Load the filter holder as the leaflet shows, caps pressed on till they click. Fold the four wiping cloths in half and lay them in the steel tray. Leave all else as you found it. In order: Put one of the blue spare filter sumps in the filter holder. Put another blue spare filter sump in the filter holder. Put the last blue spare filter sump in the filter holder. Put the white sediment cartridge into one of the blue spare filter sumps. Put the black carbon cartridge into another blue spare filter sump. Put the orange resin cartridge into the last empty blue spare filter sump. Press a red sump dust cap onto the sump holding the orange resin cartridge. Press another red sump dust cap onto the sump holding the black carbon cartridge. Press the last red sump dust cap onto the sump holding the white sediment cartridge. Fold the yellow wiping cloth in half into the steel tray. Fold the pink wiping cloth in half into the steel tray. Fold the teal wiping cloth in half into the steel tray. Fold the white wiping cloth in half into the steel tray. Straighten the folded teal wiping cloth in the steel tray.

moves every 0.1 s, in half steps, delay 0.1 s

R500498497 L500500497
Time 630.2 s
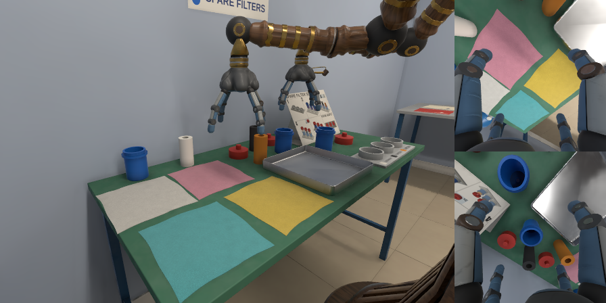C519 R584541535500600500419500441195t500390679i609500679m500609679r391500679e686476511 L510544449500600500581500559195t500610679i610500679m500390679r390500679e614478437

Rt500506500i494500500m500494500r506500500
R497500498t500512500i489500500m500489500r511500500
R492500497t500511500i489500500m500489500r511500500
R490502497t500509500i489500500m500489500r511500500
R485504497t500506500i489500500m500489500r511500500
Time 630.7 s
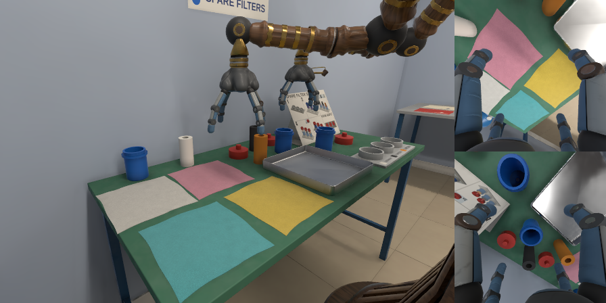C519 R583541535500600500419500441178t500401679i599500679m500599679r401500679e685476512 L510544449500600500581500559195t500610679i610500679m500390679r390500679e614478437

R480506498t500505500i489500500m500489500r511500500
R477508498t500505500i489500500m500489500r511500500
R477510498t500507500i489500500m500489500r511500500
R477510498t500508500i489500500m500489500r511500500
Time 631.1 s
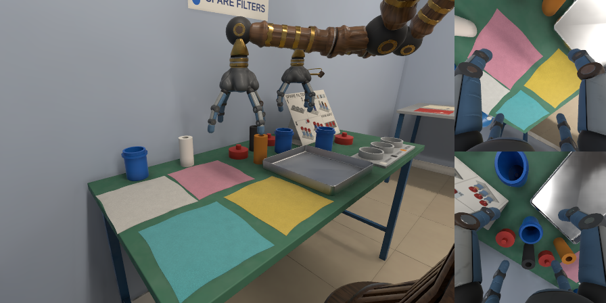C519 R579543535500600500419500441158t500408679i586500679m500586679r414500679e681475512 L510544449500600500581500559195t500610679i610500679m500390679r390500679e614478437

R477512498t500508500i496500500m500496500r504500500
R481516499t500508500i496500500m500496500r504500500
R482520497t500509500i497500500m500497500r503500500
R485522497t500503500i491500500m500491500r509500500
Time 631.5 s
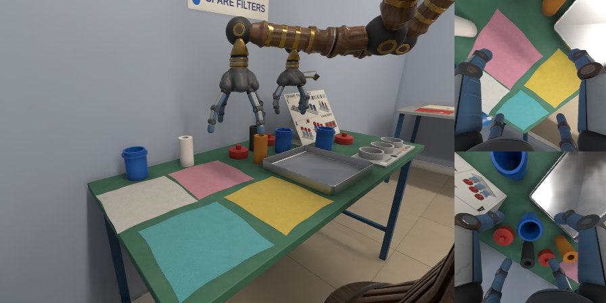C519 R574546536500600500419500441141t500417679i578500679m500578679r422500679e676475512 L510544449500600500581500559195t500610679i610500679m500390679r390500679e614478437

R488524496t500519498i466500494m500466494r534500494
R491524499t500501500i500500499m500500499r500500499
R494526498t500499500i509500500m500509500r491500500
R498524496
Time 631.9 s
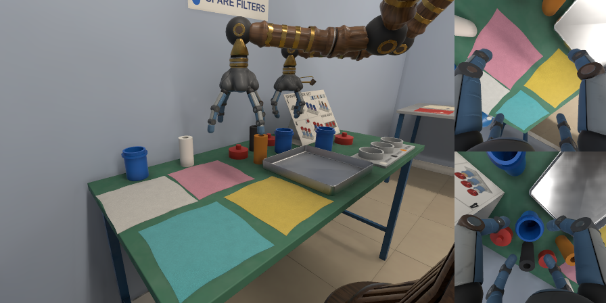C519 R571551536500600500419500441108t500431679i558500677m500558677r442500677e672475511 L510544449500600500581500559195t500610679i610500679m500390679r390500679e614478437

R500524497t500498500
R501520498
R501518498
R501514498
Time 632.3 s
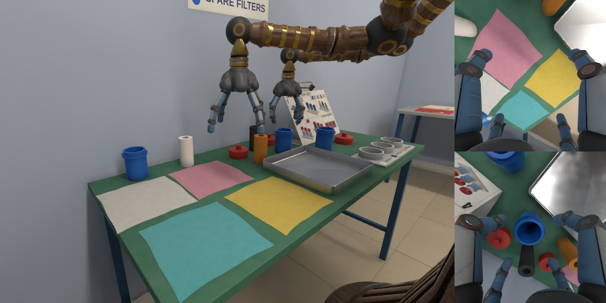C519 R570557536500600500419500441129t500425679i574500679m500574679r426500679e671476509 L510544449500600500581500559195t500610679i610500679m500390679r390500679e614478437

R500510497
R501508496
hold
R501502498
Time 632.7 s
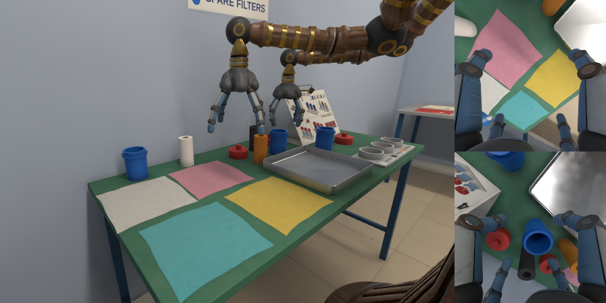C519 R570561536500600500419500441130t500425679i575500679m500575679r425500679e671477508 L510544449500600500581500559195t500610679i610500679m500390679r390500679e614478437

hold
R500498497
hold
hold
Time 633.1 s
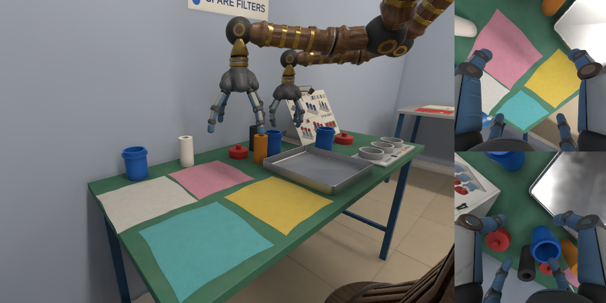C519 R571561536500600500419500441130t500425679i575500679m500575679r425500679e671477508 L510544449500600500581500559195t500610679i610500679m500390679r390500679e614478437

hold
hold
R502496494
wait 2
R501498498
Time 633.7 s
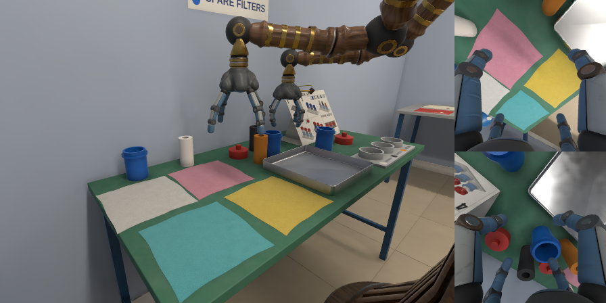C519 R571561535500600500419500441130t500425679i575500679m500575679r425500679e671477508 L510544449500600500581500559195t500610679i610500679m500390679r390500679e614478437

R500498497500502500500
R498498496500504500500
R495498494501506498500
R493498493501510498500
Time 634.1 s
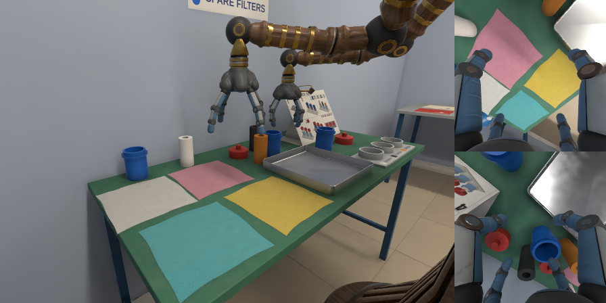C519 R570561535500600500418500443130t500425679i575500679m500575679r425500679e671477508 L510544449500600500581500559195t500610679i610500679m500390679r390500679e614478437

R491498491500512500500
R491498491500512500500
R490496493502512501500
R491498491502512501500e486494502
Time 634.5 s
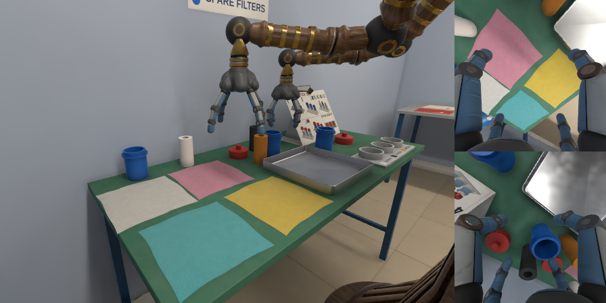C519 R568561534500600500414500450130t500425679i575500679m500575679r425500679e668477507 L510544449500600500581500559195t500610679i610500679m500390679r390500679e614478437

R491498491500512500500
R492498494500512500500
R491498491500512500500
R491498491500510500500
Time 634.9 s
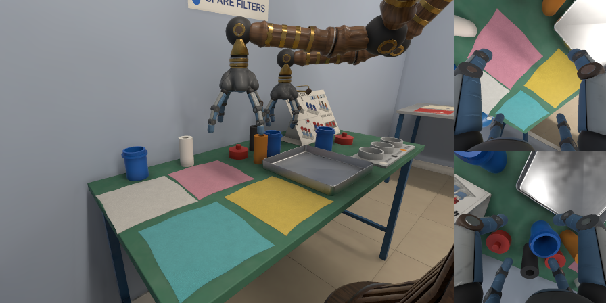C519 R566561533500600500409500458130t500425679i575500679m500575679r425500679e667477507 L510544449500600500581500559195t500610679i610500679m500390679r390500679e614478437

R491496491500510500500
R491498491500512500500
R491498491500512500500
R493498493502512501500
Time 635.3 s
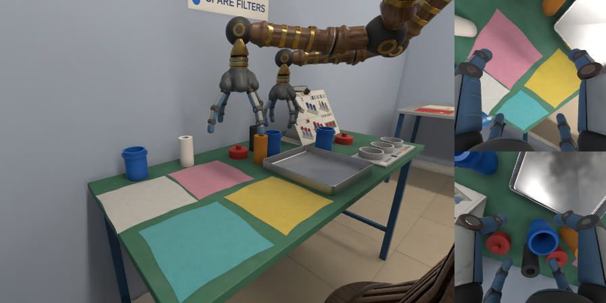C519 R564561531500600500406500466130t500425679i575500679m500575679r425500679e665477506 L510544449500600500581500559195t500610679i610500679m500390679r390500679e614478437

R490498493502512501500
R490498490500512500500
R491496491500512500500
R493498493500512500500
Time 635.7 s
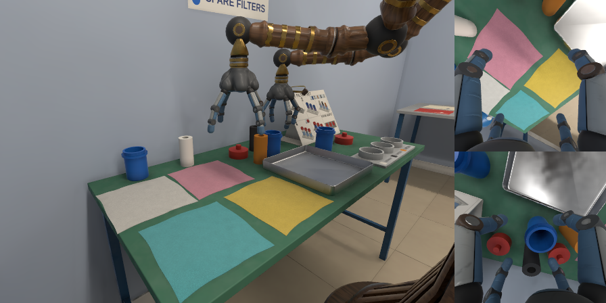C519 R562561530500600500403500475130t500425679i575500679m500575679r425500679e663478505 L510544449500600500581500559195t500610679i610500679m500390679r390500679e614478437

R491498491500512500500
R491498491500512500500
R491500491500512500500
R491500491500512500500
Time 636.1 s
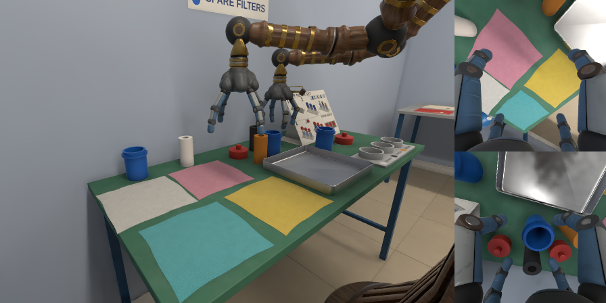C519 R560560529500600500401500486130t500425679i575500679m500575679r425500679e661478504 L510544449500600500581500559195t500610679i610500679m500390679r390500679e614478437

R491500491502510501500
R491500491502512501500
R493500493500512500500
R493502493500510500500
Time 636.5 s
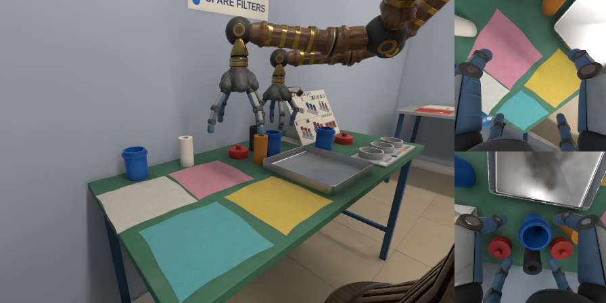C519 R557561527500600500400500495130t500425679i575500679m500575679r425500679e659478502 L510544449500600500581500559195t500610679i610500679m500390679r390500679e614478437

R493506493500508500500 L501498498
R495508494500508500500
R493506495500510500500
R495504494500510500500
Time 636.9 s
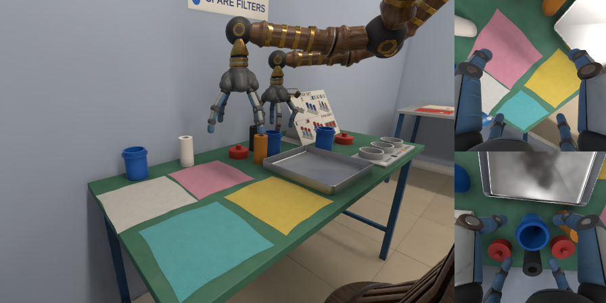C519 R556562526500600500400500501130t500425679i575500679m500575679r425500679e656478501 L510544449500600500581500559195t500610679i610500679m500390679r390500679e614478437

R496506495
R498510496
R500510497
R500508497
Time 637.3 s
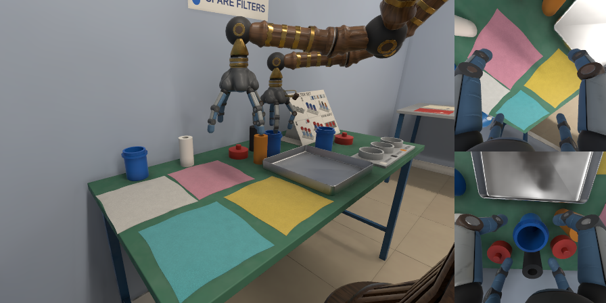C519 R555565526501600500400501505130t500425679i575500679m500575679r425500679e655478500 L510544449500600500581500559195t500610679i610500679m500390679r390500679e614478437

R501508498
R501510498
R501510496
R501508496
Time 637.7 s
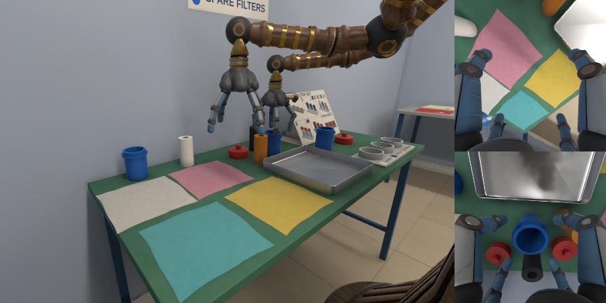C519 R555567526501600500400501505130t500425679i575500679m500575679r425500679e654478500 L510544449500600500581500559195t500610679i610500679m500390679r390500679e614478437

R501508498
R501510498
R501510498
R501508498
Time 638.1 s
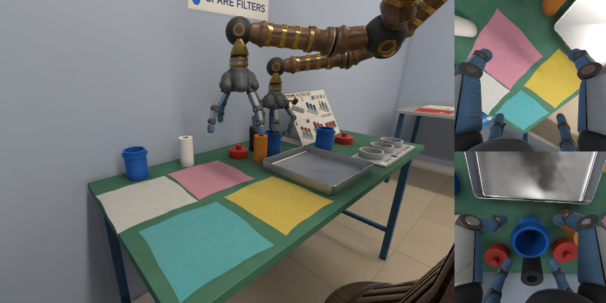C519 R555570526501600500400501505130t500425679i575500679m500575679r425500679e653479499 L510544449500600500581500559195t500610679i610500679m500390679r390500679e614478437

R501508498
R501508498
R501508498
R501510498
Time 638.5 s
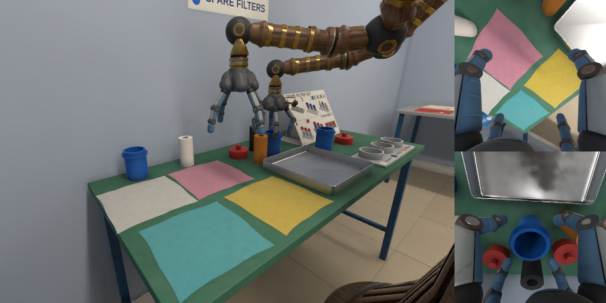C519 R554572526500600500400501505130t500425679i575500679m500575679r425500679e653479498 L510544449500600500581500559195t500610679i610500679m500390679r390500679e614478437

R502510497
R504508498
R503508500
R501510498
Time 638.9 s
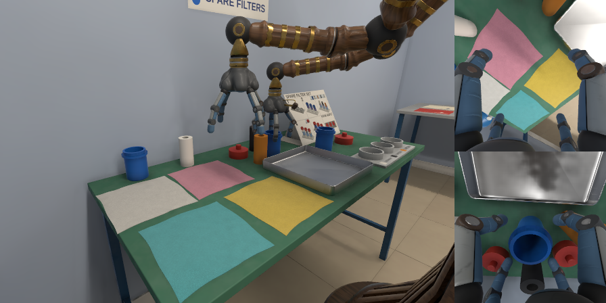C519 R555574526501600500400501505130t500425679i575500679m500575679r425500679e652479498 L510544449500600500581500559195t500610679i610500679m500390679r390500679e614478437

R500510497
R501508498
R501508498
R501508498
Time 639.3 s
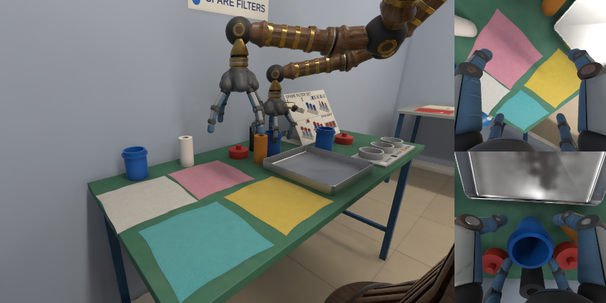C519 R555577526501600500400501505130t500425679i575500679m500575679r425500679e651479497 L510544449500600500581500559195t500610679i610500679m500390679r390500679e614478437

R502508497
R502510497
R501510498
R501506498
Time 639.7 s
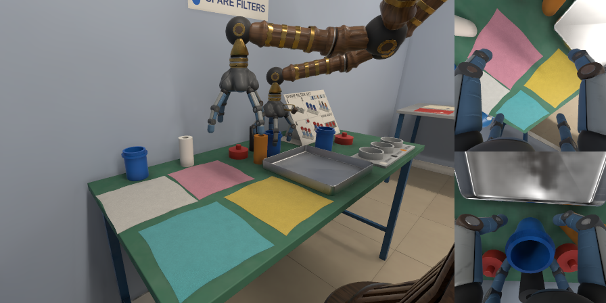C519 R555580526500600500400501505130t500425679i575500679m500575679r425500679e650479496 L510544449500600500581500559195t500610679i610500679m500390679r390500679e614478437

R501502498
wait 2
R501498498t500501500i498500500m500498500r502500500
R500498500t500507500i492500500m500492500r508500500
Rt500512500i488500500m500488500r512500500
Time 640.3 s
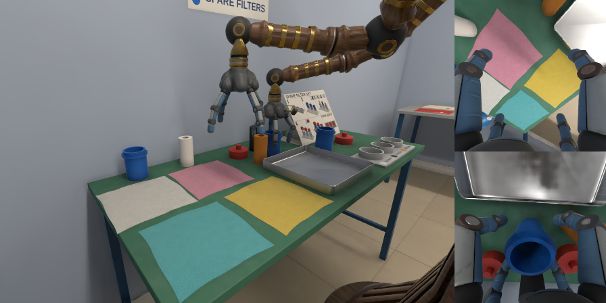C519 R554581526500600500400500505130t500425679i575500679m500575679r425500679e650479496 L510544449500600500581500559195t500610679i610500679m500390679r390500679e614478437

R500498500t500512499i488500500m500488500r512500500
Rt500512499i488500500m500488500r512500500
Rt500512500i488500500m500488500r512500500
Rt500511500i488500500m500488500r512500500
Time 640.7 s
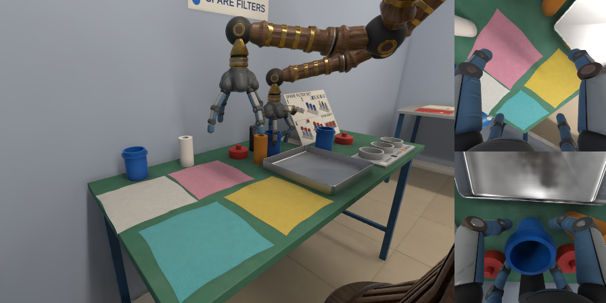C519 R554581526500600500400500505106t500437679i563500679m500563679r437500679e649479496 L510544449500600500581500559195t500610679i610500679m500390679r390500679e614478437

Rt500511500i488500500m500488500r512500500
Rt500512500i488500500m500488500r512500500
Rt500507500i493500500m500493500r507500500
Rt500506498i490500497m500490497r509500497
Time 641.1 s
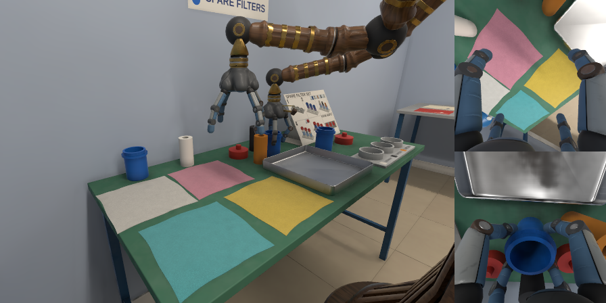C519 R554581526500600500400500505079t500451679i550500679m500550679r451500679e649479496 L510544449500600500581500559195t500610679i610500679m500390679r390500679e614478437

Rt500513494i479500492m500479492r520500492
Rt500519491i471500487m500470487r529500487
Rt500519492m500471488r528500488
Ri472500489
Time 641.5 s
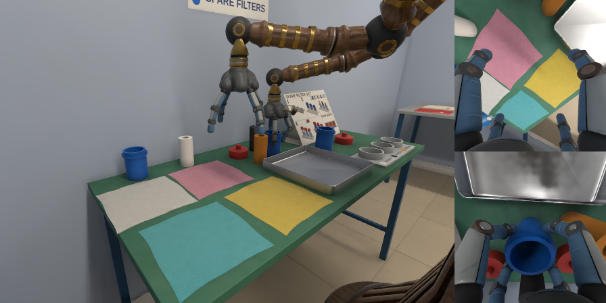C519 R554581526500600500400500505076t500452679i548500679m500548679r452500679e649479496 L510544449500600500581500559195t500610679i610500679m500390679r390500679e614478437

Rm501473489
Ri473500489
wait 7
R503496500
hold
hold
hold
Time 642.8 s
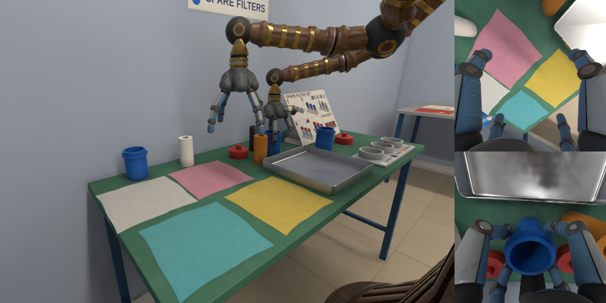C519 R554581526500600500400500505075t500453678i548500678m500548678r453500678e649479496 L510544449500600500581500559195t500610679i610500679m500390679r390500679e614478437

R502490497e496492509
R501480498
R501468498
R502456497
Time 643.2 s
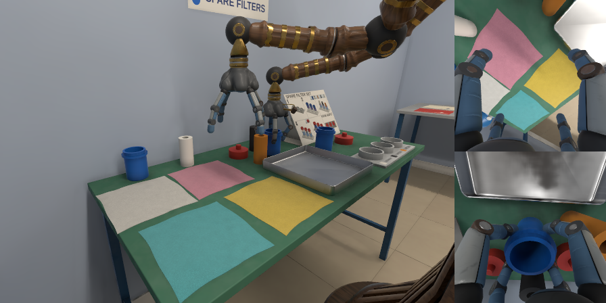C519 R554578526500600500400500505075t500453678i548500678m500548678r453500678e650478498 L510544449500600500581500559195t500610679i610500679m500390679r390500679e614478437

R502438497
R501424498
R503416500500502500500
R506412499
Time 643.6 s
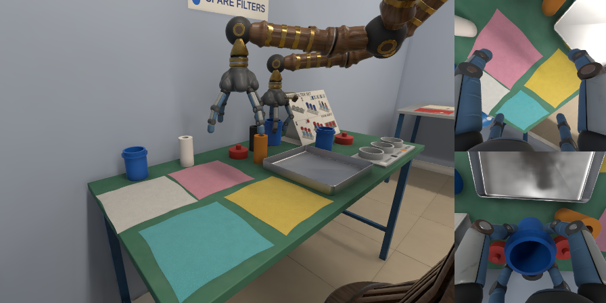C519 R554566526500600500400500505075t500453678i548500678m500548678r453500678e654478500 L510544449500600500581500559195t500610679i610500679m500390679r390500679e614478437

R518412498e518488523
R536418498e531492522
R557438499e547506514
R574458499e559518503
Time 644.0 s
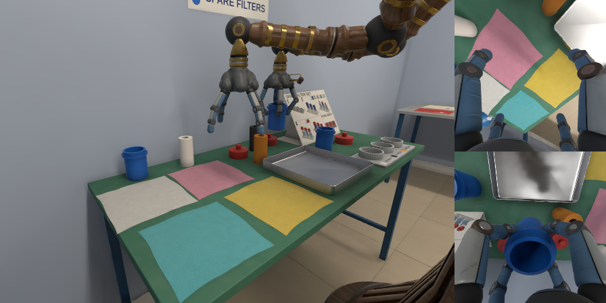C519 R558548526500600500400500506075t500453678i548500678m500548678r453500678e661478504 L510544449500600500581500559195t500610679i610500679m500390679r390500679e614478437

R586476500e568526494
R590490501500502497500e571528487
R593498500e570528478
R592500499e570528474
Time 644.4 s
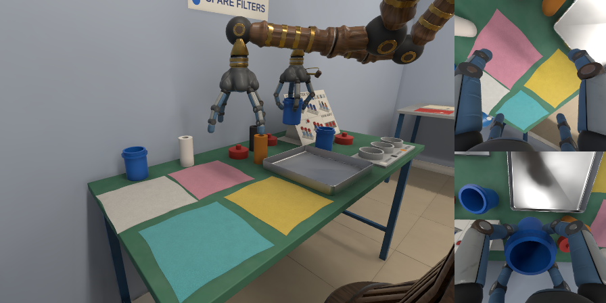C519 R578542527499600500400499507075t500453678i548500678m500548678r453500678e677484502 L510544449500600500581500559195t500610679i610500679m500390679r390500679e614478437

R592500499e568526470
R592500499e568524467
R592500499e564520465
R592500499e563520464
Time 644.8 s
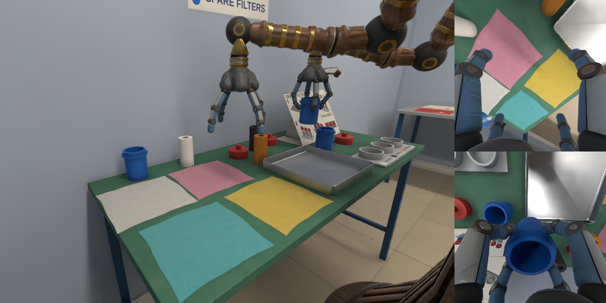C519 R598542527499600501400499507075t500453678i548500678m500548678r453500678e694491494 L510544449500600500581500559195t500610679i610500679m500390679r390500679e614478437

R592500499e561516463
R592500499500502497500e561514463
R590500501e571498480
R590500501e592472512
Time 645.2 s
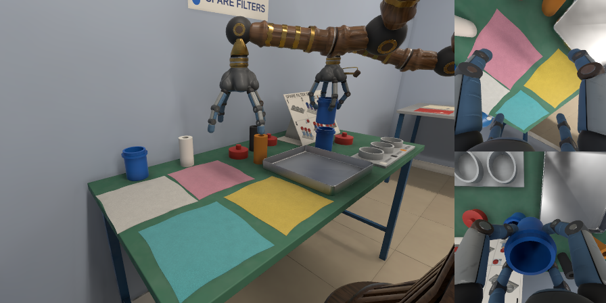C519 R616542528499600501400499508075t500453678i548500678m500548678r453500678e708495484 L510544449500600500581500559195t500610679i610500679m500390679r390500679e614478437

R593500500498500499500e599462519
R593500500e591468503
R592498499e590460505
R590498498e596442517
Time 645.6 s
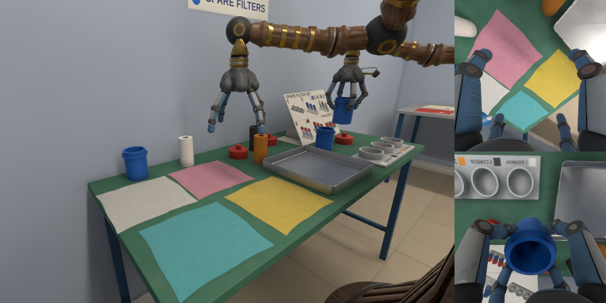C519 R638542528499600501400499508075t500453678i548500678m500548678r453500678e729489484 L511544450500600500581500559195t500610679i610500679m500390679r390500679e614478437

R592498499e594440513
R592498499498502499500e582454492
R590498501e571468472
R590498501
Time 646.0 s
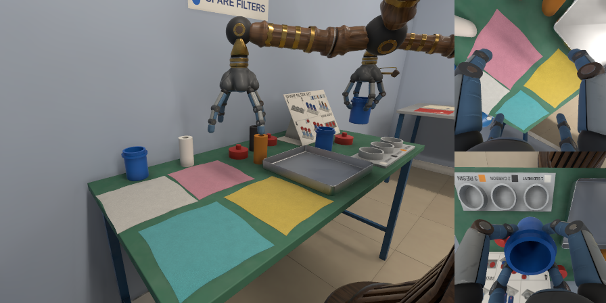C519 R656542529500600501400499508075t500453678i548500678m500548678r453500678e750478484 L510544449500600500581500559195t500610679i610500679m500390679r390500679e614478437

R590498498i472499489m502472488r527501489
R589502499
R584518499e565440488
R576534500e568412519
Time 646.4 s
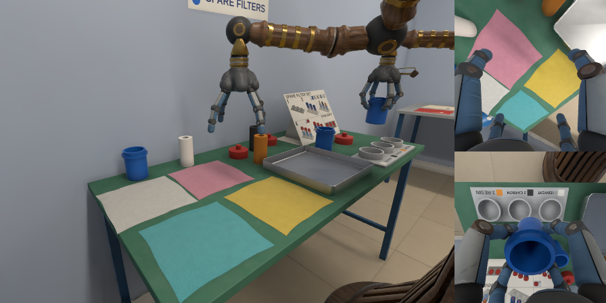C519 R678543529499600500400499509075t500453678i548499678m500548678r453500678e765471474 L510544449500600500581500559195t500610679i610500679m500390679r390500679e614478437

R557550499e547418534
R537560500e524440539
R518560498500502500500e507462539
R507552497e495476538
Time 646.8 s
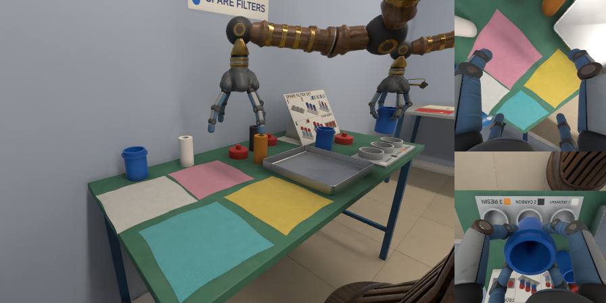C519 R689554529500600500400500509075t500453678i548499678m501548678r453500678e776455479 L511544449500600500581500559195t500610679i610500679m500390679r390500679e613478437

R501542496e492480536
R501532496e491492523
R501518498
R500510497i472500489m500472489r526500490
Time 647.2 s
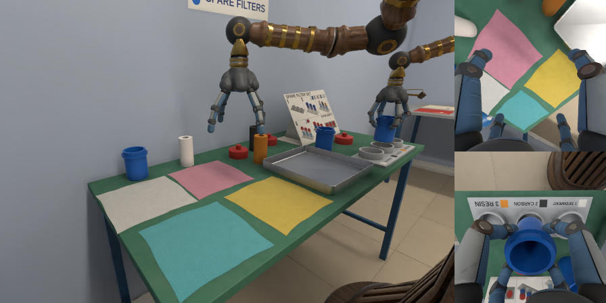C519 R690565529500600500400500510075t500453678i548499678m501547678r453500678e775451486 L510544450500600500581500559195t500610679i610500679m500390679r390500679e613478437

hold
hold
hold
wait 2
R498498496
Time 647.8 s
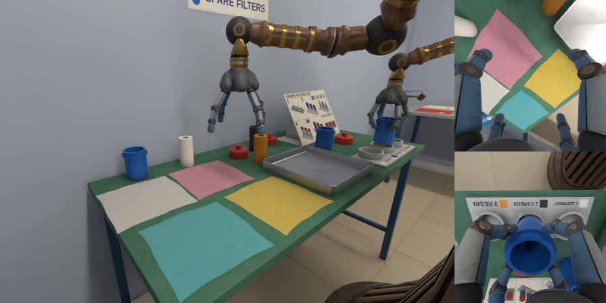C519 R690566529500600500400500510075t500453678i548500678m500547678r453500678e774452486 L510544449500600500581500559195t500610679i610500679m500390679r390500679e613478437

hold
hold
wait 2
R501500498
R501504498
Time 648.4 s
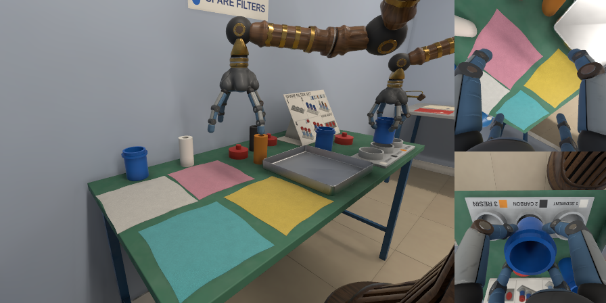C519 R690567529500600500400500510075t500453678i548500678m500547678r453500678e774452486 L510544449500600500581500559195t500610679i610500679m500390679r390500679e613478437

R502506497
R502506497
R501506496
R500508497
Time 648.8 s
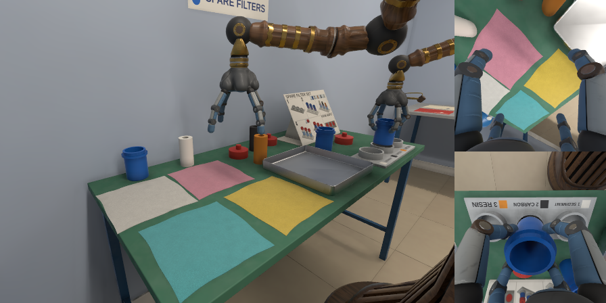C519 R690569529500600500400500510075t500453678i548500678m500547678r453500678e774453485 L510544449500600500581500559195t500610679i610500679m500390679r390500679e613478437

R500508497
R500508497
R500508497
R500508497
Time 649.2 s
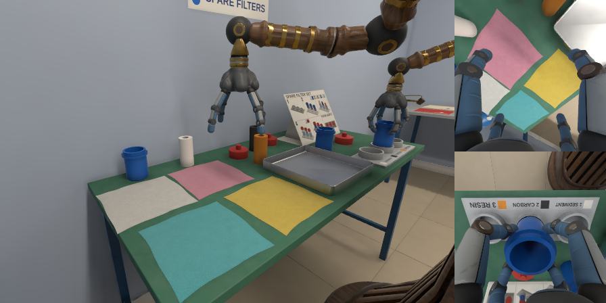C519 R690571529500600500400500510075t500453678i548500678m500547678r453500678e773454485 L510544449500600500581500559195t500610679i610500679m500390679r390500679e613478437

R500508497
R500506497
R500506497
R500508497
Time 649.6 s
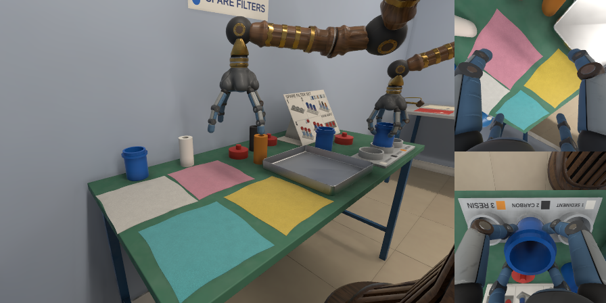C519 R690574529500600500400500510075t500453678i548500678m500547678r453500678e772455485 L510544449500600500581500559195t500610679i610500679m500390679r390500679e613478437

R500508497
R500508497
R500508497
R500506497
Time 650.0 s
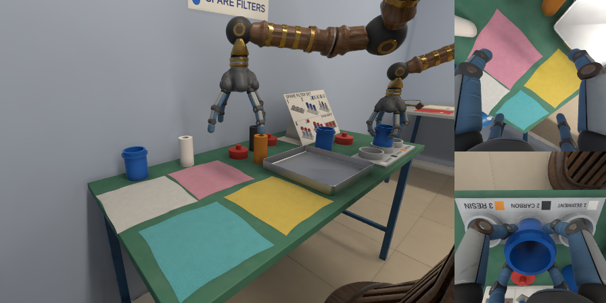C519 R690576529500600500400500510075t500453678i548500678m500547678r453500678e771456485 L510544449500600500581500559195t500610679i610500679m500390679r390500679e613478437

R500506497
R500506497
R500506497
hold
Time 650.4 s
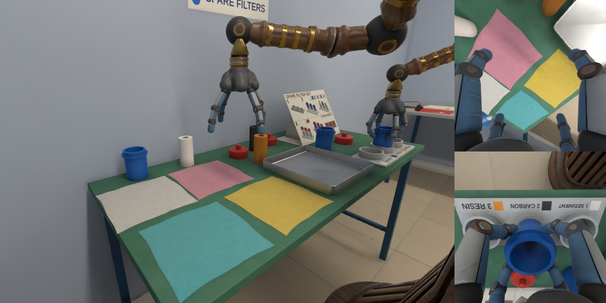C519 R690578529500600500400500510075t500453678i548500678m500548678r453500678e771457485 L510544449500600500581500559195t500610679i610500679m500390679r390500679e613478437

R500496497
hold
hold
hold
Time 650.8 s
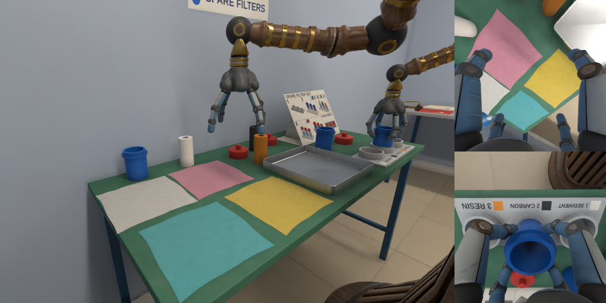C519 R690578529500600500400500510075t500453678i548500678m500548678r453500678e770458485 L510544450500600500581500559195t500610679i610500679m500390679r390500679e614478437

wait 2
R501498496t500511496i483500494m501483494r516500494
Rt500502499i497500499m500497499r503500499
Rt500499500i501500500m500501500r499500500
Rt500499500i501500500m500501500r499500500
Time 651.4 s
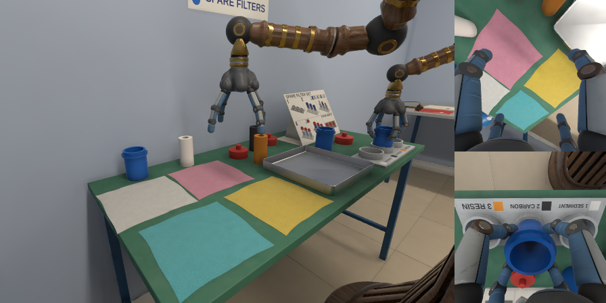C519 R690578529500600500400500510078t500452678i549500678m500549678r452500678e771457485 L510544449500600500581500559195t500610679i610500679m500390679r390500679e613478437

Rt500498500i501500500m500501500r499500500
Rt500498500i502500500m500502500r498500500
Rt500492500i508500500m500508500r492500500
Rt500487501i514500500m500514500r486500500
Rt500483500i517500500m500517500r483500500
Rt500484500i516500500m500516500r484500500
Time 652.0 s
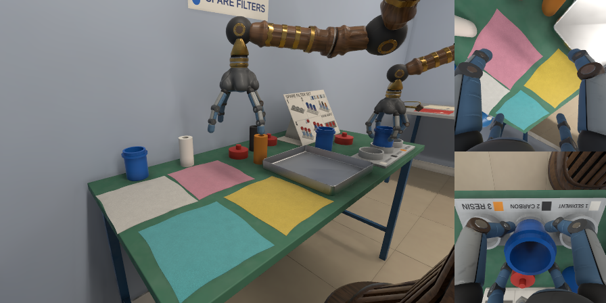C519 R690578529500600500400500510094t500443678i557500679m500557679r444500679e771457485 L510544449500600500581500559195t500610679i610500679m500390679r390500679e613478437

Rt500490500
hold
hold
hold
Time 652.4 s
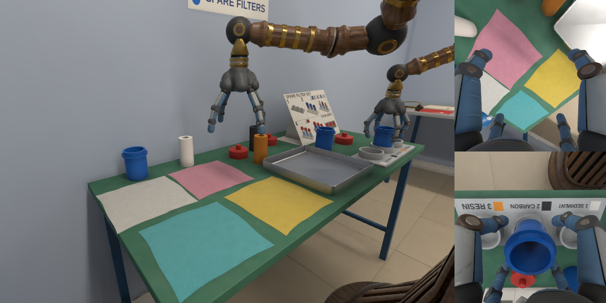C519 R690578529500600500400500510125t500428679i572500679m500572679r428500679e771457485 L510544449500600500581500559195t500610679i610500679m500390679r390500679e613478437

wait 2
R500494497
R500486497
R500476500
R500466500
R500452497
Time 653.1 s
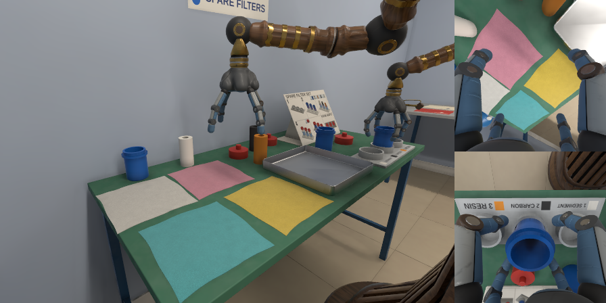C519 R690576529500600500400500510125t500428679i572500679m500572679r428500679e772456485 L510544449500600500581500559195t500610679i610500679m500390679r390500679e613478437

R497440498
R493436500
R482436502
R462452505
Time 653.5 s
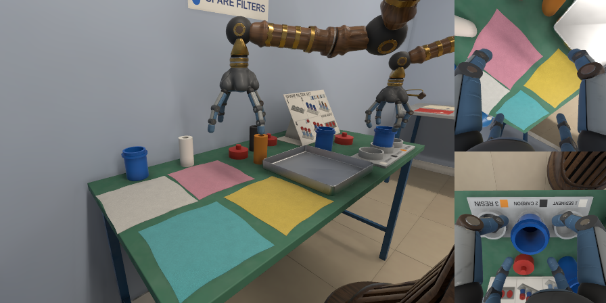C519 R690563530500600500400500510125t500428679i572500679m500572679r428500679e775451486 L510544449500600500581500559195t500610679i610500679m500390679r390500679e613478437

R441472507
R431488510
R429496510
R427498509
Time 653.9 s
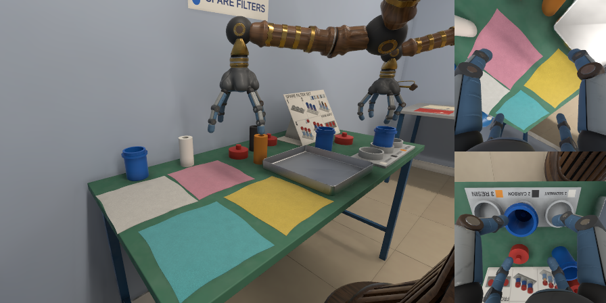C519 R678556532500600500400500510125t500428679i572500679m500572679r428500679e769452493 L510544449500600500581500559195t500610679i610500679m500390679r390500679e613478437

R427498509
R430498509
R430498509
R429498510
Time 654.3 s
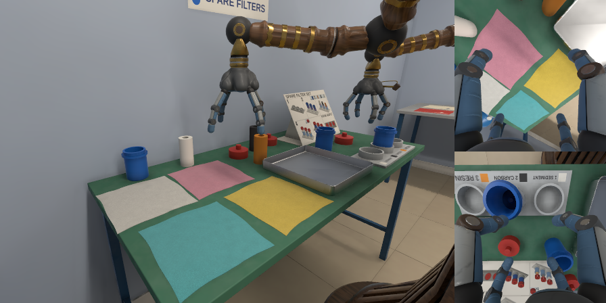C519 R663556535500600500400500510125t500428679i572500679m500572679r428500679e757457502 L510544450500600500581500559195t500610679i610500679m500390679r390500679e614478437

R430498509
R430498509
R430498509
R430498509
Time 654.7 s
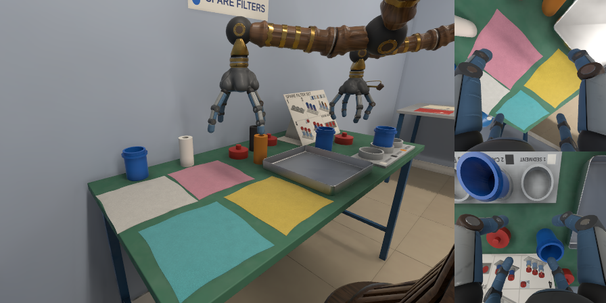C519 R647556537500600500400500510125t500428679i572500679m500572679r428500679e744461509 L510544449500600500581500559195t500610679i610500679m500390679r390500679e614478437

R429498510
R433500508
R438504507
R454514506
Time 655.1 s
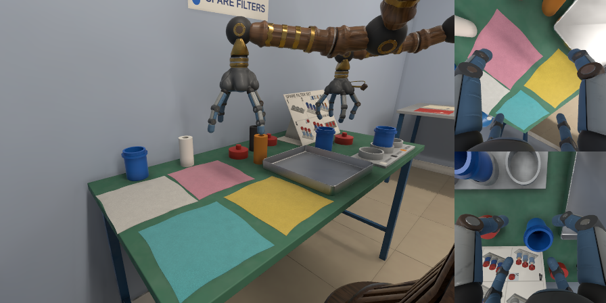C519 R631556540500600500400500510125t500428679i572500679m500572679r428500679e730464514 L510544449500600500581500559195t500610679i610500679m500390679r390500679e614478437

R466524503
R480526500
R491522499
R500516497
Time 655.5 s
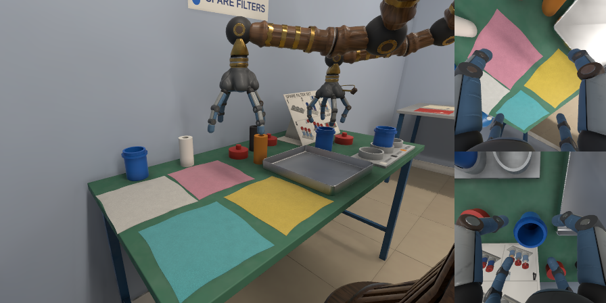C519 R623561542500600500400500510125t500428679i572500679m500572679r428500679e721467516 L510544449500600500581500559195t500610679i610500679m500390679r390500679e614478437

R500510497
hold
R500500497
hold
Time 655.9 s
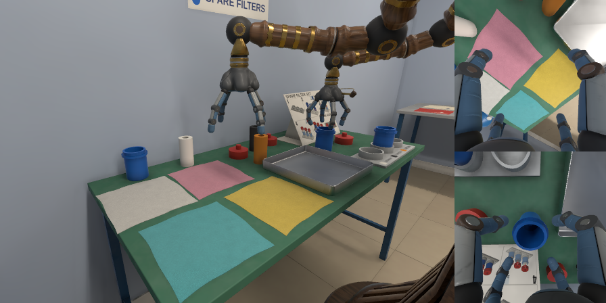C519 R623564542500600500400500510125t500428679i572500679m500572679r428500679e721468515 L510544449500600500581500559195t500610679i610500679m500390679r390500679e614478437

hold
R500502497
R500510497
R501520496e489502502
R501530496
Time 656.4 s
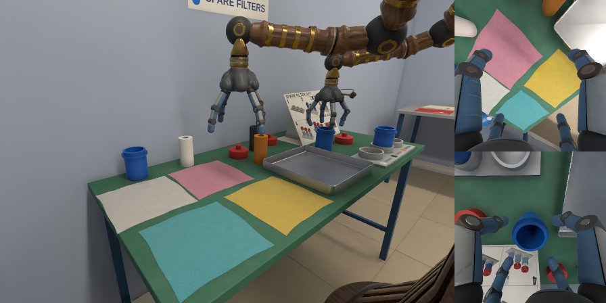C519 R623565542500600500400500510125t500428679i572500679m500572679r428500679e720468514 L510544449500600500581500559195t500610679i610500679m500390679r390500679e614478437

R500540497
R500544497
R501540498
R501534496
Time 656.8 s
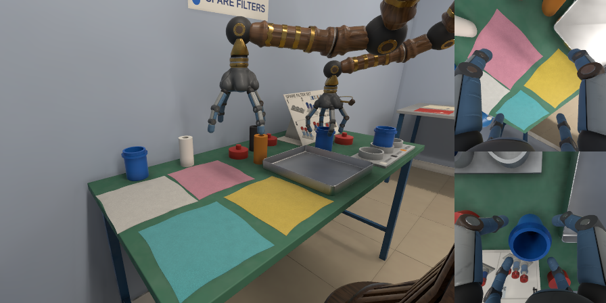C519 R623574542500600500400500509125t500428679i572500679m500572679r428500679e718471513 L510544449500600500581500559195t500610679i610500679m500390679r390500679e614478437

R501524496
R500514497
hold
hold
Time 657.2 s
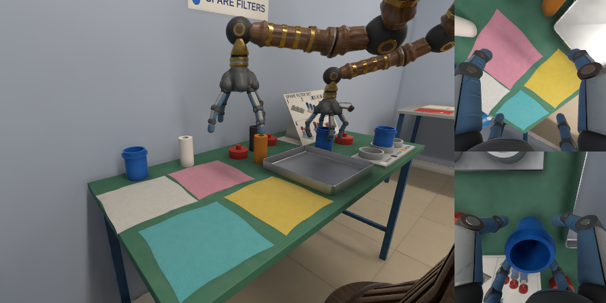C519 R623580542500600500400500510125t500428679i572500679m500572679r428500679e716473511 L510544449500600500581500559195t500610679i610500679m500390679r390500679e614478437

hold
Rt500506500i494500500m500494500r506500500
Rt500511500i489500500m500489500r511500500
Rt500512500i488500500m500488500r512500500
Rt500512500i488500500m500488500r512500500
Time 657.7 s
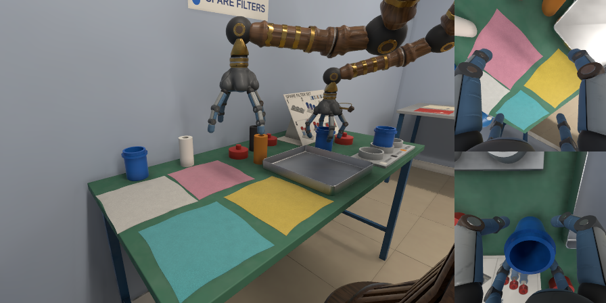C519 R623580541500600500400500510115t500433679i568500679m500568679r433500679e716473511 L510544449500600500581500559195t500610679i610500679m500390679r390500679e614478437

Rt500512500i488500500m500488500r512500500
Rt500512500i488500500m500488500r512500500
Rt500512500i488500500m500488500r512500500
Rt500512500i488500500m500488500r512500500
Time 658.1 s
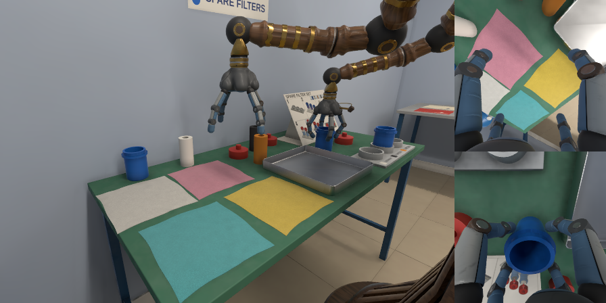C519 R623580541500600500400500510089t500446679i555500679m500555679r445500679e716473511 L510544449500600500581500559195t500610679i610500679m500390679r390500679e614478437

Rt500503499i496500499m500496499r504500499
Rt500510495i485499494m500484494r515499494
Rt500518492i474499489m500473489r526499489
Rt500521492i471500488m500470488r529500488
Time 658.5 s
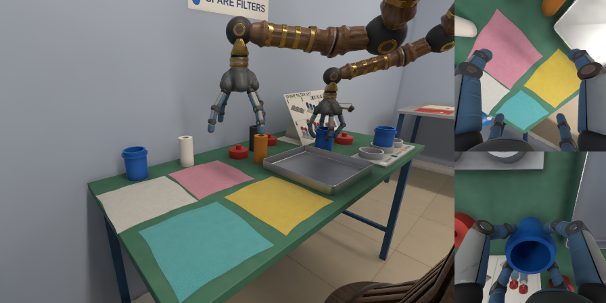C519 R623580541500600500400500510079t500451680i550500680m500550680r451500680e716473511 L510544449500600500581500559195t500610679i610500679m500390679r390500679e614478437

Rm500472489
hold
hold
R500490497r528499489
R500482497
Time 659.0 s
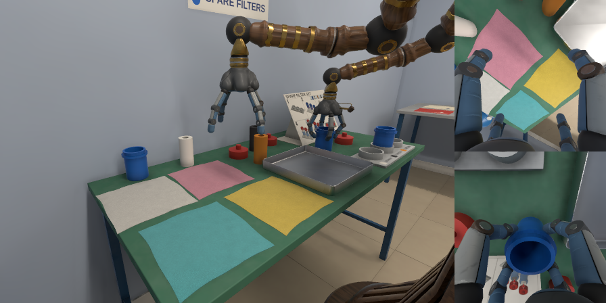C519 R623581541500600500400500510077t500452678i548500678m500548678r452500678e716473511 L510544449500600500581500559195t500610679i610500679m500390679r390500679e614478437

R501468498
R501454498
R503436500e512474521
R509426501
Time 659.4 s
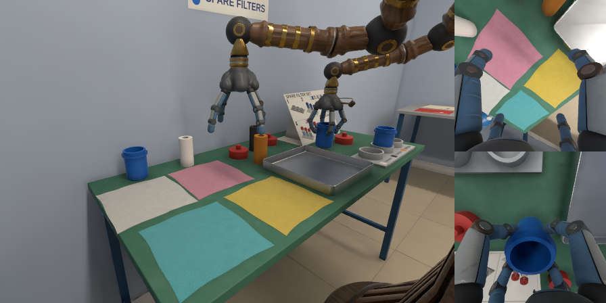C519 R623573541500600500400500510077t500452678i548500678m500548678r452500678e719471512 L510544449500600500581500559195t500610679i610500679m500390679r390500679e614478437

R529430511
R549440520
R570462530
R580484533
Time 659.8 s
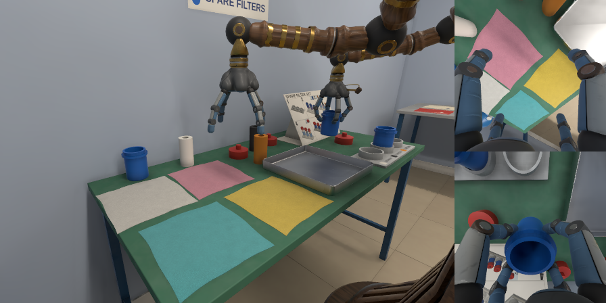C519 R630560544500600501400500510077t500452678i548500678m500548678r452500678e727465515 L510544449500600500581500559195t500610679i610500679m500390679r390500679e614478437

R583494535
R582496534e547476492
R582498534e545474493
R583496535
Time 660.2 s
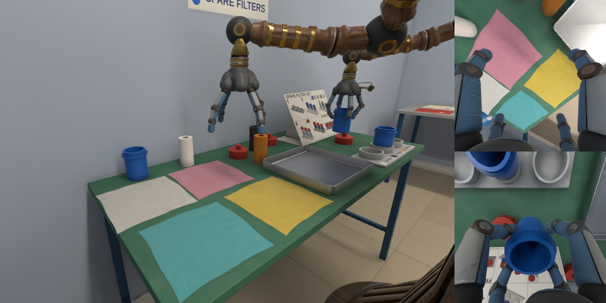C519 R650558553500600500400500509077t500452678i548500678m500548678r452500678e740460512 L511544449500600500581500559195t500610679i610500679m500390679r390500679e614478437

R583496532
R583496535
R584498533
R584496530500500497500
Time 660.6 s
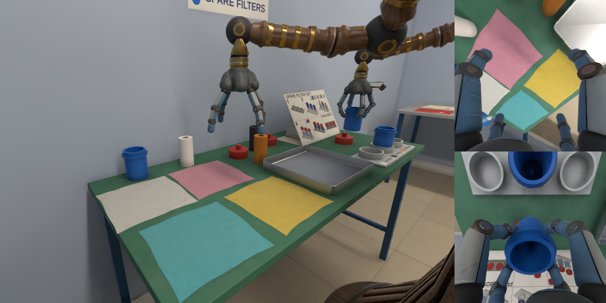C519 R668559562499600500400499510077t500452678i548500678m500548678r452500678e751456508 L510544449500600500581500559195t500610679i610500679m500390679r390500679e614478437

R586496524e536478487
R587496516e541478480
R589496502e545482471
R589494489e547484462
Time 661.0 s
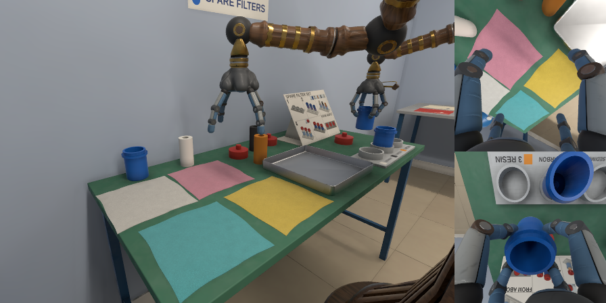C519 R685559566500600500400500509077t500452678i548500678m500548678r452500678e760451503 L510544450500600500581500559195t500610679i610500679m500390679r390500679e614478437

R581496469e550486454
R575496453e552486448
R567496444500500500500e548488446
R557498445e542490449
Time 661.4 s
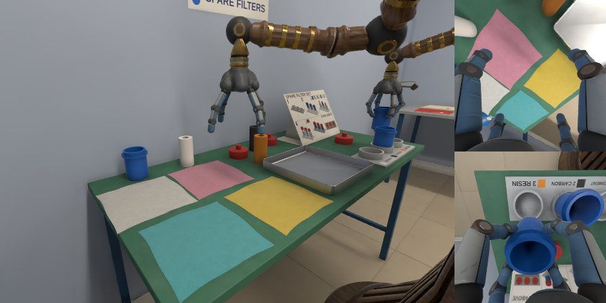C519 R706558559500600500400500509077t500452678i548500678m500548678r452500678e772448492 L511544449500600500581500559195t500610679i610500679m500390679r390500679e613478437

R545510454e526496460
R533522464
R518530478
R507530490
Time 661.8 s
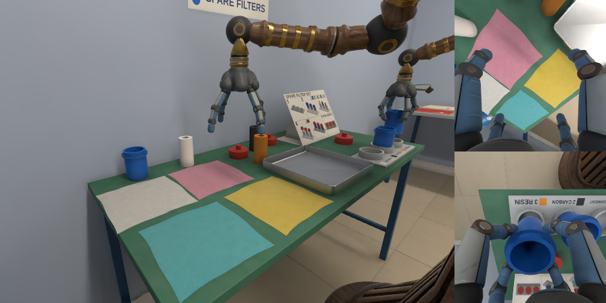C519 R715562551500600500400500509077t500452678i548500678m500548678r452500678e779447482 L510544449500600500581500559195t500610679i610500679m500390679r390500679e613478437

R501520496
R500510497
R500502497
hold
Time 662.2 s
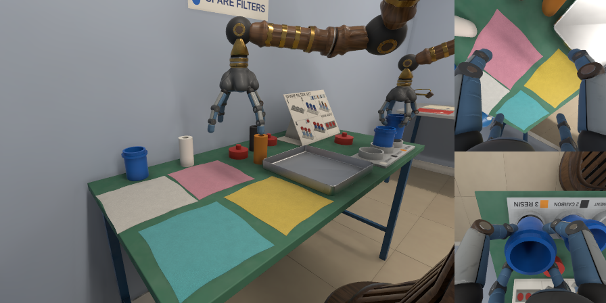C519 R715567550500600500400500509077t500452678i548500678m500548678r452500678e778450481 L510544450500600500581500559195t500610679i610500679m500390679r390500679e613478437

hold
hold
hold
R500500497
R500502497i472499489m500471489r528498489
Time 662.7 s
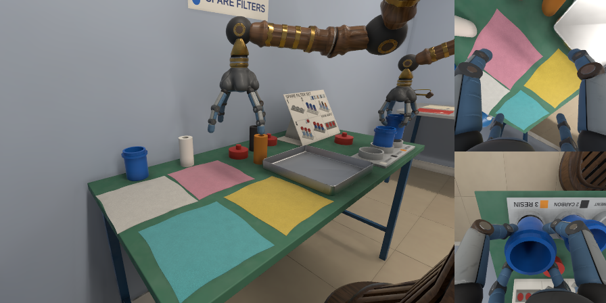C519 R715567550500600500400500509077t500452678i548500678m500548678r452500678e778450481 L510544449500600500581500559195t500610679i610500679m500390679r390500679e613478437

R500504497
R500506497
R500508497
R500508497
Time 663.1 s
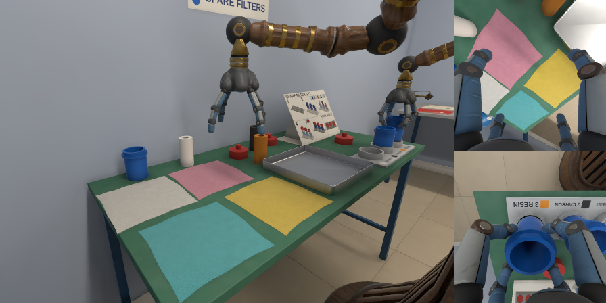C519 R715569550500600500400500509077t500452678i548500678m500548678r452500678e778451481 L510544449500600500581500559195t500610679i610500679m500390679r390500679e613478437

R500508497
R500508497
R500506497
R498506496
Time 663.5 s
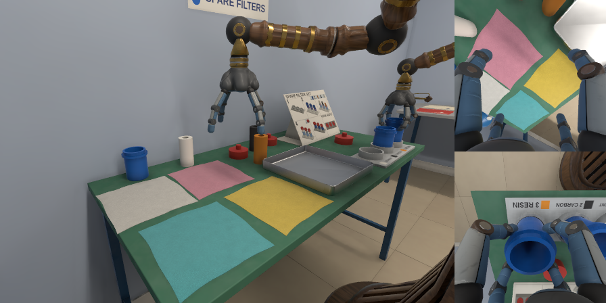C519 R715571550500600500400500509077t500452678i548500678m500548678r452500678e777452481 L510544449500600500581500559195t500610679i610500679m500390679r390500679e613478437

R499508494
R501508496
R501508498
R500508497
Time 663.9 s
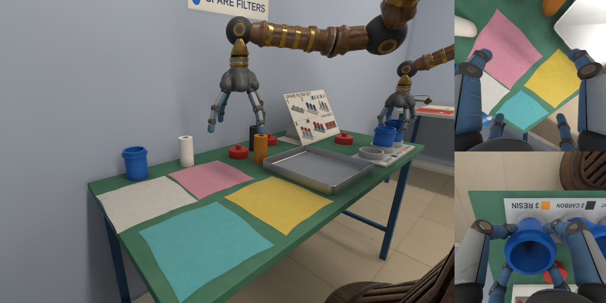C519 R715574550500600500400500509077t500452678i548500678m500548678r452500678e776453481 L510544449500600500581500559195t500610679i610500679m500390679r390500679e613478437

R500506497
R500506497
R500508497
R500508497
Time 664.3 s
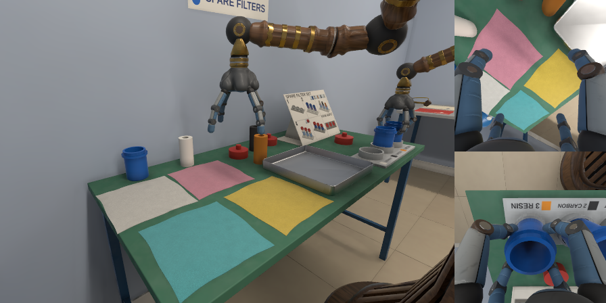C519 R715577550500600500400500509077t500452678i548500678m500548678r452500678e775455481 L510544449500600500581500559195t500610679i610500679m500390679r390500679e613478437

R500506497
R500504497
R500506497
R500496497
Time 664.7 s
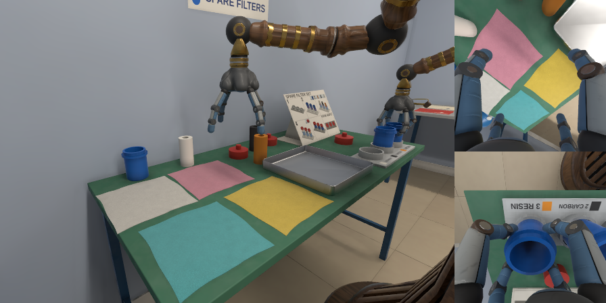C519 R716578550500600500400500509076t500452678i548500678m500548678r452500678e774455481 L510544449500600500581500559195t500610679i610500679m500390679r390500679e613478437

hold
hold
hold
hold
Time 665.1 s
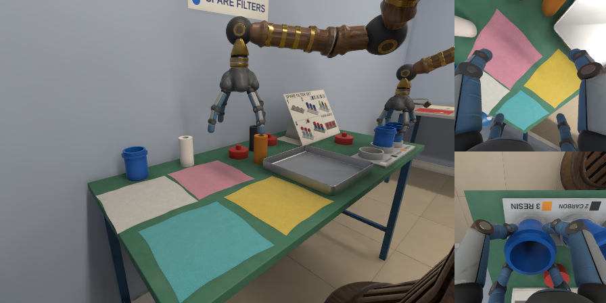C519 R716578550500600500400500509076t500452678i548500678m500548678r452500678e774455481 L510544450500600500581500559195t500610679i610500679m500390679r390500679e613478437

hold
R498498496t500510497i485500496m500485496r514499496
Rt500499500i499500500m500499500r501500500
Ri501500500m500501500r499500500
Rt500499500i501500500m500502500r499500500
Rt500499500i502500500m500502500r499500500
Rt500498500i502500500m500502500r498500500
Rt500491500i509500500m500508500r491500500
Rt500486500i513500500m500513500r486500500
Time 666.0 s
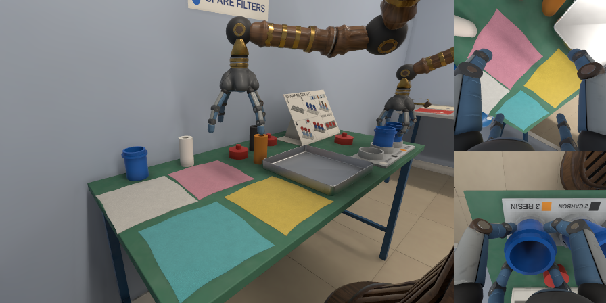C519 R715578550500600500400500509083t500449679i552499679m500551679r449499679e774455481 L510544449500600500581500559195t500610679i610500679m500390679r390500679e613478437

Rt500483500i517501500m500517500r482501500
Rt500486500i515501500m500516500r485501500
hold
Ri505500500r495500500
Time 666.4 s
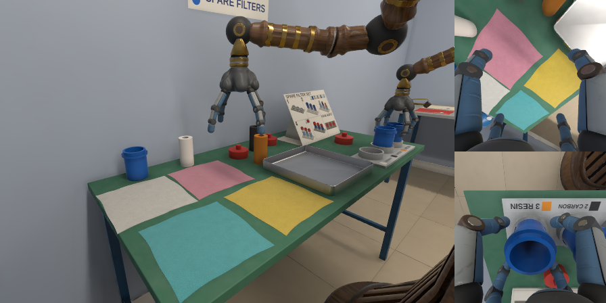C519 R715578550500600500400500509120t500429679i570500679m500569679r431500679e774455481 L510544449500600500581500559195t500610679i610500679m500390679r390500679e613478437

Rm500502500
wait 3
R500492497
R500486497
R501476498
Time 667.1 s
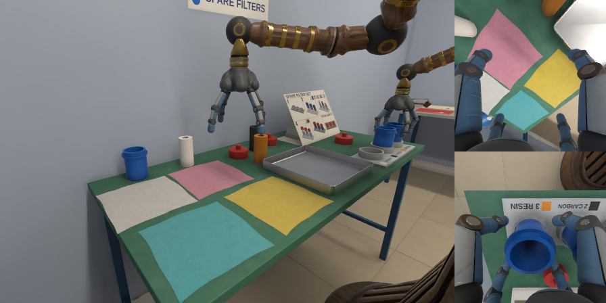C519 R715577550500600500400500509125t500427679i572500679m500573679r428500679e775455481 L510544449500600500581500559195t500610679i610500679m500390679r390500679e613478437

R501466498
R501452498
R501442498
R500434500
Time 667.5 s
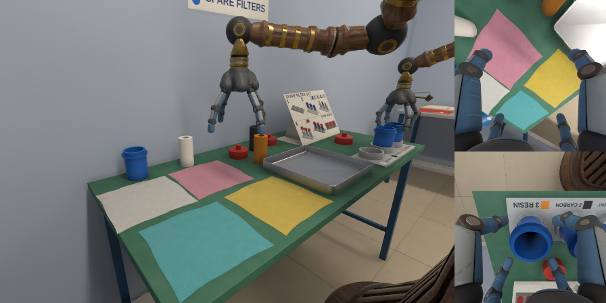C519 R716569550500600500400500509126t500427679i572500679m500573679r428500679e777452481 L510544449500600500581500559195t500610679i610500679m500390679r390500679e613478437

R502430504e519446521
R507436510e517430534
R513446519e511444530
R515456523e506466519
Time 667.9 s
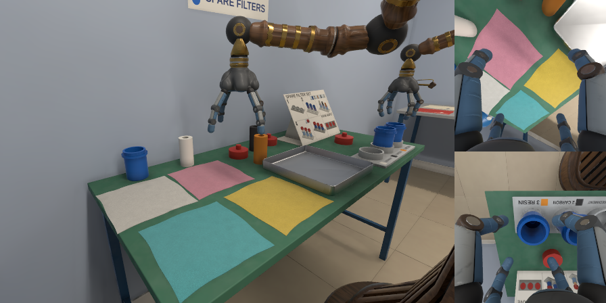C519 R717555552501600500400500509126t500427679i573500679m500573679r428500679e782440484 L510544449500600500581500559195t500610679i610500679m500390679r390500679e613478437

R515464523
R515470520
R512478514
R507484507
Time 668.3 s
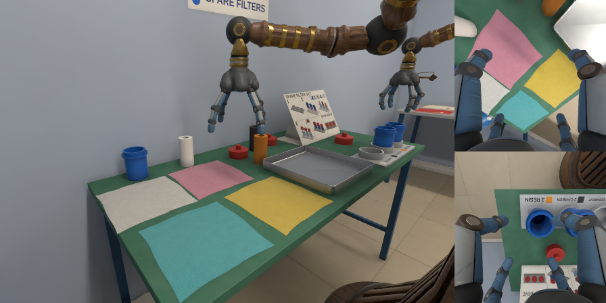C519 R720548558500600500400500509126t500427679i573500679m500573679r428500679e783434486 L510544450500600500581500559195t500610679i610500679m500390679r390500679e613478437

R505490503
hold
hold
hold
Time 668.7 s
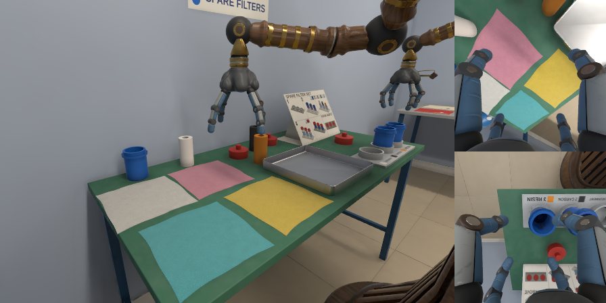C519 R721546559500600500400500509126t500427679i573500679m500573679r428500679e784433487 L510544449500600500581500559195t500610679i610500679m500390679r390500679e613478437

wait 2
R501496498 B500501500
R503496502 B500503500
R506498502 B500504500
R508498503 B500506500
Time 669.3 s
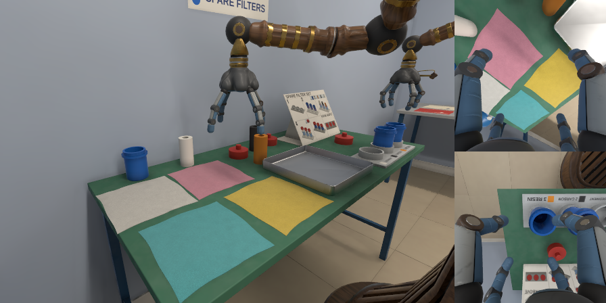C519 R721546559500600500400500509126t500427679i573500679m500573679r428500679e783433487 L510544449500600500581500559195t500610679i610500679m500390679r390500679e613478437

R513498507 B500508500
R516496509 B500510500
R516496509 B500511500
R517498510 B500512500
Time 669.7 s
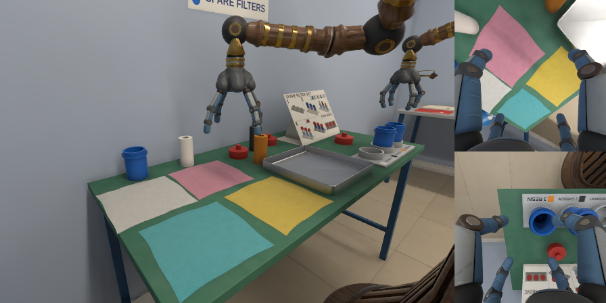C519 R721546559500600500400500509126t500427679i573500679m500573679r428500679e781432485 L507544447500600500581500559195t500610679i610500679m500390679r390500679e610478435

R521498512 B500513500
R524498515 B500515500
R524498515 B500515500
R524496515 B500515500
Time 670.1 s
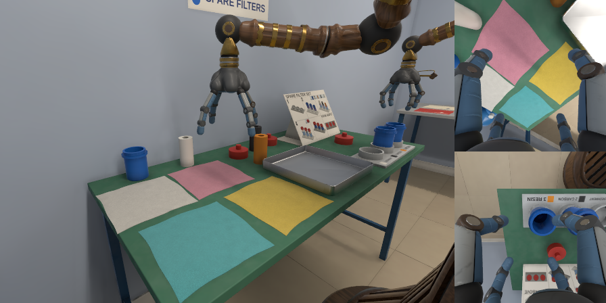C519 R721546559500600500400500509126t500427679i573500679m500573679r428500679e776432481 L502544443500600500581500559195t500610679i610500679m500390679r390500679e605478432

R524496515 B500516500
R526498516e496494509 B500517500
R524498515e495494511 B500516500
R524498515 B500515500
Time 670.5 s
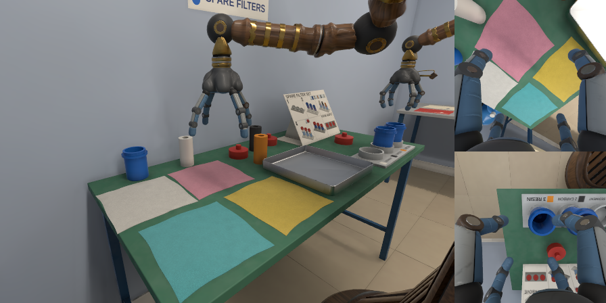C519 R721546559500600500400500509126t500427679i573500679m500573679r428500679e770431478 L496544439500600500581500559195t500610679i610500679m500390679r390500679e600478427

R524498515 B500515500
R524498515 B500514500
R521496512 B500513500
R517496510 B500512500
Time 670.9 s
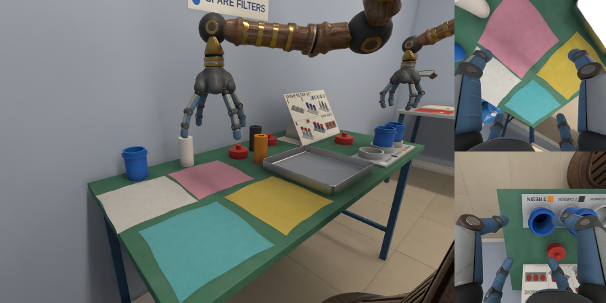C519 R721546559500600500400500509126t500427679i573500679m500573679r428500679e764431475 L492544436500600500581500559195t500610679i610500679m500390679r390500679e594478423

R517498510 B500511500
R514498508 B500510500
R511498505 B500508500
R509498504 B500506500
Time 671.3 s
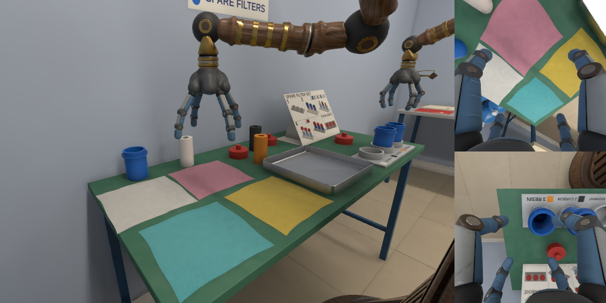C519 R721546559500600500400500509126t500427679i573500679m500573679r428500679e760431472 L487544433500600500581500559195t500610679i610500679m500390679r390500679e590478421

R506498502 B500504500
R503498500 B500503500
hold
hold
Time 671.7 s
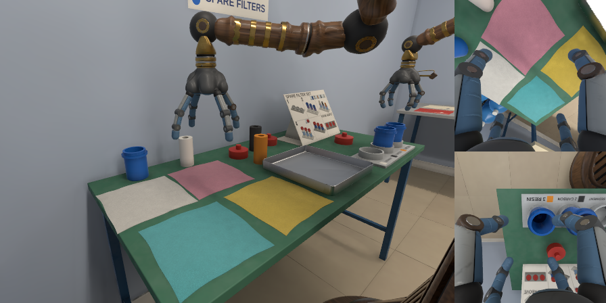C519 R721546559500600500400500509126t500427679i573500679m500573679r428500679e758431472 L486544432500600500581500559195t500610679i610500679m500390679r390500679e589478419

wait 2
L500498497
R500496497e499506504 Le500506503
Re500510503 Le501512506
Re503512502 Le500514507
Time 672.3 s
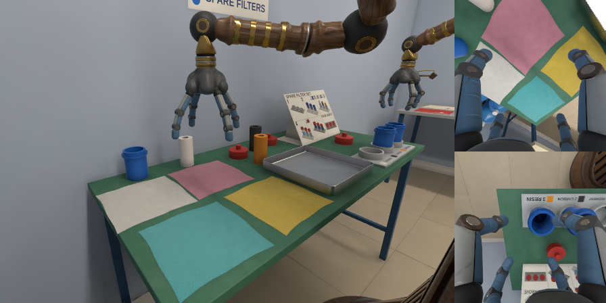C519 R721546559500600500400500509126t500427679i573500679m500573679r428500679e758431471 L486544432500600500581500559195t500610679i610500679m500390679r390500679e589478419

Re502510504 Le500514507
Re503512502 L500498497e500518507
R500496497e503514502 Le499520509
Re504516501 Le499522512
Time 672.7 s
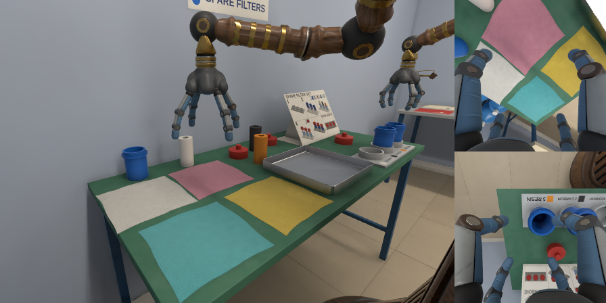C519 R721546559500600500400500509126t500427679i573500679m500573679r428500679e759433471 L486544432500600500581500559195t500610679i610500679m500390679r390500679e589482421

Re504518501 Le499524512
R500496497e506518502 Le497528510
Re506518502 Le496528512
Re504520501 Le495528514
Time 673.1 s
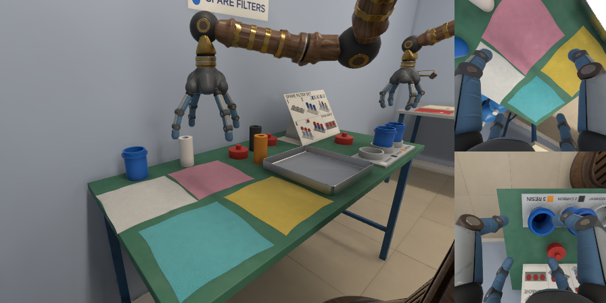C519 R721546559500600500400500509126t500427679i573500679m500573679r428500679e761436470 L486544432500600500581500559195t500610679i610500679m500390679r390500679e588488423

Re504520501 Le495528514
Re503520502 Le495528514
Re503520502 Le495528514
Re503520502 Le495528514
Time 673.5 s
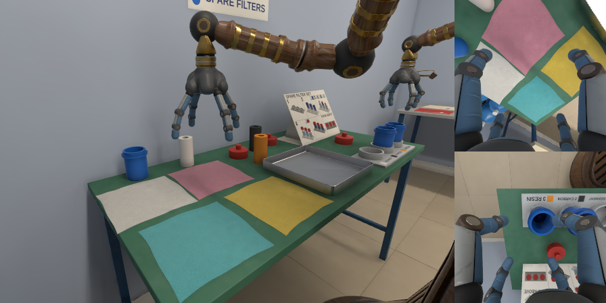C519 R721546559500600500400500509126t500427679i573500679m500573679r428500679e763440469 L486544432500600500581500559195t500610679i610500679m500390679r390500679e587494426

Re503522502 Le495528514
Re503522502 Le492528514
Re503522502 Le492528514
Re502522501 Le492526514
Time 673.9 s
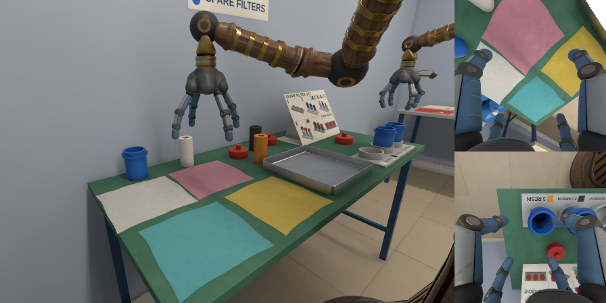C519 R720546559500600500400500509126t500427679i573500679m500573679r428500679e765444469 L486544432500600500581500559195t500610679i610500679m500390679r390500679e586501428

Re502520501 Le492524514
Re500520503 Le492524514
R500498497e500520503 Le492524514
Re500518503 Le495522511
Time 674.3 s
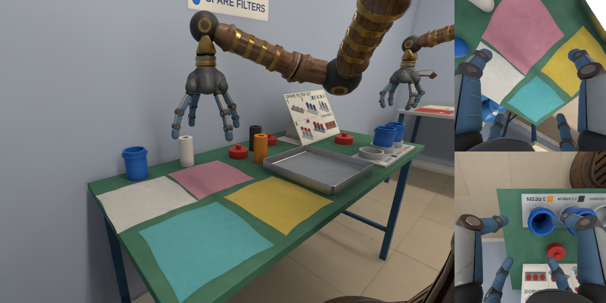C519 R721546559500600500400500509126t500427679i573500679m500573679r428500679e766448468 L486544432500600500581500559195t500610679i610500679m500390679r390500679e584507431

Re499516504 Le496518509
Re499514504 Le497514508
Re499512504 L500502497e498510506
R500500497e497510505 Le499508504
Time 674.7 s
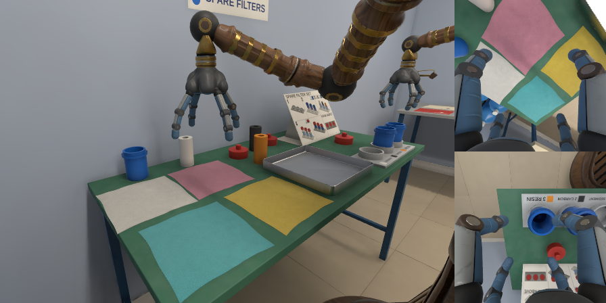C519 R721546559500600500400500509126t500427679i573500679m500573679r428500679e766451467 L486544432500600500581500559195t500610679i610500679m500390679r390500679e582511434

Re498510503
Re497506505 Le500504503
hold
hold
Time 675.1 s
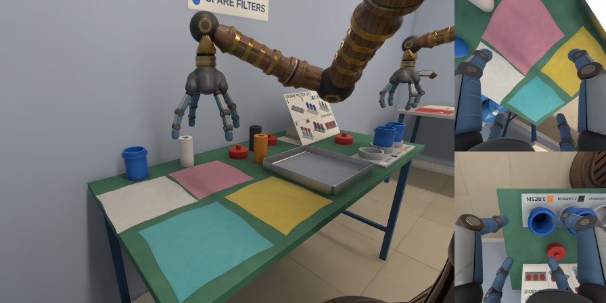C519 R721546559500600500400500509126t500427679i573500679m500573679r428500679e766452467 L486544432500600500581500559195t500610679i610500679m500390679r390500679e582512434

hold
hold
L494500498500502500500t500497500i497500500m500503500r504500500e501492506
L489502502500504500500t500491500i491500500m500509500r509500500e500480514
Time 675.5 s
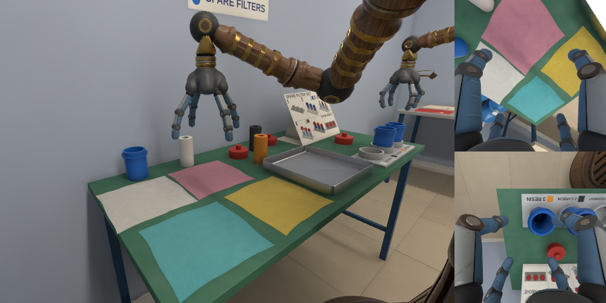C519 R721546559500600500400500509126t500427679i573500679m500573679r428500679e766452467 L486544432500600500581500559195t500610679i610500679m500390679r390500679e582512434

L481502506500506500500t500488500i488500500m500512500r512500500e495468524
L471504509500510500500t500490500i489500500m500511500r511500500e489460529
L461506514500516500500t500493500i489500500m500511500r511500500e479456529
L451506517502518501500t500495500i489500500m500511500r511500500e472452529
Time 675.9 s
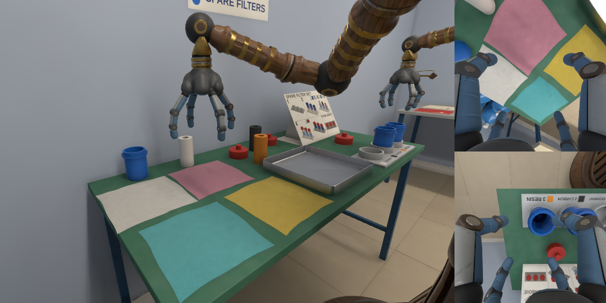C519 R721546559500600500400500509126t500427679i573500679m500573679r428500679e766452467 L482545433500600499584500554175t500598679i598500679m500402679r403500679e580506439

L444506519502520501500t500495500i489500500m500511500r511500500e462444532
L440508521500522500500t500494500i489500500m500511500r511500500e458436534
L439508523499524502500t500492500i489500500m500511500r511500500e458432531
L440506526500524503500t500492500i489500500m500511500r511500500e456450520
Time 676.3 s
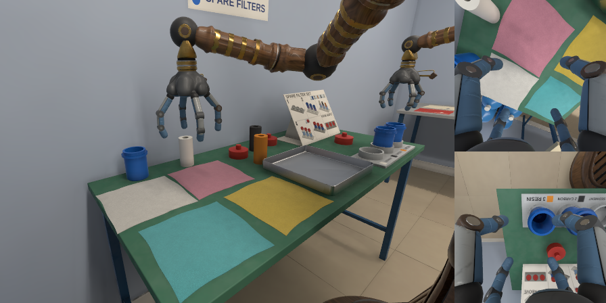C519 R721546559500600500400500509126t500427679i573500679m500573679r428500679e766452467 L470546438501600500591499541155t500591679i585500679m500415679r416500679e571494446

L438506525502522501500t500491500i488500500m500512500r512500500e451480507
L438508522502522501500t500491500i489500500m500511500r511500500e445496498
L438508522502524501500t500491500i495500500m500505500r505500500
L439508523502524501500t500491500i496500500m500504500r504500500
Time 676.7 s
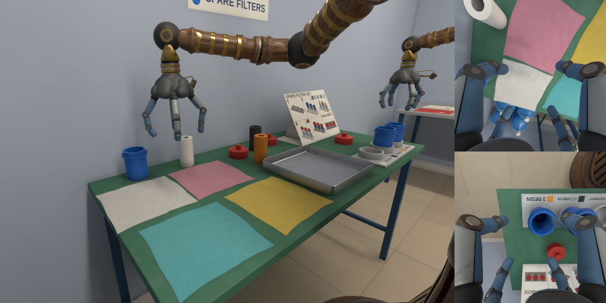C519 R721546559500600500400500509126t500427679i573500679m500573679r428500679e767452467 L456548444501600499597499524131t500580679i571500679m500429679r429500679e559487449

L439508523502522501500t500491500
L439508523500522503500t500496499i492500499m500508499r508500499
L439508523502522504500t500482497i471500494m500529494r529500494
L439508523503522502500t500497500i501500500m500499500r499500500e442490488
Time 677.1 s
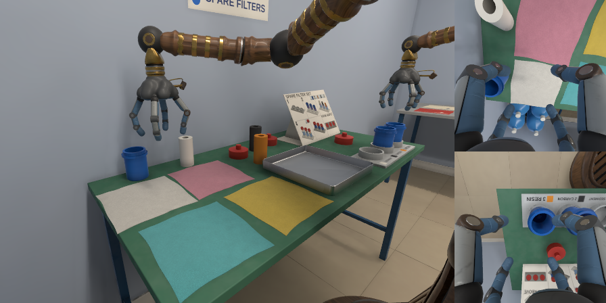C519 R721546559500600500400500509126t500427679i573500679m500573679r428500679e767452467 L444550450501600499600499508117t500570679i568500679m500432679r433500679e545486446

L439508523502520501500i508500501m500492501r492500501e438484487
L439508523502514501500
L439510523
L439514523t500501500i502500500
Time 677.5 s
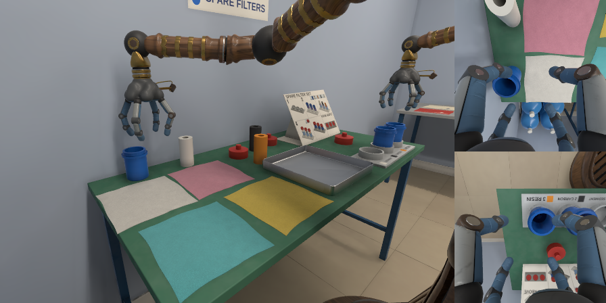C519 R721546559500600500400500509126t500427679i573500679m500573679r428500679e767452467 L429552456501600499600499491110t500566679i565500679m500435679r435500679e532483443

L446520520
L454524519
L464528516
L472530512
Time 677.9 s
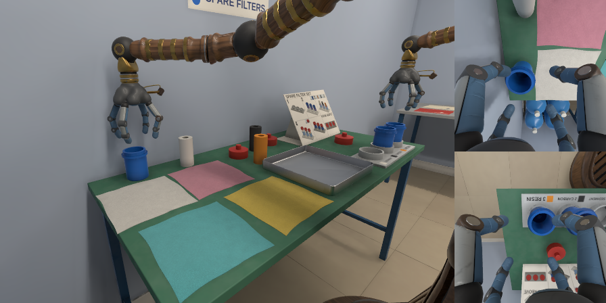C519 R720546559500600500400500509126t500427679i573500679m500573679r428500679e767452467 L418555461501600499600499491113t500566679i567500679m500433679r434500679e518481438

L483528507
L489522505
L494516501
L497510498
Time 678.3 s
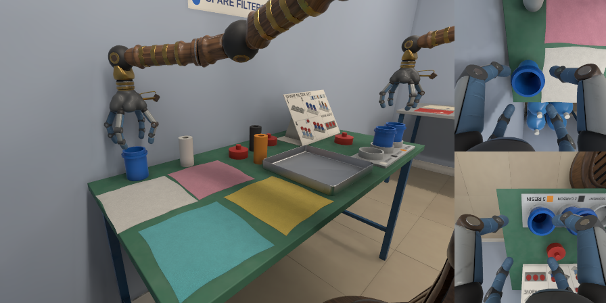C519 R721546559500600500400500509126t500427679i573500679m500573679r428500679e767452467 L412561464500600499600500491113t500566679i567500679m500433679r434500679e511482434

hold
L500500497
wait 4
L499498494
hold
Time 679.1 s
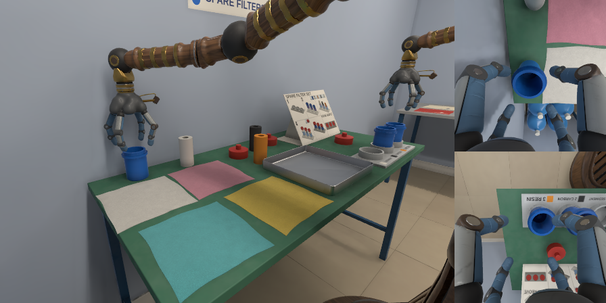C519 R721546559500600500400500509126t500427679i573500679m500573679r428500679e767452467 L412563464500600500600500491113t500566679i567500679m500433679r434500679e511482433

L501498496
hold
L500498497500502500500
L500500497
L500502497
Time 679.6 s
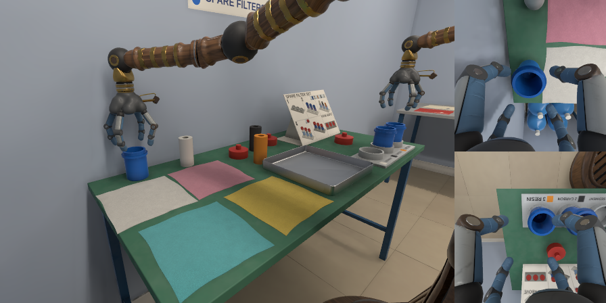C519 R721546559500600500400500509126t500427679i573500679m500573679r428500679e767452467 L412563464500600500600500491113t500566679i567500679m500433679r434500679e511482433

L500504497
L500506500
L500508500
L500510500
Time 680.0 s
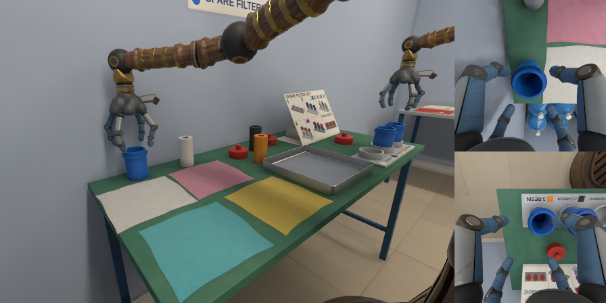C519 R721546559500600500400500509126t500427679i573500679m500573679r428500679e767452467 L412564464500600500600500490113t500566679i567500679m500433679r434500679e511483433

L498510499
L500510500
L500510500
L500510500
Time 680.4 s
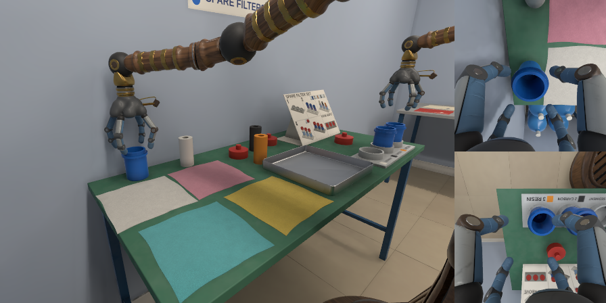C519 R721546559500600500400500509126t500427679i573500679m500573679r428500679e767452467 L411567465500600500600500490113t500566679i567500679m500433679r434500679e510483432

L500508500
L500508500
L500510497
L500510497
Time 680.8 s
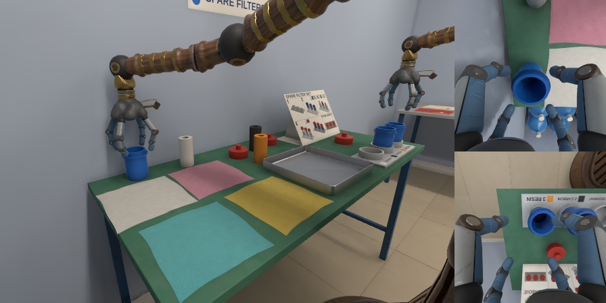C519 R721546559500600500400500509126t500427679i573500679m500573679r428500679e767452467 L411569465500600500600500490113t500566679i567500679m500433679r434500679e509484431

L500510497
L500510497
L501510496
L501510496
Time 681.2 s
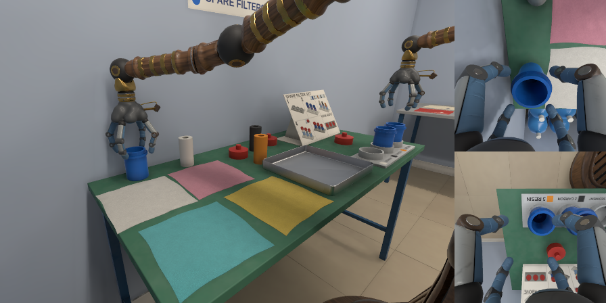C519 R721546559500600500400500509126t500427679i573500679m500573679r428500679e767452467 L411572466500600500600500490113t500566679i567500679m500433679r434500679e508485430

L500510497
L500510497
L500510497
L501510498
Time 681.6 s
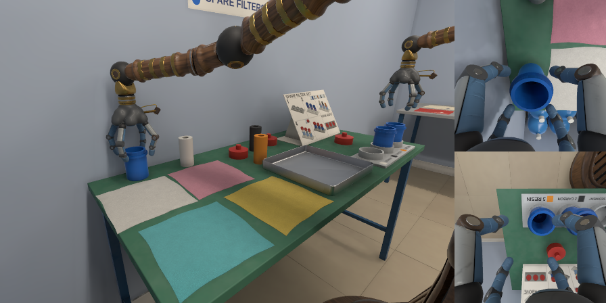C519 R721546559500600500400500509126t500427679i573500679m500573679r428500679e767452467 L411574465500600500600500490113t500566679i567500679m500433679r434500679e507486429

L502510497
L501510496
L500508497
L500508497
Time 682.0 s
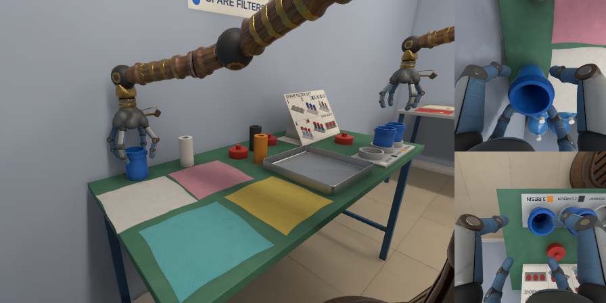C519 R721546559500600500400500509126t500427679i573500679m500573679r428500679e767452467 L411577465500600500600500490113t500566679i567500679m500433679r434500679e507487428

L501510496
L501512496
L500510497
L500508497
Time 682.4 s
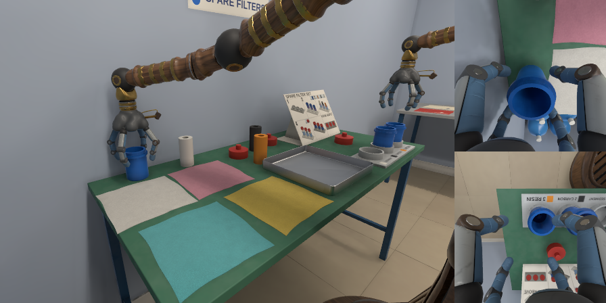C519 R721546559500600500400500509126t500427679i573500679m500573679r428500679e767452467 L411579465500600500600500490113t500566679i567500679m500433679r434500679e506488427

L501504496
hold
hold
hold
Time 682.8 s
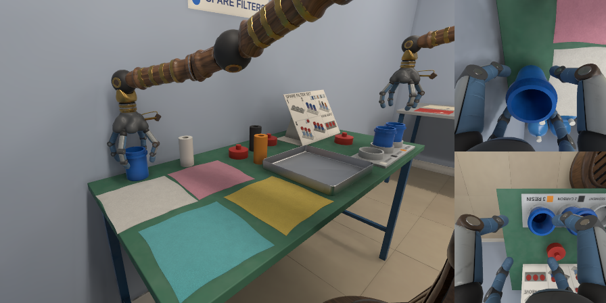C519 R721546559500600500400500509126t500427679i573500679m500573679r428500679e767452467 L411581465500600500600500490113t500566679i567500679m500433679r434500679e506488426

Lt500499500i499500500m500501500r501500500
Lt500493500i493500500m500507500r507500500
Lt500488500i488500500m500512500r512500500
Lt500488500i488500500m500512500r512500500
Lt500488500i488500500m500512500r512500500
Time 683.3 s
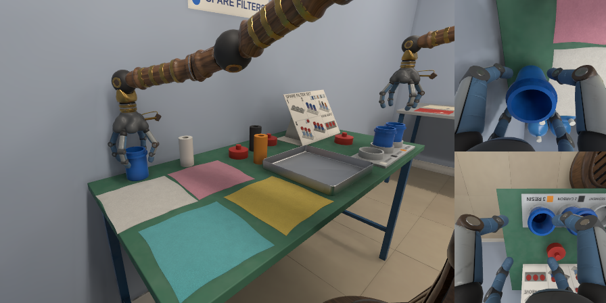C519 R721546559500600500400500509126t500427679i573500679m500573679r428500679e767452467 L411581465500600500600500490097t500558679i559500679m500441679r441500679e506488426

Lt500488500i488500500m500512500r512500500
Lt500488500i488500500m500512500r512500500
Lt500498499i496500499m500504499r502500499
Lt500491496i489500496m500512495r513501495
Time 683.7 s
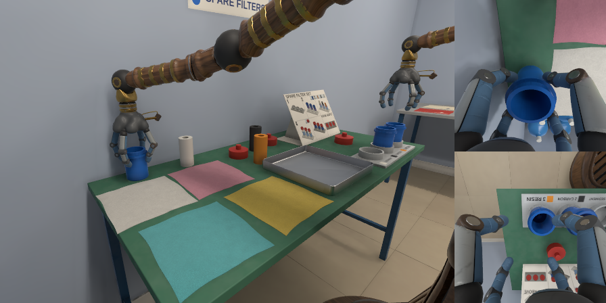C519 R721546559500600500400500509126t500427679i573500679m500573679r428500679e767452467 L411580465500600500600500490078t500549680i548500679m500451680r449499680e506488426

Lt500483493i478500491m499524490r525502490
Lt500478491i472500488m499529488r531502487
Lt500479492i473500489m499528489r530502488
hold
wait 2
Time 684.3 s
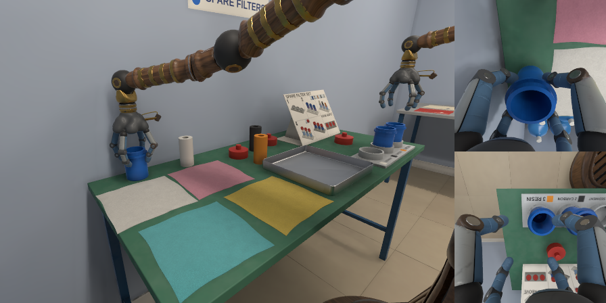C519 R720546559500600500400500509126t500427679i573500679m500573679r428500679e767452467 L411581465500600500600500490076t500548678i547500678m500452678r450499678e506488426

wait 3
L501488498
L501478498
L501464496
L501448496
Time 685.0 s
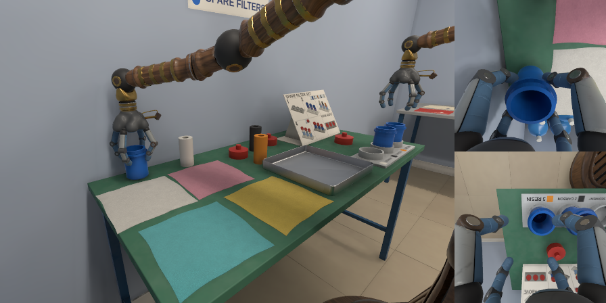C519 R720546559500600500400500509126t500427679i573500679m500573679r428500679e767452467 L411579466500600500600500490076t500548678i547500678m500452678r450499678e507488427

L506430495
L516422494e527472531
L542430486i474501490m498528490r530503489e556484542
L568446477e581504545
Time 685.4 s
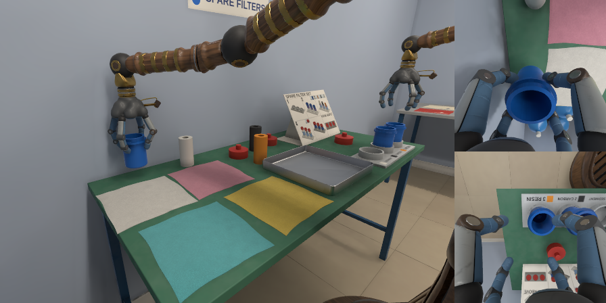C519 R720546559500600500400500509126t500427679i573500679m500573679r428500679e767452467 L413565465500600500600500490076t500548678i547500678m500452678r450499678e512484433

L587468474498502499500e594520540
L597486471498506499500e598530531
L599496468498512499500e597534522
L599498468497518498500e596534514
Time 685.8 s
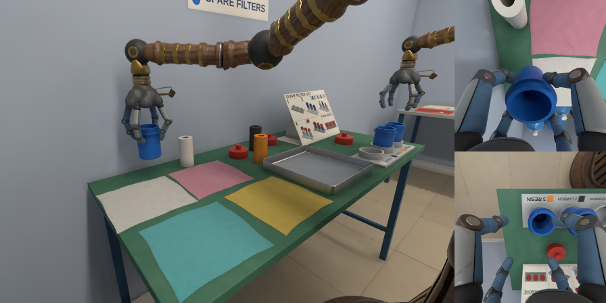C519 R721546559500600500400500509126t500427679i573500679m500573679r428500679e767452467 L428557461499600501599501489076t500548678i546500678m500452678r450500678e534488442

L599498468497520498500e593534507
L600496470497520498500e592532502
L600498473498520496500e591532496
L601498476498520496500e592530492
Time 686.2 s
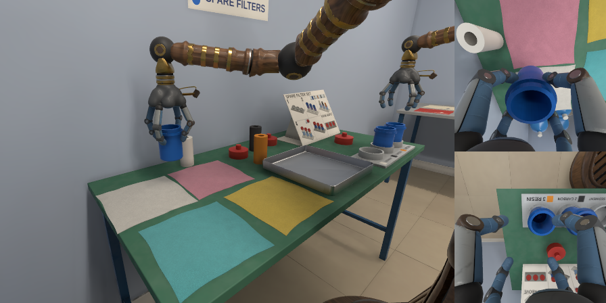C519 R721546559500600500400500509126t500427679i573500679m500573679r428500679e767452467 L452556454499600501597501474076t500548678i546500678m500452678r450500678e556496444

L603498480498520499500e593524490
L603498483498520499500m497528489e599496499
L603498490497520498500e597488498
L604498496498520496500e598482494
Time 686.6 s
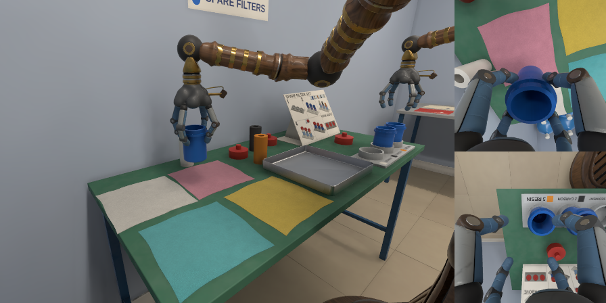C519 R721546559500600500400500509126t500427679i573500679m500573679r428500679e767452467 L475556450499600501591502460076t500548678i546500678m500452678r450500678e578500443

L604500498498520496500e601472493
L604498503498520499500e599478485
L602498509498520499500e597496471
L604498513498520499500e590502463
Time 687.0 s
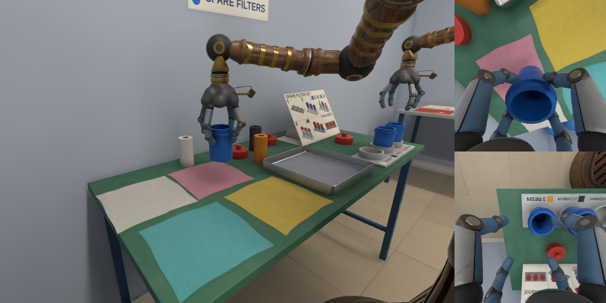C519 R721546559500600500400500509126t500427679i573500679m500573679r428500679e766452467 L495556450500600501585501448076t500548678i546499678m499452678r450500678e601496440

L600498518498520499500i475502490r531503488e588500460
L600500522500520497500e582498458
L599498524500520497500e576496456
L599498526498520499500e575494453
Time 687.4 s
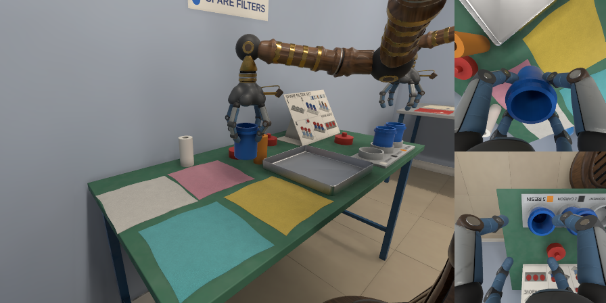C519 R721546559500600500400500509126t500427679i573500679m500573679r428500679e766452467 L520556455499600501575501434076t500548678i546500678m499452678r450500678e621497431

L598498528498520499500e571492452
L598498528500520497500e566492452
L599498526500520497500e562490451
L599498526501520498500e558490450
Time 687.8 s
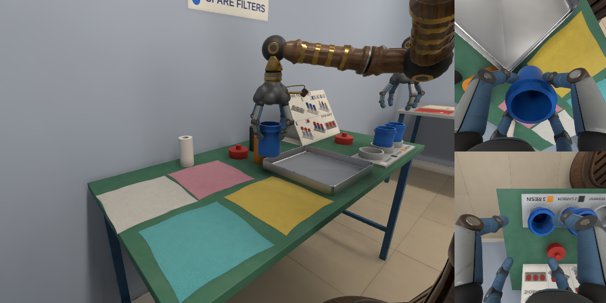C519 R721546559500600500400500509126t500427679i573500679m500573679r428500679e766452468 L542556461500600500564500423076t500548678i546500678m499452678r450500678e637496420

L596498527501520498500e551490453
L596498527500520500500e547488455
L597496530500520500500
L597496530501520498500i476503490m498527489
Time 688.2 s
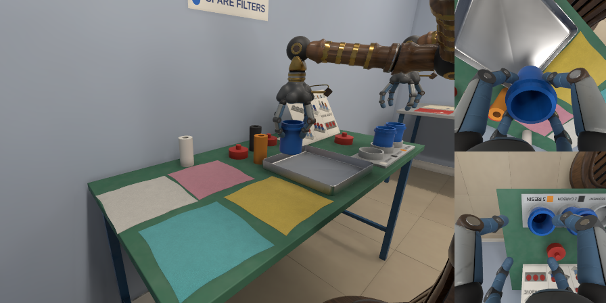C519 R721546559500600500400500509126t500427679i573500679m500573679r428500679e766452468 L564556468500600500551500414076t500548678i546500678m499452678r450500678e649494408

L596498531501520498500
L596500531500520497500e528486468
L597498533500520497500e526480474
L596496534501520498500e523484475
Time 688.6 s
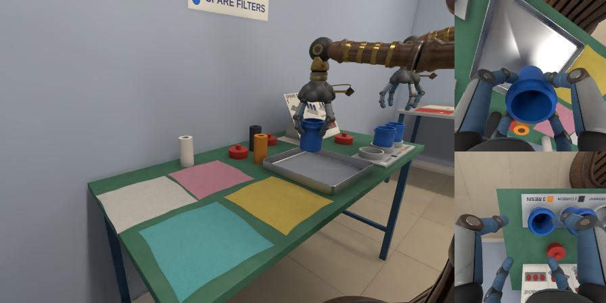C519 R721546559500600500400500509126t500427679i573500679m500573679r428500679e766452468 L586556475500600499538500407076t500548678i546500678m499452678r450500678e656492399

L593498535503520500500e518490478
L593498535501520498500e513490485
L595498536501520498500e511488491
L594498537501520498500e508484499
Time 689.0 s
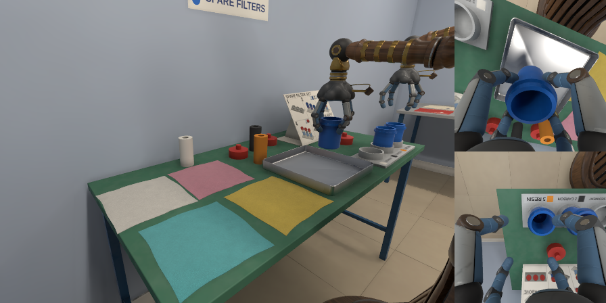C519 R721546559500600500400500509126t500427679i573500679m500573679r428500679e766452468 L607556483500600499523499403076t500548678i546500678m499452678r450500678e661489394

L594498537501520498500e506486502
L593498539501520498500e504484505
L593498539501520498500e497490510
L593498539501520498500t499479492i477503491m498526490e492500511
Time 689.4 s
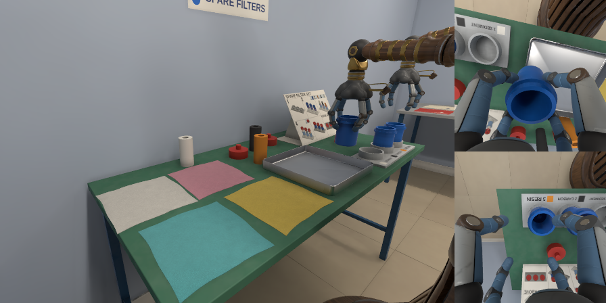C519 R721546559500600500400500509126t500427679i573500679m500573679r428500679e766452468 L628557492500600499508499400076t500548678i546500678m499452678r450500678e662486394

L591498538501520498500e490498517
L591500538501518498500e491484526
L589498537502512497500
L582498534
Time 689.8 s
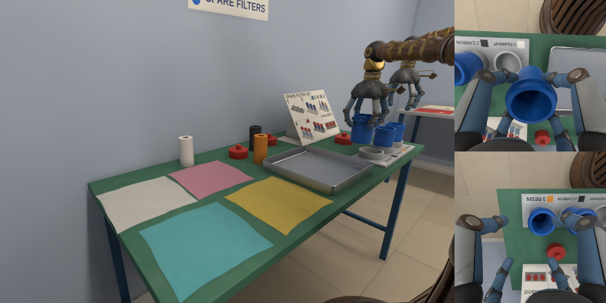C519 R721546559500600500400500509126t500427679i573500679m500573679r428500679e766452468 L646557500500600499494499400076t500548678i546500678m499452678r450500678e661485398

L565512526
L547526521
L525534510
L506534502
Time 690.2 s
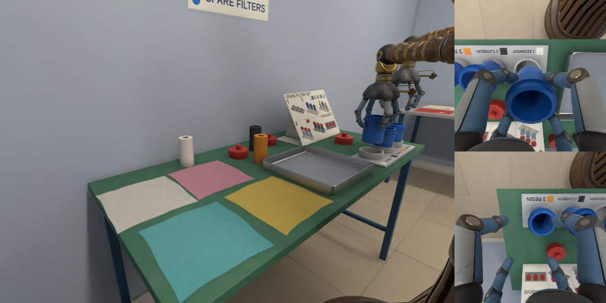C519 R721546559500600500400500509126t500427679i573500679m500573679r428500679e766452468 L664560508500600499491499400076t500548678i546500678m499452678r450500678e658483404

L500526497
L498514496e494500508
L498506496
hold
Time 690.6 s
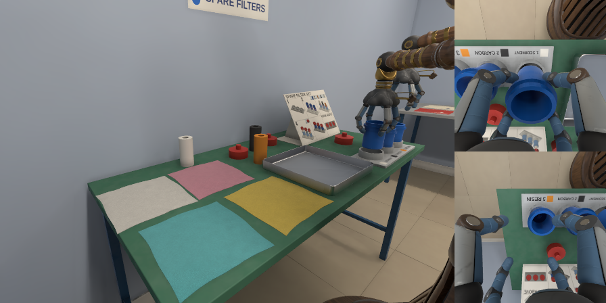C519 R721546559500600500400500509126t500427679i573500679m500573679r428500679e766452468 L665567509501600499491499400076t500548678i546500678m499452678r450500678e656485405

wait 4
L498496496
hold
Lt499479492i478503492m499526491
hold
hold
L500498497t499479492r532503487
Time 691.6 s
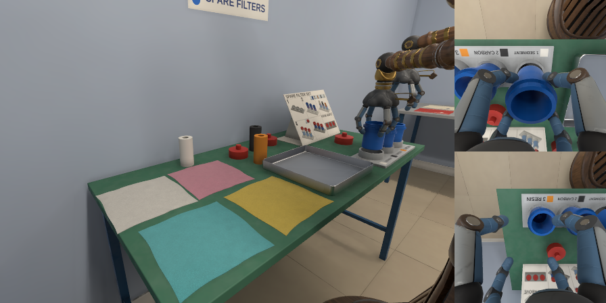C519 R721546559500600500400500509126t500427679i573500679m500573679r428500679e766452468 L665567509501600500491500400076t500548678i546500678m500452678r450500678e656485405

L500500497
L501504496
L501506496
L501506496
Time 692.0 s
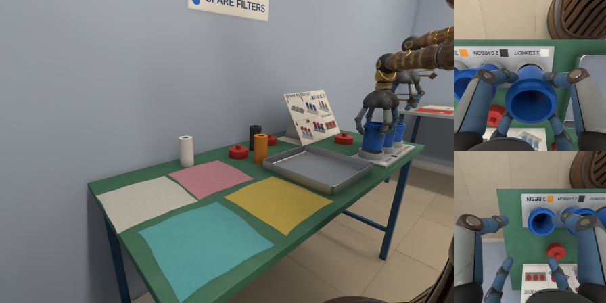C519 R721546559500600500400500509126t500427679i573500679m500573679r428500679e766452468 L665568509501600500491500400076t500548678i546500678m500452678r450500678e656485405

L498508496
L498508496
L498508496
L500508497
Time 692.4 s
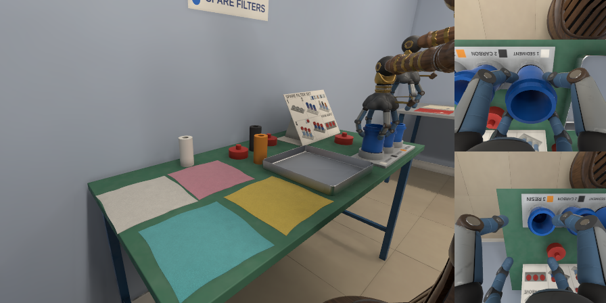C519 R721546559500600500400500509126t500427679i573500679m500573679r428500679e766452468 L665570509501600500491500400076t500548678i546500678m500452678r450500678e655486405

L500508497
L500508497502500501500
L500508497
L500508497500500500500
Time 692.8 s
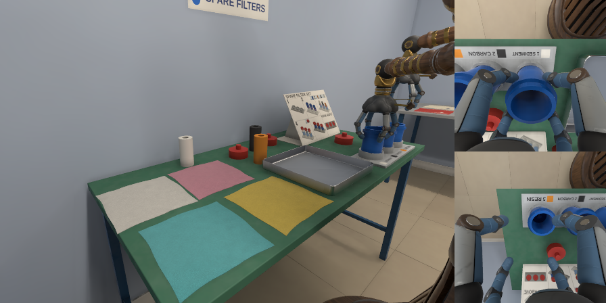C519 R721546559500600500400500509126t500427679i573500679m500573679r428500679e766452468 L665573509501600500491500400076t500548678i546500678m500452678r450500678e655488405

L500506497
L498508496
L498508496
L500508497t499479492i479503493m497525491
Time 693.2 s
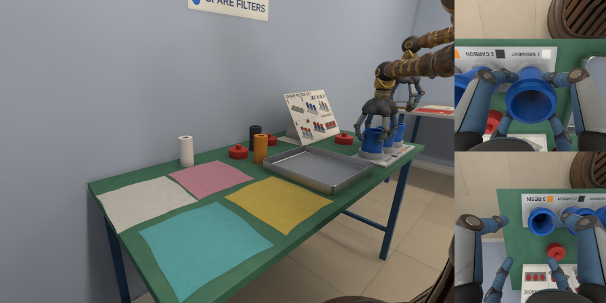C519 R721546559500600500400500509126t500427679i573500679m500573679r428500679e766452468 L665576509500600500491500400076t500548678i546500678m500452678r450500678e654489405

L501508496
L501508496
L500506497
L497504498t499479492r530503488
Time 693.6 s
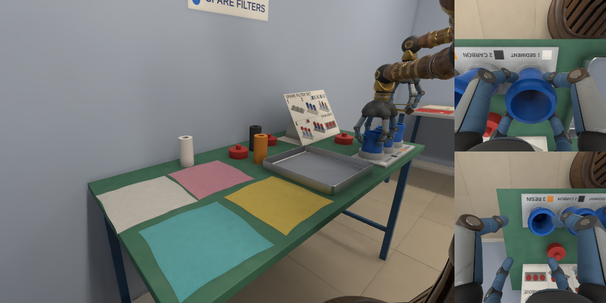C519 R721546559500600500400500509126t500427679i573500679m500573679r428500679e766452468 L666578509500600500491500400076t500548678i547500678m500452678r450500678e653490406

L498508496
L500496497
L498496496
hold
hold
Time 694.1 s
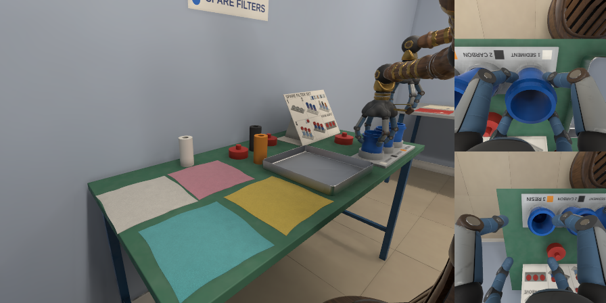C519 R721546559500600500400500509126t500427679i573500679m500573679r428500679e766452468 L666578509500600500491500400076t500548678i547500678m500452678r451500678e653490406

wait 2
Lt499483494i482502494m497520493r525503491
Lt500493498i493501498m499508498r510501497
Lt500501500i501500500m500499500r499500500
L498498496t500501500i501500500
Lt500501500i502500500m500498500r499500500
Lt500502500i502500500m500498500r499500500
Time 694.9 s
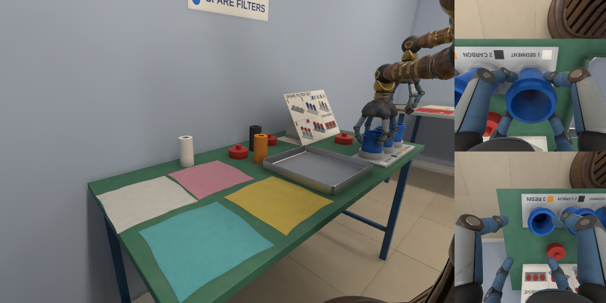C519 R721546559500600500400500509126t500427679i573500679m500573679r428500679e766452468 L665578509500600500491500400079t500550679i548500678m500451678r449500678e653490406

L500500497t500505500i506500500m500495500r495500500
Lt500511500i512500500m500489500r488500500
Lt500515500i516500500m500485500r484500500
Lt500514500i515500500m500485500r486500500
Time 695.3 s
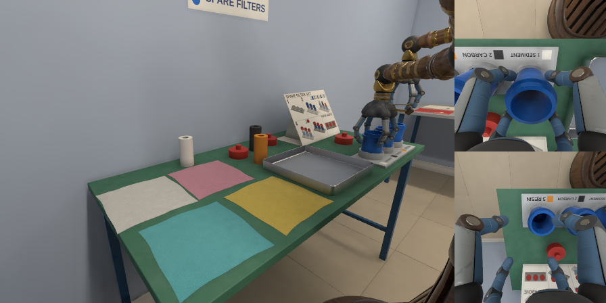C519 R721546559500600500400500509126t500427679i573500679m500573679r428500679e766452468 L665578509501600500491500400090t500556679i554500679m500446678r444500678e653490406

Lr492500500
hold
hold
hold
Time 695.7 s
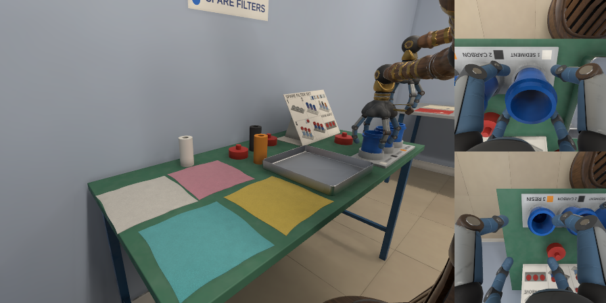C519 R721546559500600500400500509126t500427679i573500679m500573679r428500679e766452468 L665578509501600500491500400119t500570679i569500679m500431678r431500678e653490406

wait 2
L500492497
L500484497
L500472497
L498460496
L498446496
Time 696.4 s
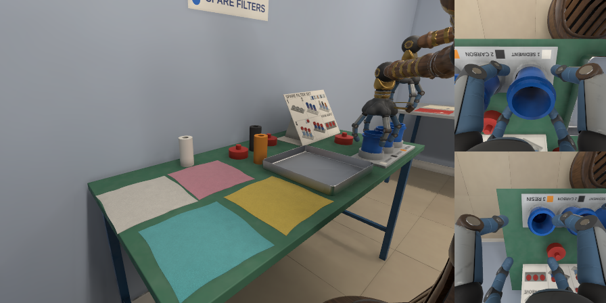C519 R721546559500600500400500509126t500427679i573500679m500573679r428500679e766452468 L665575509501600500491500400119t500570679i569500679m500431678r431500678e654489405

L500436497
L496430499e511466505
L488432499e510464507
L480442500
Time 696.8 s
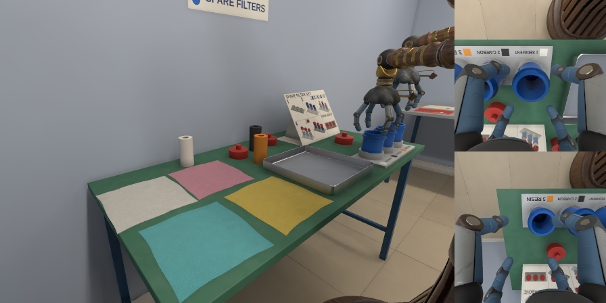C519 R721546559500600500400500509126t500427679i573500679m500573679r428500679e766452468 L665562509501600500491500400119t500570679i569500679m500431678r431500678e657484404

L476452500
L476464500
L480472500
L487482501
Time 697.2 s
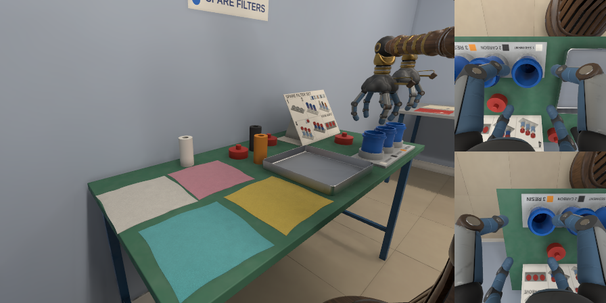C519 R721546559500600500400500509126t500427679i573500679m500573679r428500679e766452468 L660551509501600500491500400119t500570679i569500679m500431678r431500678e659480404

L492488497
L496494495
L500496497
L500498497
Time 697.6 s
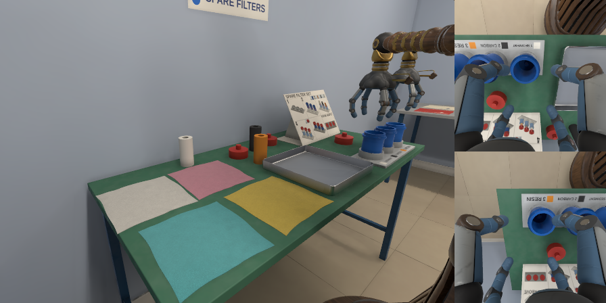C519 R721546559500600500400500509126t500427679i573500679m500573679r428500679e766452468 L658549510501600500491500400119t500570679i569500679m500431678r431500678e659479405

hold
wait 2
L500498497
L494496501
L487492511503498500500
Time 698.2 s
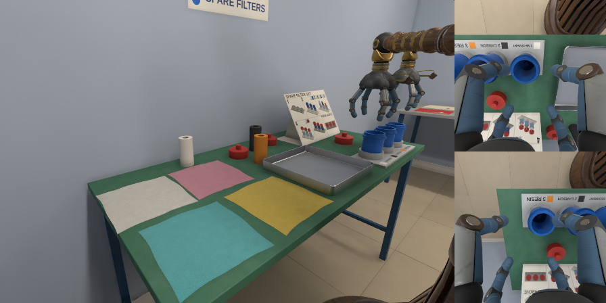C519 R721546559500600500400500509126t500427679i573500679m500573679r428500679e766452468 L658548510501600500491500400119t500570679i569500679m500431678r431500678e658479405

L479488519504496498500e483506520
L471484526506494499500e477514525
L462480532506494499500e471516531
L459476537507494497500e466516534
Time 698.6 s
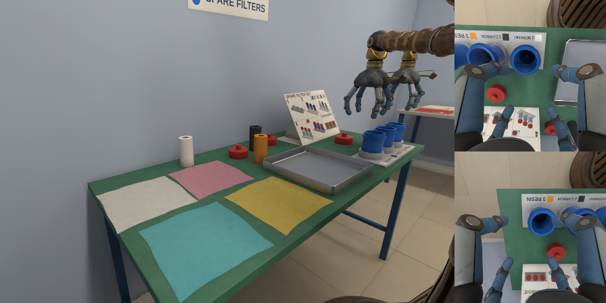C519 R721546559500600500400500509126t500427679i573500679m500573679r428500679e766452468 L653546515501600503494503400119t500570679i569500679m500431678r431500678e656480408

L452476540508494499500e460524535
L449476540508494499500e454528536
L445476539508494499500e450528538
L443478538508496499500e446530538
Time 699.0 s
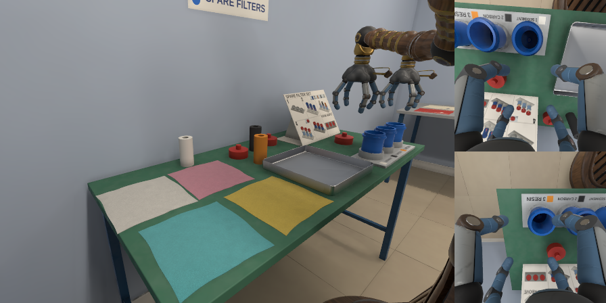C519 R721546559500600500400500509126t500427679i573500679m500573679r428500679e766452468 L643541525501600508499508400119t500570679i569500679m500431678r431500678e648486415

L444482534507496497500e442532537
L447484529507498497500e440532536
L451488524e438532532
L453496518503500500500e435534530
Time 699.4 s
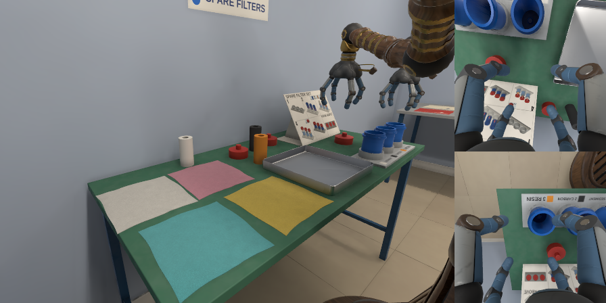C519 R721546559500600500400500509126t500427679i573500679m500573679r428500679e766452468 L631537533502599513501513401119t500570679i569500679m500431678r431500678e636493422

L454504509502502501500e435534525
L459510503500504500500e436534521
L463516496498504499500e438532517
L468522490496504499500e441530514
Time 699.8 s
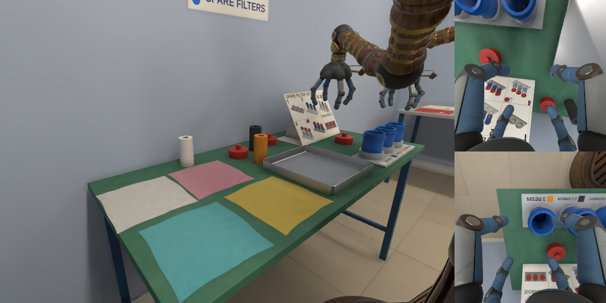C519 R721546559500600500400500509126t500427679i573500679m500573679r428500679e766452468 L622539535501599513499513401119t500570679i569500679m500431678r431500678e622502427

L472526485494506501500e444526514
L474530481492506501500e447524509
L478530479493506500500e453522508
L482530477493504500500e458520504
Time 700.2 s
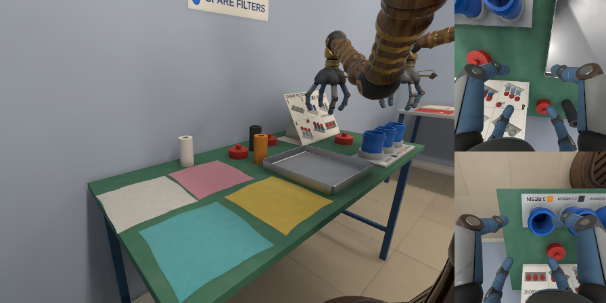C519 R721546559500600500400500509126t500427679i573500679m500573679r428500679e766452467 L616545532500600508495508400119t500570679i569500679m500431678r431500678e610509428

L483528476492504501500e463516503
L486524478493504500500e470510504
L490522480494504498500e476508503
L492514484496502499500e482504504
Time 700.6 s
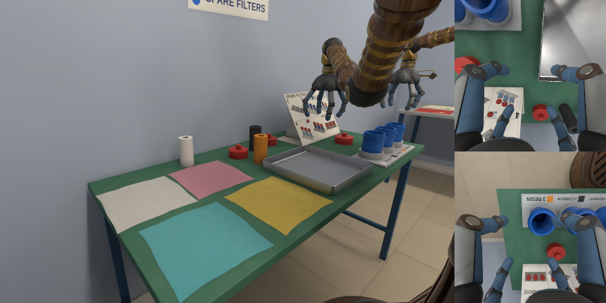C519 R721546559500600500400500509126t500427679i573500679m500573679r428500679e766452467 L613551528500600503492503400119t500570679i569500679m500431678r431500678e602514428

L494510488496502499500e489500505
L499504492e495494507
hold
hold
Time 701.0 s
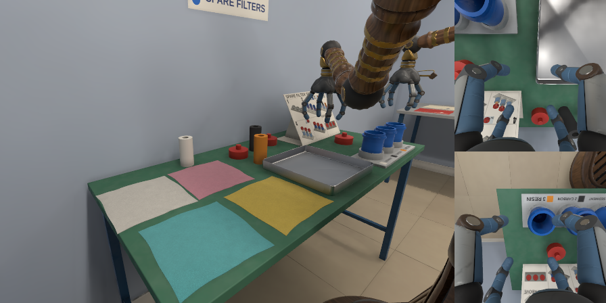C519 R721546559500600500400500509126t500427679i573500679m500573679r428500679e766452467 L612554526500600500491500400119t500570679i569500679m500431678r431500678e599516427

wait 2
L498496499
L493492503
L489490505503500500500
L485486507e483492513
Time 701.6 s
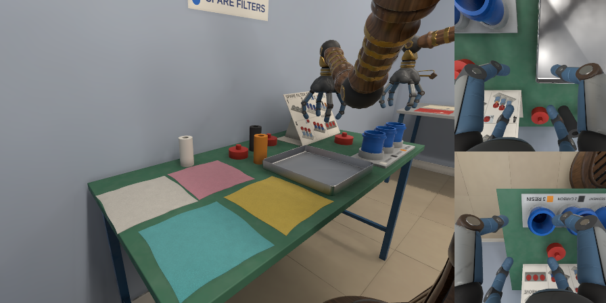C519 R721546559500600500400500509126t500427679i573500679m500573679r428500679e766452467 L611553527500600500491500400119t500570679i569500679m500431678r431500678e598515428

L482484512504500501500e477492515
L477482515506500499500e474490516
L474480516505500496500e471488516
L468476517507500497500e467488518
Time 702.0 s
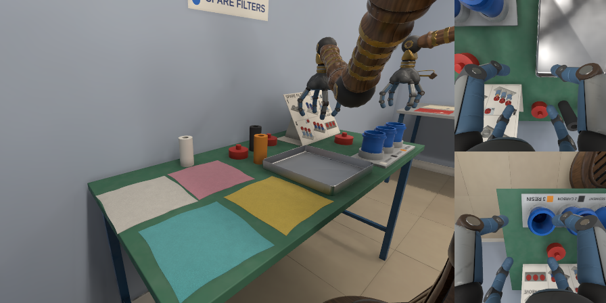C519 R721546559500600500400500509126t500427679i573500679m500573679r428500679e766452467 L607550530501600503490503401119t500570679i569500679m500431678r431500678e594515430

L464474519506500499500e464488516
L462474519506500499500e460486521
L456474520507500497500e456486520
L452474520507502497500e451484517
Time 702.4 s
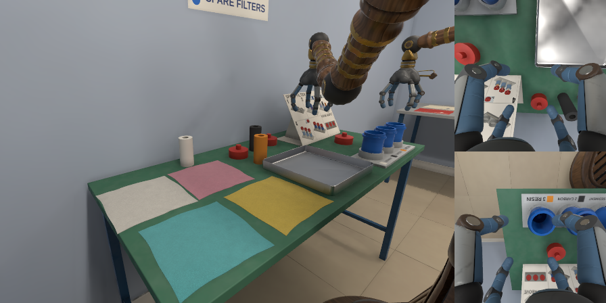C519 R721546559500600500400500509126t500427679i573500679m500573679r428500679e766452467 L599545535501600508491508401119t500570679i569500679m500431678r431500678e586513433

L450474516506502499500e448484517
L446476513504500501500e445484515
L445478512504500501500e442484513
L441480510506502499500e439486510
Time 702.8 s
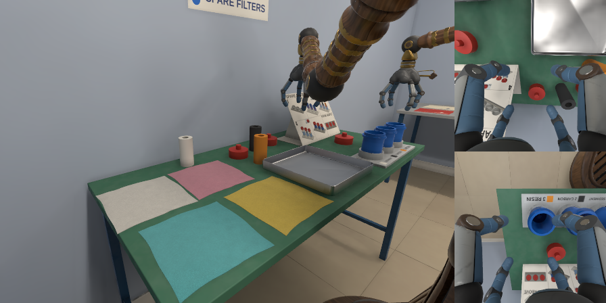C519 R721546559500600500400500509126t500427679i573500679m500573679r428500679e767452467 L588540540502599511490512401119t500570679i569500679m500431678r431500678e574511436

L439484506e438486507
L437488502503500500500e437484506
L435490498502500501500e436484504
L435496495e436486501
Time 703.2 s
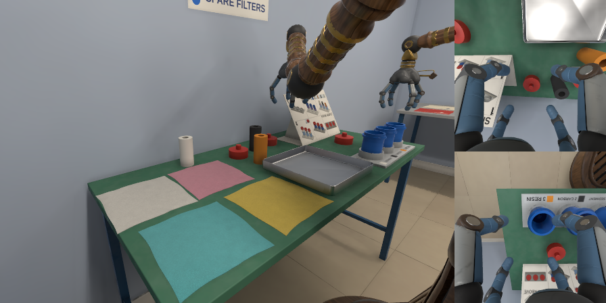C519 R721546559500600500400500509126t500427679i573500679m500573679r428500679e767452467 L574537542501599514489514402119t500570679i569500679m500431678r431500678e560509437

L435500491499502502500e434484500
L433502487497502500500e436484496
L434504482497500500500e439486493
L436510479496500499500e441486490
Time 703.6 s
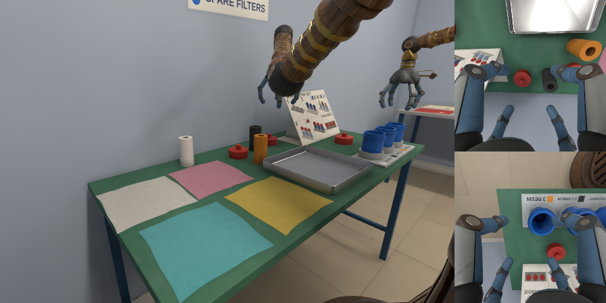C519 R721546559500600500400500509126t500427679i573500679m500573679r428500679e767452467 L560537540500599513488513402119t500570679i569500679m500431678r431500678e545507435

L437512477496500499500e444486489
L439512476494498501500e445486488
L443514474494498501500e449488488
L447516472493500500500e453488486
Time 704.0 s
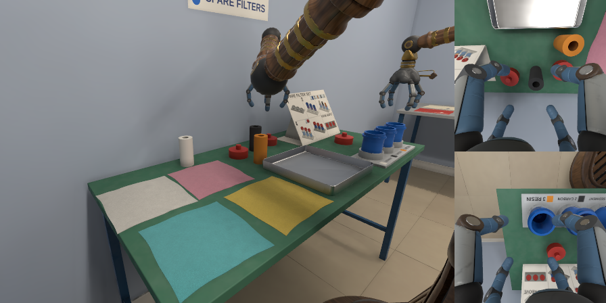C519 R721546559500600500400500509126t500427679i573500679m500573679r428500679e767452467 L546540535499600509489509401119t500570679i569500679m500431678r431500678e532505432

L450518470494500498500e457490484
L454516472494498498500e462490485
L458514473493498500500e467488488
L463514473e471490489
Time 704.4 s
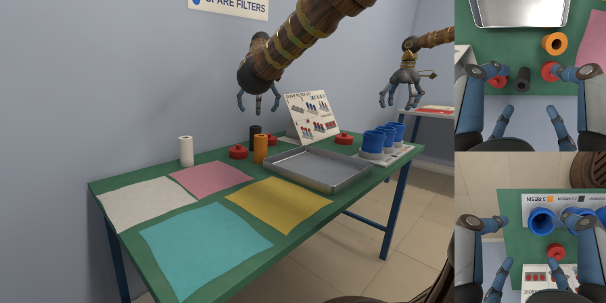C519 R721546559500600500400500509126t500427679i573500679m500573679r428500679e767452467 L537544530500600505489505401119t500570679i569500679m500431678r431500678e521504427

L469512475496498499500e475492490
L475510477496498499500e480492493
L480508483e485492497
L485506487498500499500e490492500
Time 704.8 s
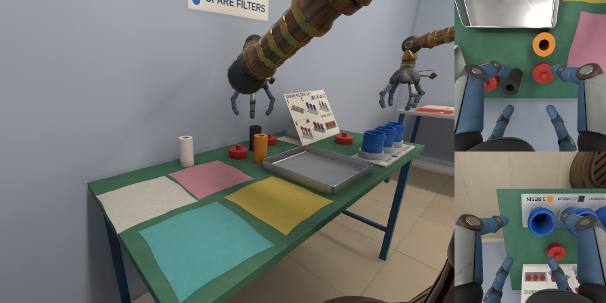C519 R721546559500600500400500509126t500427679i573500679m500573679r428500679e767452467 L529548525500600501490501400119t500570679i569500679m500431678r431500678e515504424

L490504490498500499500
hold
hold
hold
hold
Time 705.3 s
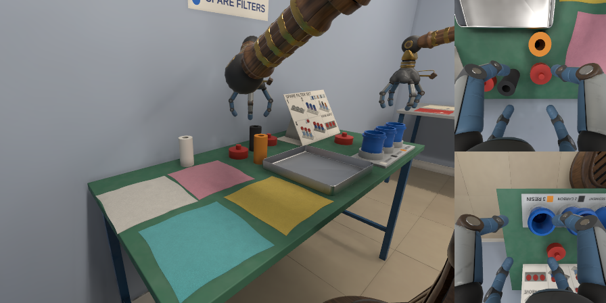C519 R721546559500600500400500509126t500427679i573500679m500573679r428500679e767452467 L527549524500600500490500400119t500570679i569500679m500431678r431500678e513503423

L495498494t500497500i497500500m500503500r503500500
L487498491t500491500i491500500m500509500r509500500
L473498486t500488500i488500500m500512500r512500500
L461500482t500488500i488500500m500512500r512500500
L447500477t500495499i493500499m500507499r507500499
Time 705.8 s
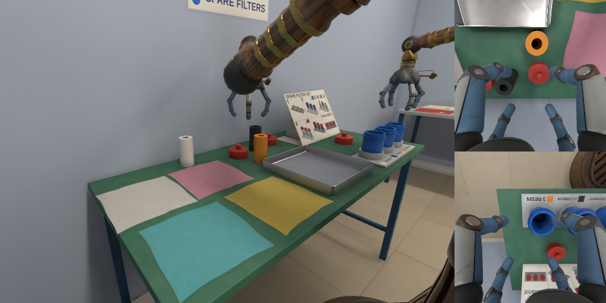C519 R721546559500600500400500509126t500427679i573500679m500573679r428500679e767452467 L524549522500600500490500400104t500562679i562500679m500438679r438500679e512504421

L435500471t500499500i499500500m500501500r501500500
L424500468t500498500i497500500m500502500r502500500
L418502466t500489498i486500497m500513497r513500497
L417500465t500499500i499500500m500501500r501500500
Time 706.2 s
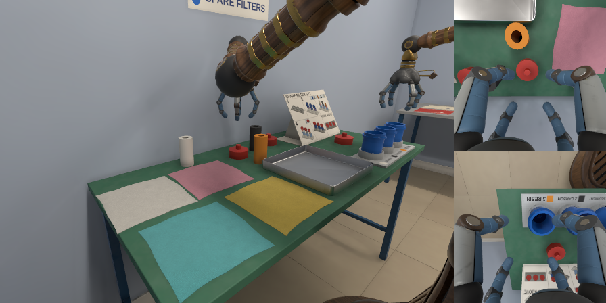C519 R721546559500600500400500509126t500427679i573500679m500573679r428500679e767452467 L510549517500600500490500400093t500557679i556500678m500444678r443500678e506505415

L418500466t500501501r499500501e467490477
L418502466t500505501m500494502e467488477
L420502465e469488478
L420500465
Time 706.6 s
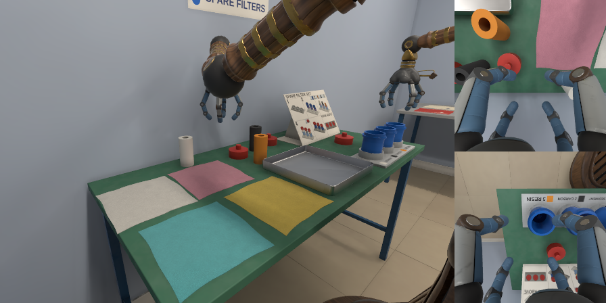C519 R721546559500600500400500509126t500427679i573500679m500573679r428500679e767452467 L492550510500600500490500400088t500554679i554500678m500446678r446500679e498504408

L417500465499498502500
L417502465
L418502466
L423506467
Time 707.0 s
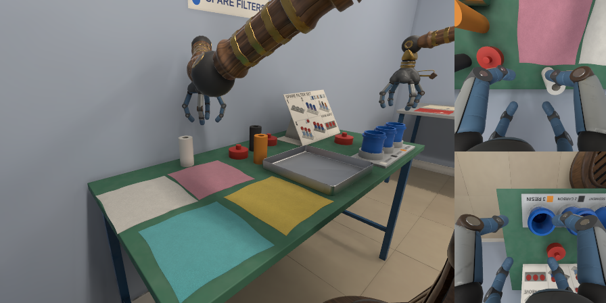C519 R721546559500600500400500509126t500427679i573500679m500573679r428500679e767452467 L476550504500600500491500400090t500555679i555500678m500445679r446500679e492503403

L430514470
L446524479
L460532487
L476534493
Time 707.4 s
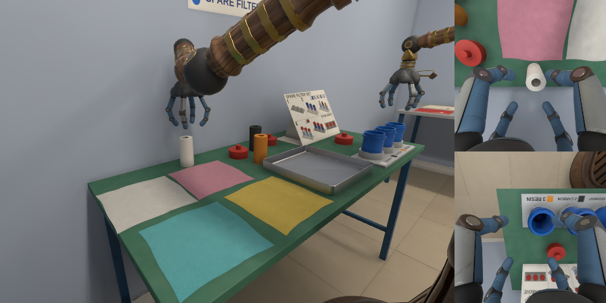C519 R720546559500600500400500509126t500427679i573500679m500573679r428500679e767452467 L459554497500600499491500400090t500555679i555500678m500445679r446500679e489501399

L488530496
L496520499
L497512498
hold
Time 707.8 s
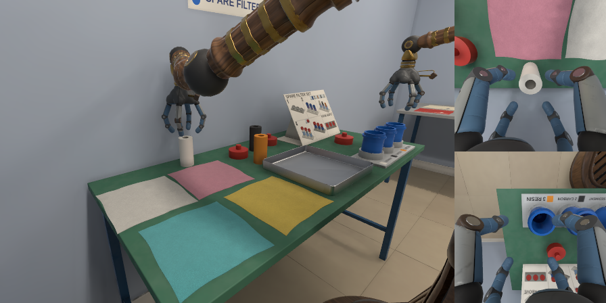C519 R721546559500600500400500509126t500427679i573500679m500573679r428500679e767452467 L455561497500600499491499400090t500555679i555500678m500445679r446500679e489502399

hold
hold
hold
L502500497
L504500498
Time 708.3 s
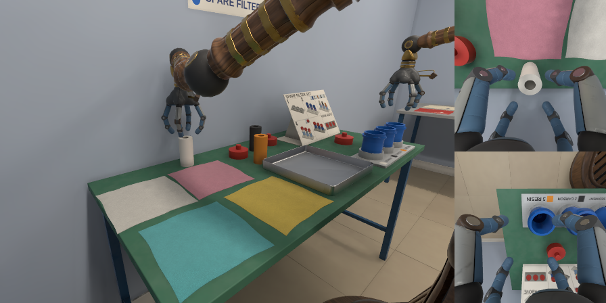C519 R721546559500600500400500509126t500427679i573500679m500573679r428500679e767452467 L455561497500600500491500400090t500555679i555500678m500445679r446500679e489502399

hold
hold
hold
L500502497
L498506496
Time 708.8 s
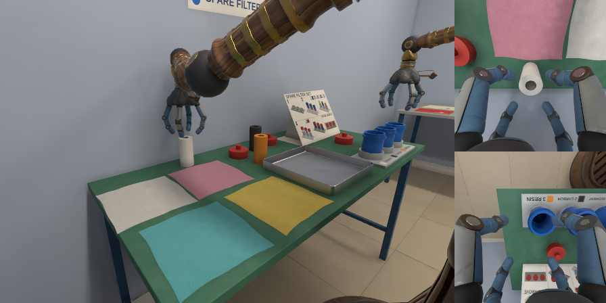C519 R721546559500600500400500509126t500427679i573500679m500573679r428500679e767452467 L455562497500600500491500400090t500555679i555500678m500445679r446500679e490503399

L498510496
L499514494
L501520496501500498500
L499522494
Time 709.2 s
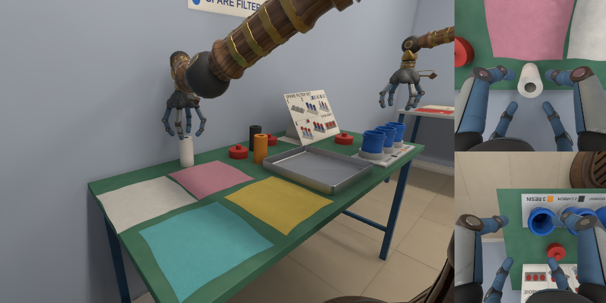C519 R721546559500600500400500509126t500427679i573500679m500573679r428500679e767452467 L455565497500600500491500400090t500555679i555500678m500445679r446500679e490503399

L500520497
L500518497e499498504
L500512497
L498506496
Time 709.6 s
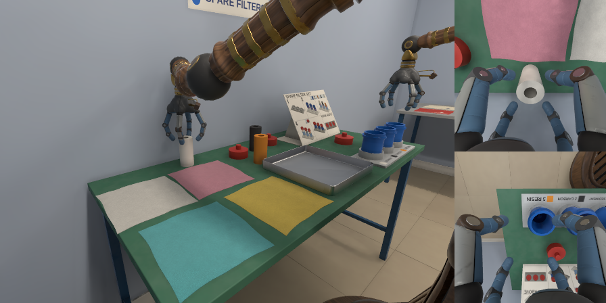C519 R721546559500600500400500509126t500427679i573500679m500573679r428500679e767452467 L455569497500600500491500400090t500555679i555500678m500445679r446500679e491504399

hold
hold
hold
Lt500495500i495500500m500505500r505500500
Lt500489500i490500500m500511500r511500500
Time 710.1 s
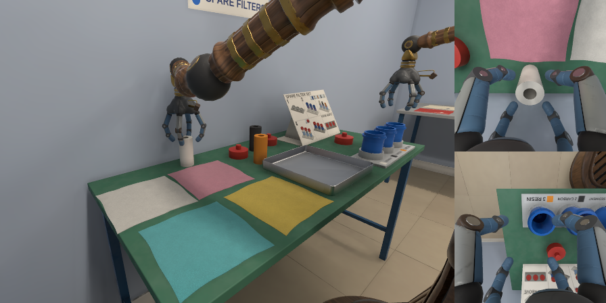C519 R721546559500600500400500509126t500427679i573500679m500573679r428500679e767452467 L455570497500600500491500400090t500555679i555500678m500445679r446500679e490505398

Lt500488500i489500500m500512500r512500500
Lt500488500i489500500m500512500r512500500
Lt500488500i489500500m500512500r512500500
Lt500488500i489500500m500512500r512500500
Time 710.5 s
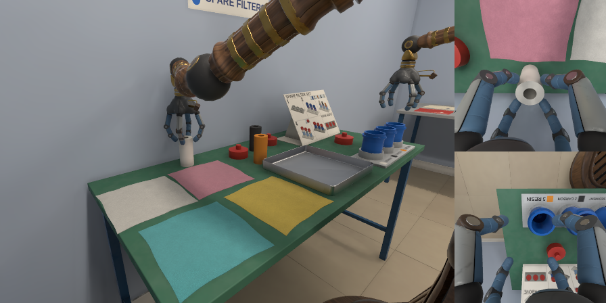C519 R721546559500600500400500509126t500427679i573500679m500573679r428500679e767453467 L455570497500600500491500400065t500542679i544500678m500457679r457500679e490505398

Lt500495500i489500500m500510500r505500500
Lt500498499i499500499m500503499r502500499
L500500497500502500500t500495497i494500497m500508496r508500496
Lt500490495i488499494m500513493r514500494
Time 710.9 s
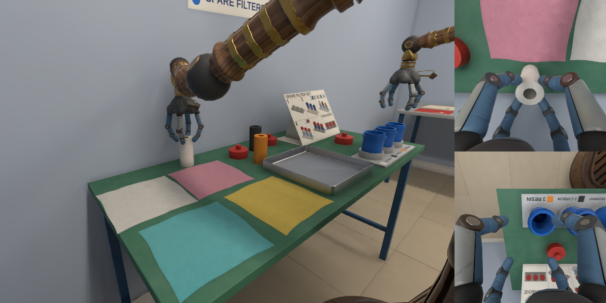C519 R721546559500600500400500509126t500427679i573500679m500573679r428500679e767452467 L455570497500600500491500400054t500537680i538501680m500463681r463500680e490505398

Lt500488495i485499494m500516493r516500493
Li485500494r515500494
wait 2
L500492497
L500482497
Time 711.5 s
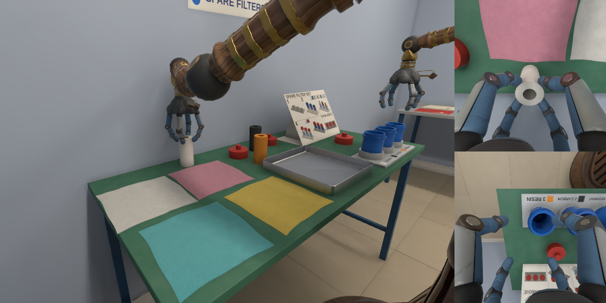C519 R721546559500600500400500509126t500427679i573500679m500573679r428500679e767452467 L455570497500600500490500400052t500535679i538500679m500463679r465500679e490505398

L500466497
L502452497
L509436494
L520426492
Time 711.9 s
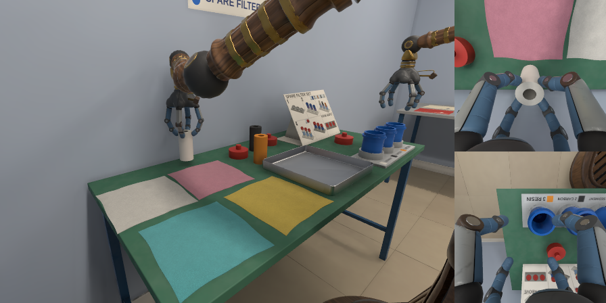C519 R721546559500600500400500509126t500427679i573500679m500573679r428500679e767452467 L455562497500600500490500400052t500535679i538500679m500463679r465500679e489503398

L543428489
L568440484
L583460480e499510484
L591476479e486498475
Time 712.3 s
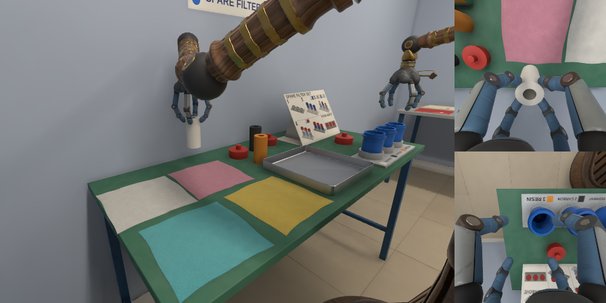C519 R721546559500600500400500509126t500427679i573500679m500573679r428500679e767453467 L464548495500600500490500400052t500535679i538500679m500463679r465500679e488504396

L595484477e476484475
L595486477500500497500i486501494m501516493e473478479
L595488477e472470485
L597488478e470458491
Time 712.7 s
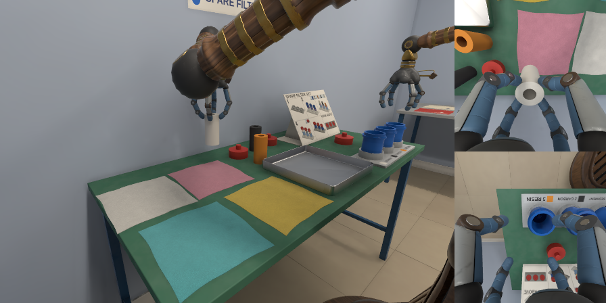C519 R721546559500600500400500509126t500427679i573500679m500573679r428500679e767452467 L487544490499600501491501400052t500536679i537500678m500463679r465500679e484503389

L598486476e470450498
L597486478e472442505
L597488481e474432513
L597488481e485444524
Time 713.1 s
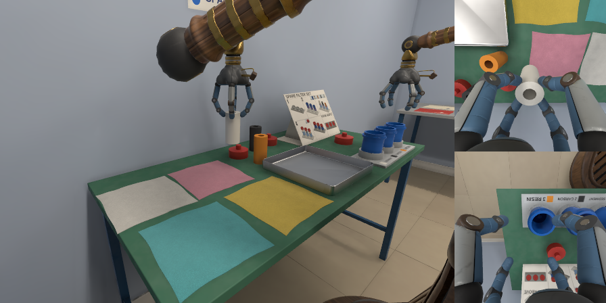C519 R721546559500600500400500509126t500427679i573500679m500573679r428500679e766452467 L509541486499600501491501400052t500536679i538501678m500463679r465500679e477493388

L598488484e497458532
L600488488e505464538
L597488491e516480543
L601488493e527498549
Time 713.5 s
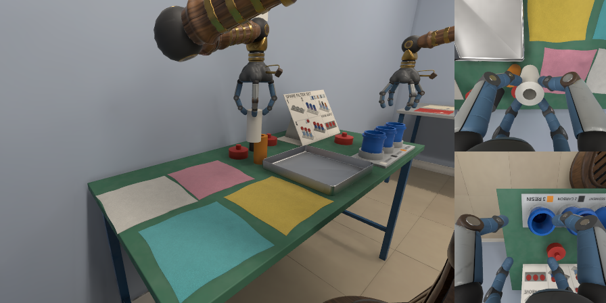C519 R721546559500600500400500509126t500427679i573500679m500573679r428500679e766452467 L527539483499600501491501400052t500536679i538501678m500463679r465500679e475482393

L598488496e533504553
L597490498e535498557
L598490501e532472562
L598490504e535466564
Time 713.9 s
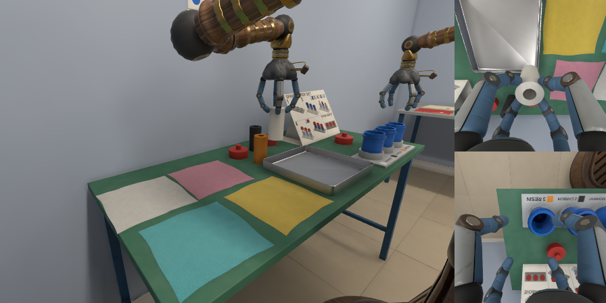C519 R721546559500600500400500509126t500427679i573500679m500573679r428500679e766452467 L552537483500600500491500400052t500536679i538501678m500463679r465500679e482481404

L597490505e545482564
L597492508e554498563
L595492511e561500563
L596492514e565502561
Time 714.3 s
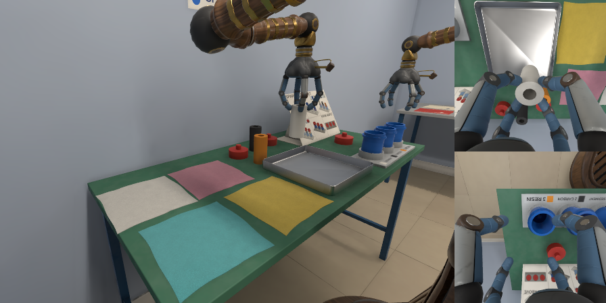C519 R721546559500600500400500509126t500427679i573500679m500573679r428500679e766452467 L571535485500600500491500400052t500536679i538501678m500463679r465500679e491476419

L594494516e567498560
L596494517e571496558
L595492519e575494556
L594492520e578494553
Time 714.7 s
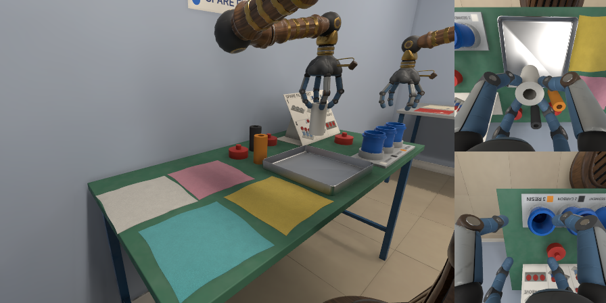C519 R721546559500600500400500509126t500427679i573500679m500573679r428500679e766452467 L595534490500600500491500400052t500536679i538501678m500463679r465500679e506476432

L593494522m502515494e578492549
L594494523e583494545
L595494521e586492542
L594494520e588490538
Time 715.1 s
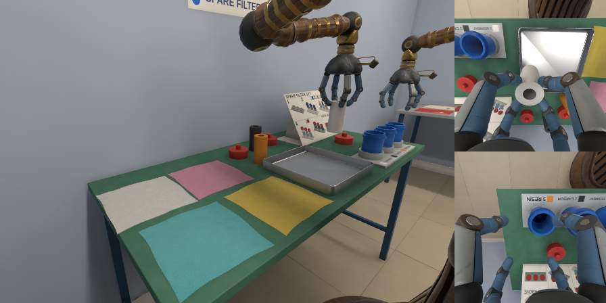C519 R721546559500600500400500509126t500427679i573500679m500573679r428500679e767452467 L616533495500600499490499400052t500536679i538501678m501463679r465500679e523474443

L593492522e589488534
L593494522e591488531
L594494523e595488526
L593494522e597486523
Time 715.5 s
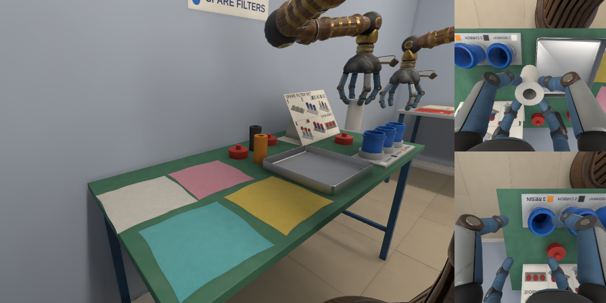C519 R721546559500600500400500509126t500427679i573500679m500573679r428500679e767452467 L634532500500600499491499400052t500536679i538501678m501463679r465500679e543471451

L588494521e593482517
L582494519
L572494517
L560498513
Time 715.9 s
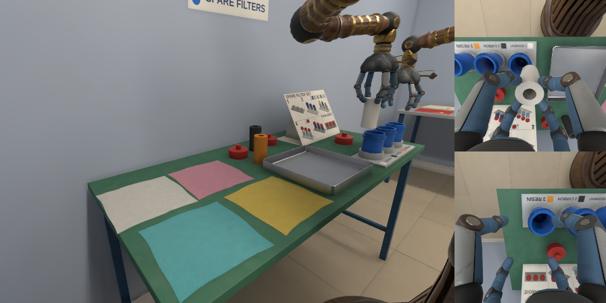C519 R721546559500600500400500509126t500427679i573500679m500573679r428500679e767452467 L657531506500600499490499400052t500536679i538501678m501463679r465500679e563468454

L540508509
L524516505
L510518500
L500512497i485500494m500515494r514501494
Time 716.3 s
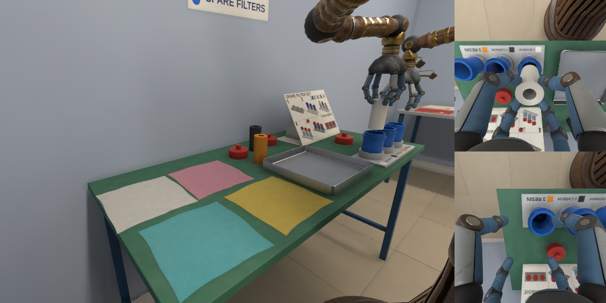C519 R721546559500600500400500509126t500427679i573500679m500573679r428500679e766452467 L665534508500600500490500400052t500536679i538501678m501463679r465500679e574468455

L498506496
hold
L500498497
hold
hold
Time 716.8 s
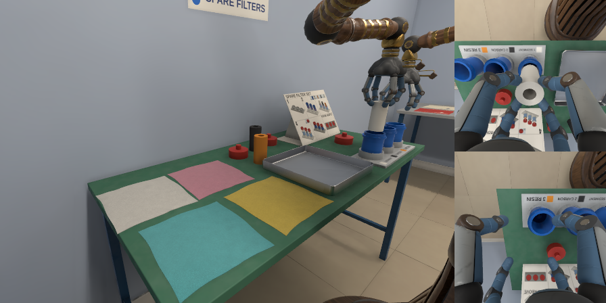C519 R721546559500600500400500509126t500427679i573500679m500573679r428500679e766452467 L665536508500600500490500400052t500536679i538501678m501463679r465500679e574469454

hold
hold
L498496496
hold
L498498496
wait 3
L500500497
L500504497
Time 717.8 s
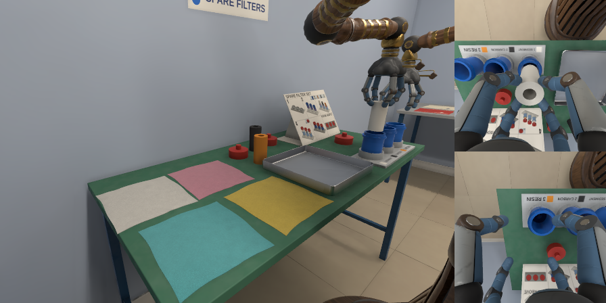C519 R721546559500600500400500509126t500427679i573500679m500573679r428500679e766452467 L665536508500600500490500400052t500536679i538501678m501463679r465500679e574469454

L500508497
L498510496
L498508496
L500508497
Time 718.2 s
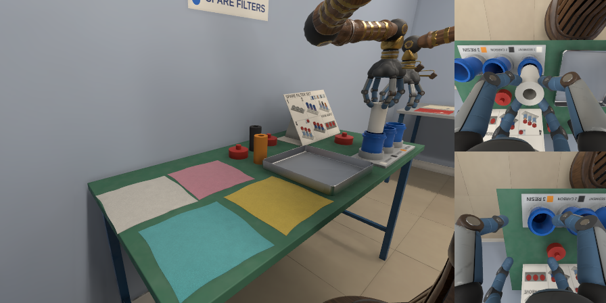C519 R721546559500600500400500509126t500427679i573500679m500573679r428500679e766452467 L665537508500600500490500400052t500536679i538501678m501463679r465500679e574470454

L500508497e510498500
L499508494e510500500
L498508496e508502499
L500510497
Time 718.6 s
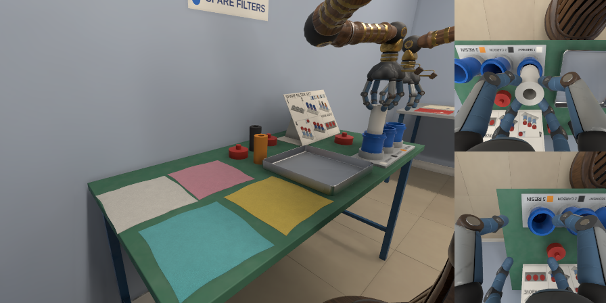C519 R721546559500600500400500509126t500427679i573500679m500573679r428500679e766452467 L664540508500600500490500400052t500536679i538501678m501463679r465500679e574471454

L500508497
L501508496
L501508496
L501510496
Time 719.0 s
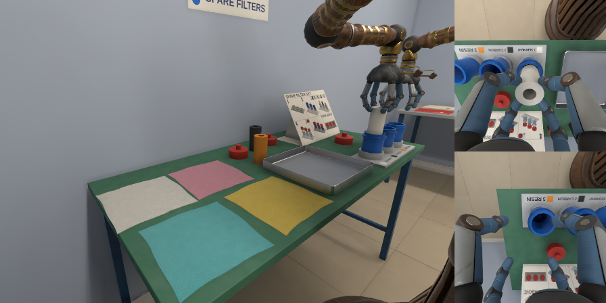C519 R721546559500600500400500509126t500427679i573500679m500573679r428500679e766452467 L664542508500600500490500400052t500536679i538501678m501463679r465500679e574472454

L498510496
L498508496
L500508497
L500508497
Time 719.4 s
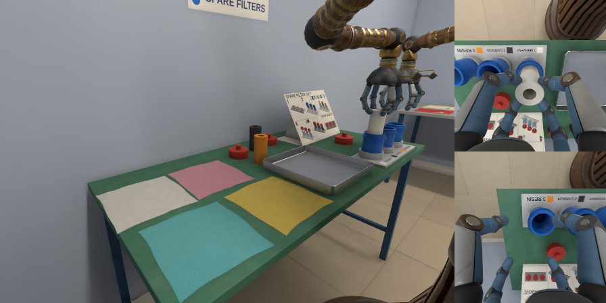C519 R721546559500600500400500509126t500427679i573500679m500573679r428500679e766452467 L665545508500600500490500400052t500536679i538501678m501463679r465500679e575473453

L498508496
L498508496
L500510497
L500510497
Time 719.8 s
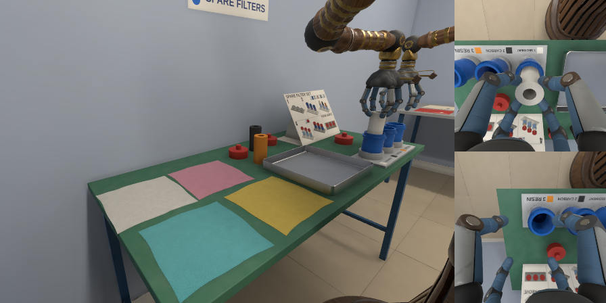C519 R721546559500600500400500509126t500427679i573500679m500573679r428500679e766452467 L664547508500600500490500400052t500536679i538501678m501463679r465500679e575474453

L500510497
L500508497
L501508496
L499508494
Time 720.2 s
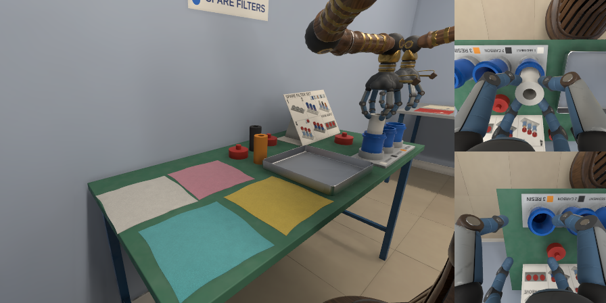C519 R721546559500600500400500509126t500427679i573500679m500573679r428500679e766452467 L664550508500600500491500400052t500536679i538501678m501463679r465500679e575476453

L498510496
L500508497
L500508497
L500508497
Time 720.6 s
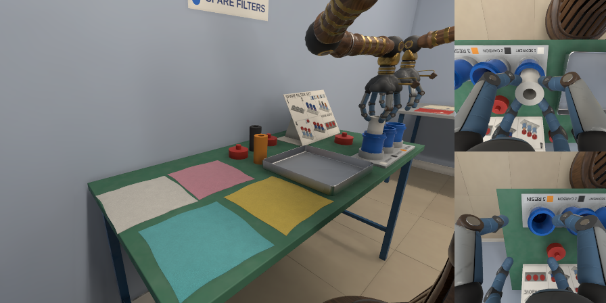C519 R721546559500600500400500509126t500427679i573500679m500573679r428500679e766452467 L664552508500600500491500400052t500536679i538501678m501463679r465500679e575477452

L500508497
L500508497e510498500
L498510496e509496501
L500508497e508500499
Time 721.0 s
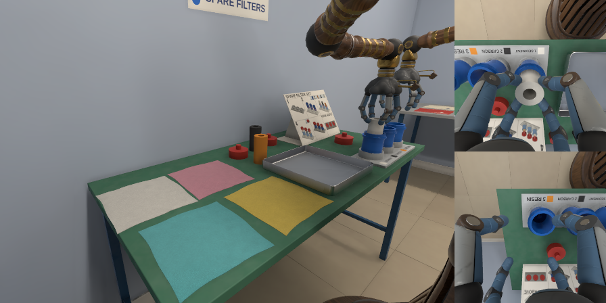C519 R721546559500600500400500509126t500427679i573500679m500573679r428500679e766452467 L665555508500600500490500400052t500536679i538501678m501463679r465500679e576478452

L500508497
L501508496
L498510496
L498510496
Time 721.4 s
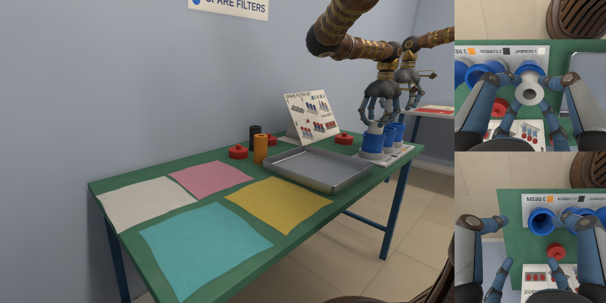C519 R721546559500600500400500509126t500427679i573500679m500573679r428500679e766452467 L665557508500600500490500400052t500536679i538501678m501463679r465500679e576478452

L500508497
L501508496
L501510496
L500510497
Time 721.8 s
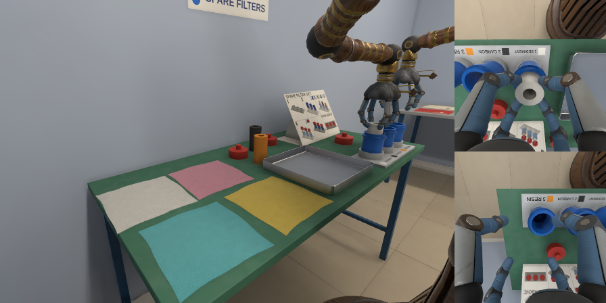C519 R721546559500600500400500509126t500427679i573500679m500573679r428500679e766452467 L665560508500600500490500400052t500536679i538501678m501463679r465500679e576480451

L500508497
L500508497
L498508496t501489495r513501495
L498508496
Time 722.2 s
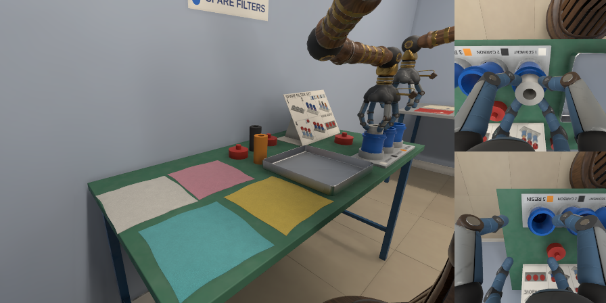C519 R721546559500600500400500509126t500427679i573500679m500573679r428500679e766452467 L665562508500600500490500400052t500536679i538501678m501463679r465500679e577481451

L500508497
L500508497
L500508497
L498510496
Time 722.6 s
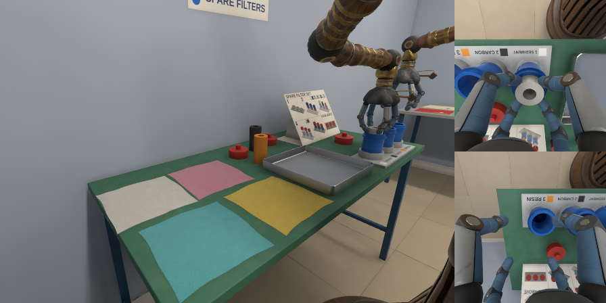C519 R721546559500600500400500509126t500427679i573500679m500573679r428500679e766452467 L665565508500600500490500400052t500536679i538501678m500463679r465500679e577482450

L500498497
hold
L500498497
hold
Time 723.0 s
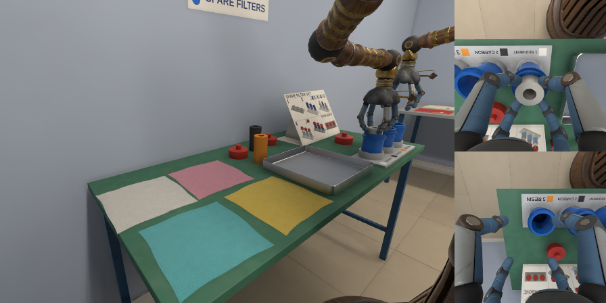C519 R721546559500600500400500509126t500427679i573500679m500573679r428500679e766452468 L665564508500600500490500400052t500536678i538501678m500463679r465500679e578482450

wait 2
Lt501490497i487500495m500512496r511501496
Lt500496498i494500498m500505498r505500498
Lt500501500i501500500m500499500r499500500
Lr499500500
Lt500502500i502500500m500499500r498500500
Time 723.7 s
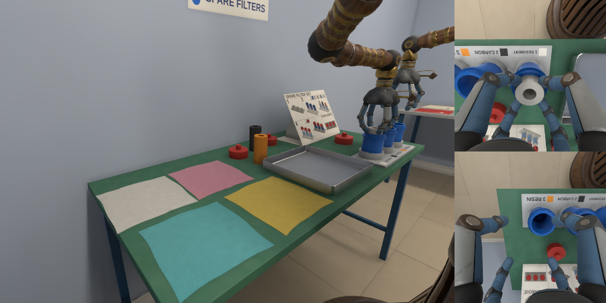C519 R721546559500600500400500509126t500427679i573500679m500573679r428500679e766452467 L665564508500600500490500400053t500536679i538501679m500463679r465500679e577482450

Lt500502500i502500500m500498500r498500500
Lt500504500i504500500m500495500r495500500
Lt500510500i510500500m500489500r488500500
Lt500512500i512500500m500487500r486500500
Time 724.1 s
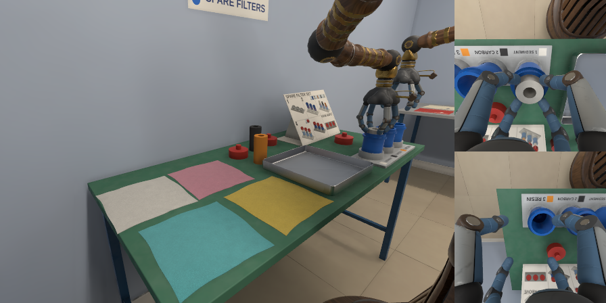C519 R721546559500600500400500509126t500427679i573500679m500573679r428500679e766452467 L665564508500600500490500400062t500541679i542501679m500459679r461500679e577482450

Lt500510500i508500500
Lm500495500
hold
Li501499500
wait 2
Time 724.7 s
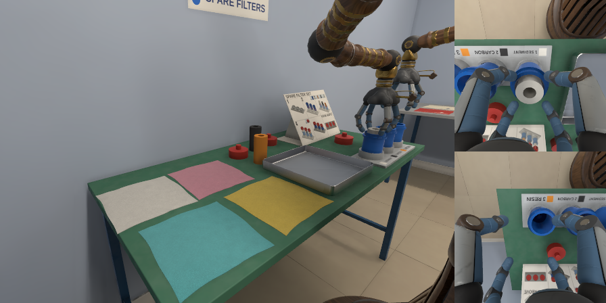C519 R721546559500600500400500509126t500427679i573500679m500573679r428500679e766452467 L665565508500600500490500400084t500552679i552501679m500448679r448500679e577482450

Rt500504500i496500500m500496500r505500500 L498492496
Rt500510500i490500500m500490500r510500500 L498482496
Rt500512500i488500500m500488500r512500500 L500466497
Rt500512500i488500500m500488500r512500500 L498452496
Rt500502500i497500500m500497500r503500500 L490436493
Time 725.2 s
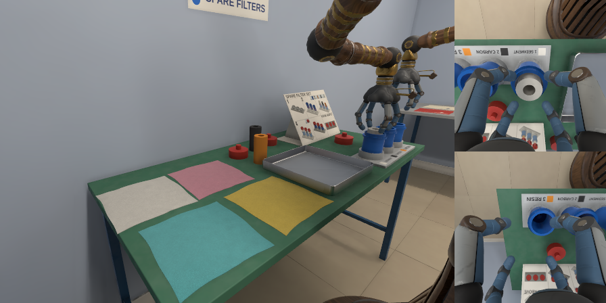C519 R721546559500600500400500509109t500436679i565500679m500565679r436500679e766452467 L664561508500600500490500400084t500552679i552500679m500448679r448500679e576481451

Rt500509498i487500497m500487497r513500497 L475432487e473470510
Rt500504500i496500500m500496500r504500500 L447450474e442482505
Rt500506499i493500499m500493499r507500499 L422474464500498500500e418500498
Rt500512497i484500496m500484496r516500496 L410490458500496500500
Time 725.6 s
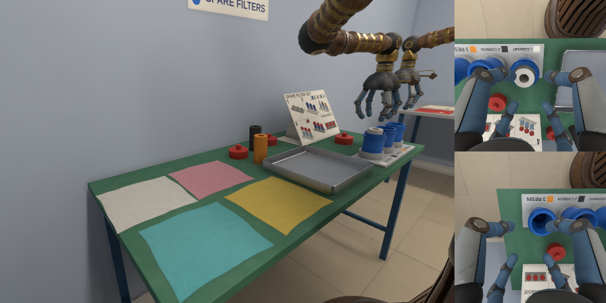C519 R721546559500600500400500509092t500444678i555500678m500555678r445500678e766452467 L661549506500600501490501400084t500552679i552500679m500448679r448500679e567476452

Rt500500501i501500501m500501501r499500501 L407496455499494502500
L407498455497492500500
Rt500493502 L408500457497490500500e415516474
L408500457497488500500e417508472
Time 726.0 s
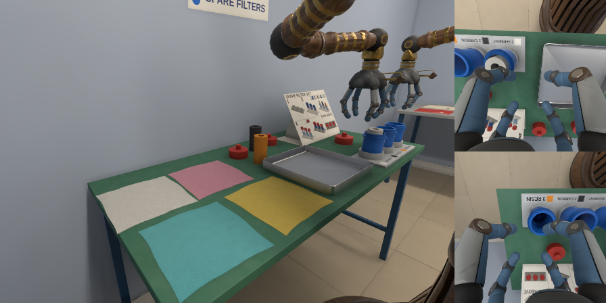C519 R720546559500600500400500509078t500450678i548500677m500548677r452500677e766452467 L641547498501600502494502400085t500552679i552500679m500448679r448500679e545481448

Ri501500500m500501500 L408498457496488502500
L407500455498488503500
L407500455499488502500e423516457
L408500457497488500500e422510454
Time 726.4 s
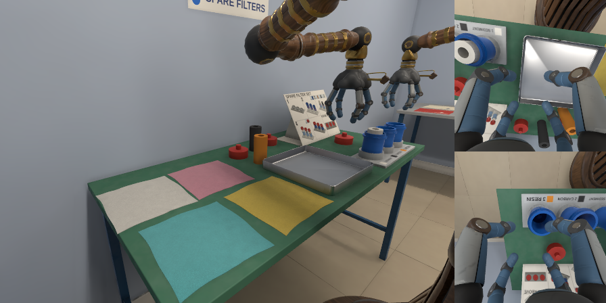C519 R721546559500600500400500509090t500445679i555500679m500555679r446500679e767452467 L618546488500600501504501400085t500552679i552500679m500448679r448500679e525484440

L407498458497488500500e424508451
R493498495 L407500458499490502500e427506448
R483498493 L408500457499490502500e430508443
R468498490 L408498457499488502500e433508440
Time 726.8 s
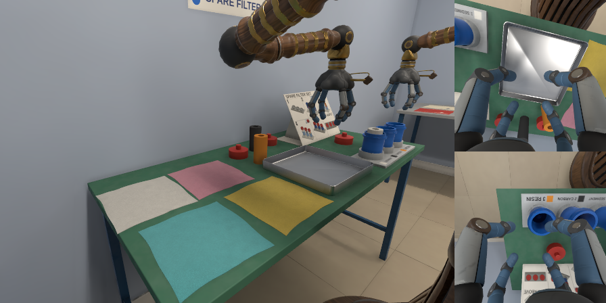C519 R720546559500600500400500509090t500445679i555500679m500555679r446500679e766452467 L598546479500600501512501401085t500552679i552500679m500448679r448500679e507486428

R454496485 L408500457497488500500e435506436
R436496479 L408500457497488500500e437502433
R423498477 L408498457499488502500e441502428
R411498473 L408498457499488502500e443500425
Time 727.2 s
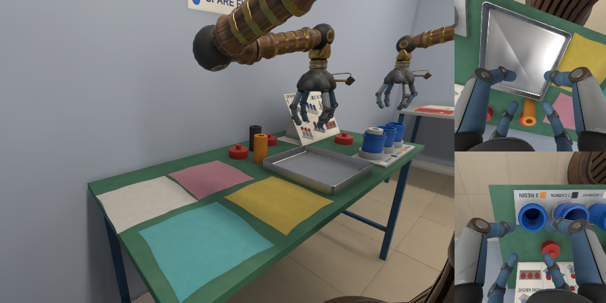C519 R710546556500600500400500509090t500445679i555500679m500555679r446500679e765452470 L578546470501600501521501402085t500552679i552500679m500448679r448500679e491488413

R405498471 L408500457499488502500e447498423
R402498472 L408498457499490502500e449496420
R402498472 L409498455499490502500e453496417
R402498472 L411500456497488500500e459494419
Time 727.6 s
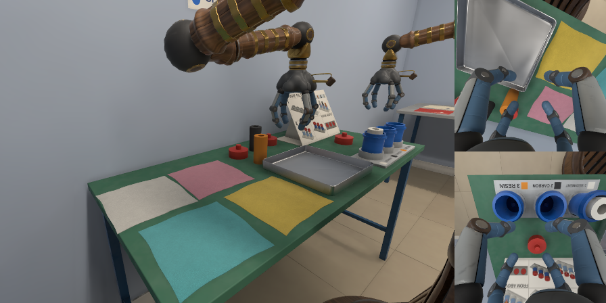C519 R690546550501600500400501509090t500445679i555500679m500555679r446500679e761453477 L558546461500600501529501404085t500552679i552500679m500448679r448500679e478488394

R402496472 L410500458497488500500e463494414
R402496472 L410498458499488502500e467494412
R403498470 L409498455499488502500e469490412
R403498470 L409498455499488502500e473490410
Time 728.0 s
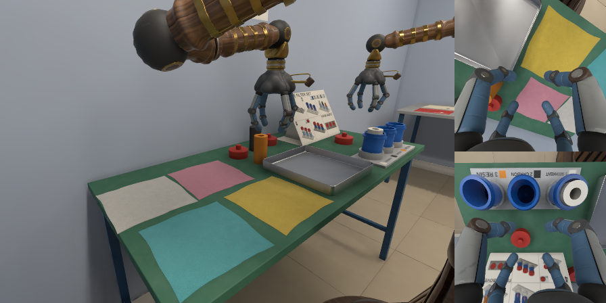C519 R668546545501600500400501509090t500445679i555500679m500555679r446500679e753455488 L538546452500600500538500407085t500552679i552500679m500448679r448500679e469487373

R402498472 L411498456500490500500e479488412
R402498472 L411500456500490500500e484486415
R402498472 L411500456499488502500e489486419
R401498474 L409498455499488502500e494488419
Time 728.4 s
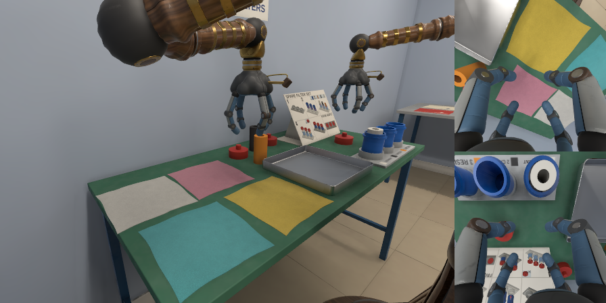C519 R646546539501600500400501509090t500445679i555500679m500555679r446500679e741458499 L518546442500600501545500411085t500552679i552500679m500448679r448500679e464484352

R401498474 L411498456499488502500e496488423
R401498476 L414498458500488500500e500488431
R401498481 L419498462500490500500e501488440
R400500485 L431500466500492503500e503490451
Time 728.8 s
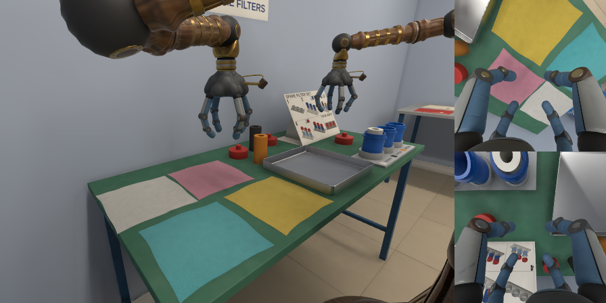C519 R624546534501600500400501509090t500445679i555500679m500555679r446500679e724460511 L498546433500600500553500415085t500552679i552500679m500448679r448500679e464482335

R400502488 L442500471500492503500e504494463
R401502494 L455498477500494500500e503492472
R400502495 L467498481500496500500
R400502500 L478498487
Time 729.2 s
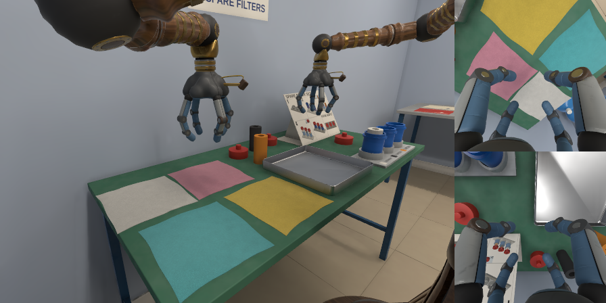C519 R602547532501600500400501509090t500445679i555500679m500555679r446500679e704463520 L485546427500600500558500418085t500552679i552500679m500448679r448500679e465480324

R402504504 L487498491499498502500
R401504511e400508517 L495498497
R404504515e400502512
R404504520e401500508
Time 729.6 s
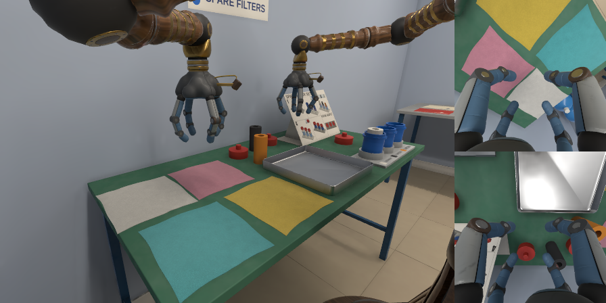C519 R579548533501600499400501509090t500445679i555500679m500555679r446500679e682465525 L481546425500600500559500419085t500552679i552500679m500448679r448500679e465479322

R405506523
R405506526
R407506527
R413508526e402504486
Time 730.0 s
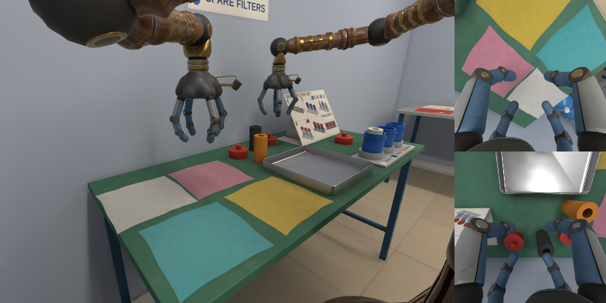C519 R560549537501600499400501509090t500445679i555500679m500555679r446500679e660466525 L481546425499600500559500419085t500552679i552500679m500448679r448500679e465479322

R419512524e410504482
R437522519e425510481
R458534514
R477538511
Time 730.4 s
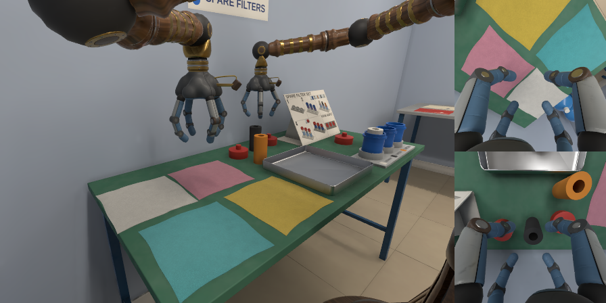C519 R539553543501600499400501509090t500445679i555500679m500555679r446500679e640467522 L481546425499600500559500419085t500552679i552500679m500448679r448500679e465479322

R494536505
R502524501
R504514501
R503506500
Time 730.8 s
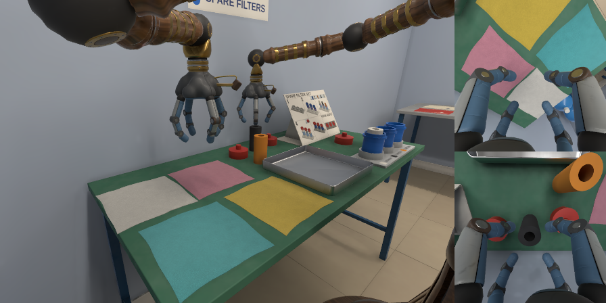C519 R535560544501600499400501509090t500445679i555500679m500555679r446500679e635471520 L481546425499600500559500419085t500552679i552500679m500448679r448500679e465479322

hold
hold
hold
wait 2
R504498501 L504498501
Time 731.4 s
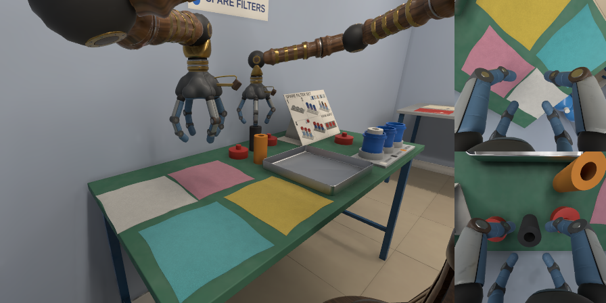C519 R535561544500600500400500509090t500445679i555500679m500555679r446500679e635472520 L481546425499600500559500419085t500552679i552500679m500448679r448500679e465479322

R507498500 L506498502
R507500500
hold
R503498500
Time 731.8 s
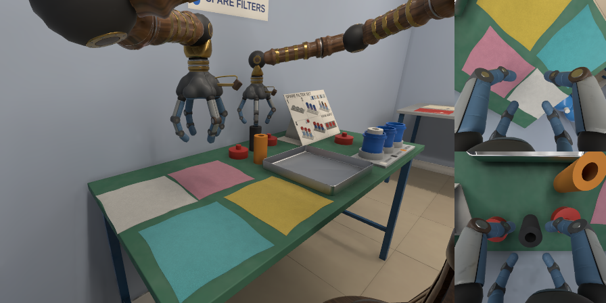C519 R536562544500600500400500509090t500445679i555500679m500555679r446500679e636472520 L481546425499600500559500419085t500552679i552500679m500448679r448500679e465479322

hold
R503498500
R503502500
R503506500
R504510498
R504516498
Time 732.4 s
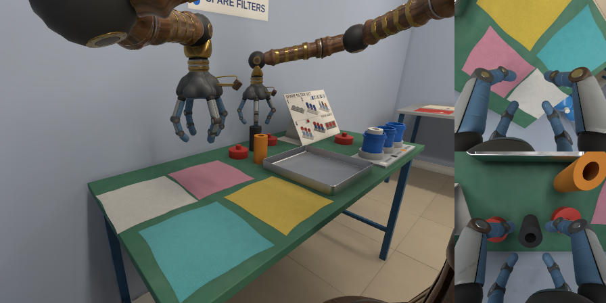C519 R536562545500600500400500509090t500445679i555500679m500555679r446500679e636472520 L481546425499600500559500419085t500552679i552500679m500448679r448500679e465479322

R503520500
R501520498e487508493
R501518498500500503500e491506496
R503516500
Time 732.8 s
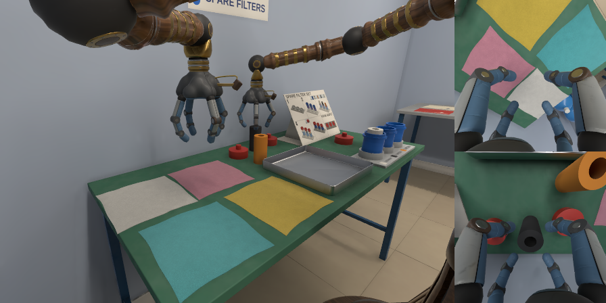C519 R536567544500600500400500509090t500445679i555500679m500555679r446500679e635474519 L481546425499600500559500419085t500552679i552500679m500448679r448500679e465479322

R504510501
R503506500
hold
hold
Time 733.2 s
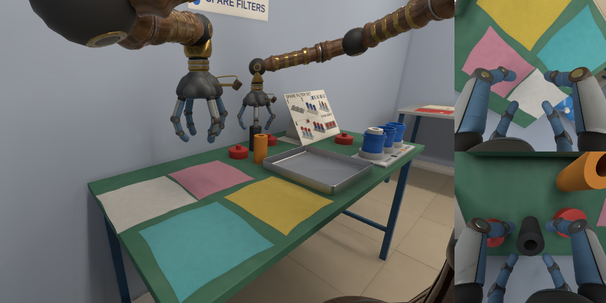C519 R536570545499600500400499509090t500445679i555500679m500555679r446500679e635475518 L481546425499600500559500419085t500552679i552500679m500448679r448500679e465479322

hold
Rt500504500i496500500m500496500r504500500
Rt500510500i490500500m500490500r510500500
Rt500512500i488500500m500488500r512500500
Rt500512500i488500500m500488500r512500500
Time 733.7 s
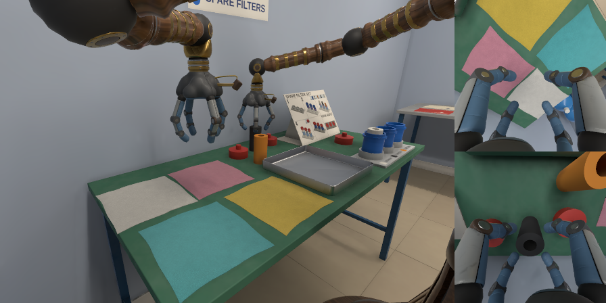C519 R536570545499600500400499509078t500452679i549500679m500549679r451500679e635475518 L481546425499600500559500419085t500552679i552500679m500448679r448500679e465479322

Rt500512500i487500500m500488500r512500500
Rt500512500i487500500m500488500r513500500
Rt500501499i498500499m500498499r502500499
Rt500503497i494500496m500494496r506500496
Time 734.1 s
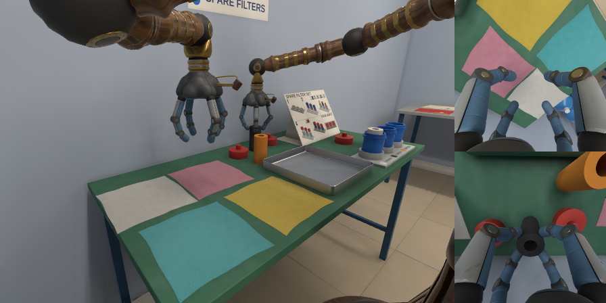C519 R536570545499600500400499509056t500463680i538500680m500538680r462500680e635475518 L481546425499600500559500419085t500552679i552500679m500448679r448500679e465479322

Rt500507495i488499493m500488493r511500493
Rt500509496i487500494m500487494r513500494
hold
R504496498
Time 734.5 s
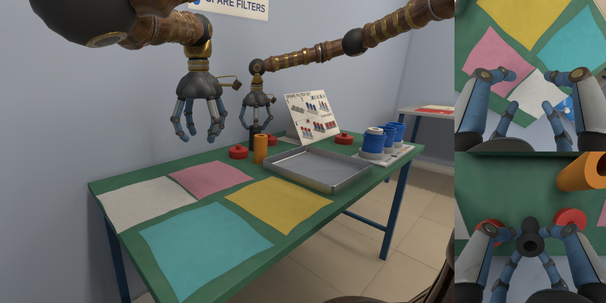C519 R536570545499600500400499509054t500463678i537500678m500537678r463500678e635475518 L481546425499600500559500419085t500552679i552500679m500448679r448500679e465479322

Rm501489496
hold
hold
R503490500
R503480500
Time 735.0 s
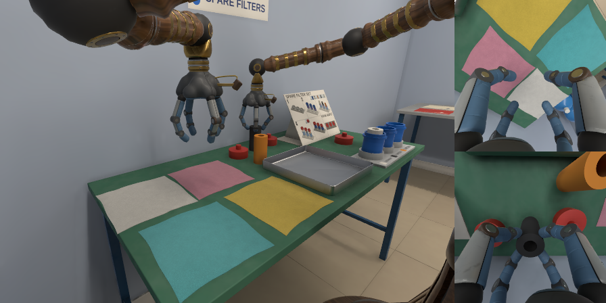C519 R536570544499600500400499509054t500463678i537500678m500537678r463500678e635475518 L481546425499600500559500419085t500552679i552500679m500448679r448500679e465479322

R503466500
R504452498
R507432497
R511420498i488499496e506460512
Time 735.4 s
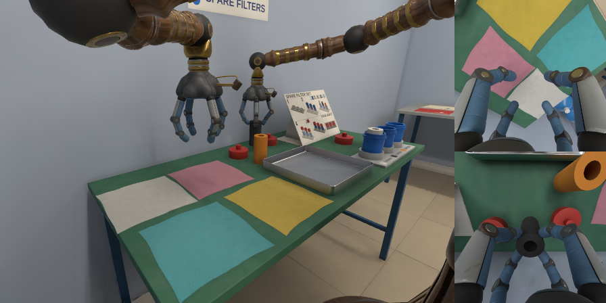C519 R536561544499600500400499509054t500463678i537500678m500537678r463500678e637473520 L481546425499600500559500419085t500552679i552500679m500448679r448500679e465479322

R530418492e527456517
R554424487e552460520
R577444481
R592464477498500499500 L506496499
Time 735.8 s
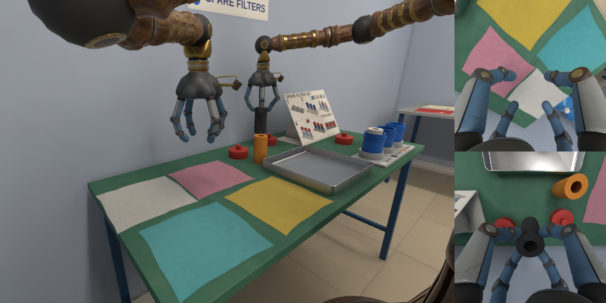C519 R544545542499600501400499509054t500463678i537500678m500537678r463500678e645463524 L481546425500600500559500419085t500552679i552500679m500448679r448500679e465479322

R598474476
R598478476e587492506
R598478476e585490502
R598478476e587488498
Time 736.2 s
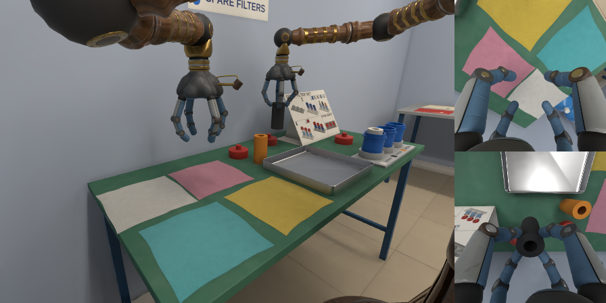C519 R565539537499600501400499509055t500463678i537500678m500537678r463500678e667461526 L481546425499600500559500419085t500552679i552500679m500448679r448500679e465479322

R599480478
R600482480
R599482482
R599486485e586490480
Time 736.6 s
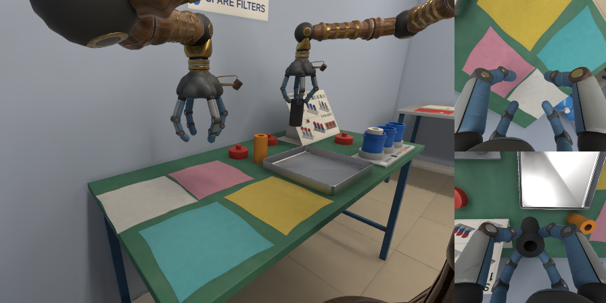C519 R586535533499600501400499509055t500463678i537500678m500537678r463500678e688459525 L481546425500600500559500419085t500552679i552500679m500448679r448500679e465479322

R601488486i488498495m501489496r511501496
R600488488
R599488489
R600490490e584490462
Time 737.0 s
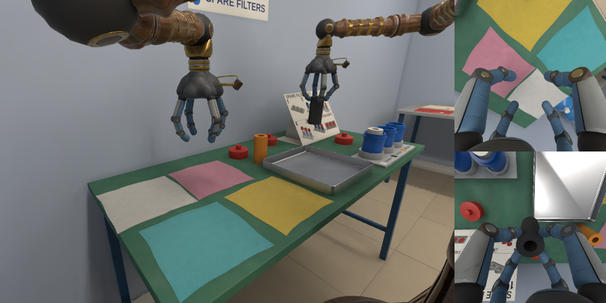C519 R605533530499600501400499509055t500463678i537500678m500537678r463500678e709457519 L481546425499600500559500419085t500552679i552500679m500448679r448500679e465479322

R601492493e582486458
R602492494e581488452
R601492496e576490449
R598494496e574492445
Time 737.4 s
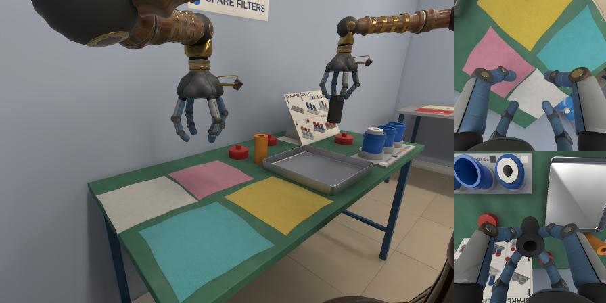C519 R630531529499600500400499509055t500463678i537500678m500537678r463500678e730454508 L482546426499600500559500419085t500552679i552500679m500448679r448500679e465479323

R600496498e569492441
R600496500500500497500
R599496499
R599496499
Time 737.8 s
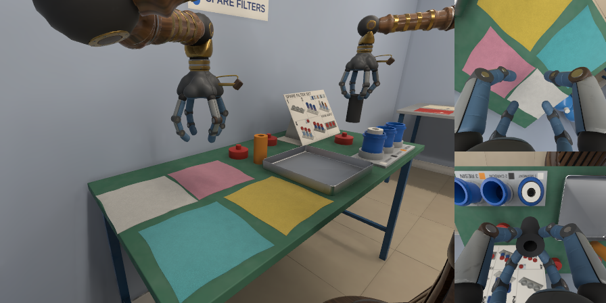C519 R652530529500600500400500509055t500463678i537500678m500537678r463500678e747453493 L482546426499600500559500419085t500552679i552500679m500448679r448500679e465479323

R599496499e556488432
R599496499i488499495r511499496e553488430
R593496500e544488435
R586496500e539490439
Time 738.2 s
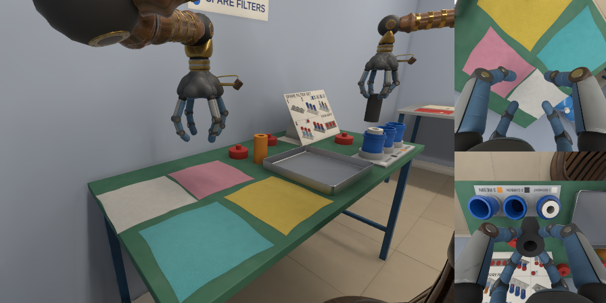C519 R674530529500600500400500509055t500463678i537500678m500537678r463500678e761451477 L482546426499600500559500419085t500552679i552500679m500448679r448500679e465479323

R574498499e529492449
R563502498
R541512497
R520524497
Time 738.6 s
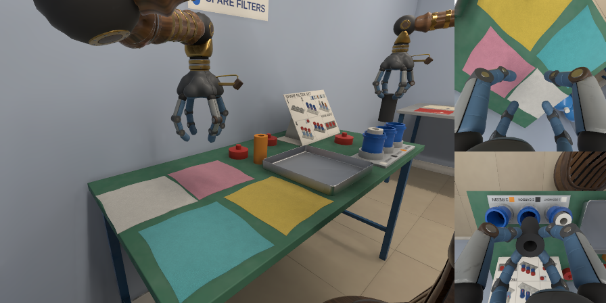C519 R688530530500600500400500509054t500463678i537500678m500537678r463500678e768450464 L482546426499600500559500419085t500552679i552500679m500448679r448500679e465479323

R506522499
R501514498
hold
hold
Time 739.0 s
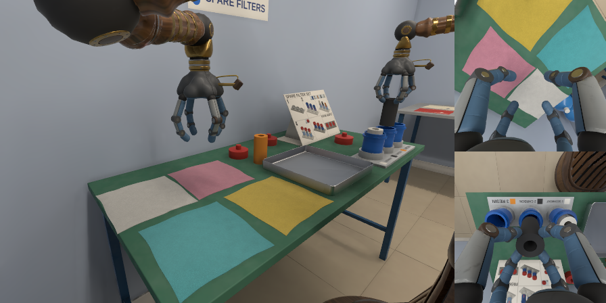C519 R691535530500600500400500509054t500463678i537500678m500537678r463500678e769453462 L482546426499600500559500419085t500552679i552500679m500448679r448500679e465479323

hold
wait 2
R497498498
hold
hold
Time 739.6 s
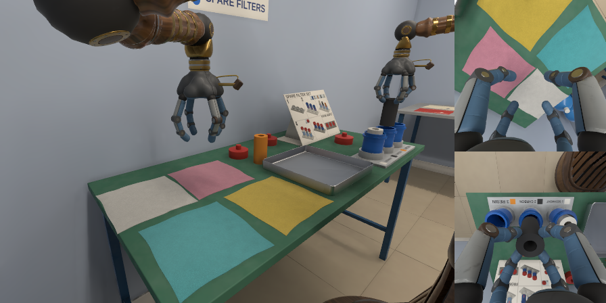C519 R690535530500600500400500509054t500463678i537500678m500537678r463500678e769453462 L482546426499600500559500419085t500552679i552500679m500448679r448500679e465479323

R501496496
hold
hold
R500500497
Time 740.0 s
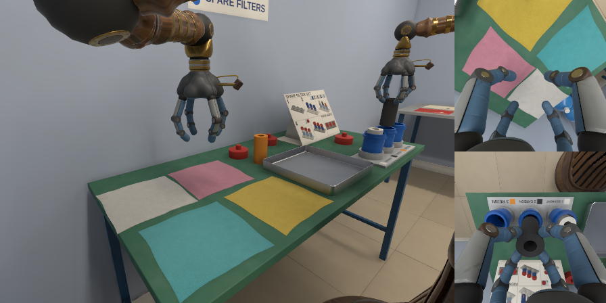C519 R690535529500600500400500509054t500463678i537500678m500537678r463500678e769453462 L482546426499600500559500419085t500552679i552500679m500448679r448500679e465479323

R500502497
R498506496
R498508496
R499508494
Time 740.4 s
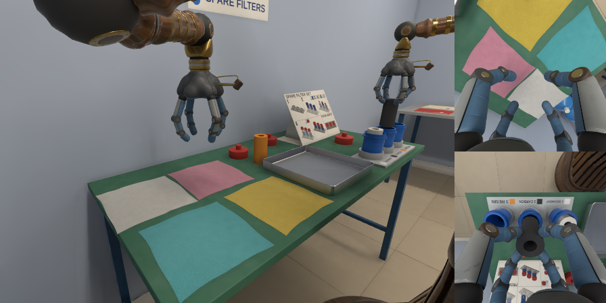C519 R690536529500600500400500509054t500463678i537500678m500537678r463500678e769453462 L482546426499600500559500419085t500552679i552500679m500448679r448500679e465479323

R501508496
R500508497
R500508497
R500508497
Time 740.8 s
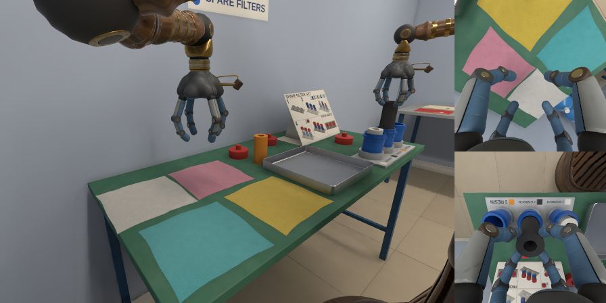C519 R690539529500600500400500509054t500463678i537500678m500537678r463500678e769455462 L482546426499600500559500419085t500552679i552500679m500448679r448500679e465479323

R500508497
R500508497
R501508498
R501508498
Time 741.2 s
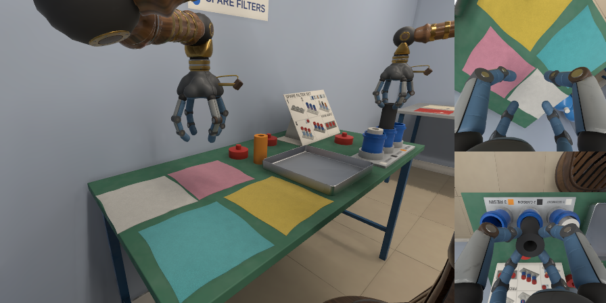C519 R690541529500600500400500509054t500463678i537500678m500537678r463500678e769456462 L482546426499600500559500419085t500552679i552500679m500448679r448500679e465479323

R500508497
R500508497
R500508497
R500508497e499498504
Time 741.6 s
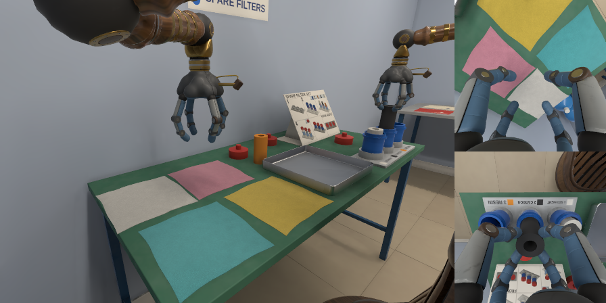C519 R690544529500600500400500509054t500463678i537500678m500537678r463500678e769458462 L482546426499600500559500419085t500552679i552500679m500448679r448500679e465479323

R500508497
R500508497t500509496i487499494m501490496
R500508497
R500508497
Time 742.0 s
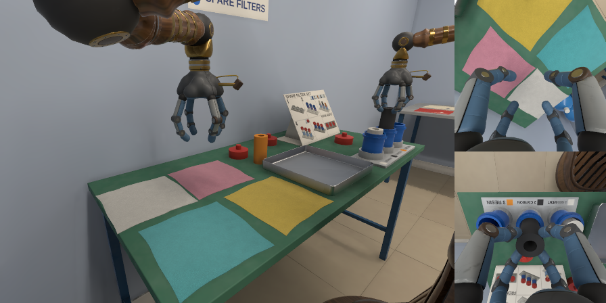C519 R690546529500600500400500509054t500463678i537500678m500537678r463500678e768458463 L482546426499600500559500419085t500552679i552500679m500448679r448500679e465479323

R500508497
R500508497 L500500497
R502508497
R502508497
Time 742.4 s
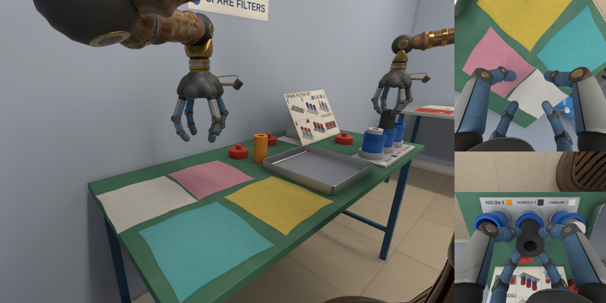C519 R690548529500600500400500509054t500463678i537500678m500537678r463500678e768460463 L482546426499600500559500419085t500552679i552500679m500448679r448500679e465479323

R500510497
R500510497
R500508497
R501506498
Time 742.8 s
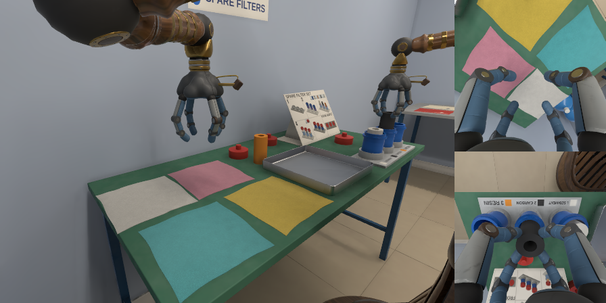C519 R690552529500600500400500509054t500463678i537500678m500537678r463500678e768462463 L482546426499600500559500419085t500552679i552500679m500448679r448500679e465479323

R501508498
R500508497
R500508497
R500508497
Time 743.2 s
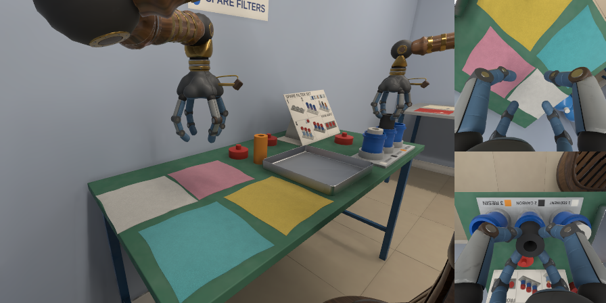C519 R690554529500600500400500509054t500463678i537500678m500537678r463500678e768463463 L482546426499600500559500419085t500552679i552500679m500448679r448500679e465479323

R500508497
R500508497
R500508497
R500508497
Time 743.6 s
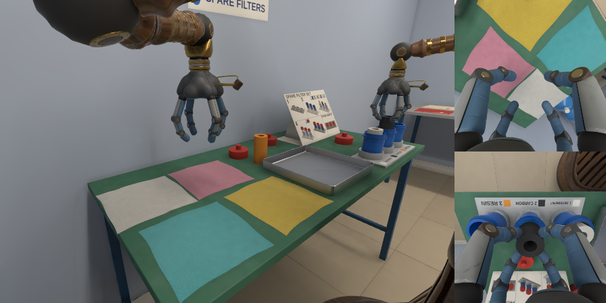C519 R690556529500600500400500509054t500463678i537500678m500537678r463500678e767465463 L482546426499600500559500419085t500552679i552500679m500448679r448500679e465479323

R501508498
R501508498
R500508497
R500510497
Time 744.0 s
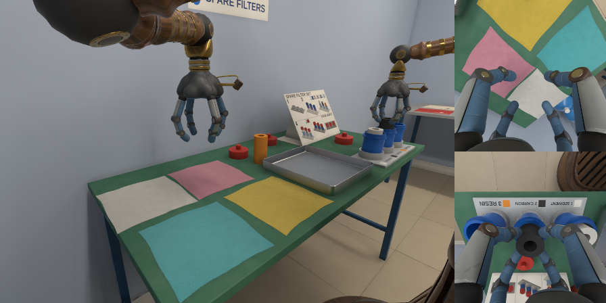C519 R690558529500600500400500509054t500463678i537500678m500537678r463500678e767466463 L482546426499600500559500419085t500552679i552500679m500448679r448500679e465479323

R500510497
R500508497
R500508497e498496506
R500508497e497488510
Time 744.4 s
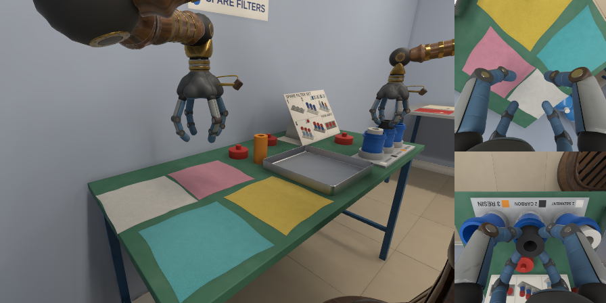C519 R690561529500600500400500509054t500463678i537500678m500537678r463500678e767468463 L482546426499600500559500419085t500552679i552500679m500448679r448500679e465479323

R501508498e495486514
R500506497e499480512
R500504497e497478515
R500502497i488498495m501490497r511501496e497476515
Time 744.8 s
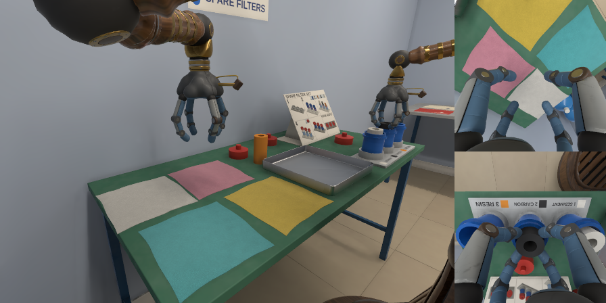C519 R690564529500600500400500509054t500463678i537500678m500537678r463500678e766464464 L482546426499600500559500419085t500552679i552500679m500448679r448500679e465479323

Re496482512
R501498498
hold
hold
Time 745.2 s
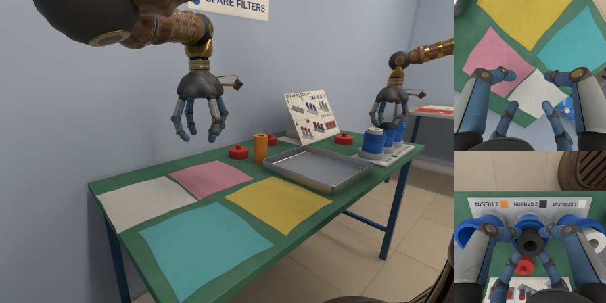C519 R690565529500600500400500509054t500463678i537500678m500537678r463500678e766461466 L482546426499600500559500419085t500552679i552500679m500448679r448500679e465479323

Rt500506498i491499497m500493498r508500498
Rt500502499i497500499m500498499r502500499
Rt500499500i501500500m500501500r499500500
Rt500499500i501500500m500501500r499500500
Rt500498500i502500500m500502500r498500500
Rt500498500i502500500m500503500r497500500
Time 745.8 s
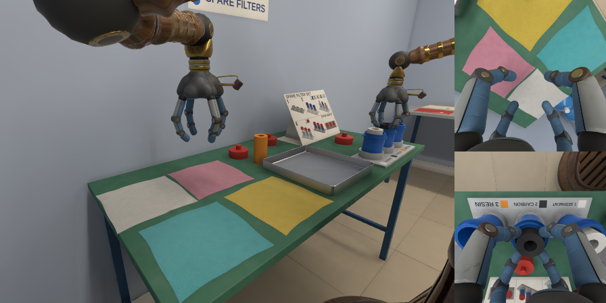C519 R690565529500600500400500509057t500462678i539500678m500538678r462500678e766461466 L482546426499600500559500419085t500552679i552500679m500448679r448500679e465479323

Rt500493500i506500500m500508500r493500500
Rt500488500i513500500m500513500r488500500
Rt500488501m500512501r488500501
hold
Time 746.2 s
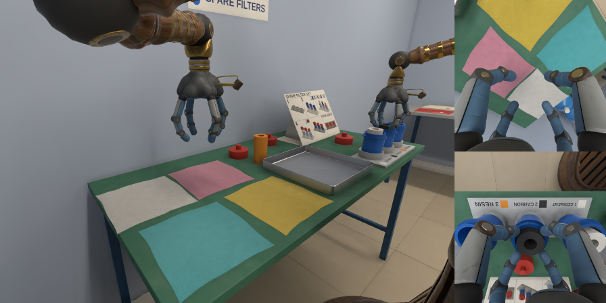C519 R690565529500600500400500509071t500455678i545500678m500545678r455500678e766461466 L482546426499600500559500419085t500552679i552500679m500448679r448500679e465479323

Ri504500500
Rr498500500
Rt500499500m500501500
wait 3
R500492497
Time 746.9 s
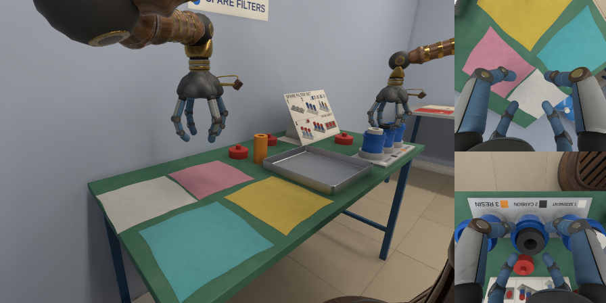C519 R690565529500600500400500509088t500446679i553500678m500553679r447500679e766461466 L482546426499600500559500419085t500552679i552500679m500448679r448500679e465479323

R500482497
R500466497e502474504
R497452498
R483440496
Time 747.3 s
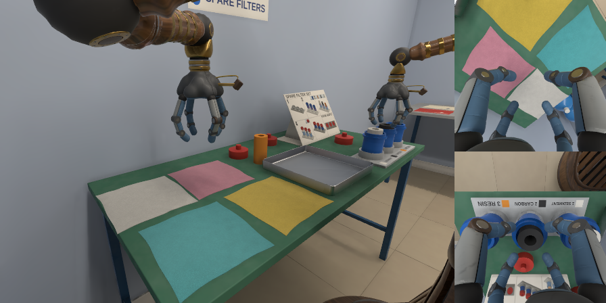C519 R690559529500600500400500509088t500446679i553500678m500553679r447500679e767458466 L482546426499600500559500419085t500552679i552500679m500448679r448500679e465479323

R464436492
R436456486
R410482482
R401498481e454516571
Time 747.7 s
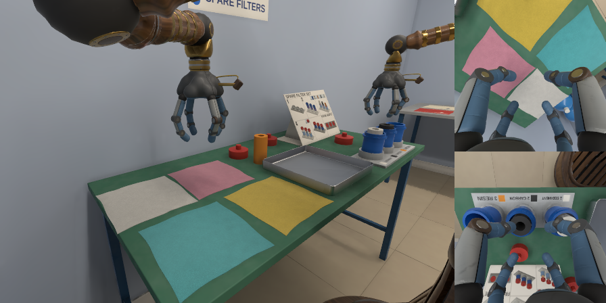C519 R682549527500600500400500509088t500446679i553500678m500553679r447500679e765453470 L482546425499600500559500419085t500552679i552500679m500448679r448500679e465479323

R398500481e450514573
R399500480e442518574
R400500478e439522572
R400500478e433526570
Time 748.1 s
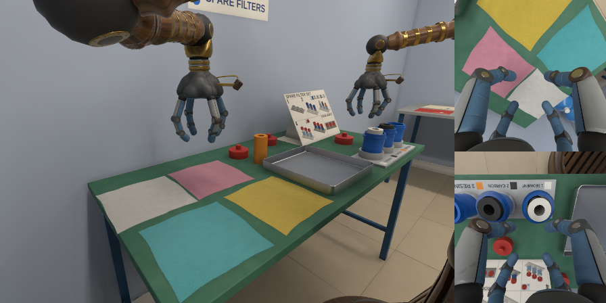C519 R657549523501600500400501509088t500446679i553500678m500553679r447500679e754456486 L481546426499600500559500419085t500552679i552500679m500448679r448500679e465479323

R402500479e427526568
R401500481e420522568
R401500481e418520564
R401500481e413518560
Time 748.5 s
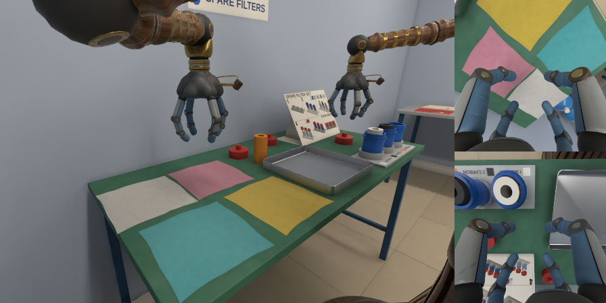C519 R635550519501600500400501509088t500446679i553500678m500554679r447500679e738461501 L481546426499600500559500419085t500552679i552500679m500448679r448500679e465479323

R401500481
R402500479
R402500479
R401500481
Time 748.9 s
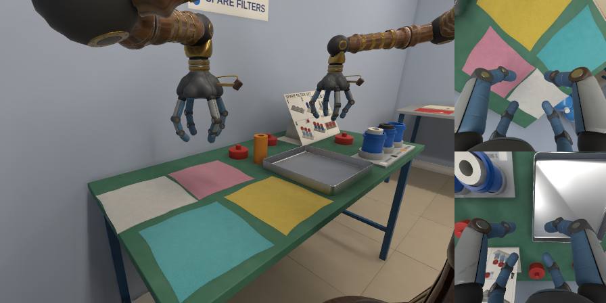C519 R613550515501600500400501509088t500446679i553500678m500554679r447500679e718465513 L481546426499600500559500419085t500552679i552500679m500448679r448500679e465479323

R401500481e398514536
R402500479e399508531
R402500479e397510524
R404500480e398512518
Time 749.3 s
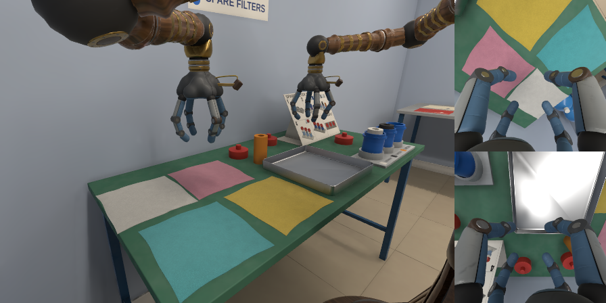C519 R593550512501600500400501509088t500446679i553500678m500554679r447500679e695468521 L481546426499600500559500419085t500552679i552500679m500448679r448500679e465479323

R404500480e397510513
R401500481e398508508
R402500482e397506503
R404500480e401506498
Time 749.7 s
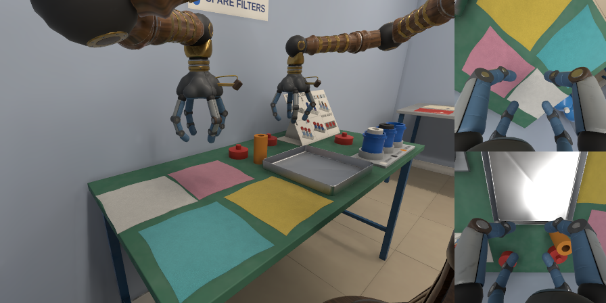C519 R568551507501600499400501509088t500446679i553500678m500554679r447500679e672470525 L481546425499600500559500419085t500552679i552500679m500448679r448500679e465479323

R404500480e404506493
R410502482e408508488
R417506485e416510484
R435520488e433512484
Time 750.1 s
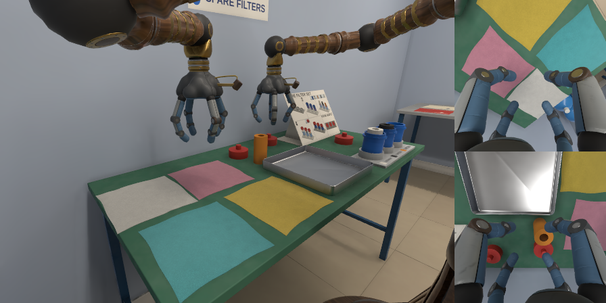C519 R547551503501600499400501509088t500446679i553500678m500554679r447500679e650471523 L481546425499600500559500419085t500552679i552500679m500448679r448500679e465479323

R454534492
R476538495
R491534499
R500524500
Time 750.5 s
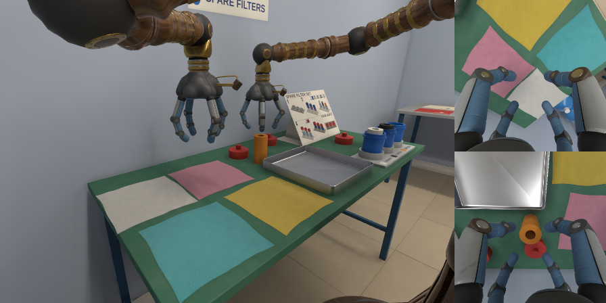C519 R537558501501600500400501509088t500446679i553500678m500554679r447500679e639474520 L481546425499600500559500419085t500552679i552500679m500448679r448500679e465479323

R503514500
R503506500
hold
hold
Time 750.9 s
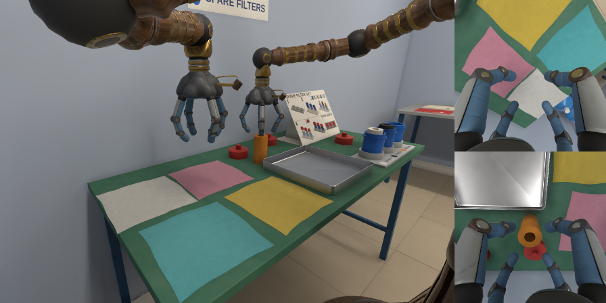C519 R537562502501600500400501509088t500446679i553500678m500554679r447500679e638477519 L481546425499600500559500419085t500552679i552500679m500448679r448500679e465479323

hold
hold
hold
R506498502
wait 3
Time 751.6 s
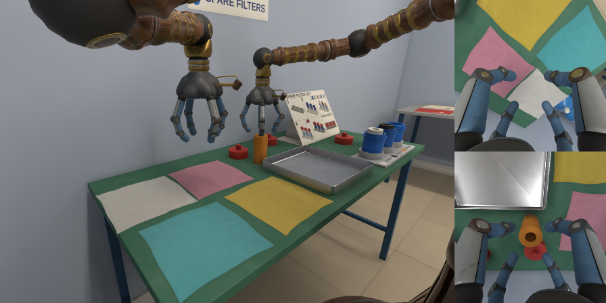C519 R537562502500600500400500509088t500446679i553500678m500554679r447500679e639477519 L481546425499600500559500419085t500552679i552500679m500448679r448500679e465479323

R504502498
R504504498
R503510500
R501516498
R502520497
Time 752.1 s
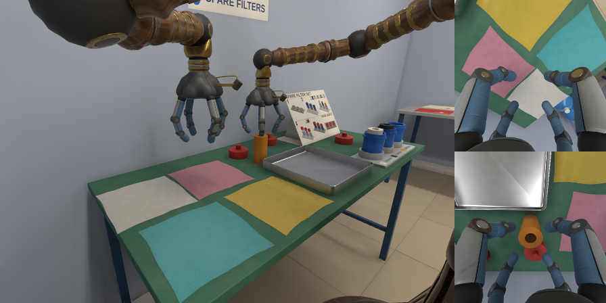C519 R537563502500600500400500509088t500446679i553500678m500554679r447500679e639478519 L481546425499600500559500419085t500552679i552500679m500448679r448500679e465479323

R504522498500500503500e498508496
R503520500
R503516500
R503512500
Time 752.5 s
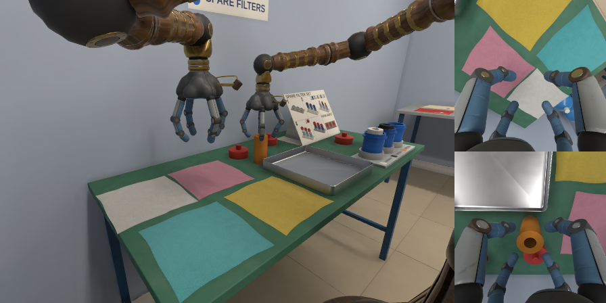C519 R537567501500600500400500509088t500446679i553500678m500554679r447500679e639479518 L481546425499600500559500419085t500552679i552500679m500448679r448500679e465479323

R503506500
hold
hold
hold
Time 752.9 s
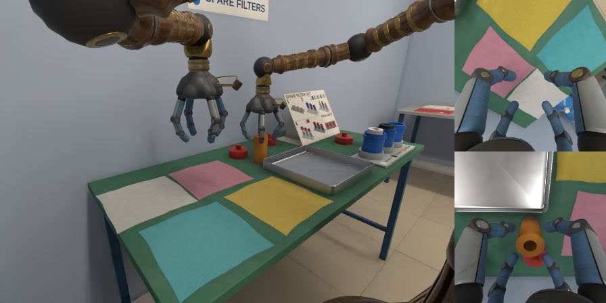C519 R537570501500600500400500509088t500446679i553500678m500554679r447500679e639481518 L481546425499600500559500419085t500552679i552500679m500448679r448500679e465479323

Rt500506500i495500501m500494500r506500500
Rt500511500i490500501m500488500r511500500
Rt500512500i489500500m500488500r512500500
Rt500512500i487500500m500487500r512500500
Rt500512500i487500500m500487500r513500500
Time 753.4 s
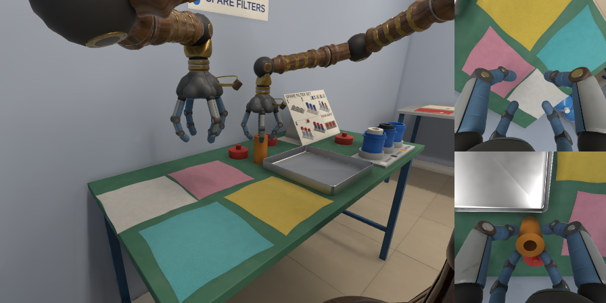C519 R537570501499600500400499509066t500458679i544500679m500543679r457500679e639481518 L481546425499600500559500419085t500552679i552500679m500448679r448500679e465479323

Rt500511500i488500500m500488500r512500500
Rt500502498i497500498m500497498r503500498
Rt500505496i493500495m500491495r508500495
Rt500509495i488500493m500486492r513500493
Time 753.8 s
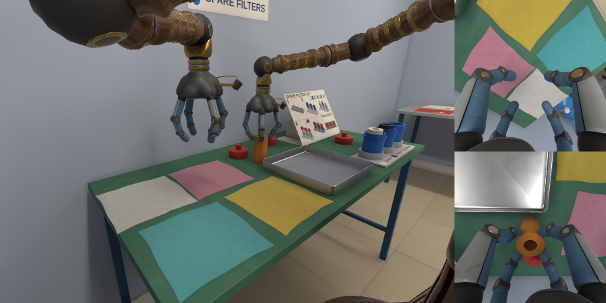C519 R537570501499600500400499509055t500463680i537500680m500537680r463500680e639480518 L481546425499600500559500419085t500552679i552500679m500448679r448500679e465479323

Rt500510496i487500494m500485493
Ri488500495m500486494
hold
Rm500487495
hold
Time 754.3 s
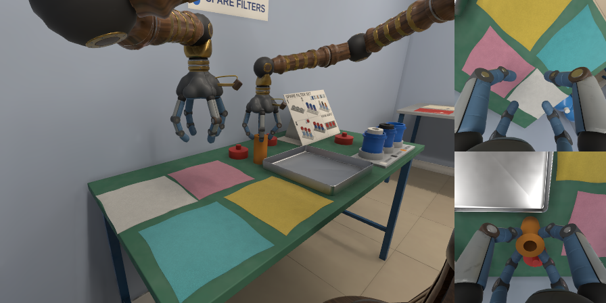C519 R537570501500600500400500509053t500464678i536500678m500536678r464500678e639481518 L481546425499600500559500419085t500552679i552500679m500448679r448500679e465479323

hold
R503490500
R503482500
R503466500
R503450500
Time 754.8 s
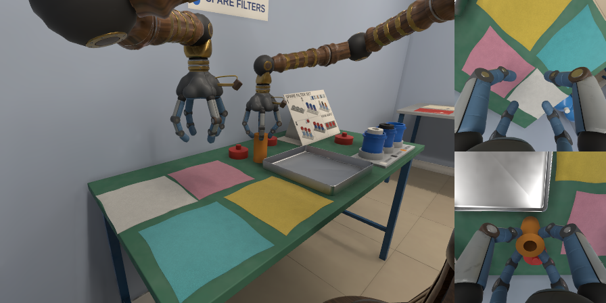C519 R537567501499600500400499509053t500464678i536500678m500536678r464500678e639480518 L481546425499600500559500419085t500552679i552500679m500448679r448500679e465479323

R503432500e496466509
R507420500e499458512
R524416507e518458516
R543420516e534462517
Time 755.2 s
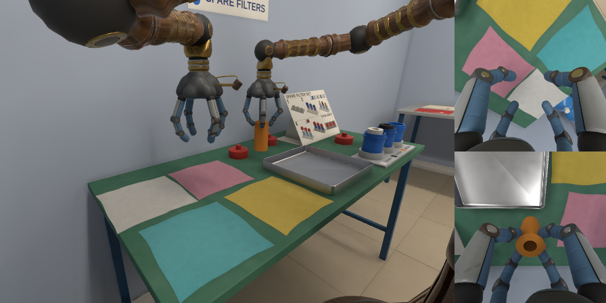C519 R538552502499600500400499509053t500464678i536500678m500536678r464500678e640473521 L481546425500600500559500419085t500552679i552500679m500448679r448500679e465479323

R567442526e560470519
R586464532
R593480535
R595486536e586492507
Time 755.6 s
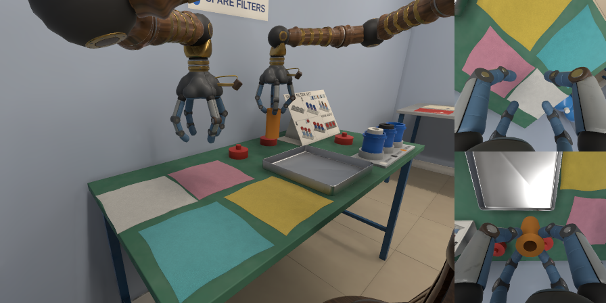C519 R553541508499600500400499509053t500464678i536500678m500536678r464500678e654466525 L481546425500600500559500419085t500552679i552500679m500448679r448500679e465479323

R593488535e588488504
R593488535i489500496m499487495r513499495e587494498
R593488535e585494494
R595486536e587488491
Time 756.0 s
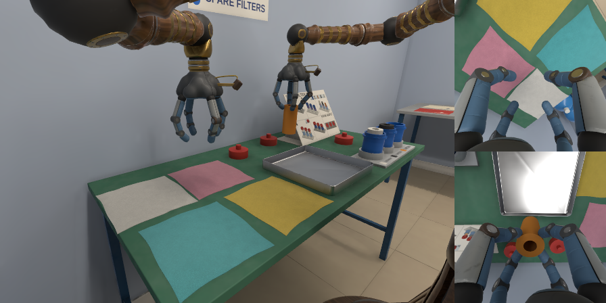C519 R573539516499600500400499509053t500464678i536500678m500536678r464500678e676465525 L481546425500600500559500419085t500552679i552500679m500448679r448500679e465479322

R595486536e585486487
R593486535
R593488535
R593488535
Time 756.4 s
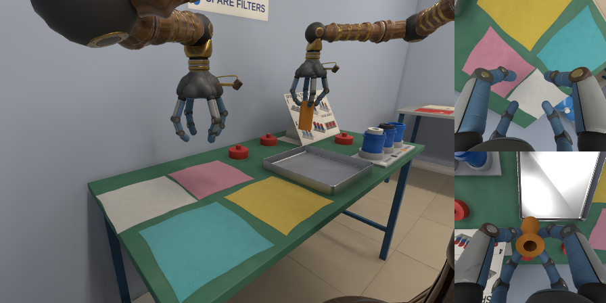C519 R591537523499600500400499509053t500464678i536500678m500536678r464500678e697462522 L481546425499600500559500419085t500552679i552500679m500448679r448500679e465479322

R593486535e576484473
R593486535e573480471
R592486533e569482468
R592486533
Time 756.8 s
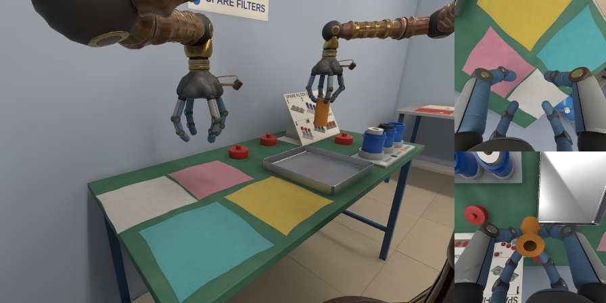C519 R614534532499600500400499509053t500464678i536500678m500536678r464500678e716460515 L481546425499600500559500419085t500552679i552500679m500448679r448500679e465479323

R593486535
R593488535
R593488532e558486460
R592488529e552480461
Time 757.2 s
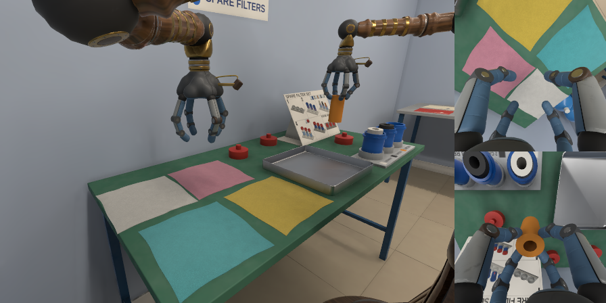C519 R635532540499600500400499509053t500464678i536500678m500536678r464500678e732458506 L481546426499600500559500419085t500552679i552500679m500448679r448500679e465479323

R593488527
R596488524
R597490523
R596492520e544484455
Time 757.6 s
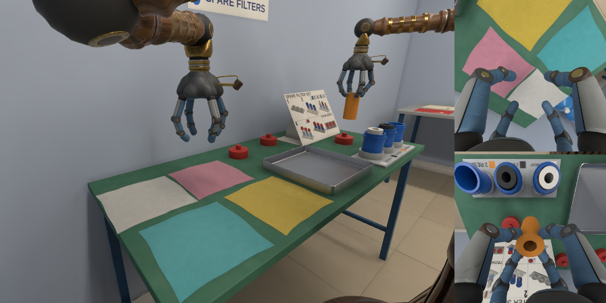C519 R656530546499600500400499509053t500464678i536500678m500536678r464500678e746455495 L482546426499600500559500419085t500552679i552500679m500448679r448500679e465479323

R597492515
R597492513
R597494508
R600496505i490499496m500487494r513500494e535492451
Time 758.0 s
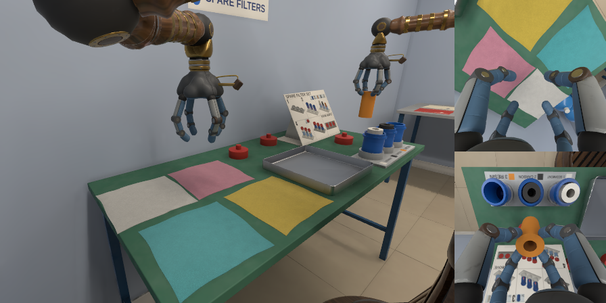C519 R677529550499600500400499509053t500464678i536500678m500536678r464500678e756453483 L482546426499600500559500419085t500552679i552500679m500448679r448500679e465479323

R598496501e531492453
R597496498e528496454
R593498497e525496454
R586498497e523494460
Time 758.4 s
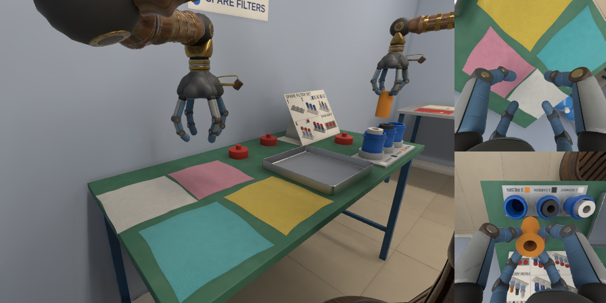C519 R699529550499600500400499509053t500464678i536499678m500536678r464500678e765452471 L482546426499600500559500419085t500552679i552500679m500448679r448500679e465479323

R574502496e516494470
R560506496e512504477 Le499504502
R537512500e505510486
R517526497e500516497
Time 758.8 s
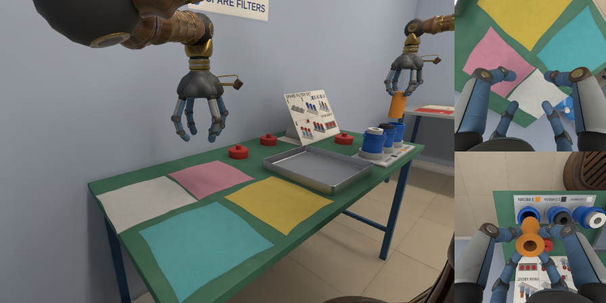C519 R713530550499600500400499509053t500464678i536499678m500536678r464500678e769452462 L482546426499600500559500419085t500552679i552500679m500448679r448500679e465480323

R502526497e498514503
R500512497
R498502496501500498500
Rt500511495m499487495
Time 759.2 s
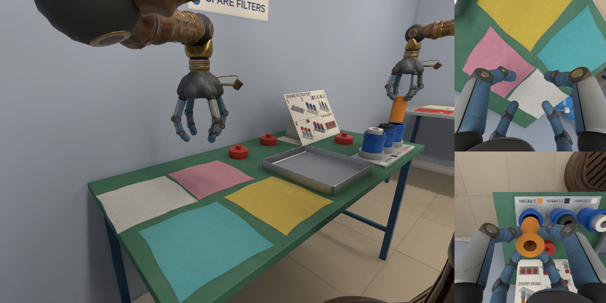C519 R716535551499600500400499509053t500464678i536499678m500536678r464500678e769455461 L482546426499600500559500419085t500552679i552500679m500448679r448500679e465479323

hold
hold
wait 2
R498496496
R496496495
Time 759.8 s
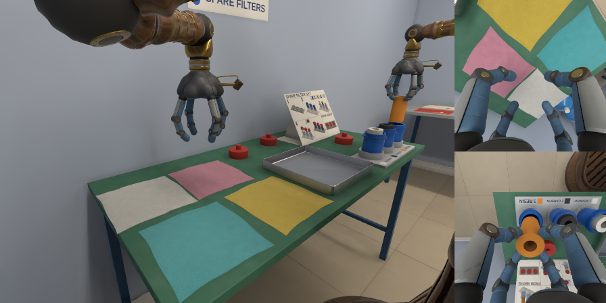C519 R716535551500600500400500509053t500464678i536500678m500536678r464500678e769455461 L482546426499600500559500419085t500552679i552500679m500448679r448500679e465479323

hold
hold
hold
R500498497
R500500497
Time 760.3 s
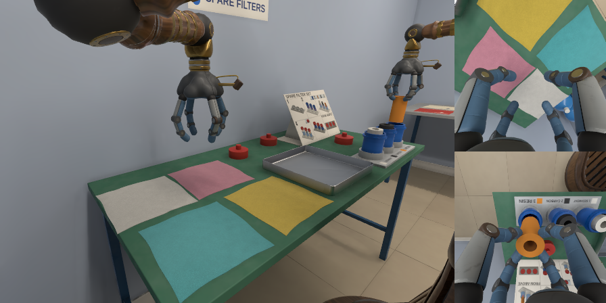C519 R715535550500600500400500509053t500464678i536500678m500536678r464500678e769455461 L482546426499600500559500419085t500552679i552500679m500448679r448500679e465479323

R499504494
R499506494
R501506496e497496508
R502506497
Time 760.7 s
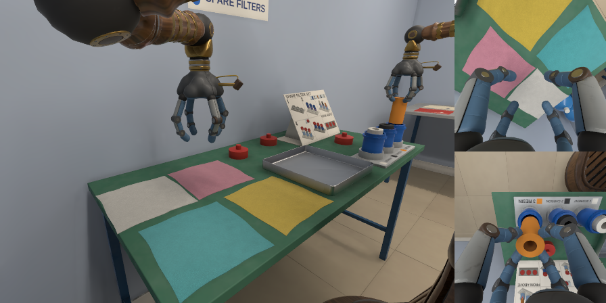C519 R715537550500600500400500509053t500464678i536500678m500536678r464500678e769456461 L482546426499600500559500419085t500552679i552500679m500448679r448500679e465479323

R501508496
R498508496
R500508497
R500508497
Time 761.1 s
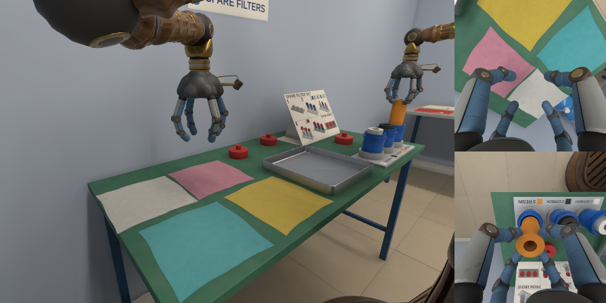C519 R715540550500600500400500509053t500464678i536500678m500536678r464500678e769456461 L482546426499600500559500419085t500552679i552500679m500448679r448500679e465480323

R500508497
R500506497
R500506497
R500506497
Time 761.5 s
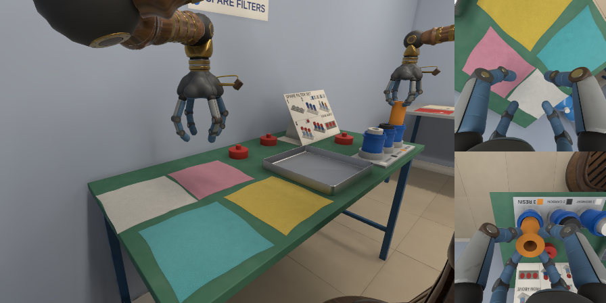C519 R715542550500600500400500509053t500464678i536500678m500536678r464500678e769458461 L482546426499600500559500419085t500552679i552500679m500448679r448500679e465480323

R500508497
R500508497
R500508497
R498508496
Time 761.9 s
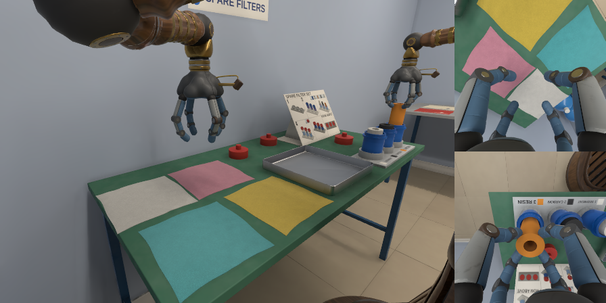C519 R715545550500600500400500509053t500464678i536500678m500536678r464500678e769459461 L482546426499600500559500419085t500552679i552500679m500448679r448500679e465480323

R498508496
R500506497
R500506497
R500506497
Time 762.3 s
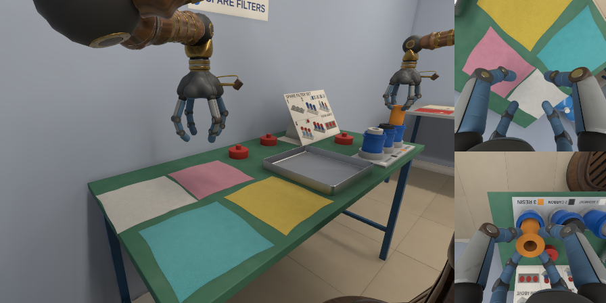C519 R715547550500600500400500509053t500464678i536500678m500536678r464500678e769461461 L482546426499600500559500419085t500552679i552500679m500448679r448500679e465480323

R500508497
R500508497
R500506497
R500506497i490500497r512498495
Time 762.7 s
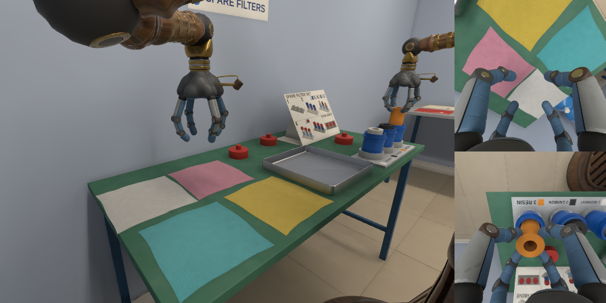C519 R715550550500600500400500509053t500464678i536500678m500536678r464500678e768462461 L482546426499600500559500419085t500552679i552500679m500448679r448500679e465480323

R500508497
R500508497e497500505
R500508497
R501508496
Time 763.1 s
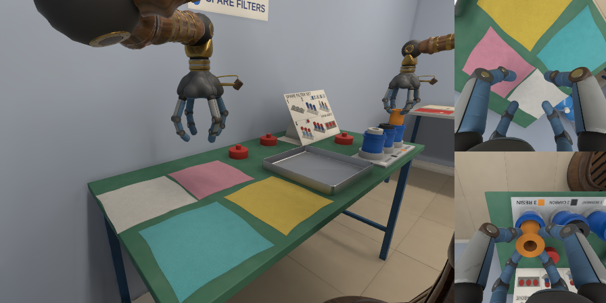C519 R715552550500600500400500509053t500464678i537500678m500536678r464500678e768463461 L482546426499600500559500419085t500552679i552500679m500448679r448500679e465479323

R501508496
R500506497
R500506497
R500506497
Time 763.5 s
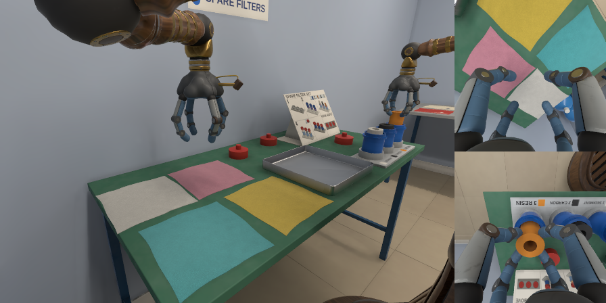C519 R715555550500600500400500509053t500464678i537500678m500536678r464500678e768464461 L482546426499600500559500419085t500552679i552500679m500448679r448500679e465479323

R500506497
R500508497
R500508497
R498508496
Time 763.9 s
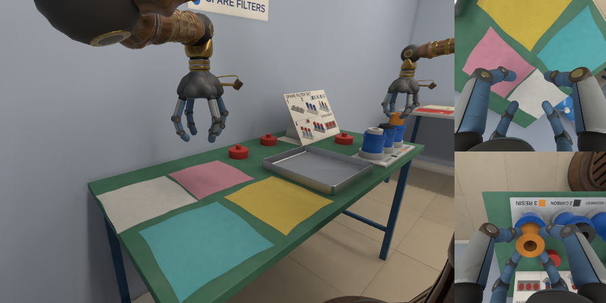C519 R715557550500600500400500509053t500464678i537500678m500536678r464500678e768466461 L482546426499600500559500419085t500552679i552500679m500448679r448500679e465479323

R498508496
R500508497
R500506497
R500506497
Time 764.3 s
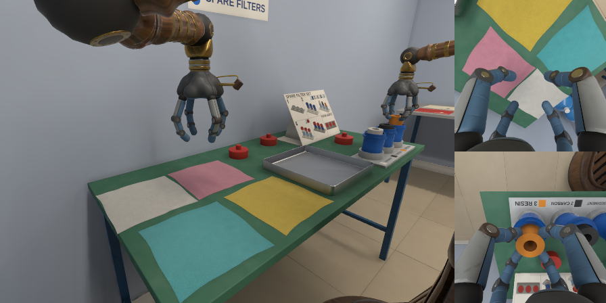C519 R715559550500600500400500509053t500464678i537500678m500536678r464500678e767467461 L482546426499600500559500419085t500552679i552500679m500448679r448500679e465479323

R501506498
R501508498
R500508497i490499496r512500495
R500508497
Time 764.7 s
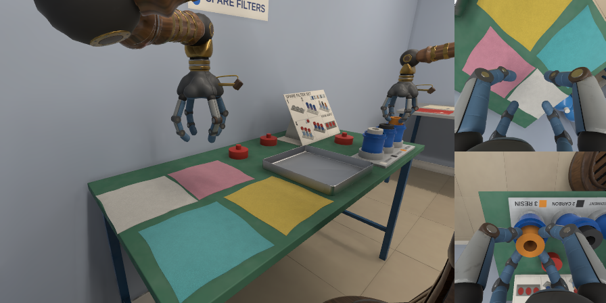C519 R715562550500600500400500509053t500464678i537500678m500536678r464500678e767469461 L482546426499600500559500419085t500552679i552500679m500448679r448500679e465479323

R500506497
R498506496
R498506496
hold
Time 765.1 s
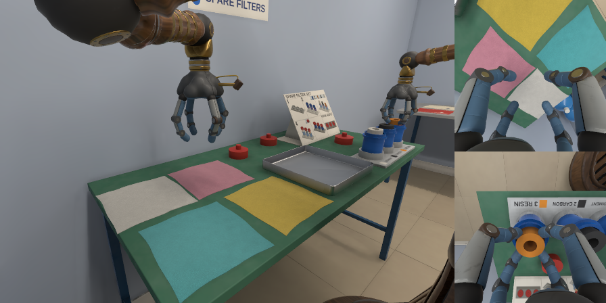C519 R715564550500600500400500509053t500464678i536500678m500536678r464500678e767470462 L482546426499600500559500419085t500552679i552500679m500448679r448500679e465479323

R501500498
hold
hold
R500496497
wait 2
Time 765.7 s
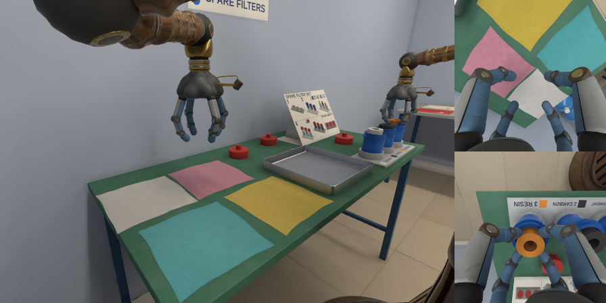C519 R715565550500600500400500509053t500464678i536500678m500536678r464500678e766471462 L482546426499600500559500419085t500552679i552500679m500448679r448500679e465479323

hold
R500498497t500507497i493500498m499491497r508499497
Rt500502499i498500499m500498499r502500499
Rt500499500i501500500m500501500r499500500
Rt500499500i502500500m500501500r499500500
Rt500498500i502500500m500502500r498500500
Rt500498500i503500500m500503500r498500500
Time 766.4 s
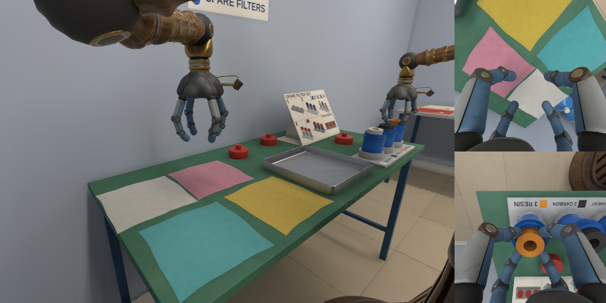C519 R715565550500600500400500509056t500462678i538500678m500538678r462500678e766471462 L482546426499600500559500419085t500552679i552500679m500448679r448500679e465479323

Rt500493500i508500500m500508500r493500500
Rt500485500i513500500m500514500r488500500
Rt500482500i513500500m500513500r487500500
Rt500491500i510500500m500510500
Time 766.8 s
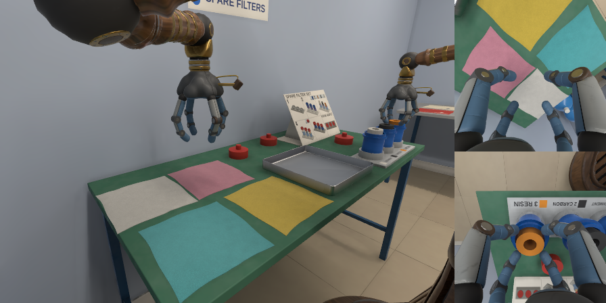C519 R715565550500600500400500509077t500451678i547500678m500547678r454500678e766471462 L482546426499600500559500419085t500552679i552500679m500448679r448500679e465479323

Rm500504500
Ri502500501
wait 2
R500492497t500496501i505500500m500505501r494500501
R500486497t500490501i510500500m500511501r489500501
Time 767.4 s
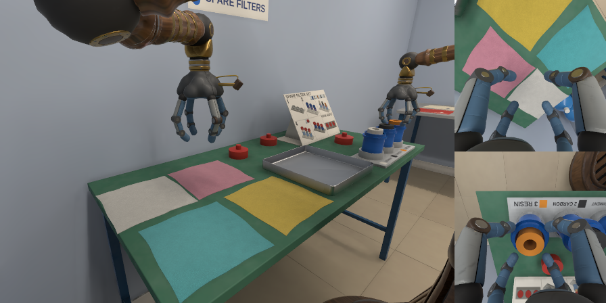C519 R715565550500600500400500509088t500445678i554500679m500554678r447500678e766471462 L482546426499600500559500419085t500552679i552500679m500448679r448500679e465479323

R501472496t500485500i515500499m500516500r484500500
R498460499t500487500i513500500m500514500r486500500
R488448503i509500500
R470446511
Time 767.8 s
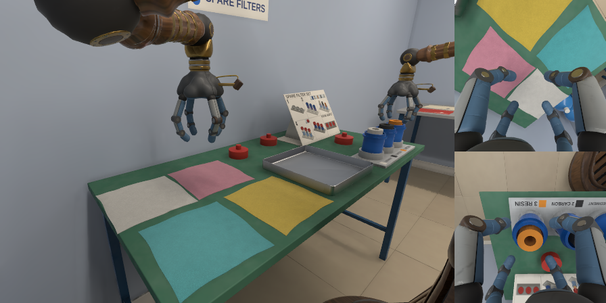C519 R715559550500600500400500509116t500432679i567500679m500567679r433500679e767468461 L482546426499600500559500419085t500552679i552500679m500448679r448500679e465479323

R449464520e479484547
R430486529e467494563
R422498533e461502568
R422502533500500500500
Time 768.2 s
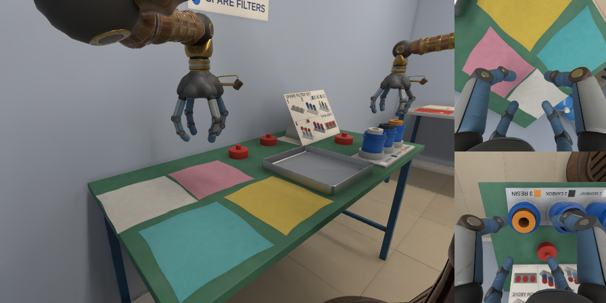C519 R705552555500600500400500509123t500429679i571500679m500571679r429500679e763465470 L482546425499600500559500419085t500552679i552500679m500448679r448500679e465479323

R424500531
R422500530
R422502530
R424504531e443506563
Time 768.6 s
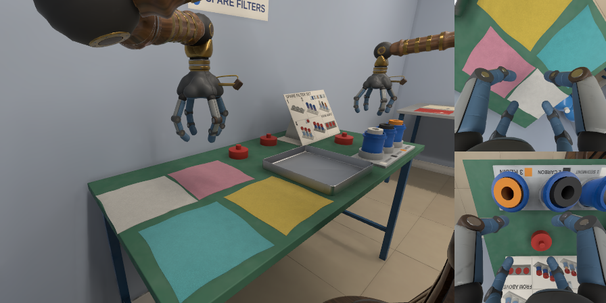C519 R688553562500600500400500509123t500429679i571500679m500571679r429500679e754467483 L482546426499600500559500419085t500552679i552500679m500448679r448500679e465479323

R425512530e444506558
R429524528
R439544523
R453558518
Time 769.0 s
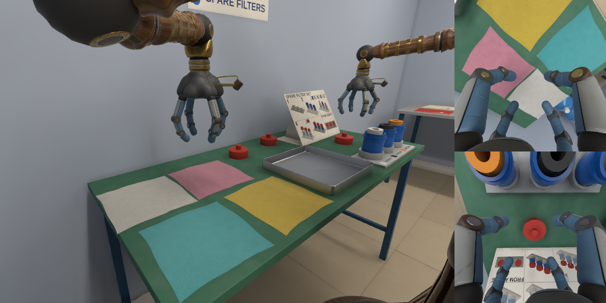C519 R671556570500600500400500509123t500429679i571500679m500571679r428500679e742469495 L482546426499600500559500419085t500552679i552500679m500448679r448500679e465479323

R473568510
R488568503e472532512
R496562499
R500552497
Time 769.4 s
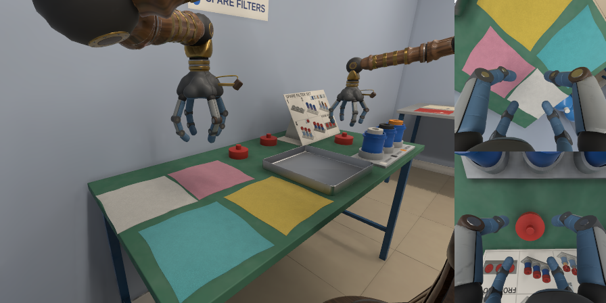C519 R664571573500600499400500509123t500429679i571500679m500571679r428500679e734477499 L481546426499600500559500419085t500552679i552500679m500448679r448500679e465479323

R500540497
R500532497501500498500
R501520498
R501510498
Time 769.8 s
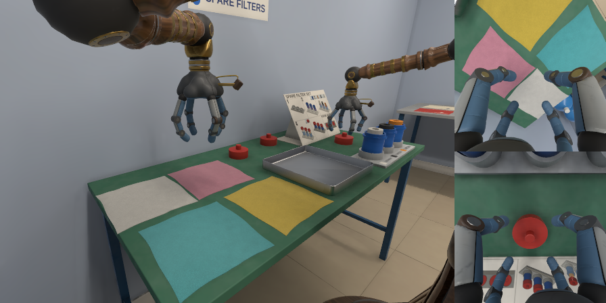C519 R664580573500600500400500509123t500429679i571500679m500571679r428500679e732483499 L482546426499600500559500419085t500552679i552500679m500448679r448500679e465479323

R501504498
R500500497
hold
hold
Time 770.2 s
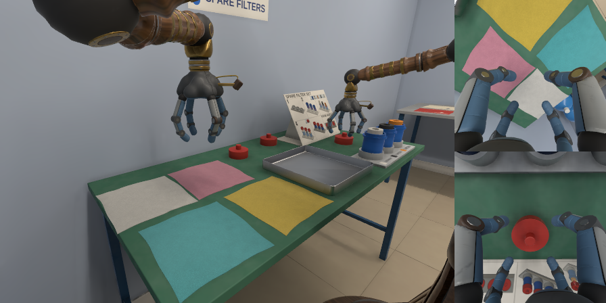C519 R664583573501600500400501509123t500429679i571500679m500571679r428500679e732484499 L482546426499600500559500419085t500552679i552500679m500448679r448500679e465479323

R501500498
R501504498
R500510497
R500514497
R501518498
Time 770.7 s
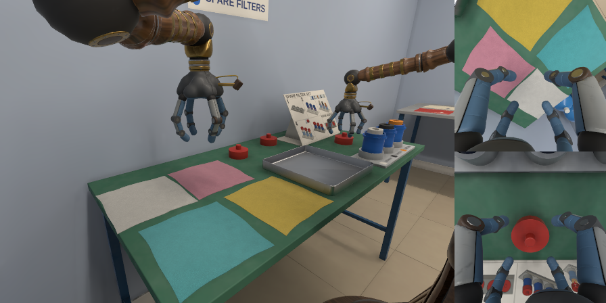C519 R664584573501600500400501509123t500429679i571500679m500571679r428500679e731484499 L482546426499600500559500419085t500552679i552500679m500448679r448500679e465479323

R501520498
R502522497
R501522496e490508503
R500520497e490506503
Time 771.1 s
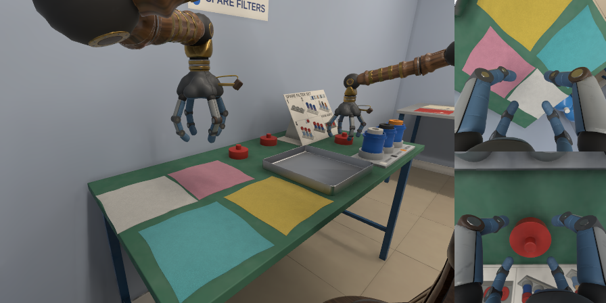C519 R664589573501600500400501509123t500429679i571500679m500571679r428500679e730487499 L481546426499600500559500419085t500552679i552500679m500448679r448500679e465479323

R498516499500500503500e490508503
R500510497e492510501
R501504498500500500500
R501502498
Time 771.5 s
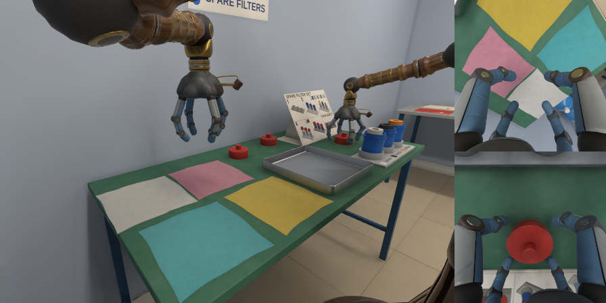C519 R664593573500600500400500510123t500429679i571500679m500571679r428500679e729489498 L481546426499600500559500419085t500552679i552500679m500448679r448500679e465479323

R500500497
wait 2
Rt500503500i497500500m500497500r503500500
Rt500508500i492500500m500492500r508500500
Rt500512500i488500500m500488500r512500500
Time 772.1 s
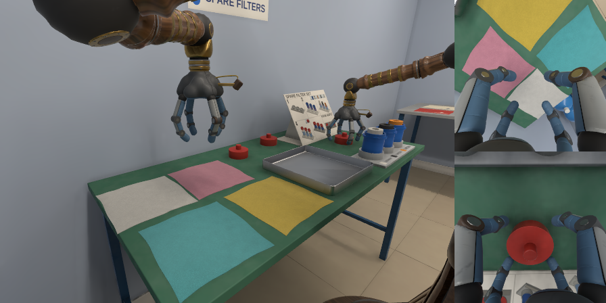C519 R664594573500600500400500510122t500429679i571500679m500571679r429500679e729489498 L482546426499600500559500419085t500552679i552500679m500448679r448500679e465479323

Rt500512500i488500500m500488500r512500500
Rt500513500i488500500m500488500r512500500
Rt500513500i488500500m500487500r512500500
Rt500508500i487500500m500487500r513500500
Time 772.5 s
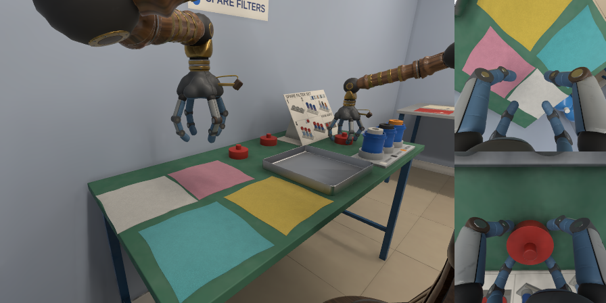C519 R664594573500600500400500510095t500443679i558500679m500558679r442500679e729489498 L482546426499600500559500419085t500552679i552500679m500448679r448500679e465479323

Rt500507498i492500498m500490498r509500498
Rt500518493i476500491m500473490r525500491
Rt500530487i460500482m500458481r541500482
Rt500532486i457500480m500455479r544500480
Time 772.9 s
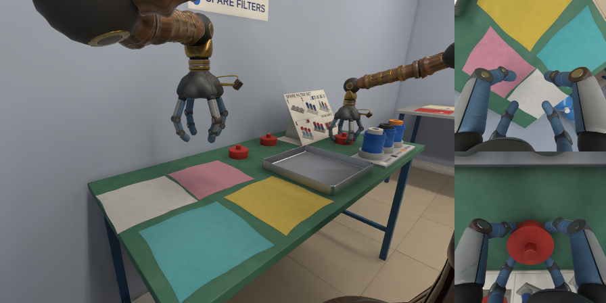C519 R664593573500600500400500509089t500446679i554500679m500555680r445500680e729489498 L481546426499600500559500419085t500552679i552500679m500448679r448500679e465479323

Ri458500481
Rt500531488
Ri458499482
hold
R501496498
R501490498
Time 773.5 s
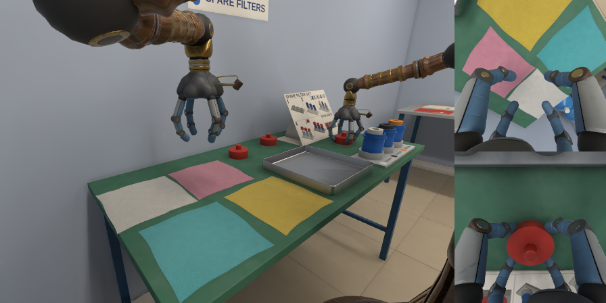C519 R664594573500600500400500509087t500448678i553500678m499555679r446500679e729489498 L482546426499600500559500419085t500552679i552500679m500448679r448500679e465479323

R500484497
R500472497
R501458498
R501444498
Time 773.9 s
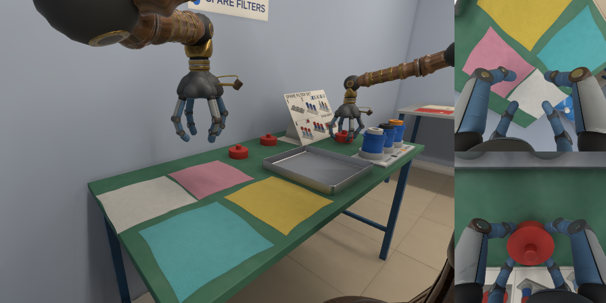C519 R664590573500600500400500509087t500448678i553500678m499555679r446500679e730488498 L482546426499600500559500419085t500552679i552500679m500448679r448500679e465479323

R500432497e511464508
R501422498e513456509
R501416498e511458508
R505416496e514458505
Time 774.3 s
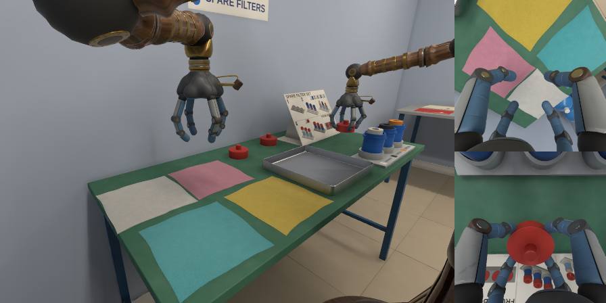C519 R664574573500600500400500509087t500448678i553500678m499555679r446500679e734480499 L482546426499600500559500419085t500552679i552500679m500448679r448500679e465479323

R509416494r544501481
R524422487
R538430481
R556446473
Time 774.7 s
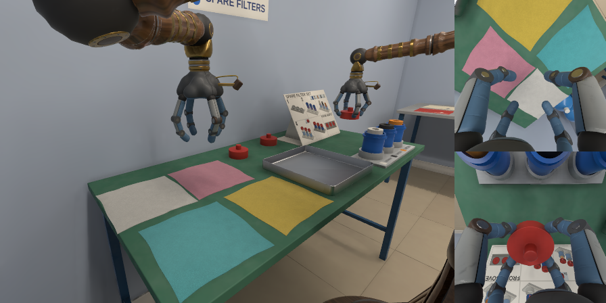C519 R667557571500600500400500509087t500448678i553500678m500555679r446500679e739471498 L481546426499600500559500419085t500552679i552500679m500448679r448500679e465479323

R566462469e548472460
R572480465
R574490465
R576496466
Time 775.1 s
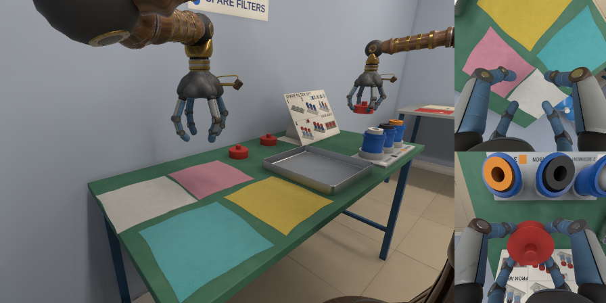C519 R682550564500600500400500509087t500448678i553500678m500555679r446500679e750465488 L482546425499600500559500419085t500552679i552500679m500448679r448500679e465479323

R576498466
R576498463e540490447
R576498463
R572498465t500530488i458498482r544502480
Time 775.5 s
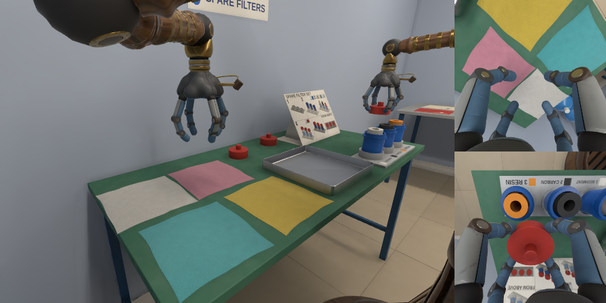C519 R699550557500600500400500509087t500448678i553500678m500555679r446500679e760465476 L482546426499600500559500419085t500552679i552500679m500448679r448500679e465479323

R565498468
R556504473
R545512478
R528520485e506504485
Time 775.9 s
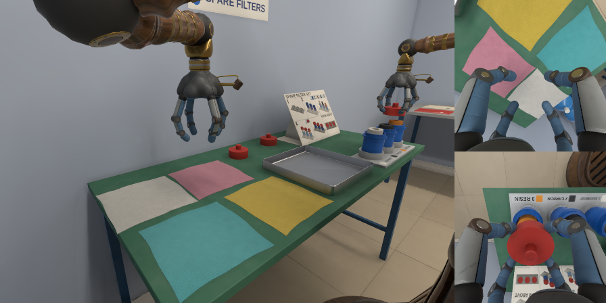C519 R712550552499600500400499509088t500448678i553500678m500555679r446500679e767464464 L482546426499600500559500419085t500552679i552500679m500448679r448500679e465479323

R513524492e501504496
R502518497
R500510497
R500502497
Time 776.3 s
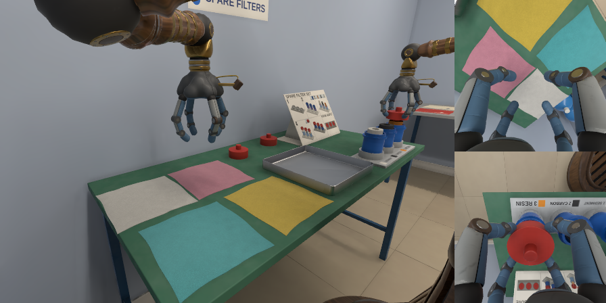C519 R716556550500600500400500509088t500448678i553500678m500555679r446500679e768466461 L482546426499600500559500419085t500552679i552500679m500448679r448500679e465479323

hold
hold
R500498497
R500500497
R498504496
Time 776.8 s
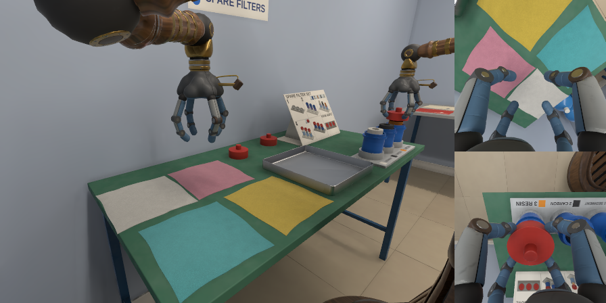C519 R716556550500600500400500510088t500448678i553500678m500555679r446500679e768466461 L482546426499600500559500419085t500552679i552500679m500448679r448500679e465479323

R498506496
R500506497
R500506497
R500506497
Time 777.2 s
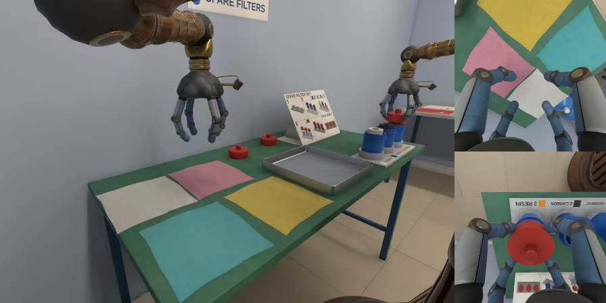C519 R716558550500600500400500509088t500448678i553500678m500555679r446500679e767467461 L482546426499600500559500419085t500552679i552500679m500448679r448500679e465479323

R500506497
R500506497
R500506497
R501506498i458499482m499455479
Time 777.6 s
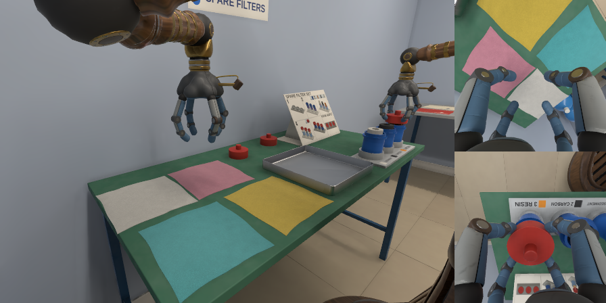C519 R715560550500600500400500509088t500448678i553500678m500555679r446500679e767468461 L482546426499600500559500419085t500552679i552500679m500448679r448500679e465479323

R501506498
R500506497
R500506497
R500506497
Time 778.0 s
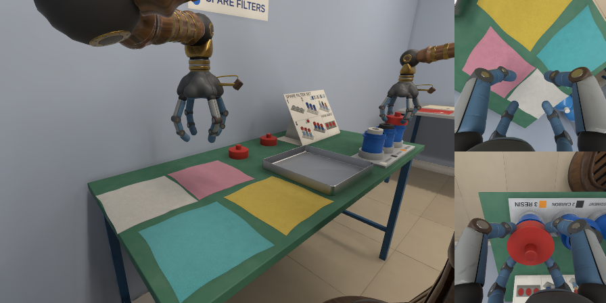C519 R716562550500600500400500509087t500448678i553500678m500555679r446500679e767470461 L482546426499600500559500419085t500552679i552500679m500448679r448500679e465479323

R498504499
R498504499
R500506497
R500506497
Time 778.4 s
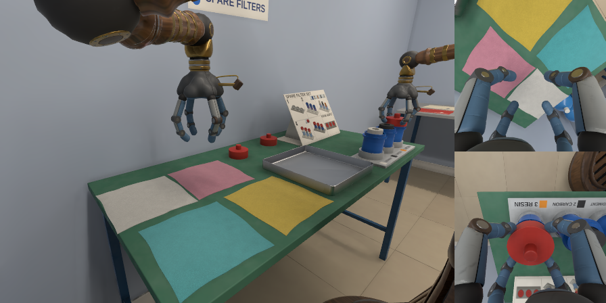C519 R716564550500600500400500509087t500448678i553500678m500555679r446500679e766471462 L482546426499600500559500419085t500552679i552500679m500448679r448500679e465479323

R500506497
R500506497
R500506497
hold
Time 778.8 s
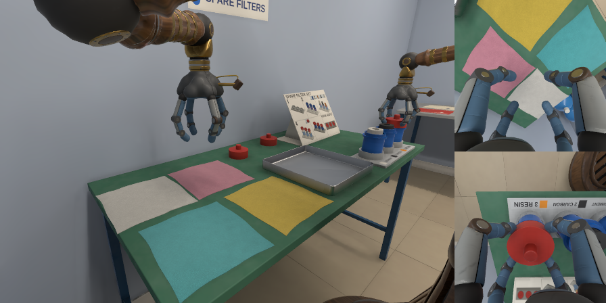C519 R716565550500600500400500509087t500448678i553500678m500555679r446500679e766472462 L482546426499600500559500419085t500552679i552500679m500448679r448500679e465479323

R500498497
hold
hold
hold
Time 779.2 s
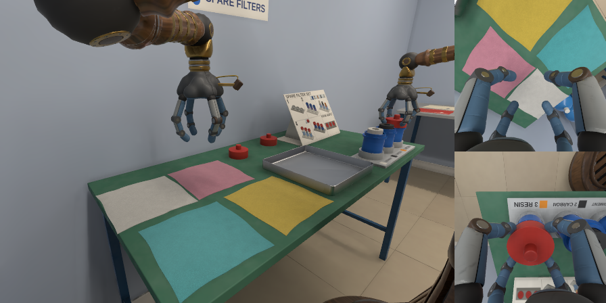C519 R716565550500600500400500509087t500448678i553500678m500555679r446500679e766472462 L482546426499600500559500419085t500552679i552500679m500448679r448500679e465479323

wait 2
R500500497
R500506497
R500512497
R500516497
R500520497
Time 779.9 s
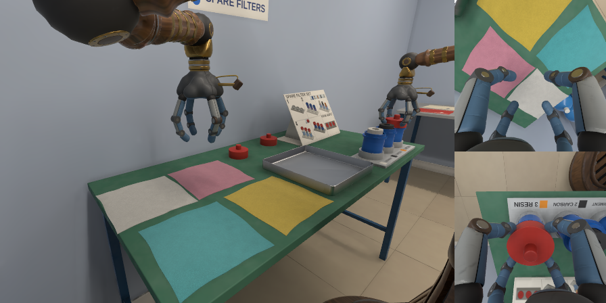C519 R716565550500600500400500509087t500448678i553500678m500555678r446500678e766472462 L481546425499600500559500419085t500552679i552500679m500448679r448500679e465479323

R500522497t500531488i458500482m500456482r543500482
R500522497
R500524497
R500526497
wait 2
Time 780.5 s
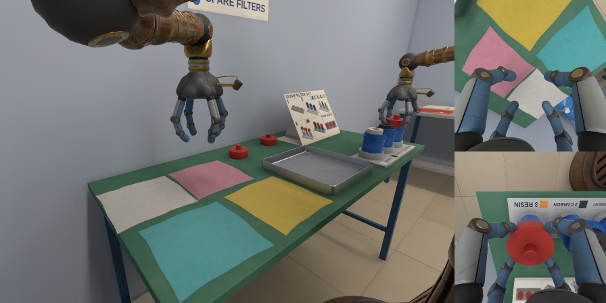C519 R716565550500600500400500509087t500447678i553500678m500554678r446500678e766472462 L481546425499600500559500419085t500552679i552500679m500448679r448500679e465479323

hold
R500528497
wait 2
R503506500500500500500
R501514498
R500522497
R501498498
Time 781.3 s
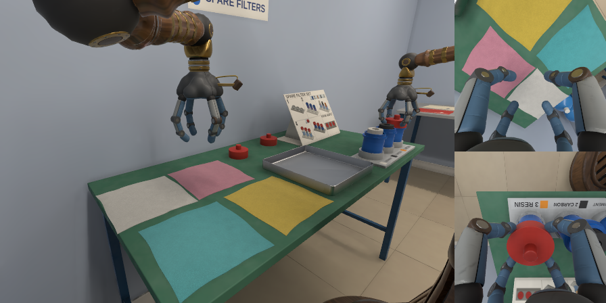C519 R716565550500600500400500509087t500447678i553500678m500554678r446500678e766472462 L481546426499600500559500419085t500552679i552500679m500448679r448500679e465479323

R501498498 L501500498
hold
hold
hold
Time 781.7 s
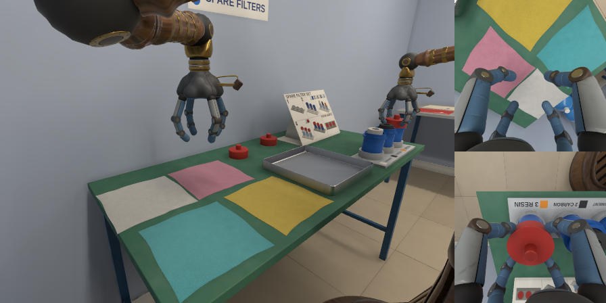C519 R716565550500600500400500509088t500447678i553500678m500555678r446500679e766473461 L481546426499600500559500419085t500552679i552500679m500448679r448500679e465479323

hold
R500500497
R501496496
R501494496
R500490497
R500488497500500500500
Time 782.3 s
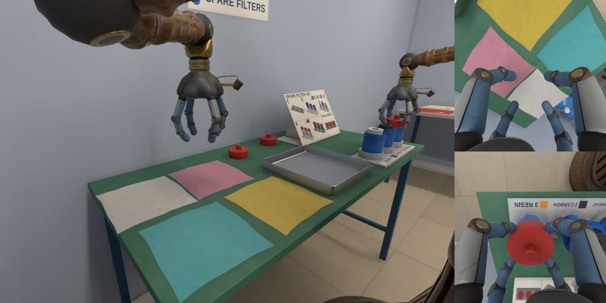C519 R716565550500600500400500509088t500447678i553500678m500555679r446500679e766472461 L482546426499600500559500419085t500552679i552500679m500448679r448500679e465479323

hold
hold
hold
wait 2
R498498499
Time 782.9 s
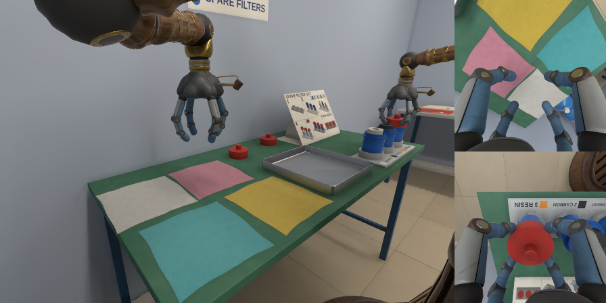C519 R716564550500600500400500509088t500447678i553500678m500555679r446500679e766472461 L482546426499600500559500419085t500552679i552500679m500448679r448500679e465479323

R498500499
R498500496
R500500497
R500498497
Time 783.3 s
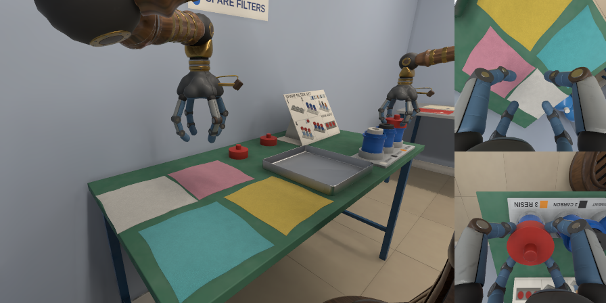C519 R716565550500600500400500509088t500447678i553500678m500555679r446500679e766473461 L482546426499600500559500419085t500552679i552500679m500448679r448500679e465479323

hold
Ri458499482m501456481r543501481
hold
Rt500524492i467499488m501466488r534501488
Rt500508498i488500497m500488497r512500497
Rt500499500i500501500m499500500r499500500
Rt500499500i501500500m500501500r499500500
Rt500499500i501500500m500501500r499500500
Rt500499500i501500500m500502500r499500500
Rt500495500i505500500m500505500r495500500
Rt500488500i512500500m500511500r488500500
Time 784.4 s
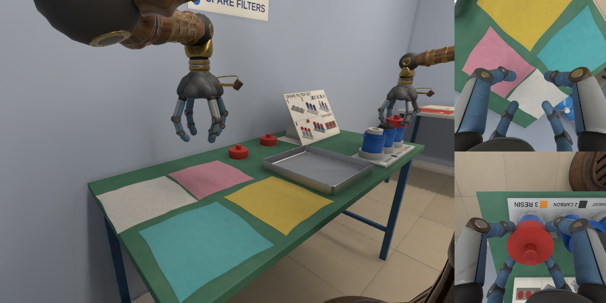C519 R716565550500600500400500509094t500444679i556500678m500558679r443500679e766473461 L482546426499600500559500419085t500552679i552500679m500448679r448500679e465479323

Rt500487500i513500500
Rt500492500i508500500
R500498497r497500500
hold
hold
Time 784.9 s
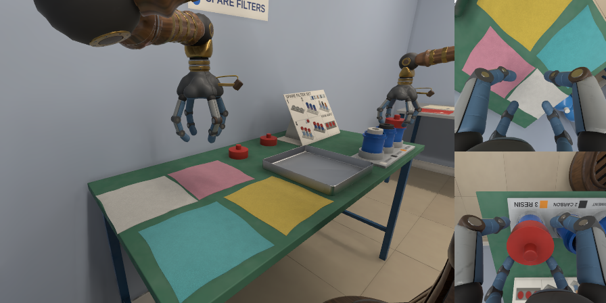C519 R716565550500600500400500509116t500432679i568500678m500567679r432500679e766473461 L482546426499600500559500419085t500552679i552500679m500448679r448500679e465479323

hold
R500490497
R500482497
R500466497
R500452497
R498436496e507464505
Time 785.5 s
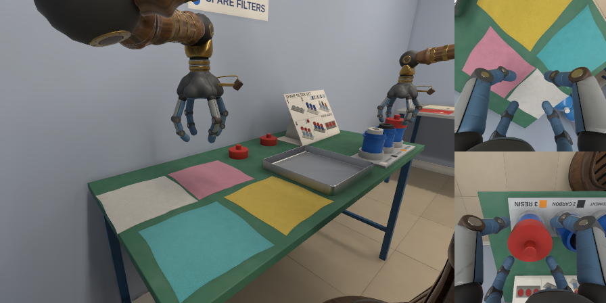C519 R715562550500600500400500509117t500432679i568500678m500568679r432500679e767471461 L482546426499600500559500419085t500552679i552500679m500448679r448500679e465479323

R489426495e507460505
R460436487e500468514
R429456479e491482526
R411478476e483500534
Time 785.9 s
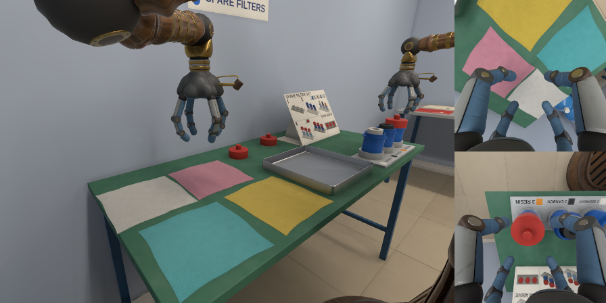C519 R712548549500600500400500509117t500432679i568500678m500568679r432500679e768463462 L482546426499600500559500419085t500552679i552500679m500448679r448500679e465479323

R405492474e480504538
R404500473
R405500471
R405500471
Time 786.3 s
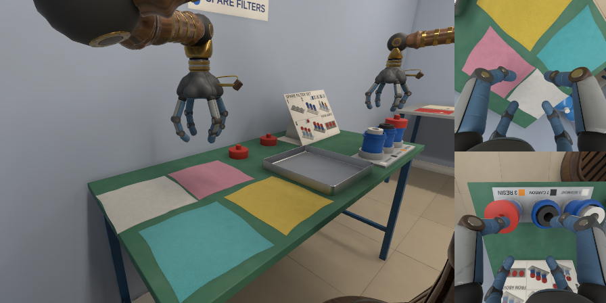C519 R691545544500600500400500509117t500432679i568500678m500568679r432500679e764464469 L481546426499600500559500419085t500552679i552500679m500448679r448500679e465479323

R405500471e462512554
R404500473e462510554
R404500473e455514556
R404500473e448516559
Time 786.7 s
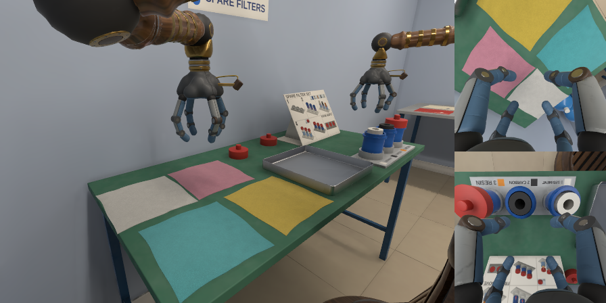C519 R670545538500600500400500510117t500432679i568500678m500568679r432500679e756466480 L481546426499600500559500419085t500552679i552500679m500448679r448500679e465479323

R404498473e447516558
R407500473e442516557
R407500473e438516556
R405500474e432516557
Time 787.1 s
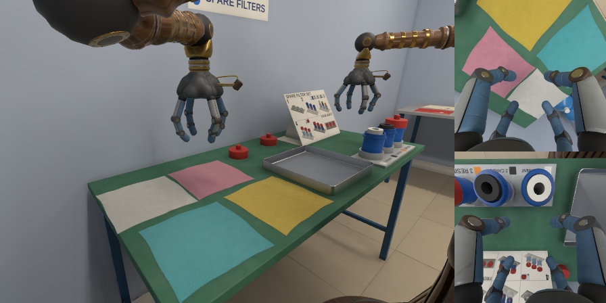C519 R649546533500600500400500509117t500432679i568500678m500568679r432500679e745470493 L481546426499600500559500419085t500552679i552500679m500448679r448500679e465479323

R403500478e425516557
R402502482e419518555
R402502486e416516553
R403504492e411514549
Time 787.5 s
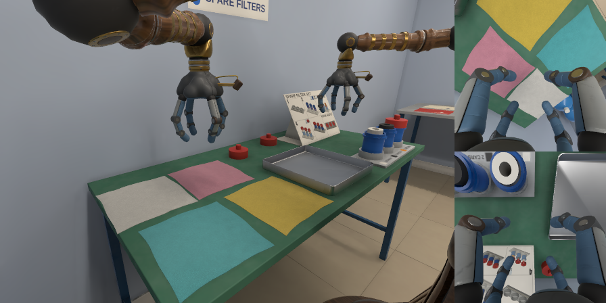C519 R627546528501600500400501509117t500432679i568500678m500568679r432500679e729473505 L481546426499600500559500419085t500552679i552500679m500448679r448500679e465479323

R405506499e409510545 L501498498
R405508509
R405510516
R408512525
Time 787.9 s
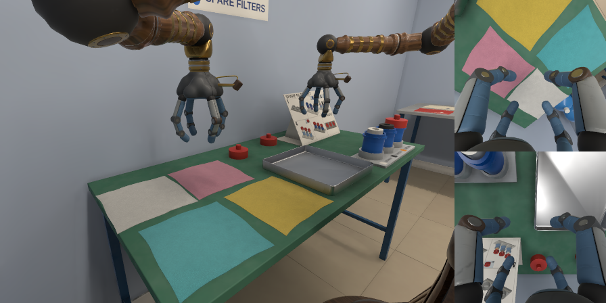C519 R606548528501600500400501509117t500432679i568500678m500568679r432500679e709475515 L481546426499600500559500419085t500552679i552500679m500448679r448500679e465479323

R414514534
R419516545e414502520
R424516554e414498517
R430518563e417500512
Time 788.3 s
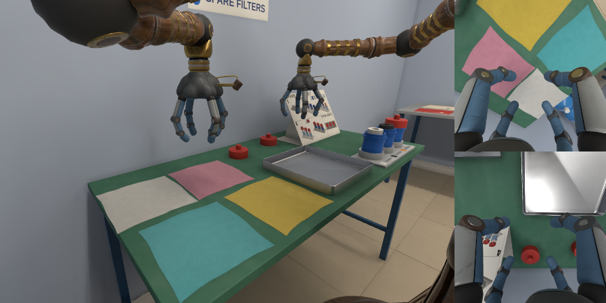C519 R588551534501600499400501509117t500432679i568500678m500568679r432500679e688477521 L481546426499600500559500419085t500552679i552500679m500448679r448500679e465479323

R437520568e420498509
R441520573e420500505
R442520574e416500501
R443526573e411500498
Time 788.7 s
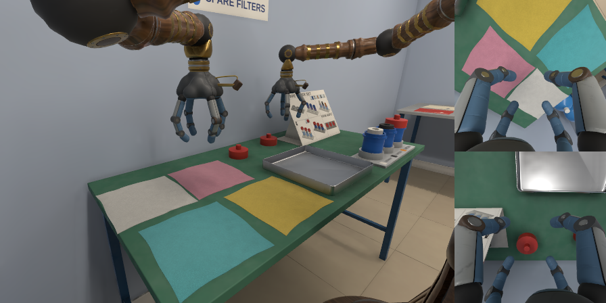C519 R570556550501600499400501509117t500432679i568500678m500568679r432500679e670476523 L481546425499600500559500419085t500552679i552500679m500448679r448500679e465479323

R446532569e410504492
R458546559e420512487
R473560545
R489564529
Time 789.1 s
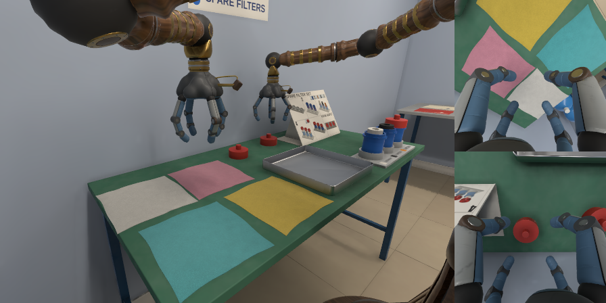C519 R559562564501600498400501509117t500432679i568500678m500568679r432500679e651477522 L481546425499600500559500419085t500552679i552500679m500448679r448500679e465479322

R500558517
R507548510
R508538506
R505524503
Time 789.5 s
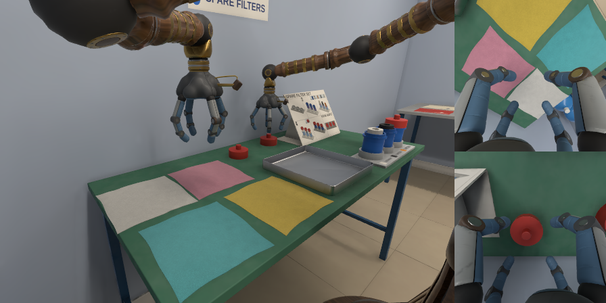C519 R556577569500600499400501509117t500432679i568500678m500568679r432500679e644483518 L481546425499600500559500419085t500552679i552500679m500448679r448500679e465479322

R503514500
R503506500
hold
hold
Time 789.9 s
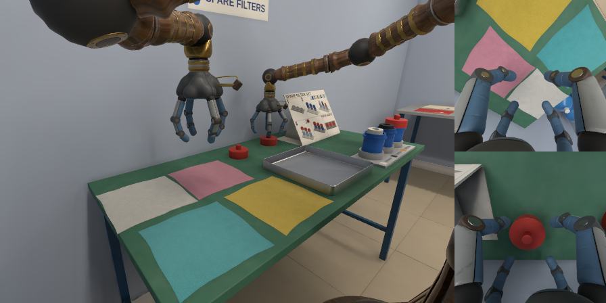C519 R556581570500600500400500509117t500432679i568500678m500568679r432500679e644485518 L481546425499600500559500419085t500552679i552500679m500448679r448500679e465479322

hold
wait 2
R506498499
hold
hold
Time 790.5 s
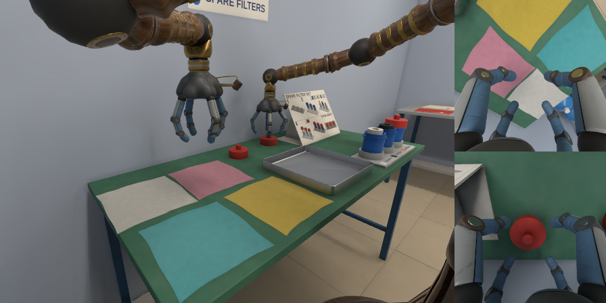C519 R556581570500600500400500509117t500432679i568500678m500568679r432500679e644485518 L481546425499600500559500419085t500552679i552500679m500448679r448500679e465479322

hold
R503502500
R503506500
R504512501
R506516502
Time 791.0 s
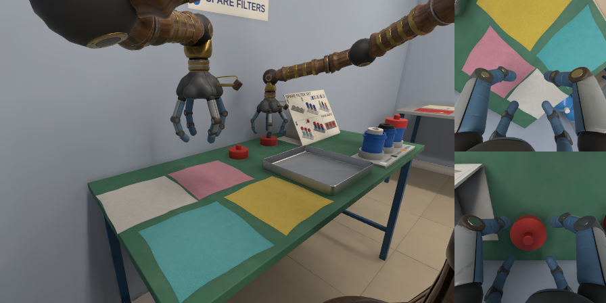C519 R557582570500600500400500509117t500432679i568500678m500568679r432500679e644486517 L481546425499600500559500419085t500552679i552500679m500448679r448500679e465479322

R508522503
R506524502
R506526499e479508492
R504526498e479506492
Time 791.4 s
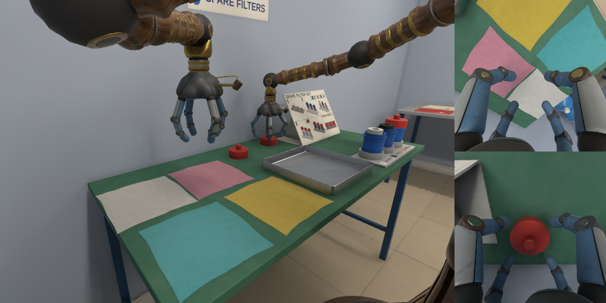C519 R557586571500600500400500509117t500432679i568500678m500568679r432500679e642488516 L481546425499600500559500419085t500552679i552500679m500448679r448500679e465479322

R503522500
R502520497
R502512497
R503506500
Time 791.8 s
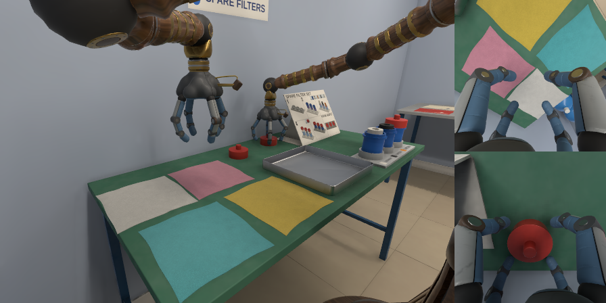C519 R557593571500600500400500509117t500432679i568500678m500568679r432500679e640489515 L481546425499600500559500419085t500552679i552500679m500448679r448500679e465479322

R504502501
hold
hold
hold
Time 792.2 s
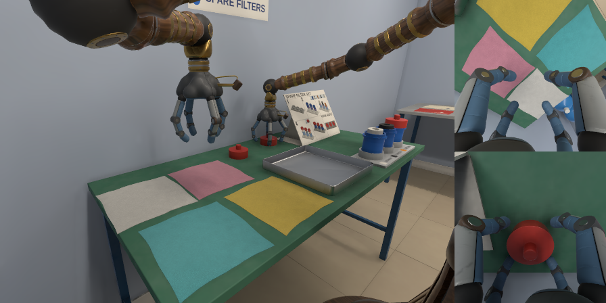C519 R558594571500600500400500509117t500432679i568500678m500568679r432500679e640490515 L481546425499600500559500419085t500552679i552500679m500448679r448500679e465479322

Rt500506500i494500500m500494500r506500500
Rt500511500i489500500m500489500r511500500
Rt500512500i488500500m500488500r512500500
Rt500512500i488500500m500488500r512500500
Rt500512500i488500500m500488500r512500500
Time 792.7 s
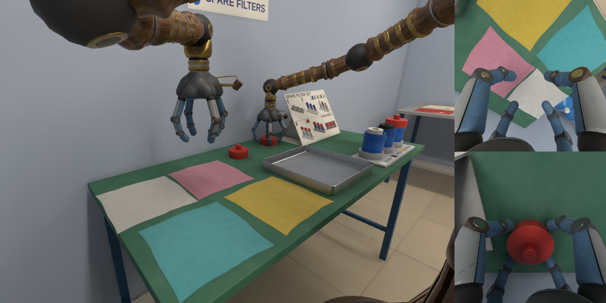C519 R558594571500600500400500509099t500441679i559500679m500559679r440500679e640490515 L481546425499600500559500419085t500552679i552500679m500448679r448500679e465479322

Rt500504500i489500500m500489500r512500500
Rt500511497i485500496m500484496r515500496
Rt500522491i469500488m500468487r531500487
Rt500532486i456500479m500456479r544501479
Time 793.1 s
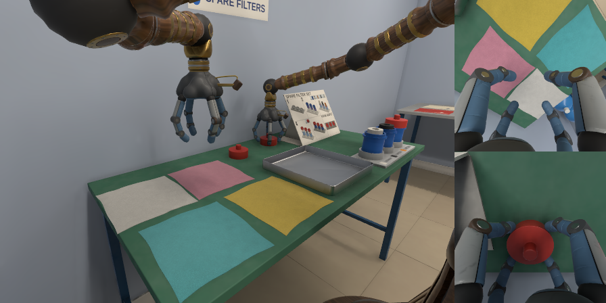C519 R558593571500600500400500509089t500446680i554500680m500554680r446499680e640490515 L481546425499600500559500419085t500552679i552500679m500448679r448500679e465479322

Rt500531487i457500480
Ri458500481
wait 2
R502490497
R502482497
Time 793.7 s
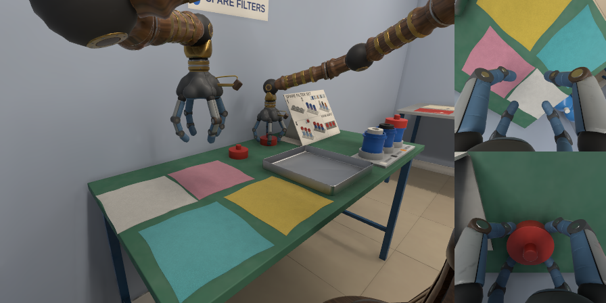C519 R558594571500600500400500509086t500447678i553500678m500553679r447500679e640490515 L481546425499600500559500419085t500552679i552500679m500448679r448500679e465479322

R501468498
R501452496
R503434490
R508422481e526468519
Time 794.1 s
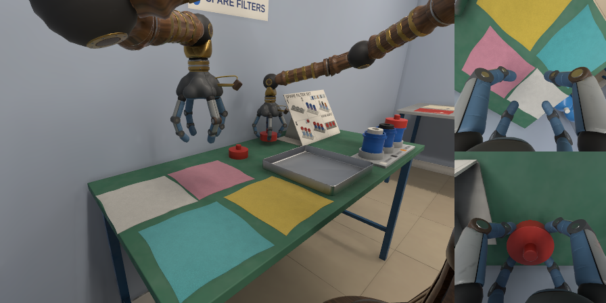C519 R557587570500600500400500509086t500447678i553500678m500553679r447500679e643488516 L481546425499600500559500419085t500552679i552500679m500448679r448500679e465479322

R519420467e544466521
R532424452e560474519
R547440438e572488512
R556454432e576494507
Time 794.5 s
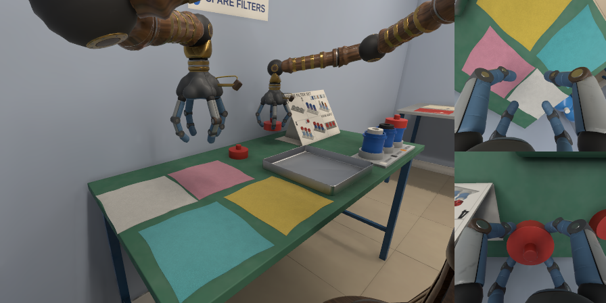C519 R562569562500600501400500509086t500447678i553500678m499553679r447500679e656481521 L481546425500600500559500419085t500552679i552500679m500448679r448500679e465479322

R559466427e575498502
R559468424e570500498
R562470424e570498496
R563470425e566500493
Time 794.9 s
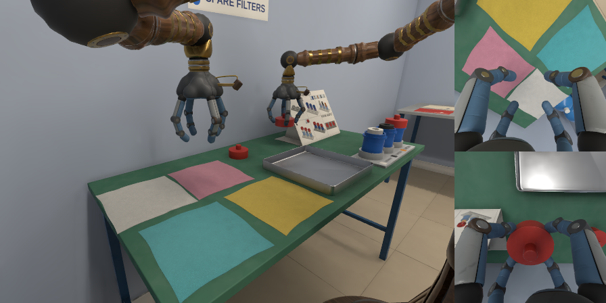C519 R575561546499600501400499509086t500447678i553500678m499553679r447500679e674480522 L481546425499600500559500419085t500552679i552500679m500448679r448500679e465479322

R567470430e566500490
R573472436e570496488
R581474442i458499481m502457480r542501481e575494485
R585476450e578496480
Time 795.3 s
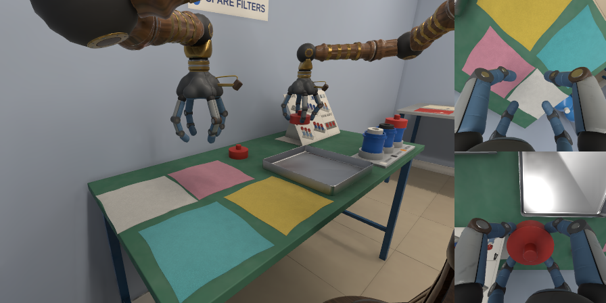C519 R590555531499600501400499509086t500447678i553500678m500553679r447500679e692479520 L481546425500600500559500419085t500552679i552500679m500448679r448500679e465479322

R589480458e582494475
R595484467e585490470
R598486476
R599488485
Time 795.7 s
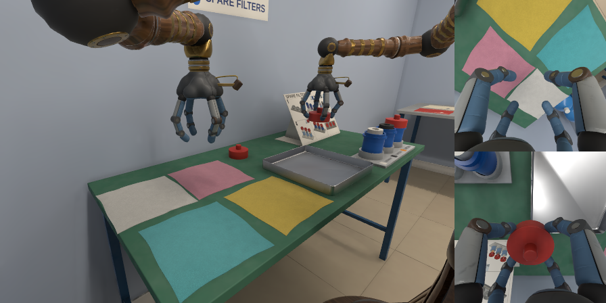C519 R607551523499600501400499509086t500447678i553500678m500553679r447500678e711477513 L481546425499600500559500419085t500552679i552500679m500448679r448500679e465479323

R601492493
R600496500
R600496508e579482448
R599496509e576478446
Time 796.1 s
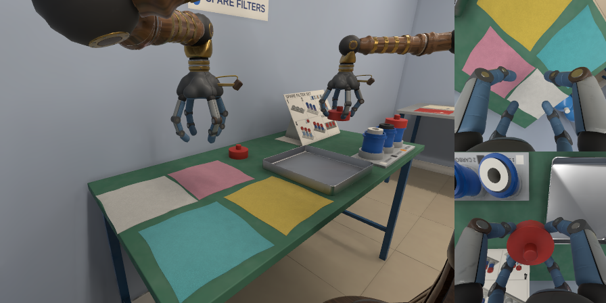C519 R631549522499600500400499509086t500447678i553500678m500553679r447500678e731475502 L481546426499600500559500419085t500552679i552500679m500448679r448500679e465479323

R599498509e571482442
R599498509e567482440
R600496512e560480440
R600496512e557480437
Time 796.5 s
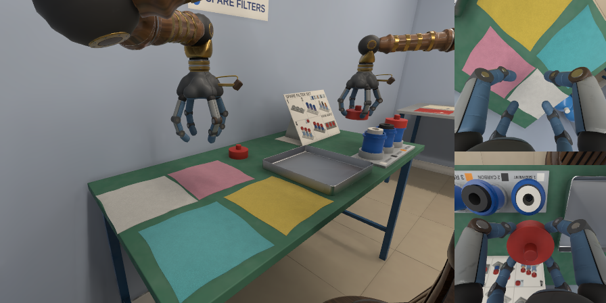C519 R650549524499600500400499509086t500447678i553500678m500553679r447500678e749471488 L481546426499600500559500419085t500552679i552500679m500448679r448500679e465480323

R599498509e553480437
R597498508e547482438
R593496510e539484442
R586498510e533486447
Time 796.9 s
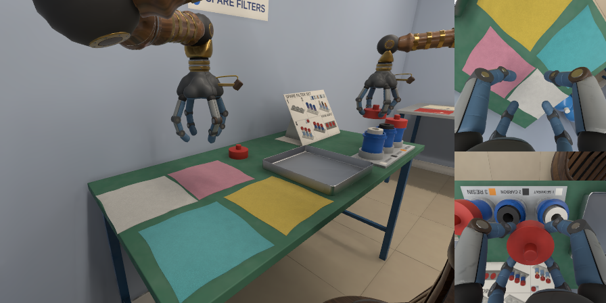C519 R675549527500600500400500509086t500447678i553500678m500553679r447500678e761467473 L482546426499600500559500419085t500552679i552500679m500448679r448500679e465480323

R571506507e525488459
R556514503
R533522502
R514528500
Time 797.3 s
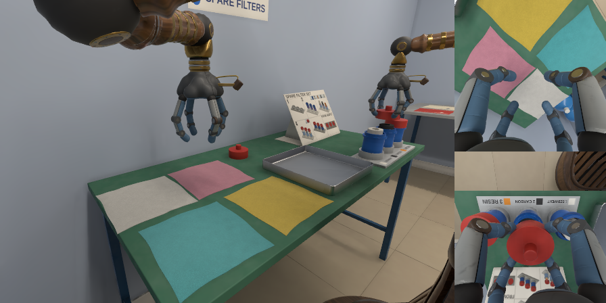C519 R690551529500600500400500509086t500447678i553500678m500553679r447500678e767465462 L482546426499600500559500419085t500552679i552500679m500448679r448500679e465479323

R504524498
R500514497
R500504497
R500500497
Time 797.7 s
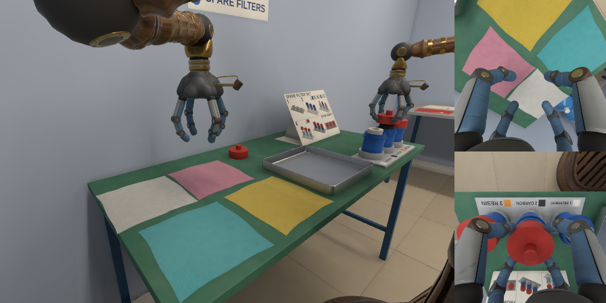C519 R690556529500600500400500509086t500447678i553500678m500553679r447500678e767468461 L481546426499600500559500419085t500552679i552500679m500448679r448500679e465479323

Rt500529489m501457480r542499482
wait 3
R500498497
R498498496
hold
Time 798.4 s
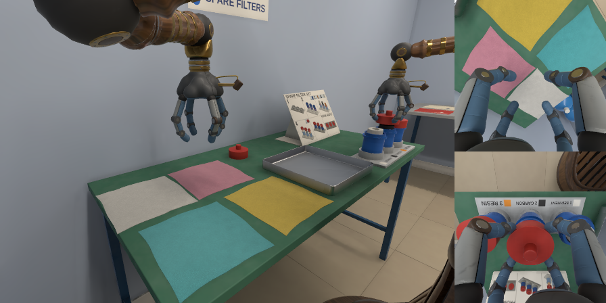C519 R690556529500600500400500509086t500447678i553500678m500553679r447500679e767468461 L482546426499600500559500419085t500552679i552500679m500448679r448500679e465479323

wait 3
R501500498
R500502500
R500506500
R501508498
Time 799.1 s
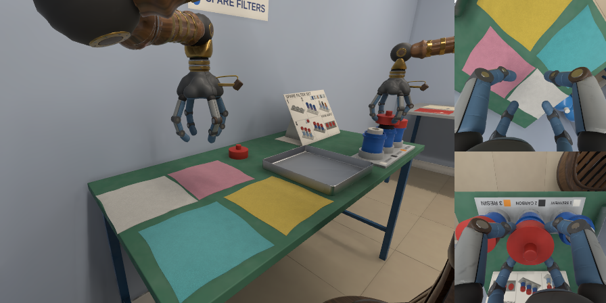C519 R690557529500600500400500509086t500447678i553500678m500553679r447500679e767468461 L482546426499600500559500419085t500552679i552500679m500448679r448500679e465479323

R500506497
R500506497
R500506497
R500506497
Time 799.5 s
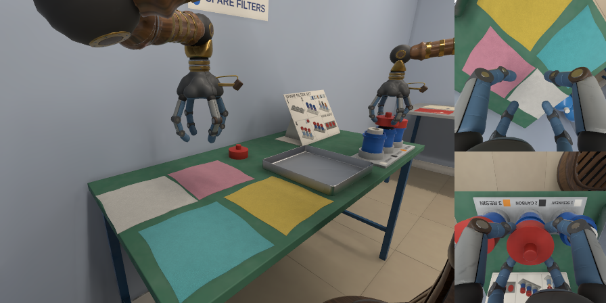C519 R690558529500600500400500509086t500447678i553500678m500553679r447500679e767469461 L482546426499600500559500419085t500552679i552500679m500448679r448500679e465479323

R500506497
R500508497
R501508498
R501506498
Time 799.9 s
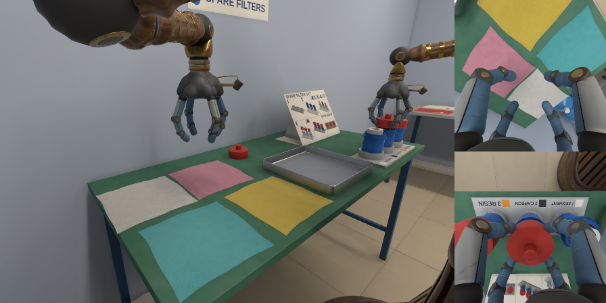C519 R690561529500600500400500509086t500447678i553500678m500553679r447500679e767470461 L482546426499600500559500419085t500552679i552500679m500448679r448500679e465479323

R500506497
R500506497
R500506497
R500506497
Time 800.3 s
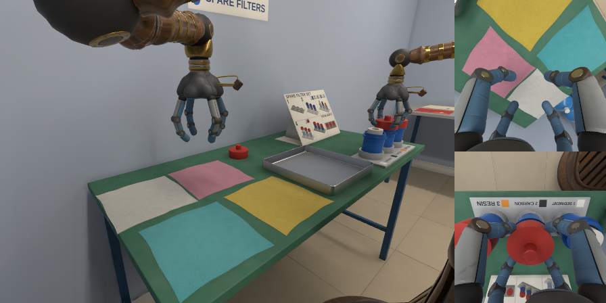C519 R690562529500600500400500509086t500447678i553500678m500553679r447500679e766472461 L482546426499600500559500419085t500552679i552500679m500448679r448500679e465479323

R501506498
R501506498e498496506
R501508496e497488510
R500506497e497482515
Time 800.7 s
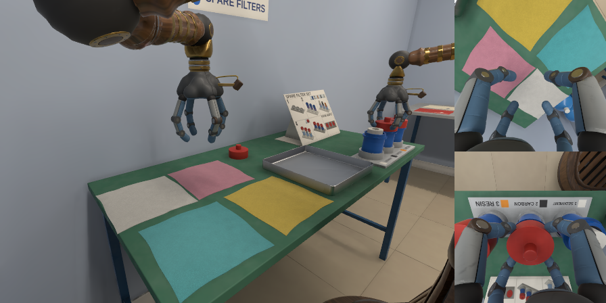C519 R690564529500600500400500509086t500447678i553500678m500553679r447500679e766472461 L482546426499600500559500419085t500552679i552500679m500448679r448500679e465479323

R501504498e500476514
R500498497e498510499
hold
hold
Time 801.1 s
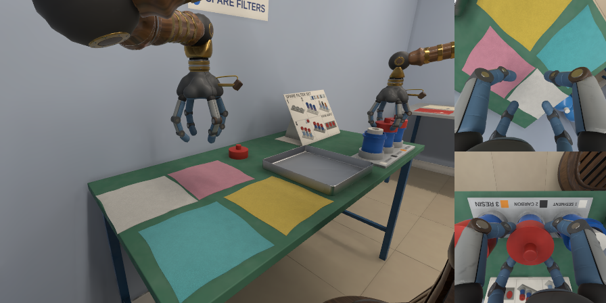C519 R690565529500600500400500509086t500447678i553500678m500553678r447499679e766470463 L481546426499600500559500419085t500552679i552500679m500448679r448500679e465480323

hold
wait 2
R501502498
R501506498
R501512498
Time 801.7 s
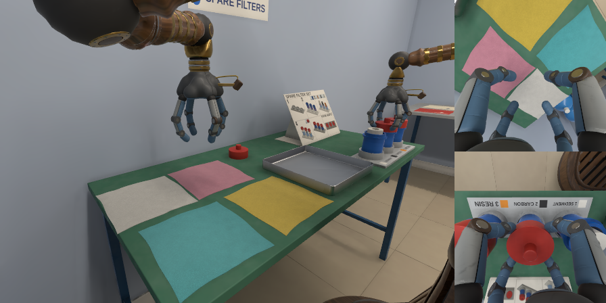C519 R690565529500600500400500509086t500447678i553500678m500553678r447499678e766471462 L481546426499600500559500419085t500552679i552500679m500448679r448500679e465479323

R501516498
R501520498
R501520498t500530488i458500482m500458482r542501481
R501522498
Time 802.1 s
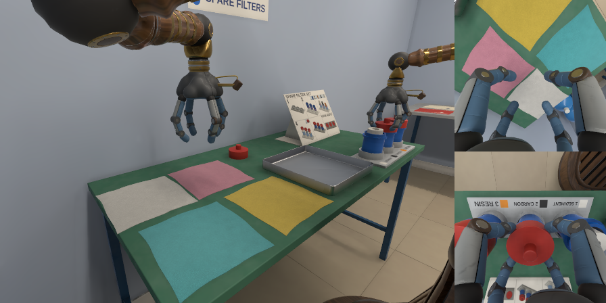C519 R690565529500600500400500509086t500447678i553500678m500553678r447499678e766471462 L481546425499600500559500419085t500552679i552500679m500448679r448500679e465479323

hold
R502524497
R502526497
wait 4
R503510500e498494506
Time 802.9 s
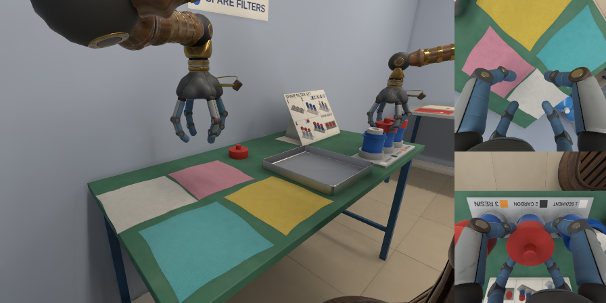C519 R690566529500600500400500509086t500447678i553500678m499553678r447500678e766472462 L481546425499600500559500419085t500552679i552500679m500448679r448500679e465480323

R501516498e497488510
R501516498e500482510
R501512498e499480512
R501508498e498478513
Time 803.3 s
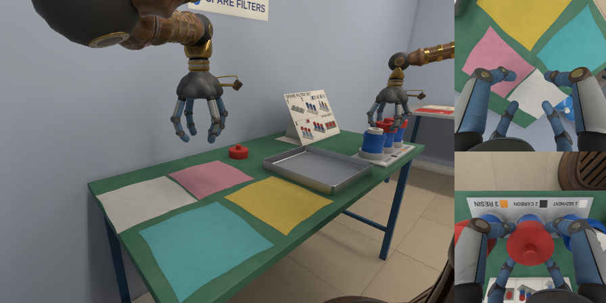C519 R690566529500600500400500509086t500447678i553500678m500553678r447500678e766468464 L481546425499600500559500419085t500552679i552500679m500448679r448500679e465480323

R501506498e499476512
hold
hold
hold
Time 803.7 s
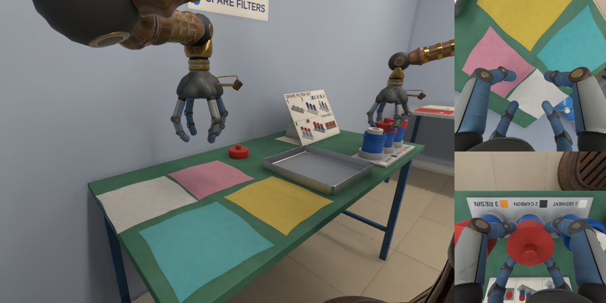C519 R690565529500600500400500509086t500447678i553500678m500553678r447500678e766463466 L481546426499600500559500419085t500552679i552500679m500448679r448500679e465479323

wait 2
R501502498e497492508
R501498498e495478514
R501494498e499470512
R501490498e499468512
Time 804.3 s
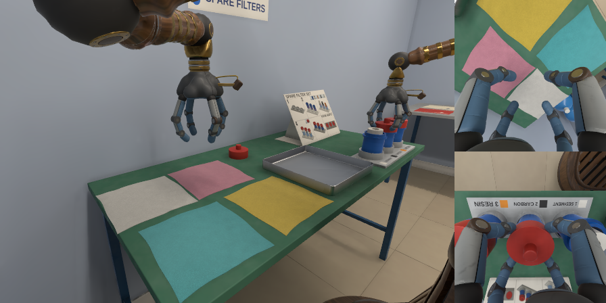C519 R690565529500600500400500509086t500447678i553500678m500553678r447500678e766460467 L481546426499600500559500419085t500552679i552500679m500448679r448500679e465479323

R500488497
hold
hold
hold
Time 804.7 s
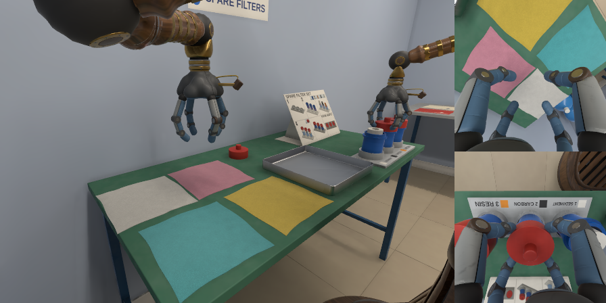C519 R690564529500600500400500509086t500447678i553500678m500553678r447500678e766456468 L482546426499600500559500419085t500552679i552500679m500448679r448500679e465480323

hold
R501498498
R500502497
R500502497
R500502497
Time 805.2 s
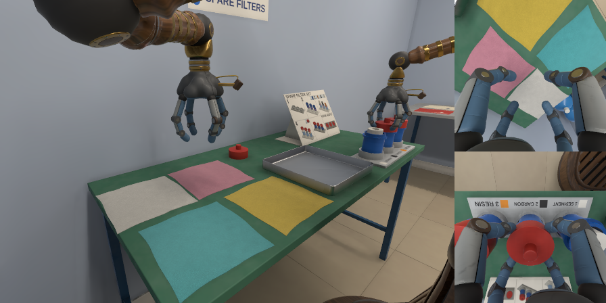C519 R690565529500600500400500509086t500447678i553500678m500553678r447500678e766457468 L482546426499600500559500419085t500552679i552500679m500448679r448500679e465480323

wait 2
Rt500516495i477500493m500477493r523500493
Rt500501500i499500500m500499500r501500500
Rt500499500i501500500m500501500r499500500
Rt500499500i501500500m500501500r499500500
Rt500499500i501500500m500501500r499500500
Rt500498500i502500500m500502500r499500500
Rt500491500i509500500m500509500r491500500
Rt500484500i515500500m501514500r484500500
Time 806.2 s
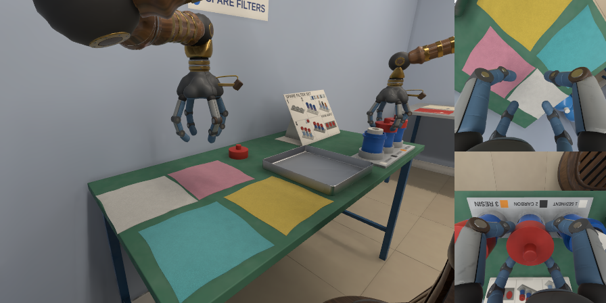C519 R690565529500600500400500509092t500444678i556500678m499556679r444500678e766457468 L482546426499600500559500419085t500552679i552500679m500448679r448500679e465480323

Rt500488500i512500500r487500500
Rm500507500r493500500
Rm500502500
hold
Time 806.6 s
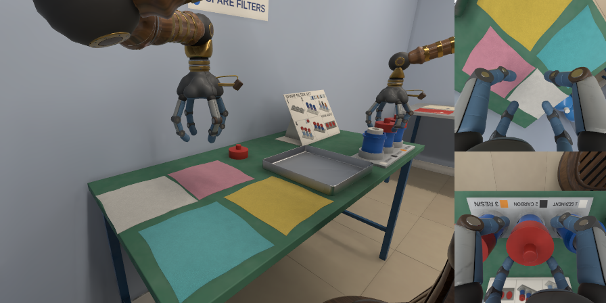C519 R690565529500600500400500509120t500430678i569500678m500569679r430500679e766457468 L482546426499600500559500419085t500552679i552500679m500448679r448500679e465480323

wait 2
R501492498
R501482498
R500468497
R500454497
R497436498
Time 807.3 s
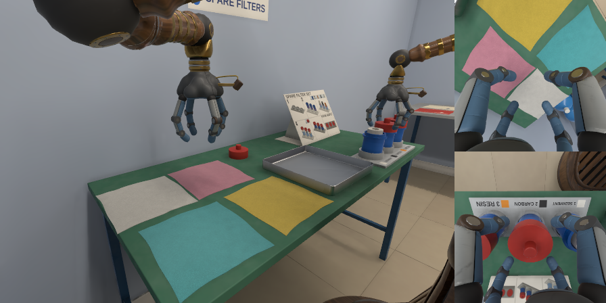C519 R690562529500600500400500509120t500430678i569500678m500569679r430500679e766455468 L482546426499600500559500419085t500552679i552500679m500448679r448500679e465480323

R490428497e498454506 Le500500503
R463438493e486462527
R432456488e475484546
R412480486e465506559
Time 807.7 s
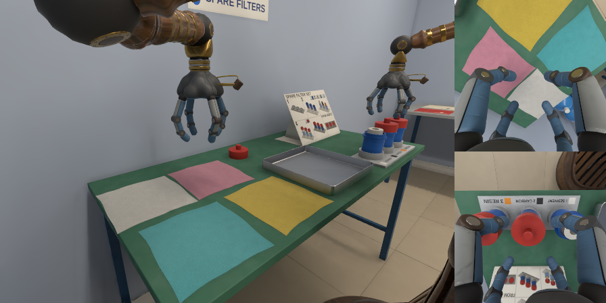C519 R688549529500600500400500510120t500430678i569500678m500569679r430500679e766446469 L482546426499600500559500419085t500552679i552500679m500448679r448500679e465479323

R404498486e456514569
R404504486e448516573
R406504484
R404504483
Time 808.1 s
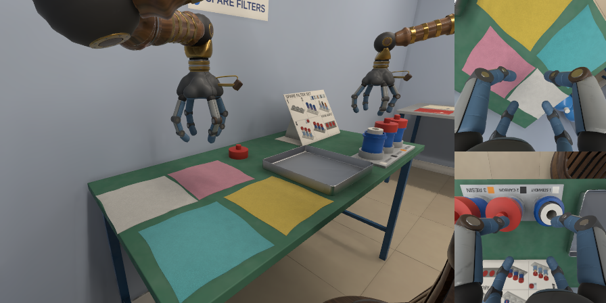C519 R666546526500600500400500509120t500430678i569500678m500569679r430500679e757448483 L481546426499600500559500419085t500552679i552500679m500448679r448500679e465480323

R404504483
R406504484
R406504484e427522564
R406506484e424518561
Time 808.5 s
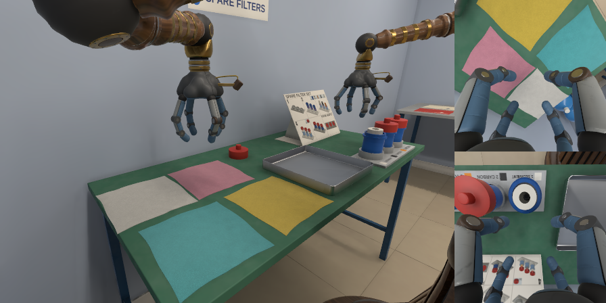C519 R645547523500600500400500510120t500430678i569500678m500569679r430500679e743453498 L481546426499600500559500419085t500552679i552500679m500448679r448500679e465480323

R406504484e418516560
R406504484
R404504486
R405506489
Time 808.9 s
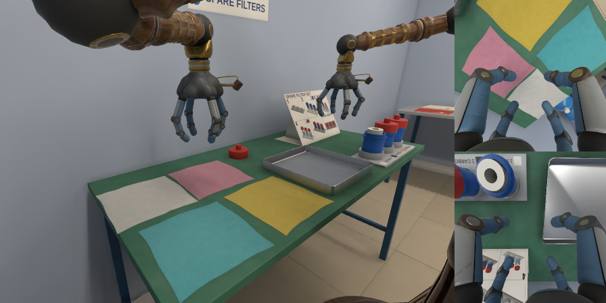C519 R627549521501600500400501509120t500430678i569500678m500569679r430500679e725457511 L481546426499600500559500419085t500552679i552500679m500448679r448500679e465480323

R406506487e407516541
R405508489
R405508491
R405508491
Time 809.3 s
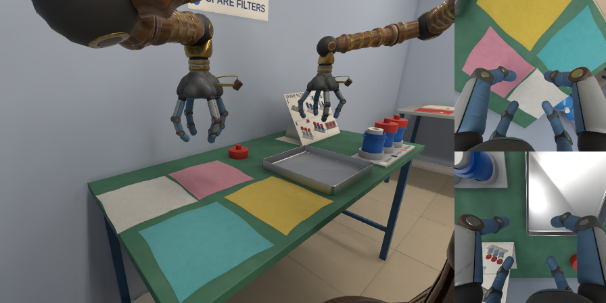C519 R602551518501600500400501509120t500430678i569500678m500569679r430500679e705461520 L481546426499600500559500419085t500552679i552500679m500448679r448500679e465479323

R407508493e404516520
R407510495e402512516
R406512497e406514511
R408514498e405516506
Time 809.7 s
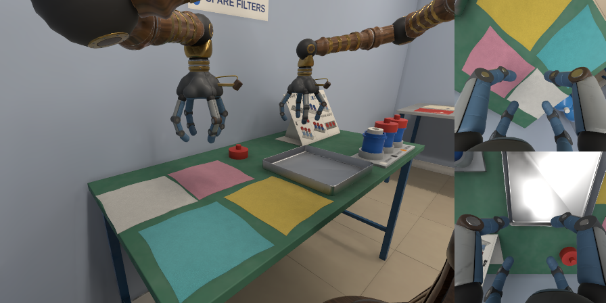C519 R581553517501600499400501509120t500430678i569500678m500569679r430500679e683465525 L481546425499600500559500419085t500552679i552500679m500448679r448500679e465479323

R407514500e408516501
R407514503e405516496
R409516504e403514492
R409516507e406516487
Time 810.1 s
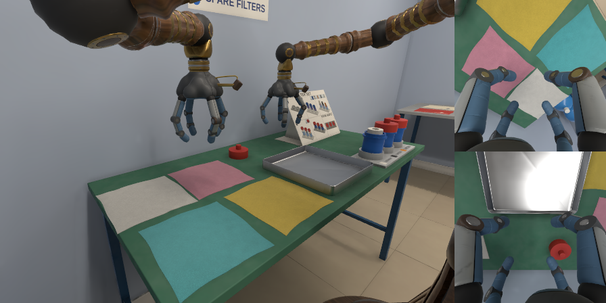C519 R562556517501600499400501509120t500430678i569500678m500569679r430500679e662468525 L481546425499600500559500419085t500552679i552500679m500448679r448500679e465479323

R408518508e407514483
R410518509e407512478
R409518511e407512473
R410518512e407510468
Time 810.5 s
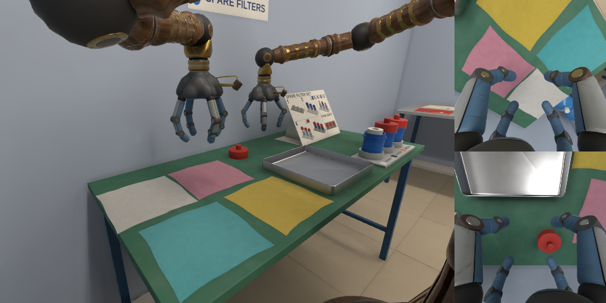C519 R539561519501600499400501509120t500430678i569500678m500569679r430500679e641470521 L481546425499600500559500419085t500552679i552500679m500448679r448500679e465479323

R413522509
R423534509
R440548509
R463554508
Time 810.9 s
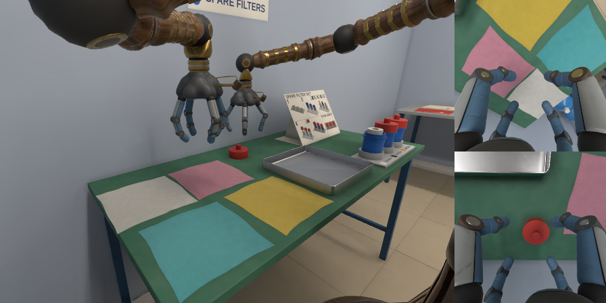C519 R519567521501600499400501509120t500430678i569500678m500569679r430500679e621474513 L481546425499600500559500419085t500552679i552500679m500448679r448500679e465479323

R482554504
R496546502e480522480
R502536501
R504522501
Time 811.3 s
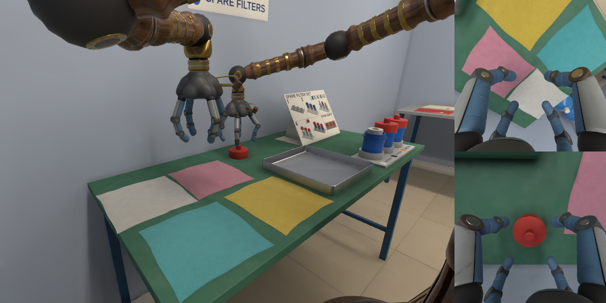C519 R513577522501600499400501509120t500430678i569500678m500569679r430500679e613479507 L481546425499600500559500419085t500552679i552500679m500448679r448500679e465479323

R506514499
hold
R503500500
hold
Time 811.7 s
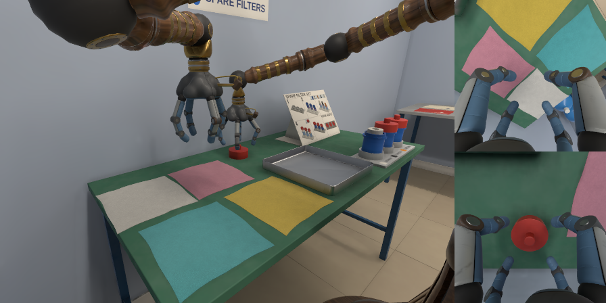C519 R513583522500600500400500509120t500430678i569500678m500569679r430500679e612481506 L481546425499600500559500419085t500552679i552500679m500448679r448500679e465479323

hold
hold
hold
R506498502
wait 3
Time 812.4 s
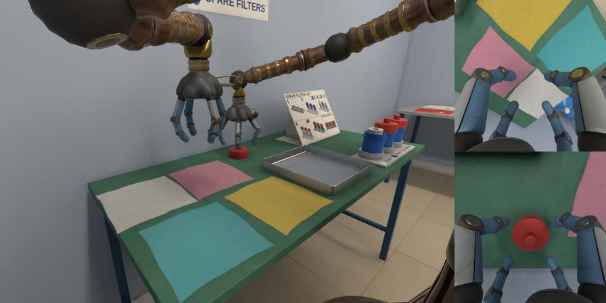C519 R513583522500600500400500509120t500430678i569500678m500569679r430500679e613481507 L481546425499600500559500419085t500552679i552500679m500448679r448500679e465479323

R504500498
R504504498
R501510498
R501516498
R504520498
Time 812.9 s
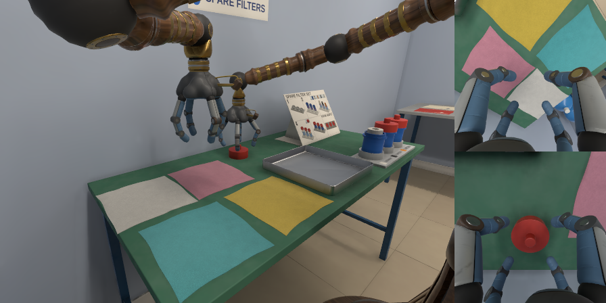C519 R513584522500600500400500509120t500430678i569500678m500569679r430500679e612482506 L481546425499600500559500419085t500552679i552500679m500448679r448500679e465479323

R504522498
R503522500
R503522500
R502520497
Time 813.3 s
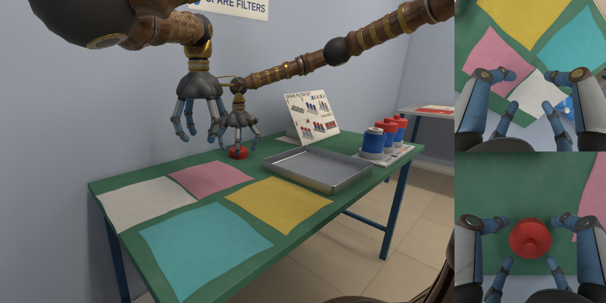C519 R513589522500600500400500509120t500430678i569500678m500569679r430500679e611485504 L481546425499600500559500419085t500552679i552500679m500448679r448500679e465479323

R502516497
R503510500
R503506500
hold
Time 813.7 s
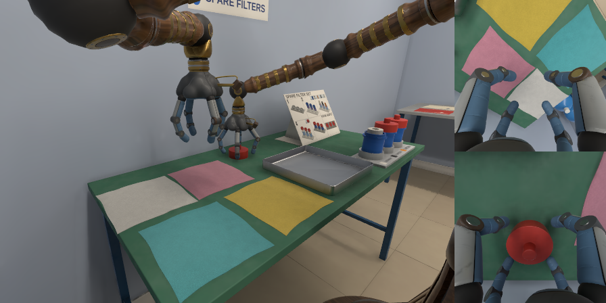C519 R513593522500600500400500509120t500430678i569500678m500569679r430500679e610487502 L481546425499600500559500419085t500552679i552500679m500448679r448500679e465479323

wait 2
Rt500506500i494500500m500494500r506500500
Rt500511500i489500500m500489500r511500500
Rt500512500i488500500m500488500r512500500
Rt500511500i488500500m500488500r512500500
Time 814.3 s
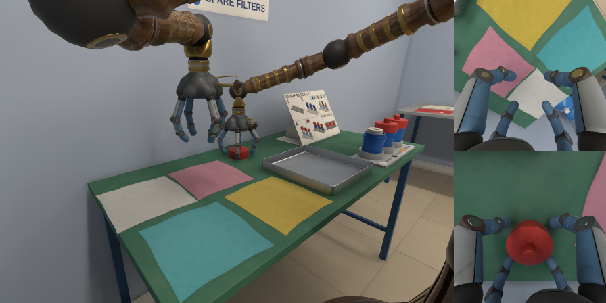C519 R513594522500600500400500509110t500435678i565500678m500565679r435500679e610488502 L481546425499600500559500419085t500552679i552500679m500448679r448500679e465479323

Rt500511500i489500500m500488500r512500500
Rt500511500i489500500m500488500r512500500
Rt500503499i494500499m500493498r507500498
Rt500515495i478500493m500477492r523500492
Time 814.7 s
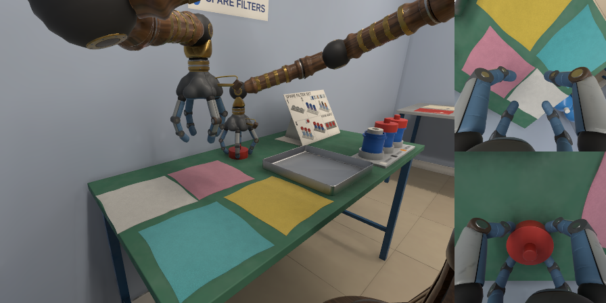C519 R513594522500600500400500509089t500446679i554500679m500555679r445500679e610488502 L481546425499600500559500419085t500552679i552500679m500448679r448500679e465479323

Rt500526489i462500484m500461483r539500483
Rt500531488i458500481m500457481r543500481
hold
Rt500529489
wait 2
R503490500
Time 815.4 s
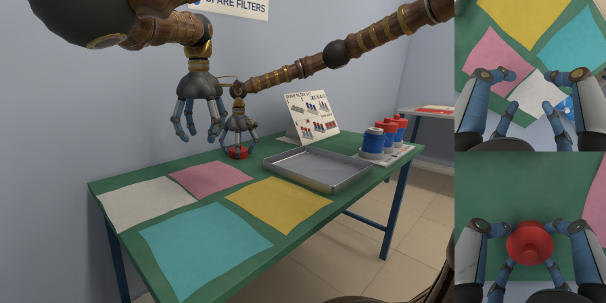C519 R513594522500600500400500509086t500447678i552500678m500553678r446500678e610488502 L481546425499600500559500419085t500552679i552500679m500448679r448500679e465479323

R503482500e494488501
R504466501e497480508
R506452499e503476512
R508436499e512472518
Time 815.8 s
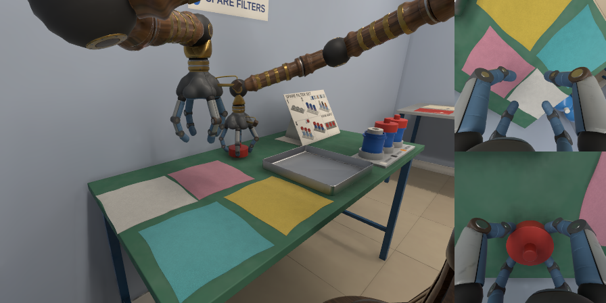C519 R513590522500600500400500509086t500447678i552500678m500553678r446500678e611485504 L481546425499600500559500419085t500552679i552500679m500448679r448500679e465479323

R517424497e519466526
R536420494e542464535
R557426492e560468540
R577444491e573478539
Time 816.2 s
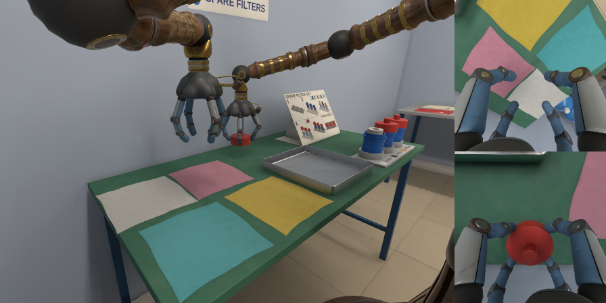C519 R517575521500600501400500509086t500447678i552500678m500553678r446500678e619477511 L481546425500600500559500419085t500552679i552500679m500448679r448500679e465479323

R591460489e582484536
R597472488e586488532
R598476486
R598476486
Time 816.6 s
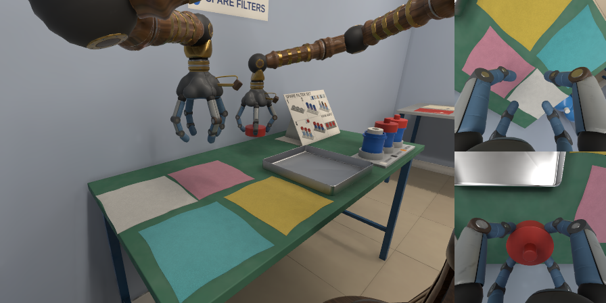C519 R535565519499600501400499509086t500447678i552500678m500553678r446500678e638472520 L481546425500600500559500419085t500552679i552500679m500448679r448500679e465480323

R597476488
R597476488e584488513
R598476486e586482510
R598476486e585488504
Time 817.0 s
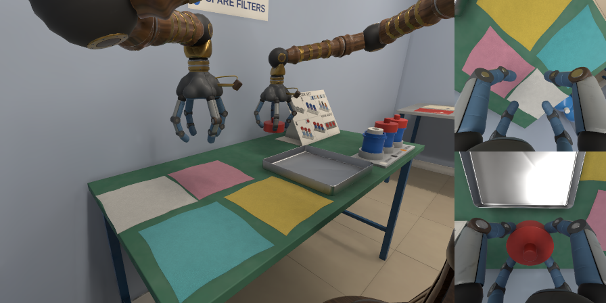C519 R556560516499600501400499509086t500447678i552500678m500553678r446500678e659470524 L481546425500600500559500419085t500552679i552500679m500448679r448500679e465480322

R598478486e586490500
R597480488e588488497
R599480489e586484493
R599482489e590484488
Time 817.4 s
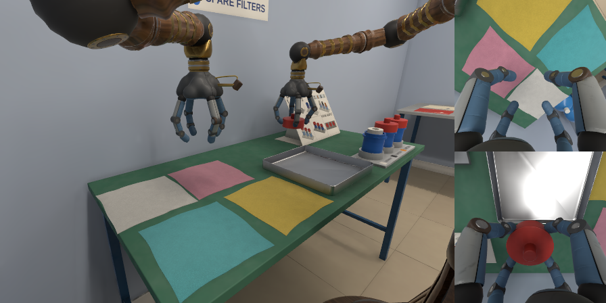C519 R577555513499600501400499509086t500447678i552500678m500553678r446500678e680467525 L481546425500600500559500419085t500552679i552500679m500448679r448500679e465480322

R597484491e590484483
R599486492e590486478
R599486492e590484473
R599488492e589484468
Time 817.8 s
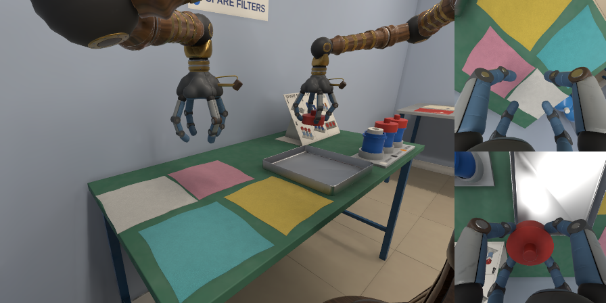C519 R599552511499600500400499509086t500447678i552500678m500553678r446500678e702463521 L481546425500600500559500419085t500552679i552500679m500448679r448500679e465480322

R599490492e590478463
R598492494
R600494495
R598496496
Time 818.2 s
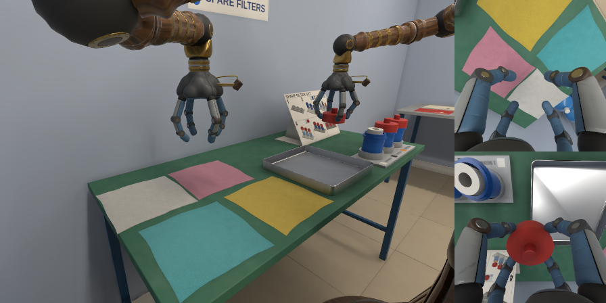C519 R618550510499600500400499509086t500447678i552500678m500553678r446500678e723459512 L481546426499600500559500419085t500552679i552500679m500448679r448500679e465480323

R598496496
R598496494e579474438
R598496494e575474433
R593496497e572474431
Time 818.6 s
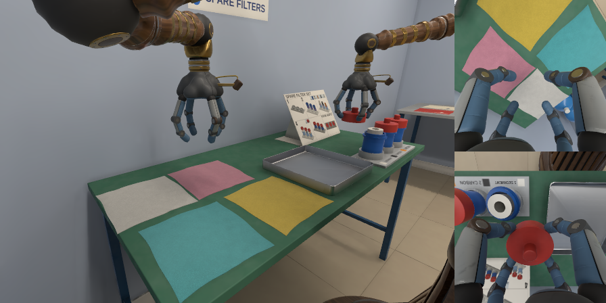C519 R639549509499600500400499509086t500447678i552500678m500553678r446500678e743454498 L481546426499600500559500419085t500552679i552500679m500448679r448500679e465480323

R586498497e558474436
R572506495
R555514495
R534526497
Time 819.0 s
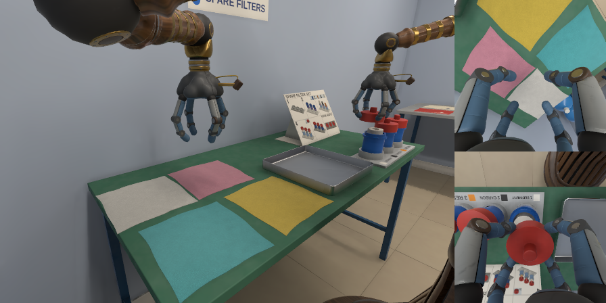C519 R661549509499600500400499509086t500447678i552500678m500553678r446500678e757449482 L482546425499600500559500419085t500552679i552500679m500448679r448500679e465479323

R513530499i459499482m499458482
R503524500
R501514498
hold
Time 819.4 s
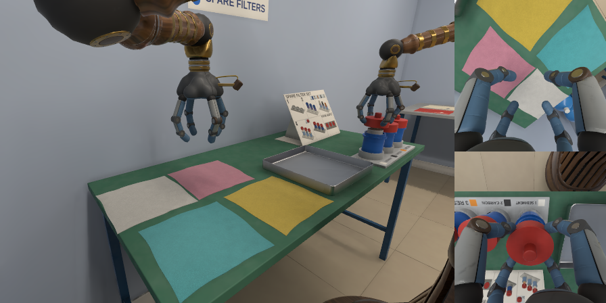C519 R665555509500600500400500509086t500447678i552500678m500553678r446500678e760452479 L481546426499600500559500419085t500552679i552500679m500448679r448500679e465479323

hold
hold
hold
hold
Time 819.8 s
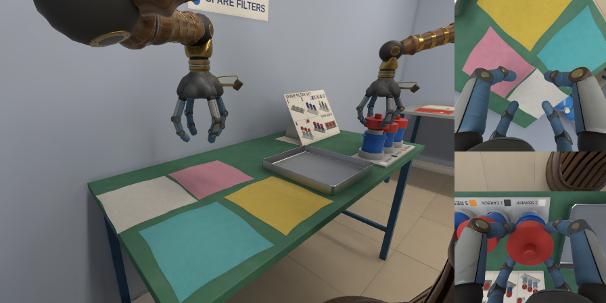C519 R665556509500600500400500509086t500447678i552500678m500553678r446500678e760453479 L481546426499600500559500419085t500552679i552500679m500448679r448500679e465479323

hold
R498498496
R498500496
hold
hold
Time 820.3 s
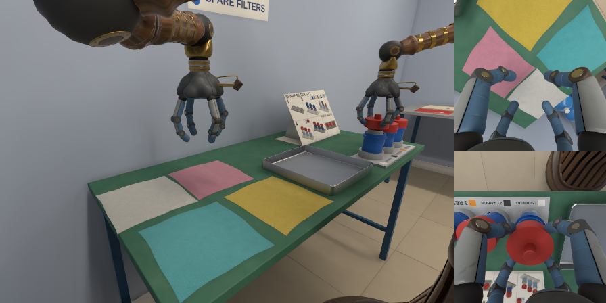C519 R665556508500600500400500509086t500447678i552500678m500553678r446500678e759453479 L481546426499600500559500419085t500552679i552500679m500448679r448500679e465479323

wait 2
R500500497
R501502496
R501506496
R502506497
R502506497
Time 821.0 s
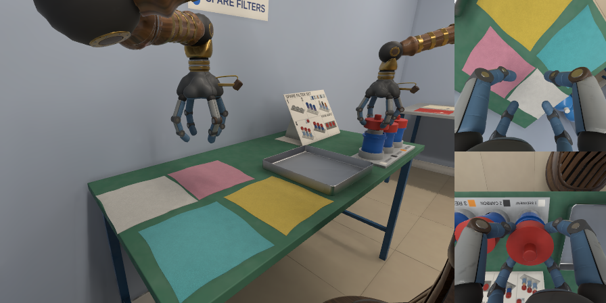C519 R665557508500600500400500509086t500447678i552500678m500553678r446500678e759453479 L481546426499600500559500419085t500552679i552500679m500448679r448500679e465479323

R501508498
R501508498
R501506498
R500506497
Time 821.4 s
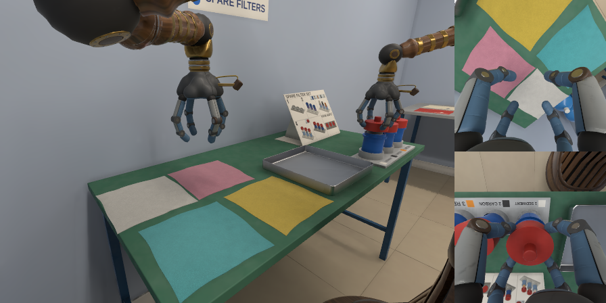C519 R665559508500600500400500509086t500447678i552500678m500553678r446500678e759455479 L481546426499600500559500419085t500552679i552500679m500448679r448500679e465479323

R500506497
R501508498
R501508498
R501506498
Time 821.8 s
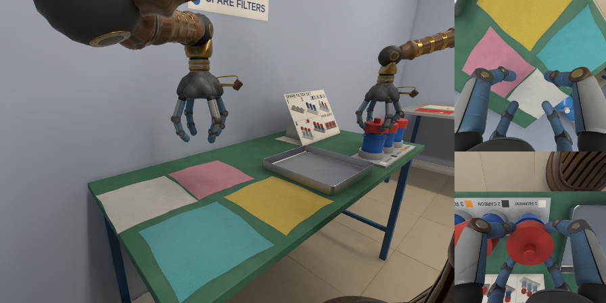C519 R665561508500600500400500509086t500447678i552500678m500553678r446500678e759456479 L481546426499600500559500419085t500552679i552500679m500448679r448500679e465479323

R501506498
R500508497
R500508497
R500506497
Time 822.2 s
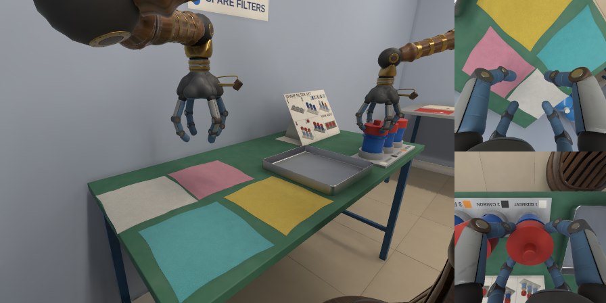C519 R665563508500600500400500509086t500447678i552500678m500553678r446500678e759458479 L481546426499600500559500419085t500552679i552500679m500448679r448500679e465479323

R500506497
R501506498
R501506498
R501506498
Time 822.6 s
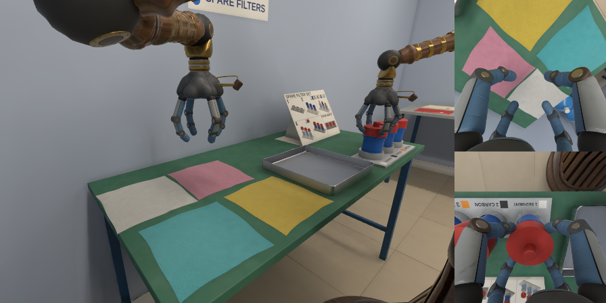C519 R665565508500600500400500509086t500447678i552500678m500553678r446500678e759459479 L481546426499600500559500419085t500552679i552500679m500448679r448500679e465479323

R500506497
R501498498
R501498498
hold
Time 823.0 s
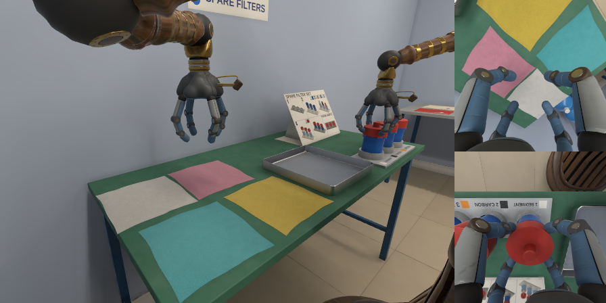C519 R665565508500600500400500509086t500447678i552500678m500553678r446500678e759459479 L481546425499600500559500419085t500552679i552500679m500448679r448500679e465479323

hold
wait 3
R500504497
R500510497
R501514498
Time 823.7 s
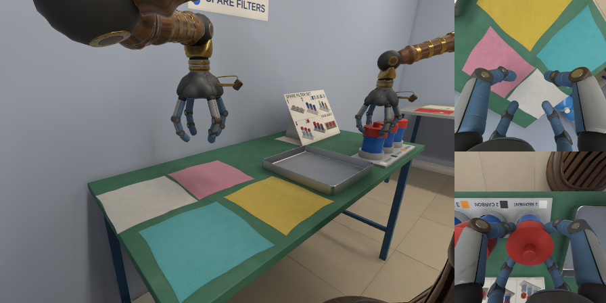C519 R665565508500600500400500509086t500447678i552500678m500553678r446500678e759459479 L481546426499600500559500419085t500552679i552500679m500448679r448500679e465479323

R501518498
R501520498
R501520498
R501520498
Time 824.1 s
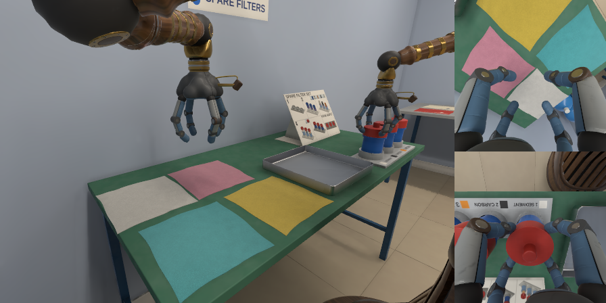C519 R665566508500600500400500509086t500447678i552500678m499553678r446499678e758460479 L481546425499600500559500419085t500552679i552500679m500448679r448500679e465479323

R501522498
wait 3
R501524498
hold
hold
R503506500
R503512500
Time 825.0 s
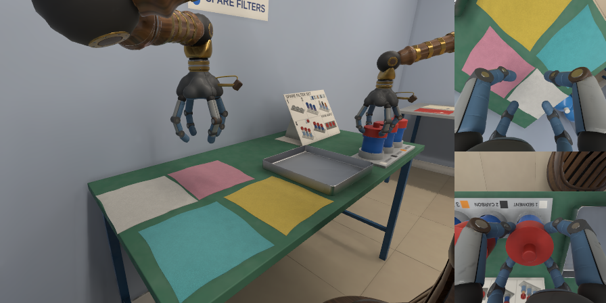C519 R665565508501600500400501509086t500447678i552500677m499552678r446499678e758460480 L481546425499600500559500419085t500552679i552500679m500448679r448500679e465479323

R501510498
R501504498
R501500498
R501496498
R501492498
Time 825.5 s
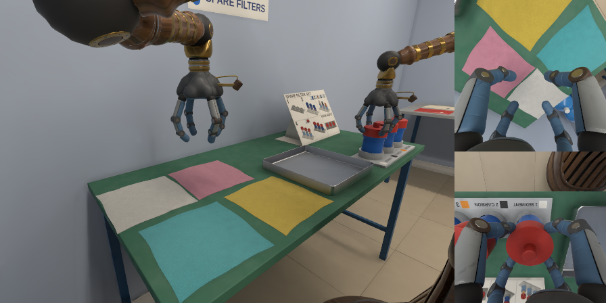C519 R665565508501600500400501509086t500447678i552500678m499552678r446499678e758459479 L481546425499600500559500419085t500552679i552500679m500448679r448500679e465479323

R501488498
hold
hold
R500496497
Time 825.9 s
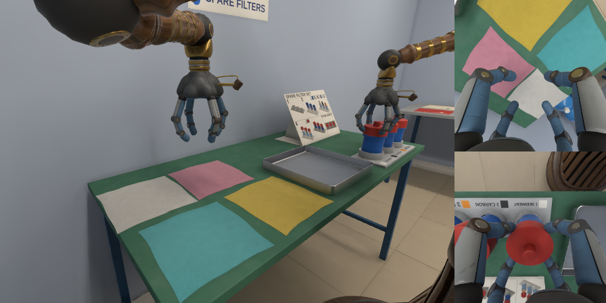C519 R665564508500600500400500509086t500447678i552500678m499552678r446499678e759459479 L481546426499600500559500419085t500552679i552500679m500448679r448500679e465479323

hold
hold
R500500497
R500504497
R501506498
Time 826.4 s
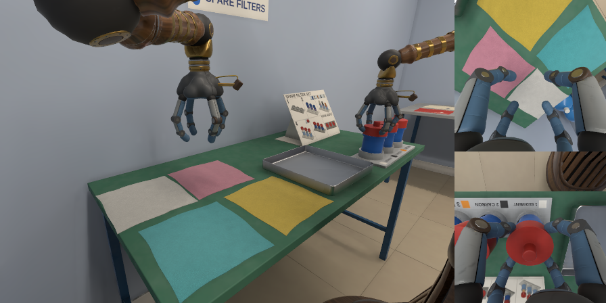C519 R665564508500600500400500509086t500447678i552500678m499552678r446499678e759459479 L481546426499600500559500419085t500552679i552500679m500448679r448500679e465479323

R501504498
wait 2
R501502498t500519493i469500491m501462485r532501491
Rt500507501i499500503m501484498r503501502
Rt500477507i542500505m500520507r458501505
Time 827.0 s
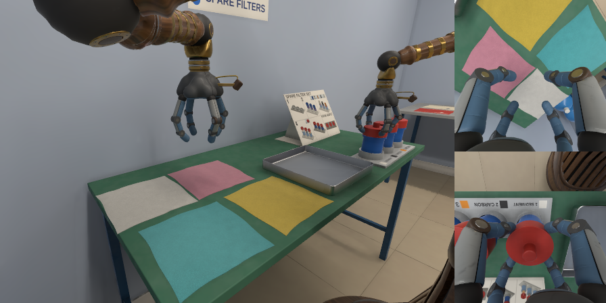C519 R665565508500600500400500509086t500447678i552500678m500552678r446499678e759460479 L481546426499600500559500419085t500552679i552500679m500448679r448500679e465479323

R501502498t500453504i574500492m500546504r422501489
Rt500456501i585500477m500547501r417500478
Rt500469495m500535495
Rt500485496m500521495
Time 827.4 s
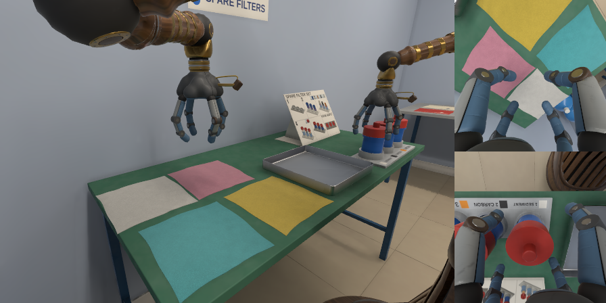C519 R665566508500600500400500509148t500414685i604500681m500581685r393500680e759460479 L481546426499600500559500419085t500552679i552500679m500448679r448500679e465479323

Ri509500492r491500492
Rt500495498
Rt500496499r497500497
Rt500498499 Li501500500r499500500
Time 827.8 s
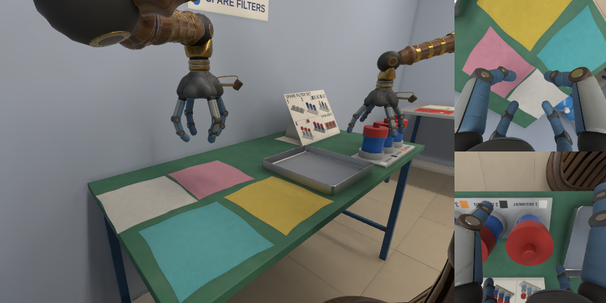C519 R665566508500600500400500509195t500391679i645500659m500610679r356500659e759460479 L481546426499600500559500419085t500552679i552500679m500448679r448500679e465479323

Rt500501500 Lt500508502i513500503m500492502r487500503
Rt500502500 Lt500527505i538500504m500473504r460500504
Rt500501500 Lt500545503i575500490m500455502r425500490
Lt500544499i570500483m500452498r431500483
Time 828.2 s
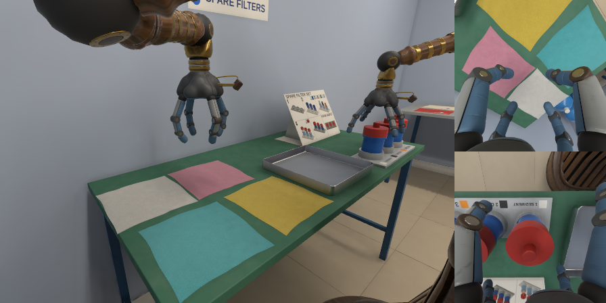C519 R665566508500600500400500509195t500390679i646500657m500610679r354500657e759460479 L481546426499600500559500419103t500562682i566500682m500439681r434500682e465479323

Lt500531495i554500476m500467495r447500476
hold
Li514500489r486500489
Lt500502499
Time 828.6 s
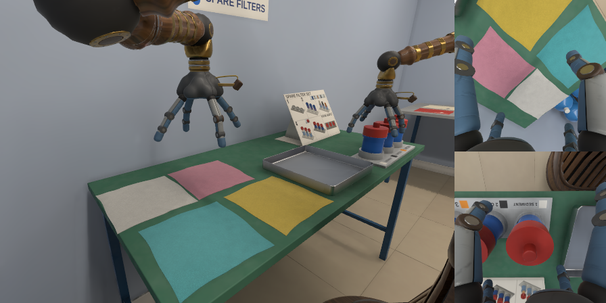C519 R665566508500600500400500509195t500391679i646500657m500610679r354500657e759460479 L481546426499600500559500419195t500608680i640500662m500392679r360500662e465479323

Lm500499500
Rt500501500m500499500 Lt500498500i501500499m500502500
R501496498t500507500m500493500 L502500497t500490500m500508500
R501490498t500512500m500488500 Lt500487500m500513500
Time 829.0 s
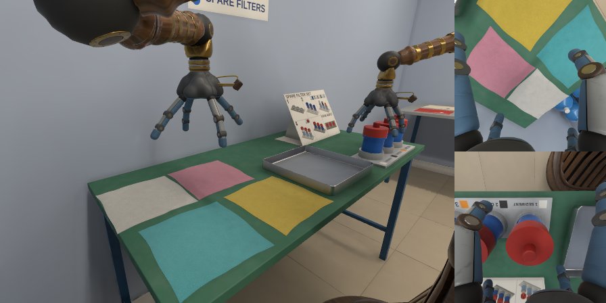C519 R665566508500600500400500509195t500391679i646500657m500610679r354500657e759460479 L481546426499600500559500419195t500609679i646500657m500391679r355500657e465479323

R501482498t500511500 L506502495500498500500t500489500m500512500
R501472498t500509500m500490499 L510504493t500493500m500512500
R500460497t500506500m500490499 L514506490500496500500t500495500m500512500
R500450497t500505500m500490500 L515508489500496500500t500495500m500512500
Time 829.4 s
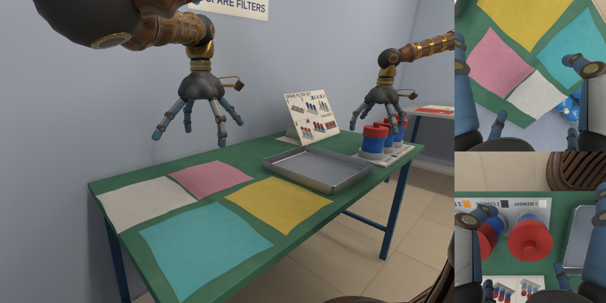C519 R665562508500600500400500509173t500404679i646500657m500597679r354500657e759457479 L483547425499600500560500420169t500595679i646500657m500406679r354500657e465480322

R498444496t500505500m500488500 L518512488500496500500t500494500m500512500
R493440493t500506500m500488500 L521512488500494500500t500493500m500512500
R480448486t500507500m500489500 L522512486500494500500t500492500m500512500
R466460476t500508500m500488500e483480527 L522512486500496500500t500492500m500512500
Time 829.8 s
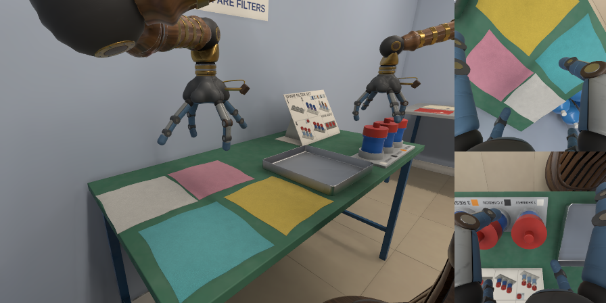C519 R664550507500600500400500509152t500411679i646500657m500582679r354500657e760450478 L487549423499600499563500422147t500588679i646500657m500421679r354500657e466483321

R454478467t500508500m500488500 L522512486500496500500t500492500m500512500
R450494464t500508500m500488500 L522512486501494498500t500492500m500512500
R448502463t500508500m500488500 L521512488501494498500t500491500m500512500
R446504462t500508500m500488500 L519512487500496500500t500491500m500512500
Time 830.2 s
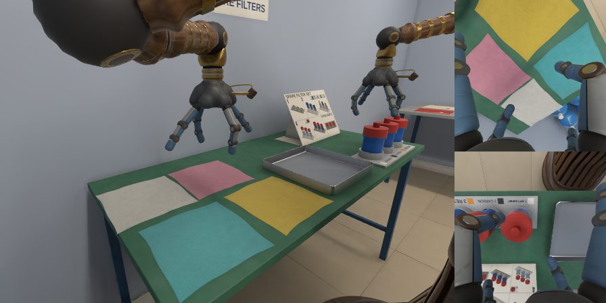C519 R655545501500600500400500510128t500421679i646500657m500569679r354500657e755449485 L491552420500600500566500425123t500578679i646500657m500435679r354500657e468486319

R448506463500502500500t500508500m500488500 L522512486500496500500t500490500m500512500
R446506462499506502500t500510500m500488500 L522512486500494500500t500489500m500512500
R448504463500508500500t500512500m500488500e446530548 L522512486500494500500t500488500m500512500
R448504463500510500500t500512500m500488500e444526548 L522512486500494500500t500488500m500512500
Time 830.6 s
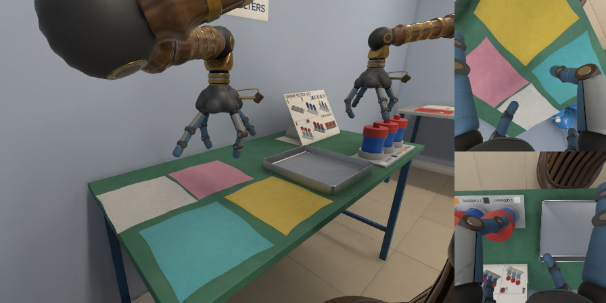C519 R645546494500600500401500511107t500430679i646500657m500556679r354500657e745456495 L495555418500600500568500427100t500567679i646500657m500447679r354500657e470489317

R446504462500512500500t500512500m500488500 L522512486500494500500t500487500m500512500
R448504463500512500500t500512500m500487500 L522512486500496500500t500487500m500505500e503506495
R448506463500512503500t500513500m500494500 L522512486501496498500t500487500m500506500
R448506463500512503500t500513500m500494500 L522510486501494498500t500487500
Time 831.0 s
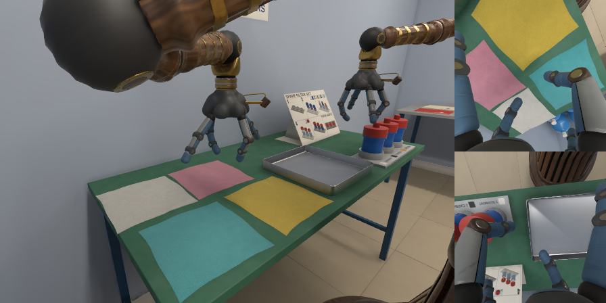C519 R631547486501600500402501520074t500447679i646500657m500540679r354500657e732463505 L501558415499600500572500430067t500549679i646500657m500462679r354500657e472491315

R448504463500510500500t500513500 L522510486500494500500t500498499m500504499
R448504463500510500500t500504498i499500501m500492497r501500501 L522512486500496500500t500496498i497500503m500508497r502500502
R448506463500512500500t500501500i501500500m500499500r499500500 L521514488500496500500t500496500i500501500m500501500r499500500
R448506463499512502500t500502500m500499500 L521512488500494500500t500495499i499500501m500503499r501500501
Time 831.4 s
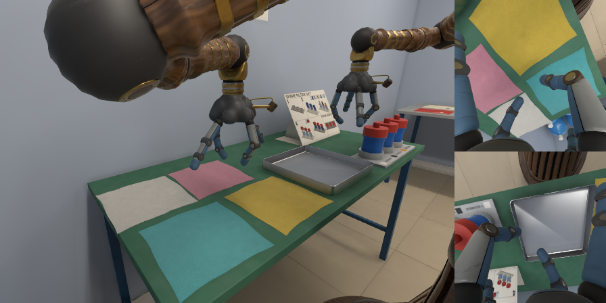C519 R620548478500600500404500529053t500462679i646500657m500534679r354500657e717471512 L505561412500600500575500433054t500540678i646500658m500466678r355500657e474494313

R448506463499512502500t500512497i496500503m500487495r504500503 L524512487500494500500t500494498i495500504m500507497r506500505
R449508461500512500500t500501500i498500502m500502500r502500501e420532519 L524512487500494500500t500499500i501500499m500497501r501500501
R449510461500512500500t500501501i500500499m500504501r499500500e420530516 L522512486500496500500t500499500i501500499m500501500r497500497
R450512464502512501500i502500498 L521512488500496500500t500496499i496500503m500504498r497500497
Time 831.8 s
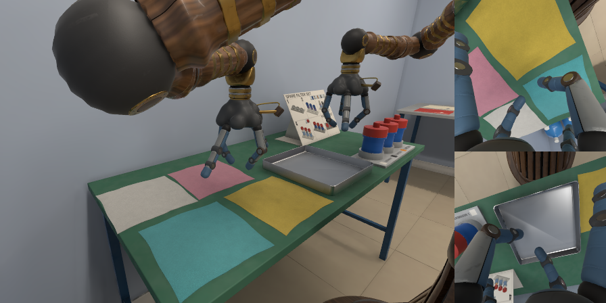C519 R608550470500600500408500538039t500468677i644500659m500526676r357500660e700479517 L510564410500600500578500437042t500534677i643500660m500471676r361500664e476497312

R450514464502512501500 L521514488500496500500t500500501i502500498m500496501r496500496
R451514462499510502500 L523516489500496500500m500495502
R452516464499510502500 L520516490
R452518464500512500500 L520516490
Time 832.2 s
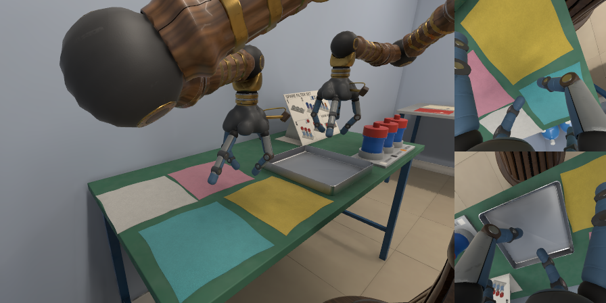C519 R597553463500600500411500546049t500465679i645500658m500534679r354500657e683487518 L514567408500600500579500439043t500533678i643500660m500470677r356500659e478500310

R452518464502512501500 L517518490
R452520464500512503500 L517520490
R454522465499512502500e442528485 L516522492
R456524466500512500500e440524484 L515522493
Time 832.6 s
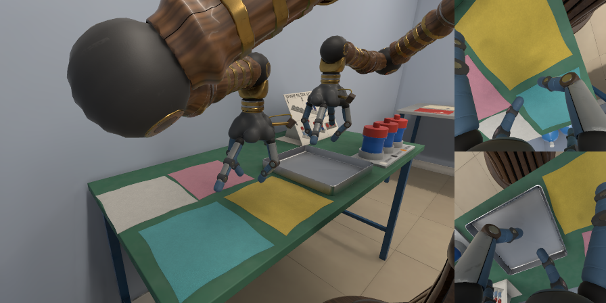C519 R586557455501600501416500554049t500466679i646500657m500535679r354500657e668495516 L517571406500600500580500439048t500534679i646500657m500466679r354500658e480502309

R456524466502508501500e442526481 L512522494
R456526466500504503500e445524480 L512524494
R457526464e447522482 L512524494
R456526466e448520480 L510524497
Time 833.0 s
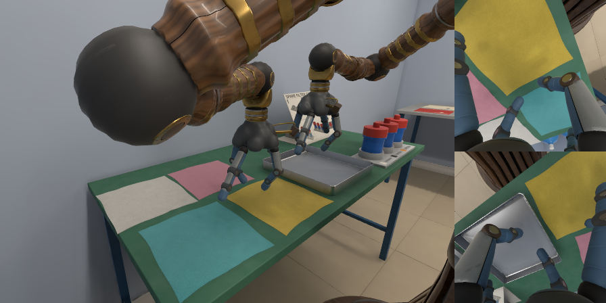C519 R576563447501600501420500560049t500466679i646500657m500535679r354500657e654501512 L520576404500600500580500439048t500534679i646500657m500466679r354500658e481504308

R459530468e453520476 L507524497
R463538469e460520477 L505526496
R471546475e472522477 L504526498
R478552482e482522480 L506524499
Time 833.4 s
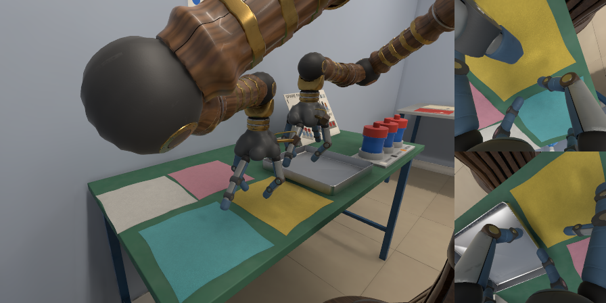C519 R565571439501600500420500560049t500466679i646500657m500535679r354500657e643505507 L521583404500600500580500439048t500534679i646500657m500466679r354500658e483506307

R488556489e494520484 L503522500
R497556493 L503522500
R500548497 L503520500
R503542500 L503518500
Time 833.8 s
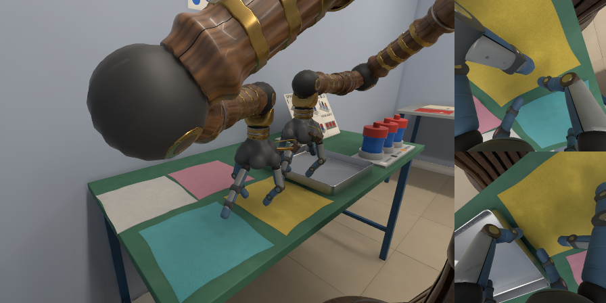C519 R561583436501600500420500560049t500466679i646500657m500535679r354500657e640510503 L521589403500600500580500439048t500534679i646500657m500466679r354500658e484508307

R502534501 L503514500
R503526500 L503510500
R503518500 L503506500
R503510500 L501504498
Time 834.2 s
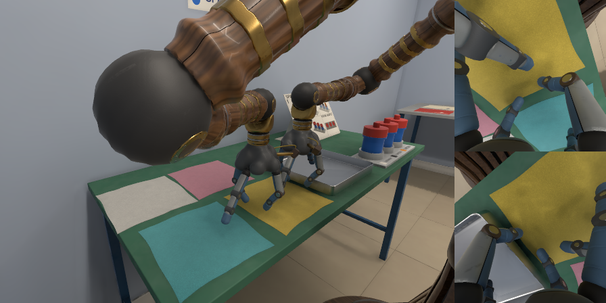C519 R561591437500600500420500560049t500466679i646500657m500535679r354500657e642513501 L522592404500600500580500439048t500534679i646500657m500466679r354500657e485509307

R503504500
hold
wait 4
R504498501
hold
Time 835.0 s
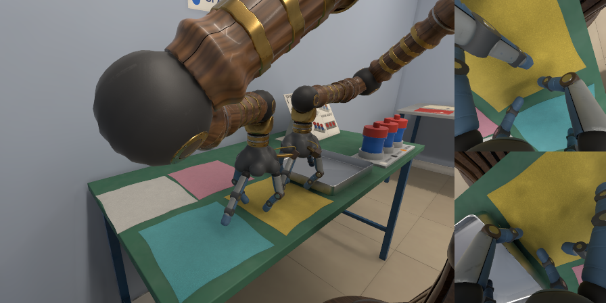C519 R561593437500600500420500560049t500466679i646500657m500535679r354500657e642514500 L521593403500600500580500439048t500534679i646500657m500466679r354500657e485509307

hold
R503500500
R503504500 L504504501
R503508500 L506510502
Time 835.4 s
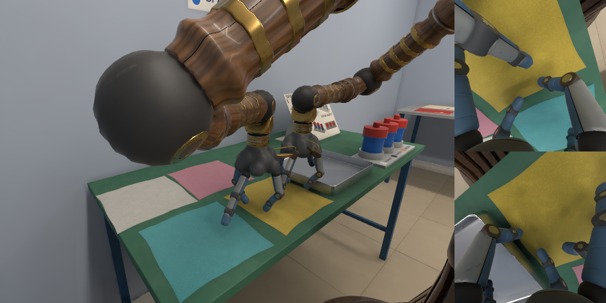C519 R561593437500600500420500560049t500466679i646500657m500535679r354500657e643514500 L521593403500600500580500439048t500534679i646500657m500466679r354500657e485509307

R503508500 L505512503
R503506500 L502512501
R503504500 L503510500
R503504500 L503506500
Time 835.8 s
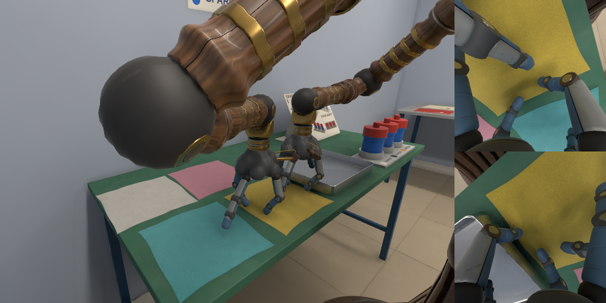C519 R561595437500600500420500560049t500466679i646500657m500535679r354500657e643514500 L522596404500600500580500439048t500534679i646500657m500466679r354500657e486510308

R502504501
R500504500 L503502500
R500504500 Lt500501501
R503504500
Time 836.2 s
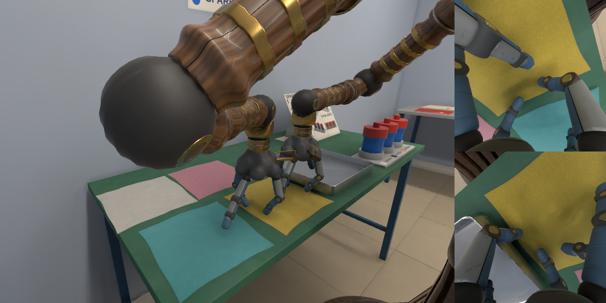C519 R561596437500600500420500560049t500466679i646500657m500535679r354500657e643515500 L522596404500600500580500439048t500534679i646500657m500466679r354500657e486510308

Lm500499501
Rt500499500
R500504500
Lt500502500
Lm499499500
R503504500
Lt500501501m499500501
Rt500504500m500496500 Lt500497501m500504501
Lt500496501
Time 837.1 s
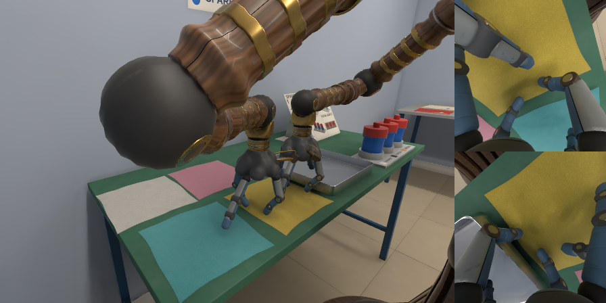C519 R561596437500600500420500560050t500465679i646500657m500535679r354500657e643515500 L522596404500600500579500439049t500535678i646500657m500466678r354500657e486510308

R503502500t500502500 Lt500495500m500505500
Rt500506498i499500501m500492497r501500501 Lt500493499m500501499
Rt500513494i496500504m500482491r505500505 Lt500493499
Rt500520490i493500506m500474486r508500506 Lt500497499
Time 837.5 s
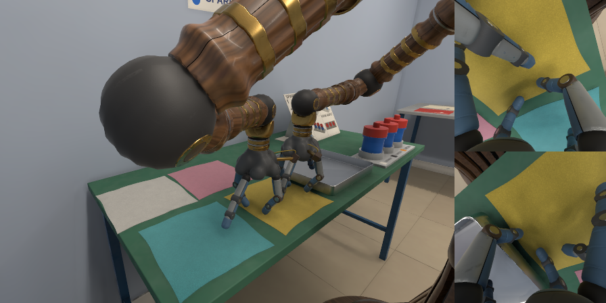C519 R561596436500600500420500560045t500467679i645500658m500531678r354500657e643515500 L522596404499600500580501439043t500531679i646500657m500467680r354500657e486510308

R500502500t500517492i492500506m500478488r508500506 Lt500494497i498500502m500511496r502500502
Rt500490505i499500501m500513507r502500502 L501502498t500487493i495500505m500522490r506500505
R503498500t500490509i507500495m500516512r493500494 L504498498t500482490i492500506m500531484r508500506
Rt500492507m500514511 Lt500486492i492500506m500523488r508500506
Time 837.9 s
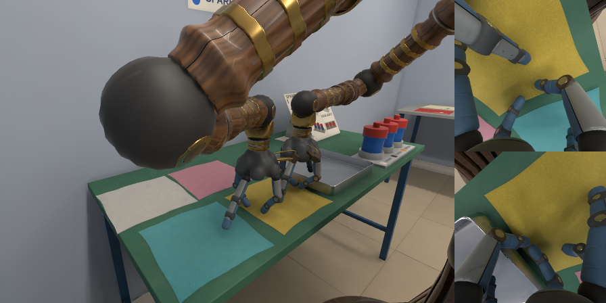C519 R561597437500600500420500560007t500484672i638500663m500510668r361500663e643515499 L522596404500600500580500439028t500523676i645500659m500475676r356500659e486510308

Rt500501503 Lt500492496i492500506m500512494r508500506
Rt500507501m500497501r496500496 Li492500506m500504500r508500505
Rt500511500m500495500 Lt500497500i492500505m500503500r508500505
Rt500504500m500494500 L502498501t500495499i492500505m500505499r508500505
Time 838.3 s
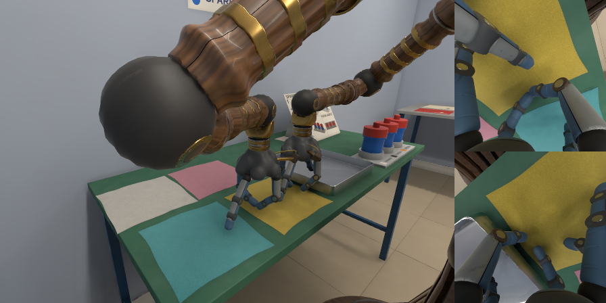C519 R561596436500600500420500560026t500479679i645500659m500524679r359500662e643515500 L522596404500600500580500439000t500511670i635500666m500495666r366500667e486510308

Rt500500499m500494499 Lt500506508i506500496m500481513r495500497
Rm500494500 Lt500500507i517500488m500485512r483500488
Rm500494500 Lt500495506m500488510
Lt500492501m500499503
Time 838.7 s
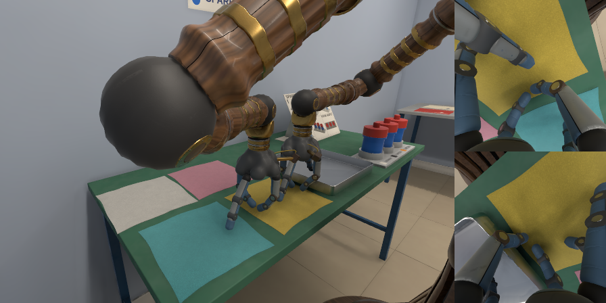C519 R561596436500600500420500560018t500481679i645500659m500518679r359500662e643515500 L522596404500600500580500439010t500514677i637500665m500484676r365500666e486510308

Rt500503499m500496498 Lm500504501
Rt500511494i498500501m500485491r497500498 Lt500494500m500505500
R504502498t500518490i494500505m500475484r501500501 L503496500t500495501m500506500
R500496500t500519489i491500507m500475483r505500504 L504494501m500507499
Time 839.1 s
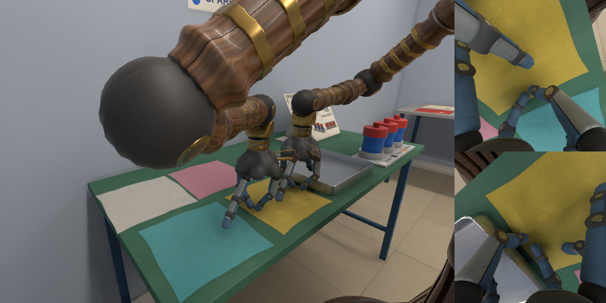C519 R561596437500600500420500560013t500481679i645500659m500514679r359500662e643515500 L522596404500600500580500439003t500506679i645500659m500483680r354500658e486510308

R500490500t500512493i493500506m500483488r509500507 L503490502m500506499
R500490500t500494504i510500492m500508506r494500495 L502490504t500498499m500507499
R500494500t500497504m500506506 L503492502m500508500
Rm500504505 Lm500509500
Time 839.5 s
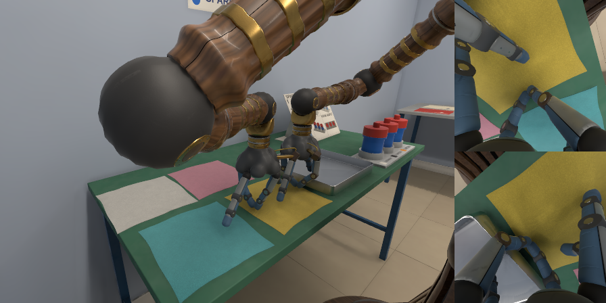C519 R561595437500600500420500560000t500490675i633500668m500504673r364500666e643515500 L522594404500600500580500439000t500504681i645500659m500487680r354500658e485510308

R503498500t500502501m500499502 Lt500500498m500504497
Rt500504501m500496501 L503498500t500500497
Rt500498500m500506500 Lt500500497m500501497
Rt500491500m500513500 Lt500513501m500489501
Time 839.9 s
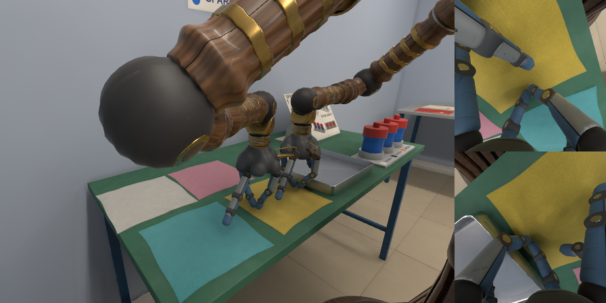C519 R561595437500600500420500560001t500488678i644500660m500508679r355500658e643515500 L522594405500600500580500439000t500507682i645500659m500491681r354500658e485510308

Rt500485500m500519500 Lt500534503m500468502
Rt500483500m500520500 Lt500540500m500457499
Rt500482500m500520500 Lt500534498m500464498
Rt500482500m500520500 Lt500518496
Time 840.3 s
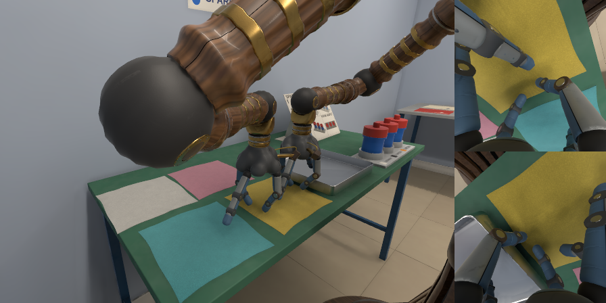C519 R561595437500600500420500560029t500475679i644500659m500524679r354500658e643515500 L522594405500600500580500439050t500536682i645500659m500467681r354500658e485510308

Rt500482500m500520500 Lt500508498
Rt500482500m500519500
Rm500514500
hold
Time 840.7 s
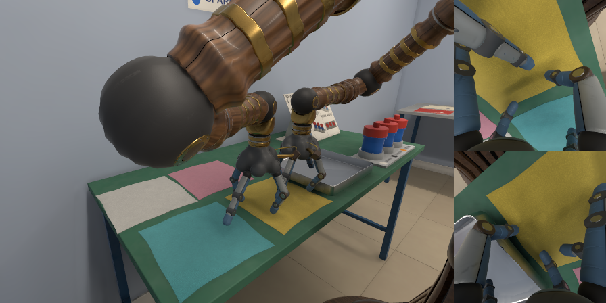C519 R561595437500600500420500560075t500452679i644500659m500547678r354500658e643515500 L522594405500600500580500439089t500554679i645500659m500446679r354500658e485510308

hold
hold
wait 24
R503500500 L503500500
R503504500 L503504500
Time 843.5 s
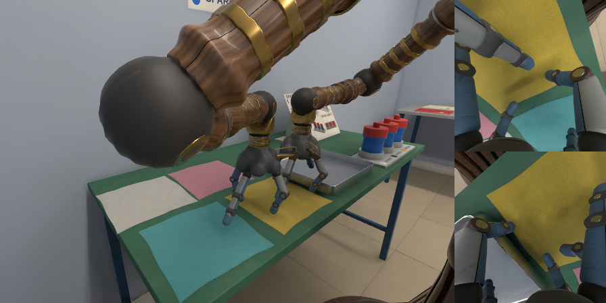C519 R561595437500600500420500560090t500445679i644500659m500555678r354500658e643515500 L522594405500600500580500439089t500555679i645500659m500446679r354500658e485510308

R502508501 L503508500
R502508501 L503510500
R501506498 L502510501
R501504498 L502506501
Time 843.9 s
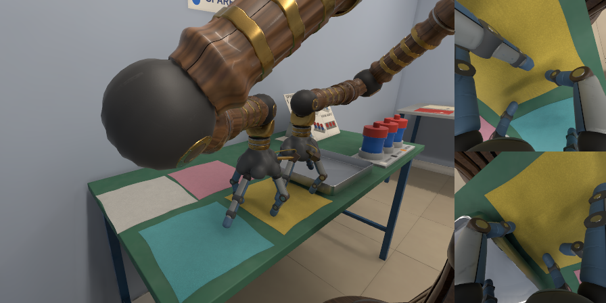C519 R560596437500600500420500560090t500445679i644500659m500555678r354500658e643515499 L522596405500600500580500439089t500555679i645500659m500446679r354500658e486510309

Rm500500501 L503504500
hold
R503502500t500503500i501500499m500495500 L501502498m501499501
Rt500508499i498500502m500489498r504500503
Rt500510498i493500506m500486497r507500506 Lm501498501
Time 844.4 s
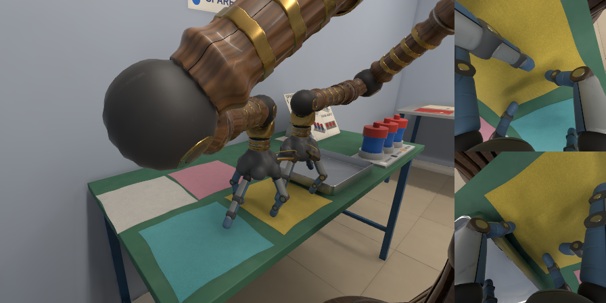C519 R560596437500600500420500560090t500445679i644500659m500555679r354500658e643515499 L522596405499600500580501439088t500554679i645500659m500446678r354500658e486511309

Rt500508498i491500507m500490497r508500506
Rt500496501i505500496m500508502r496500497
Rt500491502i506500495
Rt500490502i508500493 Lm500497501
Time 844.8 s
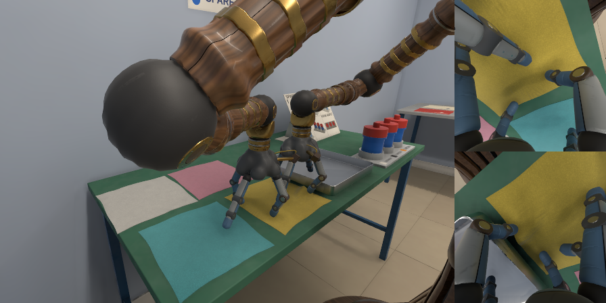C519 R561596437500600500420500560073t500452677i637500665m500545676r360500663e643515499 L522596405499600500580501440088t500555679i645500659m500446678r354500658e486511308

Rt500491502i504500496m500505501
Rt500492502m500505501
Ri504500496m500505501
Rt500503501i503500497m500495501 Lt500495500m500504501
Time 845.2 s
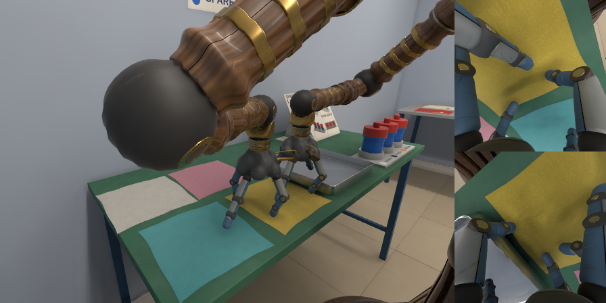C519 R560596437500600500420500560087t500446679i642500661m500553679r355500659e643515499 L522596405499600500580501440088t500555679i645500659m500446678r354500658e486511308

Rt500510500m500488500 Lt500489500m500510500
Rt500512500 Lt500488500m500511500
Rt500503499i504500496m500486499 Lt500488500m500501500
R500502500t500499499m500487499 Lt500488500
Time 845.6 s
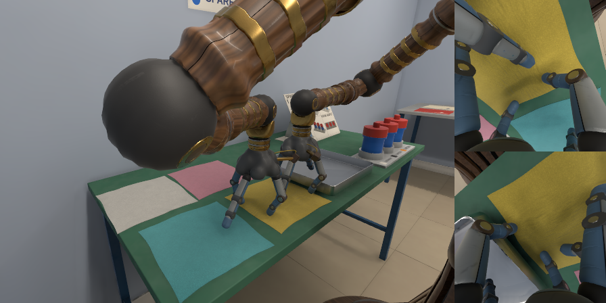C519 R561596436501600500420501560073t500451680i641500662m500544679r355500659e643515499 L522596405499600501580501439075t500545679i645500659m500449679r354500658e486510308

Rm500488500 L504502498t500487500
Rt500505499m500498499r499500499 Lt500498499m500505499
Rt500510498i502500498m500495497r502500501 Lt500497498i499500500m500512498r503500503
Rt500512498i497500502m500492496r506500505 Lt500495496i495500504m500517496r507500506
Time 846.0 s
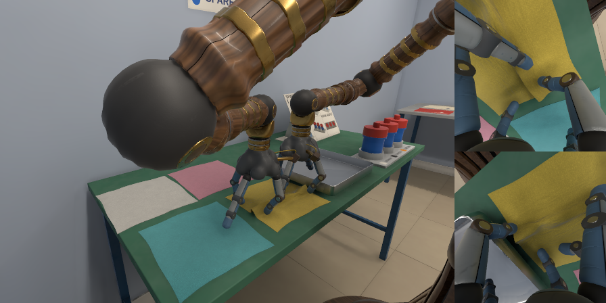C519 R560596437500600500420500560066t500451679i641500662m500537679r356500659e643515499 L522596405499600500580501440068t500536679i645500659m500448679r354500658e486511308

Ri494500505r509500507 Li491500507
Rt500505499i494500505m500495498r507500506 Li492500506m500509498r508500506
Rt500504500i496500503m500496499r505500504 L503500500t500498500i495500504m500504500r508500506
Rt500500502i512500490m500502503r487500489 L503498500t500498500i498500501m500502500r508500506
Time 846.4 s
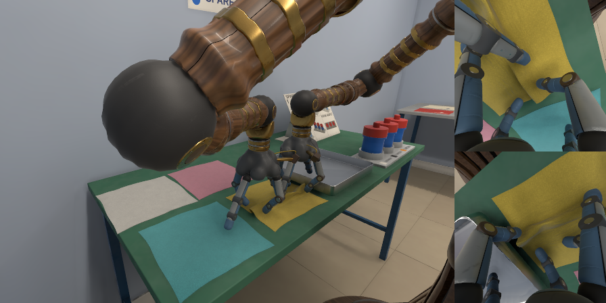C519 R560596437500600500420500560047t500462677i633500668m500529675r368500669e643515499 L522597405500600500580500439046t500530676i631500670m500464676r362500665e486511308

Rt500504502 Lt500498500m500502500r508500505
Rt500507502m500501503 Lt500497500i499500500m500503500r508500505
Rt500501500m500498500r496500497 Li496500503r508500505
Rt500505497i499500501m500490496r505500504 Lt500498500i493500504m500503500r508500505
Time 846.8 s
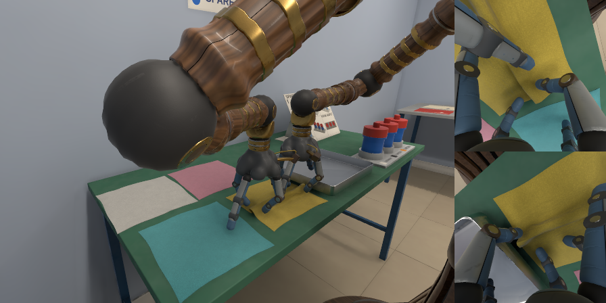C519 R561596436500600500420500560046t500466680i643500660m500531679r355500658e643515499 L522596405500600500580500439041t500528676i629500671m500467676r372500671e486511309

Rt500507496i493500505m500488495r508500506 Lt500506503i500500499m500494503r500500499
Ri490500508r508500506 Lt500503503i519500485m500498503r478500484
Rt500500502i505500496m500506503r494500495 Lm500500502
Rt500494503m500508504r492500494
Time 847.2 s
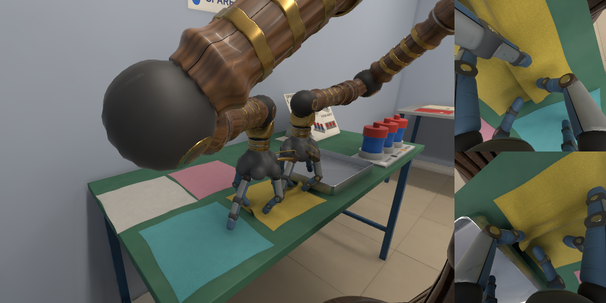C519 R560596437500600500420500560028t500472676i637500665m500520674r362500664e643515499 L522596405500600500580500439044t500530678i635500666m500466678r364500666e486511309

Rt500498501i506500495m500502502r495500496 Lm500503501
Rt500501501i504500496m500504502r498500498 Lm500504501
Rm500504501 Lt500498499m500502499
Lt500494498i497500503m500507497r502500502
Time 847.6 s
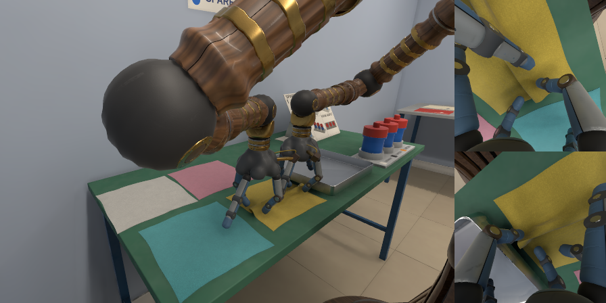C519 R560596437500600500420500560037t500469678i643500660m500525678r356500659e643515499 L522596405499600500580501439043t500530679i645500658m500467679r354500658e486510308

Ri504500496m500504501 Lt500491497i492500506m500510495r507500506
Rm500503501 L503502500r510500508
R502502501 Li492500506r509500507
L503502500t500508503i507500495m500495504r494500495
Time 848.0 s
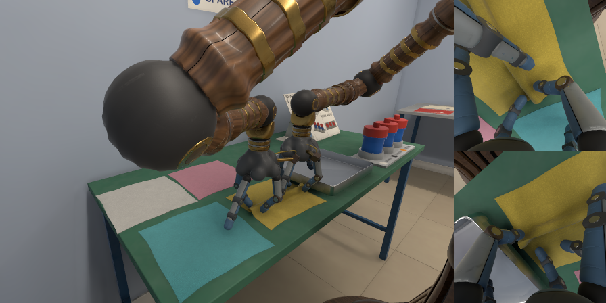C519 R561596436500600500420500560039t500470679i643500661m500529678r354500658e643515499 L522597405500600500580500439026t500522676i639500663m500476675r360500663e486511309

R503498500m500503501 L503498500i507500495
Li508500494
Rm500502501 Lt500506502m500495502
Rm500500501 Lt500505502
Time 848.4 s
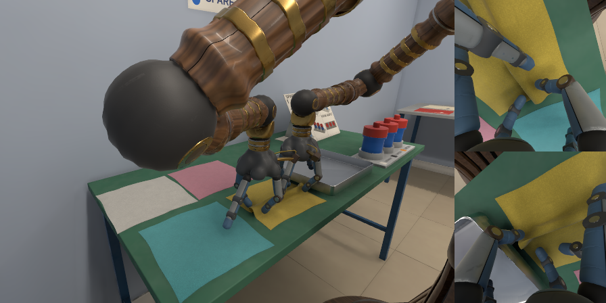C519 R561596437500600500420500560041t500470679i643500661m500530679r354500658e643515499 L522596405500600500580500439034t500527678i646500658m500473678r354500658e486511309

Rm500500501 Lt500506502m500495502
Rt500501500i503500497m500499500 Lt500504502m500496502
R503502500t500505500m500494500 Lt500497501m500502501
Lm500503501
R503502500t500505500m500497500 Lt500495500m500504500
R504504498t500505500m500500499 L500504500t500494500m500506500
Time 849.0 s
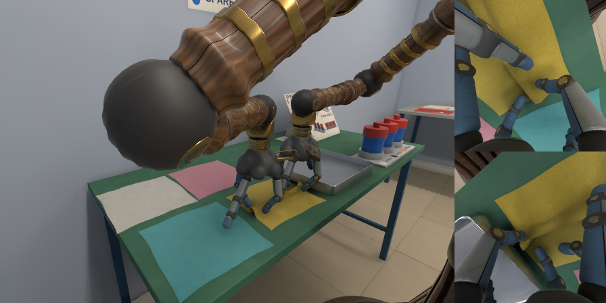C519 R560596437499600501420499560035t500474679i642500661m500529680r354500658e643515499 L522596405500600500580500439035t500527680i645500659m500472679r354500658e486511309

Rt500505500 Lt500493499
Rt500505500m500500499 Lt500493499m500505500
Rt500505500 L499502502t500492499m500506500
Rt500506500 Lt500494500m500506500
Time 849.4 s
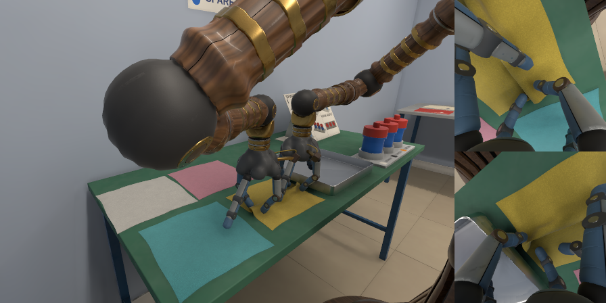C519 R560596437499600501420499560031t500479679i642500661m500529679r354500658e643515499 L523596404500600500579500439026t500523680i645500659m500477679r354500658e486511309

Rt500506500 Lt500495500m500506500
Rt500507499 L504502498t500494500m500502499
Rt500508499 Lt500494500
Rt500508499 Lt500494500
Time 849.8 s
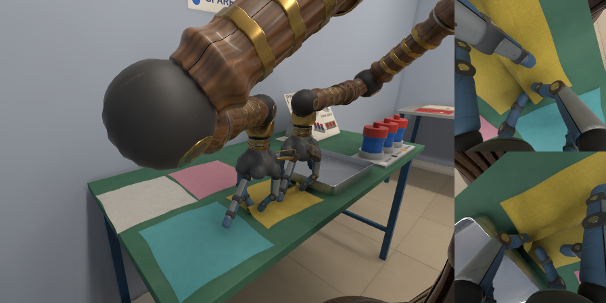C519 R561596436500600500420500560025t500484680i642500661m500529679r354500658e643515499 L522596405499600500580501439013t500514679i645500659m500481680r354500658e486511309

Rt500507499 Lt500494499
R499502502t500507499 Lt500494499
Rt500507500 Lt500493500
Rt500507500 Lt500494501
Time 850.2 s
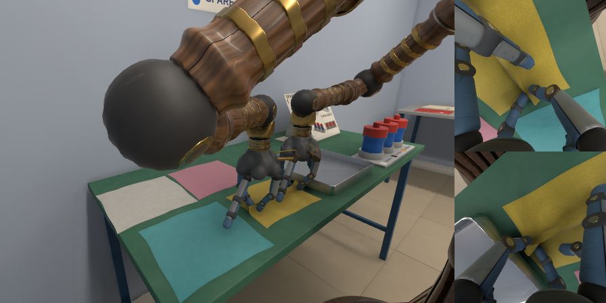C519 R561596436500600500420500560017t500492680i642500661m500528679r354500658e643515499 L522596405500600500580500439006t500507679i645500659m500481679r354500658e486511309

Rt500505497i504500497m500494498r501500501 Lt500496499i501500499m500505498
Rt500508494i500500499m500489496r506500505 Lt500495495i498500502m500510496r503500502
Rt500507494i495500504m500488495r508500506 L499502502t500493493i493500506m500513494r508500507
Ri492500506r508500506 Li490500508
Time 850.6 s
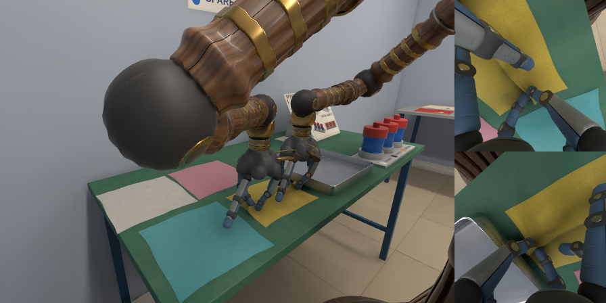C519 R561596436500600500420500560008t500498678i643500660m500525678r356500659e643515499 L522596404500600500580500439000t500504680i644500660m500484678r355500658e486511309

R503500500i492500506r508500506 Lt500492495i490500508r508500506
Ri492500506r508500506 Li492500506m500509496r508500506
R503502500i492500505m500495498r508500505 Li494500504r508500506
Ri492500505r508500505 L503500500r508500505
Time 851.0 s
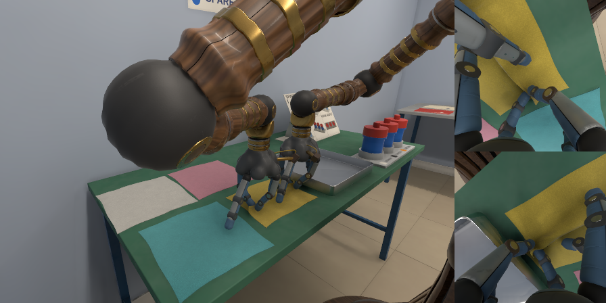C519 R560596437500600500420500560001t500501676i635500666m500521676r364500665e643515499 L522596405500600500580500439000t500505679i634500667m500486677r364500666e486511309

Ri492500505r508500505 Lr507500504
R503502500i492500505r508500505 L503502500i497500502r503500502
Ri492500504r509500505 Li496500503r505500503
Ri495500502r509500504 L503500500r506500503
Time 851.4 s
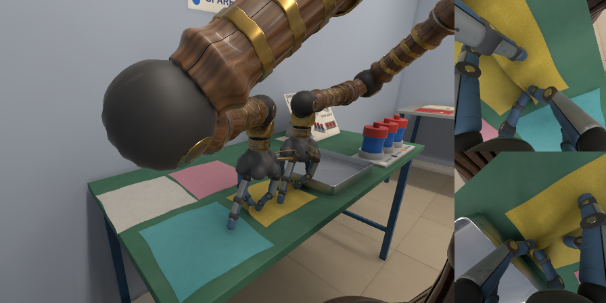C519 R560597436500600500420500560001t500501676i624500673m500521676r375500673e643516499 L522596405500600500580500439000t500505679i629500671m500486677r373500672e486511309

Ri497500501 Li499500500r503500502
Ri496500501r504500502 Li502500498r502500501
Lr503500501
Lr501500500
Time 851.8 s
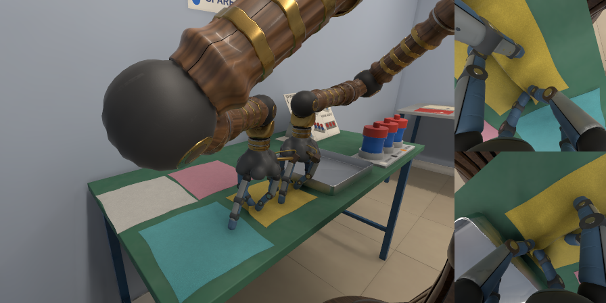C519 R560597436500600501420500560001t500501676i618500676m500521676r382500676e643516499 L522596405500600500580500439000t500505679i624500674m500486677r377500674e486511309

Lr502500500
L503502500r503500501
Lr504500502
L503500500r504500502
hold
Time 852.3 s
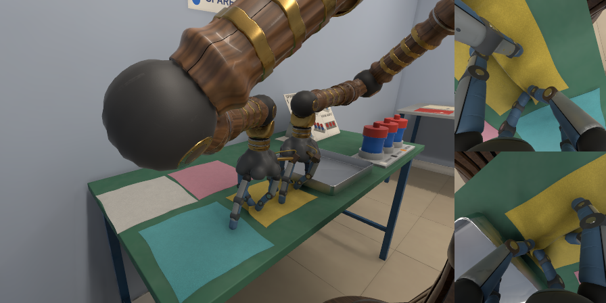C519 R560597436500600501420500560001t500501676i616500676m500521676r383500676e643516499 L522596405500600500580500439000t500505679i623500675m500486677r382500676e486511309

R503500500
hold
R503502500
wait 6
R503500500
hold
R503502500
hold
hold
L503502500
hold
hold
R503498500 L503500500
R503496500 L503496500
R503492500 L503490500
R503486500 L503486500
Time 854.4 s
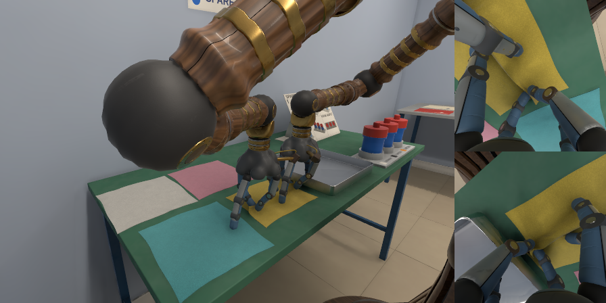C519 R561596437500600501420500560001t500501676i616500676m500521676r383500677e643516499 L522596405500600500580500439000t500505679i623500675m500486677r384500677e486511309

R503480500 L503480500
R502474501 L501474498
R502470501 L501470498
R501466498 L503466500
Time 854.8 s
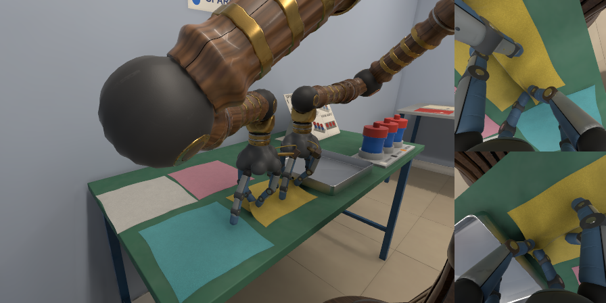C519 R561592437500600500420500560001t500501676i616500676m500521676r384500677e643515500 L522592405500600500580501439000t500505679i623500675m500486678r384500677e485510308

R503462500 L502462501
R503460500e490484510 L500462500
R501460498 L503460500
R503460500 L503460500
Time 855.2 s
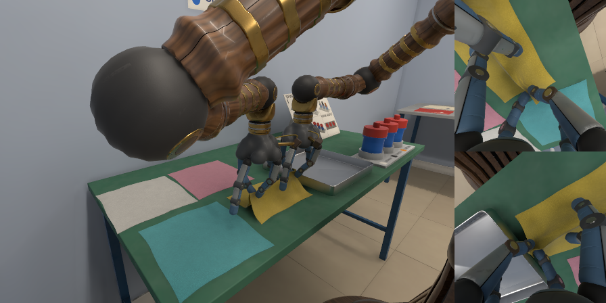C519 R560584437500600500420500560001t500501676i616500676m500521676r384500677e642512501 L522584405500600500580500439000t500505679i623500675m500486678r384500677e484508308

R503460500 L503460500
R503460500 L503460500
R503460500 L504460501
R503460500e489482509 L503462500
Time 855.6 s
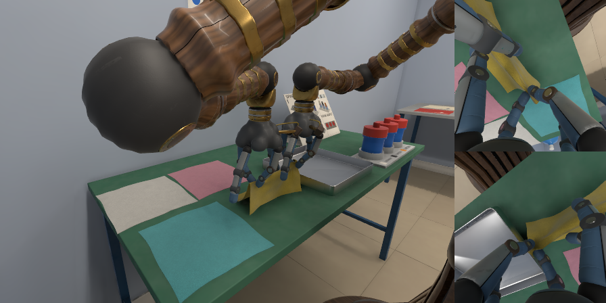C519 R561576437500600500420500560001t500501676i616500676m500521676r384500677e640510503 L522575405500600500580500439000t500505679i623500675m500486678r384500677e482506309

R503460500 L503460500
R500460500 L501460498
R503460500 L503460500
R503460500e483464517 L503462500e486484512
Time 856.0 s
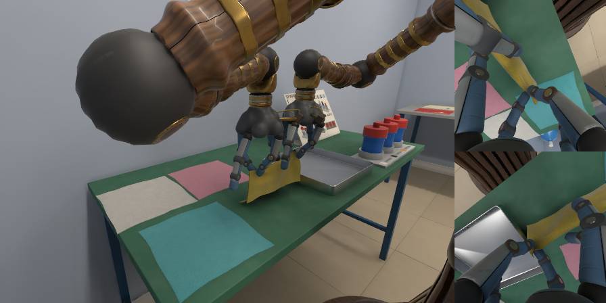C519 R560567437500600500420500560001t500501676i616500676m500521676r384500677e638507505 L522567405500600500580500439000t500505679i623500675m500486678r384500677e480504310

R503464500e477446525 L503464500e474464516
R502466501e482458519 L502466501e464450519
R503472500e491480509 L502472501e474464516
R503478500 L503478500e489484509
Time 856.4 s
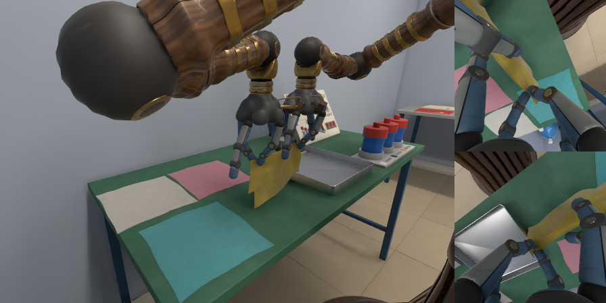C519 R560560437500600501420499560001t500501676i616500676m500521676r384500677e635498508 L522560405499600500580501439000t500505679i623500675m500486678r384500677e475497313

R504484498 L504484498
R504490498 L504490498
hold
hold
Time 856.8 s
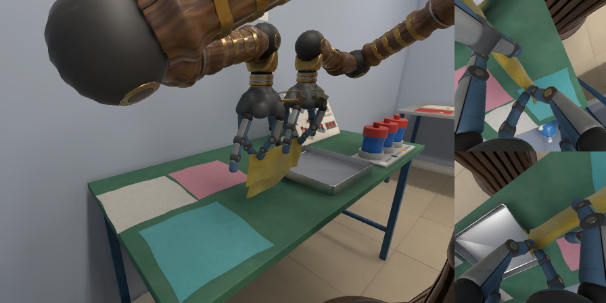C519 R561555436500600500420500560001t500501676i616500676m500521676r384500677e634497509 L522555405500600500580500439000t500505679i623500675m500486678r384500677e474494313

hold
hold
L503498500
hold
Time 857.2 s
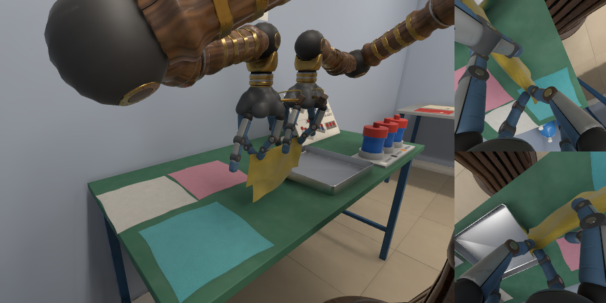C519 R561555437500600500420500560001t500501676i616500676m500521676r384500677e634497509 L522555405500600500580500439000t500505679i623500675m500486678r384500677e474494314

hold
hold
hold
hold
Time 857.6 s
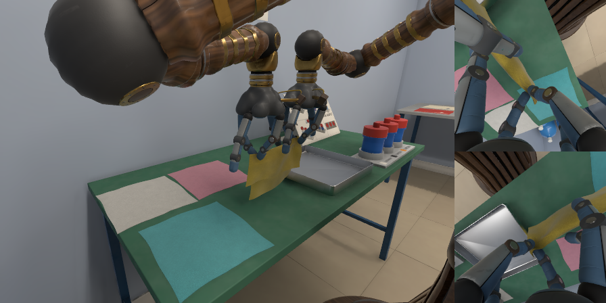C519 R561555437500600500420500560001t500501676i616500676m500521676r384500677e634497509 L522555405500600500580500439000t500505679i623500675m500486678r384500677e474494314

hold
hold
hold
hold
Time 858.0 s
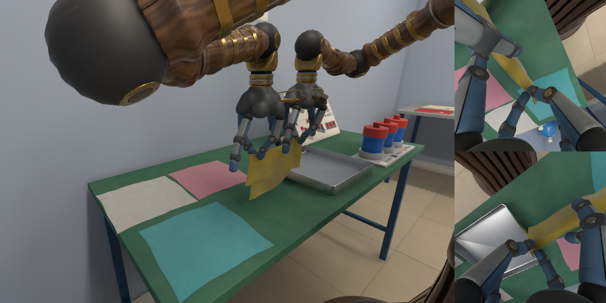C519 R561555437500600500420500560001t500501676i616500676m500521676r384500677e634497509 L522555405500600500580500439000t500505679i623500675m500486678r384500677e474494314

hold
hold
hold
hold
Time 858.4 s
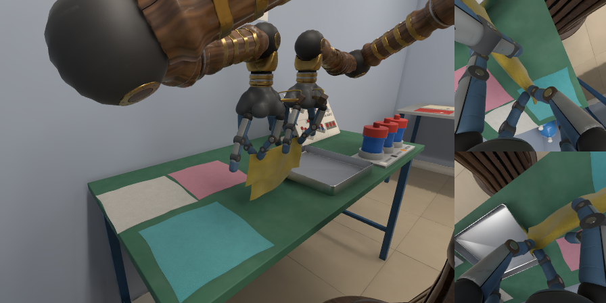C519 R561555437500600500420500560001t500501676i616500676m500521676r384500677e634497509 L522555405500600500580500439000t500505679i623500675m500486678r384500677e474494314

hold
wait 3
R504498501 L504498501
R506498502 L508498503
R511500505 L510498507
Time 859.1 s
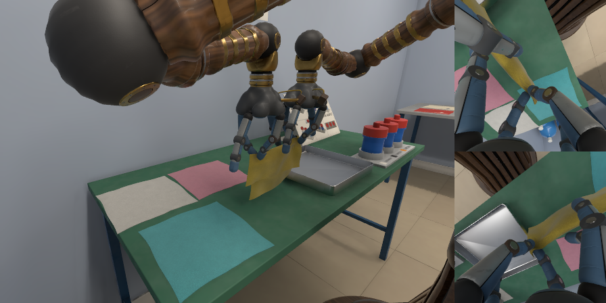C519 R561555437500600500420500560001t500501676i616500676m500521676r384500677e634497509 L522555405500600500580500439000t500505679i623500675m500486678r384500677e474495314

R515500510 L515498510
R520498514 L520498514e491498530
R524498515 L523500516e482486539
R529500518 L528500520500502500500e478478548
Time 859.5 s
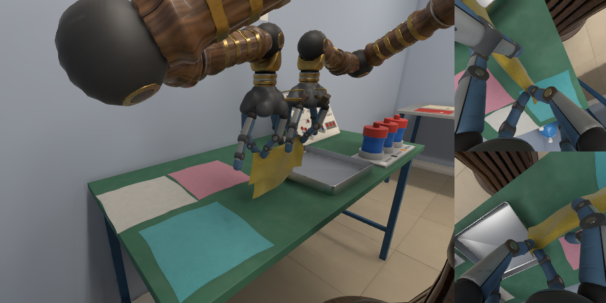C519 R564555439500600500420500560001t500501676i616500676m500521676r384500677e638497510 L525555407500600500580500439000t500505679i623500675m500486678r384500677e473495318

R533500523500502500500 L531498522e484490553
R534498524 L534498524e494508553
R537498524 L537498527
R539498525 L537498527500502500500
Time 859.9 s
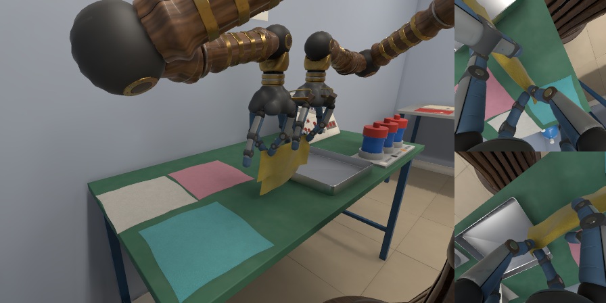C519 R570555444500600500421500561001t500501676i616500676m500521676r384500677e646496513 L532555413500600500579500439000t500505679i623500675m500486678r384500677e469494329

R537498527 L536498526e493494561
R537498527501502498500 L536500528e484474567
R537500527 L536500528e492484566
R536500526 L535498527
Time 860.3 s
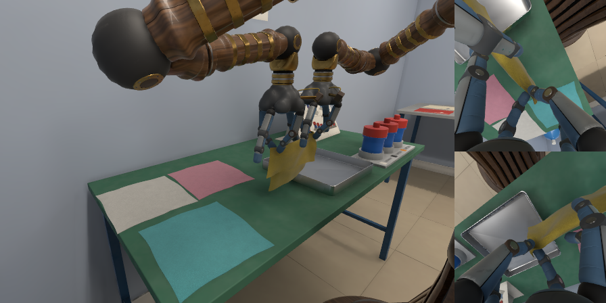C519 R577555449500600500421500561001t500501676i616500676m500521676r384500677e657495515 L539555418500600500579500438000t500505679i623500675m500486678r384500677e468493343

R536498526500502500500 L536498526503502500500
R537498524e555488510 L536498526
R537500524e551484507 L535498527e511510557
R536500526e551486504 L536500528500502500500e502488566
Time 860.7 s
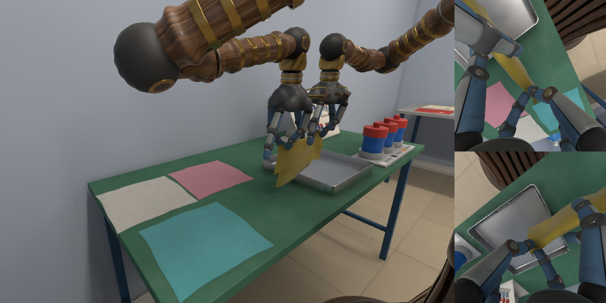C519 R586555456500600500422500562001t500501676i616500676m500521676r384500677e668493517 L547555425500600501578501438000t500505679i623500675m500486678r384500677e470495355

R536498526e552486503 L536500528e499472570
R537498527500502497500e553486501 L535498527e505482562
R536498526e553486498 L534498524e512500553
R534498524500502500500e553486498 L536498526
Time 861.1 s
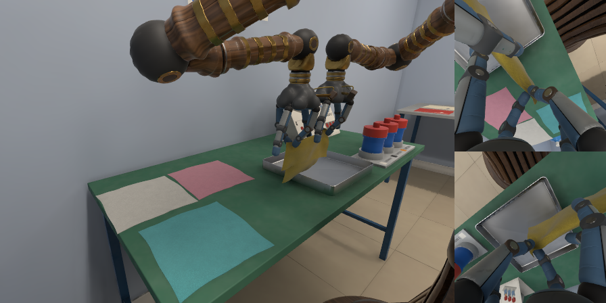C519 R594555462500600500422500563001t500501676i616500676m500521676r384500677e680490517 L554555432499600500578501437000t500505679i623500675m500486678r384500677e471492369

R535500523e554486497 L536498526501502498500
R537500524e552484496 L534500524
R536498526 L533500526
R534498524 L533498526
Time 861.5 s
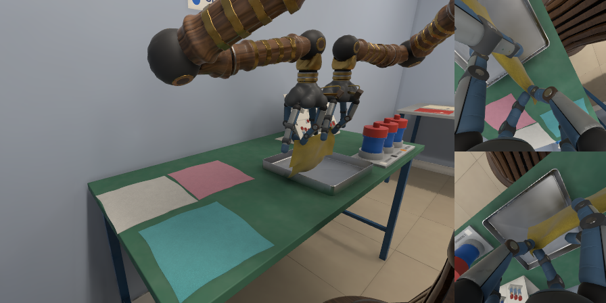C519 R601555467500600500422500563001t500501676i616500676m500521676r384500677e692487516 L561555437500600500577500436000t500505679i623500675m500486678r384500677e475494380

R534500524500502500500 L534498524500502500500
R534498524 L533500526
R534498524 L536500526
R534498524 L534498524
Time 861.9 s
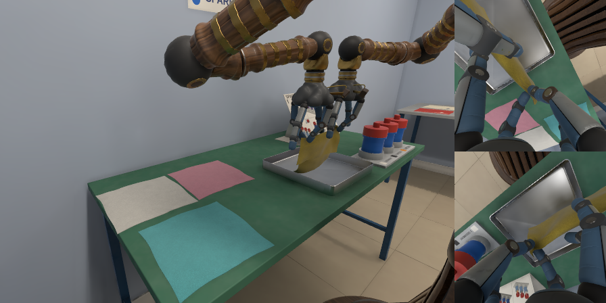C519 R609555474500600500423500564001t500501676i616500676m500521676r384500677e704484514 L570555444500600500577500436000t500505679i623500675m500486678r384500677e481496390

R534500524 L534498524e524500542
R534502524 L533502523e523498541
R533504523 L531506525
R529514521e535486486 L527514521
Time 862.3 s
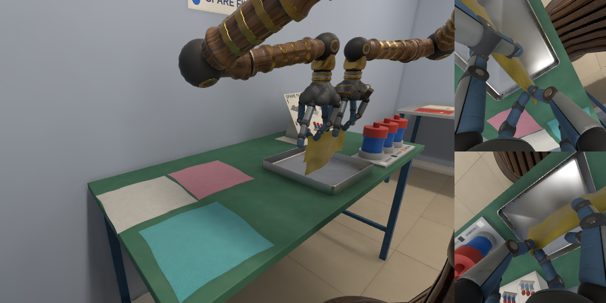C519 R617556480500600500423500564001t500501676i616500676m500521676r384500677e715480511 L577556450499600500577500436000t500505679i623500675m500486678r384500677e486497400

R523524519 L522524518
R512532514 L513534512
R506538509 L507538510
R500540510 L499538512
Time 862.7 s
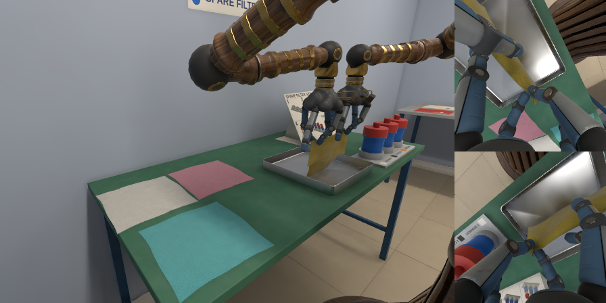C519 R621562484500600500423500564001t500501676i616500676m500521676r384500677e721479507 L582562454500600500577500436000t500505679i623500675m500486678r384500677e491499404

R495536514 L493538513
R486528520 L486530520
R478522524 L479522527e496494499
R475520529 L476518527
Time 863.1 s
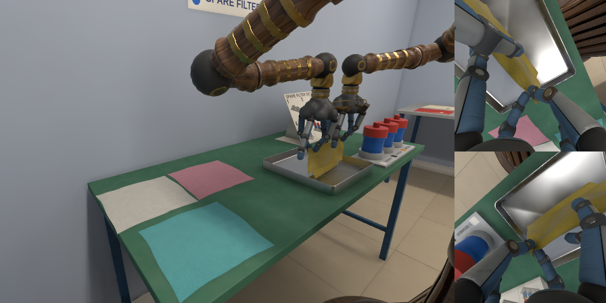C519 R619570488500600500423500564001t500501676i616500676m500521676r384500677e721482507 L580570459500600500576500436000t500505679i623500675m500486678r384500677e492502403

R475518529 L474518526
R476518527 L476520527
R477520525 L476520527
R477522525e476506510 L477522525
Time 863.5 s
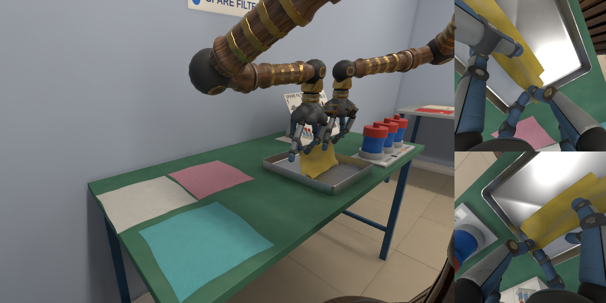C519 R614574495500600500423501564001t500501676i616500676m500521676r384500677e716485508 L574574465500600500577500436000t500505679i623500675m500486678r384500677e492501402

R477522525 L477524525
R478524524 L478526524
R479526522 L479526522e507512497
R481528523 L479526522e510516497
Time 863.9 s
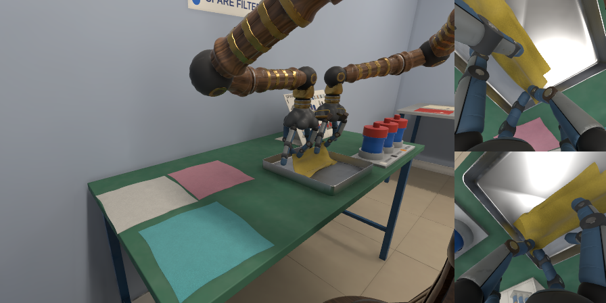C519 R610579500500600499423501564001t500501676i616500676m500521676r384500677e711487510 L570579471500600500577500436000t500505679i623500675m500486678r384500677e492502402

R480528520 L480528520
R482528519 L482528519
R482526519 L483528520
R486524517 L486524517
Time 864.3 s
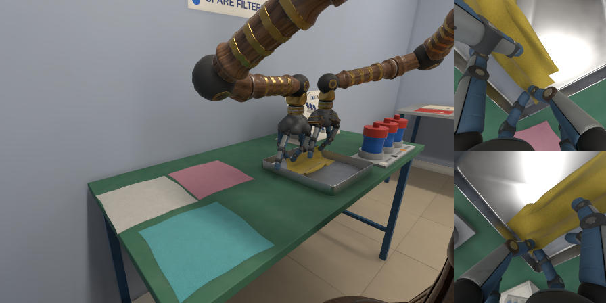C519 R605586506500600499423501564001t500501676i616500676m500521676r384500677e706490511 L565586476500600500577500436000t500505679i623500675m500486678r384500677e494505401

R488522513 L486522512
R490518510 L487518511
R491514509 L491516509
R493512507 L494512505
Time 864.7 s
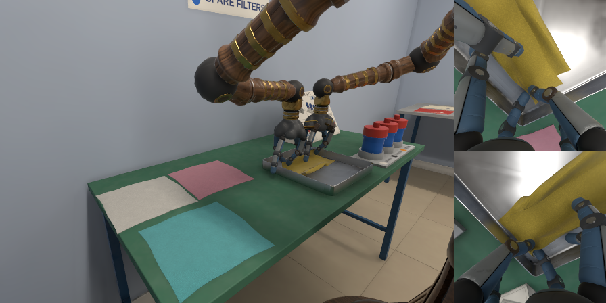C519 R602591510500600500423500564001t500501676i616500676m500521676r384500677e703492511 L562591480500600500576500436000t500505679i623500675m500486678r384500677e495506402

R495508504 L495508504
R497504500 L496504502e501494506
hold
R500498497
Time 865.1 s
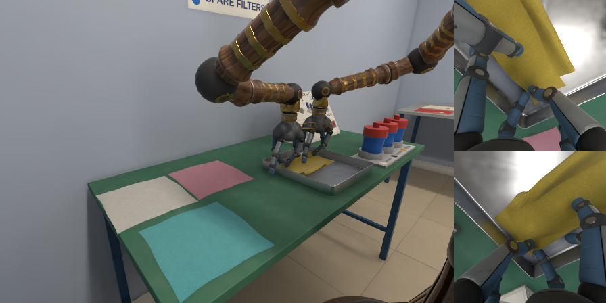C519 R601594511500600500423500564001t500501676i616500676m500521676r384500677e701493511 L561594481500600500577500436000t500505679i623500675m500486678r384500677e495506402

hold
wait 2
R500498497 L498498496
R498498496 L496500495
hold
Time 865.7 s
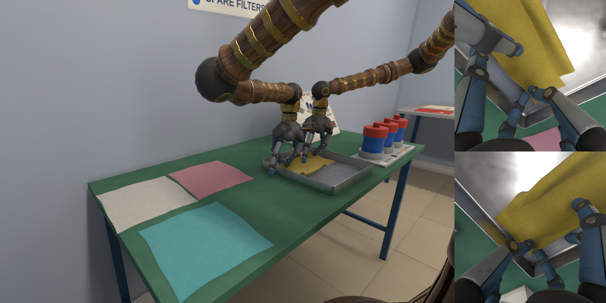C519 R601594511500600500423500564001t500501676i616500676m500521676r384500677e701493511 L561594481500600500577500436000t500505679i623500675m500486678r384500677e495506402

hold
L500498497
R500498497
hold
R498500499 L498500499
hold
R498500499
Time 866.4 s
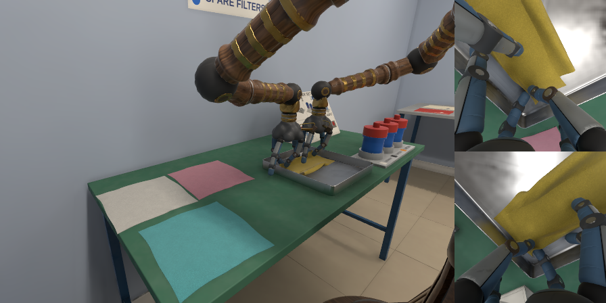C519 R601594511500600500423500564001t500501676i616500676m500521676r384500677e701494511 L561594481500600500577500436000t500505679i623500675m500486678r384500677e495506402

L500500497
hold
hold
Rm500495498 Li506500497
Rt500498500i506500498m500496499r495500497 Lt500496497i509500494m500505497r495500497
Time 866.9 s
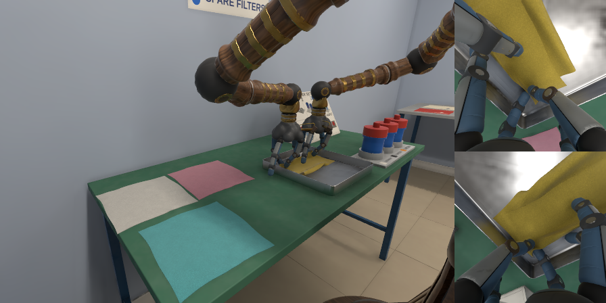C519 R601594511500600500423500564001t500501676i616500676m500521676r384500677e701494511 L561594481500600500577500436000t500505679i623500675m500486678r384500677e495506402

Rt500488502i515500493m500499501r483500491 Lt500507499i515500489m500498499r483500491
Rt500479502i522500487m500502502r476500485 Lt500515500i518500486m500492501r478500486
Rt500480502i521500486r480500487 Lt500517500i515500488m500490502r480500486
Ri516500488m500503502r485500488 Lr484500488
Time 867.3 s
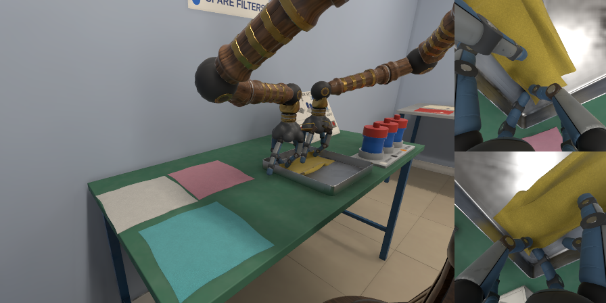C519 R601594511500600500423500564011t500490678i629500670m500520677r370500669e701494511 L561594481500600500577500436006t500511678i636500665m500485677r370500670e495506402

Ri510500492r491500493 Lt500505500
Lm500499500r495500497
Li501500499r499500499
R498498499 L497498500
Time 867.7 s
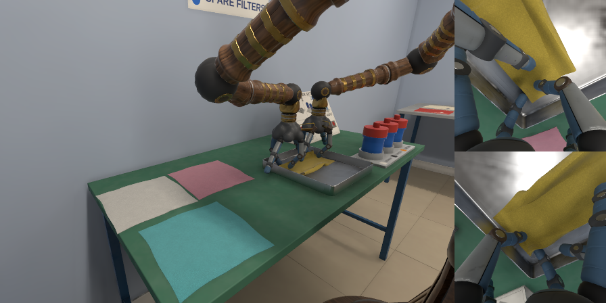C519 R601594511500600500423500564026t500477679i645500658m500523679r354500658e701494511 L561594481500600500577500436026t500523679i645500658m500477679r354500658e495506402

R496498502 L496498502r499500499
R495498504 L495498504r496500496
R494498505e488496506 L495498504
R494498505e488496506 L494498505
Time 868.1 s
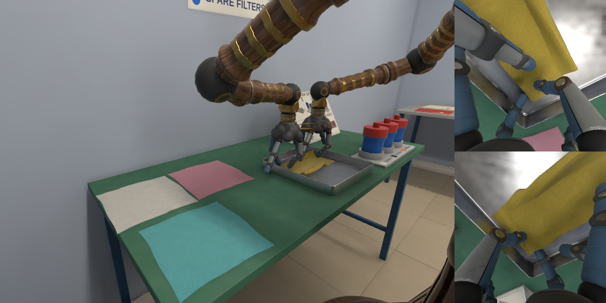C519 R600594512500600500423500564026t500477679i646500658m500523679r354500658e700494511 L560594482500600500577500436026t500523679i646500658m500477678r357500660e495506402

R495498504e489498505 L494498505
R495498504 L495498504r497500497
R494498505 L495498504
L496498502r497500497
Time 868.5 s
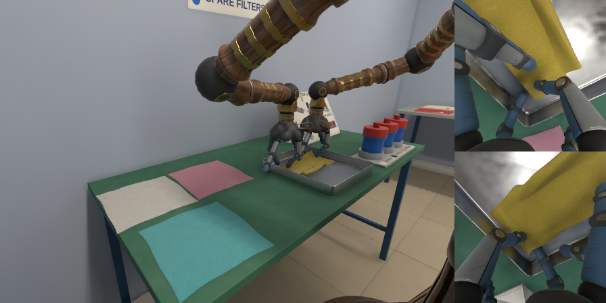C519 R599594513500600500423500564026t500477679i646500658m500523679r354500658e698493512 L559594483500600500577500436026t500523679i646500657m500477678r357500660e495506403

hold
Lm500497502r497500497
hold
Lm500496502
Lr497500497
Lm500496502
R500496497 L498496499m500495502r497500497
R500492497 L498494499r497500497
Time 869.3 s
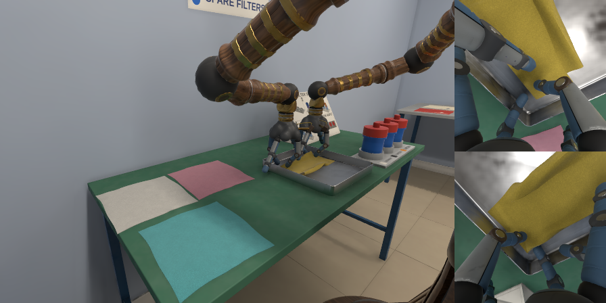C519 R598594514500600500423500564026t500477679i646500658m500523679r354500658e698493512 L558594484500600500577500436024t500523679i646500657m500479678r360500662e495506403

R498484499 L498486499r497500497
R500478497 L498478499r497500497
R501472498 L500472497m501497501r497500497
R501464498 L501466496m500501499e491482509
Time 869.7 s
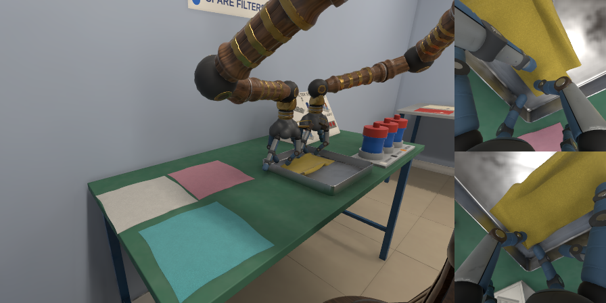C519 R598591514500600500423500564026t500477679i646500658m500523679r354500658e698492512 L558591484500600500577500436028t500523679i646500657m500475680r362500664e495505403

R500458497 L500458497m500502499r495500496
R500456497 L500454497r494500495
R500454497e497476510 L500454497
R500454497e497474510 L500456497r495500496
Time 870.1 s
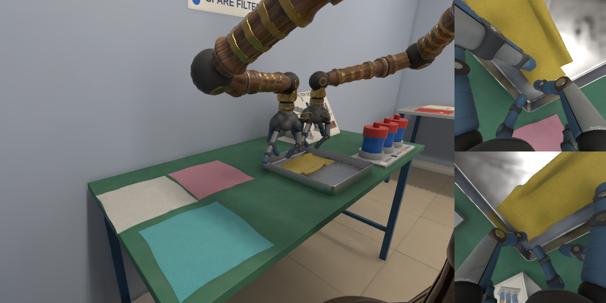C519 R598583514500600500423500564026t500477679i646500658m500523679r354500658e700488514 L558583484500600500576500436027t500523679i646500657m500476679r361500664e492501404

R498456496e499478509 L500458497r495500496
R500462497 L501462498r495500496
R500472500 L500472497r497500497
R500482497 L500484497
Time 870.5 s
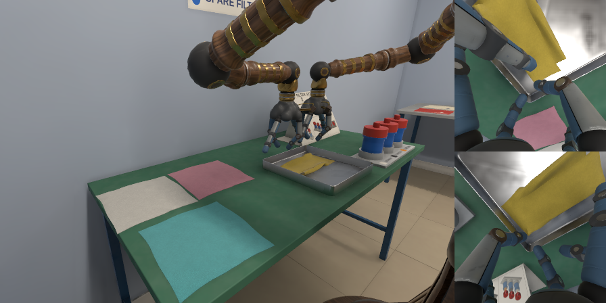C519 R598574514500600500423500564026t500477679i646500658m500523679r354500658e701483515 L558574484500600500577500436027t500523679i646500657m500476679r356500660e491497405

L500492497m500501500r498500498
hold
hold
R501502496t500498500m500502500 L501502496t500501500m500498500
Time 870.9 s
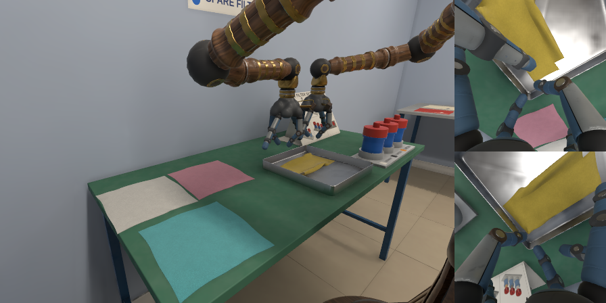C519 R598572514500600500423500564026t500477679i646500658m500523679r354500658e701482516 L558572484500600500577500436026t500523679i646500657m500477679r354500658e490497405

R503508490t500493500m500507500 L503508492t500507500m500493500
R504516483500502500500t500487500m500513500 L506518485t500512500m500487500
R508524479t500487500m500513500 L506524477500502500500t500513500m500487500
R510530473t500492500 L507530473t500508500e500512490
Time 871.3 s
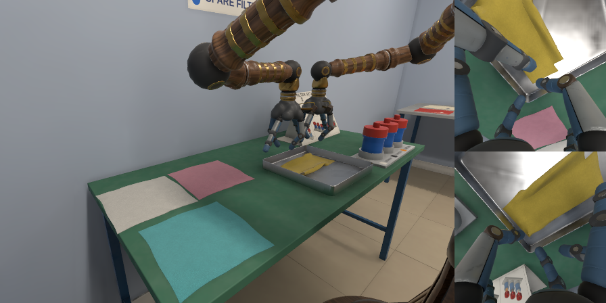C519 R599574512500600500423500564038t500470679i646500658m500528679r354500658e701484515 L559574483500600500577500436038t500530679i646500657m500472679r354500658e491498404

R512534469502502501500 L510536473
R510536468 L511538471500502500500
R511538471501502498500e499520492 L510538473
R509536477e495516494 L505538479
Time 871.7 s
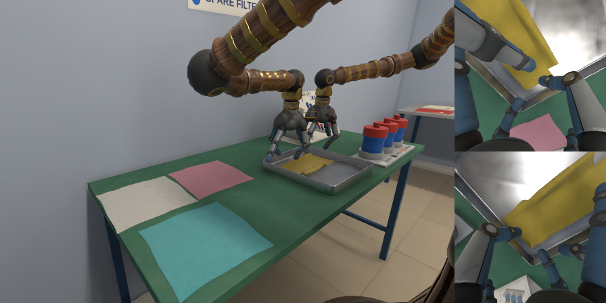C519 R601582506499600500424500565055t500463679i646500658m500537679r354500658e703489512 L561582477500600500576500435055t500538679i646500657m500463679r354500658e491502401

R506536482e496520492 L503536485
R503532490e497518493 L503530490
R501524496e495512497 L502524494
R501514498 L500514497
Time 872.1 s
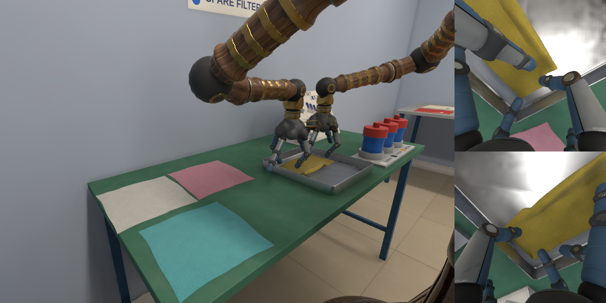C519 R603590503500600500425500566055t500463679i646500658m500538679r354500658e703493510 L562590474500600500575500434055t500538679i646500657m500463679r354500658e492506398

R501508496 L500508497
L500504497
R500500497
hold
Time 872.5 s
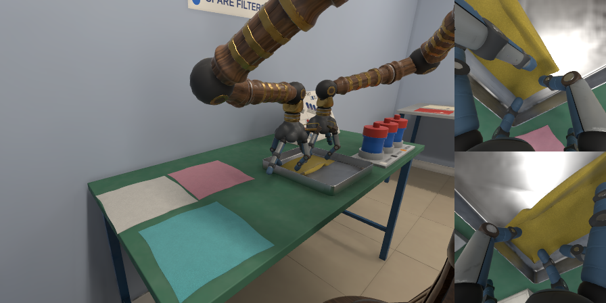C519 R603592503500600500425500566055t500463679i646500658m500538679r354500658e703494510 L562592474500600500575500434055t500538679i646500657m500463679r354500658e493507398

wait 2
R500502497 L501502498
R500506497 L500508497
R500508497 L500510497
R500508497 L500508497
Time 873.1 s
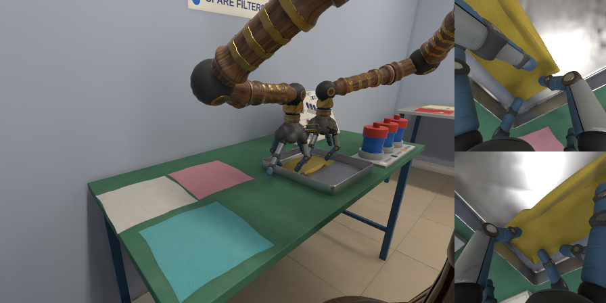C519 R603594503500600500425500566055t500463679i646500658m500538679r354500658e703494510 L562594474500600500575500434055t500538679i646500657m500463679r354500658e493507398

L500506497
R498500499 L500504497
R498500499
R500502497 L500502497
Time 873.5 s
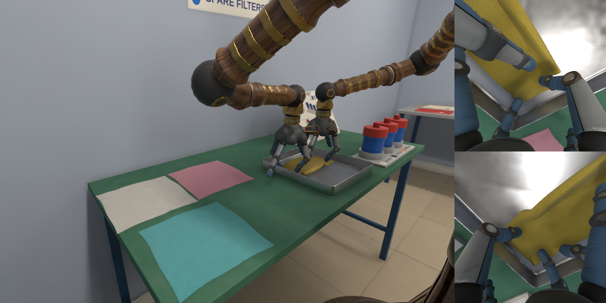C519 R603595503500600500425500566055t500463679i646500658m500538679r354500658e702495509 L562595474500600500575500434055t500537679i646500657m500463679r354500658e493508398

Lm500499500
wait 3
Rt500499501
Lt500501501
hold
R500502500m501501500 Lt500502501
Rt500502500m500497500 L498502499t500498500m500502500
R498500499t500508500m500492500 L497502500t500492500m500508500
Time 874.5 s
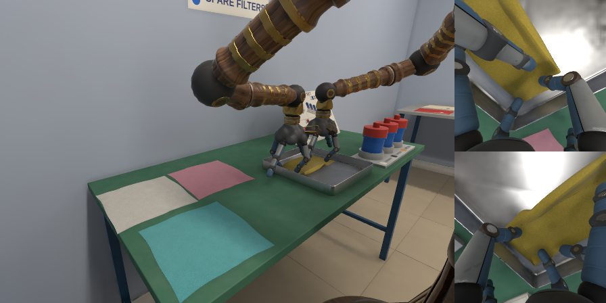C519 R603595503501600500425500566055t500463679i646500658m500537679r354500658e702495509 L562595474500600500575500434055t500537679i646500657m500462679r354500658e493508398

R496500502t500512500m500488500 L496502502t500488500m500511500
R493502503t500512500m500488500 L493502503t500488500m500511500
R494502501t500502499m500496498r501500501 L493502503t500499499m500502499
R496500502t500505498i495500504m500491497r504500504 L494502501t500496498i496500504m500507497r504500503
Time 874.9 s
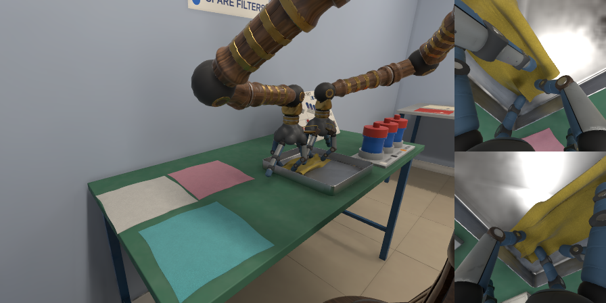C519 R602595504500600500425500566033t500474679i646500658m500527679r354500658e701495510 L562595475500600500575500434033t500526679i646500657m500472679r354500658e493508398

R496500502t500507497i492500506m500489495r507500506 L494502501t500494497i492500506m500510496r507500506
R496500502t500507498i492500506r508500507 L493500503r508500506
R494500501i492500506m500494498r510500508 L493500503i492500506r508500506
R494500501t500501500i492500506r508500506 L494500501i492500506r508500506
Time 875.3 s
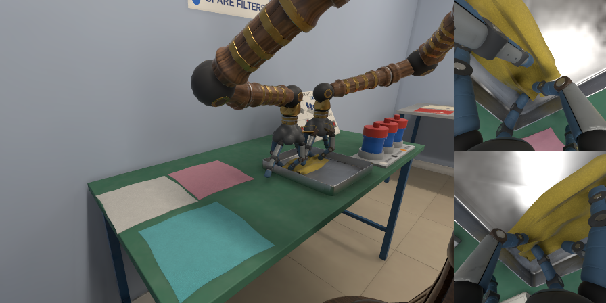C519 R601595505500600500425500566016t500481676i639500663m500517675r362500664e701496510 L560595476500600500575500434018t500520676i639500663m500481675r360500662e493508398

R496500502t500501500i492500505 L494500501t500499500i492500505r508500505
R497502500i492500505m500499500r504500503 Li492500505r508500505
Rt500502500i492500505 Li492500505m500501500r508500505
R500502497i492500505r502500501 Lt500499500i492500505r508500505
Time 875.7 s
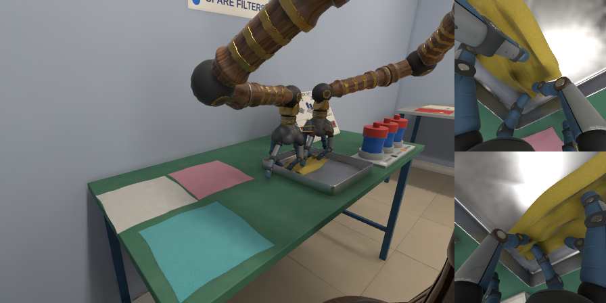C519 R600596505500600500425500566011t500483675i629500670m500514674r369500670e700496510 L559596476500600500575500434015t500518675i629500670m500483674r371500670e493508398

Ri491500505 Li491500505r508500505
Rt500498501i492500504m500502501r499500500 Lt500499500i491500504m500502500r509500504
Rt500497502i499500501m500503502r500500499 Lt500499500i492500504r507500504
Rt500496502i505500497m500504502r498500498 Lr505500502
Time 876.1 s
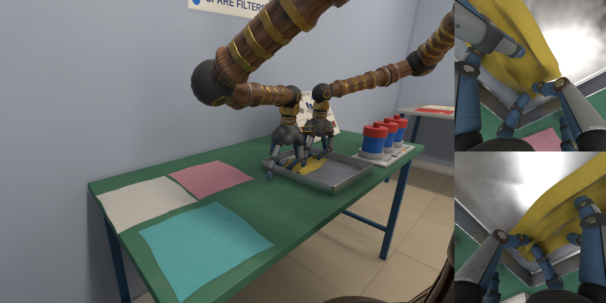C519 R600596505500600500425500566010t500485675i620500675m500514674r371500671e700496510 L559596476500600500575500434013t500517675i621500675m500484675r379500675e493508398

Rt500496502i509500495m500504502r494500496 Lt500498500m500502499
Ri511500494m500504502r489500492 Lt500499500m500501500
Rt500496502i510500494m500504502r488500491 Lt500500501i501500500m500499501
Ri508500495r491500493 Lt500501501i504500498m500498501r496500499
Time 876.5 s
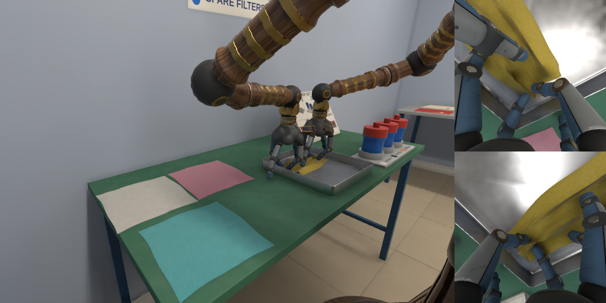C519 R600596505500600500425500566014t500483676i630500670m500517675r368500669e700496510 L559596476500600500575500434011t500516676i616500677m500485675r384500677e493508398

Ri506500495m500504502r492500493 Lt500502502i507500496m500497502r493500497
Ri505500496r492500493 Li510500495m500497502r490500495
Ri504500497r493500494 Lt500503502i511500494m500497502r489500494
Ri504500498m500503502 L501502498t500502501i510500494r489500494
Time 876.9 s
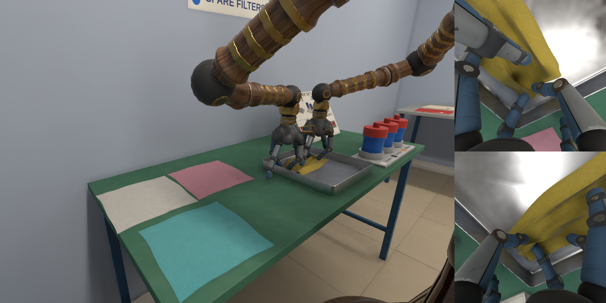C519 R600596505500600500425500566015t500483676i637500665m500518676r365500666e700496510 L559595476500600500575500434014t500517677i624500673m500483676r376500673e493508398

R502502497t500496502m500504502r493500494 Lt500503501i508500495m500497501r492500495
R503502495t500490503i503500498m500510503r493500494 Lt500510502i509500494m500491502r492500494
R505502493t500482503i504500496m500518503r492500494 Lt500519502i512500491m500482502r489500491
R506502492t500479502i505500495m500521502r493500494 L501502496t500522502i512500490m500479502r487500490
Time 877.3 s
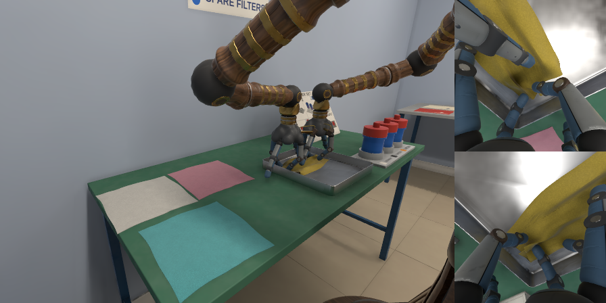C519 R600596505500600500425500566019t500481677i641500662m500519676r362500665e700496510 L559595476500600500575500434017t500518677i634500667m500481677r367500668e493508398

R507504493t500481501i504500496m500519502r495500496 Lt500519502m500480502
R506504495t500485501i505500496m500516502r496500497 Lt500515502m500484502
R505504493t500488502m500514503 Lt500511502m500488502
R505504493t500491502i505500496m499513503 L502504497t500509502m500490502
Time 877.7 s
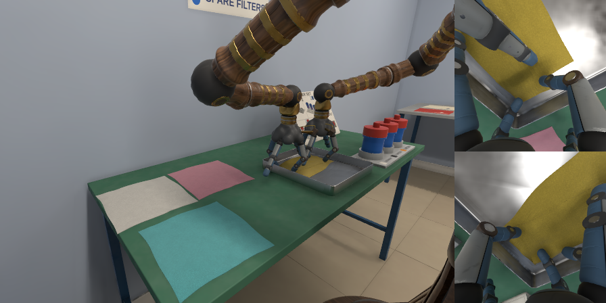C519 R602595504500600500425500566056t500461677i643500660m500537677r355500659e701496509 L560595476500600500575500434058t500539678i645500658m500461678r354500657e493508398

R506502492t500496502i502500498m500505502 Lt500503501m500498501
R506502492t500501500i498500502m500497500r504500503 L501502498t500497500i498500502m500505499r503500502
R505502493t500504499i493500506m500492498r507500506 Lt500493499i494500505m500510498r508500506
R506502495t500504499i491500508r508500506 L501502496i492500506r507500506
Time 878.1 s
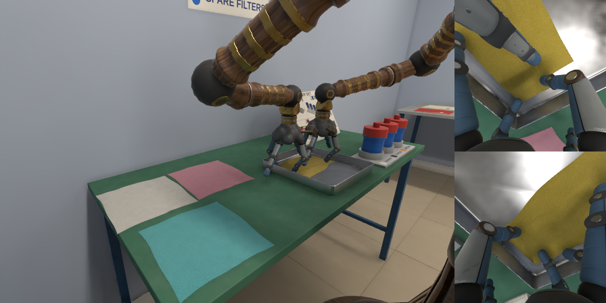C519 R603595503500600500425500566056t500461677i644500660m500537677r356500659e702496509 L560595476500600500575500434057t500539678i645500658m500462677r356500659e493508398

R505500493i490500507m500495499r508500506 L501500496i492500506r508500506
R502500497i491500506m500497500r508500506 Li492500506r508500506
Ri494500504r508500505 L501502498t500500501i493500505m500499501r508500506
R500502497t500499501m500501501r508500505 Lt500501501i494500504m500498501r508500505
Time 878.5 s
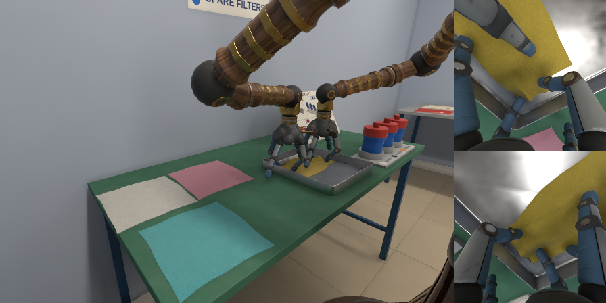C519 R603596503500600500425500566046t500465676i631500670m500531675r365500666e703496509 L560595476500600500575500434045t500534676i636500665m500469676r364500666e493508398

Rt500498502i505500497m500503502r508500505 Li495500503m500497502
Ri508500494m500504502 Li498500502r501500500
Ri510500493m500504502r500500501 Li502500499r496500497
Ri509500493r495500497 Lt500502502i505500497m500498501r493500496
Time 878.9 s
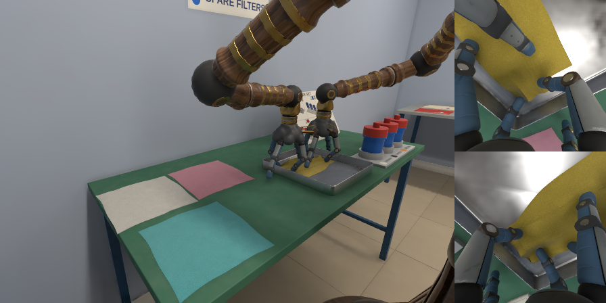C519 R603596502501600500425500566046t500465676i629500671m500531676r374500672e703496509 L560595476500600500575500434046t500533677i630500669m500467677r371500670e494508398

Rt500497502i510500493m500504502r493500495 Li506500496r493500496
R500500497i509500493r492500495 L498500499i506500496r494500496
R500496497i509500493r493500495 L498496499i505500497r496500497
R498490499r494500496 L500488497i504500497r497500497
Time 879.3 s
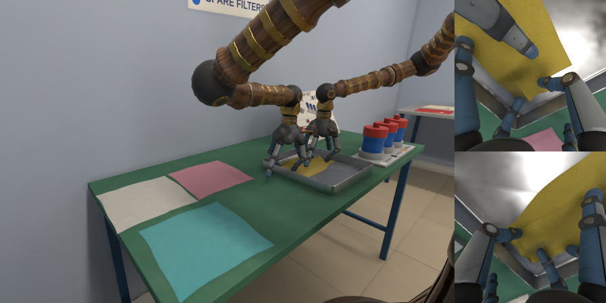C519 R603595502501600500425500566048t500465677i635500667m500532677r367500668e703496509 L560595476500600500575500434047t500533678i636500665m500467678r364500665e494508398

R500476500i506500495r495500495 L500476497r497500498
R500466497t500498501i505500496m500504501r492500493 L500466497t500502500i507500494m500497501r492500494
R501464496t500497501i505500496m500506501 L500464497t500505500m500494501
R501470496i505500496m500505501r494500495 L500470497
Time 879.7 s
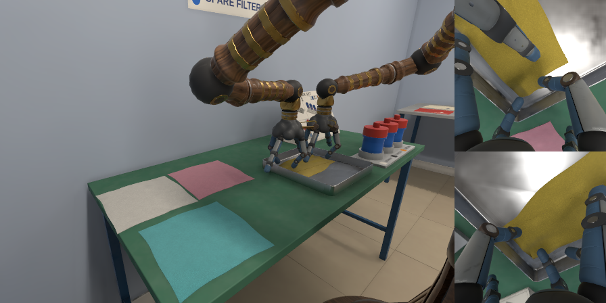C519 R603590503500600501425500566055t500462679i640500663m500536678r363500665e704494509 L560590476500600500575500434051t500536679i643500660m500465678r356500660e492507398

R500478497t500498500i505500496 L501478498r498500498
R500486500 L500486497e497490508
Rr495500496 L500494497
R500498497i502500498r495500496 Lr497500497
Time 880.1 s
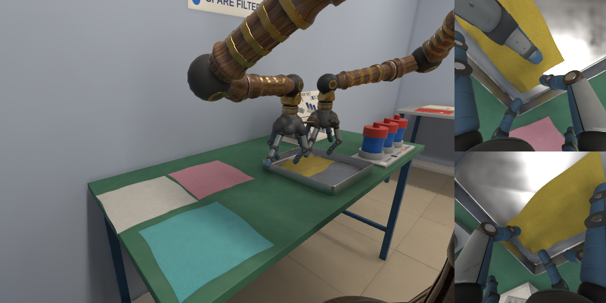C519 R603586503500600501425500566061t500460679i644500659m500540679r361500664e704492510 L560586476500600500575500434060t500540679i646500658m500460679r356500660e491505398

Rr495500496
Rr495500495
Rt500504500i502500498m500496500 L498498496t500496500m500505500r498500498
Rt500504499i501500499m500495499r498500498 L495498494
Rt500501500i502500498m500499500r496500497 L488496489t500496500m500505500
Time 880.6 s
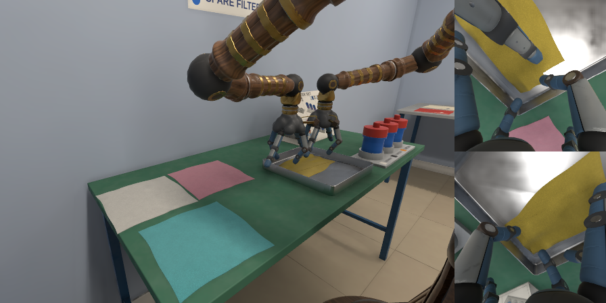C519 R603586503500600500425500566060t500460679i644500659m500539679r358500661e704492510 L560586476500600500575500434058t500539679i646500658m500461679r357500660e491504399

Rt500502499m500498499 L480494483t500496500m500504500r497500497
Rt500504499i501500499m500494498r498500498 L472492477t500498499i498500501m500505498r497500498
Rt500499500i503500497m500499500r498500498 L467492474t500500501i500500499m500501500r496500497
Rt500502499i502500498m500496499r501500501 L464492472t500499500i500500499m500502499e475488470
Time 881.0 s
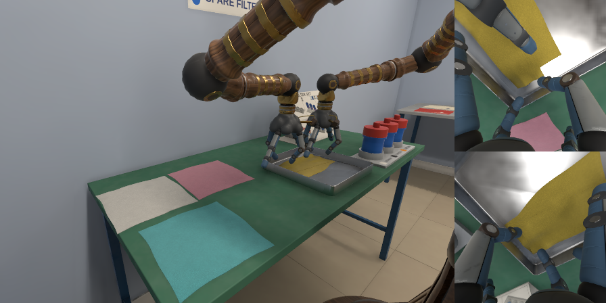C519 R603586503500600500425500566052t500464678i643500660m500535678r355500659e704492510 L556585473500600500575500434047t500534678i645500658m500467679r357500661e488504394

R501498498t500499501i505500496m500503501r499500499 L462492470t500496499i498500502m500505498r501500500
R506500499500502500500 L465490470500504500500t500499500i501500500m500500501r500500499
R510500500500506500500i504500497m500503501 L470490464500512500500t500498499i500500501m500503499r500500499
R513500499500508500500i501500499 L477492459502518501500t500501501i501500499m500497502r497500497
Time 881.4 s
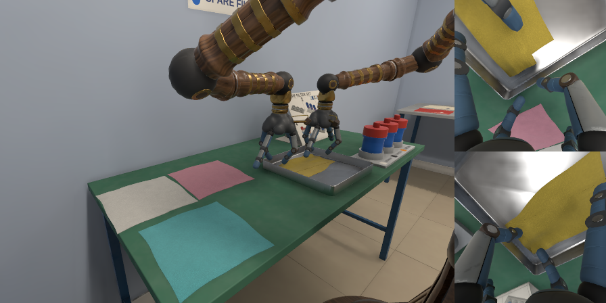C519 R604586503500600500425500566051t500464679i645500658m500535678r355500658e705492510 L548583467500600500575500433042t500532678i645500658m500470677r359500662e482502386

R514500500500510500500 L493494455502520501500m500498501r497500498
R516502502500512500500 L508496454499522502500r494500494e484486484
R516504502502512501500 L519498460499522502500r495500496e489486495
R516506502502512501500i502500498 L529500467502522501500i503500497r496500496e496492502
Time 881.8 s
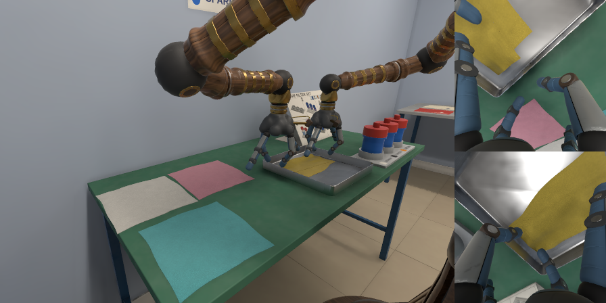C519 R607587503500600500430500572053t500464679i644500659m500536679r354500658e708493508 L546582458499600502563502423045t500533679i642500661m500468679r358500661e478499379

R514506500500514500500 L537502475502522501500i503500497e502498511
R512508501500512500500i503500497 L541504487500520500500i503500497e510502524
R509512501500510500500e506504495 L543506501500514500500i503500497e518506533
R507514500500506500500 L541508515i503500497e523510536
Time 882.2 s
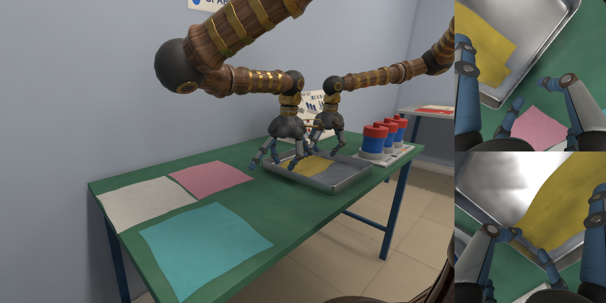C519 R610589504500600500438500578053t500464679i644500660m500536679r354500658e712495505 L553582453499600503550503413045t500533679i640500663m500467679r355500658e478498382

R506512499 L538508522500502500500i503500497
R504512498 L536508526
R501508498 L533508526i505500496
R500506497 L536508526i506500495
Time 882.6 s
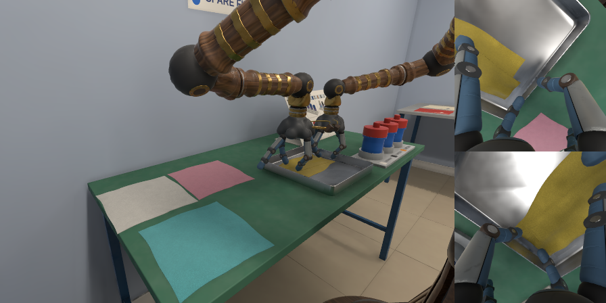C519 R611592504500600500440500580053t500464679i644500660m500536679r354500658e713496504 L562584458498600502547503412045t500533679i637500665m500467679r354500657e484501390

R500504497 L536512526
L533516523i505500496e526508533
L525518520i505500496
L520522514i505500496
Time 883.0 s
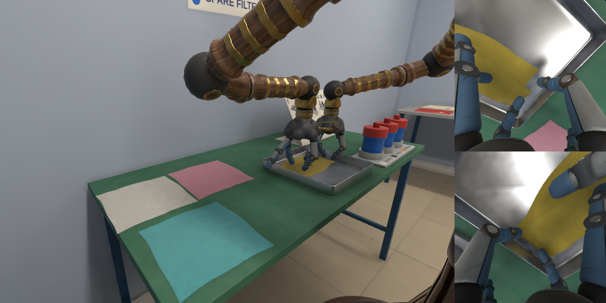C519 R611593504500600500440500580053t500464679i644500660m500536679r354500658e712497504 L570587464499600502547503412045t500533679i640500663m500467679r354500657e490504398

L513522507i503500497
L504518501
L501512498
L501506498
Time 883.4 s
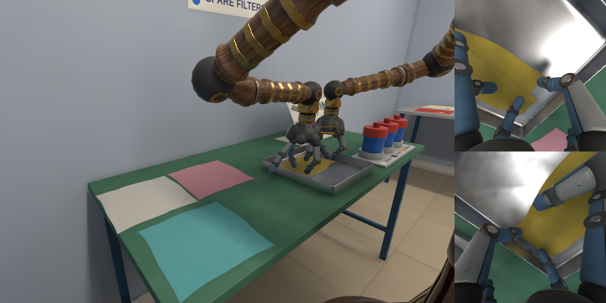C519 R611593504500600500440500580053t500464679i644500660m500536679r354500658e712497504 L573592466499600502547503412045t500533679i645500658m500467679r354500657e494506400

hold
hold
L500500497
R500502497 L498504499
R500506497 L498508499
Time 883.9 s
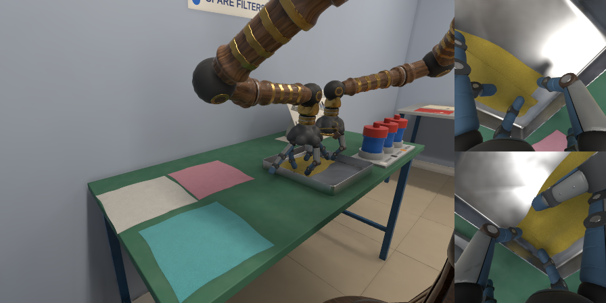C519 R611593504500600500440500580053t500464679i644500660m500536679r354500658e712497504 L573593466499600503547503412045t500533679i646500658m500467679r354500657e494507400

R500506497 L500508497
R500504497 L500508497
R500502497 L500508497
hold
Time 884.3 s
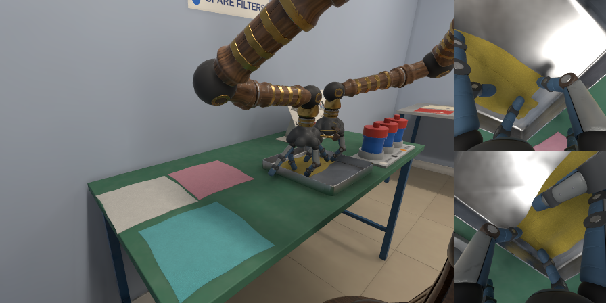C519 R611595504500600500440500580053t500464679i644500660m500536679r354500658e712497504 L573595467499600503547503412045t500532679i646500658m500467679r354500657e494507399

R501500498 L500504497
hold
R498500499 L500502497
R500500497 Lt500502501
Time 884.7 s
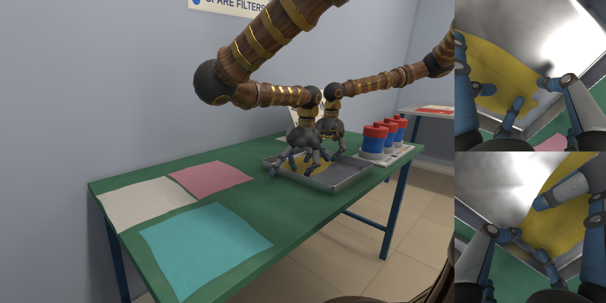C519 R612595504500600500440500580053t500464679i644500660m500536679r354500658e712498504 L573595467499600503547503412044t500532678i646500658m500468679r354500657e494508399

R500500497
hold
Lm501499500
Rt500499500
Rt500501500i502500498m500499500 Lt500500501m501501500
R498500499t500507500m500494500 L498502499t500494500m500507500
R497502500t500511500m500489500 Lt500489500m500511500
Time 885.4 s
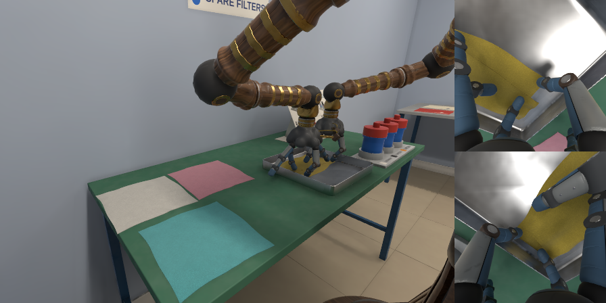C519 R611595504500600500440500580052t500464679i644500660m500536679r354500658e712498504 L573595467499600503547503412044t500532679i646500658m500468678r354500657e494508399

R496502502t500511500m500489500 L497502500t500489500m500511500
R497500505t500509501m500488500 L496502502t500497499i499500501m500504498r501500501
R497500505t500501499m500496498r501500501 L498502503t500495497i493500506m500508496r505500505
R496502502t500505498i499500500m500492496r506500505 L499502502t500494497m500510496r508500506
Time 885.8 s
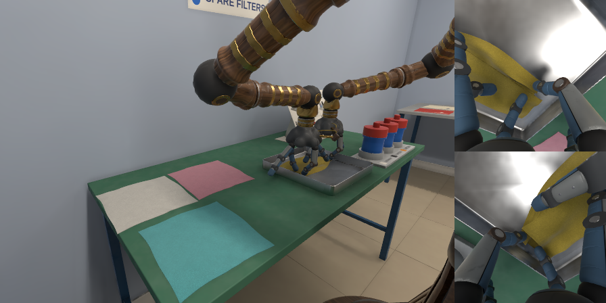C519 R611595505500600500440500580030t500476678i643500661m500526679r354500658e711498504 L572595467499600503547503412023t500521679i646500658m500478678r354500657e494508399

R496502502t500507497i495500504m500490495r508500506 L497500500i492500506r508500506
R496498502i492500506r508500506 L497498500i492500506m500505498r508500506
R494498501i494500505r508500506 L496500502i492500506r508500506
R494500501i496500503r508500506 L498500503t500499500i492500505m500501500r508500505
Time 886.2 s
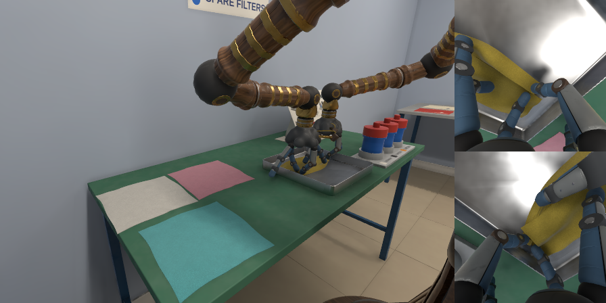C519 R610595506500600500440500580011t500485676i635500667m500515674r362500663e711498504 L572596468499600503547503412007t500515675i637500665m500488674r363500665e494508400

R496502502i498500501r508500505 L499500502t500505503i506500496m500491505r493500495
R502496497r508500505 L501498496t500504503i513500490m500494504r487500490
Rm500499500r508500505 Lt500500501i509500494m500500501r492500494
R501498496i496500502r508500505 Lt500496498i499500501m500506497r505500504
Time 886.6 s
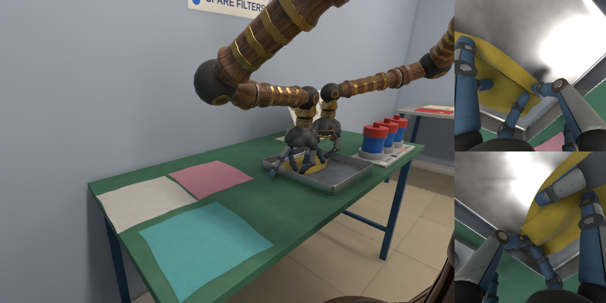C519 R610596507500600500440500580007t500486675i629500671m500513674r371500670e710498504 L572596469499600503547503412012t500517677i639500664m500484676r361500664e495507400

Ri495500503r509500505 Li493500506r508500506
Rt500501500i494500503r507500504 Lt500497499i491500506m500505498r508500506
Ri495500503r505500502 Lt500506503i506500495m500492504r490500492
Ri496500502r504500501 Lm500491505
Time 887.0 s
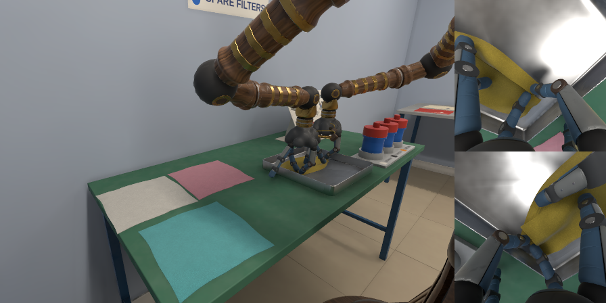C519 R610596507500600500440500580007t500486675i626500673m500512674r379500675e710498504 L572596469499600503547503412004t500513675i637500665m500489674r365500666e495508400

Ri496500502m500499500 Lt500506503i511500491
Lt500505503m500495503
Ri497500501 Lt500504502m500495502r499500499
Lt500504502i503500497
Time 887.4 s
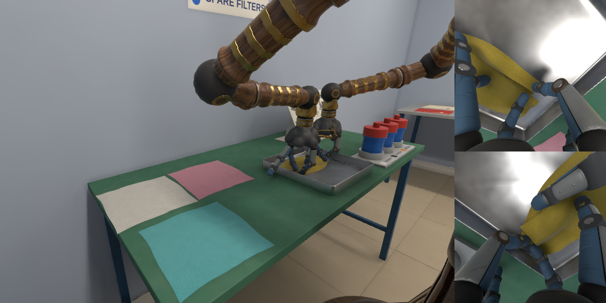C519 R610595506500600500440500580006t500487675i620500675m500512674r385500677e710498504 L572595469499600503547503412014t500518678i644500659m500483678r354500658e495507400

Ri498500501m500500501 Lt500504502i503500497m499495502
Rt500500501i498500500m500501501r499500500 Lt500502502i502500498m499498502
Rt500501500m500499500 Lt500496501m500503501
R500500497t500502500i499500500m500498499 Lm500504500
R500502497m500497499r501500501 Lt500494500m500505500
Ri500500501 L498502496t500494500m500505500
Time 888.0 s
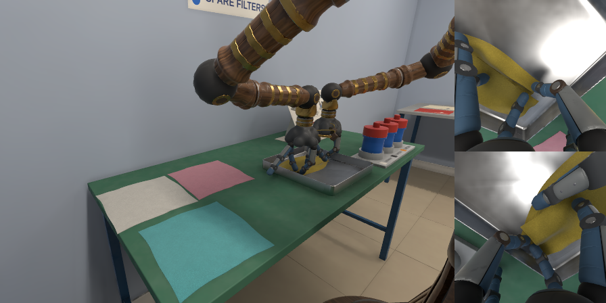C519 R610596506500600500440500580004t500487676i616500676m500511675r383500676e710498504 L572595469499600503547503412012t500515679i643500660m500483679r354500657e494507400

Rt500501500 Lt500495500m500504500
R500502500 L500502497t500495500m500505500
Lt500495500m500505500
R501500498m500498499 Lt500494500m500505500
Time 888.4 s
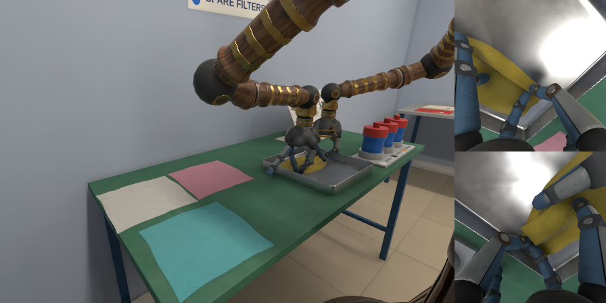C519 R610596506500600500440500580001t500490675i617500677m500510674r384500677e710498504 L572595468499600503547503412001t500509679i643500660m500488679r354500657e494507400

Ri499500500 Lm500503499
R500502497 L500504497t500492496i502500498m500509496r502500502
Rm500499500 L500502497t500489493i497500502m500514492r506500505
Li493500505m500515492r507500506
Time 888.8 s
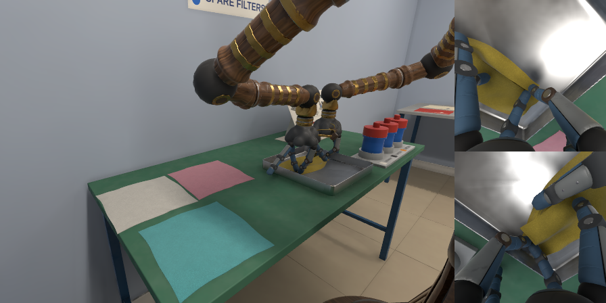C519 R610596506499600500440500580000t500490675i617500677m500509674r384500677e711498504 L572595468499600503547503412000t500507681i643500661m500488680r354500658e494507400

Li492500506r508500506
Rt500500501i498500501 Li495500504r508500506
Rm500499499 Li498500501r508500506
Lr508500505
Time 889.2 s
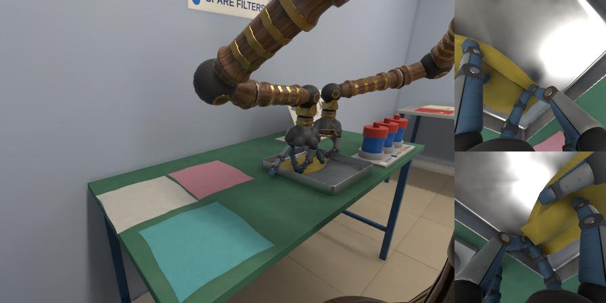C519 R610596506499600500440500580000t500490675i617500676m500509674r384500677e711498504 L572595468499600503547503412000t500508681i630500671m500489680r363500665e494507400

Rt500501500m500498499 Lr508500505
Li502500498r508500505
Lr508500505
Lr508500505
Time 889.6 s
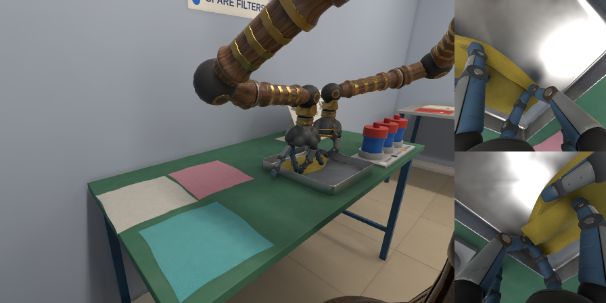C519 R610596506499600500440500580000t500491675i617500677m500509674r384500677e711498504 L572595468499600503547503412000t500508681i624500674m500489680r373500671e494507400

Lr506500503
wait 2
Lr502500501
Lr503500501
hold
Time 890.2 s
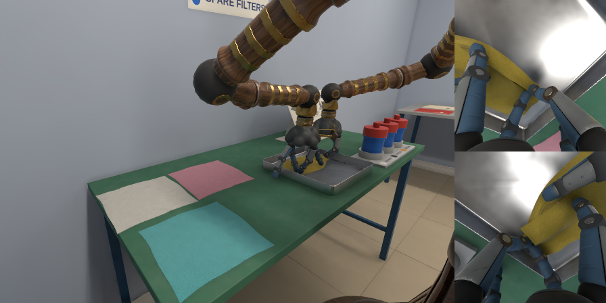C519 R610596506499600500440500580000t500492675i617500677m500509674r384500677e711498504 L572595468499600503547503412000t500508681i623500675m500489680r382500677e494507400

hold
R500500500 L498500499r501500500
R500496500 L498496499
R500492497 L500492497
R500486497 L500488497
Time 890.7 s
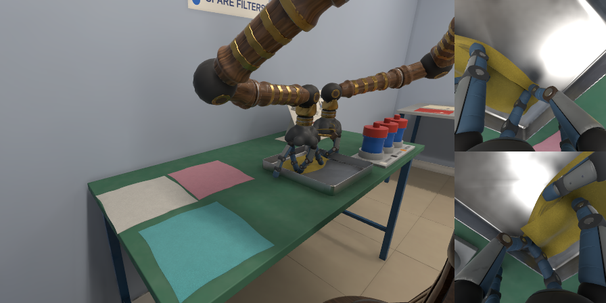C519 R610595507500600500440500580000t500491675i616500677m500508674r384500677e711498504 L572594469499600503547503412000t500508681i623500675m500490680r385500677e494507400

R500482497 L500484497
R500480497 L500480497
R500482497 L500480497
R500482497t500496503i530500480m500507505r470500480 L500482497
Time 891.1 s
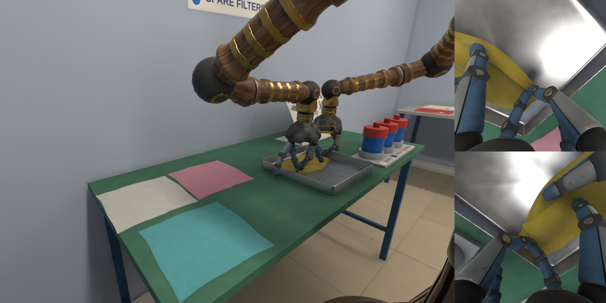C519 R610592507500600500440500580000t500491676i615500677m500508674r384500677e711497505 L572591468499600503547503412000t500508681i623500675m500490680r385500677e494506400

R500488497t500499503i531500480m500504505 L500488497
Rr475500483
Rt500503501m500497501
Rt500504500m500495500
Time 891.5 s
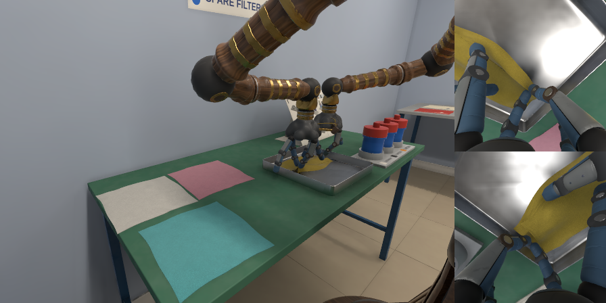C519 R610590506500600500440500580004t500490679i645500658m500513679r355500658e711496505 L572589468499600503547503412000t500508681i623500675m500490680r385500677e493506400

Rt500504500m500495500 L500498497
Rt500496500m500502500
R501498496t500489500m500509500
R502500494t500483500m500514499
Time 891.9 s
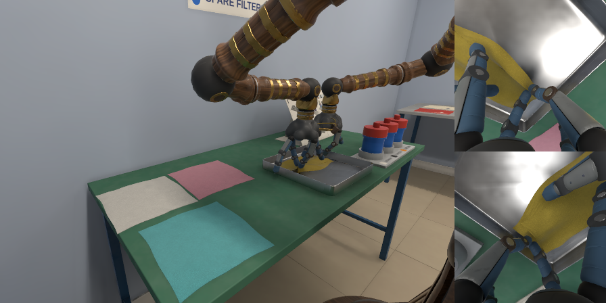C519 R610590506500600500440500580001t500490679i646500657m500510679r354500658e711496505 L572589468499600503547503412000t500508681i623500675m500490680r385500677e493506400

R503502492t500484500m500517500
R504502491m500512500
R504502491
R504504491500502500500
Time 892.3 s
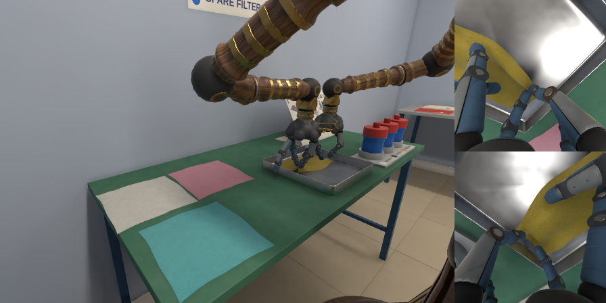C519 R610591505500600500440500580033t500473679i646500657m500525678r354500658e712496504 L572589468499600503547503412000t500508681i623500675m500490680r385500677e493506400

R503506492
R502508494
R500508497
R500508497
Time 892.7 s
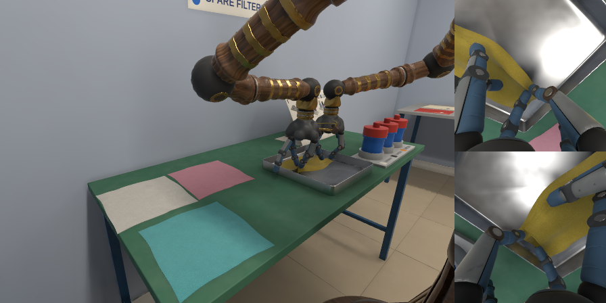C519 R611592504500600500440500580036t500472679i646500657m500528679r354500658e712497504 L572589468499600503547503412000t500508681i623500675m500490680r385500677e493506400

R500508497
R500506497
hold
R500500497
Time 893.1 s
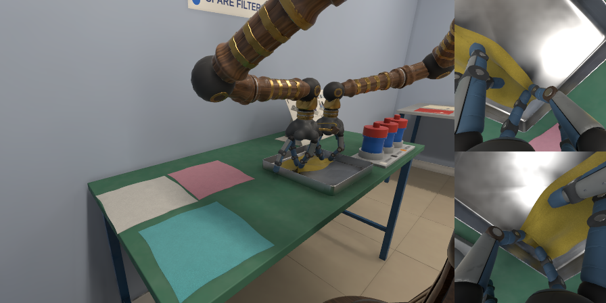C519 R611594504500600500440500580036t500472679i646500657m500528679r354500658e712498503 L572589468499600503547503412000t500508681i623500675m500490680r385500677e493506400

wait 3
R498500499
hold
R500502497
R501502498
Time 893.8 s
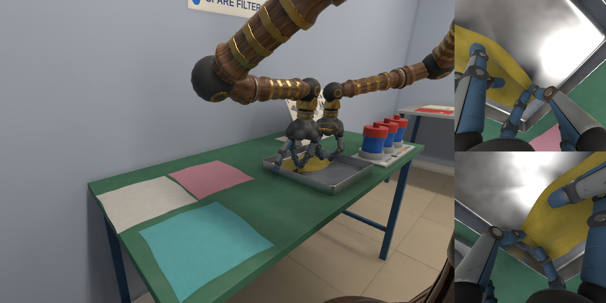C519 R611595504500600500440500580036t500472679i646500657m500528679r354500658e712499503 L572589468499600503547503412000t500508681i623500675m500490680r385500677e493506400

R501502498
hold
hold
Rt500499501
Rt500498501
R500504497
Rm499501501
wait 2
R501502498t500504501m500496501
Rm500495500
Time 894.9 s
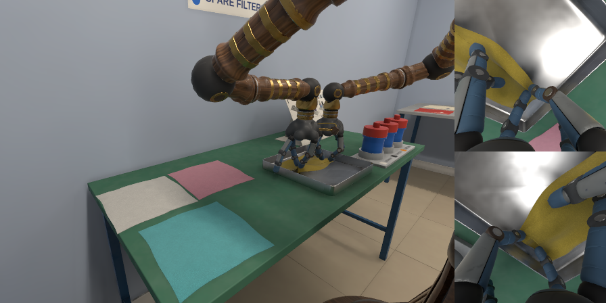C519 R611595504500600500440500580035t500473678i646500657m500528679r354500658e712499503 L572589468499600503547503412000t500508681i623500675m500490680r385500677e493506400

Rt500505500m500495500
R500502497t500505500m500495500
R500500497t500504500m500495500
Rt500504500m500495500
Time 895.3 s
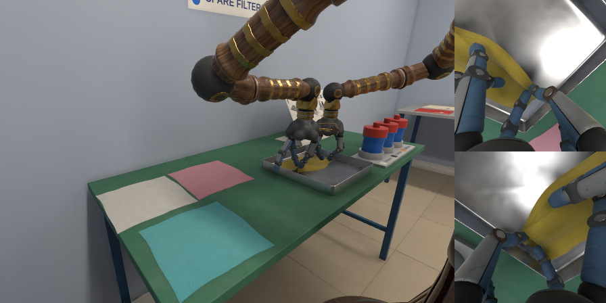C519 R611595504500600500440500580023t500479678i646500657m500522679r354500658e712499503 L572589468499600503547503412000t500508681i623500675m500490680r385500677e493506400

Rt500504500m500495500
Rt500504500m500495500
Rt500504500m500495500
Rt500504500m500495500
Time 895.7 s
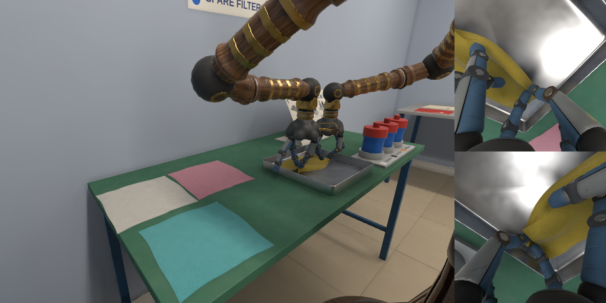C519 R611595504500600500440500580012t500485678i646500657m500516679r354500658e712499503 L572589468499600503547503412000t500508681i623500675m500490680r385500677e493506400

Rt500504500m500495500
Rt500504500m500495500
Rt500504500m500495500
Rt500505500m500493501
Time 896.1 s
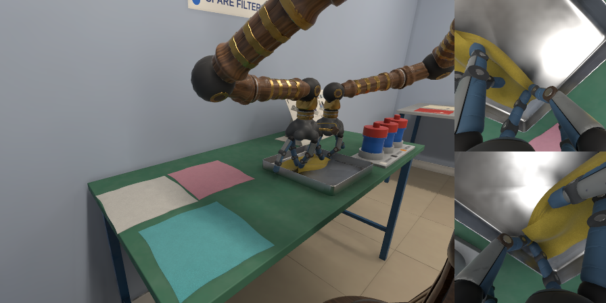C519 R611595504500600500440500580003t500488679i646500657m500511679r354500658e712499503 L572589468499600503547503412000t500508681i623500675m500490680r385500677e493506400

Rt500503498m500495497
Rt500508496i497500502m500489494r502500502
Rt500512494i492500507m500485491r507500506
R501500498r508500507
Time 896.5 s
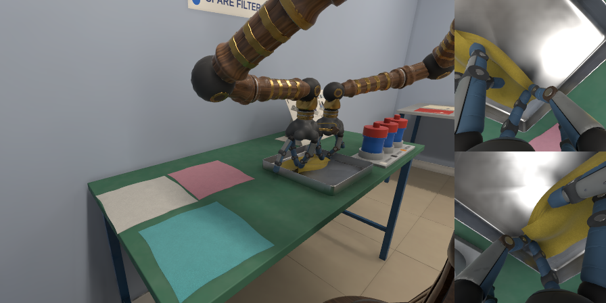C519 R611595504500600500440500580001t500489680i646500658m500509680r354500658e712499503 L572589468499600503547503412000t500508681i623500675m500490680r385500677e493506400

Ri492500506r508500507
Ri492500506r508500506
Ri492500506r508500506
Ri492500505r507500505
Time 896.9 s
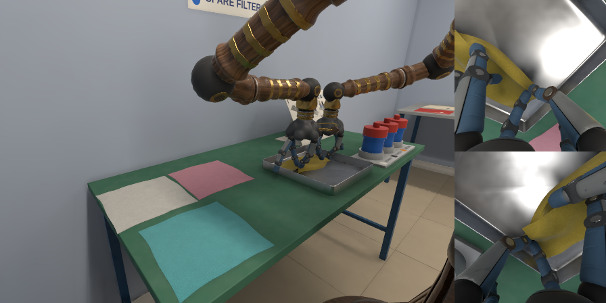C519 R611595504500600500440500580000t500490680i636500666m501509681r364500666e712499503 L572589468499600503547503412000t500508681i623500675m500490680r385500677e493506400

R500502497i492500505r506500504
Ri494500504r503500502
Ri493500504r502500501
Rr502500501
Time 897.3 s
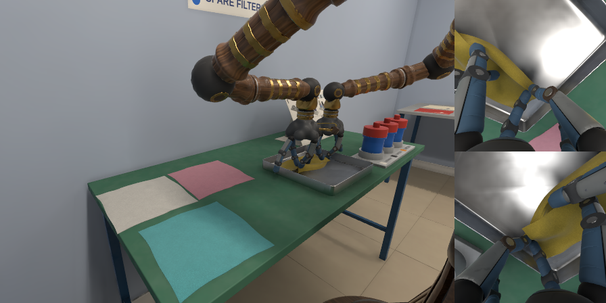C519 R611595504500600500440500580000t500490680i627500672m501509681r371500671e712499503 L572589468499600503547503412000t500508681i623500675m500490680r385500677e493506400

Ri497500501
Ri497500501r504500502
Ri497500501r504500502
R500500497i496500502r504500502
Ri496500502r504500502
R498502499i496500501r504500502
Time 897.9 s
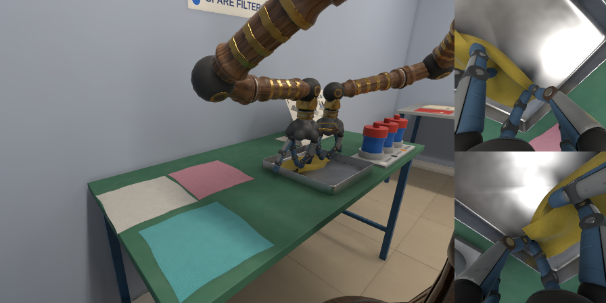C519 R611595504500600500440500580000t500490680i620500675m501509681r376500674e712499503 L572589468499600503547503412000t500508681i623500675m500490680r385500677e493506400

hold
Ri499500500r503500501
hold
R501500498r502500501
Rr503500501
R500502497
hold
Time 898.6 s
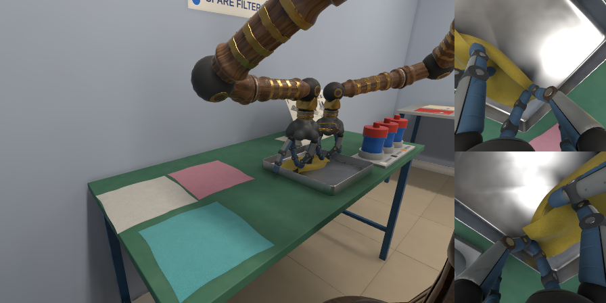C519 R611595504500600500440500580000t500490680i616500677m501509681r382500676e712499503 L572589468499600503547503412000t500508681i623500675m500490680r385500677e493506400

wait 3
R500498497
R500494497
R500488497
R500482497
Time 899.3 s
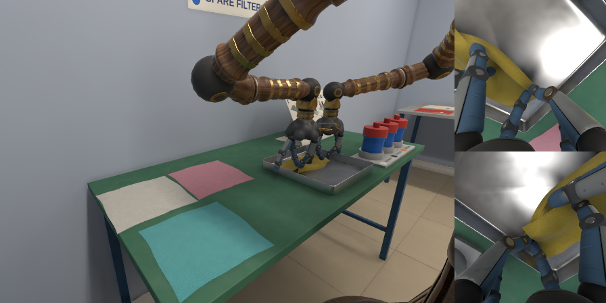C519 R611594504500600500440500580000t500490680i616500677m501509681r385500677e712499503 L572589468499600503547503412000t500508681i623500675m500490680r385500677e493506400

R500474497 L500494497
R500468497 L500490497
R500464497 L500482497
R498458499 L500476497
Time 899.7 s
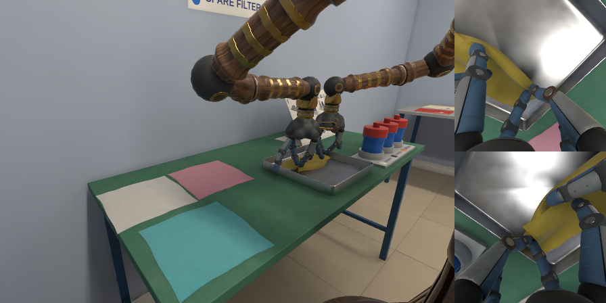C519 R611588504500600500440500580000t500490680i616500677m501509681r385500677e713497504 L572587468499600503547503412000t500508681i623500675m500490680r385500677e493505400

R498452499 L500466497
R500450497 L500458497
R498450496e497476515 L500452497e490478510
R498450496e497474515 L498448496e490474510
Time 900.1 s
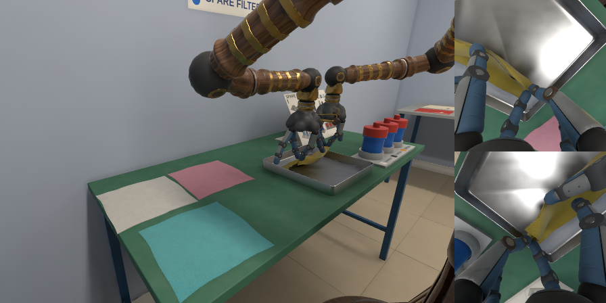C519 R611579504499600500440499580000t500490680i616500677m501509681r385500677e714493505 L572581468499600503547503412000t500508681i623500675m500490680r385500677e492503401

R497450498e495478514 L495446497e491476509
R497450498e496480512 L497446498e491478509
R497450498e496480512 L495448497e491478509
R497450498e496478512 L497448498
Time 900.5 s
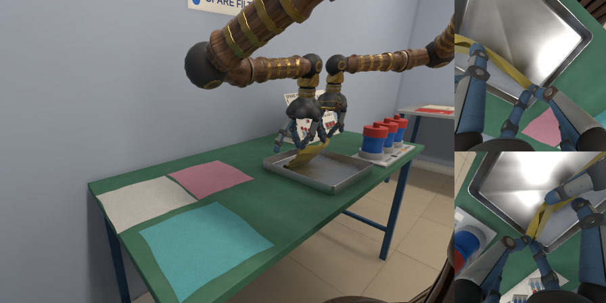C519 R610568504500600500440499580000t500490680i616500677m501509681r385500677e714488508 L571569468499600503547503412000t500508681i623500675m500490680r385500677e489498402

R498454496 L498450496
R497458498 L498454496
R497464498 L495464497
R497472498 L497472498
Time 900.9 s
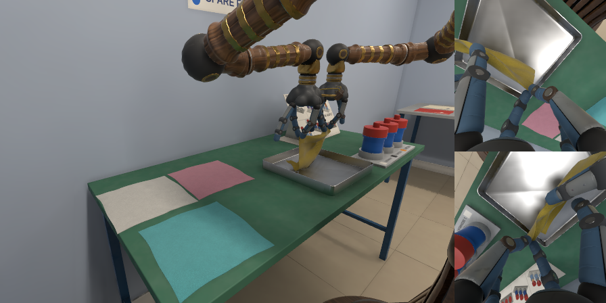C519 R610557504500600500440499580000t500490680i616500677m501509681r385500677e714483510 L570557468499600503547503412000t500508681i623500675m500490680r385500677e488493404

R500482497 L500480497
R500488497 L500488497
L500494497
hold
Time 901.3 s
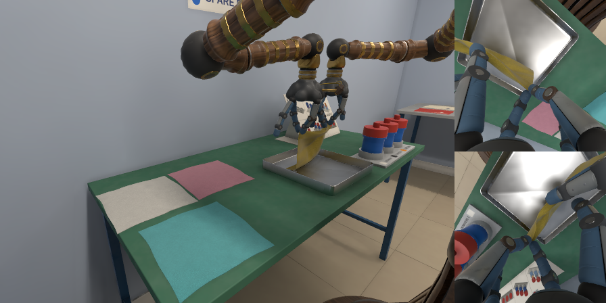C519 R609554504500600500440500580000t500490680i616500677m501509681r385500677e713481511 L570554468499600503547503412000t500508681i623500675m500490680r385500677e487492405

hold
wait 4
R500494497 L500494497
R500488497 L500490497
R498480499 L498482499
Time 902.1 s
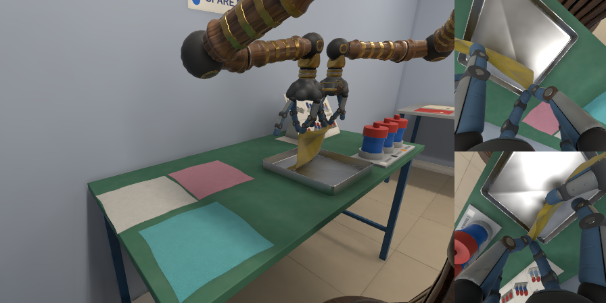C519 R609553504500600500440500580000t500490680i616500677m501509681r385500677e713481511 L570553468499600503547503412000t500508681i623500675m500490680r385500677e487492405

R498472499 L498472499e495482507
R498462499 L498462499
R497454500 L497454500
R496446499e492470514 L496446499e490460515
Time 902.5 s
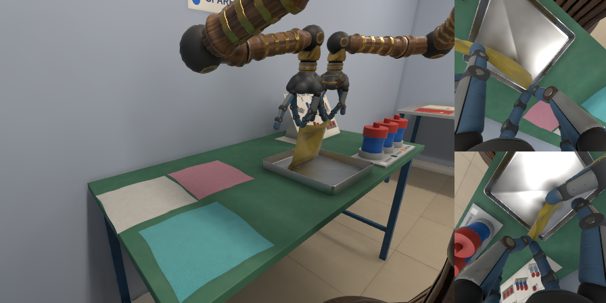C519 R609547505500600500440500580000t500490680i616500677m501509681r385500677e713479512 L570547468499600503547503412000t500508681i623500675m500490680r385500677e486488406

R492438497e487464518 L491438499e480428518
R481438489500502500500 L478438489500502500500e473432500
R467446477500504500500 L462444478e469456478
R452464464 L447466467498502499500
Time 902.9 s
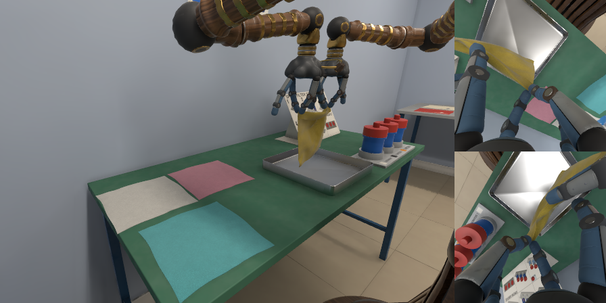C519 R606534504499600500441499581000t500490680i616500677m501509681r385500677e710472515 L566534468498600503546504411000t500508681i623500675m500490680r385500677e483476408

R442484454500504500500 L437486460500504500500
R440494453 L435494456500504500500
R440498453500502500500 L435498456e462496429
R442500454500504500500 L437500457500504500500e467492430
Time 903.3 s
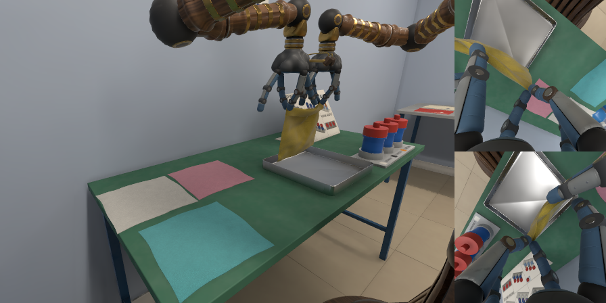C519 R594531494500600500443500582000t500490680i616500677m501509681r385500677e696472520 L553530459499600503544503410000t500508681i623500675m500490680r385500677e474474395

R443500452 L438500456e467494425
R443498452500502500500 L438498456497502500500
R440498453500504500500e418500508 L437498458497504500500
R440498453 L436500459500504500500
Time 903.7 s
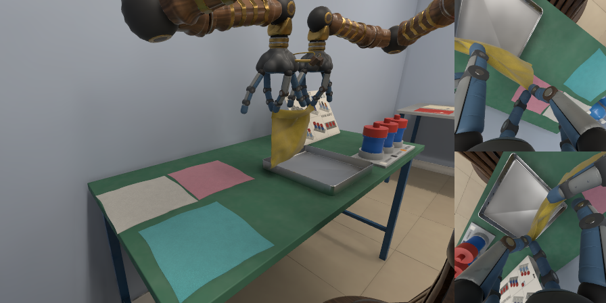C519 R581531484500600500446500584000t500490680i616500677m501509681r385500677e678473523 L539530450499600503542503409000t500508681i623500675m500490680r385500677e466473378

R443498452500502503500 L437500457
R443500452500504503500 L438498456499502502500
R443500452e420502495 L438498456499504502500e487488422
R444498455500502500500 L439498459e488488420
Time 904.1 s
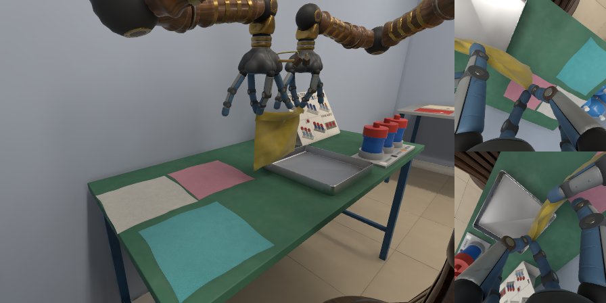C519 R568531474500600501448499585000t500490680i616500677m501509681r385500677e660474523 L524530441499600503539503408000t500508681i623500675m500490680r385500677e462472359

R444498455500502500500 L439498459499502502500e493490427
R444498455499502502500 L440498457499502502500e496492423
R444500455 L441500458e499492423
R447504457 L445502461
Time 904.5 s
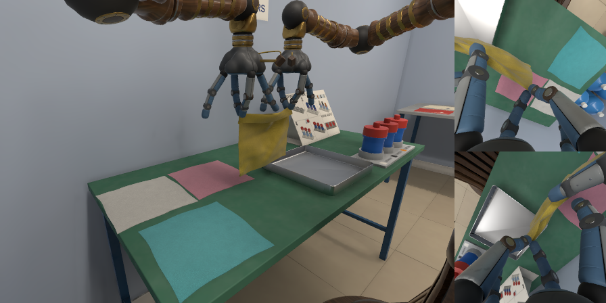C519 R556531466501600500449500586000t500490680i616500677m501509681r385500677e643473521 L512530433499600503538503407000t500508681i623500675m500490680r385500677e460470341

R452508464 L451506462
R464518472 L462518470
R475526480 L475526480
R488528489 L488528489
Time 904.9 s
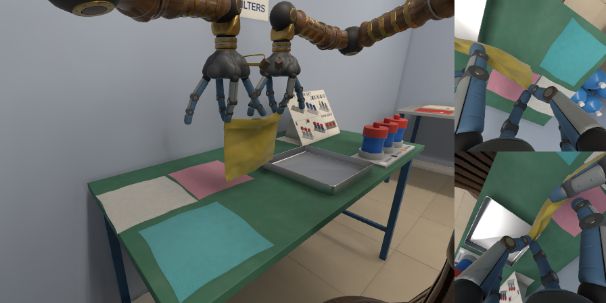C519 R544534457500600500449500586000t500490680i616500677m501509681r385500677e629475516 L500534424499600503538503407000t500508681i623500675m500490680r385500677e462470327

R496526495 L496524495
R501518498e498502499 L501518498
R503510500 L503510500
hold
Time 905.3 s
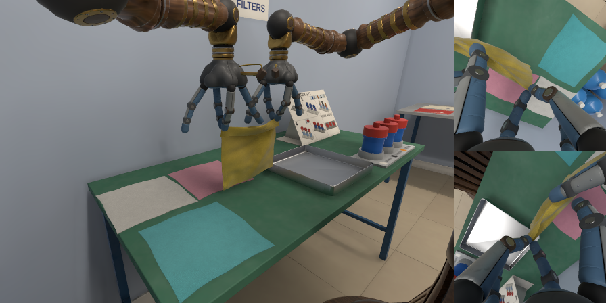C519 R543539456500600500449500586000t500490680i616500677m501509681r385500677e628477515 L498539423499600503538503407000t500508681i623500675m500490680r385500677e463473324

hold
L503498500
L503498500500502500500
R503498500500502500500
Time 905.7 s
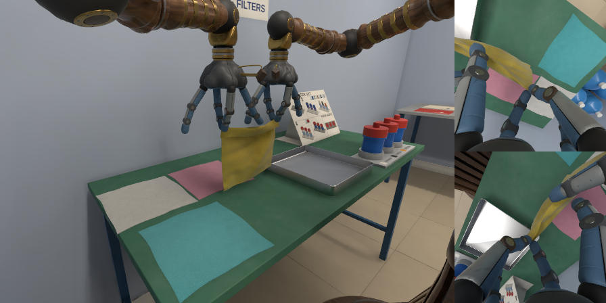C519 R543539456500600500449500586000t500490680i616500677m501509681r385500677e628477515 L498539423499600503538503408000t500508681i623500675m500490680r385500677e463473324

hold
hold
hold
hold
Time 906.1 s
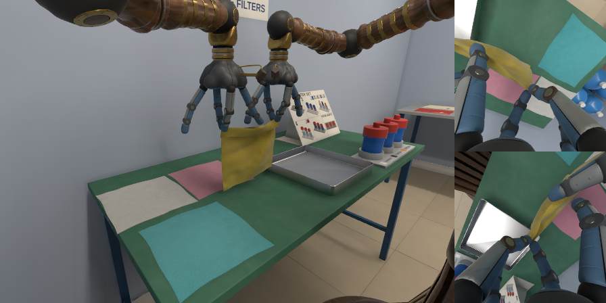C519 R543539456500600500450500587000t500490680i616500677m501509681r385500677e628477515 L498539423499600503537503407000t500508681i623500675m500490680r385500677e463473324

R504500501 L504498501
R506500502 L506498502
hold
hold
hold
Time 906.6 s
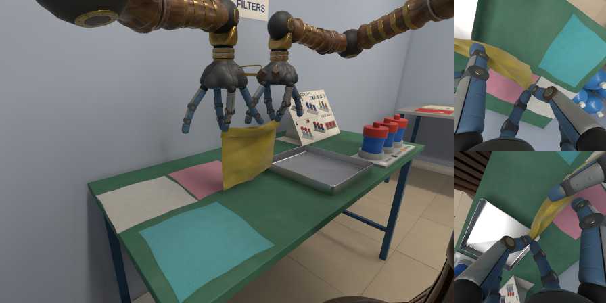C519 R543539456500600500450500587000t500490680i616500677m501509681r385500677e628477515 L498539424499600503537503407000t500508681i623500675m500490680r385500677e463474324

R504502498 L503500500
R504504498 L504504498
R505510496 L505510496
R506516495 L506516495
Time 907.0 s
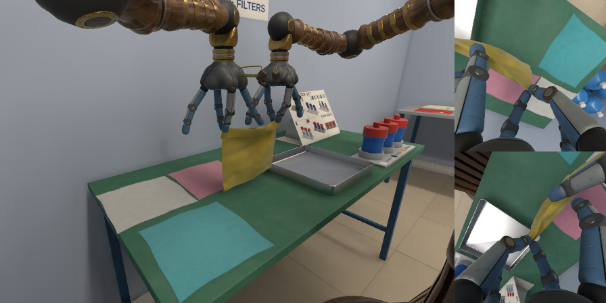C519 R543540456500600500450500587000t500490680i616500677m501509681r385500677e628478515 L499540423499600503537503407000t500508681i623500675m500490680r385500677e463474324

R509520491 L509520491e503508495
R512522487 L513522485e504506491
R518526478 L518524478
R523526472 L521526473
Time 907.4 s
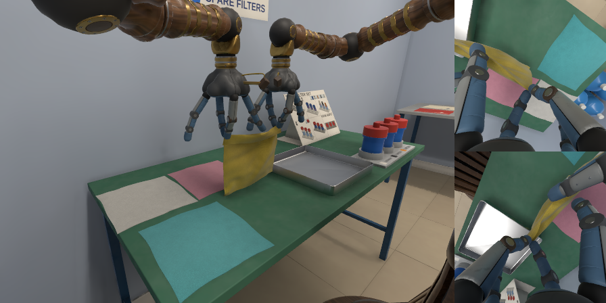C519 R545545454500600500450500587000t500490680i616500677m501509681r385500677e629480514 L500545421499600503537503407000t500508681i623500675m500490680r385500677e464476322

R526526467 L526526467
R527526465 L527526465
R527528465 L527526465
R527528465e500518493 L527528465
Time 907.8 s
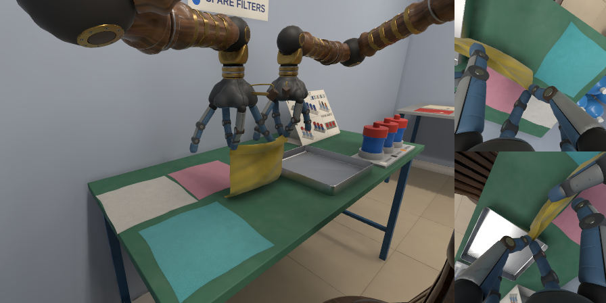C519 R550552446500600500450500586000t500490680i616500677m501509681r385500677e630486513 L505551414499600503537503407000t500508681i623500675m500490680r385500677e467480316

R527528465 L527528465
R529530467 L526528467
R528530468 L528528468
R526530467 L529530467
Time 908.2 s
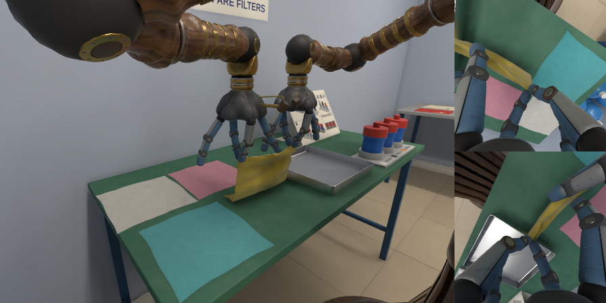C519 R555558440500600500450500587000t500490680i616500677m501509681r385500677e630491511 L510557407499600503537503407000t500508681i623500675m500490680r385500677e470483310

R526530467 L527530465
R526530467e497516490 L524530466
R526530467 L526530467
R526530467 L528530468
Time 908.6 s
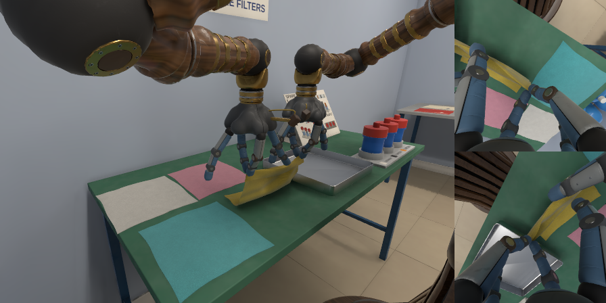C519 R560565433500600500450500587000t500490680i616500677m501509681r385500677e631496509 L515564400499600503537503407000t500508681i623500675m500490680r385500677e474487303

R526532467 L525530469
R526532467 L525530469
R526532467 L526532467
R525532469e498518486 L526532467
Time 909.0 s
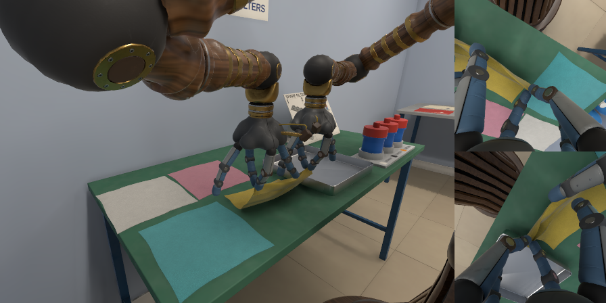C519 R566573424500600500450500587000t500490680i616500677m501509681r385500677e631501505 L521572392499600503537503407000t500508681i623500675m500490680r385500677e478489297

R525532469 L525530469
R525532469 L525532469
R525532469 L525532469
R525532469 L525532469
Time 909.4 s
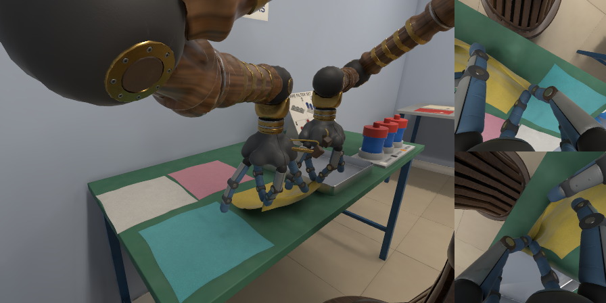C519 R571580417500600500450500587000t500490680i616500677m501509681r385500677e631506502 L526580385499600503537503407000t500508681i623500675m500490680r385500677e482491292

R524534473 L523532472
R520532475e498514489 L520532475
R517530480 L517530480
R512526487 L513526485
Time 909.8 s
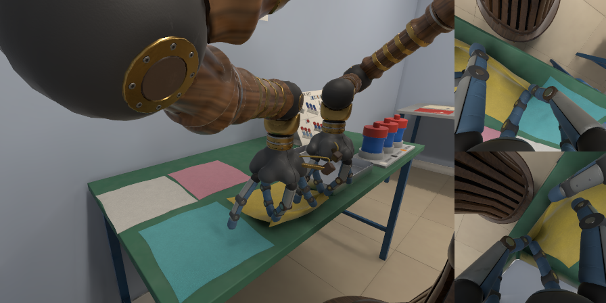C519 R575588412500600500450500587000t500490680i616500677m501509681r385500677e631511499 L531587379499600503537503407000t500508681i623500675m500490680r385500677e486493287

R510522490 L510522490
R507518493 L506518495
R505512496 L505512496
R503506500 L502506497
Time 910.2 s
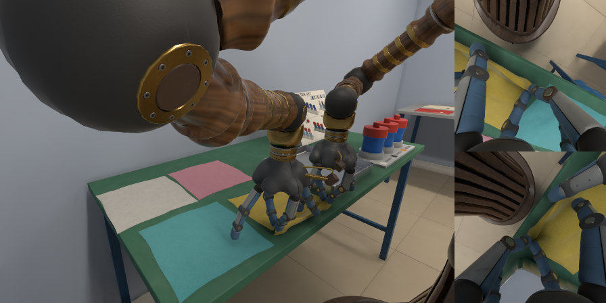C519 R577593410500600500450500587000t500490680i616500677m502509681r385500677e632513497 L532592377499600503537503407000t500508681i623500675m500490680r385500677e488495286

R503502500
hold
R503500500
hold
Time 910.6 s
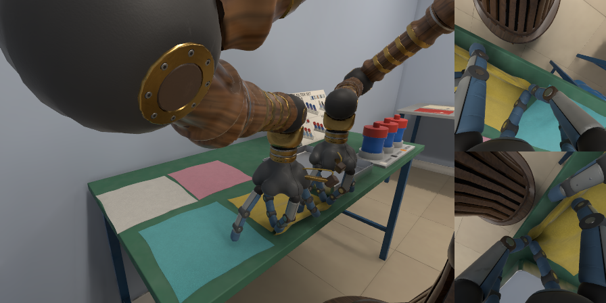C519 R577593410500600500450500587000t500490680i616500677m502509681r385500677e632514497 L532593377499600503537503407000t500508681i623500675m500490680r385500677e488495286

hold
hold
L503500500
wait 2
Rm498485492r499500500 Lt500489494i506500497r499500500
Rt500500497i508500496m498496495r492500496 Lt500500497m500503496r492500496
Rt500481500i521500489m498517499r480500489 Lt500521501i512500492m500483499r483500491
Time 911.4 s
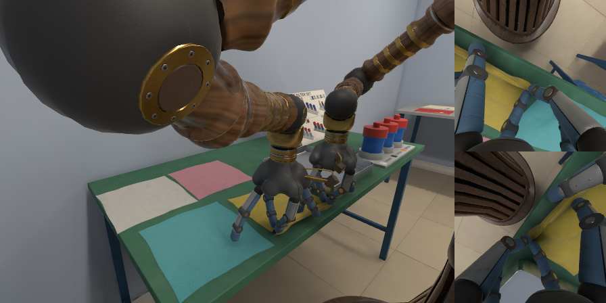C519 R577593410500600500450500587000t500490680i616500677m502509681r385500677e632514497 L532593377499600503537503407000t500508681i624500674m500490680r385500677e488495286

Rt500469501i524500486m498531499r478500487 Lt500531499i515500489m500470499r478500487
Rt500471500i521500485m499532500r480500487 Lt500528500m500469501r479500486
Ri512500490r486500489 Lt500517498r485500489
Ri508500493 Li505500496r491500492
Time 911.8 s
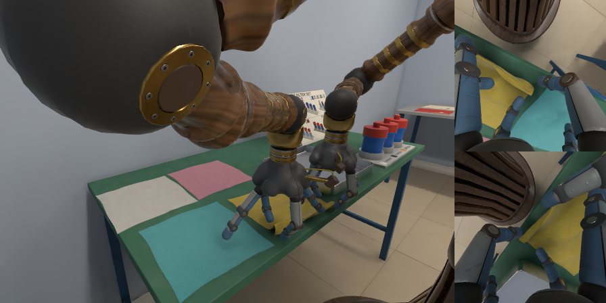C519 R577593410500600500450500587055t500461680i639500663m500536679r360500663e632514497 L532593377499600503537503407054t500537680i638500665m500463678r361500663e488495286

Ri505500496 Li505500496
Ri503500497r496500497 Li505500496r499500499
Li505500495r495500496
Rr498500498 Lr495500496
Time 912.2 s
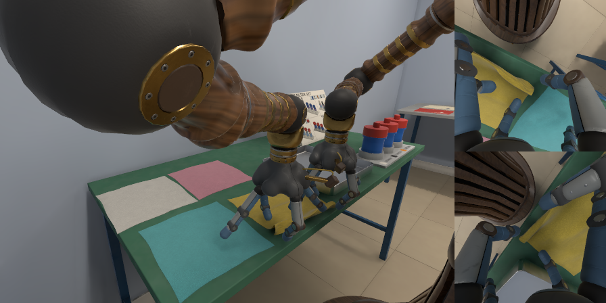C519 R577593410500600500450500587064t500458679i645500659m500542679r356500660e632514497 L532593377499600503537503407064t500542679i642500661m500458679r358500661e488495286

Li504500496r498500498
hold
Li505500496r499500499
Li505500496
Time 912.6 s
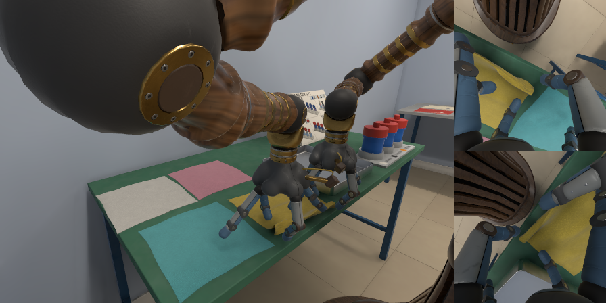C519 R577593410500600500450500587064t500458679i646500657m500542679r354500658e632514497 L532593377499600503537503407064t500542679i642500661m500458679r356500660e488495286

R503496500 L500494497
R503494500 L498486496i501500499
R503488500 L490474493i501500499r498500498
R503482500 L482466487
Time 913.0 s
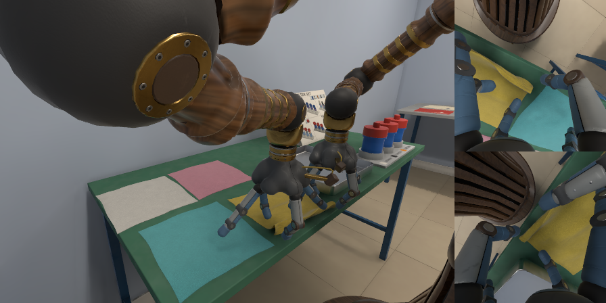C519 R577593410500600500450500587064t500458679i646500657m500542679r354500658e632514497 L531591376499600503537503407064t500542679i645500659m500458679r355500659e488494285

R503478500 L471466479
R503478500 L461474475
R500478500e489488505 L454482472
R499476502 L450492470500498500500
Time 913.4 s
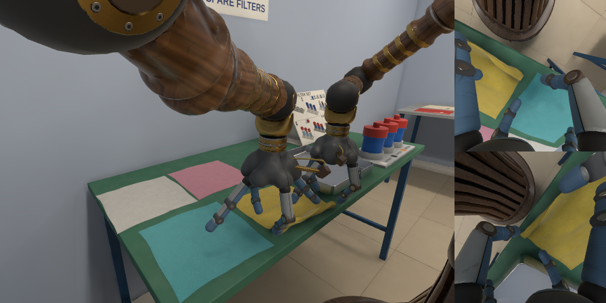C519 R577588410500600500450500587064t500458679i646500657m500542679r354500658e632513497 L525585373499600503537503407064t500542679i645500659m500458679r356500659e486484280

R499478504500496500500 L449496471500490500500e497442476
R497482508500492500500 L448496473500484500500e483430493
R492488514500490500500 L447496484498480499500e483446500
R487496518500488500500 L446496500497478500500e491476499
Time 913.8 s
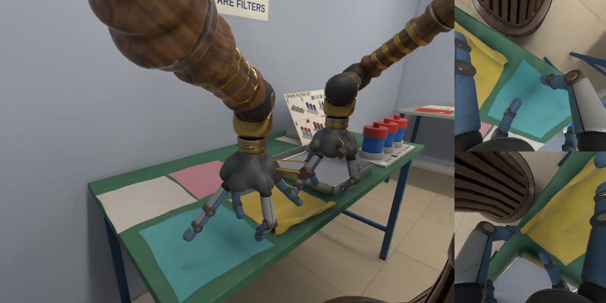C519 R576584411500600500447500585064t500458679i646500657m500542679r354500658e630510499 L513584366499600503543503410064t500542679i645500659m500458679r356500659e485470275

R487500518500486500500 L450498518499476502500e492502511
R487500518500484500500 L457498533500476500500e488514521
R487500518500486500500 L464498543498478499500e482526532
R487500518500486500500 L472498549497480500500e479532539
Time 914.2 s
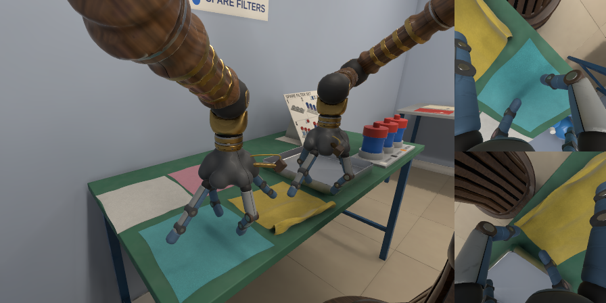C519 R573584415500600500438500579064t500458679i646500657m500542679r354500658e629505502 L502584370500600502559501419064t500542679i645500659m500458679r356500659e483468277

R487500518500486500500 L488500555499480502500e480540545
R487500518500486500500 L505500555499484502500
R488500516 L527502549500490500500
R488500516500496503500 L543502540
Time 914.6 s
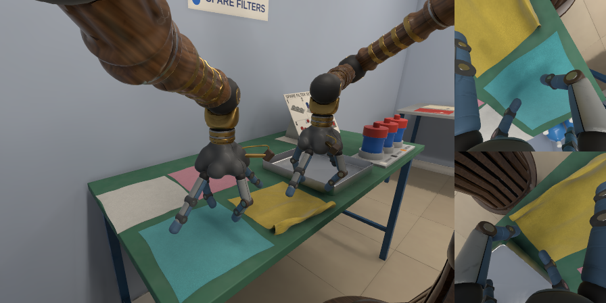C519 R569584419501600500430500572064t500458679i646500657m500542679r354500658e627502504 L498584381500600500570500429064t500542679i645500659m500458679r356500659e479476286

R488504516 L550502536e499548536
R490508517 L553502533e506554533
R490510515 L554502531e504550535
R492514511500500500500 L551504532
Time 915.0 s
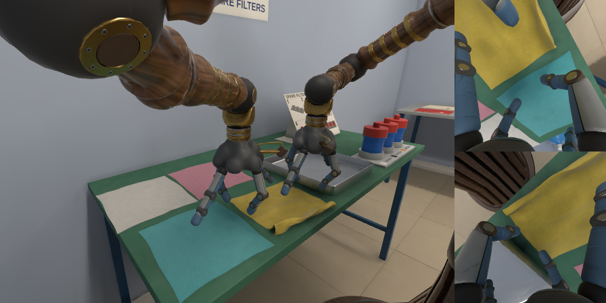C519 R566585422500600500429499570064t500458679i646500657m500542679r354500658e628500505 L508585390500600500571500430064t500542679i645500659m500458679r356500659e479487294

R495518507 L550510530
R499518504 L544514524
R500514503 L534518517
R502510501 L525518510
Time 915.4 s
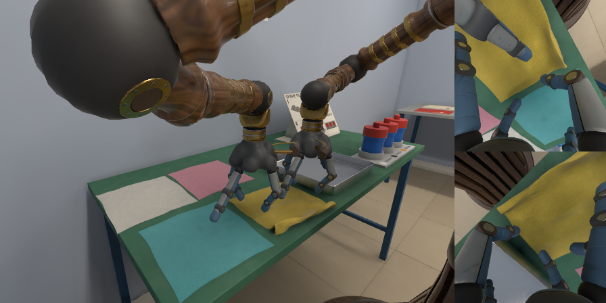C519 R564589425500600500429500570064t500458679i646500657m500542679r354500658e629501504 L519588397500600500571500430064t500542679i645500659m500458679r356500659e479496302

R503506500 L514514505
R503504500 L509508501
hold
L503500500
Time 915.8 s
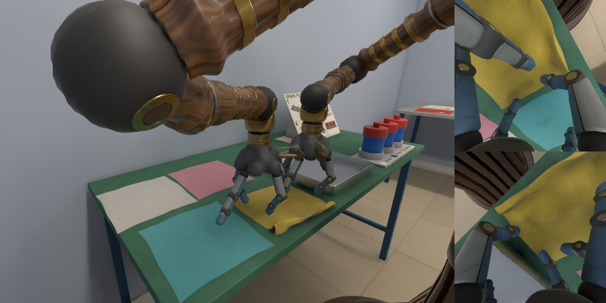C519 R564591425500600500429500570064t500458679i646500657m500542679r354500658e629502504 L522591398500600500571500430064t500542679i645500659m500458679r356500659e480499305

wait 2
R501502498 L503502500
R502506497 L504506498
R503512495 L504512498
R502516494e493502495 L504514498
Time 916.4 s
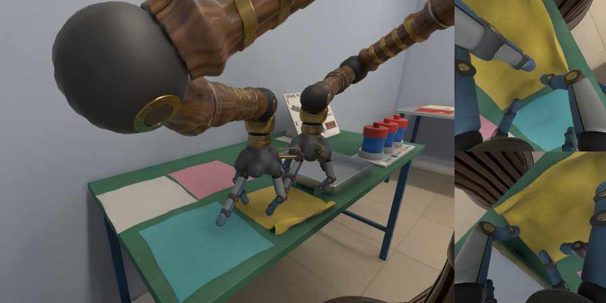C519 R564591425500600500429500570064t500458679i646500657m500542679r354500658e629503503 L522591398500600500571500430064t500542679i645500659m500458679r356500659e480500305

R502516494 L504514498
R502512497 L502512497
R502508497 L502508497
R502504497 L504504498
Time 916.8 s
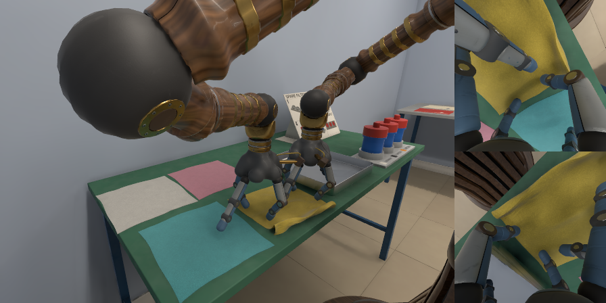C519 R564595423500600500429500570064t500458679i646500657m500542679r354500658e628504502 L522595397500600500571500430064t500542679i645500659m500458679r356500659e481501305

hold
hold
hold
R502500501
L503500500
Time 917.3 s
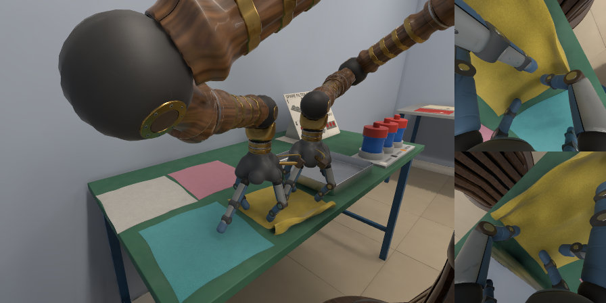C519 R564596423500600500429500570064t500458679i646500657m500542679r354500658e628504502 L522596397500600500571500430064t500542679i645500659m500458679r356500659e481501305

R503500500
R503500500 L503500500
R503502500 L503500500
R503502500
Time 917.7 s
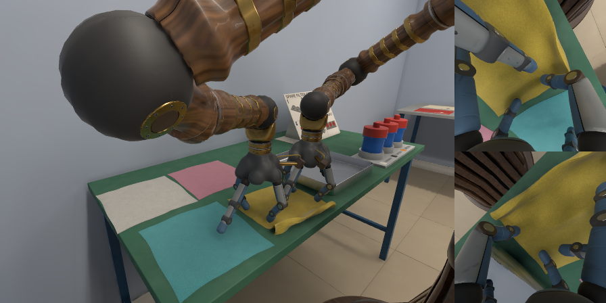C519 R564596423500600500429500570064t500458679i646500657m500542679r354500658e628504502 L522596397500600500571500430064t500542679i645500659m500458679r356500659e481501305

R503502500 L503502500
Lm499501500
L503500500
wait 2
R502502501t500503499i497500502m500495498r502500502 Lt500495500m500505500r498500498
R500502503t500506498i493500506m500490497r507500506 L500500500t500489500m500510500
R499502504i492500506 L499500502t500488500m500512500
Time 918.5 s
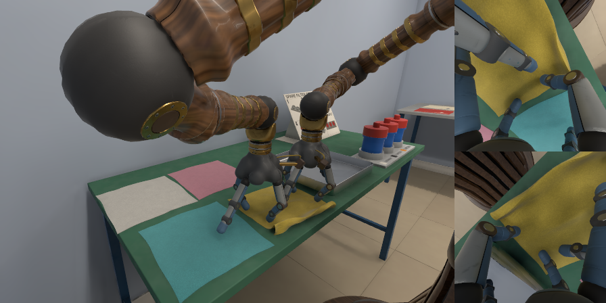C519 R564596423500600500429500570061t500459678i644500659m500540678r355500658e628504502 L522596397500600500571500430061t500540679i645500659m500459679r356500660e481502305

R497500505t500505498i492500506m500493498r508500506 L500502503t500495500m500502499
R498500503t500504499i492500506m500496499r508500506 L502502501t500497498i500500499m500508497r499500499
R499500502i492500505r508500506 L500502500t500495497i496500503m500513495r503500502
R503498500t500496503i510500492m500505504r491500492 L503498500500500500500t500497500i502500498m500504500r497500497
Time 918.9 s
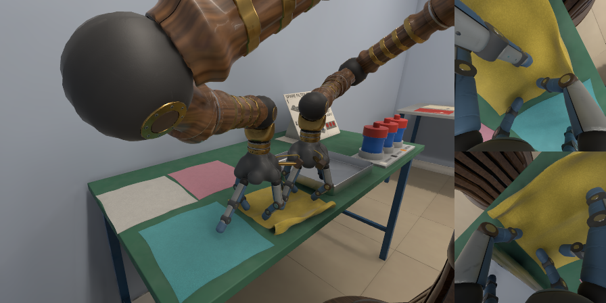C519 R563597424500600500429500570046t500465676i635500666m500531675r365500666e628504502 L521596398500600500571500430045t500530678i643500661m500465678r357500661e481502305

Rt500501503m500500504 Lt500499502m500501502
Rt500507502m500496503 Lt500500502m500500502
Rt500505501m500497501r495500496 Lt500501501m500499501
Rt500505500m500495500 Lt500497499i503500497m500505498r497500497
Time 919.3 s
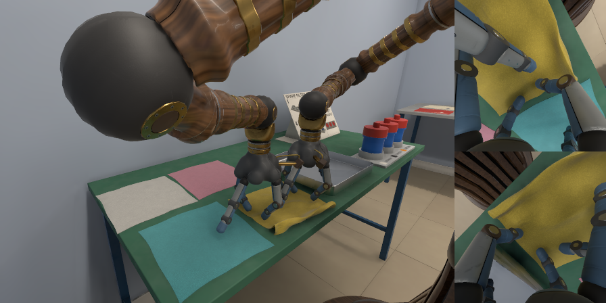C519 R563596424500600500429499570045t500468679i645500658m500533680r355500658e628504502 L522596398500600501571500430038t500528679i642500661m500470679r358500661e481502305

Rt500502499m500494498 Lt500493497i498500501m500509496r501500501
Rt500505498i497500503m500490496r505500504 Li494500505m500510496r506500505
Rt500507497i493500506m500487495r507500506 Lt500495498i493500506r508500506
Ri492500506r508500506 Lt500505502i509500492m500495503r495500495
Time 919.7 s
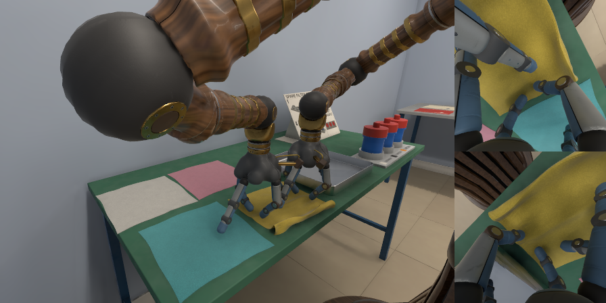C519 R563596424500600500429500570034t500472678i645500659m500525677r356500659e628504502 L521596398500600500571500430023t500522676i636500666m500478675r361500664e481502305

R503498500t500504498i492500506r508500506 L503496500i510500492r493500494
R503494500t500496502i506500495m500508503r494500495 L503492500i510500491r490500492
R503492500i507500495m500509504r492500494 Lt500502501i504500496
Ri507500494 Lr498500498
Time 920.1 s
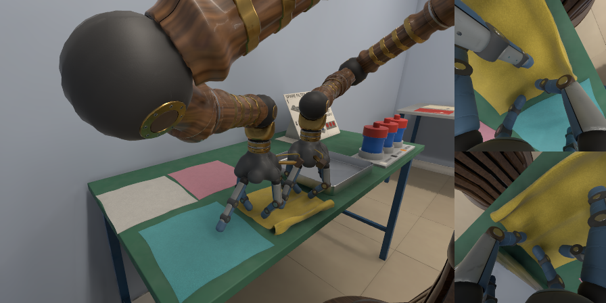C519 R563596424500600500429500570024t500476676i638500664m500520675r362500664e628504502 L522595398500600500571500430034t500527678i644500659m500473678r356500659e481501305

Rt500499501i503500497 L501498498
Rt500498501m500503501 L503498500t500502500m500498500
Rt500493500m500508500 Lt500507500m500493500r497500497
R504498498t500488500m500513500 L504498498t500513500m500487500r496500496
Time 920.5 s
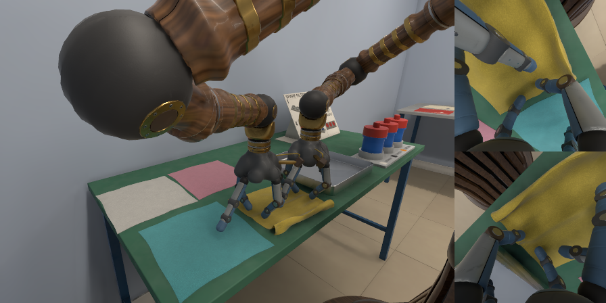C519 R563595424500600500429500570038t500471679i646500657m500528679r354500658e628504502 L522595398500600500571500430037t500529679i646500657m500472678r357500660e481501305

Rt500484500m500516500 Lt500516500m500483500
R504498498t500484500m500516500 L504498498t500516500m500483500
R505498496t500490500 L504498498t500510500
L504498498
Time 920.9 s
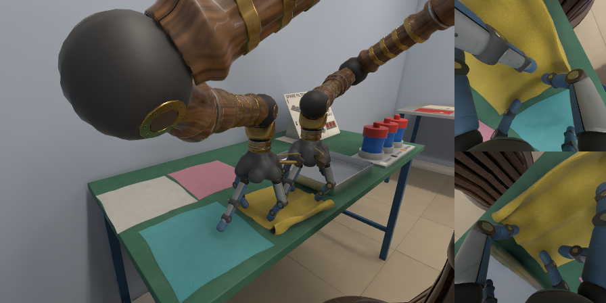C519 R564595424500600500429500570069t500455679i646500657m500544679r354500658e628504502 L522595398500600500571500430069t500545679i646500657m500456678r357500660e481501305

R504498498 L505498496
R504498498
R502498497 L504498498
R502498497 L504498498
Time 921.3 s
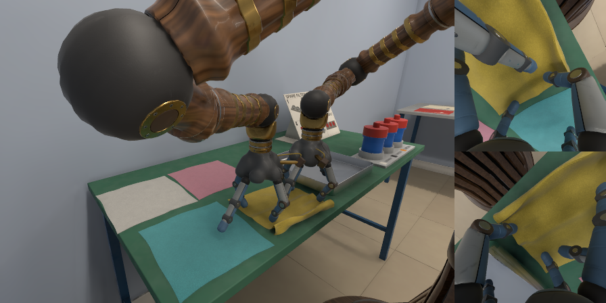C519 R564595423500600500429500570079t500451679i646500657m500549679r354500658e628504502 L522595397500600501571500430080t500550679i646500657m500450678r357500660e481501304

R505498496 L504498498
L504498498
L504500498
R503502500 L504502498
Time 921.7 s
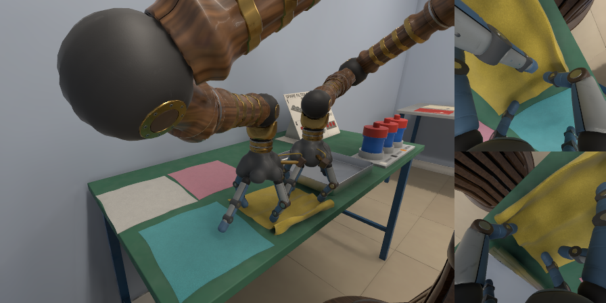C519 R564595422500600500429500570079t500451679i646500657m500550679r354500658e628504502 L523595397500600500571500430080t500550679i646500657m500450678r357500660e481501304

R503504500 L503504500
R503504500
L503502500
L503500500
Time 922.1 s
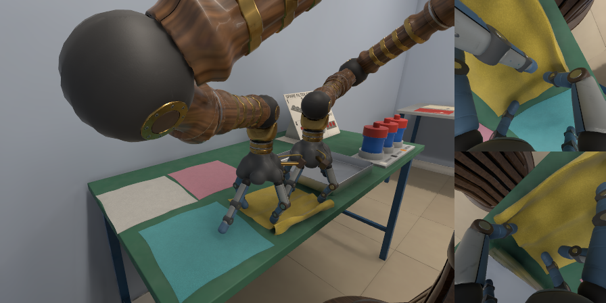C519 R565596422500600500429500570079t500451679i646500657m500550679r354500658e628505502 L523596397500600500571500430080t500550679i646500657m500450678r357500660e481501304

hold
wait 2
R503500500 L501500498
R503502500 L501502498
R501504498 L503502500
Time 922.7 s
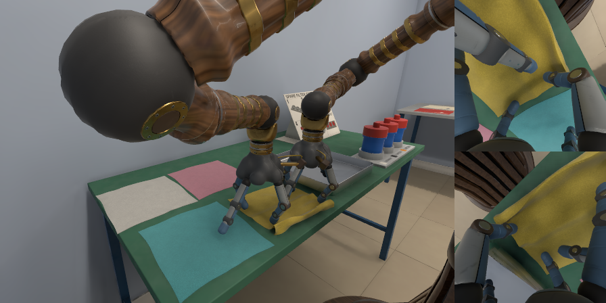C519 R565596422500600500429500570079t500451679i646500657m500550679r354500658e628505502 L523596396500600500571500430080t500550679i646500657m500450678r357500660e482501304

R503504500 L503502500
R502504501t500499500 L502504501m500500501
Lm500499501r497500497
Lt500497500i499500501m500503500r498500498
R503504500t500499501 Lt500494498i495500504m500508498r501500501
L503502500t500492498i492500506m500510498r505500504
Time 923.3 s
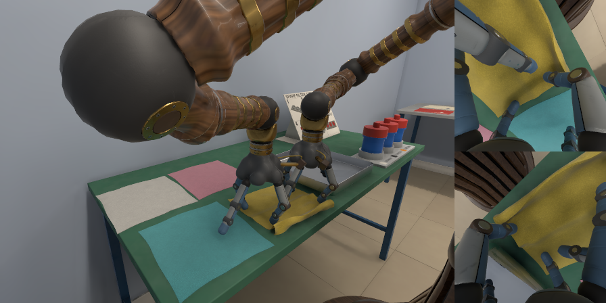C519 R565596423500600500429500570079t500450678i646500657m500549678r354500658e629505502 L523596397500600500571500430079t500550679i646500657m500450678r358500661e482502304

Rm501501501 Li492500506m500509498r508500506
Lt500497500i492500506m500504499r508500506
Li493500505m500501501r507500505
Lt500500501m500499501
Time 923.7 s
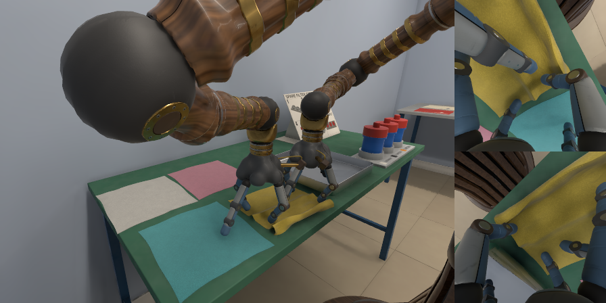C519 R565596422500600500429500570079t500451679i646500657m500549679r354500658e629505502 L523597396500600500571500430065t500543677i636500665m500458677r366500667e482502304

Li496500503m500499501r501500500
Rt500500501m501500501 Li498500502r498500498
R500504500t500506500m500494500 Lt500496499m500504499r498500499
R499504502t500512500m500488500 Lt500494499i494500504m500507499r505500503
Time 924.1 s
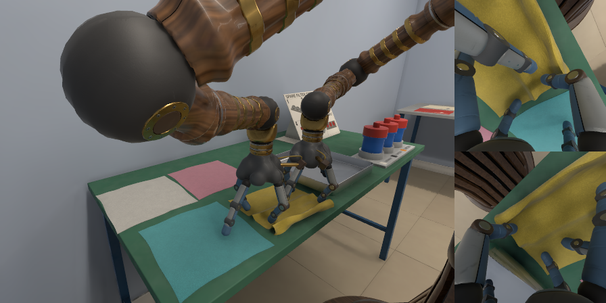C519 R565596422500600500429500570079t500451679i646500657m500549679r354500658e629505502 L523596396500600500571500430065t500543678i632500668m500458677r369500669e482502304

R499504502t500504499i499500501m500495499 L500502503i492500505m500507498r507500505
R499504504t500508498i497500503m501489497r504500503 Lt500495499i492500505m500506498r505500503
Rt500509497i493500506m501487496r507500506 Lt500495499i492500505m500505499r505500503
R499502504i492500506r508500506 Li493500503
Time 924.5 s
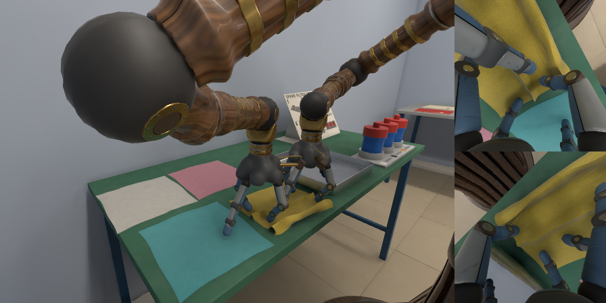C519 R564596423500600500429500570067t500456679i645500658m500543678r355500659e628505502 L523597397500600500571500430054t500539677i625500673m500464676r373500672e482502304

Rt500506498i492500506m500493498r508500506 L499500502t500504502i503500498m500493503r498500498
R504498498500500500500t500504499i492500506m500495499r508500506 L503498500500500500500i525500482m500494503r479500484
Ri492500505r508500505 Lt500501501i524500484m500499501r481500486
Ri492500505r508500505 L504500498t500496499i510500494m500507498r493500495
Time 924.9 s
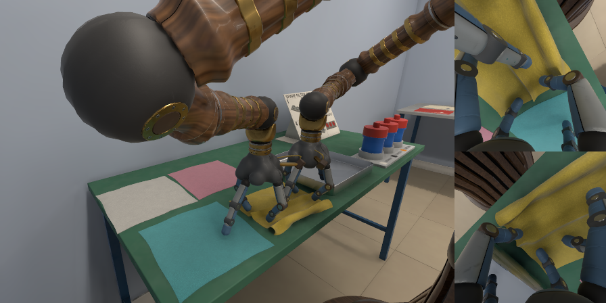C519 R564596423500600500429500570045t500466676i635500666m500531675r366500667e629505502 L523596397501600500571500430056t500539678i634500667m500463677r365500666e481502304

Rt500502500i492500505m500498500r508500505 Lt500495498i493500505m500508497r508500506
Rt500502500i492500504m500498500r508500505 Lt500495498i492500506m500507498r508500506
Rt500498503i518500488m500504504r482500487 Lt500497499i492500506m500504499r508500506
Rt500499503m500503504 Lt500502503i512500491m500496504r489500491
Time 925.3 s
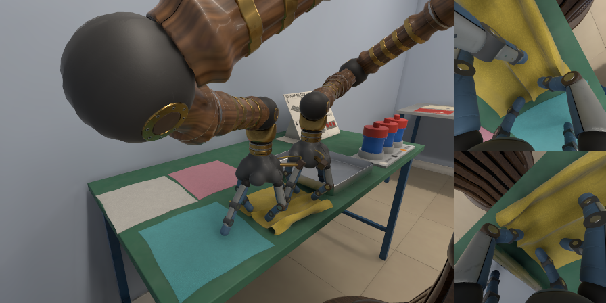C519 R564596423500600500429500570040t500469676i625500672m500528675r375500673e628505502 L523597397500600500571500430043t500534676i634500667m500470675r366500667e481502304

Rt500500502m500501503 Lt500501503m500497504r487500490
Rt500503501m500497501 Lt500500502m500498503
Rt500504500m500495500 Lt500498501m500502501
Rt500505500m500494500 Lt500497501m500503501
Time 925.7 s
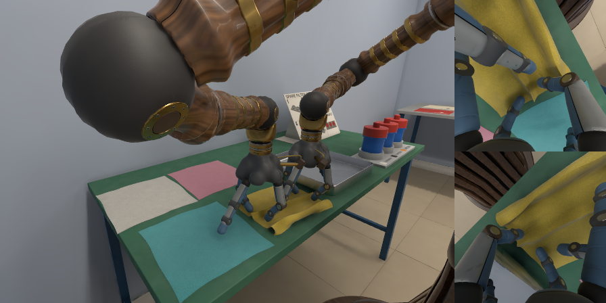C519 R564596423500600500429500570042t500469679i646500658m500531679r355500658e628505502 L523596397500600500571500430044t500533678i645500658m500469678r354500658e481502304

Rt500505500m500494500 Lt500496501m500504501
Rt500505500m500498499 Lt500495500m500505500
Rt500505500 Lt500500499m500506500
Rt500505500 Lm500506499
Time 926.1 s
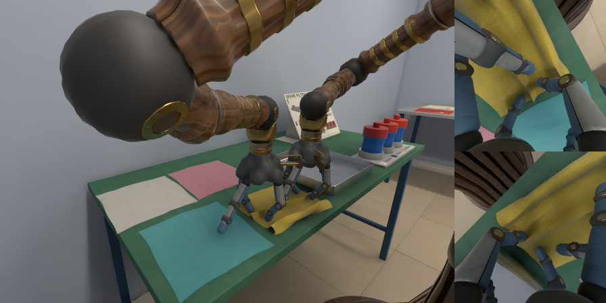C519 R564596423500600500429500570033t500475679i646500658m500528679r354500658e628505502 L523596396501600500571499430038t500531680i646500658m500472679r354500657e481502304

Rt500505500 Lm500506500
Rt500505500 Lm500506500
Rt500503499m500497499 Lm500501499
Rt500506497i496500503m500492497r502500502 Lt500496499i499500501m501506497r502500502
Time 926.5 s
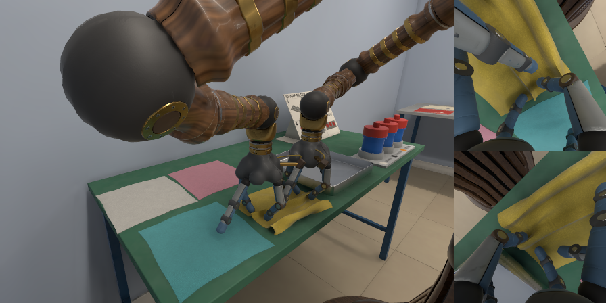C519 R564596423500600500429500570029t500479680i646500658m500527679r354500658e628505502 L522596397500600500571500430035t500532679i646500658m499477680r354500657e481502304

Rt500507495i492500506m500488495r507500506 L504502498t500492497i495500504m501511494r506500505
Ri492500506r508500507 Li491500507r507500506
Rt500503498i492500506r508500507 L502498501r508500506
R503500500i492500506r508500506 L502498501i492500506m500503499r508500506
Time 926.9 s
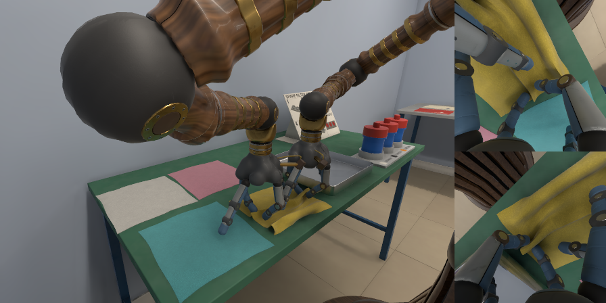C519 R564596423500600500429500570011t500486675i638500663m500517674r361500663e628505502 L523596397500600500571500430019t500525676i639500663m500486674r359500662e481502304

Ri492500505m500499500r508500506 L500500500t500504503i508500494m500493505r494500494
Ri492500505r507500505 L500502500t500502503m500496505
Ri492500505r506500504 Lt500500503m500498504
Rt500501500i493500504r502500502 L503502500t500498501m500501502r496500497
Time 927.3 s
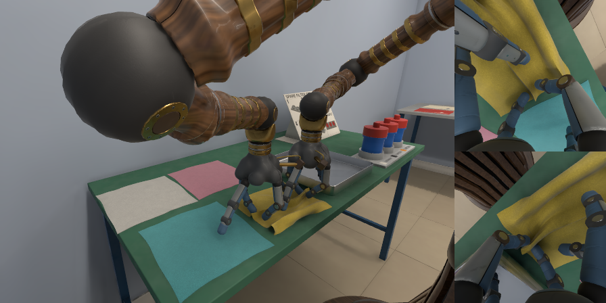C519 R564596423500600500429500570010t500486675i629500669m500516674r369500670e629505502 L522596397501600500571500430022t500526678i644500659m500485677r357500659e481502305

R503500500i493500504r501500501 Lt500496500m500503501
R503502500i493500504r501500500 L503504500t500495500m500504501
Rt500501500i494500503m500499500r501500500 L503502500t500495500m500499500
Ri494500503 Lt500495500m500498500
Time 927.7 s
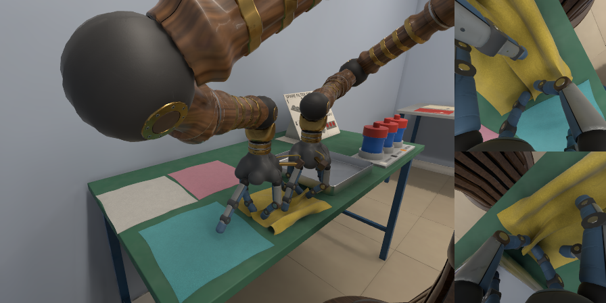C519 R564597423500600500429500570010t500487675i621500674m500516674r372500672e629505502 L522596397500600500571500430015t500522679i644500659m500487679r354500657e481502305

Rr504500502 L505502496t500495500
Rt500501500m500498499r506500504 L504500498t500495500
Rr507500504 Lt500495500
Lt500495500
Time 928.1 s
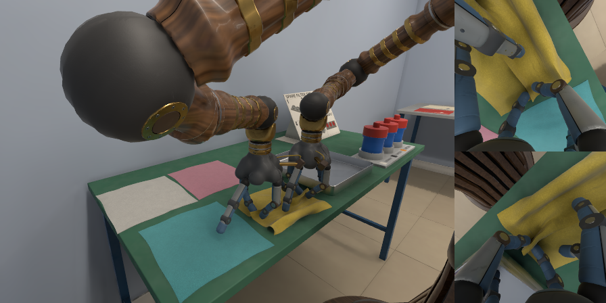C519 R564597423500600500429500570009t500487675i616500677m500516675r376500674e629505502 L522596397500600500571500430011t500516679i644500659m500485678r354500657e481502304

Rt500501500m500497499r501500500 Lt500494500
Rr501500500 Lt500494499
R500502500r502500501 Lt500493499
Rt500502499r503500501 L502500501t500494499
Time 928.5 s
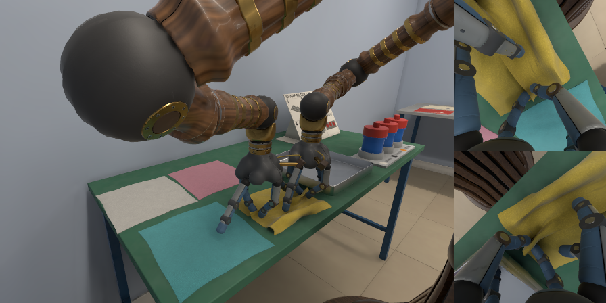C519 R564597423500600500429500570009t500488676i616500677m500516675r379500675e629505502 L522596397501600500571499430006t500511679i644500659m500485678r354500657e481502305

Rr503500501 Lt500494500
R503500500 Lt500494501
Rr504500501 L503500500t500495500m500501499
Rr503500501 Lt500495496i500500499m500507497r503500503
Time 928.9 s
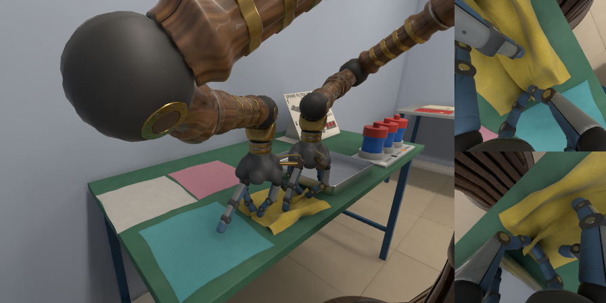C519 R564597423500600500429500570008t500488676i616500677m500516675r382500676e628505502 L522596397501600500571499430001t500505681i644500659m500484679r354500657e481502305

Lt500492493i496500504m500512494r508500506
Li492500507
Lt500492495i492500507r508500506
Li492500506r508500506
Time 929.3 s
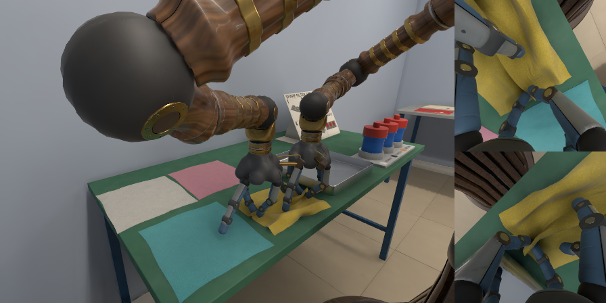C519 R564597423500600500429500570008t500488676i616500677m500516675r383500676e628505502 L522596397501600500571500430000t500506679i638500664m500487678r362500663e481502305

Rt500504498m500493497 Li493500505r508500505
Rt500505498m500492496 Lr508500505
Rt500505497 Lr508500505
R502500501t500505498m501494497 Li501500499r508500505
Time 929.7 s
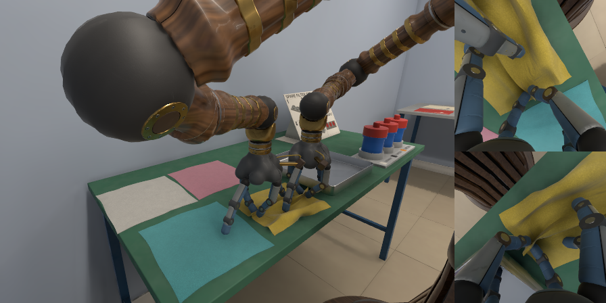C519 R564596423500600500429500570005t500489675i616500677m499513674r384500676e628505502 L522596397501600500571500430000t500506679i629500671m500487678r370500669e481502305

Rm501494497 Lr508500505
Lr509500504
Rt500505498m500493497 Li503500498r508500504
Rt500504498
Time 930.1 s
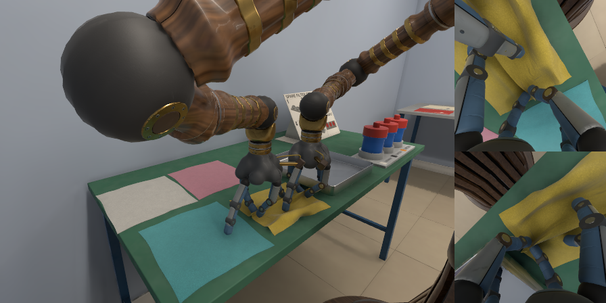C519 R564596423500600500429500570001t500491675i616500677m500511673r384500676e629505502 L522596397501600500571500430000t500506679i625500674m500487678r381500675e481502305

hold
Rt500505498m500494497
Rt500505497
Rm500493496
Rt500505497
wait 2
R503498500 Lt500488493m500514493r499500500
R503496500 L501496498m500515492
R503496500 Lt500487492
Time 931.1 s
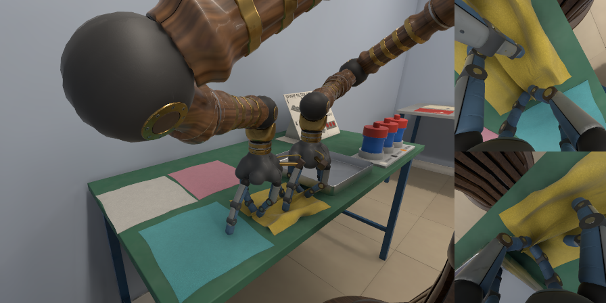C519 R564596423500600500429500570001t500491676i616500677m500511674r384500677e629505502 L522596397501600500571500430000t500506679i625500673m500487678r384500677e481502305

R501494498 L503494500r501500500
R501494498 L503494500
R503494500 L503494500
hold
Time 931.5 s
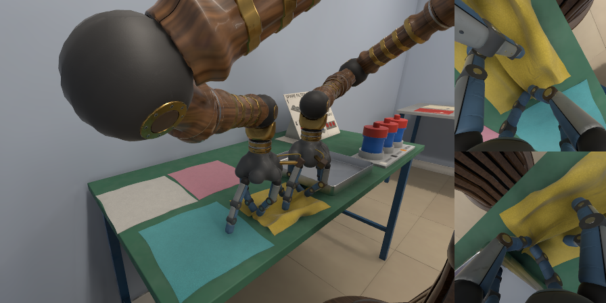C519 R564595423500600500429500570001t500491676i616500677m500511674r384500677e628505502 L522595397500600500571500430000t500506679i626500673m500488678r385500677e481501304

hold
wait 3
R503496500 L503496500
R503492500 L503492500
R503486500 L503486500
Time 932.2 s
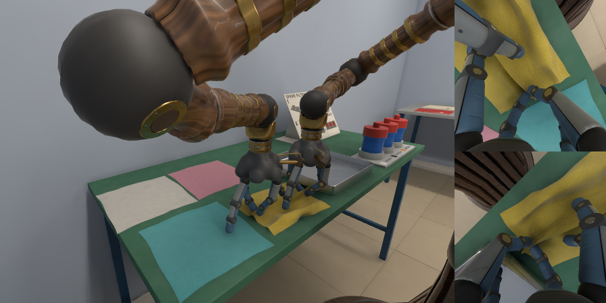C519 R564595423500600500429500570001t500491676i616500677m500511674r384500677e629505502 L522595397501600500571500430000t500506679i626500673m500488678r385500677e481501304

R503480500 L501480498
R502474501 L501472498
R500468500 L502466501
R503460500e491482509 L502460501
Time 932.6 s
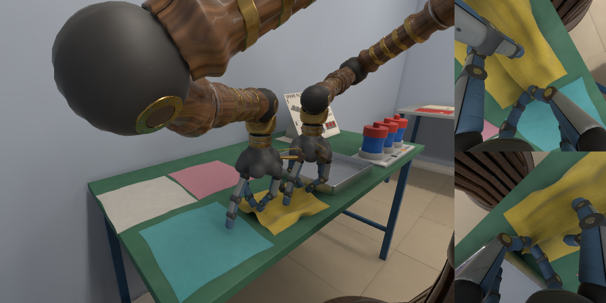C519 R564592423500600500429500570001t500491676i616500677m500511674r384500677e629503503 L522592397501600500571500430000t500506679i626500673m500488678r385500677e480500304

R504454501e492478511 L504452501
R504446505e496476512 L505446503
R505440506e498474513 L507442507
R507438510e501472516 L509438511
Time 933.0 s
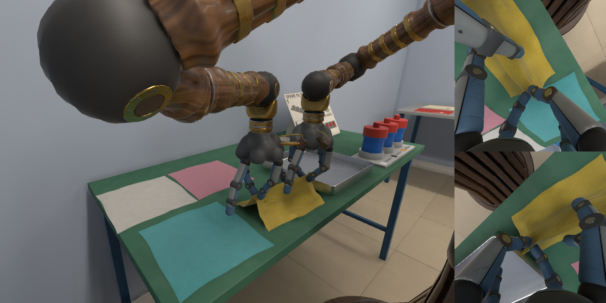C519 R564581424500600500429500570001t500491676i616500677m500511674r384500677e628499505 L522580397500600500571500430000t500506679i626500673m500488678r385500677e478497304

R511438515e506470519 L511436515
R513438519e511468523 L515436520
R517440527 L517440524
R523446533500498500500 L525448530500498500500
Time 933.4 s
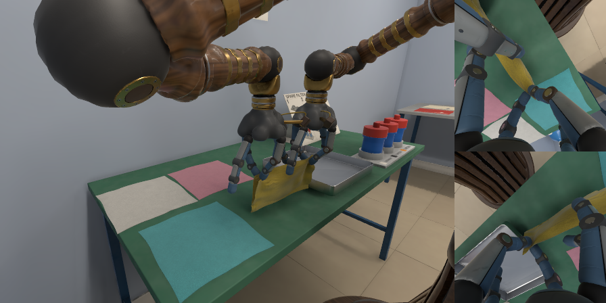C519 R566567427500600500429500570001t500491676i616500677m500511674r384500677e629492509 L524567401500600500571500430000t500506679i626500673m500488678r385500677e475494309

R531454539500496500500 L533456536500496500500
R536466546501496498500 L541466542500496500500e481504585
R542478547501496498500 L547476544500496500500e472482598
R546488550500496500500 L549488545500496500500e482490598
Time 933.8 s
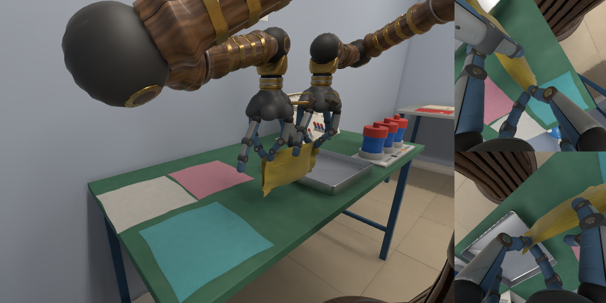C519 R572557436500600500427500569001t500491676i616500677m500511674r384500677e638486516 L531557409501600500573500431000t500506679i626500673m500488678r385500677e472496324

R548496549 L552496544500496500500e497510594
R548498549501496498500 L553498543500496500500e495494597
R548498549501496498500 L553498543e495486597
R548500549500496500500 L552498544500498500500e508504589
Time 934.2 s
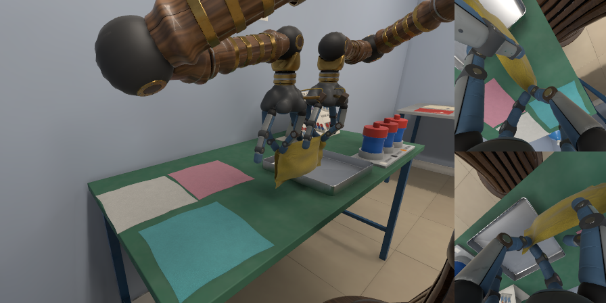C519 R582555447500600500425500566001t500491676i616500677m500511674r384500677e654481521 L542555419500600500575500434000t500506679i626500673m500488678r385500677e469494345

R550500548 L552498544500496500500e517516583
R550498548501496498500 L553498543501496498500e510490589
R547498548 L553500543501496498500e510482589
R546500550500496497500 L550500543502496501500e521498581
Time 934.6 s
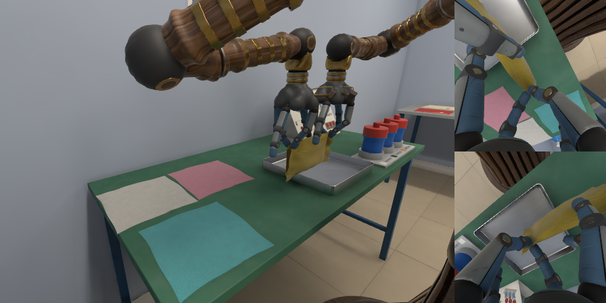C519 R592555458500600500423500564001t500491676i616500677m500511674r384500677e672476523 L553555428500600499577499436000t500506679i626500673m500488678r385500677e471494366

R547500548 L550498543503496500500e529512570
R550498548500496500500 L551498542501496498500e531514566
R547498548 L551498542
R545498544500498500500e571468490 L548500539502498501500
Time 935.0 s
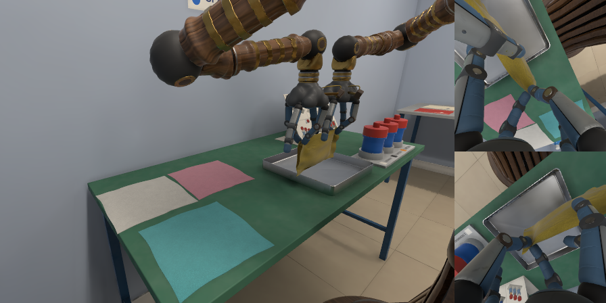C519 R601556468500600500422501562001t500491676i616500677m500511674r384500677e690469522 L563555437500600500579500438000t500506679i626500673m500488678r385500677e477495383

R540498541500498500500e560468489 L542500537
R536498536 L537498534501498498500
R531498529 L532498528
R525498520 L525500520
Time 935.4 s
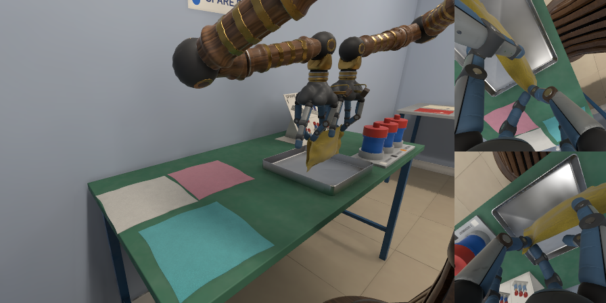C519 R612555479500600499420500561001t500491676i616500677m500511674r384500677e705463519 L574555448500600499580500440000t500506679i626500673m500488678r385500677e485497396

R517498514 L517500514
R510498510 L511498508
R507500505 L507498505
R504500501
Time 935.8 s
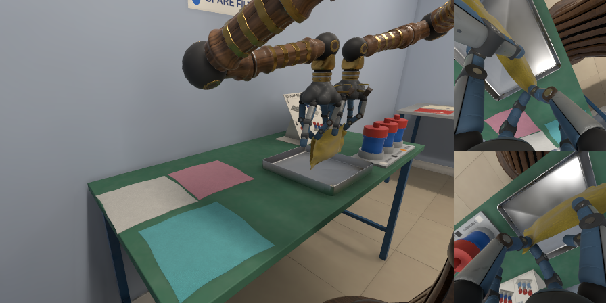C519 R616555483500600499420500561001t500491676i616500677m500511674r384500677e711461517 L578555452500600499580499440000t500506679i626500673m500488678r385500677e488498401

R501498498
hold
hold
hold
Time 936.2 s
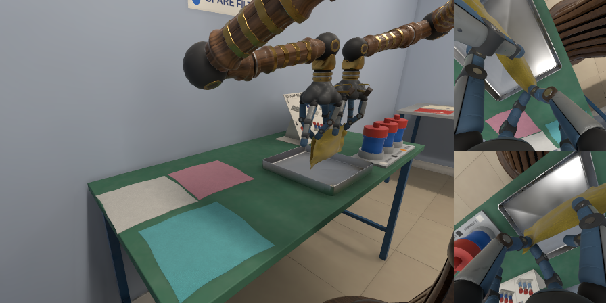C519 R617555483500600500420500561001t500491676i616500677m500511674r384500677e712460517 L579555452501600500580499440000t500506679i626500673m500488678r385500677e489498401

hold
R498498496
R496498495 L498498496
hold
hold
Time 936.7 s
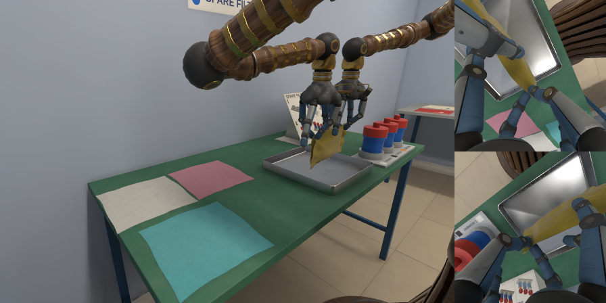C519 R616555483500600500421500561001t500491676i616500677m500511674r384500677e711461517 L578555452501600500580499440000t500506679i626500673m500488678r385500677e488498401

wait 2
R500502497 L500502497
R501506498 L500506497
R501512498 L501512498
R504516498 L503516500
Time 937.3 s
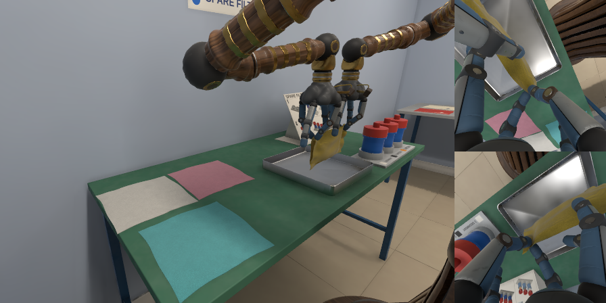C519 R616556483500600500420500561001t500491676i616500677m500511674r384500677e711461517 L578556452501600500580499440000t500506679i626500673m500488678r385500677e488498401

R504522498 L504524498e503504500
R504528501 L506530499
R503534502e501514498 L503532502
R500536503 L502534504
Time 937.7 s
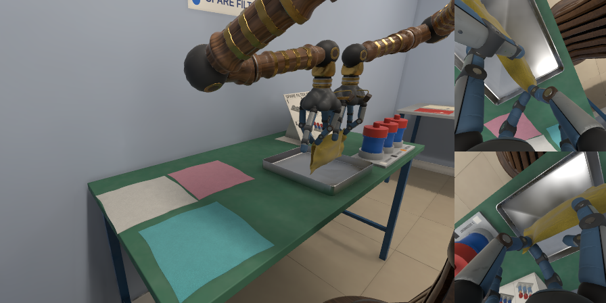C519 R617560483500600500420500561001t500491676i616500677m500511674r384500677e712464516 L579560452500600500580499440000t500506679i626500673m500488678r385500677e489500401

R496532509 L496534509
R490528515 L490530515
R483522520 L483524520
R479518522 L479518522
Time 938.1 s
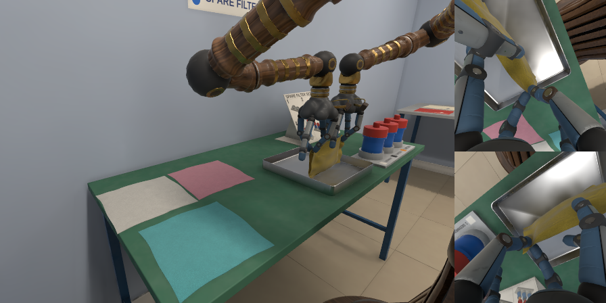C519 R616569486500600500421500561001t500491676i616500677m500511674r384500677e711468516 L578569455501600499580499440000t500506679i626500673m500488678r385500677e490503399

R478516524 L478516524e494492501
R478516524 L477516525
R480518525 L478518524
R478518524 L478520524
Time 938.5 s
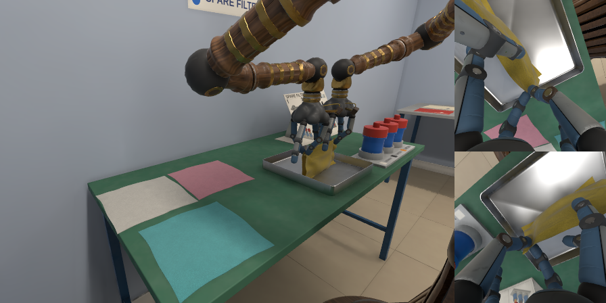C519 R612573492500600499421501561001t500491676i616500677m500511674r384500677e707470517 L574573461501600499580499440000t500506679i626500673m500488678r385500677e490502399

R479520522e475506507 L479520522
R479522522 L480520520
R480522520 L480522520
R482522519 L480524520
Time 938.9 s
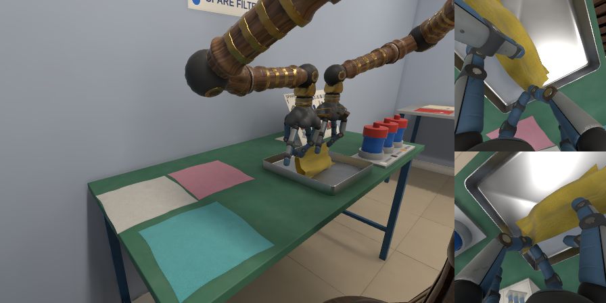C519 R607578498500600499421501561001t500491676i616500677m500511674r384500677e702472518 L569578466501600499580499440000t500506679i626500673m500488678r385500677e490502399

R482522522 L483524520e502498504
R483524520 L482524519502500501500
R483526517 L482526519
R483526517 L483526517
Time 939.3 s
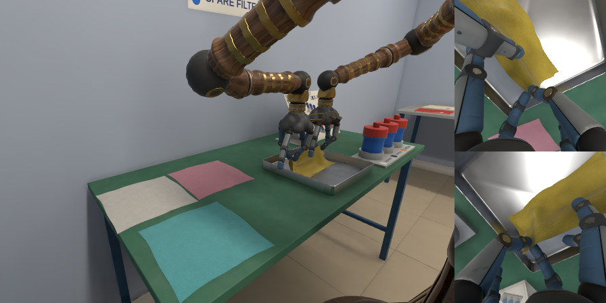C519 R603584503500600499421501561001t500491676i616500677m500511674r384500677e698475519 L565584472500600500580499440000t500506679i626500673m500488678r385500677e491502400

R484524518 L484526518
R484524516 L486524517
R487522511 L487520511
R491518509 L489518509
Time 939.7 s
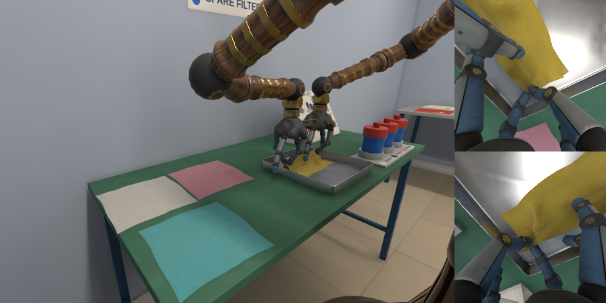C519 R600589507500600499421501561001t500491676i616500677m500511674r384500677e695479519 L562589476500600500580499440000t500506679i626500673m500488678r385500677e492504400

R493512510 L491514509
R494510505 L494510505
R496506502 L496506502e501496506
R496504499 L497504500
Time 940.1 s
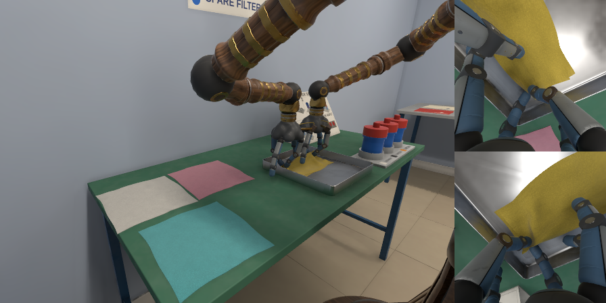C519 R598594509500600499421500561001t500491676i616500677m500511674r384500677e693481518 L560593478500600500580500440000t500506679i626500673m500488678r385500677e493505400

hold
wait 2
Li504500497
Rt500501499i506500497m500497499r493500497 Lt500493495i505500496m500510494r493500497
Rt500493501i519500489m500504502r480500489 Lt500506498i510500493m500499498r481500489
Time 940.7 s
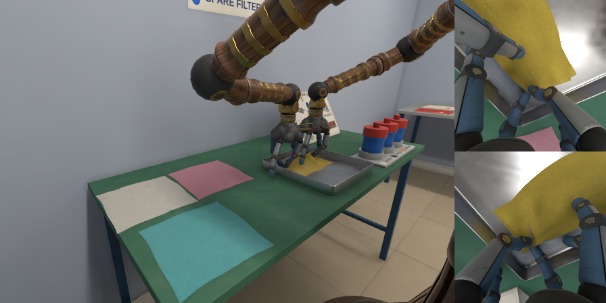C519 R597594510500600500421500561001t500491675i616500677m500511674r384500677e692482518 L559594479500600500580500440000t500506679i626500673m500488678r385500677e493505401

Rt500487503i522500487m500510504r478500487 Lt500515499i517500487m500491501r480500488
Rt500487504i522500486m501512505r477500484 Lt500516500m500488502r484500490
Rt500492502i515500489m501508503 Lm500490503r486500490
Lt500505500i506500495r489500492
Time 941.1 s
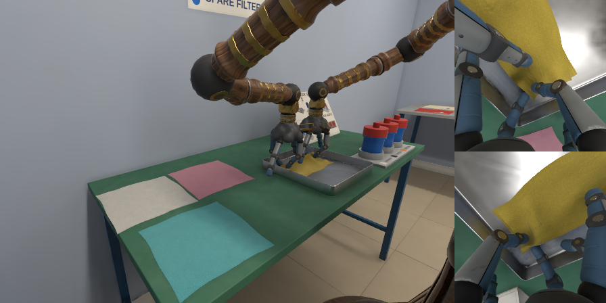C519 R597594510500600500421500561019t500480678i638500664m500519677r362500664e692482518 L559594479500600500580500440017t500519678i636500666m500482678r365500666e493505401

Lt500501500
Lr497500497
R498498499 L498498499i505500496
R497498500 L497498500r498500498
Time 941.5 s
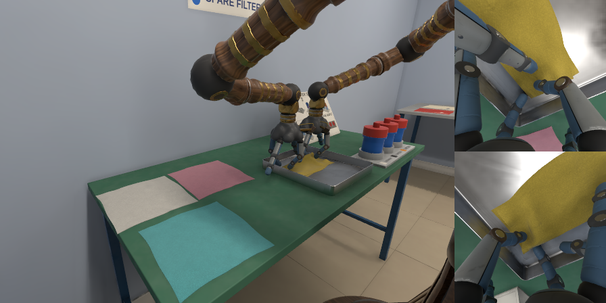C519 R597594510500600500421500561026t500477679i646500658m500522679r354500658e692482518 L559594479500600500580500440026t500523679i638500664m500477679r355500659e493505401

R496498502e489494505 L496498502i505500496r497500497
R496498502 L496498502i505500495r497500497
R498498503 L496498502r495500496
R498498503 L496500502i504500496r497500497
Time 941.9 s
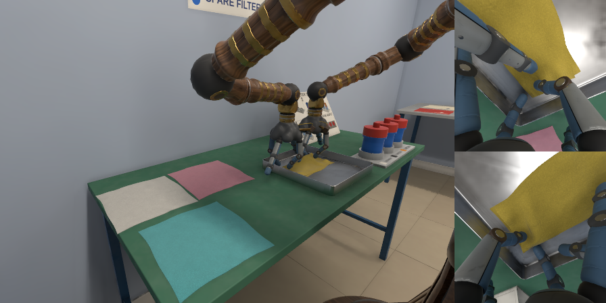C519 R597594510500600500420500561026t500477679i646500658m500522679r354500658e691481519 L559594479500600500580500440026t500523679i642500661m500477679r358500661e493504401

R496498502 L496498502r496500496
R496498502 L496498502r499500499
Lr499500499
Li505500496
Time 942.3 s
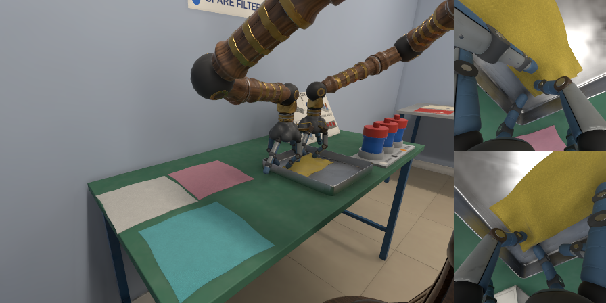C519 R596594512500600500421500561026t500477679i646500658m500522679r354500658e690481519 L558594481500600500580500440026t500523679i642500661m500477679r354500658e493504401

hold
hold
Rt500495500m500506500 Lt500505500i501500499m500495500
Rt500489500m500511500 Lt500510500m500489500
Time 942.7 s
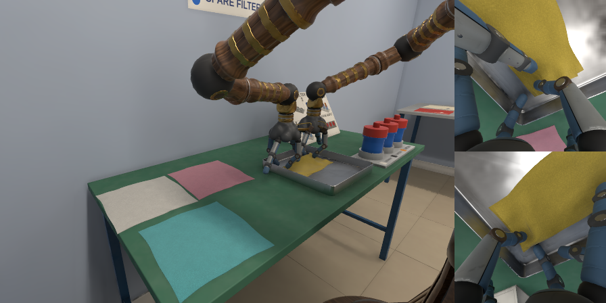C519 R596594512500600500421500561026t500477679i646500658m500522679r354500658e690481519 L558594481500600500580500440026t500523679i646500657m500477679r354500657e493504401

Rt500485500m500516500 Lt500515500m500484500
Rt500483500m500518500 Lt500517500m500482500
Rt500487500m500520501 Lt500514500m500484500
Rm499520501 Lt500508500m500484501
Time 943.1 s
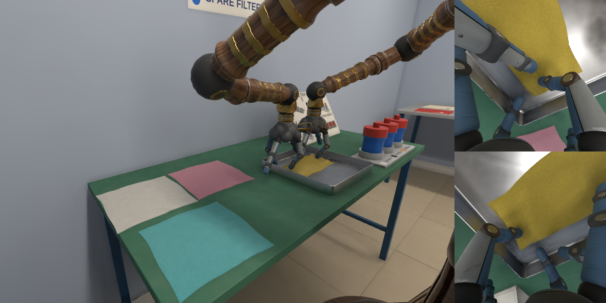C519 R596594511500600500421500561046t500465679i646500658m500530677r354500658e691481519 L558594481500600500580500440048t500535679i647500657m500468678r354500657e493504401

Rm499518502 Lm500486501
Rm499515502 Lm501489501
Rm499512502 Lm501491501
hold
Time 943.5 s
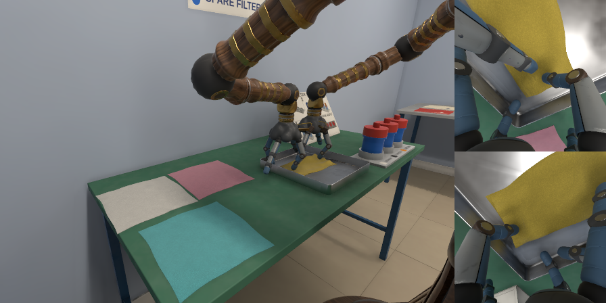C519 R596594511500600500420500561073t500454679i646500658m500547678r354500658e691481519 L558594480500600500580500440073t500546679i647500657m500453678r354500657e493504401

R498496499 L498496499
R498490499m499505501 L498490499m500497501
R498480499m499502501 L498482499m500499501
R498468499m499500501 L500470497m500501501
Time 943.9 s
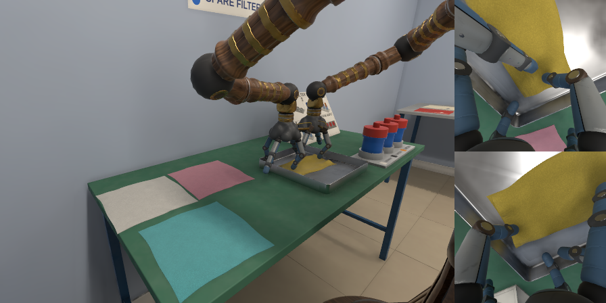C519 R596594512500600500420500561080t500454679i646500658m500554679r354500658e691480519 L558593481500600500580500440078t500546679i647500657m500448679r354500657e493504401

R495458497m500495500 L495458494m500505500
R486446492m501493499 L484448491m500506499e480474498
R469446485m501493499 L467448488e471470489
R448458480 L447458482e465474473
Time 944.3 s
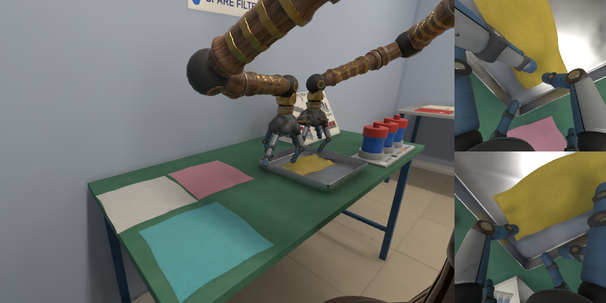C519 R595587512500600500421500561078t500454679i646500658m499552680r354500658e691476520 L557586480500600500580500440076t500546679i647500657m500450680r354500657e490500400

R433474477 L433474477e463480462
R427488475 L427490475e465486456
R425496474e420510505 L427498475500502500500e469490454
R425498474e420510502 L424500475e471488455
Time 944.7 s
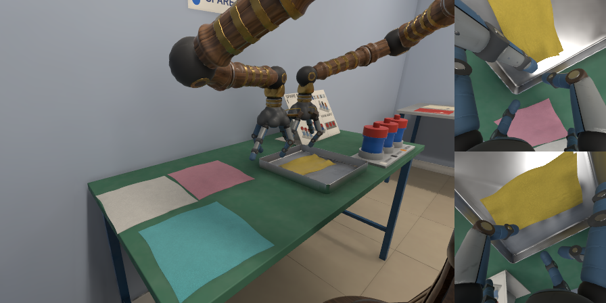C519 R581579507500600500421500561073t500454679i646500658m500547679r354500658e678476523 L543579476500600500580500440073t500546679i647500657m500453679r354500657e481496392

R427498472502502501500e421512497 L425500474e473486456
R427500472e423514494 L427500475e475488455
R425500474e423514491 L426498477e477488457
R425500474e422512489 L424500475500502500500e479488458
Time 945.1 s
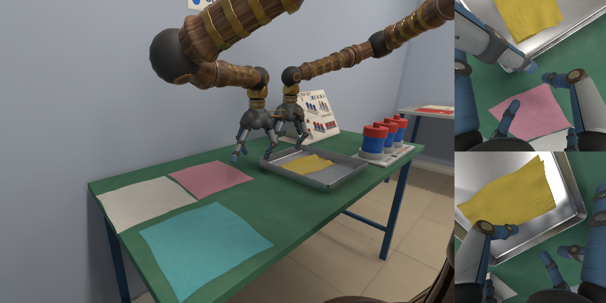C519 R566579502500600500421500562073t500454679i646500658m500547679r354500658e661477522 L528579471500600500579500439073t500546679i647500657m500453679r354500657e475493381

R425500474e424510485 L425500474e482488460
R427498475e424510483 L427500475e483488461
R428500473e426510479 L429498476e486486465
R428500473502502501500e426510477 L427498475499500502500
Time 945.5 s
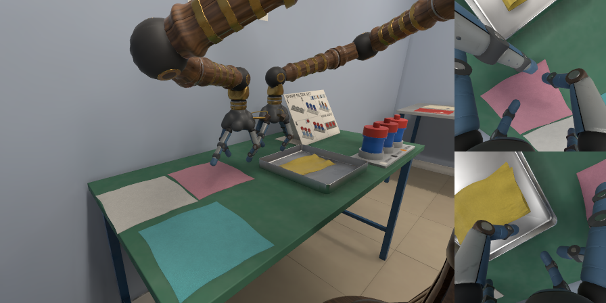C519 R549579497501600500421500562073t500454679i646500658m500547679r354500658e644479519 L511579466501600501578500438073t500546679i647500657m500453679r354500657e470490370

R427500475e425508474 L427500475
R427498475e427506472 L429500476500502500500
R429498476500500503500e430504470 L427498478
R429498476e428504466 L426498477
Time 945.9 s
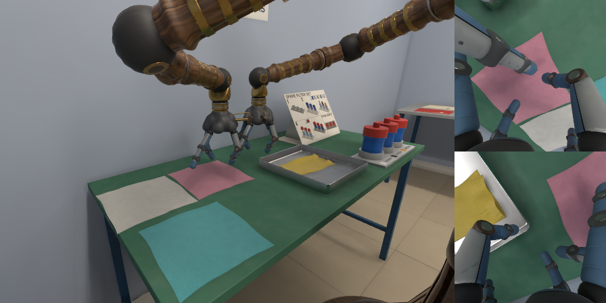C519 R530579491501600500422501562073t500454679i646500658m500547679r354500658e628481514 L493580460501600500578500437073t500546679i647500657m500453679r354500657e467487361

R427498475e429506462 L429498476
R430500474e429504459 L429500476
R431504476e431504456 L432504478
R437512477e435508454 L438512480
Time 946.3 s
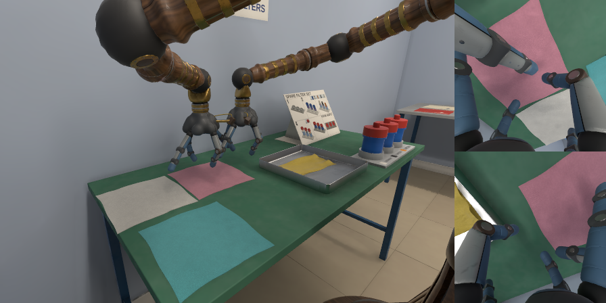C519 R514580485501600500422500562073t500454679i646500658m500547679r354500658e612481506 L476580455501600500578500437073t500546679i647500657m500453679r354500657e465484354

R450522481e444514455 L448522483
R465530487e457518460 L463530486500500503500
R479534492 L479532492
R492532497 L492530497
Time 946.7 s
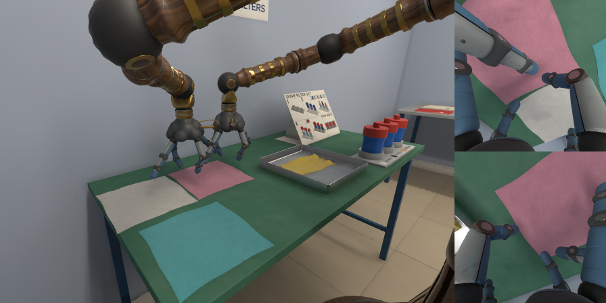C519 R502584481501600500422500562073t500454679i646500658m500547679r354500658e601483497 L465584452501600500578499437073t500546679i647500657m500453679r354500657e465485351

R500526497 L500524500
R503516500 L503514500
R503506500 L503508500
hold
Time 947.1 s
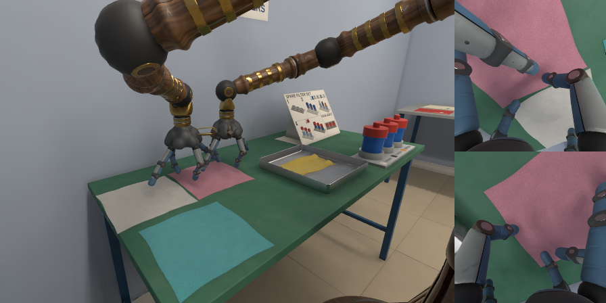C519 R500591481500600500422500562073t500454679i646500658m500547679r354500658e599487494 L462591451500600500578500437073t500546679i647500657m500453679r354500657e466488351

hold
hold
R503498500
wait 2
R504498501 L504496501
hold
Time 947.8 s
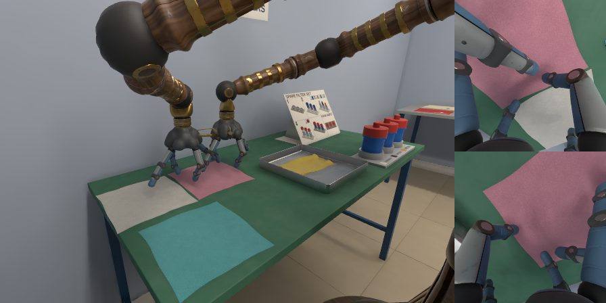C519 R500591481500600500422500562073t500454679i646500658m500547679r354500658e599487494 L462591451500600500578500437073t500546679i647500657m500453679r354500657e466489351

hold
hold
R506500499 L503502500
R506506499 L504506498
R504510498 L506510499
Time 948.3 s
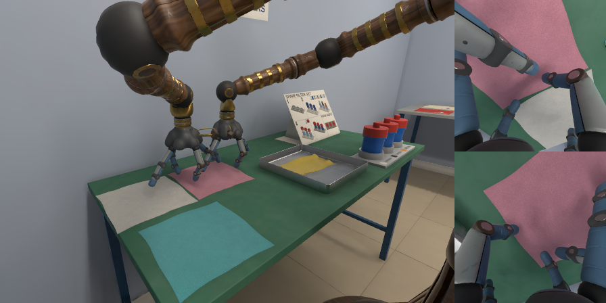C519 R500591481500600500422500562073t500454679i646500658m500547679r354500658e599487494 L462591452500600500578500437073t500546679i647500657m500453679r354500657e467489351

R504514498 L503512500
R504514498 L503514500
R504512498 L503512500
R504506498 L503506500
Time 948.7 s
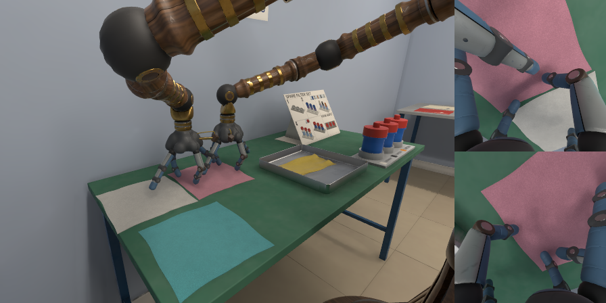C519 R501594481500600500422500562073t500454679i646500658m500547679r354500658e599489493 L463595451500600500578500437073t500546679i647500657m500453679r354500657e467490352

R506502499 L503502500
hold
R503498500
hold
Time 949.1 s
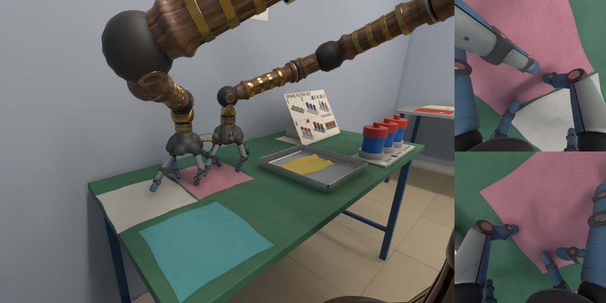C519 R501596481500600500422500562073t500454679i646500658m500547679r354500658e599490492 L463596452500600500578500437073t500546679i647500657m500453679r354500657e468491352

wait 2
R503500500 L503500500
R503502500 L503502500
R503504500 L503504500
hold
R504504498 L504504498
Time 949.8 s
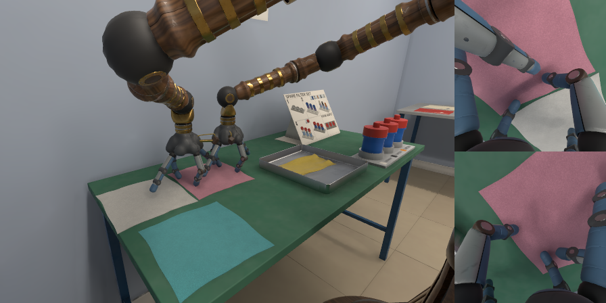C519 R501596481500600500422499562073t500454678i646500658m500547679r354500658e599490492 L463596452500600501578501437072t500546679i647500657m500454678r354500657e468492352

Rt500499501 Lm500500501
Rm500499500
R503504500500502500500
hold
hold
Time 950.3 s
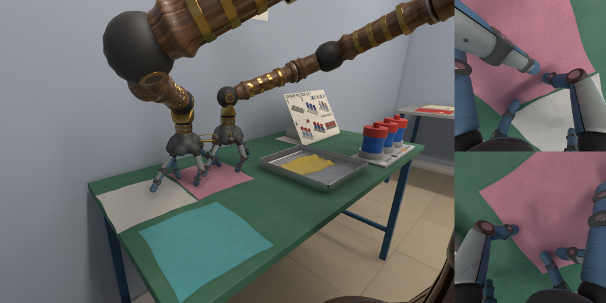C519 R501596481500600500422500562073t500454679i646500658m500547679r354500658e599490492 L463596452499600501578501437072t500546679i647500657m500454679r354500657e468492352

hold
R503502500t500502499m500497499 L501504498i499500501m500501500
Rt500507498i497500502m500490497r504500503 Lt500496499i497500502m500506498r502500502
R500504500t500511496i493500506m500484494r507500506 L500504500t500491497i494500505m500512496r507500506
R498502503t500513496i492500506m500484494r508500506 Lt500487496i493500506m500518494r508500506
Rt500510497i492500506m500488496r508500506 Li492500506r508500506
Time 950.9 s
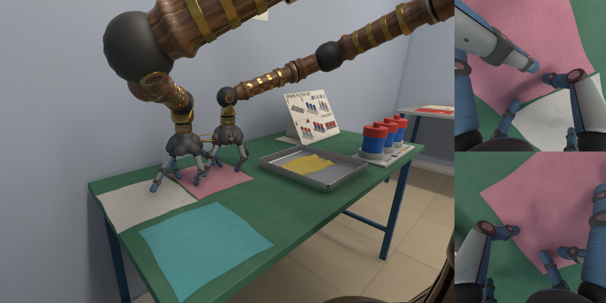C519 R501596480500600500422500563060t500458677i643500660m500538676r358500660e599490491 L463596452500600501578501437066t500544678i643500660m500458677r356500659e468492352

R503498500500500500500t500492503i506500495m500511505r494500495 L503498500t500492498i492500506m500510497r508500506
Rt500489504 Lt500494499i492500506m500506499r508500505
Li492500505m500505500r508500505
Rt500494502 Lt500496500i492500505m500504500r508500505
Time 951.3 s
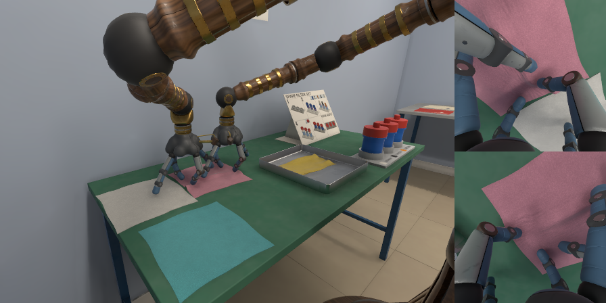C519 R500596481500600500422500563057t500461677i644500660m500538677r357500660e598490491 L462597452500600500578500437039t500532675i634500667m500473673r366500667e468492352

Rt500495502m500505502 Lt500496500i492500505m500504500r508500505
Rt500495502m500505502 Lt500509504i499500500m500487506r500500501
Rt500499501m500501501 Lt500512504i518500487m500484506r484500489
R503502500t500503500i499500501m500495499r501500501 L502498501t500512504i518500487m500484505r484500489
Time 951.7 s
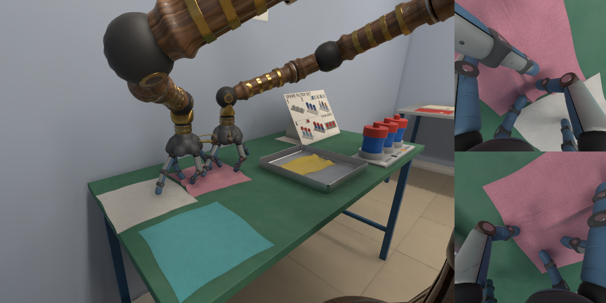C519 R500596481500600500422500563064t500458678i646500658m500541678r355500658e598490491 L462597452500600500578500437031t500528675i626500672m500477673r375500672e468492352

R502502501t500508498i496500504m500488496r506500505 L502500501t500511503i516500488m500489503r485500489
R500504503t500512495i492500507m500482493r507500506 L500500500t500509502m500491502r491500493
R498504503t500511496i491500507m500486495r508500506 L499502502t500509502m500492502
R499500502t500494503i503500497m500510504r495500496 L502504501t500507502m500492502
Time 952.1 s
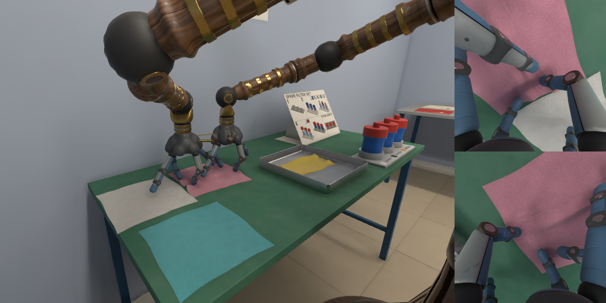C519 R500597481501600500422500563048t500464677i643500661m500532675r359500662e598490491 L462596452500600500578500437058t500539678i645500658m500462678r355500659e468492353

R503498500t500490504 L503498500t500506502
Rt500490504 Lm500493502
Rt500491503 Lt500503501
Rt500492503m500507502 Lt500498500
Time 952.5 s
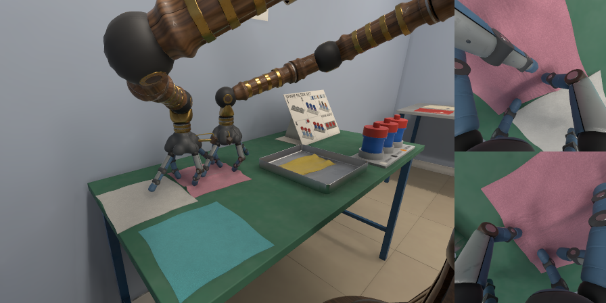C519 R500597481500600500422500563052t500464677i644500659m500536677r355500658e598490491 L462596452500600500578500437067t500545680i646500658m500458679r354500658e468492353

Rt500492503m500507502 Lt500497499
Rt500492503m500508502
Rt500496502m500504502 Lt500494498i498500502m500506498r501500501
Rt500502500i499500501m500497500r501500500 Lt500490496i493500506m500514495r505500504
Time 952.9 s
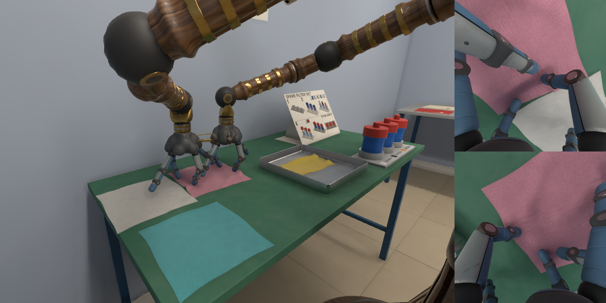C519 R500596481500600500422500563057t500461678i645500658m500538678r354500658e598490491 L462596452500600501578500437065t500543679i646500658m500457679r354500658e468492353

R503504500t500507498i493500506m500489497r504500504 L502502501t500488495m500519493r509500507
R502504501t500511496m500483494r508500507 Lt500491497i492500506r508500507
R500502503i492500506m500487495r509500507 L500500500t500506503i505500496m500493504r495500496
Rt500494502i505500495m500509503r496500496 L500500500t500507504i507500494
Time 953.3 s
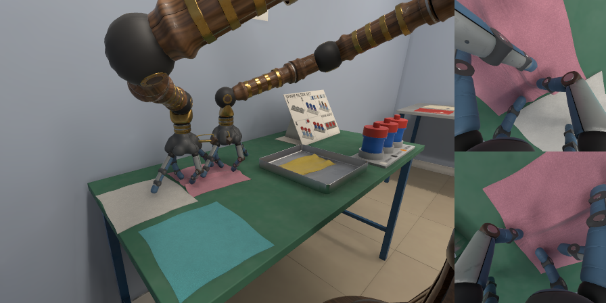C519 R500597481501600500422500563043t500467677i641500662m500529675r359500662e597490490 L462597452500600500578500437037t500531674i639500663m500474673r362500664e468492353

R504496498500500500500t500489504r494500494 L506496499m500488505r493500494
Rr491500492 Lt500505503m500492503
Rt500493503m500508503 L503500500i503500497m500493503
R504500498t500494502m500505502r497500498 Li505500496m500494502
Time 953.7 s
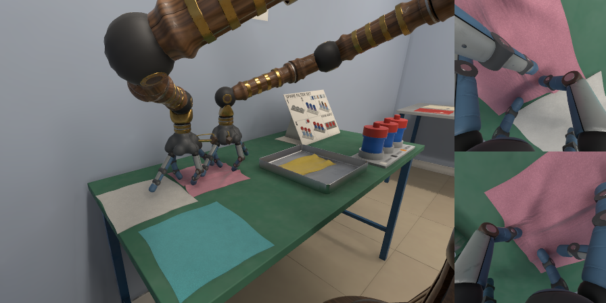C519 R500596482501600500422501563053t500463678i645500658m500535677r356500659e597490490 L462596452500600500578500437053t500537678i642500661m500464678r354500658e468492353

Rm500505502 Lt500503501m500494502
Rt500499501m500502501 Lt500500501i503500497m500498502
R502502501t500503499i500500501m500496499r502500501 Lt500496499i499500500m500505499r501500501
R500504503t500508497i497500503m500490496r505500504 L500502500t500491497i493500506m500511496r505500504
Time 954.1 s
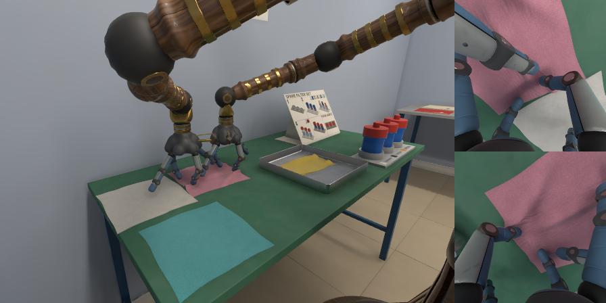C519 R500596482501600500422501563054t500462678i646500657m500536678r353500657e597490490 L462596452500600500578500437054t500538679i646500657m500464678r354500658e468492353

R499504502t500512495i492500506m500484493r507500506 L499504502t500487495i492500506m500517493r509500507
R499502502i493500506r508500506 L500502503t500492497i492500506m500512495r508500507
Rt500507498i492500506m500492497r508500506 Lt500498500i492500506m500503500r508500506
R503498500t500501501i492500506m500499501r508500506 L503498500t500502502i492500505m500497503r508500506
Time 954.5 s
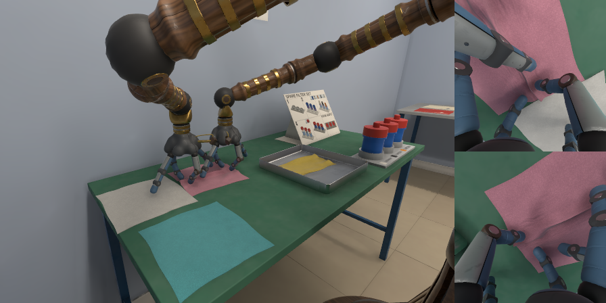C519 R499597482501600500422501563031t500472674i640500662m500523672r360500663e597490490 L461597453500600500578500437029t500526675i638500663m500477673r362500664e468492354

Rt500498502i492500506m500504503r508500505 Lt500503502i492500505m500495503r508500506
Rt500497503i492500505m500505504r508500505 L503500500t500503502i493500505m500496502
R503500500t500497502i492500505m500505503r508500505 Li497500503m500496502r500500499
Rt500488504i515500489m500513504r483500488 Lt500503502i501500500r494500495
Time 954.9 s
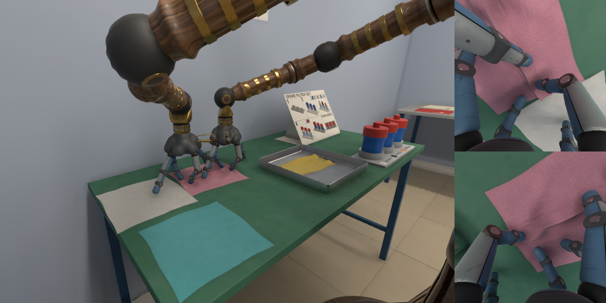C519 R499597482501600500422501563030t500474675i631500669m500524674r371500670e597490490 L461597453500600500578500437033t500527676i629500669m500474676r369500670e468492354

Rt500486504i515500489m500513504 Li504500497m500496502r491500494
Rt500485505i515500489m500514505r484500488 Lt500504502i506500496r489500492
Rt500488504i506500495m500512504 Li507500495r491500493
Rt500489504m500512504 Li506500496m500496502r495500496
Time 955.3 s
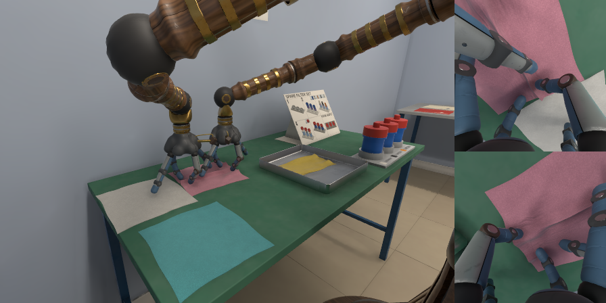C519 R499597482501600500422500563045t500466677i643500660m500531677r356500659e597490490 L461597453500600500578500437033t500527676i632500668m500474676r364500666e468492354

Rm500512504 Li505500497r497500497
Ri501500499 Li504500497
Rm500511504 Lr496500497
Rt500492503m500511504 Li503500497
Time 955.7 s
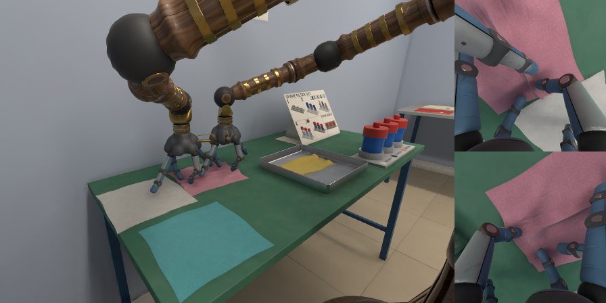C519 R499596482501600500422500563052t500463678i645500659m500534678r354500658e596490490 L461597453500600500578500437034t500527676i639500664m500474676r362500665e468492354

hold
Rm500512504
Rt500495502m500509503 Lr497500497
R506506499t500503501m500499502 Lt500500501i504500496m500501501r499500499
R506502499t500505500m500497501 L504500498t500498500i500500499m500505499r503500502
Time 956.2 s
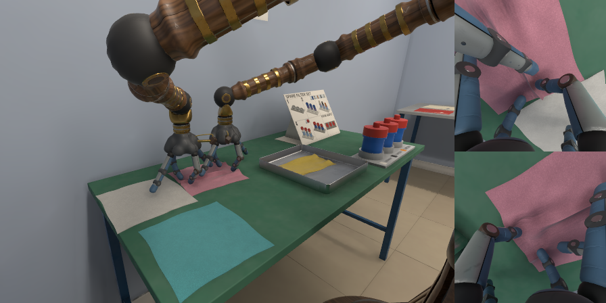C519 R499596482501600500422500563052t500463679i645500659m500535678r354500658e596490490 L461597453500600500578500437034t500527676i638500664m500474676r360500663e468492354

Rt500505500 Lt500497499i497500503m500505498r505500504
R503502500t500507499m500494500 Lt500497499i496500503m500506498r506500504
Rt500506500 Li496500502r504500503
Rt500505500m500494500 Lt500498500i496500503r503500502
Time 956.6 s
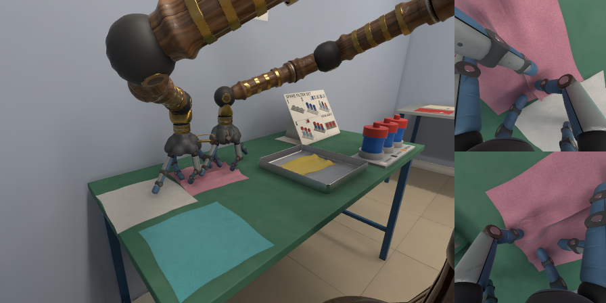C519 R499596482500600500422500563043t500469679i645500659m500532679r354500658e597490490 L461597453500600500578500437026t500525676i633500668m500479675r369500669e468492354

Rt500505500m500493499 Lt500498500i494500504
R503498500500500500500t500506500m500493499 L503498500t500497500i493500504m500501500
Rt500506500m500493499 Li498500501m500501500r501500501
Rt500506500m500495500 Li498500501m500502500r503500501
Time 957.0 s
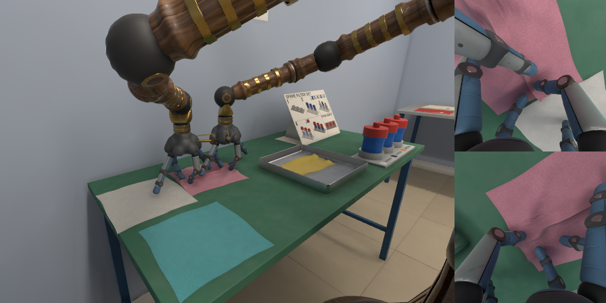C519 R499596482500600500422500563031t500476679i645500659m500526679r354500658e597490490 L461597453500600500578500437023t500523676i626500673m500480675r370500670e468492354

Rt500506499m500495500 Lt500498499i497500502r502500501
Rt500506499m500495500 Lt500498499i496500502r500500499
Rt500506500m500494500 Lm500502500r496500497
R504498498m500494500 Lt500498500
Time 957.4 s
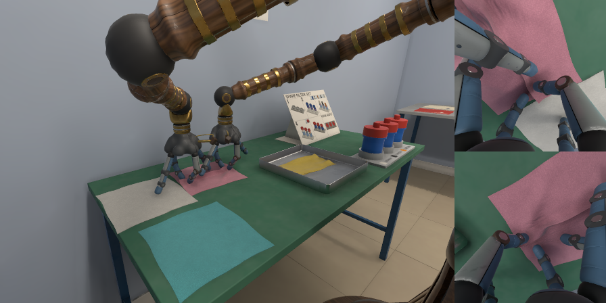C519 R499596482500600500422500563018t500483679i645500659m500521679r354500658e597490490 L461597453500600500578500437019t500521676i623500674m500482675r377500675e468492354

R504500498t500505500m500494500 L503500500t500501503i524500483m500497504r477500483
R504502498t500506499m500494499 Lm500497504
R505504496m500493499 Lt500501503m500498503
Rt500505500m500493499 Lt500499502m500500502
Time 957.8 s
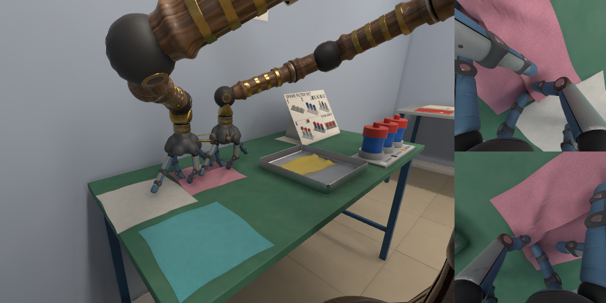C519 R499596482500600501422500563007t500489679i645500659m500516680r354500658e597490490 L461597453500600500578500437017t500520677i643500661m500483677r359500662e468492354

R507504497t500504500m500493499 Lt500498502m500501502
Rt500505500m500492499 Lt500497501m500502502
R508504496t500507500m500490499 Lt500496500m500503501
Rm500489499 L500502500t500495500m500505500
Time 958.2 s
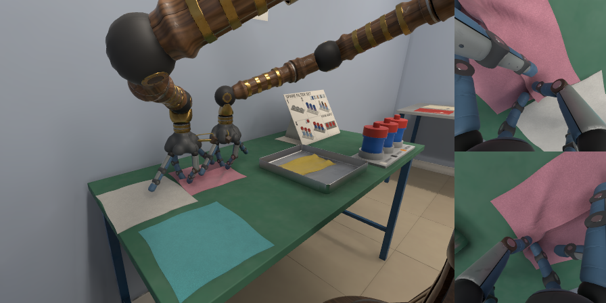C519 R499595482499600501422499563001t500493680i645500659m500514682r354500658e597490490 L461596453500600500578500437014t500518679i646500658m500484679r354500658e468492354

R507506497t500506499m500488497 L500502500t500494500m500505500
R507506497t500509496i500500499m500486493r501500501 Lt500494500m500505500
R507504497t500513493i496500503m500481490r505500504 Lt500494499m500506499
Rt500514493i492500507m500480490r509500508 L502502501t500493499m500506499
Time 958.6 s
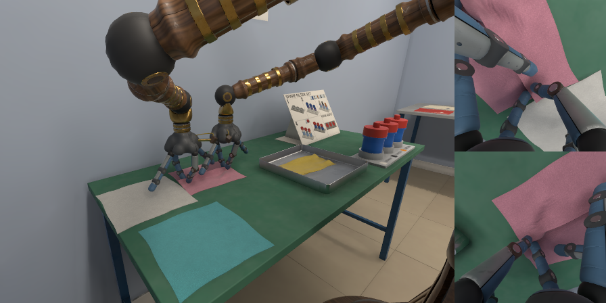C519 R499595482499600501422499563000t500493682i644500659m500512684r354500658e598490491 L461596453500600500578500437006t500514680i646500658m500488679r354500658e468492354

Ri492500506 L502500501t500493499m500507501
R504502498i494500504r508500506 Lt500493499m500507501
Ri495500503r508500506 Lm500507499
Ri493500505r508500506 L503502500t500489494i499500501m500510495r501500501
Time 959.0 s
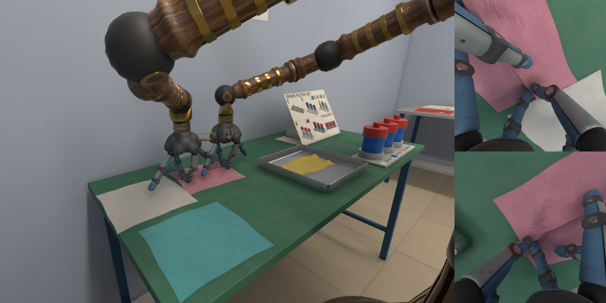C519 R499595482500600501422499563000t500493682i633500668m500512684r363500665e598490491 L461596453500600500578500437000t500512682i646500658m500492682r354500658e468492354

Ri492500505r508500505 L503502500t500486492i494500505m500516492r506500505
Rr504500503 L503500500t500485492i490500508r510500508
Ri499500500
Ri499500501r502500501 Li492500506r508500506
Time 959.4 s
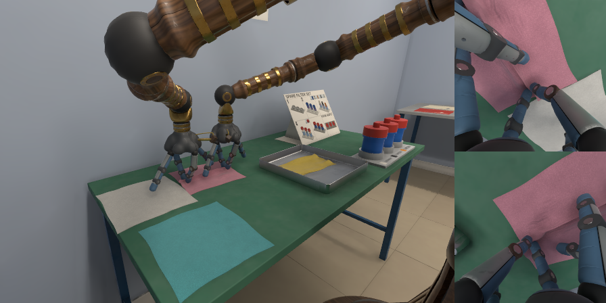C519 R499595482500600501422500563000t500493682i625500674m500511684r372500672e597490491 L461595453500600500578500437000t500512682i641500662m500493682r359500662e468492353

R504500498i497500501r500500499 Li492500506r508500506
Ri497500502 Li492500505r508500505
R504502498i500500499 Li492500505r508500505
Ri499500500 Li493500504r507500504
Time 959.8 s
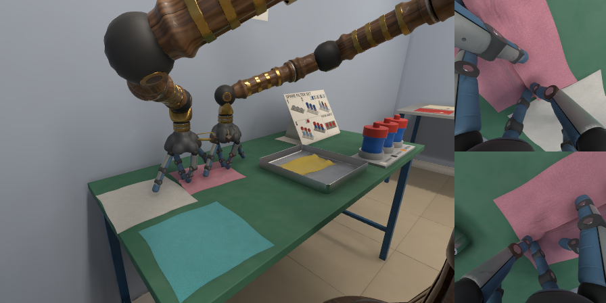C519 R499595482500600500422500563000t500493682i622500675m500511684r377500675e597490491 L461595453500600500578500437000t500512682i629500670m500493682r371500670e468492353

Li492500504r508500504
Ri496500502 Lr507500504
Ri495500502 Li494500503r506500503
Li494500503r505500502
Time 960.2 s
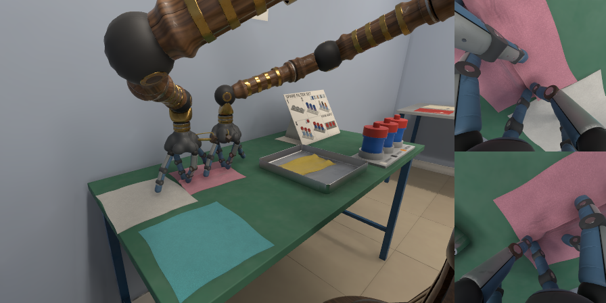C519 R499595482500600501422500563000t500493682i620500675m500511684r377500675e597490491 L461595453500600500578500437000t500512682i621500675m500493682r379500675e468492353

Rt500517491i497500501m500475486 Lt500482490i496500502m500521489r503500501
R504500498t500518490m500474485 L503498500t500481489i497500501m500522487r503500501
R504498498i499500500m500473485 L503496500
R504496498 L503494500t500480489m500522487
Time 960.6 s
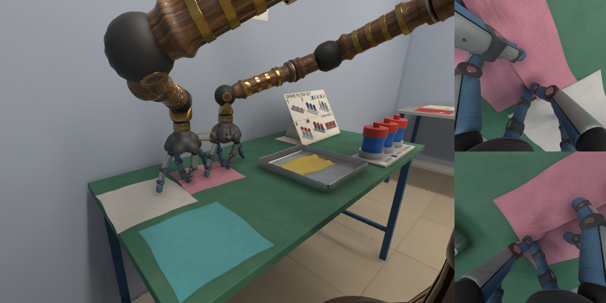C519 R499595482500600500422500563000t500493682i616500677m500511684r377500675e598490491 L461595453500600500578500437000t500512682i616500677m500493682r383500677e468492353

R504494501 L503490500
R504492501 L503490500
R503488500 L503488500
R503486500 L503488500
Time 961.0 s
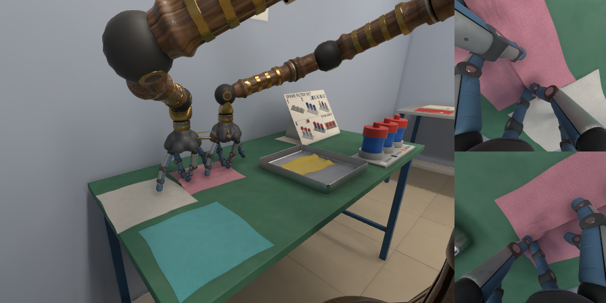C519 R499594482500600500422500563000t500493682i615500677m500511684r377500675e598489491 L461594453500600500578500437000t500511682i616500677m500493683r384500677e468491353

R503484500 L501484498
R503484500 L501482498
R503480500 L502478501
R503478500 L503476500
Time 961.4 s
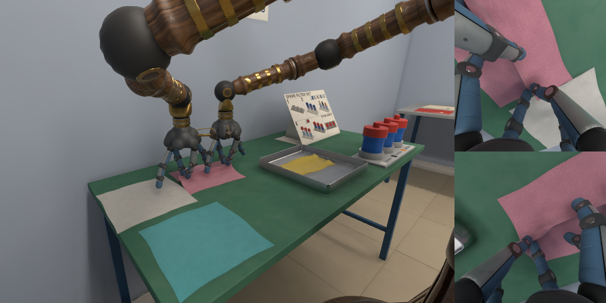C519 R499590482500600500422500563000t500493682i616500677m500511684r377500675e598488492 L461591453500600501578500437000t500511682i616500677m500493683r384500677e467490352

R503476500 L503476500
R504474498 L503476500
R503474500 L503474500
R503476500 L503476500e495486507
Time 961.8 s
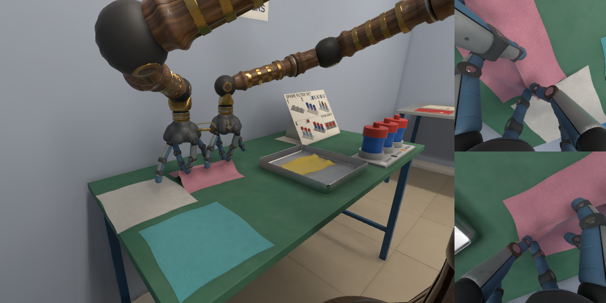C519 R499586482500600500422500563000t500493682i616500677m500511684r377500675e599486494 L461586453500600501578500437000t500511682i616500677m500493683r384500677e466488351

R503482500 L503482500
hold
hold
hold
R503494500 L503494500
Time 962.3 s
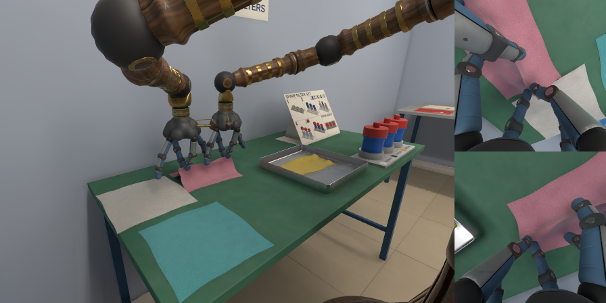C519 R499583482500600500422500563000t500493682i616500677m500511684r377500675e599485495 L461583453500600500578500437000t500511682i616500677m500493683r384500677e465486351

R503488500 L503488500
R503480500e496486502 L503480500
R504472498 L503472500
R504462498 L503462500
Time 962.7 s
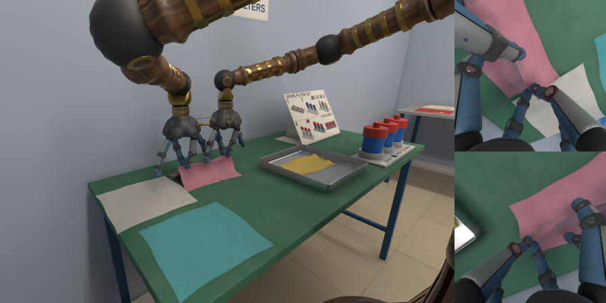C519 R499581482500600500422500563000t500493682i616500677m500511684r377500675e599483496 L461581453500600501578500437000t500511682i616500677m500493683r384500677e465485351

R504452501 L506452499
R507442500 L507442500e490470503
R513436499 L513436499e489466505
R523432499 L523432499e490470503
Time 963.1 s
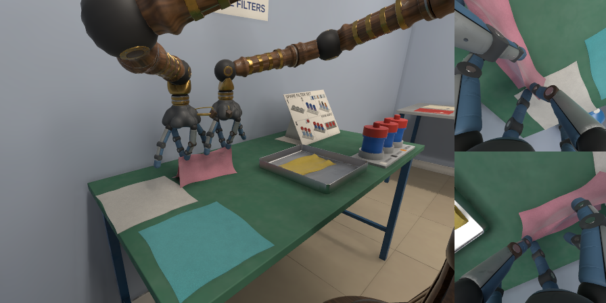C519 R500571482500600500422500563000t500493682i616500677m500511684r377500675e601479499 L462571453500600501578501437000t500511682i616500677m500493683r384500677e463480350

R534434500 L534434500e493474507
R550442502 L549442500e494478508
R563456501 L562456503
R572474502e552490534 L572472502
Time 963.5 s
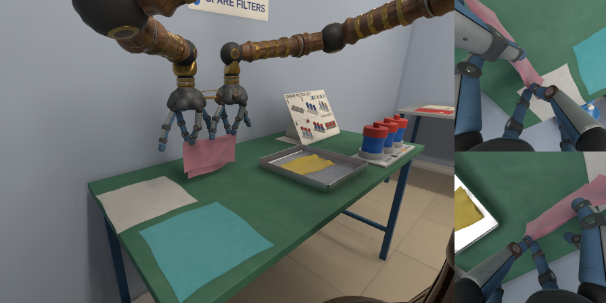C519 R507557482500600501422499563000t500493682i616500677m500511684r377500675e608472506 L468557453500600501578501437000t500511682i616500677m500493683r384500677e461473349

R575484502e556492532 L575484502
R576492500e558500529 L577492499
R579498500e560506526 L579496500
R579502500e560508523 L579500500
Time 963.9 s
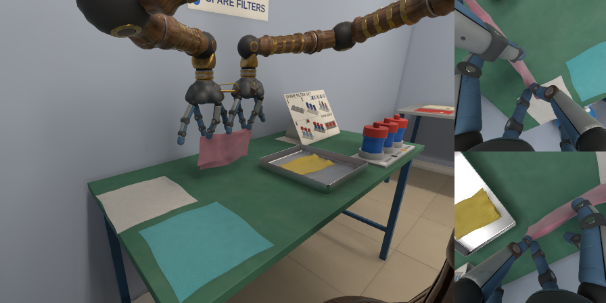C519 R522553482499600501422499563000t500493682i616500677m500511684r377500675e621471514 L484553453499600501578501437000t500511682i616500677m500493683r384500677e461473351

R579500500e561506521 L579500500
R578500501e562504520 L579500500
R578500501e562504517 L579498500498498499500
R578500501498498499500e563504515 L579498500
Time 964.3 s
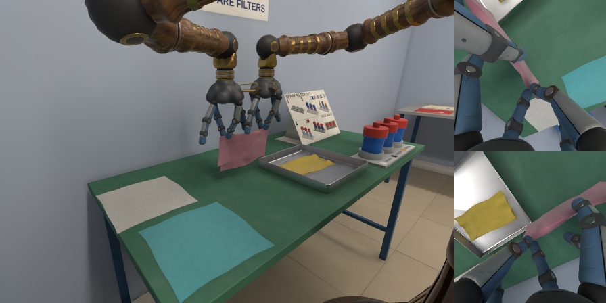C519 R537553482499600501422499563000t500493682i616500677m500511684r377500675e636471520 L499553453500600501578501437000t500511682i616500677m500493683r384500677e462476356

R579498500e564502514 L579498500
R579498500e565500512 L579498500
R578500501 L579498500
R578500501 L577498499
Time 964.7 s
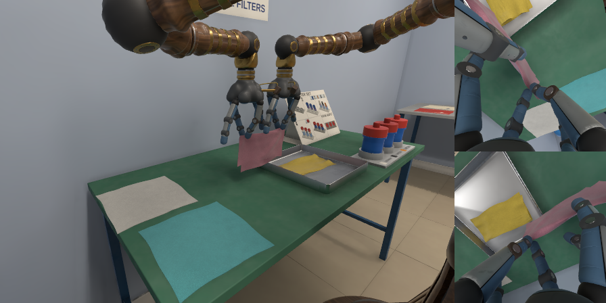C519 R554553483499600500422499562000t500493682i616500677m500511684r377500675e652472523 L516553453500600500578500438000t500511682i616500677m500493683r384500677e465479364

R576500500 L577498499
R576498500e566494503 L579500500e518514547
R577498499e568490502 L579500500e520512551
R577500499501498498500 L577498499e522512552
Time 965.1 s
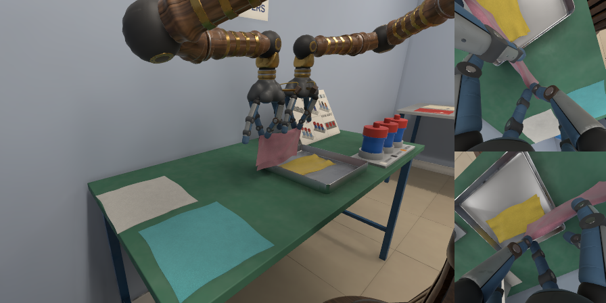C519 R571553483499600500422499562000t500493682i616500677m500511684r377500675e668472524 L533553453500600500578500438000t500511682i616500677m500493683r384500677e468483374

R576500500 L577498499
R576498500 L576500500501498498500
R576498500 L577500499
R572498500 L573498498
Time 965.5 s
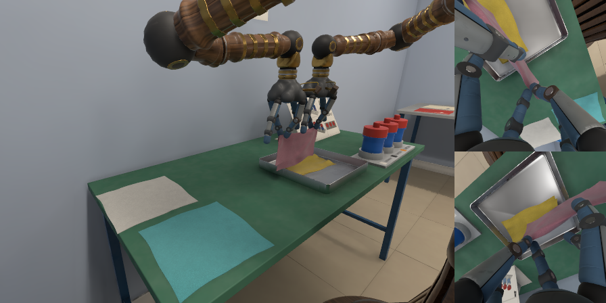C519 R590553483499600501421499561000t500493682i616500677m500511684r377500675e685470523 L552553454500600500579500438000t500511682i616500677m500493683r384500677e474486385

R567498499e566486486 L568498497e532510552
R561500497e559484486 L561500497e530506548
R554500497 L553500498
R546498498 L546498498
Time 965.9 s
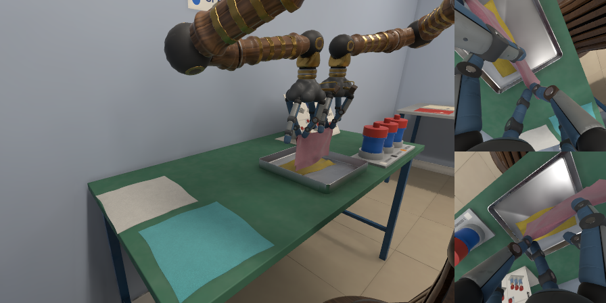C519 R603553484499600501421499561000t500493682i616500677m500511684r377500675e701468520 L566553454500600500579500439000t500511682i616500677m500493683r384500677e481489397

R538498498 L538498498
R531498498 L531500498
R524498497 L524500497
R515498496 L515498496
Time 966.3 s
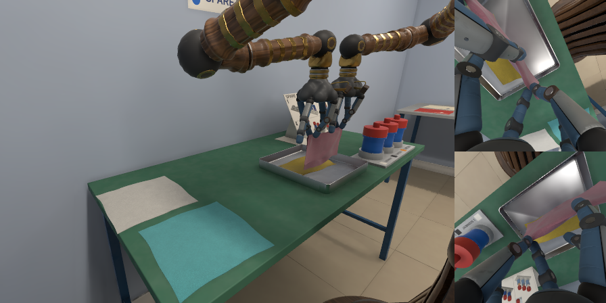C519 R614553484500600501421499561000t500493682i616500677m500511684r377500675e711466516 L577553454500600500579500439000t500511682i616500677m500493683r384500677e486492403

R508500496 L508498496
hold
R501498498 L501500498
hold
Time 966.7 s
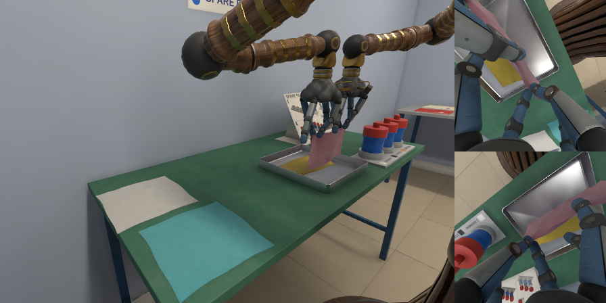C519 R616553484500600501421500561000t500493682i616500677m500511684r377500675e713465515 L579553454500600500579500439000t500511682i616500677m500493683r384500677e487492405

R500498497
hold
hold
R498498496 L498498496
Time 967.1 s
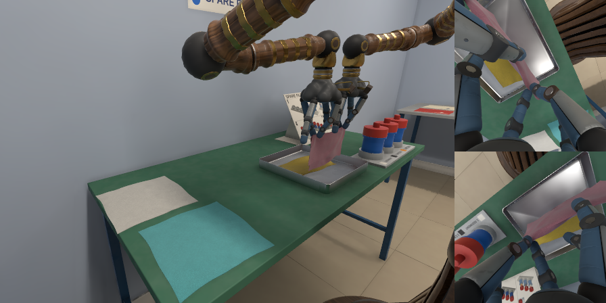C519 R616553484500600501421500561000t500493682i616500677m500511684r377500675e713465515 L579553454500600500579500439000t500511682i616500677m500493683r384500677e488492405

R496498495 L496498495
L496500495
hold
hold
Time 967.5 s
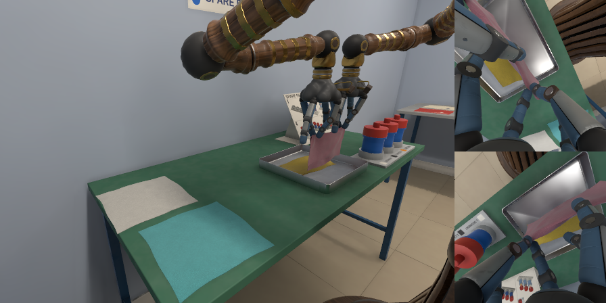C519 R616553483500600501421500561000t500493682i616500677m500511684r377500675e713466516 L579553454501600500579500439000t500511682i616500677m500493683r384500677e487492404

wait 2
R500502497 L500500497
R501506498 L501504498
R503510500 L503510500
R504514501 L504516501
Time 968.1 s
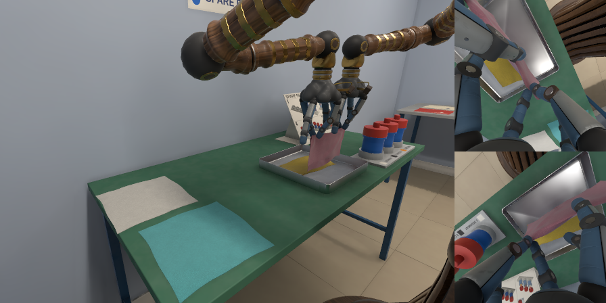C519 R616554484500600501421500561000t500493682i616500677m500511684r377500675e713466515 L579554454500600500579500439000t500511682i616500677m500493683r384500677e487493404

R505522503 L506522502e507504505
R507528505 L507528505
R505530506 L504532508
R502532511 L500534510
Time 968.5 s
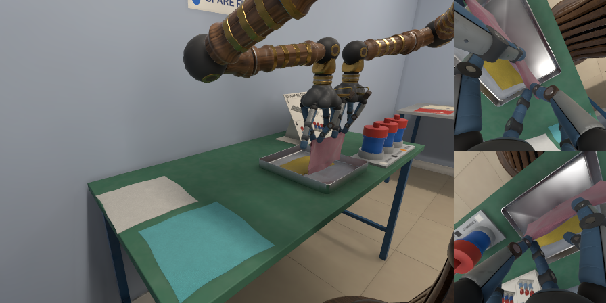C519 R617559485500600500421500561000t500493682i616500677m500511684r377500675e714468514 L580559455500600500579500439000t500511682i616500677m500493683r384500677e489494405

R494530515e492508501 L494530515
R486526520 L486524520
R482520522 L482520522
R479518522 L479520522
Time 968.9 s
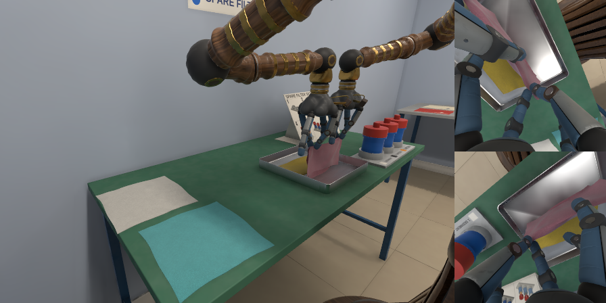C519 R616566489500600500421500561000t500493682i616500677m500511684r377500675e713471514 L579566459500600500579500439000t500511682i616500677m500493683r384500677e490497404

R479518522 L478520521e497494500
R479518522 L479520522
R479520522 L479518522502500501500
R479520522 L479520522
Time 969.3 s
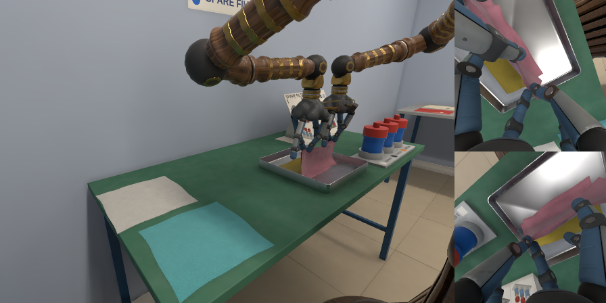C519 R612570493500600500421500561000t500493682i616500677m500511684r377500675e710473515 L575570464500600500579500439000t500511682i616500677m500493683r384500677e489496404

R480520520 L480522520
R479522519 L480522520
R480522520 L480522520
R480522520 L480522520
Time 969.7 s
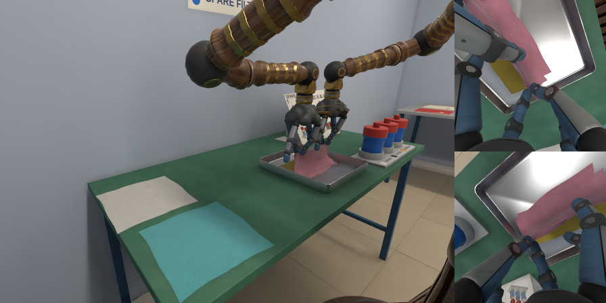C519 R607575499500600500421500561000t500493682i616500677m500511684r377500675e705476516 L570576470500600500579500439000t500511682i616500677m500493683r384500677e490497403

R482524519e477508505 L482524519
R482526519 L482524519
R482526519 L483526517e504500505
R483526517 L483526517
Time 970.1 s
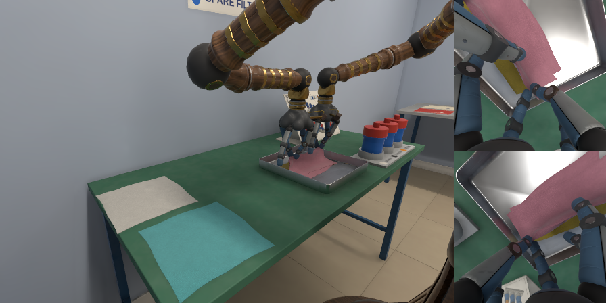C519 R603581504500600500421500561000t500493682i616500677m500511684r377500675e701478517 L566581475500600500579500439000t500511682i616500677m500493683r384500677e491498403

R486524517 L484524516
R486522512 L485524514
R487520511 L486522512
R490518510 L489518509
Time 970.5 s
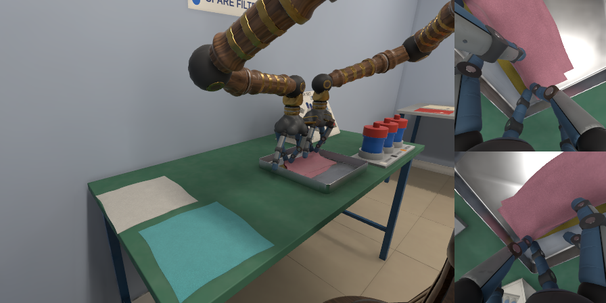C519 R599587508500600500421500561000t500493682i616500677m500511684r377500675e697482517 L562588479500600500579500439000t500511682i616500677m500493683r384500677e492499404

R493514507 L493514507
R495510504 L495510504
R496506502 L496506502
R497502500 L497504500
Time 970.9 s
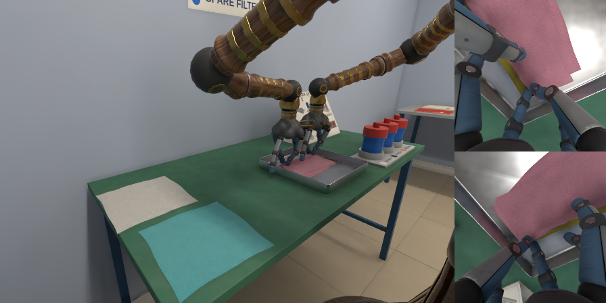C519 R598591511500600500421500561000t500493682i616500677m500511684r377500675e695484517 L560591481500600500579500439000t500511682i616500677m500493683r384500677e492501404

hold
hold
hold
R501496496 L501496496
R502492494 L503492492
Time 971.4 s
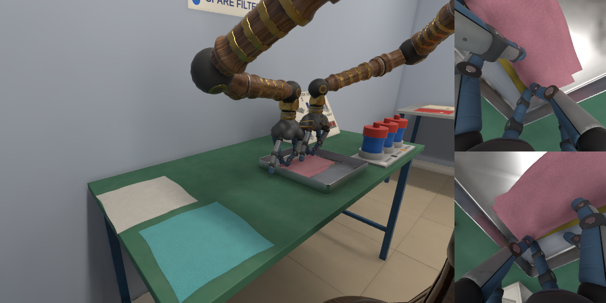C519 R597591511500600501421500561000t500493682i616500677m500511684r377500675e695484517 L560592481500600500579500439000t500511682i616500677m500493683r384500677e493501404

R505486489 L505484489
R510478485 L510478485e495490504
R514472480 L514472480
R518466478e512480504 L516468477
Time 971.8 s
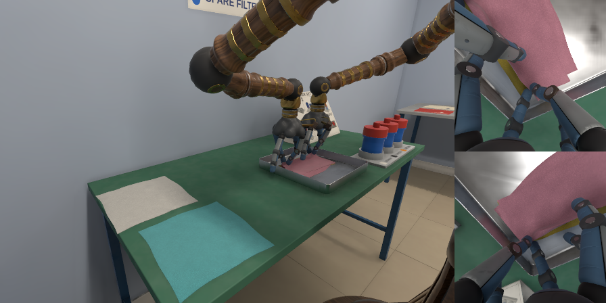C519 R598589510500600501421500561000t500493682i616500677m500511684r377500675e697483517 L561590480500600501579500439000t500511682i616500677m500493683r384500677e492500404

R520462475e515476503 L517464476
R521462471 L520462472
R522462469 L524462470
R524462470 L525462469
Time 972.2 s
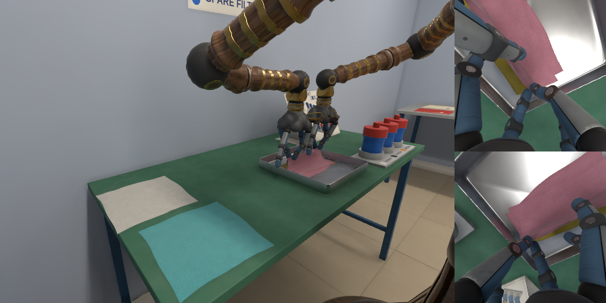C519 R603581504500600501421499561000t500493682i616500677m500511684r377500675e701479517 L565581475500600501579501439000t500511682i616500677m500493683r384500677e490498403

R524462470 L525462469e498490506
R525464469 L525462469e498490506
R523464467 L525464469e500492507
R522462469 L522464469e500492507
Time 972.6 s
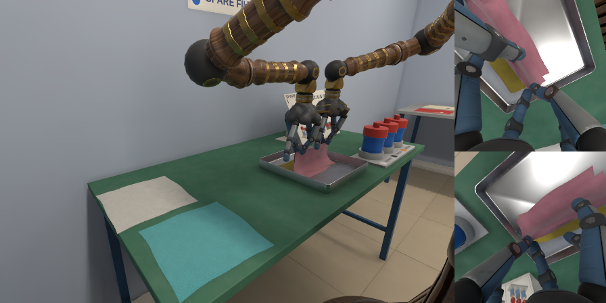C519 R608574499500600501421499561000t500493682i616500677m500511684r377500675e707475516 L570574469500600501579501439000t500511682i616500677m500493683r384500677e489496403

R522462469 L524464470e503494507
R525464469 L525464469e504494508
R526466467 L527466465e504496508
R527470465 L527470465e506498509
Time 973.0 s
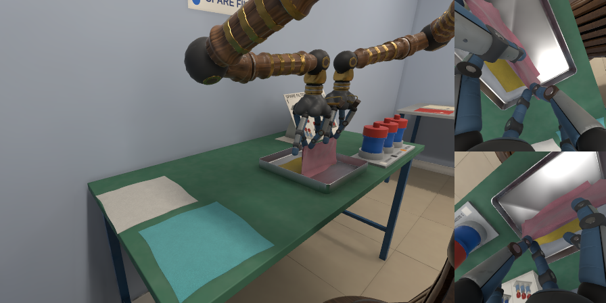C519 R613566492500600501421499561000t500493682i616500677m500511684r377500675e712471515 L576566463500600501579501439000t500511682i616500677m500493683r384500677e489495405

R528480464 L528480464e507502507
R528488464 L527490465
R525494469 L525496469
R521500473 L523498472
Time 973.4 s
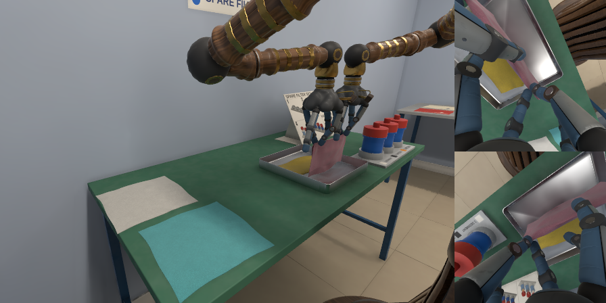C519 R620560484500600501421499561000t500493682i616500677m500511684r377500675e717469513 L583561454500600501579501439000t500511682i616500677m500493683r384500677e491495406

R517502476 L517500476
R511500481 L513502482
R508500486 L509502487
R506500492498500499500 L504500491
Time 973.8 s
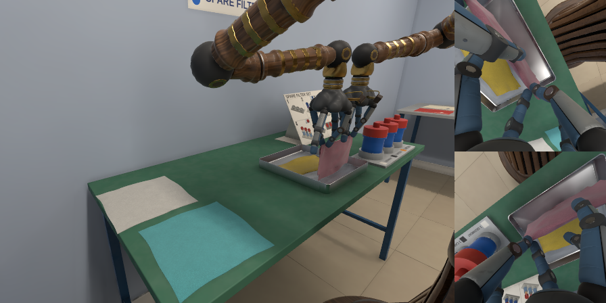C519 R624561480500600501421499561000t500493682i616500677m500511684r377500675e720469511 L587561450500600501579501439000t500511682i616500677m500493683r384500677e492498406

R503500495 L502500494
hold
hold
hold
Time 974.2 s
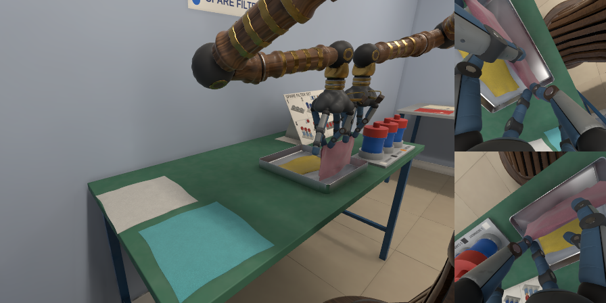C519 R625561479500600500421500561000t500493682i616500677m500511684r377500675e721469511 L588561449500600500579500439000t500511682i616500677m500493683r384500677e493498407

hold
hold
hold
R500500497 L498502499
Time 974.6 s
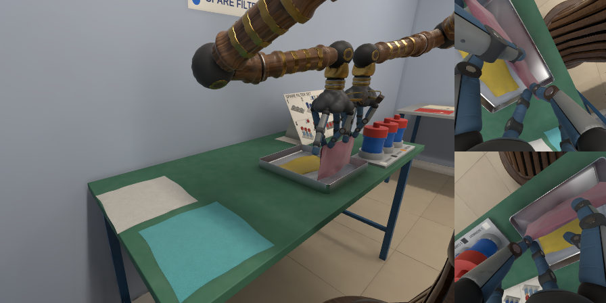C519 R625561479500600500421500561000t500493682i616500677m500511684r377500675e721469511 L588561449500600500579500439000t500511682i616500677m500493683r384500677e493498407

R498504499 L498504499
R494510501 L494510501
R492514504e489502505 L492514504e496498499
R489516509 L489516509e496496499
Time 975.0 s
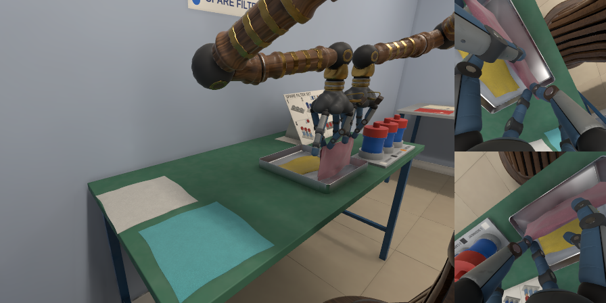C519 R624562479500600500421500561000t500493682i616500677m500511684r377500675e721470511 L587563449500600500579500439000t500511682i616500677m500493683r384500677e493499406

R486518517 L486516517
R480518520 L480518520
R478518521502500501500 L479518522
R477518523 L479520522
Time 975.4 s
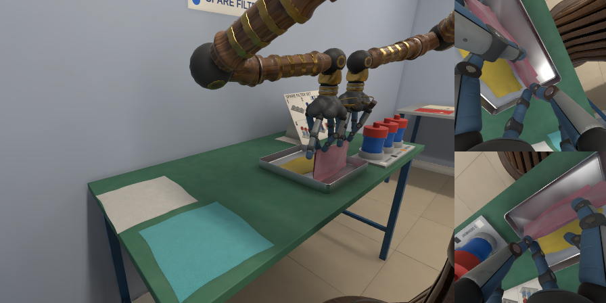C519 R622566482500600500421501561000t500493682i616500677m500511684r377500675e718472512 L584566453500600500579500439000t500511682i616500677m500493683r384500677e492498405

R478518524 L479520522
R479520522 L477520523e495496497
R479520522 L478520521e497494498
R479522522 L479522522e498500496
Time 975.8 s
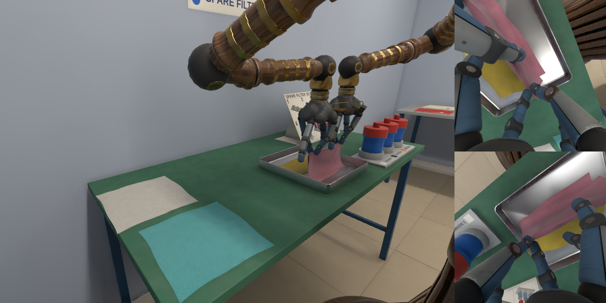C519 R616571489500600500421500561000t500493682i616500677m500511684r377500675e714474513 L579572459500600500579500439000t500511682i616500677m500493683r384500677e491498404

R480522520 L480522520e500502497
R480522520 L480522520
R480522520 L479524522
R482524519 L480526520
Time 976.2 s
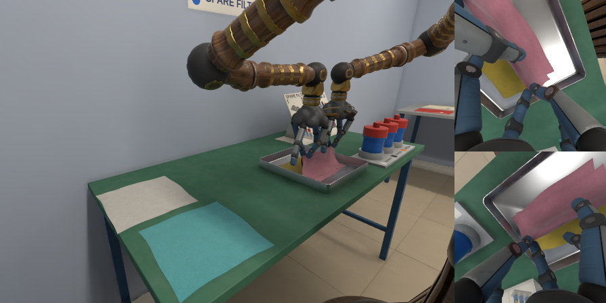C519 R612576494500600500421500561000t500493682i616500677m500511684r377500675e709477514 L575577464500600500579500439000t500511682i616500677m500493683r384500677e491498403

R482526519 L482524519
R482526519 L482524519
R483526517 L482526519
R484524516 L484526516e503502502
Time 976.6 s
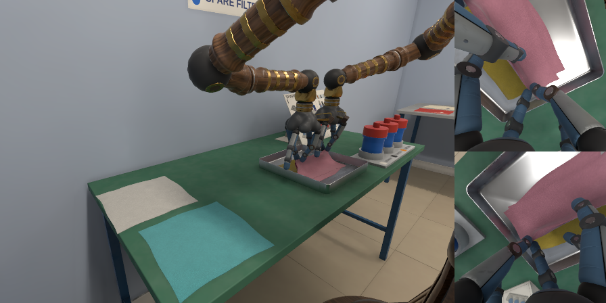C519 R608583499500600500421500561000t500493682i616500677m500511684r377500675e705480515 L571583469500600500579500439000t500511682i616500677m500493683r384500677e491500403

R485524514 L485526514e502500504
R488522513e479506505 L487522511
R490518510e482504504 L489518509
R493512507e487508501 L491514506
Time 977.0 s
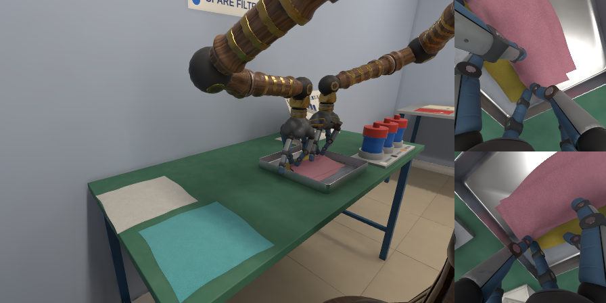C519 R605588503500600500421500561000t500493682i616500677m500511684r377500675e702483515 L567589473500600500579500439000t500511682i616500677m500493683r384500677e492500403

R493510503 L495510504
R495506504 L496506502
R497504500 L497504500
R498500499
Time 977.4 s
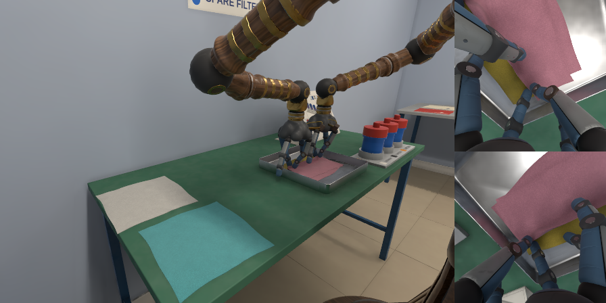C519 R603591505500600500421500561000t500493682i616500677m500511684r377500675e700484515 L566591475500600500579500439000t500511682i616500677m500493683r384500677e492501403

hold
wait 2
Rt500516492i503500499m500477487r492500495 L498498499t500484490i503500499m500520489r498500499
R498498499t500504496i515500493m500490492 L497498500t500495494i514500493m500506494r486500493
R497498500t500489498i518500490m500506495r485500489 L497498500t500507496i522500487m500490497r483500491
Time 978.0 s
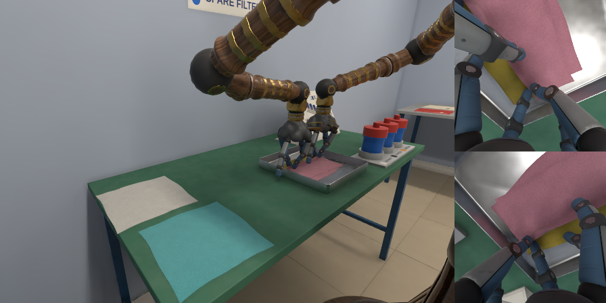C519 R603591505500600500421500561000t500493682i616500676m500511684r376500674e700484515 L566592475500600500579500439000t500512682i616500677m500493682r384500677e492501403

R496498502t500483498i521500487m500512495r481500485 L497498500t500510498i521500487m500484497r478500486
R496498502t500479499i516500489m500513496r483500486 L496498502t500512499i516500489m500482497r484500489
R496498502t500491498i513500490m500510499r486500488 L496500502t500507501i511500491m500488500r486500489
R496498502t500499499m500504501r491500492 L496500502t500502500m500495501
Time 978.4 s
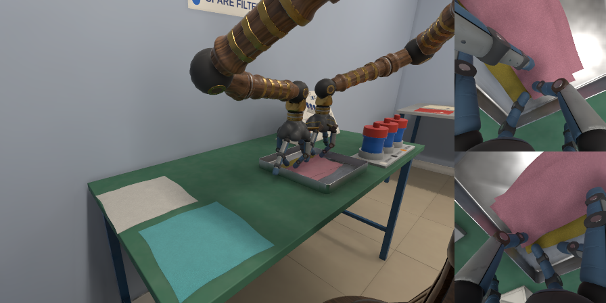C519 R602591506500600500421500561022t500478680i639500663m500519678r362500665e699484515 L565592476500600500579500439019t500521679i640500662m500482678r361500664e492501403

R496498502t500503499r492500493 L496498502m500500501r497500497
R496500502t500502500r495500496 L496498502r498500498
R497500500r496500496 L497498500
R498498499r499500499 Lr496500497
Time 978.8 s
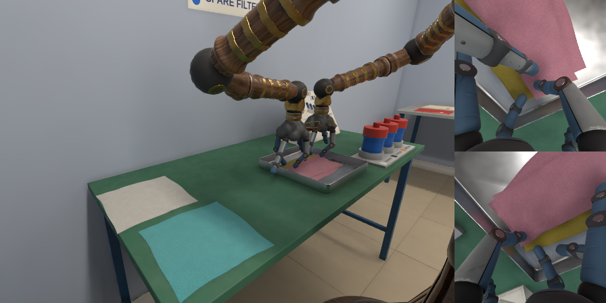C519 R602591507500600500421500561027t500477679i646500658m500523679r355500658e699484515 L564592477500600500579500439026t500523679i643500660m500477679r357500660e492501403

L498498499
Lr498500498
hold
hold
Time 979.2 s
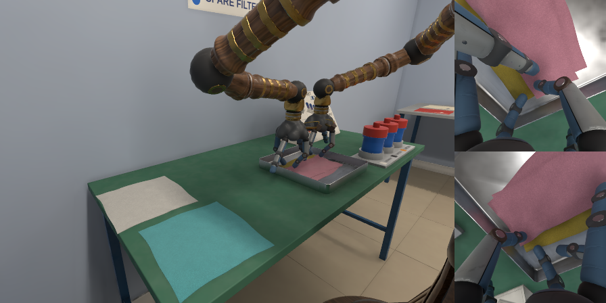C519 R601591507500600500421500561027t500477679i646500658m500523679r354500657e699484516 L564592477500600500579500439026t500523679i643500660m500477679r354500657e492501404

R500494497 L500496497
R500490497 L500492497
R502482494 L501484496
R505478489 L501478491
R510480483 L503478482
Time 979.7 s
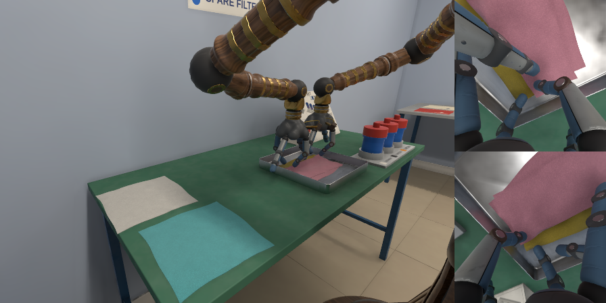C519 R601590507500600500421500561027t500477679i646500658m500523679r354500657e699483516 L564591477500600500579500439026t500523679i643500660m500477679r354500657e492500403

R514486473 L505482476502502501500
R518492468 L506490470500506503500e492492497
R517498466 L509496467502508504500e492492497
R518500468 L509498467503510502500
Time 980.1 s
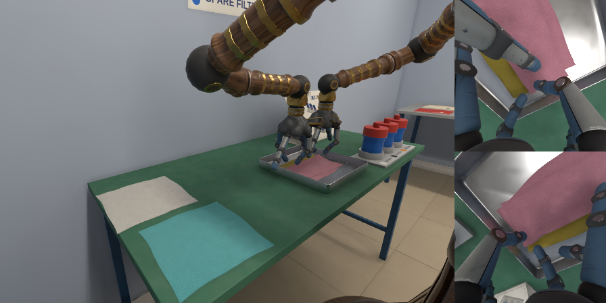C519 R604586502500600501421499561027t500477679i646500658m500523679r354500657e702483515 L565587472499600501578501437026t500523679i643500660m500477679r354500657e490499402

R518500468e507500497 L508500469503510502500
R519500467 L507502466502508504500
R518500468 L507500466502508504500
R518500468 L509500467502510504500
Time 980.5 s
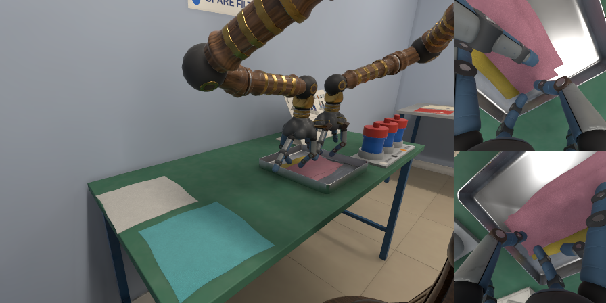C519 R608587495500600501421499561027t500477679i646500658m500523679r354500657e705483514 L567587466497600504573505432026t500523679i643500660m500477679r354500657e488499400

R519500467 L508502469504510505500
R518500468 L508508469503508502500
R516500467 L507514473502506501500e498500496
R515500469 L504520481502504501500
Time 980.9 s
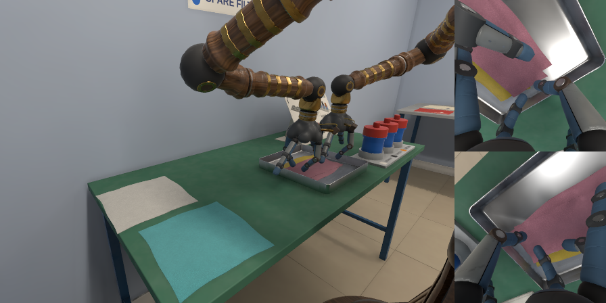C519 R612587488500600501421499561027t500477679i646500658m500523679r354500657e708484512 L568588459494600507568509427026t500523679i643500660m500477679r354500657e487500398

R514500473 L501522488
R512500477 L500520493
R511500481 L500514497
R508498486 L501510498
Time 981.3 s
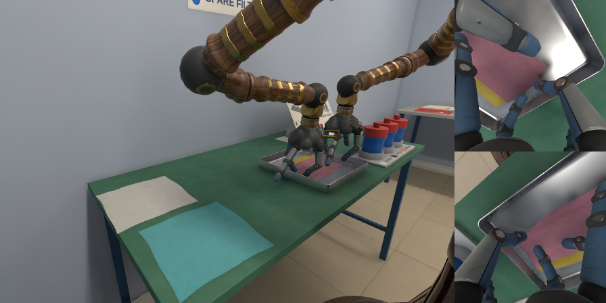C519 R616587483500600501421499561027t500477679i646500658m500523679r354500657e711486510 L569592456494600507566510426026t500523679i643500660m500477679r354500657e487501397

R504498491 L500506497
hold
hold
hold
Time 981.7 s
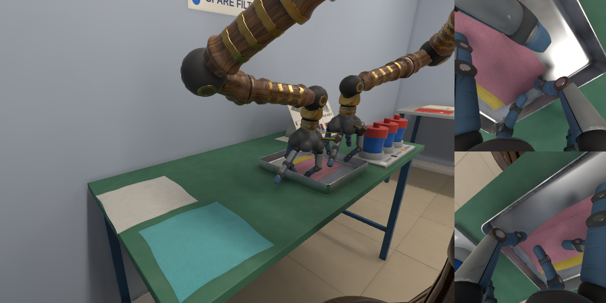C519 R617587481500600500421500561027t500477679i646500658m500523679r354500657e712486510 L569594456494600507567510426026t500523679i643500660m500477679r354500657e488502396

hold
L501500498
L501502498
L500502497
L500502497
L500502497
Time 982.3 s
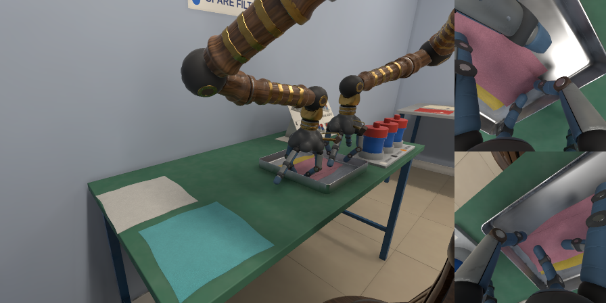C519 R617587481500600500421500561027t500477679i646500658m500523679r354500657e712486510 L569594457494600507567510426025t500523679i643500660m500477679r354500657e488502396

L500502497
hold
L498502499
hold
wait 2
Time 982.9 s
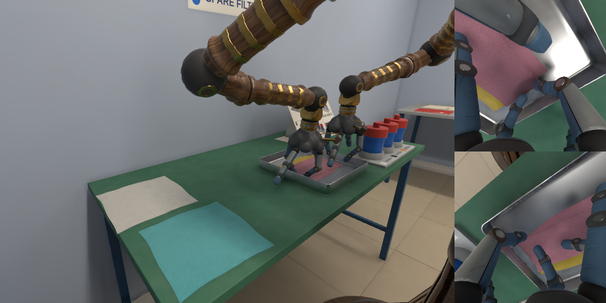C519 R617587481500600500421500561027t500477679i646500658m500523679r354500657e712486510 L569595457494600507567509426024t500522678i643500660m500477679r354500657e488502396

L500502497t500502501
L501500496
L502500494
L505502493
L506502492t500502502
L507502490t500503502
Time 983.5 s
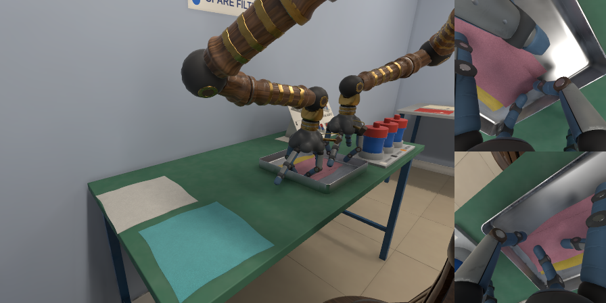C519 R617587481500600500421500561027t500477679i646500658m500523679r354500657e712486510 L569595456494600507567510426024t500522678i643500660m500477679r354500657e488502396

L507502490
L508502489t500505502
L508502489
L507502490
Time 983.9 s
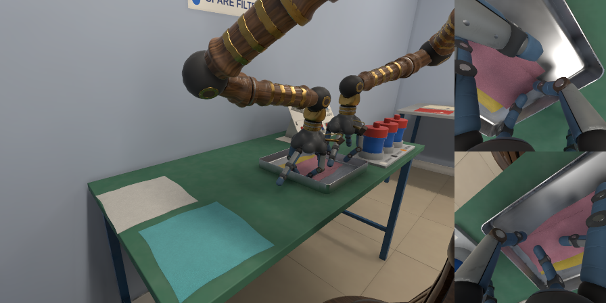C519 R617587481500600500421500561027t500477679i646500658m500523679r354500657e712486510 L571595455494600507566510426023t500521678i643500660m500477679r354500657e489503396

L506504492t500505502
L507504490
L507502490
L506502492t500506503
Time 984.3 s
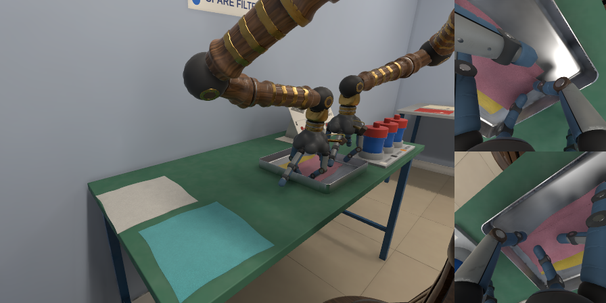C519 R617587481500600500421500561027t500477679i646500658m500523679r354500657e712486510 L573595453494600507567509426024t500521678i643500660m500477679r354500657e489504396

L503502492
L503502492t500506503
hold
hold
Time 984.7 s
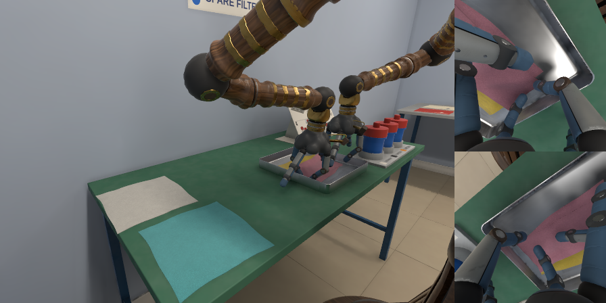C519 R617587481500600500421500561027t500477679i646500658m500523679r354500657e712486510 L574595452494600507566509426025t500522679i643500660m500477679r354500657e490505396

Lt500506503
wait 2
R500498497500498500500 L501502496
R501498498 L501500496
R503498500500494500500 L500496497
R504500501500492500500 L500492497500498500500
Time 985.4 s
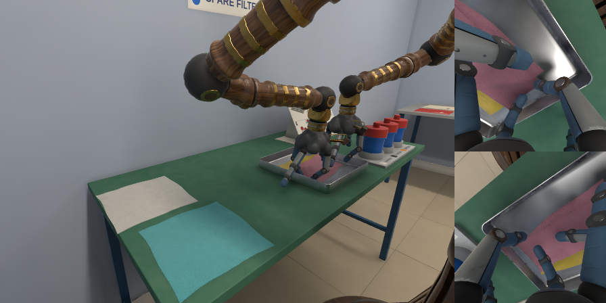C519 R617587481500600500421500561027t500477679i646500658m500523679r354500657e712486510 L574594452494600507566509426026t500524680i643500660m500477679r354500657e490505396

R506500502500492500500 L502490497498488499500
R508498503500490500500e496480509 L505488496498476499500t500498499
R508498503500488500500e496480509 L508490496497470498500t500496498
R508498503500488500500 L512494494498470496500t500495497
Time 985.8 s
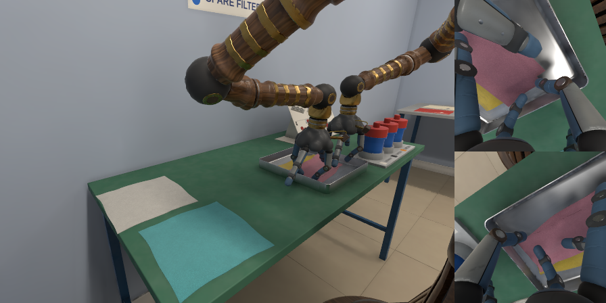C519 R618588482500600500417500555027t500477679i646500658m500523679r354500657e712483511 L574592452494600506573508432030t500528681i643500660m500477679r354500657e490506395

R507498505500490500500 L513498492498470496500
R507498505501490498500 L513498492498470496500e513522489
R506498502501490498500 L510500493498470496500
R504498501500492500500 L510502493498470496500
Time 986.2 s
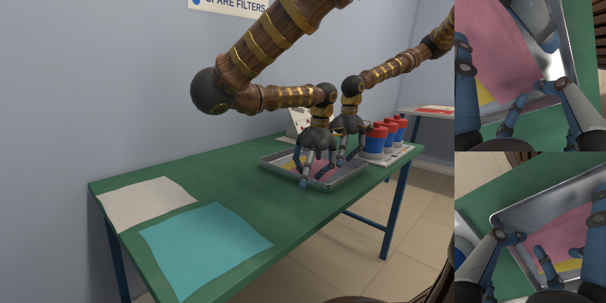C519 R620587483500600500412500548027t500477679i646500658m500523679r354500657e712479512 L577592450496600502587504451025t500523678i643500660m500477679r354500657e493512392

R503500500500494500500 L510506493498472496500
R503500500 L509508494498474496500
R501498498 L506510495500484497500
L502510497
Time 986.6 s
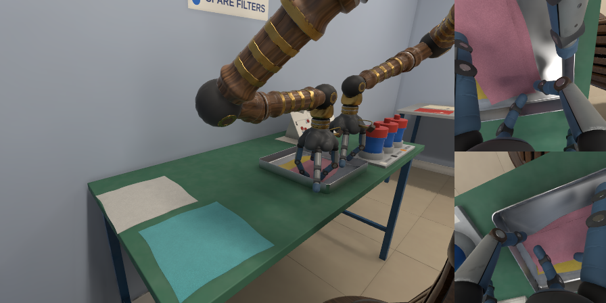C519 R621588484500600500410500544027t500477679i646500658m500523679r354500657e712478513 L580593449500600499596500473025t500523678i643500660m500477679r354500657e497518388

L500508497
L500504497
hold
hold
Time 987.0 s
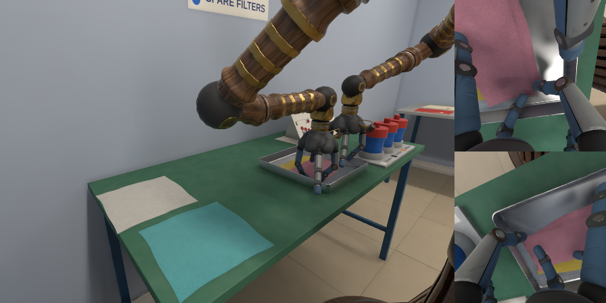C519 R621587484500600500410500544027t500477679i646500658m500523679r354500657e712478513 L580595449500600500596500474025t500523678i643500660m500477679r354500657e497520387

hold
L500500497
L500502497
hold
L500502497
Lt500500501
Lt500501501
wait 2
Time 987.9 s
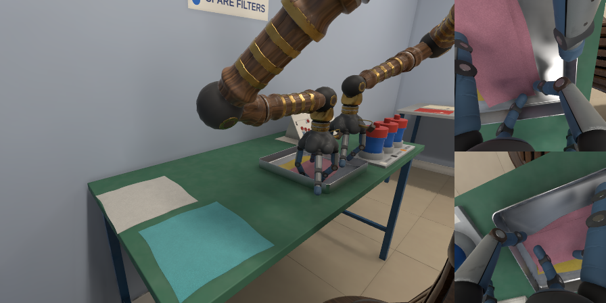C519 R621587484500600500410500544027t500477679i646500658m500523679r354500657e712478513 L580595449500600500596500473024t500522678i643500660m500477679r354500657e497520387

Lt500502501
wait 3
L498500499498500499500
hold
L500502497500500497500t500502501
hold
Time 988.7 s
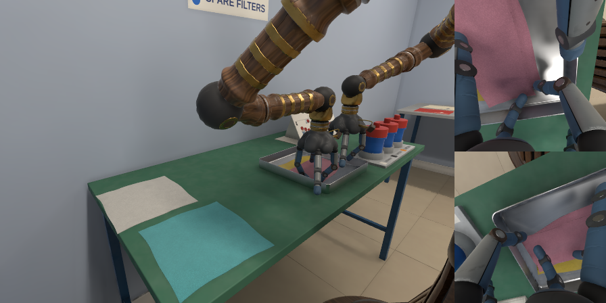C519 R621587484500600500410500544027t500477679i646500658m500523679r354500657e712478513 L580595449501600499596499473025t500522679i643500660m500478679r354500657e497520387

hold
hold
Lm499499501
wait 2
Lt500499501m500501501
Lt500495500m500505500
Lt500495500
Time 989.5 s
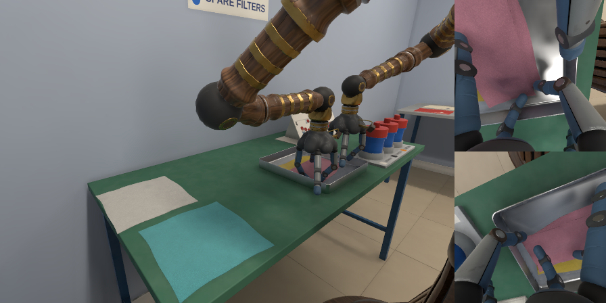C519 R621587484500600500410500544027t500477679i646500658m500523679r354500657e712478513 L580595449502600499596498473024t500522679i643500660m500478679r354500657e497520386

Lt500499499m500501499
Lt500496498i501500499m500505497r502500502
Lt500494497i497500502m500509495r507500506
Lt500493497i493500506m500510495
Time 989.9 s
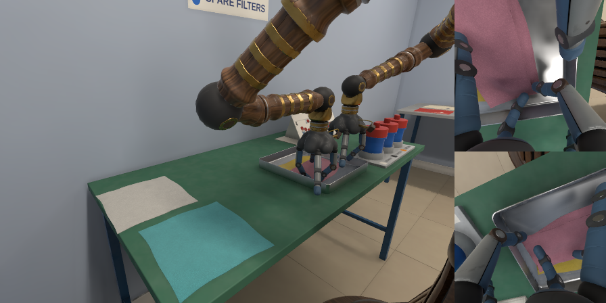C519 R621587484500600500410500544027t500477679i646500658m500523679r354500657e712478513 L580595449502600499596498473015t500518678i643500660m500482678r354500657e497520386

Li492500506m500507497r508500506
L500500497i494500505r508500506
Li495500504r508500506
L501502498i494500504r508500505
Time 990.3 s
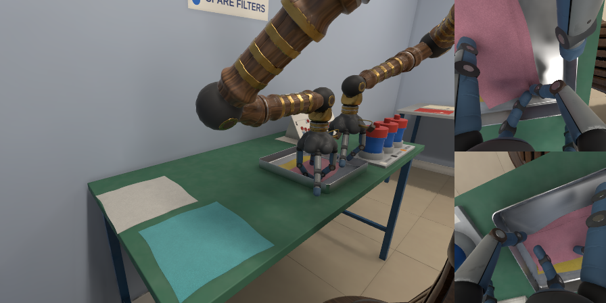C519 R621587484500600500410500544027t500477679i646500658m500523679r354500657e712478513 L580596449502600499596498473000t500511675i634500668m500492673r363500665e497520386

L501502498i496500503r508500505
L500502497i498500501r508500505
L500502497r508500505
L500504497r509500505
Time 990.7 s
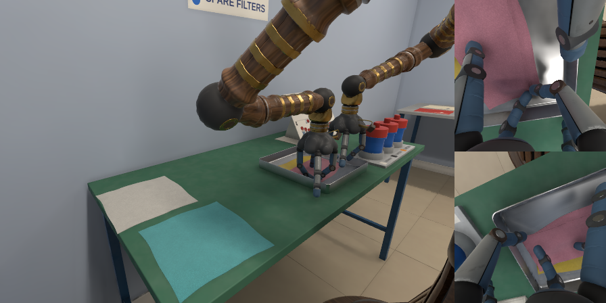C519 R621587484500600500410500544027t500477679i646500658m500523679r354500657e712478513 L580596449502600499596498473000t500511675i627500672m500492673r372500670e497520386

Lr506500503
L498502499r504500502
Lr503500501
Lr503500501
Lr503500501
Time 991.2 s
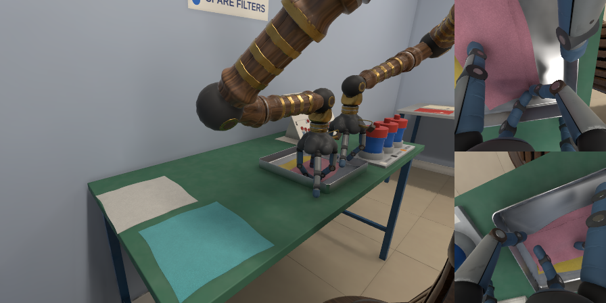C519 R621587484500600500410500544027t500477679i646500658m500523679r354500657e712478513 L580596449502600499596498473000t500510674i625500673m500492673r381500676e497520386

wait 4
L500498497
L500496497
L500494497
L500492497
L500492497
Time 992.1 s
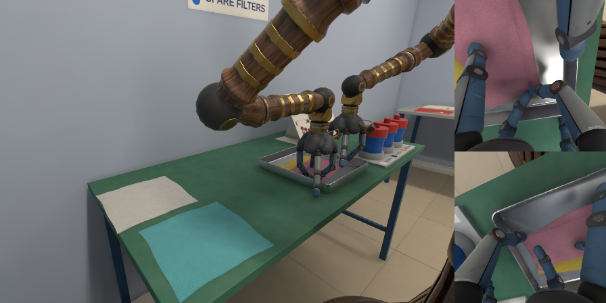C519 R621587484500600500410500544027t500477679i646500658m500523679r354500657e712478513 L580596449502600499596498473000t500511675i625500674m500492673r384500677e497520386

L500492497
hold
hold
hold
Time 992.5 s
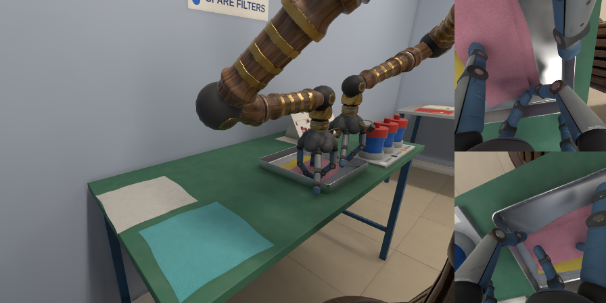C519 R621587484500600500410500544027t500477679i646500658m500523679r354500657e712478513 L580594449502600499596498473000t500511675i624500674m500492673r384500677e497520386

Lt500501501i503500498m500499501r497500499
L500498497t500506502i513500491m500493503r486500493
L500496497t500511503i520500485m500487504r476500486
L500494497t500511503i518500486m500486504r478500486
L500494497m500490503r483500487
L498494499r492500493
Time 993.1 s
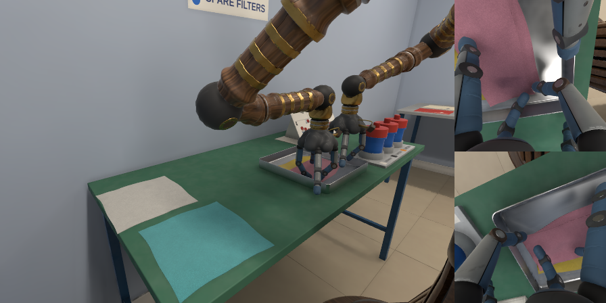C519 R621587484500600500410500544027t500477679i646500658m500523679r354500657e712478513 L580594449502600499596498473019t500520678i636500666m500481677r363500665e497520386

L498492499i505500496r495500496
L501490498t500501500r495500496
Lr496500496
Li505500496r499500499
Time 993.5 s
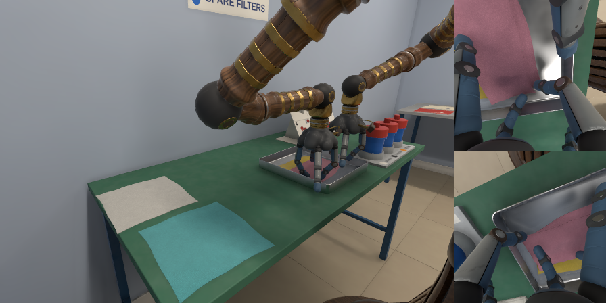C519 R621587484500600500410500544027t500477679i646500658m500523679r354500657e712478513 L580592449502600499596498473027t500523679i639500664m500477679r355500659e497519386

Li505500496r499500499
Li505500496r497500497
Lr497500497
R500496497 L500496497
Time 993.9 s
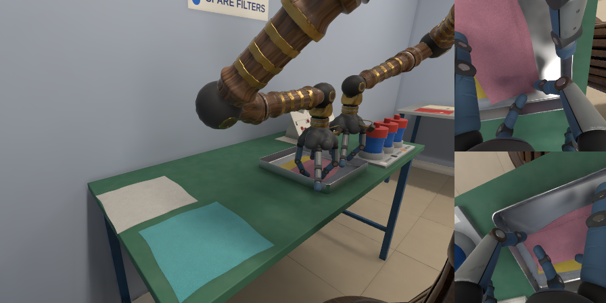C519 R621587484500600500410500544027t500477679i646500658m500523679r354500657e712478513 L580592449502600499596498473027t500524679i644500659m500477679r356500660e497519386

R500494497 L500492497r497500497
R500490497 L500486497
R498484496 L498480496
R496482495 L498476496500502500500
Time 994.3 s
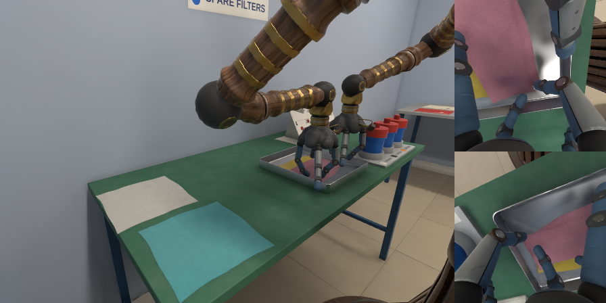C519 R621587484500600500410500544027t500477679i646500658m500523679r354500657e712477513 L580591449502600499596498473027t500524679i646500658m500477679r356500660e497519386

R496480492500502500500 L496474495500506500500e489484509
R494480491500506500500 L493474493502512501500
R493482490500510500500 L490474490502518501500
R490484486500510500500 L487478488500522500500
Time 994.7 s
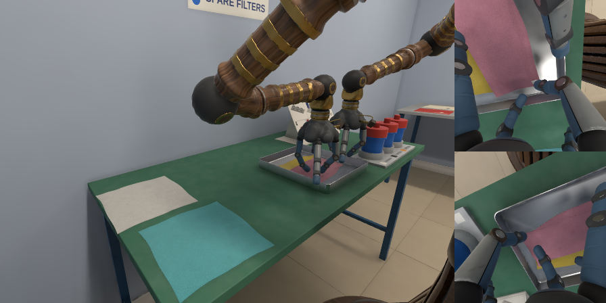C519 R620582483500600500411500546027t500477679i646500658m500523679r354500657e712476513 L579585449501600499595499469027t500524679i646500658m500477679r356500660e494516388

R490486486500510500500 L483480486500522500500
R490486486500510500500 L482480484502522501500
R489488485500510500500 L483482486502522501500
R489490485500510500500 L485484487499520502500
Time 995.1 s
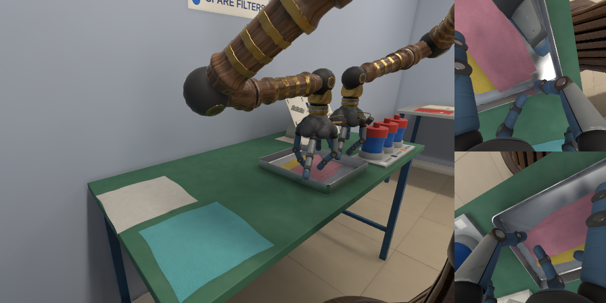C519 R618579480500600500415500553027t500477679i646500658m500523679r354500657e712478513 L576580446501600500588499453027t500524679i646500658m500477679r356500660e490511387

R491490489500510500500 L487486488499516502500e482474504
R494492491 L490490490500512500500
R497496493502502501500 L495494494500508500500
R498498496502502501500
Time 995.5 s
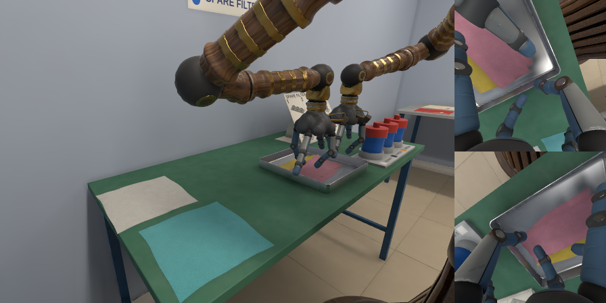C519 R616578478500600500419500558027t500477679i646500658m500523679r354500657e710480513 L573578444500600500581500442027t500524679i646500658m500477679r356500660e486506387

R500498497 L500498497
hold
hold
B500504500
B499514500
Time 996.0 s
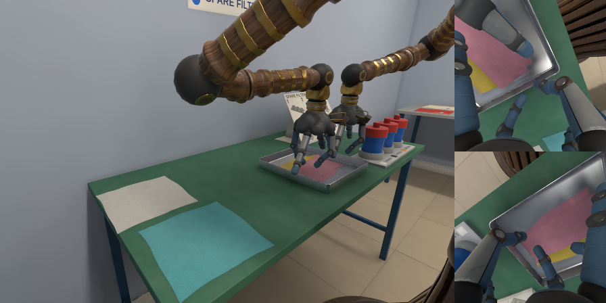C519 R616577478500600500419500559027t500477679i646500658m500523679r354500657e710481512 L573577444500600500581500441027t500524679i646500658m500477679r356500660e486506387

B498529500
B497543500
B496552500
B496556500
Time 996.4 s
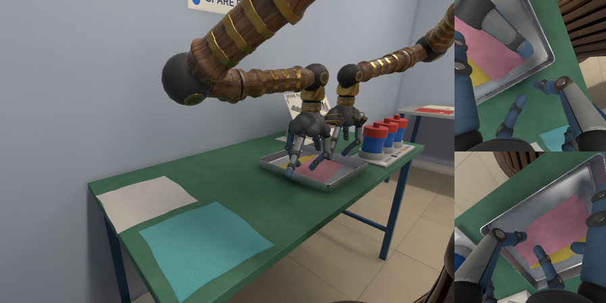C519 R610578473499600500419499559027t500477679i646500658m500523679r354500657e701481505 L567577439499600499581500441027t500524679i646500658m500477679r356500660e476506380

B496556500
B496550499
B497540499
B498527500
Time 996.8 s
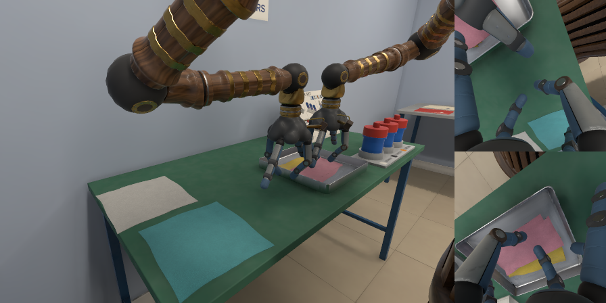C519 R588577455500600500419500559027t500477679i646500658m500523679r354500657e683481489 L545577420500600500581500441027t500524679i646500658m500477679r356500660e458506365

B499512501
hold
hold
hold
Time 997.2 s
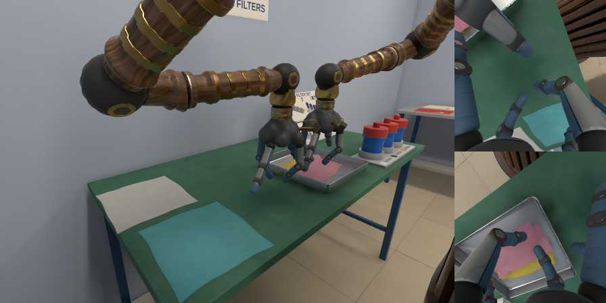C519 R582577450500600501419500559027t500477679i646500658m500523679r354500657e678481485 L539577416500600500581500441027t500524679i646500658m500477679r356500660e453506360

hold
hold
hold
hold
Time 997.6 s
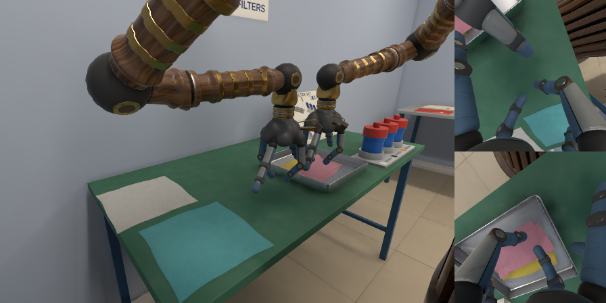C519 R583577451500600500419500559027t500477679i646500658m500523679r354500657e678481485 L540577416500600500581500441027t500524679i646500658m500477679r356500660e453506360

hold
hold
R496498495t500498500m500501500 L496498495t500502500m500498500
R488498489t500493500m500507500 L490498490t500507500m500492500
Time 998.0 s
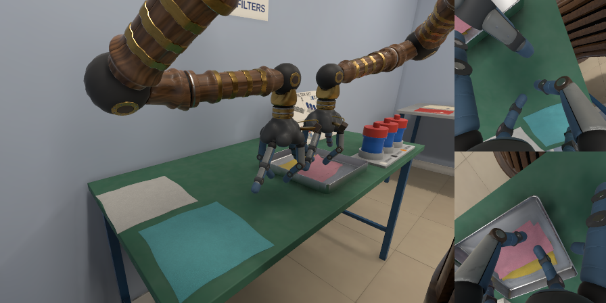C519 R583577451500600500419500559027t500477679i646500658m500523679r354500657e678481485 L540577416500600500581500441027t500524679i646500658m500477679r356500660e453506360

R477498481t500488500m500512500 L478500482t500513500m500487500
R468500472t500484500m500517500 L470500476t500516500m500483500
R458500465t500486500m500515500 L460500469t500513500m500486500
R449500461 L451500462t500507500e466478448
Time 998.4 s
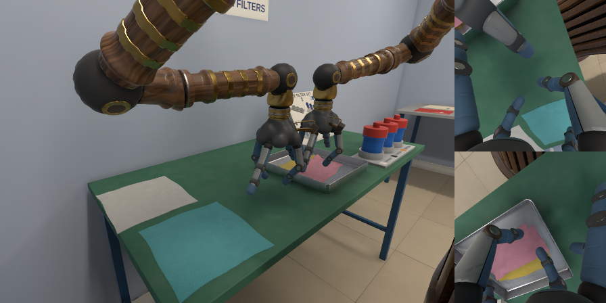C519 R579577447500600500419500559049t500465679i646500658m500533679r354500657e672484486 L536577413500600500581500441051t500536679i646500658m500465679r356500660e450505355

R442500454 L444500458e461472441
R437500450500502500500 L438500456500502500500e463470432
R436498449 L438500453e465468428
R436498449500502500500 L440500453e468466428
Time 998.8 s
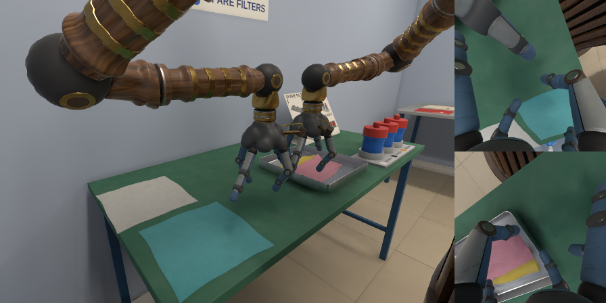C519 R566578438500600500419500559067t500457679i646500658m500543679r354500657e656492487 L524578405500600500580500440066t500543679i646500658m500457679r356500660e442499341

R436500449 L439500454500502500500
R436500449502502501500 L438500456
R437500450502504501500e416528487 L441500455497504500500
R437500450499504502500e417524485 L441500455
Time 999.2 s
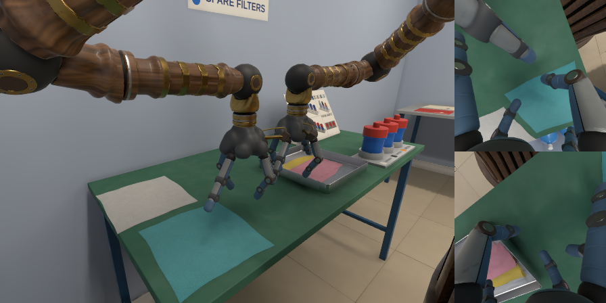C519 R552578427500600500420500561067t500457679i646500658m500543679r354500657e637500485 L510578395500600501579500439066t500543679i646500658m500457679r356500660e435492324

R437500450 L441500455500502500500
R437500450499502502500 L441500455500502500500e486456426
R439500451 L439500454e489450433
R439500451502502501500 L441500455500502500500
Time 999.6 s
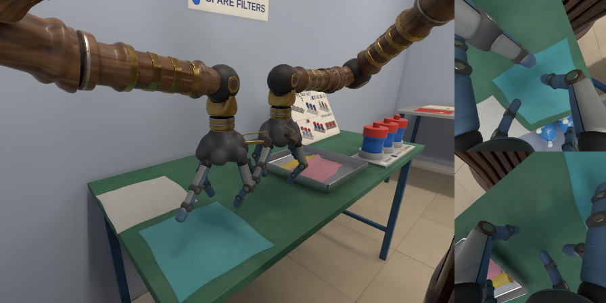C519 R537578416501600500422501562067t500457679i646500658m500543679r354500657e618506481 L497578385500600500578500437066t500543679i646500658m500457679r356500660e432483308

R439500451502502501500 L441500455
R439500451499504502500e427512468 L441498455499502502500
R439500451e429506469 L440498457499504502500
R439500451499502502500e430506464 L441500458
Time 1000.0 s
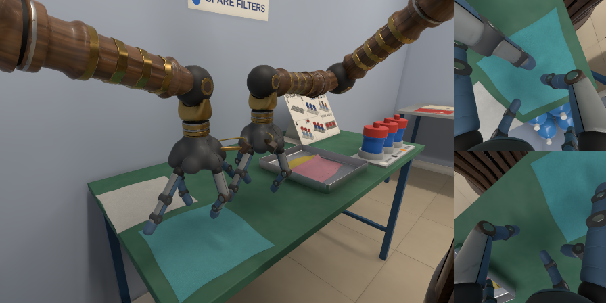C519 R523578405501600500423501564067t500457679i646500658m500543679r354500657e601509473 L483578375500600500577500436066t500543679i646500658m500457679r356500660e431473292

R440504453e433506460 L443506457
R442510454500502503500e439504459 L446514459500502500500
R452526461e451508462 L456528466
R464542472 L469542475
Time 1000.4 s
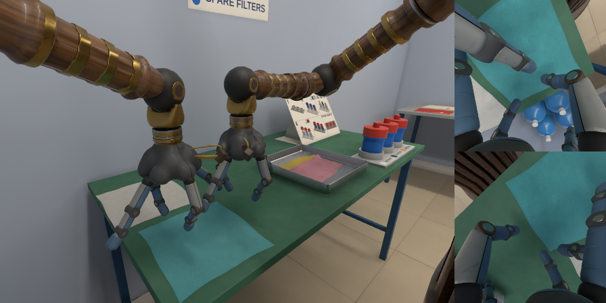C519 R509580395501600500424501565067t500457679i646500658m500543679r354500657e585510464 L469580366500600500576500434066t500543679i646500658m500457679r356500660e433464280

R477548484 L482548484
R492548494 L493544493
R500540497 L501536498e501522508
R503530500 L503526500
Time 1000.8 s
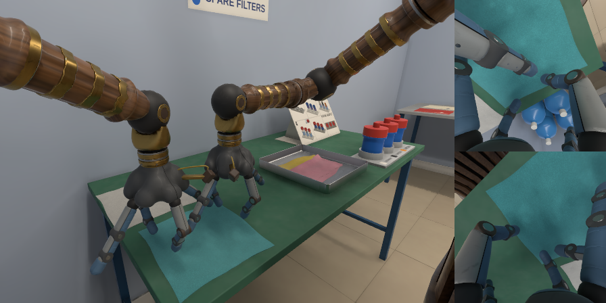C519 R503588390501600500425501566067t500457679i646500658m500543679r354500657e581514458 L464589362501600500575499434066t500543679i646500658m500457679r356500660e435468276

R503520500 L503518500
R503512500 L503510500
R503504500 L503504500
hold
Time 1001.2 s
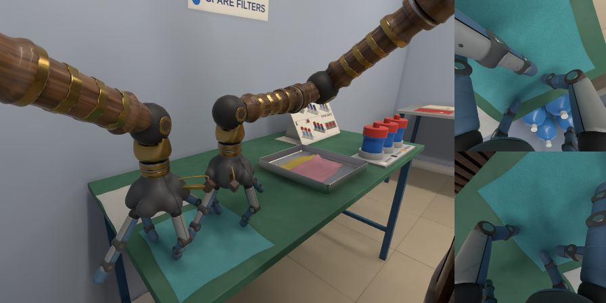C519 R503595390500600500424500565067t500457679i646500658m500543679r354500657e582516457 L464595362500600500575500434066t500543679i646500658m500457679r356500660e435471277

hold
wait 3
R504498501 L504496501
R506498502
hold
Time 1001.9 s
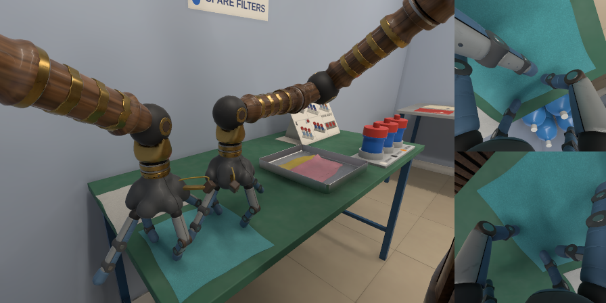C519 R503595390500600500424500565067t500457679i646500658m500543679r354500657e582516457 L464595362500600500575500434066t500543679i646500658m500457679r356500660e435472278

hold
hold
R501500498 L503500500
R503504500
R503504500 L502502501
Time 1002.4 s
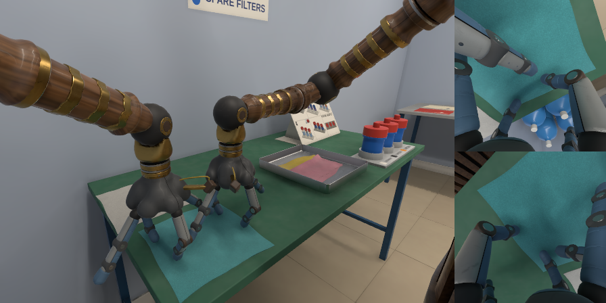C519 R503595391500600500424500566067t500457679i646500658m500543679r354500657e583516457 L464595362500600500575500434066t500543679i646500658m500457679r356500660e435472278

R502504501 L502502501
R502504501 L503502500
R503506500
L503502500
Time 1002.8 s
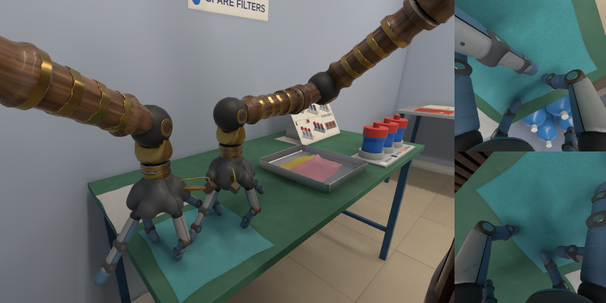C519 R503596391500600500424500565067t500456679i646500658m500543679r354500657e583516457 L464596362500600500575500434066t500543679i646500658m500457679r356500660e435472278

Rt500501500
Lm500500501
hold
Rm500500501 L503502500
Lm500500501
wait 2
R502504501t500502500m500498500 Lt500498500m500502500r498500498
Rt500507498i498500502m500491497r503500503 L501504498t500493498i496500503m500509497r500500499
R499504502t500512496i494500505m500484494r507500506 Lt500489496i493500506m500516494r504500503
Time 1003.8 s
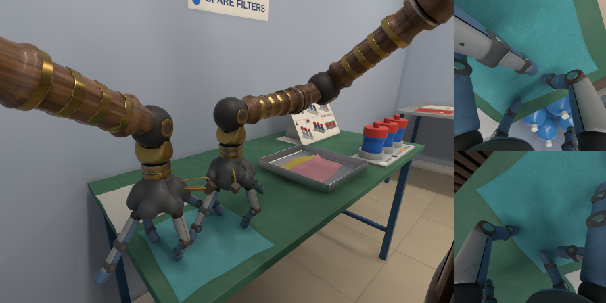C519 R503596391500600500424500565067t500456679i646500658m500543679r354500657e583516457 L464596363500600501575501434065t500543679i646500658m500457679r357500660e435473278

Rt500513495i490500508m500482493r507500506 L500502500t500488495i492500506m500518493r507500505
Rt500510497i491500507m500488496r508500506 Lt500491497i492500506m500513496r506500505
R503502500t500493503i506500495m500511505r495500495 L502498501t500507504i506500495m500489505r488500490
R503498500 Lr485500488
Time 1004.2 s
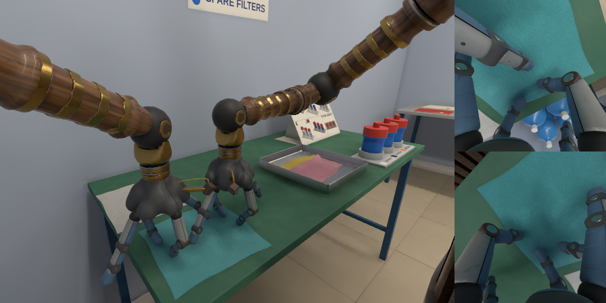C519 R503597391501600500424501566037t500469674i637500665m500526673r361500664e583517457 L464597363500600500575500434037t500531674i637500664m500474672r368500669e435473278

Rt500490504 Lr489500490
Rt500492503m500508502 Lt500507502m500493502r496500496
Rt500493503m500507503 Lt500506501m500494502
Rt500492503m500507503 Lt500506501m500494502
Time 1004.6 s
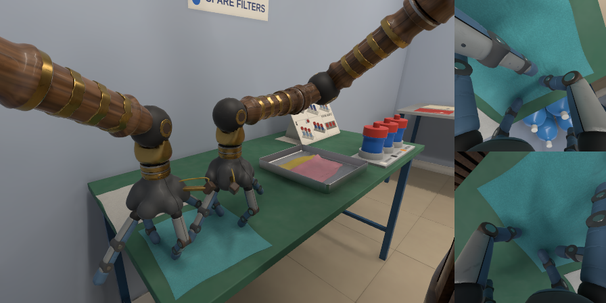C519 R503596391500600500424500566055t500463678i646500658m500537677r354500657e583517457 L464596363500600500575500434055t500538678i646500658m500463678r355500658e435473278

Rm500506502 Lm500493502
Rt500499500m500500501 Lt500501501m500498501
Rt500505498i498500502m500493497r503500503 L500502500t500495499i497500503m500506499r504500503
R502502501t500510497i494500505m500486495r506500505 Lt500491497i493500506m500513496r507500506
Rt500511496i490500508m500484493r508500506 L499504502t500489496m500515494r508500506
R500500503m500489496r508500506 L500502503t500492497i492500506m500512495r508500506
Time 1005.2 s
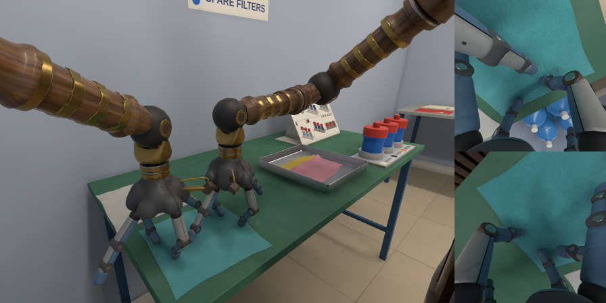C519 R503597391500600500424500565047t500465677i644500659m500532676r357500659e583517457 L464597363500600500575500434048t500535677i643500660m500467677r357500660e435473278

R502502501t500492503i506500495m500512505r495500496 Lt500497500i492500506m500502500r508500506
Rr494500496 L503500500t500509504i507500494m500485506r493500495
R503496500r493500495 L503498500i510500492r489500492
Rt500491504m500510504r497500497 Lt500511504
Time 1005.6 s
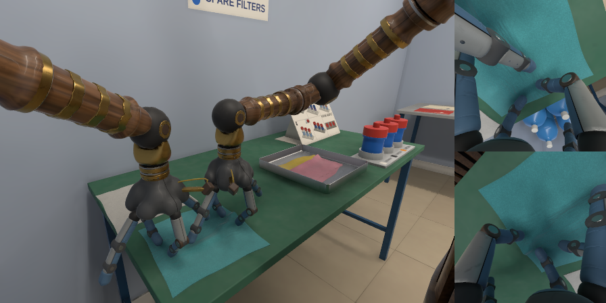C519 R502597391500600500424500566042t500468676i644500660m500530676r357500660e583517457 L463597363500600500575500434035t500529675i636500666m500474675r364500665e435473279

Rt500493503m500508503r499500499 Lt500509504m500490504
R503502500m500508503 Lt500509503m500491503
Rt500494503m500508503r496500496 Lt500510504m500490504
Rt500499500m500499500r497500497 L504502498t500503502m500497502
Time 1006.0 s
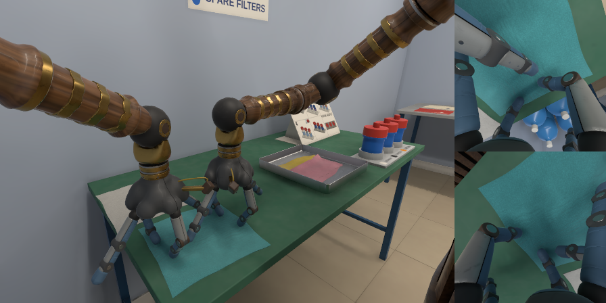C519 R502596392500600500424500566053t500464678i646500658m500536678r357500660e583516457 L463597363500600500575500434047t500534677i646500658m500467677r354500658e435473279

Rt500505498i498500502m500492497r499500499 L505502496t500497499i498500502m500505499r502500502
R504504498t500510496i493500506m500485494r503500503 L505504496498500499500t500492497i493500506m500512496r506500505
R505502496t500511496i490500508m500483493r507500505 L505504496t500490496i490500508m500515494r510500508
R503502500i491500507r508500506 L505502496i491500507r509500507
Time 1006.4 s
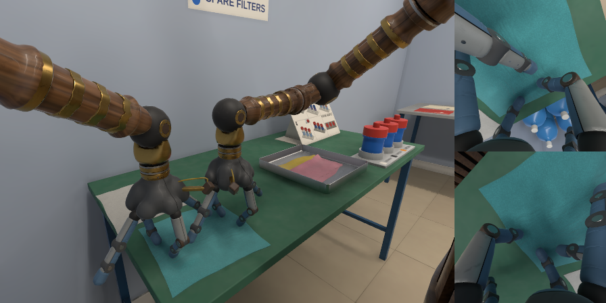C519 R502597391500600500424500566038t500470676i642500661m500527675r360500663e583517457 L464597363501600499575499434037t500530676i642500661m500473675r358500661e435473279

Rt500493504i506500495m500511505r493500494 L504500498t500507504i506500495m500489505r494500495
R503498500 L503498500t500510505
Rt500489505 Lt500511505
Rt500491504m500507503 Lt500509503m500489504
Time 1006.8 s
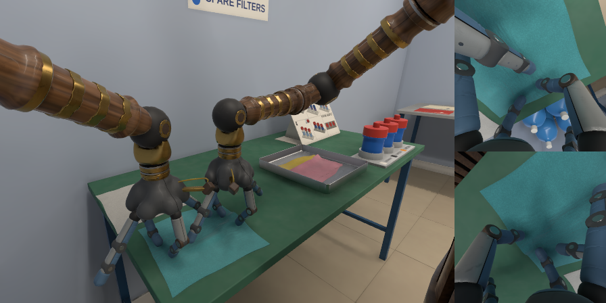C519 R502597391500600500424500566038t500471676i643500660m500529676r357500661e583517457 L464597363501600499575499434034t500529676i643500660m500474675r357500660e435473279

Rt500491503m500506503 Lt500509503m500490503
Rt500491503m500506503 Lm500489504
Rt500491503m500507503 Lt500509504m500488504
Rt500491503m500508503 Lt500510504m500487505
Rt500497502m500503502 Lt500505503m500492504
R503504500t500506501m500495501 L499504502t500497502m500502503
R500504503t500503500m500500501 L497504505m500500502
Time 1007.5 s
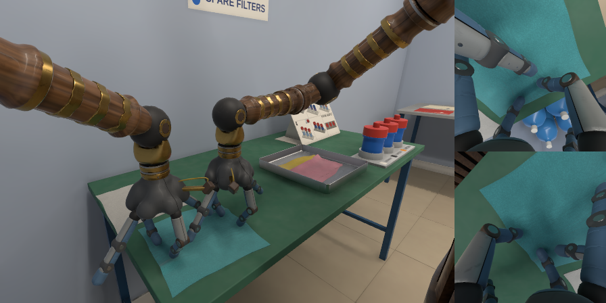C519 R502596391500600500424500566047t500466678i646500658m500532678r354500658e583517457 L464597363501600499575499434042t500532677i646500658m500470677r354500658e435473279

R498506503t500506497i498500501m500492497r502500501 L494504505t500496499i499500501m500504499r501500501
R497506505t500511495i494500505m500484493r506500505 L491506509t500489495i495500504m500512494r505500504
R497504505t500513494i492500506m500482492r508500506 L490506510t500486493i491500508m500516492r509500507
R498500503t500509497i492500506r508500506 L493502507t500489495m500513494r508500507
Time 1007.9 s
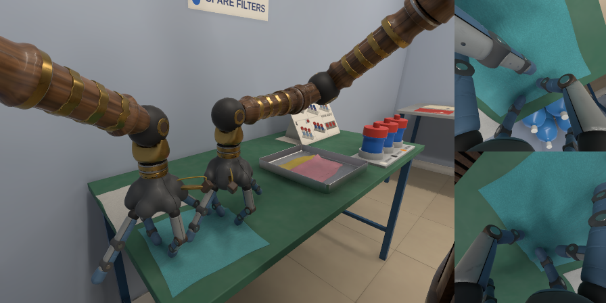C519 R502597392500600500424500566033t500473677i643500660m500526676r357500660e582516457 L463597364502600499575498434033t500528678i644500659m500475676r356500659e435472280

R499500502i492500506m500494498r508500506 L498498503t500495498i492500506m500506497r508500506
R503500500t500502500i492500506r508500506 Lt500498500i492500506m500502500r508500506
R506496499t500502500i492500505m500498501r508500505 L504498498500500500500i492500506m500501500r508500506
Rt500502500i492500505m500498500r508500505 Lt500498500i492500505m500502500r508500505
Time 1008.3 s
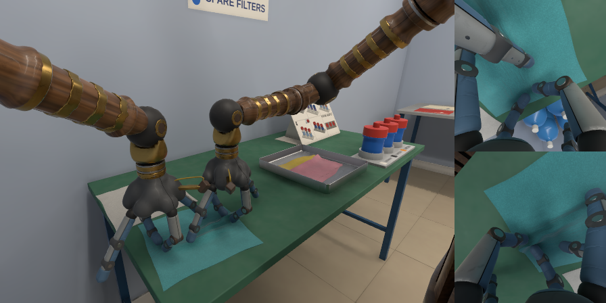C519 R501597393500600500424500565012t500482674i634500667m500513671r366500667e582517457 L461597365501600499575499434011t500518673i634500667m500487671r366500667e434473281

Rt500502500i492500505m500497500r508500505 Lt500498500i496500503m500502500
R501500498t500503500i492500505m500497499r508500505 L503498500t500498500m500502500r502500501
Ri491500505m500497499r509500505 Lt500497500i498500501m500503500r504500502
Rt500502500i494500503r506500503 Lt500508505i517500486m500487508r480500485
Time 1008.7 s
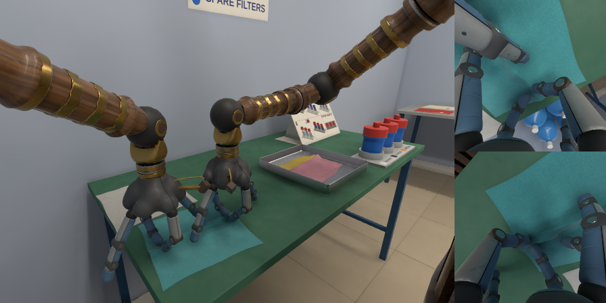C519 R501597393500600500424500566006t500484674i624500673m500510671r376500673e582516457 L462597365501600499575498434007t500516674i629500671m500489671r374500672e434473280

Rt500500501m500501502 Li514500489m500487508r485500489
Rt500497502i497500501m500504504r503500501 Li516500488r486500489
Rt500496502m500506504 Lt500506503m500493503r492500493
Rt500491504i523500486m500513506r477500486 L503502500t500506503i506500495m500493503
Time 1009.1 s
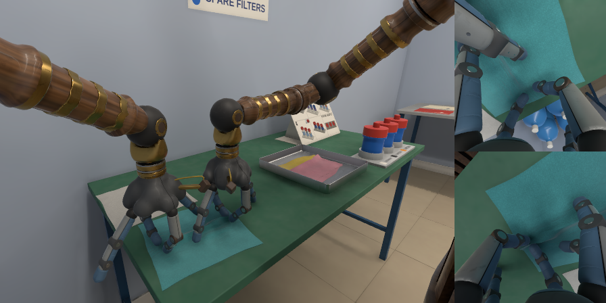C519 R501597392500600500424500566006t500485675i618500676m500510673r382500676e582516457 L462597365501600499575498434018t500520677i636500666m500482676r360500662e434472280

Ri522500487r477500486 Lt500506503i505500496m500492503r496500497
Rt500494503i519500488r481500487 Lt500507503i505500496m500491504
R503500500t500495503i510500492m500507503r489500491 Lt500507503m500491504
R503498500t500495503i508500493m500507503r491500493 L503500500t500507504i504500496m500490505
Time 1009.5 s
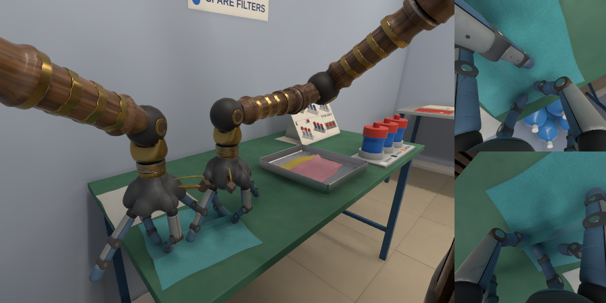C519 R501597392500600500424500566020t500479677i638500665m500519677r363500665e582516457 L462597365501600499575498434021t500521677i642500661m500480677r354500657e434472280

R503496500t500495503m500507503 L503496500t500508504m500489505
R503494500t500495503i505500496m500506503 L503494500m500489505
R503492500m500505502 L501494498
R503492500t500498500i503500497m500503501 L501494498t500502501m500493503
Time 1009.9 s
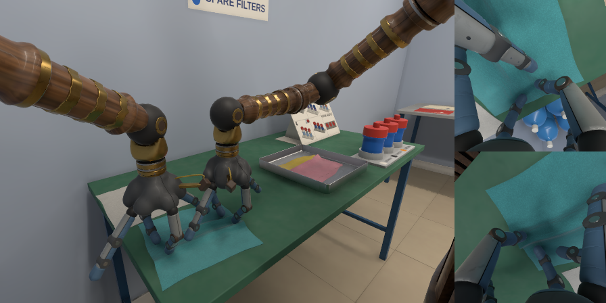C519 R501596392500600500424500566030t500475680i643500660m500525679r354500657e582516457 L462596365501600499575498434031t500526680i645500658m500475680r354500657e434472280

R503492500t500501499m500499499 L503494500t500499499
Rt500502499m500497499 Lt500496498m500498500
Rt500502499m500497499 L502496501t500496498m500502499
Rt500502499 Lt500497499m500505498
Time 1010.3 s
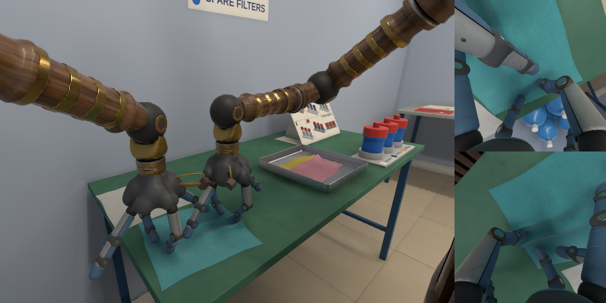C519 R501595392500600500424500565033t500474680i646500658m500527680r354500657e582516457 L462595365501600499575498434038t500528680i646500658m500470682r354500657e434471280

Lm500506498
Rt500498500m500502500 Lt500500499m500504498
R504500498 Lt500501500
R507500497 L500498500
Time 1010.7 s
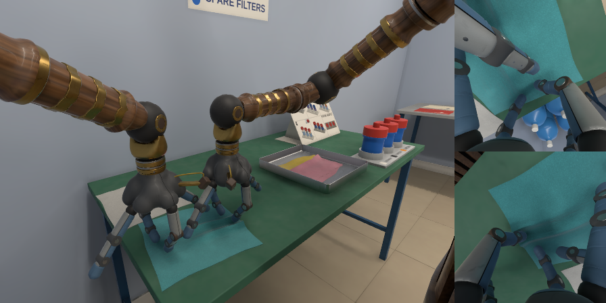C519 R501595392500600500424500566029t500476679i646500658m500524679r354500657e582516457 L462595365501600499575498434030t500524679i646500658m500474680r354500657e434471280

R507498497 L499498502
R505498496 L500498503
R506498495 L500500503
R508498496
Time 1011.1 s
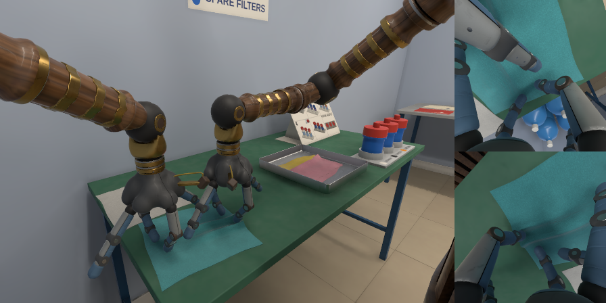C519 R502595392500600500424500566033t500474679i646500657m500526679r354500657e583516457 L461595365501600499575498434030t500525679i646500658m500475679r354500657e434471280

R507500497 L502498501
R505500496 L500498503
R506498495502500501500 L499498502
L500498500500498503500
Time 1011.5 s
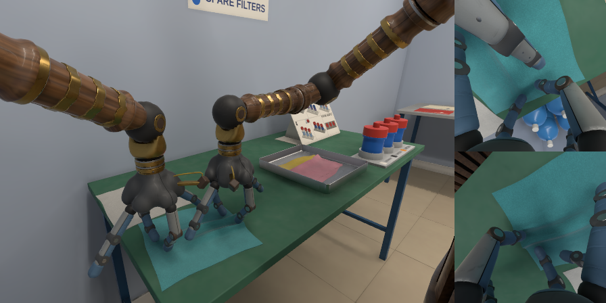C519 R503595391500600500424500566033t500474679i646500657m500526679r354500657e583517457 L461595366501600499575498434030t500525679i646500658m500475679r354500657e434471281

hold
Rt500499500 L503498500500500500500
hold
R503500500
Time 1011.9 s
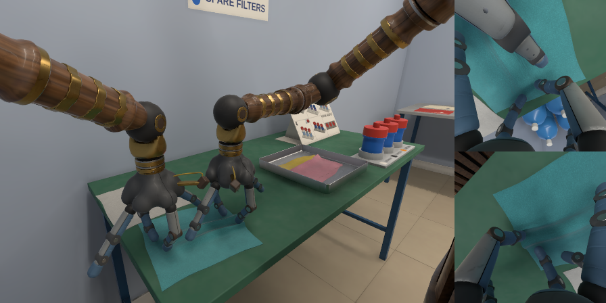C519 R503595391500600501424500566033t500474679i646500657m500526679r354500657e583517457 L461595366501600499576499435030t500525679i646500658m500475679r354500657e434472281

Rt500499500
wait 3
Rt500498501
R504500498t500493501m500506500 L502498501500502500500t500505500m500494500
R504500498500504500500t500485500m500511499 L502498501500504500500t500511500m500489500
R504498498500506500500t500478500m500515500 L503498500500506500500t500515500m500484500
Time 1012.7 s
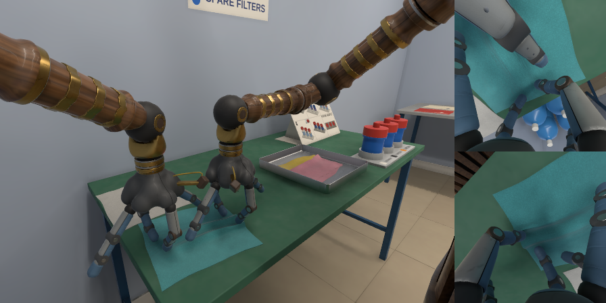C519 R503595391500600501424500566034t500473678i646500657m500527679r354500657e583517457 L460595366501600499575499434031t500526679i646500658m500475679r354500657e434471281

R502500497500506500500t500479500 L503498500500506500500t500512500m500487500
R502500497499506502500t500491500 L500498500500506500500t500507500
R502498497499506502500t500503500 L500498500500506500500
R502498497498506499500t500507501 L503498500502506501500
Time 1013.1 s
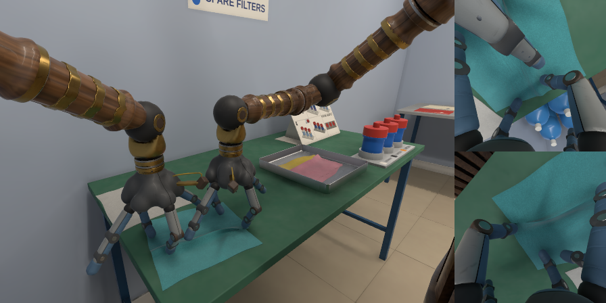C519 R503595390500600500428500569071t500451678i646500657m500541679r354500657e584518456 L460595366501600499572499431062t500541679i646500658m500459679r354500657e433470282

R502498497498506499500 L503498500502506501500
R502498497500506500500 L501498498499506502500
R502498497500506500500t500501500 L503498500499506502500
R501498498500506500500 L502498501500506500500
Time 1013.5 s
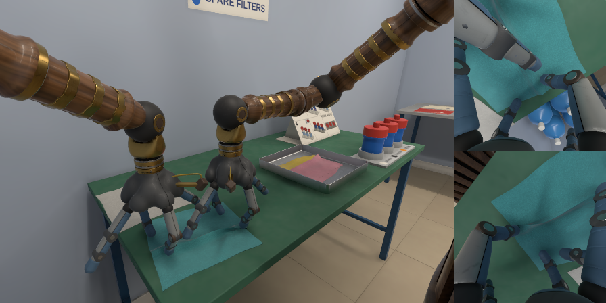C519 R503595389500600499431501572065t500457679i646500657m500542679r354500657e584519455 L460595366500600499569499428064t500542679i646500658m500458679r354500657e433470282

R501498498500506500500e494498501 L502498501500506500500
R504500498500504500500 L503498500500504500500
R504502498 L503500500
R503502500 L501504498
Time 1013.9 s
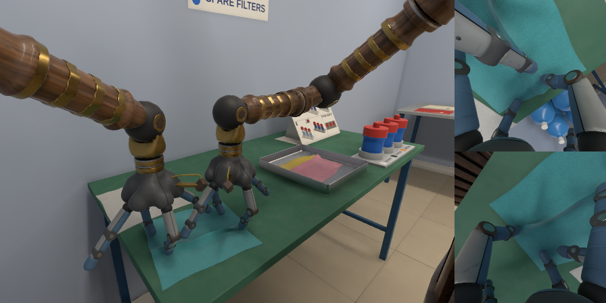C519 R503595389501600499434501575065t500458679i646500657m500542679r354500657e584519455 L460595366500600499566499425064t500542679i646500658m500458679r354500657e433469283

R503504500 L503504500
R503504500 L503502500
hold
hold
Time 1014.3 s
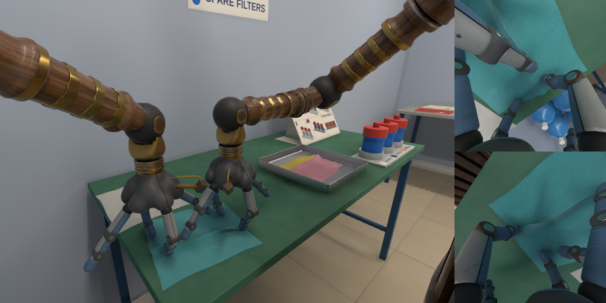C519 R503596389501600499434501575064t500458679i646500657m500542679r354500657e584520455 L460596366501600499566499425064t500542679i646500658m500458679r354500657e433470283

hold
L503500500
R502502501 L503502500m500499500
R502504501 L503504500
R503506500 L503506500
hold
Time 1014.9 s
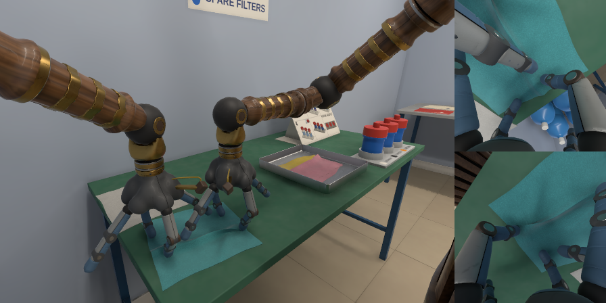C519 R503596389501600499434501575064t500458679i646500657m500542679r354500657e584520455 L460596366500600500566500425064t500542679i646500658m500458678r354500657e433470283

L503504500
Lm500499501
hold
R503504500m500501500
L503502500m500498502
hold
Rt500499500
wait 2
R502504501498500499500 Lm500497502
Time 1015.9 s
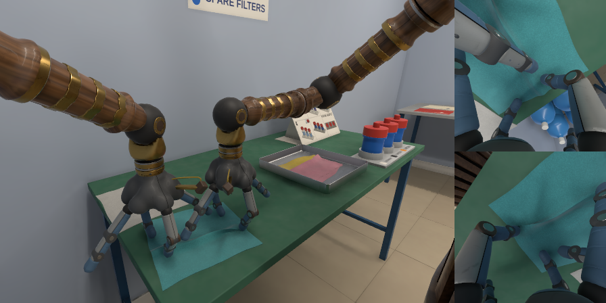C519 R503596389501600499434501575065t500458678i646500657m500542678r354500657e584520455 L460596366500600500566500425063t500542679i646500658m500459679r354500657e433470283

R502502501495500497500
R502500501493500495500t500502499i499500501m500497499r501500501
R502502501495500494500t500507498i494500505m500490497r504500504 Lm500496502
R502502501493500493500t500511496i492500506m500484495r508500507
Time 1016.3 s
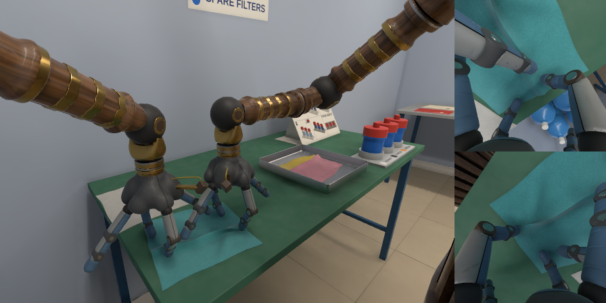C519 R503596389503600496434506575063t500458678i645500658m500541678r354500658e584520455 L460596366500600500566500425063t500542679i646500658m500459679r354500657e433470283

R502500497490500493500t500511496i492500506m500483494r508500507
R501498498493502495500t500494502i505500496m500508503r497500497
R503500500i507500495 Lm500495502
Ri507500495r495500496
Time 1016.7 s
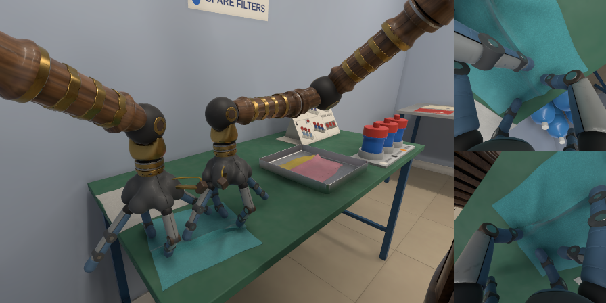C519 R503596389508599491435512575049t500464677i642500661m500532676r359500662e584520454 L460596366500600500566500425063t500542679i646500658m500459679r354500657e433470283

R502502501m500510503r495500496
Rm500510504r496500496 Lm500495501
Ri501500499m500512504r498500498 L503504500m500495501
Rm500514504r498500498
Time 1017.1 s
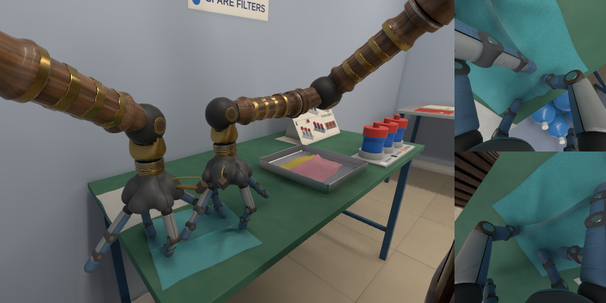C519 R503596389508599491435512575057t500458679i645500659m500535676r356500659e584520454 L460596366500600500566500425064t500542679i646500658m500458679r354500657e433470283

Rm500515505r496500496 Lm500495502
Rm500516505
Rm500517505 Lm500495502
Rm500519506 Lt500501500
Rm500508502
Rm500510503
Lm501495502
Rm500509503
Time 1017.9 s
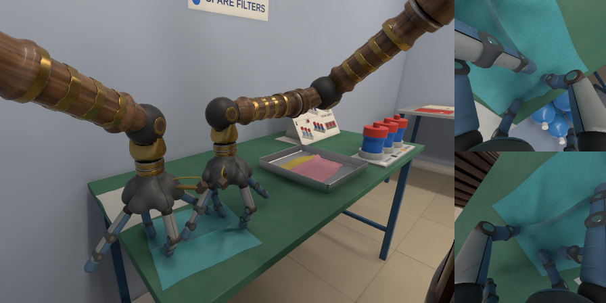C519 R503596389508599491435512575059t500458679i645500659m500536676r357500660e583520454 L460596366500600500566500425064t500542679i646500658m500458678r354500657e433470283

Lm501494502
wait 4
Lm501494503
hold
hold
R503502502500498500500m500508503
R502502504m500509504
R501502506500496500500m500510504
R499502509500492500500m500512505 Lm501493502
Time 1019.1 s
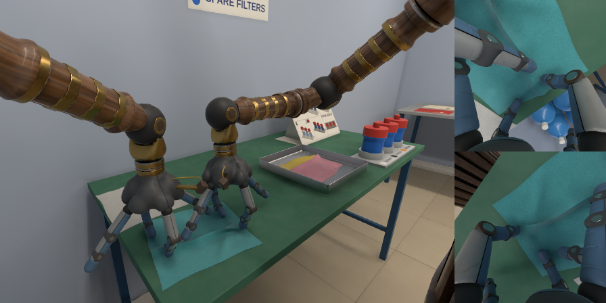C519 R503596389508599491434512574058t500458679i645500659m500536676r357500660e584520454 L460596366500600500566500425064t500543679i646500658m500458679r354500657e433470283

R499502512500490500500m500513505
R498502513500488500500m500514506
R497502515500488500500m500515506
R498502516500488500500m499517506
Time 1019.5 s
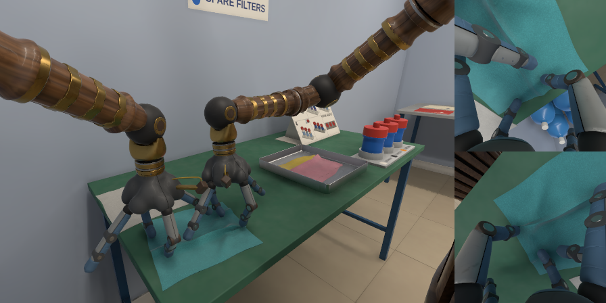C519 R503596391508599492428512568059t500458679i645500659m501536677r357500660e583519455 L460596366500600500566500425065t500543679i646500658m500458679r354500657e433470283

R498504516500486500500m499518505
R498504516500486500500m498519505
R497504515500488500500m498520505
R497502515500488500500m498520505
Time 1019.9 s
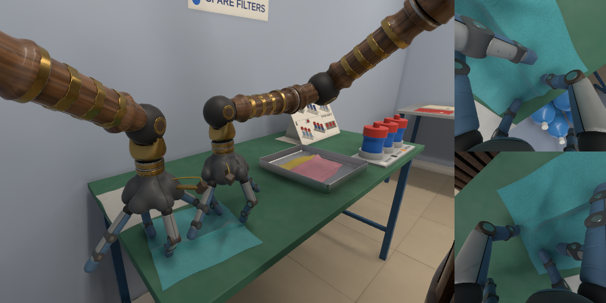C519 R502595393509599492422512562060t500458679i645500659m501537678r357500660e582517457 L460596366500600500566500425065t500543679i646500658m500458679r354500657e433470283

R498502516501488498500m498521505
R498504516501488498500m498520505
R497504515498486499500m497519505
R496504517498486499500
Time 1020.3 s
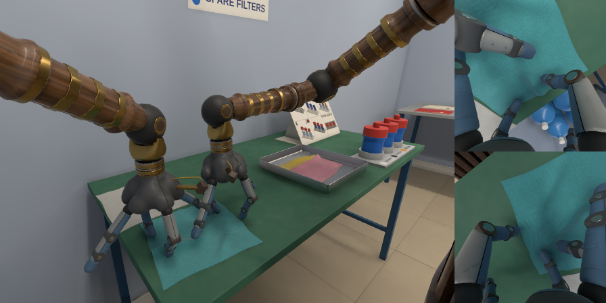C519 R502595396510599494416512553063t500458678i645500659m501541678r357500660e581515458 L460596366500600500566500425065t500543679i646500658m500458679r354500657e433470283

R497502518500490500500m497520504
R497502515500490500500
R498502513501492498500 Lm501493503
R499502509501496498500m497517504
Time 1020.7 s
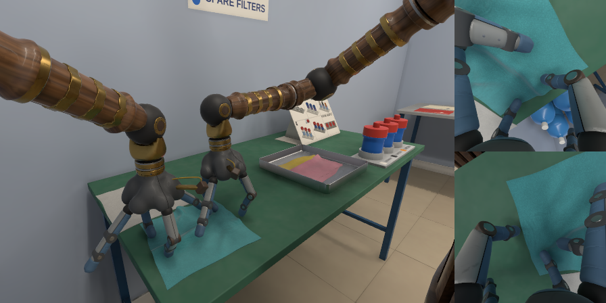C519 R501595399510599494411512545067t500458679i645500659m500545679r357500660e581513459 L460596366500600500566500425065t500543679i646500658m500458679r354500657e433470283

R500504507500498500500m497515503
Rm497513503
Rm497512503
hold
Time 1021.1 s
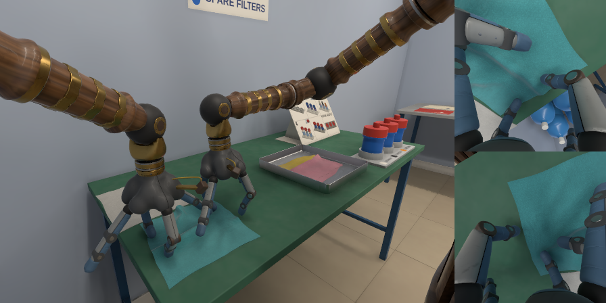C519 R500595399510599494410511543069t500458679i645500659m500546680r357500660e581513459 L460596366500600500566500425064t500543679i646500658m500458679r354500657e433470283

Rm497511503
R500502503m497510503 Lm502492502
R500500503m496509503
R502496501m497508503 L503500500
R502492501m497507502 L503498500
R503490500501504498500m498504501 L502496501
R502490497503510502500m499500500 L502494501498496499500
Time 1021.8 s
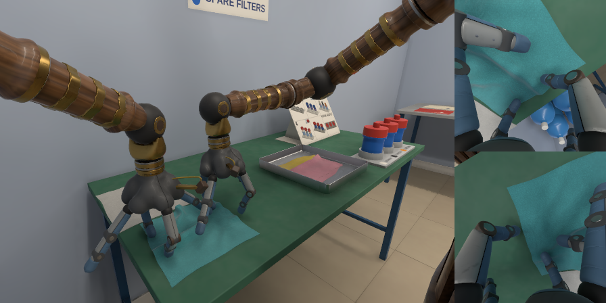C519 R500594400510599495411512544074t500458679i645500659m497552682r357500660e580512460 L460596366500600500566500425067t500543679i646500658m501455680r354500657e433470283

R500492493504512505500m502494498 L504494501500492500500m500497501
R500496490504514505500m503491497 L506496499500490500500m499501500
R499500487504514505500m503492497 L506496499500490500500m499505498
R499502487504514505500 L506496502500490500500m499506498
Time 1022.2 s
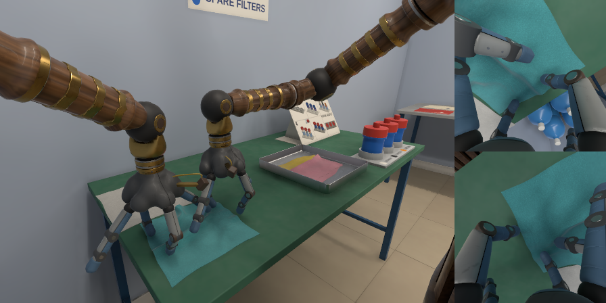C519 R500592398507600496415508553068t500458679i645500659m499546680r357500660e581513459 L460595366501600499570499429071t500543679i646500658m501452681r354500657e433470282

R500502490504514505500 L506498502500490500500
R499504492505514506500m500499500e499504494 L506500502500488500500
R500506493504512505500m500499500 L506502502500490500500
R502508494502508504500 L506504502
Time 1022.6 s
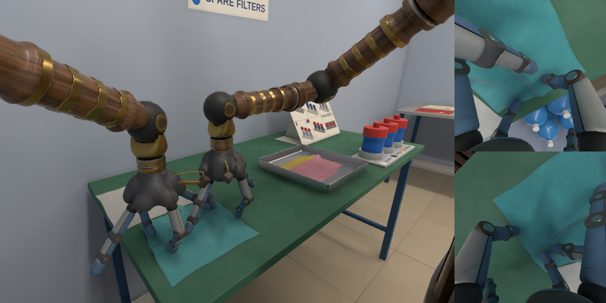C519 R499593396503600499421503561066t500458679i645500659m500543679r357500660e581515458 L461595367501600499576499435066t500543679i646500658m500457679r354500657e434473281

R502508497502506504500 L504504501
R503508500 L503502500
R502506501 L503502500
R503504500 Lm499501500
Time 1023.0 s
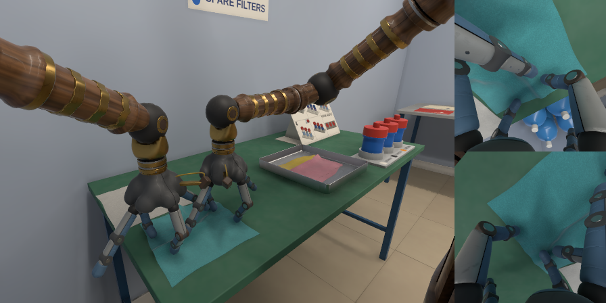C519 R499595396501600500423501564065t500458679i645500659m500542679r357500660e582517457 L462596367501600499577499436065t500543679i646500658m500457679r354500657e435474281

hold
R503500500
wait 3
R503500500 L504502498m499501500
R503502500
R503504500
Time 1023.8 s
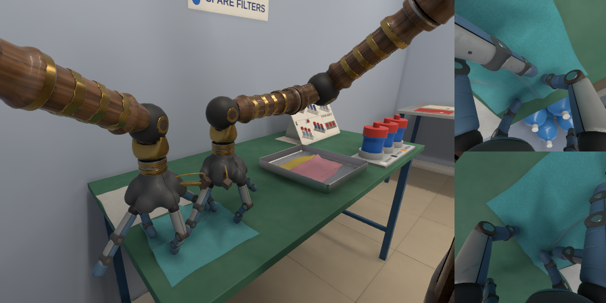C519 R499596396501600500423501564065t500458679i645500659m500542679r357500660e582517456 L462596367501600500577499436065t500543679i646500658m500457679r354500657e435474281

R503506500 L503504500
Lm500502500
R503504500 Lm500502501
Rt500500501 L502502497t500499500
hold
L504504498
R503502500 L504504498
hold
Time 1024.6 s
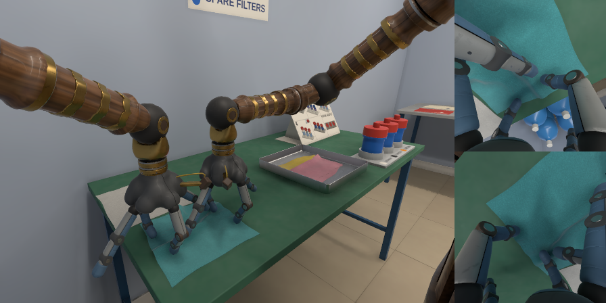C519 R499596396501600500423501564065t500458679i645500659m500542679r357500660e582517456 L461596367500600500577500436064t500542679i646500658m500458679r354500657e435474281

hold
Rt500506500m500495500r497500498 Lt500495500m500501500
Rt500512500m500489500 Lt500489500
Rt500510500m500488500 L504502498t500488500
Rt500500499m500488500 Lt500488500
Rt500500499m500491500 Lt500499499m500504499
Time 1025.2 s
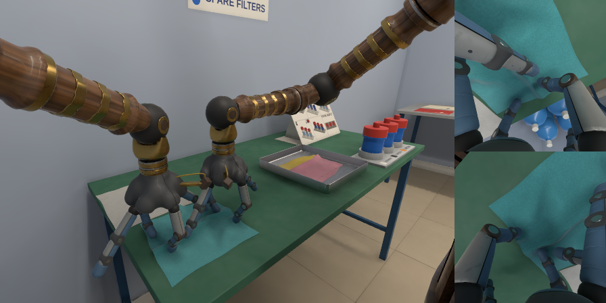C519 R499596395502600499423502564050t500464680i645500659m500533679r355500658e582517456 L462596367500600500577500436053t500531679i646500658m500457679r354500657e435474280

R499502502t500509497i500500499m500496498r501500501 Lt500498498i497500503m500510498r504500503
Rt500514497i497500503m500494496r507500506 Lt500496497i492500506m500515496r507500506
R503502500t500513496i493500506m500493495 Lr508500506
Ri492500506r508500506 L504502498i492500506r508500506
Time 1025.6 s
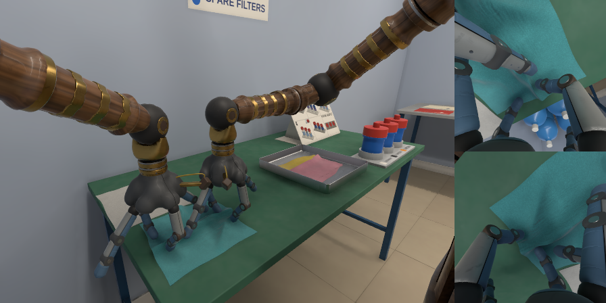C519 R499596395501600500423501564034t500472677i641500662m500525676r357500660e582517456 L462596367501600500577499436039t500526677i641500662m500467677r359500661e435474281

R503500500t500504499i491500507r508500506 Lt500497499i492500506m500504499r508500506
R503500500i493500505r508500506 Li492500505r508500505
R503498500i493500505m500499500r508500505 Lt500501503i510500492m500497504r490500492
Rt500501500i496500503r508500505 Lm500502504r487500490
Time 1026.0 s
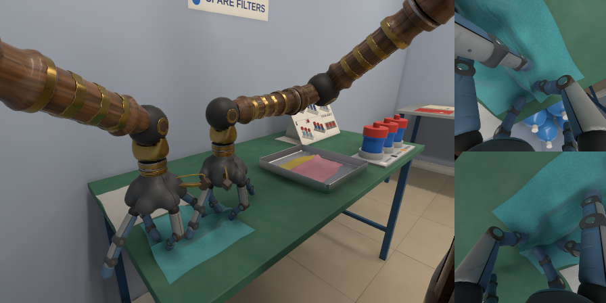C519 R499597396501600500423501564024t500477676i632500669m500521674r367500668e582517456 L462597367501600499577499436030t500523676i631500668m500473675r368500668e435475281

Ri497500502m500499500r508500505 Lt500500503m500505503
Rt500501500i499500500m500498500r508500505 Lt500499500m500499500r496500497
Rt500501500r509500505 Lt500494498i497500503m500505498r504500503
Lt500491496i493500506m500509495r507500506
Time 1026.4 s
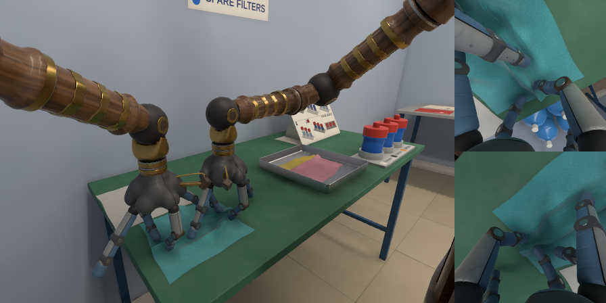C519 R499596396501600500423501564022t500478676i626500673m500520674r376500674e582517456 L462596367501600500577499436029t500523678i645500658m500474678r354500658e435474281

Rt500502500m500499500 Li492500506r508500506
Rm500499500r503500501 Li492500506r508500506
Rm500498500r503500501 Li492500506m500502500r508500506
Rt500501500 Lt500499500i492500505r508500505
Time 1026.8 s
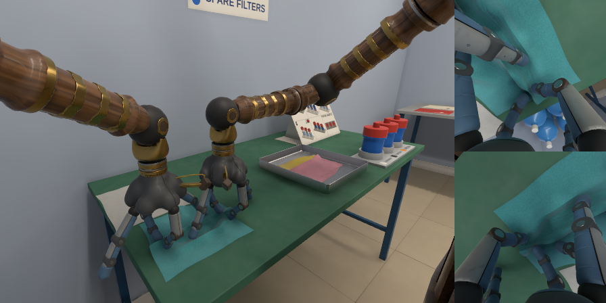C519 R499596396501600500423501564019t500480676i623500675m500519674r383500676e582517456 L462597367501600499577499436012t500515675i636500665m500483674r364500665e435475281

Rt500501500m500498500 Lt500508504i511500491m500495505r489500491
Rt500502500 Lt500504502i512500491m500496502r488500491
Rm500498500 Lt500507503m500496503r488500491
Li505500496m500495503r495500496
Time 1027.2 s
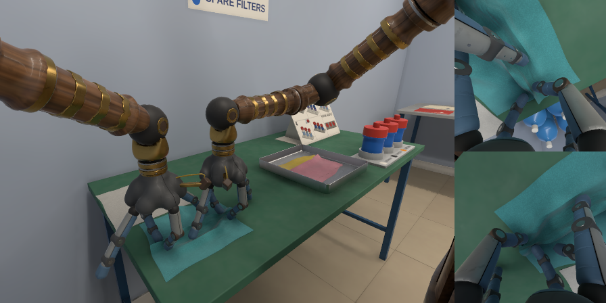C519 R499596396501600500423501564016t500481676i623500675m500517675r384500677e582517456 L462597367501600499577499436019t500519677i643500660m500480676r357500660e435474281

Rt500502499m500498499
Lt500504501m500495503
Rm500498500 Lt500503501m500494503
Rt500501500 Lt500503502
Lm500493504
R502498501498500499500t500499501i503500498m500501500r498500499 Lt500505502m500490504
R502494501497500498500t500495502i513500491m500506502r486500493 L500498500497500498500
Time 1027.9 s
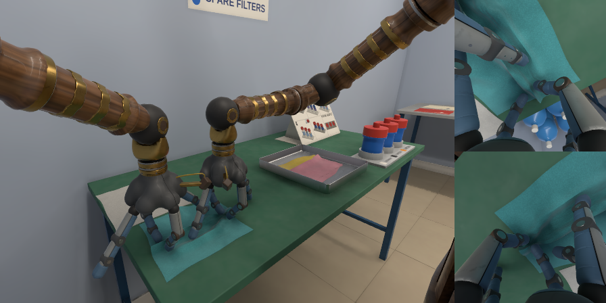C519 R499596396501600500423501564011t500484675i623500675m500514675r384500677e582517456 L462596367501600499577499436023t500522679i646500658m500480678r354500657e435474281

R502494501498500496500t500490503i521500485m500511504r476500486 L500498500496500495500t500506501m500489504
R502496501498500496500t500490503i519500486m500512504r478500486 L502500501496500495500t500501500m500490503
R501498498497500498500r485500489 Lt500498499
Ri506500495r490500492 L501500498498500499500m500491503
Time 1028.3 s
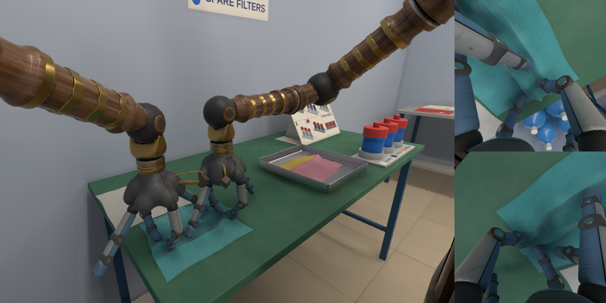C519 R499596396504600498423504564029t500475678i637500665m500523678r364500666e582517456 L462596367504600497576495436031t500528680i646500658m500476679r354500657e434474282

Ri506500495 L500500500
R502500501500500500500 Lm500492503
hold
R503500500
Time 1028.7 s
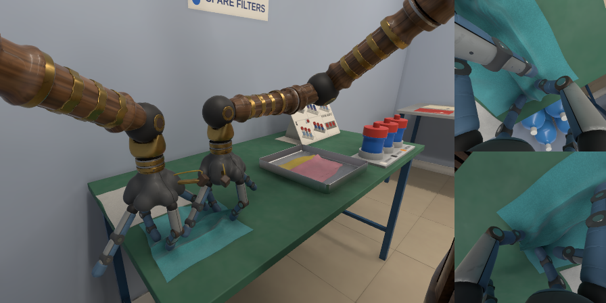C519 R499596396504600497423505564036t500472679i645500658m500527679r354500658e582517456 L462596367505600496576494436031t500525679i646500658m500475679r354500657e434473283

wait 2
Rt500504500m500498501 Lt500497500m500499502
R503500500t500506499m500496500 Lt500494500m500504501
Rt500506500m500495500 L503500500m500505500
R503502500t500505500m500494500 Lt500494500m500506500
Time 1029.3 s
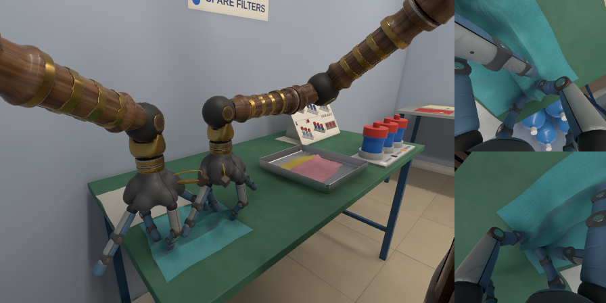C519 R499596396504600497423505564033t500474679i646500658m500526679r354500658e582517456 L462596367504600497576494436028t500524679i646500658m500475679r354500657e434473283

Rt500505500m500495500 Lt500494499m500506499
Rt500505500m500494500 Lt500494499m500506499
Rt500505500m500494500 Lt500495500m500507499
Rt500505500m500494499 L503498500t500496500
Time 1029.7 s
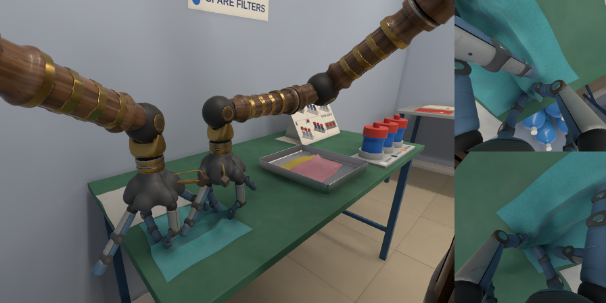C519 R498596396504600497423505564020t500482679i646500658m500521680r354500658e582517456 L462596367504600497576494436013t500515679i646500658m500482679r354500657e434473283

R504500498t500506500m500493499 Lt500496500m500506500
Rt500506500m500493499 Lt500495500m500506500
R503500500t500506500m500494500 Lt500495500m500506500
Rt500506499m500494499 L503500500t500495500m500507499
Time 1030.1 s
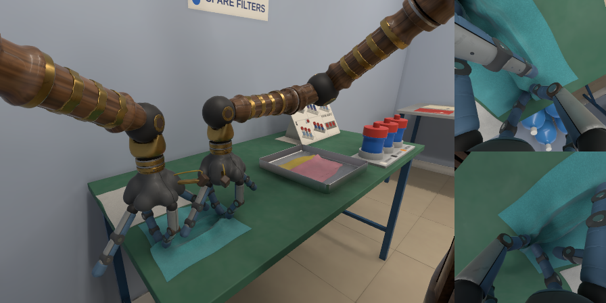C519 R498596396504600497423505564008t500488680i646500658m500515679r354500658e582517456 L462596367504600497576494436003t500510679i646500658m500487680r354500657e434473283

Rt500507499m500493499 Lt500493500m500503498
R504502498t500507500m500492499 Lt500493500m500505498
R504502498t500507500m500495498 L502500497t500493496i498500501m500511495r501500501
R504502498t500508495i499500501m500488494r501500501 L501500498t500491493i493500506m500517492r505500505
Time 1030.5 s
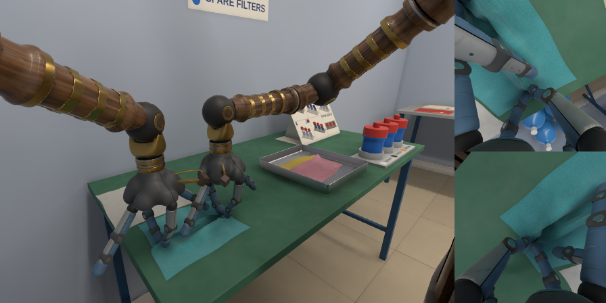C519 R498595396504600497423505564002t500492681i646500658m500513681r354500658e582517456 L462596367504600497576494436000t500507682i646500658m500487681r354500657e434473283

Rt500512493i495500505m500483490r506500505 L500500500t500490492i492500506m500518490r510500508
R503502500t500512493i490500508m500481490r508500507 Li492500506m500517491
R503500500r508500507 Li492500506r508500506
Ri492500506r508500506 Li492500505r508500506
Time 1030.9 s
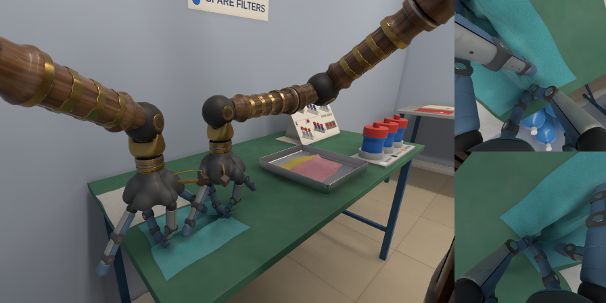C519 R498595396504600497423505564001t500493681i641500662m500513681r359500662e582517456 L461596367505600497576494436000t500509681i638500664m500490680r362500664e434473283

Ri492500506r508500506 Li492500505r508500505
Ri492500505r508500505 Li492500505r508500505
R503500500i492500505r508500505 Li492500505r508500505
Ri493500504 Li492500505r508500505
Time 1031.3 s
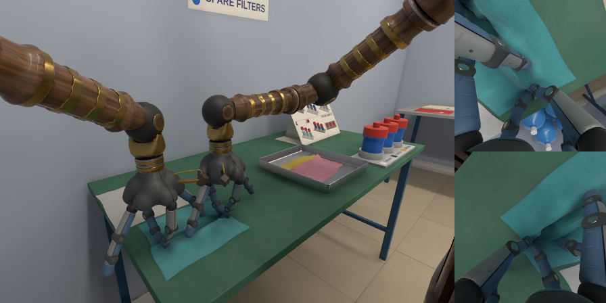C519 R498595396504600497423505564000t500493682i631500669m500513682r368500669e582517456 L462595367505600496576494436000t500510681i628500670m500490680r371500671e434473283

Ri492500504r507500504 Li491500504r507500504
Rr506500503 Li492500504r504500502
Ri494500503r505500503
Ri494500503r505500502 Lr502500500
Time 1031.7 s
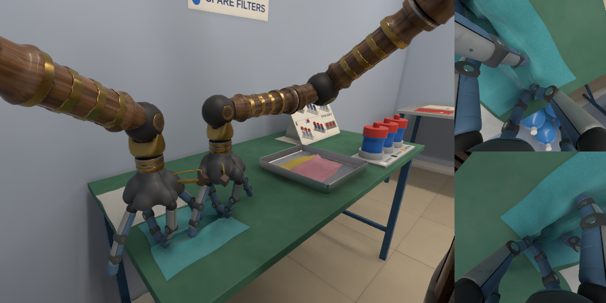C519 R498595396504600497423505564000t500493682i622500674m500513682r376500674e582517456 L461595367505600496576494436000t500510681i618500675m500490680r379500675e434473283

Rr504500502
Lr503500501
Rr503500501 Lr503500501
hold
hold
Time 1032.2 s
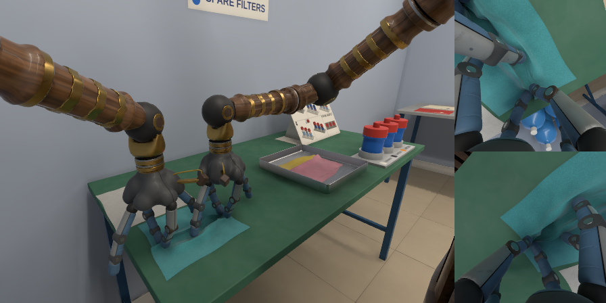C519 R498595396504600497423505564000t500493682i616500677m500513682r383500677e582517456 L461595367505600496576494436000t500510681i616500677m500490680r383500676e434473283

Rr501500500
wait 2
Rt500516491m500478487r499500500 L503498500t500484491m500519488r499500500
R504498501m500477486 L503496500t500483491m500521488
R504496501t500517491m500476486 L503494500t500483490
R503494500r501500500 L503492500m500521487r501500500
R503492500 L503490500
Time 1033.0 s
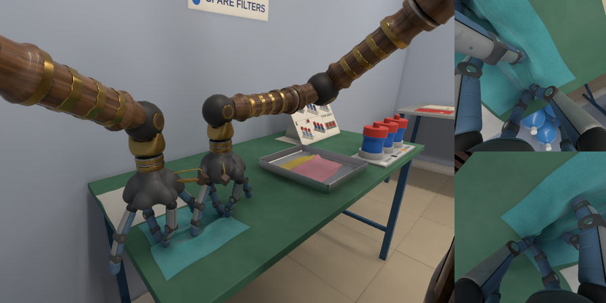C519 R499595396504600497423505564000t500493682i616500677m500513681r383500677e582517456 L462595367505600496576494436000t500510681i616500677m500490681r383500677e434473283

R503490500 L503490500
R503486500 L503486500
R503482500 L503482500
R502478501 L503480500
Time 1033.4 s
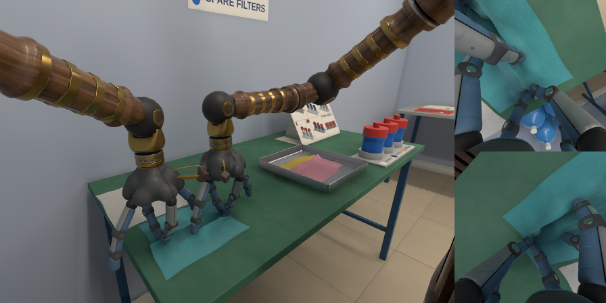C519 R499593396504600497423505564000t500494682i616500677m500513682r385500677e582517456 L462593367505600496576494436000t500510681i616500677m500491680r385500677e433472282

R502476501 L503476500
R501472498 L501470498
R503468500 L503468500
R504466498e490484507 L503466500
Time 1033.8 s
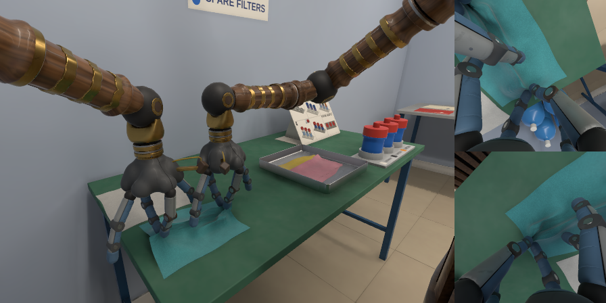C519 R498588396504600497423505564000t500494682i616500677m500513682r385500677e581515457 L462588367504600497576494436000t500510681i616500677m500491680r385500677e433468281

R503466500 L502466501
R503468500 L503468500
R503470500 L503470500e495476504
R501482498 L503482500e495482504
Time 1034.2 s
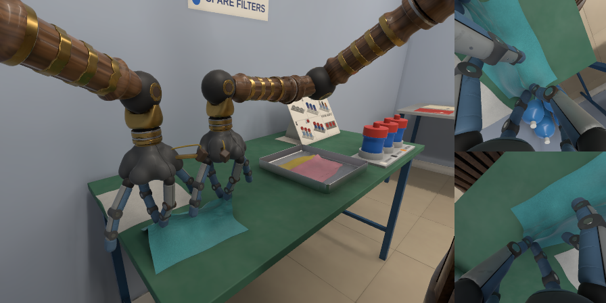C519 R499580396504600497423505564000t500494682i616500677m500513682r385500677e580513459 L462580367505600497576494436000t500510681i616500677m500491680r385500677e433464280

L503494500e498496506
Le500504503
hold
L503498500
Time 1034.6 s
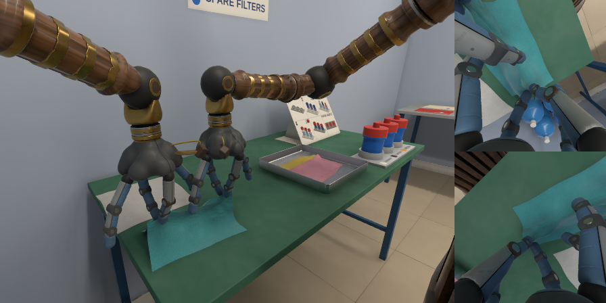C519 R498579396504600497423505564000t500494682i616500677m500513682r385500677e579512459 L462579367505600496576494436000t500510681i616500677m500491680r385500677e432462280

R504498501
R504496501 L503496500
R503492500 L503492500
R503484500 L503482500
R503470500 L503470500
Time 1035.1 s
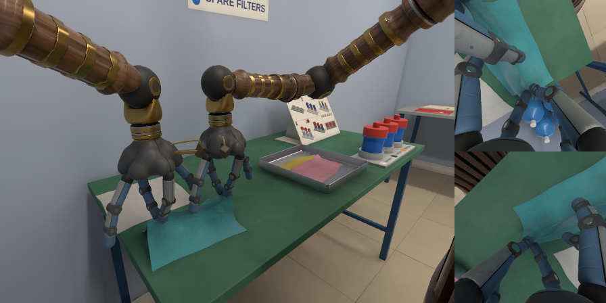C519 R499578396504600497423505564000t500494682i616500677m500513682r385500677e580512459 L462578367505600496576494436000t500510681i616500677m500491680r385500677e432461280

R504456501 L504458501
R508444503e491478513 L508444506
R515436510e493466524 L516436512
R527432521e499446543 L528434520
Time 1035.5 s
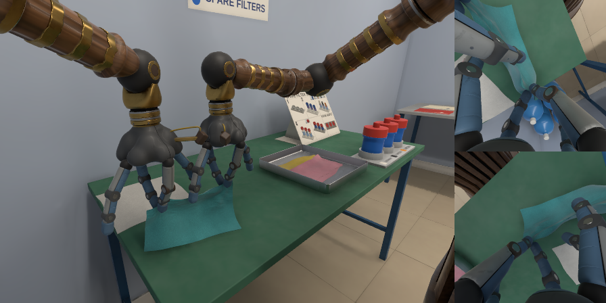C519 R499569396504600497423505564000t500494682i616500677m500513682r385500677e579509461 L462569367505600497576494436000t500510681i616500677m500491680r385500677e432456279

R540438531e512440553 L538438529
R551452539e527438559 L551450539
R559466545e542452555 L561466546e481500568
R564480548e559478545 L565480546e481512578
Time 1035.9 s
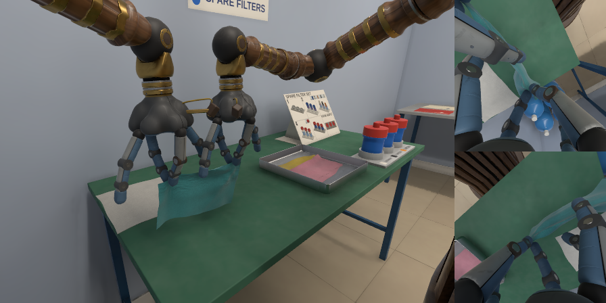C519 R507556402503600498423504564000t500494682i616500677m500513682r385500677e582497473 L470556374504600497576495436000t500510681i616500677m500491680r385500677e429451286

R568490549e568496536 L567488548e488522580
R570494547e573500532 L568494549e490528583
R570498547e575498529 L568498549e493530589
R567500548e576496527 L568500546e498530589
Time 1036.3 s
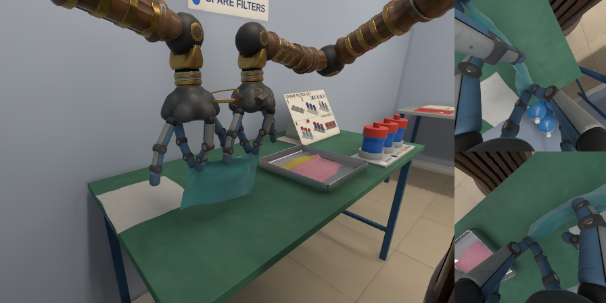C519 R519553412503600497423504564000t500494682i616500677m500513682r385500677e597494482 L482553383504600496577494436000t500510681i616500677m500491680r385500677e426454304

R567500548 L568500546e502532590
R568498549 L570498547501500498500e507530591
R568498549 L568498549e511524594
R567498550 L570498547
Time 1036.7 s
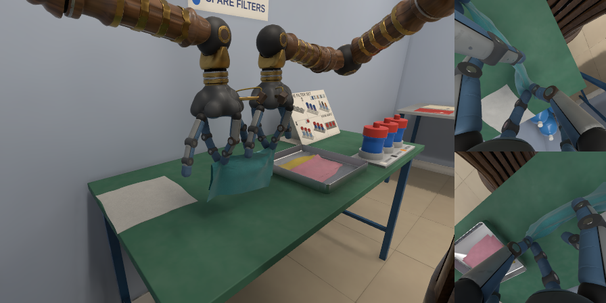C519 R536553424504600497423505564000t500494682i616500677m500513682r385500677e616493487 L499553395505600496577494436000t500510681i616500677m500491680r385500677e426461324

R568500549 L568498546
R567500548 L568500546
R567498548501498498500e586480507 L568500549e530522593
R567498548e585476504 L570498547e533518592
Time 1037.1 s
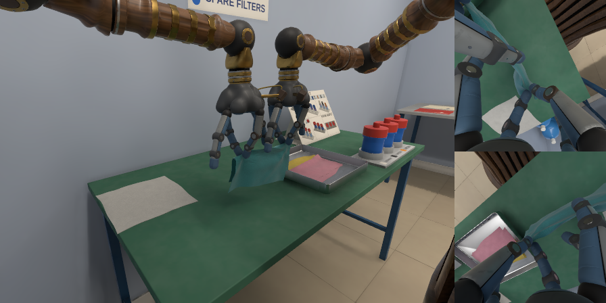C519 R548553433504600497423505564000t500494682i616500677m500513682r385500677e636491490 L511553404505600496577494436000t500510681i616500677m500491680r385500677e430467344

R567498548e589478499 L567498548500498500500e536518587
R567500548e589480492 L566500545e540518582
R567498548e589476489 L566498545e543516577
R565498546e586476486 L566498545503500500500e544514576
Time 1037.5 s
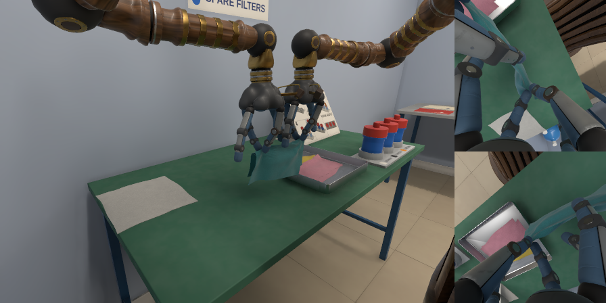C519 R563553444504600497423505563000t500494682i616500677m500513682r385500677e657487490 L526554415505600496577494437000t500510681i616500677m500491680r385500677e438470364

R565500546e584476482 L566500545e547514573
R565498546e581474479 L565498546e550512568
R564498545e579472475 L565498546e551512566
R565498546 L565498546e555510564
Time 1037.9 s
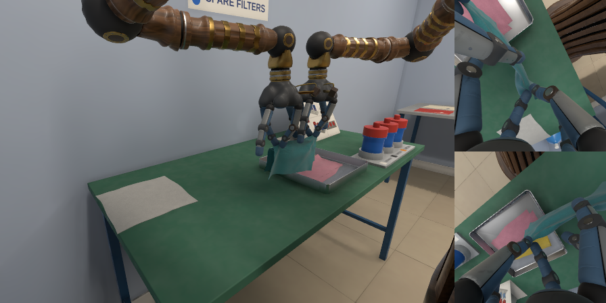C519 R579553457504600497423505563000t500494682i616500677m500513682r385500677e677481485 L543553427504600496577494437000t500510681i616500677m500491680r385500677e449473381

R565498546 L565500544e556508559
R565498546 L565498544e558508556
R564498545501498498500 L564498545e558506553
R560498543 L560500543501498498500e558506549
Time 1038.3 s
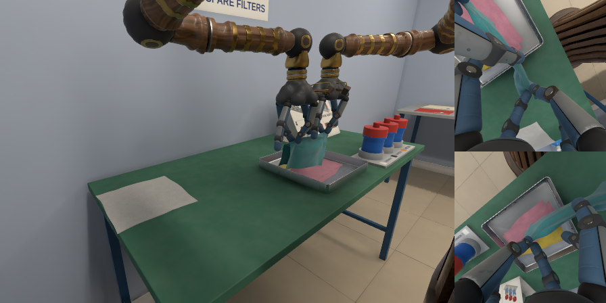C519 R592553466504600497423505563000t500494682i616500677m500513682r385500677e695475478 L556554437504600496577494437000t500510681i616500677m500491680r385500677e462475395

R557498541 L558498539e555502544
R550498536 L552498534
R545498530 L545498530
R539498525 L539498525
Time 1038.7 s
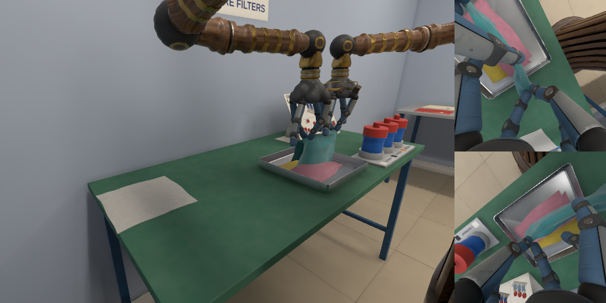C519 R607553477504600497422505562000t500494682i616500677m500513682r385500677e706469470 L571554448505600496578494437000t500510681i616500677m500491680r385500677e474475405

R531498522 L531498522
R524498517 L523498516
R519498511 L519498511e521494515
R513498507 L513498507
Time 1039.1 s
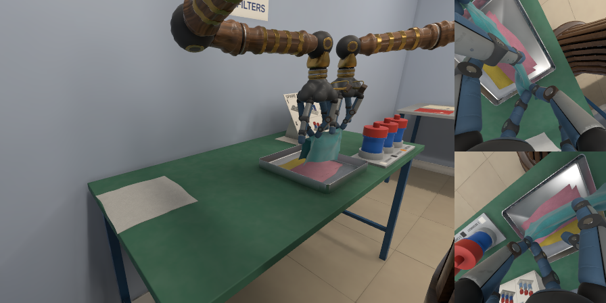C519 R614553482504600497422505563000t500494682i616500677m500513682r385500677e712467466 L578554453505600496578494437000t500510681i616500677m500491680r385500677e481476410

R508498503 L506498502
hold
L500498497
hold
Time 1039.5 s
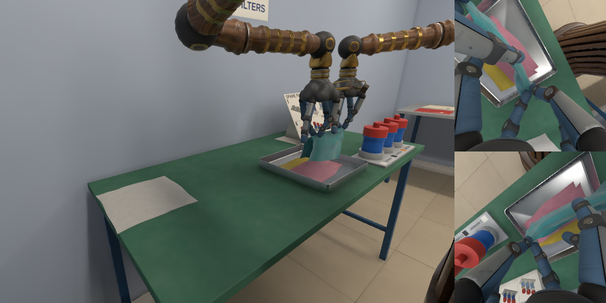C519 R616554484504600498422505563000t500494682i616500677m500513682r385500677e714467465 L580553455505600496578494437000t500510681i616500677m500491680r385500677e483475411

hold
hold
hold
R496496495 L498500496
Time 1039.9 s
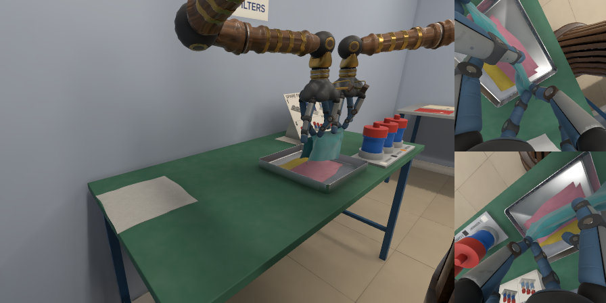C519 R616554484505600498422505563000t500494682i616500677m500513682r385500677e714467465 L580553455505600496578494437000t500510681i616500677m500491680r385500677e483475411

hold
hold
hold
hold
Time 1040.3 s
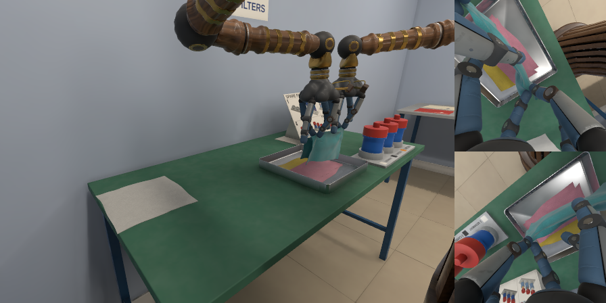C519 R616553484505600498422505563000t500494682i616500677m500513682r385500677e713467465 L580554454505600496578494437000t500510681i616500677m500491680r385500677e483475411

hold
hold
hold
R498498496
hold
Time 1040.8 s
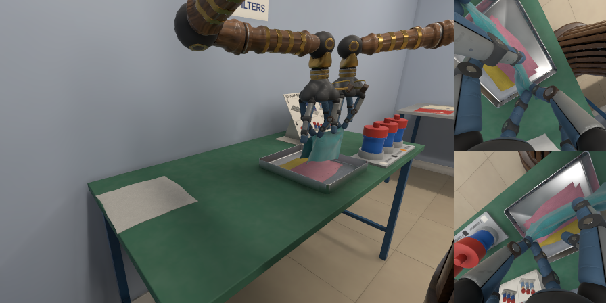C519 R616553484505600498422505563000t500494682i616500677m500513682r385500677e713467465 L580554455505600496578494437000t500510681i616500677m500491680r385500677e483475411

hold
hold
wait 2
R501498498 L498498496
hold
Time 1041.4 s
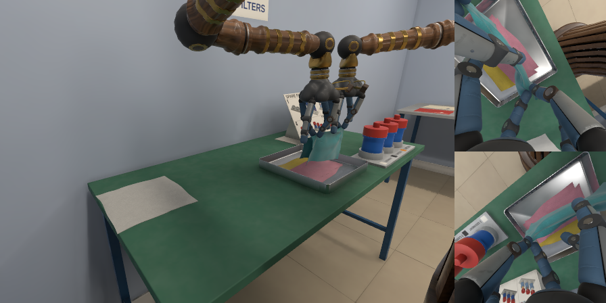C519 R616553484505600498422505563000t500494682i616500677m500513682r385500677e713467465 L580554455505600496578494437000t500510681i616500677m500491680r385500677e483475411

R501498498 L496498495
R503498500
hold
R501498498 L499498494
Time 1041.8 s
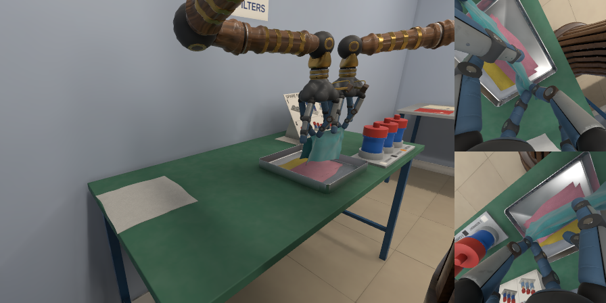C519 R616553484505600498422505563000t500494682i616500677m500513682r385500677e714467465 L579554454505600496578494437000t500510681i616500677m500491680r385500677e482475410

R501498498 L497498493
R503498500
R501498498
hold
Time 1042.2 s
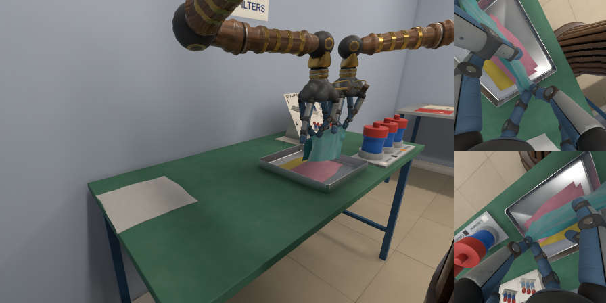C519 R617553485505600498422505563000t500494682i616500677m500513682r385500677e714466464 L579553454505600496578494437000t500510681i616500677m500491680r385500677e482475410

hold
hold
hold
hold
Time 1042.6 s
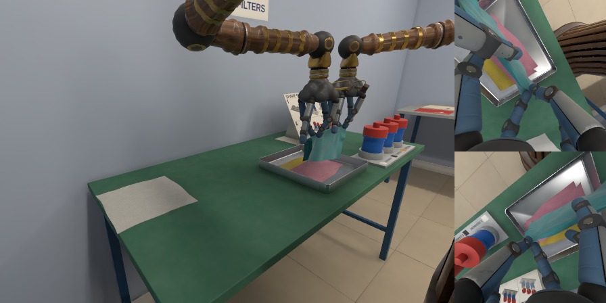C519 R617553485505600498422505563000t500494682i616500677m500513682r385500677e714466464 L579554454505600496578494437000t500510681i616500677m500491680r385500677e482475410

hold
hold
hold
R500500497 L500502497
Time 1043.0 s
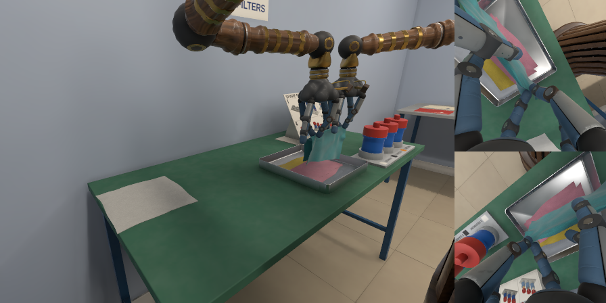C519 R617553485505600498422505563000t500494682i616500677m500513682r385500677e714467464 L579554454505600496578494437000t500510681i616500677m500491680r385500677e482475410

R502504497 L501504496
R505508496 L503508495
R508512496 L506514495
R509520494 L509520494
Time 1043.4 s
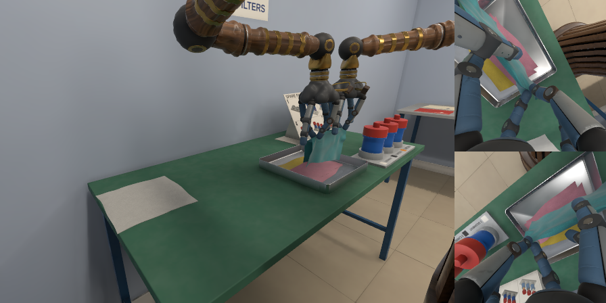C519 R617555485505600498422505563000t500494682i616500677m500513682r385500677e714467464 L579555454505600496578494437000t500510681i616500677m500491680r385500677e482476410

R511524495 L511524495
R508528499 L508528499
R504530505500500500500 L502532504e515512503
R495528511 L496530509
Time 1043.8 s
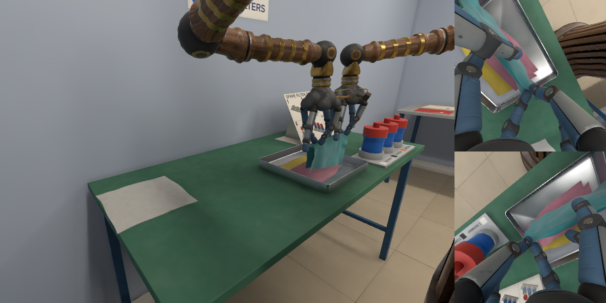C519 R619561484505600497422505563000t500494682i616500677m500513682r385500677e715470462 L582561453505600496578494437000t500510681i616500677m500491680r385500677e485479410

R488524513 L487524515
R484520518 L483520517
R482518522 L480518520
R480518520e476510520 L480518520
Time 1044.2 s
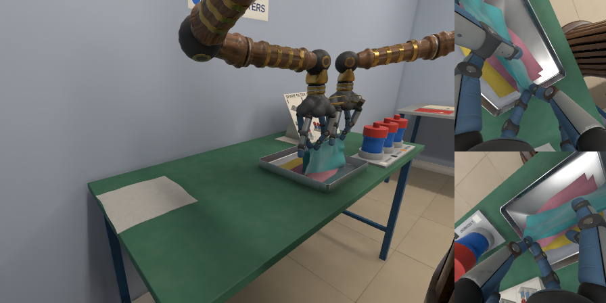C519 R617567489505600497422506563000t500494682i616500677m500513682r385500677e712473464 L579567458505600496578494437000t500510681i616500677m500491680r385500677e485481410

R479516519e476510520 L480518520
R480516520e474512519 L482518519
R482518519e477514515 L480518518
R482520519e477514515 L482518519
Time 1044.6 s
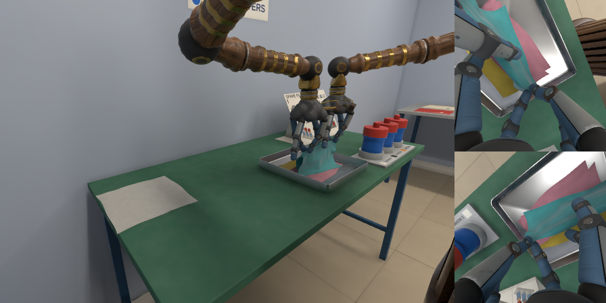C519 R613571494505600497422506563000t500494682i616500677m500513682r385500677e707476468 L575571463505600496578493437000t500510681i616500677m500491680r385500677e485483409

R482520519 L480520520
R482520519 L482520519
R482520519 L482520519e506502502
R482520519 L482522519
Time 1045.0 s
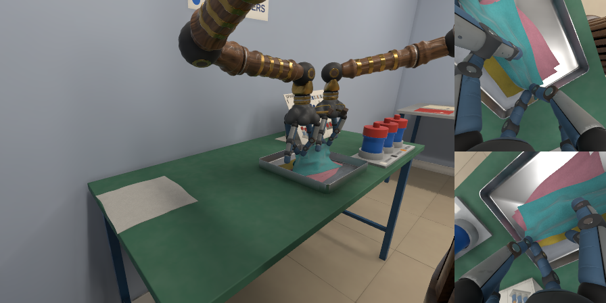C519 R609576499505600497422506563000t500494682i616500677m500513682r385500677e702479471 L571576468505600496578493437000t500510681i616500677m500491680r385500677e485485409

R483520517 L481522516
R483520517 L482522514
R483522517 L483522517
R483522517 L483522517
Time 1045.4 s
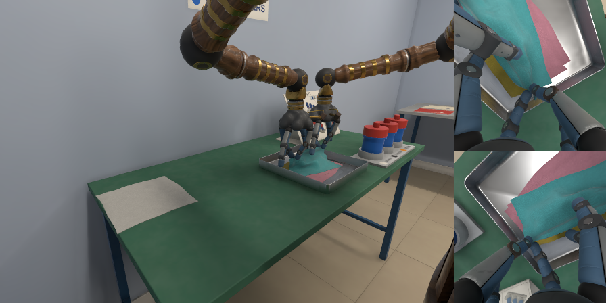C519 R605581503505600497422506563000t500494682i616500677m500513682r385500677e697482473 L567581471505600496578493437000t500510681i616500677m500491680r385500677e486486408

R483522517 L483522517
R483520517 L484520516
R487518515 L485520514
R489516512 L486518512502500501500e513502507
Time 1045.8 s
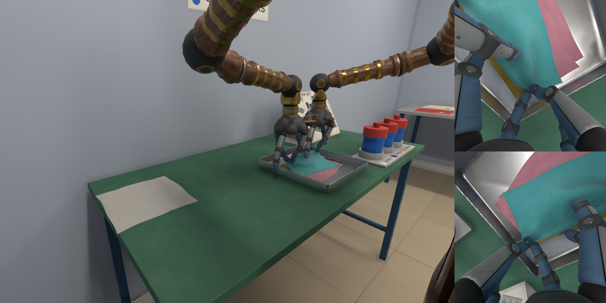C519 R601587507505600497422506563000t500494682i616500677m500513682r385500677e692485475 L563587476505600496578493437000t500510681i616500677m500491680r385500677e487488408

R490514510 L489514512
R491510506 L491510509
R492508504 L492508504
R493504503 L494504501
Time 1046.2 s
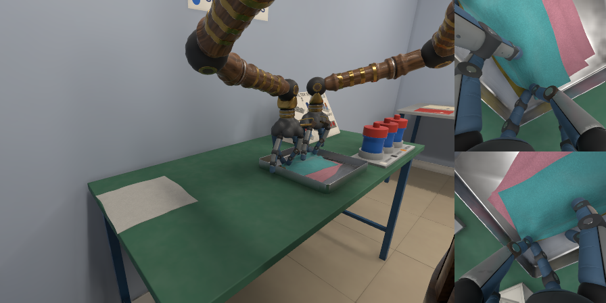C519 R599590510505600497422505563000t500494682i616500677m500513682r385500677e689487476 L561590479505600496578494437000t500510681i616500677m500491680r385500677e489489409

R497502500 L497500500
hold
hold
hold
hold
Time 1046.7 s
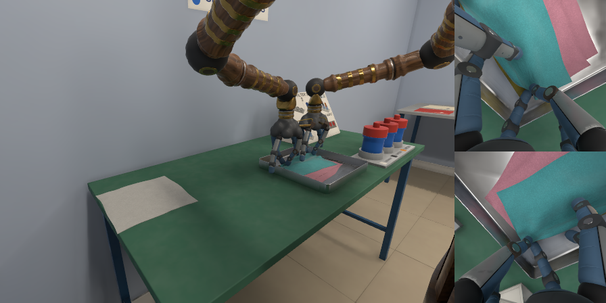C519 R598591511505600497422505563000t500494682i616500677m500513682r385500677e688488477 L560591480505600496578494437000t500510681i616500677m500491680r385500677e489489409

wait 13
R501494496 L501496496
R503490492e499492504 L503492492
R508484489 L507484487
R512478484 L512478484
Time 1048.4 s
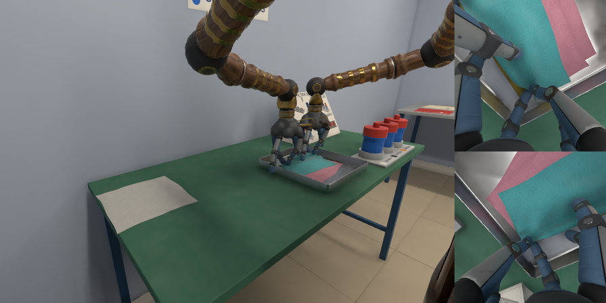C519 R599590510505600497422505563000t500494682i616500677m500513682r385500677e688487477 L561590479505600497578494437000t500510681i616500677m500491680r385500677e489489408

R515470479 L516470477
R521462473 L520462472
R526454467 L523456467e494480505
R528450464 L529452462e494476508
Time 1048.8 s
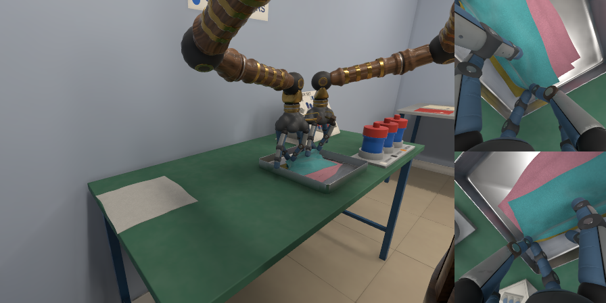C519 R602584506504600498422505563000t500494682i616500677m500513682r385500677e694484475 L564584475505600497578494437000t500510681i616500677m500491680r385500677e487487408

R531446460 L532446459
R533442457e539466483 L531442456
R529438457e536464484 L527438455
R523438455e529466486 L523438455
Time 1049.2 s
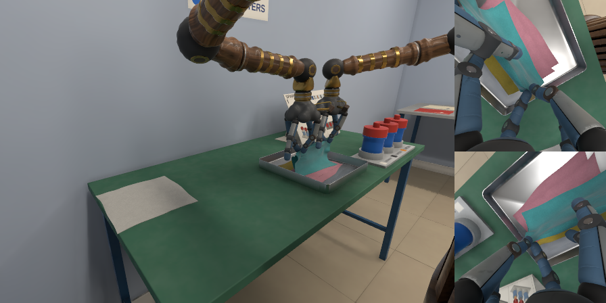C519 R610571497504600498422504563000t500494682i616500677m500513682r385500677e703477471 L572571466505600497578495437000t500510681i616500677m500491680r385500677e484482409

R512438452 L512438452
R499440450 L499440450
R481448447 L481448447e466478486
R465456446 L465458446e455478477
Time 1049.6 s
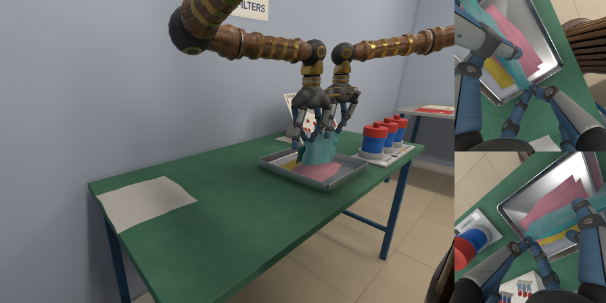C519 R611558486504600498422504563000t500494682i616500677m500513682r385500677e709471468 L573558455505600497578495437000t500510681i616500677m500491680r385500677e480477408

R453470442498502499500 L452472444497502500500e449486468
R447484440 L446484442e445494461
R444492441 L445492443e445498456
R446496442500502500500 L445498443497502500500e446500452
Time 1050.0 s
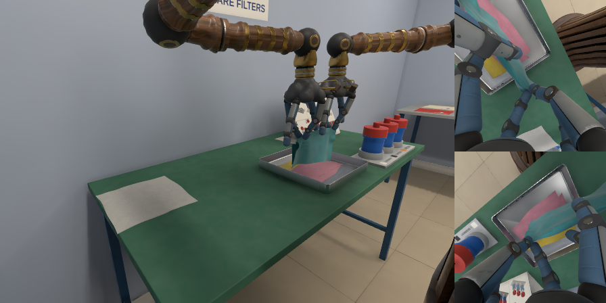C519 R601552474505600498423505563000t500494682i616500677m500513682r385500677e703471473 L563552443505600497577494437000t500510681i616500677m500491680r385500677e468474401

R447498440 L445498443e447498450
R445500439499502502500 L443498442500502500500e448496446
R444500441 L443500442e449494444
R444498441500502500500 L442500444499502502500
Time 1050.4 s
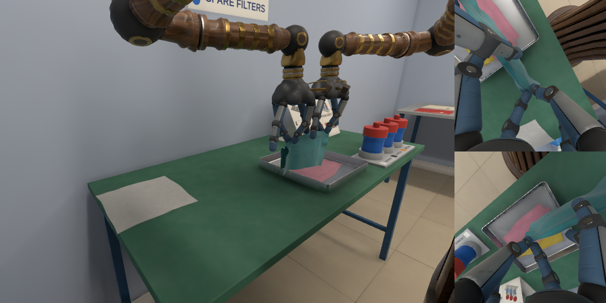C519 R589552461504600497424505565000t500494682i616500677m500513682r385500677e690477480 L550552431505600497576494436000t500510681i616500677m500491680r385500677e455474389

R446498442 L443500445
R446498442e421526525 L443498445497502500500
R446500442500502500500e418524522 L443498442
R445500439e414528517 L443500442500502500500
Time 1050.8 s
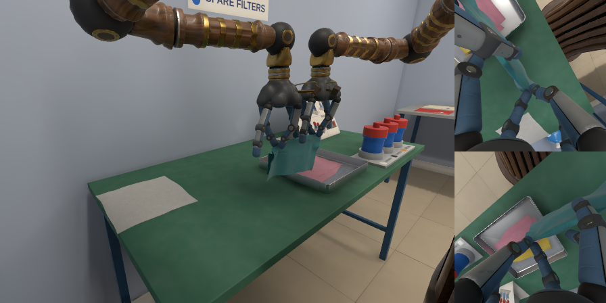C519 R578552450505600498424505565000t500494682i616500677m500513682r385500677e673483486 L539552421505600497575494435000t500510681i616500677m500491680r385500677e444472375

R445498439499502502500e415526513 L445500443500502500500
R444498441 L445498443499502502500
R446500442500502500500e407514510 L445498443499502502500e463478424
R446500442500502500500e401486518 L445500443497502500500e466478420
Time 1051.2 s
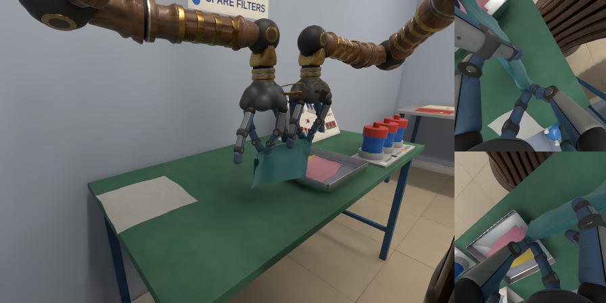C519 R564552436504600497426505567000t500494682i616500677m500513682r385500677e654489489 L525552407505600497574494433000t500510681i616500677m500491680r385500677e435470358

R446498442e402486514 L442500444e471478413
R447498440499502502500e407506500 L443498445500502500500e475474408
R449500441 L447498443
R449500441 L449500441499502502500
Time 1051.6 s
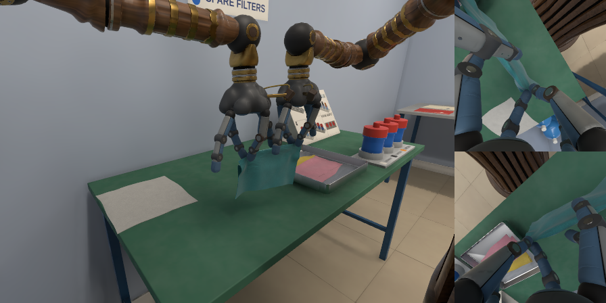C519 R552552423505600497427505568000t500494682i616500677m500513682r385500677e631488491 L512552395505600497573494432000t500510681i616500677m500491680r385500677e428465338

R453502439 L453502439
R458504435 L456504437e492476408
R465506436 L462506436e498478413
R471510440 L471510440e501482422
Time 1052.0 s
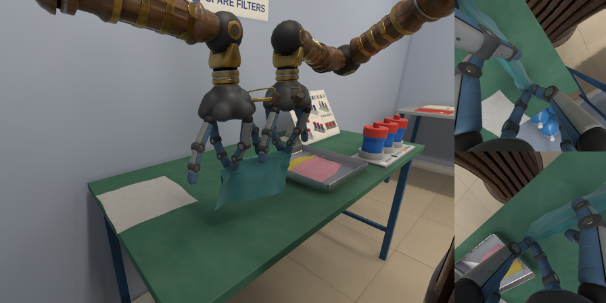C519 R542553409505600497427505568000t500494682i616500677m500513682r385500677e612494487 L502553381505600496573494432000t500510681i616500677m500491680r385500677e426460317

R479518450 L480518449e502488435
R488524462 L486524461
R495526477 L492526477
R498526489 L498524489
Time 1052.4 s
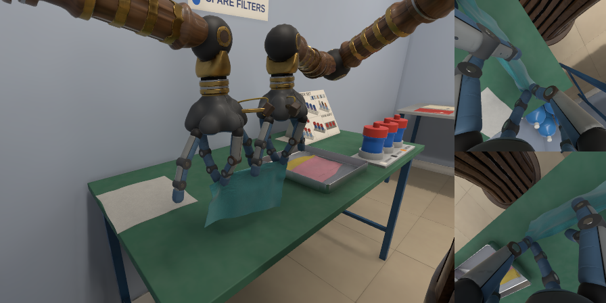C519 R537557399505600497427505568000t500494682i616500677m500513682r385500677e601498481 L497558371505600496573494432000t500510681i616500677m500491680r385500677e426458301

R501520496e500504497 L501518496
R501510498 L502510497
R503504500 L503504500
hold
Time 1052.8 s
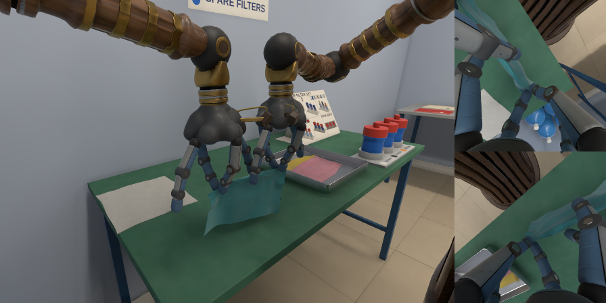C519 R536561399504600497427505568000t500494682i616500677m500513682r385500677e600499480 L496562370505600496573494432000t500510681i616500677m500491680r385500677e427460299

hold
hold
R503498500
hold
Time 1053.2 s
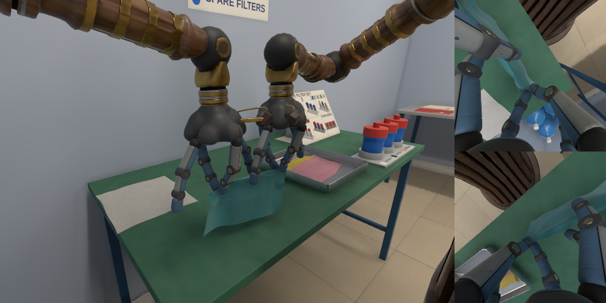C519 R536561398504600497427505568000t500494682i616500677m500513682r385500677e600499480 L496562370505600496573494432000t500510681i616500677m500491680r385500677e427460300

R506498502 L504498501
hold
L504498501
hold
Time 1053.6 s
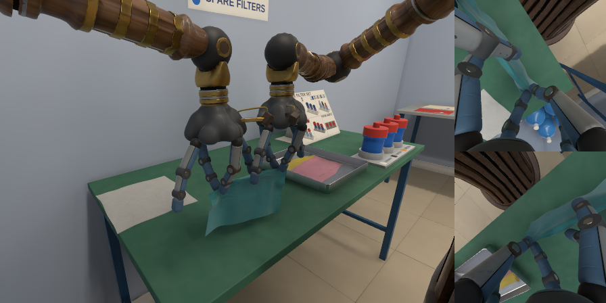C519 R537561399504600497427505568000t500494682i616500677m500513682r385500677e601499480 L497562370505600496573494432000t500510681i616500677m500491680r385500677e427460300

hold
hold
hold
hold
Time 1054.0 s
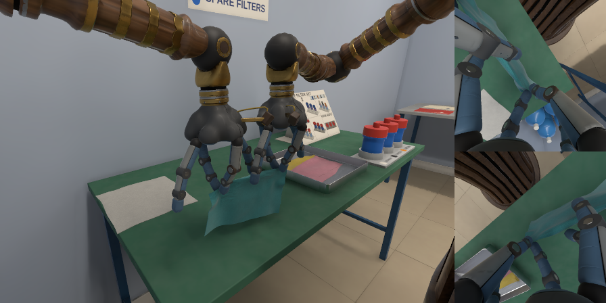C519 R537561399504600497427505568000t500494682i616500677m500513682r385500677e601499480 L497562370505600496573494432000t500510681i616500677m500491680r385500677e427460300

hold
hold
hold
hold
R502502501 L502502501
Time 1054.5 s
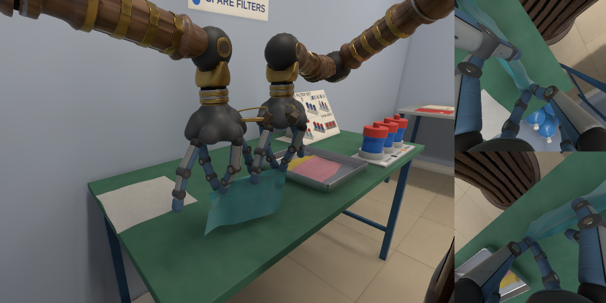C519 R537561399504600497427505568000t500494682i616500677m500513682r385500677e601499480 L497562370505600496573494432000t500510681i616500677m500491680r385500677e427460300

R500504503 L500504503
R499508504 L499508504
R497514508 L497512508
R495518511 L495518511
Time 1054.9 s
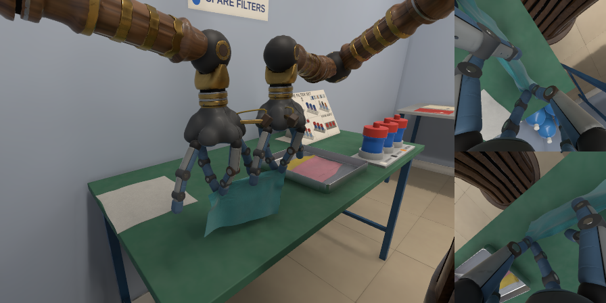C519 R536563400504600497427505568000t500494682i616500677m500513682r385500677e601500480 L496563371504600496573494432000t500510681i616500677m500491680r385500677e427461300

R491520516 L491520516
R488520521 L488520521
R485518524 L485518524
R486518527 L483516524
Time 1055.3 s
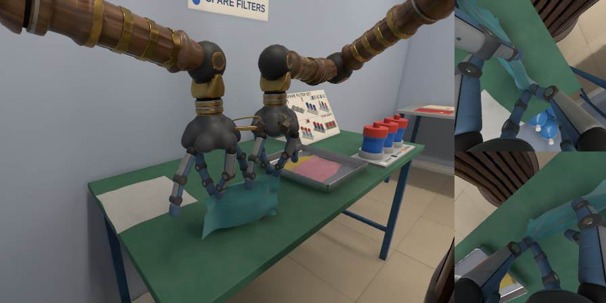C519 R533567403504600497427505568000t500494682i616500677m500513682r385500677e602500480 L493568375505600496573494432000t500510681i616500677m500491680r385500677e427464303

R485516528e504492505 L483516524e498502516
R483514527 L484514526e499504519
R481514526 L483514527e499506519
R484516526 L483514527e498506516
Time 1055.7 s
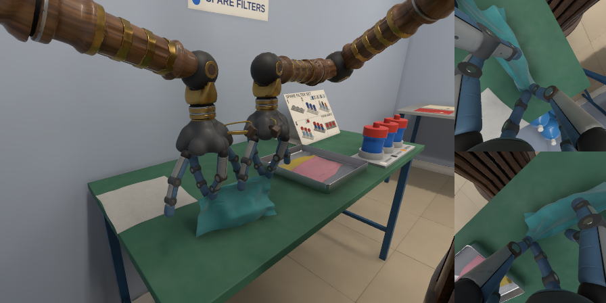C519 R529571410504600497427505568000t500494682i616500677m500513682r385500677e603499481 L489572381505600496573494432000t500510681i616500677m500491680r385500677e427465306

R484516526 L484514526e500508517
R484516526 L484516526e500508517
R484516526 L484518526e500508517
R484520526 L483518524e501512516
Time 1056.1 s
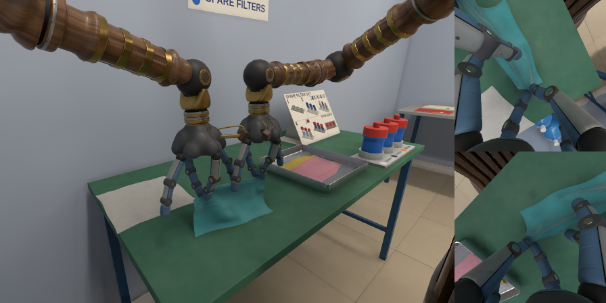C519 R525575415504600497427505568000t500494682i616500677m500513682r385500677e604499481 L485575386505600496573494432000t500510681i616500677m500491680r385500677e427467310

R485520524 L484520523e501512516
R487520522 L485520524e502512518
R487522522 L487520522e502512518
R487524522 L487522522e503516517
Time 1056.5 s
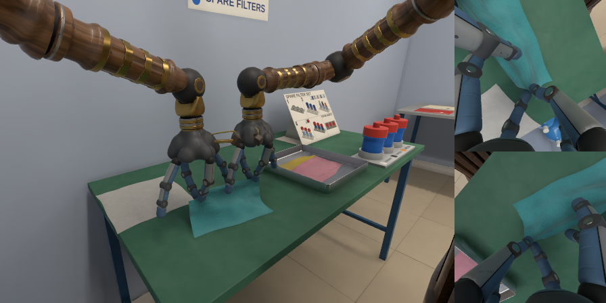C519 R521580421504600497427505568000t500494682i616500677m500513682r385500677e604499481 L481580393505600496573494432000t500510681i616500677m500491680r385500677e427469314

R487522522 L487524522e503516517
R487522522 L487524522e503514520
R486524520 L486524520e503514517
R489524519 L487522518e502512514
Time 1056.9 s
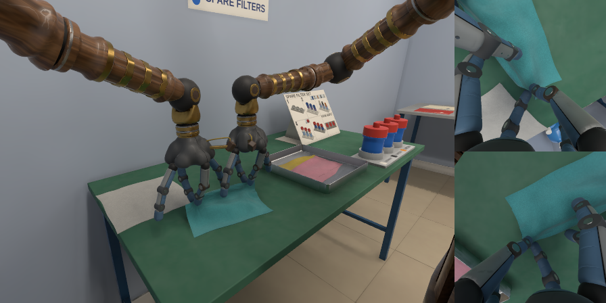C519 R517586426504600497427505568000t500494682i616500677m500513682r385500677e603500480 L477586398505600496573494432000t500510681i616500677m500491680r385500677e428472317

R490522517 L490522517
R491518516 L491518516
R493516513 L493516513
R496512509 L495512511
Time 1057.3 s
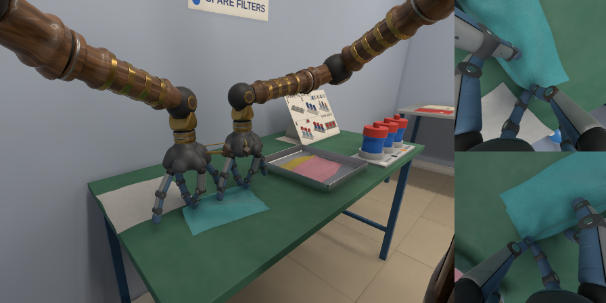C519 R515590429504600497427505568000t500494682i616500677m500513682r385500677e602501479 L475591401505600496573494432000t500510681i616500677m500491680r385500677e429475320

R497510508 L497508508
R498506506 L498504503
R500502503 L499502502
hold
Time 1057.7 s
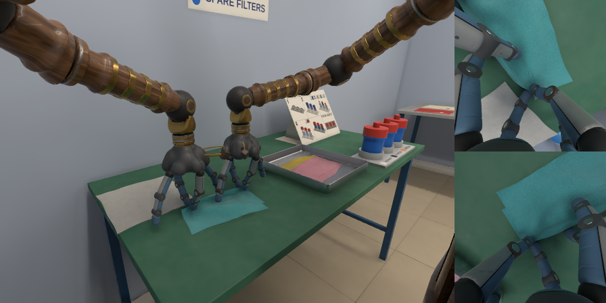C519 R513593431504600497427505568000t500494682i616500677m500513682r385500677e602502479 L473593403505600496573494432000t500510681i616500677m500491680r385500677e429477322

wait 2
Rt500513492i502500499m500479487r497500499 Lt500485492i503500499m500518489r497500499
R502500501t500502496i514500492m500491493r487500493 L502498501t500496495i514500493m500506494r485500493
Rt500488497i522500487m500504496r475500485 Lt500509497i524500485m500492497r482500490
Rt500484498m500510498 Lt500513498i522500486m500487499r479500487
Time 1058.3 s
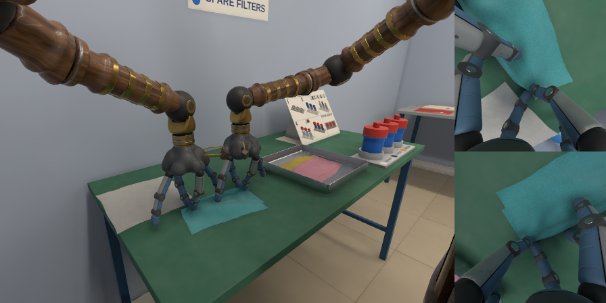C519 R513593431504600497427505568000t500494681i617500677m500513681r383500676e602502479 L473593403505600496573494432000t500510681i618500676m500490680r383500676e429477322

Rt500483498i516500489m500512499r485500490 Lt500514499i516500489m500485500r484500489
Rt500492500i511500491m500509501r490500492 Lt500507500i509500492m500490501r487500490
Rm500503501 Lt500502500m500496501
Li504500496
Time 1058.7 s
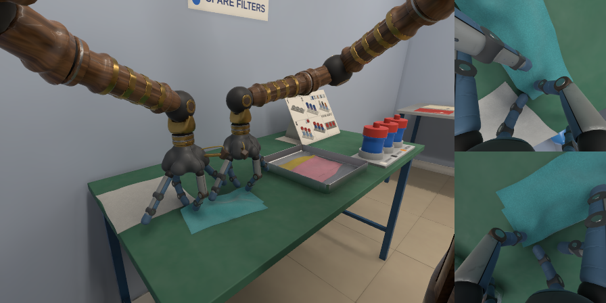C519 R513593432504600497427505568026t500476678i643500660m500522678r358500661e602502479 L473593403505600496573494432026t500523678i643500661m500478678r357500660e429477322

Ri504500496
R502498501i503500497 Li505500496m500501500r498500498
R502496501 L502496501i505500496
R502496501 L500496503
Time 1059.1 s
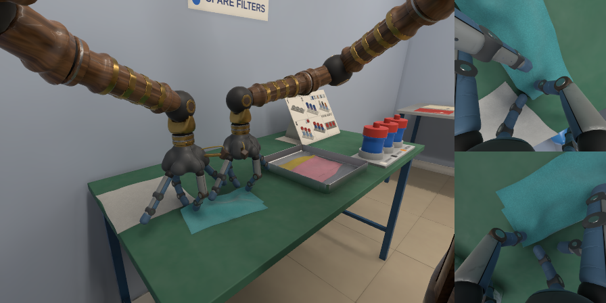C519 R513593432504600497427505568027t500477679i642500661m500523679r354500657e602502479 L473593403505600496573494432026t500523679i644500660m500477679r356500659e429477322

R500496500i503500497 Lr497500497
R500496500 L502496501r497500497
R502496501i503500497
R502496501i503500497 L500496500
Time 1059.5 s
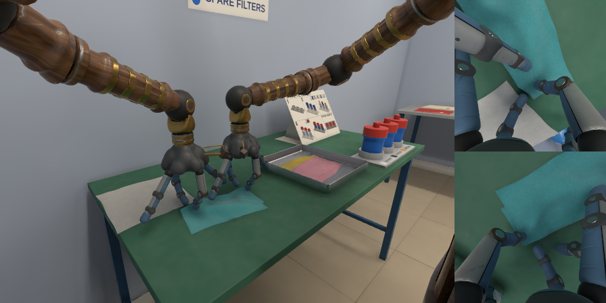C519 R513592432504600497427505568026t500477679i640500663m500523679r354500657e602502479 L473593404505600496573494432026t500523679i645500659m500477679r356500660e429477322

Ri503500497
Ri503500497
L503498500
Ri505500496
hold
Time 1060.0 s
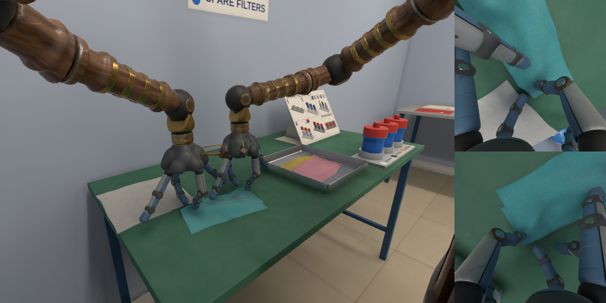C519 R513592432504600497427505568026t500477679i637500665m500523679r354500657e602502479 L473592404505600496573494432026t500523679i645500659m500477679r357500660e429476322

Rt500495500m500506500 L503498500500498500500
R503498495502502501500t500489500i505500496m500511500 L500498500502496501500
R501498491503502502500i504500496m500511500 L498498499503496502500
R502498487503502502500t500493500 L497498498502494504500
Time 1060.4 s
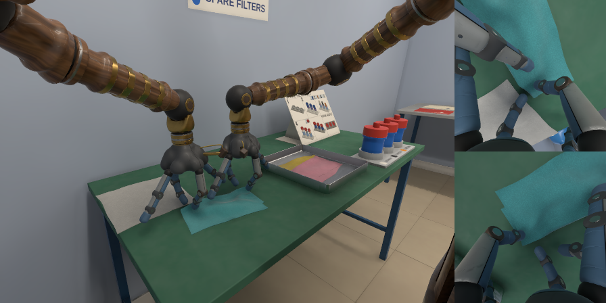C519 R513592431504600498427504569040t500469679i643500661m500529679r354500657e602502479 L472592404504600497574495433026t500523679i645500659m500477679r357500660e429477322

R502498487502504504500i504500496 L495498497502492504500
R502498484504504505500 L494498498502492504500
R500498486504504505500 L494498498503492502500
R502500487504504505500 L494498498503494502500
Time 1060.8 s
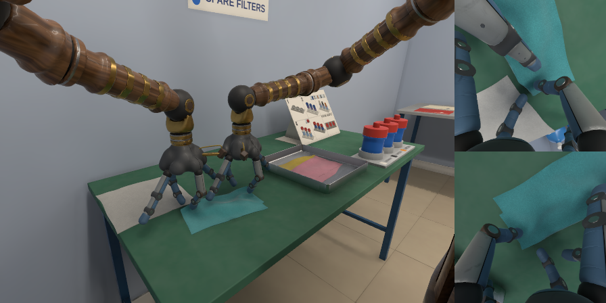C519 R512592428501600500429500570050t500465679i642500661m500534679r354500657e602503478 L471592404502600499578498437026t500523679i645500659m500477679r357500660e429477320

R503504490e494500498 L497498498502496504500
R503508490503502502500 L500498500
R502508494 L502498501502498501500e498494506
R502508497 Le499496504
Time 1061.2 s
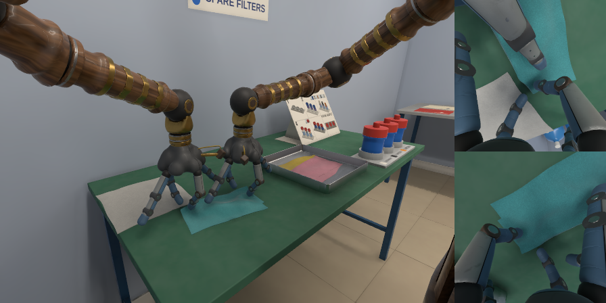C519 R512593426498600502431497572050t500465679i642500661m500534679r354500657e601504477 L469592404500600500580500439026t500523679i645500659m500477679r357500660e429478318

R502508501
R503506500
hold
hold
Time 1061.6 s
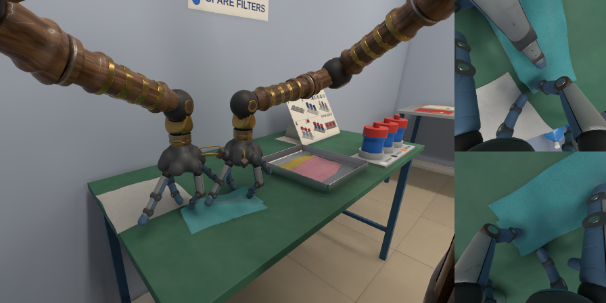C519 R512595426498600502431497572050t500465679i642500661m500534679r354500657e601505477 L469592404500600501580500440026t500523679i645500659m500477679r357500660e429477318

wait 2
R503500500
R503502500
hold
R503502500
hold
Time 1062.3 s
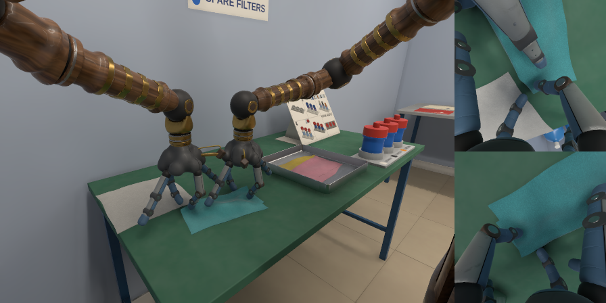C519 R512595426498600502431497572050t500465679i642500661m500534679r354500657e601505477 L469592404500600501580500440026t500523679i645500659m500477679r357500660e429477318

R503502500
hold
R502502501
hold
hold
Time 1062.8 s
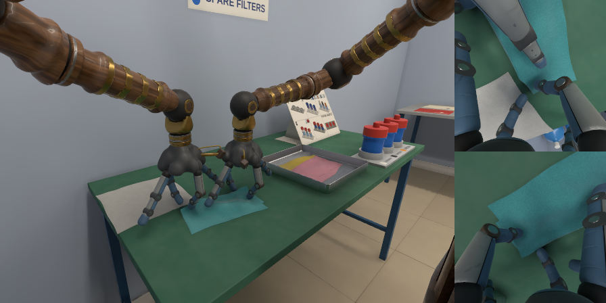C519 R512596426499600502431497572050t500465679i642500661m500534679r354500657e601505477 L469592404500600501580500440026t500523679i645500659m500477679r357500660e429477318

hold
Rt500500501
R503502502
R501502506
R500502507
R497502510
R498502513
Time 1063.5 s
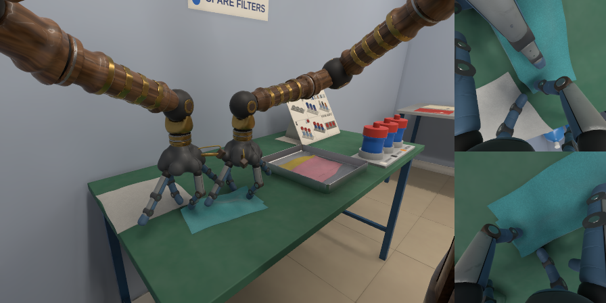C519 R512596427499600502431498572050t500465679i642500661m500534679r354500657e601505477 L469592404500600501580500440026t500523679i645500659m500477679r357500660e429477318

R498500513
R498500513
R496500512
R497500510t500501499
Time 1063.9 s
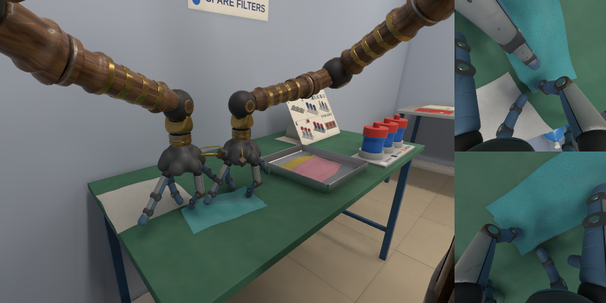C519 R511595429499600502431498572050t500465680i642500661m500534679r354500657e601505477 L469592404500600501580500440026t500523679i645500659m500477679r357500660e429477318

R499502509
R500500507
hold
hold
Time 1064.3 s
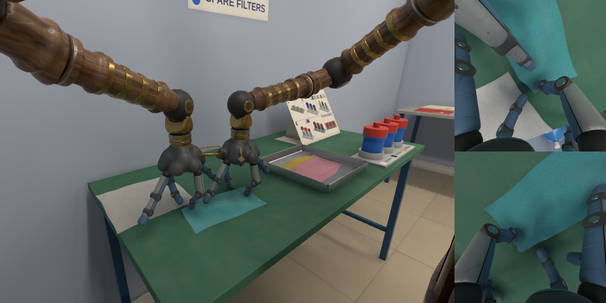C519 R510596431499600502431498572050t500465679i642500661m500534679r354500657e601504477 L469592404500600501580500440026t500523679i645500659m500477679r357500660e429477318

hold
R503498500t500503500i503500497m500497500 Lt500498500i501500499m500503500r497500498
R503496500t500508500m500491500 Lt500496500m500505500
R502492501t500512500m500488500 L503498502498502499500t500496500
R502488501t500512500i504500496m500487500 Lm500501500
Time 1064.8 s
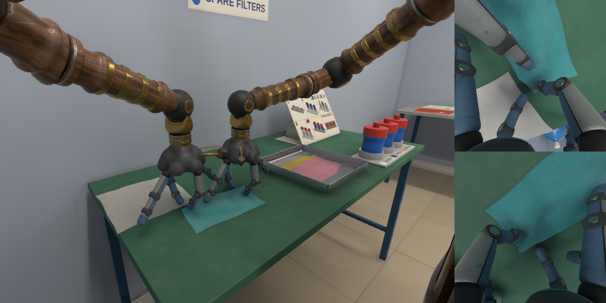C519 R510595431498600502431497572040t500470679i642500661m500530679r354500657e602504477 L469592404500600500580500440020t500521679i644500659m500480679r355500658e429477318

R503488500498498499500t500506500m500494499 L502496504500502500500t500497498i501500499m500505497r501500501
R503490500t500504498i503500497m500493497r502500502 L502496504500502500500t500499500i502500498m500501500r499500500
R503490500498498499500t500502500i505500496m500497500r500501500 L503496502497502500500t500498499i502500498m500504498r501500501
R502490501498498499500t500501499m500498499r500500501 L502498501497502500500t500495498i499500501m500509496r505500504
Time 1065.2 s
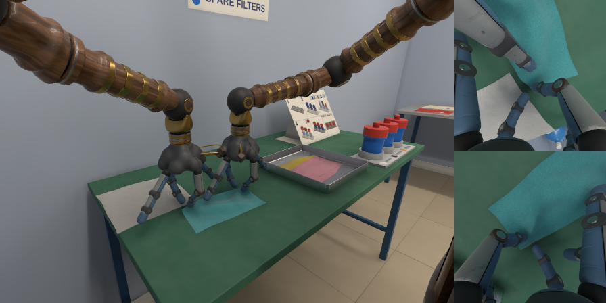C519 R510593431499600502430498571020t500480678i641500662m500519678r355500658e602503478 L470592405501600500579499438015t500518678i643500660m500483678r354500657e429477319

R501490506498498499500t500505498i503500498m500493497r503500503 L502498501500502500500t500491495i495500504m500515492r508500507
R503494507498498499500t500501501i503500497m500499501r500500499 L503498502500502500500i491500507r508500506
R504498508498498499500t500500501m500499500 Lt500504503i504500496m500492504r492500493
R504502508t500503498i498500501m500494497r501500501 Lt500505503i505500496m500493504r492500493
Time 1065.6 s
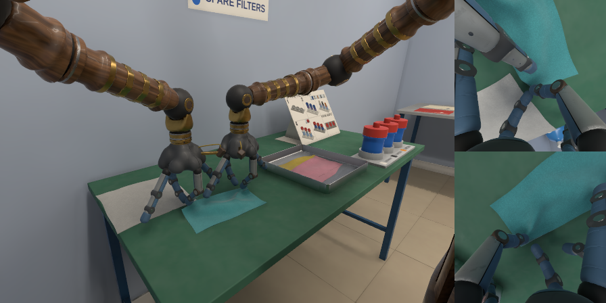C519 R510592432500600500429500570014t500482678i644500659m500516678r357500660e602502478 L470592405501600499578499437000t500511674i637500665m500494672r364500666e429476321

R503504507498500499500t500501500i501500499m500499500r496500497 L503500500t500506504i508500493m500489506r491500492
R503506502t500504499i499500501m500495498r497500497 L503504500t500502502
R502508501t500506498i494500505m500492496r502500501 L503508500
R503508500t500499501i502500499m500502501r497500497 L503508500i504500496
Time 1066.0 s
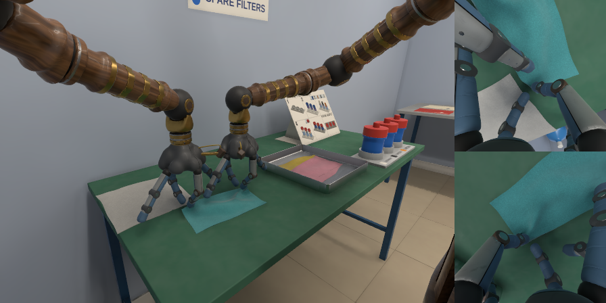C519 R510593434501600499429501570010t500484678i644500659m500514677r357500661e602503479 L470592405501600499578498437013t500517679i643500660m500484678r355500658e429477321

R503508500m500506503r495500496 L503506500i505500496
R503506500r490500491 L503506500
R503504500r495500496 L503506500
Rm500502501r498500498 L503504500i501500499
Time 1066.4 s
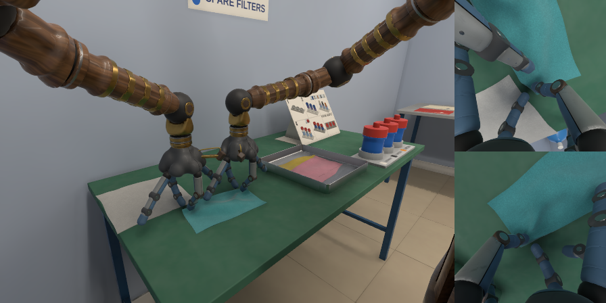C519 R510595434501600499428501570013t500483678i645500658m500516678r355500659e602504478 L470594405501600499578498437014t500517679i646500658m500483679r354500657e430478321

hold
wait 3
R503500500
R503502500
L502500501
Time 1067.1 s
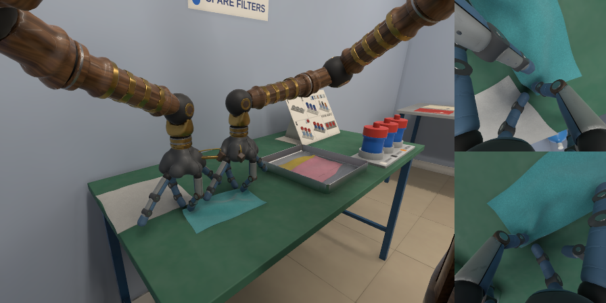C519 R510595434501600499428501570014t500483679i646500658m500517678r355500658e602504478 L470595405501600499578498437014t500517679i646500657m500483679r354500657e430478321

R501502498
L503498500
R503502500
hold
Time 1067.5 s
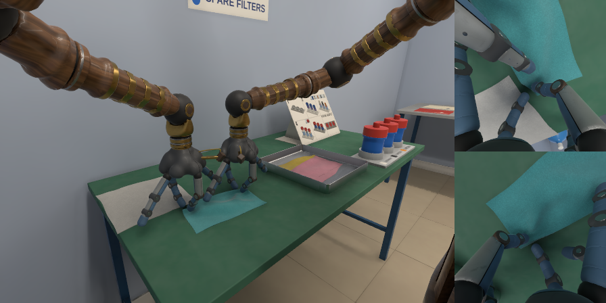C519 R510596434501600499429501570014t500483678i646500658m500517678r355500658e602504478 L470595405501600499578498437014t500517679i646500657m500483679r354500657e430479321

L501500498
Rt500499501
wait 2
Rt500504500m500496500 L504498501t500494500m500505500
R504502498 L507498497
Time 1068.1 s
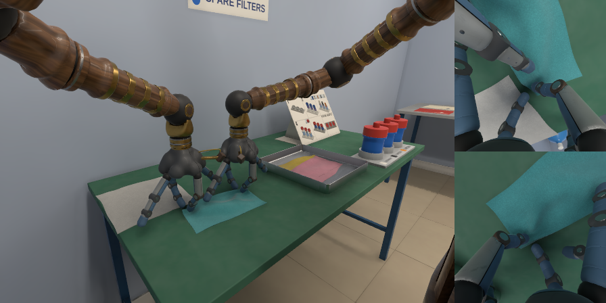C519 R510596434501600499429501570014t500483679i646500658m500517678r355500658e602504478 L469595405501600499578498437014t500517679i646500657m500483679r354500657e430479321

R505502496t500505500m500495500 Lt500494500m500505500
R507500497t500501500m500495500 L505498496t500494500m500506500
R507500497t500499500m500495500 L506498495t500494500m500505500
R505500496m500495500 L508500496t500494499m500506499
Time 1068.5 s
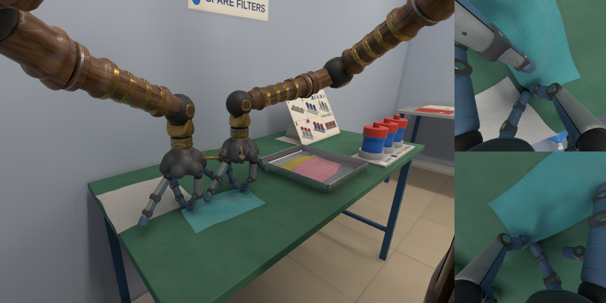C519 R511596433501600499428501570006t500488679i646500658m500513679r355500658e602504478 L470595405501600499578499437003t500511679i646500657m500487679r354500657e430479321

R505500496m500494501 L507500497t500493500m500508501
Rm500493502
Rm500492500 Lm501508498
Rt500503499i499500501m500494495 Lt500491496i498500502m501511494r503500502
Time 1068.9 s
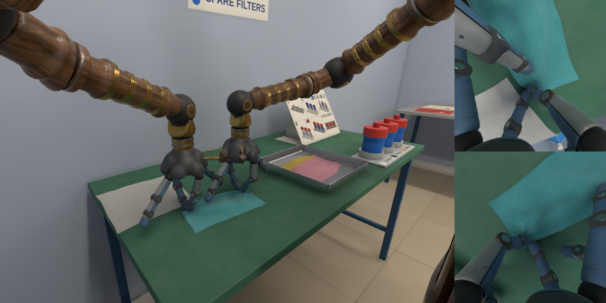C519 R511596433501600500429501570002t500486678i646500658m500508681r355500658e603504478 L471595404501600499578499437000t500507682i646500657m499491683r354500657e430479321

Rt500506497i496500504m500490492r506500505 Lt500487493i493500506m501517491r507500506
R504502498t500508496i493500506m500489492r508500506 Lr508500506
Ri491500507m500490494r508500506 Li492500506r508500506
Ri490500508r508500506 Li492500506r508500506
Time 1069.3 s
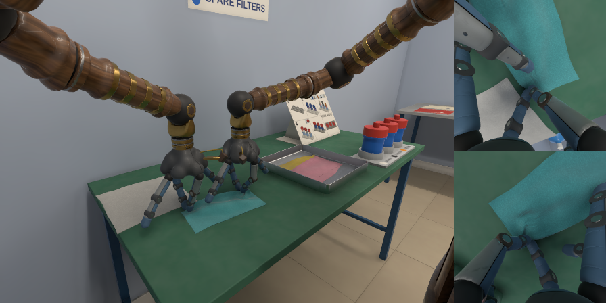C519 R511596433501600500429501570000t500488678i644500660m500503678r357500660e603505477 L471595404501600499578499437000t500506682i642500661m499492683r358500661e430479320

R503500500i493500505r508500506 Li492500506r508500505
Ri497500502r508500505 Li492500505r508500505
R503502500i498500501r508500505 Li492500505r508500505
Ri497500502r508500505 Li492500505r507500504
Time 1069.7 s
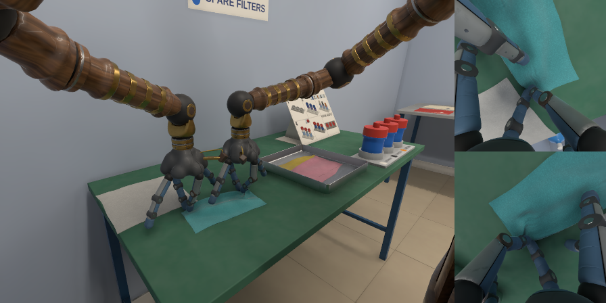C519 R512596433501600499429501570000t500489678i630500670m500503679r369500669e603505477 L471595404501600499578499437000t500506682i632500669m500492683r369500668e430479320

Ri496500502r508500505 Li492500505r507500504
Ri496500502r509500505 Li492500504r507500504
Rr507500504 Li495500502
Rt500508495i496500502m500486491r505500502 Lt500484492i497500501m500522488r505500503
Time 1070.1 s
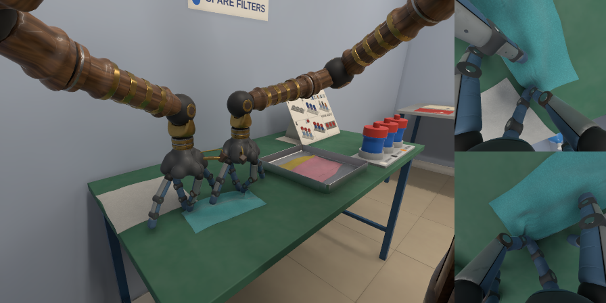C519 R512596433501600499429501570000t500489678i626500672m500503679r378500674e603505477 L471595404501600499578499437000t500506682i622500674m500492683r377500673e430479321

Rt500509495i495500503m500485490r503500501 Lt500483491i496500501m500523487r505500503
R503500500i495500503r502500501 L504498498
R504496498i496500502 L504496498i497500501
R504492498i498500500r501500500 L501492498
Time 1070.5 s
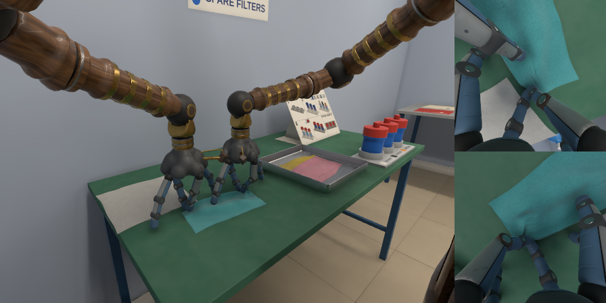C519 R511596433501600499429501570000t500489678i622500674m500503678r383500677e603505477 L471595404501600499578499437000t500506682i617500676m499492683r383500676e430479320

R503488500i499500500r501500500 L501486498
R503484500i498500501 L503482500
R503480500i496500501 L503480500
R504476498 L504478498
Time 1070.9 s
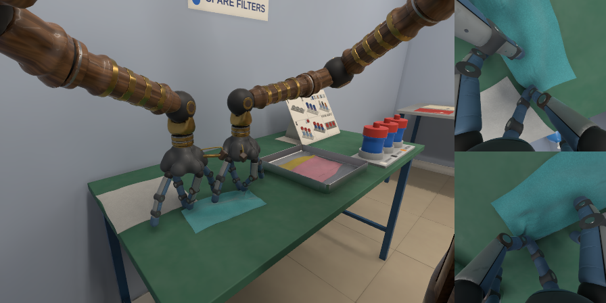C519 R512594432501600499428501570000t500489678i619500676m500503678r385500677e603504478 L471593404501600499578498437000t500505682i616500677m499492683r384500677e430478320

R505474496 L505474496
R505472493 L506472495
R507472493m500486490 L506472492t500498498i509500496m501502496r492500496
R507474493t500507496i497500502m500489492r504500502e497486508 L509472491t500500497i518500491r483500490e494482498
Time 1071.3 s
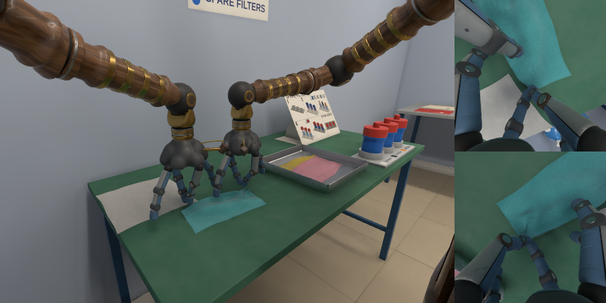C519 R512589432501600499428501570000t500489678i615500677m500503678r385500677e603502479 L471588403501600499578499437000t500505682i616500677m499492683r384500677e429475318

R507474493t500500499i496500502m500499498 L509472491t500500497i521500488r478500487e496482499
R507476493i505500498r495500498 L507476493i518500488r481500488e496484499
R507480493i511500495r489500495 L506480495i512500491m500505497r487500491
R506486495i514500493r486500493 L505486496t500497498m500506497r494500495
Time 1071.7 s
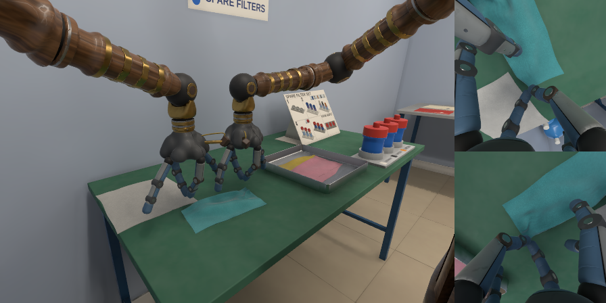C519 R513583430501600500428501570000t500488677i613500678m500505678r387500678e603500481 L473582401501600499578499437000t500507680i636500666m500491681r363500665e428471317

Ri511500494r489500494 Lr497500497
R501498498t500501500i508500496r493500495 L504498498i500499500m500506497r499500499
Ri505500497r495500497 Li498500501
Li498500502r498500498
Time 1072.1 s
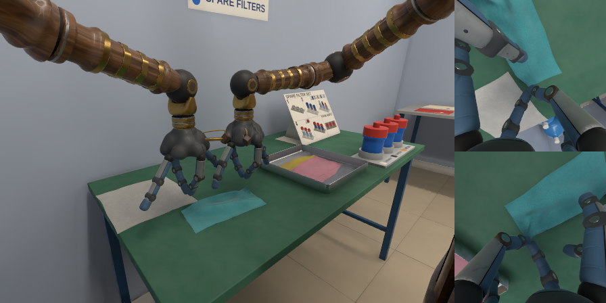C519 R514581429501600500429501570000t500488677i627500671m500505678r373500671e603500481 L473580401501600499578499437000t500507679i643500660m500491680r359500662e427470317

Ri501500499
Li499500501
Li501500499
Ri501500500
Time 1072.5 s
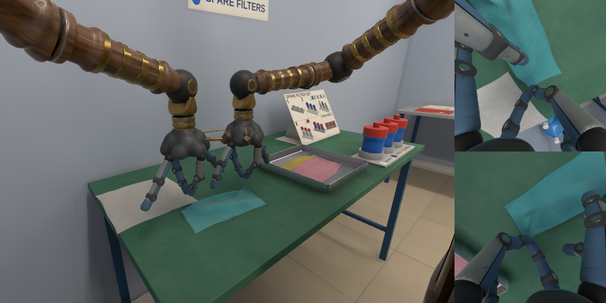C519 R514581429501600499429501570000t500488678i631500669m500505678r369500669e603500481 L473580401501600499578498437000t500507679i640500663m499491680r361500664e427470317

Li500500499
Li498500501m501505497
Rt500502499m500497498 Lt500498498
Lr496500497
Rm500496498 Li499500501m500506496r497500497
Rt500502500i500500499r499500499 Lt500497498i497500502r496500497
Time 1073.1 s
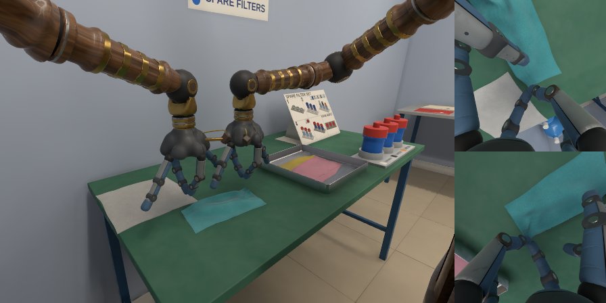C519 R514581429501600499429501570000t500488678i632500669m500505678r369500669e603500481 L473580401501600499578498437000t500508679i640500662m500492680r361500664e427470317

R504500498t500498500i503500497m500501499r496500497 L503500500t500501499i499500501m500501498r496500497
R505500496t500492501i510500493m500512501r490500493 L502502497t500511500i504500497m500490499r497500497
R506502492t500487501i512500491m500519501r487500490 L506504492t500519500i507500495m500482500r495500496
R508506489t500488501i511500491m500519501r489500491 L508506489i507500495m500482501r495500496
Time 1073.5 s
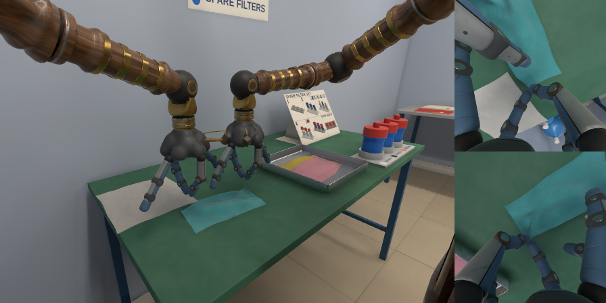C519 R514582429501600499429501570006t500484678i638500664m500510678r363500665e603500481 L473581400501600499578498437005t500513678i641500662m500488678r359500662e427470317

R512510484 L509510484
R513512482499500502500i503500497 L510512483m500495500
R513514478 L512514479r499500499
R515514476i503500497 L513516478i502500498
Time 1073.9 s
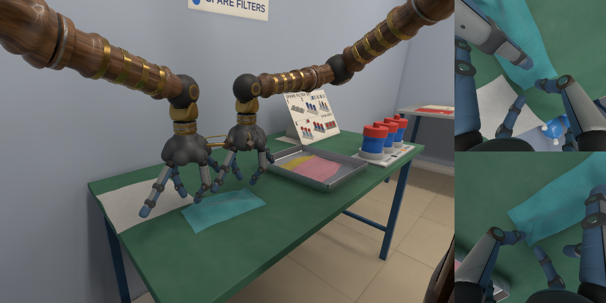C519 R516584425500600499429501570032t500474679i640500663m500525678r354500657e604502480 L475584397501600499578498437033t500527678i644500659m500473679r356500659e428472314

R515516476i506500494 L511518478502500501500t500499500m500501500
R513518478e497508493 L510520480
R511522481 L510522483
R509522487 L508522489
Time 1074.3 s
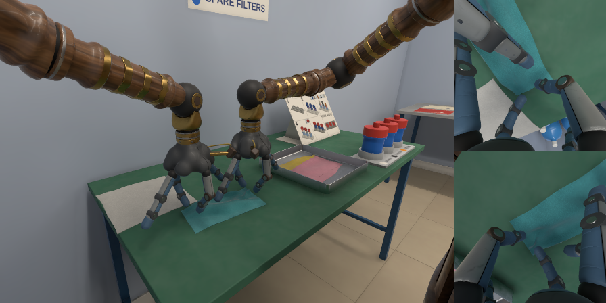C519 R518588420500600499428501570032t500474679i640500663m500526678r354500657e605505478 L477588392501600500578499437032t500526678i644500660m500474679r356500659e429475311

R507520493502500501500 L506520492i503500497
R505518496 L503518495
R504516498 L502514497
R503512500 L504510498e499502504
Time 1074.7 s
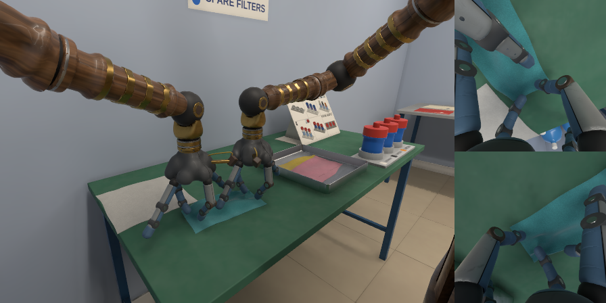C519 R519593419500600500428500570032t500474679i640500663m500526678r354500657e605507477 L477593391501600499578499437031t500526678i644500660m500474679r356500659e430478310

R503508500 L503508500502500501500
R503504500
hold
hold
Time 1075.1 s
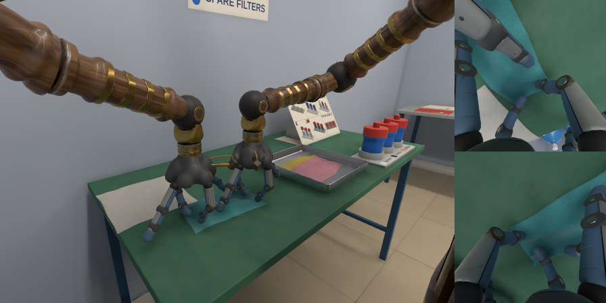C519 R519595419500600500428500570032t500474679i640500663m500526678r354500657e605508476 L477595391500600500578500437031t500526678i644500660m500474679r356500659e430479310

hold
R501500498 L503500500
L503502500
R503502500 L503502500
L503502500
hold
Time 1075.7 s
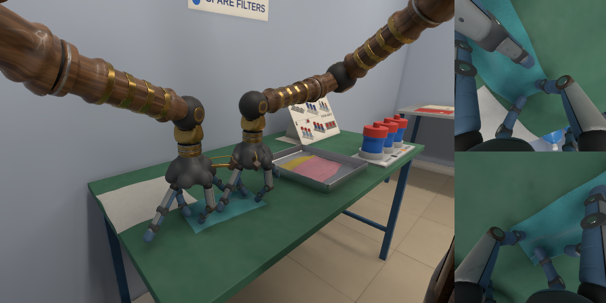C519 R519595419500600500428500570032t500474679i640500663m500526678r354500657e605508476 L477595391500600500578500437031t500526678i644500660m500474679r356500659e430479310

R503500500 L503502500
R503502500 L504502498
R504502498 L505502496
R507502493 L506500492
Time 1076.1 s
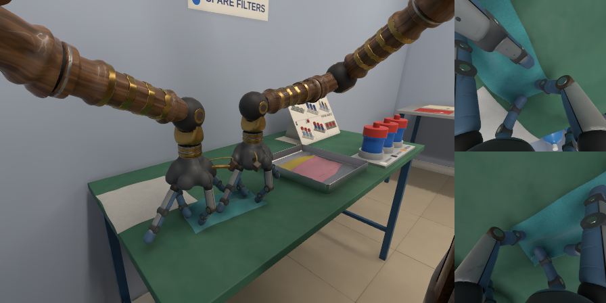C519 R519596419500600500428500570032t500474679i640500663m500526678r354500657e605509476 L478596391500600500578500437031t500526678i644500660m500474679r356500659e430480310

R510502490 L508500489
R512502487 L512502487
R513502485 L514502483t500501501
R514502483t500498501 L516502482
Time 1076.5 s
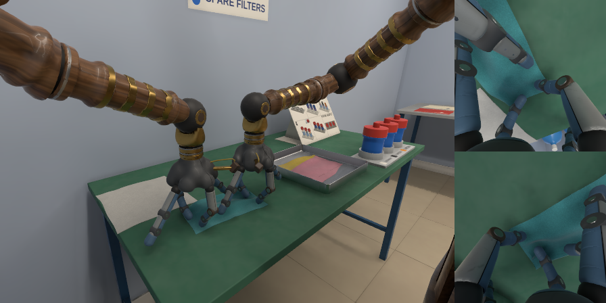C519 R521596417500600500428500570031t500476678i640500663m500526678r354500657e606509475 L479596389500600500578500437031t500525678i644500660m500474679r356500659e431481308

R514502483 L516502482m500501500
R513500485m501499501 L516502482
R513500485t500498501 L517502480t500503502
R513502485 L517502480
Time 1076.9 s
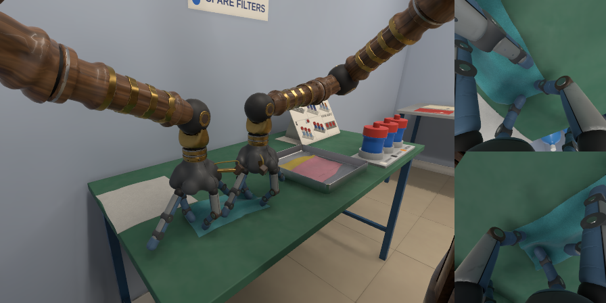C519 R523596414500600500428500570032t500475678i640500663m500526678r354500657e606511475 L481596386500600501578501437031t500524678i644500660m500473679r356500659e431481306

R514502483 L516502482t500504502
R516502482t500501500m501498500 L516502482t500505502m499502500
R514502483t500501500 L516502482
R513500485m501497499 L516502482t500505502m499503499
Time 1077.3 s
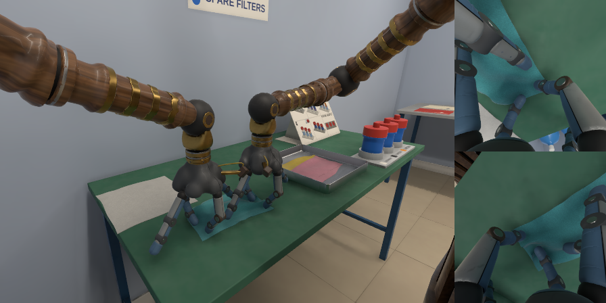C519 R525596411499600500429499570034t500474679i640500663m500527680r354500657e607512474 L484596382500600501578501437030t500524678i644500660m500473679r356500659e432482303

R514502483 L517500480t500505502
R514502483 L517500480t500506502
R516502482m501496498 L516502482m500501500
R513500485m500496498 L512502484m500499501
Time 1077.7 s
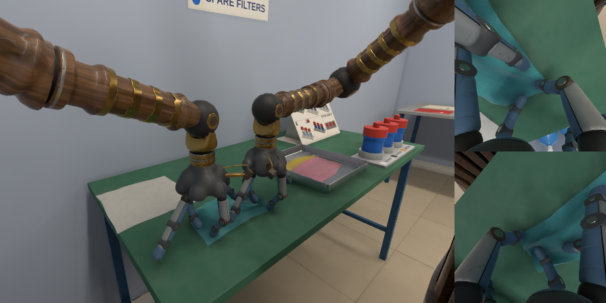C519 R527596408499600500429499570033t500475679i640500663m500527680r354500657e608513473 L486596379500600500578500437030t500525679i644500660m500475679r356500659e432483301

R512500487m500495498 L510500485m500499500
R509502491 L510500490m500499500
R506500495m500498499 L507502493t500505502
Rt500499500 L506502495
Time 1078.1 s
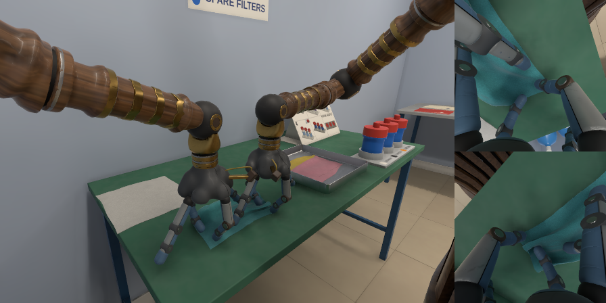C519 R529596405500600500428500570029t500475679i640500663m500524678r354500657e608514472 L488596376500600500578500437030t500526679i644500660m500475679r356500659e433483299

Rt500498500m500500499
Rm500501500 Lm500499500
hold
Rm500501501
Rm500502501
R503502500 Lt500505503
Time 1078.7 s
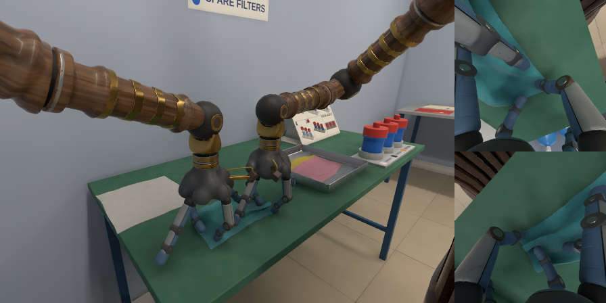C519 R530596405500600500428500570030t500474678i640500663m500524678r354500657e608514472 L489596375500600500578500437031t500526678i644500660m500475678r356500659e433483299

Rt500499501m500502501
R504500498t500499501 L505502496t500506503
R505500496m500503501 L506502495
R506502492m500503501 L510502490
R508502489 L512502487
R512502487m500501501 L514500483
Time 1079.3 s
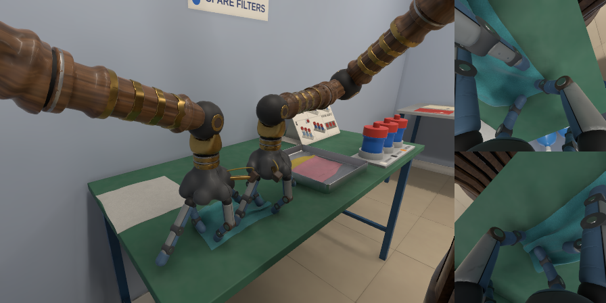C519 R530596404500600500429500570032t500475679i640500663m500526679r354500657e608515472 L490596374500600500578500437030t500525679i644500660m500474679r356500659e433483298

R513502485 L516500482
R514502483 L514502483
R514504483m501496499 L514502483t500506502
R513502485t500501500m501496499 L516502482
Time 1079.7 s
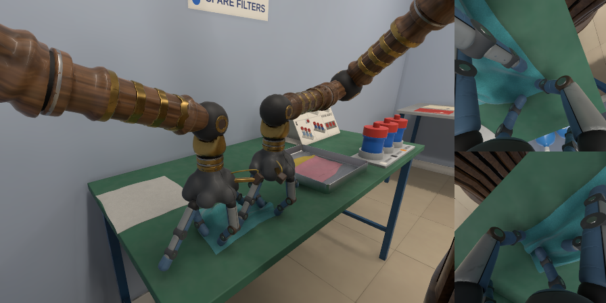C519 R532596402499600500429499570036t500474679i640500663m499530680r354500657e608515471 L492596371500600500578500437032t500526679i644500660m500474679r356500659e434484296

R513502485m501495499 L514502483
R512502487 L514502483
R511500488t500499500 L514502483
R511502488t500498500 L513502485
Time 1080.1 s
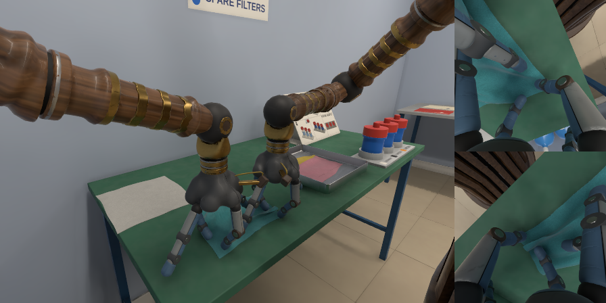C519 R534596399500600500428500570031t500476679i640500663m500526679r354500657e609517470 L494596368500600500578500437032t500526679i644500660m500474679r356500659e434485293

R510502490 L511502488
Rt500498501 L509500491
R505500493t500498501 L507500493
Rm500498499 Lt500505502
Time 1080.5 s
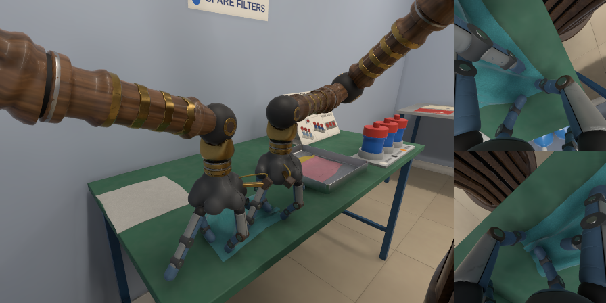C519 R535596397500600500429500570032t500475678i640500663m500526679r354500657e609517470 L496596366500600500578500437032t500526679i644500660m500474679r356500659e435485292

hold
Lt500504502
R503500500
Rm500501500
R503496500 L502496497
R503490500t500498501 L502490497t500503501
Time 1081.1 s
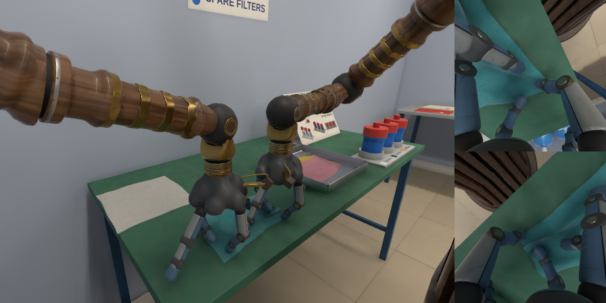C519 R535596397500600500428500570030t500475679i640500663m500525679r354500657e609518470 L496596365500600500578500437033t500527679i644500660m500474679r356500659e435485292

R503482500 L503484500
R502476501500498500500t500501500 L502476504t500497499
R498470506500496500500 L500468507500498500500t500496498
R494470515500496500500 L496470517
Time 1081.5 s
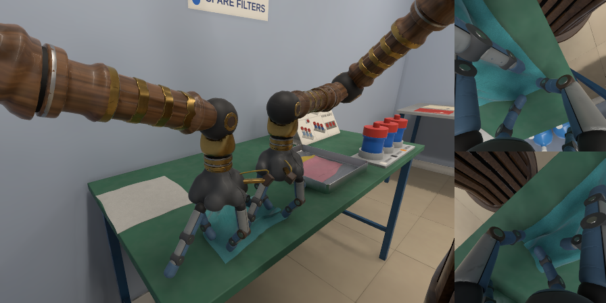C519 R536593396500600500428500569033t500473679i640500663m500526679r354500657e609517470 L496593365500600500578500437035t500529680i644500660m500474679r356500659e434483291

R487478525500496500500 L490480527500498500500t500498499
R484488533e497478515 L485488538499496502500
R482494536500498500500 L484494543
R480498538 L485498541e492498536
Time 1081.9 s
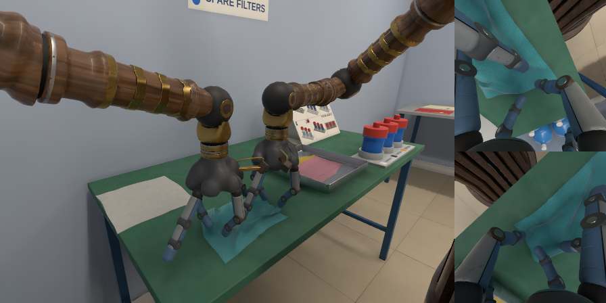C519 R533588401500600500426500567032t500474679i640500663m500526679r354500657e608513473 L494588371500600500579500439032t500526679i644500660m500474679r356500659e433482295

R482500536 L486500537e492496531
R485500531 L487500535
R489502526 L491502530
R490506520 L493504524
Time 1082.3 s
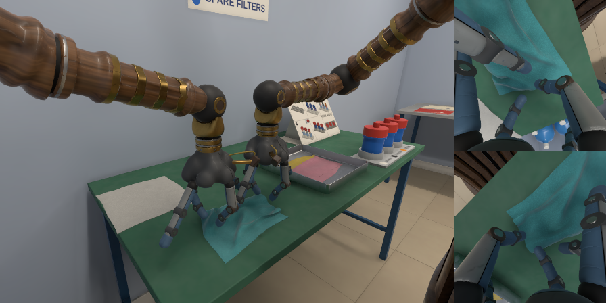C519 R528588410500600500426501567032t500474679i640500663m500526679r354500657e608510475 L490588379500600499579500439032t500526679i644500660m500474679r356500659e432482302

R494508515 L497506515
R499508509 L499508509
R500506503 L500508503
R503504500 L503504500
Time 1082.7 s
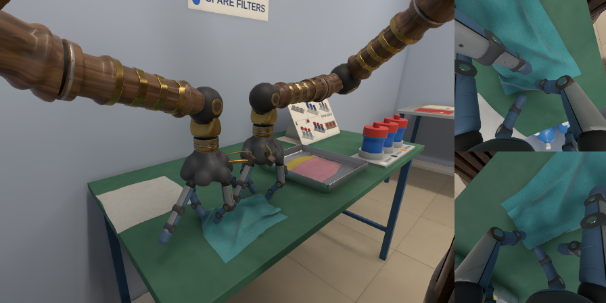C519 R526590413500600500426501567032t500474679i640500663m500526679r354500657e609510476 L488590383500600499579500439031t500526679i644500660m500474679r356500659e432483305

hold
hold
hold
R504500501 L504498501
R508500499 L506498502500500497500
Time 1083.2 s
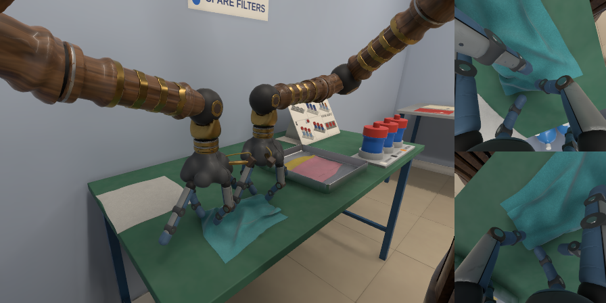C519 R526590413500600500426500567032t500474679i640500663m500526679r354500657e609510476 L488590383500600500579500439031t500526679i644500660m500474679r356500659e432483305

R516498499 L510498503498500496500
R522498501 L513498502498498496500
R524498500 L515500503496498495500
R526498499e514496508 L518500503496498495500
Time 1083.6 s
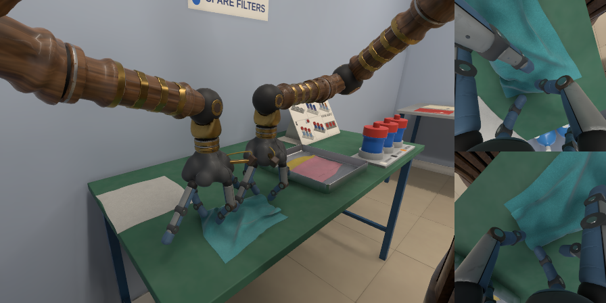C519 R529590413500600500426500567032t500474679i640500663m500526679r354500657e611510476 L490590384502600499580497440031t500526679i644500660m500474679r356500659e432484305

R523498499e511494508 L517502504496500495500
R519498501 L515506503495500494500
R513500499 L513510502496498495500
R508500499 L509512501496498495500
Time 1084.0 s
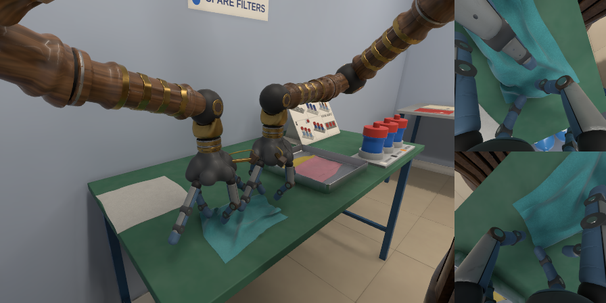C519 R533590413500600500426500567032t500474679i640500663m500526679r354500657e615510478 L493591385507600495580492440031t500526679i644500660m500474679r356500659e433486308

L504510501
L503506500497500498500
L504504498
L503502500
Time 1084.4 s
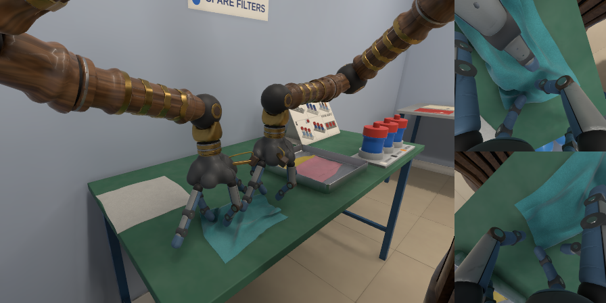C519 R534590413500600500426500567032t500474679i640500663m500526679r354500657e615510478 L494593385510599493580488441032t500526679i644500660m500474679r356500659e433488309

L502502501501500498500
L501500498
L501498498
hold
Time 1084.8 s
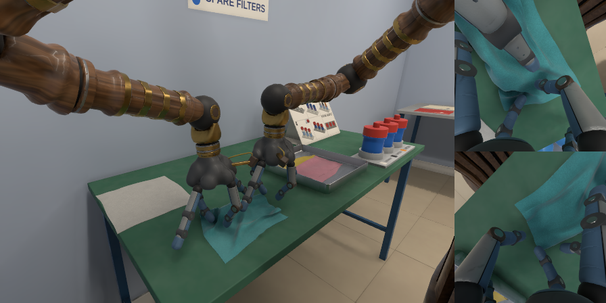C519 R534590413500600500426500567032t500474679i640500663m500526679r354500657e615510478 L494594385511599493580487441031t500526679i644500660m500474679r356500659e433488309

hold
L503500500
hold
L503502500
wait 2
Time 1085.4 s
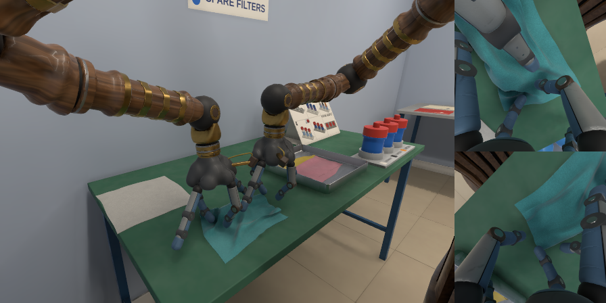C519 R534590413500600500426500567032t500474679i640500663m500526679r354500657e615510478 L494594385511599493580487441031t500526679i644500660m500474679r356500659e433488309

hold
L501500498
L500500497
L498500496
L493500495
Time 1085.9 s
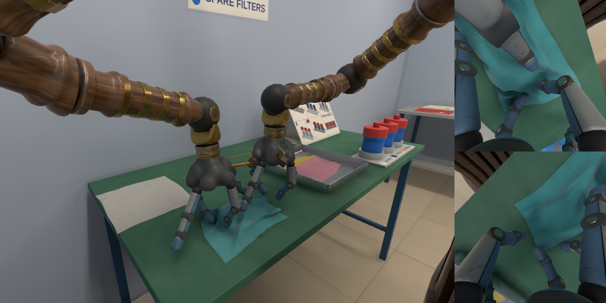C519 R534590413500600500426500567032t500474679i640500663m500526679r354500657e615510478 L494595385511599493580487441031t500526679i644500660m500474679r356500659e433488308

L492500494
L490500493
L490500493
L490500493
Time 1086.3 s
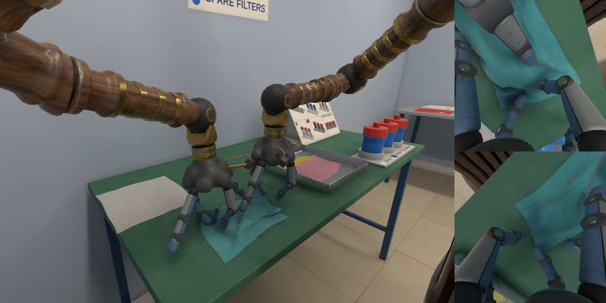C519 R534590413500600500426500567032t500474679i640500663m500526679r354500657e615510478 L492595383511599493580487441031t500526679i644500660m500474679r356500659e433487306

L490502493
L489502492
L489500492m499499501
L490500493
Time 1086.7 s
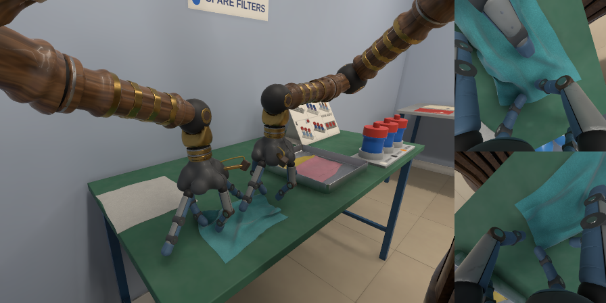C519 R534590413500600500426500567032t500474679i640500663m500526679r354500657e615510478 L489596382511599493580487441030t500526679i644500660m501476678r356500659e433486304

L490502493m498498502
L492502494m497497502
L495502497m496495502
L497502498m496494503
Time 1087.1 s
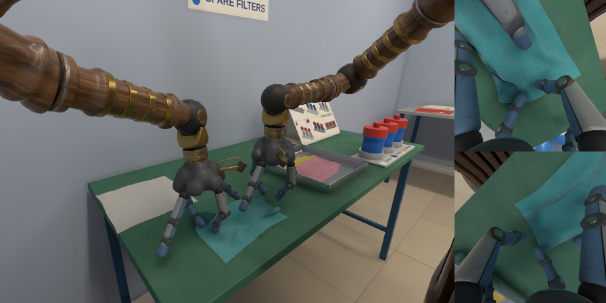C519 R534590413500600500426500567032t500474679i640500663m500526679r354500657e615510478 L487596381511599493580487441028t500526679i644500660m502478677r356500659e433485302

Lm495493503
hold
Lm495492504
Lm494491504
Lm494490504
Lm494490504
Lm494489504
Lm495489505
Lm495488505
Lm495488505
hold
R500498500 L500504497499500502500m495487505
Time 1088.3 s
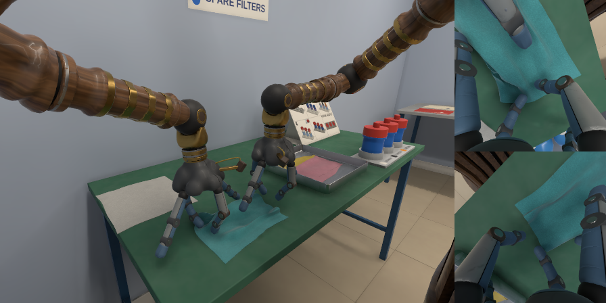C519 R534590413500600500426500567032t500474679i640500663m500526679r354500657e615510478 L487596381511599493580487441029t500526679i644500660m500477678r356500659e433485302

R497498498
R492500497 L500504497500500503500m494486505
R489500495
R486500495 L498504499500502503500
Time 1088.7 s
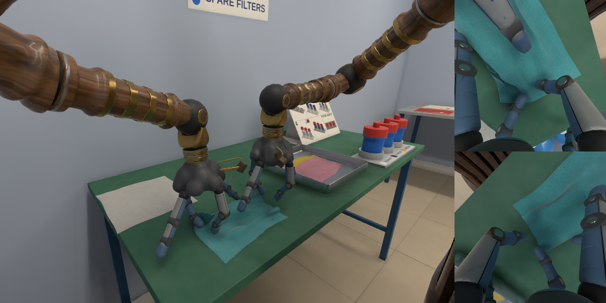C519 R533590413500600500426500567032t500474679i640500663m500526679r354500657e614510477 L487596381510599493580488441029t500526679i644500660m500476678r356500659e433485302

R483500496502502501500 L498504499502502504500m494485506
R482500494 L500504497502502504500
R483502493 L500504497501502506500
R486506495500500503500 L500504497501502506500m495484506
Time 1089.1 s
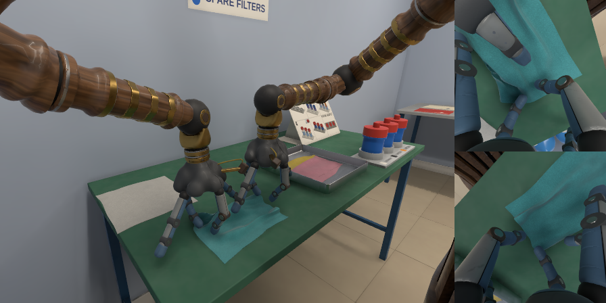C519 R529591412500600500426500567032t500474679i640500663m500526679r354500657e610511476 L487596380507600495579491439030t500526679i644500660m499476678r356500659e433485302

R487508498
R491510496 L498504499500502503500m496484506
R495512497502502501500 L498506499502502504500
R498512499
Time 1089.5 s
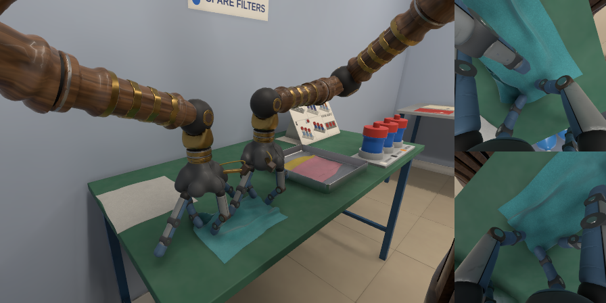C519 R526592411499600500426499568032t500474679i640500663m500526679r354500657e608512474 L487596380505600496578493438030t500526679i644500660m499475678r356500659e433485302

R500508500 L498504499500500503500
R502506501 Lm496483506
hold
R503500500 Lm497483506
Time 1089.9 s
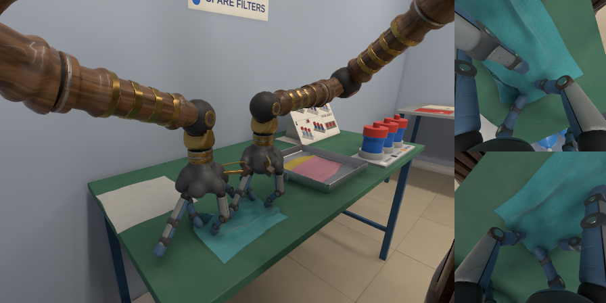C519 R525595411499600501427498568032t500474679i640500663m500526679r354500657e608513473 L487596380503600497578496437030t500526679i644500660m499475679r356500659e433485302

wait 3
R502500501
R502502501 L500504500m498482506
R503504500
R503506500 L500502500
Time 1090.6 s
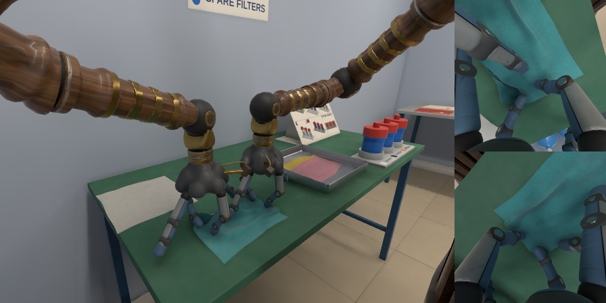C519 R525595411499600501427498568032t500474679i640500663m500526679r354500657e608513473 L487596380503600497578496437031t500526679i644500660m499475679r356500659e433485302

hold
R501504498
hold
R502504501 Lm499485505
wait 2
Lm499486505
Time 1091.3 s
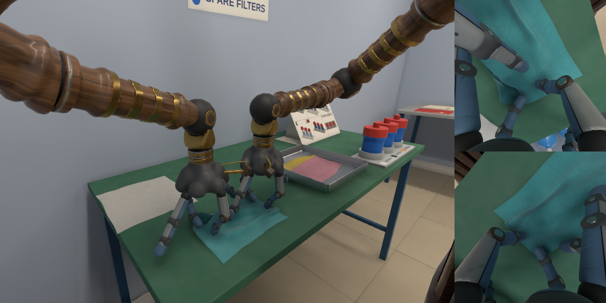C519 R526596411499600501427499568031t500475679i640500663m500526679r354500657e608513473 L487596380503600497578496437033t500526679i644500660m499473679r356500659e433485302

Rt500499500 L500502500502500504500
L500504500504500505500m500486505
L500504500504500505500m500487505
Rm500500501 L501502498504500505500m500488504
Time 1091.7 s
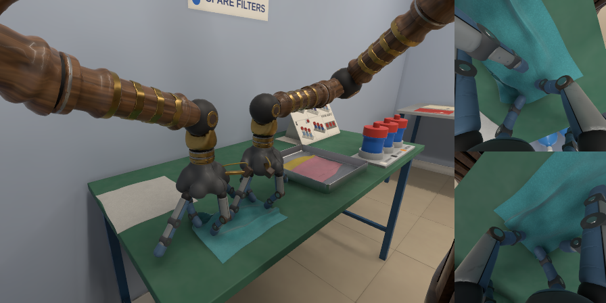C519 R526596411499600501427499568032t500474678i640500663m500525678r354500657e608514473 L487596380501600499578499437034t500526679i644500660m499472680r356500659e433486301

Lm500489504
L502504501
R501506498m500501501 Lm500491503
Rt500500501 Lm500491503
Lm500492503
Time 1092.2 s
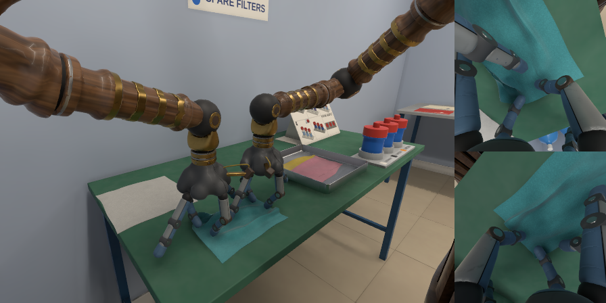C519 R526596411499600501427498568031t500474679i640500663m500525679r354500657e608514473 L487596380499600500578501437035t500526679i644500660m500471680r356500659e434486300

Lm500493503
Rt500503500m500498500 Lt500497500i502500498m500501501
R503504500t500503498i505500495m500494497r501500501 L500502503t500497499m500506498r499500499
Rt500508496i502500498m500487494r505500505 Lt500492497i499500501m500514494r502500502
Rt500512494i498500502m500482491r508500506 L502504501t500488494i495500504m500520490r506500505
Ri495500504r508500506 L502502501i492500506r509500507
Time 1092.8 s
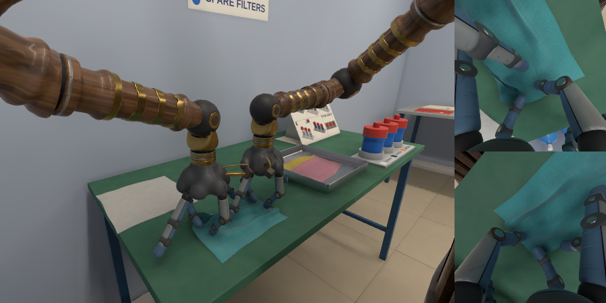C519 R526596411499600501427499568026t500476678i640500663m500522678r354500658e608514473 L486596380499600500578501437030t500524679i643500660m500474679r356500659e434486300

R504500498i494500504r508500506 Li491500507r509500507
Ri494500504m500497499r508500506 Li492500506m500503499r506500505
Rt500498501i494500504m500503502r508500505 Lt500500501i492500505m500499501r503500502
Rt500496503i492500505m500506504r508500505 Lt500502502m500497503
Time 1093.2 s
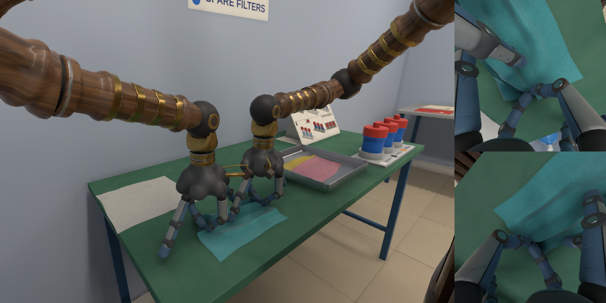C519 R526597411499600501427498568000t500487673i632500669m500507671r365500666e608514473 L486597380499600500578501437001t500513673i634500668m500492670r369500670e434486300

Rt500495504i494500504m500508505r508500505 Lt500504503i495500503m500494504r502500501
Rt500500501i498500501m500501501r507500504 L502500501t500499500i495500503m500500501
R503502500t500506497i499500500m500493496r507500504 L502502501t500495498i494500503m500506497r503500501
R503498500t500507497i499500500m500490495r507500503 L503498500t500505503i520500485m500492505r483500486
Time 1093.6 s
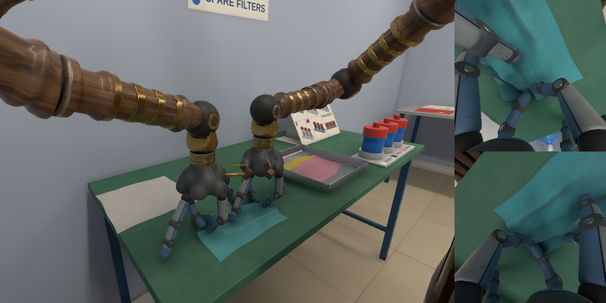C519 R526597411499600501427498568010t500484676i626500673m500513675r375500672e608514473 L486597380499600500578501437007t500515675i626500672m500488674r371500671e434486300

Ri496500502r506500503 Lt500503502i520500486m500495503r484500488
Ri494500503r505500502 Lt500499500i511500493m500501500r492500495
Rt500502499 Lt500491495i495500503m500512493r507500505
Ri495500502m500497499r502500501 Lt500492496i491500507m500511494r508500506
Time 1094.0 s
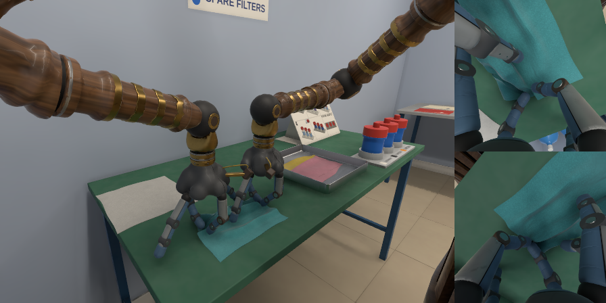C519 R526596411499600501427498568000t500489674i623500674m500506671r382500676e609514473 L486597380499600500578501437009t500516676i642500661m500486676r358500661e434486300

Ri496500502 Lt500496498i492500506m500506497r508500506
Rt500501500i496500501m500499500 Lt500500501i492500505m500501500r508500505
R503502500t500503499m500497498 L502500501t500498499i492500505m500503498r508500505
R503504500m500496498 L500502500t500496499m500504498r508500505
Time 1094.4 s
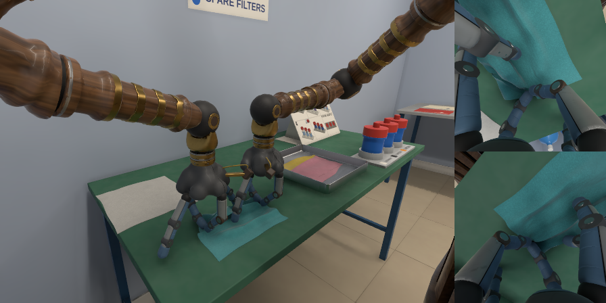C519 R526596411499600501427498568000t500490674i617500677m500505672r384500677e609514473 L486597380499600500578501437000t500510674i632500669m500493672r368500669e434486300

R504506498t500503499 Lt500496498i493500504m500505497r508500504
R504506498 L500500500r507500504
R503498500m500495498 L503498500t500506504i520500485m500491506r479500484
Rt500503499 Lt500502502i518500487m500497503r480500487
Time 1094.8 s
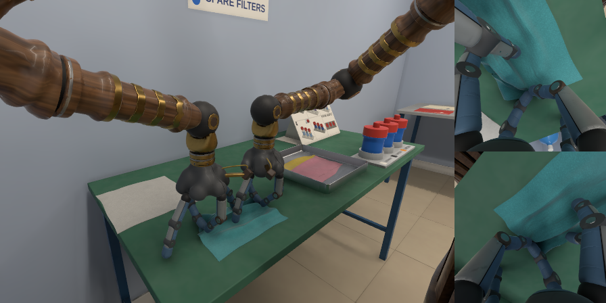C519 R526597411499600501427498568000t500491674i615500677m500505672r384500677e609514473 L486597381499600500578501437000t500509674i623500674m500494672r378500675e434486300

Rm500495497 Lt500497499i508500494m500504498r490500494
Rt500504498m500495497 Lt500493496i492500506m500511493r508500505
Rm500494497 Li492500506m500510494r508500506
Rt500502499m500496498 Lt500497499i492500505m500504498r508500505
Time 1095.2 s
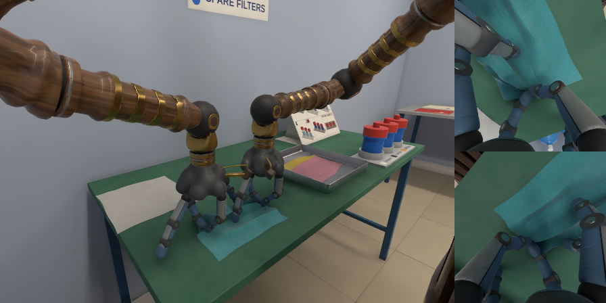C519 R526597411499600501427498568000t500491674i615500677m500505672r384500677e609514473 L486597381499600500578501437000t500509675i636500665m500494673r364500666e434486300

Rt500503499 Lt500497499i492500505m500504498r508500505
Rm500495497 Li492500505m500505497r508500505
Rt500504498 Lt500496498i491500505r508500505
Rt500504498m500494497 Li493500504m500506497r507500504
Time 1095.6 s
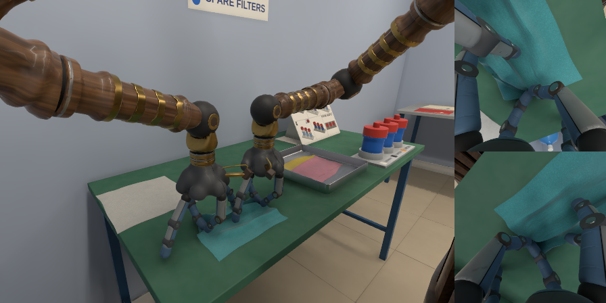C519 R526597411499600501427498568000t500490675i615500677m500505673r384500677e609514473 L486597381499600500578501437000t500509675i627500671m500493673r373500671e434486300

Li494500503
Lt500495497i495500502
Li497500501m500507496r502500501
Rt500505497 Li497500501
hold
Lr501500500
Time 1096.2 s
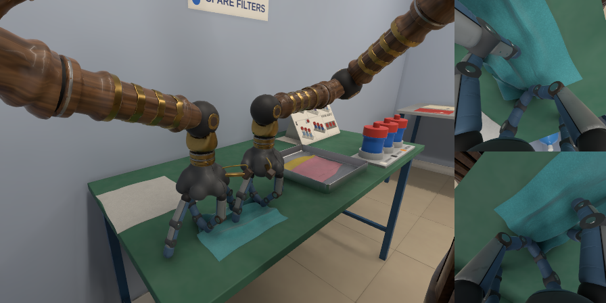C519 R526597411499600501427498568000t500490675i615500677m500505674r384500677e609514473 L486597381499600500578501437000t500509675i618500676m500494674r381500676e434486300

hold
Lr501500500
Lr502500501
Li498500501
R502498501 L501496498
R502492501 L501492498
R501488498 L502488501
R501486498m500494496 L503484500
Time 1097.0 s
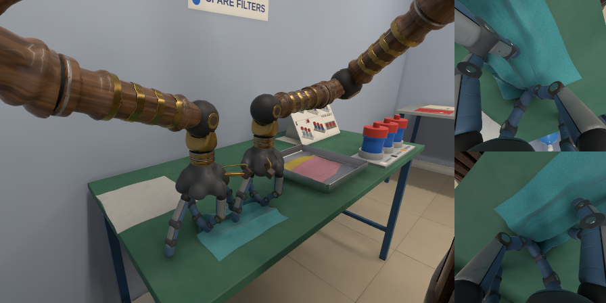C519 R526596411499600501427498568000t500491675i615500677m500505674r384500677e609514473 L486596380499600500578501437000t500509675i616500677m500494674r384500677e434486300

R503482500t500505498 L503482500
R503478500 L503478500
R503478500 L503478500t500502503i530500480m500495505r469500480
R503486500t500505497m500493496 Lt500501503m500496505
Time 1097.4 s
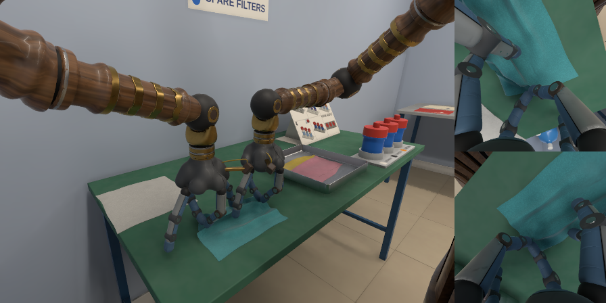C519 R526592411499600501427498568000t500491676i615500677m500506674r384500677e609513473 L486592381499600500578501437000t500509675i616500677m500494674r385500677e433484300

Rt500497503i531500481m500507505r470500481 L503496500i525500483m500497504
Rt500500503m500504505 Lt500497501m500502501
Rm500502504 Lt500496500m500504500
Rm500500502 Lt500498499m500503498r499500499
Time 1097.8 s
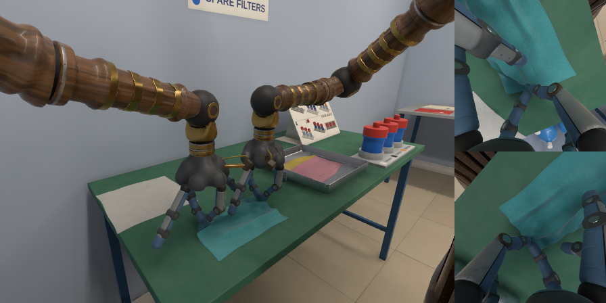C519 R526591411499600501427498568001t500489678i638500664m500510677r362500664e608513474 L486591380499600500578501437000t500509679i646500658m500490679r355500659e433483300

R504498501t500492500m500508500 Lt500502499m500500498
Rt500486500m500514500 L503498502t500511500m500491500r499500499
R508498503t500483500m500518500 L505498503498500499500t500518501m500482501r498500498
R511496505 L507496507t500518500m500480501
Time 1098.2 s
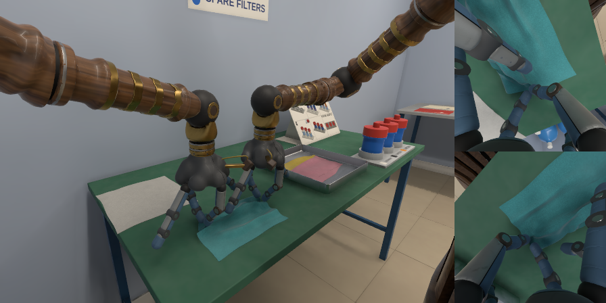C519 R526591411499600501427498568012t500483679i645500658m500515678r354500658e609513474 L486591381499600500578501437001t500511678i646500657m500490678r356500659e433484300

R514496508498500499500 L507496510498500499500t500512500
R514496508 L510496510498500496500r497500497
R513496507m500501500 L512496511
R511496505 L508496513498498499500
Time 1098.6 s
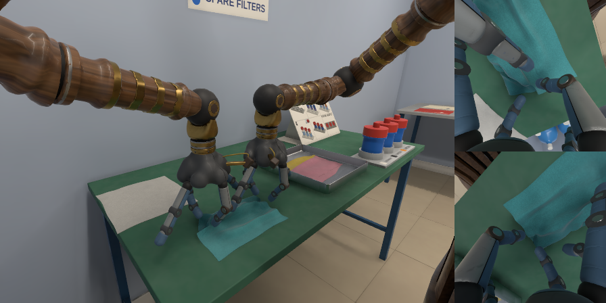C519 R529590412499600500427499568036t500472679i645500658m500528679r354500658e611512475 L487590383501600498578498437038t500529679i646500657m500471678r356500660e433484302

R509498504498500499500 L509496511497498498500
R506498502 L509496511498500496500
L509498511
R503498500 L509500509500500497500
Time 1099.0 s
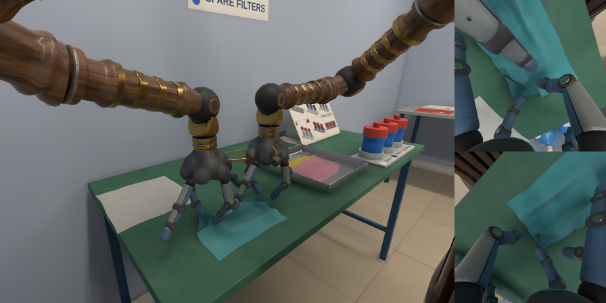C519 R530590413500600500427500568037t500472679i645500658m500528679r354500658e613512475 L489590385503600497578495438040t500530679i646500657m500470679r356500660e433485306

L507504507497500498500
L503510502497500498500
L503512500498500496500
L503512500
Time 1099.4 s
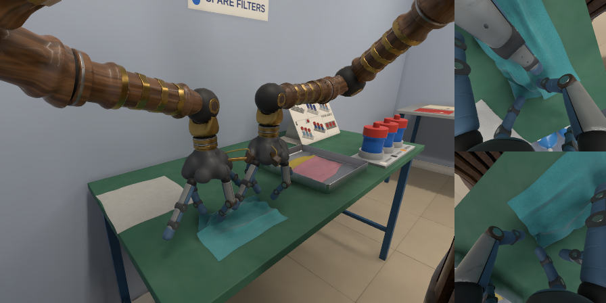C519 R530590413500600500427500568037t500472679i645500658m500528679r354500658e613512475 L490591387505600495578493438040t500530679i646500657m500470679r356500660e433486308

L502510501498500499500
L503508500
L503504500
hold
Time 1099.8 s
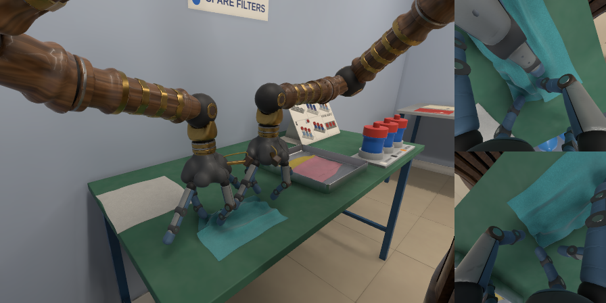C519 R530590413500600500427500568037t500472679i645500658m500528679r354500658e613512475 L490594387507600494578491438040t500530679i646500657m500470679r356500660e433488308

hold
L503500500
hold
L503502500
hold
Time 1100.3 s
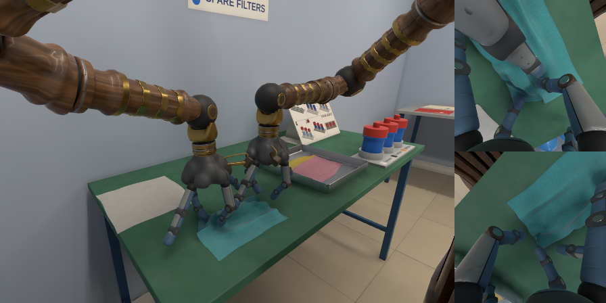C519 R530590413500600500427500568037t500472679i645500658m500528679r354500658e613512475 L490594387507600494578491438040t500530679i646500657m500470679r356500660e433488308

L503502500498498499500
hold
L501500498500500500500
hold
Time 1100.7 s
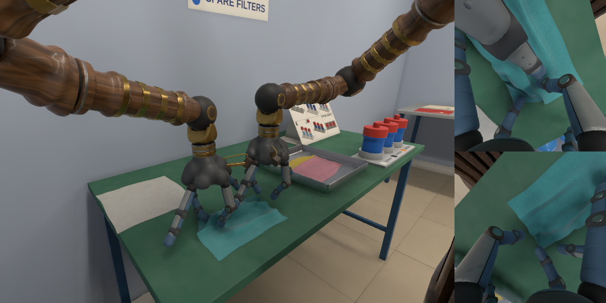C519 R530590413500600500427500568037t500472679i645500658m500528679r354500658e613512475 L490595387508599493578490439040t500530679i646500657m500470679r356500660e434489308

L500500497
L495500497
L492500494
L491500491
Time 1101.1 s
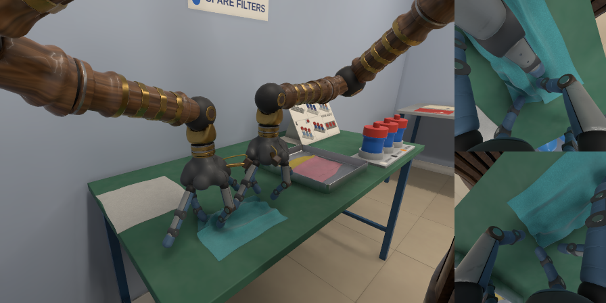C519 R530590413500600500427500568037t500472679i645500658m500528679r354500658e613512475 L489595386508599494578490439039t500530679i646500657m500470679r356500660e434488308

L490500490
L490500490
L490502490m500500501
L490502490
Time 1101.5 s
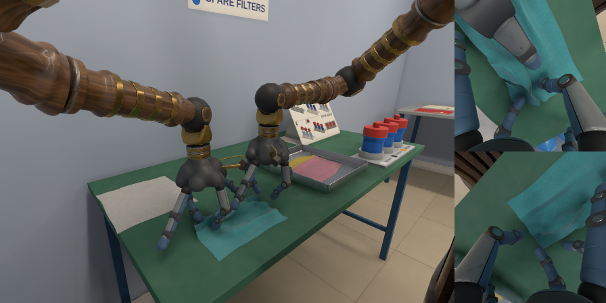C519 R530590413500600500427500568037t500472679i645500658m500528679r354500658e613512475 L487595385508600494578490439039t500530679i646500657m500470678r356500660e433487305

L490500490m499499501
L491502491
L493502493m497497501
L496502495
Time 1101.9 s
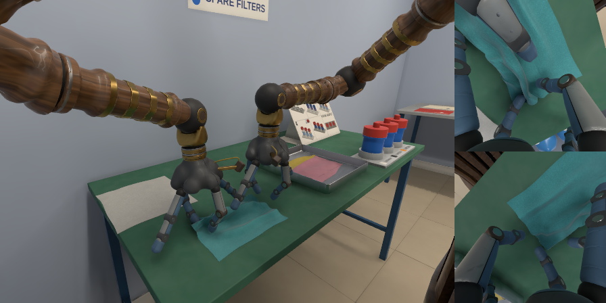C519 R530590413500600500427500568037t500472679i645500658m500528679r354500658e613512475 L484596383508600494578490438037t500530679i646500657m502472678r356500660e433486302

L498502496m495496502
Lm494495502
Lm494494503
Lm494494503
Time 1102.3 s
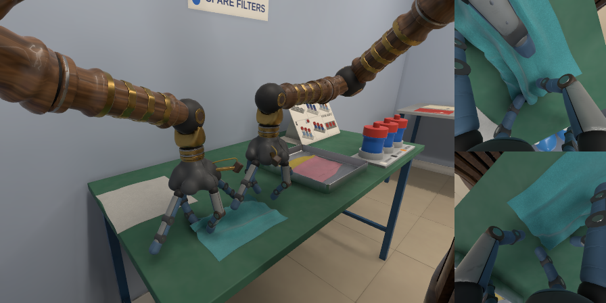C519 R530590413500600500427500568037t500472679i645500658m500528679r354500658e613512475 L483596382508600494578490438037t500530679i646500657m503473678r356500660e433486302

Lm494493503
hold
Rt500499500 Lm494493503
Rt500496500m500504500 Lm494492503
R500500500t500496500 Lm493492503
R494500501 Lm494491504
R490498500 Lm494491504
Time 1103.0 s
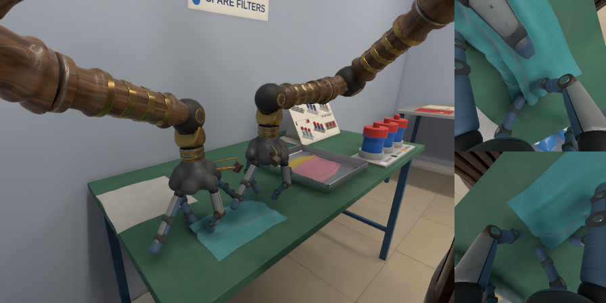C519 R530590413500600500427500568043t500469679i645500658m500531679r354500658e613512475 L483596382508600494578490438038t500530679i646500657m500472678r356500660e433486301

R486498500502498501500
R484500498 Lm494491504
R484500498502498501500 L501502498500498500500m494490504
R484500501
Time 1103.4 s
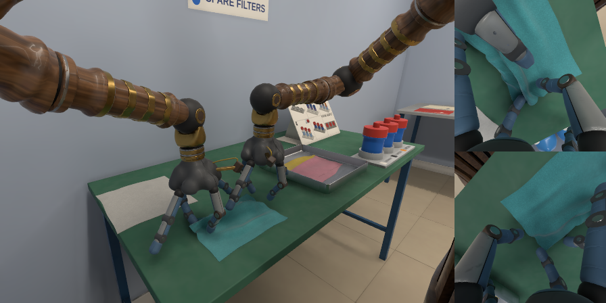C519 R527590413500600500426500568044t500468679i645500658m500532679r354500658e610512475 L483596382508600494578490438038t500530679i646500657m500472678r356500660e433486301

R483500500500498500500
R483500500
R487504501500498503500 Lm495490503
R492510501500498503500e492496501 L501504498500498503500
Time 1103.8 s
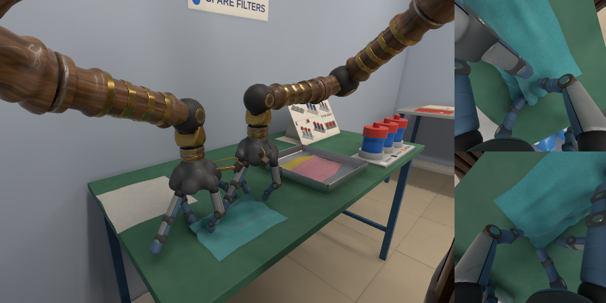C519 R522590413500600501425500566045t500468679i645500658m500532679r354500658e606512474 L484596382508600494579490439038t500530679i646500657m499471679r356500660e433486301

R497514500502498501500 L501504498502498504500m495489503
R500514500 L501504498504500505500
R501512498500498500500 L501504498504500505500
R503510500 L501504498504498505500m496489504
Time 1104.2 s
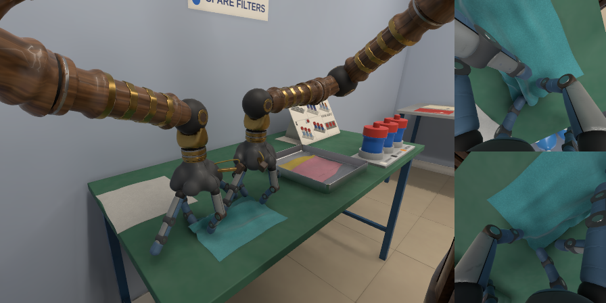C519 R521593414499600501424499565045t500468679i645500658m500532679r354500658e605512473 L484596382505600497579494439039t500530679i646500657m499471678r356500660e434486300

R503508500 L501504498502498504500m497490504
R503506500 L501504498502498504500
L500504500502500504500
Rm499504502 L500504500500500503500m497490504
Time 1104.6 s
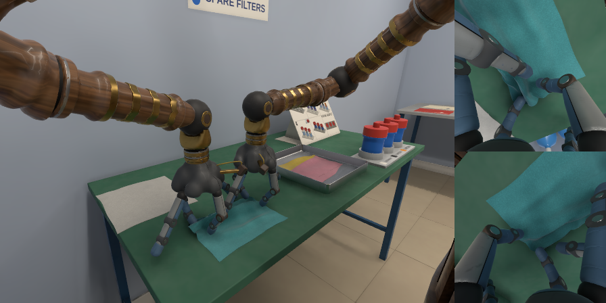C519 R521595413499600501424499565042t500468679i645500658m501530678r354500658e605512473 L484596382502600499580498439040t500530679i646500657m499470678r356500660e434487299

Lm498490505
hold
Rm499503501
hold
R502500501m499503501 Lm499489504
Rm499503501
hold
R500500500 Lm499488504
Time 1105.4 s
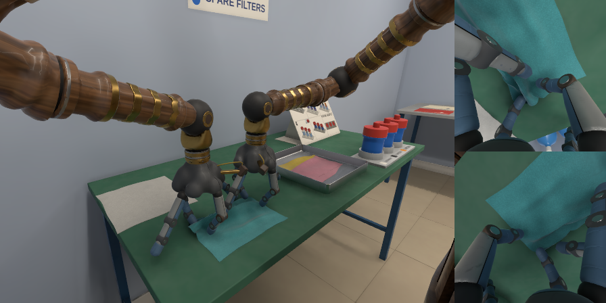C519 R521595413499600501424499565044t500468679i645500658m500532679r354500658e605512473 L484596382501600500579499439039t500530679i646500657m499471679r356500660e434487299

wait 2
Lm499488504
hold
R503502500
L500502500m500488504
R502502501m500501500
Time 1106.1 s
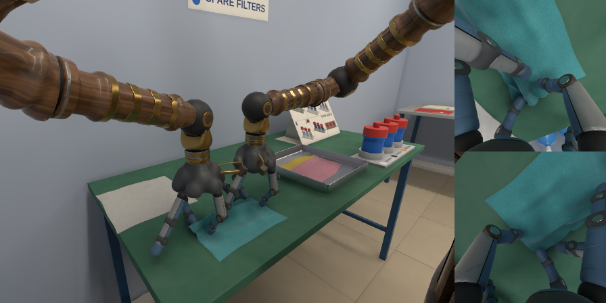C519 R521595413499600501424499565045t500468679i645500658m500533679r354500658e605512473 L484596382501600500580499439039t500530679i646500657m499471679r356500660e434487299

R502502501
Rm500500499
hold
R503502500
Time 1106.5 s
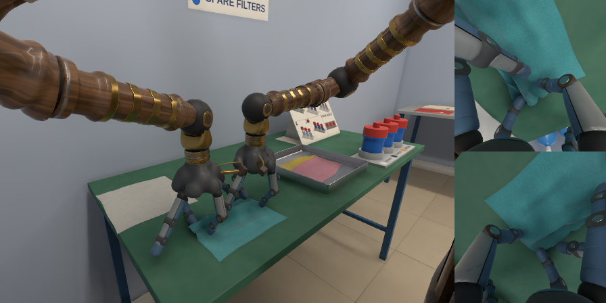C519 R521596414499600501424499565045t500468679i645500658m500533678r354500658e605513473 L484596382501600499580499439040t500530679i646500657m500470679r356500660e434487299

Rm500500501
hold
Rt500503499m500497499
R503500500500498500500t500508497i497500503m500491496r503500503
Rt500509496i492500507m500489495r508500507
R501500498t500505498i490500508m500493497r509500508
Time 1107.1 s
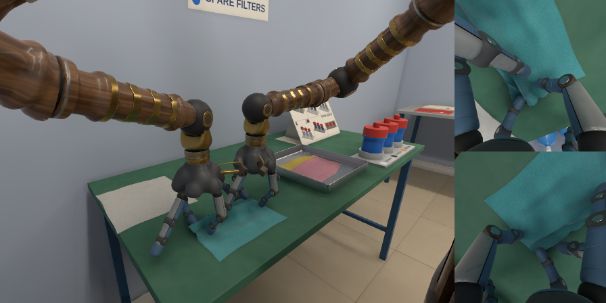C519 R521596414499600501424498565040t500471678i645500659m500530677r355500658e605513473 L484596382501600499580499439039t500530679i646500657m500470679r356500660e434487299

Rt500500501i491500507m500500501r509500507
Rt500491503i507500494m500509504r494500495
Rt500492503r492500493
Rr491500492
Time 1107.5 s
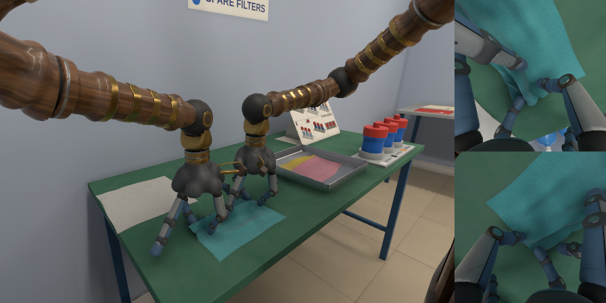C519 R521596414499600501423499564033t500474677i637500665m500526676r363500665e605513473 L484596382501600499580499439039t500530679i646500657m500470679r356500660e434487299

Rm500503502
Rm500503502
Rt500502500m500501501 Lt500498500m499495503r498500498
R502502501t500505500m500497501 L500502503t500495500m500503501
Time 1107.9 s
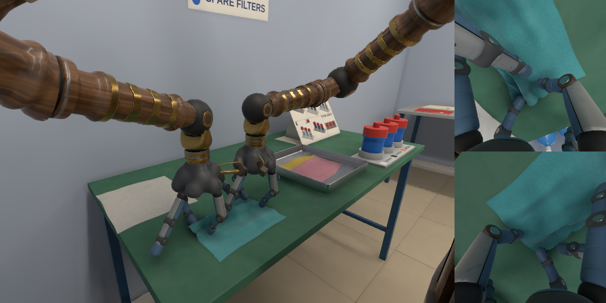C519 R521596414499600501423499564042t500468679i646500658m500531678r355500658e605513473 L484596382501600499580499439040t500530679i646500657m500470679r356500660e434487299

R502506501 L499502504m500504500
R502504501t500505500m500496501 L499502504t500495500m500505500
R502504501t500505500m500501500 L500502503t500495500m500505500
R502502501t500505500 L500502503t500499500
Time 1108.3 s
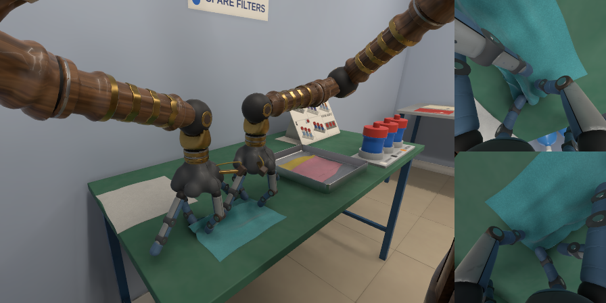C519 R520596414499600502423498564035t500473679i646500658m500528679r354500658e605513473 L483596382501600499580499439031t500525679i646500657m500474679r357500661e434487299

Rt500505500 L498502503m500505500
R499502502t500506500 L498502503m500505500
Rt500506500 L498502503m500505500
Rt500507499 L498502503m500505500
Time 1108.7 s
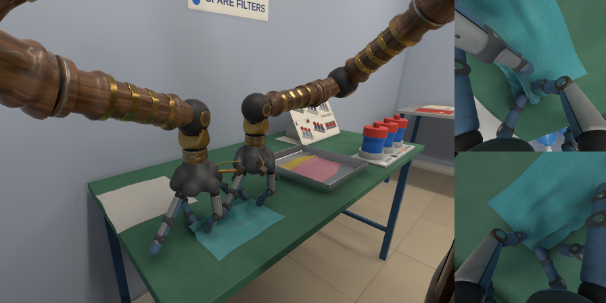C519 R520596414499600501423499564031t500478680i646500658m500528678r354500658e605513473 L482596383501600499580499439027t500526680i646500657m500479679r357500661e434487299

R499504504t500507499 Lm500505500
Rt500507499 L502502501m500505500
R500502503t500507499 Lm500503500
Rt500507499 Lt500495498i499500501m500505497
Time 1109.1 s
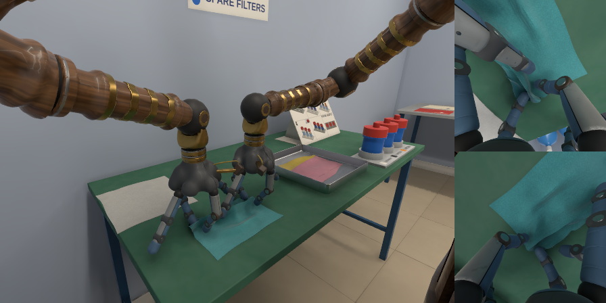C519 R520596414500600501423499564025t500484680i646500658m500528678r354500658e605512473 L481596383501600499580499440022t500525679i646500657m500483679r357500661e434487299

R502500501t500506499 Lt500492497i493500506m500509495r501500501
Rt500506499 Lt500491496m500511494r506500505
R502502501t500506499 Li492500506r509500507
Rt500506500 Li492500506r509500507
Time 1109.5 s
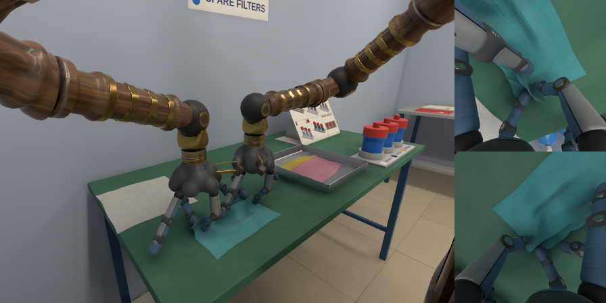C519 R520596414499600501423499564019t500490679i646500658m500529678r354500658e605513473 L481597383501600499580499440007t500518677i641500661m500491675r359500662e434487299

Rt500503498m500499500 L502500501i492500506r507500505
R500504500t500506496i498500502m500493498r504500504 Lt500499500i492500505r506500504
Rt500507495i493500506m499489496r508500506 L503502500i492500505r503500502
Ri490500508 Li492500505r504500502
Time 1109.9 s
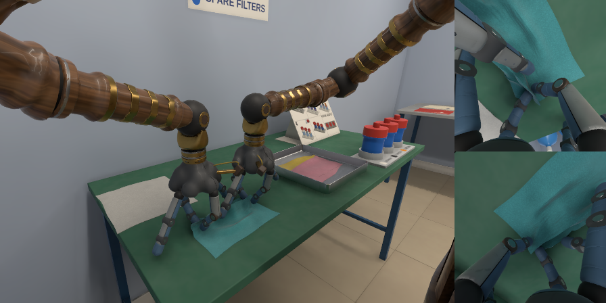C519 R520596415499600501423499564013t500495678i645500658m501527678r355500658e605513473 L481597384501600499580499439001t500516676i632500668m500495674r369500670e434487300

Ri491500507r508500506 L503500500t500499500i492500505r504500502
Ri492500506m500497499r508500506 Li491500505r504500502
R503500500i492500506r508500505 Li493500504r506500503
Ri492500505r508500505 Li495500503r506500503
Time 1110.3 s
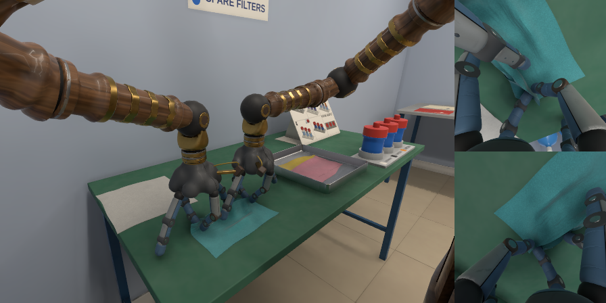C519 R520596414499600501423499564001t500499675i635500667m500520675r365500666e605513473 L482597384501600499580499439001t500515676i623500674m500495674r374500672e434487300

Ri494500504m500497499r508500505 Li496500502r506500503
Rr508500505 Li498500501r505500502
Ri496500502r509500505 Lt500499499i499500500r504500502
Rt500503498i497500502m500496498r509500504 Lt500498499i499500500m500503499r504500501
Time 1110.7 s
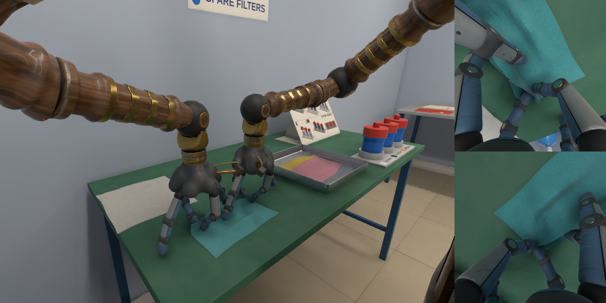C519 R520597414499600501423499564001t500499676i627500672m500520675r373500671e605513473 L482597384501600499580498439001t500515676i618500676m500495674r380500675e434487300

R503498500t500504498m500494497r507500503 Lt500497498m500504498
R503496500i497500501 L503496500i497500501
R503494500i499500500 L503494500m500504498
R503494500t500504498r501500501 L501492498
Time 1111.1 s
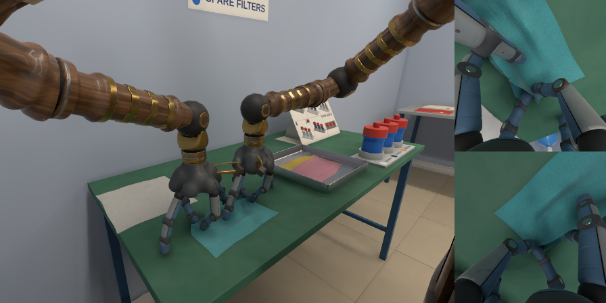C519 R520596414499600501423499564001t500500675i625500674m500520675r383500676e605513473 L482597384501600499580498439000t500515676i618500676m500495674r385500677e434487300

Ri497500501
hold
R503498500i495500502
Ri495500502m500493497
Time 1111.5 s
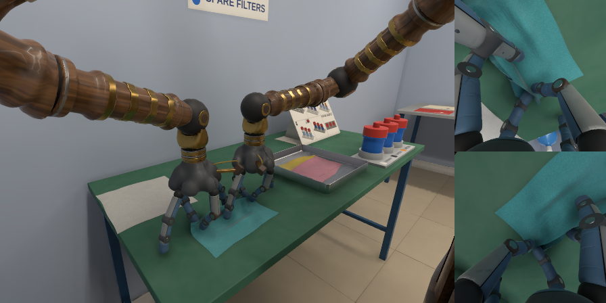C519 R520596414499600501423499564000t500500676i621500675m500520676r384500677e605513473 L481596383501600499580499439000t500515676i616500677m500496674r385500677e434487299

hold
hold
hold
Rt500505497m500492496 Lt500496498m500505497
hold
Lt500495498
hold
hold
Rt500506497 Lm500506497
Lm500506496
hold
Rm500491495 Lt500495497
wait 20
R503496500 L503496500
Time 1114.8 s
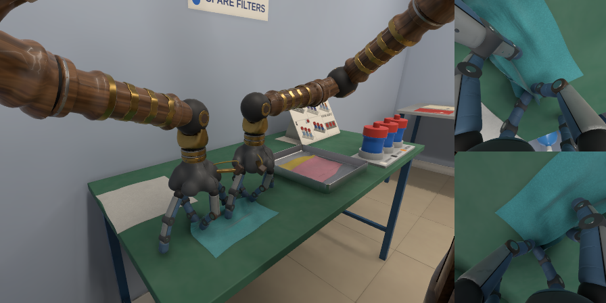C519 R520596414499600501423499564000t500501676i616500677m500521676r384500677e605512473 L481596383501600499580499439000t500515676i616500677m500495674r385500677e434487299

R503492500 L502492501
R503490500 L502488501
R504488498 L502488501
R504484498 L502484501
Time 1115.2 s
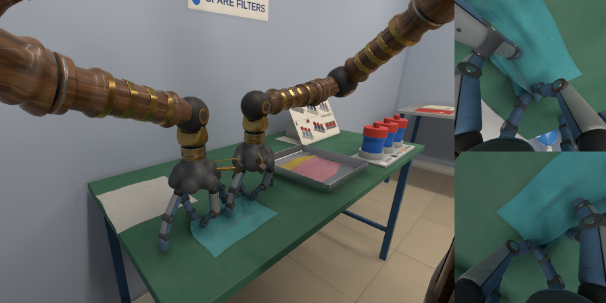C519 R520594414499600501423499564000t500501676i616500677m500521676r384500677e605512473 L481595384501600499580499439000t500515676i616500677m500495674r385500677e434486299

R504482498 L502480501
R505478496 L500478500
R505476496 L499474502
R507472497 L498470503
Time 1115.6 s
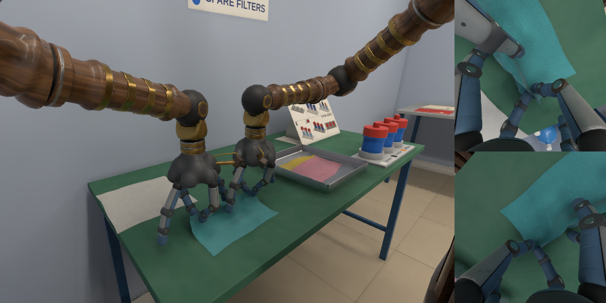C519 R520590414499600501423499564000t500501676i616500677m500521676r384500677e605511474 L481591384501600499580499439000t500515676i616500677m500495674r385500677e433484299

R507470497e497486508 L499470504
R505470496e497486508 L500470503
R505470496e495490507 L500468503
R505472496e495492507 L499470502
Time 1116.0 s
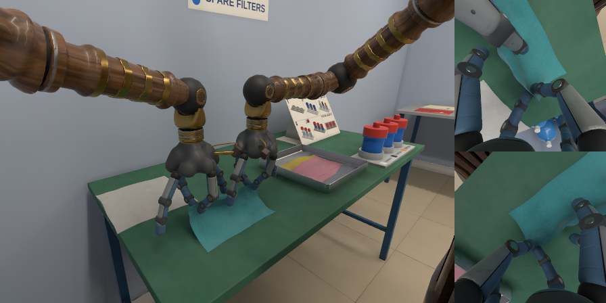C519 R521584413499600501423498564000t500501676i616500677m500521676r384500677e605509475 L480585385501600499580499439000t500515676i616500677m500495674r385500677e432481299

R505472496e497492505 L499472502
R505474496e497492505 L500472503
R507476497e497492505 L500476503
R507482497e498494503 L502482501
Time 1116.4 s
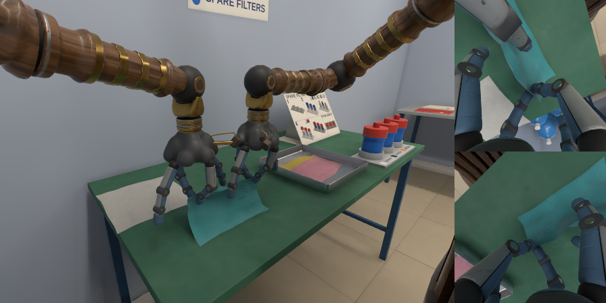C519 R522578413499600501423498564000t500501676i616500677m500521676r384500677e604507476 L480578385501600499580499439000t500515676i616500677m500495674r385500677e431477299

R504486498e499496502 L502486501
Re499498502 L502492501
hold
hold
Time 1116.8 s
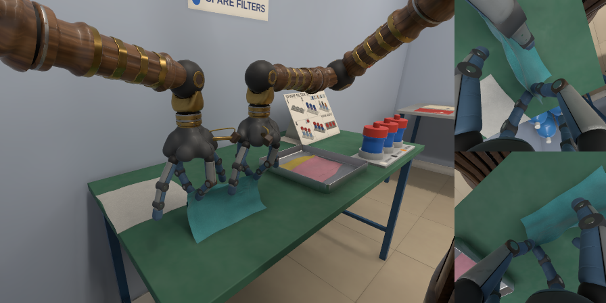C519 R522576412499600501423499564000t500501676i616500677m500521676r384500677e604506477 L479576386501600499580499439000t500515676i616500677m500495674r385500677e430476299

hold
hold
hold
hold
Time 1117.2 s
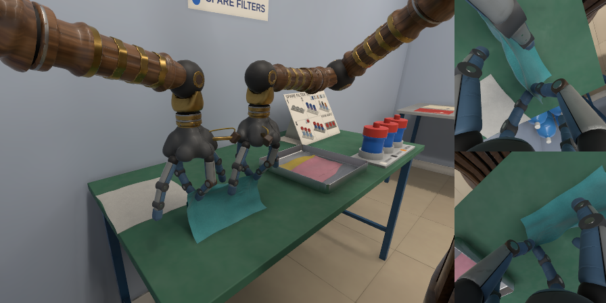C519 R522576412499600501423499564000t500501676i616500677m500521676r384500677e604506477 L479576386501600499580499439000t500515676i616500677m500495674r385500677e430476299

hold
R503494500 L503494500
R504490501 L503490500
R506484502 L504484501
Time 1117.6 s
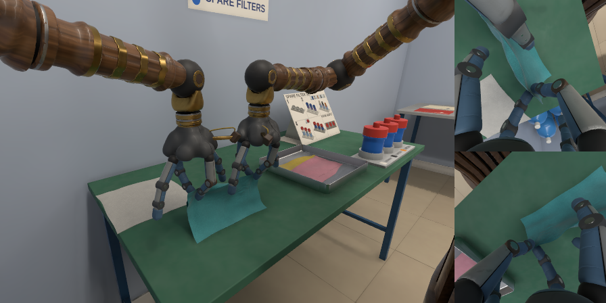C519 R522575412499600501423499564000t500501676i616500677m500521676r384500677e604506477 L479575386501600499580499439000t500515676i616500677m500495674r385500677e430476299

R508478503 L508478503e495486511
R508470503 L509470504
R509464504 L511462505
R514458508 L514456508
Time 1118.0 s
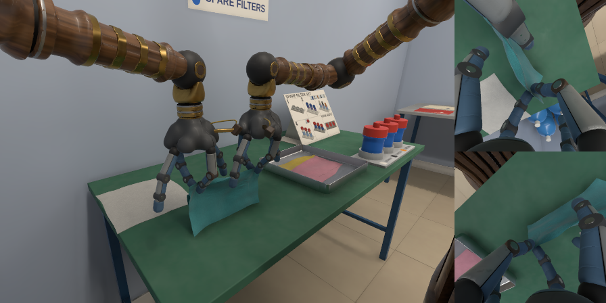C519 R523570413499600501423498564000t500501676i616500677m500521676r384500677e604505478 L480570387501600499580499440000t500515676i616500677m500495674r385500677e429473300

R521452512e512476518 L521452512
R530452516e521474522 L529452518
R535454523e531478522 L535454523
R542462527e537470527 L542462527
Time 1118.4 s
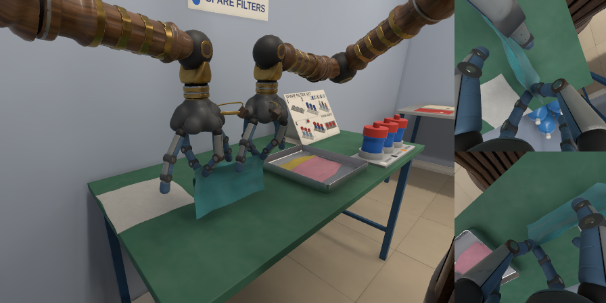C519 R528559416499600501423498564000t500501676i616500677m500521676r384500677e607500482 L485560390501600499580499440000t500515676i616500677m500495674r385500677e428470304

R547472531e539446538 L548470529
R551482532500500500500e549450535 L553482533
R552488534e560472523 L553490533
R552496534e566486515 L556494532500498500500
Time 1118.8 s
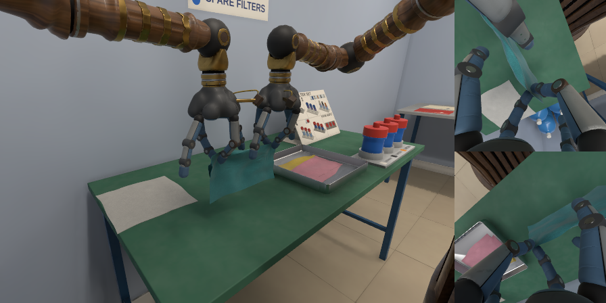C519 R537554422498600502423498564000t500501676i616500677m500521676r384500677e617491488 L494554396501600499580499440000t500515676i616500677m500495674r385500677e427470317

R553498536498498499500e568488512 L556498532
R553500536e569486510 L556500532
R552500534500498500500 L556500532500498500500
R552498534 L553498533e517514569
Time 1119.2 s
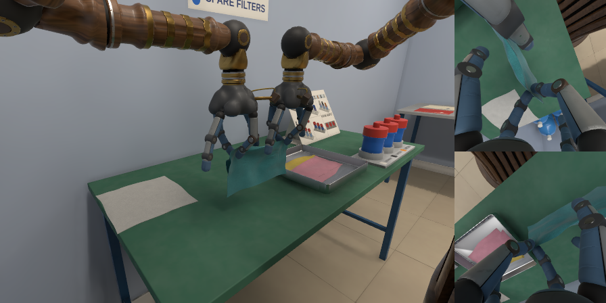C519 R549554431498600501423498563000t500501676i616500677m500521676r384500677e632488491 L507554404501600499580499440000t500515676i616500677m500495674r385500677e430475333

R554500534501498498500 L553500533e520512568
R553500536 L554500531501498498500e522514565
R552500534 L554500531
R552498534 L553498533
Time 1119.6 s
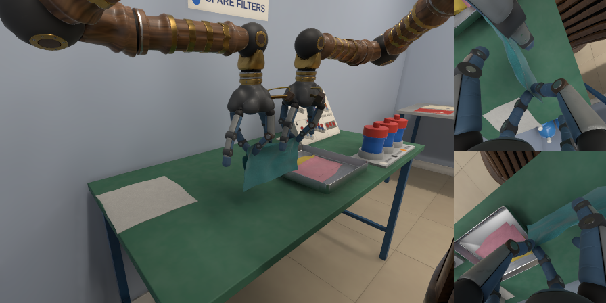C519 R561554439498600501422498562000t500501676i616500677m500521676r384500677e649485492 L519554412501600499581498442000t500515676i616500677m500495674r385500677e434478348

R553498533501498498500 L554500531
R551500532 L554500531502498501500
R550500533 L551500532
R552500534500500500500e573472483 L551500532e534508559
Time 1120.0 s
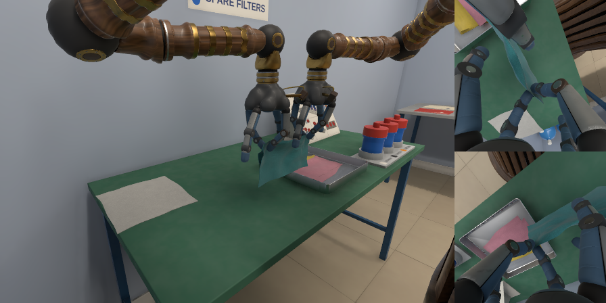C519 R572554447499600501421498562000t500501676i616500677m500521676r384500677e665481490 L530554419501600499582499442000t500515676i616500677m500495674r385500677e441482363

R552500534500498500500 L554498531501498498500e535504557
R552498534 L554498531
R548498532 L552500530
R550500533500498500500 L550500530
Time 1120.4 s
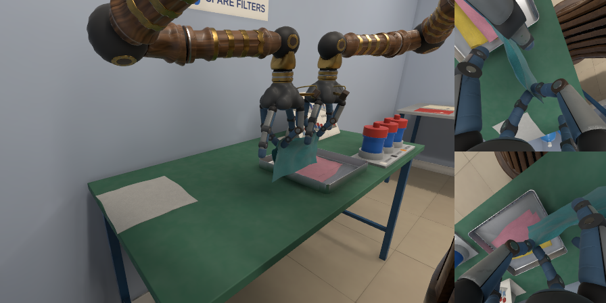C519 R584554455499600501421498561000t500501676i616500677m500521676r384500677e682475485 L542554427501600499582498443000t500515676i616500677m500495674r385500677e449484376

R550500533 L550500530503498500500e541504549
R550498533 L552498530e543502550
R550498533501500498500 L552498530e545504547
R551500532501498498500 L552500530500498500500e546504545
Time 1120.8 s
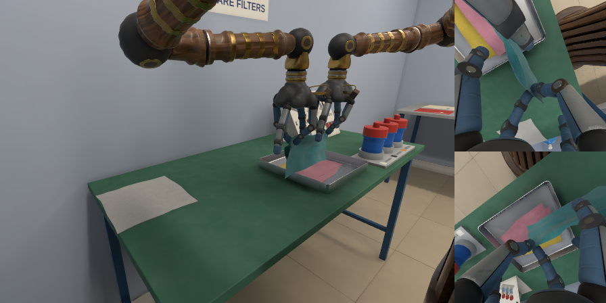C519 R593554462498600501420498560000t500501676i616500677m500521676r384500677e696470478 L552554433501600499583499444000t500515676i616500677m500495674r385500677e459485387

R550498530 L550500530e546502543
R550498530 L550500530e544502539
R547498531 L548498529e545502537
R543500529 L542498527e540498533
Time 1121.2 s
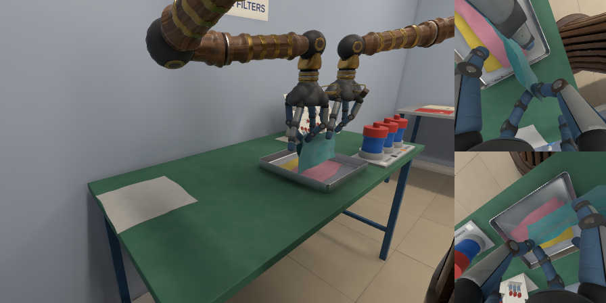C519 R606555471499600501419498559000t500501676i616500677m500521676r384500677e707464471 L565555442501600498583499445000t500515676i616500677m500495674r385500677e469486397

R540500523 L539498525
R537498521 L537498521
R533498519 L533500519
R529498518 L529500518
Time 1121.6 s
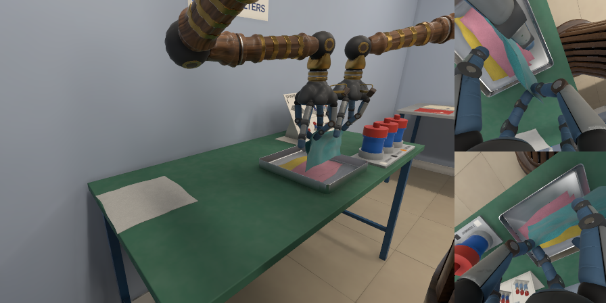C519 R614555476499600501419498559000t500501676i616500677m500521676r384500677e715460464 L573555447501600499583499445000t500515676i616500677m500495674r385500677e478485404

R526498516 L526498516
R521498512e514486488 L522498511e521494515
R520498510e510486490 L517498510e518494513
R514498508 L514498508e515496510
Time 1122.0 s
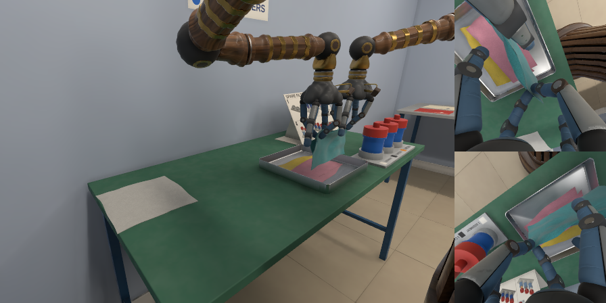C519 R621555481499600501419498559000t500501676i616500677m500521676r384500677e719457460 L579555451501600499584499445000t500515676i616500677m500495674r385500677e484485408

R511498505 L512500504501500498500
R508498503 L508498503
L504498501
R501498498
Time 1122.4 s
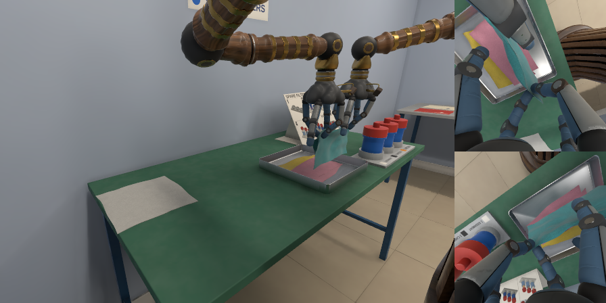C519 R623555482499600501420498559000t500501676i616500677m500521676r384500677e721456459 L582555453501600499583499445000t500515676i616500677m500495674r385500677e486485409

hold
hold
hold
hold
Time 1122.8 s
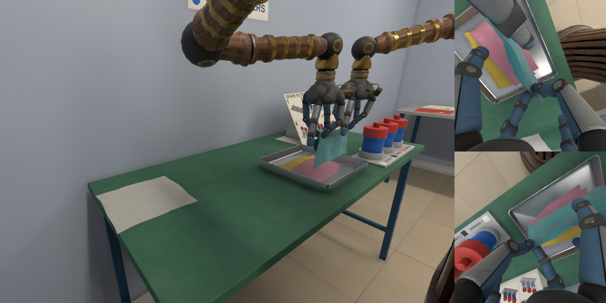C519 R623555482499600501420498559000t500501676i616500677m500521676r384500677e721456459 L582555453501600499583498445000t500515676i616500677m500495674r385500677e486485409

hold
R497498493 L497498493
hold
hold
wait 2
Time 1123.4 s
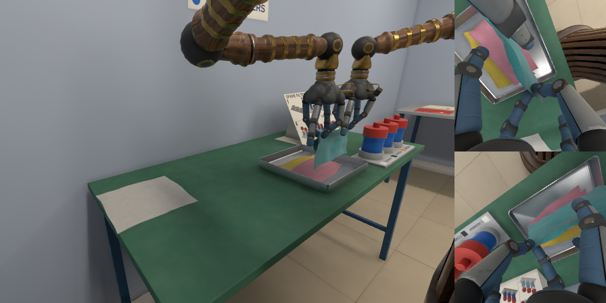C519 R623555482499600501420498559000t500501676i616500677m500521676r384500677e721456459 L582555453501600499583498445000t500515676i616500677m500495674r385500677e486485409

hold
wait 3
L500500497
R500502497 L498504499500502500500
R498506499 L498508499
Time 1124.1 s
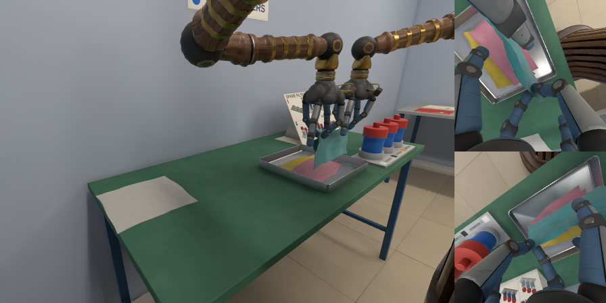C519 R623555482499600501420498559000t500501676i616500677m500521676r384500677e721456459 L582555453501600499583498445000t500515676i616500677m500495674r385500677e486485409

R498510499 L498510499
R498516499 L498514499500502500500
R496520499 L496520499
R493522503 L494524501
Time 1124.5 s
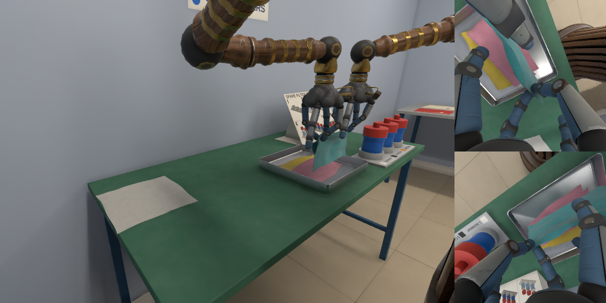C519 R622558482499600501420498559000t500501676i616500677m500521676r384500677e720458459 L581558453501600499582498444000t500515676i616500677m500495674r385500677e486486409

R493526507 L492528504502502501500
R490528510 L490528510e501504498
R486526512 L487526515
R484522516 L483522517500502500500
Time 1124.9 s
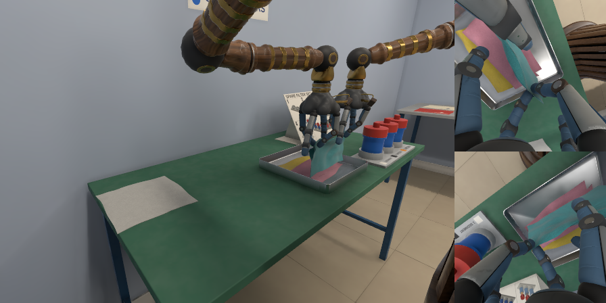C519 R620565485499600501420499559000t500501676i616500677m500521676r384500677e718462461 L579565455501600499582499443000t500515676i616500677m500495674r385500677e486488408

R482520519 L480522518
R479520519 L480520520
R480520520 L480520520501502498500
R482518519 L480520520
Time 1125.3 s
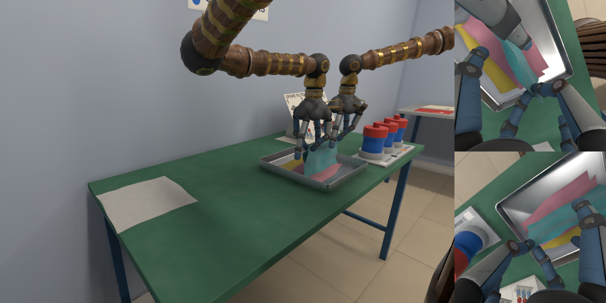C519 R616570489499600501420499559000t500501676i616500677m500521676r384500677e714466464 L575570460501600499581498442000t500515676i616500677m500495674r385500677e486490407

R482518519 L482520519e502500501
R482520519 L482520519
R482520519e477512518 L480520518
R482520519e477510518 L480520518
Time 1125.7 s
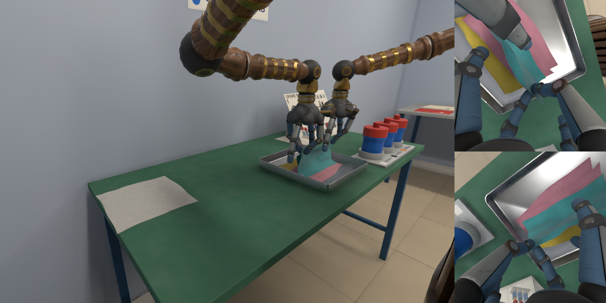C519 R612575494499600501420499559000t500501676i616500677m500521676r384500677e709470468 L571575465501600499581498441000t500515676i616500677m500495674r385500677e486490406

R480520518 L482520519
R482522519 L483522517
R483522517 L483522517
R483522517 L483522517
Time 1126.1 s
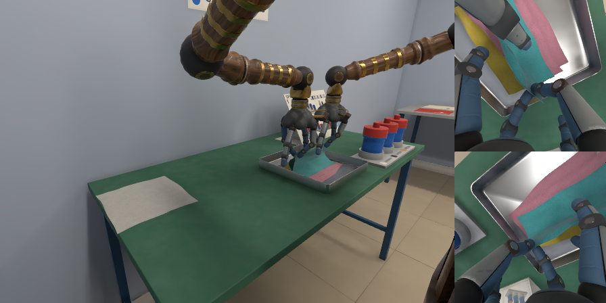C519 R608580499499600501420499559000t500501676i616500677m500521676r384500677e704473471 L567580470501600499581498441000t500515676i616500677m500495674r385500677e486492405

R483522517 L482522519
R483522517 L482522519
R483522517 L483522517e511502505
R484522516 L485522514e511500508
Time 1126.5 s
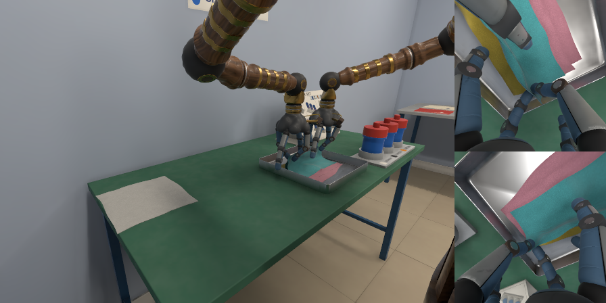C519 R605585503499600501420499559000t500501676i616500677m500521676r384500677e699477474 L563585474501600499581498441000t500515676i616500677m500495674r385500677e487494405

R487520515 L485520514
R486516512 L489518512
R487514511 L490514510
R493512507 L491512506
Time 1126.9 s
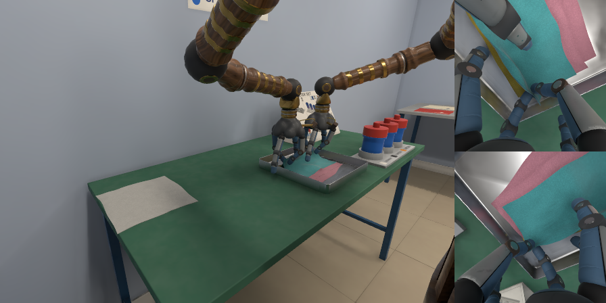C519 R601590507499600501419499559000t500501676i616500677m500521676r384500677e695480476 L561590478502600499581498441000t500515676i616500677m500495674r385500677e489494406

R494508505 L492508504
R496504502 L496504502
R497502500 L497502500
L498500499
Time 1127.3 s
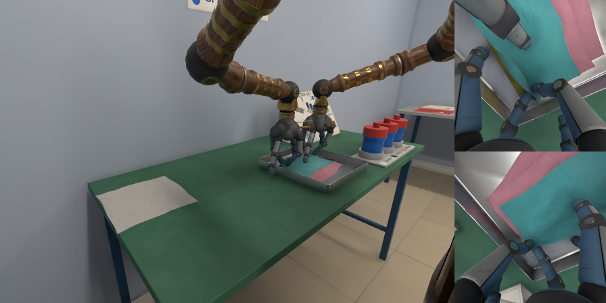C519 R600592509499600501420498559000t500501676i616500677m500521676r384500677e693482476 L559592479501600499581498441000t500515676i616500677m500495674r385500677e489495406

hold
hold
R500494497 L498494499
R500490497 L498492499
R498486499 L500486497
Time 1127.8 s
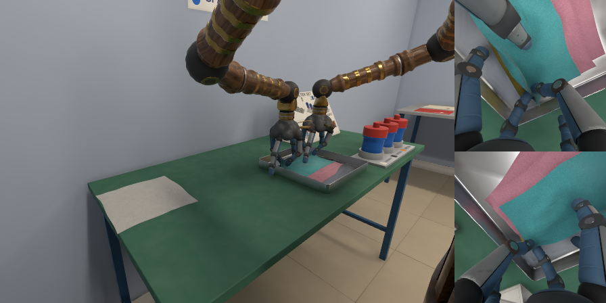C519 R600592509499600501420498559000t500501676i616500677m500521676r384500677e692482477 L559592480501600499581498441000t500515676i616500677m500495674r385500677e489495406

R498480499e498488506 L500480497
R498472499e500482507 L498472499
R497466500e500482507 L498468499
R497462500e500482507 L497464500
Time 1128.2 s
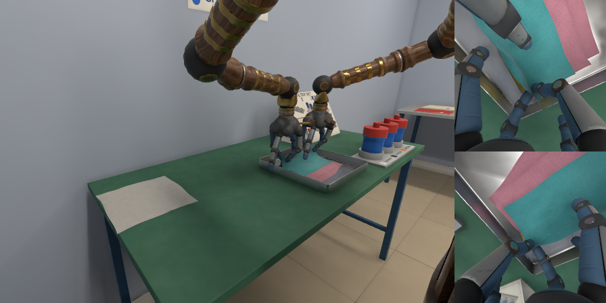C519 R600587509499600501420498559000t500501676i616500677m500521676r384500677e693479477 L559587480501600499581498441000t500515676i616500677m500495674r385500677e488494406

R496460502e500482507 L496460502
R495460504e497482508 L495458504
R495460504e497480508 L495460504
R494460505e496478509 L494460505
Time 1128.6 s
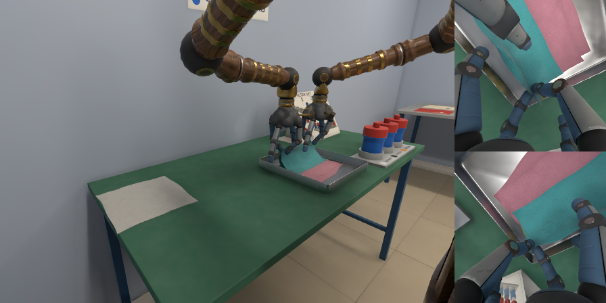C519 R599579510499600501420498559000t500501676i616500677m500521676r384500677e694475478 L558579481501600499581498441000t500515676i616500677m500495674r385500677e486490407

R492460504 L491460506
R493460507 L491460506
R491462509 L493462507
R490462507 L491464509e502476511
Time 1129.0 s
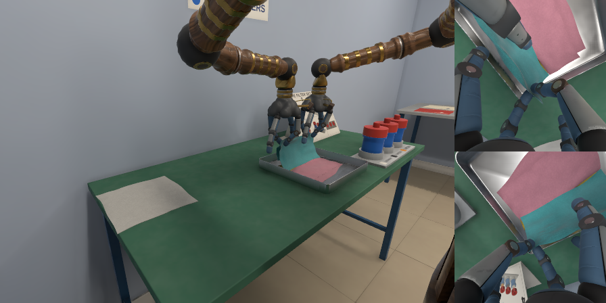C519 R598570512499600501420498559000t500501676i616500677m500521676r384500677e693470480 L556570483502600499581498441000t500515676i616500677m500495674r385500677e484486408

R490464507 L491466509
R491470509 L490470507
R491474509 L490474507
R491478506 L491476509
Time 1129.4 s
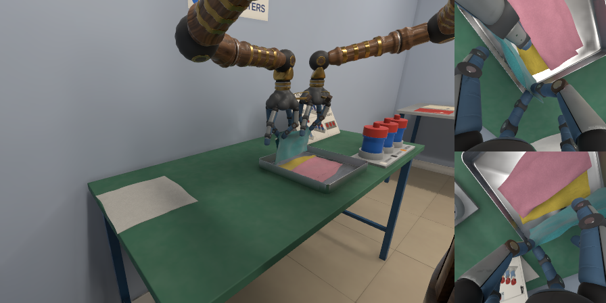C519 R596563515499600501420498559000t500501676i616500677m500521676r384500677e692466482 L554564485501600499581498441000t500515676i616500677m500495674r385500677e483482409

R491482506 L493480507
R494484505 L492486504
R495488504 L493490503
R496492502 L497492500
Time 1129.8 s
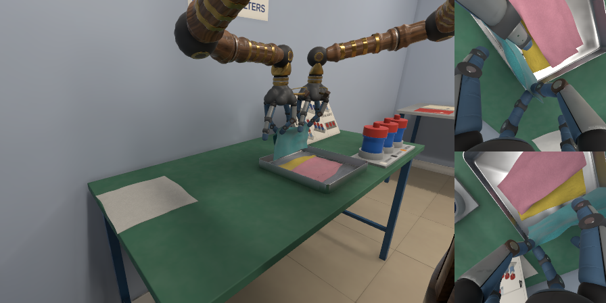C519 R594560516499600501420498559000t500501676i616500677m500521676r384500677e691465483 L553560487501600499581498441000t500515676i616500677m500495674r385500677e483480409

R497494500 L498494499
hold
hold
hold
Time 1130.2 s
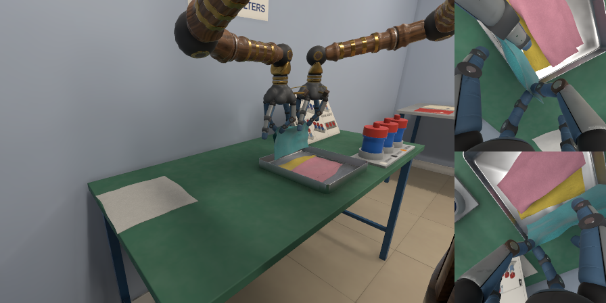C519 R593559517499600501420498559000t500501676i616500677m500521676r384500677e690464483 L552559488501600499581498441000t500515676i616500677m500495674r385500677e483479409

hold
hold
hold
hold
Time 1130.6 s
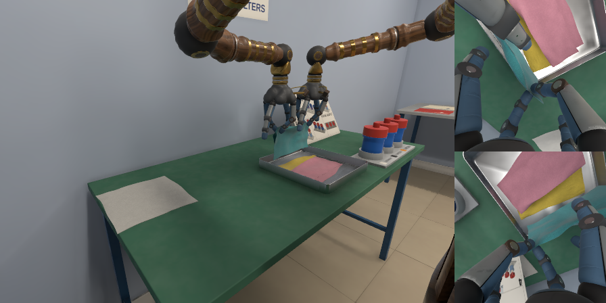C519 R593559517499600501420498559000t500501676i616500677m500521676r384500677e690464483 L552560488501600499581498441000t500515676i616500677m500495674r385500677e483479409

hold
hold
hold
hold
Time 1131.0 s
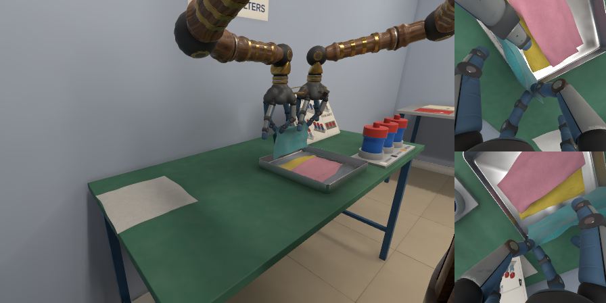C519 R593559517499600501420498559000t500501676i616500677m500521676r384500677e690464483 L552560488501600499581498441000t500515676i616500677m500495674r385500677e483479409

hold
hold
hold
hold
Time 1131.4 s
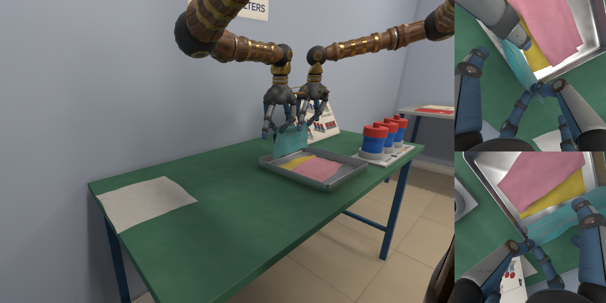C519 R593559517499600501420498559000t500501676i616500677m500521676r384500677e690464483 L552560488501600499581498441000t500515676i616500677m500495674r385500677e483479409

hold
hold
hold
hold
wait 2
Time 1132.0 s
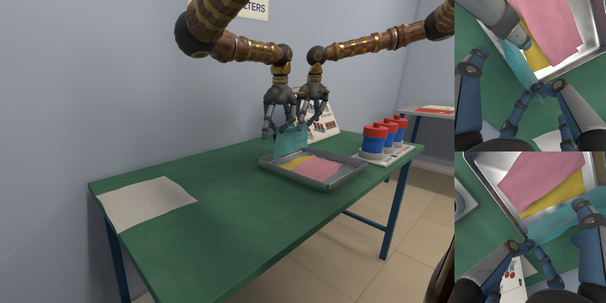C519 R593559517499600501420498559000t500501676i616500677m500521676r384500677e690464483 L552560488501600499581498441000t500515676i616500677m500495674r385500677e483479409

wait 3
R501500496 L500500497
R501502496 L501502496
R502506494 L502506494
R502508494 L502510494
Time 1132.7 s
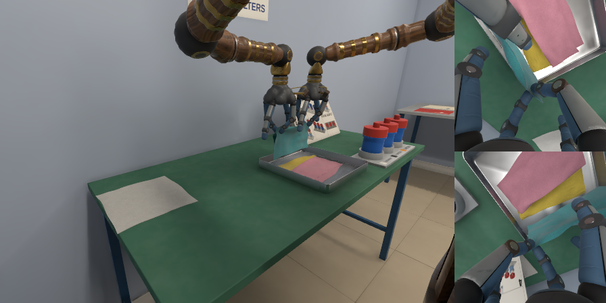C519 R594560517499600501420498559000t500501676i616500677m500521676r384500677e690465483 L552560488501600499581498441000t500515676i616500677m500495674r385500677e483479409

R506512492e500504500 L504514491
R508516489 L507516487e506506502
R510518485 L510518485e508504503
R510520483 L512520484
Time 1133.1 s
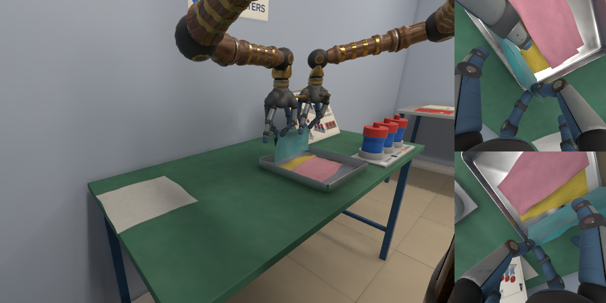C519 R595563515499600501420498559000t500501676i616500677m500521676r384500677e691465482 L554563486501600499581498441000t500515676i616500677m500495674r385500677e483481409

R513522478 L515522479
R516520477 L516520477
R517520476 L517520476
R517520476 L517520476
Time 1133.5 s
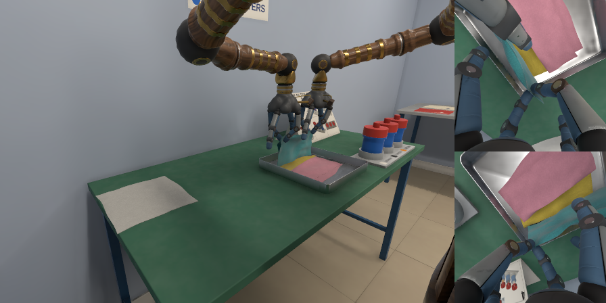C519 R597567512499600501420498559000t500501676i616500677m500521676r384500677e694468480 L556568483501600499581498441000t500515676i616500677m500495674r385500677e484484408

R517520476 L517520476
R517520476 L517520476
R517520476 L517520476
R517520476 L517520476e509510501
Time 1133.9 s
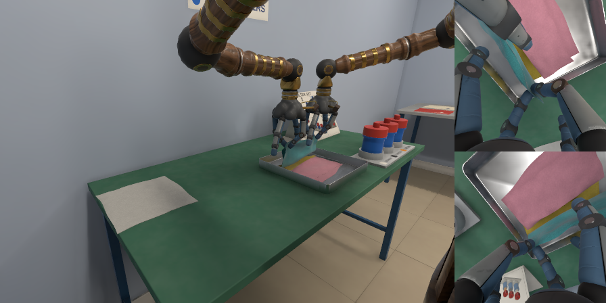C519 R602573507499600501420498559000t500501676i616500677m500521676r384500677e698471477 L561573478501600499581498441000t500515676i616500677m500495674r385500677e485488407

R519520477 L517520476
R519520477e510506490 L517520476
R516520477 L517522476
R516520477 L516522477
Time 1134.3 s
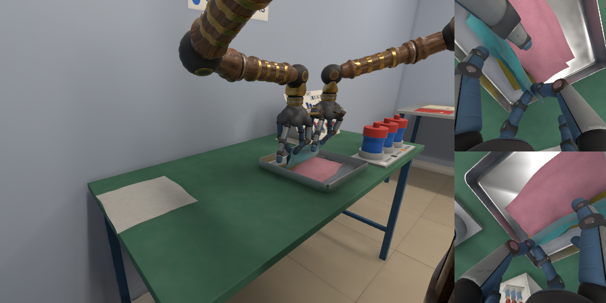C519 R605577503499600501420498559000t500501676i616500677m500521676r384500677e701473473 L564577473501600499581498441000t500515676i616500677m500495674r385500677e486490406

R516522477 L517524476
R516522477 L516522477
R516522477 L516522477
R516522477 L516522477
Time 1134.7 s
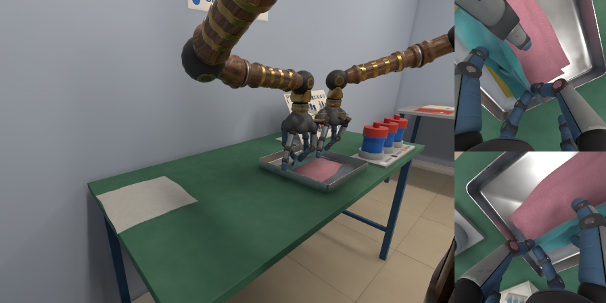C519 R610583498499600501420498559000t500501676i616500677m500521676r384500677e704476470 L569583468501600499581498441000t500515676i616500677m500495674r385500677e487494405

R515522479 L515522479e510510503
R514520480 L513520482
R513518482 L512518484
R510514485 L510514485
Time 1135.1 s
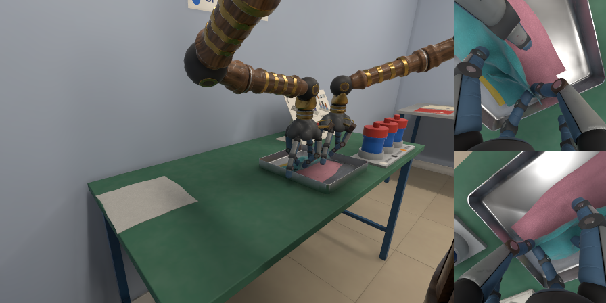C519 R613589493499600501420498559000t500501676i616500677m500521676r384500677e707479467 L572589464501600499581498441000t500515676i616500677m500495674r385500677e488497404

R507510487 L508512486
R505508489 L505508489
R505506493 L503506492
R503502495 L502502494
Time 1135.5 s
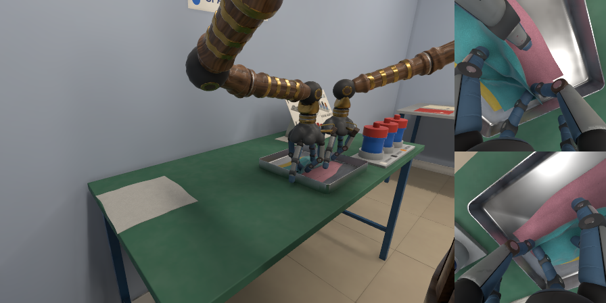C519 R615592491499600501420498559000t500501676i616500677m500521676r384500677e708480465 L574592462501600499581498441000t500515676i616500677m500495674r385500677e489499404

L501500496
hold
hold
R501498496t500503497i503500499m500492496r497500499 L501498496t500496498i503500499m500504497r497500499
R501496496t500491501i514500493m500497499r486500492 L505496493t500502500i514500493m500494501r488500494
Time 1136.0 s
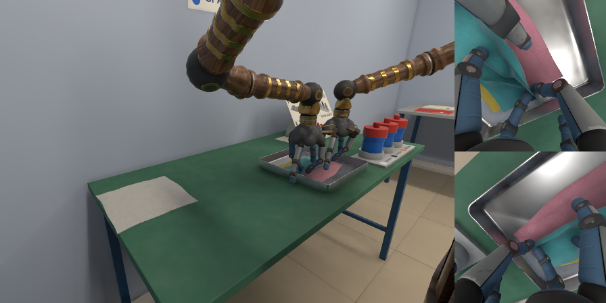C519 R615592491499600501420498559000t500501676i616500677m500521676r384500677e709481465 L574592461501600499581498441000t500515676i616500677m500495674r385500677e490499403

R502496494t500479503i517500491m500503502r483500491 L506496492t500508502i521500487m500484504r478500488
R502496494t500476503i521500487m500506503r479500487 L504496491t500510503i524500484m500480505r479500487
R502496494i516500489r482500487 L504496491t500508503i518500487r484500489
R502496494i512500490r487500490 L504496491r488500491
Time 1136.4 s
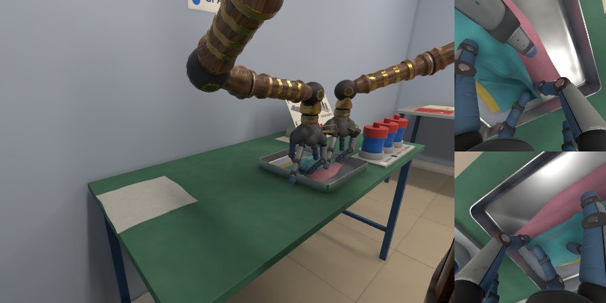C519 R616592490499600501420498559013t500487678i630500670m500520677r370500670e709480464 L575592461501600499581498441013t500519677i631500669m500487676r369500669e490500403

R503496495i507500494 L504498491i505500496
R503496495i505500496 L503498492
R502496494r499500499 L505496493
L506496492
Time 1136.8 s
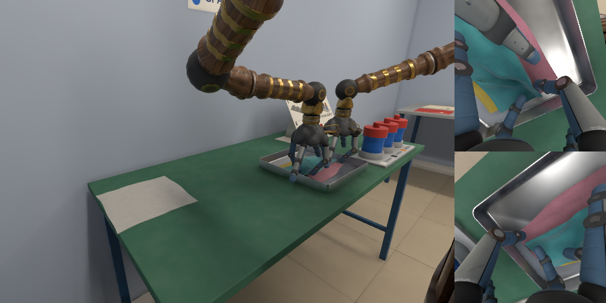C519 R616591490499600501420498559031t500475679i642500661m500525679r355500658e710480464 L576592459501600499581498441030t500525679i646500658m500475679r355500658e490500403

R501498496
hold
hold
hold
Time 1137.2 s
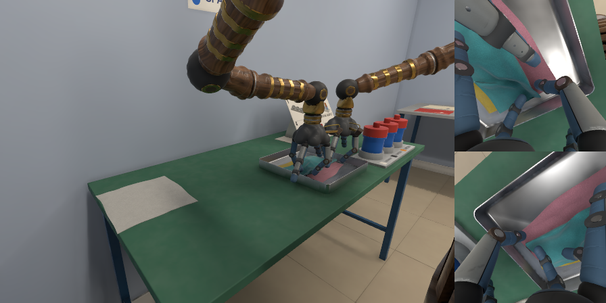C519 R617591489499600501420498559031t500475679i644500659m500525679r354500658e710480463 L577591458501600499581498441030t500525679i646500657m500475679r354500658e490500403

R500492497e498490506 L500492497
R500484497 L500484497
R500472497 L500472497e499482509
R498460496 L497460498
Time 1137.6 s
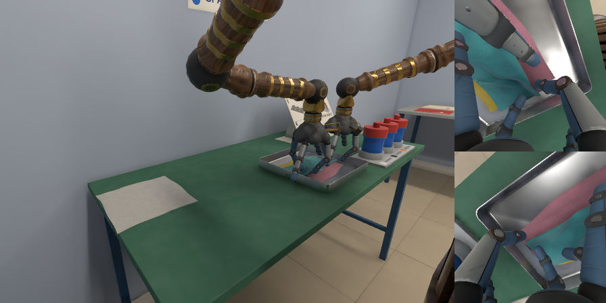C519 R617589489499600501420498559031t500475679i644500659m500525679r354500658e710478464 L577589458502600499581498441030t500525679i646500657m500475679r354500658e490499403

R487446493 L487448493
R474442489 L475442487
R451452482 L451450482e455476487
R431468476 L434468475e443478477
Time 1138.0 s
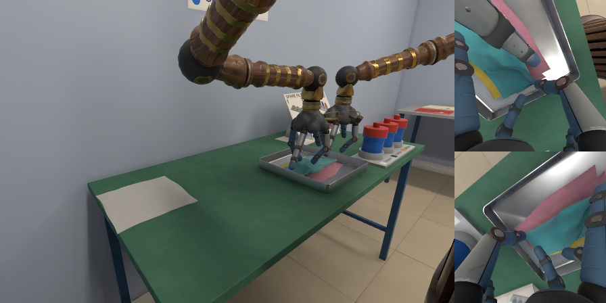C519 R613578488499600502420498560031t500475679i644500659m500525679r354500658e710473466 L573578457502600500581499441030t500525679i646500657m500475679r354500658e485495403

R422484471 L425486471
R420494470 L420494470
R420500470e433526538 L420500470499502502500e444494455
R422500471e430524536 L422500469e445488456
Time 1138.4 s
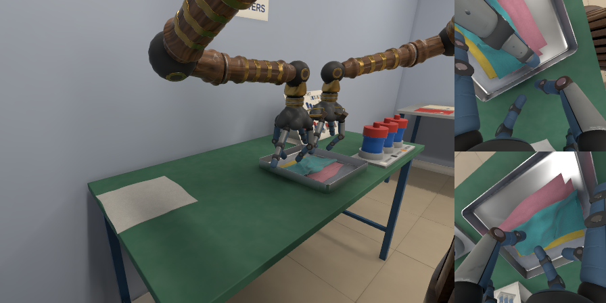C519 R596575482499600501420499559031t500475679i644500659m500525679r354500658e699477474 L556575451502600500581498441030t500525679i646500657m500475679r354500658e471492395

R420500470500500503500e430528533 L422500469500500503500e448490453
R420500470 L422500469e449490451
R420500470 L422500471500500503500e450488450
R420498470502500501500 L420500470e452488446
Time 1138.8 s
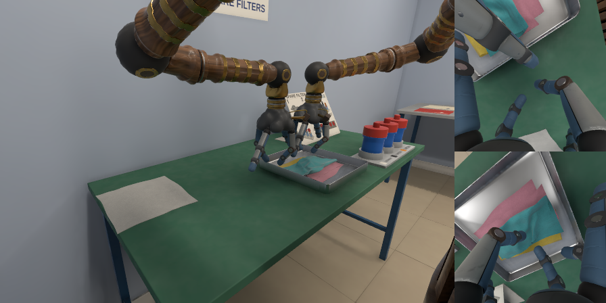C519 R578575476498600501420498560031t500475679i644500659m500525679r354500658e683483482 L539575445500600500580500440030t500525679i646500657m500475679r354500658e458490383

R420498470502500504500 L420500470500500503500e455486446
R422500469 L422500469e458484445
R422500469 L422500469500500503500e459484444
R420500470503500502500 L420500470500500503500e462482443
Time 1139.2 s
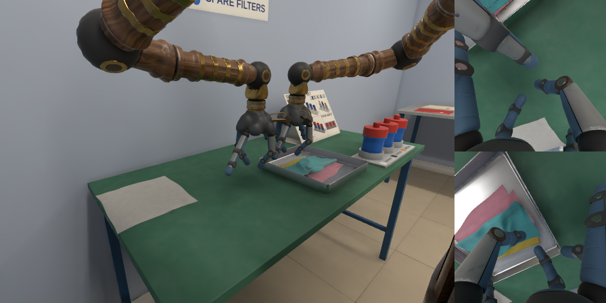C519 R560576470497600502420497560031t500475679i644500659m500525679r354500658e666489486 L521576439499600501580502440030t500525679i646500657m500475679r354500658e447487370

R419500472 L420500470500500503500e463482442
R420498470 L420500470500500503500e466482441
R422498471500500503500 L423500470500502503500e467480440
R422500469 L423498470502500504500e471480440
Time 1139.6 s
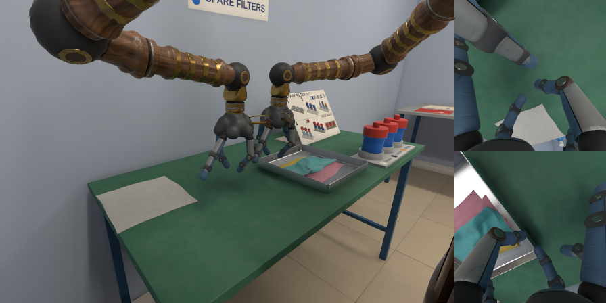C519 R545576465497600503420496560031t500475679i644500659m500525679r354500658e647493489 L505576433497600502580503440030t500525679i646500657m500475679r354500658e439483357

R422500469502500504500 L420498470e474480440
R422500471 L422500471502500501500e477480442
R422500471 L422500471500502503500e479480443
R422500471502502504500 L422500471e482480446
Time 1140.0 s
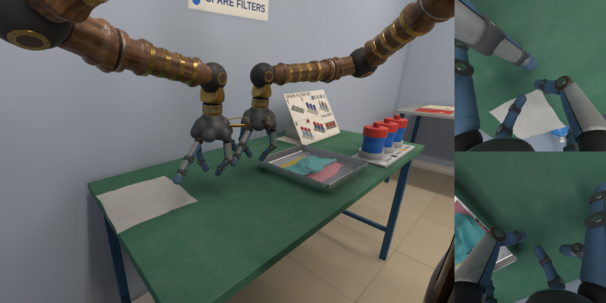C519 R525576458495600504420494560031t500475679i644500659m500525679r354500658e629496488 L486576426496600504579505440030t500525679i646500657m500475679r354500658e433478342

R424498473 L423500470500500503500e485482445
R424498473 L423500470e487482446
R424500473 L422498471502500504500e488480447
R424500473502500504500 L424498473e490480451
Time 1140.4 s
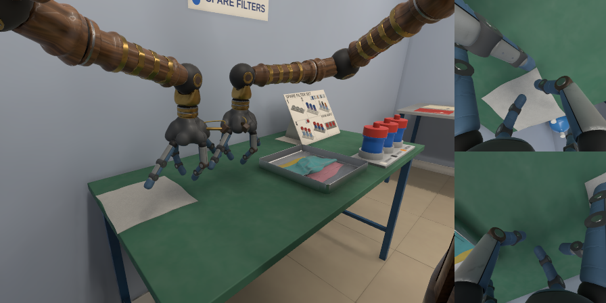C519 R507576452495600504421493561031t500475679i644500659m500525679r354500658e611497485 L468577420494600504579507439030t500525679i646500657m500475679r354500658e429474329

R424500473 L425500471e492482453
R424498473502500504500 L425500471500500503500e494484457
R424498473 L424498473502500504500e496484458
R424498473502500504500 L424498473e498486462
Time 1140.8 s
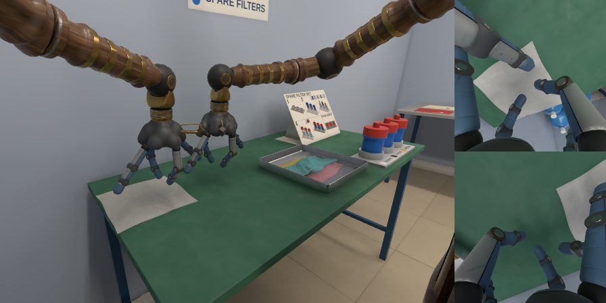C519 R489577446494600506421491561031t500475679i644500659m500525679r354500658e593496479 L451577414493600505579509439030t500525679i646500657m500475679r354500658e427470318

R424500473 L423498470e498486464
R424500473 L425500471e499486467
R424498473 L424500473e500488473
R425500474 L425502474
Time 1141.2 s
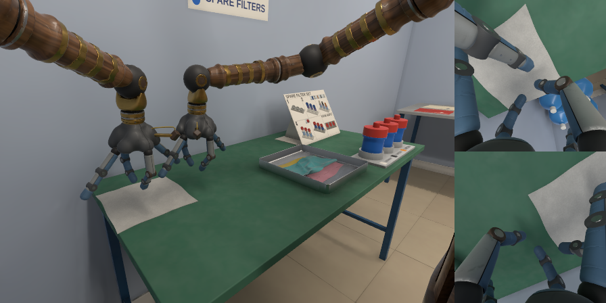C519 R474577440493600506421491561031t500475679i644500659m500525679r354500658e577494470 L435577408492600506579510439030t500525679i646500657m500475679r354500658e427466309

R431512476 L431512476
R442526478 L442522478
R459536485 L460534484e504518498
R477540491 L475540490e504522505
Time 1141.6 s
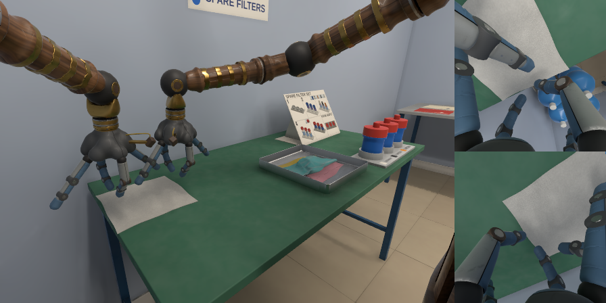C519 R456581434493600506421491561031t500475679i644500659m500525679r354500658e562493459 L418581402492600506579509439030t500525679i646500657m500475679r354500658e427466304

R492538497 L491536496e504526508
R500532500 L500530497e504524508
R502520501 L501520498e503516510
R501510498 L503510500
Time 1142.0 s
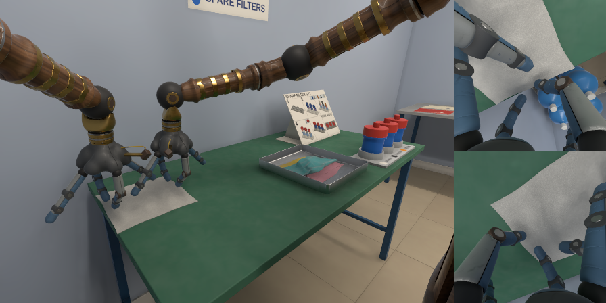C519 R454589434493600506421490561031t500475679i644500659m500525679r354500658e559496454 L415589401492600506579510439030t500525679i646500657m500475679r354500658e428471304

R503504500 L503502500
L503500500
hold
hold
hold
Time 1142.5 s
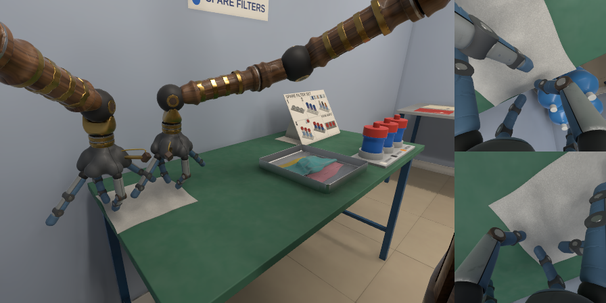C519 R454590434492599506421490561031t500475679i644500659m500525679r354500658e559496453 L415591401492600506579510439030t500525679i646500657m500475679r354500658e429472305

hold
R506498499 L504496501
R507498500 L505496503
hold
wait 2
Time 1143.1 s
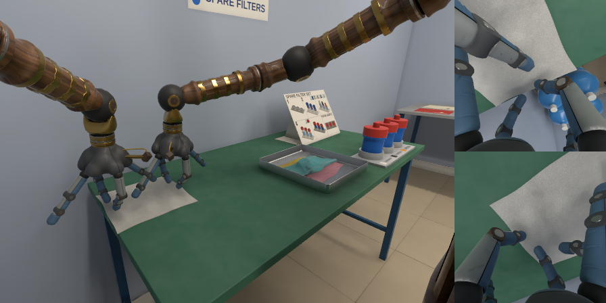C519 R454590434492599506421490561031t500475679i644500659m500525679r354500658e560497453 L416590402492600506579510439030t500525679i646500657m500475679r354500658e428472305

R503500500 L503500500
R503502500 L503502500
R503508500 L503508500
R503512500 L502512501
R502514501 L502512501
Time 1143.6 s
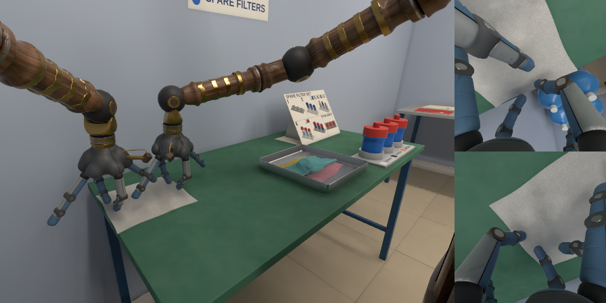C519 R454592434492599506421490561031t500475679i644500659m500525679r354500658e559497453 L416592402492600506579510439030t500525679i646500657m500475679r354500658e429473305

R502510501 L500510500
R503506500 L500506500
R504502501e493496495 L503502500
R504500501
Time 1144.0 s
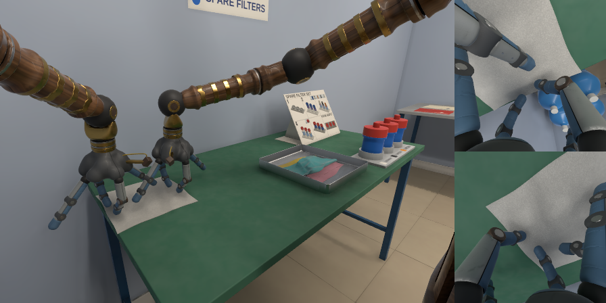C519 R454594434492599506421490561031t500475679i644500659m500525679r354500658e559498452 L415594402492600506579510439030t500525679i646500657m500475679r354500658e429474306

hold
hold
R503498500 L503500500
R503500500 L503502500
R503502500 L503502500
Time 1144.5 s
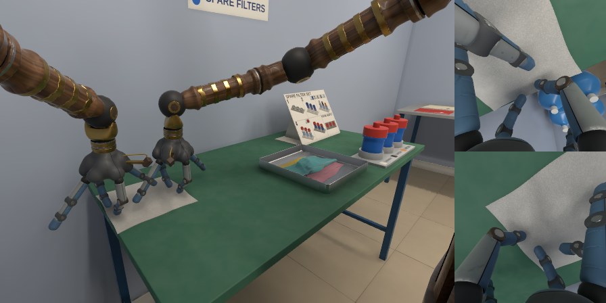C519 R454595434492599506421490561031t500475679i644500659m500525679r354500658e559498452 L415595402492600506579510439030t500525679i646500657m500475679r354500658e429475306

R503502500 L501502498
L500502500
R503502500 L502502501
R502502501 L502504501
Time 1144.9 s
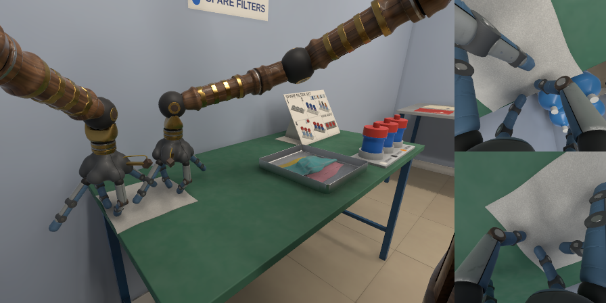C519 R454595434492599506421490561030t500475679i644500659m500525679r354500658e559498452 L415596402492600506579510439030t500525679i646500657m500475679r354500658e429475307

L502502501
R499500504 L499502504t500501500
R498500506 L500500507
R499502509 L499502512
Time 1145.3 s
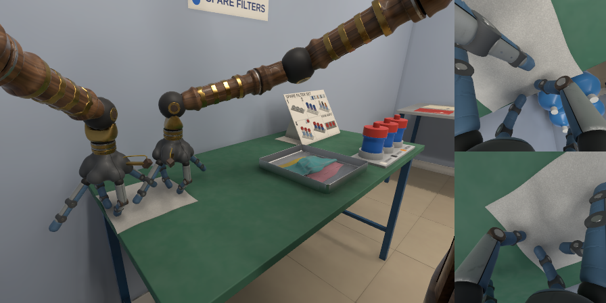C519 R454595434492600506421490561031t500475679i644500659m500525679r354500658e559498451 L415596402492600505579509439031t500525679i646500657m500475679r354500658e429476307

R499502512 L499500512
R500502514 L498500513
R500500514 L498500513
R498500513 L500498514
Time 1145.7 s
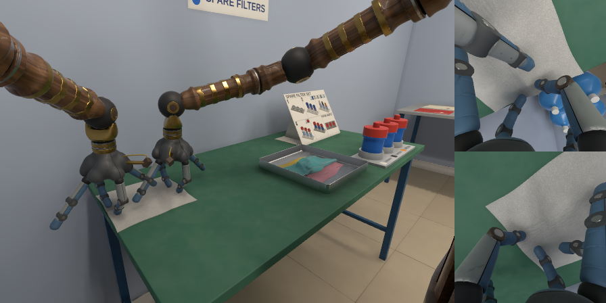C519 R453595436492600506421490561031t500474679i644500659m500525679r354500658e558498451 L414596404492600505579509439031t500526679i646500657m500475679r354500658e429476309

R499500512 L500498514
R499500512 L499498512t500499500
R499500512 L499498512
R499500512 L499498512502500501500
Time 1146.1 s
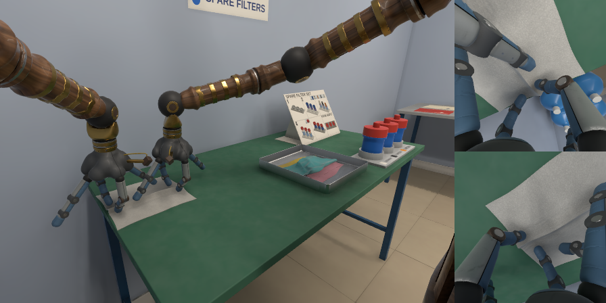C519 R453595439492600506421490561031t500474679i644500659m500525679r354500658e558497451 L414596407492600505579509439031t500526679i646500657m500475679r354500658e429477311

R499500512 L499498512
R499500512 L500498510
R499500512 L500500510
R500500510t500501499 L500500507
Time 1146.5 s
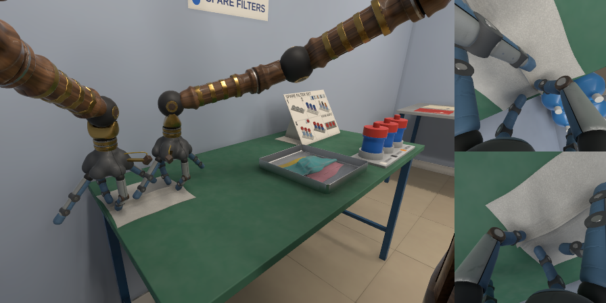C519 R452595441492600506421490561031t500474679i644500659m500525679r354500658e558497451 L413596410492600506579510439030t500525679i646500657m500475679r354500658e429477313

L501498506
R503500502
hold
R503498500
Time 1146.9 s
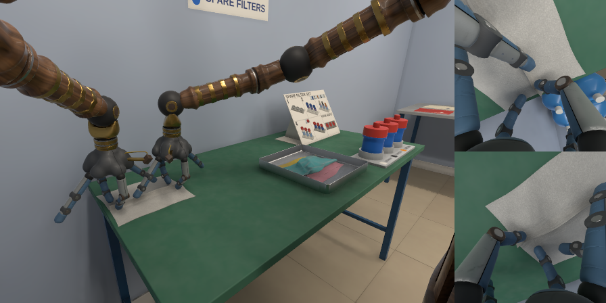C519 R452596443492600506421490561030t500475678i644500659m500525679r354500658e557497451 L413596411492600506579510439030t500525679i646500657m500475679r354500658e429477314

Rt500500501
hold
R503500500498500499500t500499501 L501500498498500499500
R502502501497500498500 L500502500498500496500
R502502501496500495500 L500502500496500495500t500501501
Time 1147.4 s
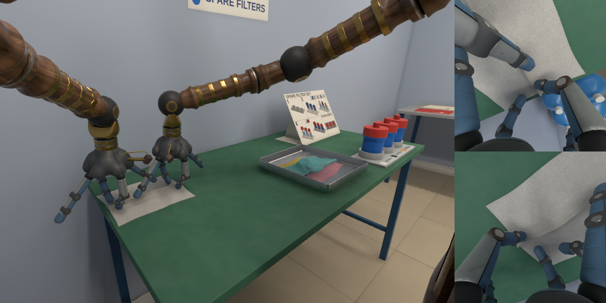C519 R452596443493600506421491561030t500476679i644500659m500525679r354500658e557497451 L413596411493600505579509439030t500525679i646500657m500475679r354500658e429477314

R502504501495500494500 L502502501495500494500
R502504501495500494500 L500500503495500494500
R502504501495500494500t500498501 L502502501495500494500
R503502500496500495500 L502502501496500495500
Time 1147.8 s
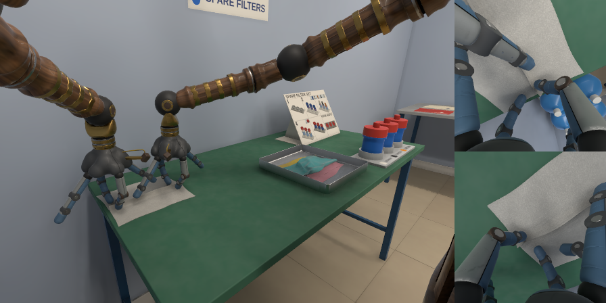C519 R451596443497600502421496561030t500476678i644500659m500525679r354500658e554496447 L413596411497600503579504439030t500524679i646500657m500475679r354500658e430478317

Rt500498501 L503500500t500502500
hold
Rt500498501m500501501
Lt500499500
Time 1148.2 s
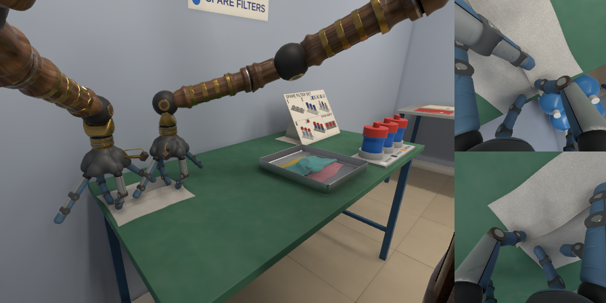C519 R451596443500600500421500561030t500475679i644500659m500525678r354500658e552495445 L412596411500600501579501439031t500526679i646500657m500475679r354500658e430478319

Lt500499500
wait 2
R503502500t500505500m500496500 L503500500t500495500m500505500
R502502501 L500500500
R500504503m500495500 L499502502t500495500
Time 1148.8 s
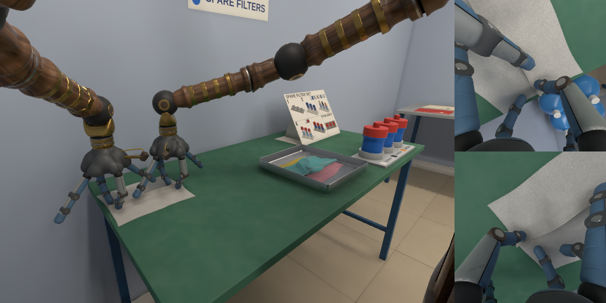C519 R451596443500600500421500561028t500476679i644500659m500524679r354500658e552495445 L412596411500600501579501439027t500523679i646500657m500476679r354500658e430478319

R498502503t500506500m500495500 L499502502t500494500m500506500
R498502503m500495500 L500500503t500494500
R499502502t500506499m500495500 L500502503t500494500m499506500
R499502504t500507499m500495500 L500502503t500494499m500506499
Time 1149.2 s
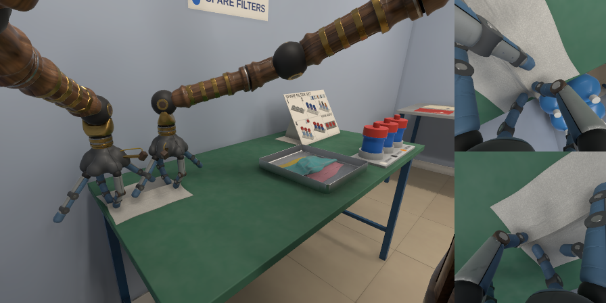C519 R450596444500600500421500561018t500481680i644500659m500518679r354500658e551495444 L411596412500600501579501439016t500516679i646500657m500481679r354500658e430478319

R499502504t500507499m500495500 L500502500t500494499m500501499
R499500504t500506500m500495500 L500502500t500494499
R499502504t500507499m500495500 L500500500t500495500
R500500503t500507499m500495500 Lt500495500m500499501
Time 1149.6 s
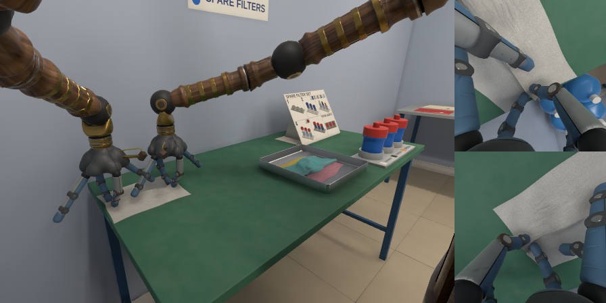C519 R449596444500600500421500561006t500487680i644500659m500513679r354500658e550494442 L411596412500600501579501439007t500510679i646500657m500483678r354500658e430479320

Rt500507499m500494500 L499500502t500495500m500499501
R502502501t500503498m500492500 Lt500494501
Rt500506497m500492500 Lt500495500m500502499
Rt500511495i500500499m500491495r502500502 Lt500494496i498500502m500508497r503500502
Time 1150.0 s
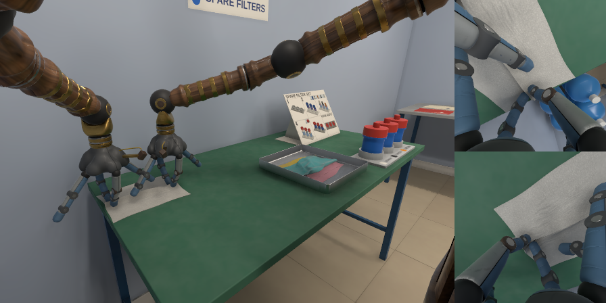C519 R449595445500600500421500561003t500488682i644500659m500510681r354500658e549494442 L410596412500600500579500439003t500506680i646500657m500482679r354500658e430479321

R503504500t500514494i496500503m500488491r507500506 L500502500t500491493i493500506m500513494r507500506
R504502498t500514493i492500506m500487490 Li491500508r508500506
Ri492500506r508500506 Li491500507r508500506
Ri495500504r508500506 Li492500506r508500506
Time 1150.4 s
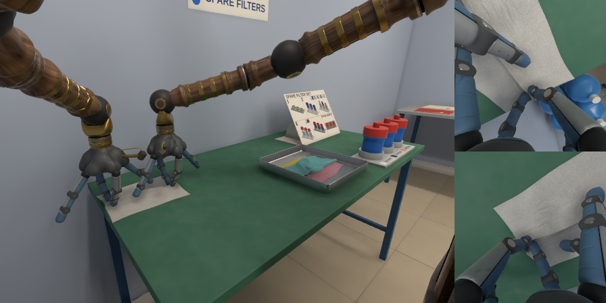C519 R448595445500600500421500561000t500492680i634500667m500510681r360500663e549494442 L410596413500600500579500439000t500505680i639500663m500486678r361500663e430479321

Ri498500501r508500506 Li492500506r508500505
Rr508500505 Li492500505r508500505
Ri500500499r508500505 Li493500505r508500505
Rr508500505 Li496500502r508500505
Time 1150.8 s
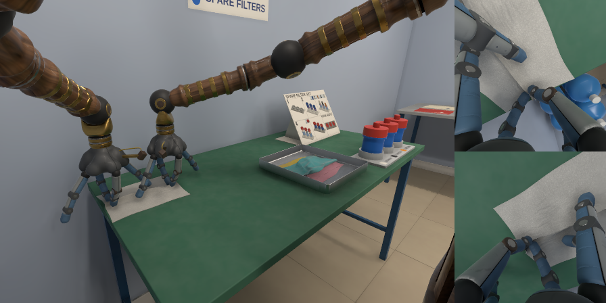C519 R449595445500600500421500561000t500493680i626500673m500510681r370500670e549494442 L410596413500600500579500439000t500505680i629500671m500486678r371500670e430479321

Ri504500497r508500505 Li496500502r508500505
Ri505500497r507500504 Li499500500r509500504
Li496500502r507500503
Li495500503r505500502
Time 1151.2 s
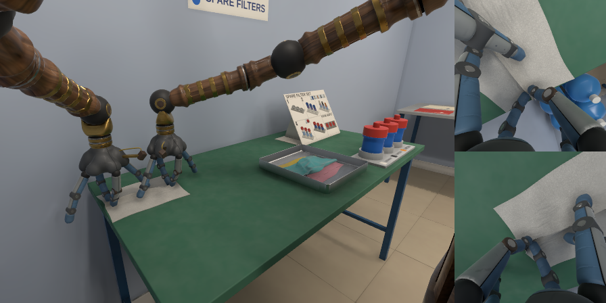C519 R449595445500600500421500561000t500493680i625500674m500510681r379500675e549494442 L410596413500600500579500439000t500505680i626500673m500486678r381500675e430479321

Rt500513493m500481489r502500501 Lt500489493m500513493
Rm500481488 L503498500t500488493i496500502
R504498501t500513492r502500501 L503494500i499500500
R503492500t500511494 L503492500i499500500m500513493
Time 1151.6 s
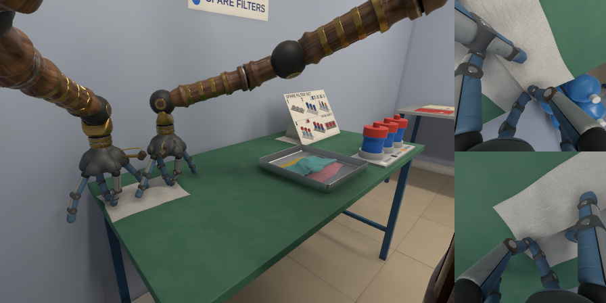C519 R448596445500600500421500561000t500495679i629500671m500508680r381500676e549494442 L410596413500600500579500439000t500506680i620500676m500486678r384500677e430479320

R504490501 L501490498i498500500
R504488498m500482489r501500500 L503488500i497500501
R504486498 L503486500i496500501
R504484501t500511493r501500500 L503484500
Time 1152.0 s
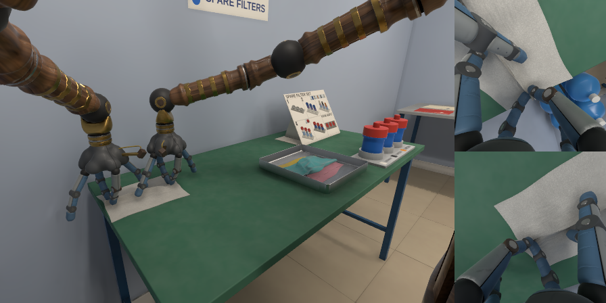C519 R448594445500600500421500561000t500495679i629500671m500509680r382500676e550493443 L410594413500600500579500439000t500505680i617500676m500486678r384500677e429478320

R504482501r502500501 L503480500
R504478498 L503478500
R504474498t500504497i502500499m500490495r499500499 L503474500
R504472498i505500496r492500496 L503470500
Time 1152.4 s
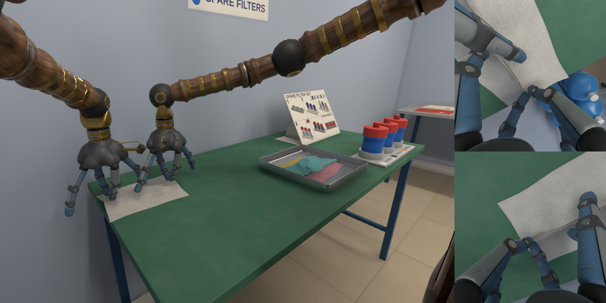C519 R448590445499600500421499561000t500495679i629500671m500509680r384500677e550493445 L410590413500600500579500439000t500505680i615500677m500486678r384500677e429476319

R504470501t500502499i505500496m500493497r490500495 L503468500
R504470501t500501499i509500494m500495497r486500492 L503470500e495482507
R503474500i511500492m500496497r487500492 L503474500
R502476497t500501498i512500491r487500492 L503476500
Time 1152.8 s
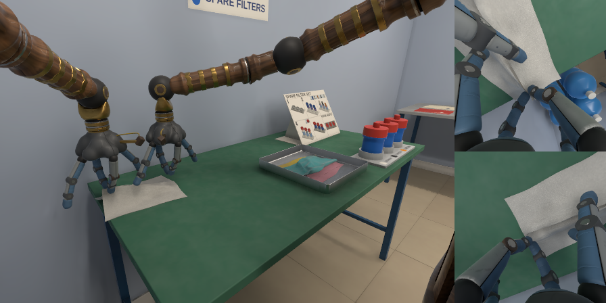C519 R449584445499600500421499561000t500493680i632500669m500509680r372500671e552491448 L410584413500600500579501439000t500505680i615500677m500486678r384500677e428472318

R503480500t500503498m500495497 L501480498
R504486501i502500498m500494497r498500499 L501484498
R506492499i499500501m500494497r500500499 L503490500
Rt500503498
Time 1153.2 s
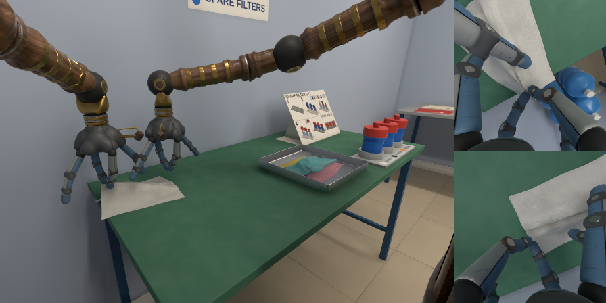C519 R448581445499600500421500561000t500493679i641500662m500509680r361500664e552489449 L410581413500600500579500439000t500505680i615500677m500486678r384500677e427470317

R503496500i497500502
Ri498500501
Ri499500501r495500496
R504500498t500501499i502500499m500496497r497500498
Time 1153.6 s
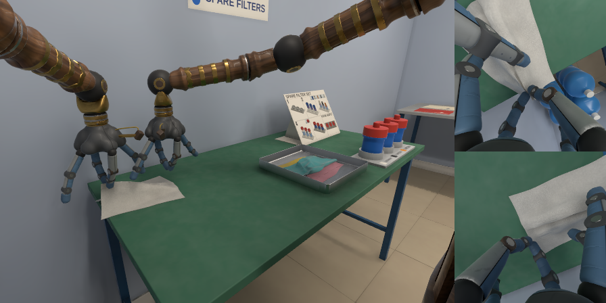C519 R448580445500600500421500561000t500493679i637500665m500509680r367500668e552489449 L410580413500600500579500439000t500505680i615500677m500486678r384500677e427470317

R504502498502502501500t500494500i504500497m500504499 L503500500
R503504495t500487500i506500495m500512499r488500490 L503502500
R503506490502504504500t500486500i505500496m500514500r491500492 L503504500
R502510487502506504500i505500496m500511501r491500493 L503506500
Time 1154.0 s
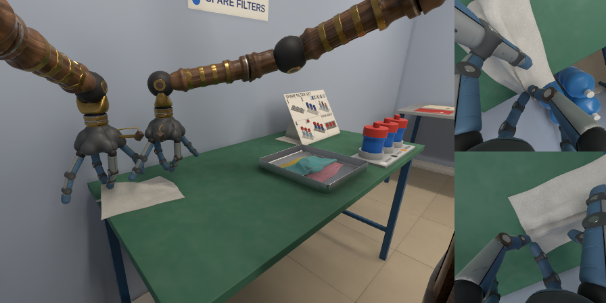C519 R448582444499600501422499562010t500484678i642500661m500514678r362500664e552490449 L410581413500600500579500439000t500505680i615500677m500486678r384500677e427470317

R505512486505506503500t500496500i503500497r492500493 L503508500
R503514485504506505500m500501500r495500496e497506493 L503510500
R503516485504506505500i502500498r497500497e496504492 L504512498
R504518488504506505500t500501500i504500496 L504512498
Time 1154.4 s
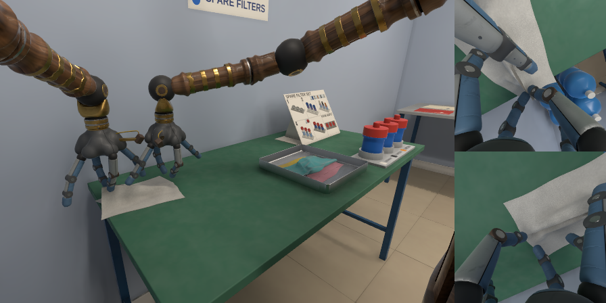C519 R448584442496600503424495565025t500478678i643500660m500522679r355500658e553492449 L410583413500600500579500439000t500505680i615500677m500486678r384500677e428472317

R504518488504506505500r499500499 L503512500
R503518492503506502500m500499500 L503514500
R502518494502506504500 L503512500
R503518495504506505500 L503510500
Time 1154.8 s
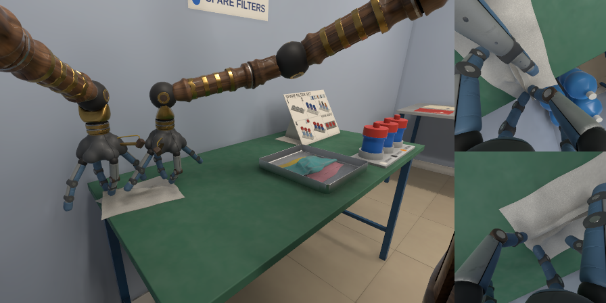C519 R448589439494600507428491569023t500479678i643500660m500521679r354500657e554494448 L410587413500600500579500439000t500505680i615500677m500486678r384500677e428474318

R504518498504506505500 L503508500
R504514498503506502500 L503506500
R504512501503504502500 L503504500
R503508500 L503502500
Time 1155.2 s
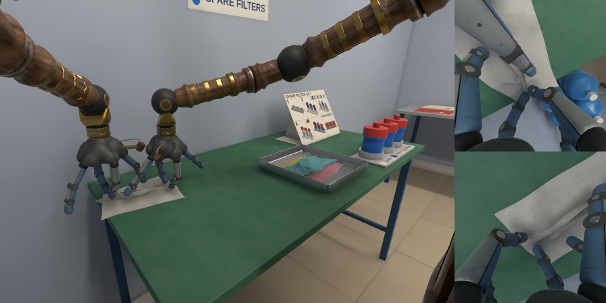C519 R448593439492599509431488572022t500479678i643500660m500521679r354500657e555496447 L410589413500600500579500439000t500505680i615500677m500486678r384500677e429475318

R503504500500502503500 L503500500
hold
L503498500
hold
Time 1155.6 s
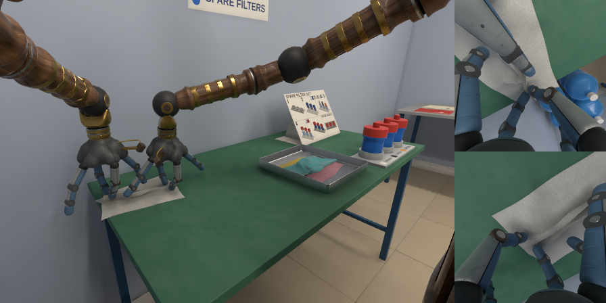C519 R448595439490599510433486573022t500479678i643500660m500521679r354500657e555498447 L410590413500600500579500439000t500505680i615500677m500486678r384500677e429476319

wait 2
R503500500
hold
R503502500
hold
R504500501
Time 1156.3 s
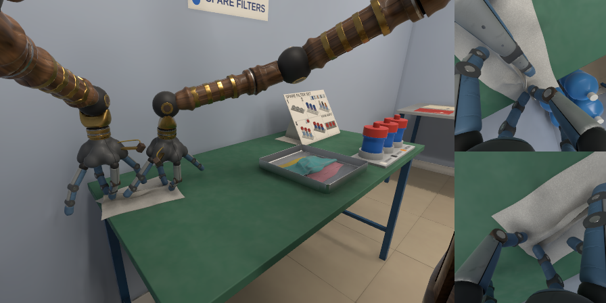C519 R448595439490599510433486573022t500479678i643500660m500521679r354500657e555498447 L410590413500600500579500439000t500505680i615500677m500486678r384500677e429476319

R504502501t500500501
hold
Rt500500501
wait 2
Rt500493501m500506501
R502500501t500485500m500511500
Rt500477500m500516500
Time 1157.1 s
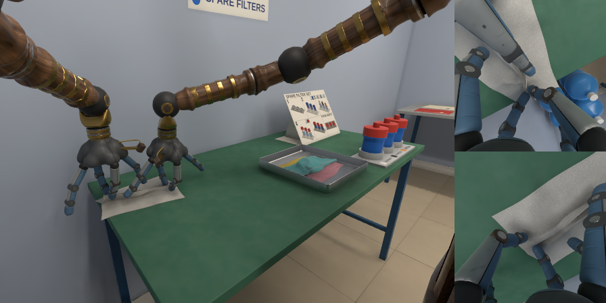C519 R448595439490599510433486573021t500480679i643500660m500521679r354500657e555498447 L410590413500600500579500439000t500505680i615500677m500486678r384500677e429476319

Rt500471500m500518500
R507500497t500468500m500519501
Rt500470500m500515500
Rt500476501m500510500
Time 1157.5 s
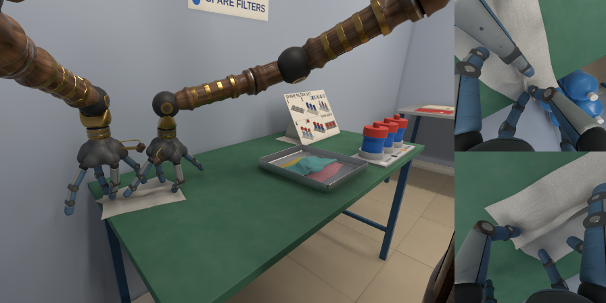C519 R448595439490599510433486573066t500455676i643500660m500541679r354500657e555498447 L410590413500600500579500439000t500505680i615500677m500486678r384500677e429476319

hold
Rt500488503
Rt500492503
R505502496t500494504
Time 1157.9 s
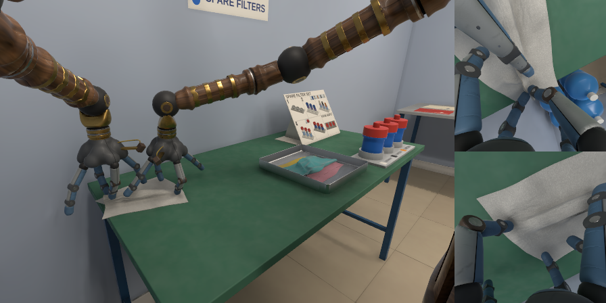C519 R448595440490599510433486573090t500441675i643500660m500550679r354500657e555497447 L410590413500600500579500439000t500505680i615500677m500486678r384500677e429476319

Rt500495504
Rt500496504
R507504497t500497504
Rt500498503
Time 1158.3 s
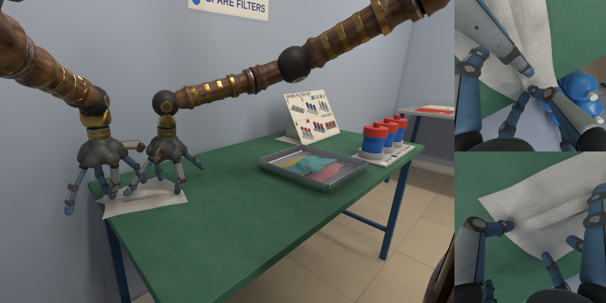C519 R448594439491599509433487573089t500443678i643500660m500551679r354500657e555497447 L410590413500600500579500439000t500505680i615500677m500486678r384500677e429476319

R506504499t500499502
Rt500499501
R504502501t500500501
Rt500501501
Rt500502500
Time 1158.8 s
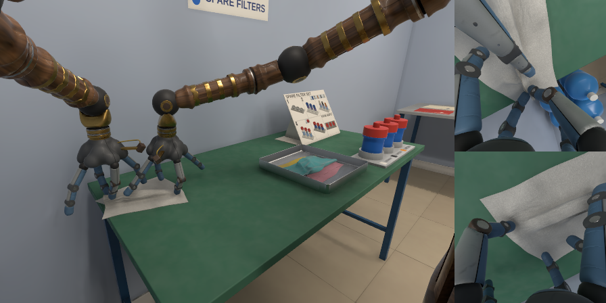C519 R448594439491599509433487573086t500445680i643500660m500551679r354500657e555497447 L410590412500600500579500439000t500505680i615500677m500486678r384500677e429476319

R504502501t500503500
Rt500503499
Rt500504499
R503500502t500504499
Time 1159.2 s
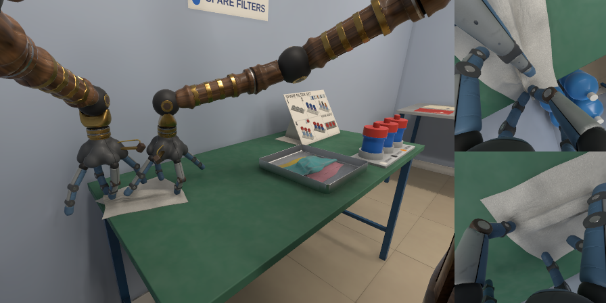C519 R448594439491599509433487573085t500446680i643500660m500551679r354500657e555497447 L410590412500600500579500439000t500505680i615500677m500486678r384500677e429476319

Rt500504499
Rt500503499
R503500500t500503499 L503498500
hold
hold
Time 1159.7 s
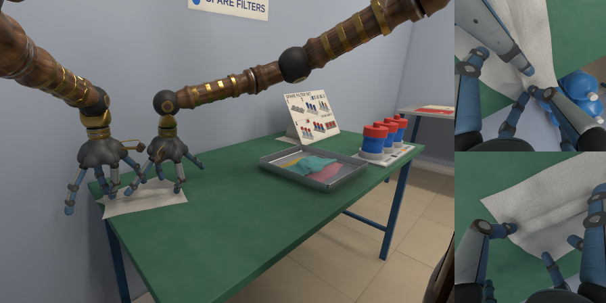C519 R448594439491599510433486573081t500450679i643500660m500551679r354500657e556498448 L410590413500600500579500439000t500505680i615500677m500486678r384500677e429476319

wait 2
R503500500500500500500
R502502501497500498500t500500499
R500506503495502494500t500499500
R502506504491504491500
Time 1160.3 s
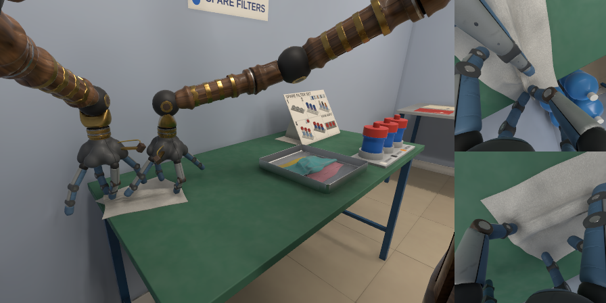C519 R448595439492599509432488573080t500451678i643500660m500551679r354500657e555497447 L410590413500600500579500439000t500505680i615500677m500486678r384500677e429476319

R502504504491504491500
R502504501493502493500
R503502500493500495500
R503500500497500498500
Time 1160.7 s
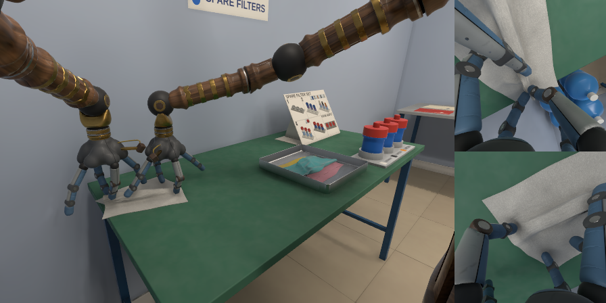C519 R448596440499600502433498575081t500450678i643500660m500551679r354500657e550496441 L410590413500600500579500439000t500505680i615500677m500486678r384500677e429476319

Rt500499501
R506500499
hold
hold
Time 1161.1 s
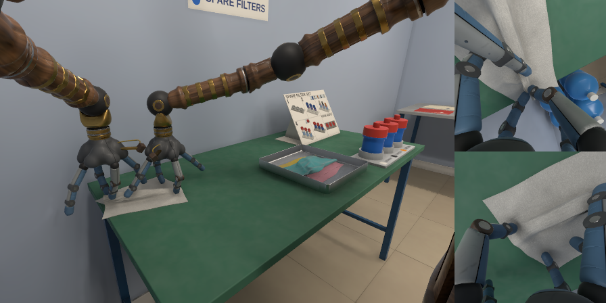C519 R448596440500600501433500575081t500451679i643500660m500551679r354500657e549495440 L410590413500600500579500439000t500505680i615500677m500486678r384500677e429476319

hold
R504502501t500505500i503500497m500495500
Rt500511500m500489500
Rt500512500m500488500
R503502502t500499500m500487500
Rt500503499m500495500
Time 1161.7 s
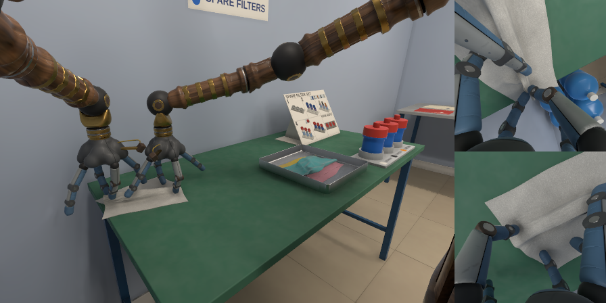C519 R448596440500600500433500575068t500456680i642500661m500543679r354500657e549495440 L410590412500600500579500439000t500505680i615500677m500486678r384500677e429476319

Rt500508498i502500498m500495498r502500502
Rt500513497i498500501m500492496r507500506
R504500501i494500505m500491496
Rt500508498i493500505r508500506
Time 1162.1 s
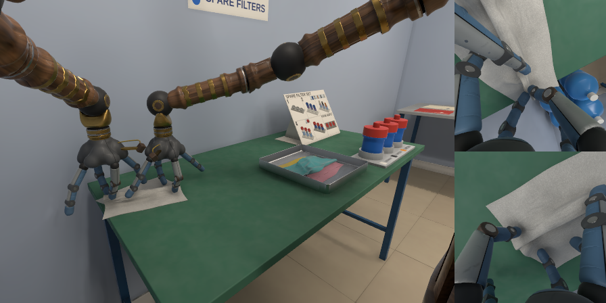C519 R448596440500600500433500575055t500461678i640500662m500535677r356500659e549495440 L410590413500600500579500439000t500505680i615500677m500486678r384500677e429476319

Rt500504499i494500504m500496499r508500506
R506496499500500500500t500499502i511500491m500503503r493500494
Rt500500503m500503504
Rt500498501i515500488m500503502r492500493
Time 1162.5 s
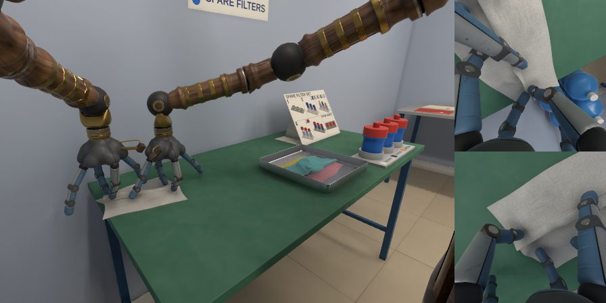C519 R448596440500600501434500575043t500468678i635500667m500531677r360500663e549495440 L410590413500600500579500439000t500505680i615500677m500486678r384500677e429476319

R503498500t500504498i504500496m500494498r502500502
Rt500507497i495500504m500490496r508500506
Ri492500507
R504496498i493500505r508500506
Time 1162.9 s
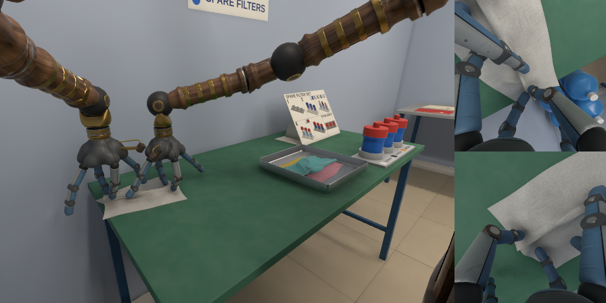C519 R448596440500600501434500575034t500472676i637500665m500526676r360500663e549495440 L410590413500600500579500439000t500505680i615500677m500486678r384500677e429476319

R504494498t500495503i505500496m500508504r492500493
R504492501i508500493m500509504
R504494501i510500492r491500493
hold
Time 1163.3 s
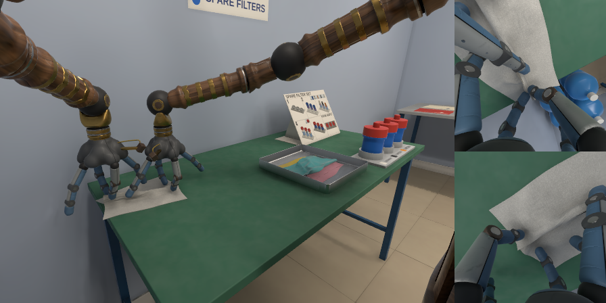C519 R448596440500600501433500575039t500470678i639500663m500529678r358500660e549495440 L410590413500600500579500439000t500505680i615500677m500486678r384500677e429476319

Rt500501500i506500494m500500501
R504492501t500505500m500496500
R504488501i503500497m500495500
R503486502t500505500m500494500
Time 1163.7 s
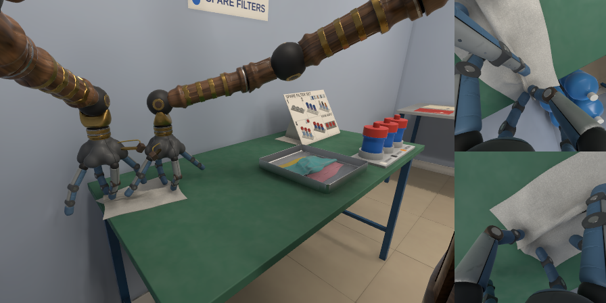C519 R448595441500600501434500575038t500472679i641500662m500530679r354500657e549495441 L410590413500600500579500439000t500505680i615500677m500486678r384500677e429476319

R502488501500502500500t500504500m500495500
R502490501t500503499i503500497m500496498r501500501
R502494501t500501500i504500496m500499500r501500500
R502496504i503500497m500499500
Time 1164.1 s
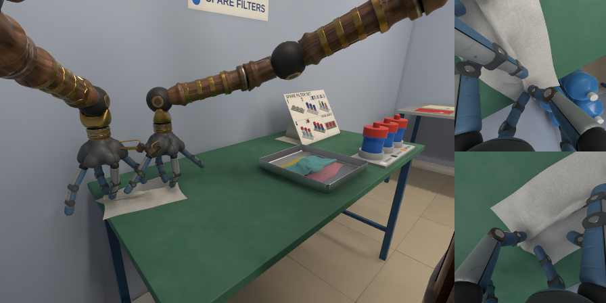C519 R448593441500600501434500575028t500476678i642500661m500524678r354500658e549494441 L410590413500600500579500439000t500505680i615500677m500486678r384500677e429476319

Ri503500497m500500501r499500499
Rr495500496
Ri503500497r495500496
Ri503500497
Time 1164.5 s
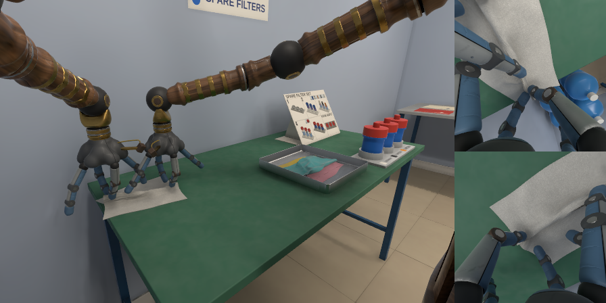C519 R448593442500600501434500575028t500476679i640500663m500524679r357500660e549494441 L410590413500600500579500439000t500505680i615500677m500486678r384500677e429476319

Ri506500494
hold
R503500500
R503502500499498502500
R504508498499496502500
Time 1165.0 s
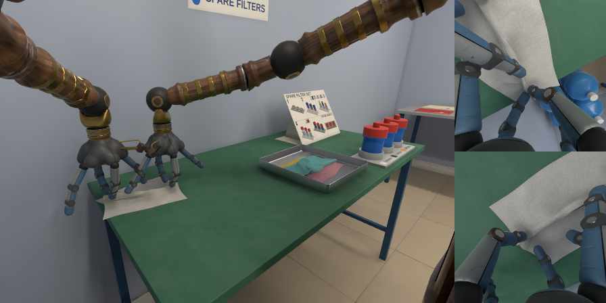C519 R447593442500600500434500575028t500476679i640500663m500524679r355500659e549494441 L410590413500600500579500439000t500505680i615500677m500486678r384500677e429476319

R506510499500494500500
R506510499500494500500
R506508499499496502500
R506504499499498502500
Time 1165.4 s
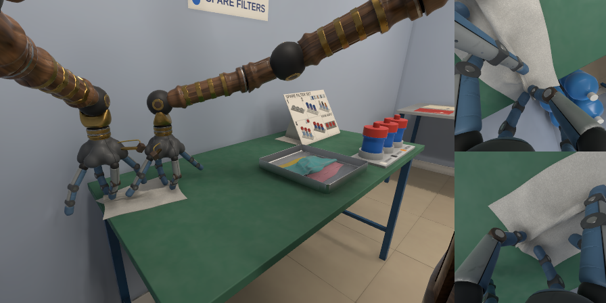C519 R448596442500600500431500572028t500476679i640500663m500524679r355500659e548495440 L410590413500600500579500439000t500505680i615500677m500486678r384500677e429476319

R506504499500498500500
R504504498500498500500
R506502499
R506502499
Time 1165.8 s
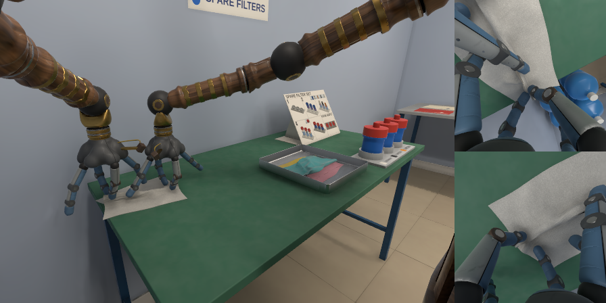C519 R447596442500600499430500571028t500476679i640500663m499524679r355500659e548495439 L410590413500600500579500439000t500505680i615500677m500486678r384500677e429476319

hold
Rm501500500
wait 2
L500498503
Rm502500500 L498498506
L495498511
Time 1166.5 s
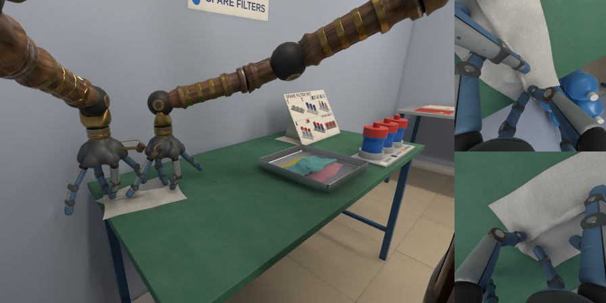C519 R447596442500600499430500571028t500476679i640500663m499524679r355500659e548495440 L410590413500600500579500439000t500505680i615500677m500486678r384500677e429476319

L493496513
L496498509
L497498505
hold
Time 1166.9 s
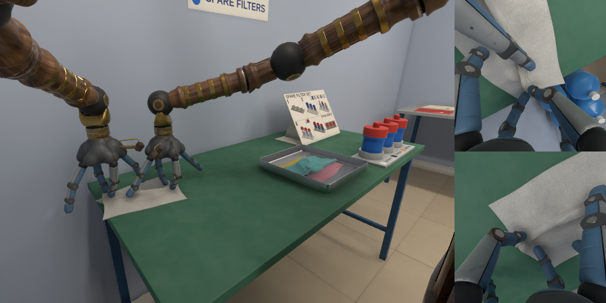C519 R447596442500600499430500571028t500476679i640500663m500524679r355500659e548495440 L408590415500600500579500439000t500505680i615500677m500486678r384500677e429476321

hold
hold
R503502500t500504500m501495500
R502502501m500495500
R499504504t500501500
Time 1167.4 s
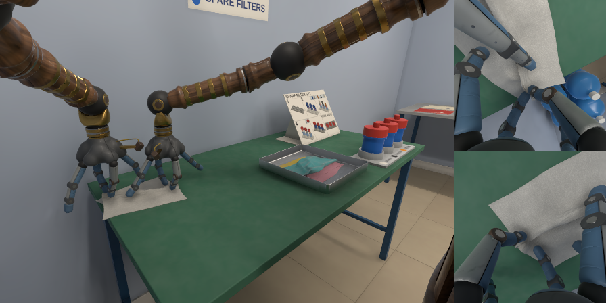C519 R447596442500600499430501571026t500476679i640500663m500522679r355500659e548495439 L408590415500600500579500439000t500505680i615500677m500486678r384500677e429477322

R498504506t500500499m500495500
R498502506m500495500
R497502508m500495500
R497500508m500495500
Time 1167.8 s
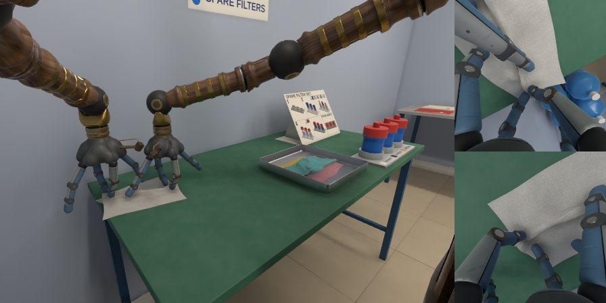C519 R447596442500600499430501571023t500474680i640500663m500516679r355500659e547494437 L408590415500600500579500439000t500505680i615500677m500486678r384500677e429477322

R498500506t500502499m500495500
Rm500495500
R503500502m500495500
Rm500495500
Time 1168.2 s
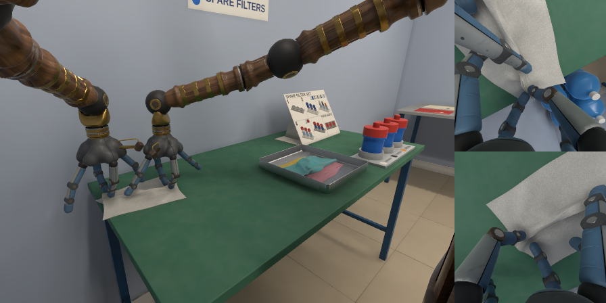C519 R445596444500600499430501571017t500474679i640500663m500511679r355500659e545493436 L408590416500600500579500439000t500505680i615500677m500486678r384500677e429477322

R506502499m500493502
Rm500493501
Rt500504499m500496497r499500499
R507504497t500507498i503500497m500493493r501500501
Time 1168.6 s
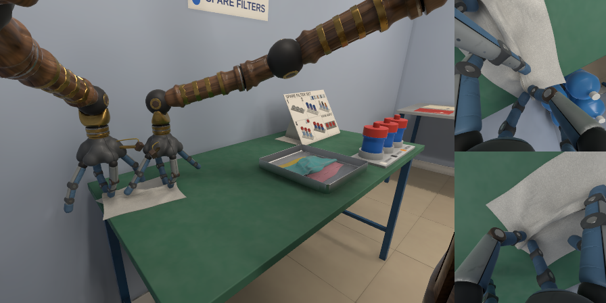C519 R445595444499600500430500571009t500476679i640500663m500504681r355500659e546493436 L408590416500600500579500439000t500505680i615500677m500486678r384500677e429476322

Rt500509497i498500501m500490491r506500505
Ri495500504m500492495r509500508
Ri495500504r509500507
R506500499i496500502m500492497r508500506
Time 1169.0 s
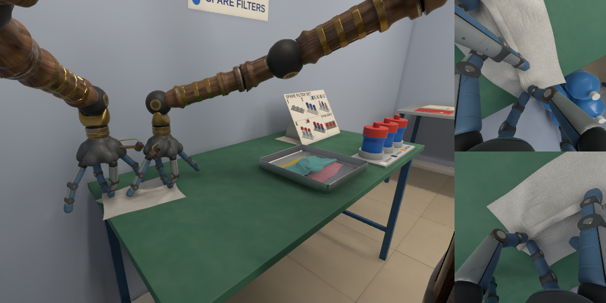C519 R445596444500600499430500571002t500480678i635500667m500501677r360500663e546493436 L408590416500600500579500439000t500505680i615500677m500486678r384500677e429477322

Ri497500502m500492497r506500504
Rt500506497m500492497r503500502
Ri494500504
Ri496500503
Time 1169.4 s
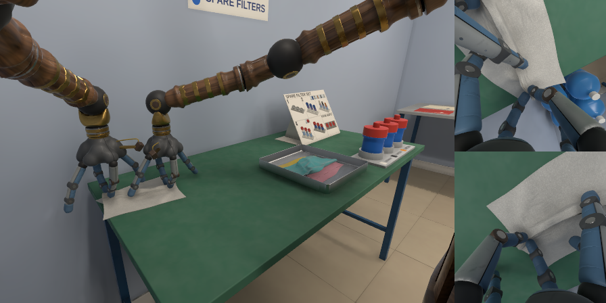C519 R445596444500600499430500571000t500479678i630500670m500499678r373500672e545493436 L408590415500600500579500439000t500505680i615500677m500486678r384500677e429476322

Rm500492496
hold
Ri502500499
R506498499t500507497
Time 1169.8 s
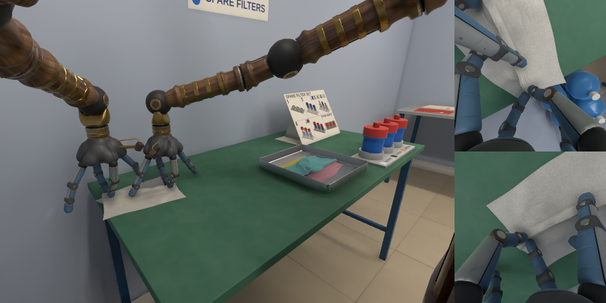C519 R445596444500600499430500571000t500479678i627500673m500499678r373500673e545493436 L408590416500600500579500439000t500505680i615500677m500486678r384500677e429477322

Rt500508496m500491495
R505500496
hold
R507498497
R507496497
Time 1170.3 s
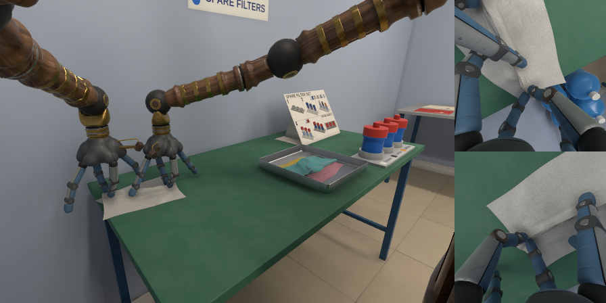C519 R445596444500600499430500571000t500480678i627500672m500499678r373500673e545493436 L408590416500600500579500439000t500505680i615500677m500486678r384500677e429476322

R507494497
R505490496
R505486496
hold
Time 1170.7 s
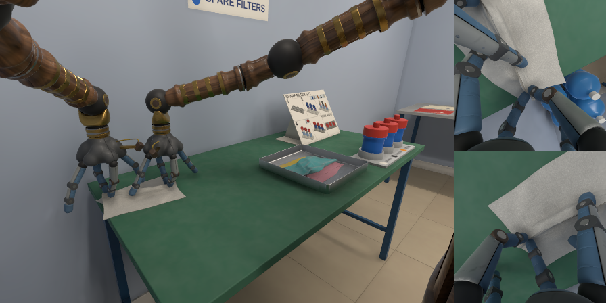C519 R445595444500600499430500571000t500480678i627500672m500499679r373500673e546493437 L408590416500600500579500439000t500505680i615500677m500486678r384500677e429476322

R504494501
hold
hold
hold
hold
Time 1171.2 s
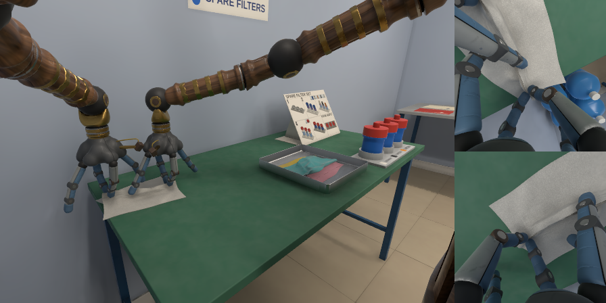C519 R445594444500600499430500571000t500480678i627500672m500499679r373500673e546493438 L408590416500600500579500439000t500505680i615500677m500486678r384500677e429476322

R506496499
hold
R506496499
R506496499
hold
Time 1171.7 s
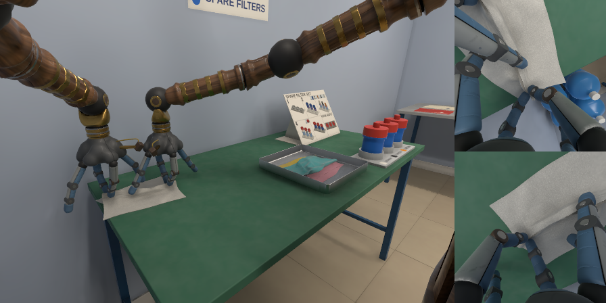C519 R445594444500600499430500571000t500480678i627500672m500499679r373500673e547493438 L408590416500600500579500439000t500505680i615500677m500486678r384500677e429476322

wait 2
R506490499t500508496m500490494
R506480499m500489494 L504496498t500489493
R506474499 L507492497
R506474499 L505488496m500512493
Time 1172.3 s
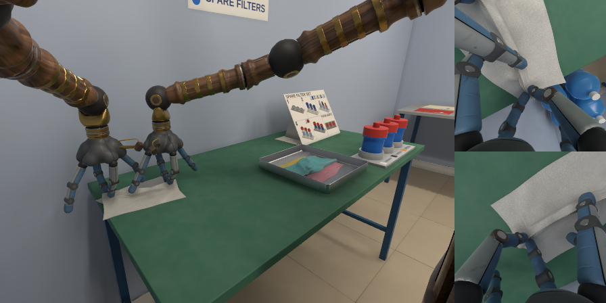C519 R446592444500600500430500572000t500481678i627500672m500499679r373500673e547493440 L408590415500600500579500439000t500506680i615500677m500486678r384500677e429476322

R506472502 L502482497
R506470502 L502476497
R507472500 L504474498m500512494
R507474500 L504474498
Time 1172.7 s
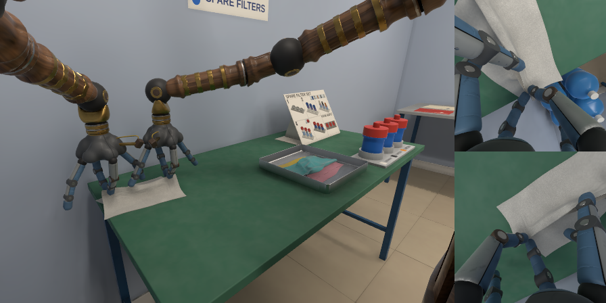C519 R446587444499600500430500572000t500481678i627500672m500498679r373500673e549492443 L408587415500600500579500439000t500506679i615500677m500486677r384500677e429475320

R506476499 L504476498
R506480499 L505478496
R506486499 L507484497
R504490501 L504488498
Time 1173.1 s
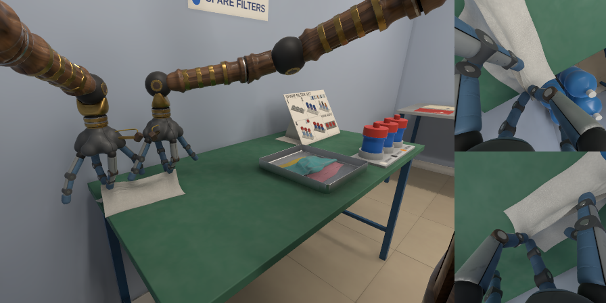C519 R447581444500600500430500571000t500481678i627500672m500498679r373500673e550491446 L409582414500600501579501439000t500506679i615500677m500486678r384500677e428472318

hold
R504498501
hold
hold
L504496498
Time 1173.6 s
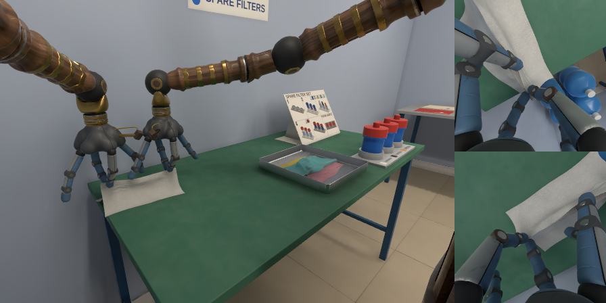C519 R447580445500600499430500571000t500481678i627500672m500498679r373500673e550490446 L409581414500600500579500439000t500506679i615500677m500486678r384500677e428472318

hold
R504500498 L503498500
R505502496 L502500501
R506506495 L502502501
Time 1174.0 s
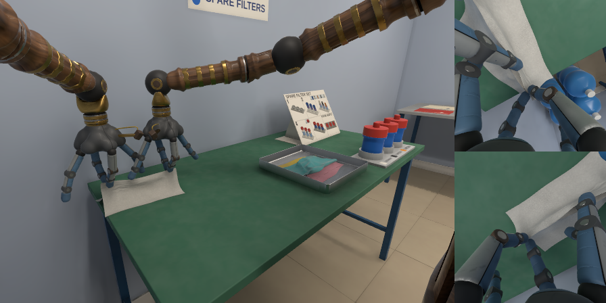C519 R447581444500600499430500571000t500481678i627500672m500498679r373500673e550491446 L409581414500600500579500439000t500506679i615500677m500486678r384500677e428472318

R509512494 L502504501e501502513
R509516491 L502508501
R509518491 L500510503
R509518491e494502488 L499512504
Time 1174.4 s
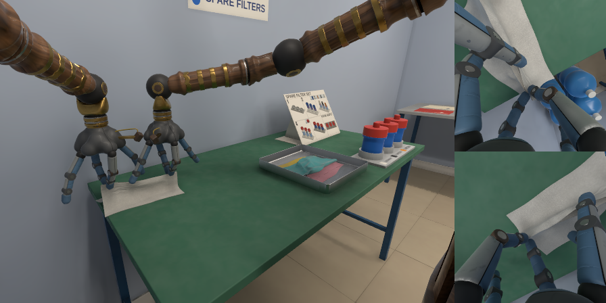C519 R448584443500600499430500571000t500481678i627500672m500498679r373500673e551492446 L409583415500600500579500439000t500506679i615500677m500486678r384500677e428472319

R510518490 L499512504
R509516491 L500512503
R509518491 L500512503
R510518490 L500512503
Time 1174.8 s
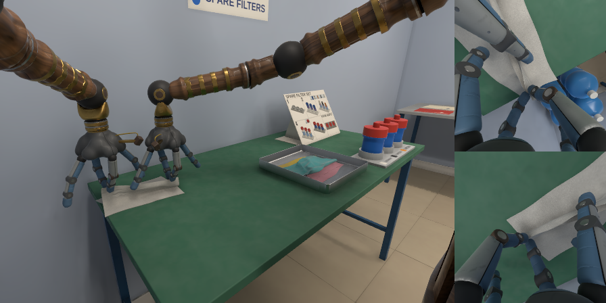C519 R449588441500600500430500571000t500481678i627500672m500498679r373500673e551494445 L408585415500600500579500439000t500506679i615500677m500486678r384500677e428474321

R510518490 L500512503
R510516493 L500510503
R509514491 L500506503
R507512493 L502504501
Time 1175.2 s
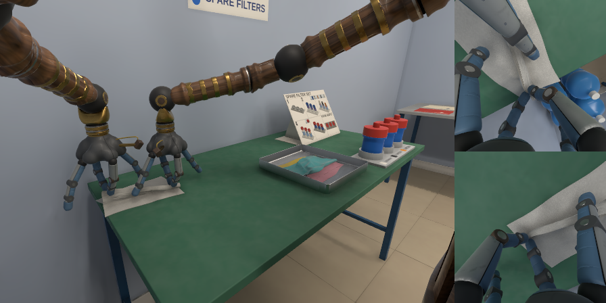C519 R450593439500600499430500571000t500481678i627500672m500498679r373500673e552496444 L408589416500600500579500439000t500506679i615500677m500486678r384500677e429476322

R506508495 L502504501
R507504497
R507502497 L503500500
R504500498
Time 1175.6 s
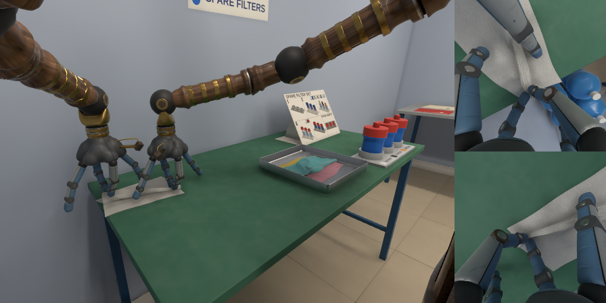C519 R451595439500600499430500571000t500481678i627500672m500498678r373500673e553498444 L407590417500600500579500439000t500506679i615500677m500486678r384500677e429477323

R502500501
R500500503
R498498506
R497498508
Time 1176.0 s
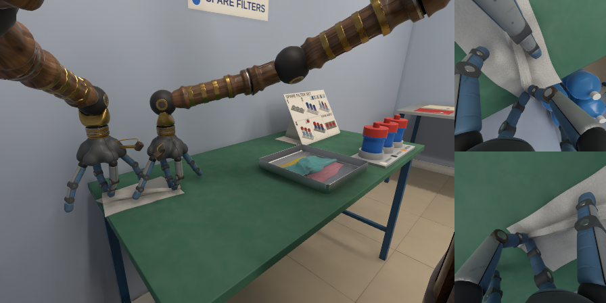C519 R450595439500600499430500571000t500481678i627500672m500498678r373500673e552498443 L407590417500600500579500439000t500506679i615500677m500486678r384500677e430477323

R496500509
R497500510
R497498510
R496498509
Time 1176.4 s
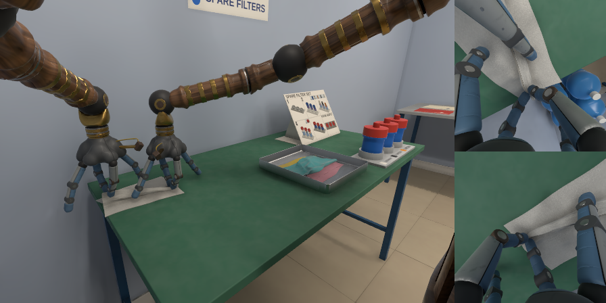C519 R449596441500600499430500571000t500482677i627500672m500496677r373500673e550497441 L407590417500600500579500439000t500506679i615500677m500486678r384500677e430477323

R496498509t500508497m500491495
R496498509
R497496510502500501500
R499498509m500490494
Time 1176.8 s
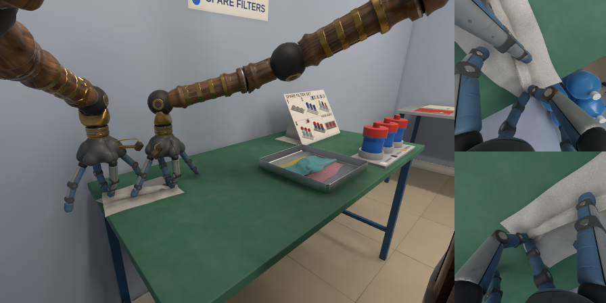C519 R447596443500600499430500571000t500482678i627500672m501496677r373500673e548495439 L407590417500600500579500439000t500506679i615500677m500486678r384500677e429477323

R498498506
R500498503
R503498502t500509495
hold
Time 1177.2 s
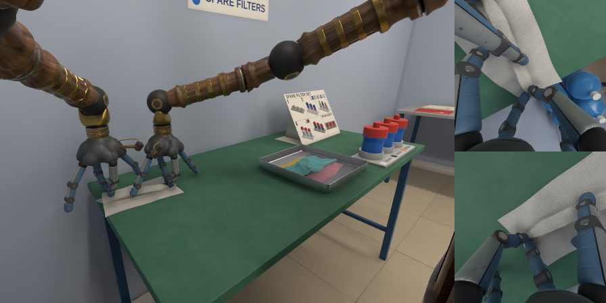C519 R446596445500600500430500571000t500482679i628500672m501496677r373500673e547494438 L407590417500600500579500439000t500506679i615500677m500486678r384500677e430477323

hold
R506496499
R506494499
R504488498
R504484498
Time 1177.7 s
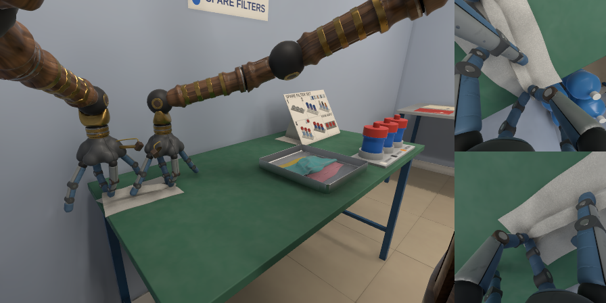C519 R446595445499600500430500571000t500482678i628500672m501496677r373500673e547494438 L407590417500600500579500439000t500506679i615500677m500486678r384500677e430477323

R504480498
R506478499
R504478501
R503482500
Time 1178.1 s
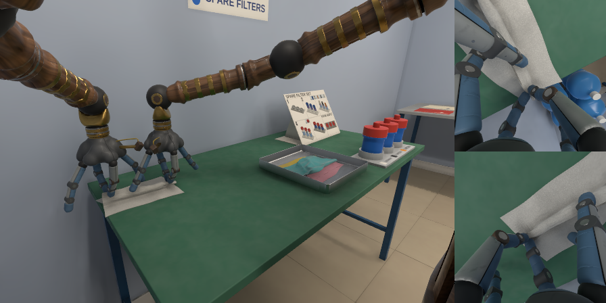C519 R446592445499600500430500571000t500482678i627500672m501496677r373500673e548494440 L407590417500600500579500439000t500506679i615500677m500486678r384500677e429477323

R504488498
R504490498
hold
hold
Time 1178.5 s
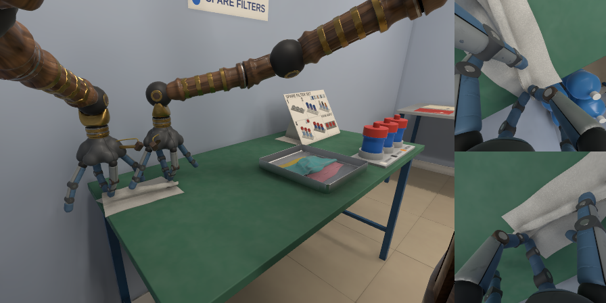C519 R446589445499600500430500571000t500482678i627500672m501496677r373500673e549493442 L407590417500600500579500439000t500506679i615500677m500486678r384500677e429477323

hold
Rt500508496i501500499m499496493r498500499
Rt500502499m499505499r499500499
Rt500500499i504500497m500506498r497500498
Rt500492501i509500494m500514501r493500495
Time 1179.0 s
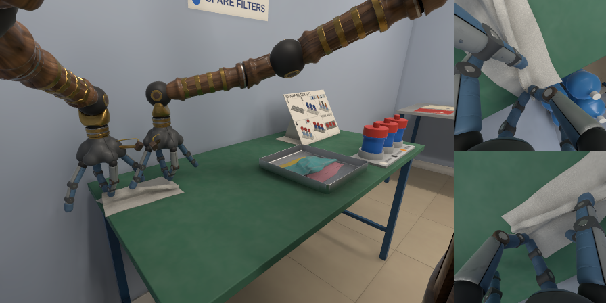C519 R446589445500600500430500571000t500483678i626500673m500498678r373500672e548493441 L407590417500600500579500439000t500506679i615500677m500486678r384500677e429477323

Rt500482502i519500486m500529503r490500493 L502498501
R505498496t500478502i516500488m500537503r485500488 L500498503
R507498493t500483500i509500493r487500490 L499496504
R509498494t500491500i505500496m500517500 L499496504
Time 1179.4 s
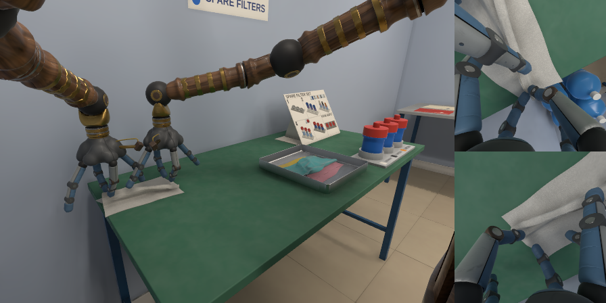C519 R446589445500600500430500571037t500468679i638500664m500524679r362500665e549493441 L407590417500600500579500439000t500506679i615500677m500486678r384500677e430477323

R508498496500502500500t500497500i505500496 L499498504
R507498493i505500496m500502500 L500498503
R507498493t500501500i504500496 L500498503
R507500493i503500497
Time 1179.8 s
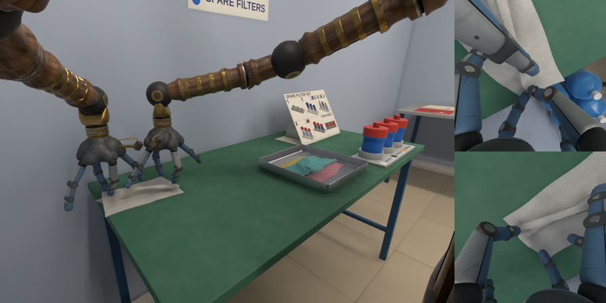C519 R447589443500600500431500572062t500459679i643500661m500540679r355500658e549494442 L406590418500600500579500439000t500506679i615500677m500486678r384500677e430478324

R507500493500502500500
R509498494 L501496498
R508498496
R506500495
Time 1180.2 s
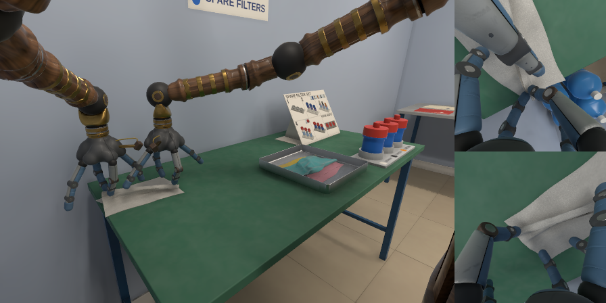C519 R448590442500600500431500573061t500460679i645500658m500540679r354500658e550495443 L406590418500600500579500439000t500506679i615500677m500486678r384500677e430478324

R507500493
R507498493
R506498495500502500500
R506498495
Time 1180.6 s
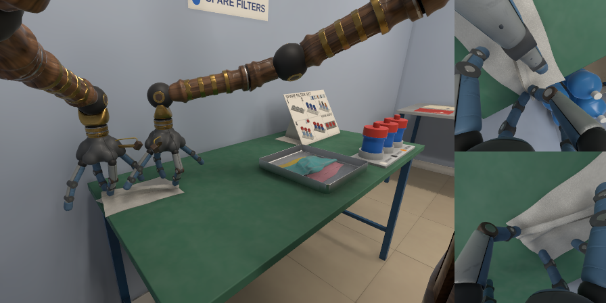C519 R448590441500600500431500573061t500460679i646500658m500540679r354500658e551496443 L406590418500600500579500439000t500506679i615500677m500486678r384500677e430478324

R506498495
R506498495
hold
hold
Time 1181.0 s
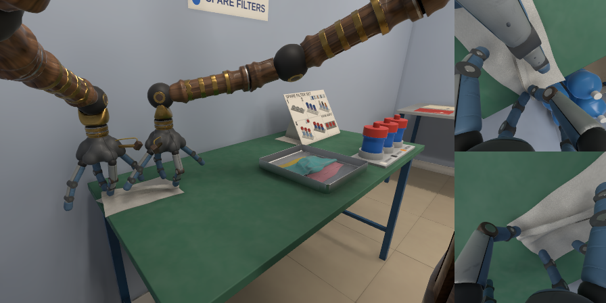C519 R449590440500600500432500573061t500460679i646500658m500540679r354500658e552496444 L406590418500600500579500439000t500506679i615500677m500486678r384500677e430478324

R504496498
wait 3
R504502501
R504506501
R504512498
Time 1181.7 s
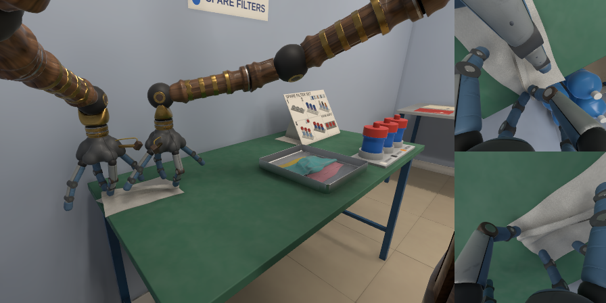C519 R449590440500600500432500573061t500460679i646500658m500540679r354500658e552496444 L406590418500600500579500439000t500506679i615500677m500486678r384500677e430478324

R504516498
R503516500
R504514501
R504510501
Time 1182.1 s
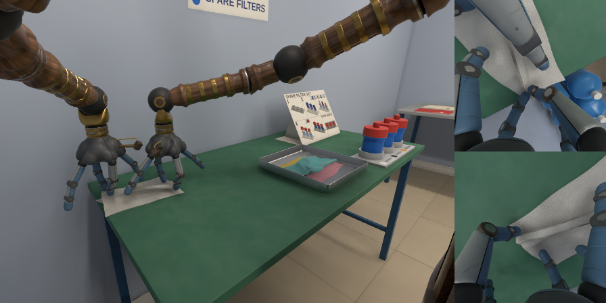C519 R449594440500600500432500573061t500460679i646500658m500540679r354500658e551497442 L406590418500600500579500439000t500506679i615500677m500486678r384500677e430478324

R503504500
R503500500
hold
hold
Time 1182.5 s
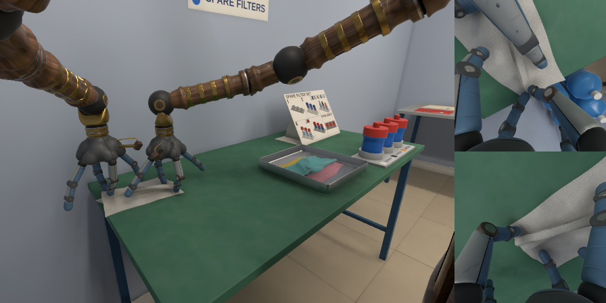C519 R449596440500600500432500573061t500460679i646500658m500540679r354500658e551498441 L406590418500600500579500439000t500506679i615500677m500486678r384500677e430478324

R502498501t500503500m500497500
R500498503t500509500m500491500
R499496504t500513500m500488500
R499498504t500513500m500487500
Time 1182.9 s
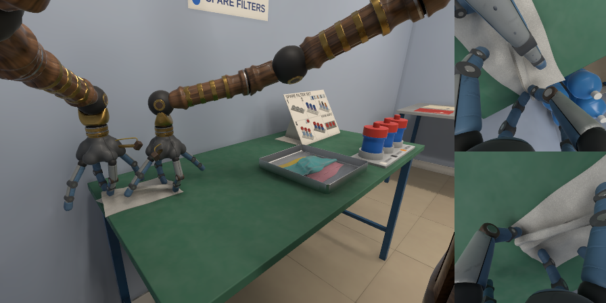C519 R449596440500600500432500573052t500465679i646500658m500536679r354500658e550497440 L406590418500600500579500439000t500506679i615500677m500486678r384500677e430478324

R500498503t500513499m500487499
R500498503t500507499m500493499
R499498504t500505498i498500502m500494497r502500502
R499496504t500507496i492500506m500490495r507500506
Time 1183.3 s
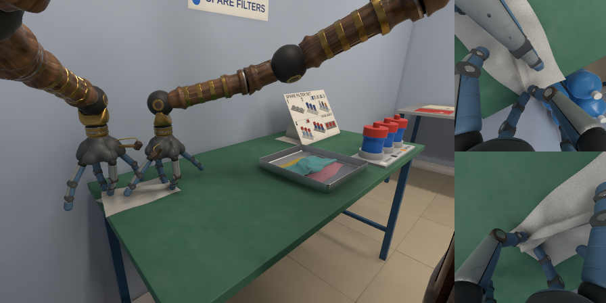C519 R448596441500600500432500573026t500478679i646500658m500524679r354500658e549497439 L406590418500600500579500439000t500506679i615500677m500486678r384500677e430478324

R500498503t500507497m500490496r508500506
R500498503i492500506r508500506
R499496504i492500506m500497499r508500506
R499496504t500502499i492500505m500498499r508500505
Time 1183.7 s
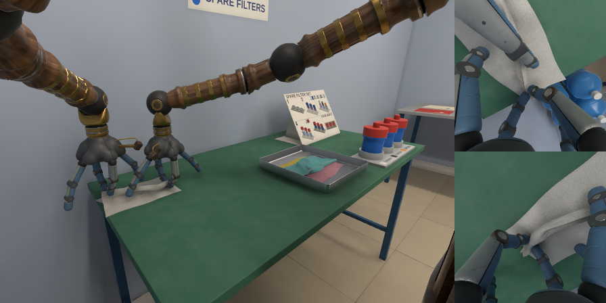C519 R447596443500600500432500573010t500484676i637500664m500514675r363500664e548496438 L406590418500600500579500439000t500506679i615500677m500486678r384500677e430478324

R500496503i492500505m500498499r508500505
R500496503i492500505r508500505
R499496504i492500505r508500505
R500496503i492500504r508500505
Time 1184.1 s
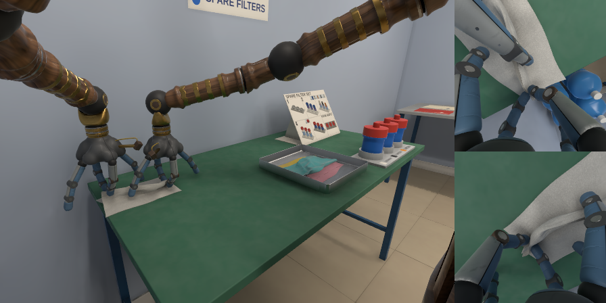C519 R446596444500600500432500573009t500485676i627500671m500514674r373500671e546495436 L406590418500600500579500439000t500506679i615500677m500486678r384500677e430478324

Ri491500504r509500504
Ri493500504r508500504
Ri495500503
hold
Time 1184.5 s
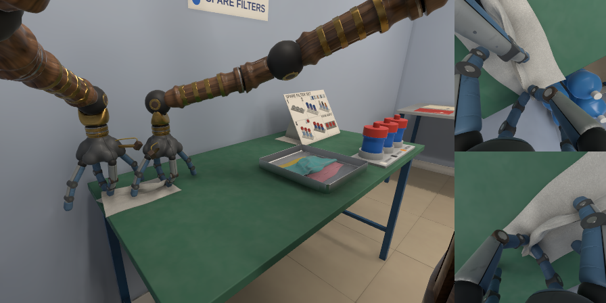C519 R445596444500600500432500573009t500485676i618500676m500514674r383500676e546494435 L406590418500600500579500439000t500506679i615500677m500486678r384500677e430478324

hold
Rt500502499m500497499
hold
Rt500503499
hold
hold
Rt500503499m500497499
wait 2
Rm499496498
Rt500503498
hold
Rt500504498
R504496501m500495498
R504494501
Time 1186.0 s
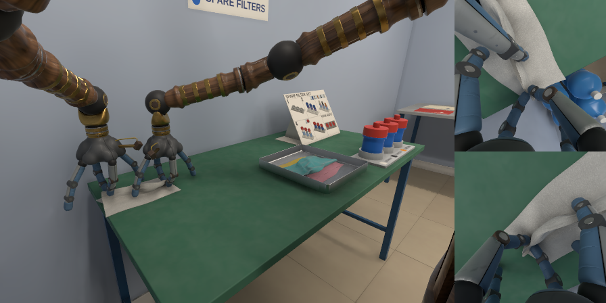C519 R445596444500600500432500573007t500486676i616500677m500512675r384500677e546494435 L406590418500600500579500439000t500506679i615500677m500486678r384500677e430478324

R506488499t500504498
R506484499t500505498
R507482500m499495497
R508478499
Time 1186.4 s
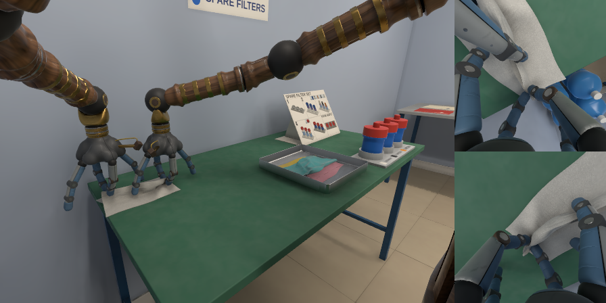C519 R445594444500600500432500573005t500487676i616500677m501512675r384500677e546494436 L406590418500600500579500439000t500506679i615500677m500486678r384500677e430478324

R507474500 L503496500
R506472499 L503492500
R506470499 L504484498
R506470499e494484505 L505478496
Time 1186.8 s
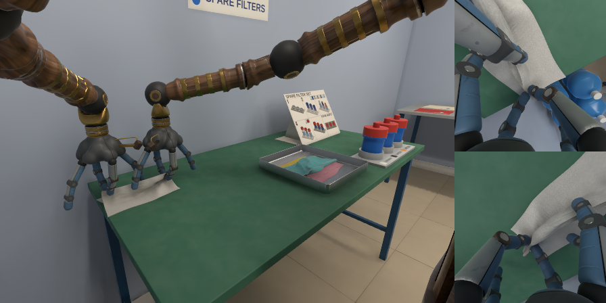C519 R446589444500600500432500573005t500487676i616500677m501511675r384500677e548494440 L406590418500600500579500439000t500506679i615500677m500486678r384500677e430477324

R504470501e494482505 L506474495
R504470501 L506470495
R506472502 L506468495
R506472499 L506468495
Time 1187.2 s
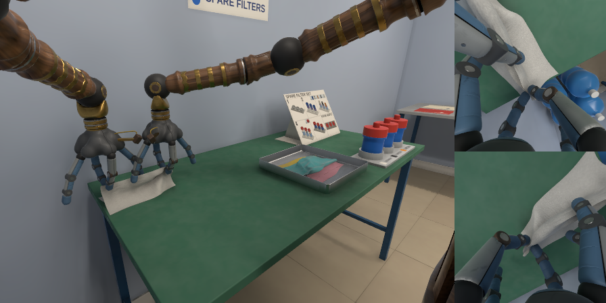C519 R446583445500600500432500573005t500487676i616500677m501511675r384500677e549491444 L407584417500600501579501439000t500506679i615500677m500486678r384500677e429475322

R506474499 L506470495e496486502
R506474499 L505472496e496484502
R504478501 L505476496
R504482501 L505480496
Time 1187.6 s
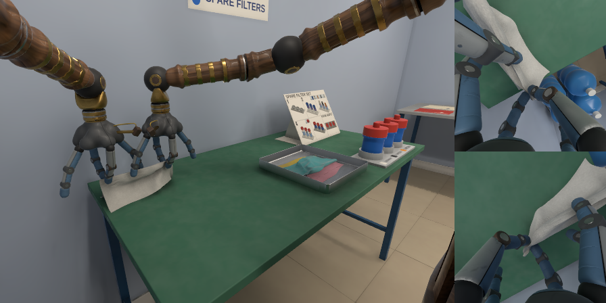C519 R446578445500600500432500573005t500487676i616500677m501511675r384500677e550490447 L407578416500600500579501439000t500506679i615500677m500486678r384500677e428471320

R504486501 L504486498
R504490501 L504490498
hold
L503496500
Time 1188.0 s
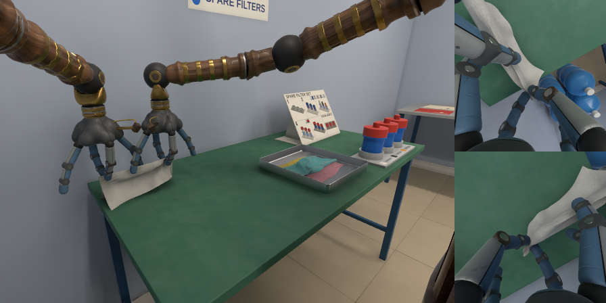C519 R446575445500600500432500573005t500487676i616500677m501511675r384500677e551489448 L408575416500600500579500439000t500506679i615500677m500486678r384500677e427469319

hold
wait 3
R504494498 L504494498
R504490498 L504490498
R506484499 L506484499
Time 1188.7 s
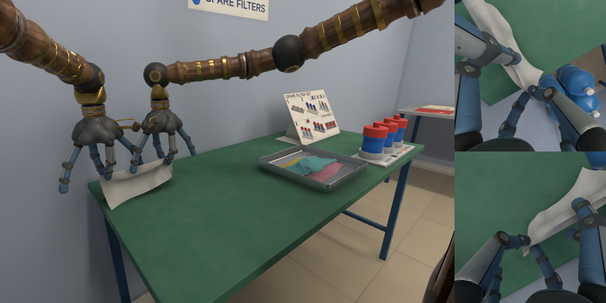C519 R446575445500600500432500573005t500487676i616500677m501511675r384500677e551489448 L408575416500600500579500439000t500506679i615500677m500486678r384500677e427469319

R507478497 L507478497
R510472497 L508472496
R513466495 L511466495
R517460493e506486516 L515458493e499478494
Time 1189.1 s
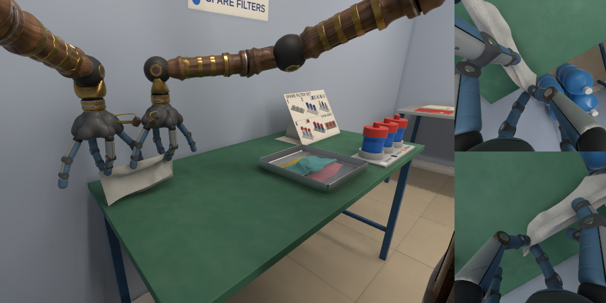C519 R447570444500600500432500573005t500487676i616500677m501511675r384500677e552489450 L409570415500600500579500439000t500506679i615500677m500486678r384500677e427467317

R524458490500498500500 L523456489e496474492
R535462486 L533460484
R543468481498496499500 L541466480
R550478479498496499500 L548476478
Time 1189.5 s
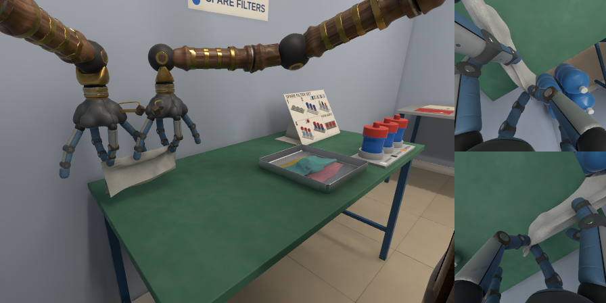C519 R453562442499600500431499572005t500487676i616500677m501511675r384500677e556487456 L414562413499600501579501439000t500506679i615500677m500486678r384500677e426461313

R553488477498496499500 L551486477
R553496477 L550494474e501498481
R553498477498498499500 L552498476e500494486
R553500477500496497500 L553498474
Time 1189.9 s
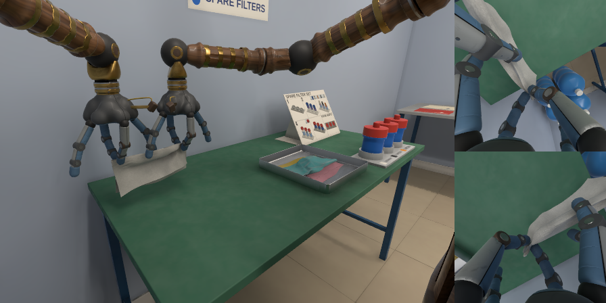C519 R464559437499600500429499570005t500487676i616500677m501511675r384500677e565492462 L425559407499600501579501439000t500506679i615500677m500486678r384500677e426459307

R555500478501496498500e528514515 L552498476
R553500477e530512516 L552498476
R553500477498498499500 L553498474
R555498478 L553498474
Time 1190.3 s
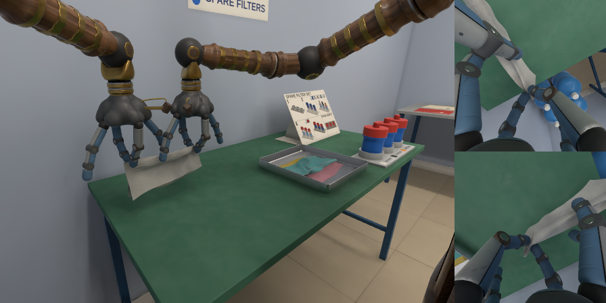C519 R475560432499600501427499569005t500487676i616500677m501511675r384500677e573496467 L436559402499600501579501439000t500506679i615500677m500486678r384500677e426459302

R555500478498498499500 L553500477
R553500477 L553500477
R552500476e524514507 L552500476e503502492
R552500476e524512507 L552498476e502500494
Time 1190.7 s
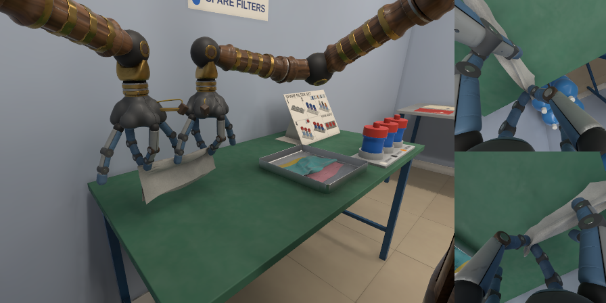C519 R487560427499600500427499568005t500487676i616500677m501511675r384500677e581501469 L447559397499600501579501439000t500506679i615500677m500486678r384500677e427460298

R553500477e525514506 L553498477e502504494
R553498477e525514506 L553500477500498500500e502508494
R553500477e522498513 L553500477
R552500476e519484521 L552500476
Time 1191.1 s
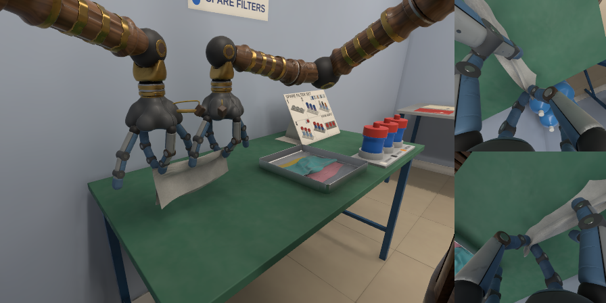C519 R498560421499600500427499568005t500487676i616500677m501511675r384500677e588504471 L458560391499600501580501440000t500506679i615500677m500486678r384500677e428460296

R553500477e520490517 L552498476
R553500477e523502509 L552498476
R553498477e521492512 L553500477
R551498477e515478520 L551500477
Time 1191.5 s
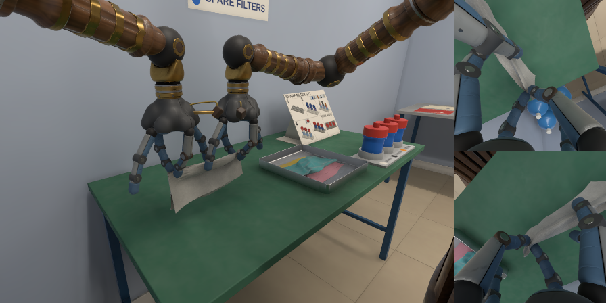C519 R509560416499600500427499568005t500487676i616500677m501511675r384500677e594503475 L470560386499600501580501440000t500506679i615500677m500486678r384500677e428462294

R550500479e516486516 L550500479
R546500481 L547500479
R542500483 L541498480
R536500484 L536498484
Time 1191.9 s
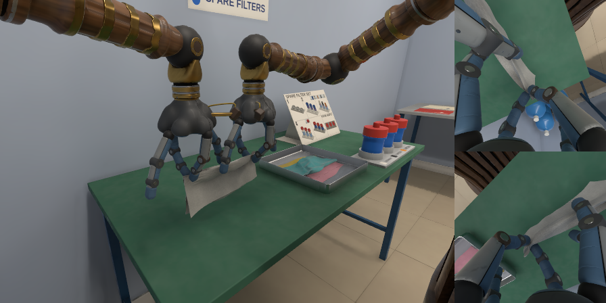C519 R519560412499600500427500568005t500487676i616500677m501511675r384500677e598501478 L480560382499600501580501440000t500506679i615500677m500486678r384500677e429465294

R533500484 L533500484
R528500488 L528500488
R524498490 L524498490
R519498491 L520498492
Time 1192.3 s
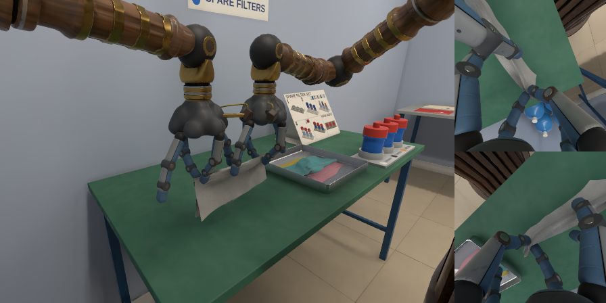C519 R525561409499600500427500568005t500487676i616500677m501511675r384500677e602503478 L485560379499600501580501440000t500506679i615500677m500486678r384500677e429467294

R516500492e500496503 L517498493
R513500495e497484508 L512500494
Re495480511 L507500497
hold
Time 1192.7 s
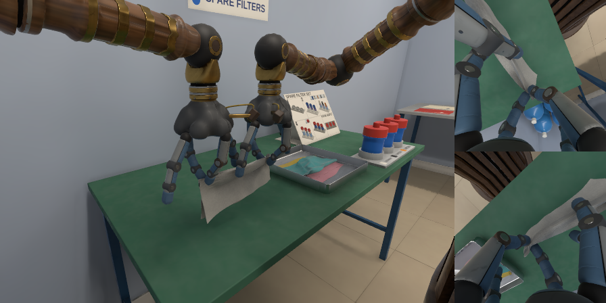C519 R528561407500600500427500568005t500487676i616500677m501511675r384500677e603502479 L489560377500600501580501440000t500506679i615500677m500486678r384500677e429468295

R503498500t500504498 L503498500
hold
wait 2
Rt500504498
R503500500
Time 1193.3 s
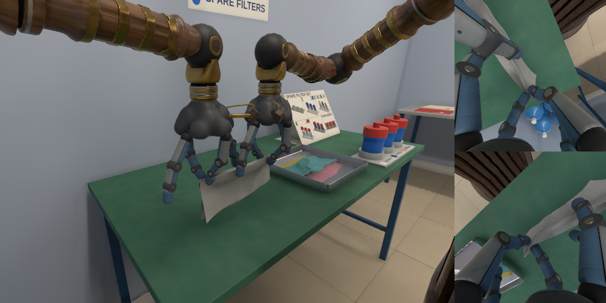C519 R528561407500600500427500568004t500488676i616500677m501511675r384500677e602501480 L489560377500600501580501440000t500506679i615500677m500486678r384500677e429469295

L503500500
R500500500m498494497
hold
R503500500
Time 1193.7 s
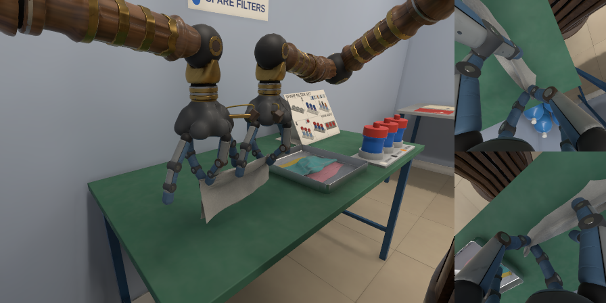C519 R528561407500600500427500568003t500488676i616500677m502511674r384500677e602501480 L489560377500600501580501440000t500506679i615500677m500486678r384500677e429469295

Rt500504498
hold
L503500500
R503500500
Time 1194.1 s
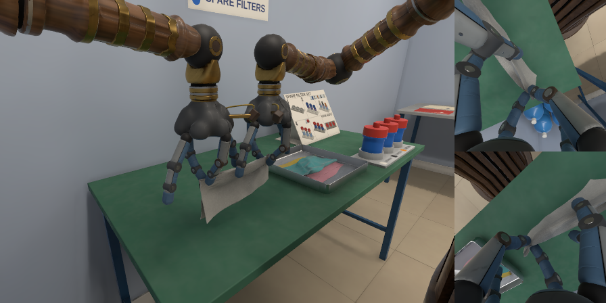C519 R528561407500600500427500568003t500488676i616500677m502511675r384500677e602501480 L489560377500600501580501440000t500506679i615500677m500486678r384500677e429469295

R502504501 L502504501
R500510503 L500508503
R500514503 L500514503
R499516504 L500516503
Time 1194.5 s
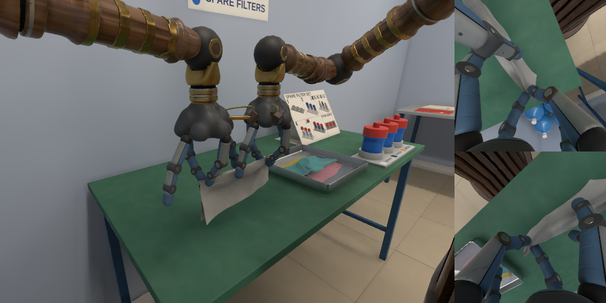C519 R528562408500600500427500568003t500488676i616500677m502511675r384500677e603501479 L489561378500600501580501440000t500506679i615500677m500486678r384500677e430470295

R500520507 L498520506
R497524508 L496524509e499506509
R495526511 L495526511
R492526514 L492526511
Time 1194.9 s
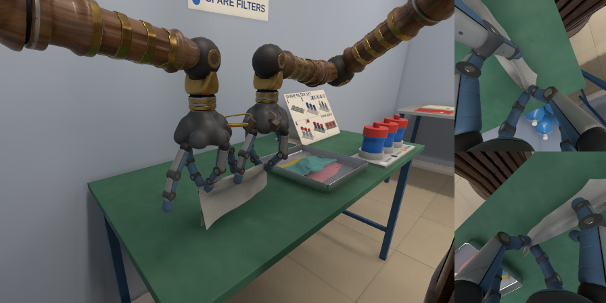C519 R527566409500600499427500568003t500488676i616500677m502511675r384500677e604503479 L488566379500600501580501440000t500506679i615500677m500486678r384500677e430472296

R491526516 L491524516500500500500
R490524517e500496503 L489522519
R488522521 L488522521
R487520522 L486522520
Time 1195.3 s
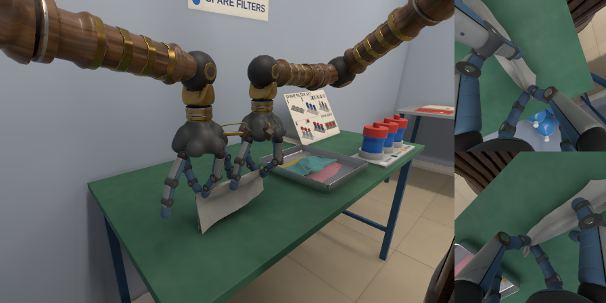C519 R524573413500600500427500568003t500488676i616500677m502511675r384500677e605504479 L485572383500600500580500439000t500506679i615500677m500486678r384500677e430475299

R488520521 L488520521
R488520521 L488520521
R489520519 L486520520
R488522521 L487520518
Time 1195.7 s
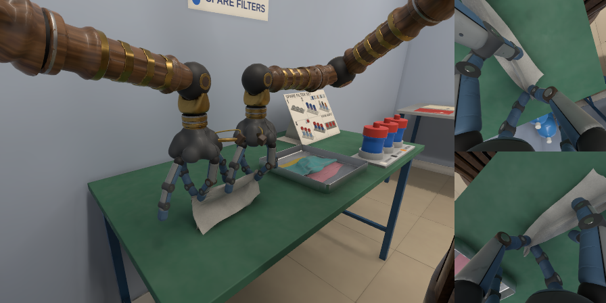C519 R521577417500600499427501568003t500488676i616500677m502511675r384500677e605504479 L482577387500600500580500439000t500506679i615500677m500486678r384500677e430477302

R488522521 L489520519
R488522521 L488522521
R489522519 L488522521e500508520
R489522519 L488522521e500508520
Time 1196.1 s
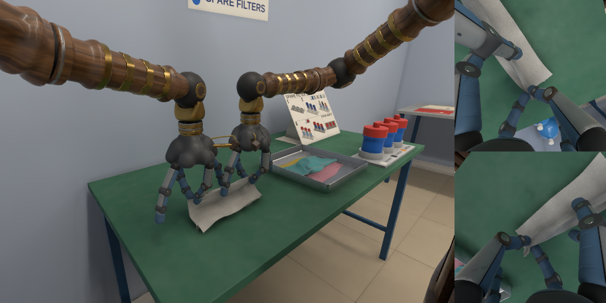C519 R518582421500600499427500568003t500488676i616500677m502511675r384500677e605505478 L479582391500600500580500439000t500506679i615500677m500486678r384500677e431480305

R489522519 L487520518e502508518
R489522519 L487520518
R490522517 L490520517
R490520517 L491518516
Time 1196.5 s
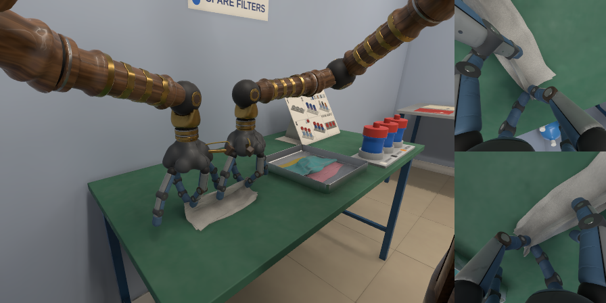C519 R514588426500600499427500568003t500488676i616500677m502511675r384500677e605506477 L475588396500600500580500440000t500506679i615500677m500486678r384500677e431482309

R491518516e491498499 L491516516
R492516514 L491512513
R495512511 L495510511
R497508508 L497506508
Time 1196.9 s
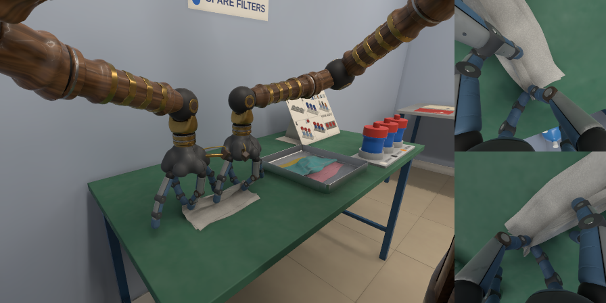C519 R512593430500600499427500568003t500488676i616500677m502511675r384500677e604506477 L472592400500600500580500440000t500506679i615500677m500486678r384500677e432484311

R498506506 L498504506
hold
R502500501
R502500501
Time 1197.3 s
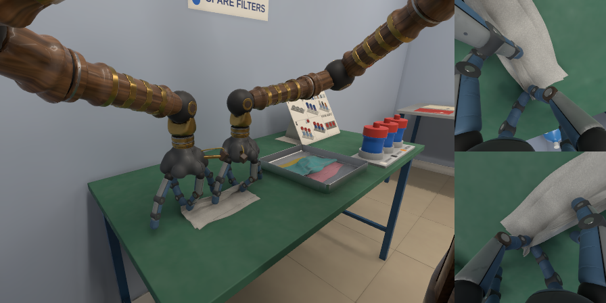C519 R511595431500600499427500568003t500488676i616500677m502511675r384500677e603506476 L471593401500600500580500439000t500506679i615500677m500486678r384500677e432485312

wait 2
L502498501
hold
R503498500 L503496500
R504494498 L504494498
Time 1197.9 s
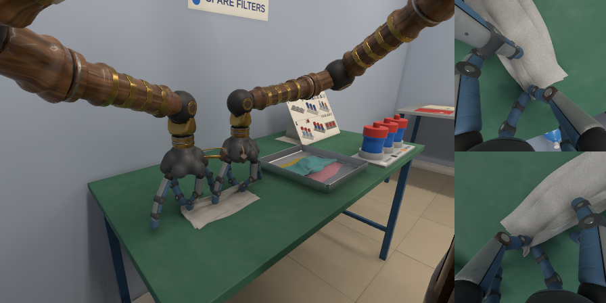C519 R511595431500600499427500568003t500488676i616500677m502511674r384500677e603506476 L471593402500600500580500439000t500506679i615500677m500486678r384500677e432485313

R505488496 L503488495
R506484495 L505482493
R507476493 L507476493
R510470490 L510470490
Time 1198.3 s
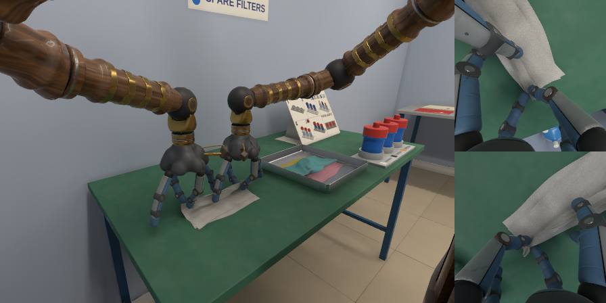C519 R511592431500600500427500568003t500488676i616500677m502511674r384500677e604506477 L472590401500600501580500440000t500506679i615500677m500486678r384500677e432484311

R511462488e496484509 L511462488e492476497
R514456488 L512456487
R516450487 L515450486
R518446486 L518446486
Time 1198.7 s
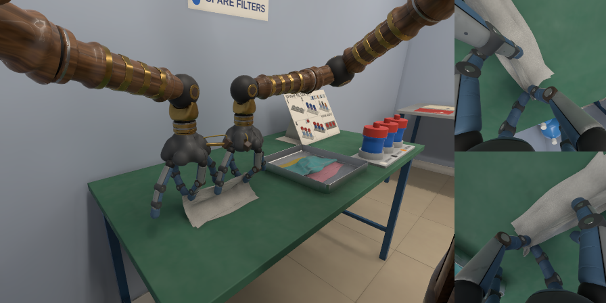C519 R514584428499600500427500568003t500488676i616500677m502511674r384500677e604503479 L474582398500600501580501440000t500506679i615500677m500486678r384500677e430479310

R521446488 L521446488
R524448490e502478514 L524446490e492474504
R526446494 L526446494e492472511
R530446496 L530448496
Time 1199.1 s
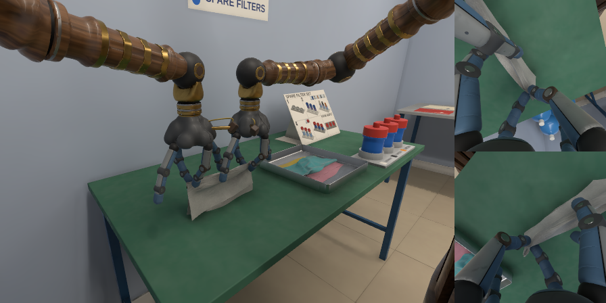C519 R517573426499600500427500568003t500488676i616500677m502511674r384500677e606500482 L478571396500600501580501440000t500506679i615500677m500486678r384500677e429474308

R531450498 L533450499
R536452498 L536452501
R541456505 L541456505
R545462510 L546462508
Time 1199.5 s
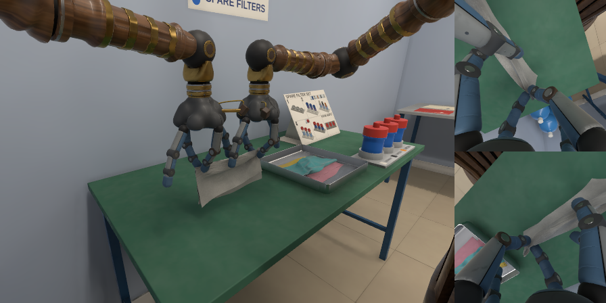C519 R525561426499600500427500568003t500488676i616500677m502511674r384500677e610496485 L485559396500600501580501440000t500506679i615500677m500486678r384500677e428470310

R550472513 L550470513e500500549
R553480518e546484515 L553478518e501502557
R555486522 L557486521e505510562
R554492524 L557494521e507516562
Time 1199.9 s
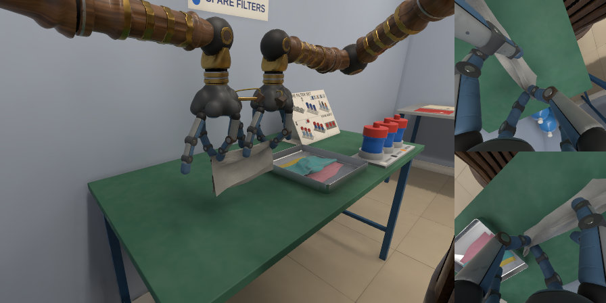C519 R535555429499600500427500568003t500488676i616500677m502511674r384500677e619493488 L496553399500600501580501440000t500506679i615500677m500486678r384500677e427470320

R555498522 L555498522e511520564
R555500522501498498500 L556498525500498500500e512520565
R553498526 L557498523e515520565
R553498526 L555500522e519522563
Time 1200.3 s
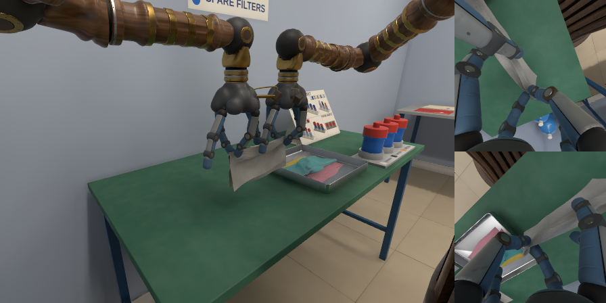C519 R547555434499600500426500567003t500488676i616500677m502511674r384500677e633491490 L508553404500600500580500440000t500506679i615500677m500486678r384500677e430473335

R554500524500498500500 L555500522e520520561
R554500524 L555498522500498500500e522518562
R554500524 L555498522e524514563
R553498526500500497500 L554500521
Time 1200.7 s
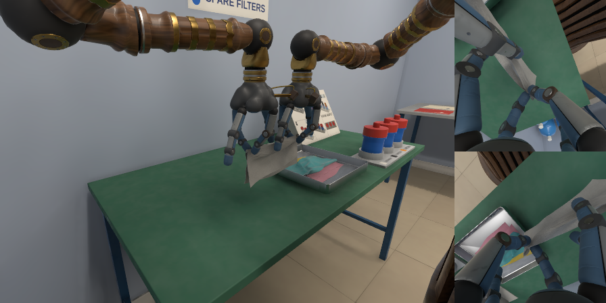C519 R559555440499600500425499567003t500488676i616500677m502511674r384500677e648488490 L520553410500600500581500441000t500506679i615500677m500486678r384500677e434478349

R553498526500498497500 L554500521
R553498523 L554500521501498498500
R553498523 L554498521
R553498523 L554498521e535510557
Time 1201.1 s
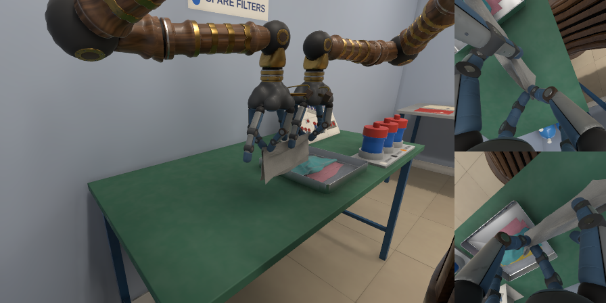C519 R571555446500600500425500566003t500488676i616500677m502511674r384500677e664485488 L532553415500600500581500442000t500506679i615500677m500486678r384500677e441482362

R553500526500498500500 L554498521e537506558
R551500524 L554498521502498501500e537508556
R553498523501498498500 L554500521e539512552
R553498523 L554500521e540512548
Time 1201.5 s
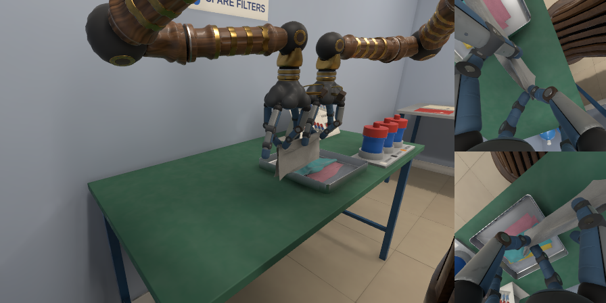C519 R582555452500600500424500565003t500488676i616500677m502511674r384500677e680481484 L544553420499600500582501443000t500506679i615500677m500486678r384500677e449484375

R553498523 L554498521e541510546
R553498523500498500500 L552498520501498498500e542508545
R551498522 L552500520e541506542
R551498524 L554498521e543504543
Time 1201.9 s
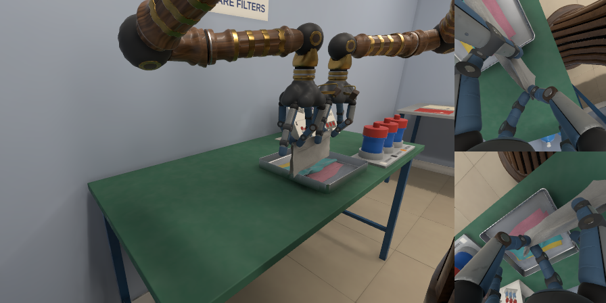C519 R594555457500600500423500564003t500488676i616500677m502511674r384500677e694475478 L556553426499600500583500444000t500506679i615500677m500486678r384500677e459486386

R550498523 L554498521
R553498523501498498500e552468468 L552500520500498500500
R551498522e549466469 L551498522
R549498520500500500500 L549498520
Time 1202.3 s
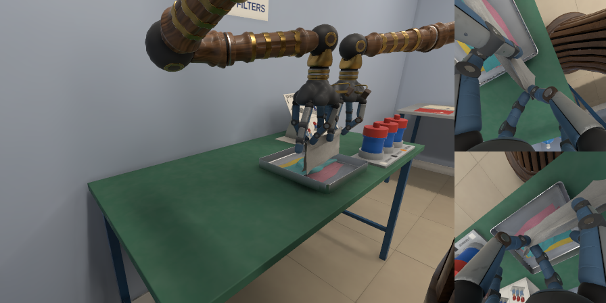C519 R606555463500600500422500563003t500488676i616500677m502511674r384500677e707469470 L568553431499600499583500444000t500506679i615500677m500486678r384500677e469487396

R546498518 L546500518
R544498517 L544500517
R540500516 L541502515e536498526
R536502516 L534502514
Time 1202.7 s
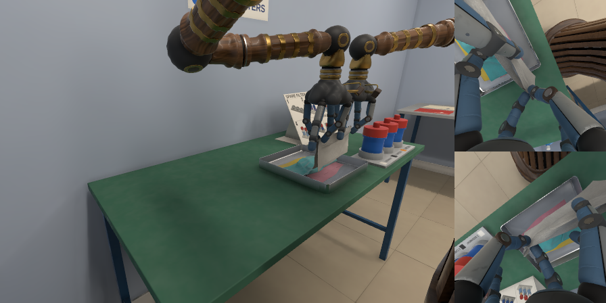C519 R615555467500600500423500563003t500488676i616500677m501511674r384500677e717464462 L577553435499600499583500444000t500506679i615500677m500486678r384500677e479488403

R531504515 L530504514
R526506511 L527506510
R523506509 L523506509
R520506507 L519506508
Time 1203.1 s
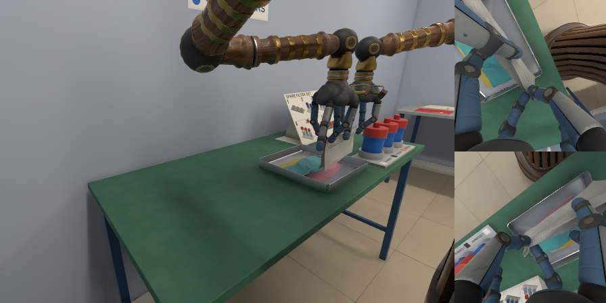C519 R623556471500600500423500563003t500488676i616500677m501511674r384500677e722461456 L585554439499600499583500444000t500506679i615500677m500486678r384500677e486488407

R515506506 L514506505
R509506504 L510506503
R506504502 L506506502
R503502500 L503504500
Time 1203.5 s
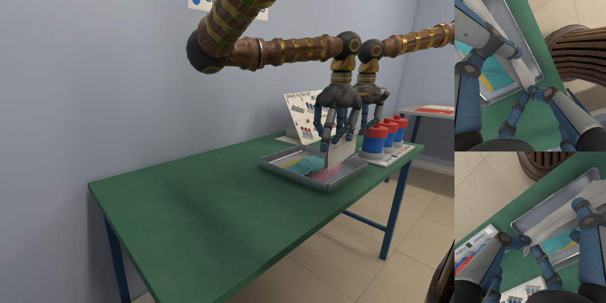C519 R626558473500600500423500563003t500488676i616500677m501511674r384500677e724461454 L588556441499600500583500444000t500506679i615500677m500486678r384500677e489489409

R501502498 L501500498
R501500498
hold
hold
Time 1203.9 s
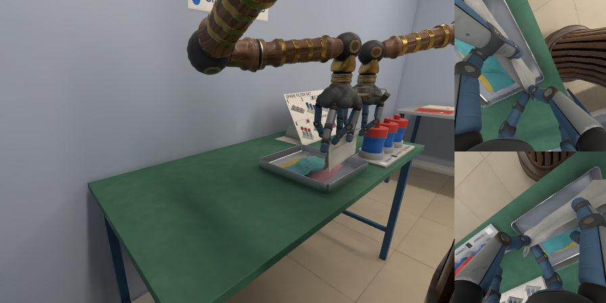C519 R626559473500600500423500563003t500488676i616500677m502511674r384500677e724461453 L589557441500600500583500444000t500506679i615500677m500486678r384500677e490489409

hold
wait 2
R496496495 L496500495
hold
R498498496 L498498496
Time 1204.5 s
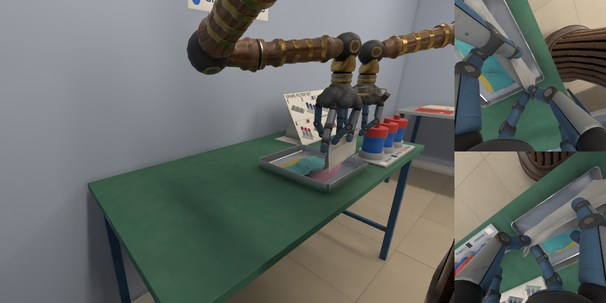C519 R626559473500600500423500563003t500488676i616500677m502511674r384500677e724461453 L589557441500600500583500444000t500506679i615500677m500486678r384500677e490489409

hold
hold
R500500497 L500500497
R500502497 L500502497e500496503
R500506497 L500506497e499496502
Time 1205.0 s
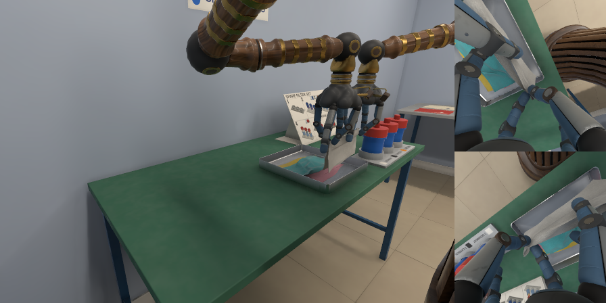C519 R626559473500600500423500563003t500488676i616500677m502511674r384500677e724461453 L588557441500600500583500444000t500506679i615500677m500486678r384500677e489489409

R498510499 L498510499
R498514499 L498516499
R500518497 L500520497
R498522499 L497522498
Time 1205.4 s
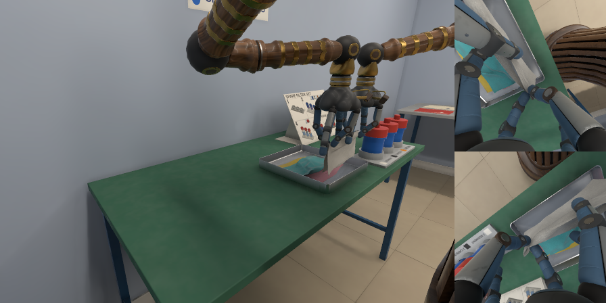C519 R625561473500600500423500563003t500488676i616500677m501511674r384500677e724463453 L588559441499600500583500444000t500506679i615500677m500486678r384500677e489490409

R497524500 L496524499
R495528504 L495528504
R494528505e487516511 L493530507
R490526510e485514514 L489528509
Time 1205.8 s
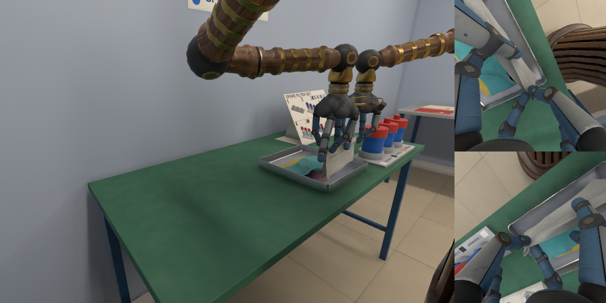C519 R625566474500600500423500563003t500488676i616500677m501511674r384500677e723467454 L588564441499600500583500444000t500506679i615500677m500486678r384500677e490493407

R487526511 L487526511
R486524512 L486524512
R485522514 L486522512e497502498
R487520515 L485522514e496498499
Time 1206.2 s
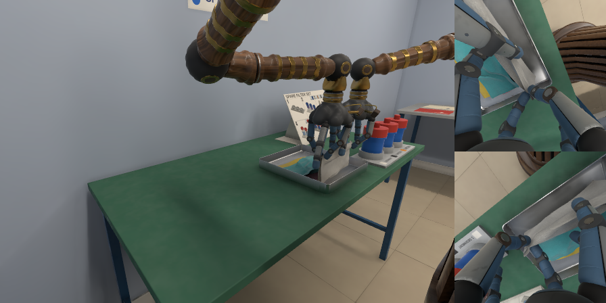C519 R622573477500600499423500563003t500488676i616500677m501511674r384500677e719471457 L585571445499600500583500444000t500506679i615500677m500486678r384500677e489495405

R485522514 L484522516
R484522516 L484520516
R484520516 L484520516
R484520516 L484522516
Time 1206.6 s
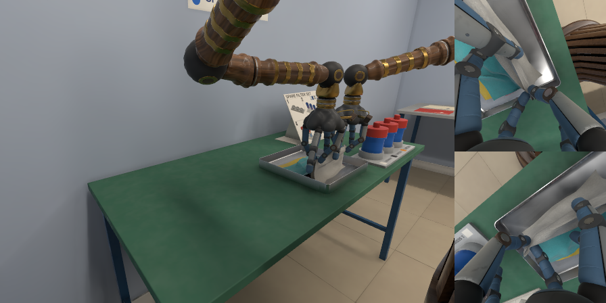C519 R619579481500600500423500563003t500488676i616500677m502511674r384500677e715475460 L582577449500600500583500444000t500506679i615500677m500486678r384500677e488495405

R485520514 L483522517
R485520514 L483520517
R485520514 L483520517
R486520512 L484520516e500500500
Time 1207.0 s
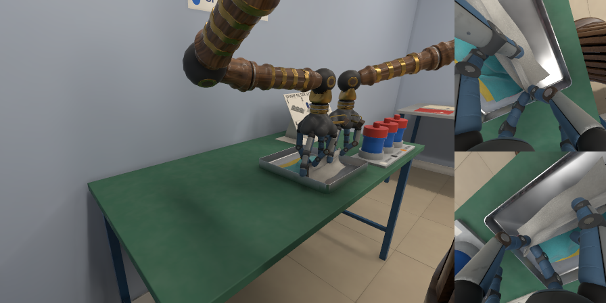C519 R616584485500600500423500563003t500488676i616500677m501511674r384500677e711478462 L578582453500600500583500444000t500506679i615500677m500486678r384500677e488497404

R489518512 L485520514
R490516510 L487516511
R491514509 L489514509
R494510505 L490510507
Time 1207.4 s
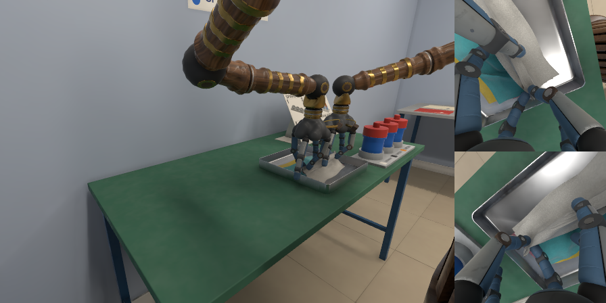C519 R613588488500600500423500563002t500489676i616500677m502511674r384500677e708482464 L575586456500600500583500444000t500506679i615500677m500486678r384500677e488498403

R496506502 L491508506
R497504500 L495504504
R498502499 L497502500
L498500499
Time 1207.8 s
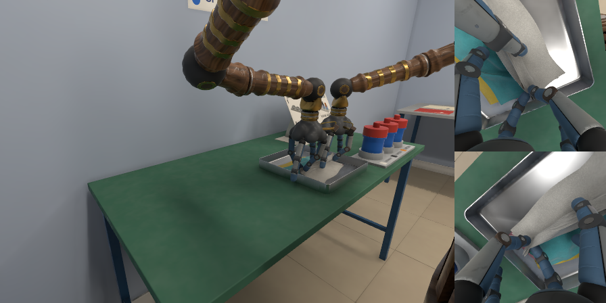C519 R612590489500600500423500563002t500489676i616500677m502510674r384500677e707483465 L573588459500600500583500444000t500506679i615500677m500486678r384500677e488498403

hold
hold
R497500500 L498500499
R496504502 L497504500
R495506504 L493508503
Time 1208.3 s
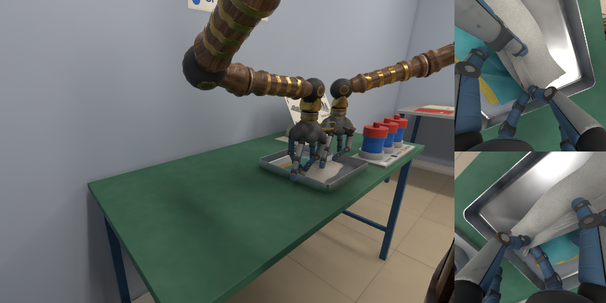C519 R612591489500600500423500563002t500489676i616500677m502510674r384500677e706483465 L573589459500600500583500444000t500506679i615500677m500486678r384500677e488498403

R494508505 L492508504
R495506504 L495506504
R497504500 L497502500
R500500500
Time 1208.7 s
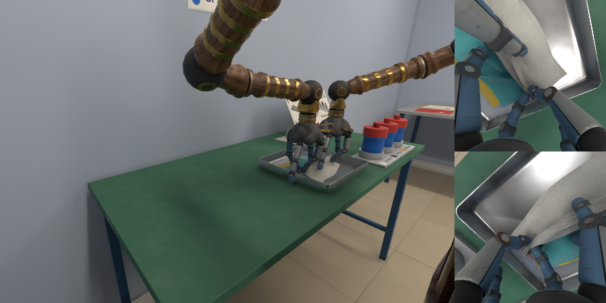C519 R611592491500600500423500563002t500489676i616500677m501510674r384500677e705484466 L572591460500600500583500444000t500506679i615500677m500486678r384500677e488499402

hold
hold
hold
R497500500 L497500500
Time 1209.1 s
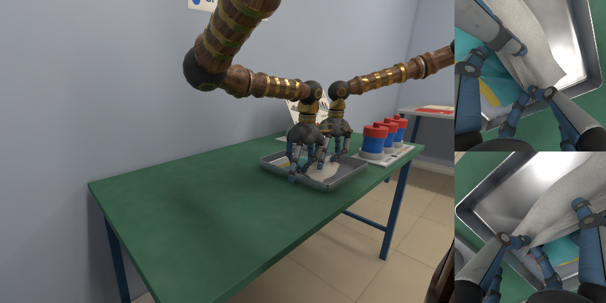C519 R611593491500600500423500563002t500489676i616500677m501510674r384500677e705485466 L572591460500600500583500444000t500506679i615500677m500486678r384500677e488499402

R496500502t500500499i505500497m499499499r495500497 L496500502t500494496i506500498m500507496r495500498
R495498504t500492501i517500491m499508502r483500491 L493498503t500508499i519500490m500497499r482500490
R495498504t500485502i522500487m499516504r476500485 L493498503t500522501i524500486m500488501r481500489
R495498504t500485503i520500487m499517505r480500487 L495498504t500521500i520500487m500485502r480500487
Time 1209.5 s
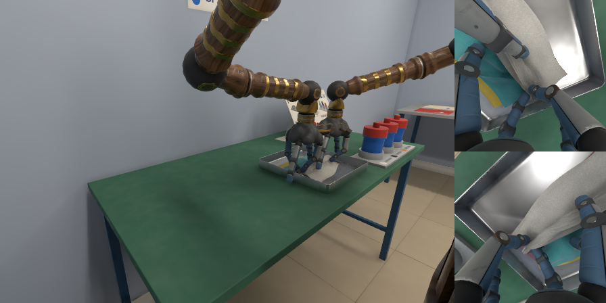C519 R610593492500600500423500563009t500484676i626500672m501513675r374500672e704485466 L571591461500600500583500444003t500510679i626500672m500486676r374500672e488499402

R495498504i516500488r485500488e490496510 L495498504t500515500i515500489r484500488e501494506
R495498504t500497501m499508502r491500493 L495498504t500505499m500494501e501492506
R493498503m499505501 L495498504t500501500i505500496
R494498501m499504501 L496500502
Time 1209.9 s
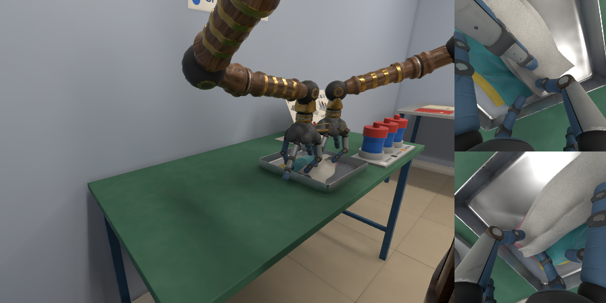C519 R609593494500600500423500563036t500472679i646500658m500528679r355500658e703484468 L570591463500600500583500444036t500528679i645500658m500472679r355500659e487498403

R496498502 L496498502
R495498504 L495498504
R495498504 L495498504
R495498504m500500501 L495498504
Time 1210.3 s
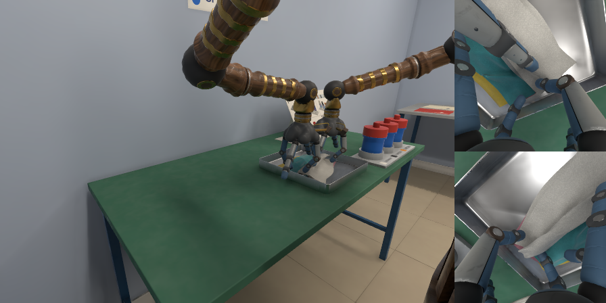C519 R608593495500600500423500563038t500472679i646500658m500530679r354500658e702484469 L569591464500600500583500444036t500528679i645500658m500472679r354500658e487498403

R496498502m501500500 L495498504
R497498500m500499500
hold
hold
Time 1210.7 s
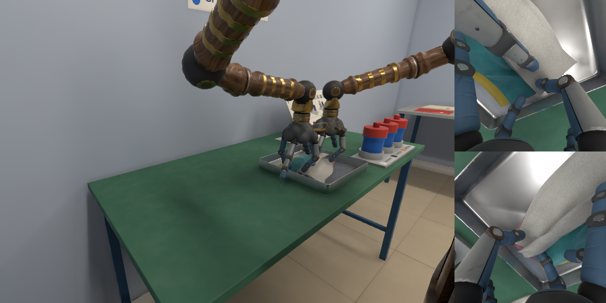C519 R607593495500600500423500563037t500472679i646500658m500529679r354500658e701484469 L568591465500600500583500444036t500528679i645500658m500472679r354500658e487498403

Rm500499500
hold
R500496497 L500496497
R500494497 L500494497
R498488499 L498488499
R496482502 L497484500
R493482507 L495484504
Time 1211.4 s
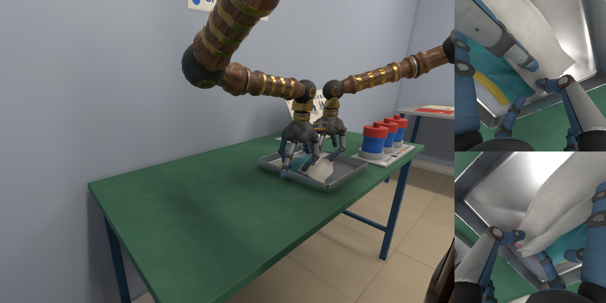C519 R607592495500600500423500563036t500472679i646500658m500528679r354500658e701484469 L568590465500600500583500444036t500528679i645500658m500472679r354500658e487497403

R489484509 L491486509
R486488512 L486488512
R487490515 L485490514
R487490515 L486492512e498486506
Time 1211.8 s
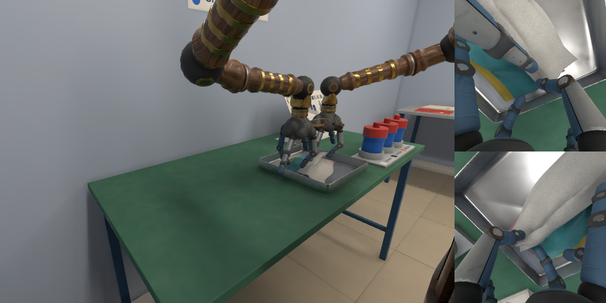C519 R605589497500600500423500563036t500472679i646500658m500528679r354500658e699483471 L567587467500600500583500444036t500528679i645500658m500472679r354500658e486496403

R486488512 L487490511
R490482507 L490486510
R494478505 L493482507
R496476502 L495478504
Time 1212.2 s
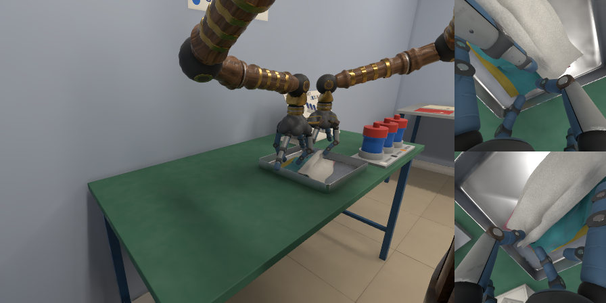C519 R602586501500600500423500563036t500472679i646500658m500528679r354500658e697482474 L563585470500600500583500444036t500528679i645500658m500472679r354500658e485493404

R498476499 L497478500
R498474499 L497476500
R498474499e497484508 L498476499
R498476499 L498478499
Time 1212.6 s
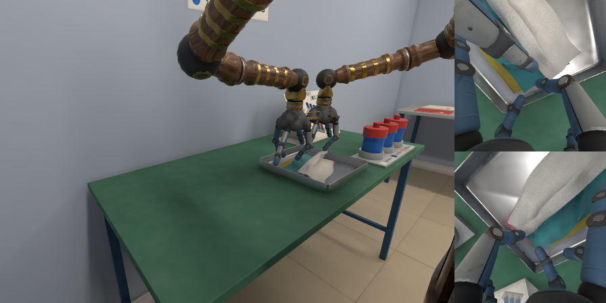C519 R601581502500600500423500563036t500472679i646500658m500528679r354500658e697479474 L563580471500600500583500444036t500528679i645500658m500472679r354500658e484492405

R498478499 L498482499
R498482499 L498484499
R500486497 L500486497
R500490497 L500490497
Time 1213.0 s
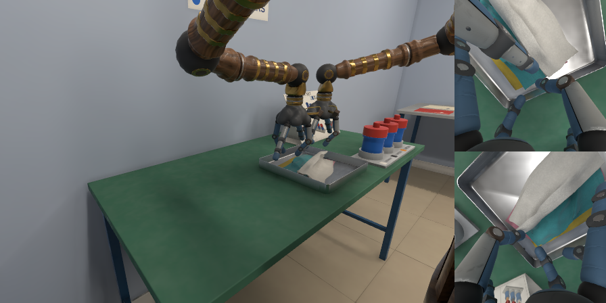C519 R601577502500600500423500563036t500472679i646500658m500528679r354500658e698476475 L562577472500600500583500444036t500528679i645500658m500472679r354500658e484490405

R500492497
L498496499
hold
L500498497
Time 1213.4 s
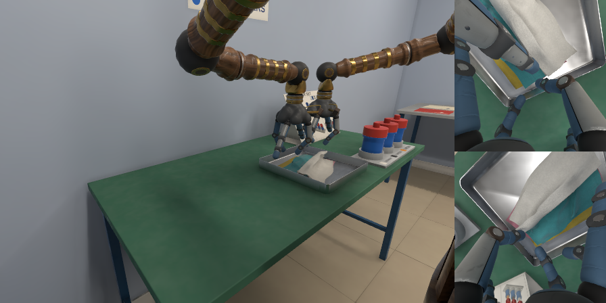C519 R601575502500600500423500563036t500472679i646500658m500528679r354500658e698476475 L562575472500600500583500444036t500528679i645500658m500472679r354500658e484489405

hold
Rt500503500m500497500
R501500496t500505500m500494500 L498498496
R503502492502500501500t500505500 L496496495
R505504486503500502500t500505500m500494500 L495494494
R508508481502500504500t500505500m500494500 L495494494
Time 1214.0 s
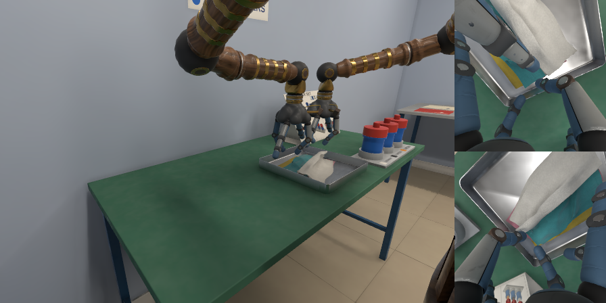C519 R602576502499600500423499563027t500477679i646500658m500524679r354500658e698476475 L562575472500600500583500444036t500528679i645500658m500472679r354500658e483489405

R510510475504500505500t500505500m500494500 L491492491
R513512472504500505500t500505500m500494500 L490490490e490492497
R513512472505500506500t500505500m500493499 L488490489e490492497
R513512472505500506500t500506500 L488490489e491496496
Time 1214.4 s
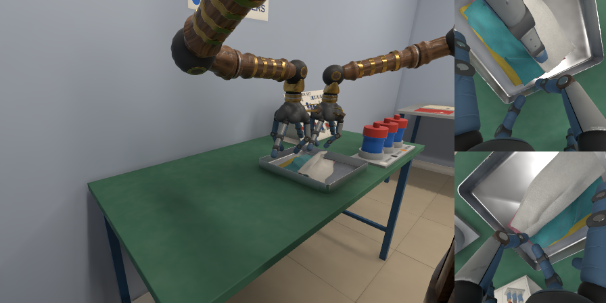C519 R603578498496600502423496563017t500482679i646500658m500518680r354500658e703479470 L561574471500600500583500444036t500528679i645500658m500472679r354500658e481489404

R511512474505500503500t500503498i499500500m500494497r501500501 L490492490e491496496
R510514475505500503500t500502500i500501500m500498500r500500499 L491494491
R511518478504500505500t500501500i500500499r500500499 L493494493
R510522480504500505500i501500499m500501501r499500499 L495494494
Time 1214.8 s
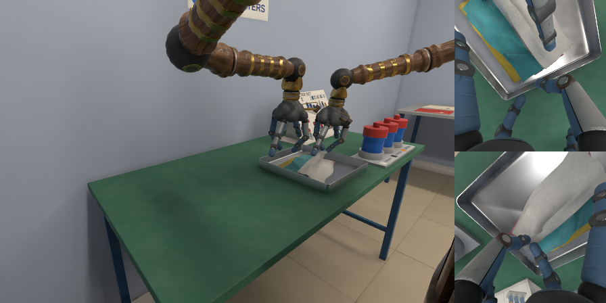C519 R606582492492599507423490563004t500488678i645500658m500511678r355500658e708481464 L558572469500600500583500444036t500528679i645500658m500472679r354500658e478488403

R506524485505500506500 L496496495
R504526491505500506500
R502526494504500505500e504512488 L498498496
R501524496503500502500e500512493
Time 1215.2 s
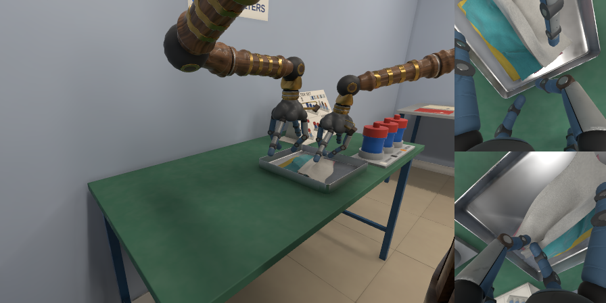C519 R608587490488599510424484563004t500488679i646500657m500512679r353500657e712486458 L557571468500600500583500444036t500528679i645500658m500472679r354500658e478487402

R500518497503500502500e501514491
R500514497503500502500e501514491
R501508498503500502500e502506494
R501504498
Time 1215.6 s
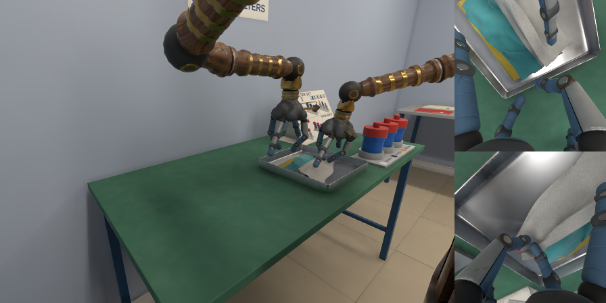C519 R608592490486598512424481562004t500488679i646500657m500512679r354500657e713488456 L557571468500600500583500444036t500528679i645500658m500472679r354500658e477487402

hold
hold
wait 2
R500500497
hold
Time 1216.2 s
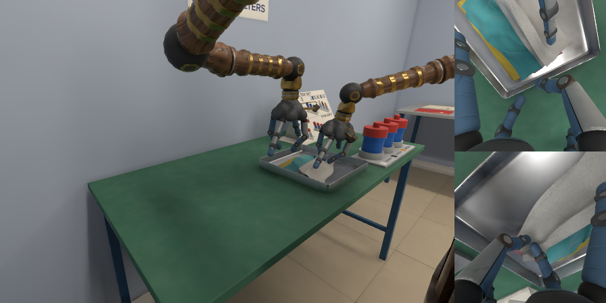C519 R608593490485598513424480562004t500488679i646500657m500512679r354500657e713488455 L557571468500600500583500444036t500528679i645500658m500472679r354500658e477487402

R500500497
R500500497
R498502499
hold
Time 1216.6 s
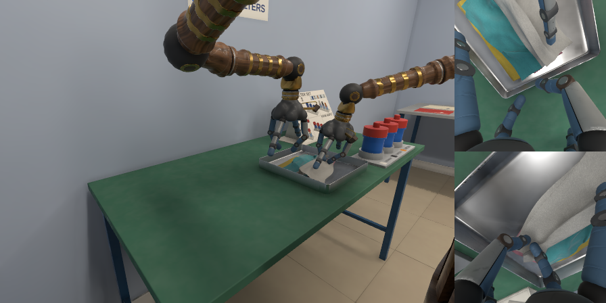C519 R608593490485598513424480562004t500488679i646500657m500512679r354500657e713489455 L557571468500600500583500444036t500528679i645500658m500472679r354500658e477487402

R500500497
R500500497
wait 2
Rt500498500m500502500
R498500499t500491500m500508500
R494500501t500484500m500516500
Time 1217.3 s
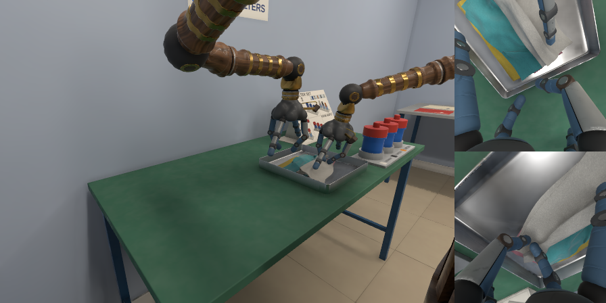C519 R608594490485598513424480562004t500488678i646500657m500512678r354500657e713489455 L557571468500600500583500444036t500528679i645500658m500472679r354500658e477487402

R494500501t500477500m500523500
R496500502t500472499m500528499
R496498502t500469499m500530498
R494500501t500471499m500531498
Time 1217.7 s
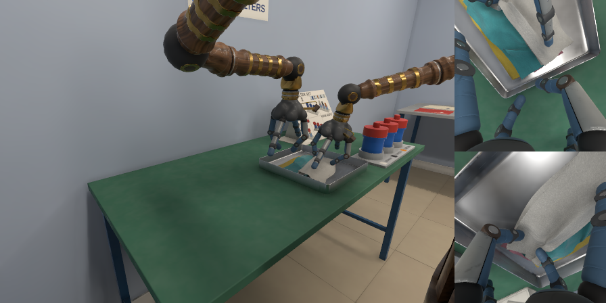C519 R606593491485598513424480562051t500465675i646500657m500536677r354500657e712489456 L557571468500600500583500444036t500528679i645500658m500472679r354500658e477487402

R494500501t500479500m500511501
R496502499t500486502m500498503
R497502500t500492504m500491503
R496500502t500496505
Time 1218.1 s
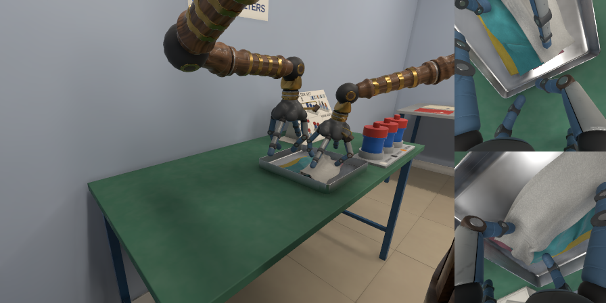C519 R605593491485598512424481562088t500446674i646500657m500554677r354500657e711489457 L557571468500600500583500444036t500528679i645500658m500472679r354500658e477487402

R494502501t500498505m500496500
R494502501t500500504m500498500
R493504503t500502504
R495504504t500503503
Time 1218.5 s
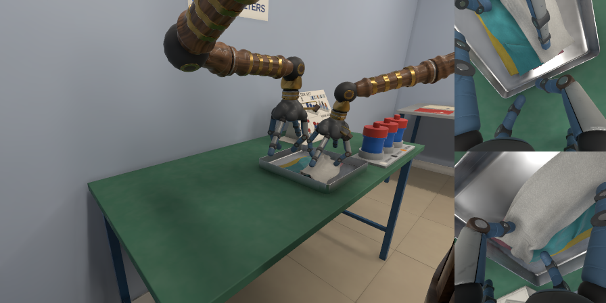C519 R605592492486598512424482562081t500446678i646500657m500546679r354500657e709489459 L557571468500600500583500444036t500528679i645500658m500472679r354500658e478487402

R493502503t500503502
R493502503t500503501
R494500501t500503501
R494500501t500502500
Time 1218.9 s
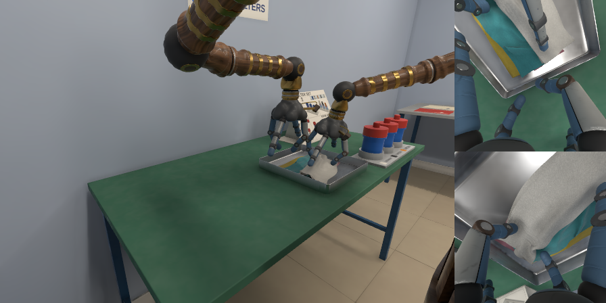C519 R603592493486598512424482562075t500452680i646500657m500546679r354500657e709489460 L557571468500600500583500444036t500528679i645500658m500472679r354500658e478487402

R494500501
R494500501t500501500
R494498501
R494498501t500501500
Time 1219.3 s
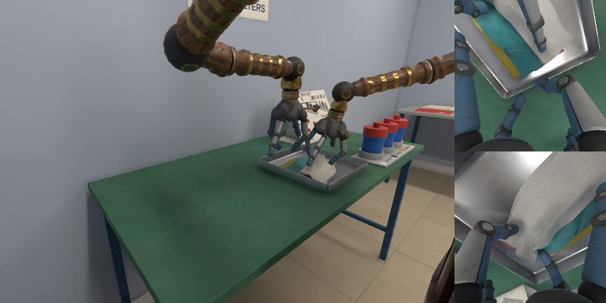C519 R603592494486598512424481562073t500454680i646500657m500546679r354500657e708489460 L557571468500600500583500444036t500528679i645500658m500472679r354500658e477487402

R494500501t500500499
R493500503
R496500502
hold
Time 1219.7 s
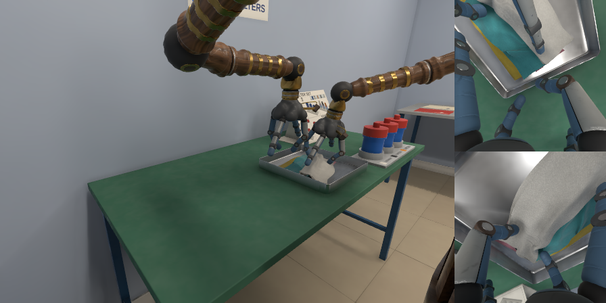C519 R601592495485598512424481562072t500455679i646500657m500546679r354500657e707490461 L557571468500600500583500444036t500528679i645500658m500472679r354500658e477487402

hold
R500494497
R500488497
R500478497
R500466497
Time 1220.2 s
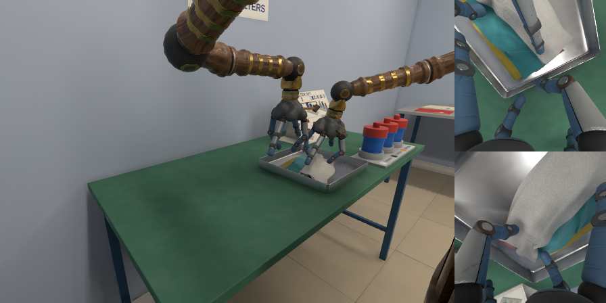C519 R601591495485598513424480562072t500455679i646500657m500546679r354500657e707489461 L557571468500600500583500444036t500528679i645500658m500472679r354500658e477487402

R501454498
R504444498
R509438501497502498500
R513434502495502497500
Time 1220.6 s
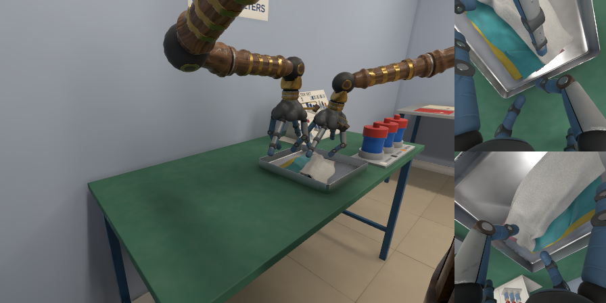C519 R602582495485598513424480562072t500455679i646500657m500546679r354500657e710485461 L557571468500600500583500444036t500528679i645500658m500472679r354500658e477487402

R519434504495502494500e507448517
R525436506493504493500e506448516
R530440509493504493500e510450510
R535442510495504494500
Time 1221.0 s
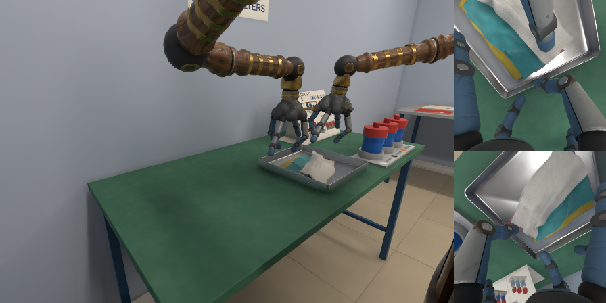C519 R605569496489599510425485564072t500454679i646500657m500546679r354500657e712474464 L557571468500600500583500444036t500528679i645500658m500472679r354500658e477487402

R536442508495504494500
R537442507493504493500
R539444508493504493500
R540446509495504494500
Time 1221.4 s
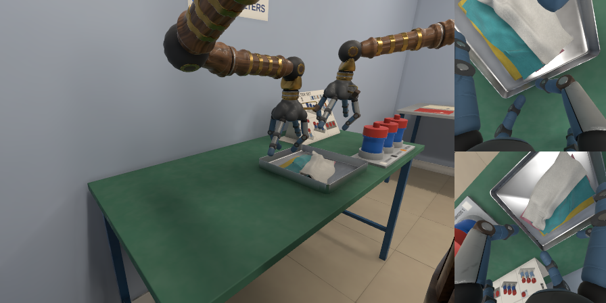C519 R614555499494600505427492567072t500454679i646500657m500546679r354500657e715464463 L557571468500600500583500444036t500528679i645500658m500472679r354500658e477487402

R541448507495502494500e515452493
R544448507495502494500
R544448507
R545450505
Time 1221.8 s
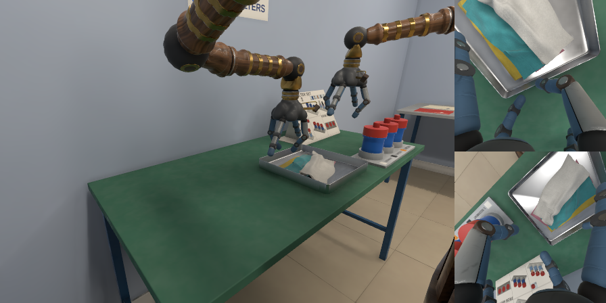C519 R624543501499600501428498569072t500454679i646500657m500546679r354500657e719453461 L557571468500600500583500444036t500528679i645500658m500472679r354500658e477487402

R547452504
R541456505
R535462503
R529466504
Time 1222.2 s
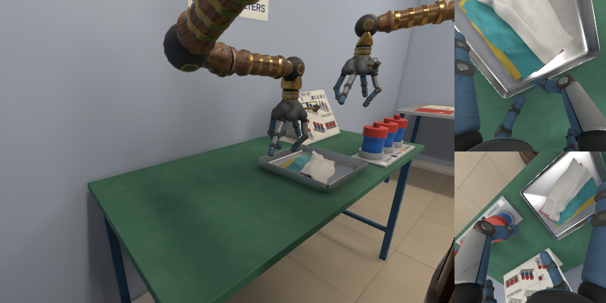C519 R634533502499600501428499569072t500454679i646500657m500546679r354500657e726447453 L557571468500600500583500444036t500528679i645500658m500472679r354500658e477487402

R523474502e504478491
R519480501
R513484499
R508488499
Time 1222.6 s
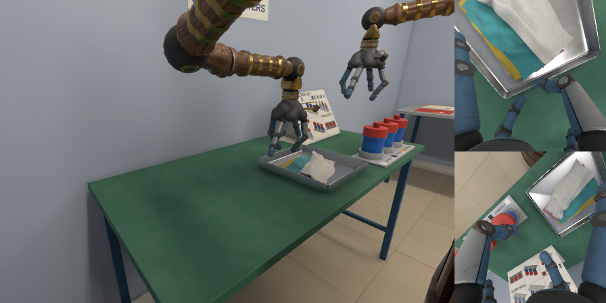C519 R639527503499600500428499569072t500454679i646500657m500546679r354500657e728442449 L557572468500600500583500444036t500528679i645500658m500472679r354500658e477488402

hold
hold
hold
L500500497500502500500t500494500m500506500
L501502496500506500500t500488500m500511500
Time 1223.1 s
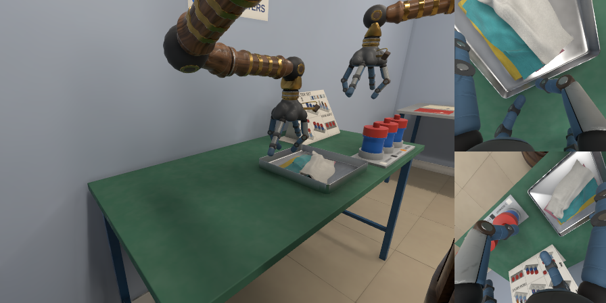C519 R640526504499600500428499569072t500454679i646500657m500546679r354500657e729442448 L557571468500600500583500444036t500528679i645500658m500472679r354500658e477488402

L502506497501510498500t500487500m500512500
L503510495501514498500t500493499m500507499
L503514495500520500500t500495498i499500500m500507497r502500502
L505518496502526501500t500497500i501500499m500503500r499500500
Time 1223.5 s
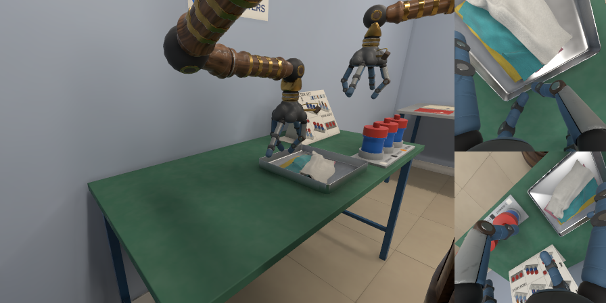C519 R640526504499600500428499569072t500454679i646500657m500546679r354500657e729442448 L558573468500600500580500440014t500516679i645500658m500482679r354500658e477489402

L508520496502530501500t500499500m500501500
L508522496500532500500t500496498i502500499m500505497r502500502e510498507
L506522495500532500500t500499500i503500497m500501500r501500500e509494509
L506522495500532500500t500499500i502500498m500502500
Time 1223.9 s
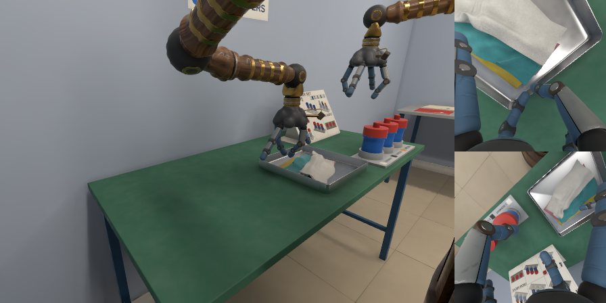C519 R640526504499600500428499569072t500454679i646500657m500546679r354500657e729442448 L559578468500600500563500422006t500513678i644500660m500486678r355500658e479489403

L506522495501532498500t500497499i497500502m500505498r501500501
L506522495501532498500t500492496i492500506m500511494r503500503
L506522495500532500500t500501501i501500499m500499501r495500495
L506522495500532500500t500500499i502500499m500501500r496500497
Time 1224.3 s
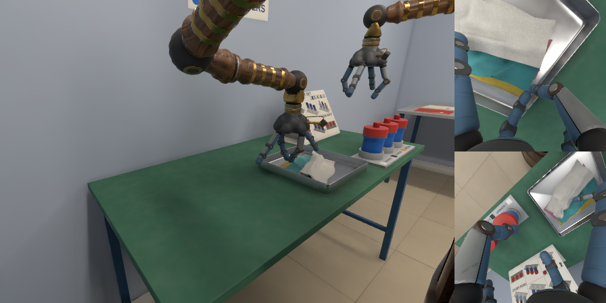C519 R640526504499600500428499569072t500454679i646500657m500546679r354500657e729442448 L560583467500600500545500411001t500510677i643500660m500490676r359500662e480489404

L506522495500530500500t500501500i498500502m500499501r500500499e511498508
L506520495500528500500t500502501i502500498m500497502r497500497e511496508
L505516496500516500500
L503514495t500502502r496500497
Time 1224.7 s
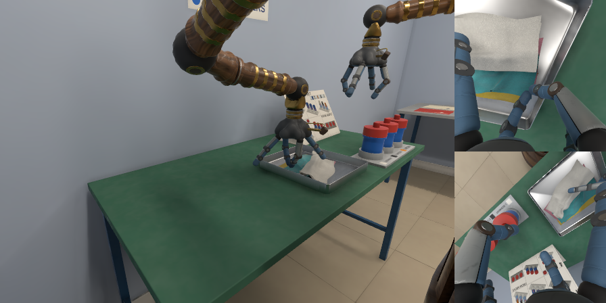C519 R640526504499600500428499569072t500454679i646500657m500546679r354500657e729441448 L562588466500600500519500402000t500510677i641500662m500490677r358500660e482489405

L503510495501500498500
L502508497i501500499
L501504498
L501502498
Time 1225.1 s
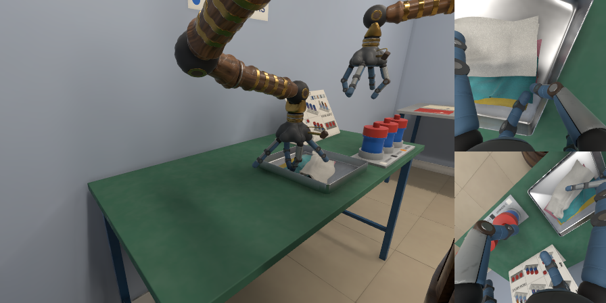C519 R640526504499600500428499569072t500454679i646500657m500546679r354500657e729441449 L563591466501600500517500401004t500512679i645500658m500488678r354500657e483491405

hold
hold
hold
L498498496501500498500
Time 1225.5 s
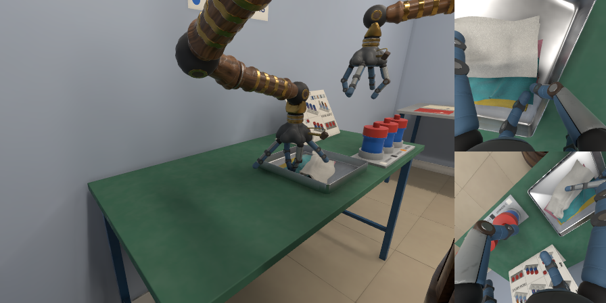C519 R640526504499600500428499569072t500454679i646500657m500546679r354500657e729441449 L563592466501600500517500402004t500512679i646500657m500488678r354500657e483491405

L497502498501500496500
L497504498500500493500
L497504498501500491500
L498504496
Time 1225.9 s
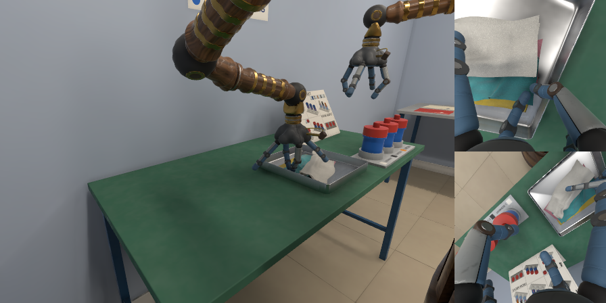C519 R640526504499600500428499569072t500454679i646500657m500546679r354500657e729441449 L563593466504600500517500402004t500512679i646500657m500488678r354500657e482492403

L498504496
L500504497501500498500
hold
L500502497
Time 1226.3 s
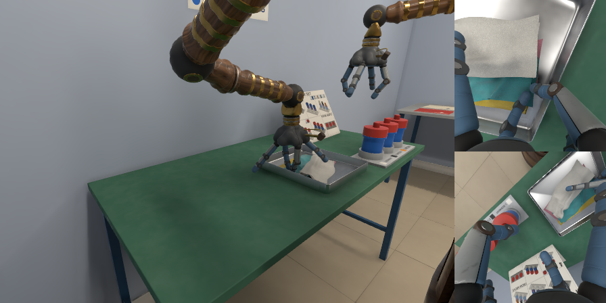C519 R640526504499600500428499569072t500454679i646500657m500546679r354500657e729441448 L563594466507600501517500402004t500512679i646500657m500488678r354500657e480494402

L500504497
L500504497
L500498497
Lt500501500
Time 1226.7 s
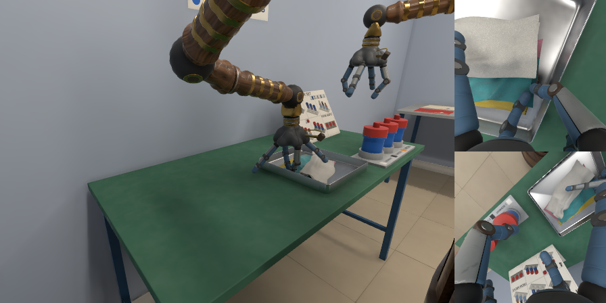C519 R640526504499600500428499569072t500454679i646500657m500546679r354500657e729441449 L563594466507600501517500402004t500512679i646500657m500488678r354500657e480494401

hold
Lm499500501
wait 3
L501500498
L501502498
Lm500499501
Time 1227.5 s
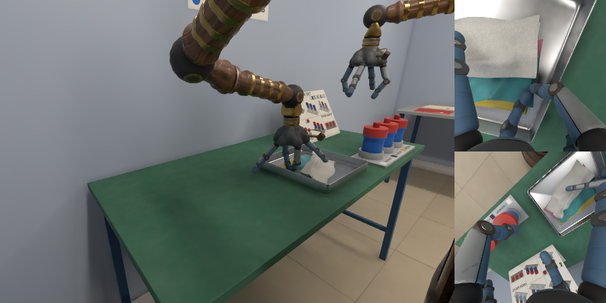C519 R640526504499600500428499569072t500454679i646500657m500546679r354500657e729442449 L563594466507600501517500401004t500512679i646500657m500489679r354500657e480494401

hold
Lm500498501
L501502498t500501501
hold
Lm501497501
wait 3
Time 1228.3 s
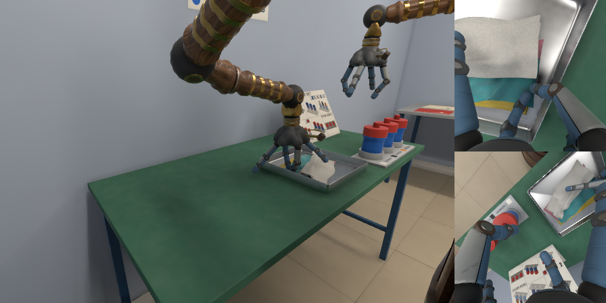C519 R640526504499600500428499569072t500454679i646500657m500546679r354500657e729442449 L563594466507600501517500402003t500512679i646500657m500489679r354500657e481494402

L500502497500498500500m501497501
L500502497500496500500
L498502496500492500500
L498502496500486500500
L498502496500484500500
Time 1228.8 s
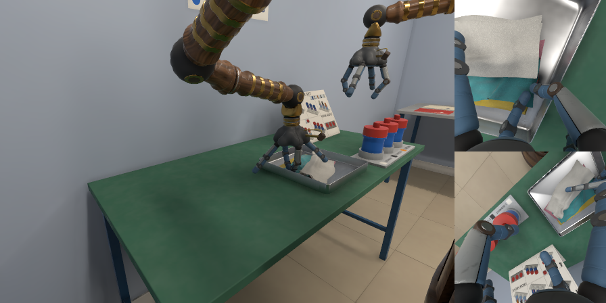C519 R640526504499600500428499569072t500454679i646500657m500546679r354500657e729442449 L563594466507600501521500402004t500512679i646500657m500488678r354500657e481495401

L498502496500484500500m499497502
L498502496500486500500
L500502497502490501500
hold
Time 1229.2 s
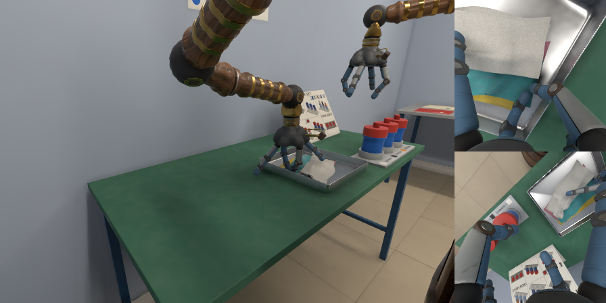C519 R640526504499600500428499569072t500454679i646500657m500546679r354500657e729442449 L563594466507600502532500405004t500512679i646500657m501488679r354500657e480496400

L500502497500498500500
Lm498497501
hold
Lt500502500m497497501
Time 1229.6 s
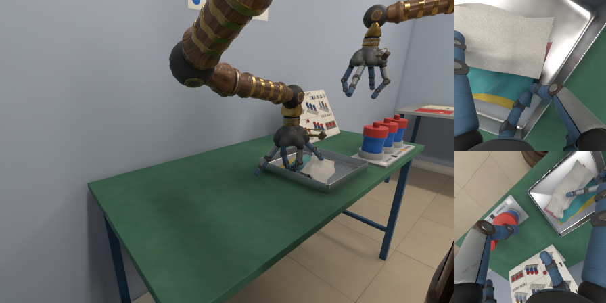C519 R640526504499600500428499569072t500454679i646500657m500546679r354500657e729442449 L563594466506600502534500406004t500512679i646500657m501488679r354500657e480496400

L500504497500498500500m497497502
L500504497500496500500
L498502496500492500500
L498504496500484500500t500498499i499500501m499503498r501500501
L498504496500478500500t500494497i495500504m500509495r504500504
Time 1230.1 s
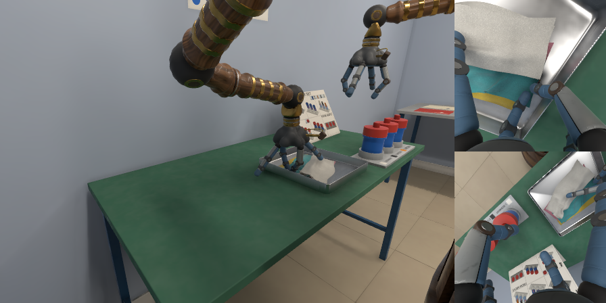C519 R640526504499600500428499569072t500454679i646500657m500546679r354500657e729442449 L562594466506600502537500407005t500513678i646500657m500488679r354500657e480497400

L496504495500476500500t500492496i492500506m500512493r507500506
L496502495502478501500i492500506r509500507
L498500496502480501500i492500506r510500508
L498502496500484500500i492500505r507500505
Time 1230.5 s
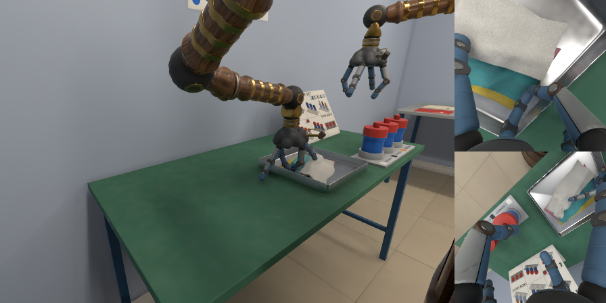C519 R640526504499600500428499569072t500454679i646500657m500546679r354500657e729442449 L562595466506600503552500415000t500508676i639500663m500494675r362500665e480500398

L498502496500488500500i492500505r504500502
Li492500505m500505497r502500501
Lt500497498i494500504r504500503
Li494500504r507500504
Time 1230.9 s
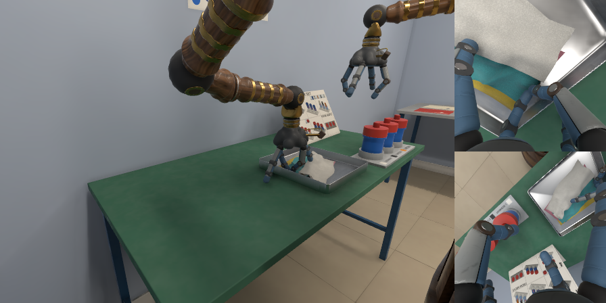C519 R640526504499600500428499569072t500454679i646500657m500546679r354500657e729441449 L562595466505600504560500420000t500508676i631500668m500494675r370500670e480501397

Li494500504r505500503
Li494500504r501500500
Lt500496498i493500504m499506497r502500501
Li492500504m499506496
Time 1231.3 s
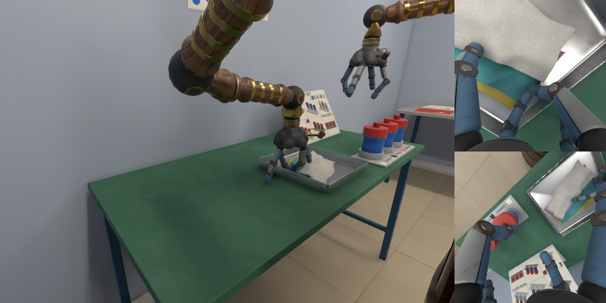C519 R640526504499600500428499569072t500454679i646500657m500546679r354500657e729442449 L562595466505600504560500420000t500508676i624500673m501494675r376500674e480501397

Lr504500502
hold
Lm500505497r502500501
Lm500506497r502500501
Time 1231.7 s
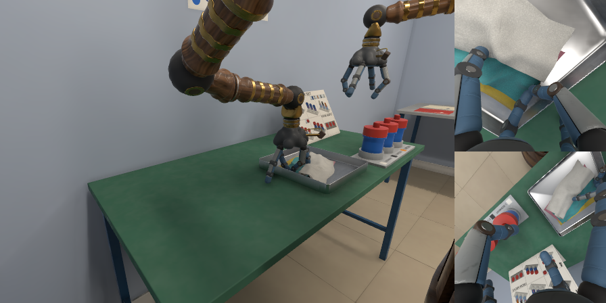C519 R640526504499600500428499569072t500454679i646500657m500546679r354500657e729442449 L562595466505600504560500420000t500508676i616500677m500494675r380500676e480501397

Lr502500501
L498500499t500500499i505500497m500502498r497500498
L497500500t500508501i518500490m500492501r486500491
L496500502t500515502i521500488m499484503r483500490
L496498502t500515503i518500489m499482504r480500486
L496498502t500514503i514500490m499483504r485500489
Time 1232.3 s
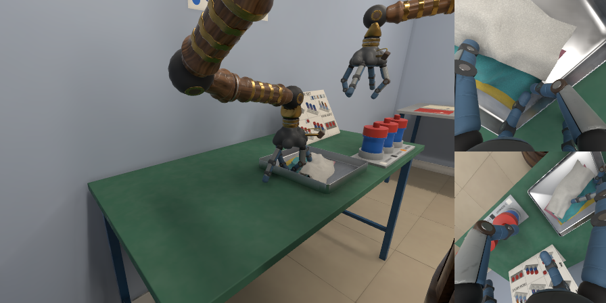C519 R640526504499600500428499569072t500454679i646500657m500546679r354500657e729442449 L561595466505600504560500420005t500514676i630500669m500489675r369500669e480501397

L499500502t500511503i511500491m500487503r494500494
L499500502t500509503i507500494m500490503r495500496
L497500500m500493502r495500496
L496502502t500498500i499500501m500503499r496500496
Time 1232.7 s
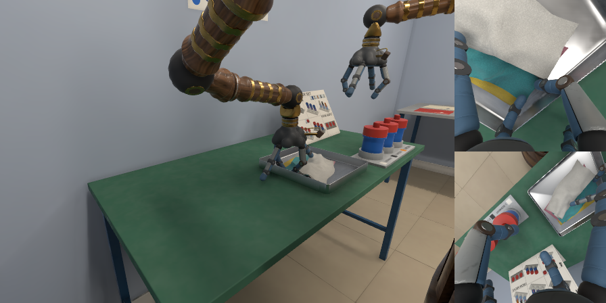C519 R640526504499600500428499569072t500454679i646500657m500546679r354500657e729441449 L561594467505600504560500420032t500526678i645500658m500474678r359500662e480501397

L496504502t500493498i493500506m500511496r501500500
L497504500t500490496m500514494r508500506
L497504500i492500506
L496502502i492500506m500506498r508500506
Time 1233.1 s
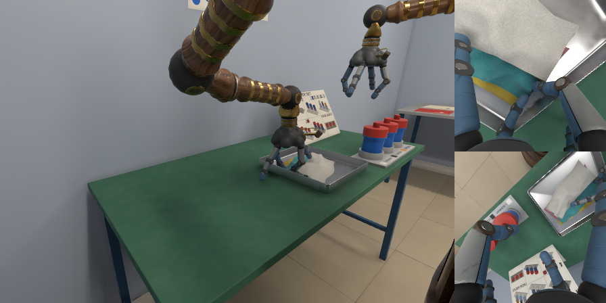C519 R640526504499600500428499569072t500454679i646500657m500546679r354500657e729442449 L560595468505600504560500420014t500518675i640500663m500484674r361500663e480501397

L496500502t500501501i492500506m500500501r508500506
L497500500t500503502i492500505m500497503r508500505
Li492500505m500495503r508500505
Lt500503502r508500504
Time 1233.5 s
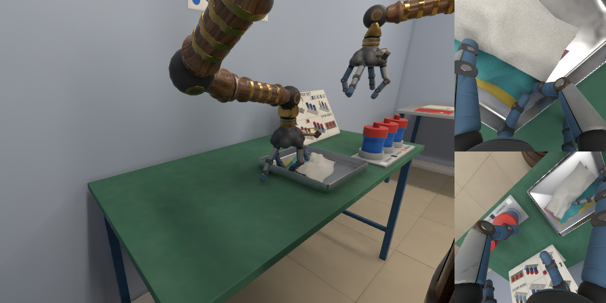C519 R640526504499600500428499569072t500454679i646500657m500546679r354500657e729441449 L559595469505600504560500420012t500517675i630500670m500485675r370500669e480501397

Lt500503502m500496502r502500502
Lt500504503i503500498m500496502r497500498
L500498497i506500496r493500496
Li508500495r492500495
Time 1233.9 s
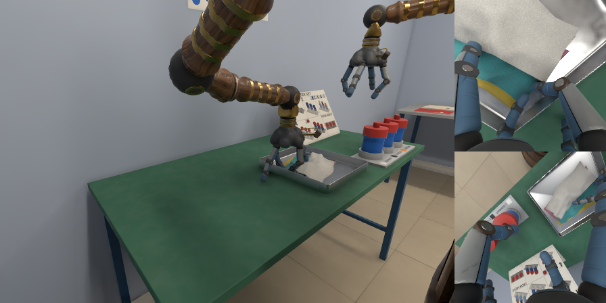C519 R640526504499600500428499569072t500454679i646500657m500546679r354500657e729442449 L559595469505600504560500420016t500518676i628500671m500482676r372500671e480501397

Li508500495r492500495
L501498496i506500495m500498501r494500496
L501496496i505500496r495500496
L500492497i504500497
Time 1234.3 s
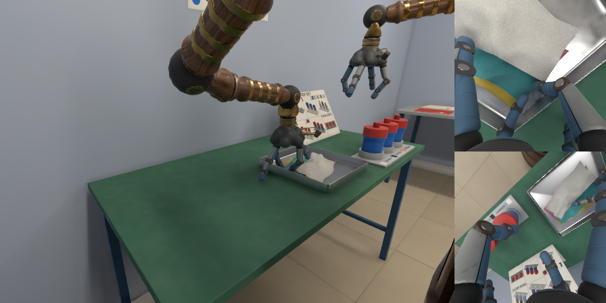C519 R640526504499600500428499569072t500454679i646500657m500546679r354500657e729442449 L559595469505600504560500420018t500519677i636500666m500481677r364500666e480501397

L501488498r497500498
L501482498i502500499m500499501r498500498
L500476497t500504501i506500495m500496502r494500494
L498468496m500496501
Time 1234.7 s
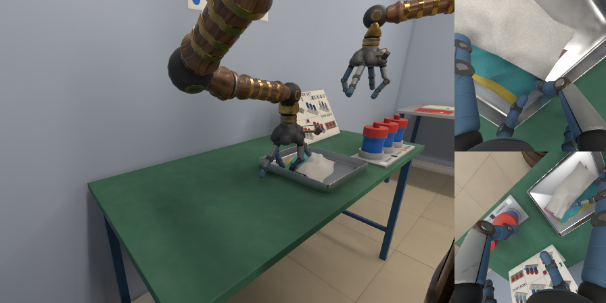C519 R640526504499600500428499569072t500454679i646500657m500546679r354500657e729442449 L559592469505600504560500420022t500521678i641500662m500479678r360500663e480500397

L500462497r491500492
L500458500e496480509
L500456497r495500496e495476511
L500458497r497500497e496478509
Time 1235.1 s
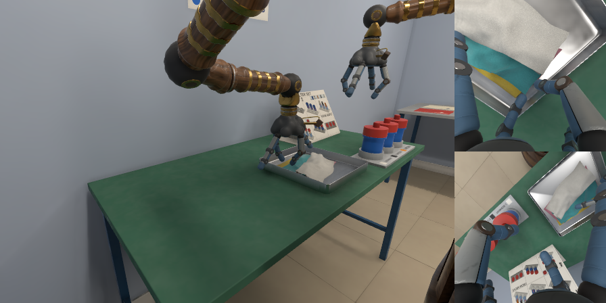C519 R640526504499600500428499569072t500454679i646500657m500546679r354500657e729441448 L559583469505600504560500420029t500525679i646500658m500476679r355500659e478497398

L500464497r499500499e497484508
L500470497e500488507
L500478497
L500488497
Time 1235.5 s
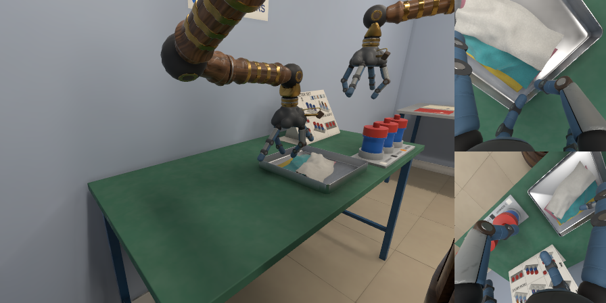C519 R640526504499600500428499569072t500454679i646500657m500546679r354500657e729442448 L559576469505600504560500420029t500525679i646500658m500476679r354500657e476493399

L500496497
hold
hold
L498494496t500503500m500497500
L497486493t500509500m500491500
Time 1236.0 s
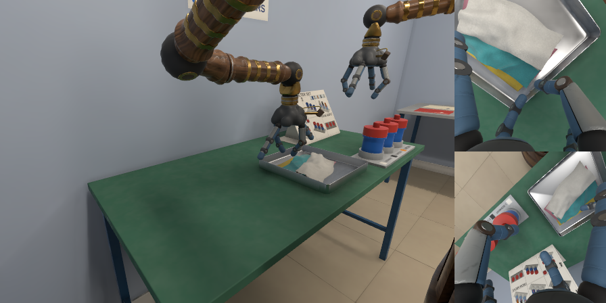C519 R640526504499600500428499569072t500454679i646500657m500546679r354500657e729441448 L559575469505600504560500420029t500525679i646500658m500475679r354500657e476492399

L496472492t500514500m500486500
L494460488t500517500m500482500
L489448485t500517500m500481501e483476500
L486438478t500516500m500482501e477470498
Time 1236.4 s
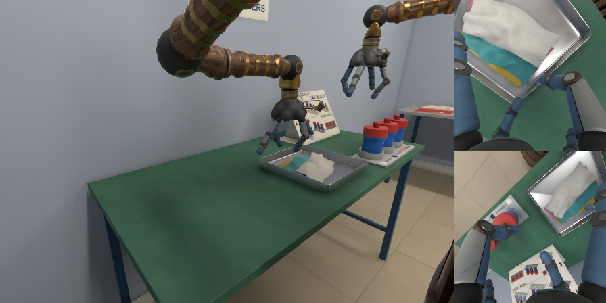C519 R640526504499600500428499569072t500454679i646500657m500546679r354500657e729441448 L558569467505600504560500420061t500541679i646500658m500460679r354500657e474490399

L480430469m500488500e471468492
L475430460e467474484
L470436452e462474478
L468444445e458476473
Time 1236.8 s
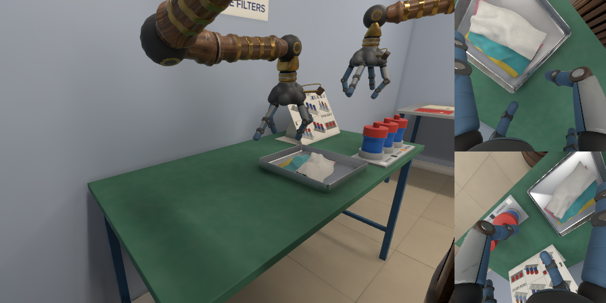C519 R640526504499600500428499569072t500454679i646500657m500546679r354500657e729441448 L553554460505600505560501420088t500554679i646500658m500446679r354500657e467484396

L464450440e457480467
L462456436e457488460
L460460435e457486457
L459460434e458484455
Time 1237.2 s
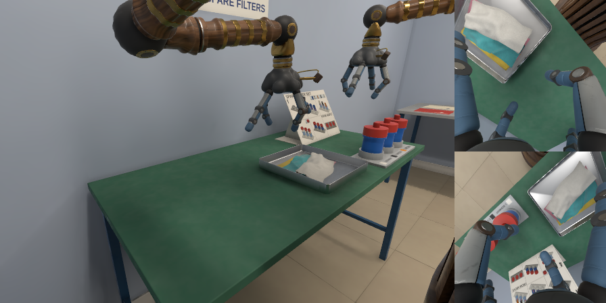C519 R640526504499600500428499569072t500454679i646500657m500546679r354500657e729442448 L546543447505600505560501420089t500555679i646500658m500445679r354500657e456480387

L462460433e459486454
L463460434e462486453
L464462437e464482454
L466464441e467482457
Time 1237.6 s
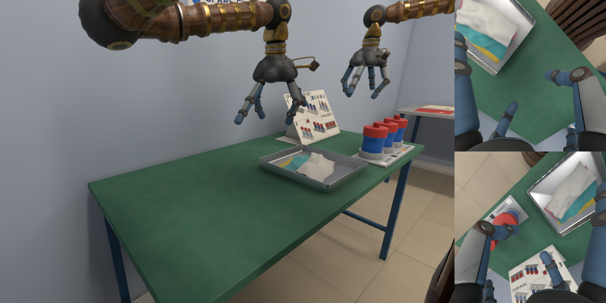C519 R640526504499600500428499569072t500454679i646500657m500546679r354500657e729442448 L538536435505600505560501420089t500555679i646500658m500445679r354500657e447477376

L468470448e473484461
L474474457
L481478464
L484484471
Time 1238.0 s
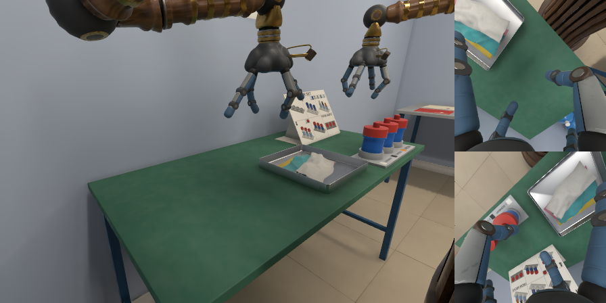C519 R640526504499600500428499569072t500454679i646500657m500546679r354500657e729442448 L531528423505600505560501420089t500555679i646500658m500445679r354500657e440473366

L488490482
L494494488
L497496493
hold
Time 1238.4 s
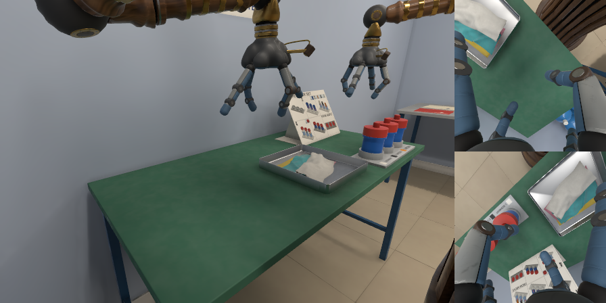C519 R640526504499600500428499569072t500454679i646500657m500546679r354500657e729442448 L529526420505600504560500420089t500555679i646500658m500445679r354500657e438472363

hold
hold
hold
hold
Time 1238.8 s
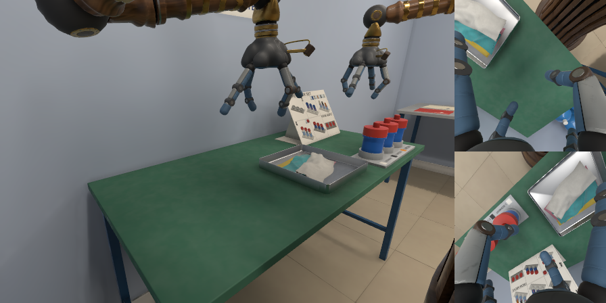C519 R640526504499600500428499569072t500454679i646500657m500546679r354500657e729442448 L529526420505600504560500420089t500555679i646500658m500445679r354500657e438472363

hold
hold
hold
hold
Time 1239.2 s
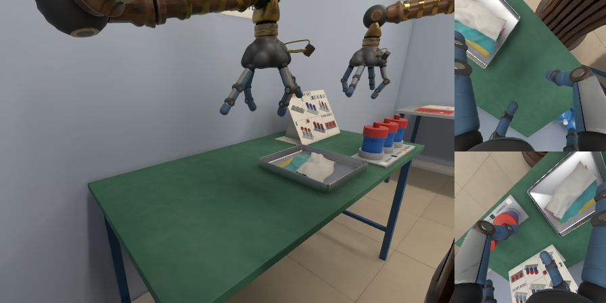C519 R640526504499600500428499569072t500454679i646500657m500546679r354500657e729442448 L529526420505600504560500420089t500555679i646500658m500445679r354500657e438472363

done
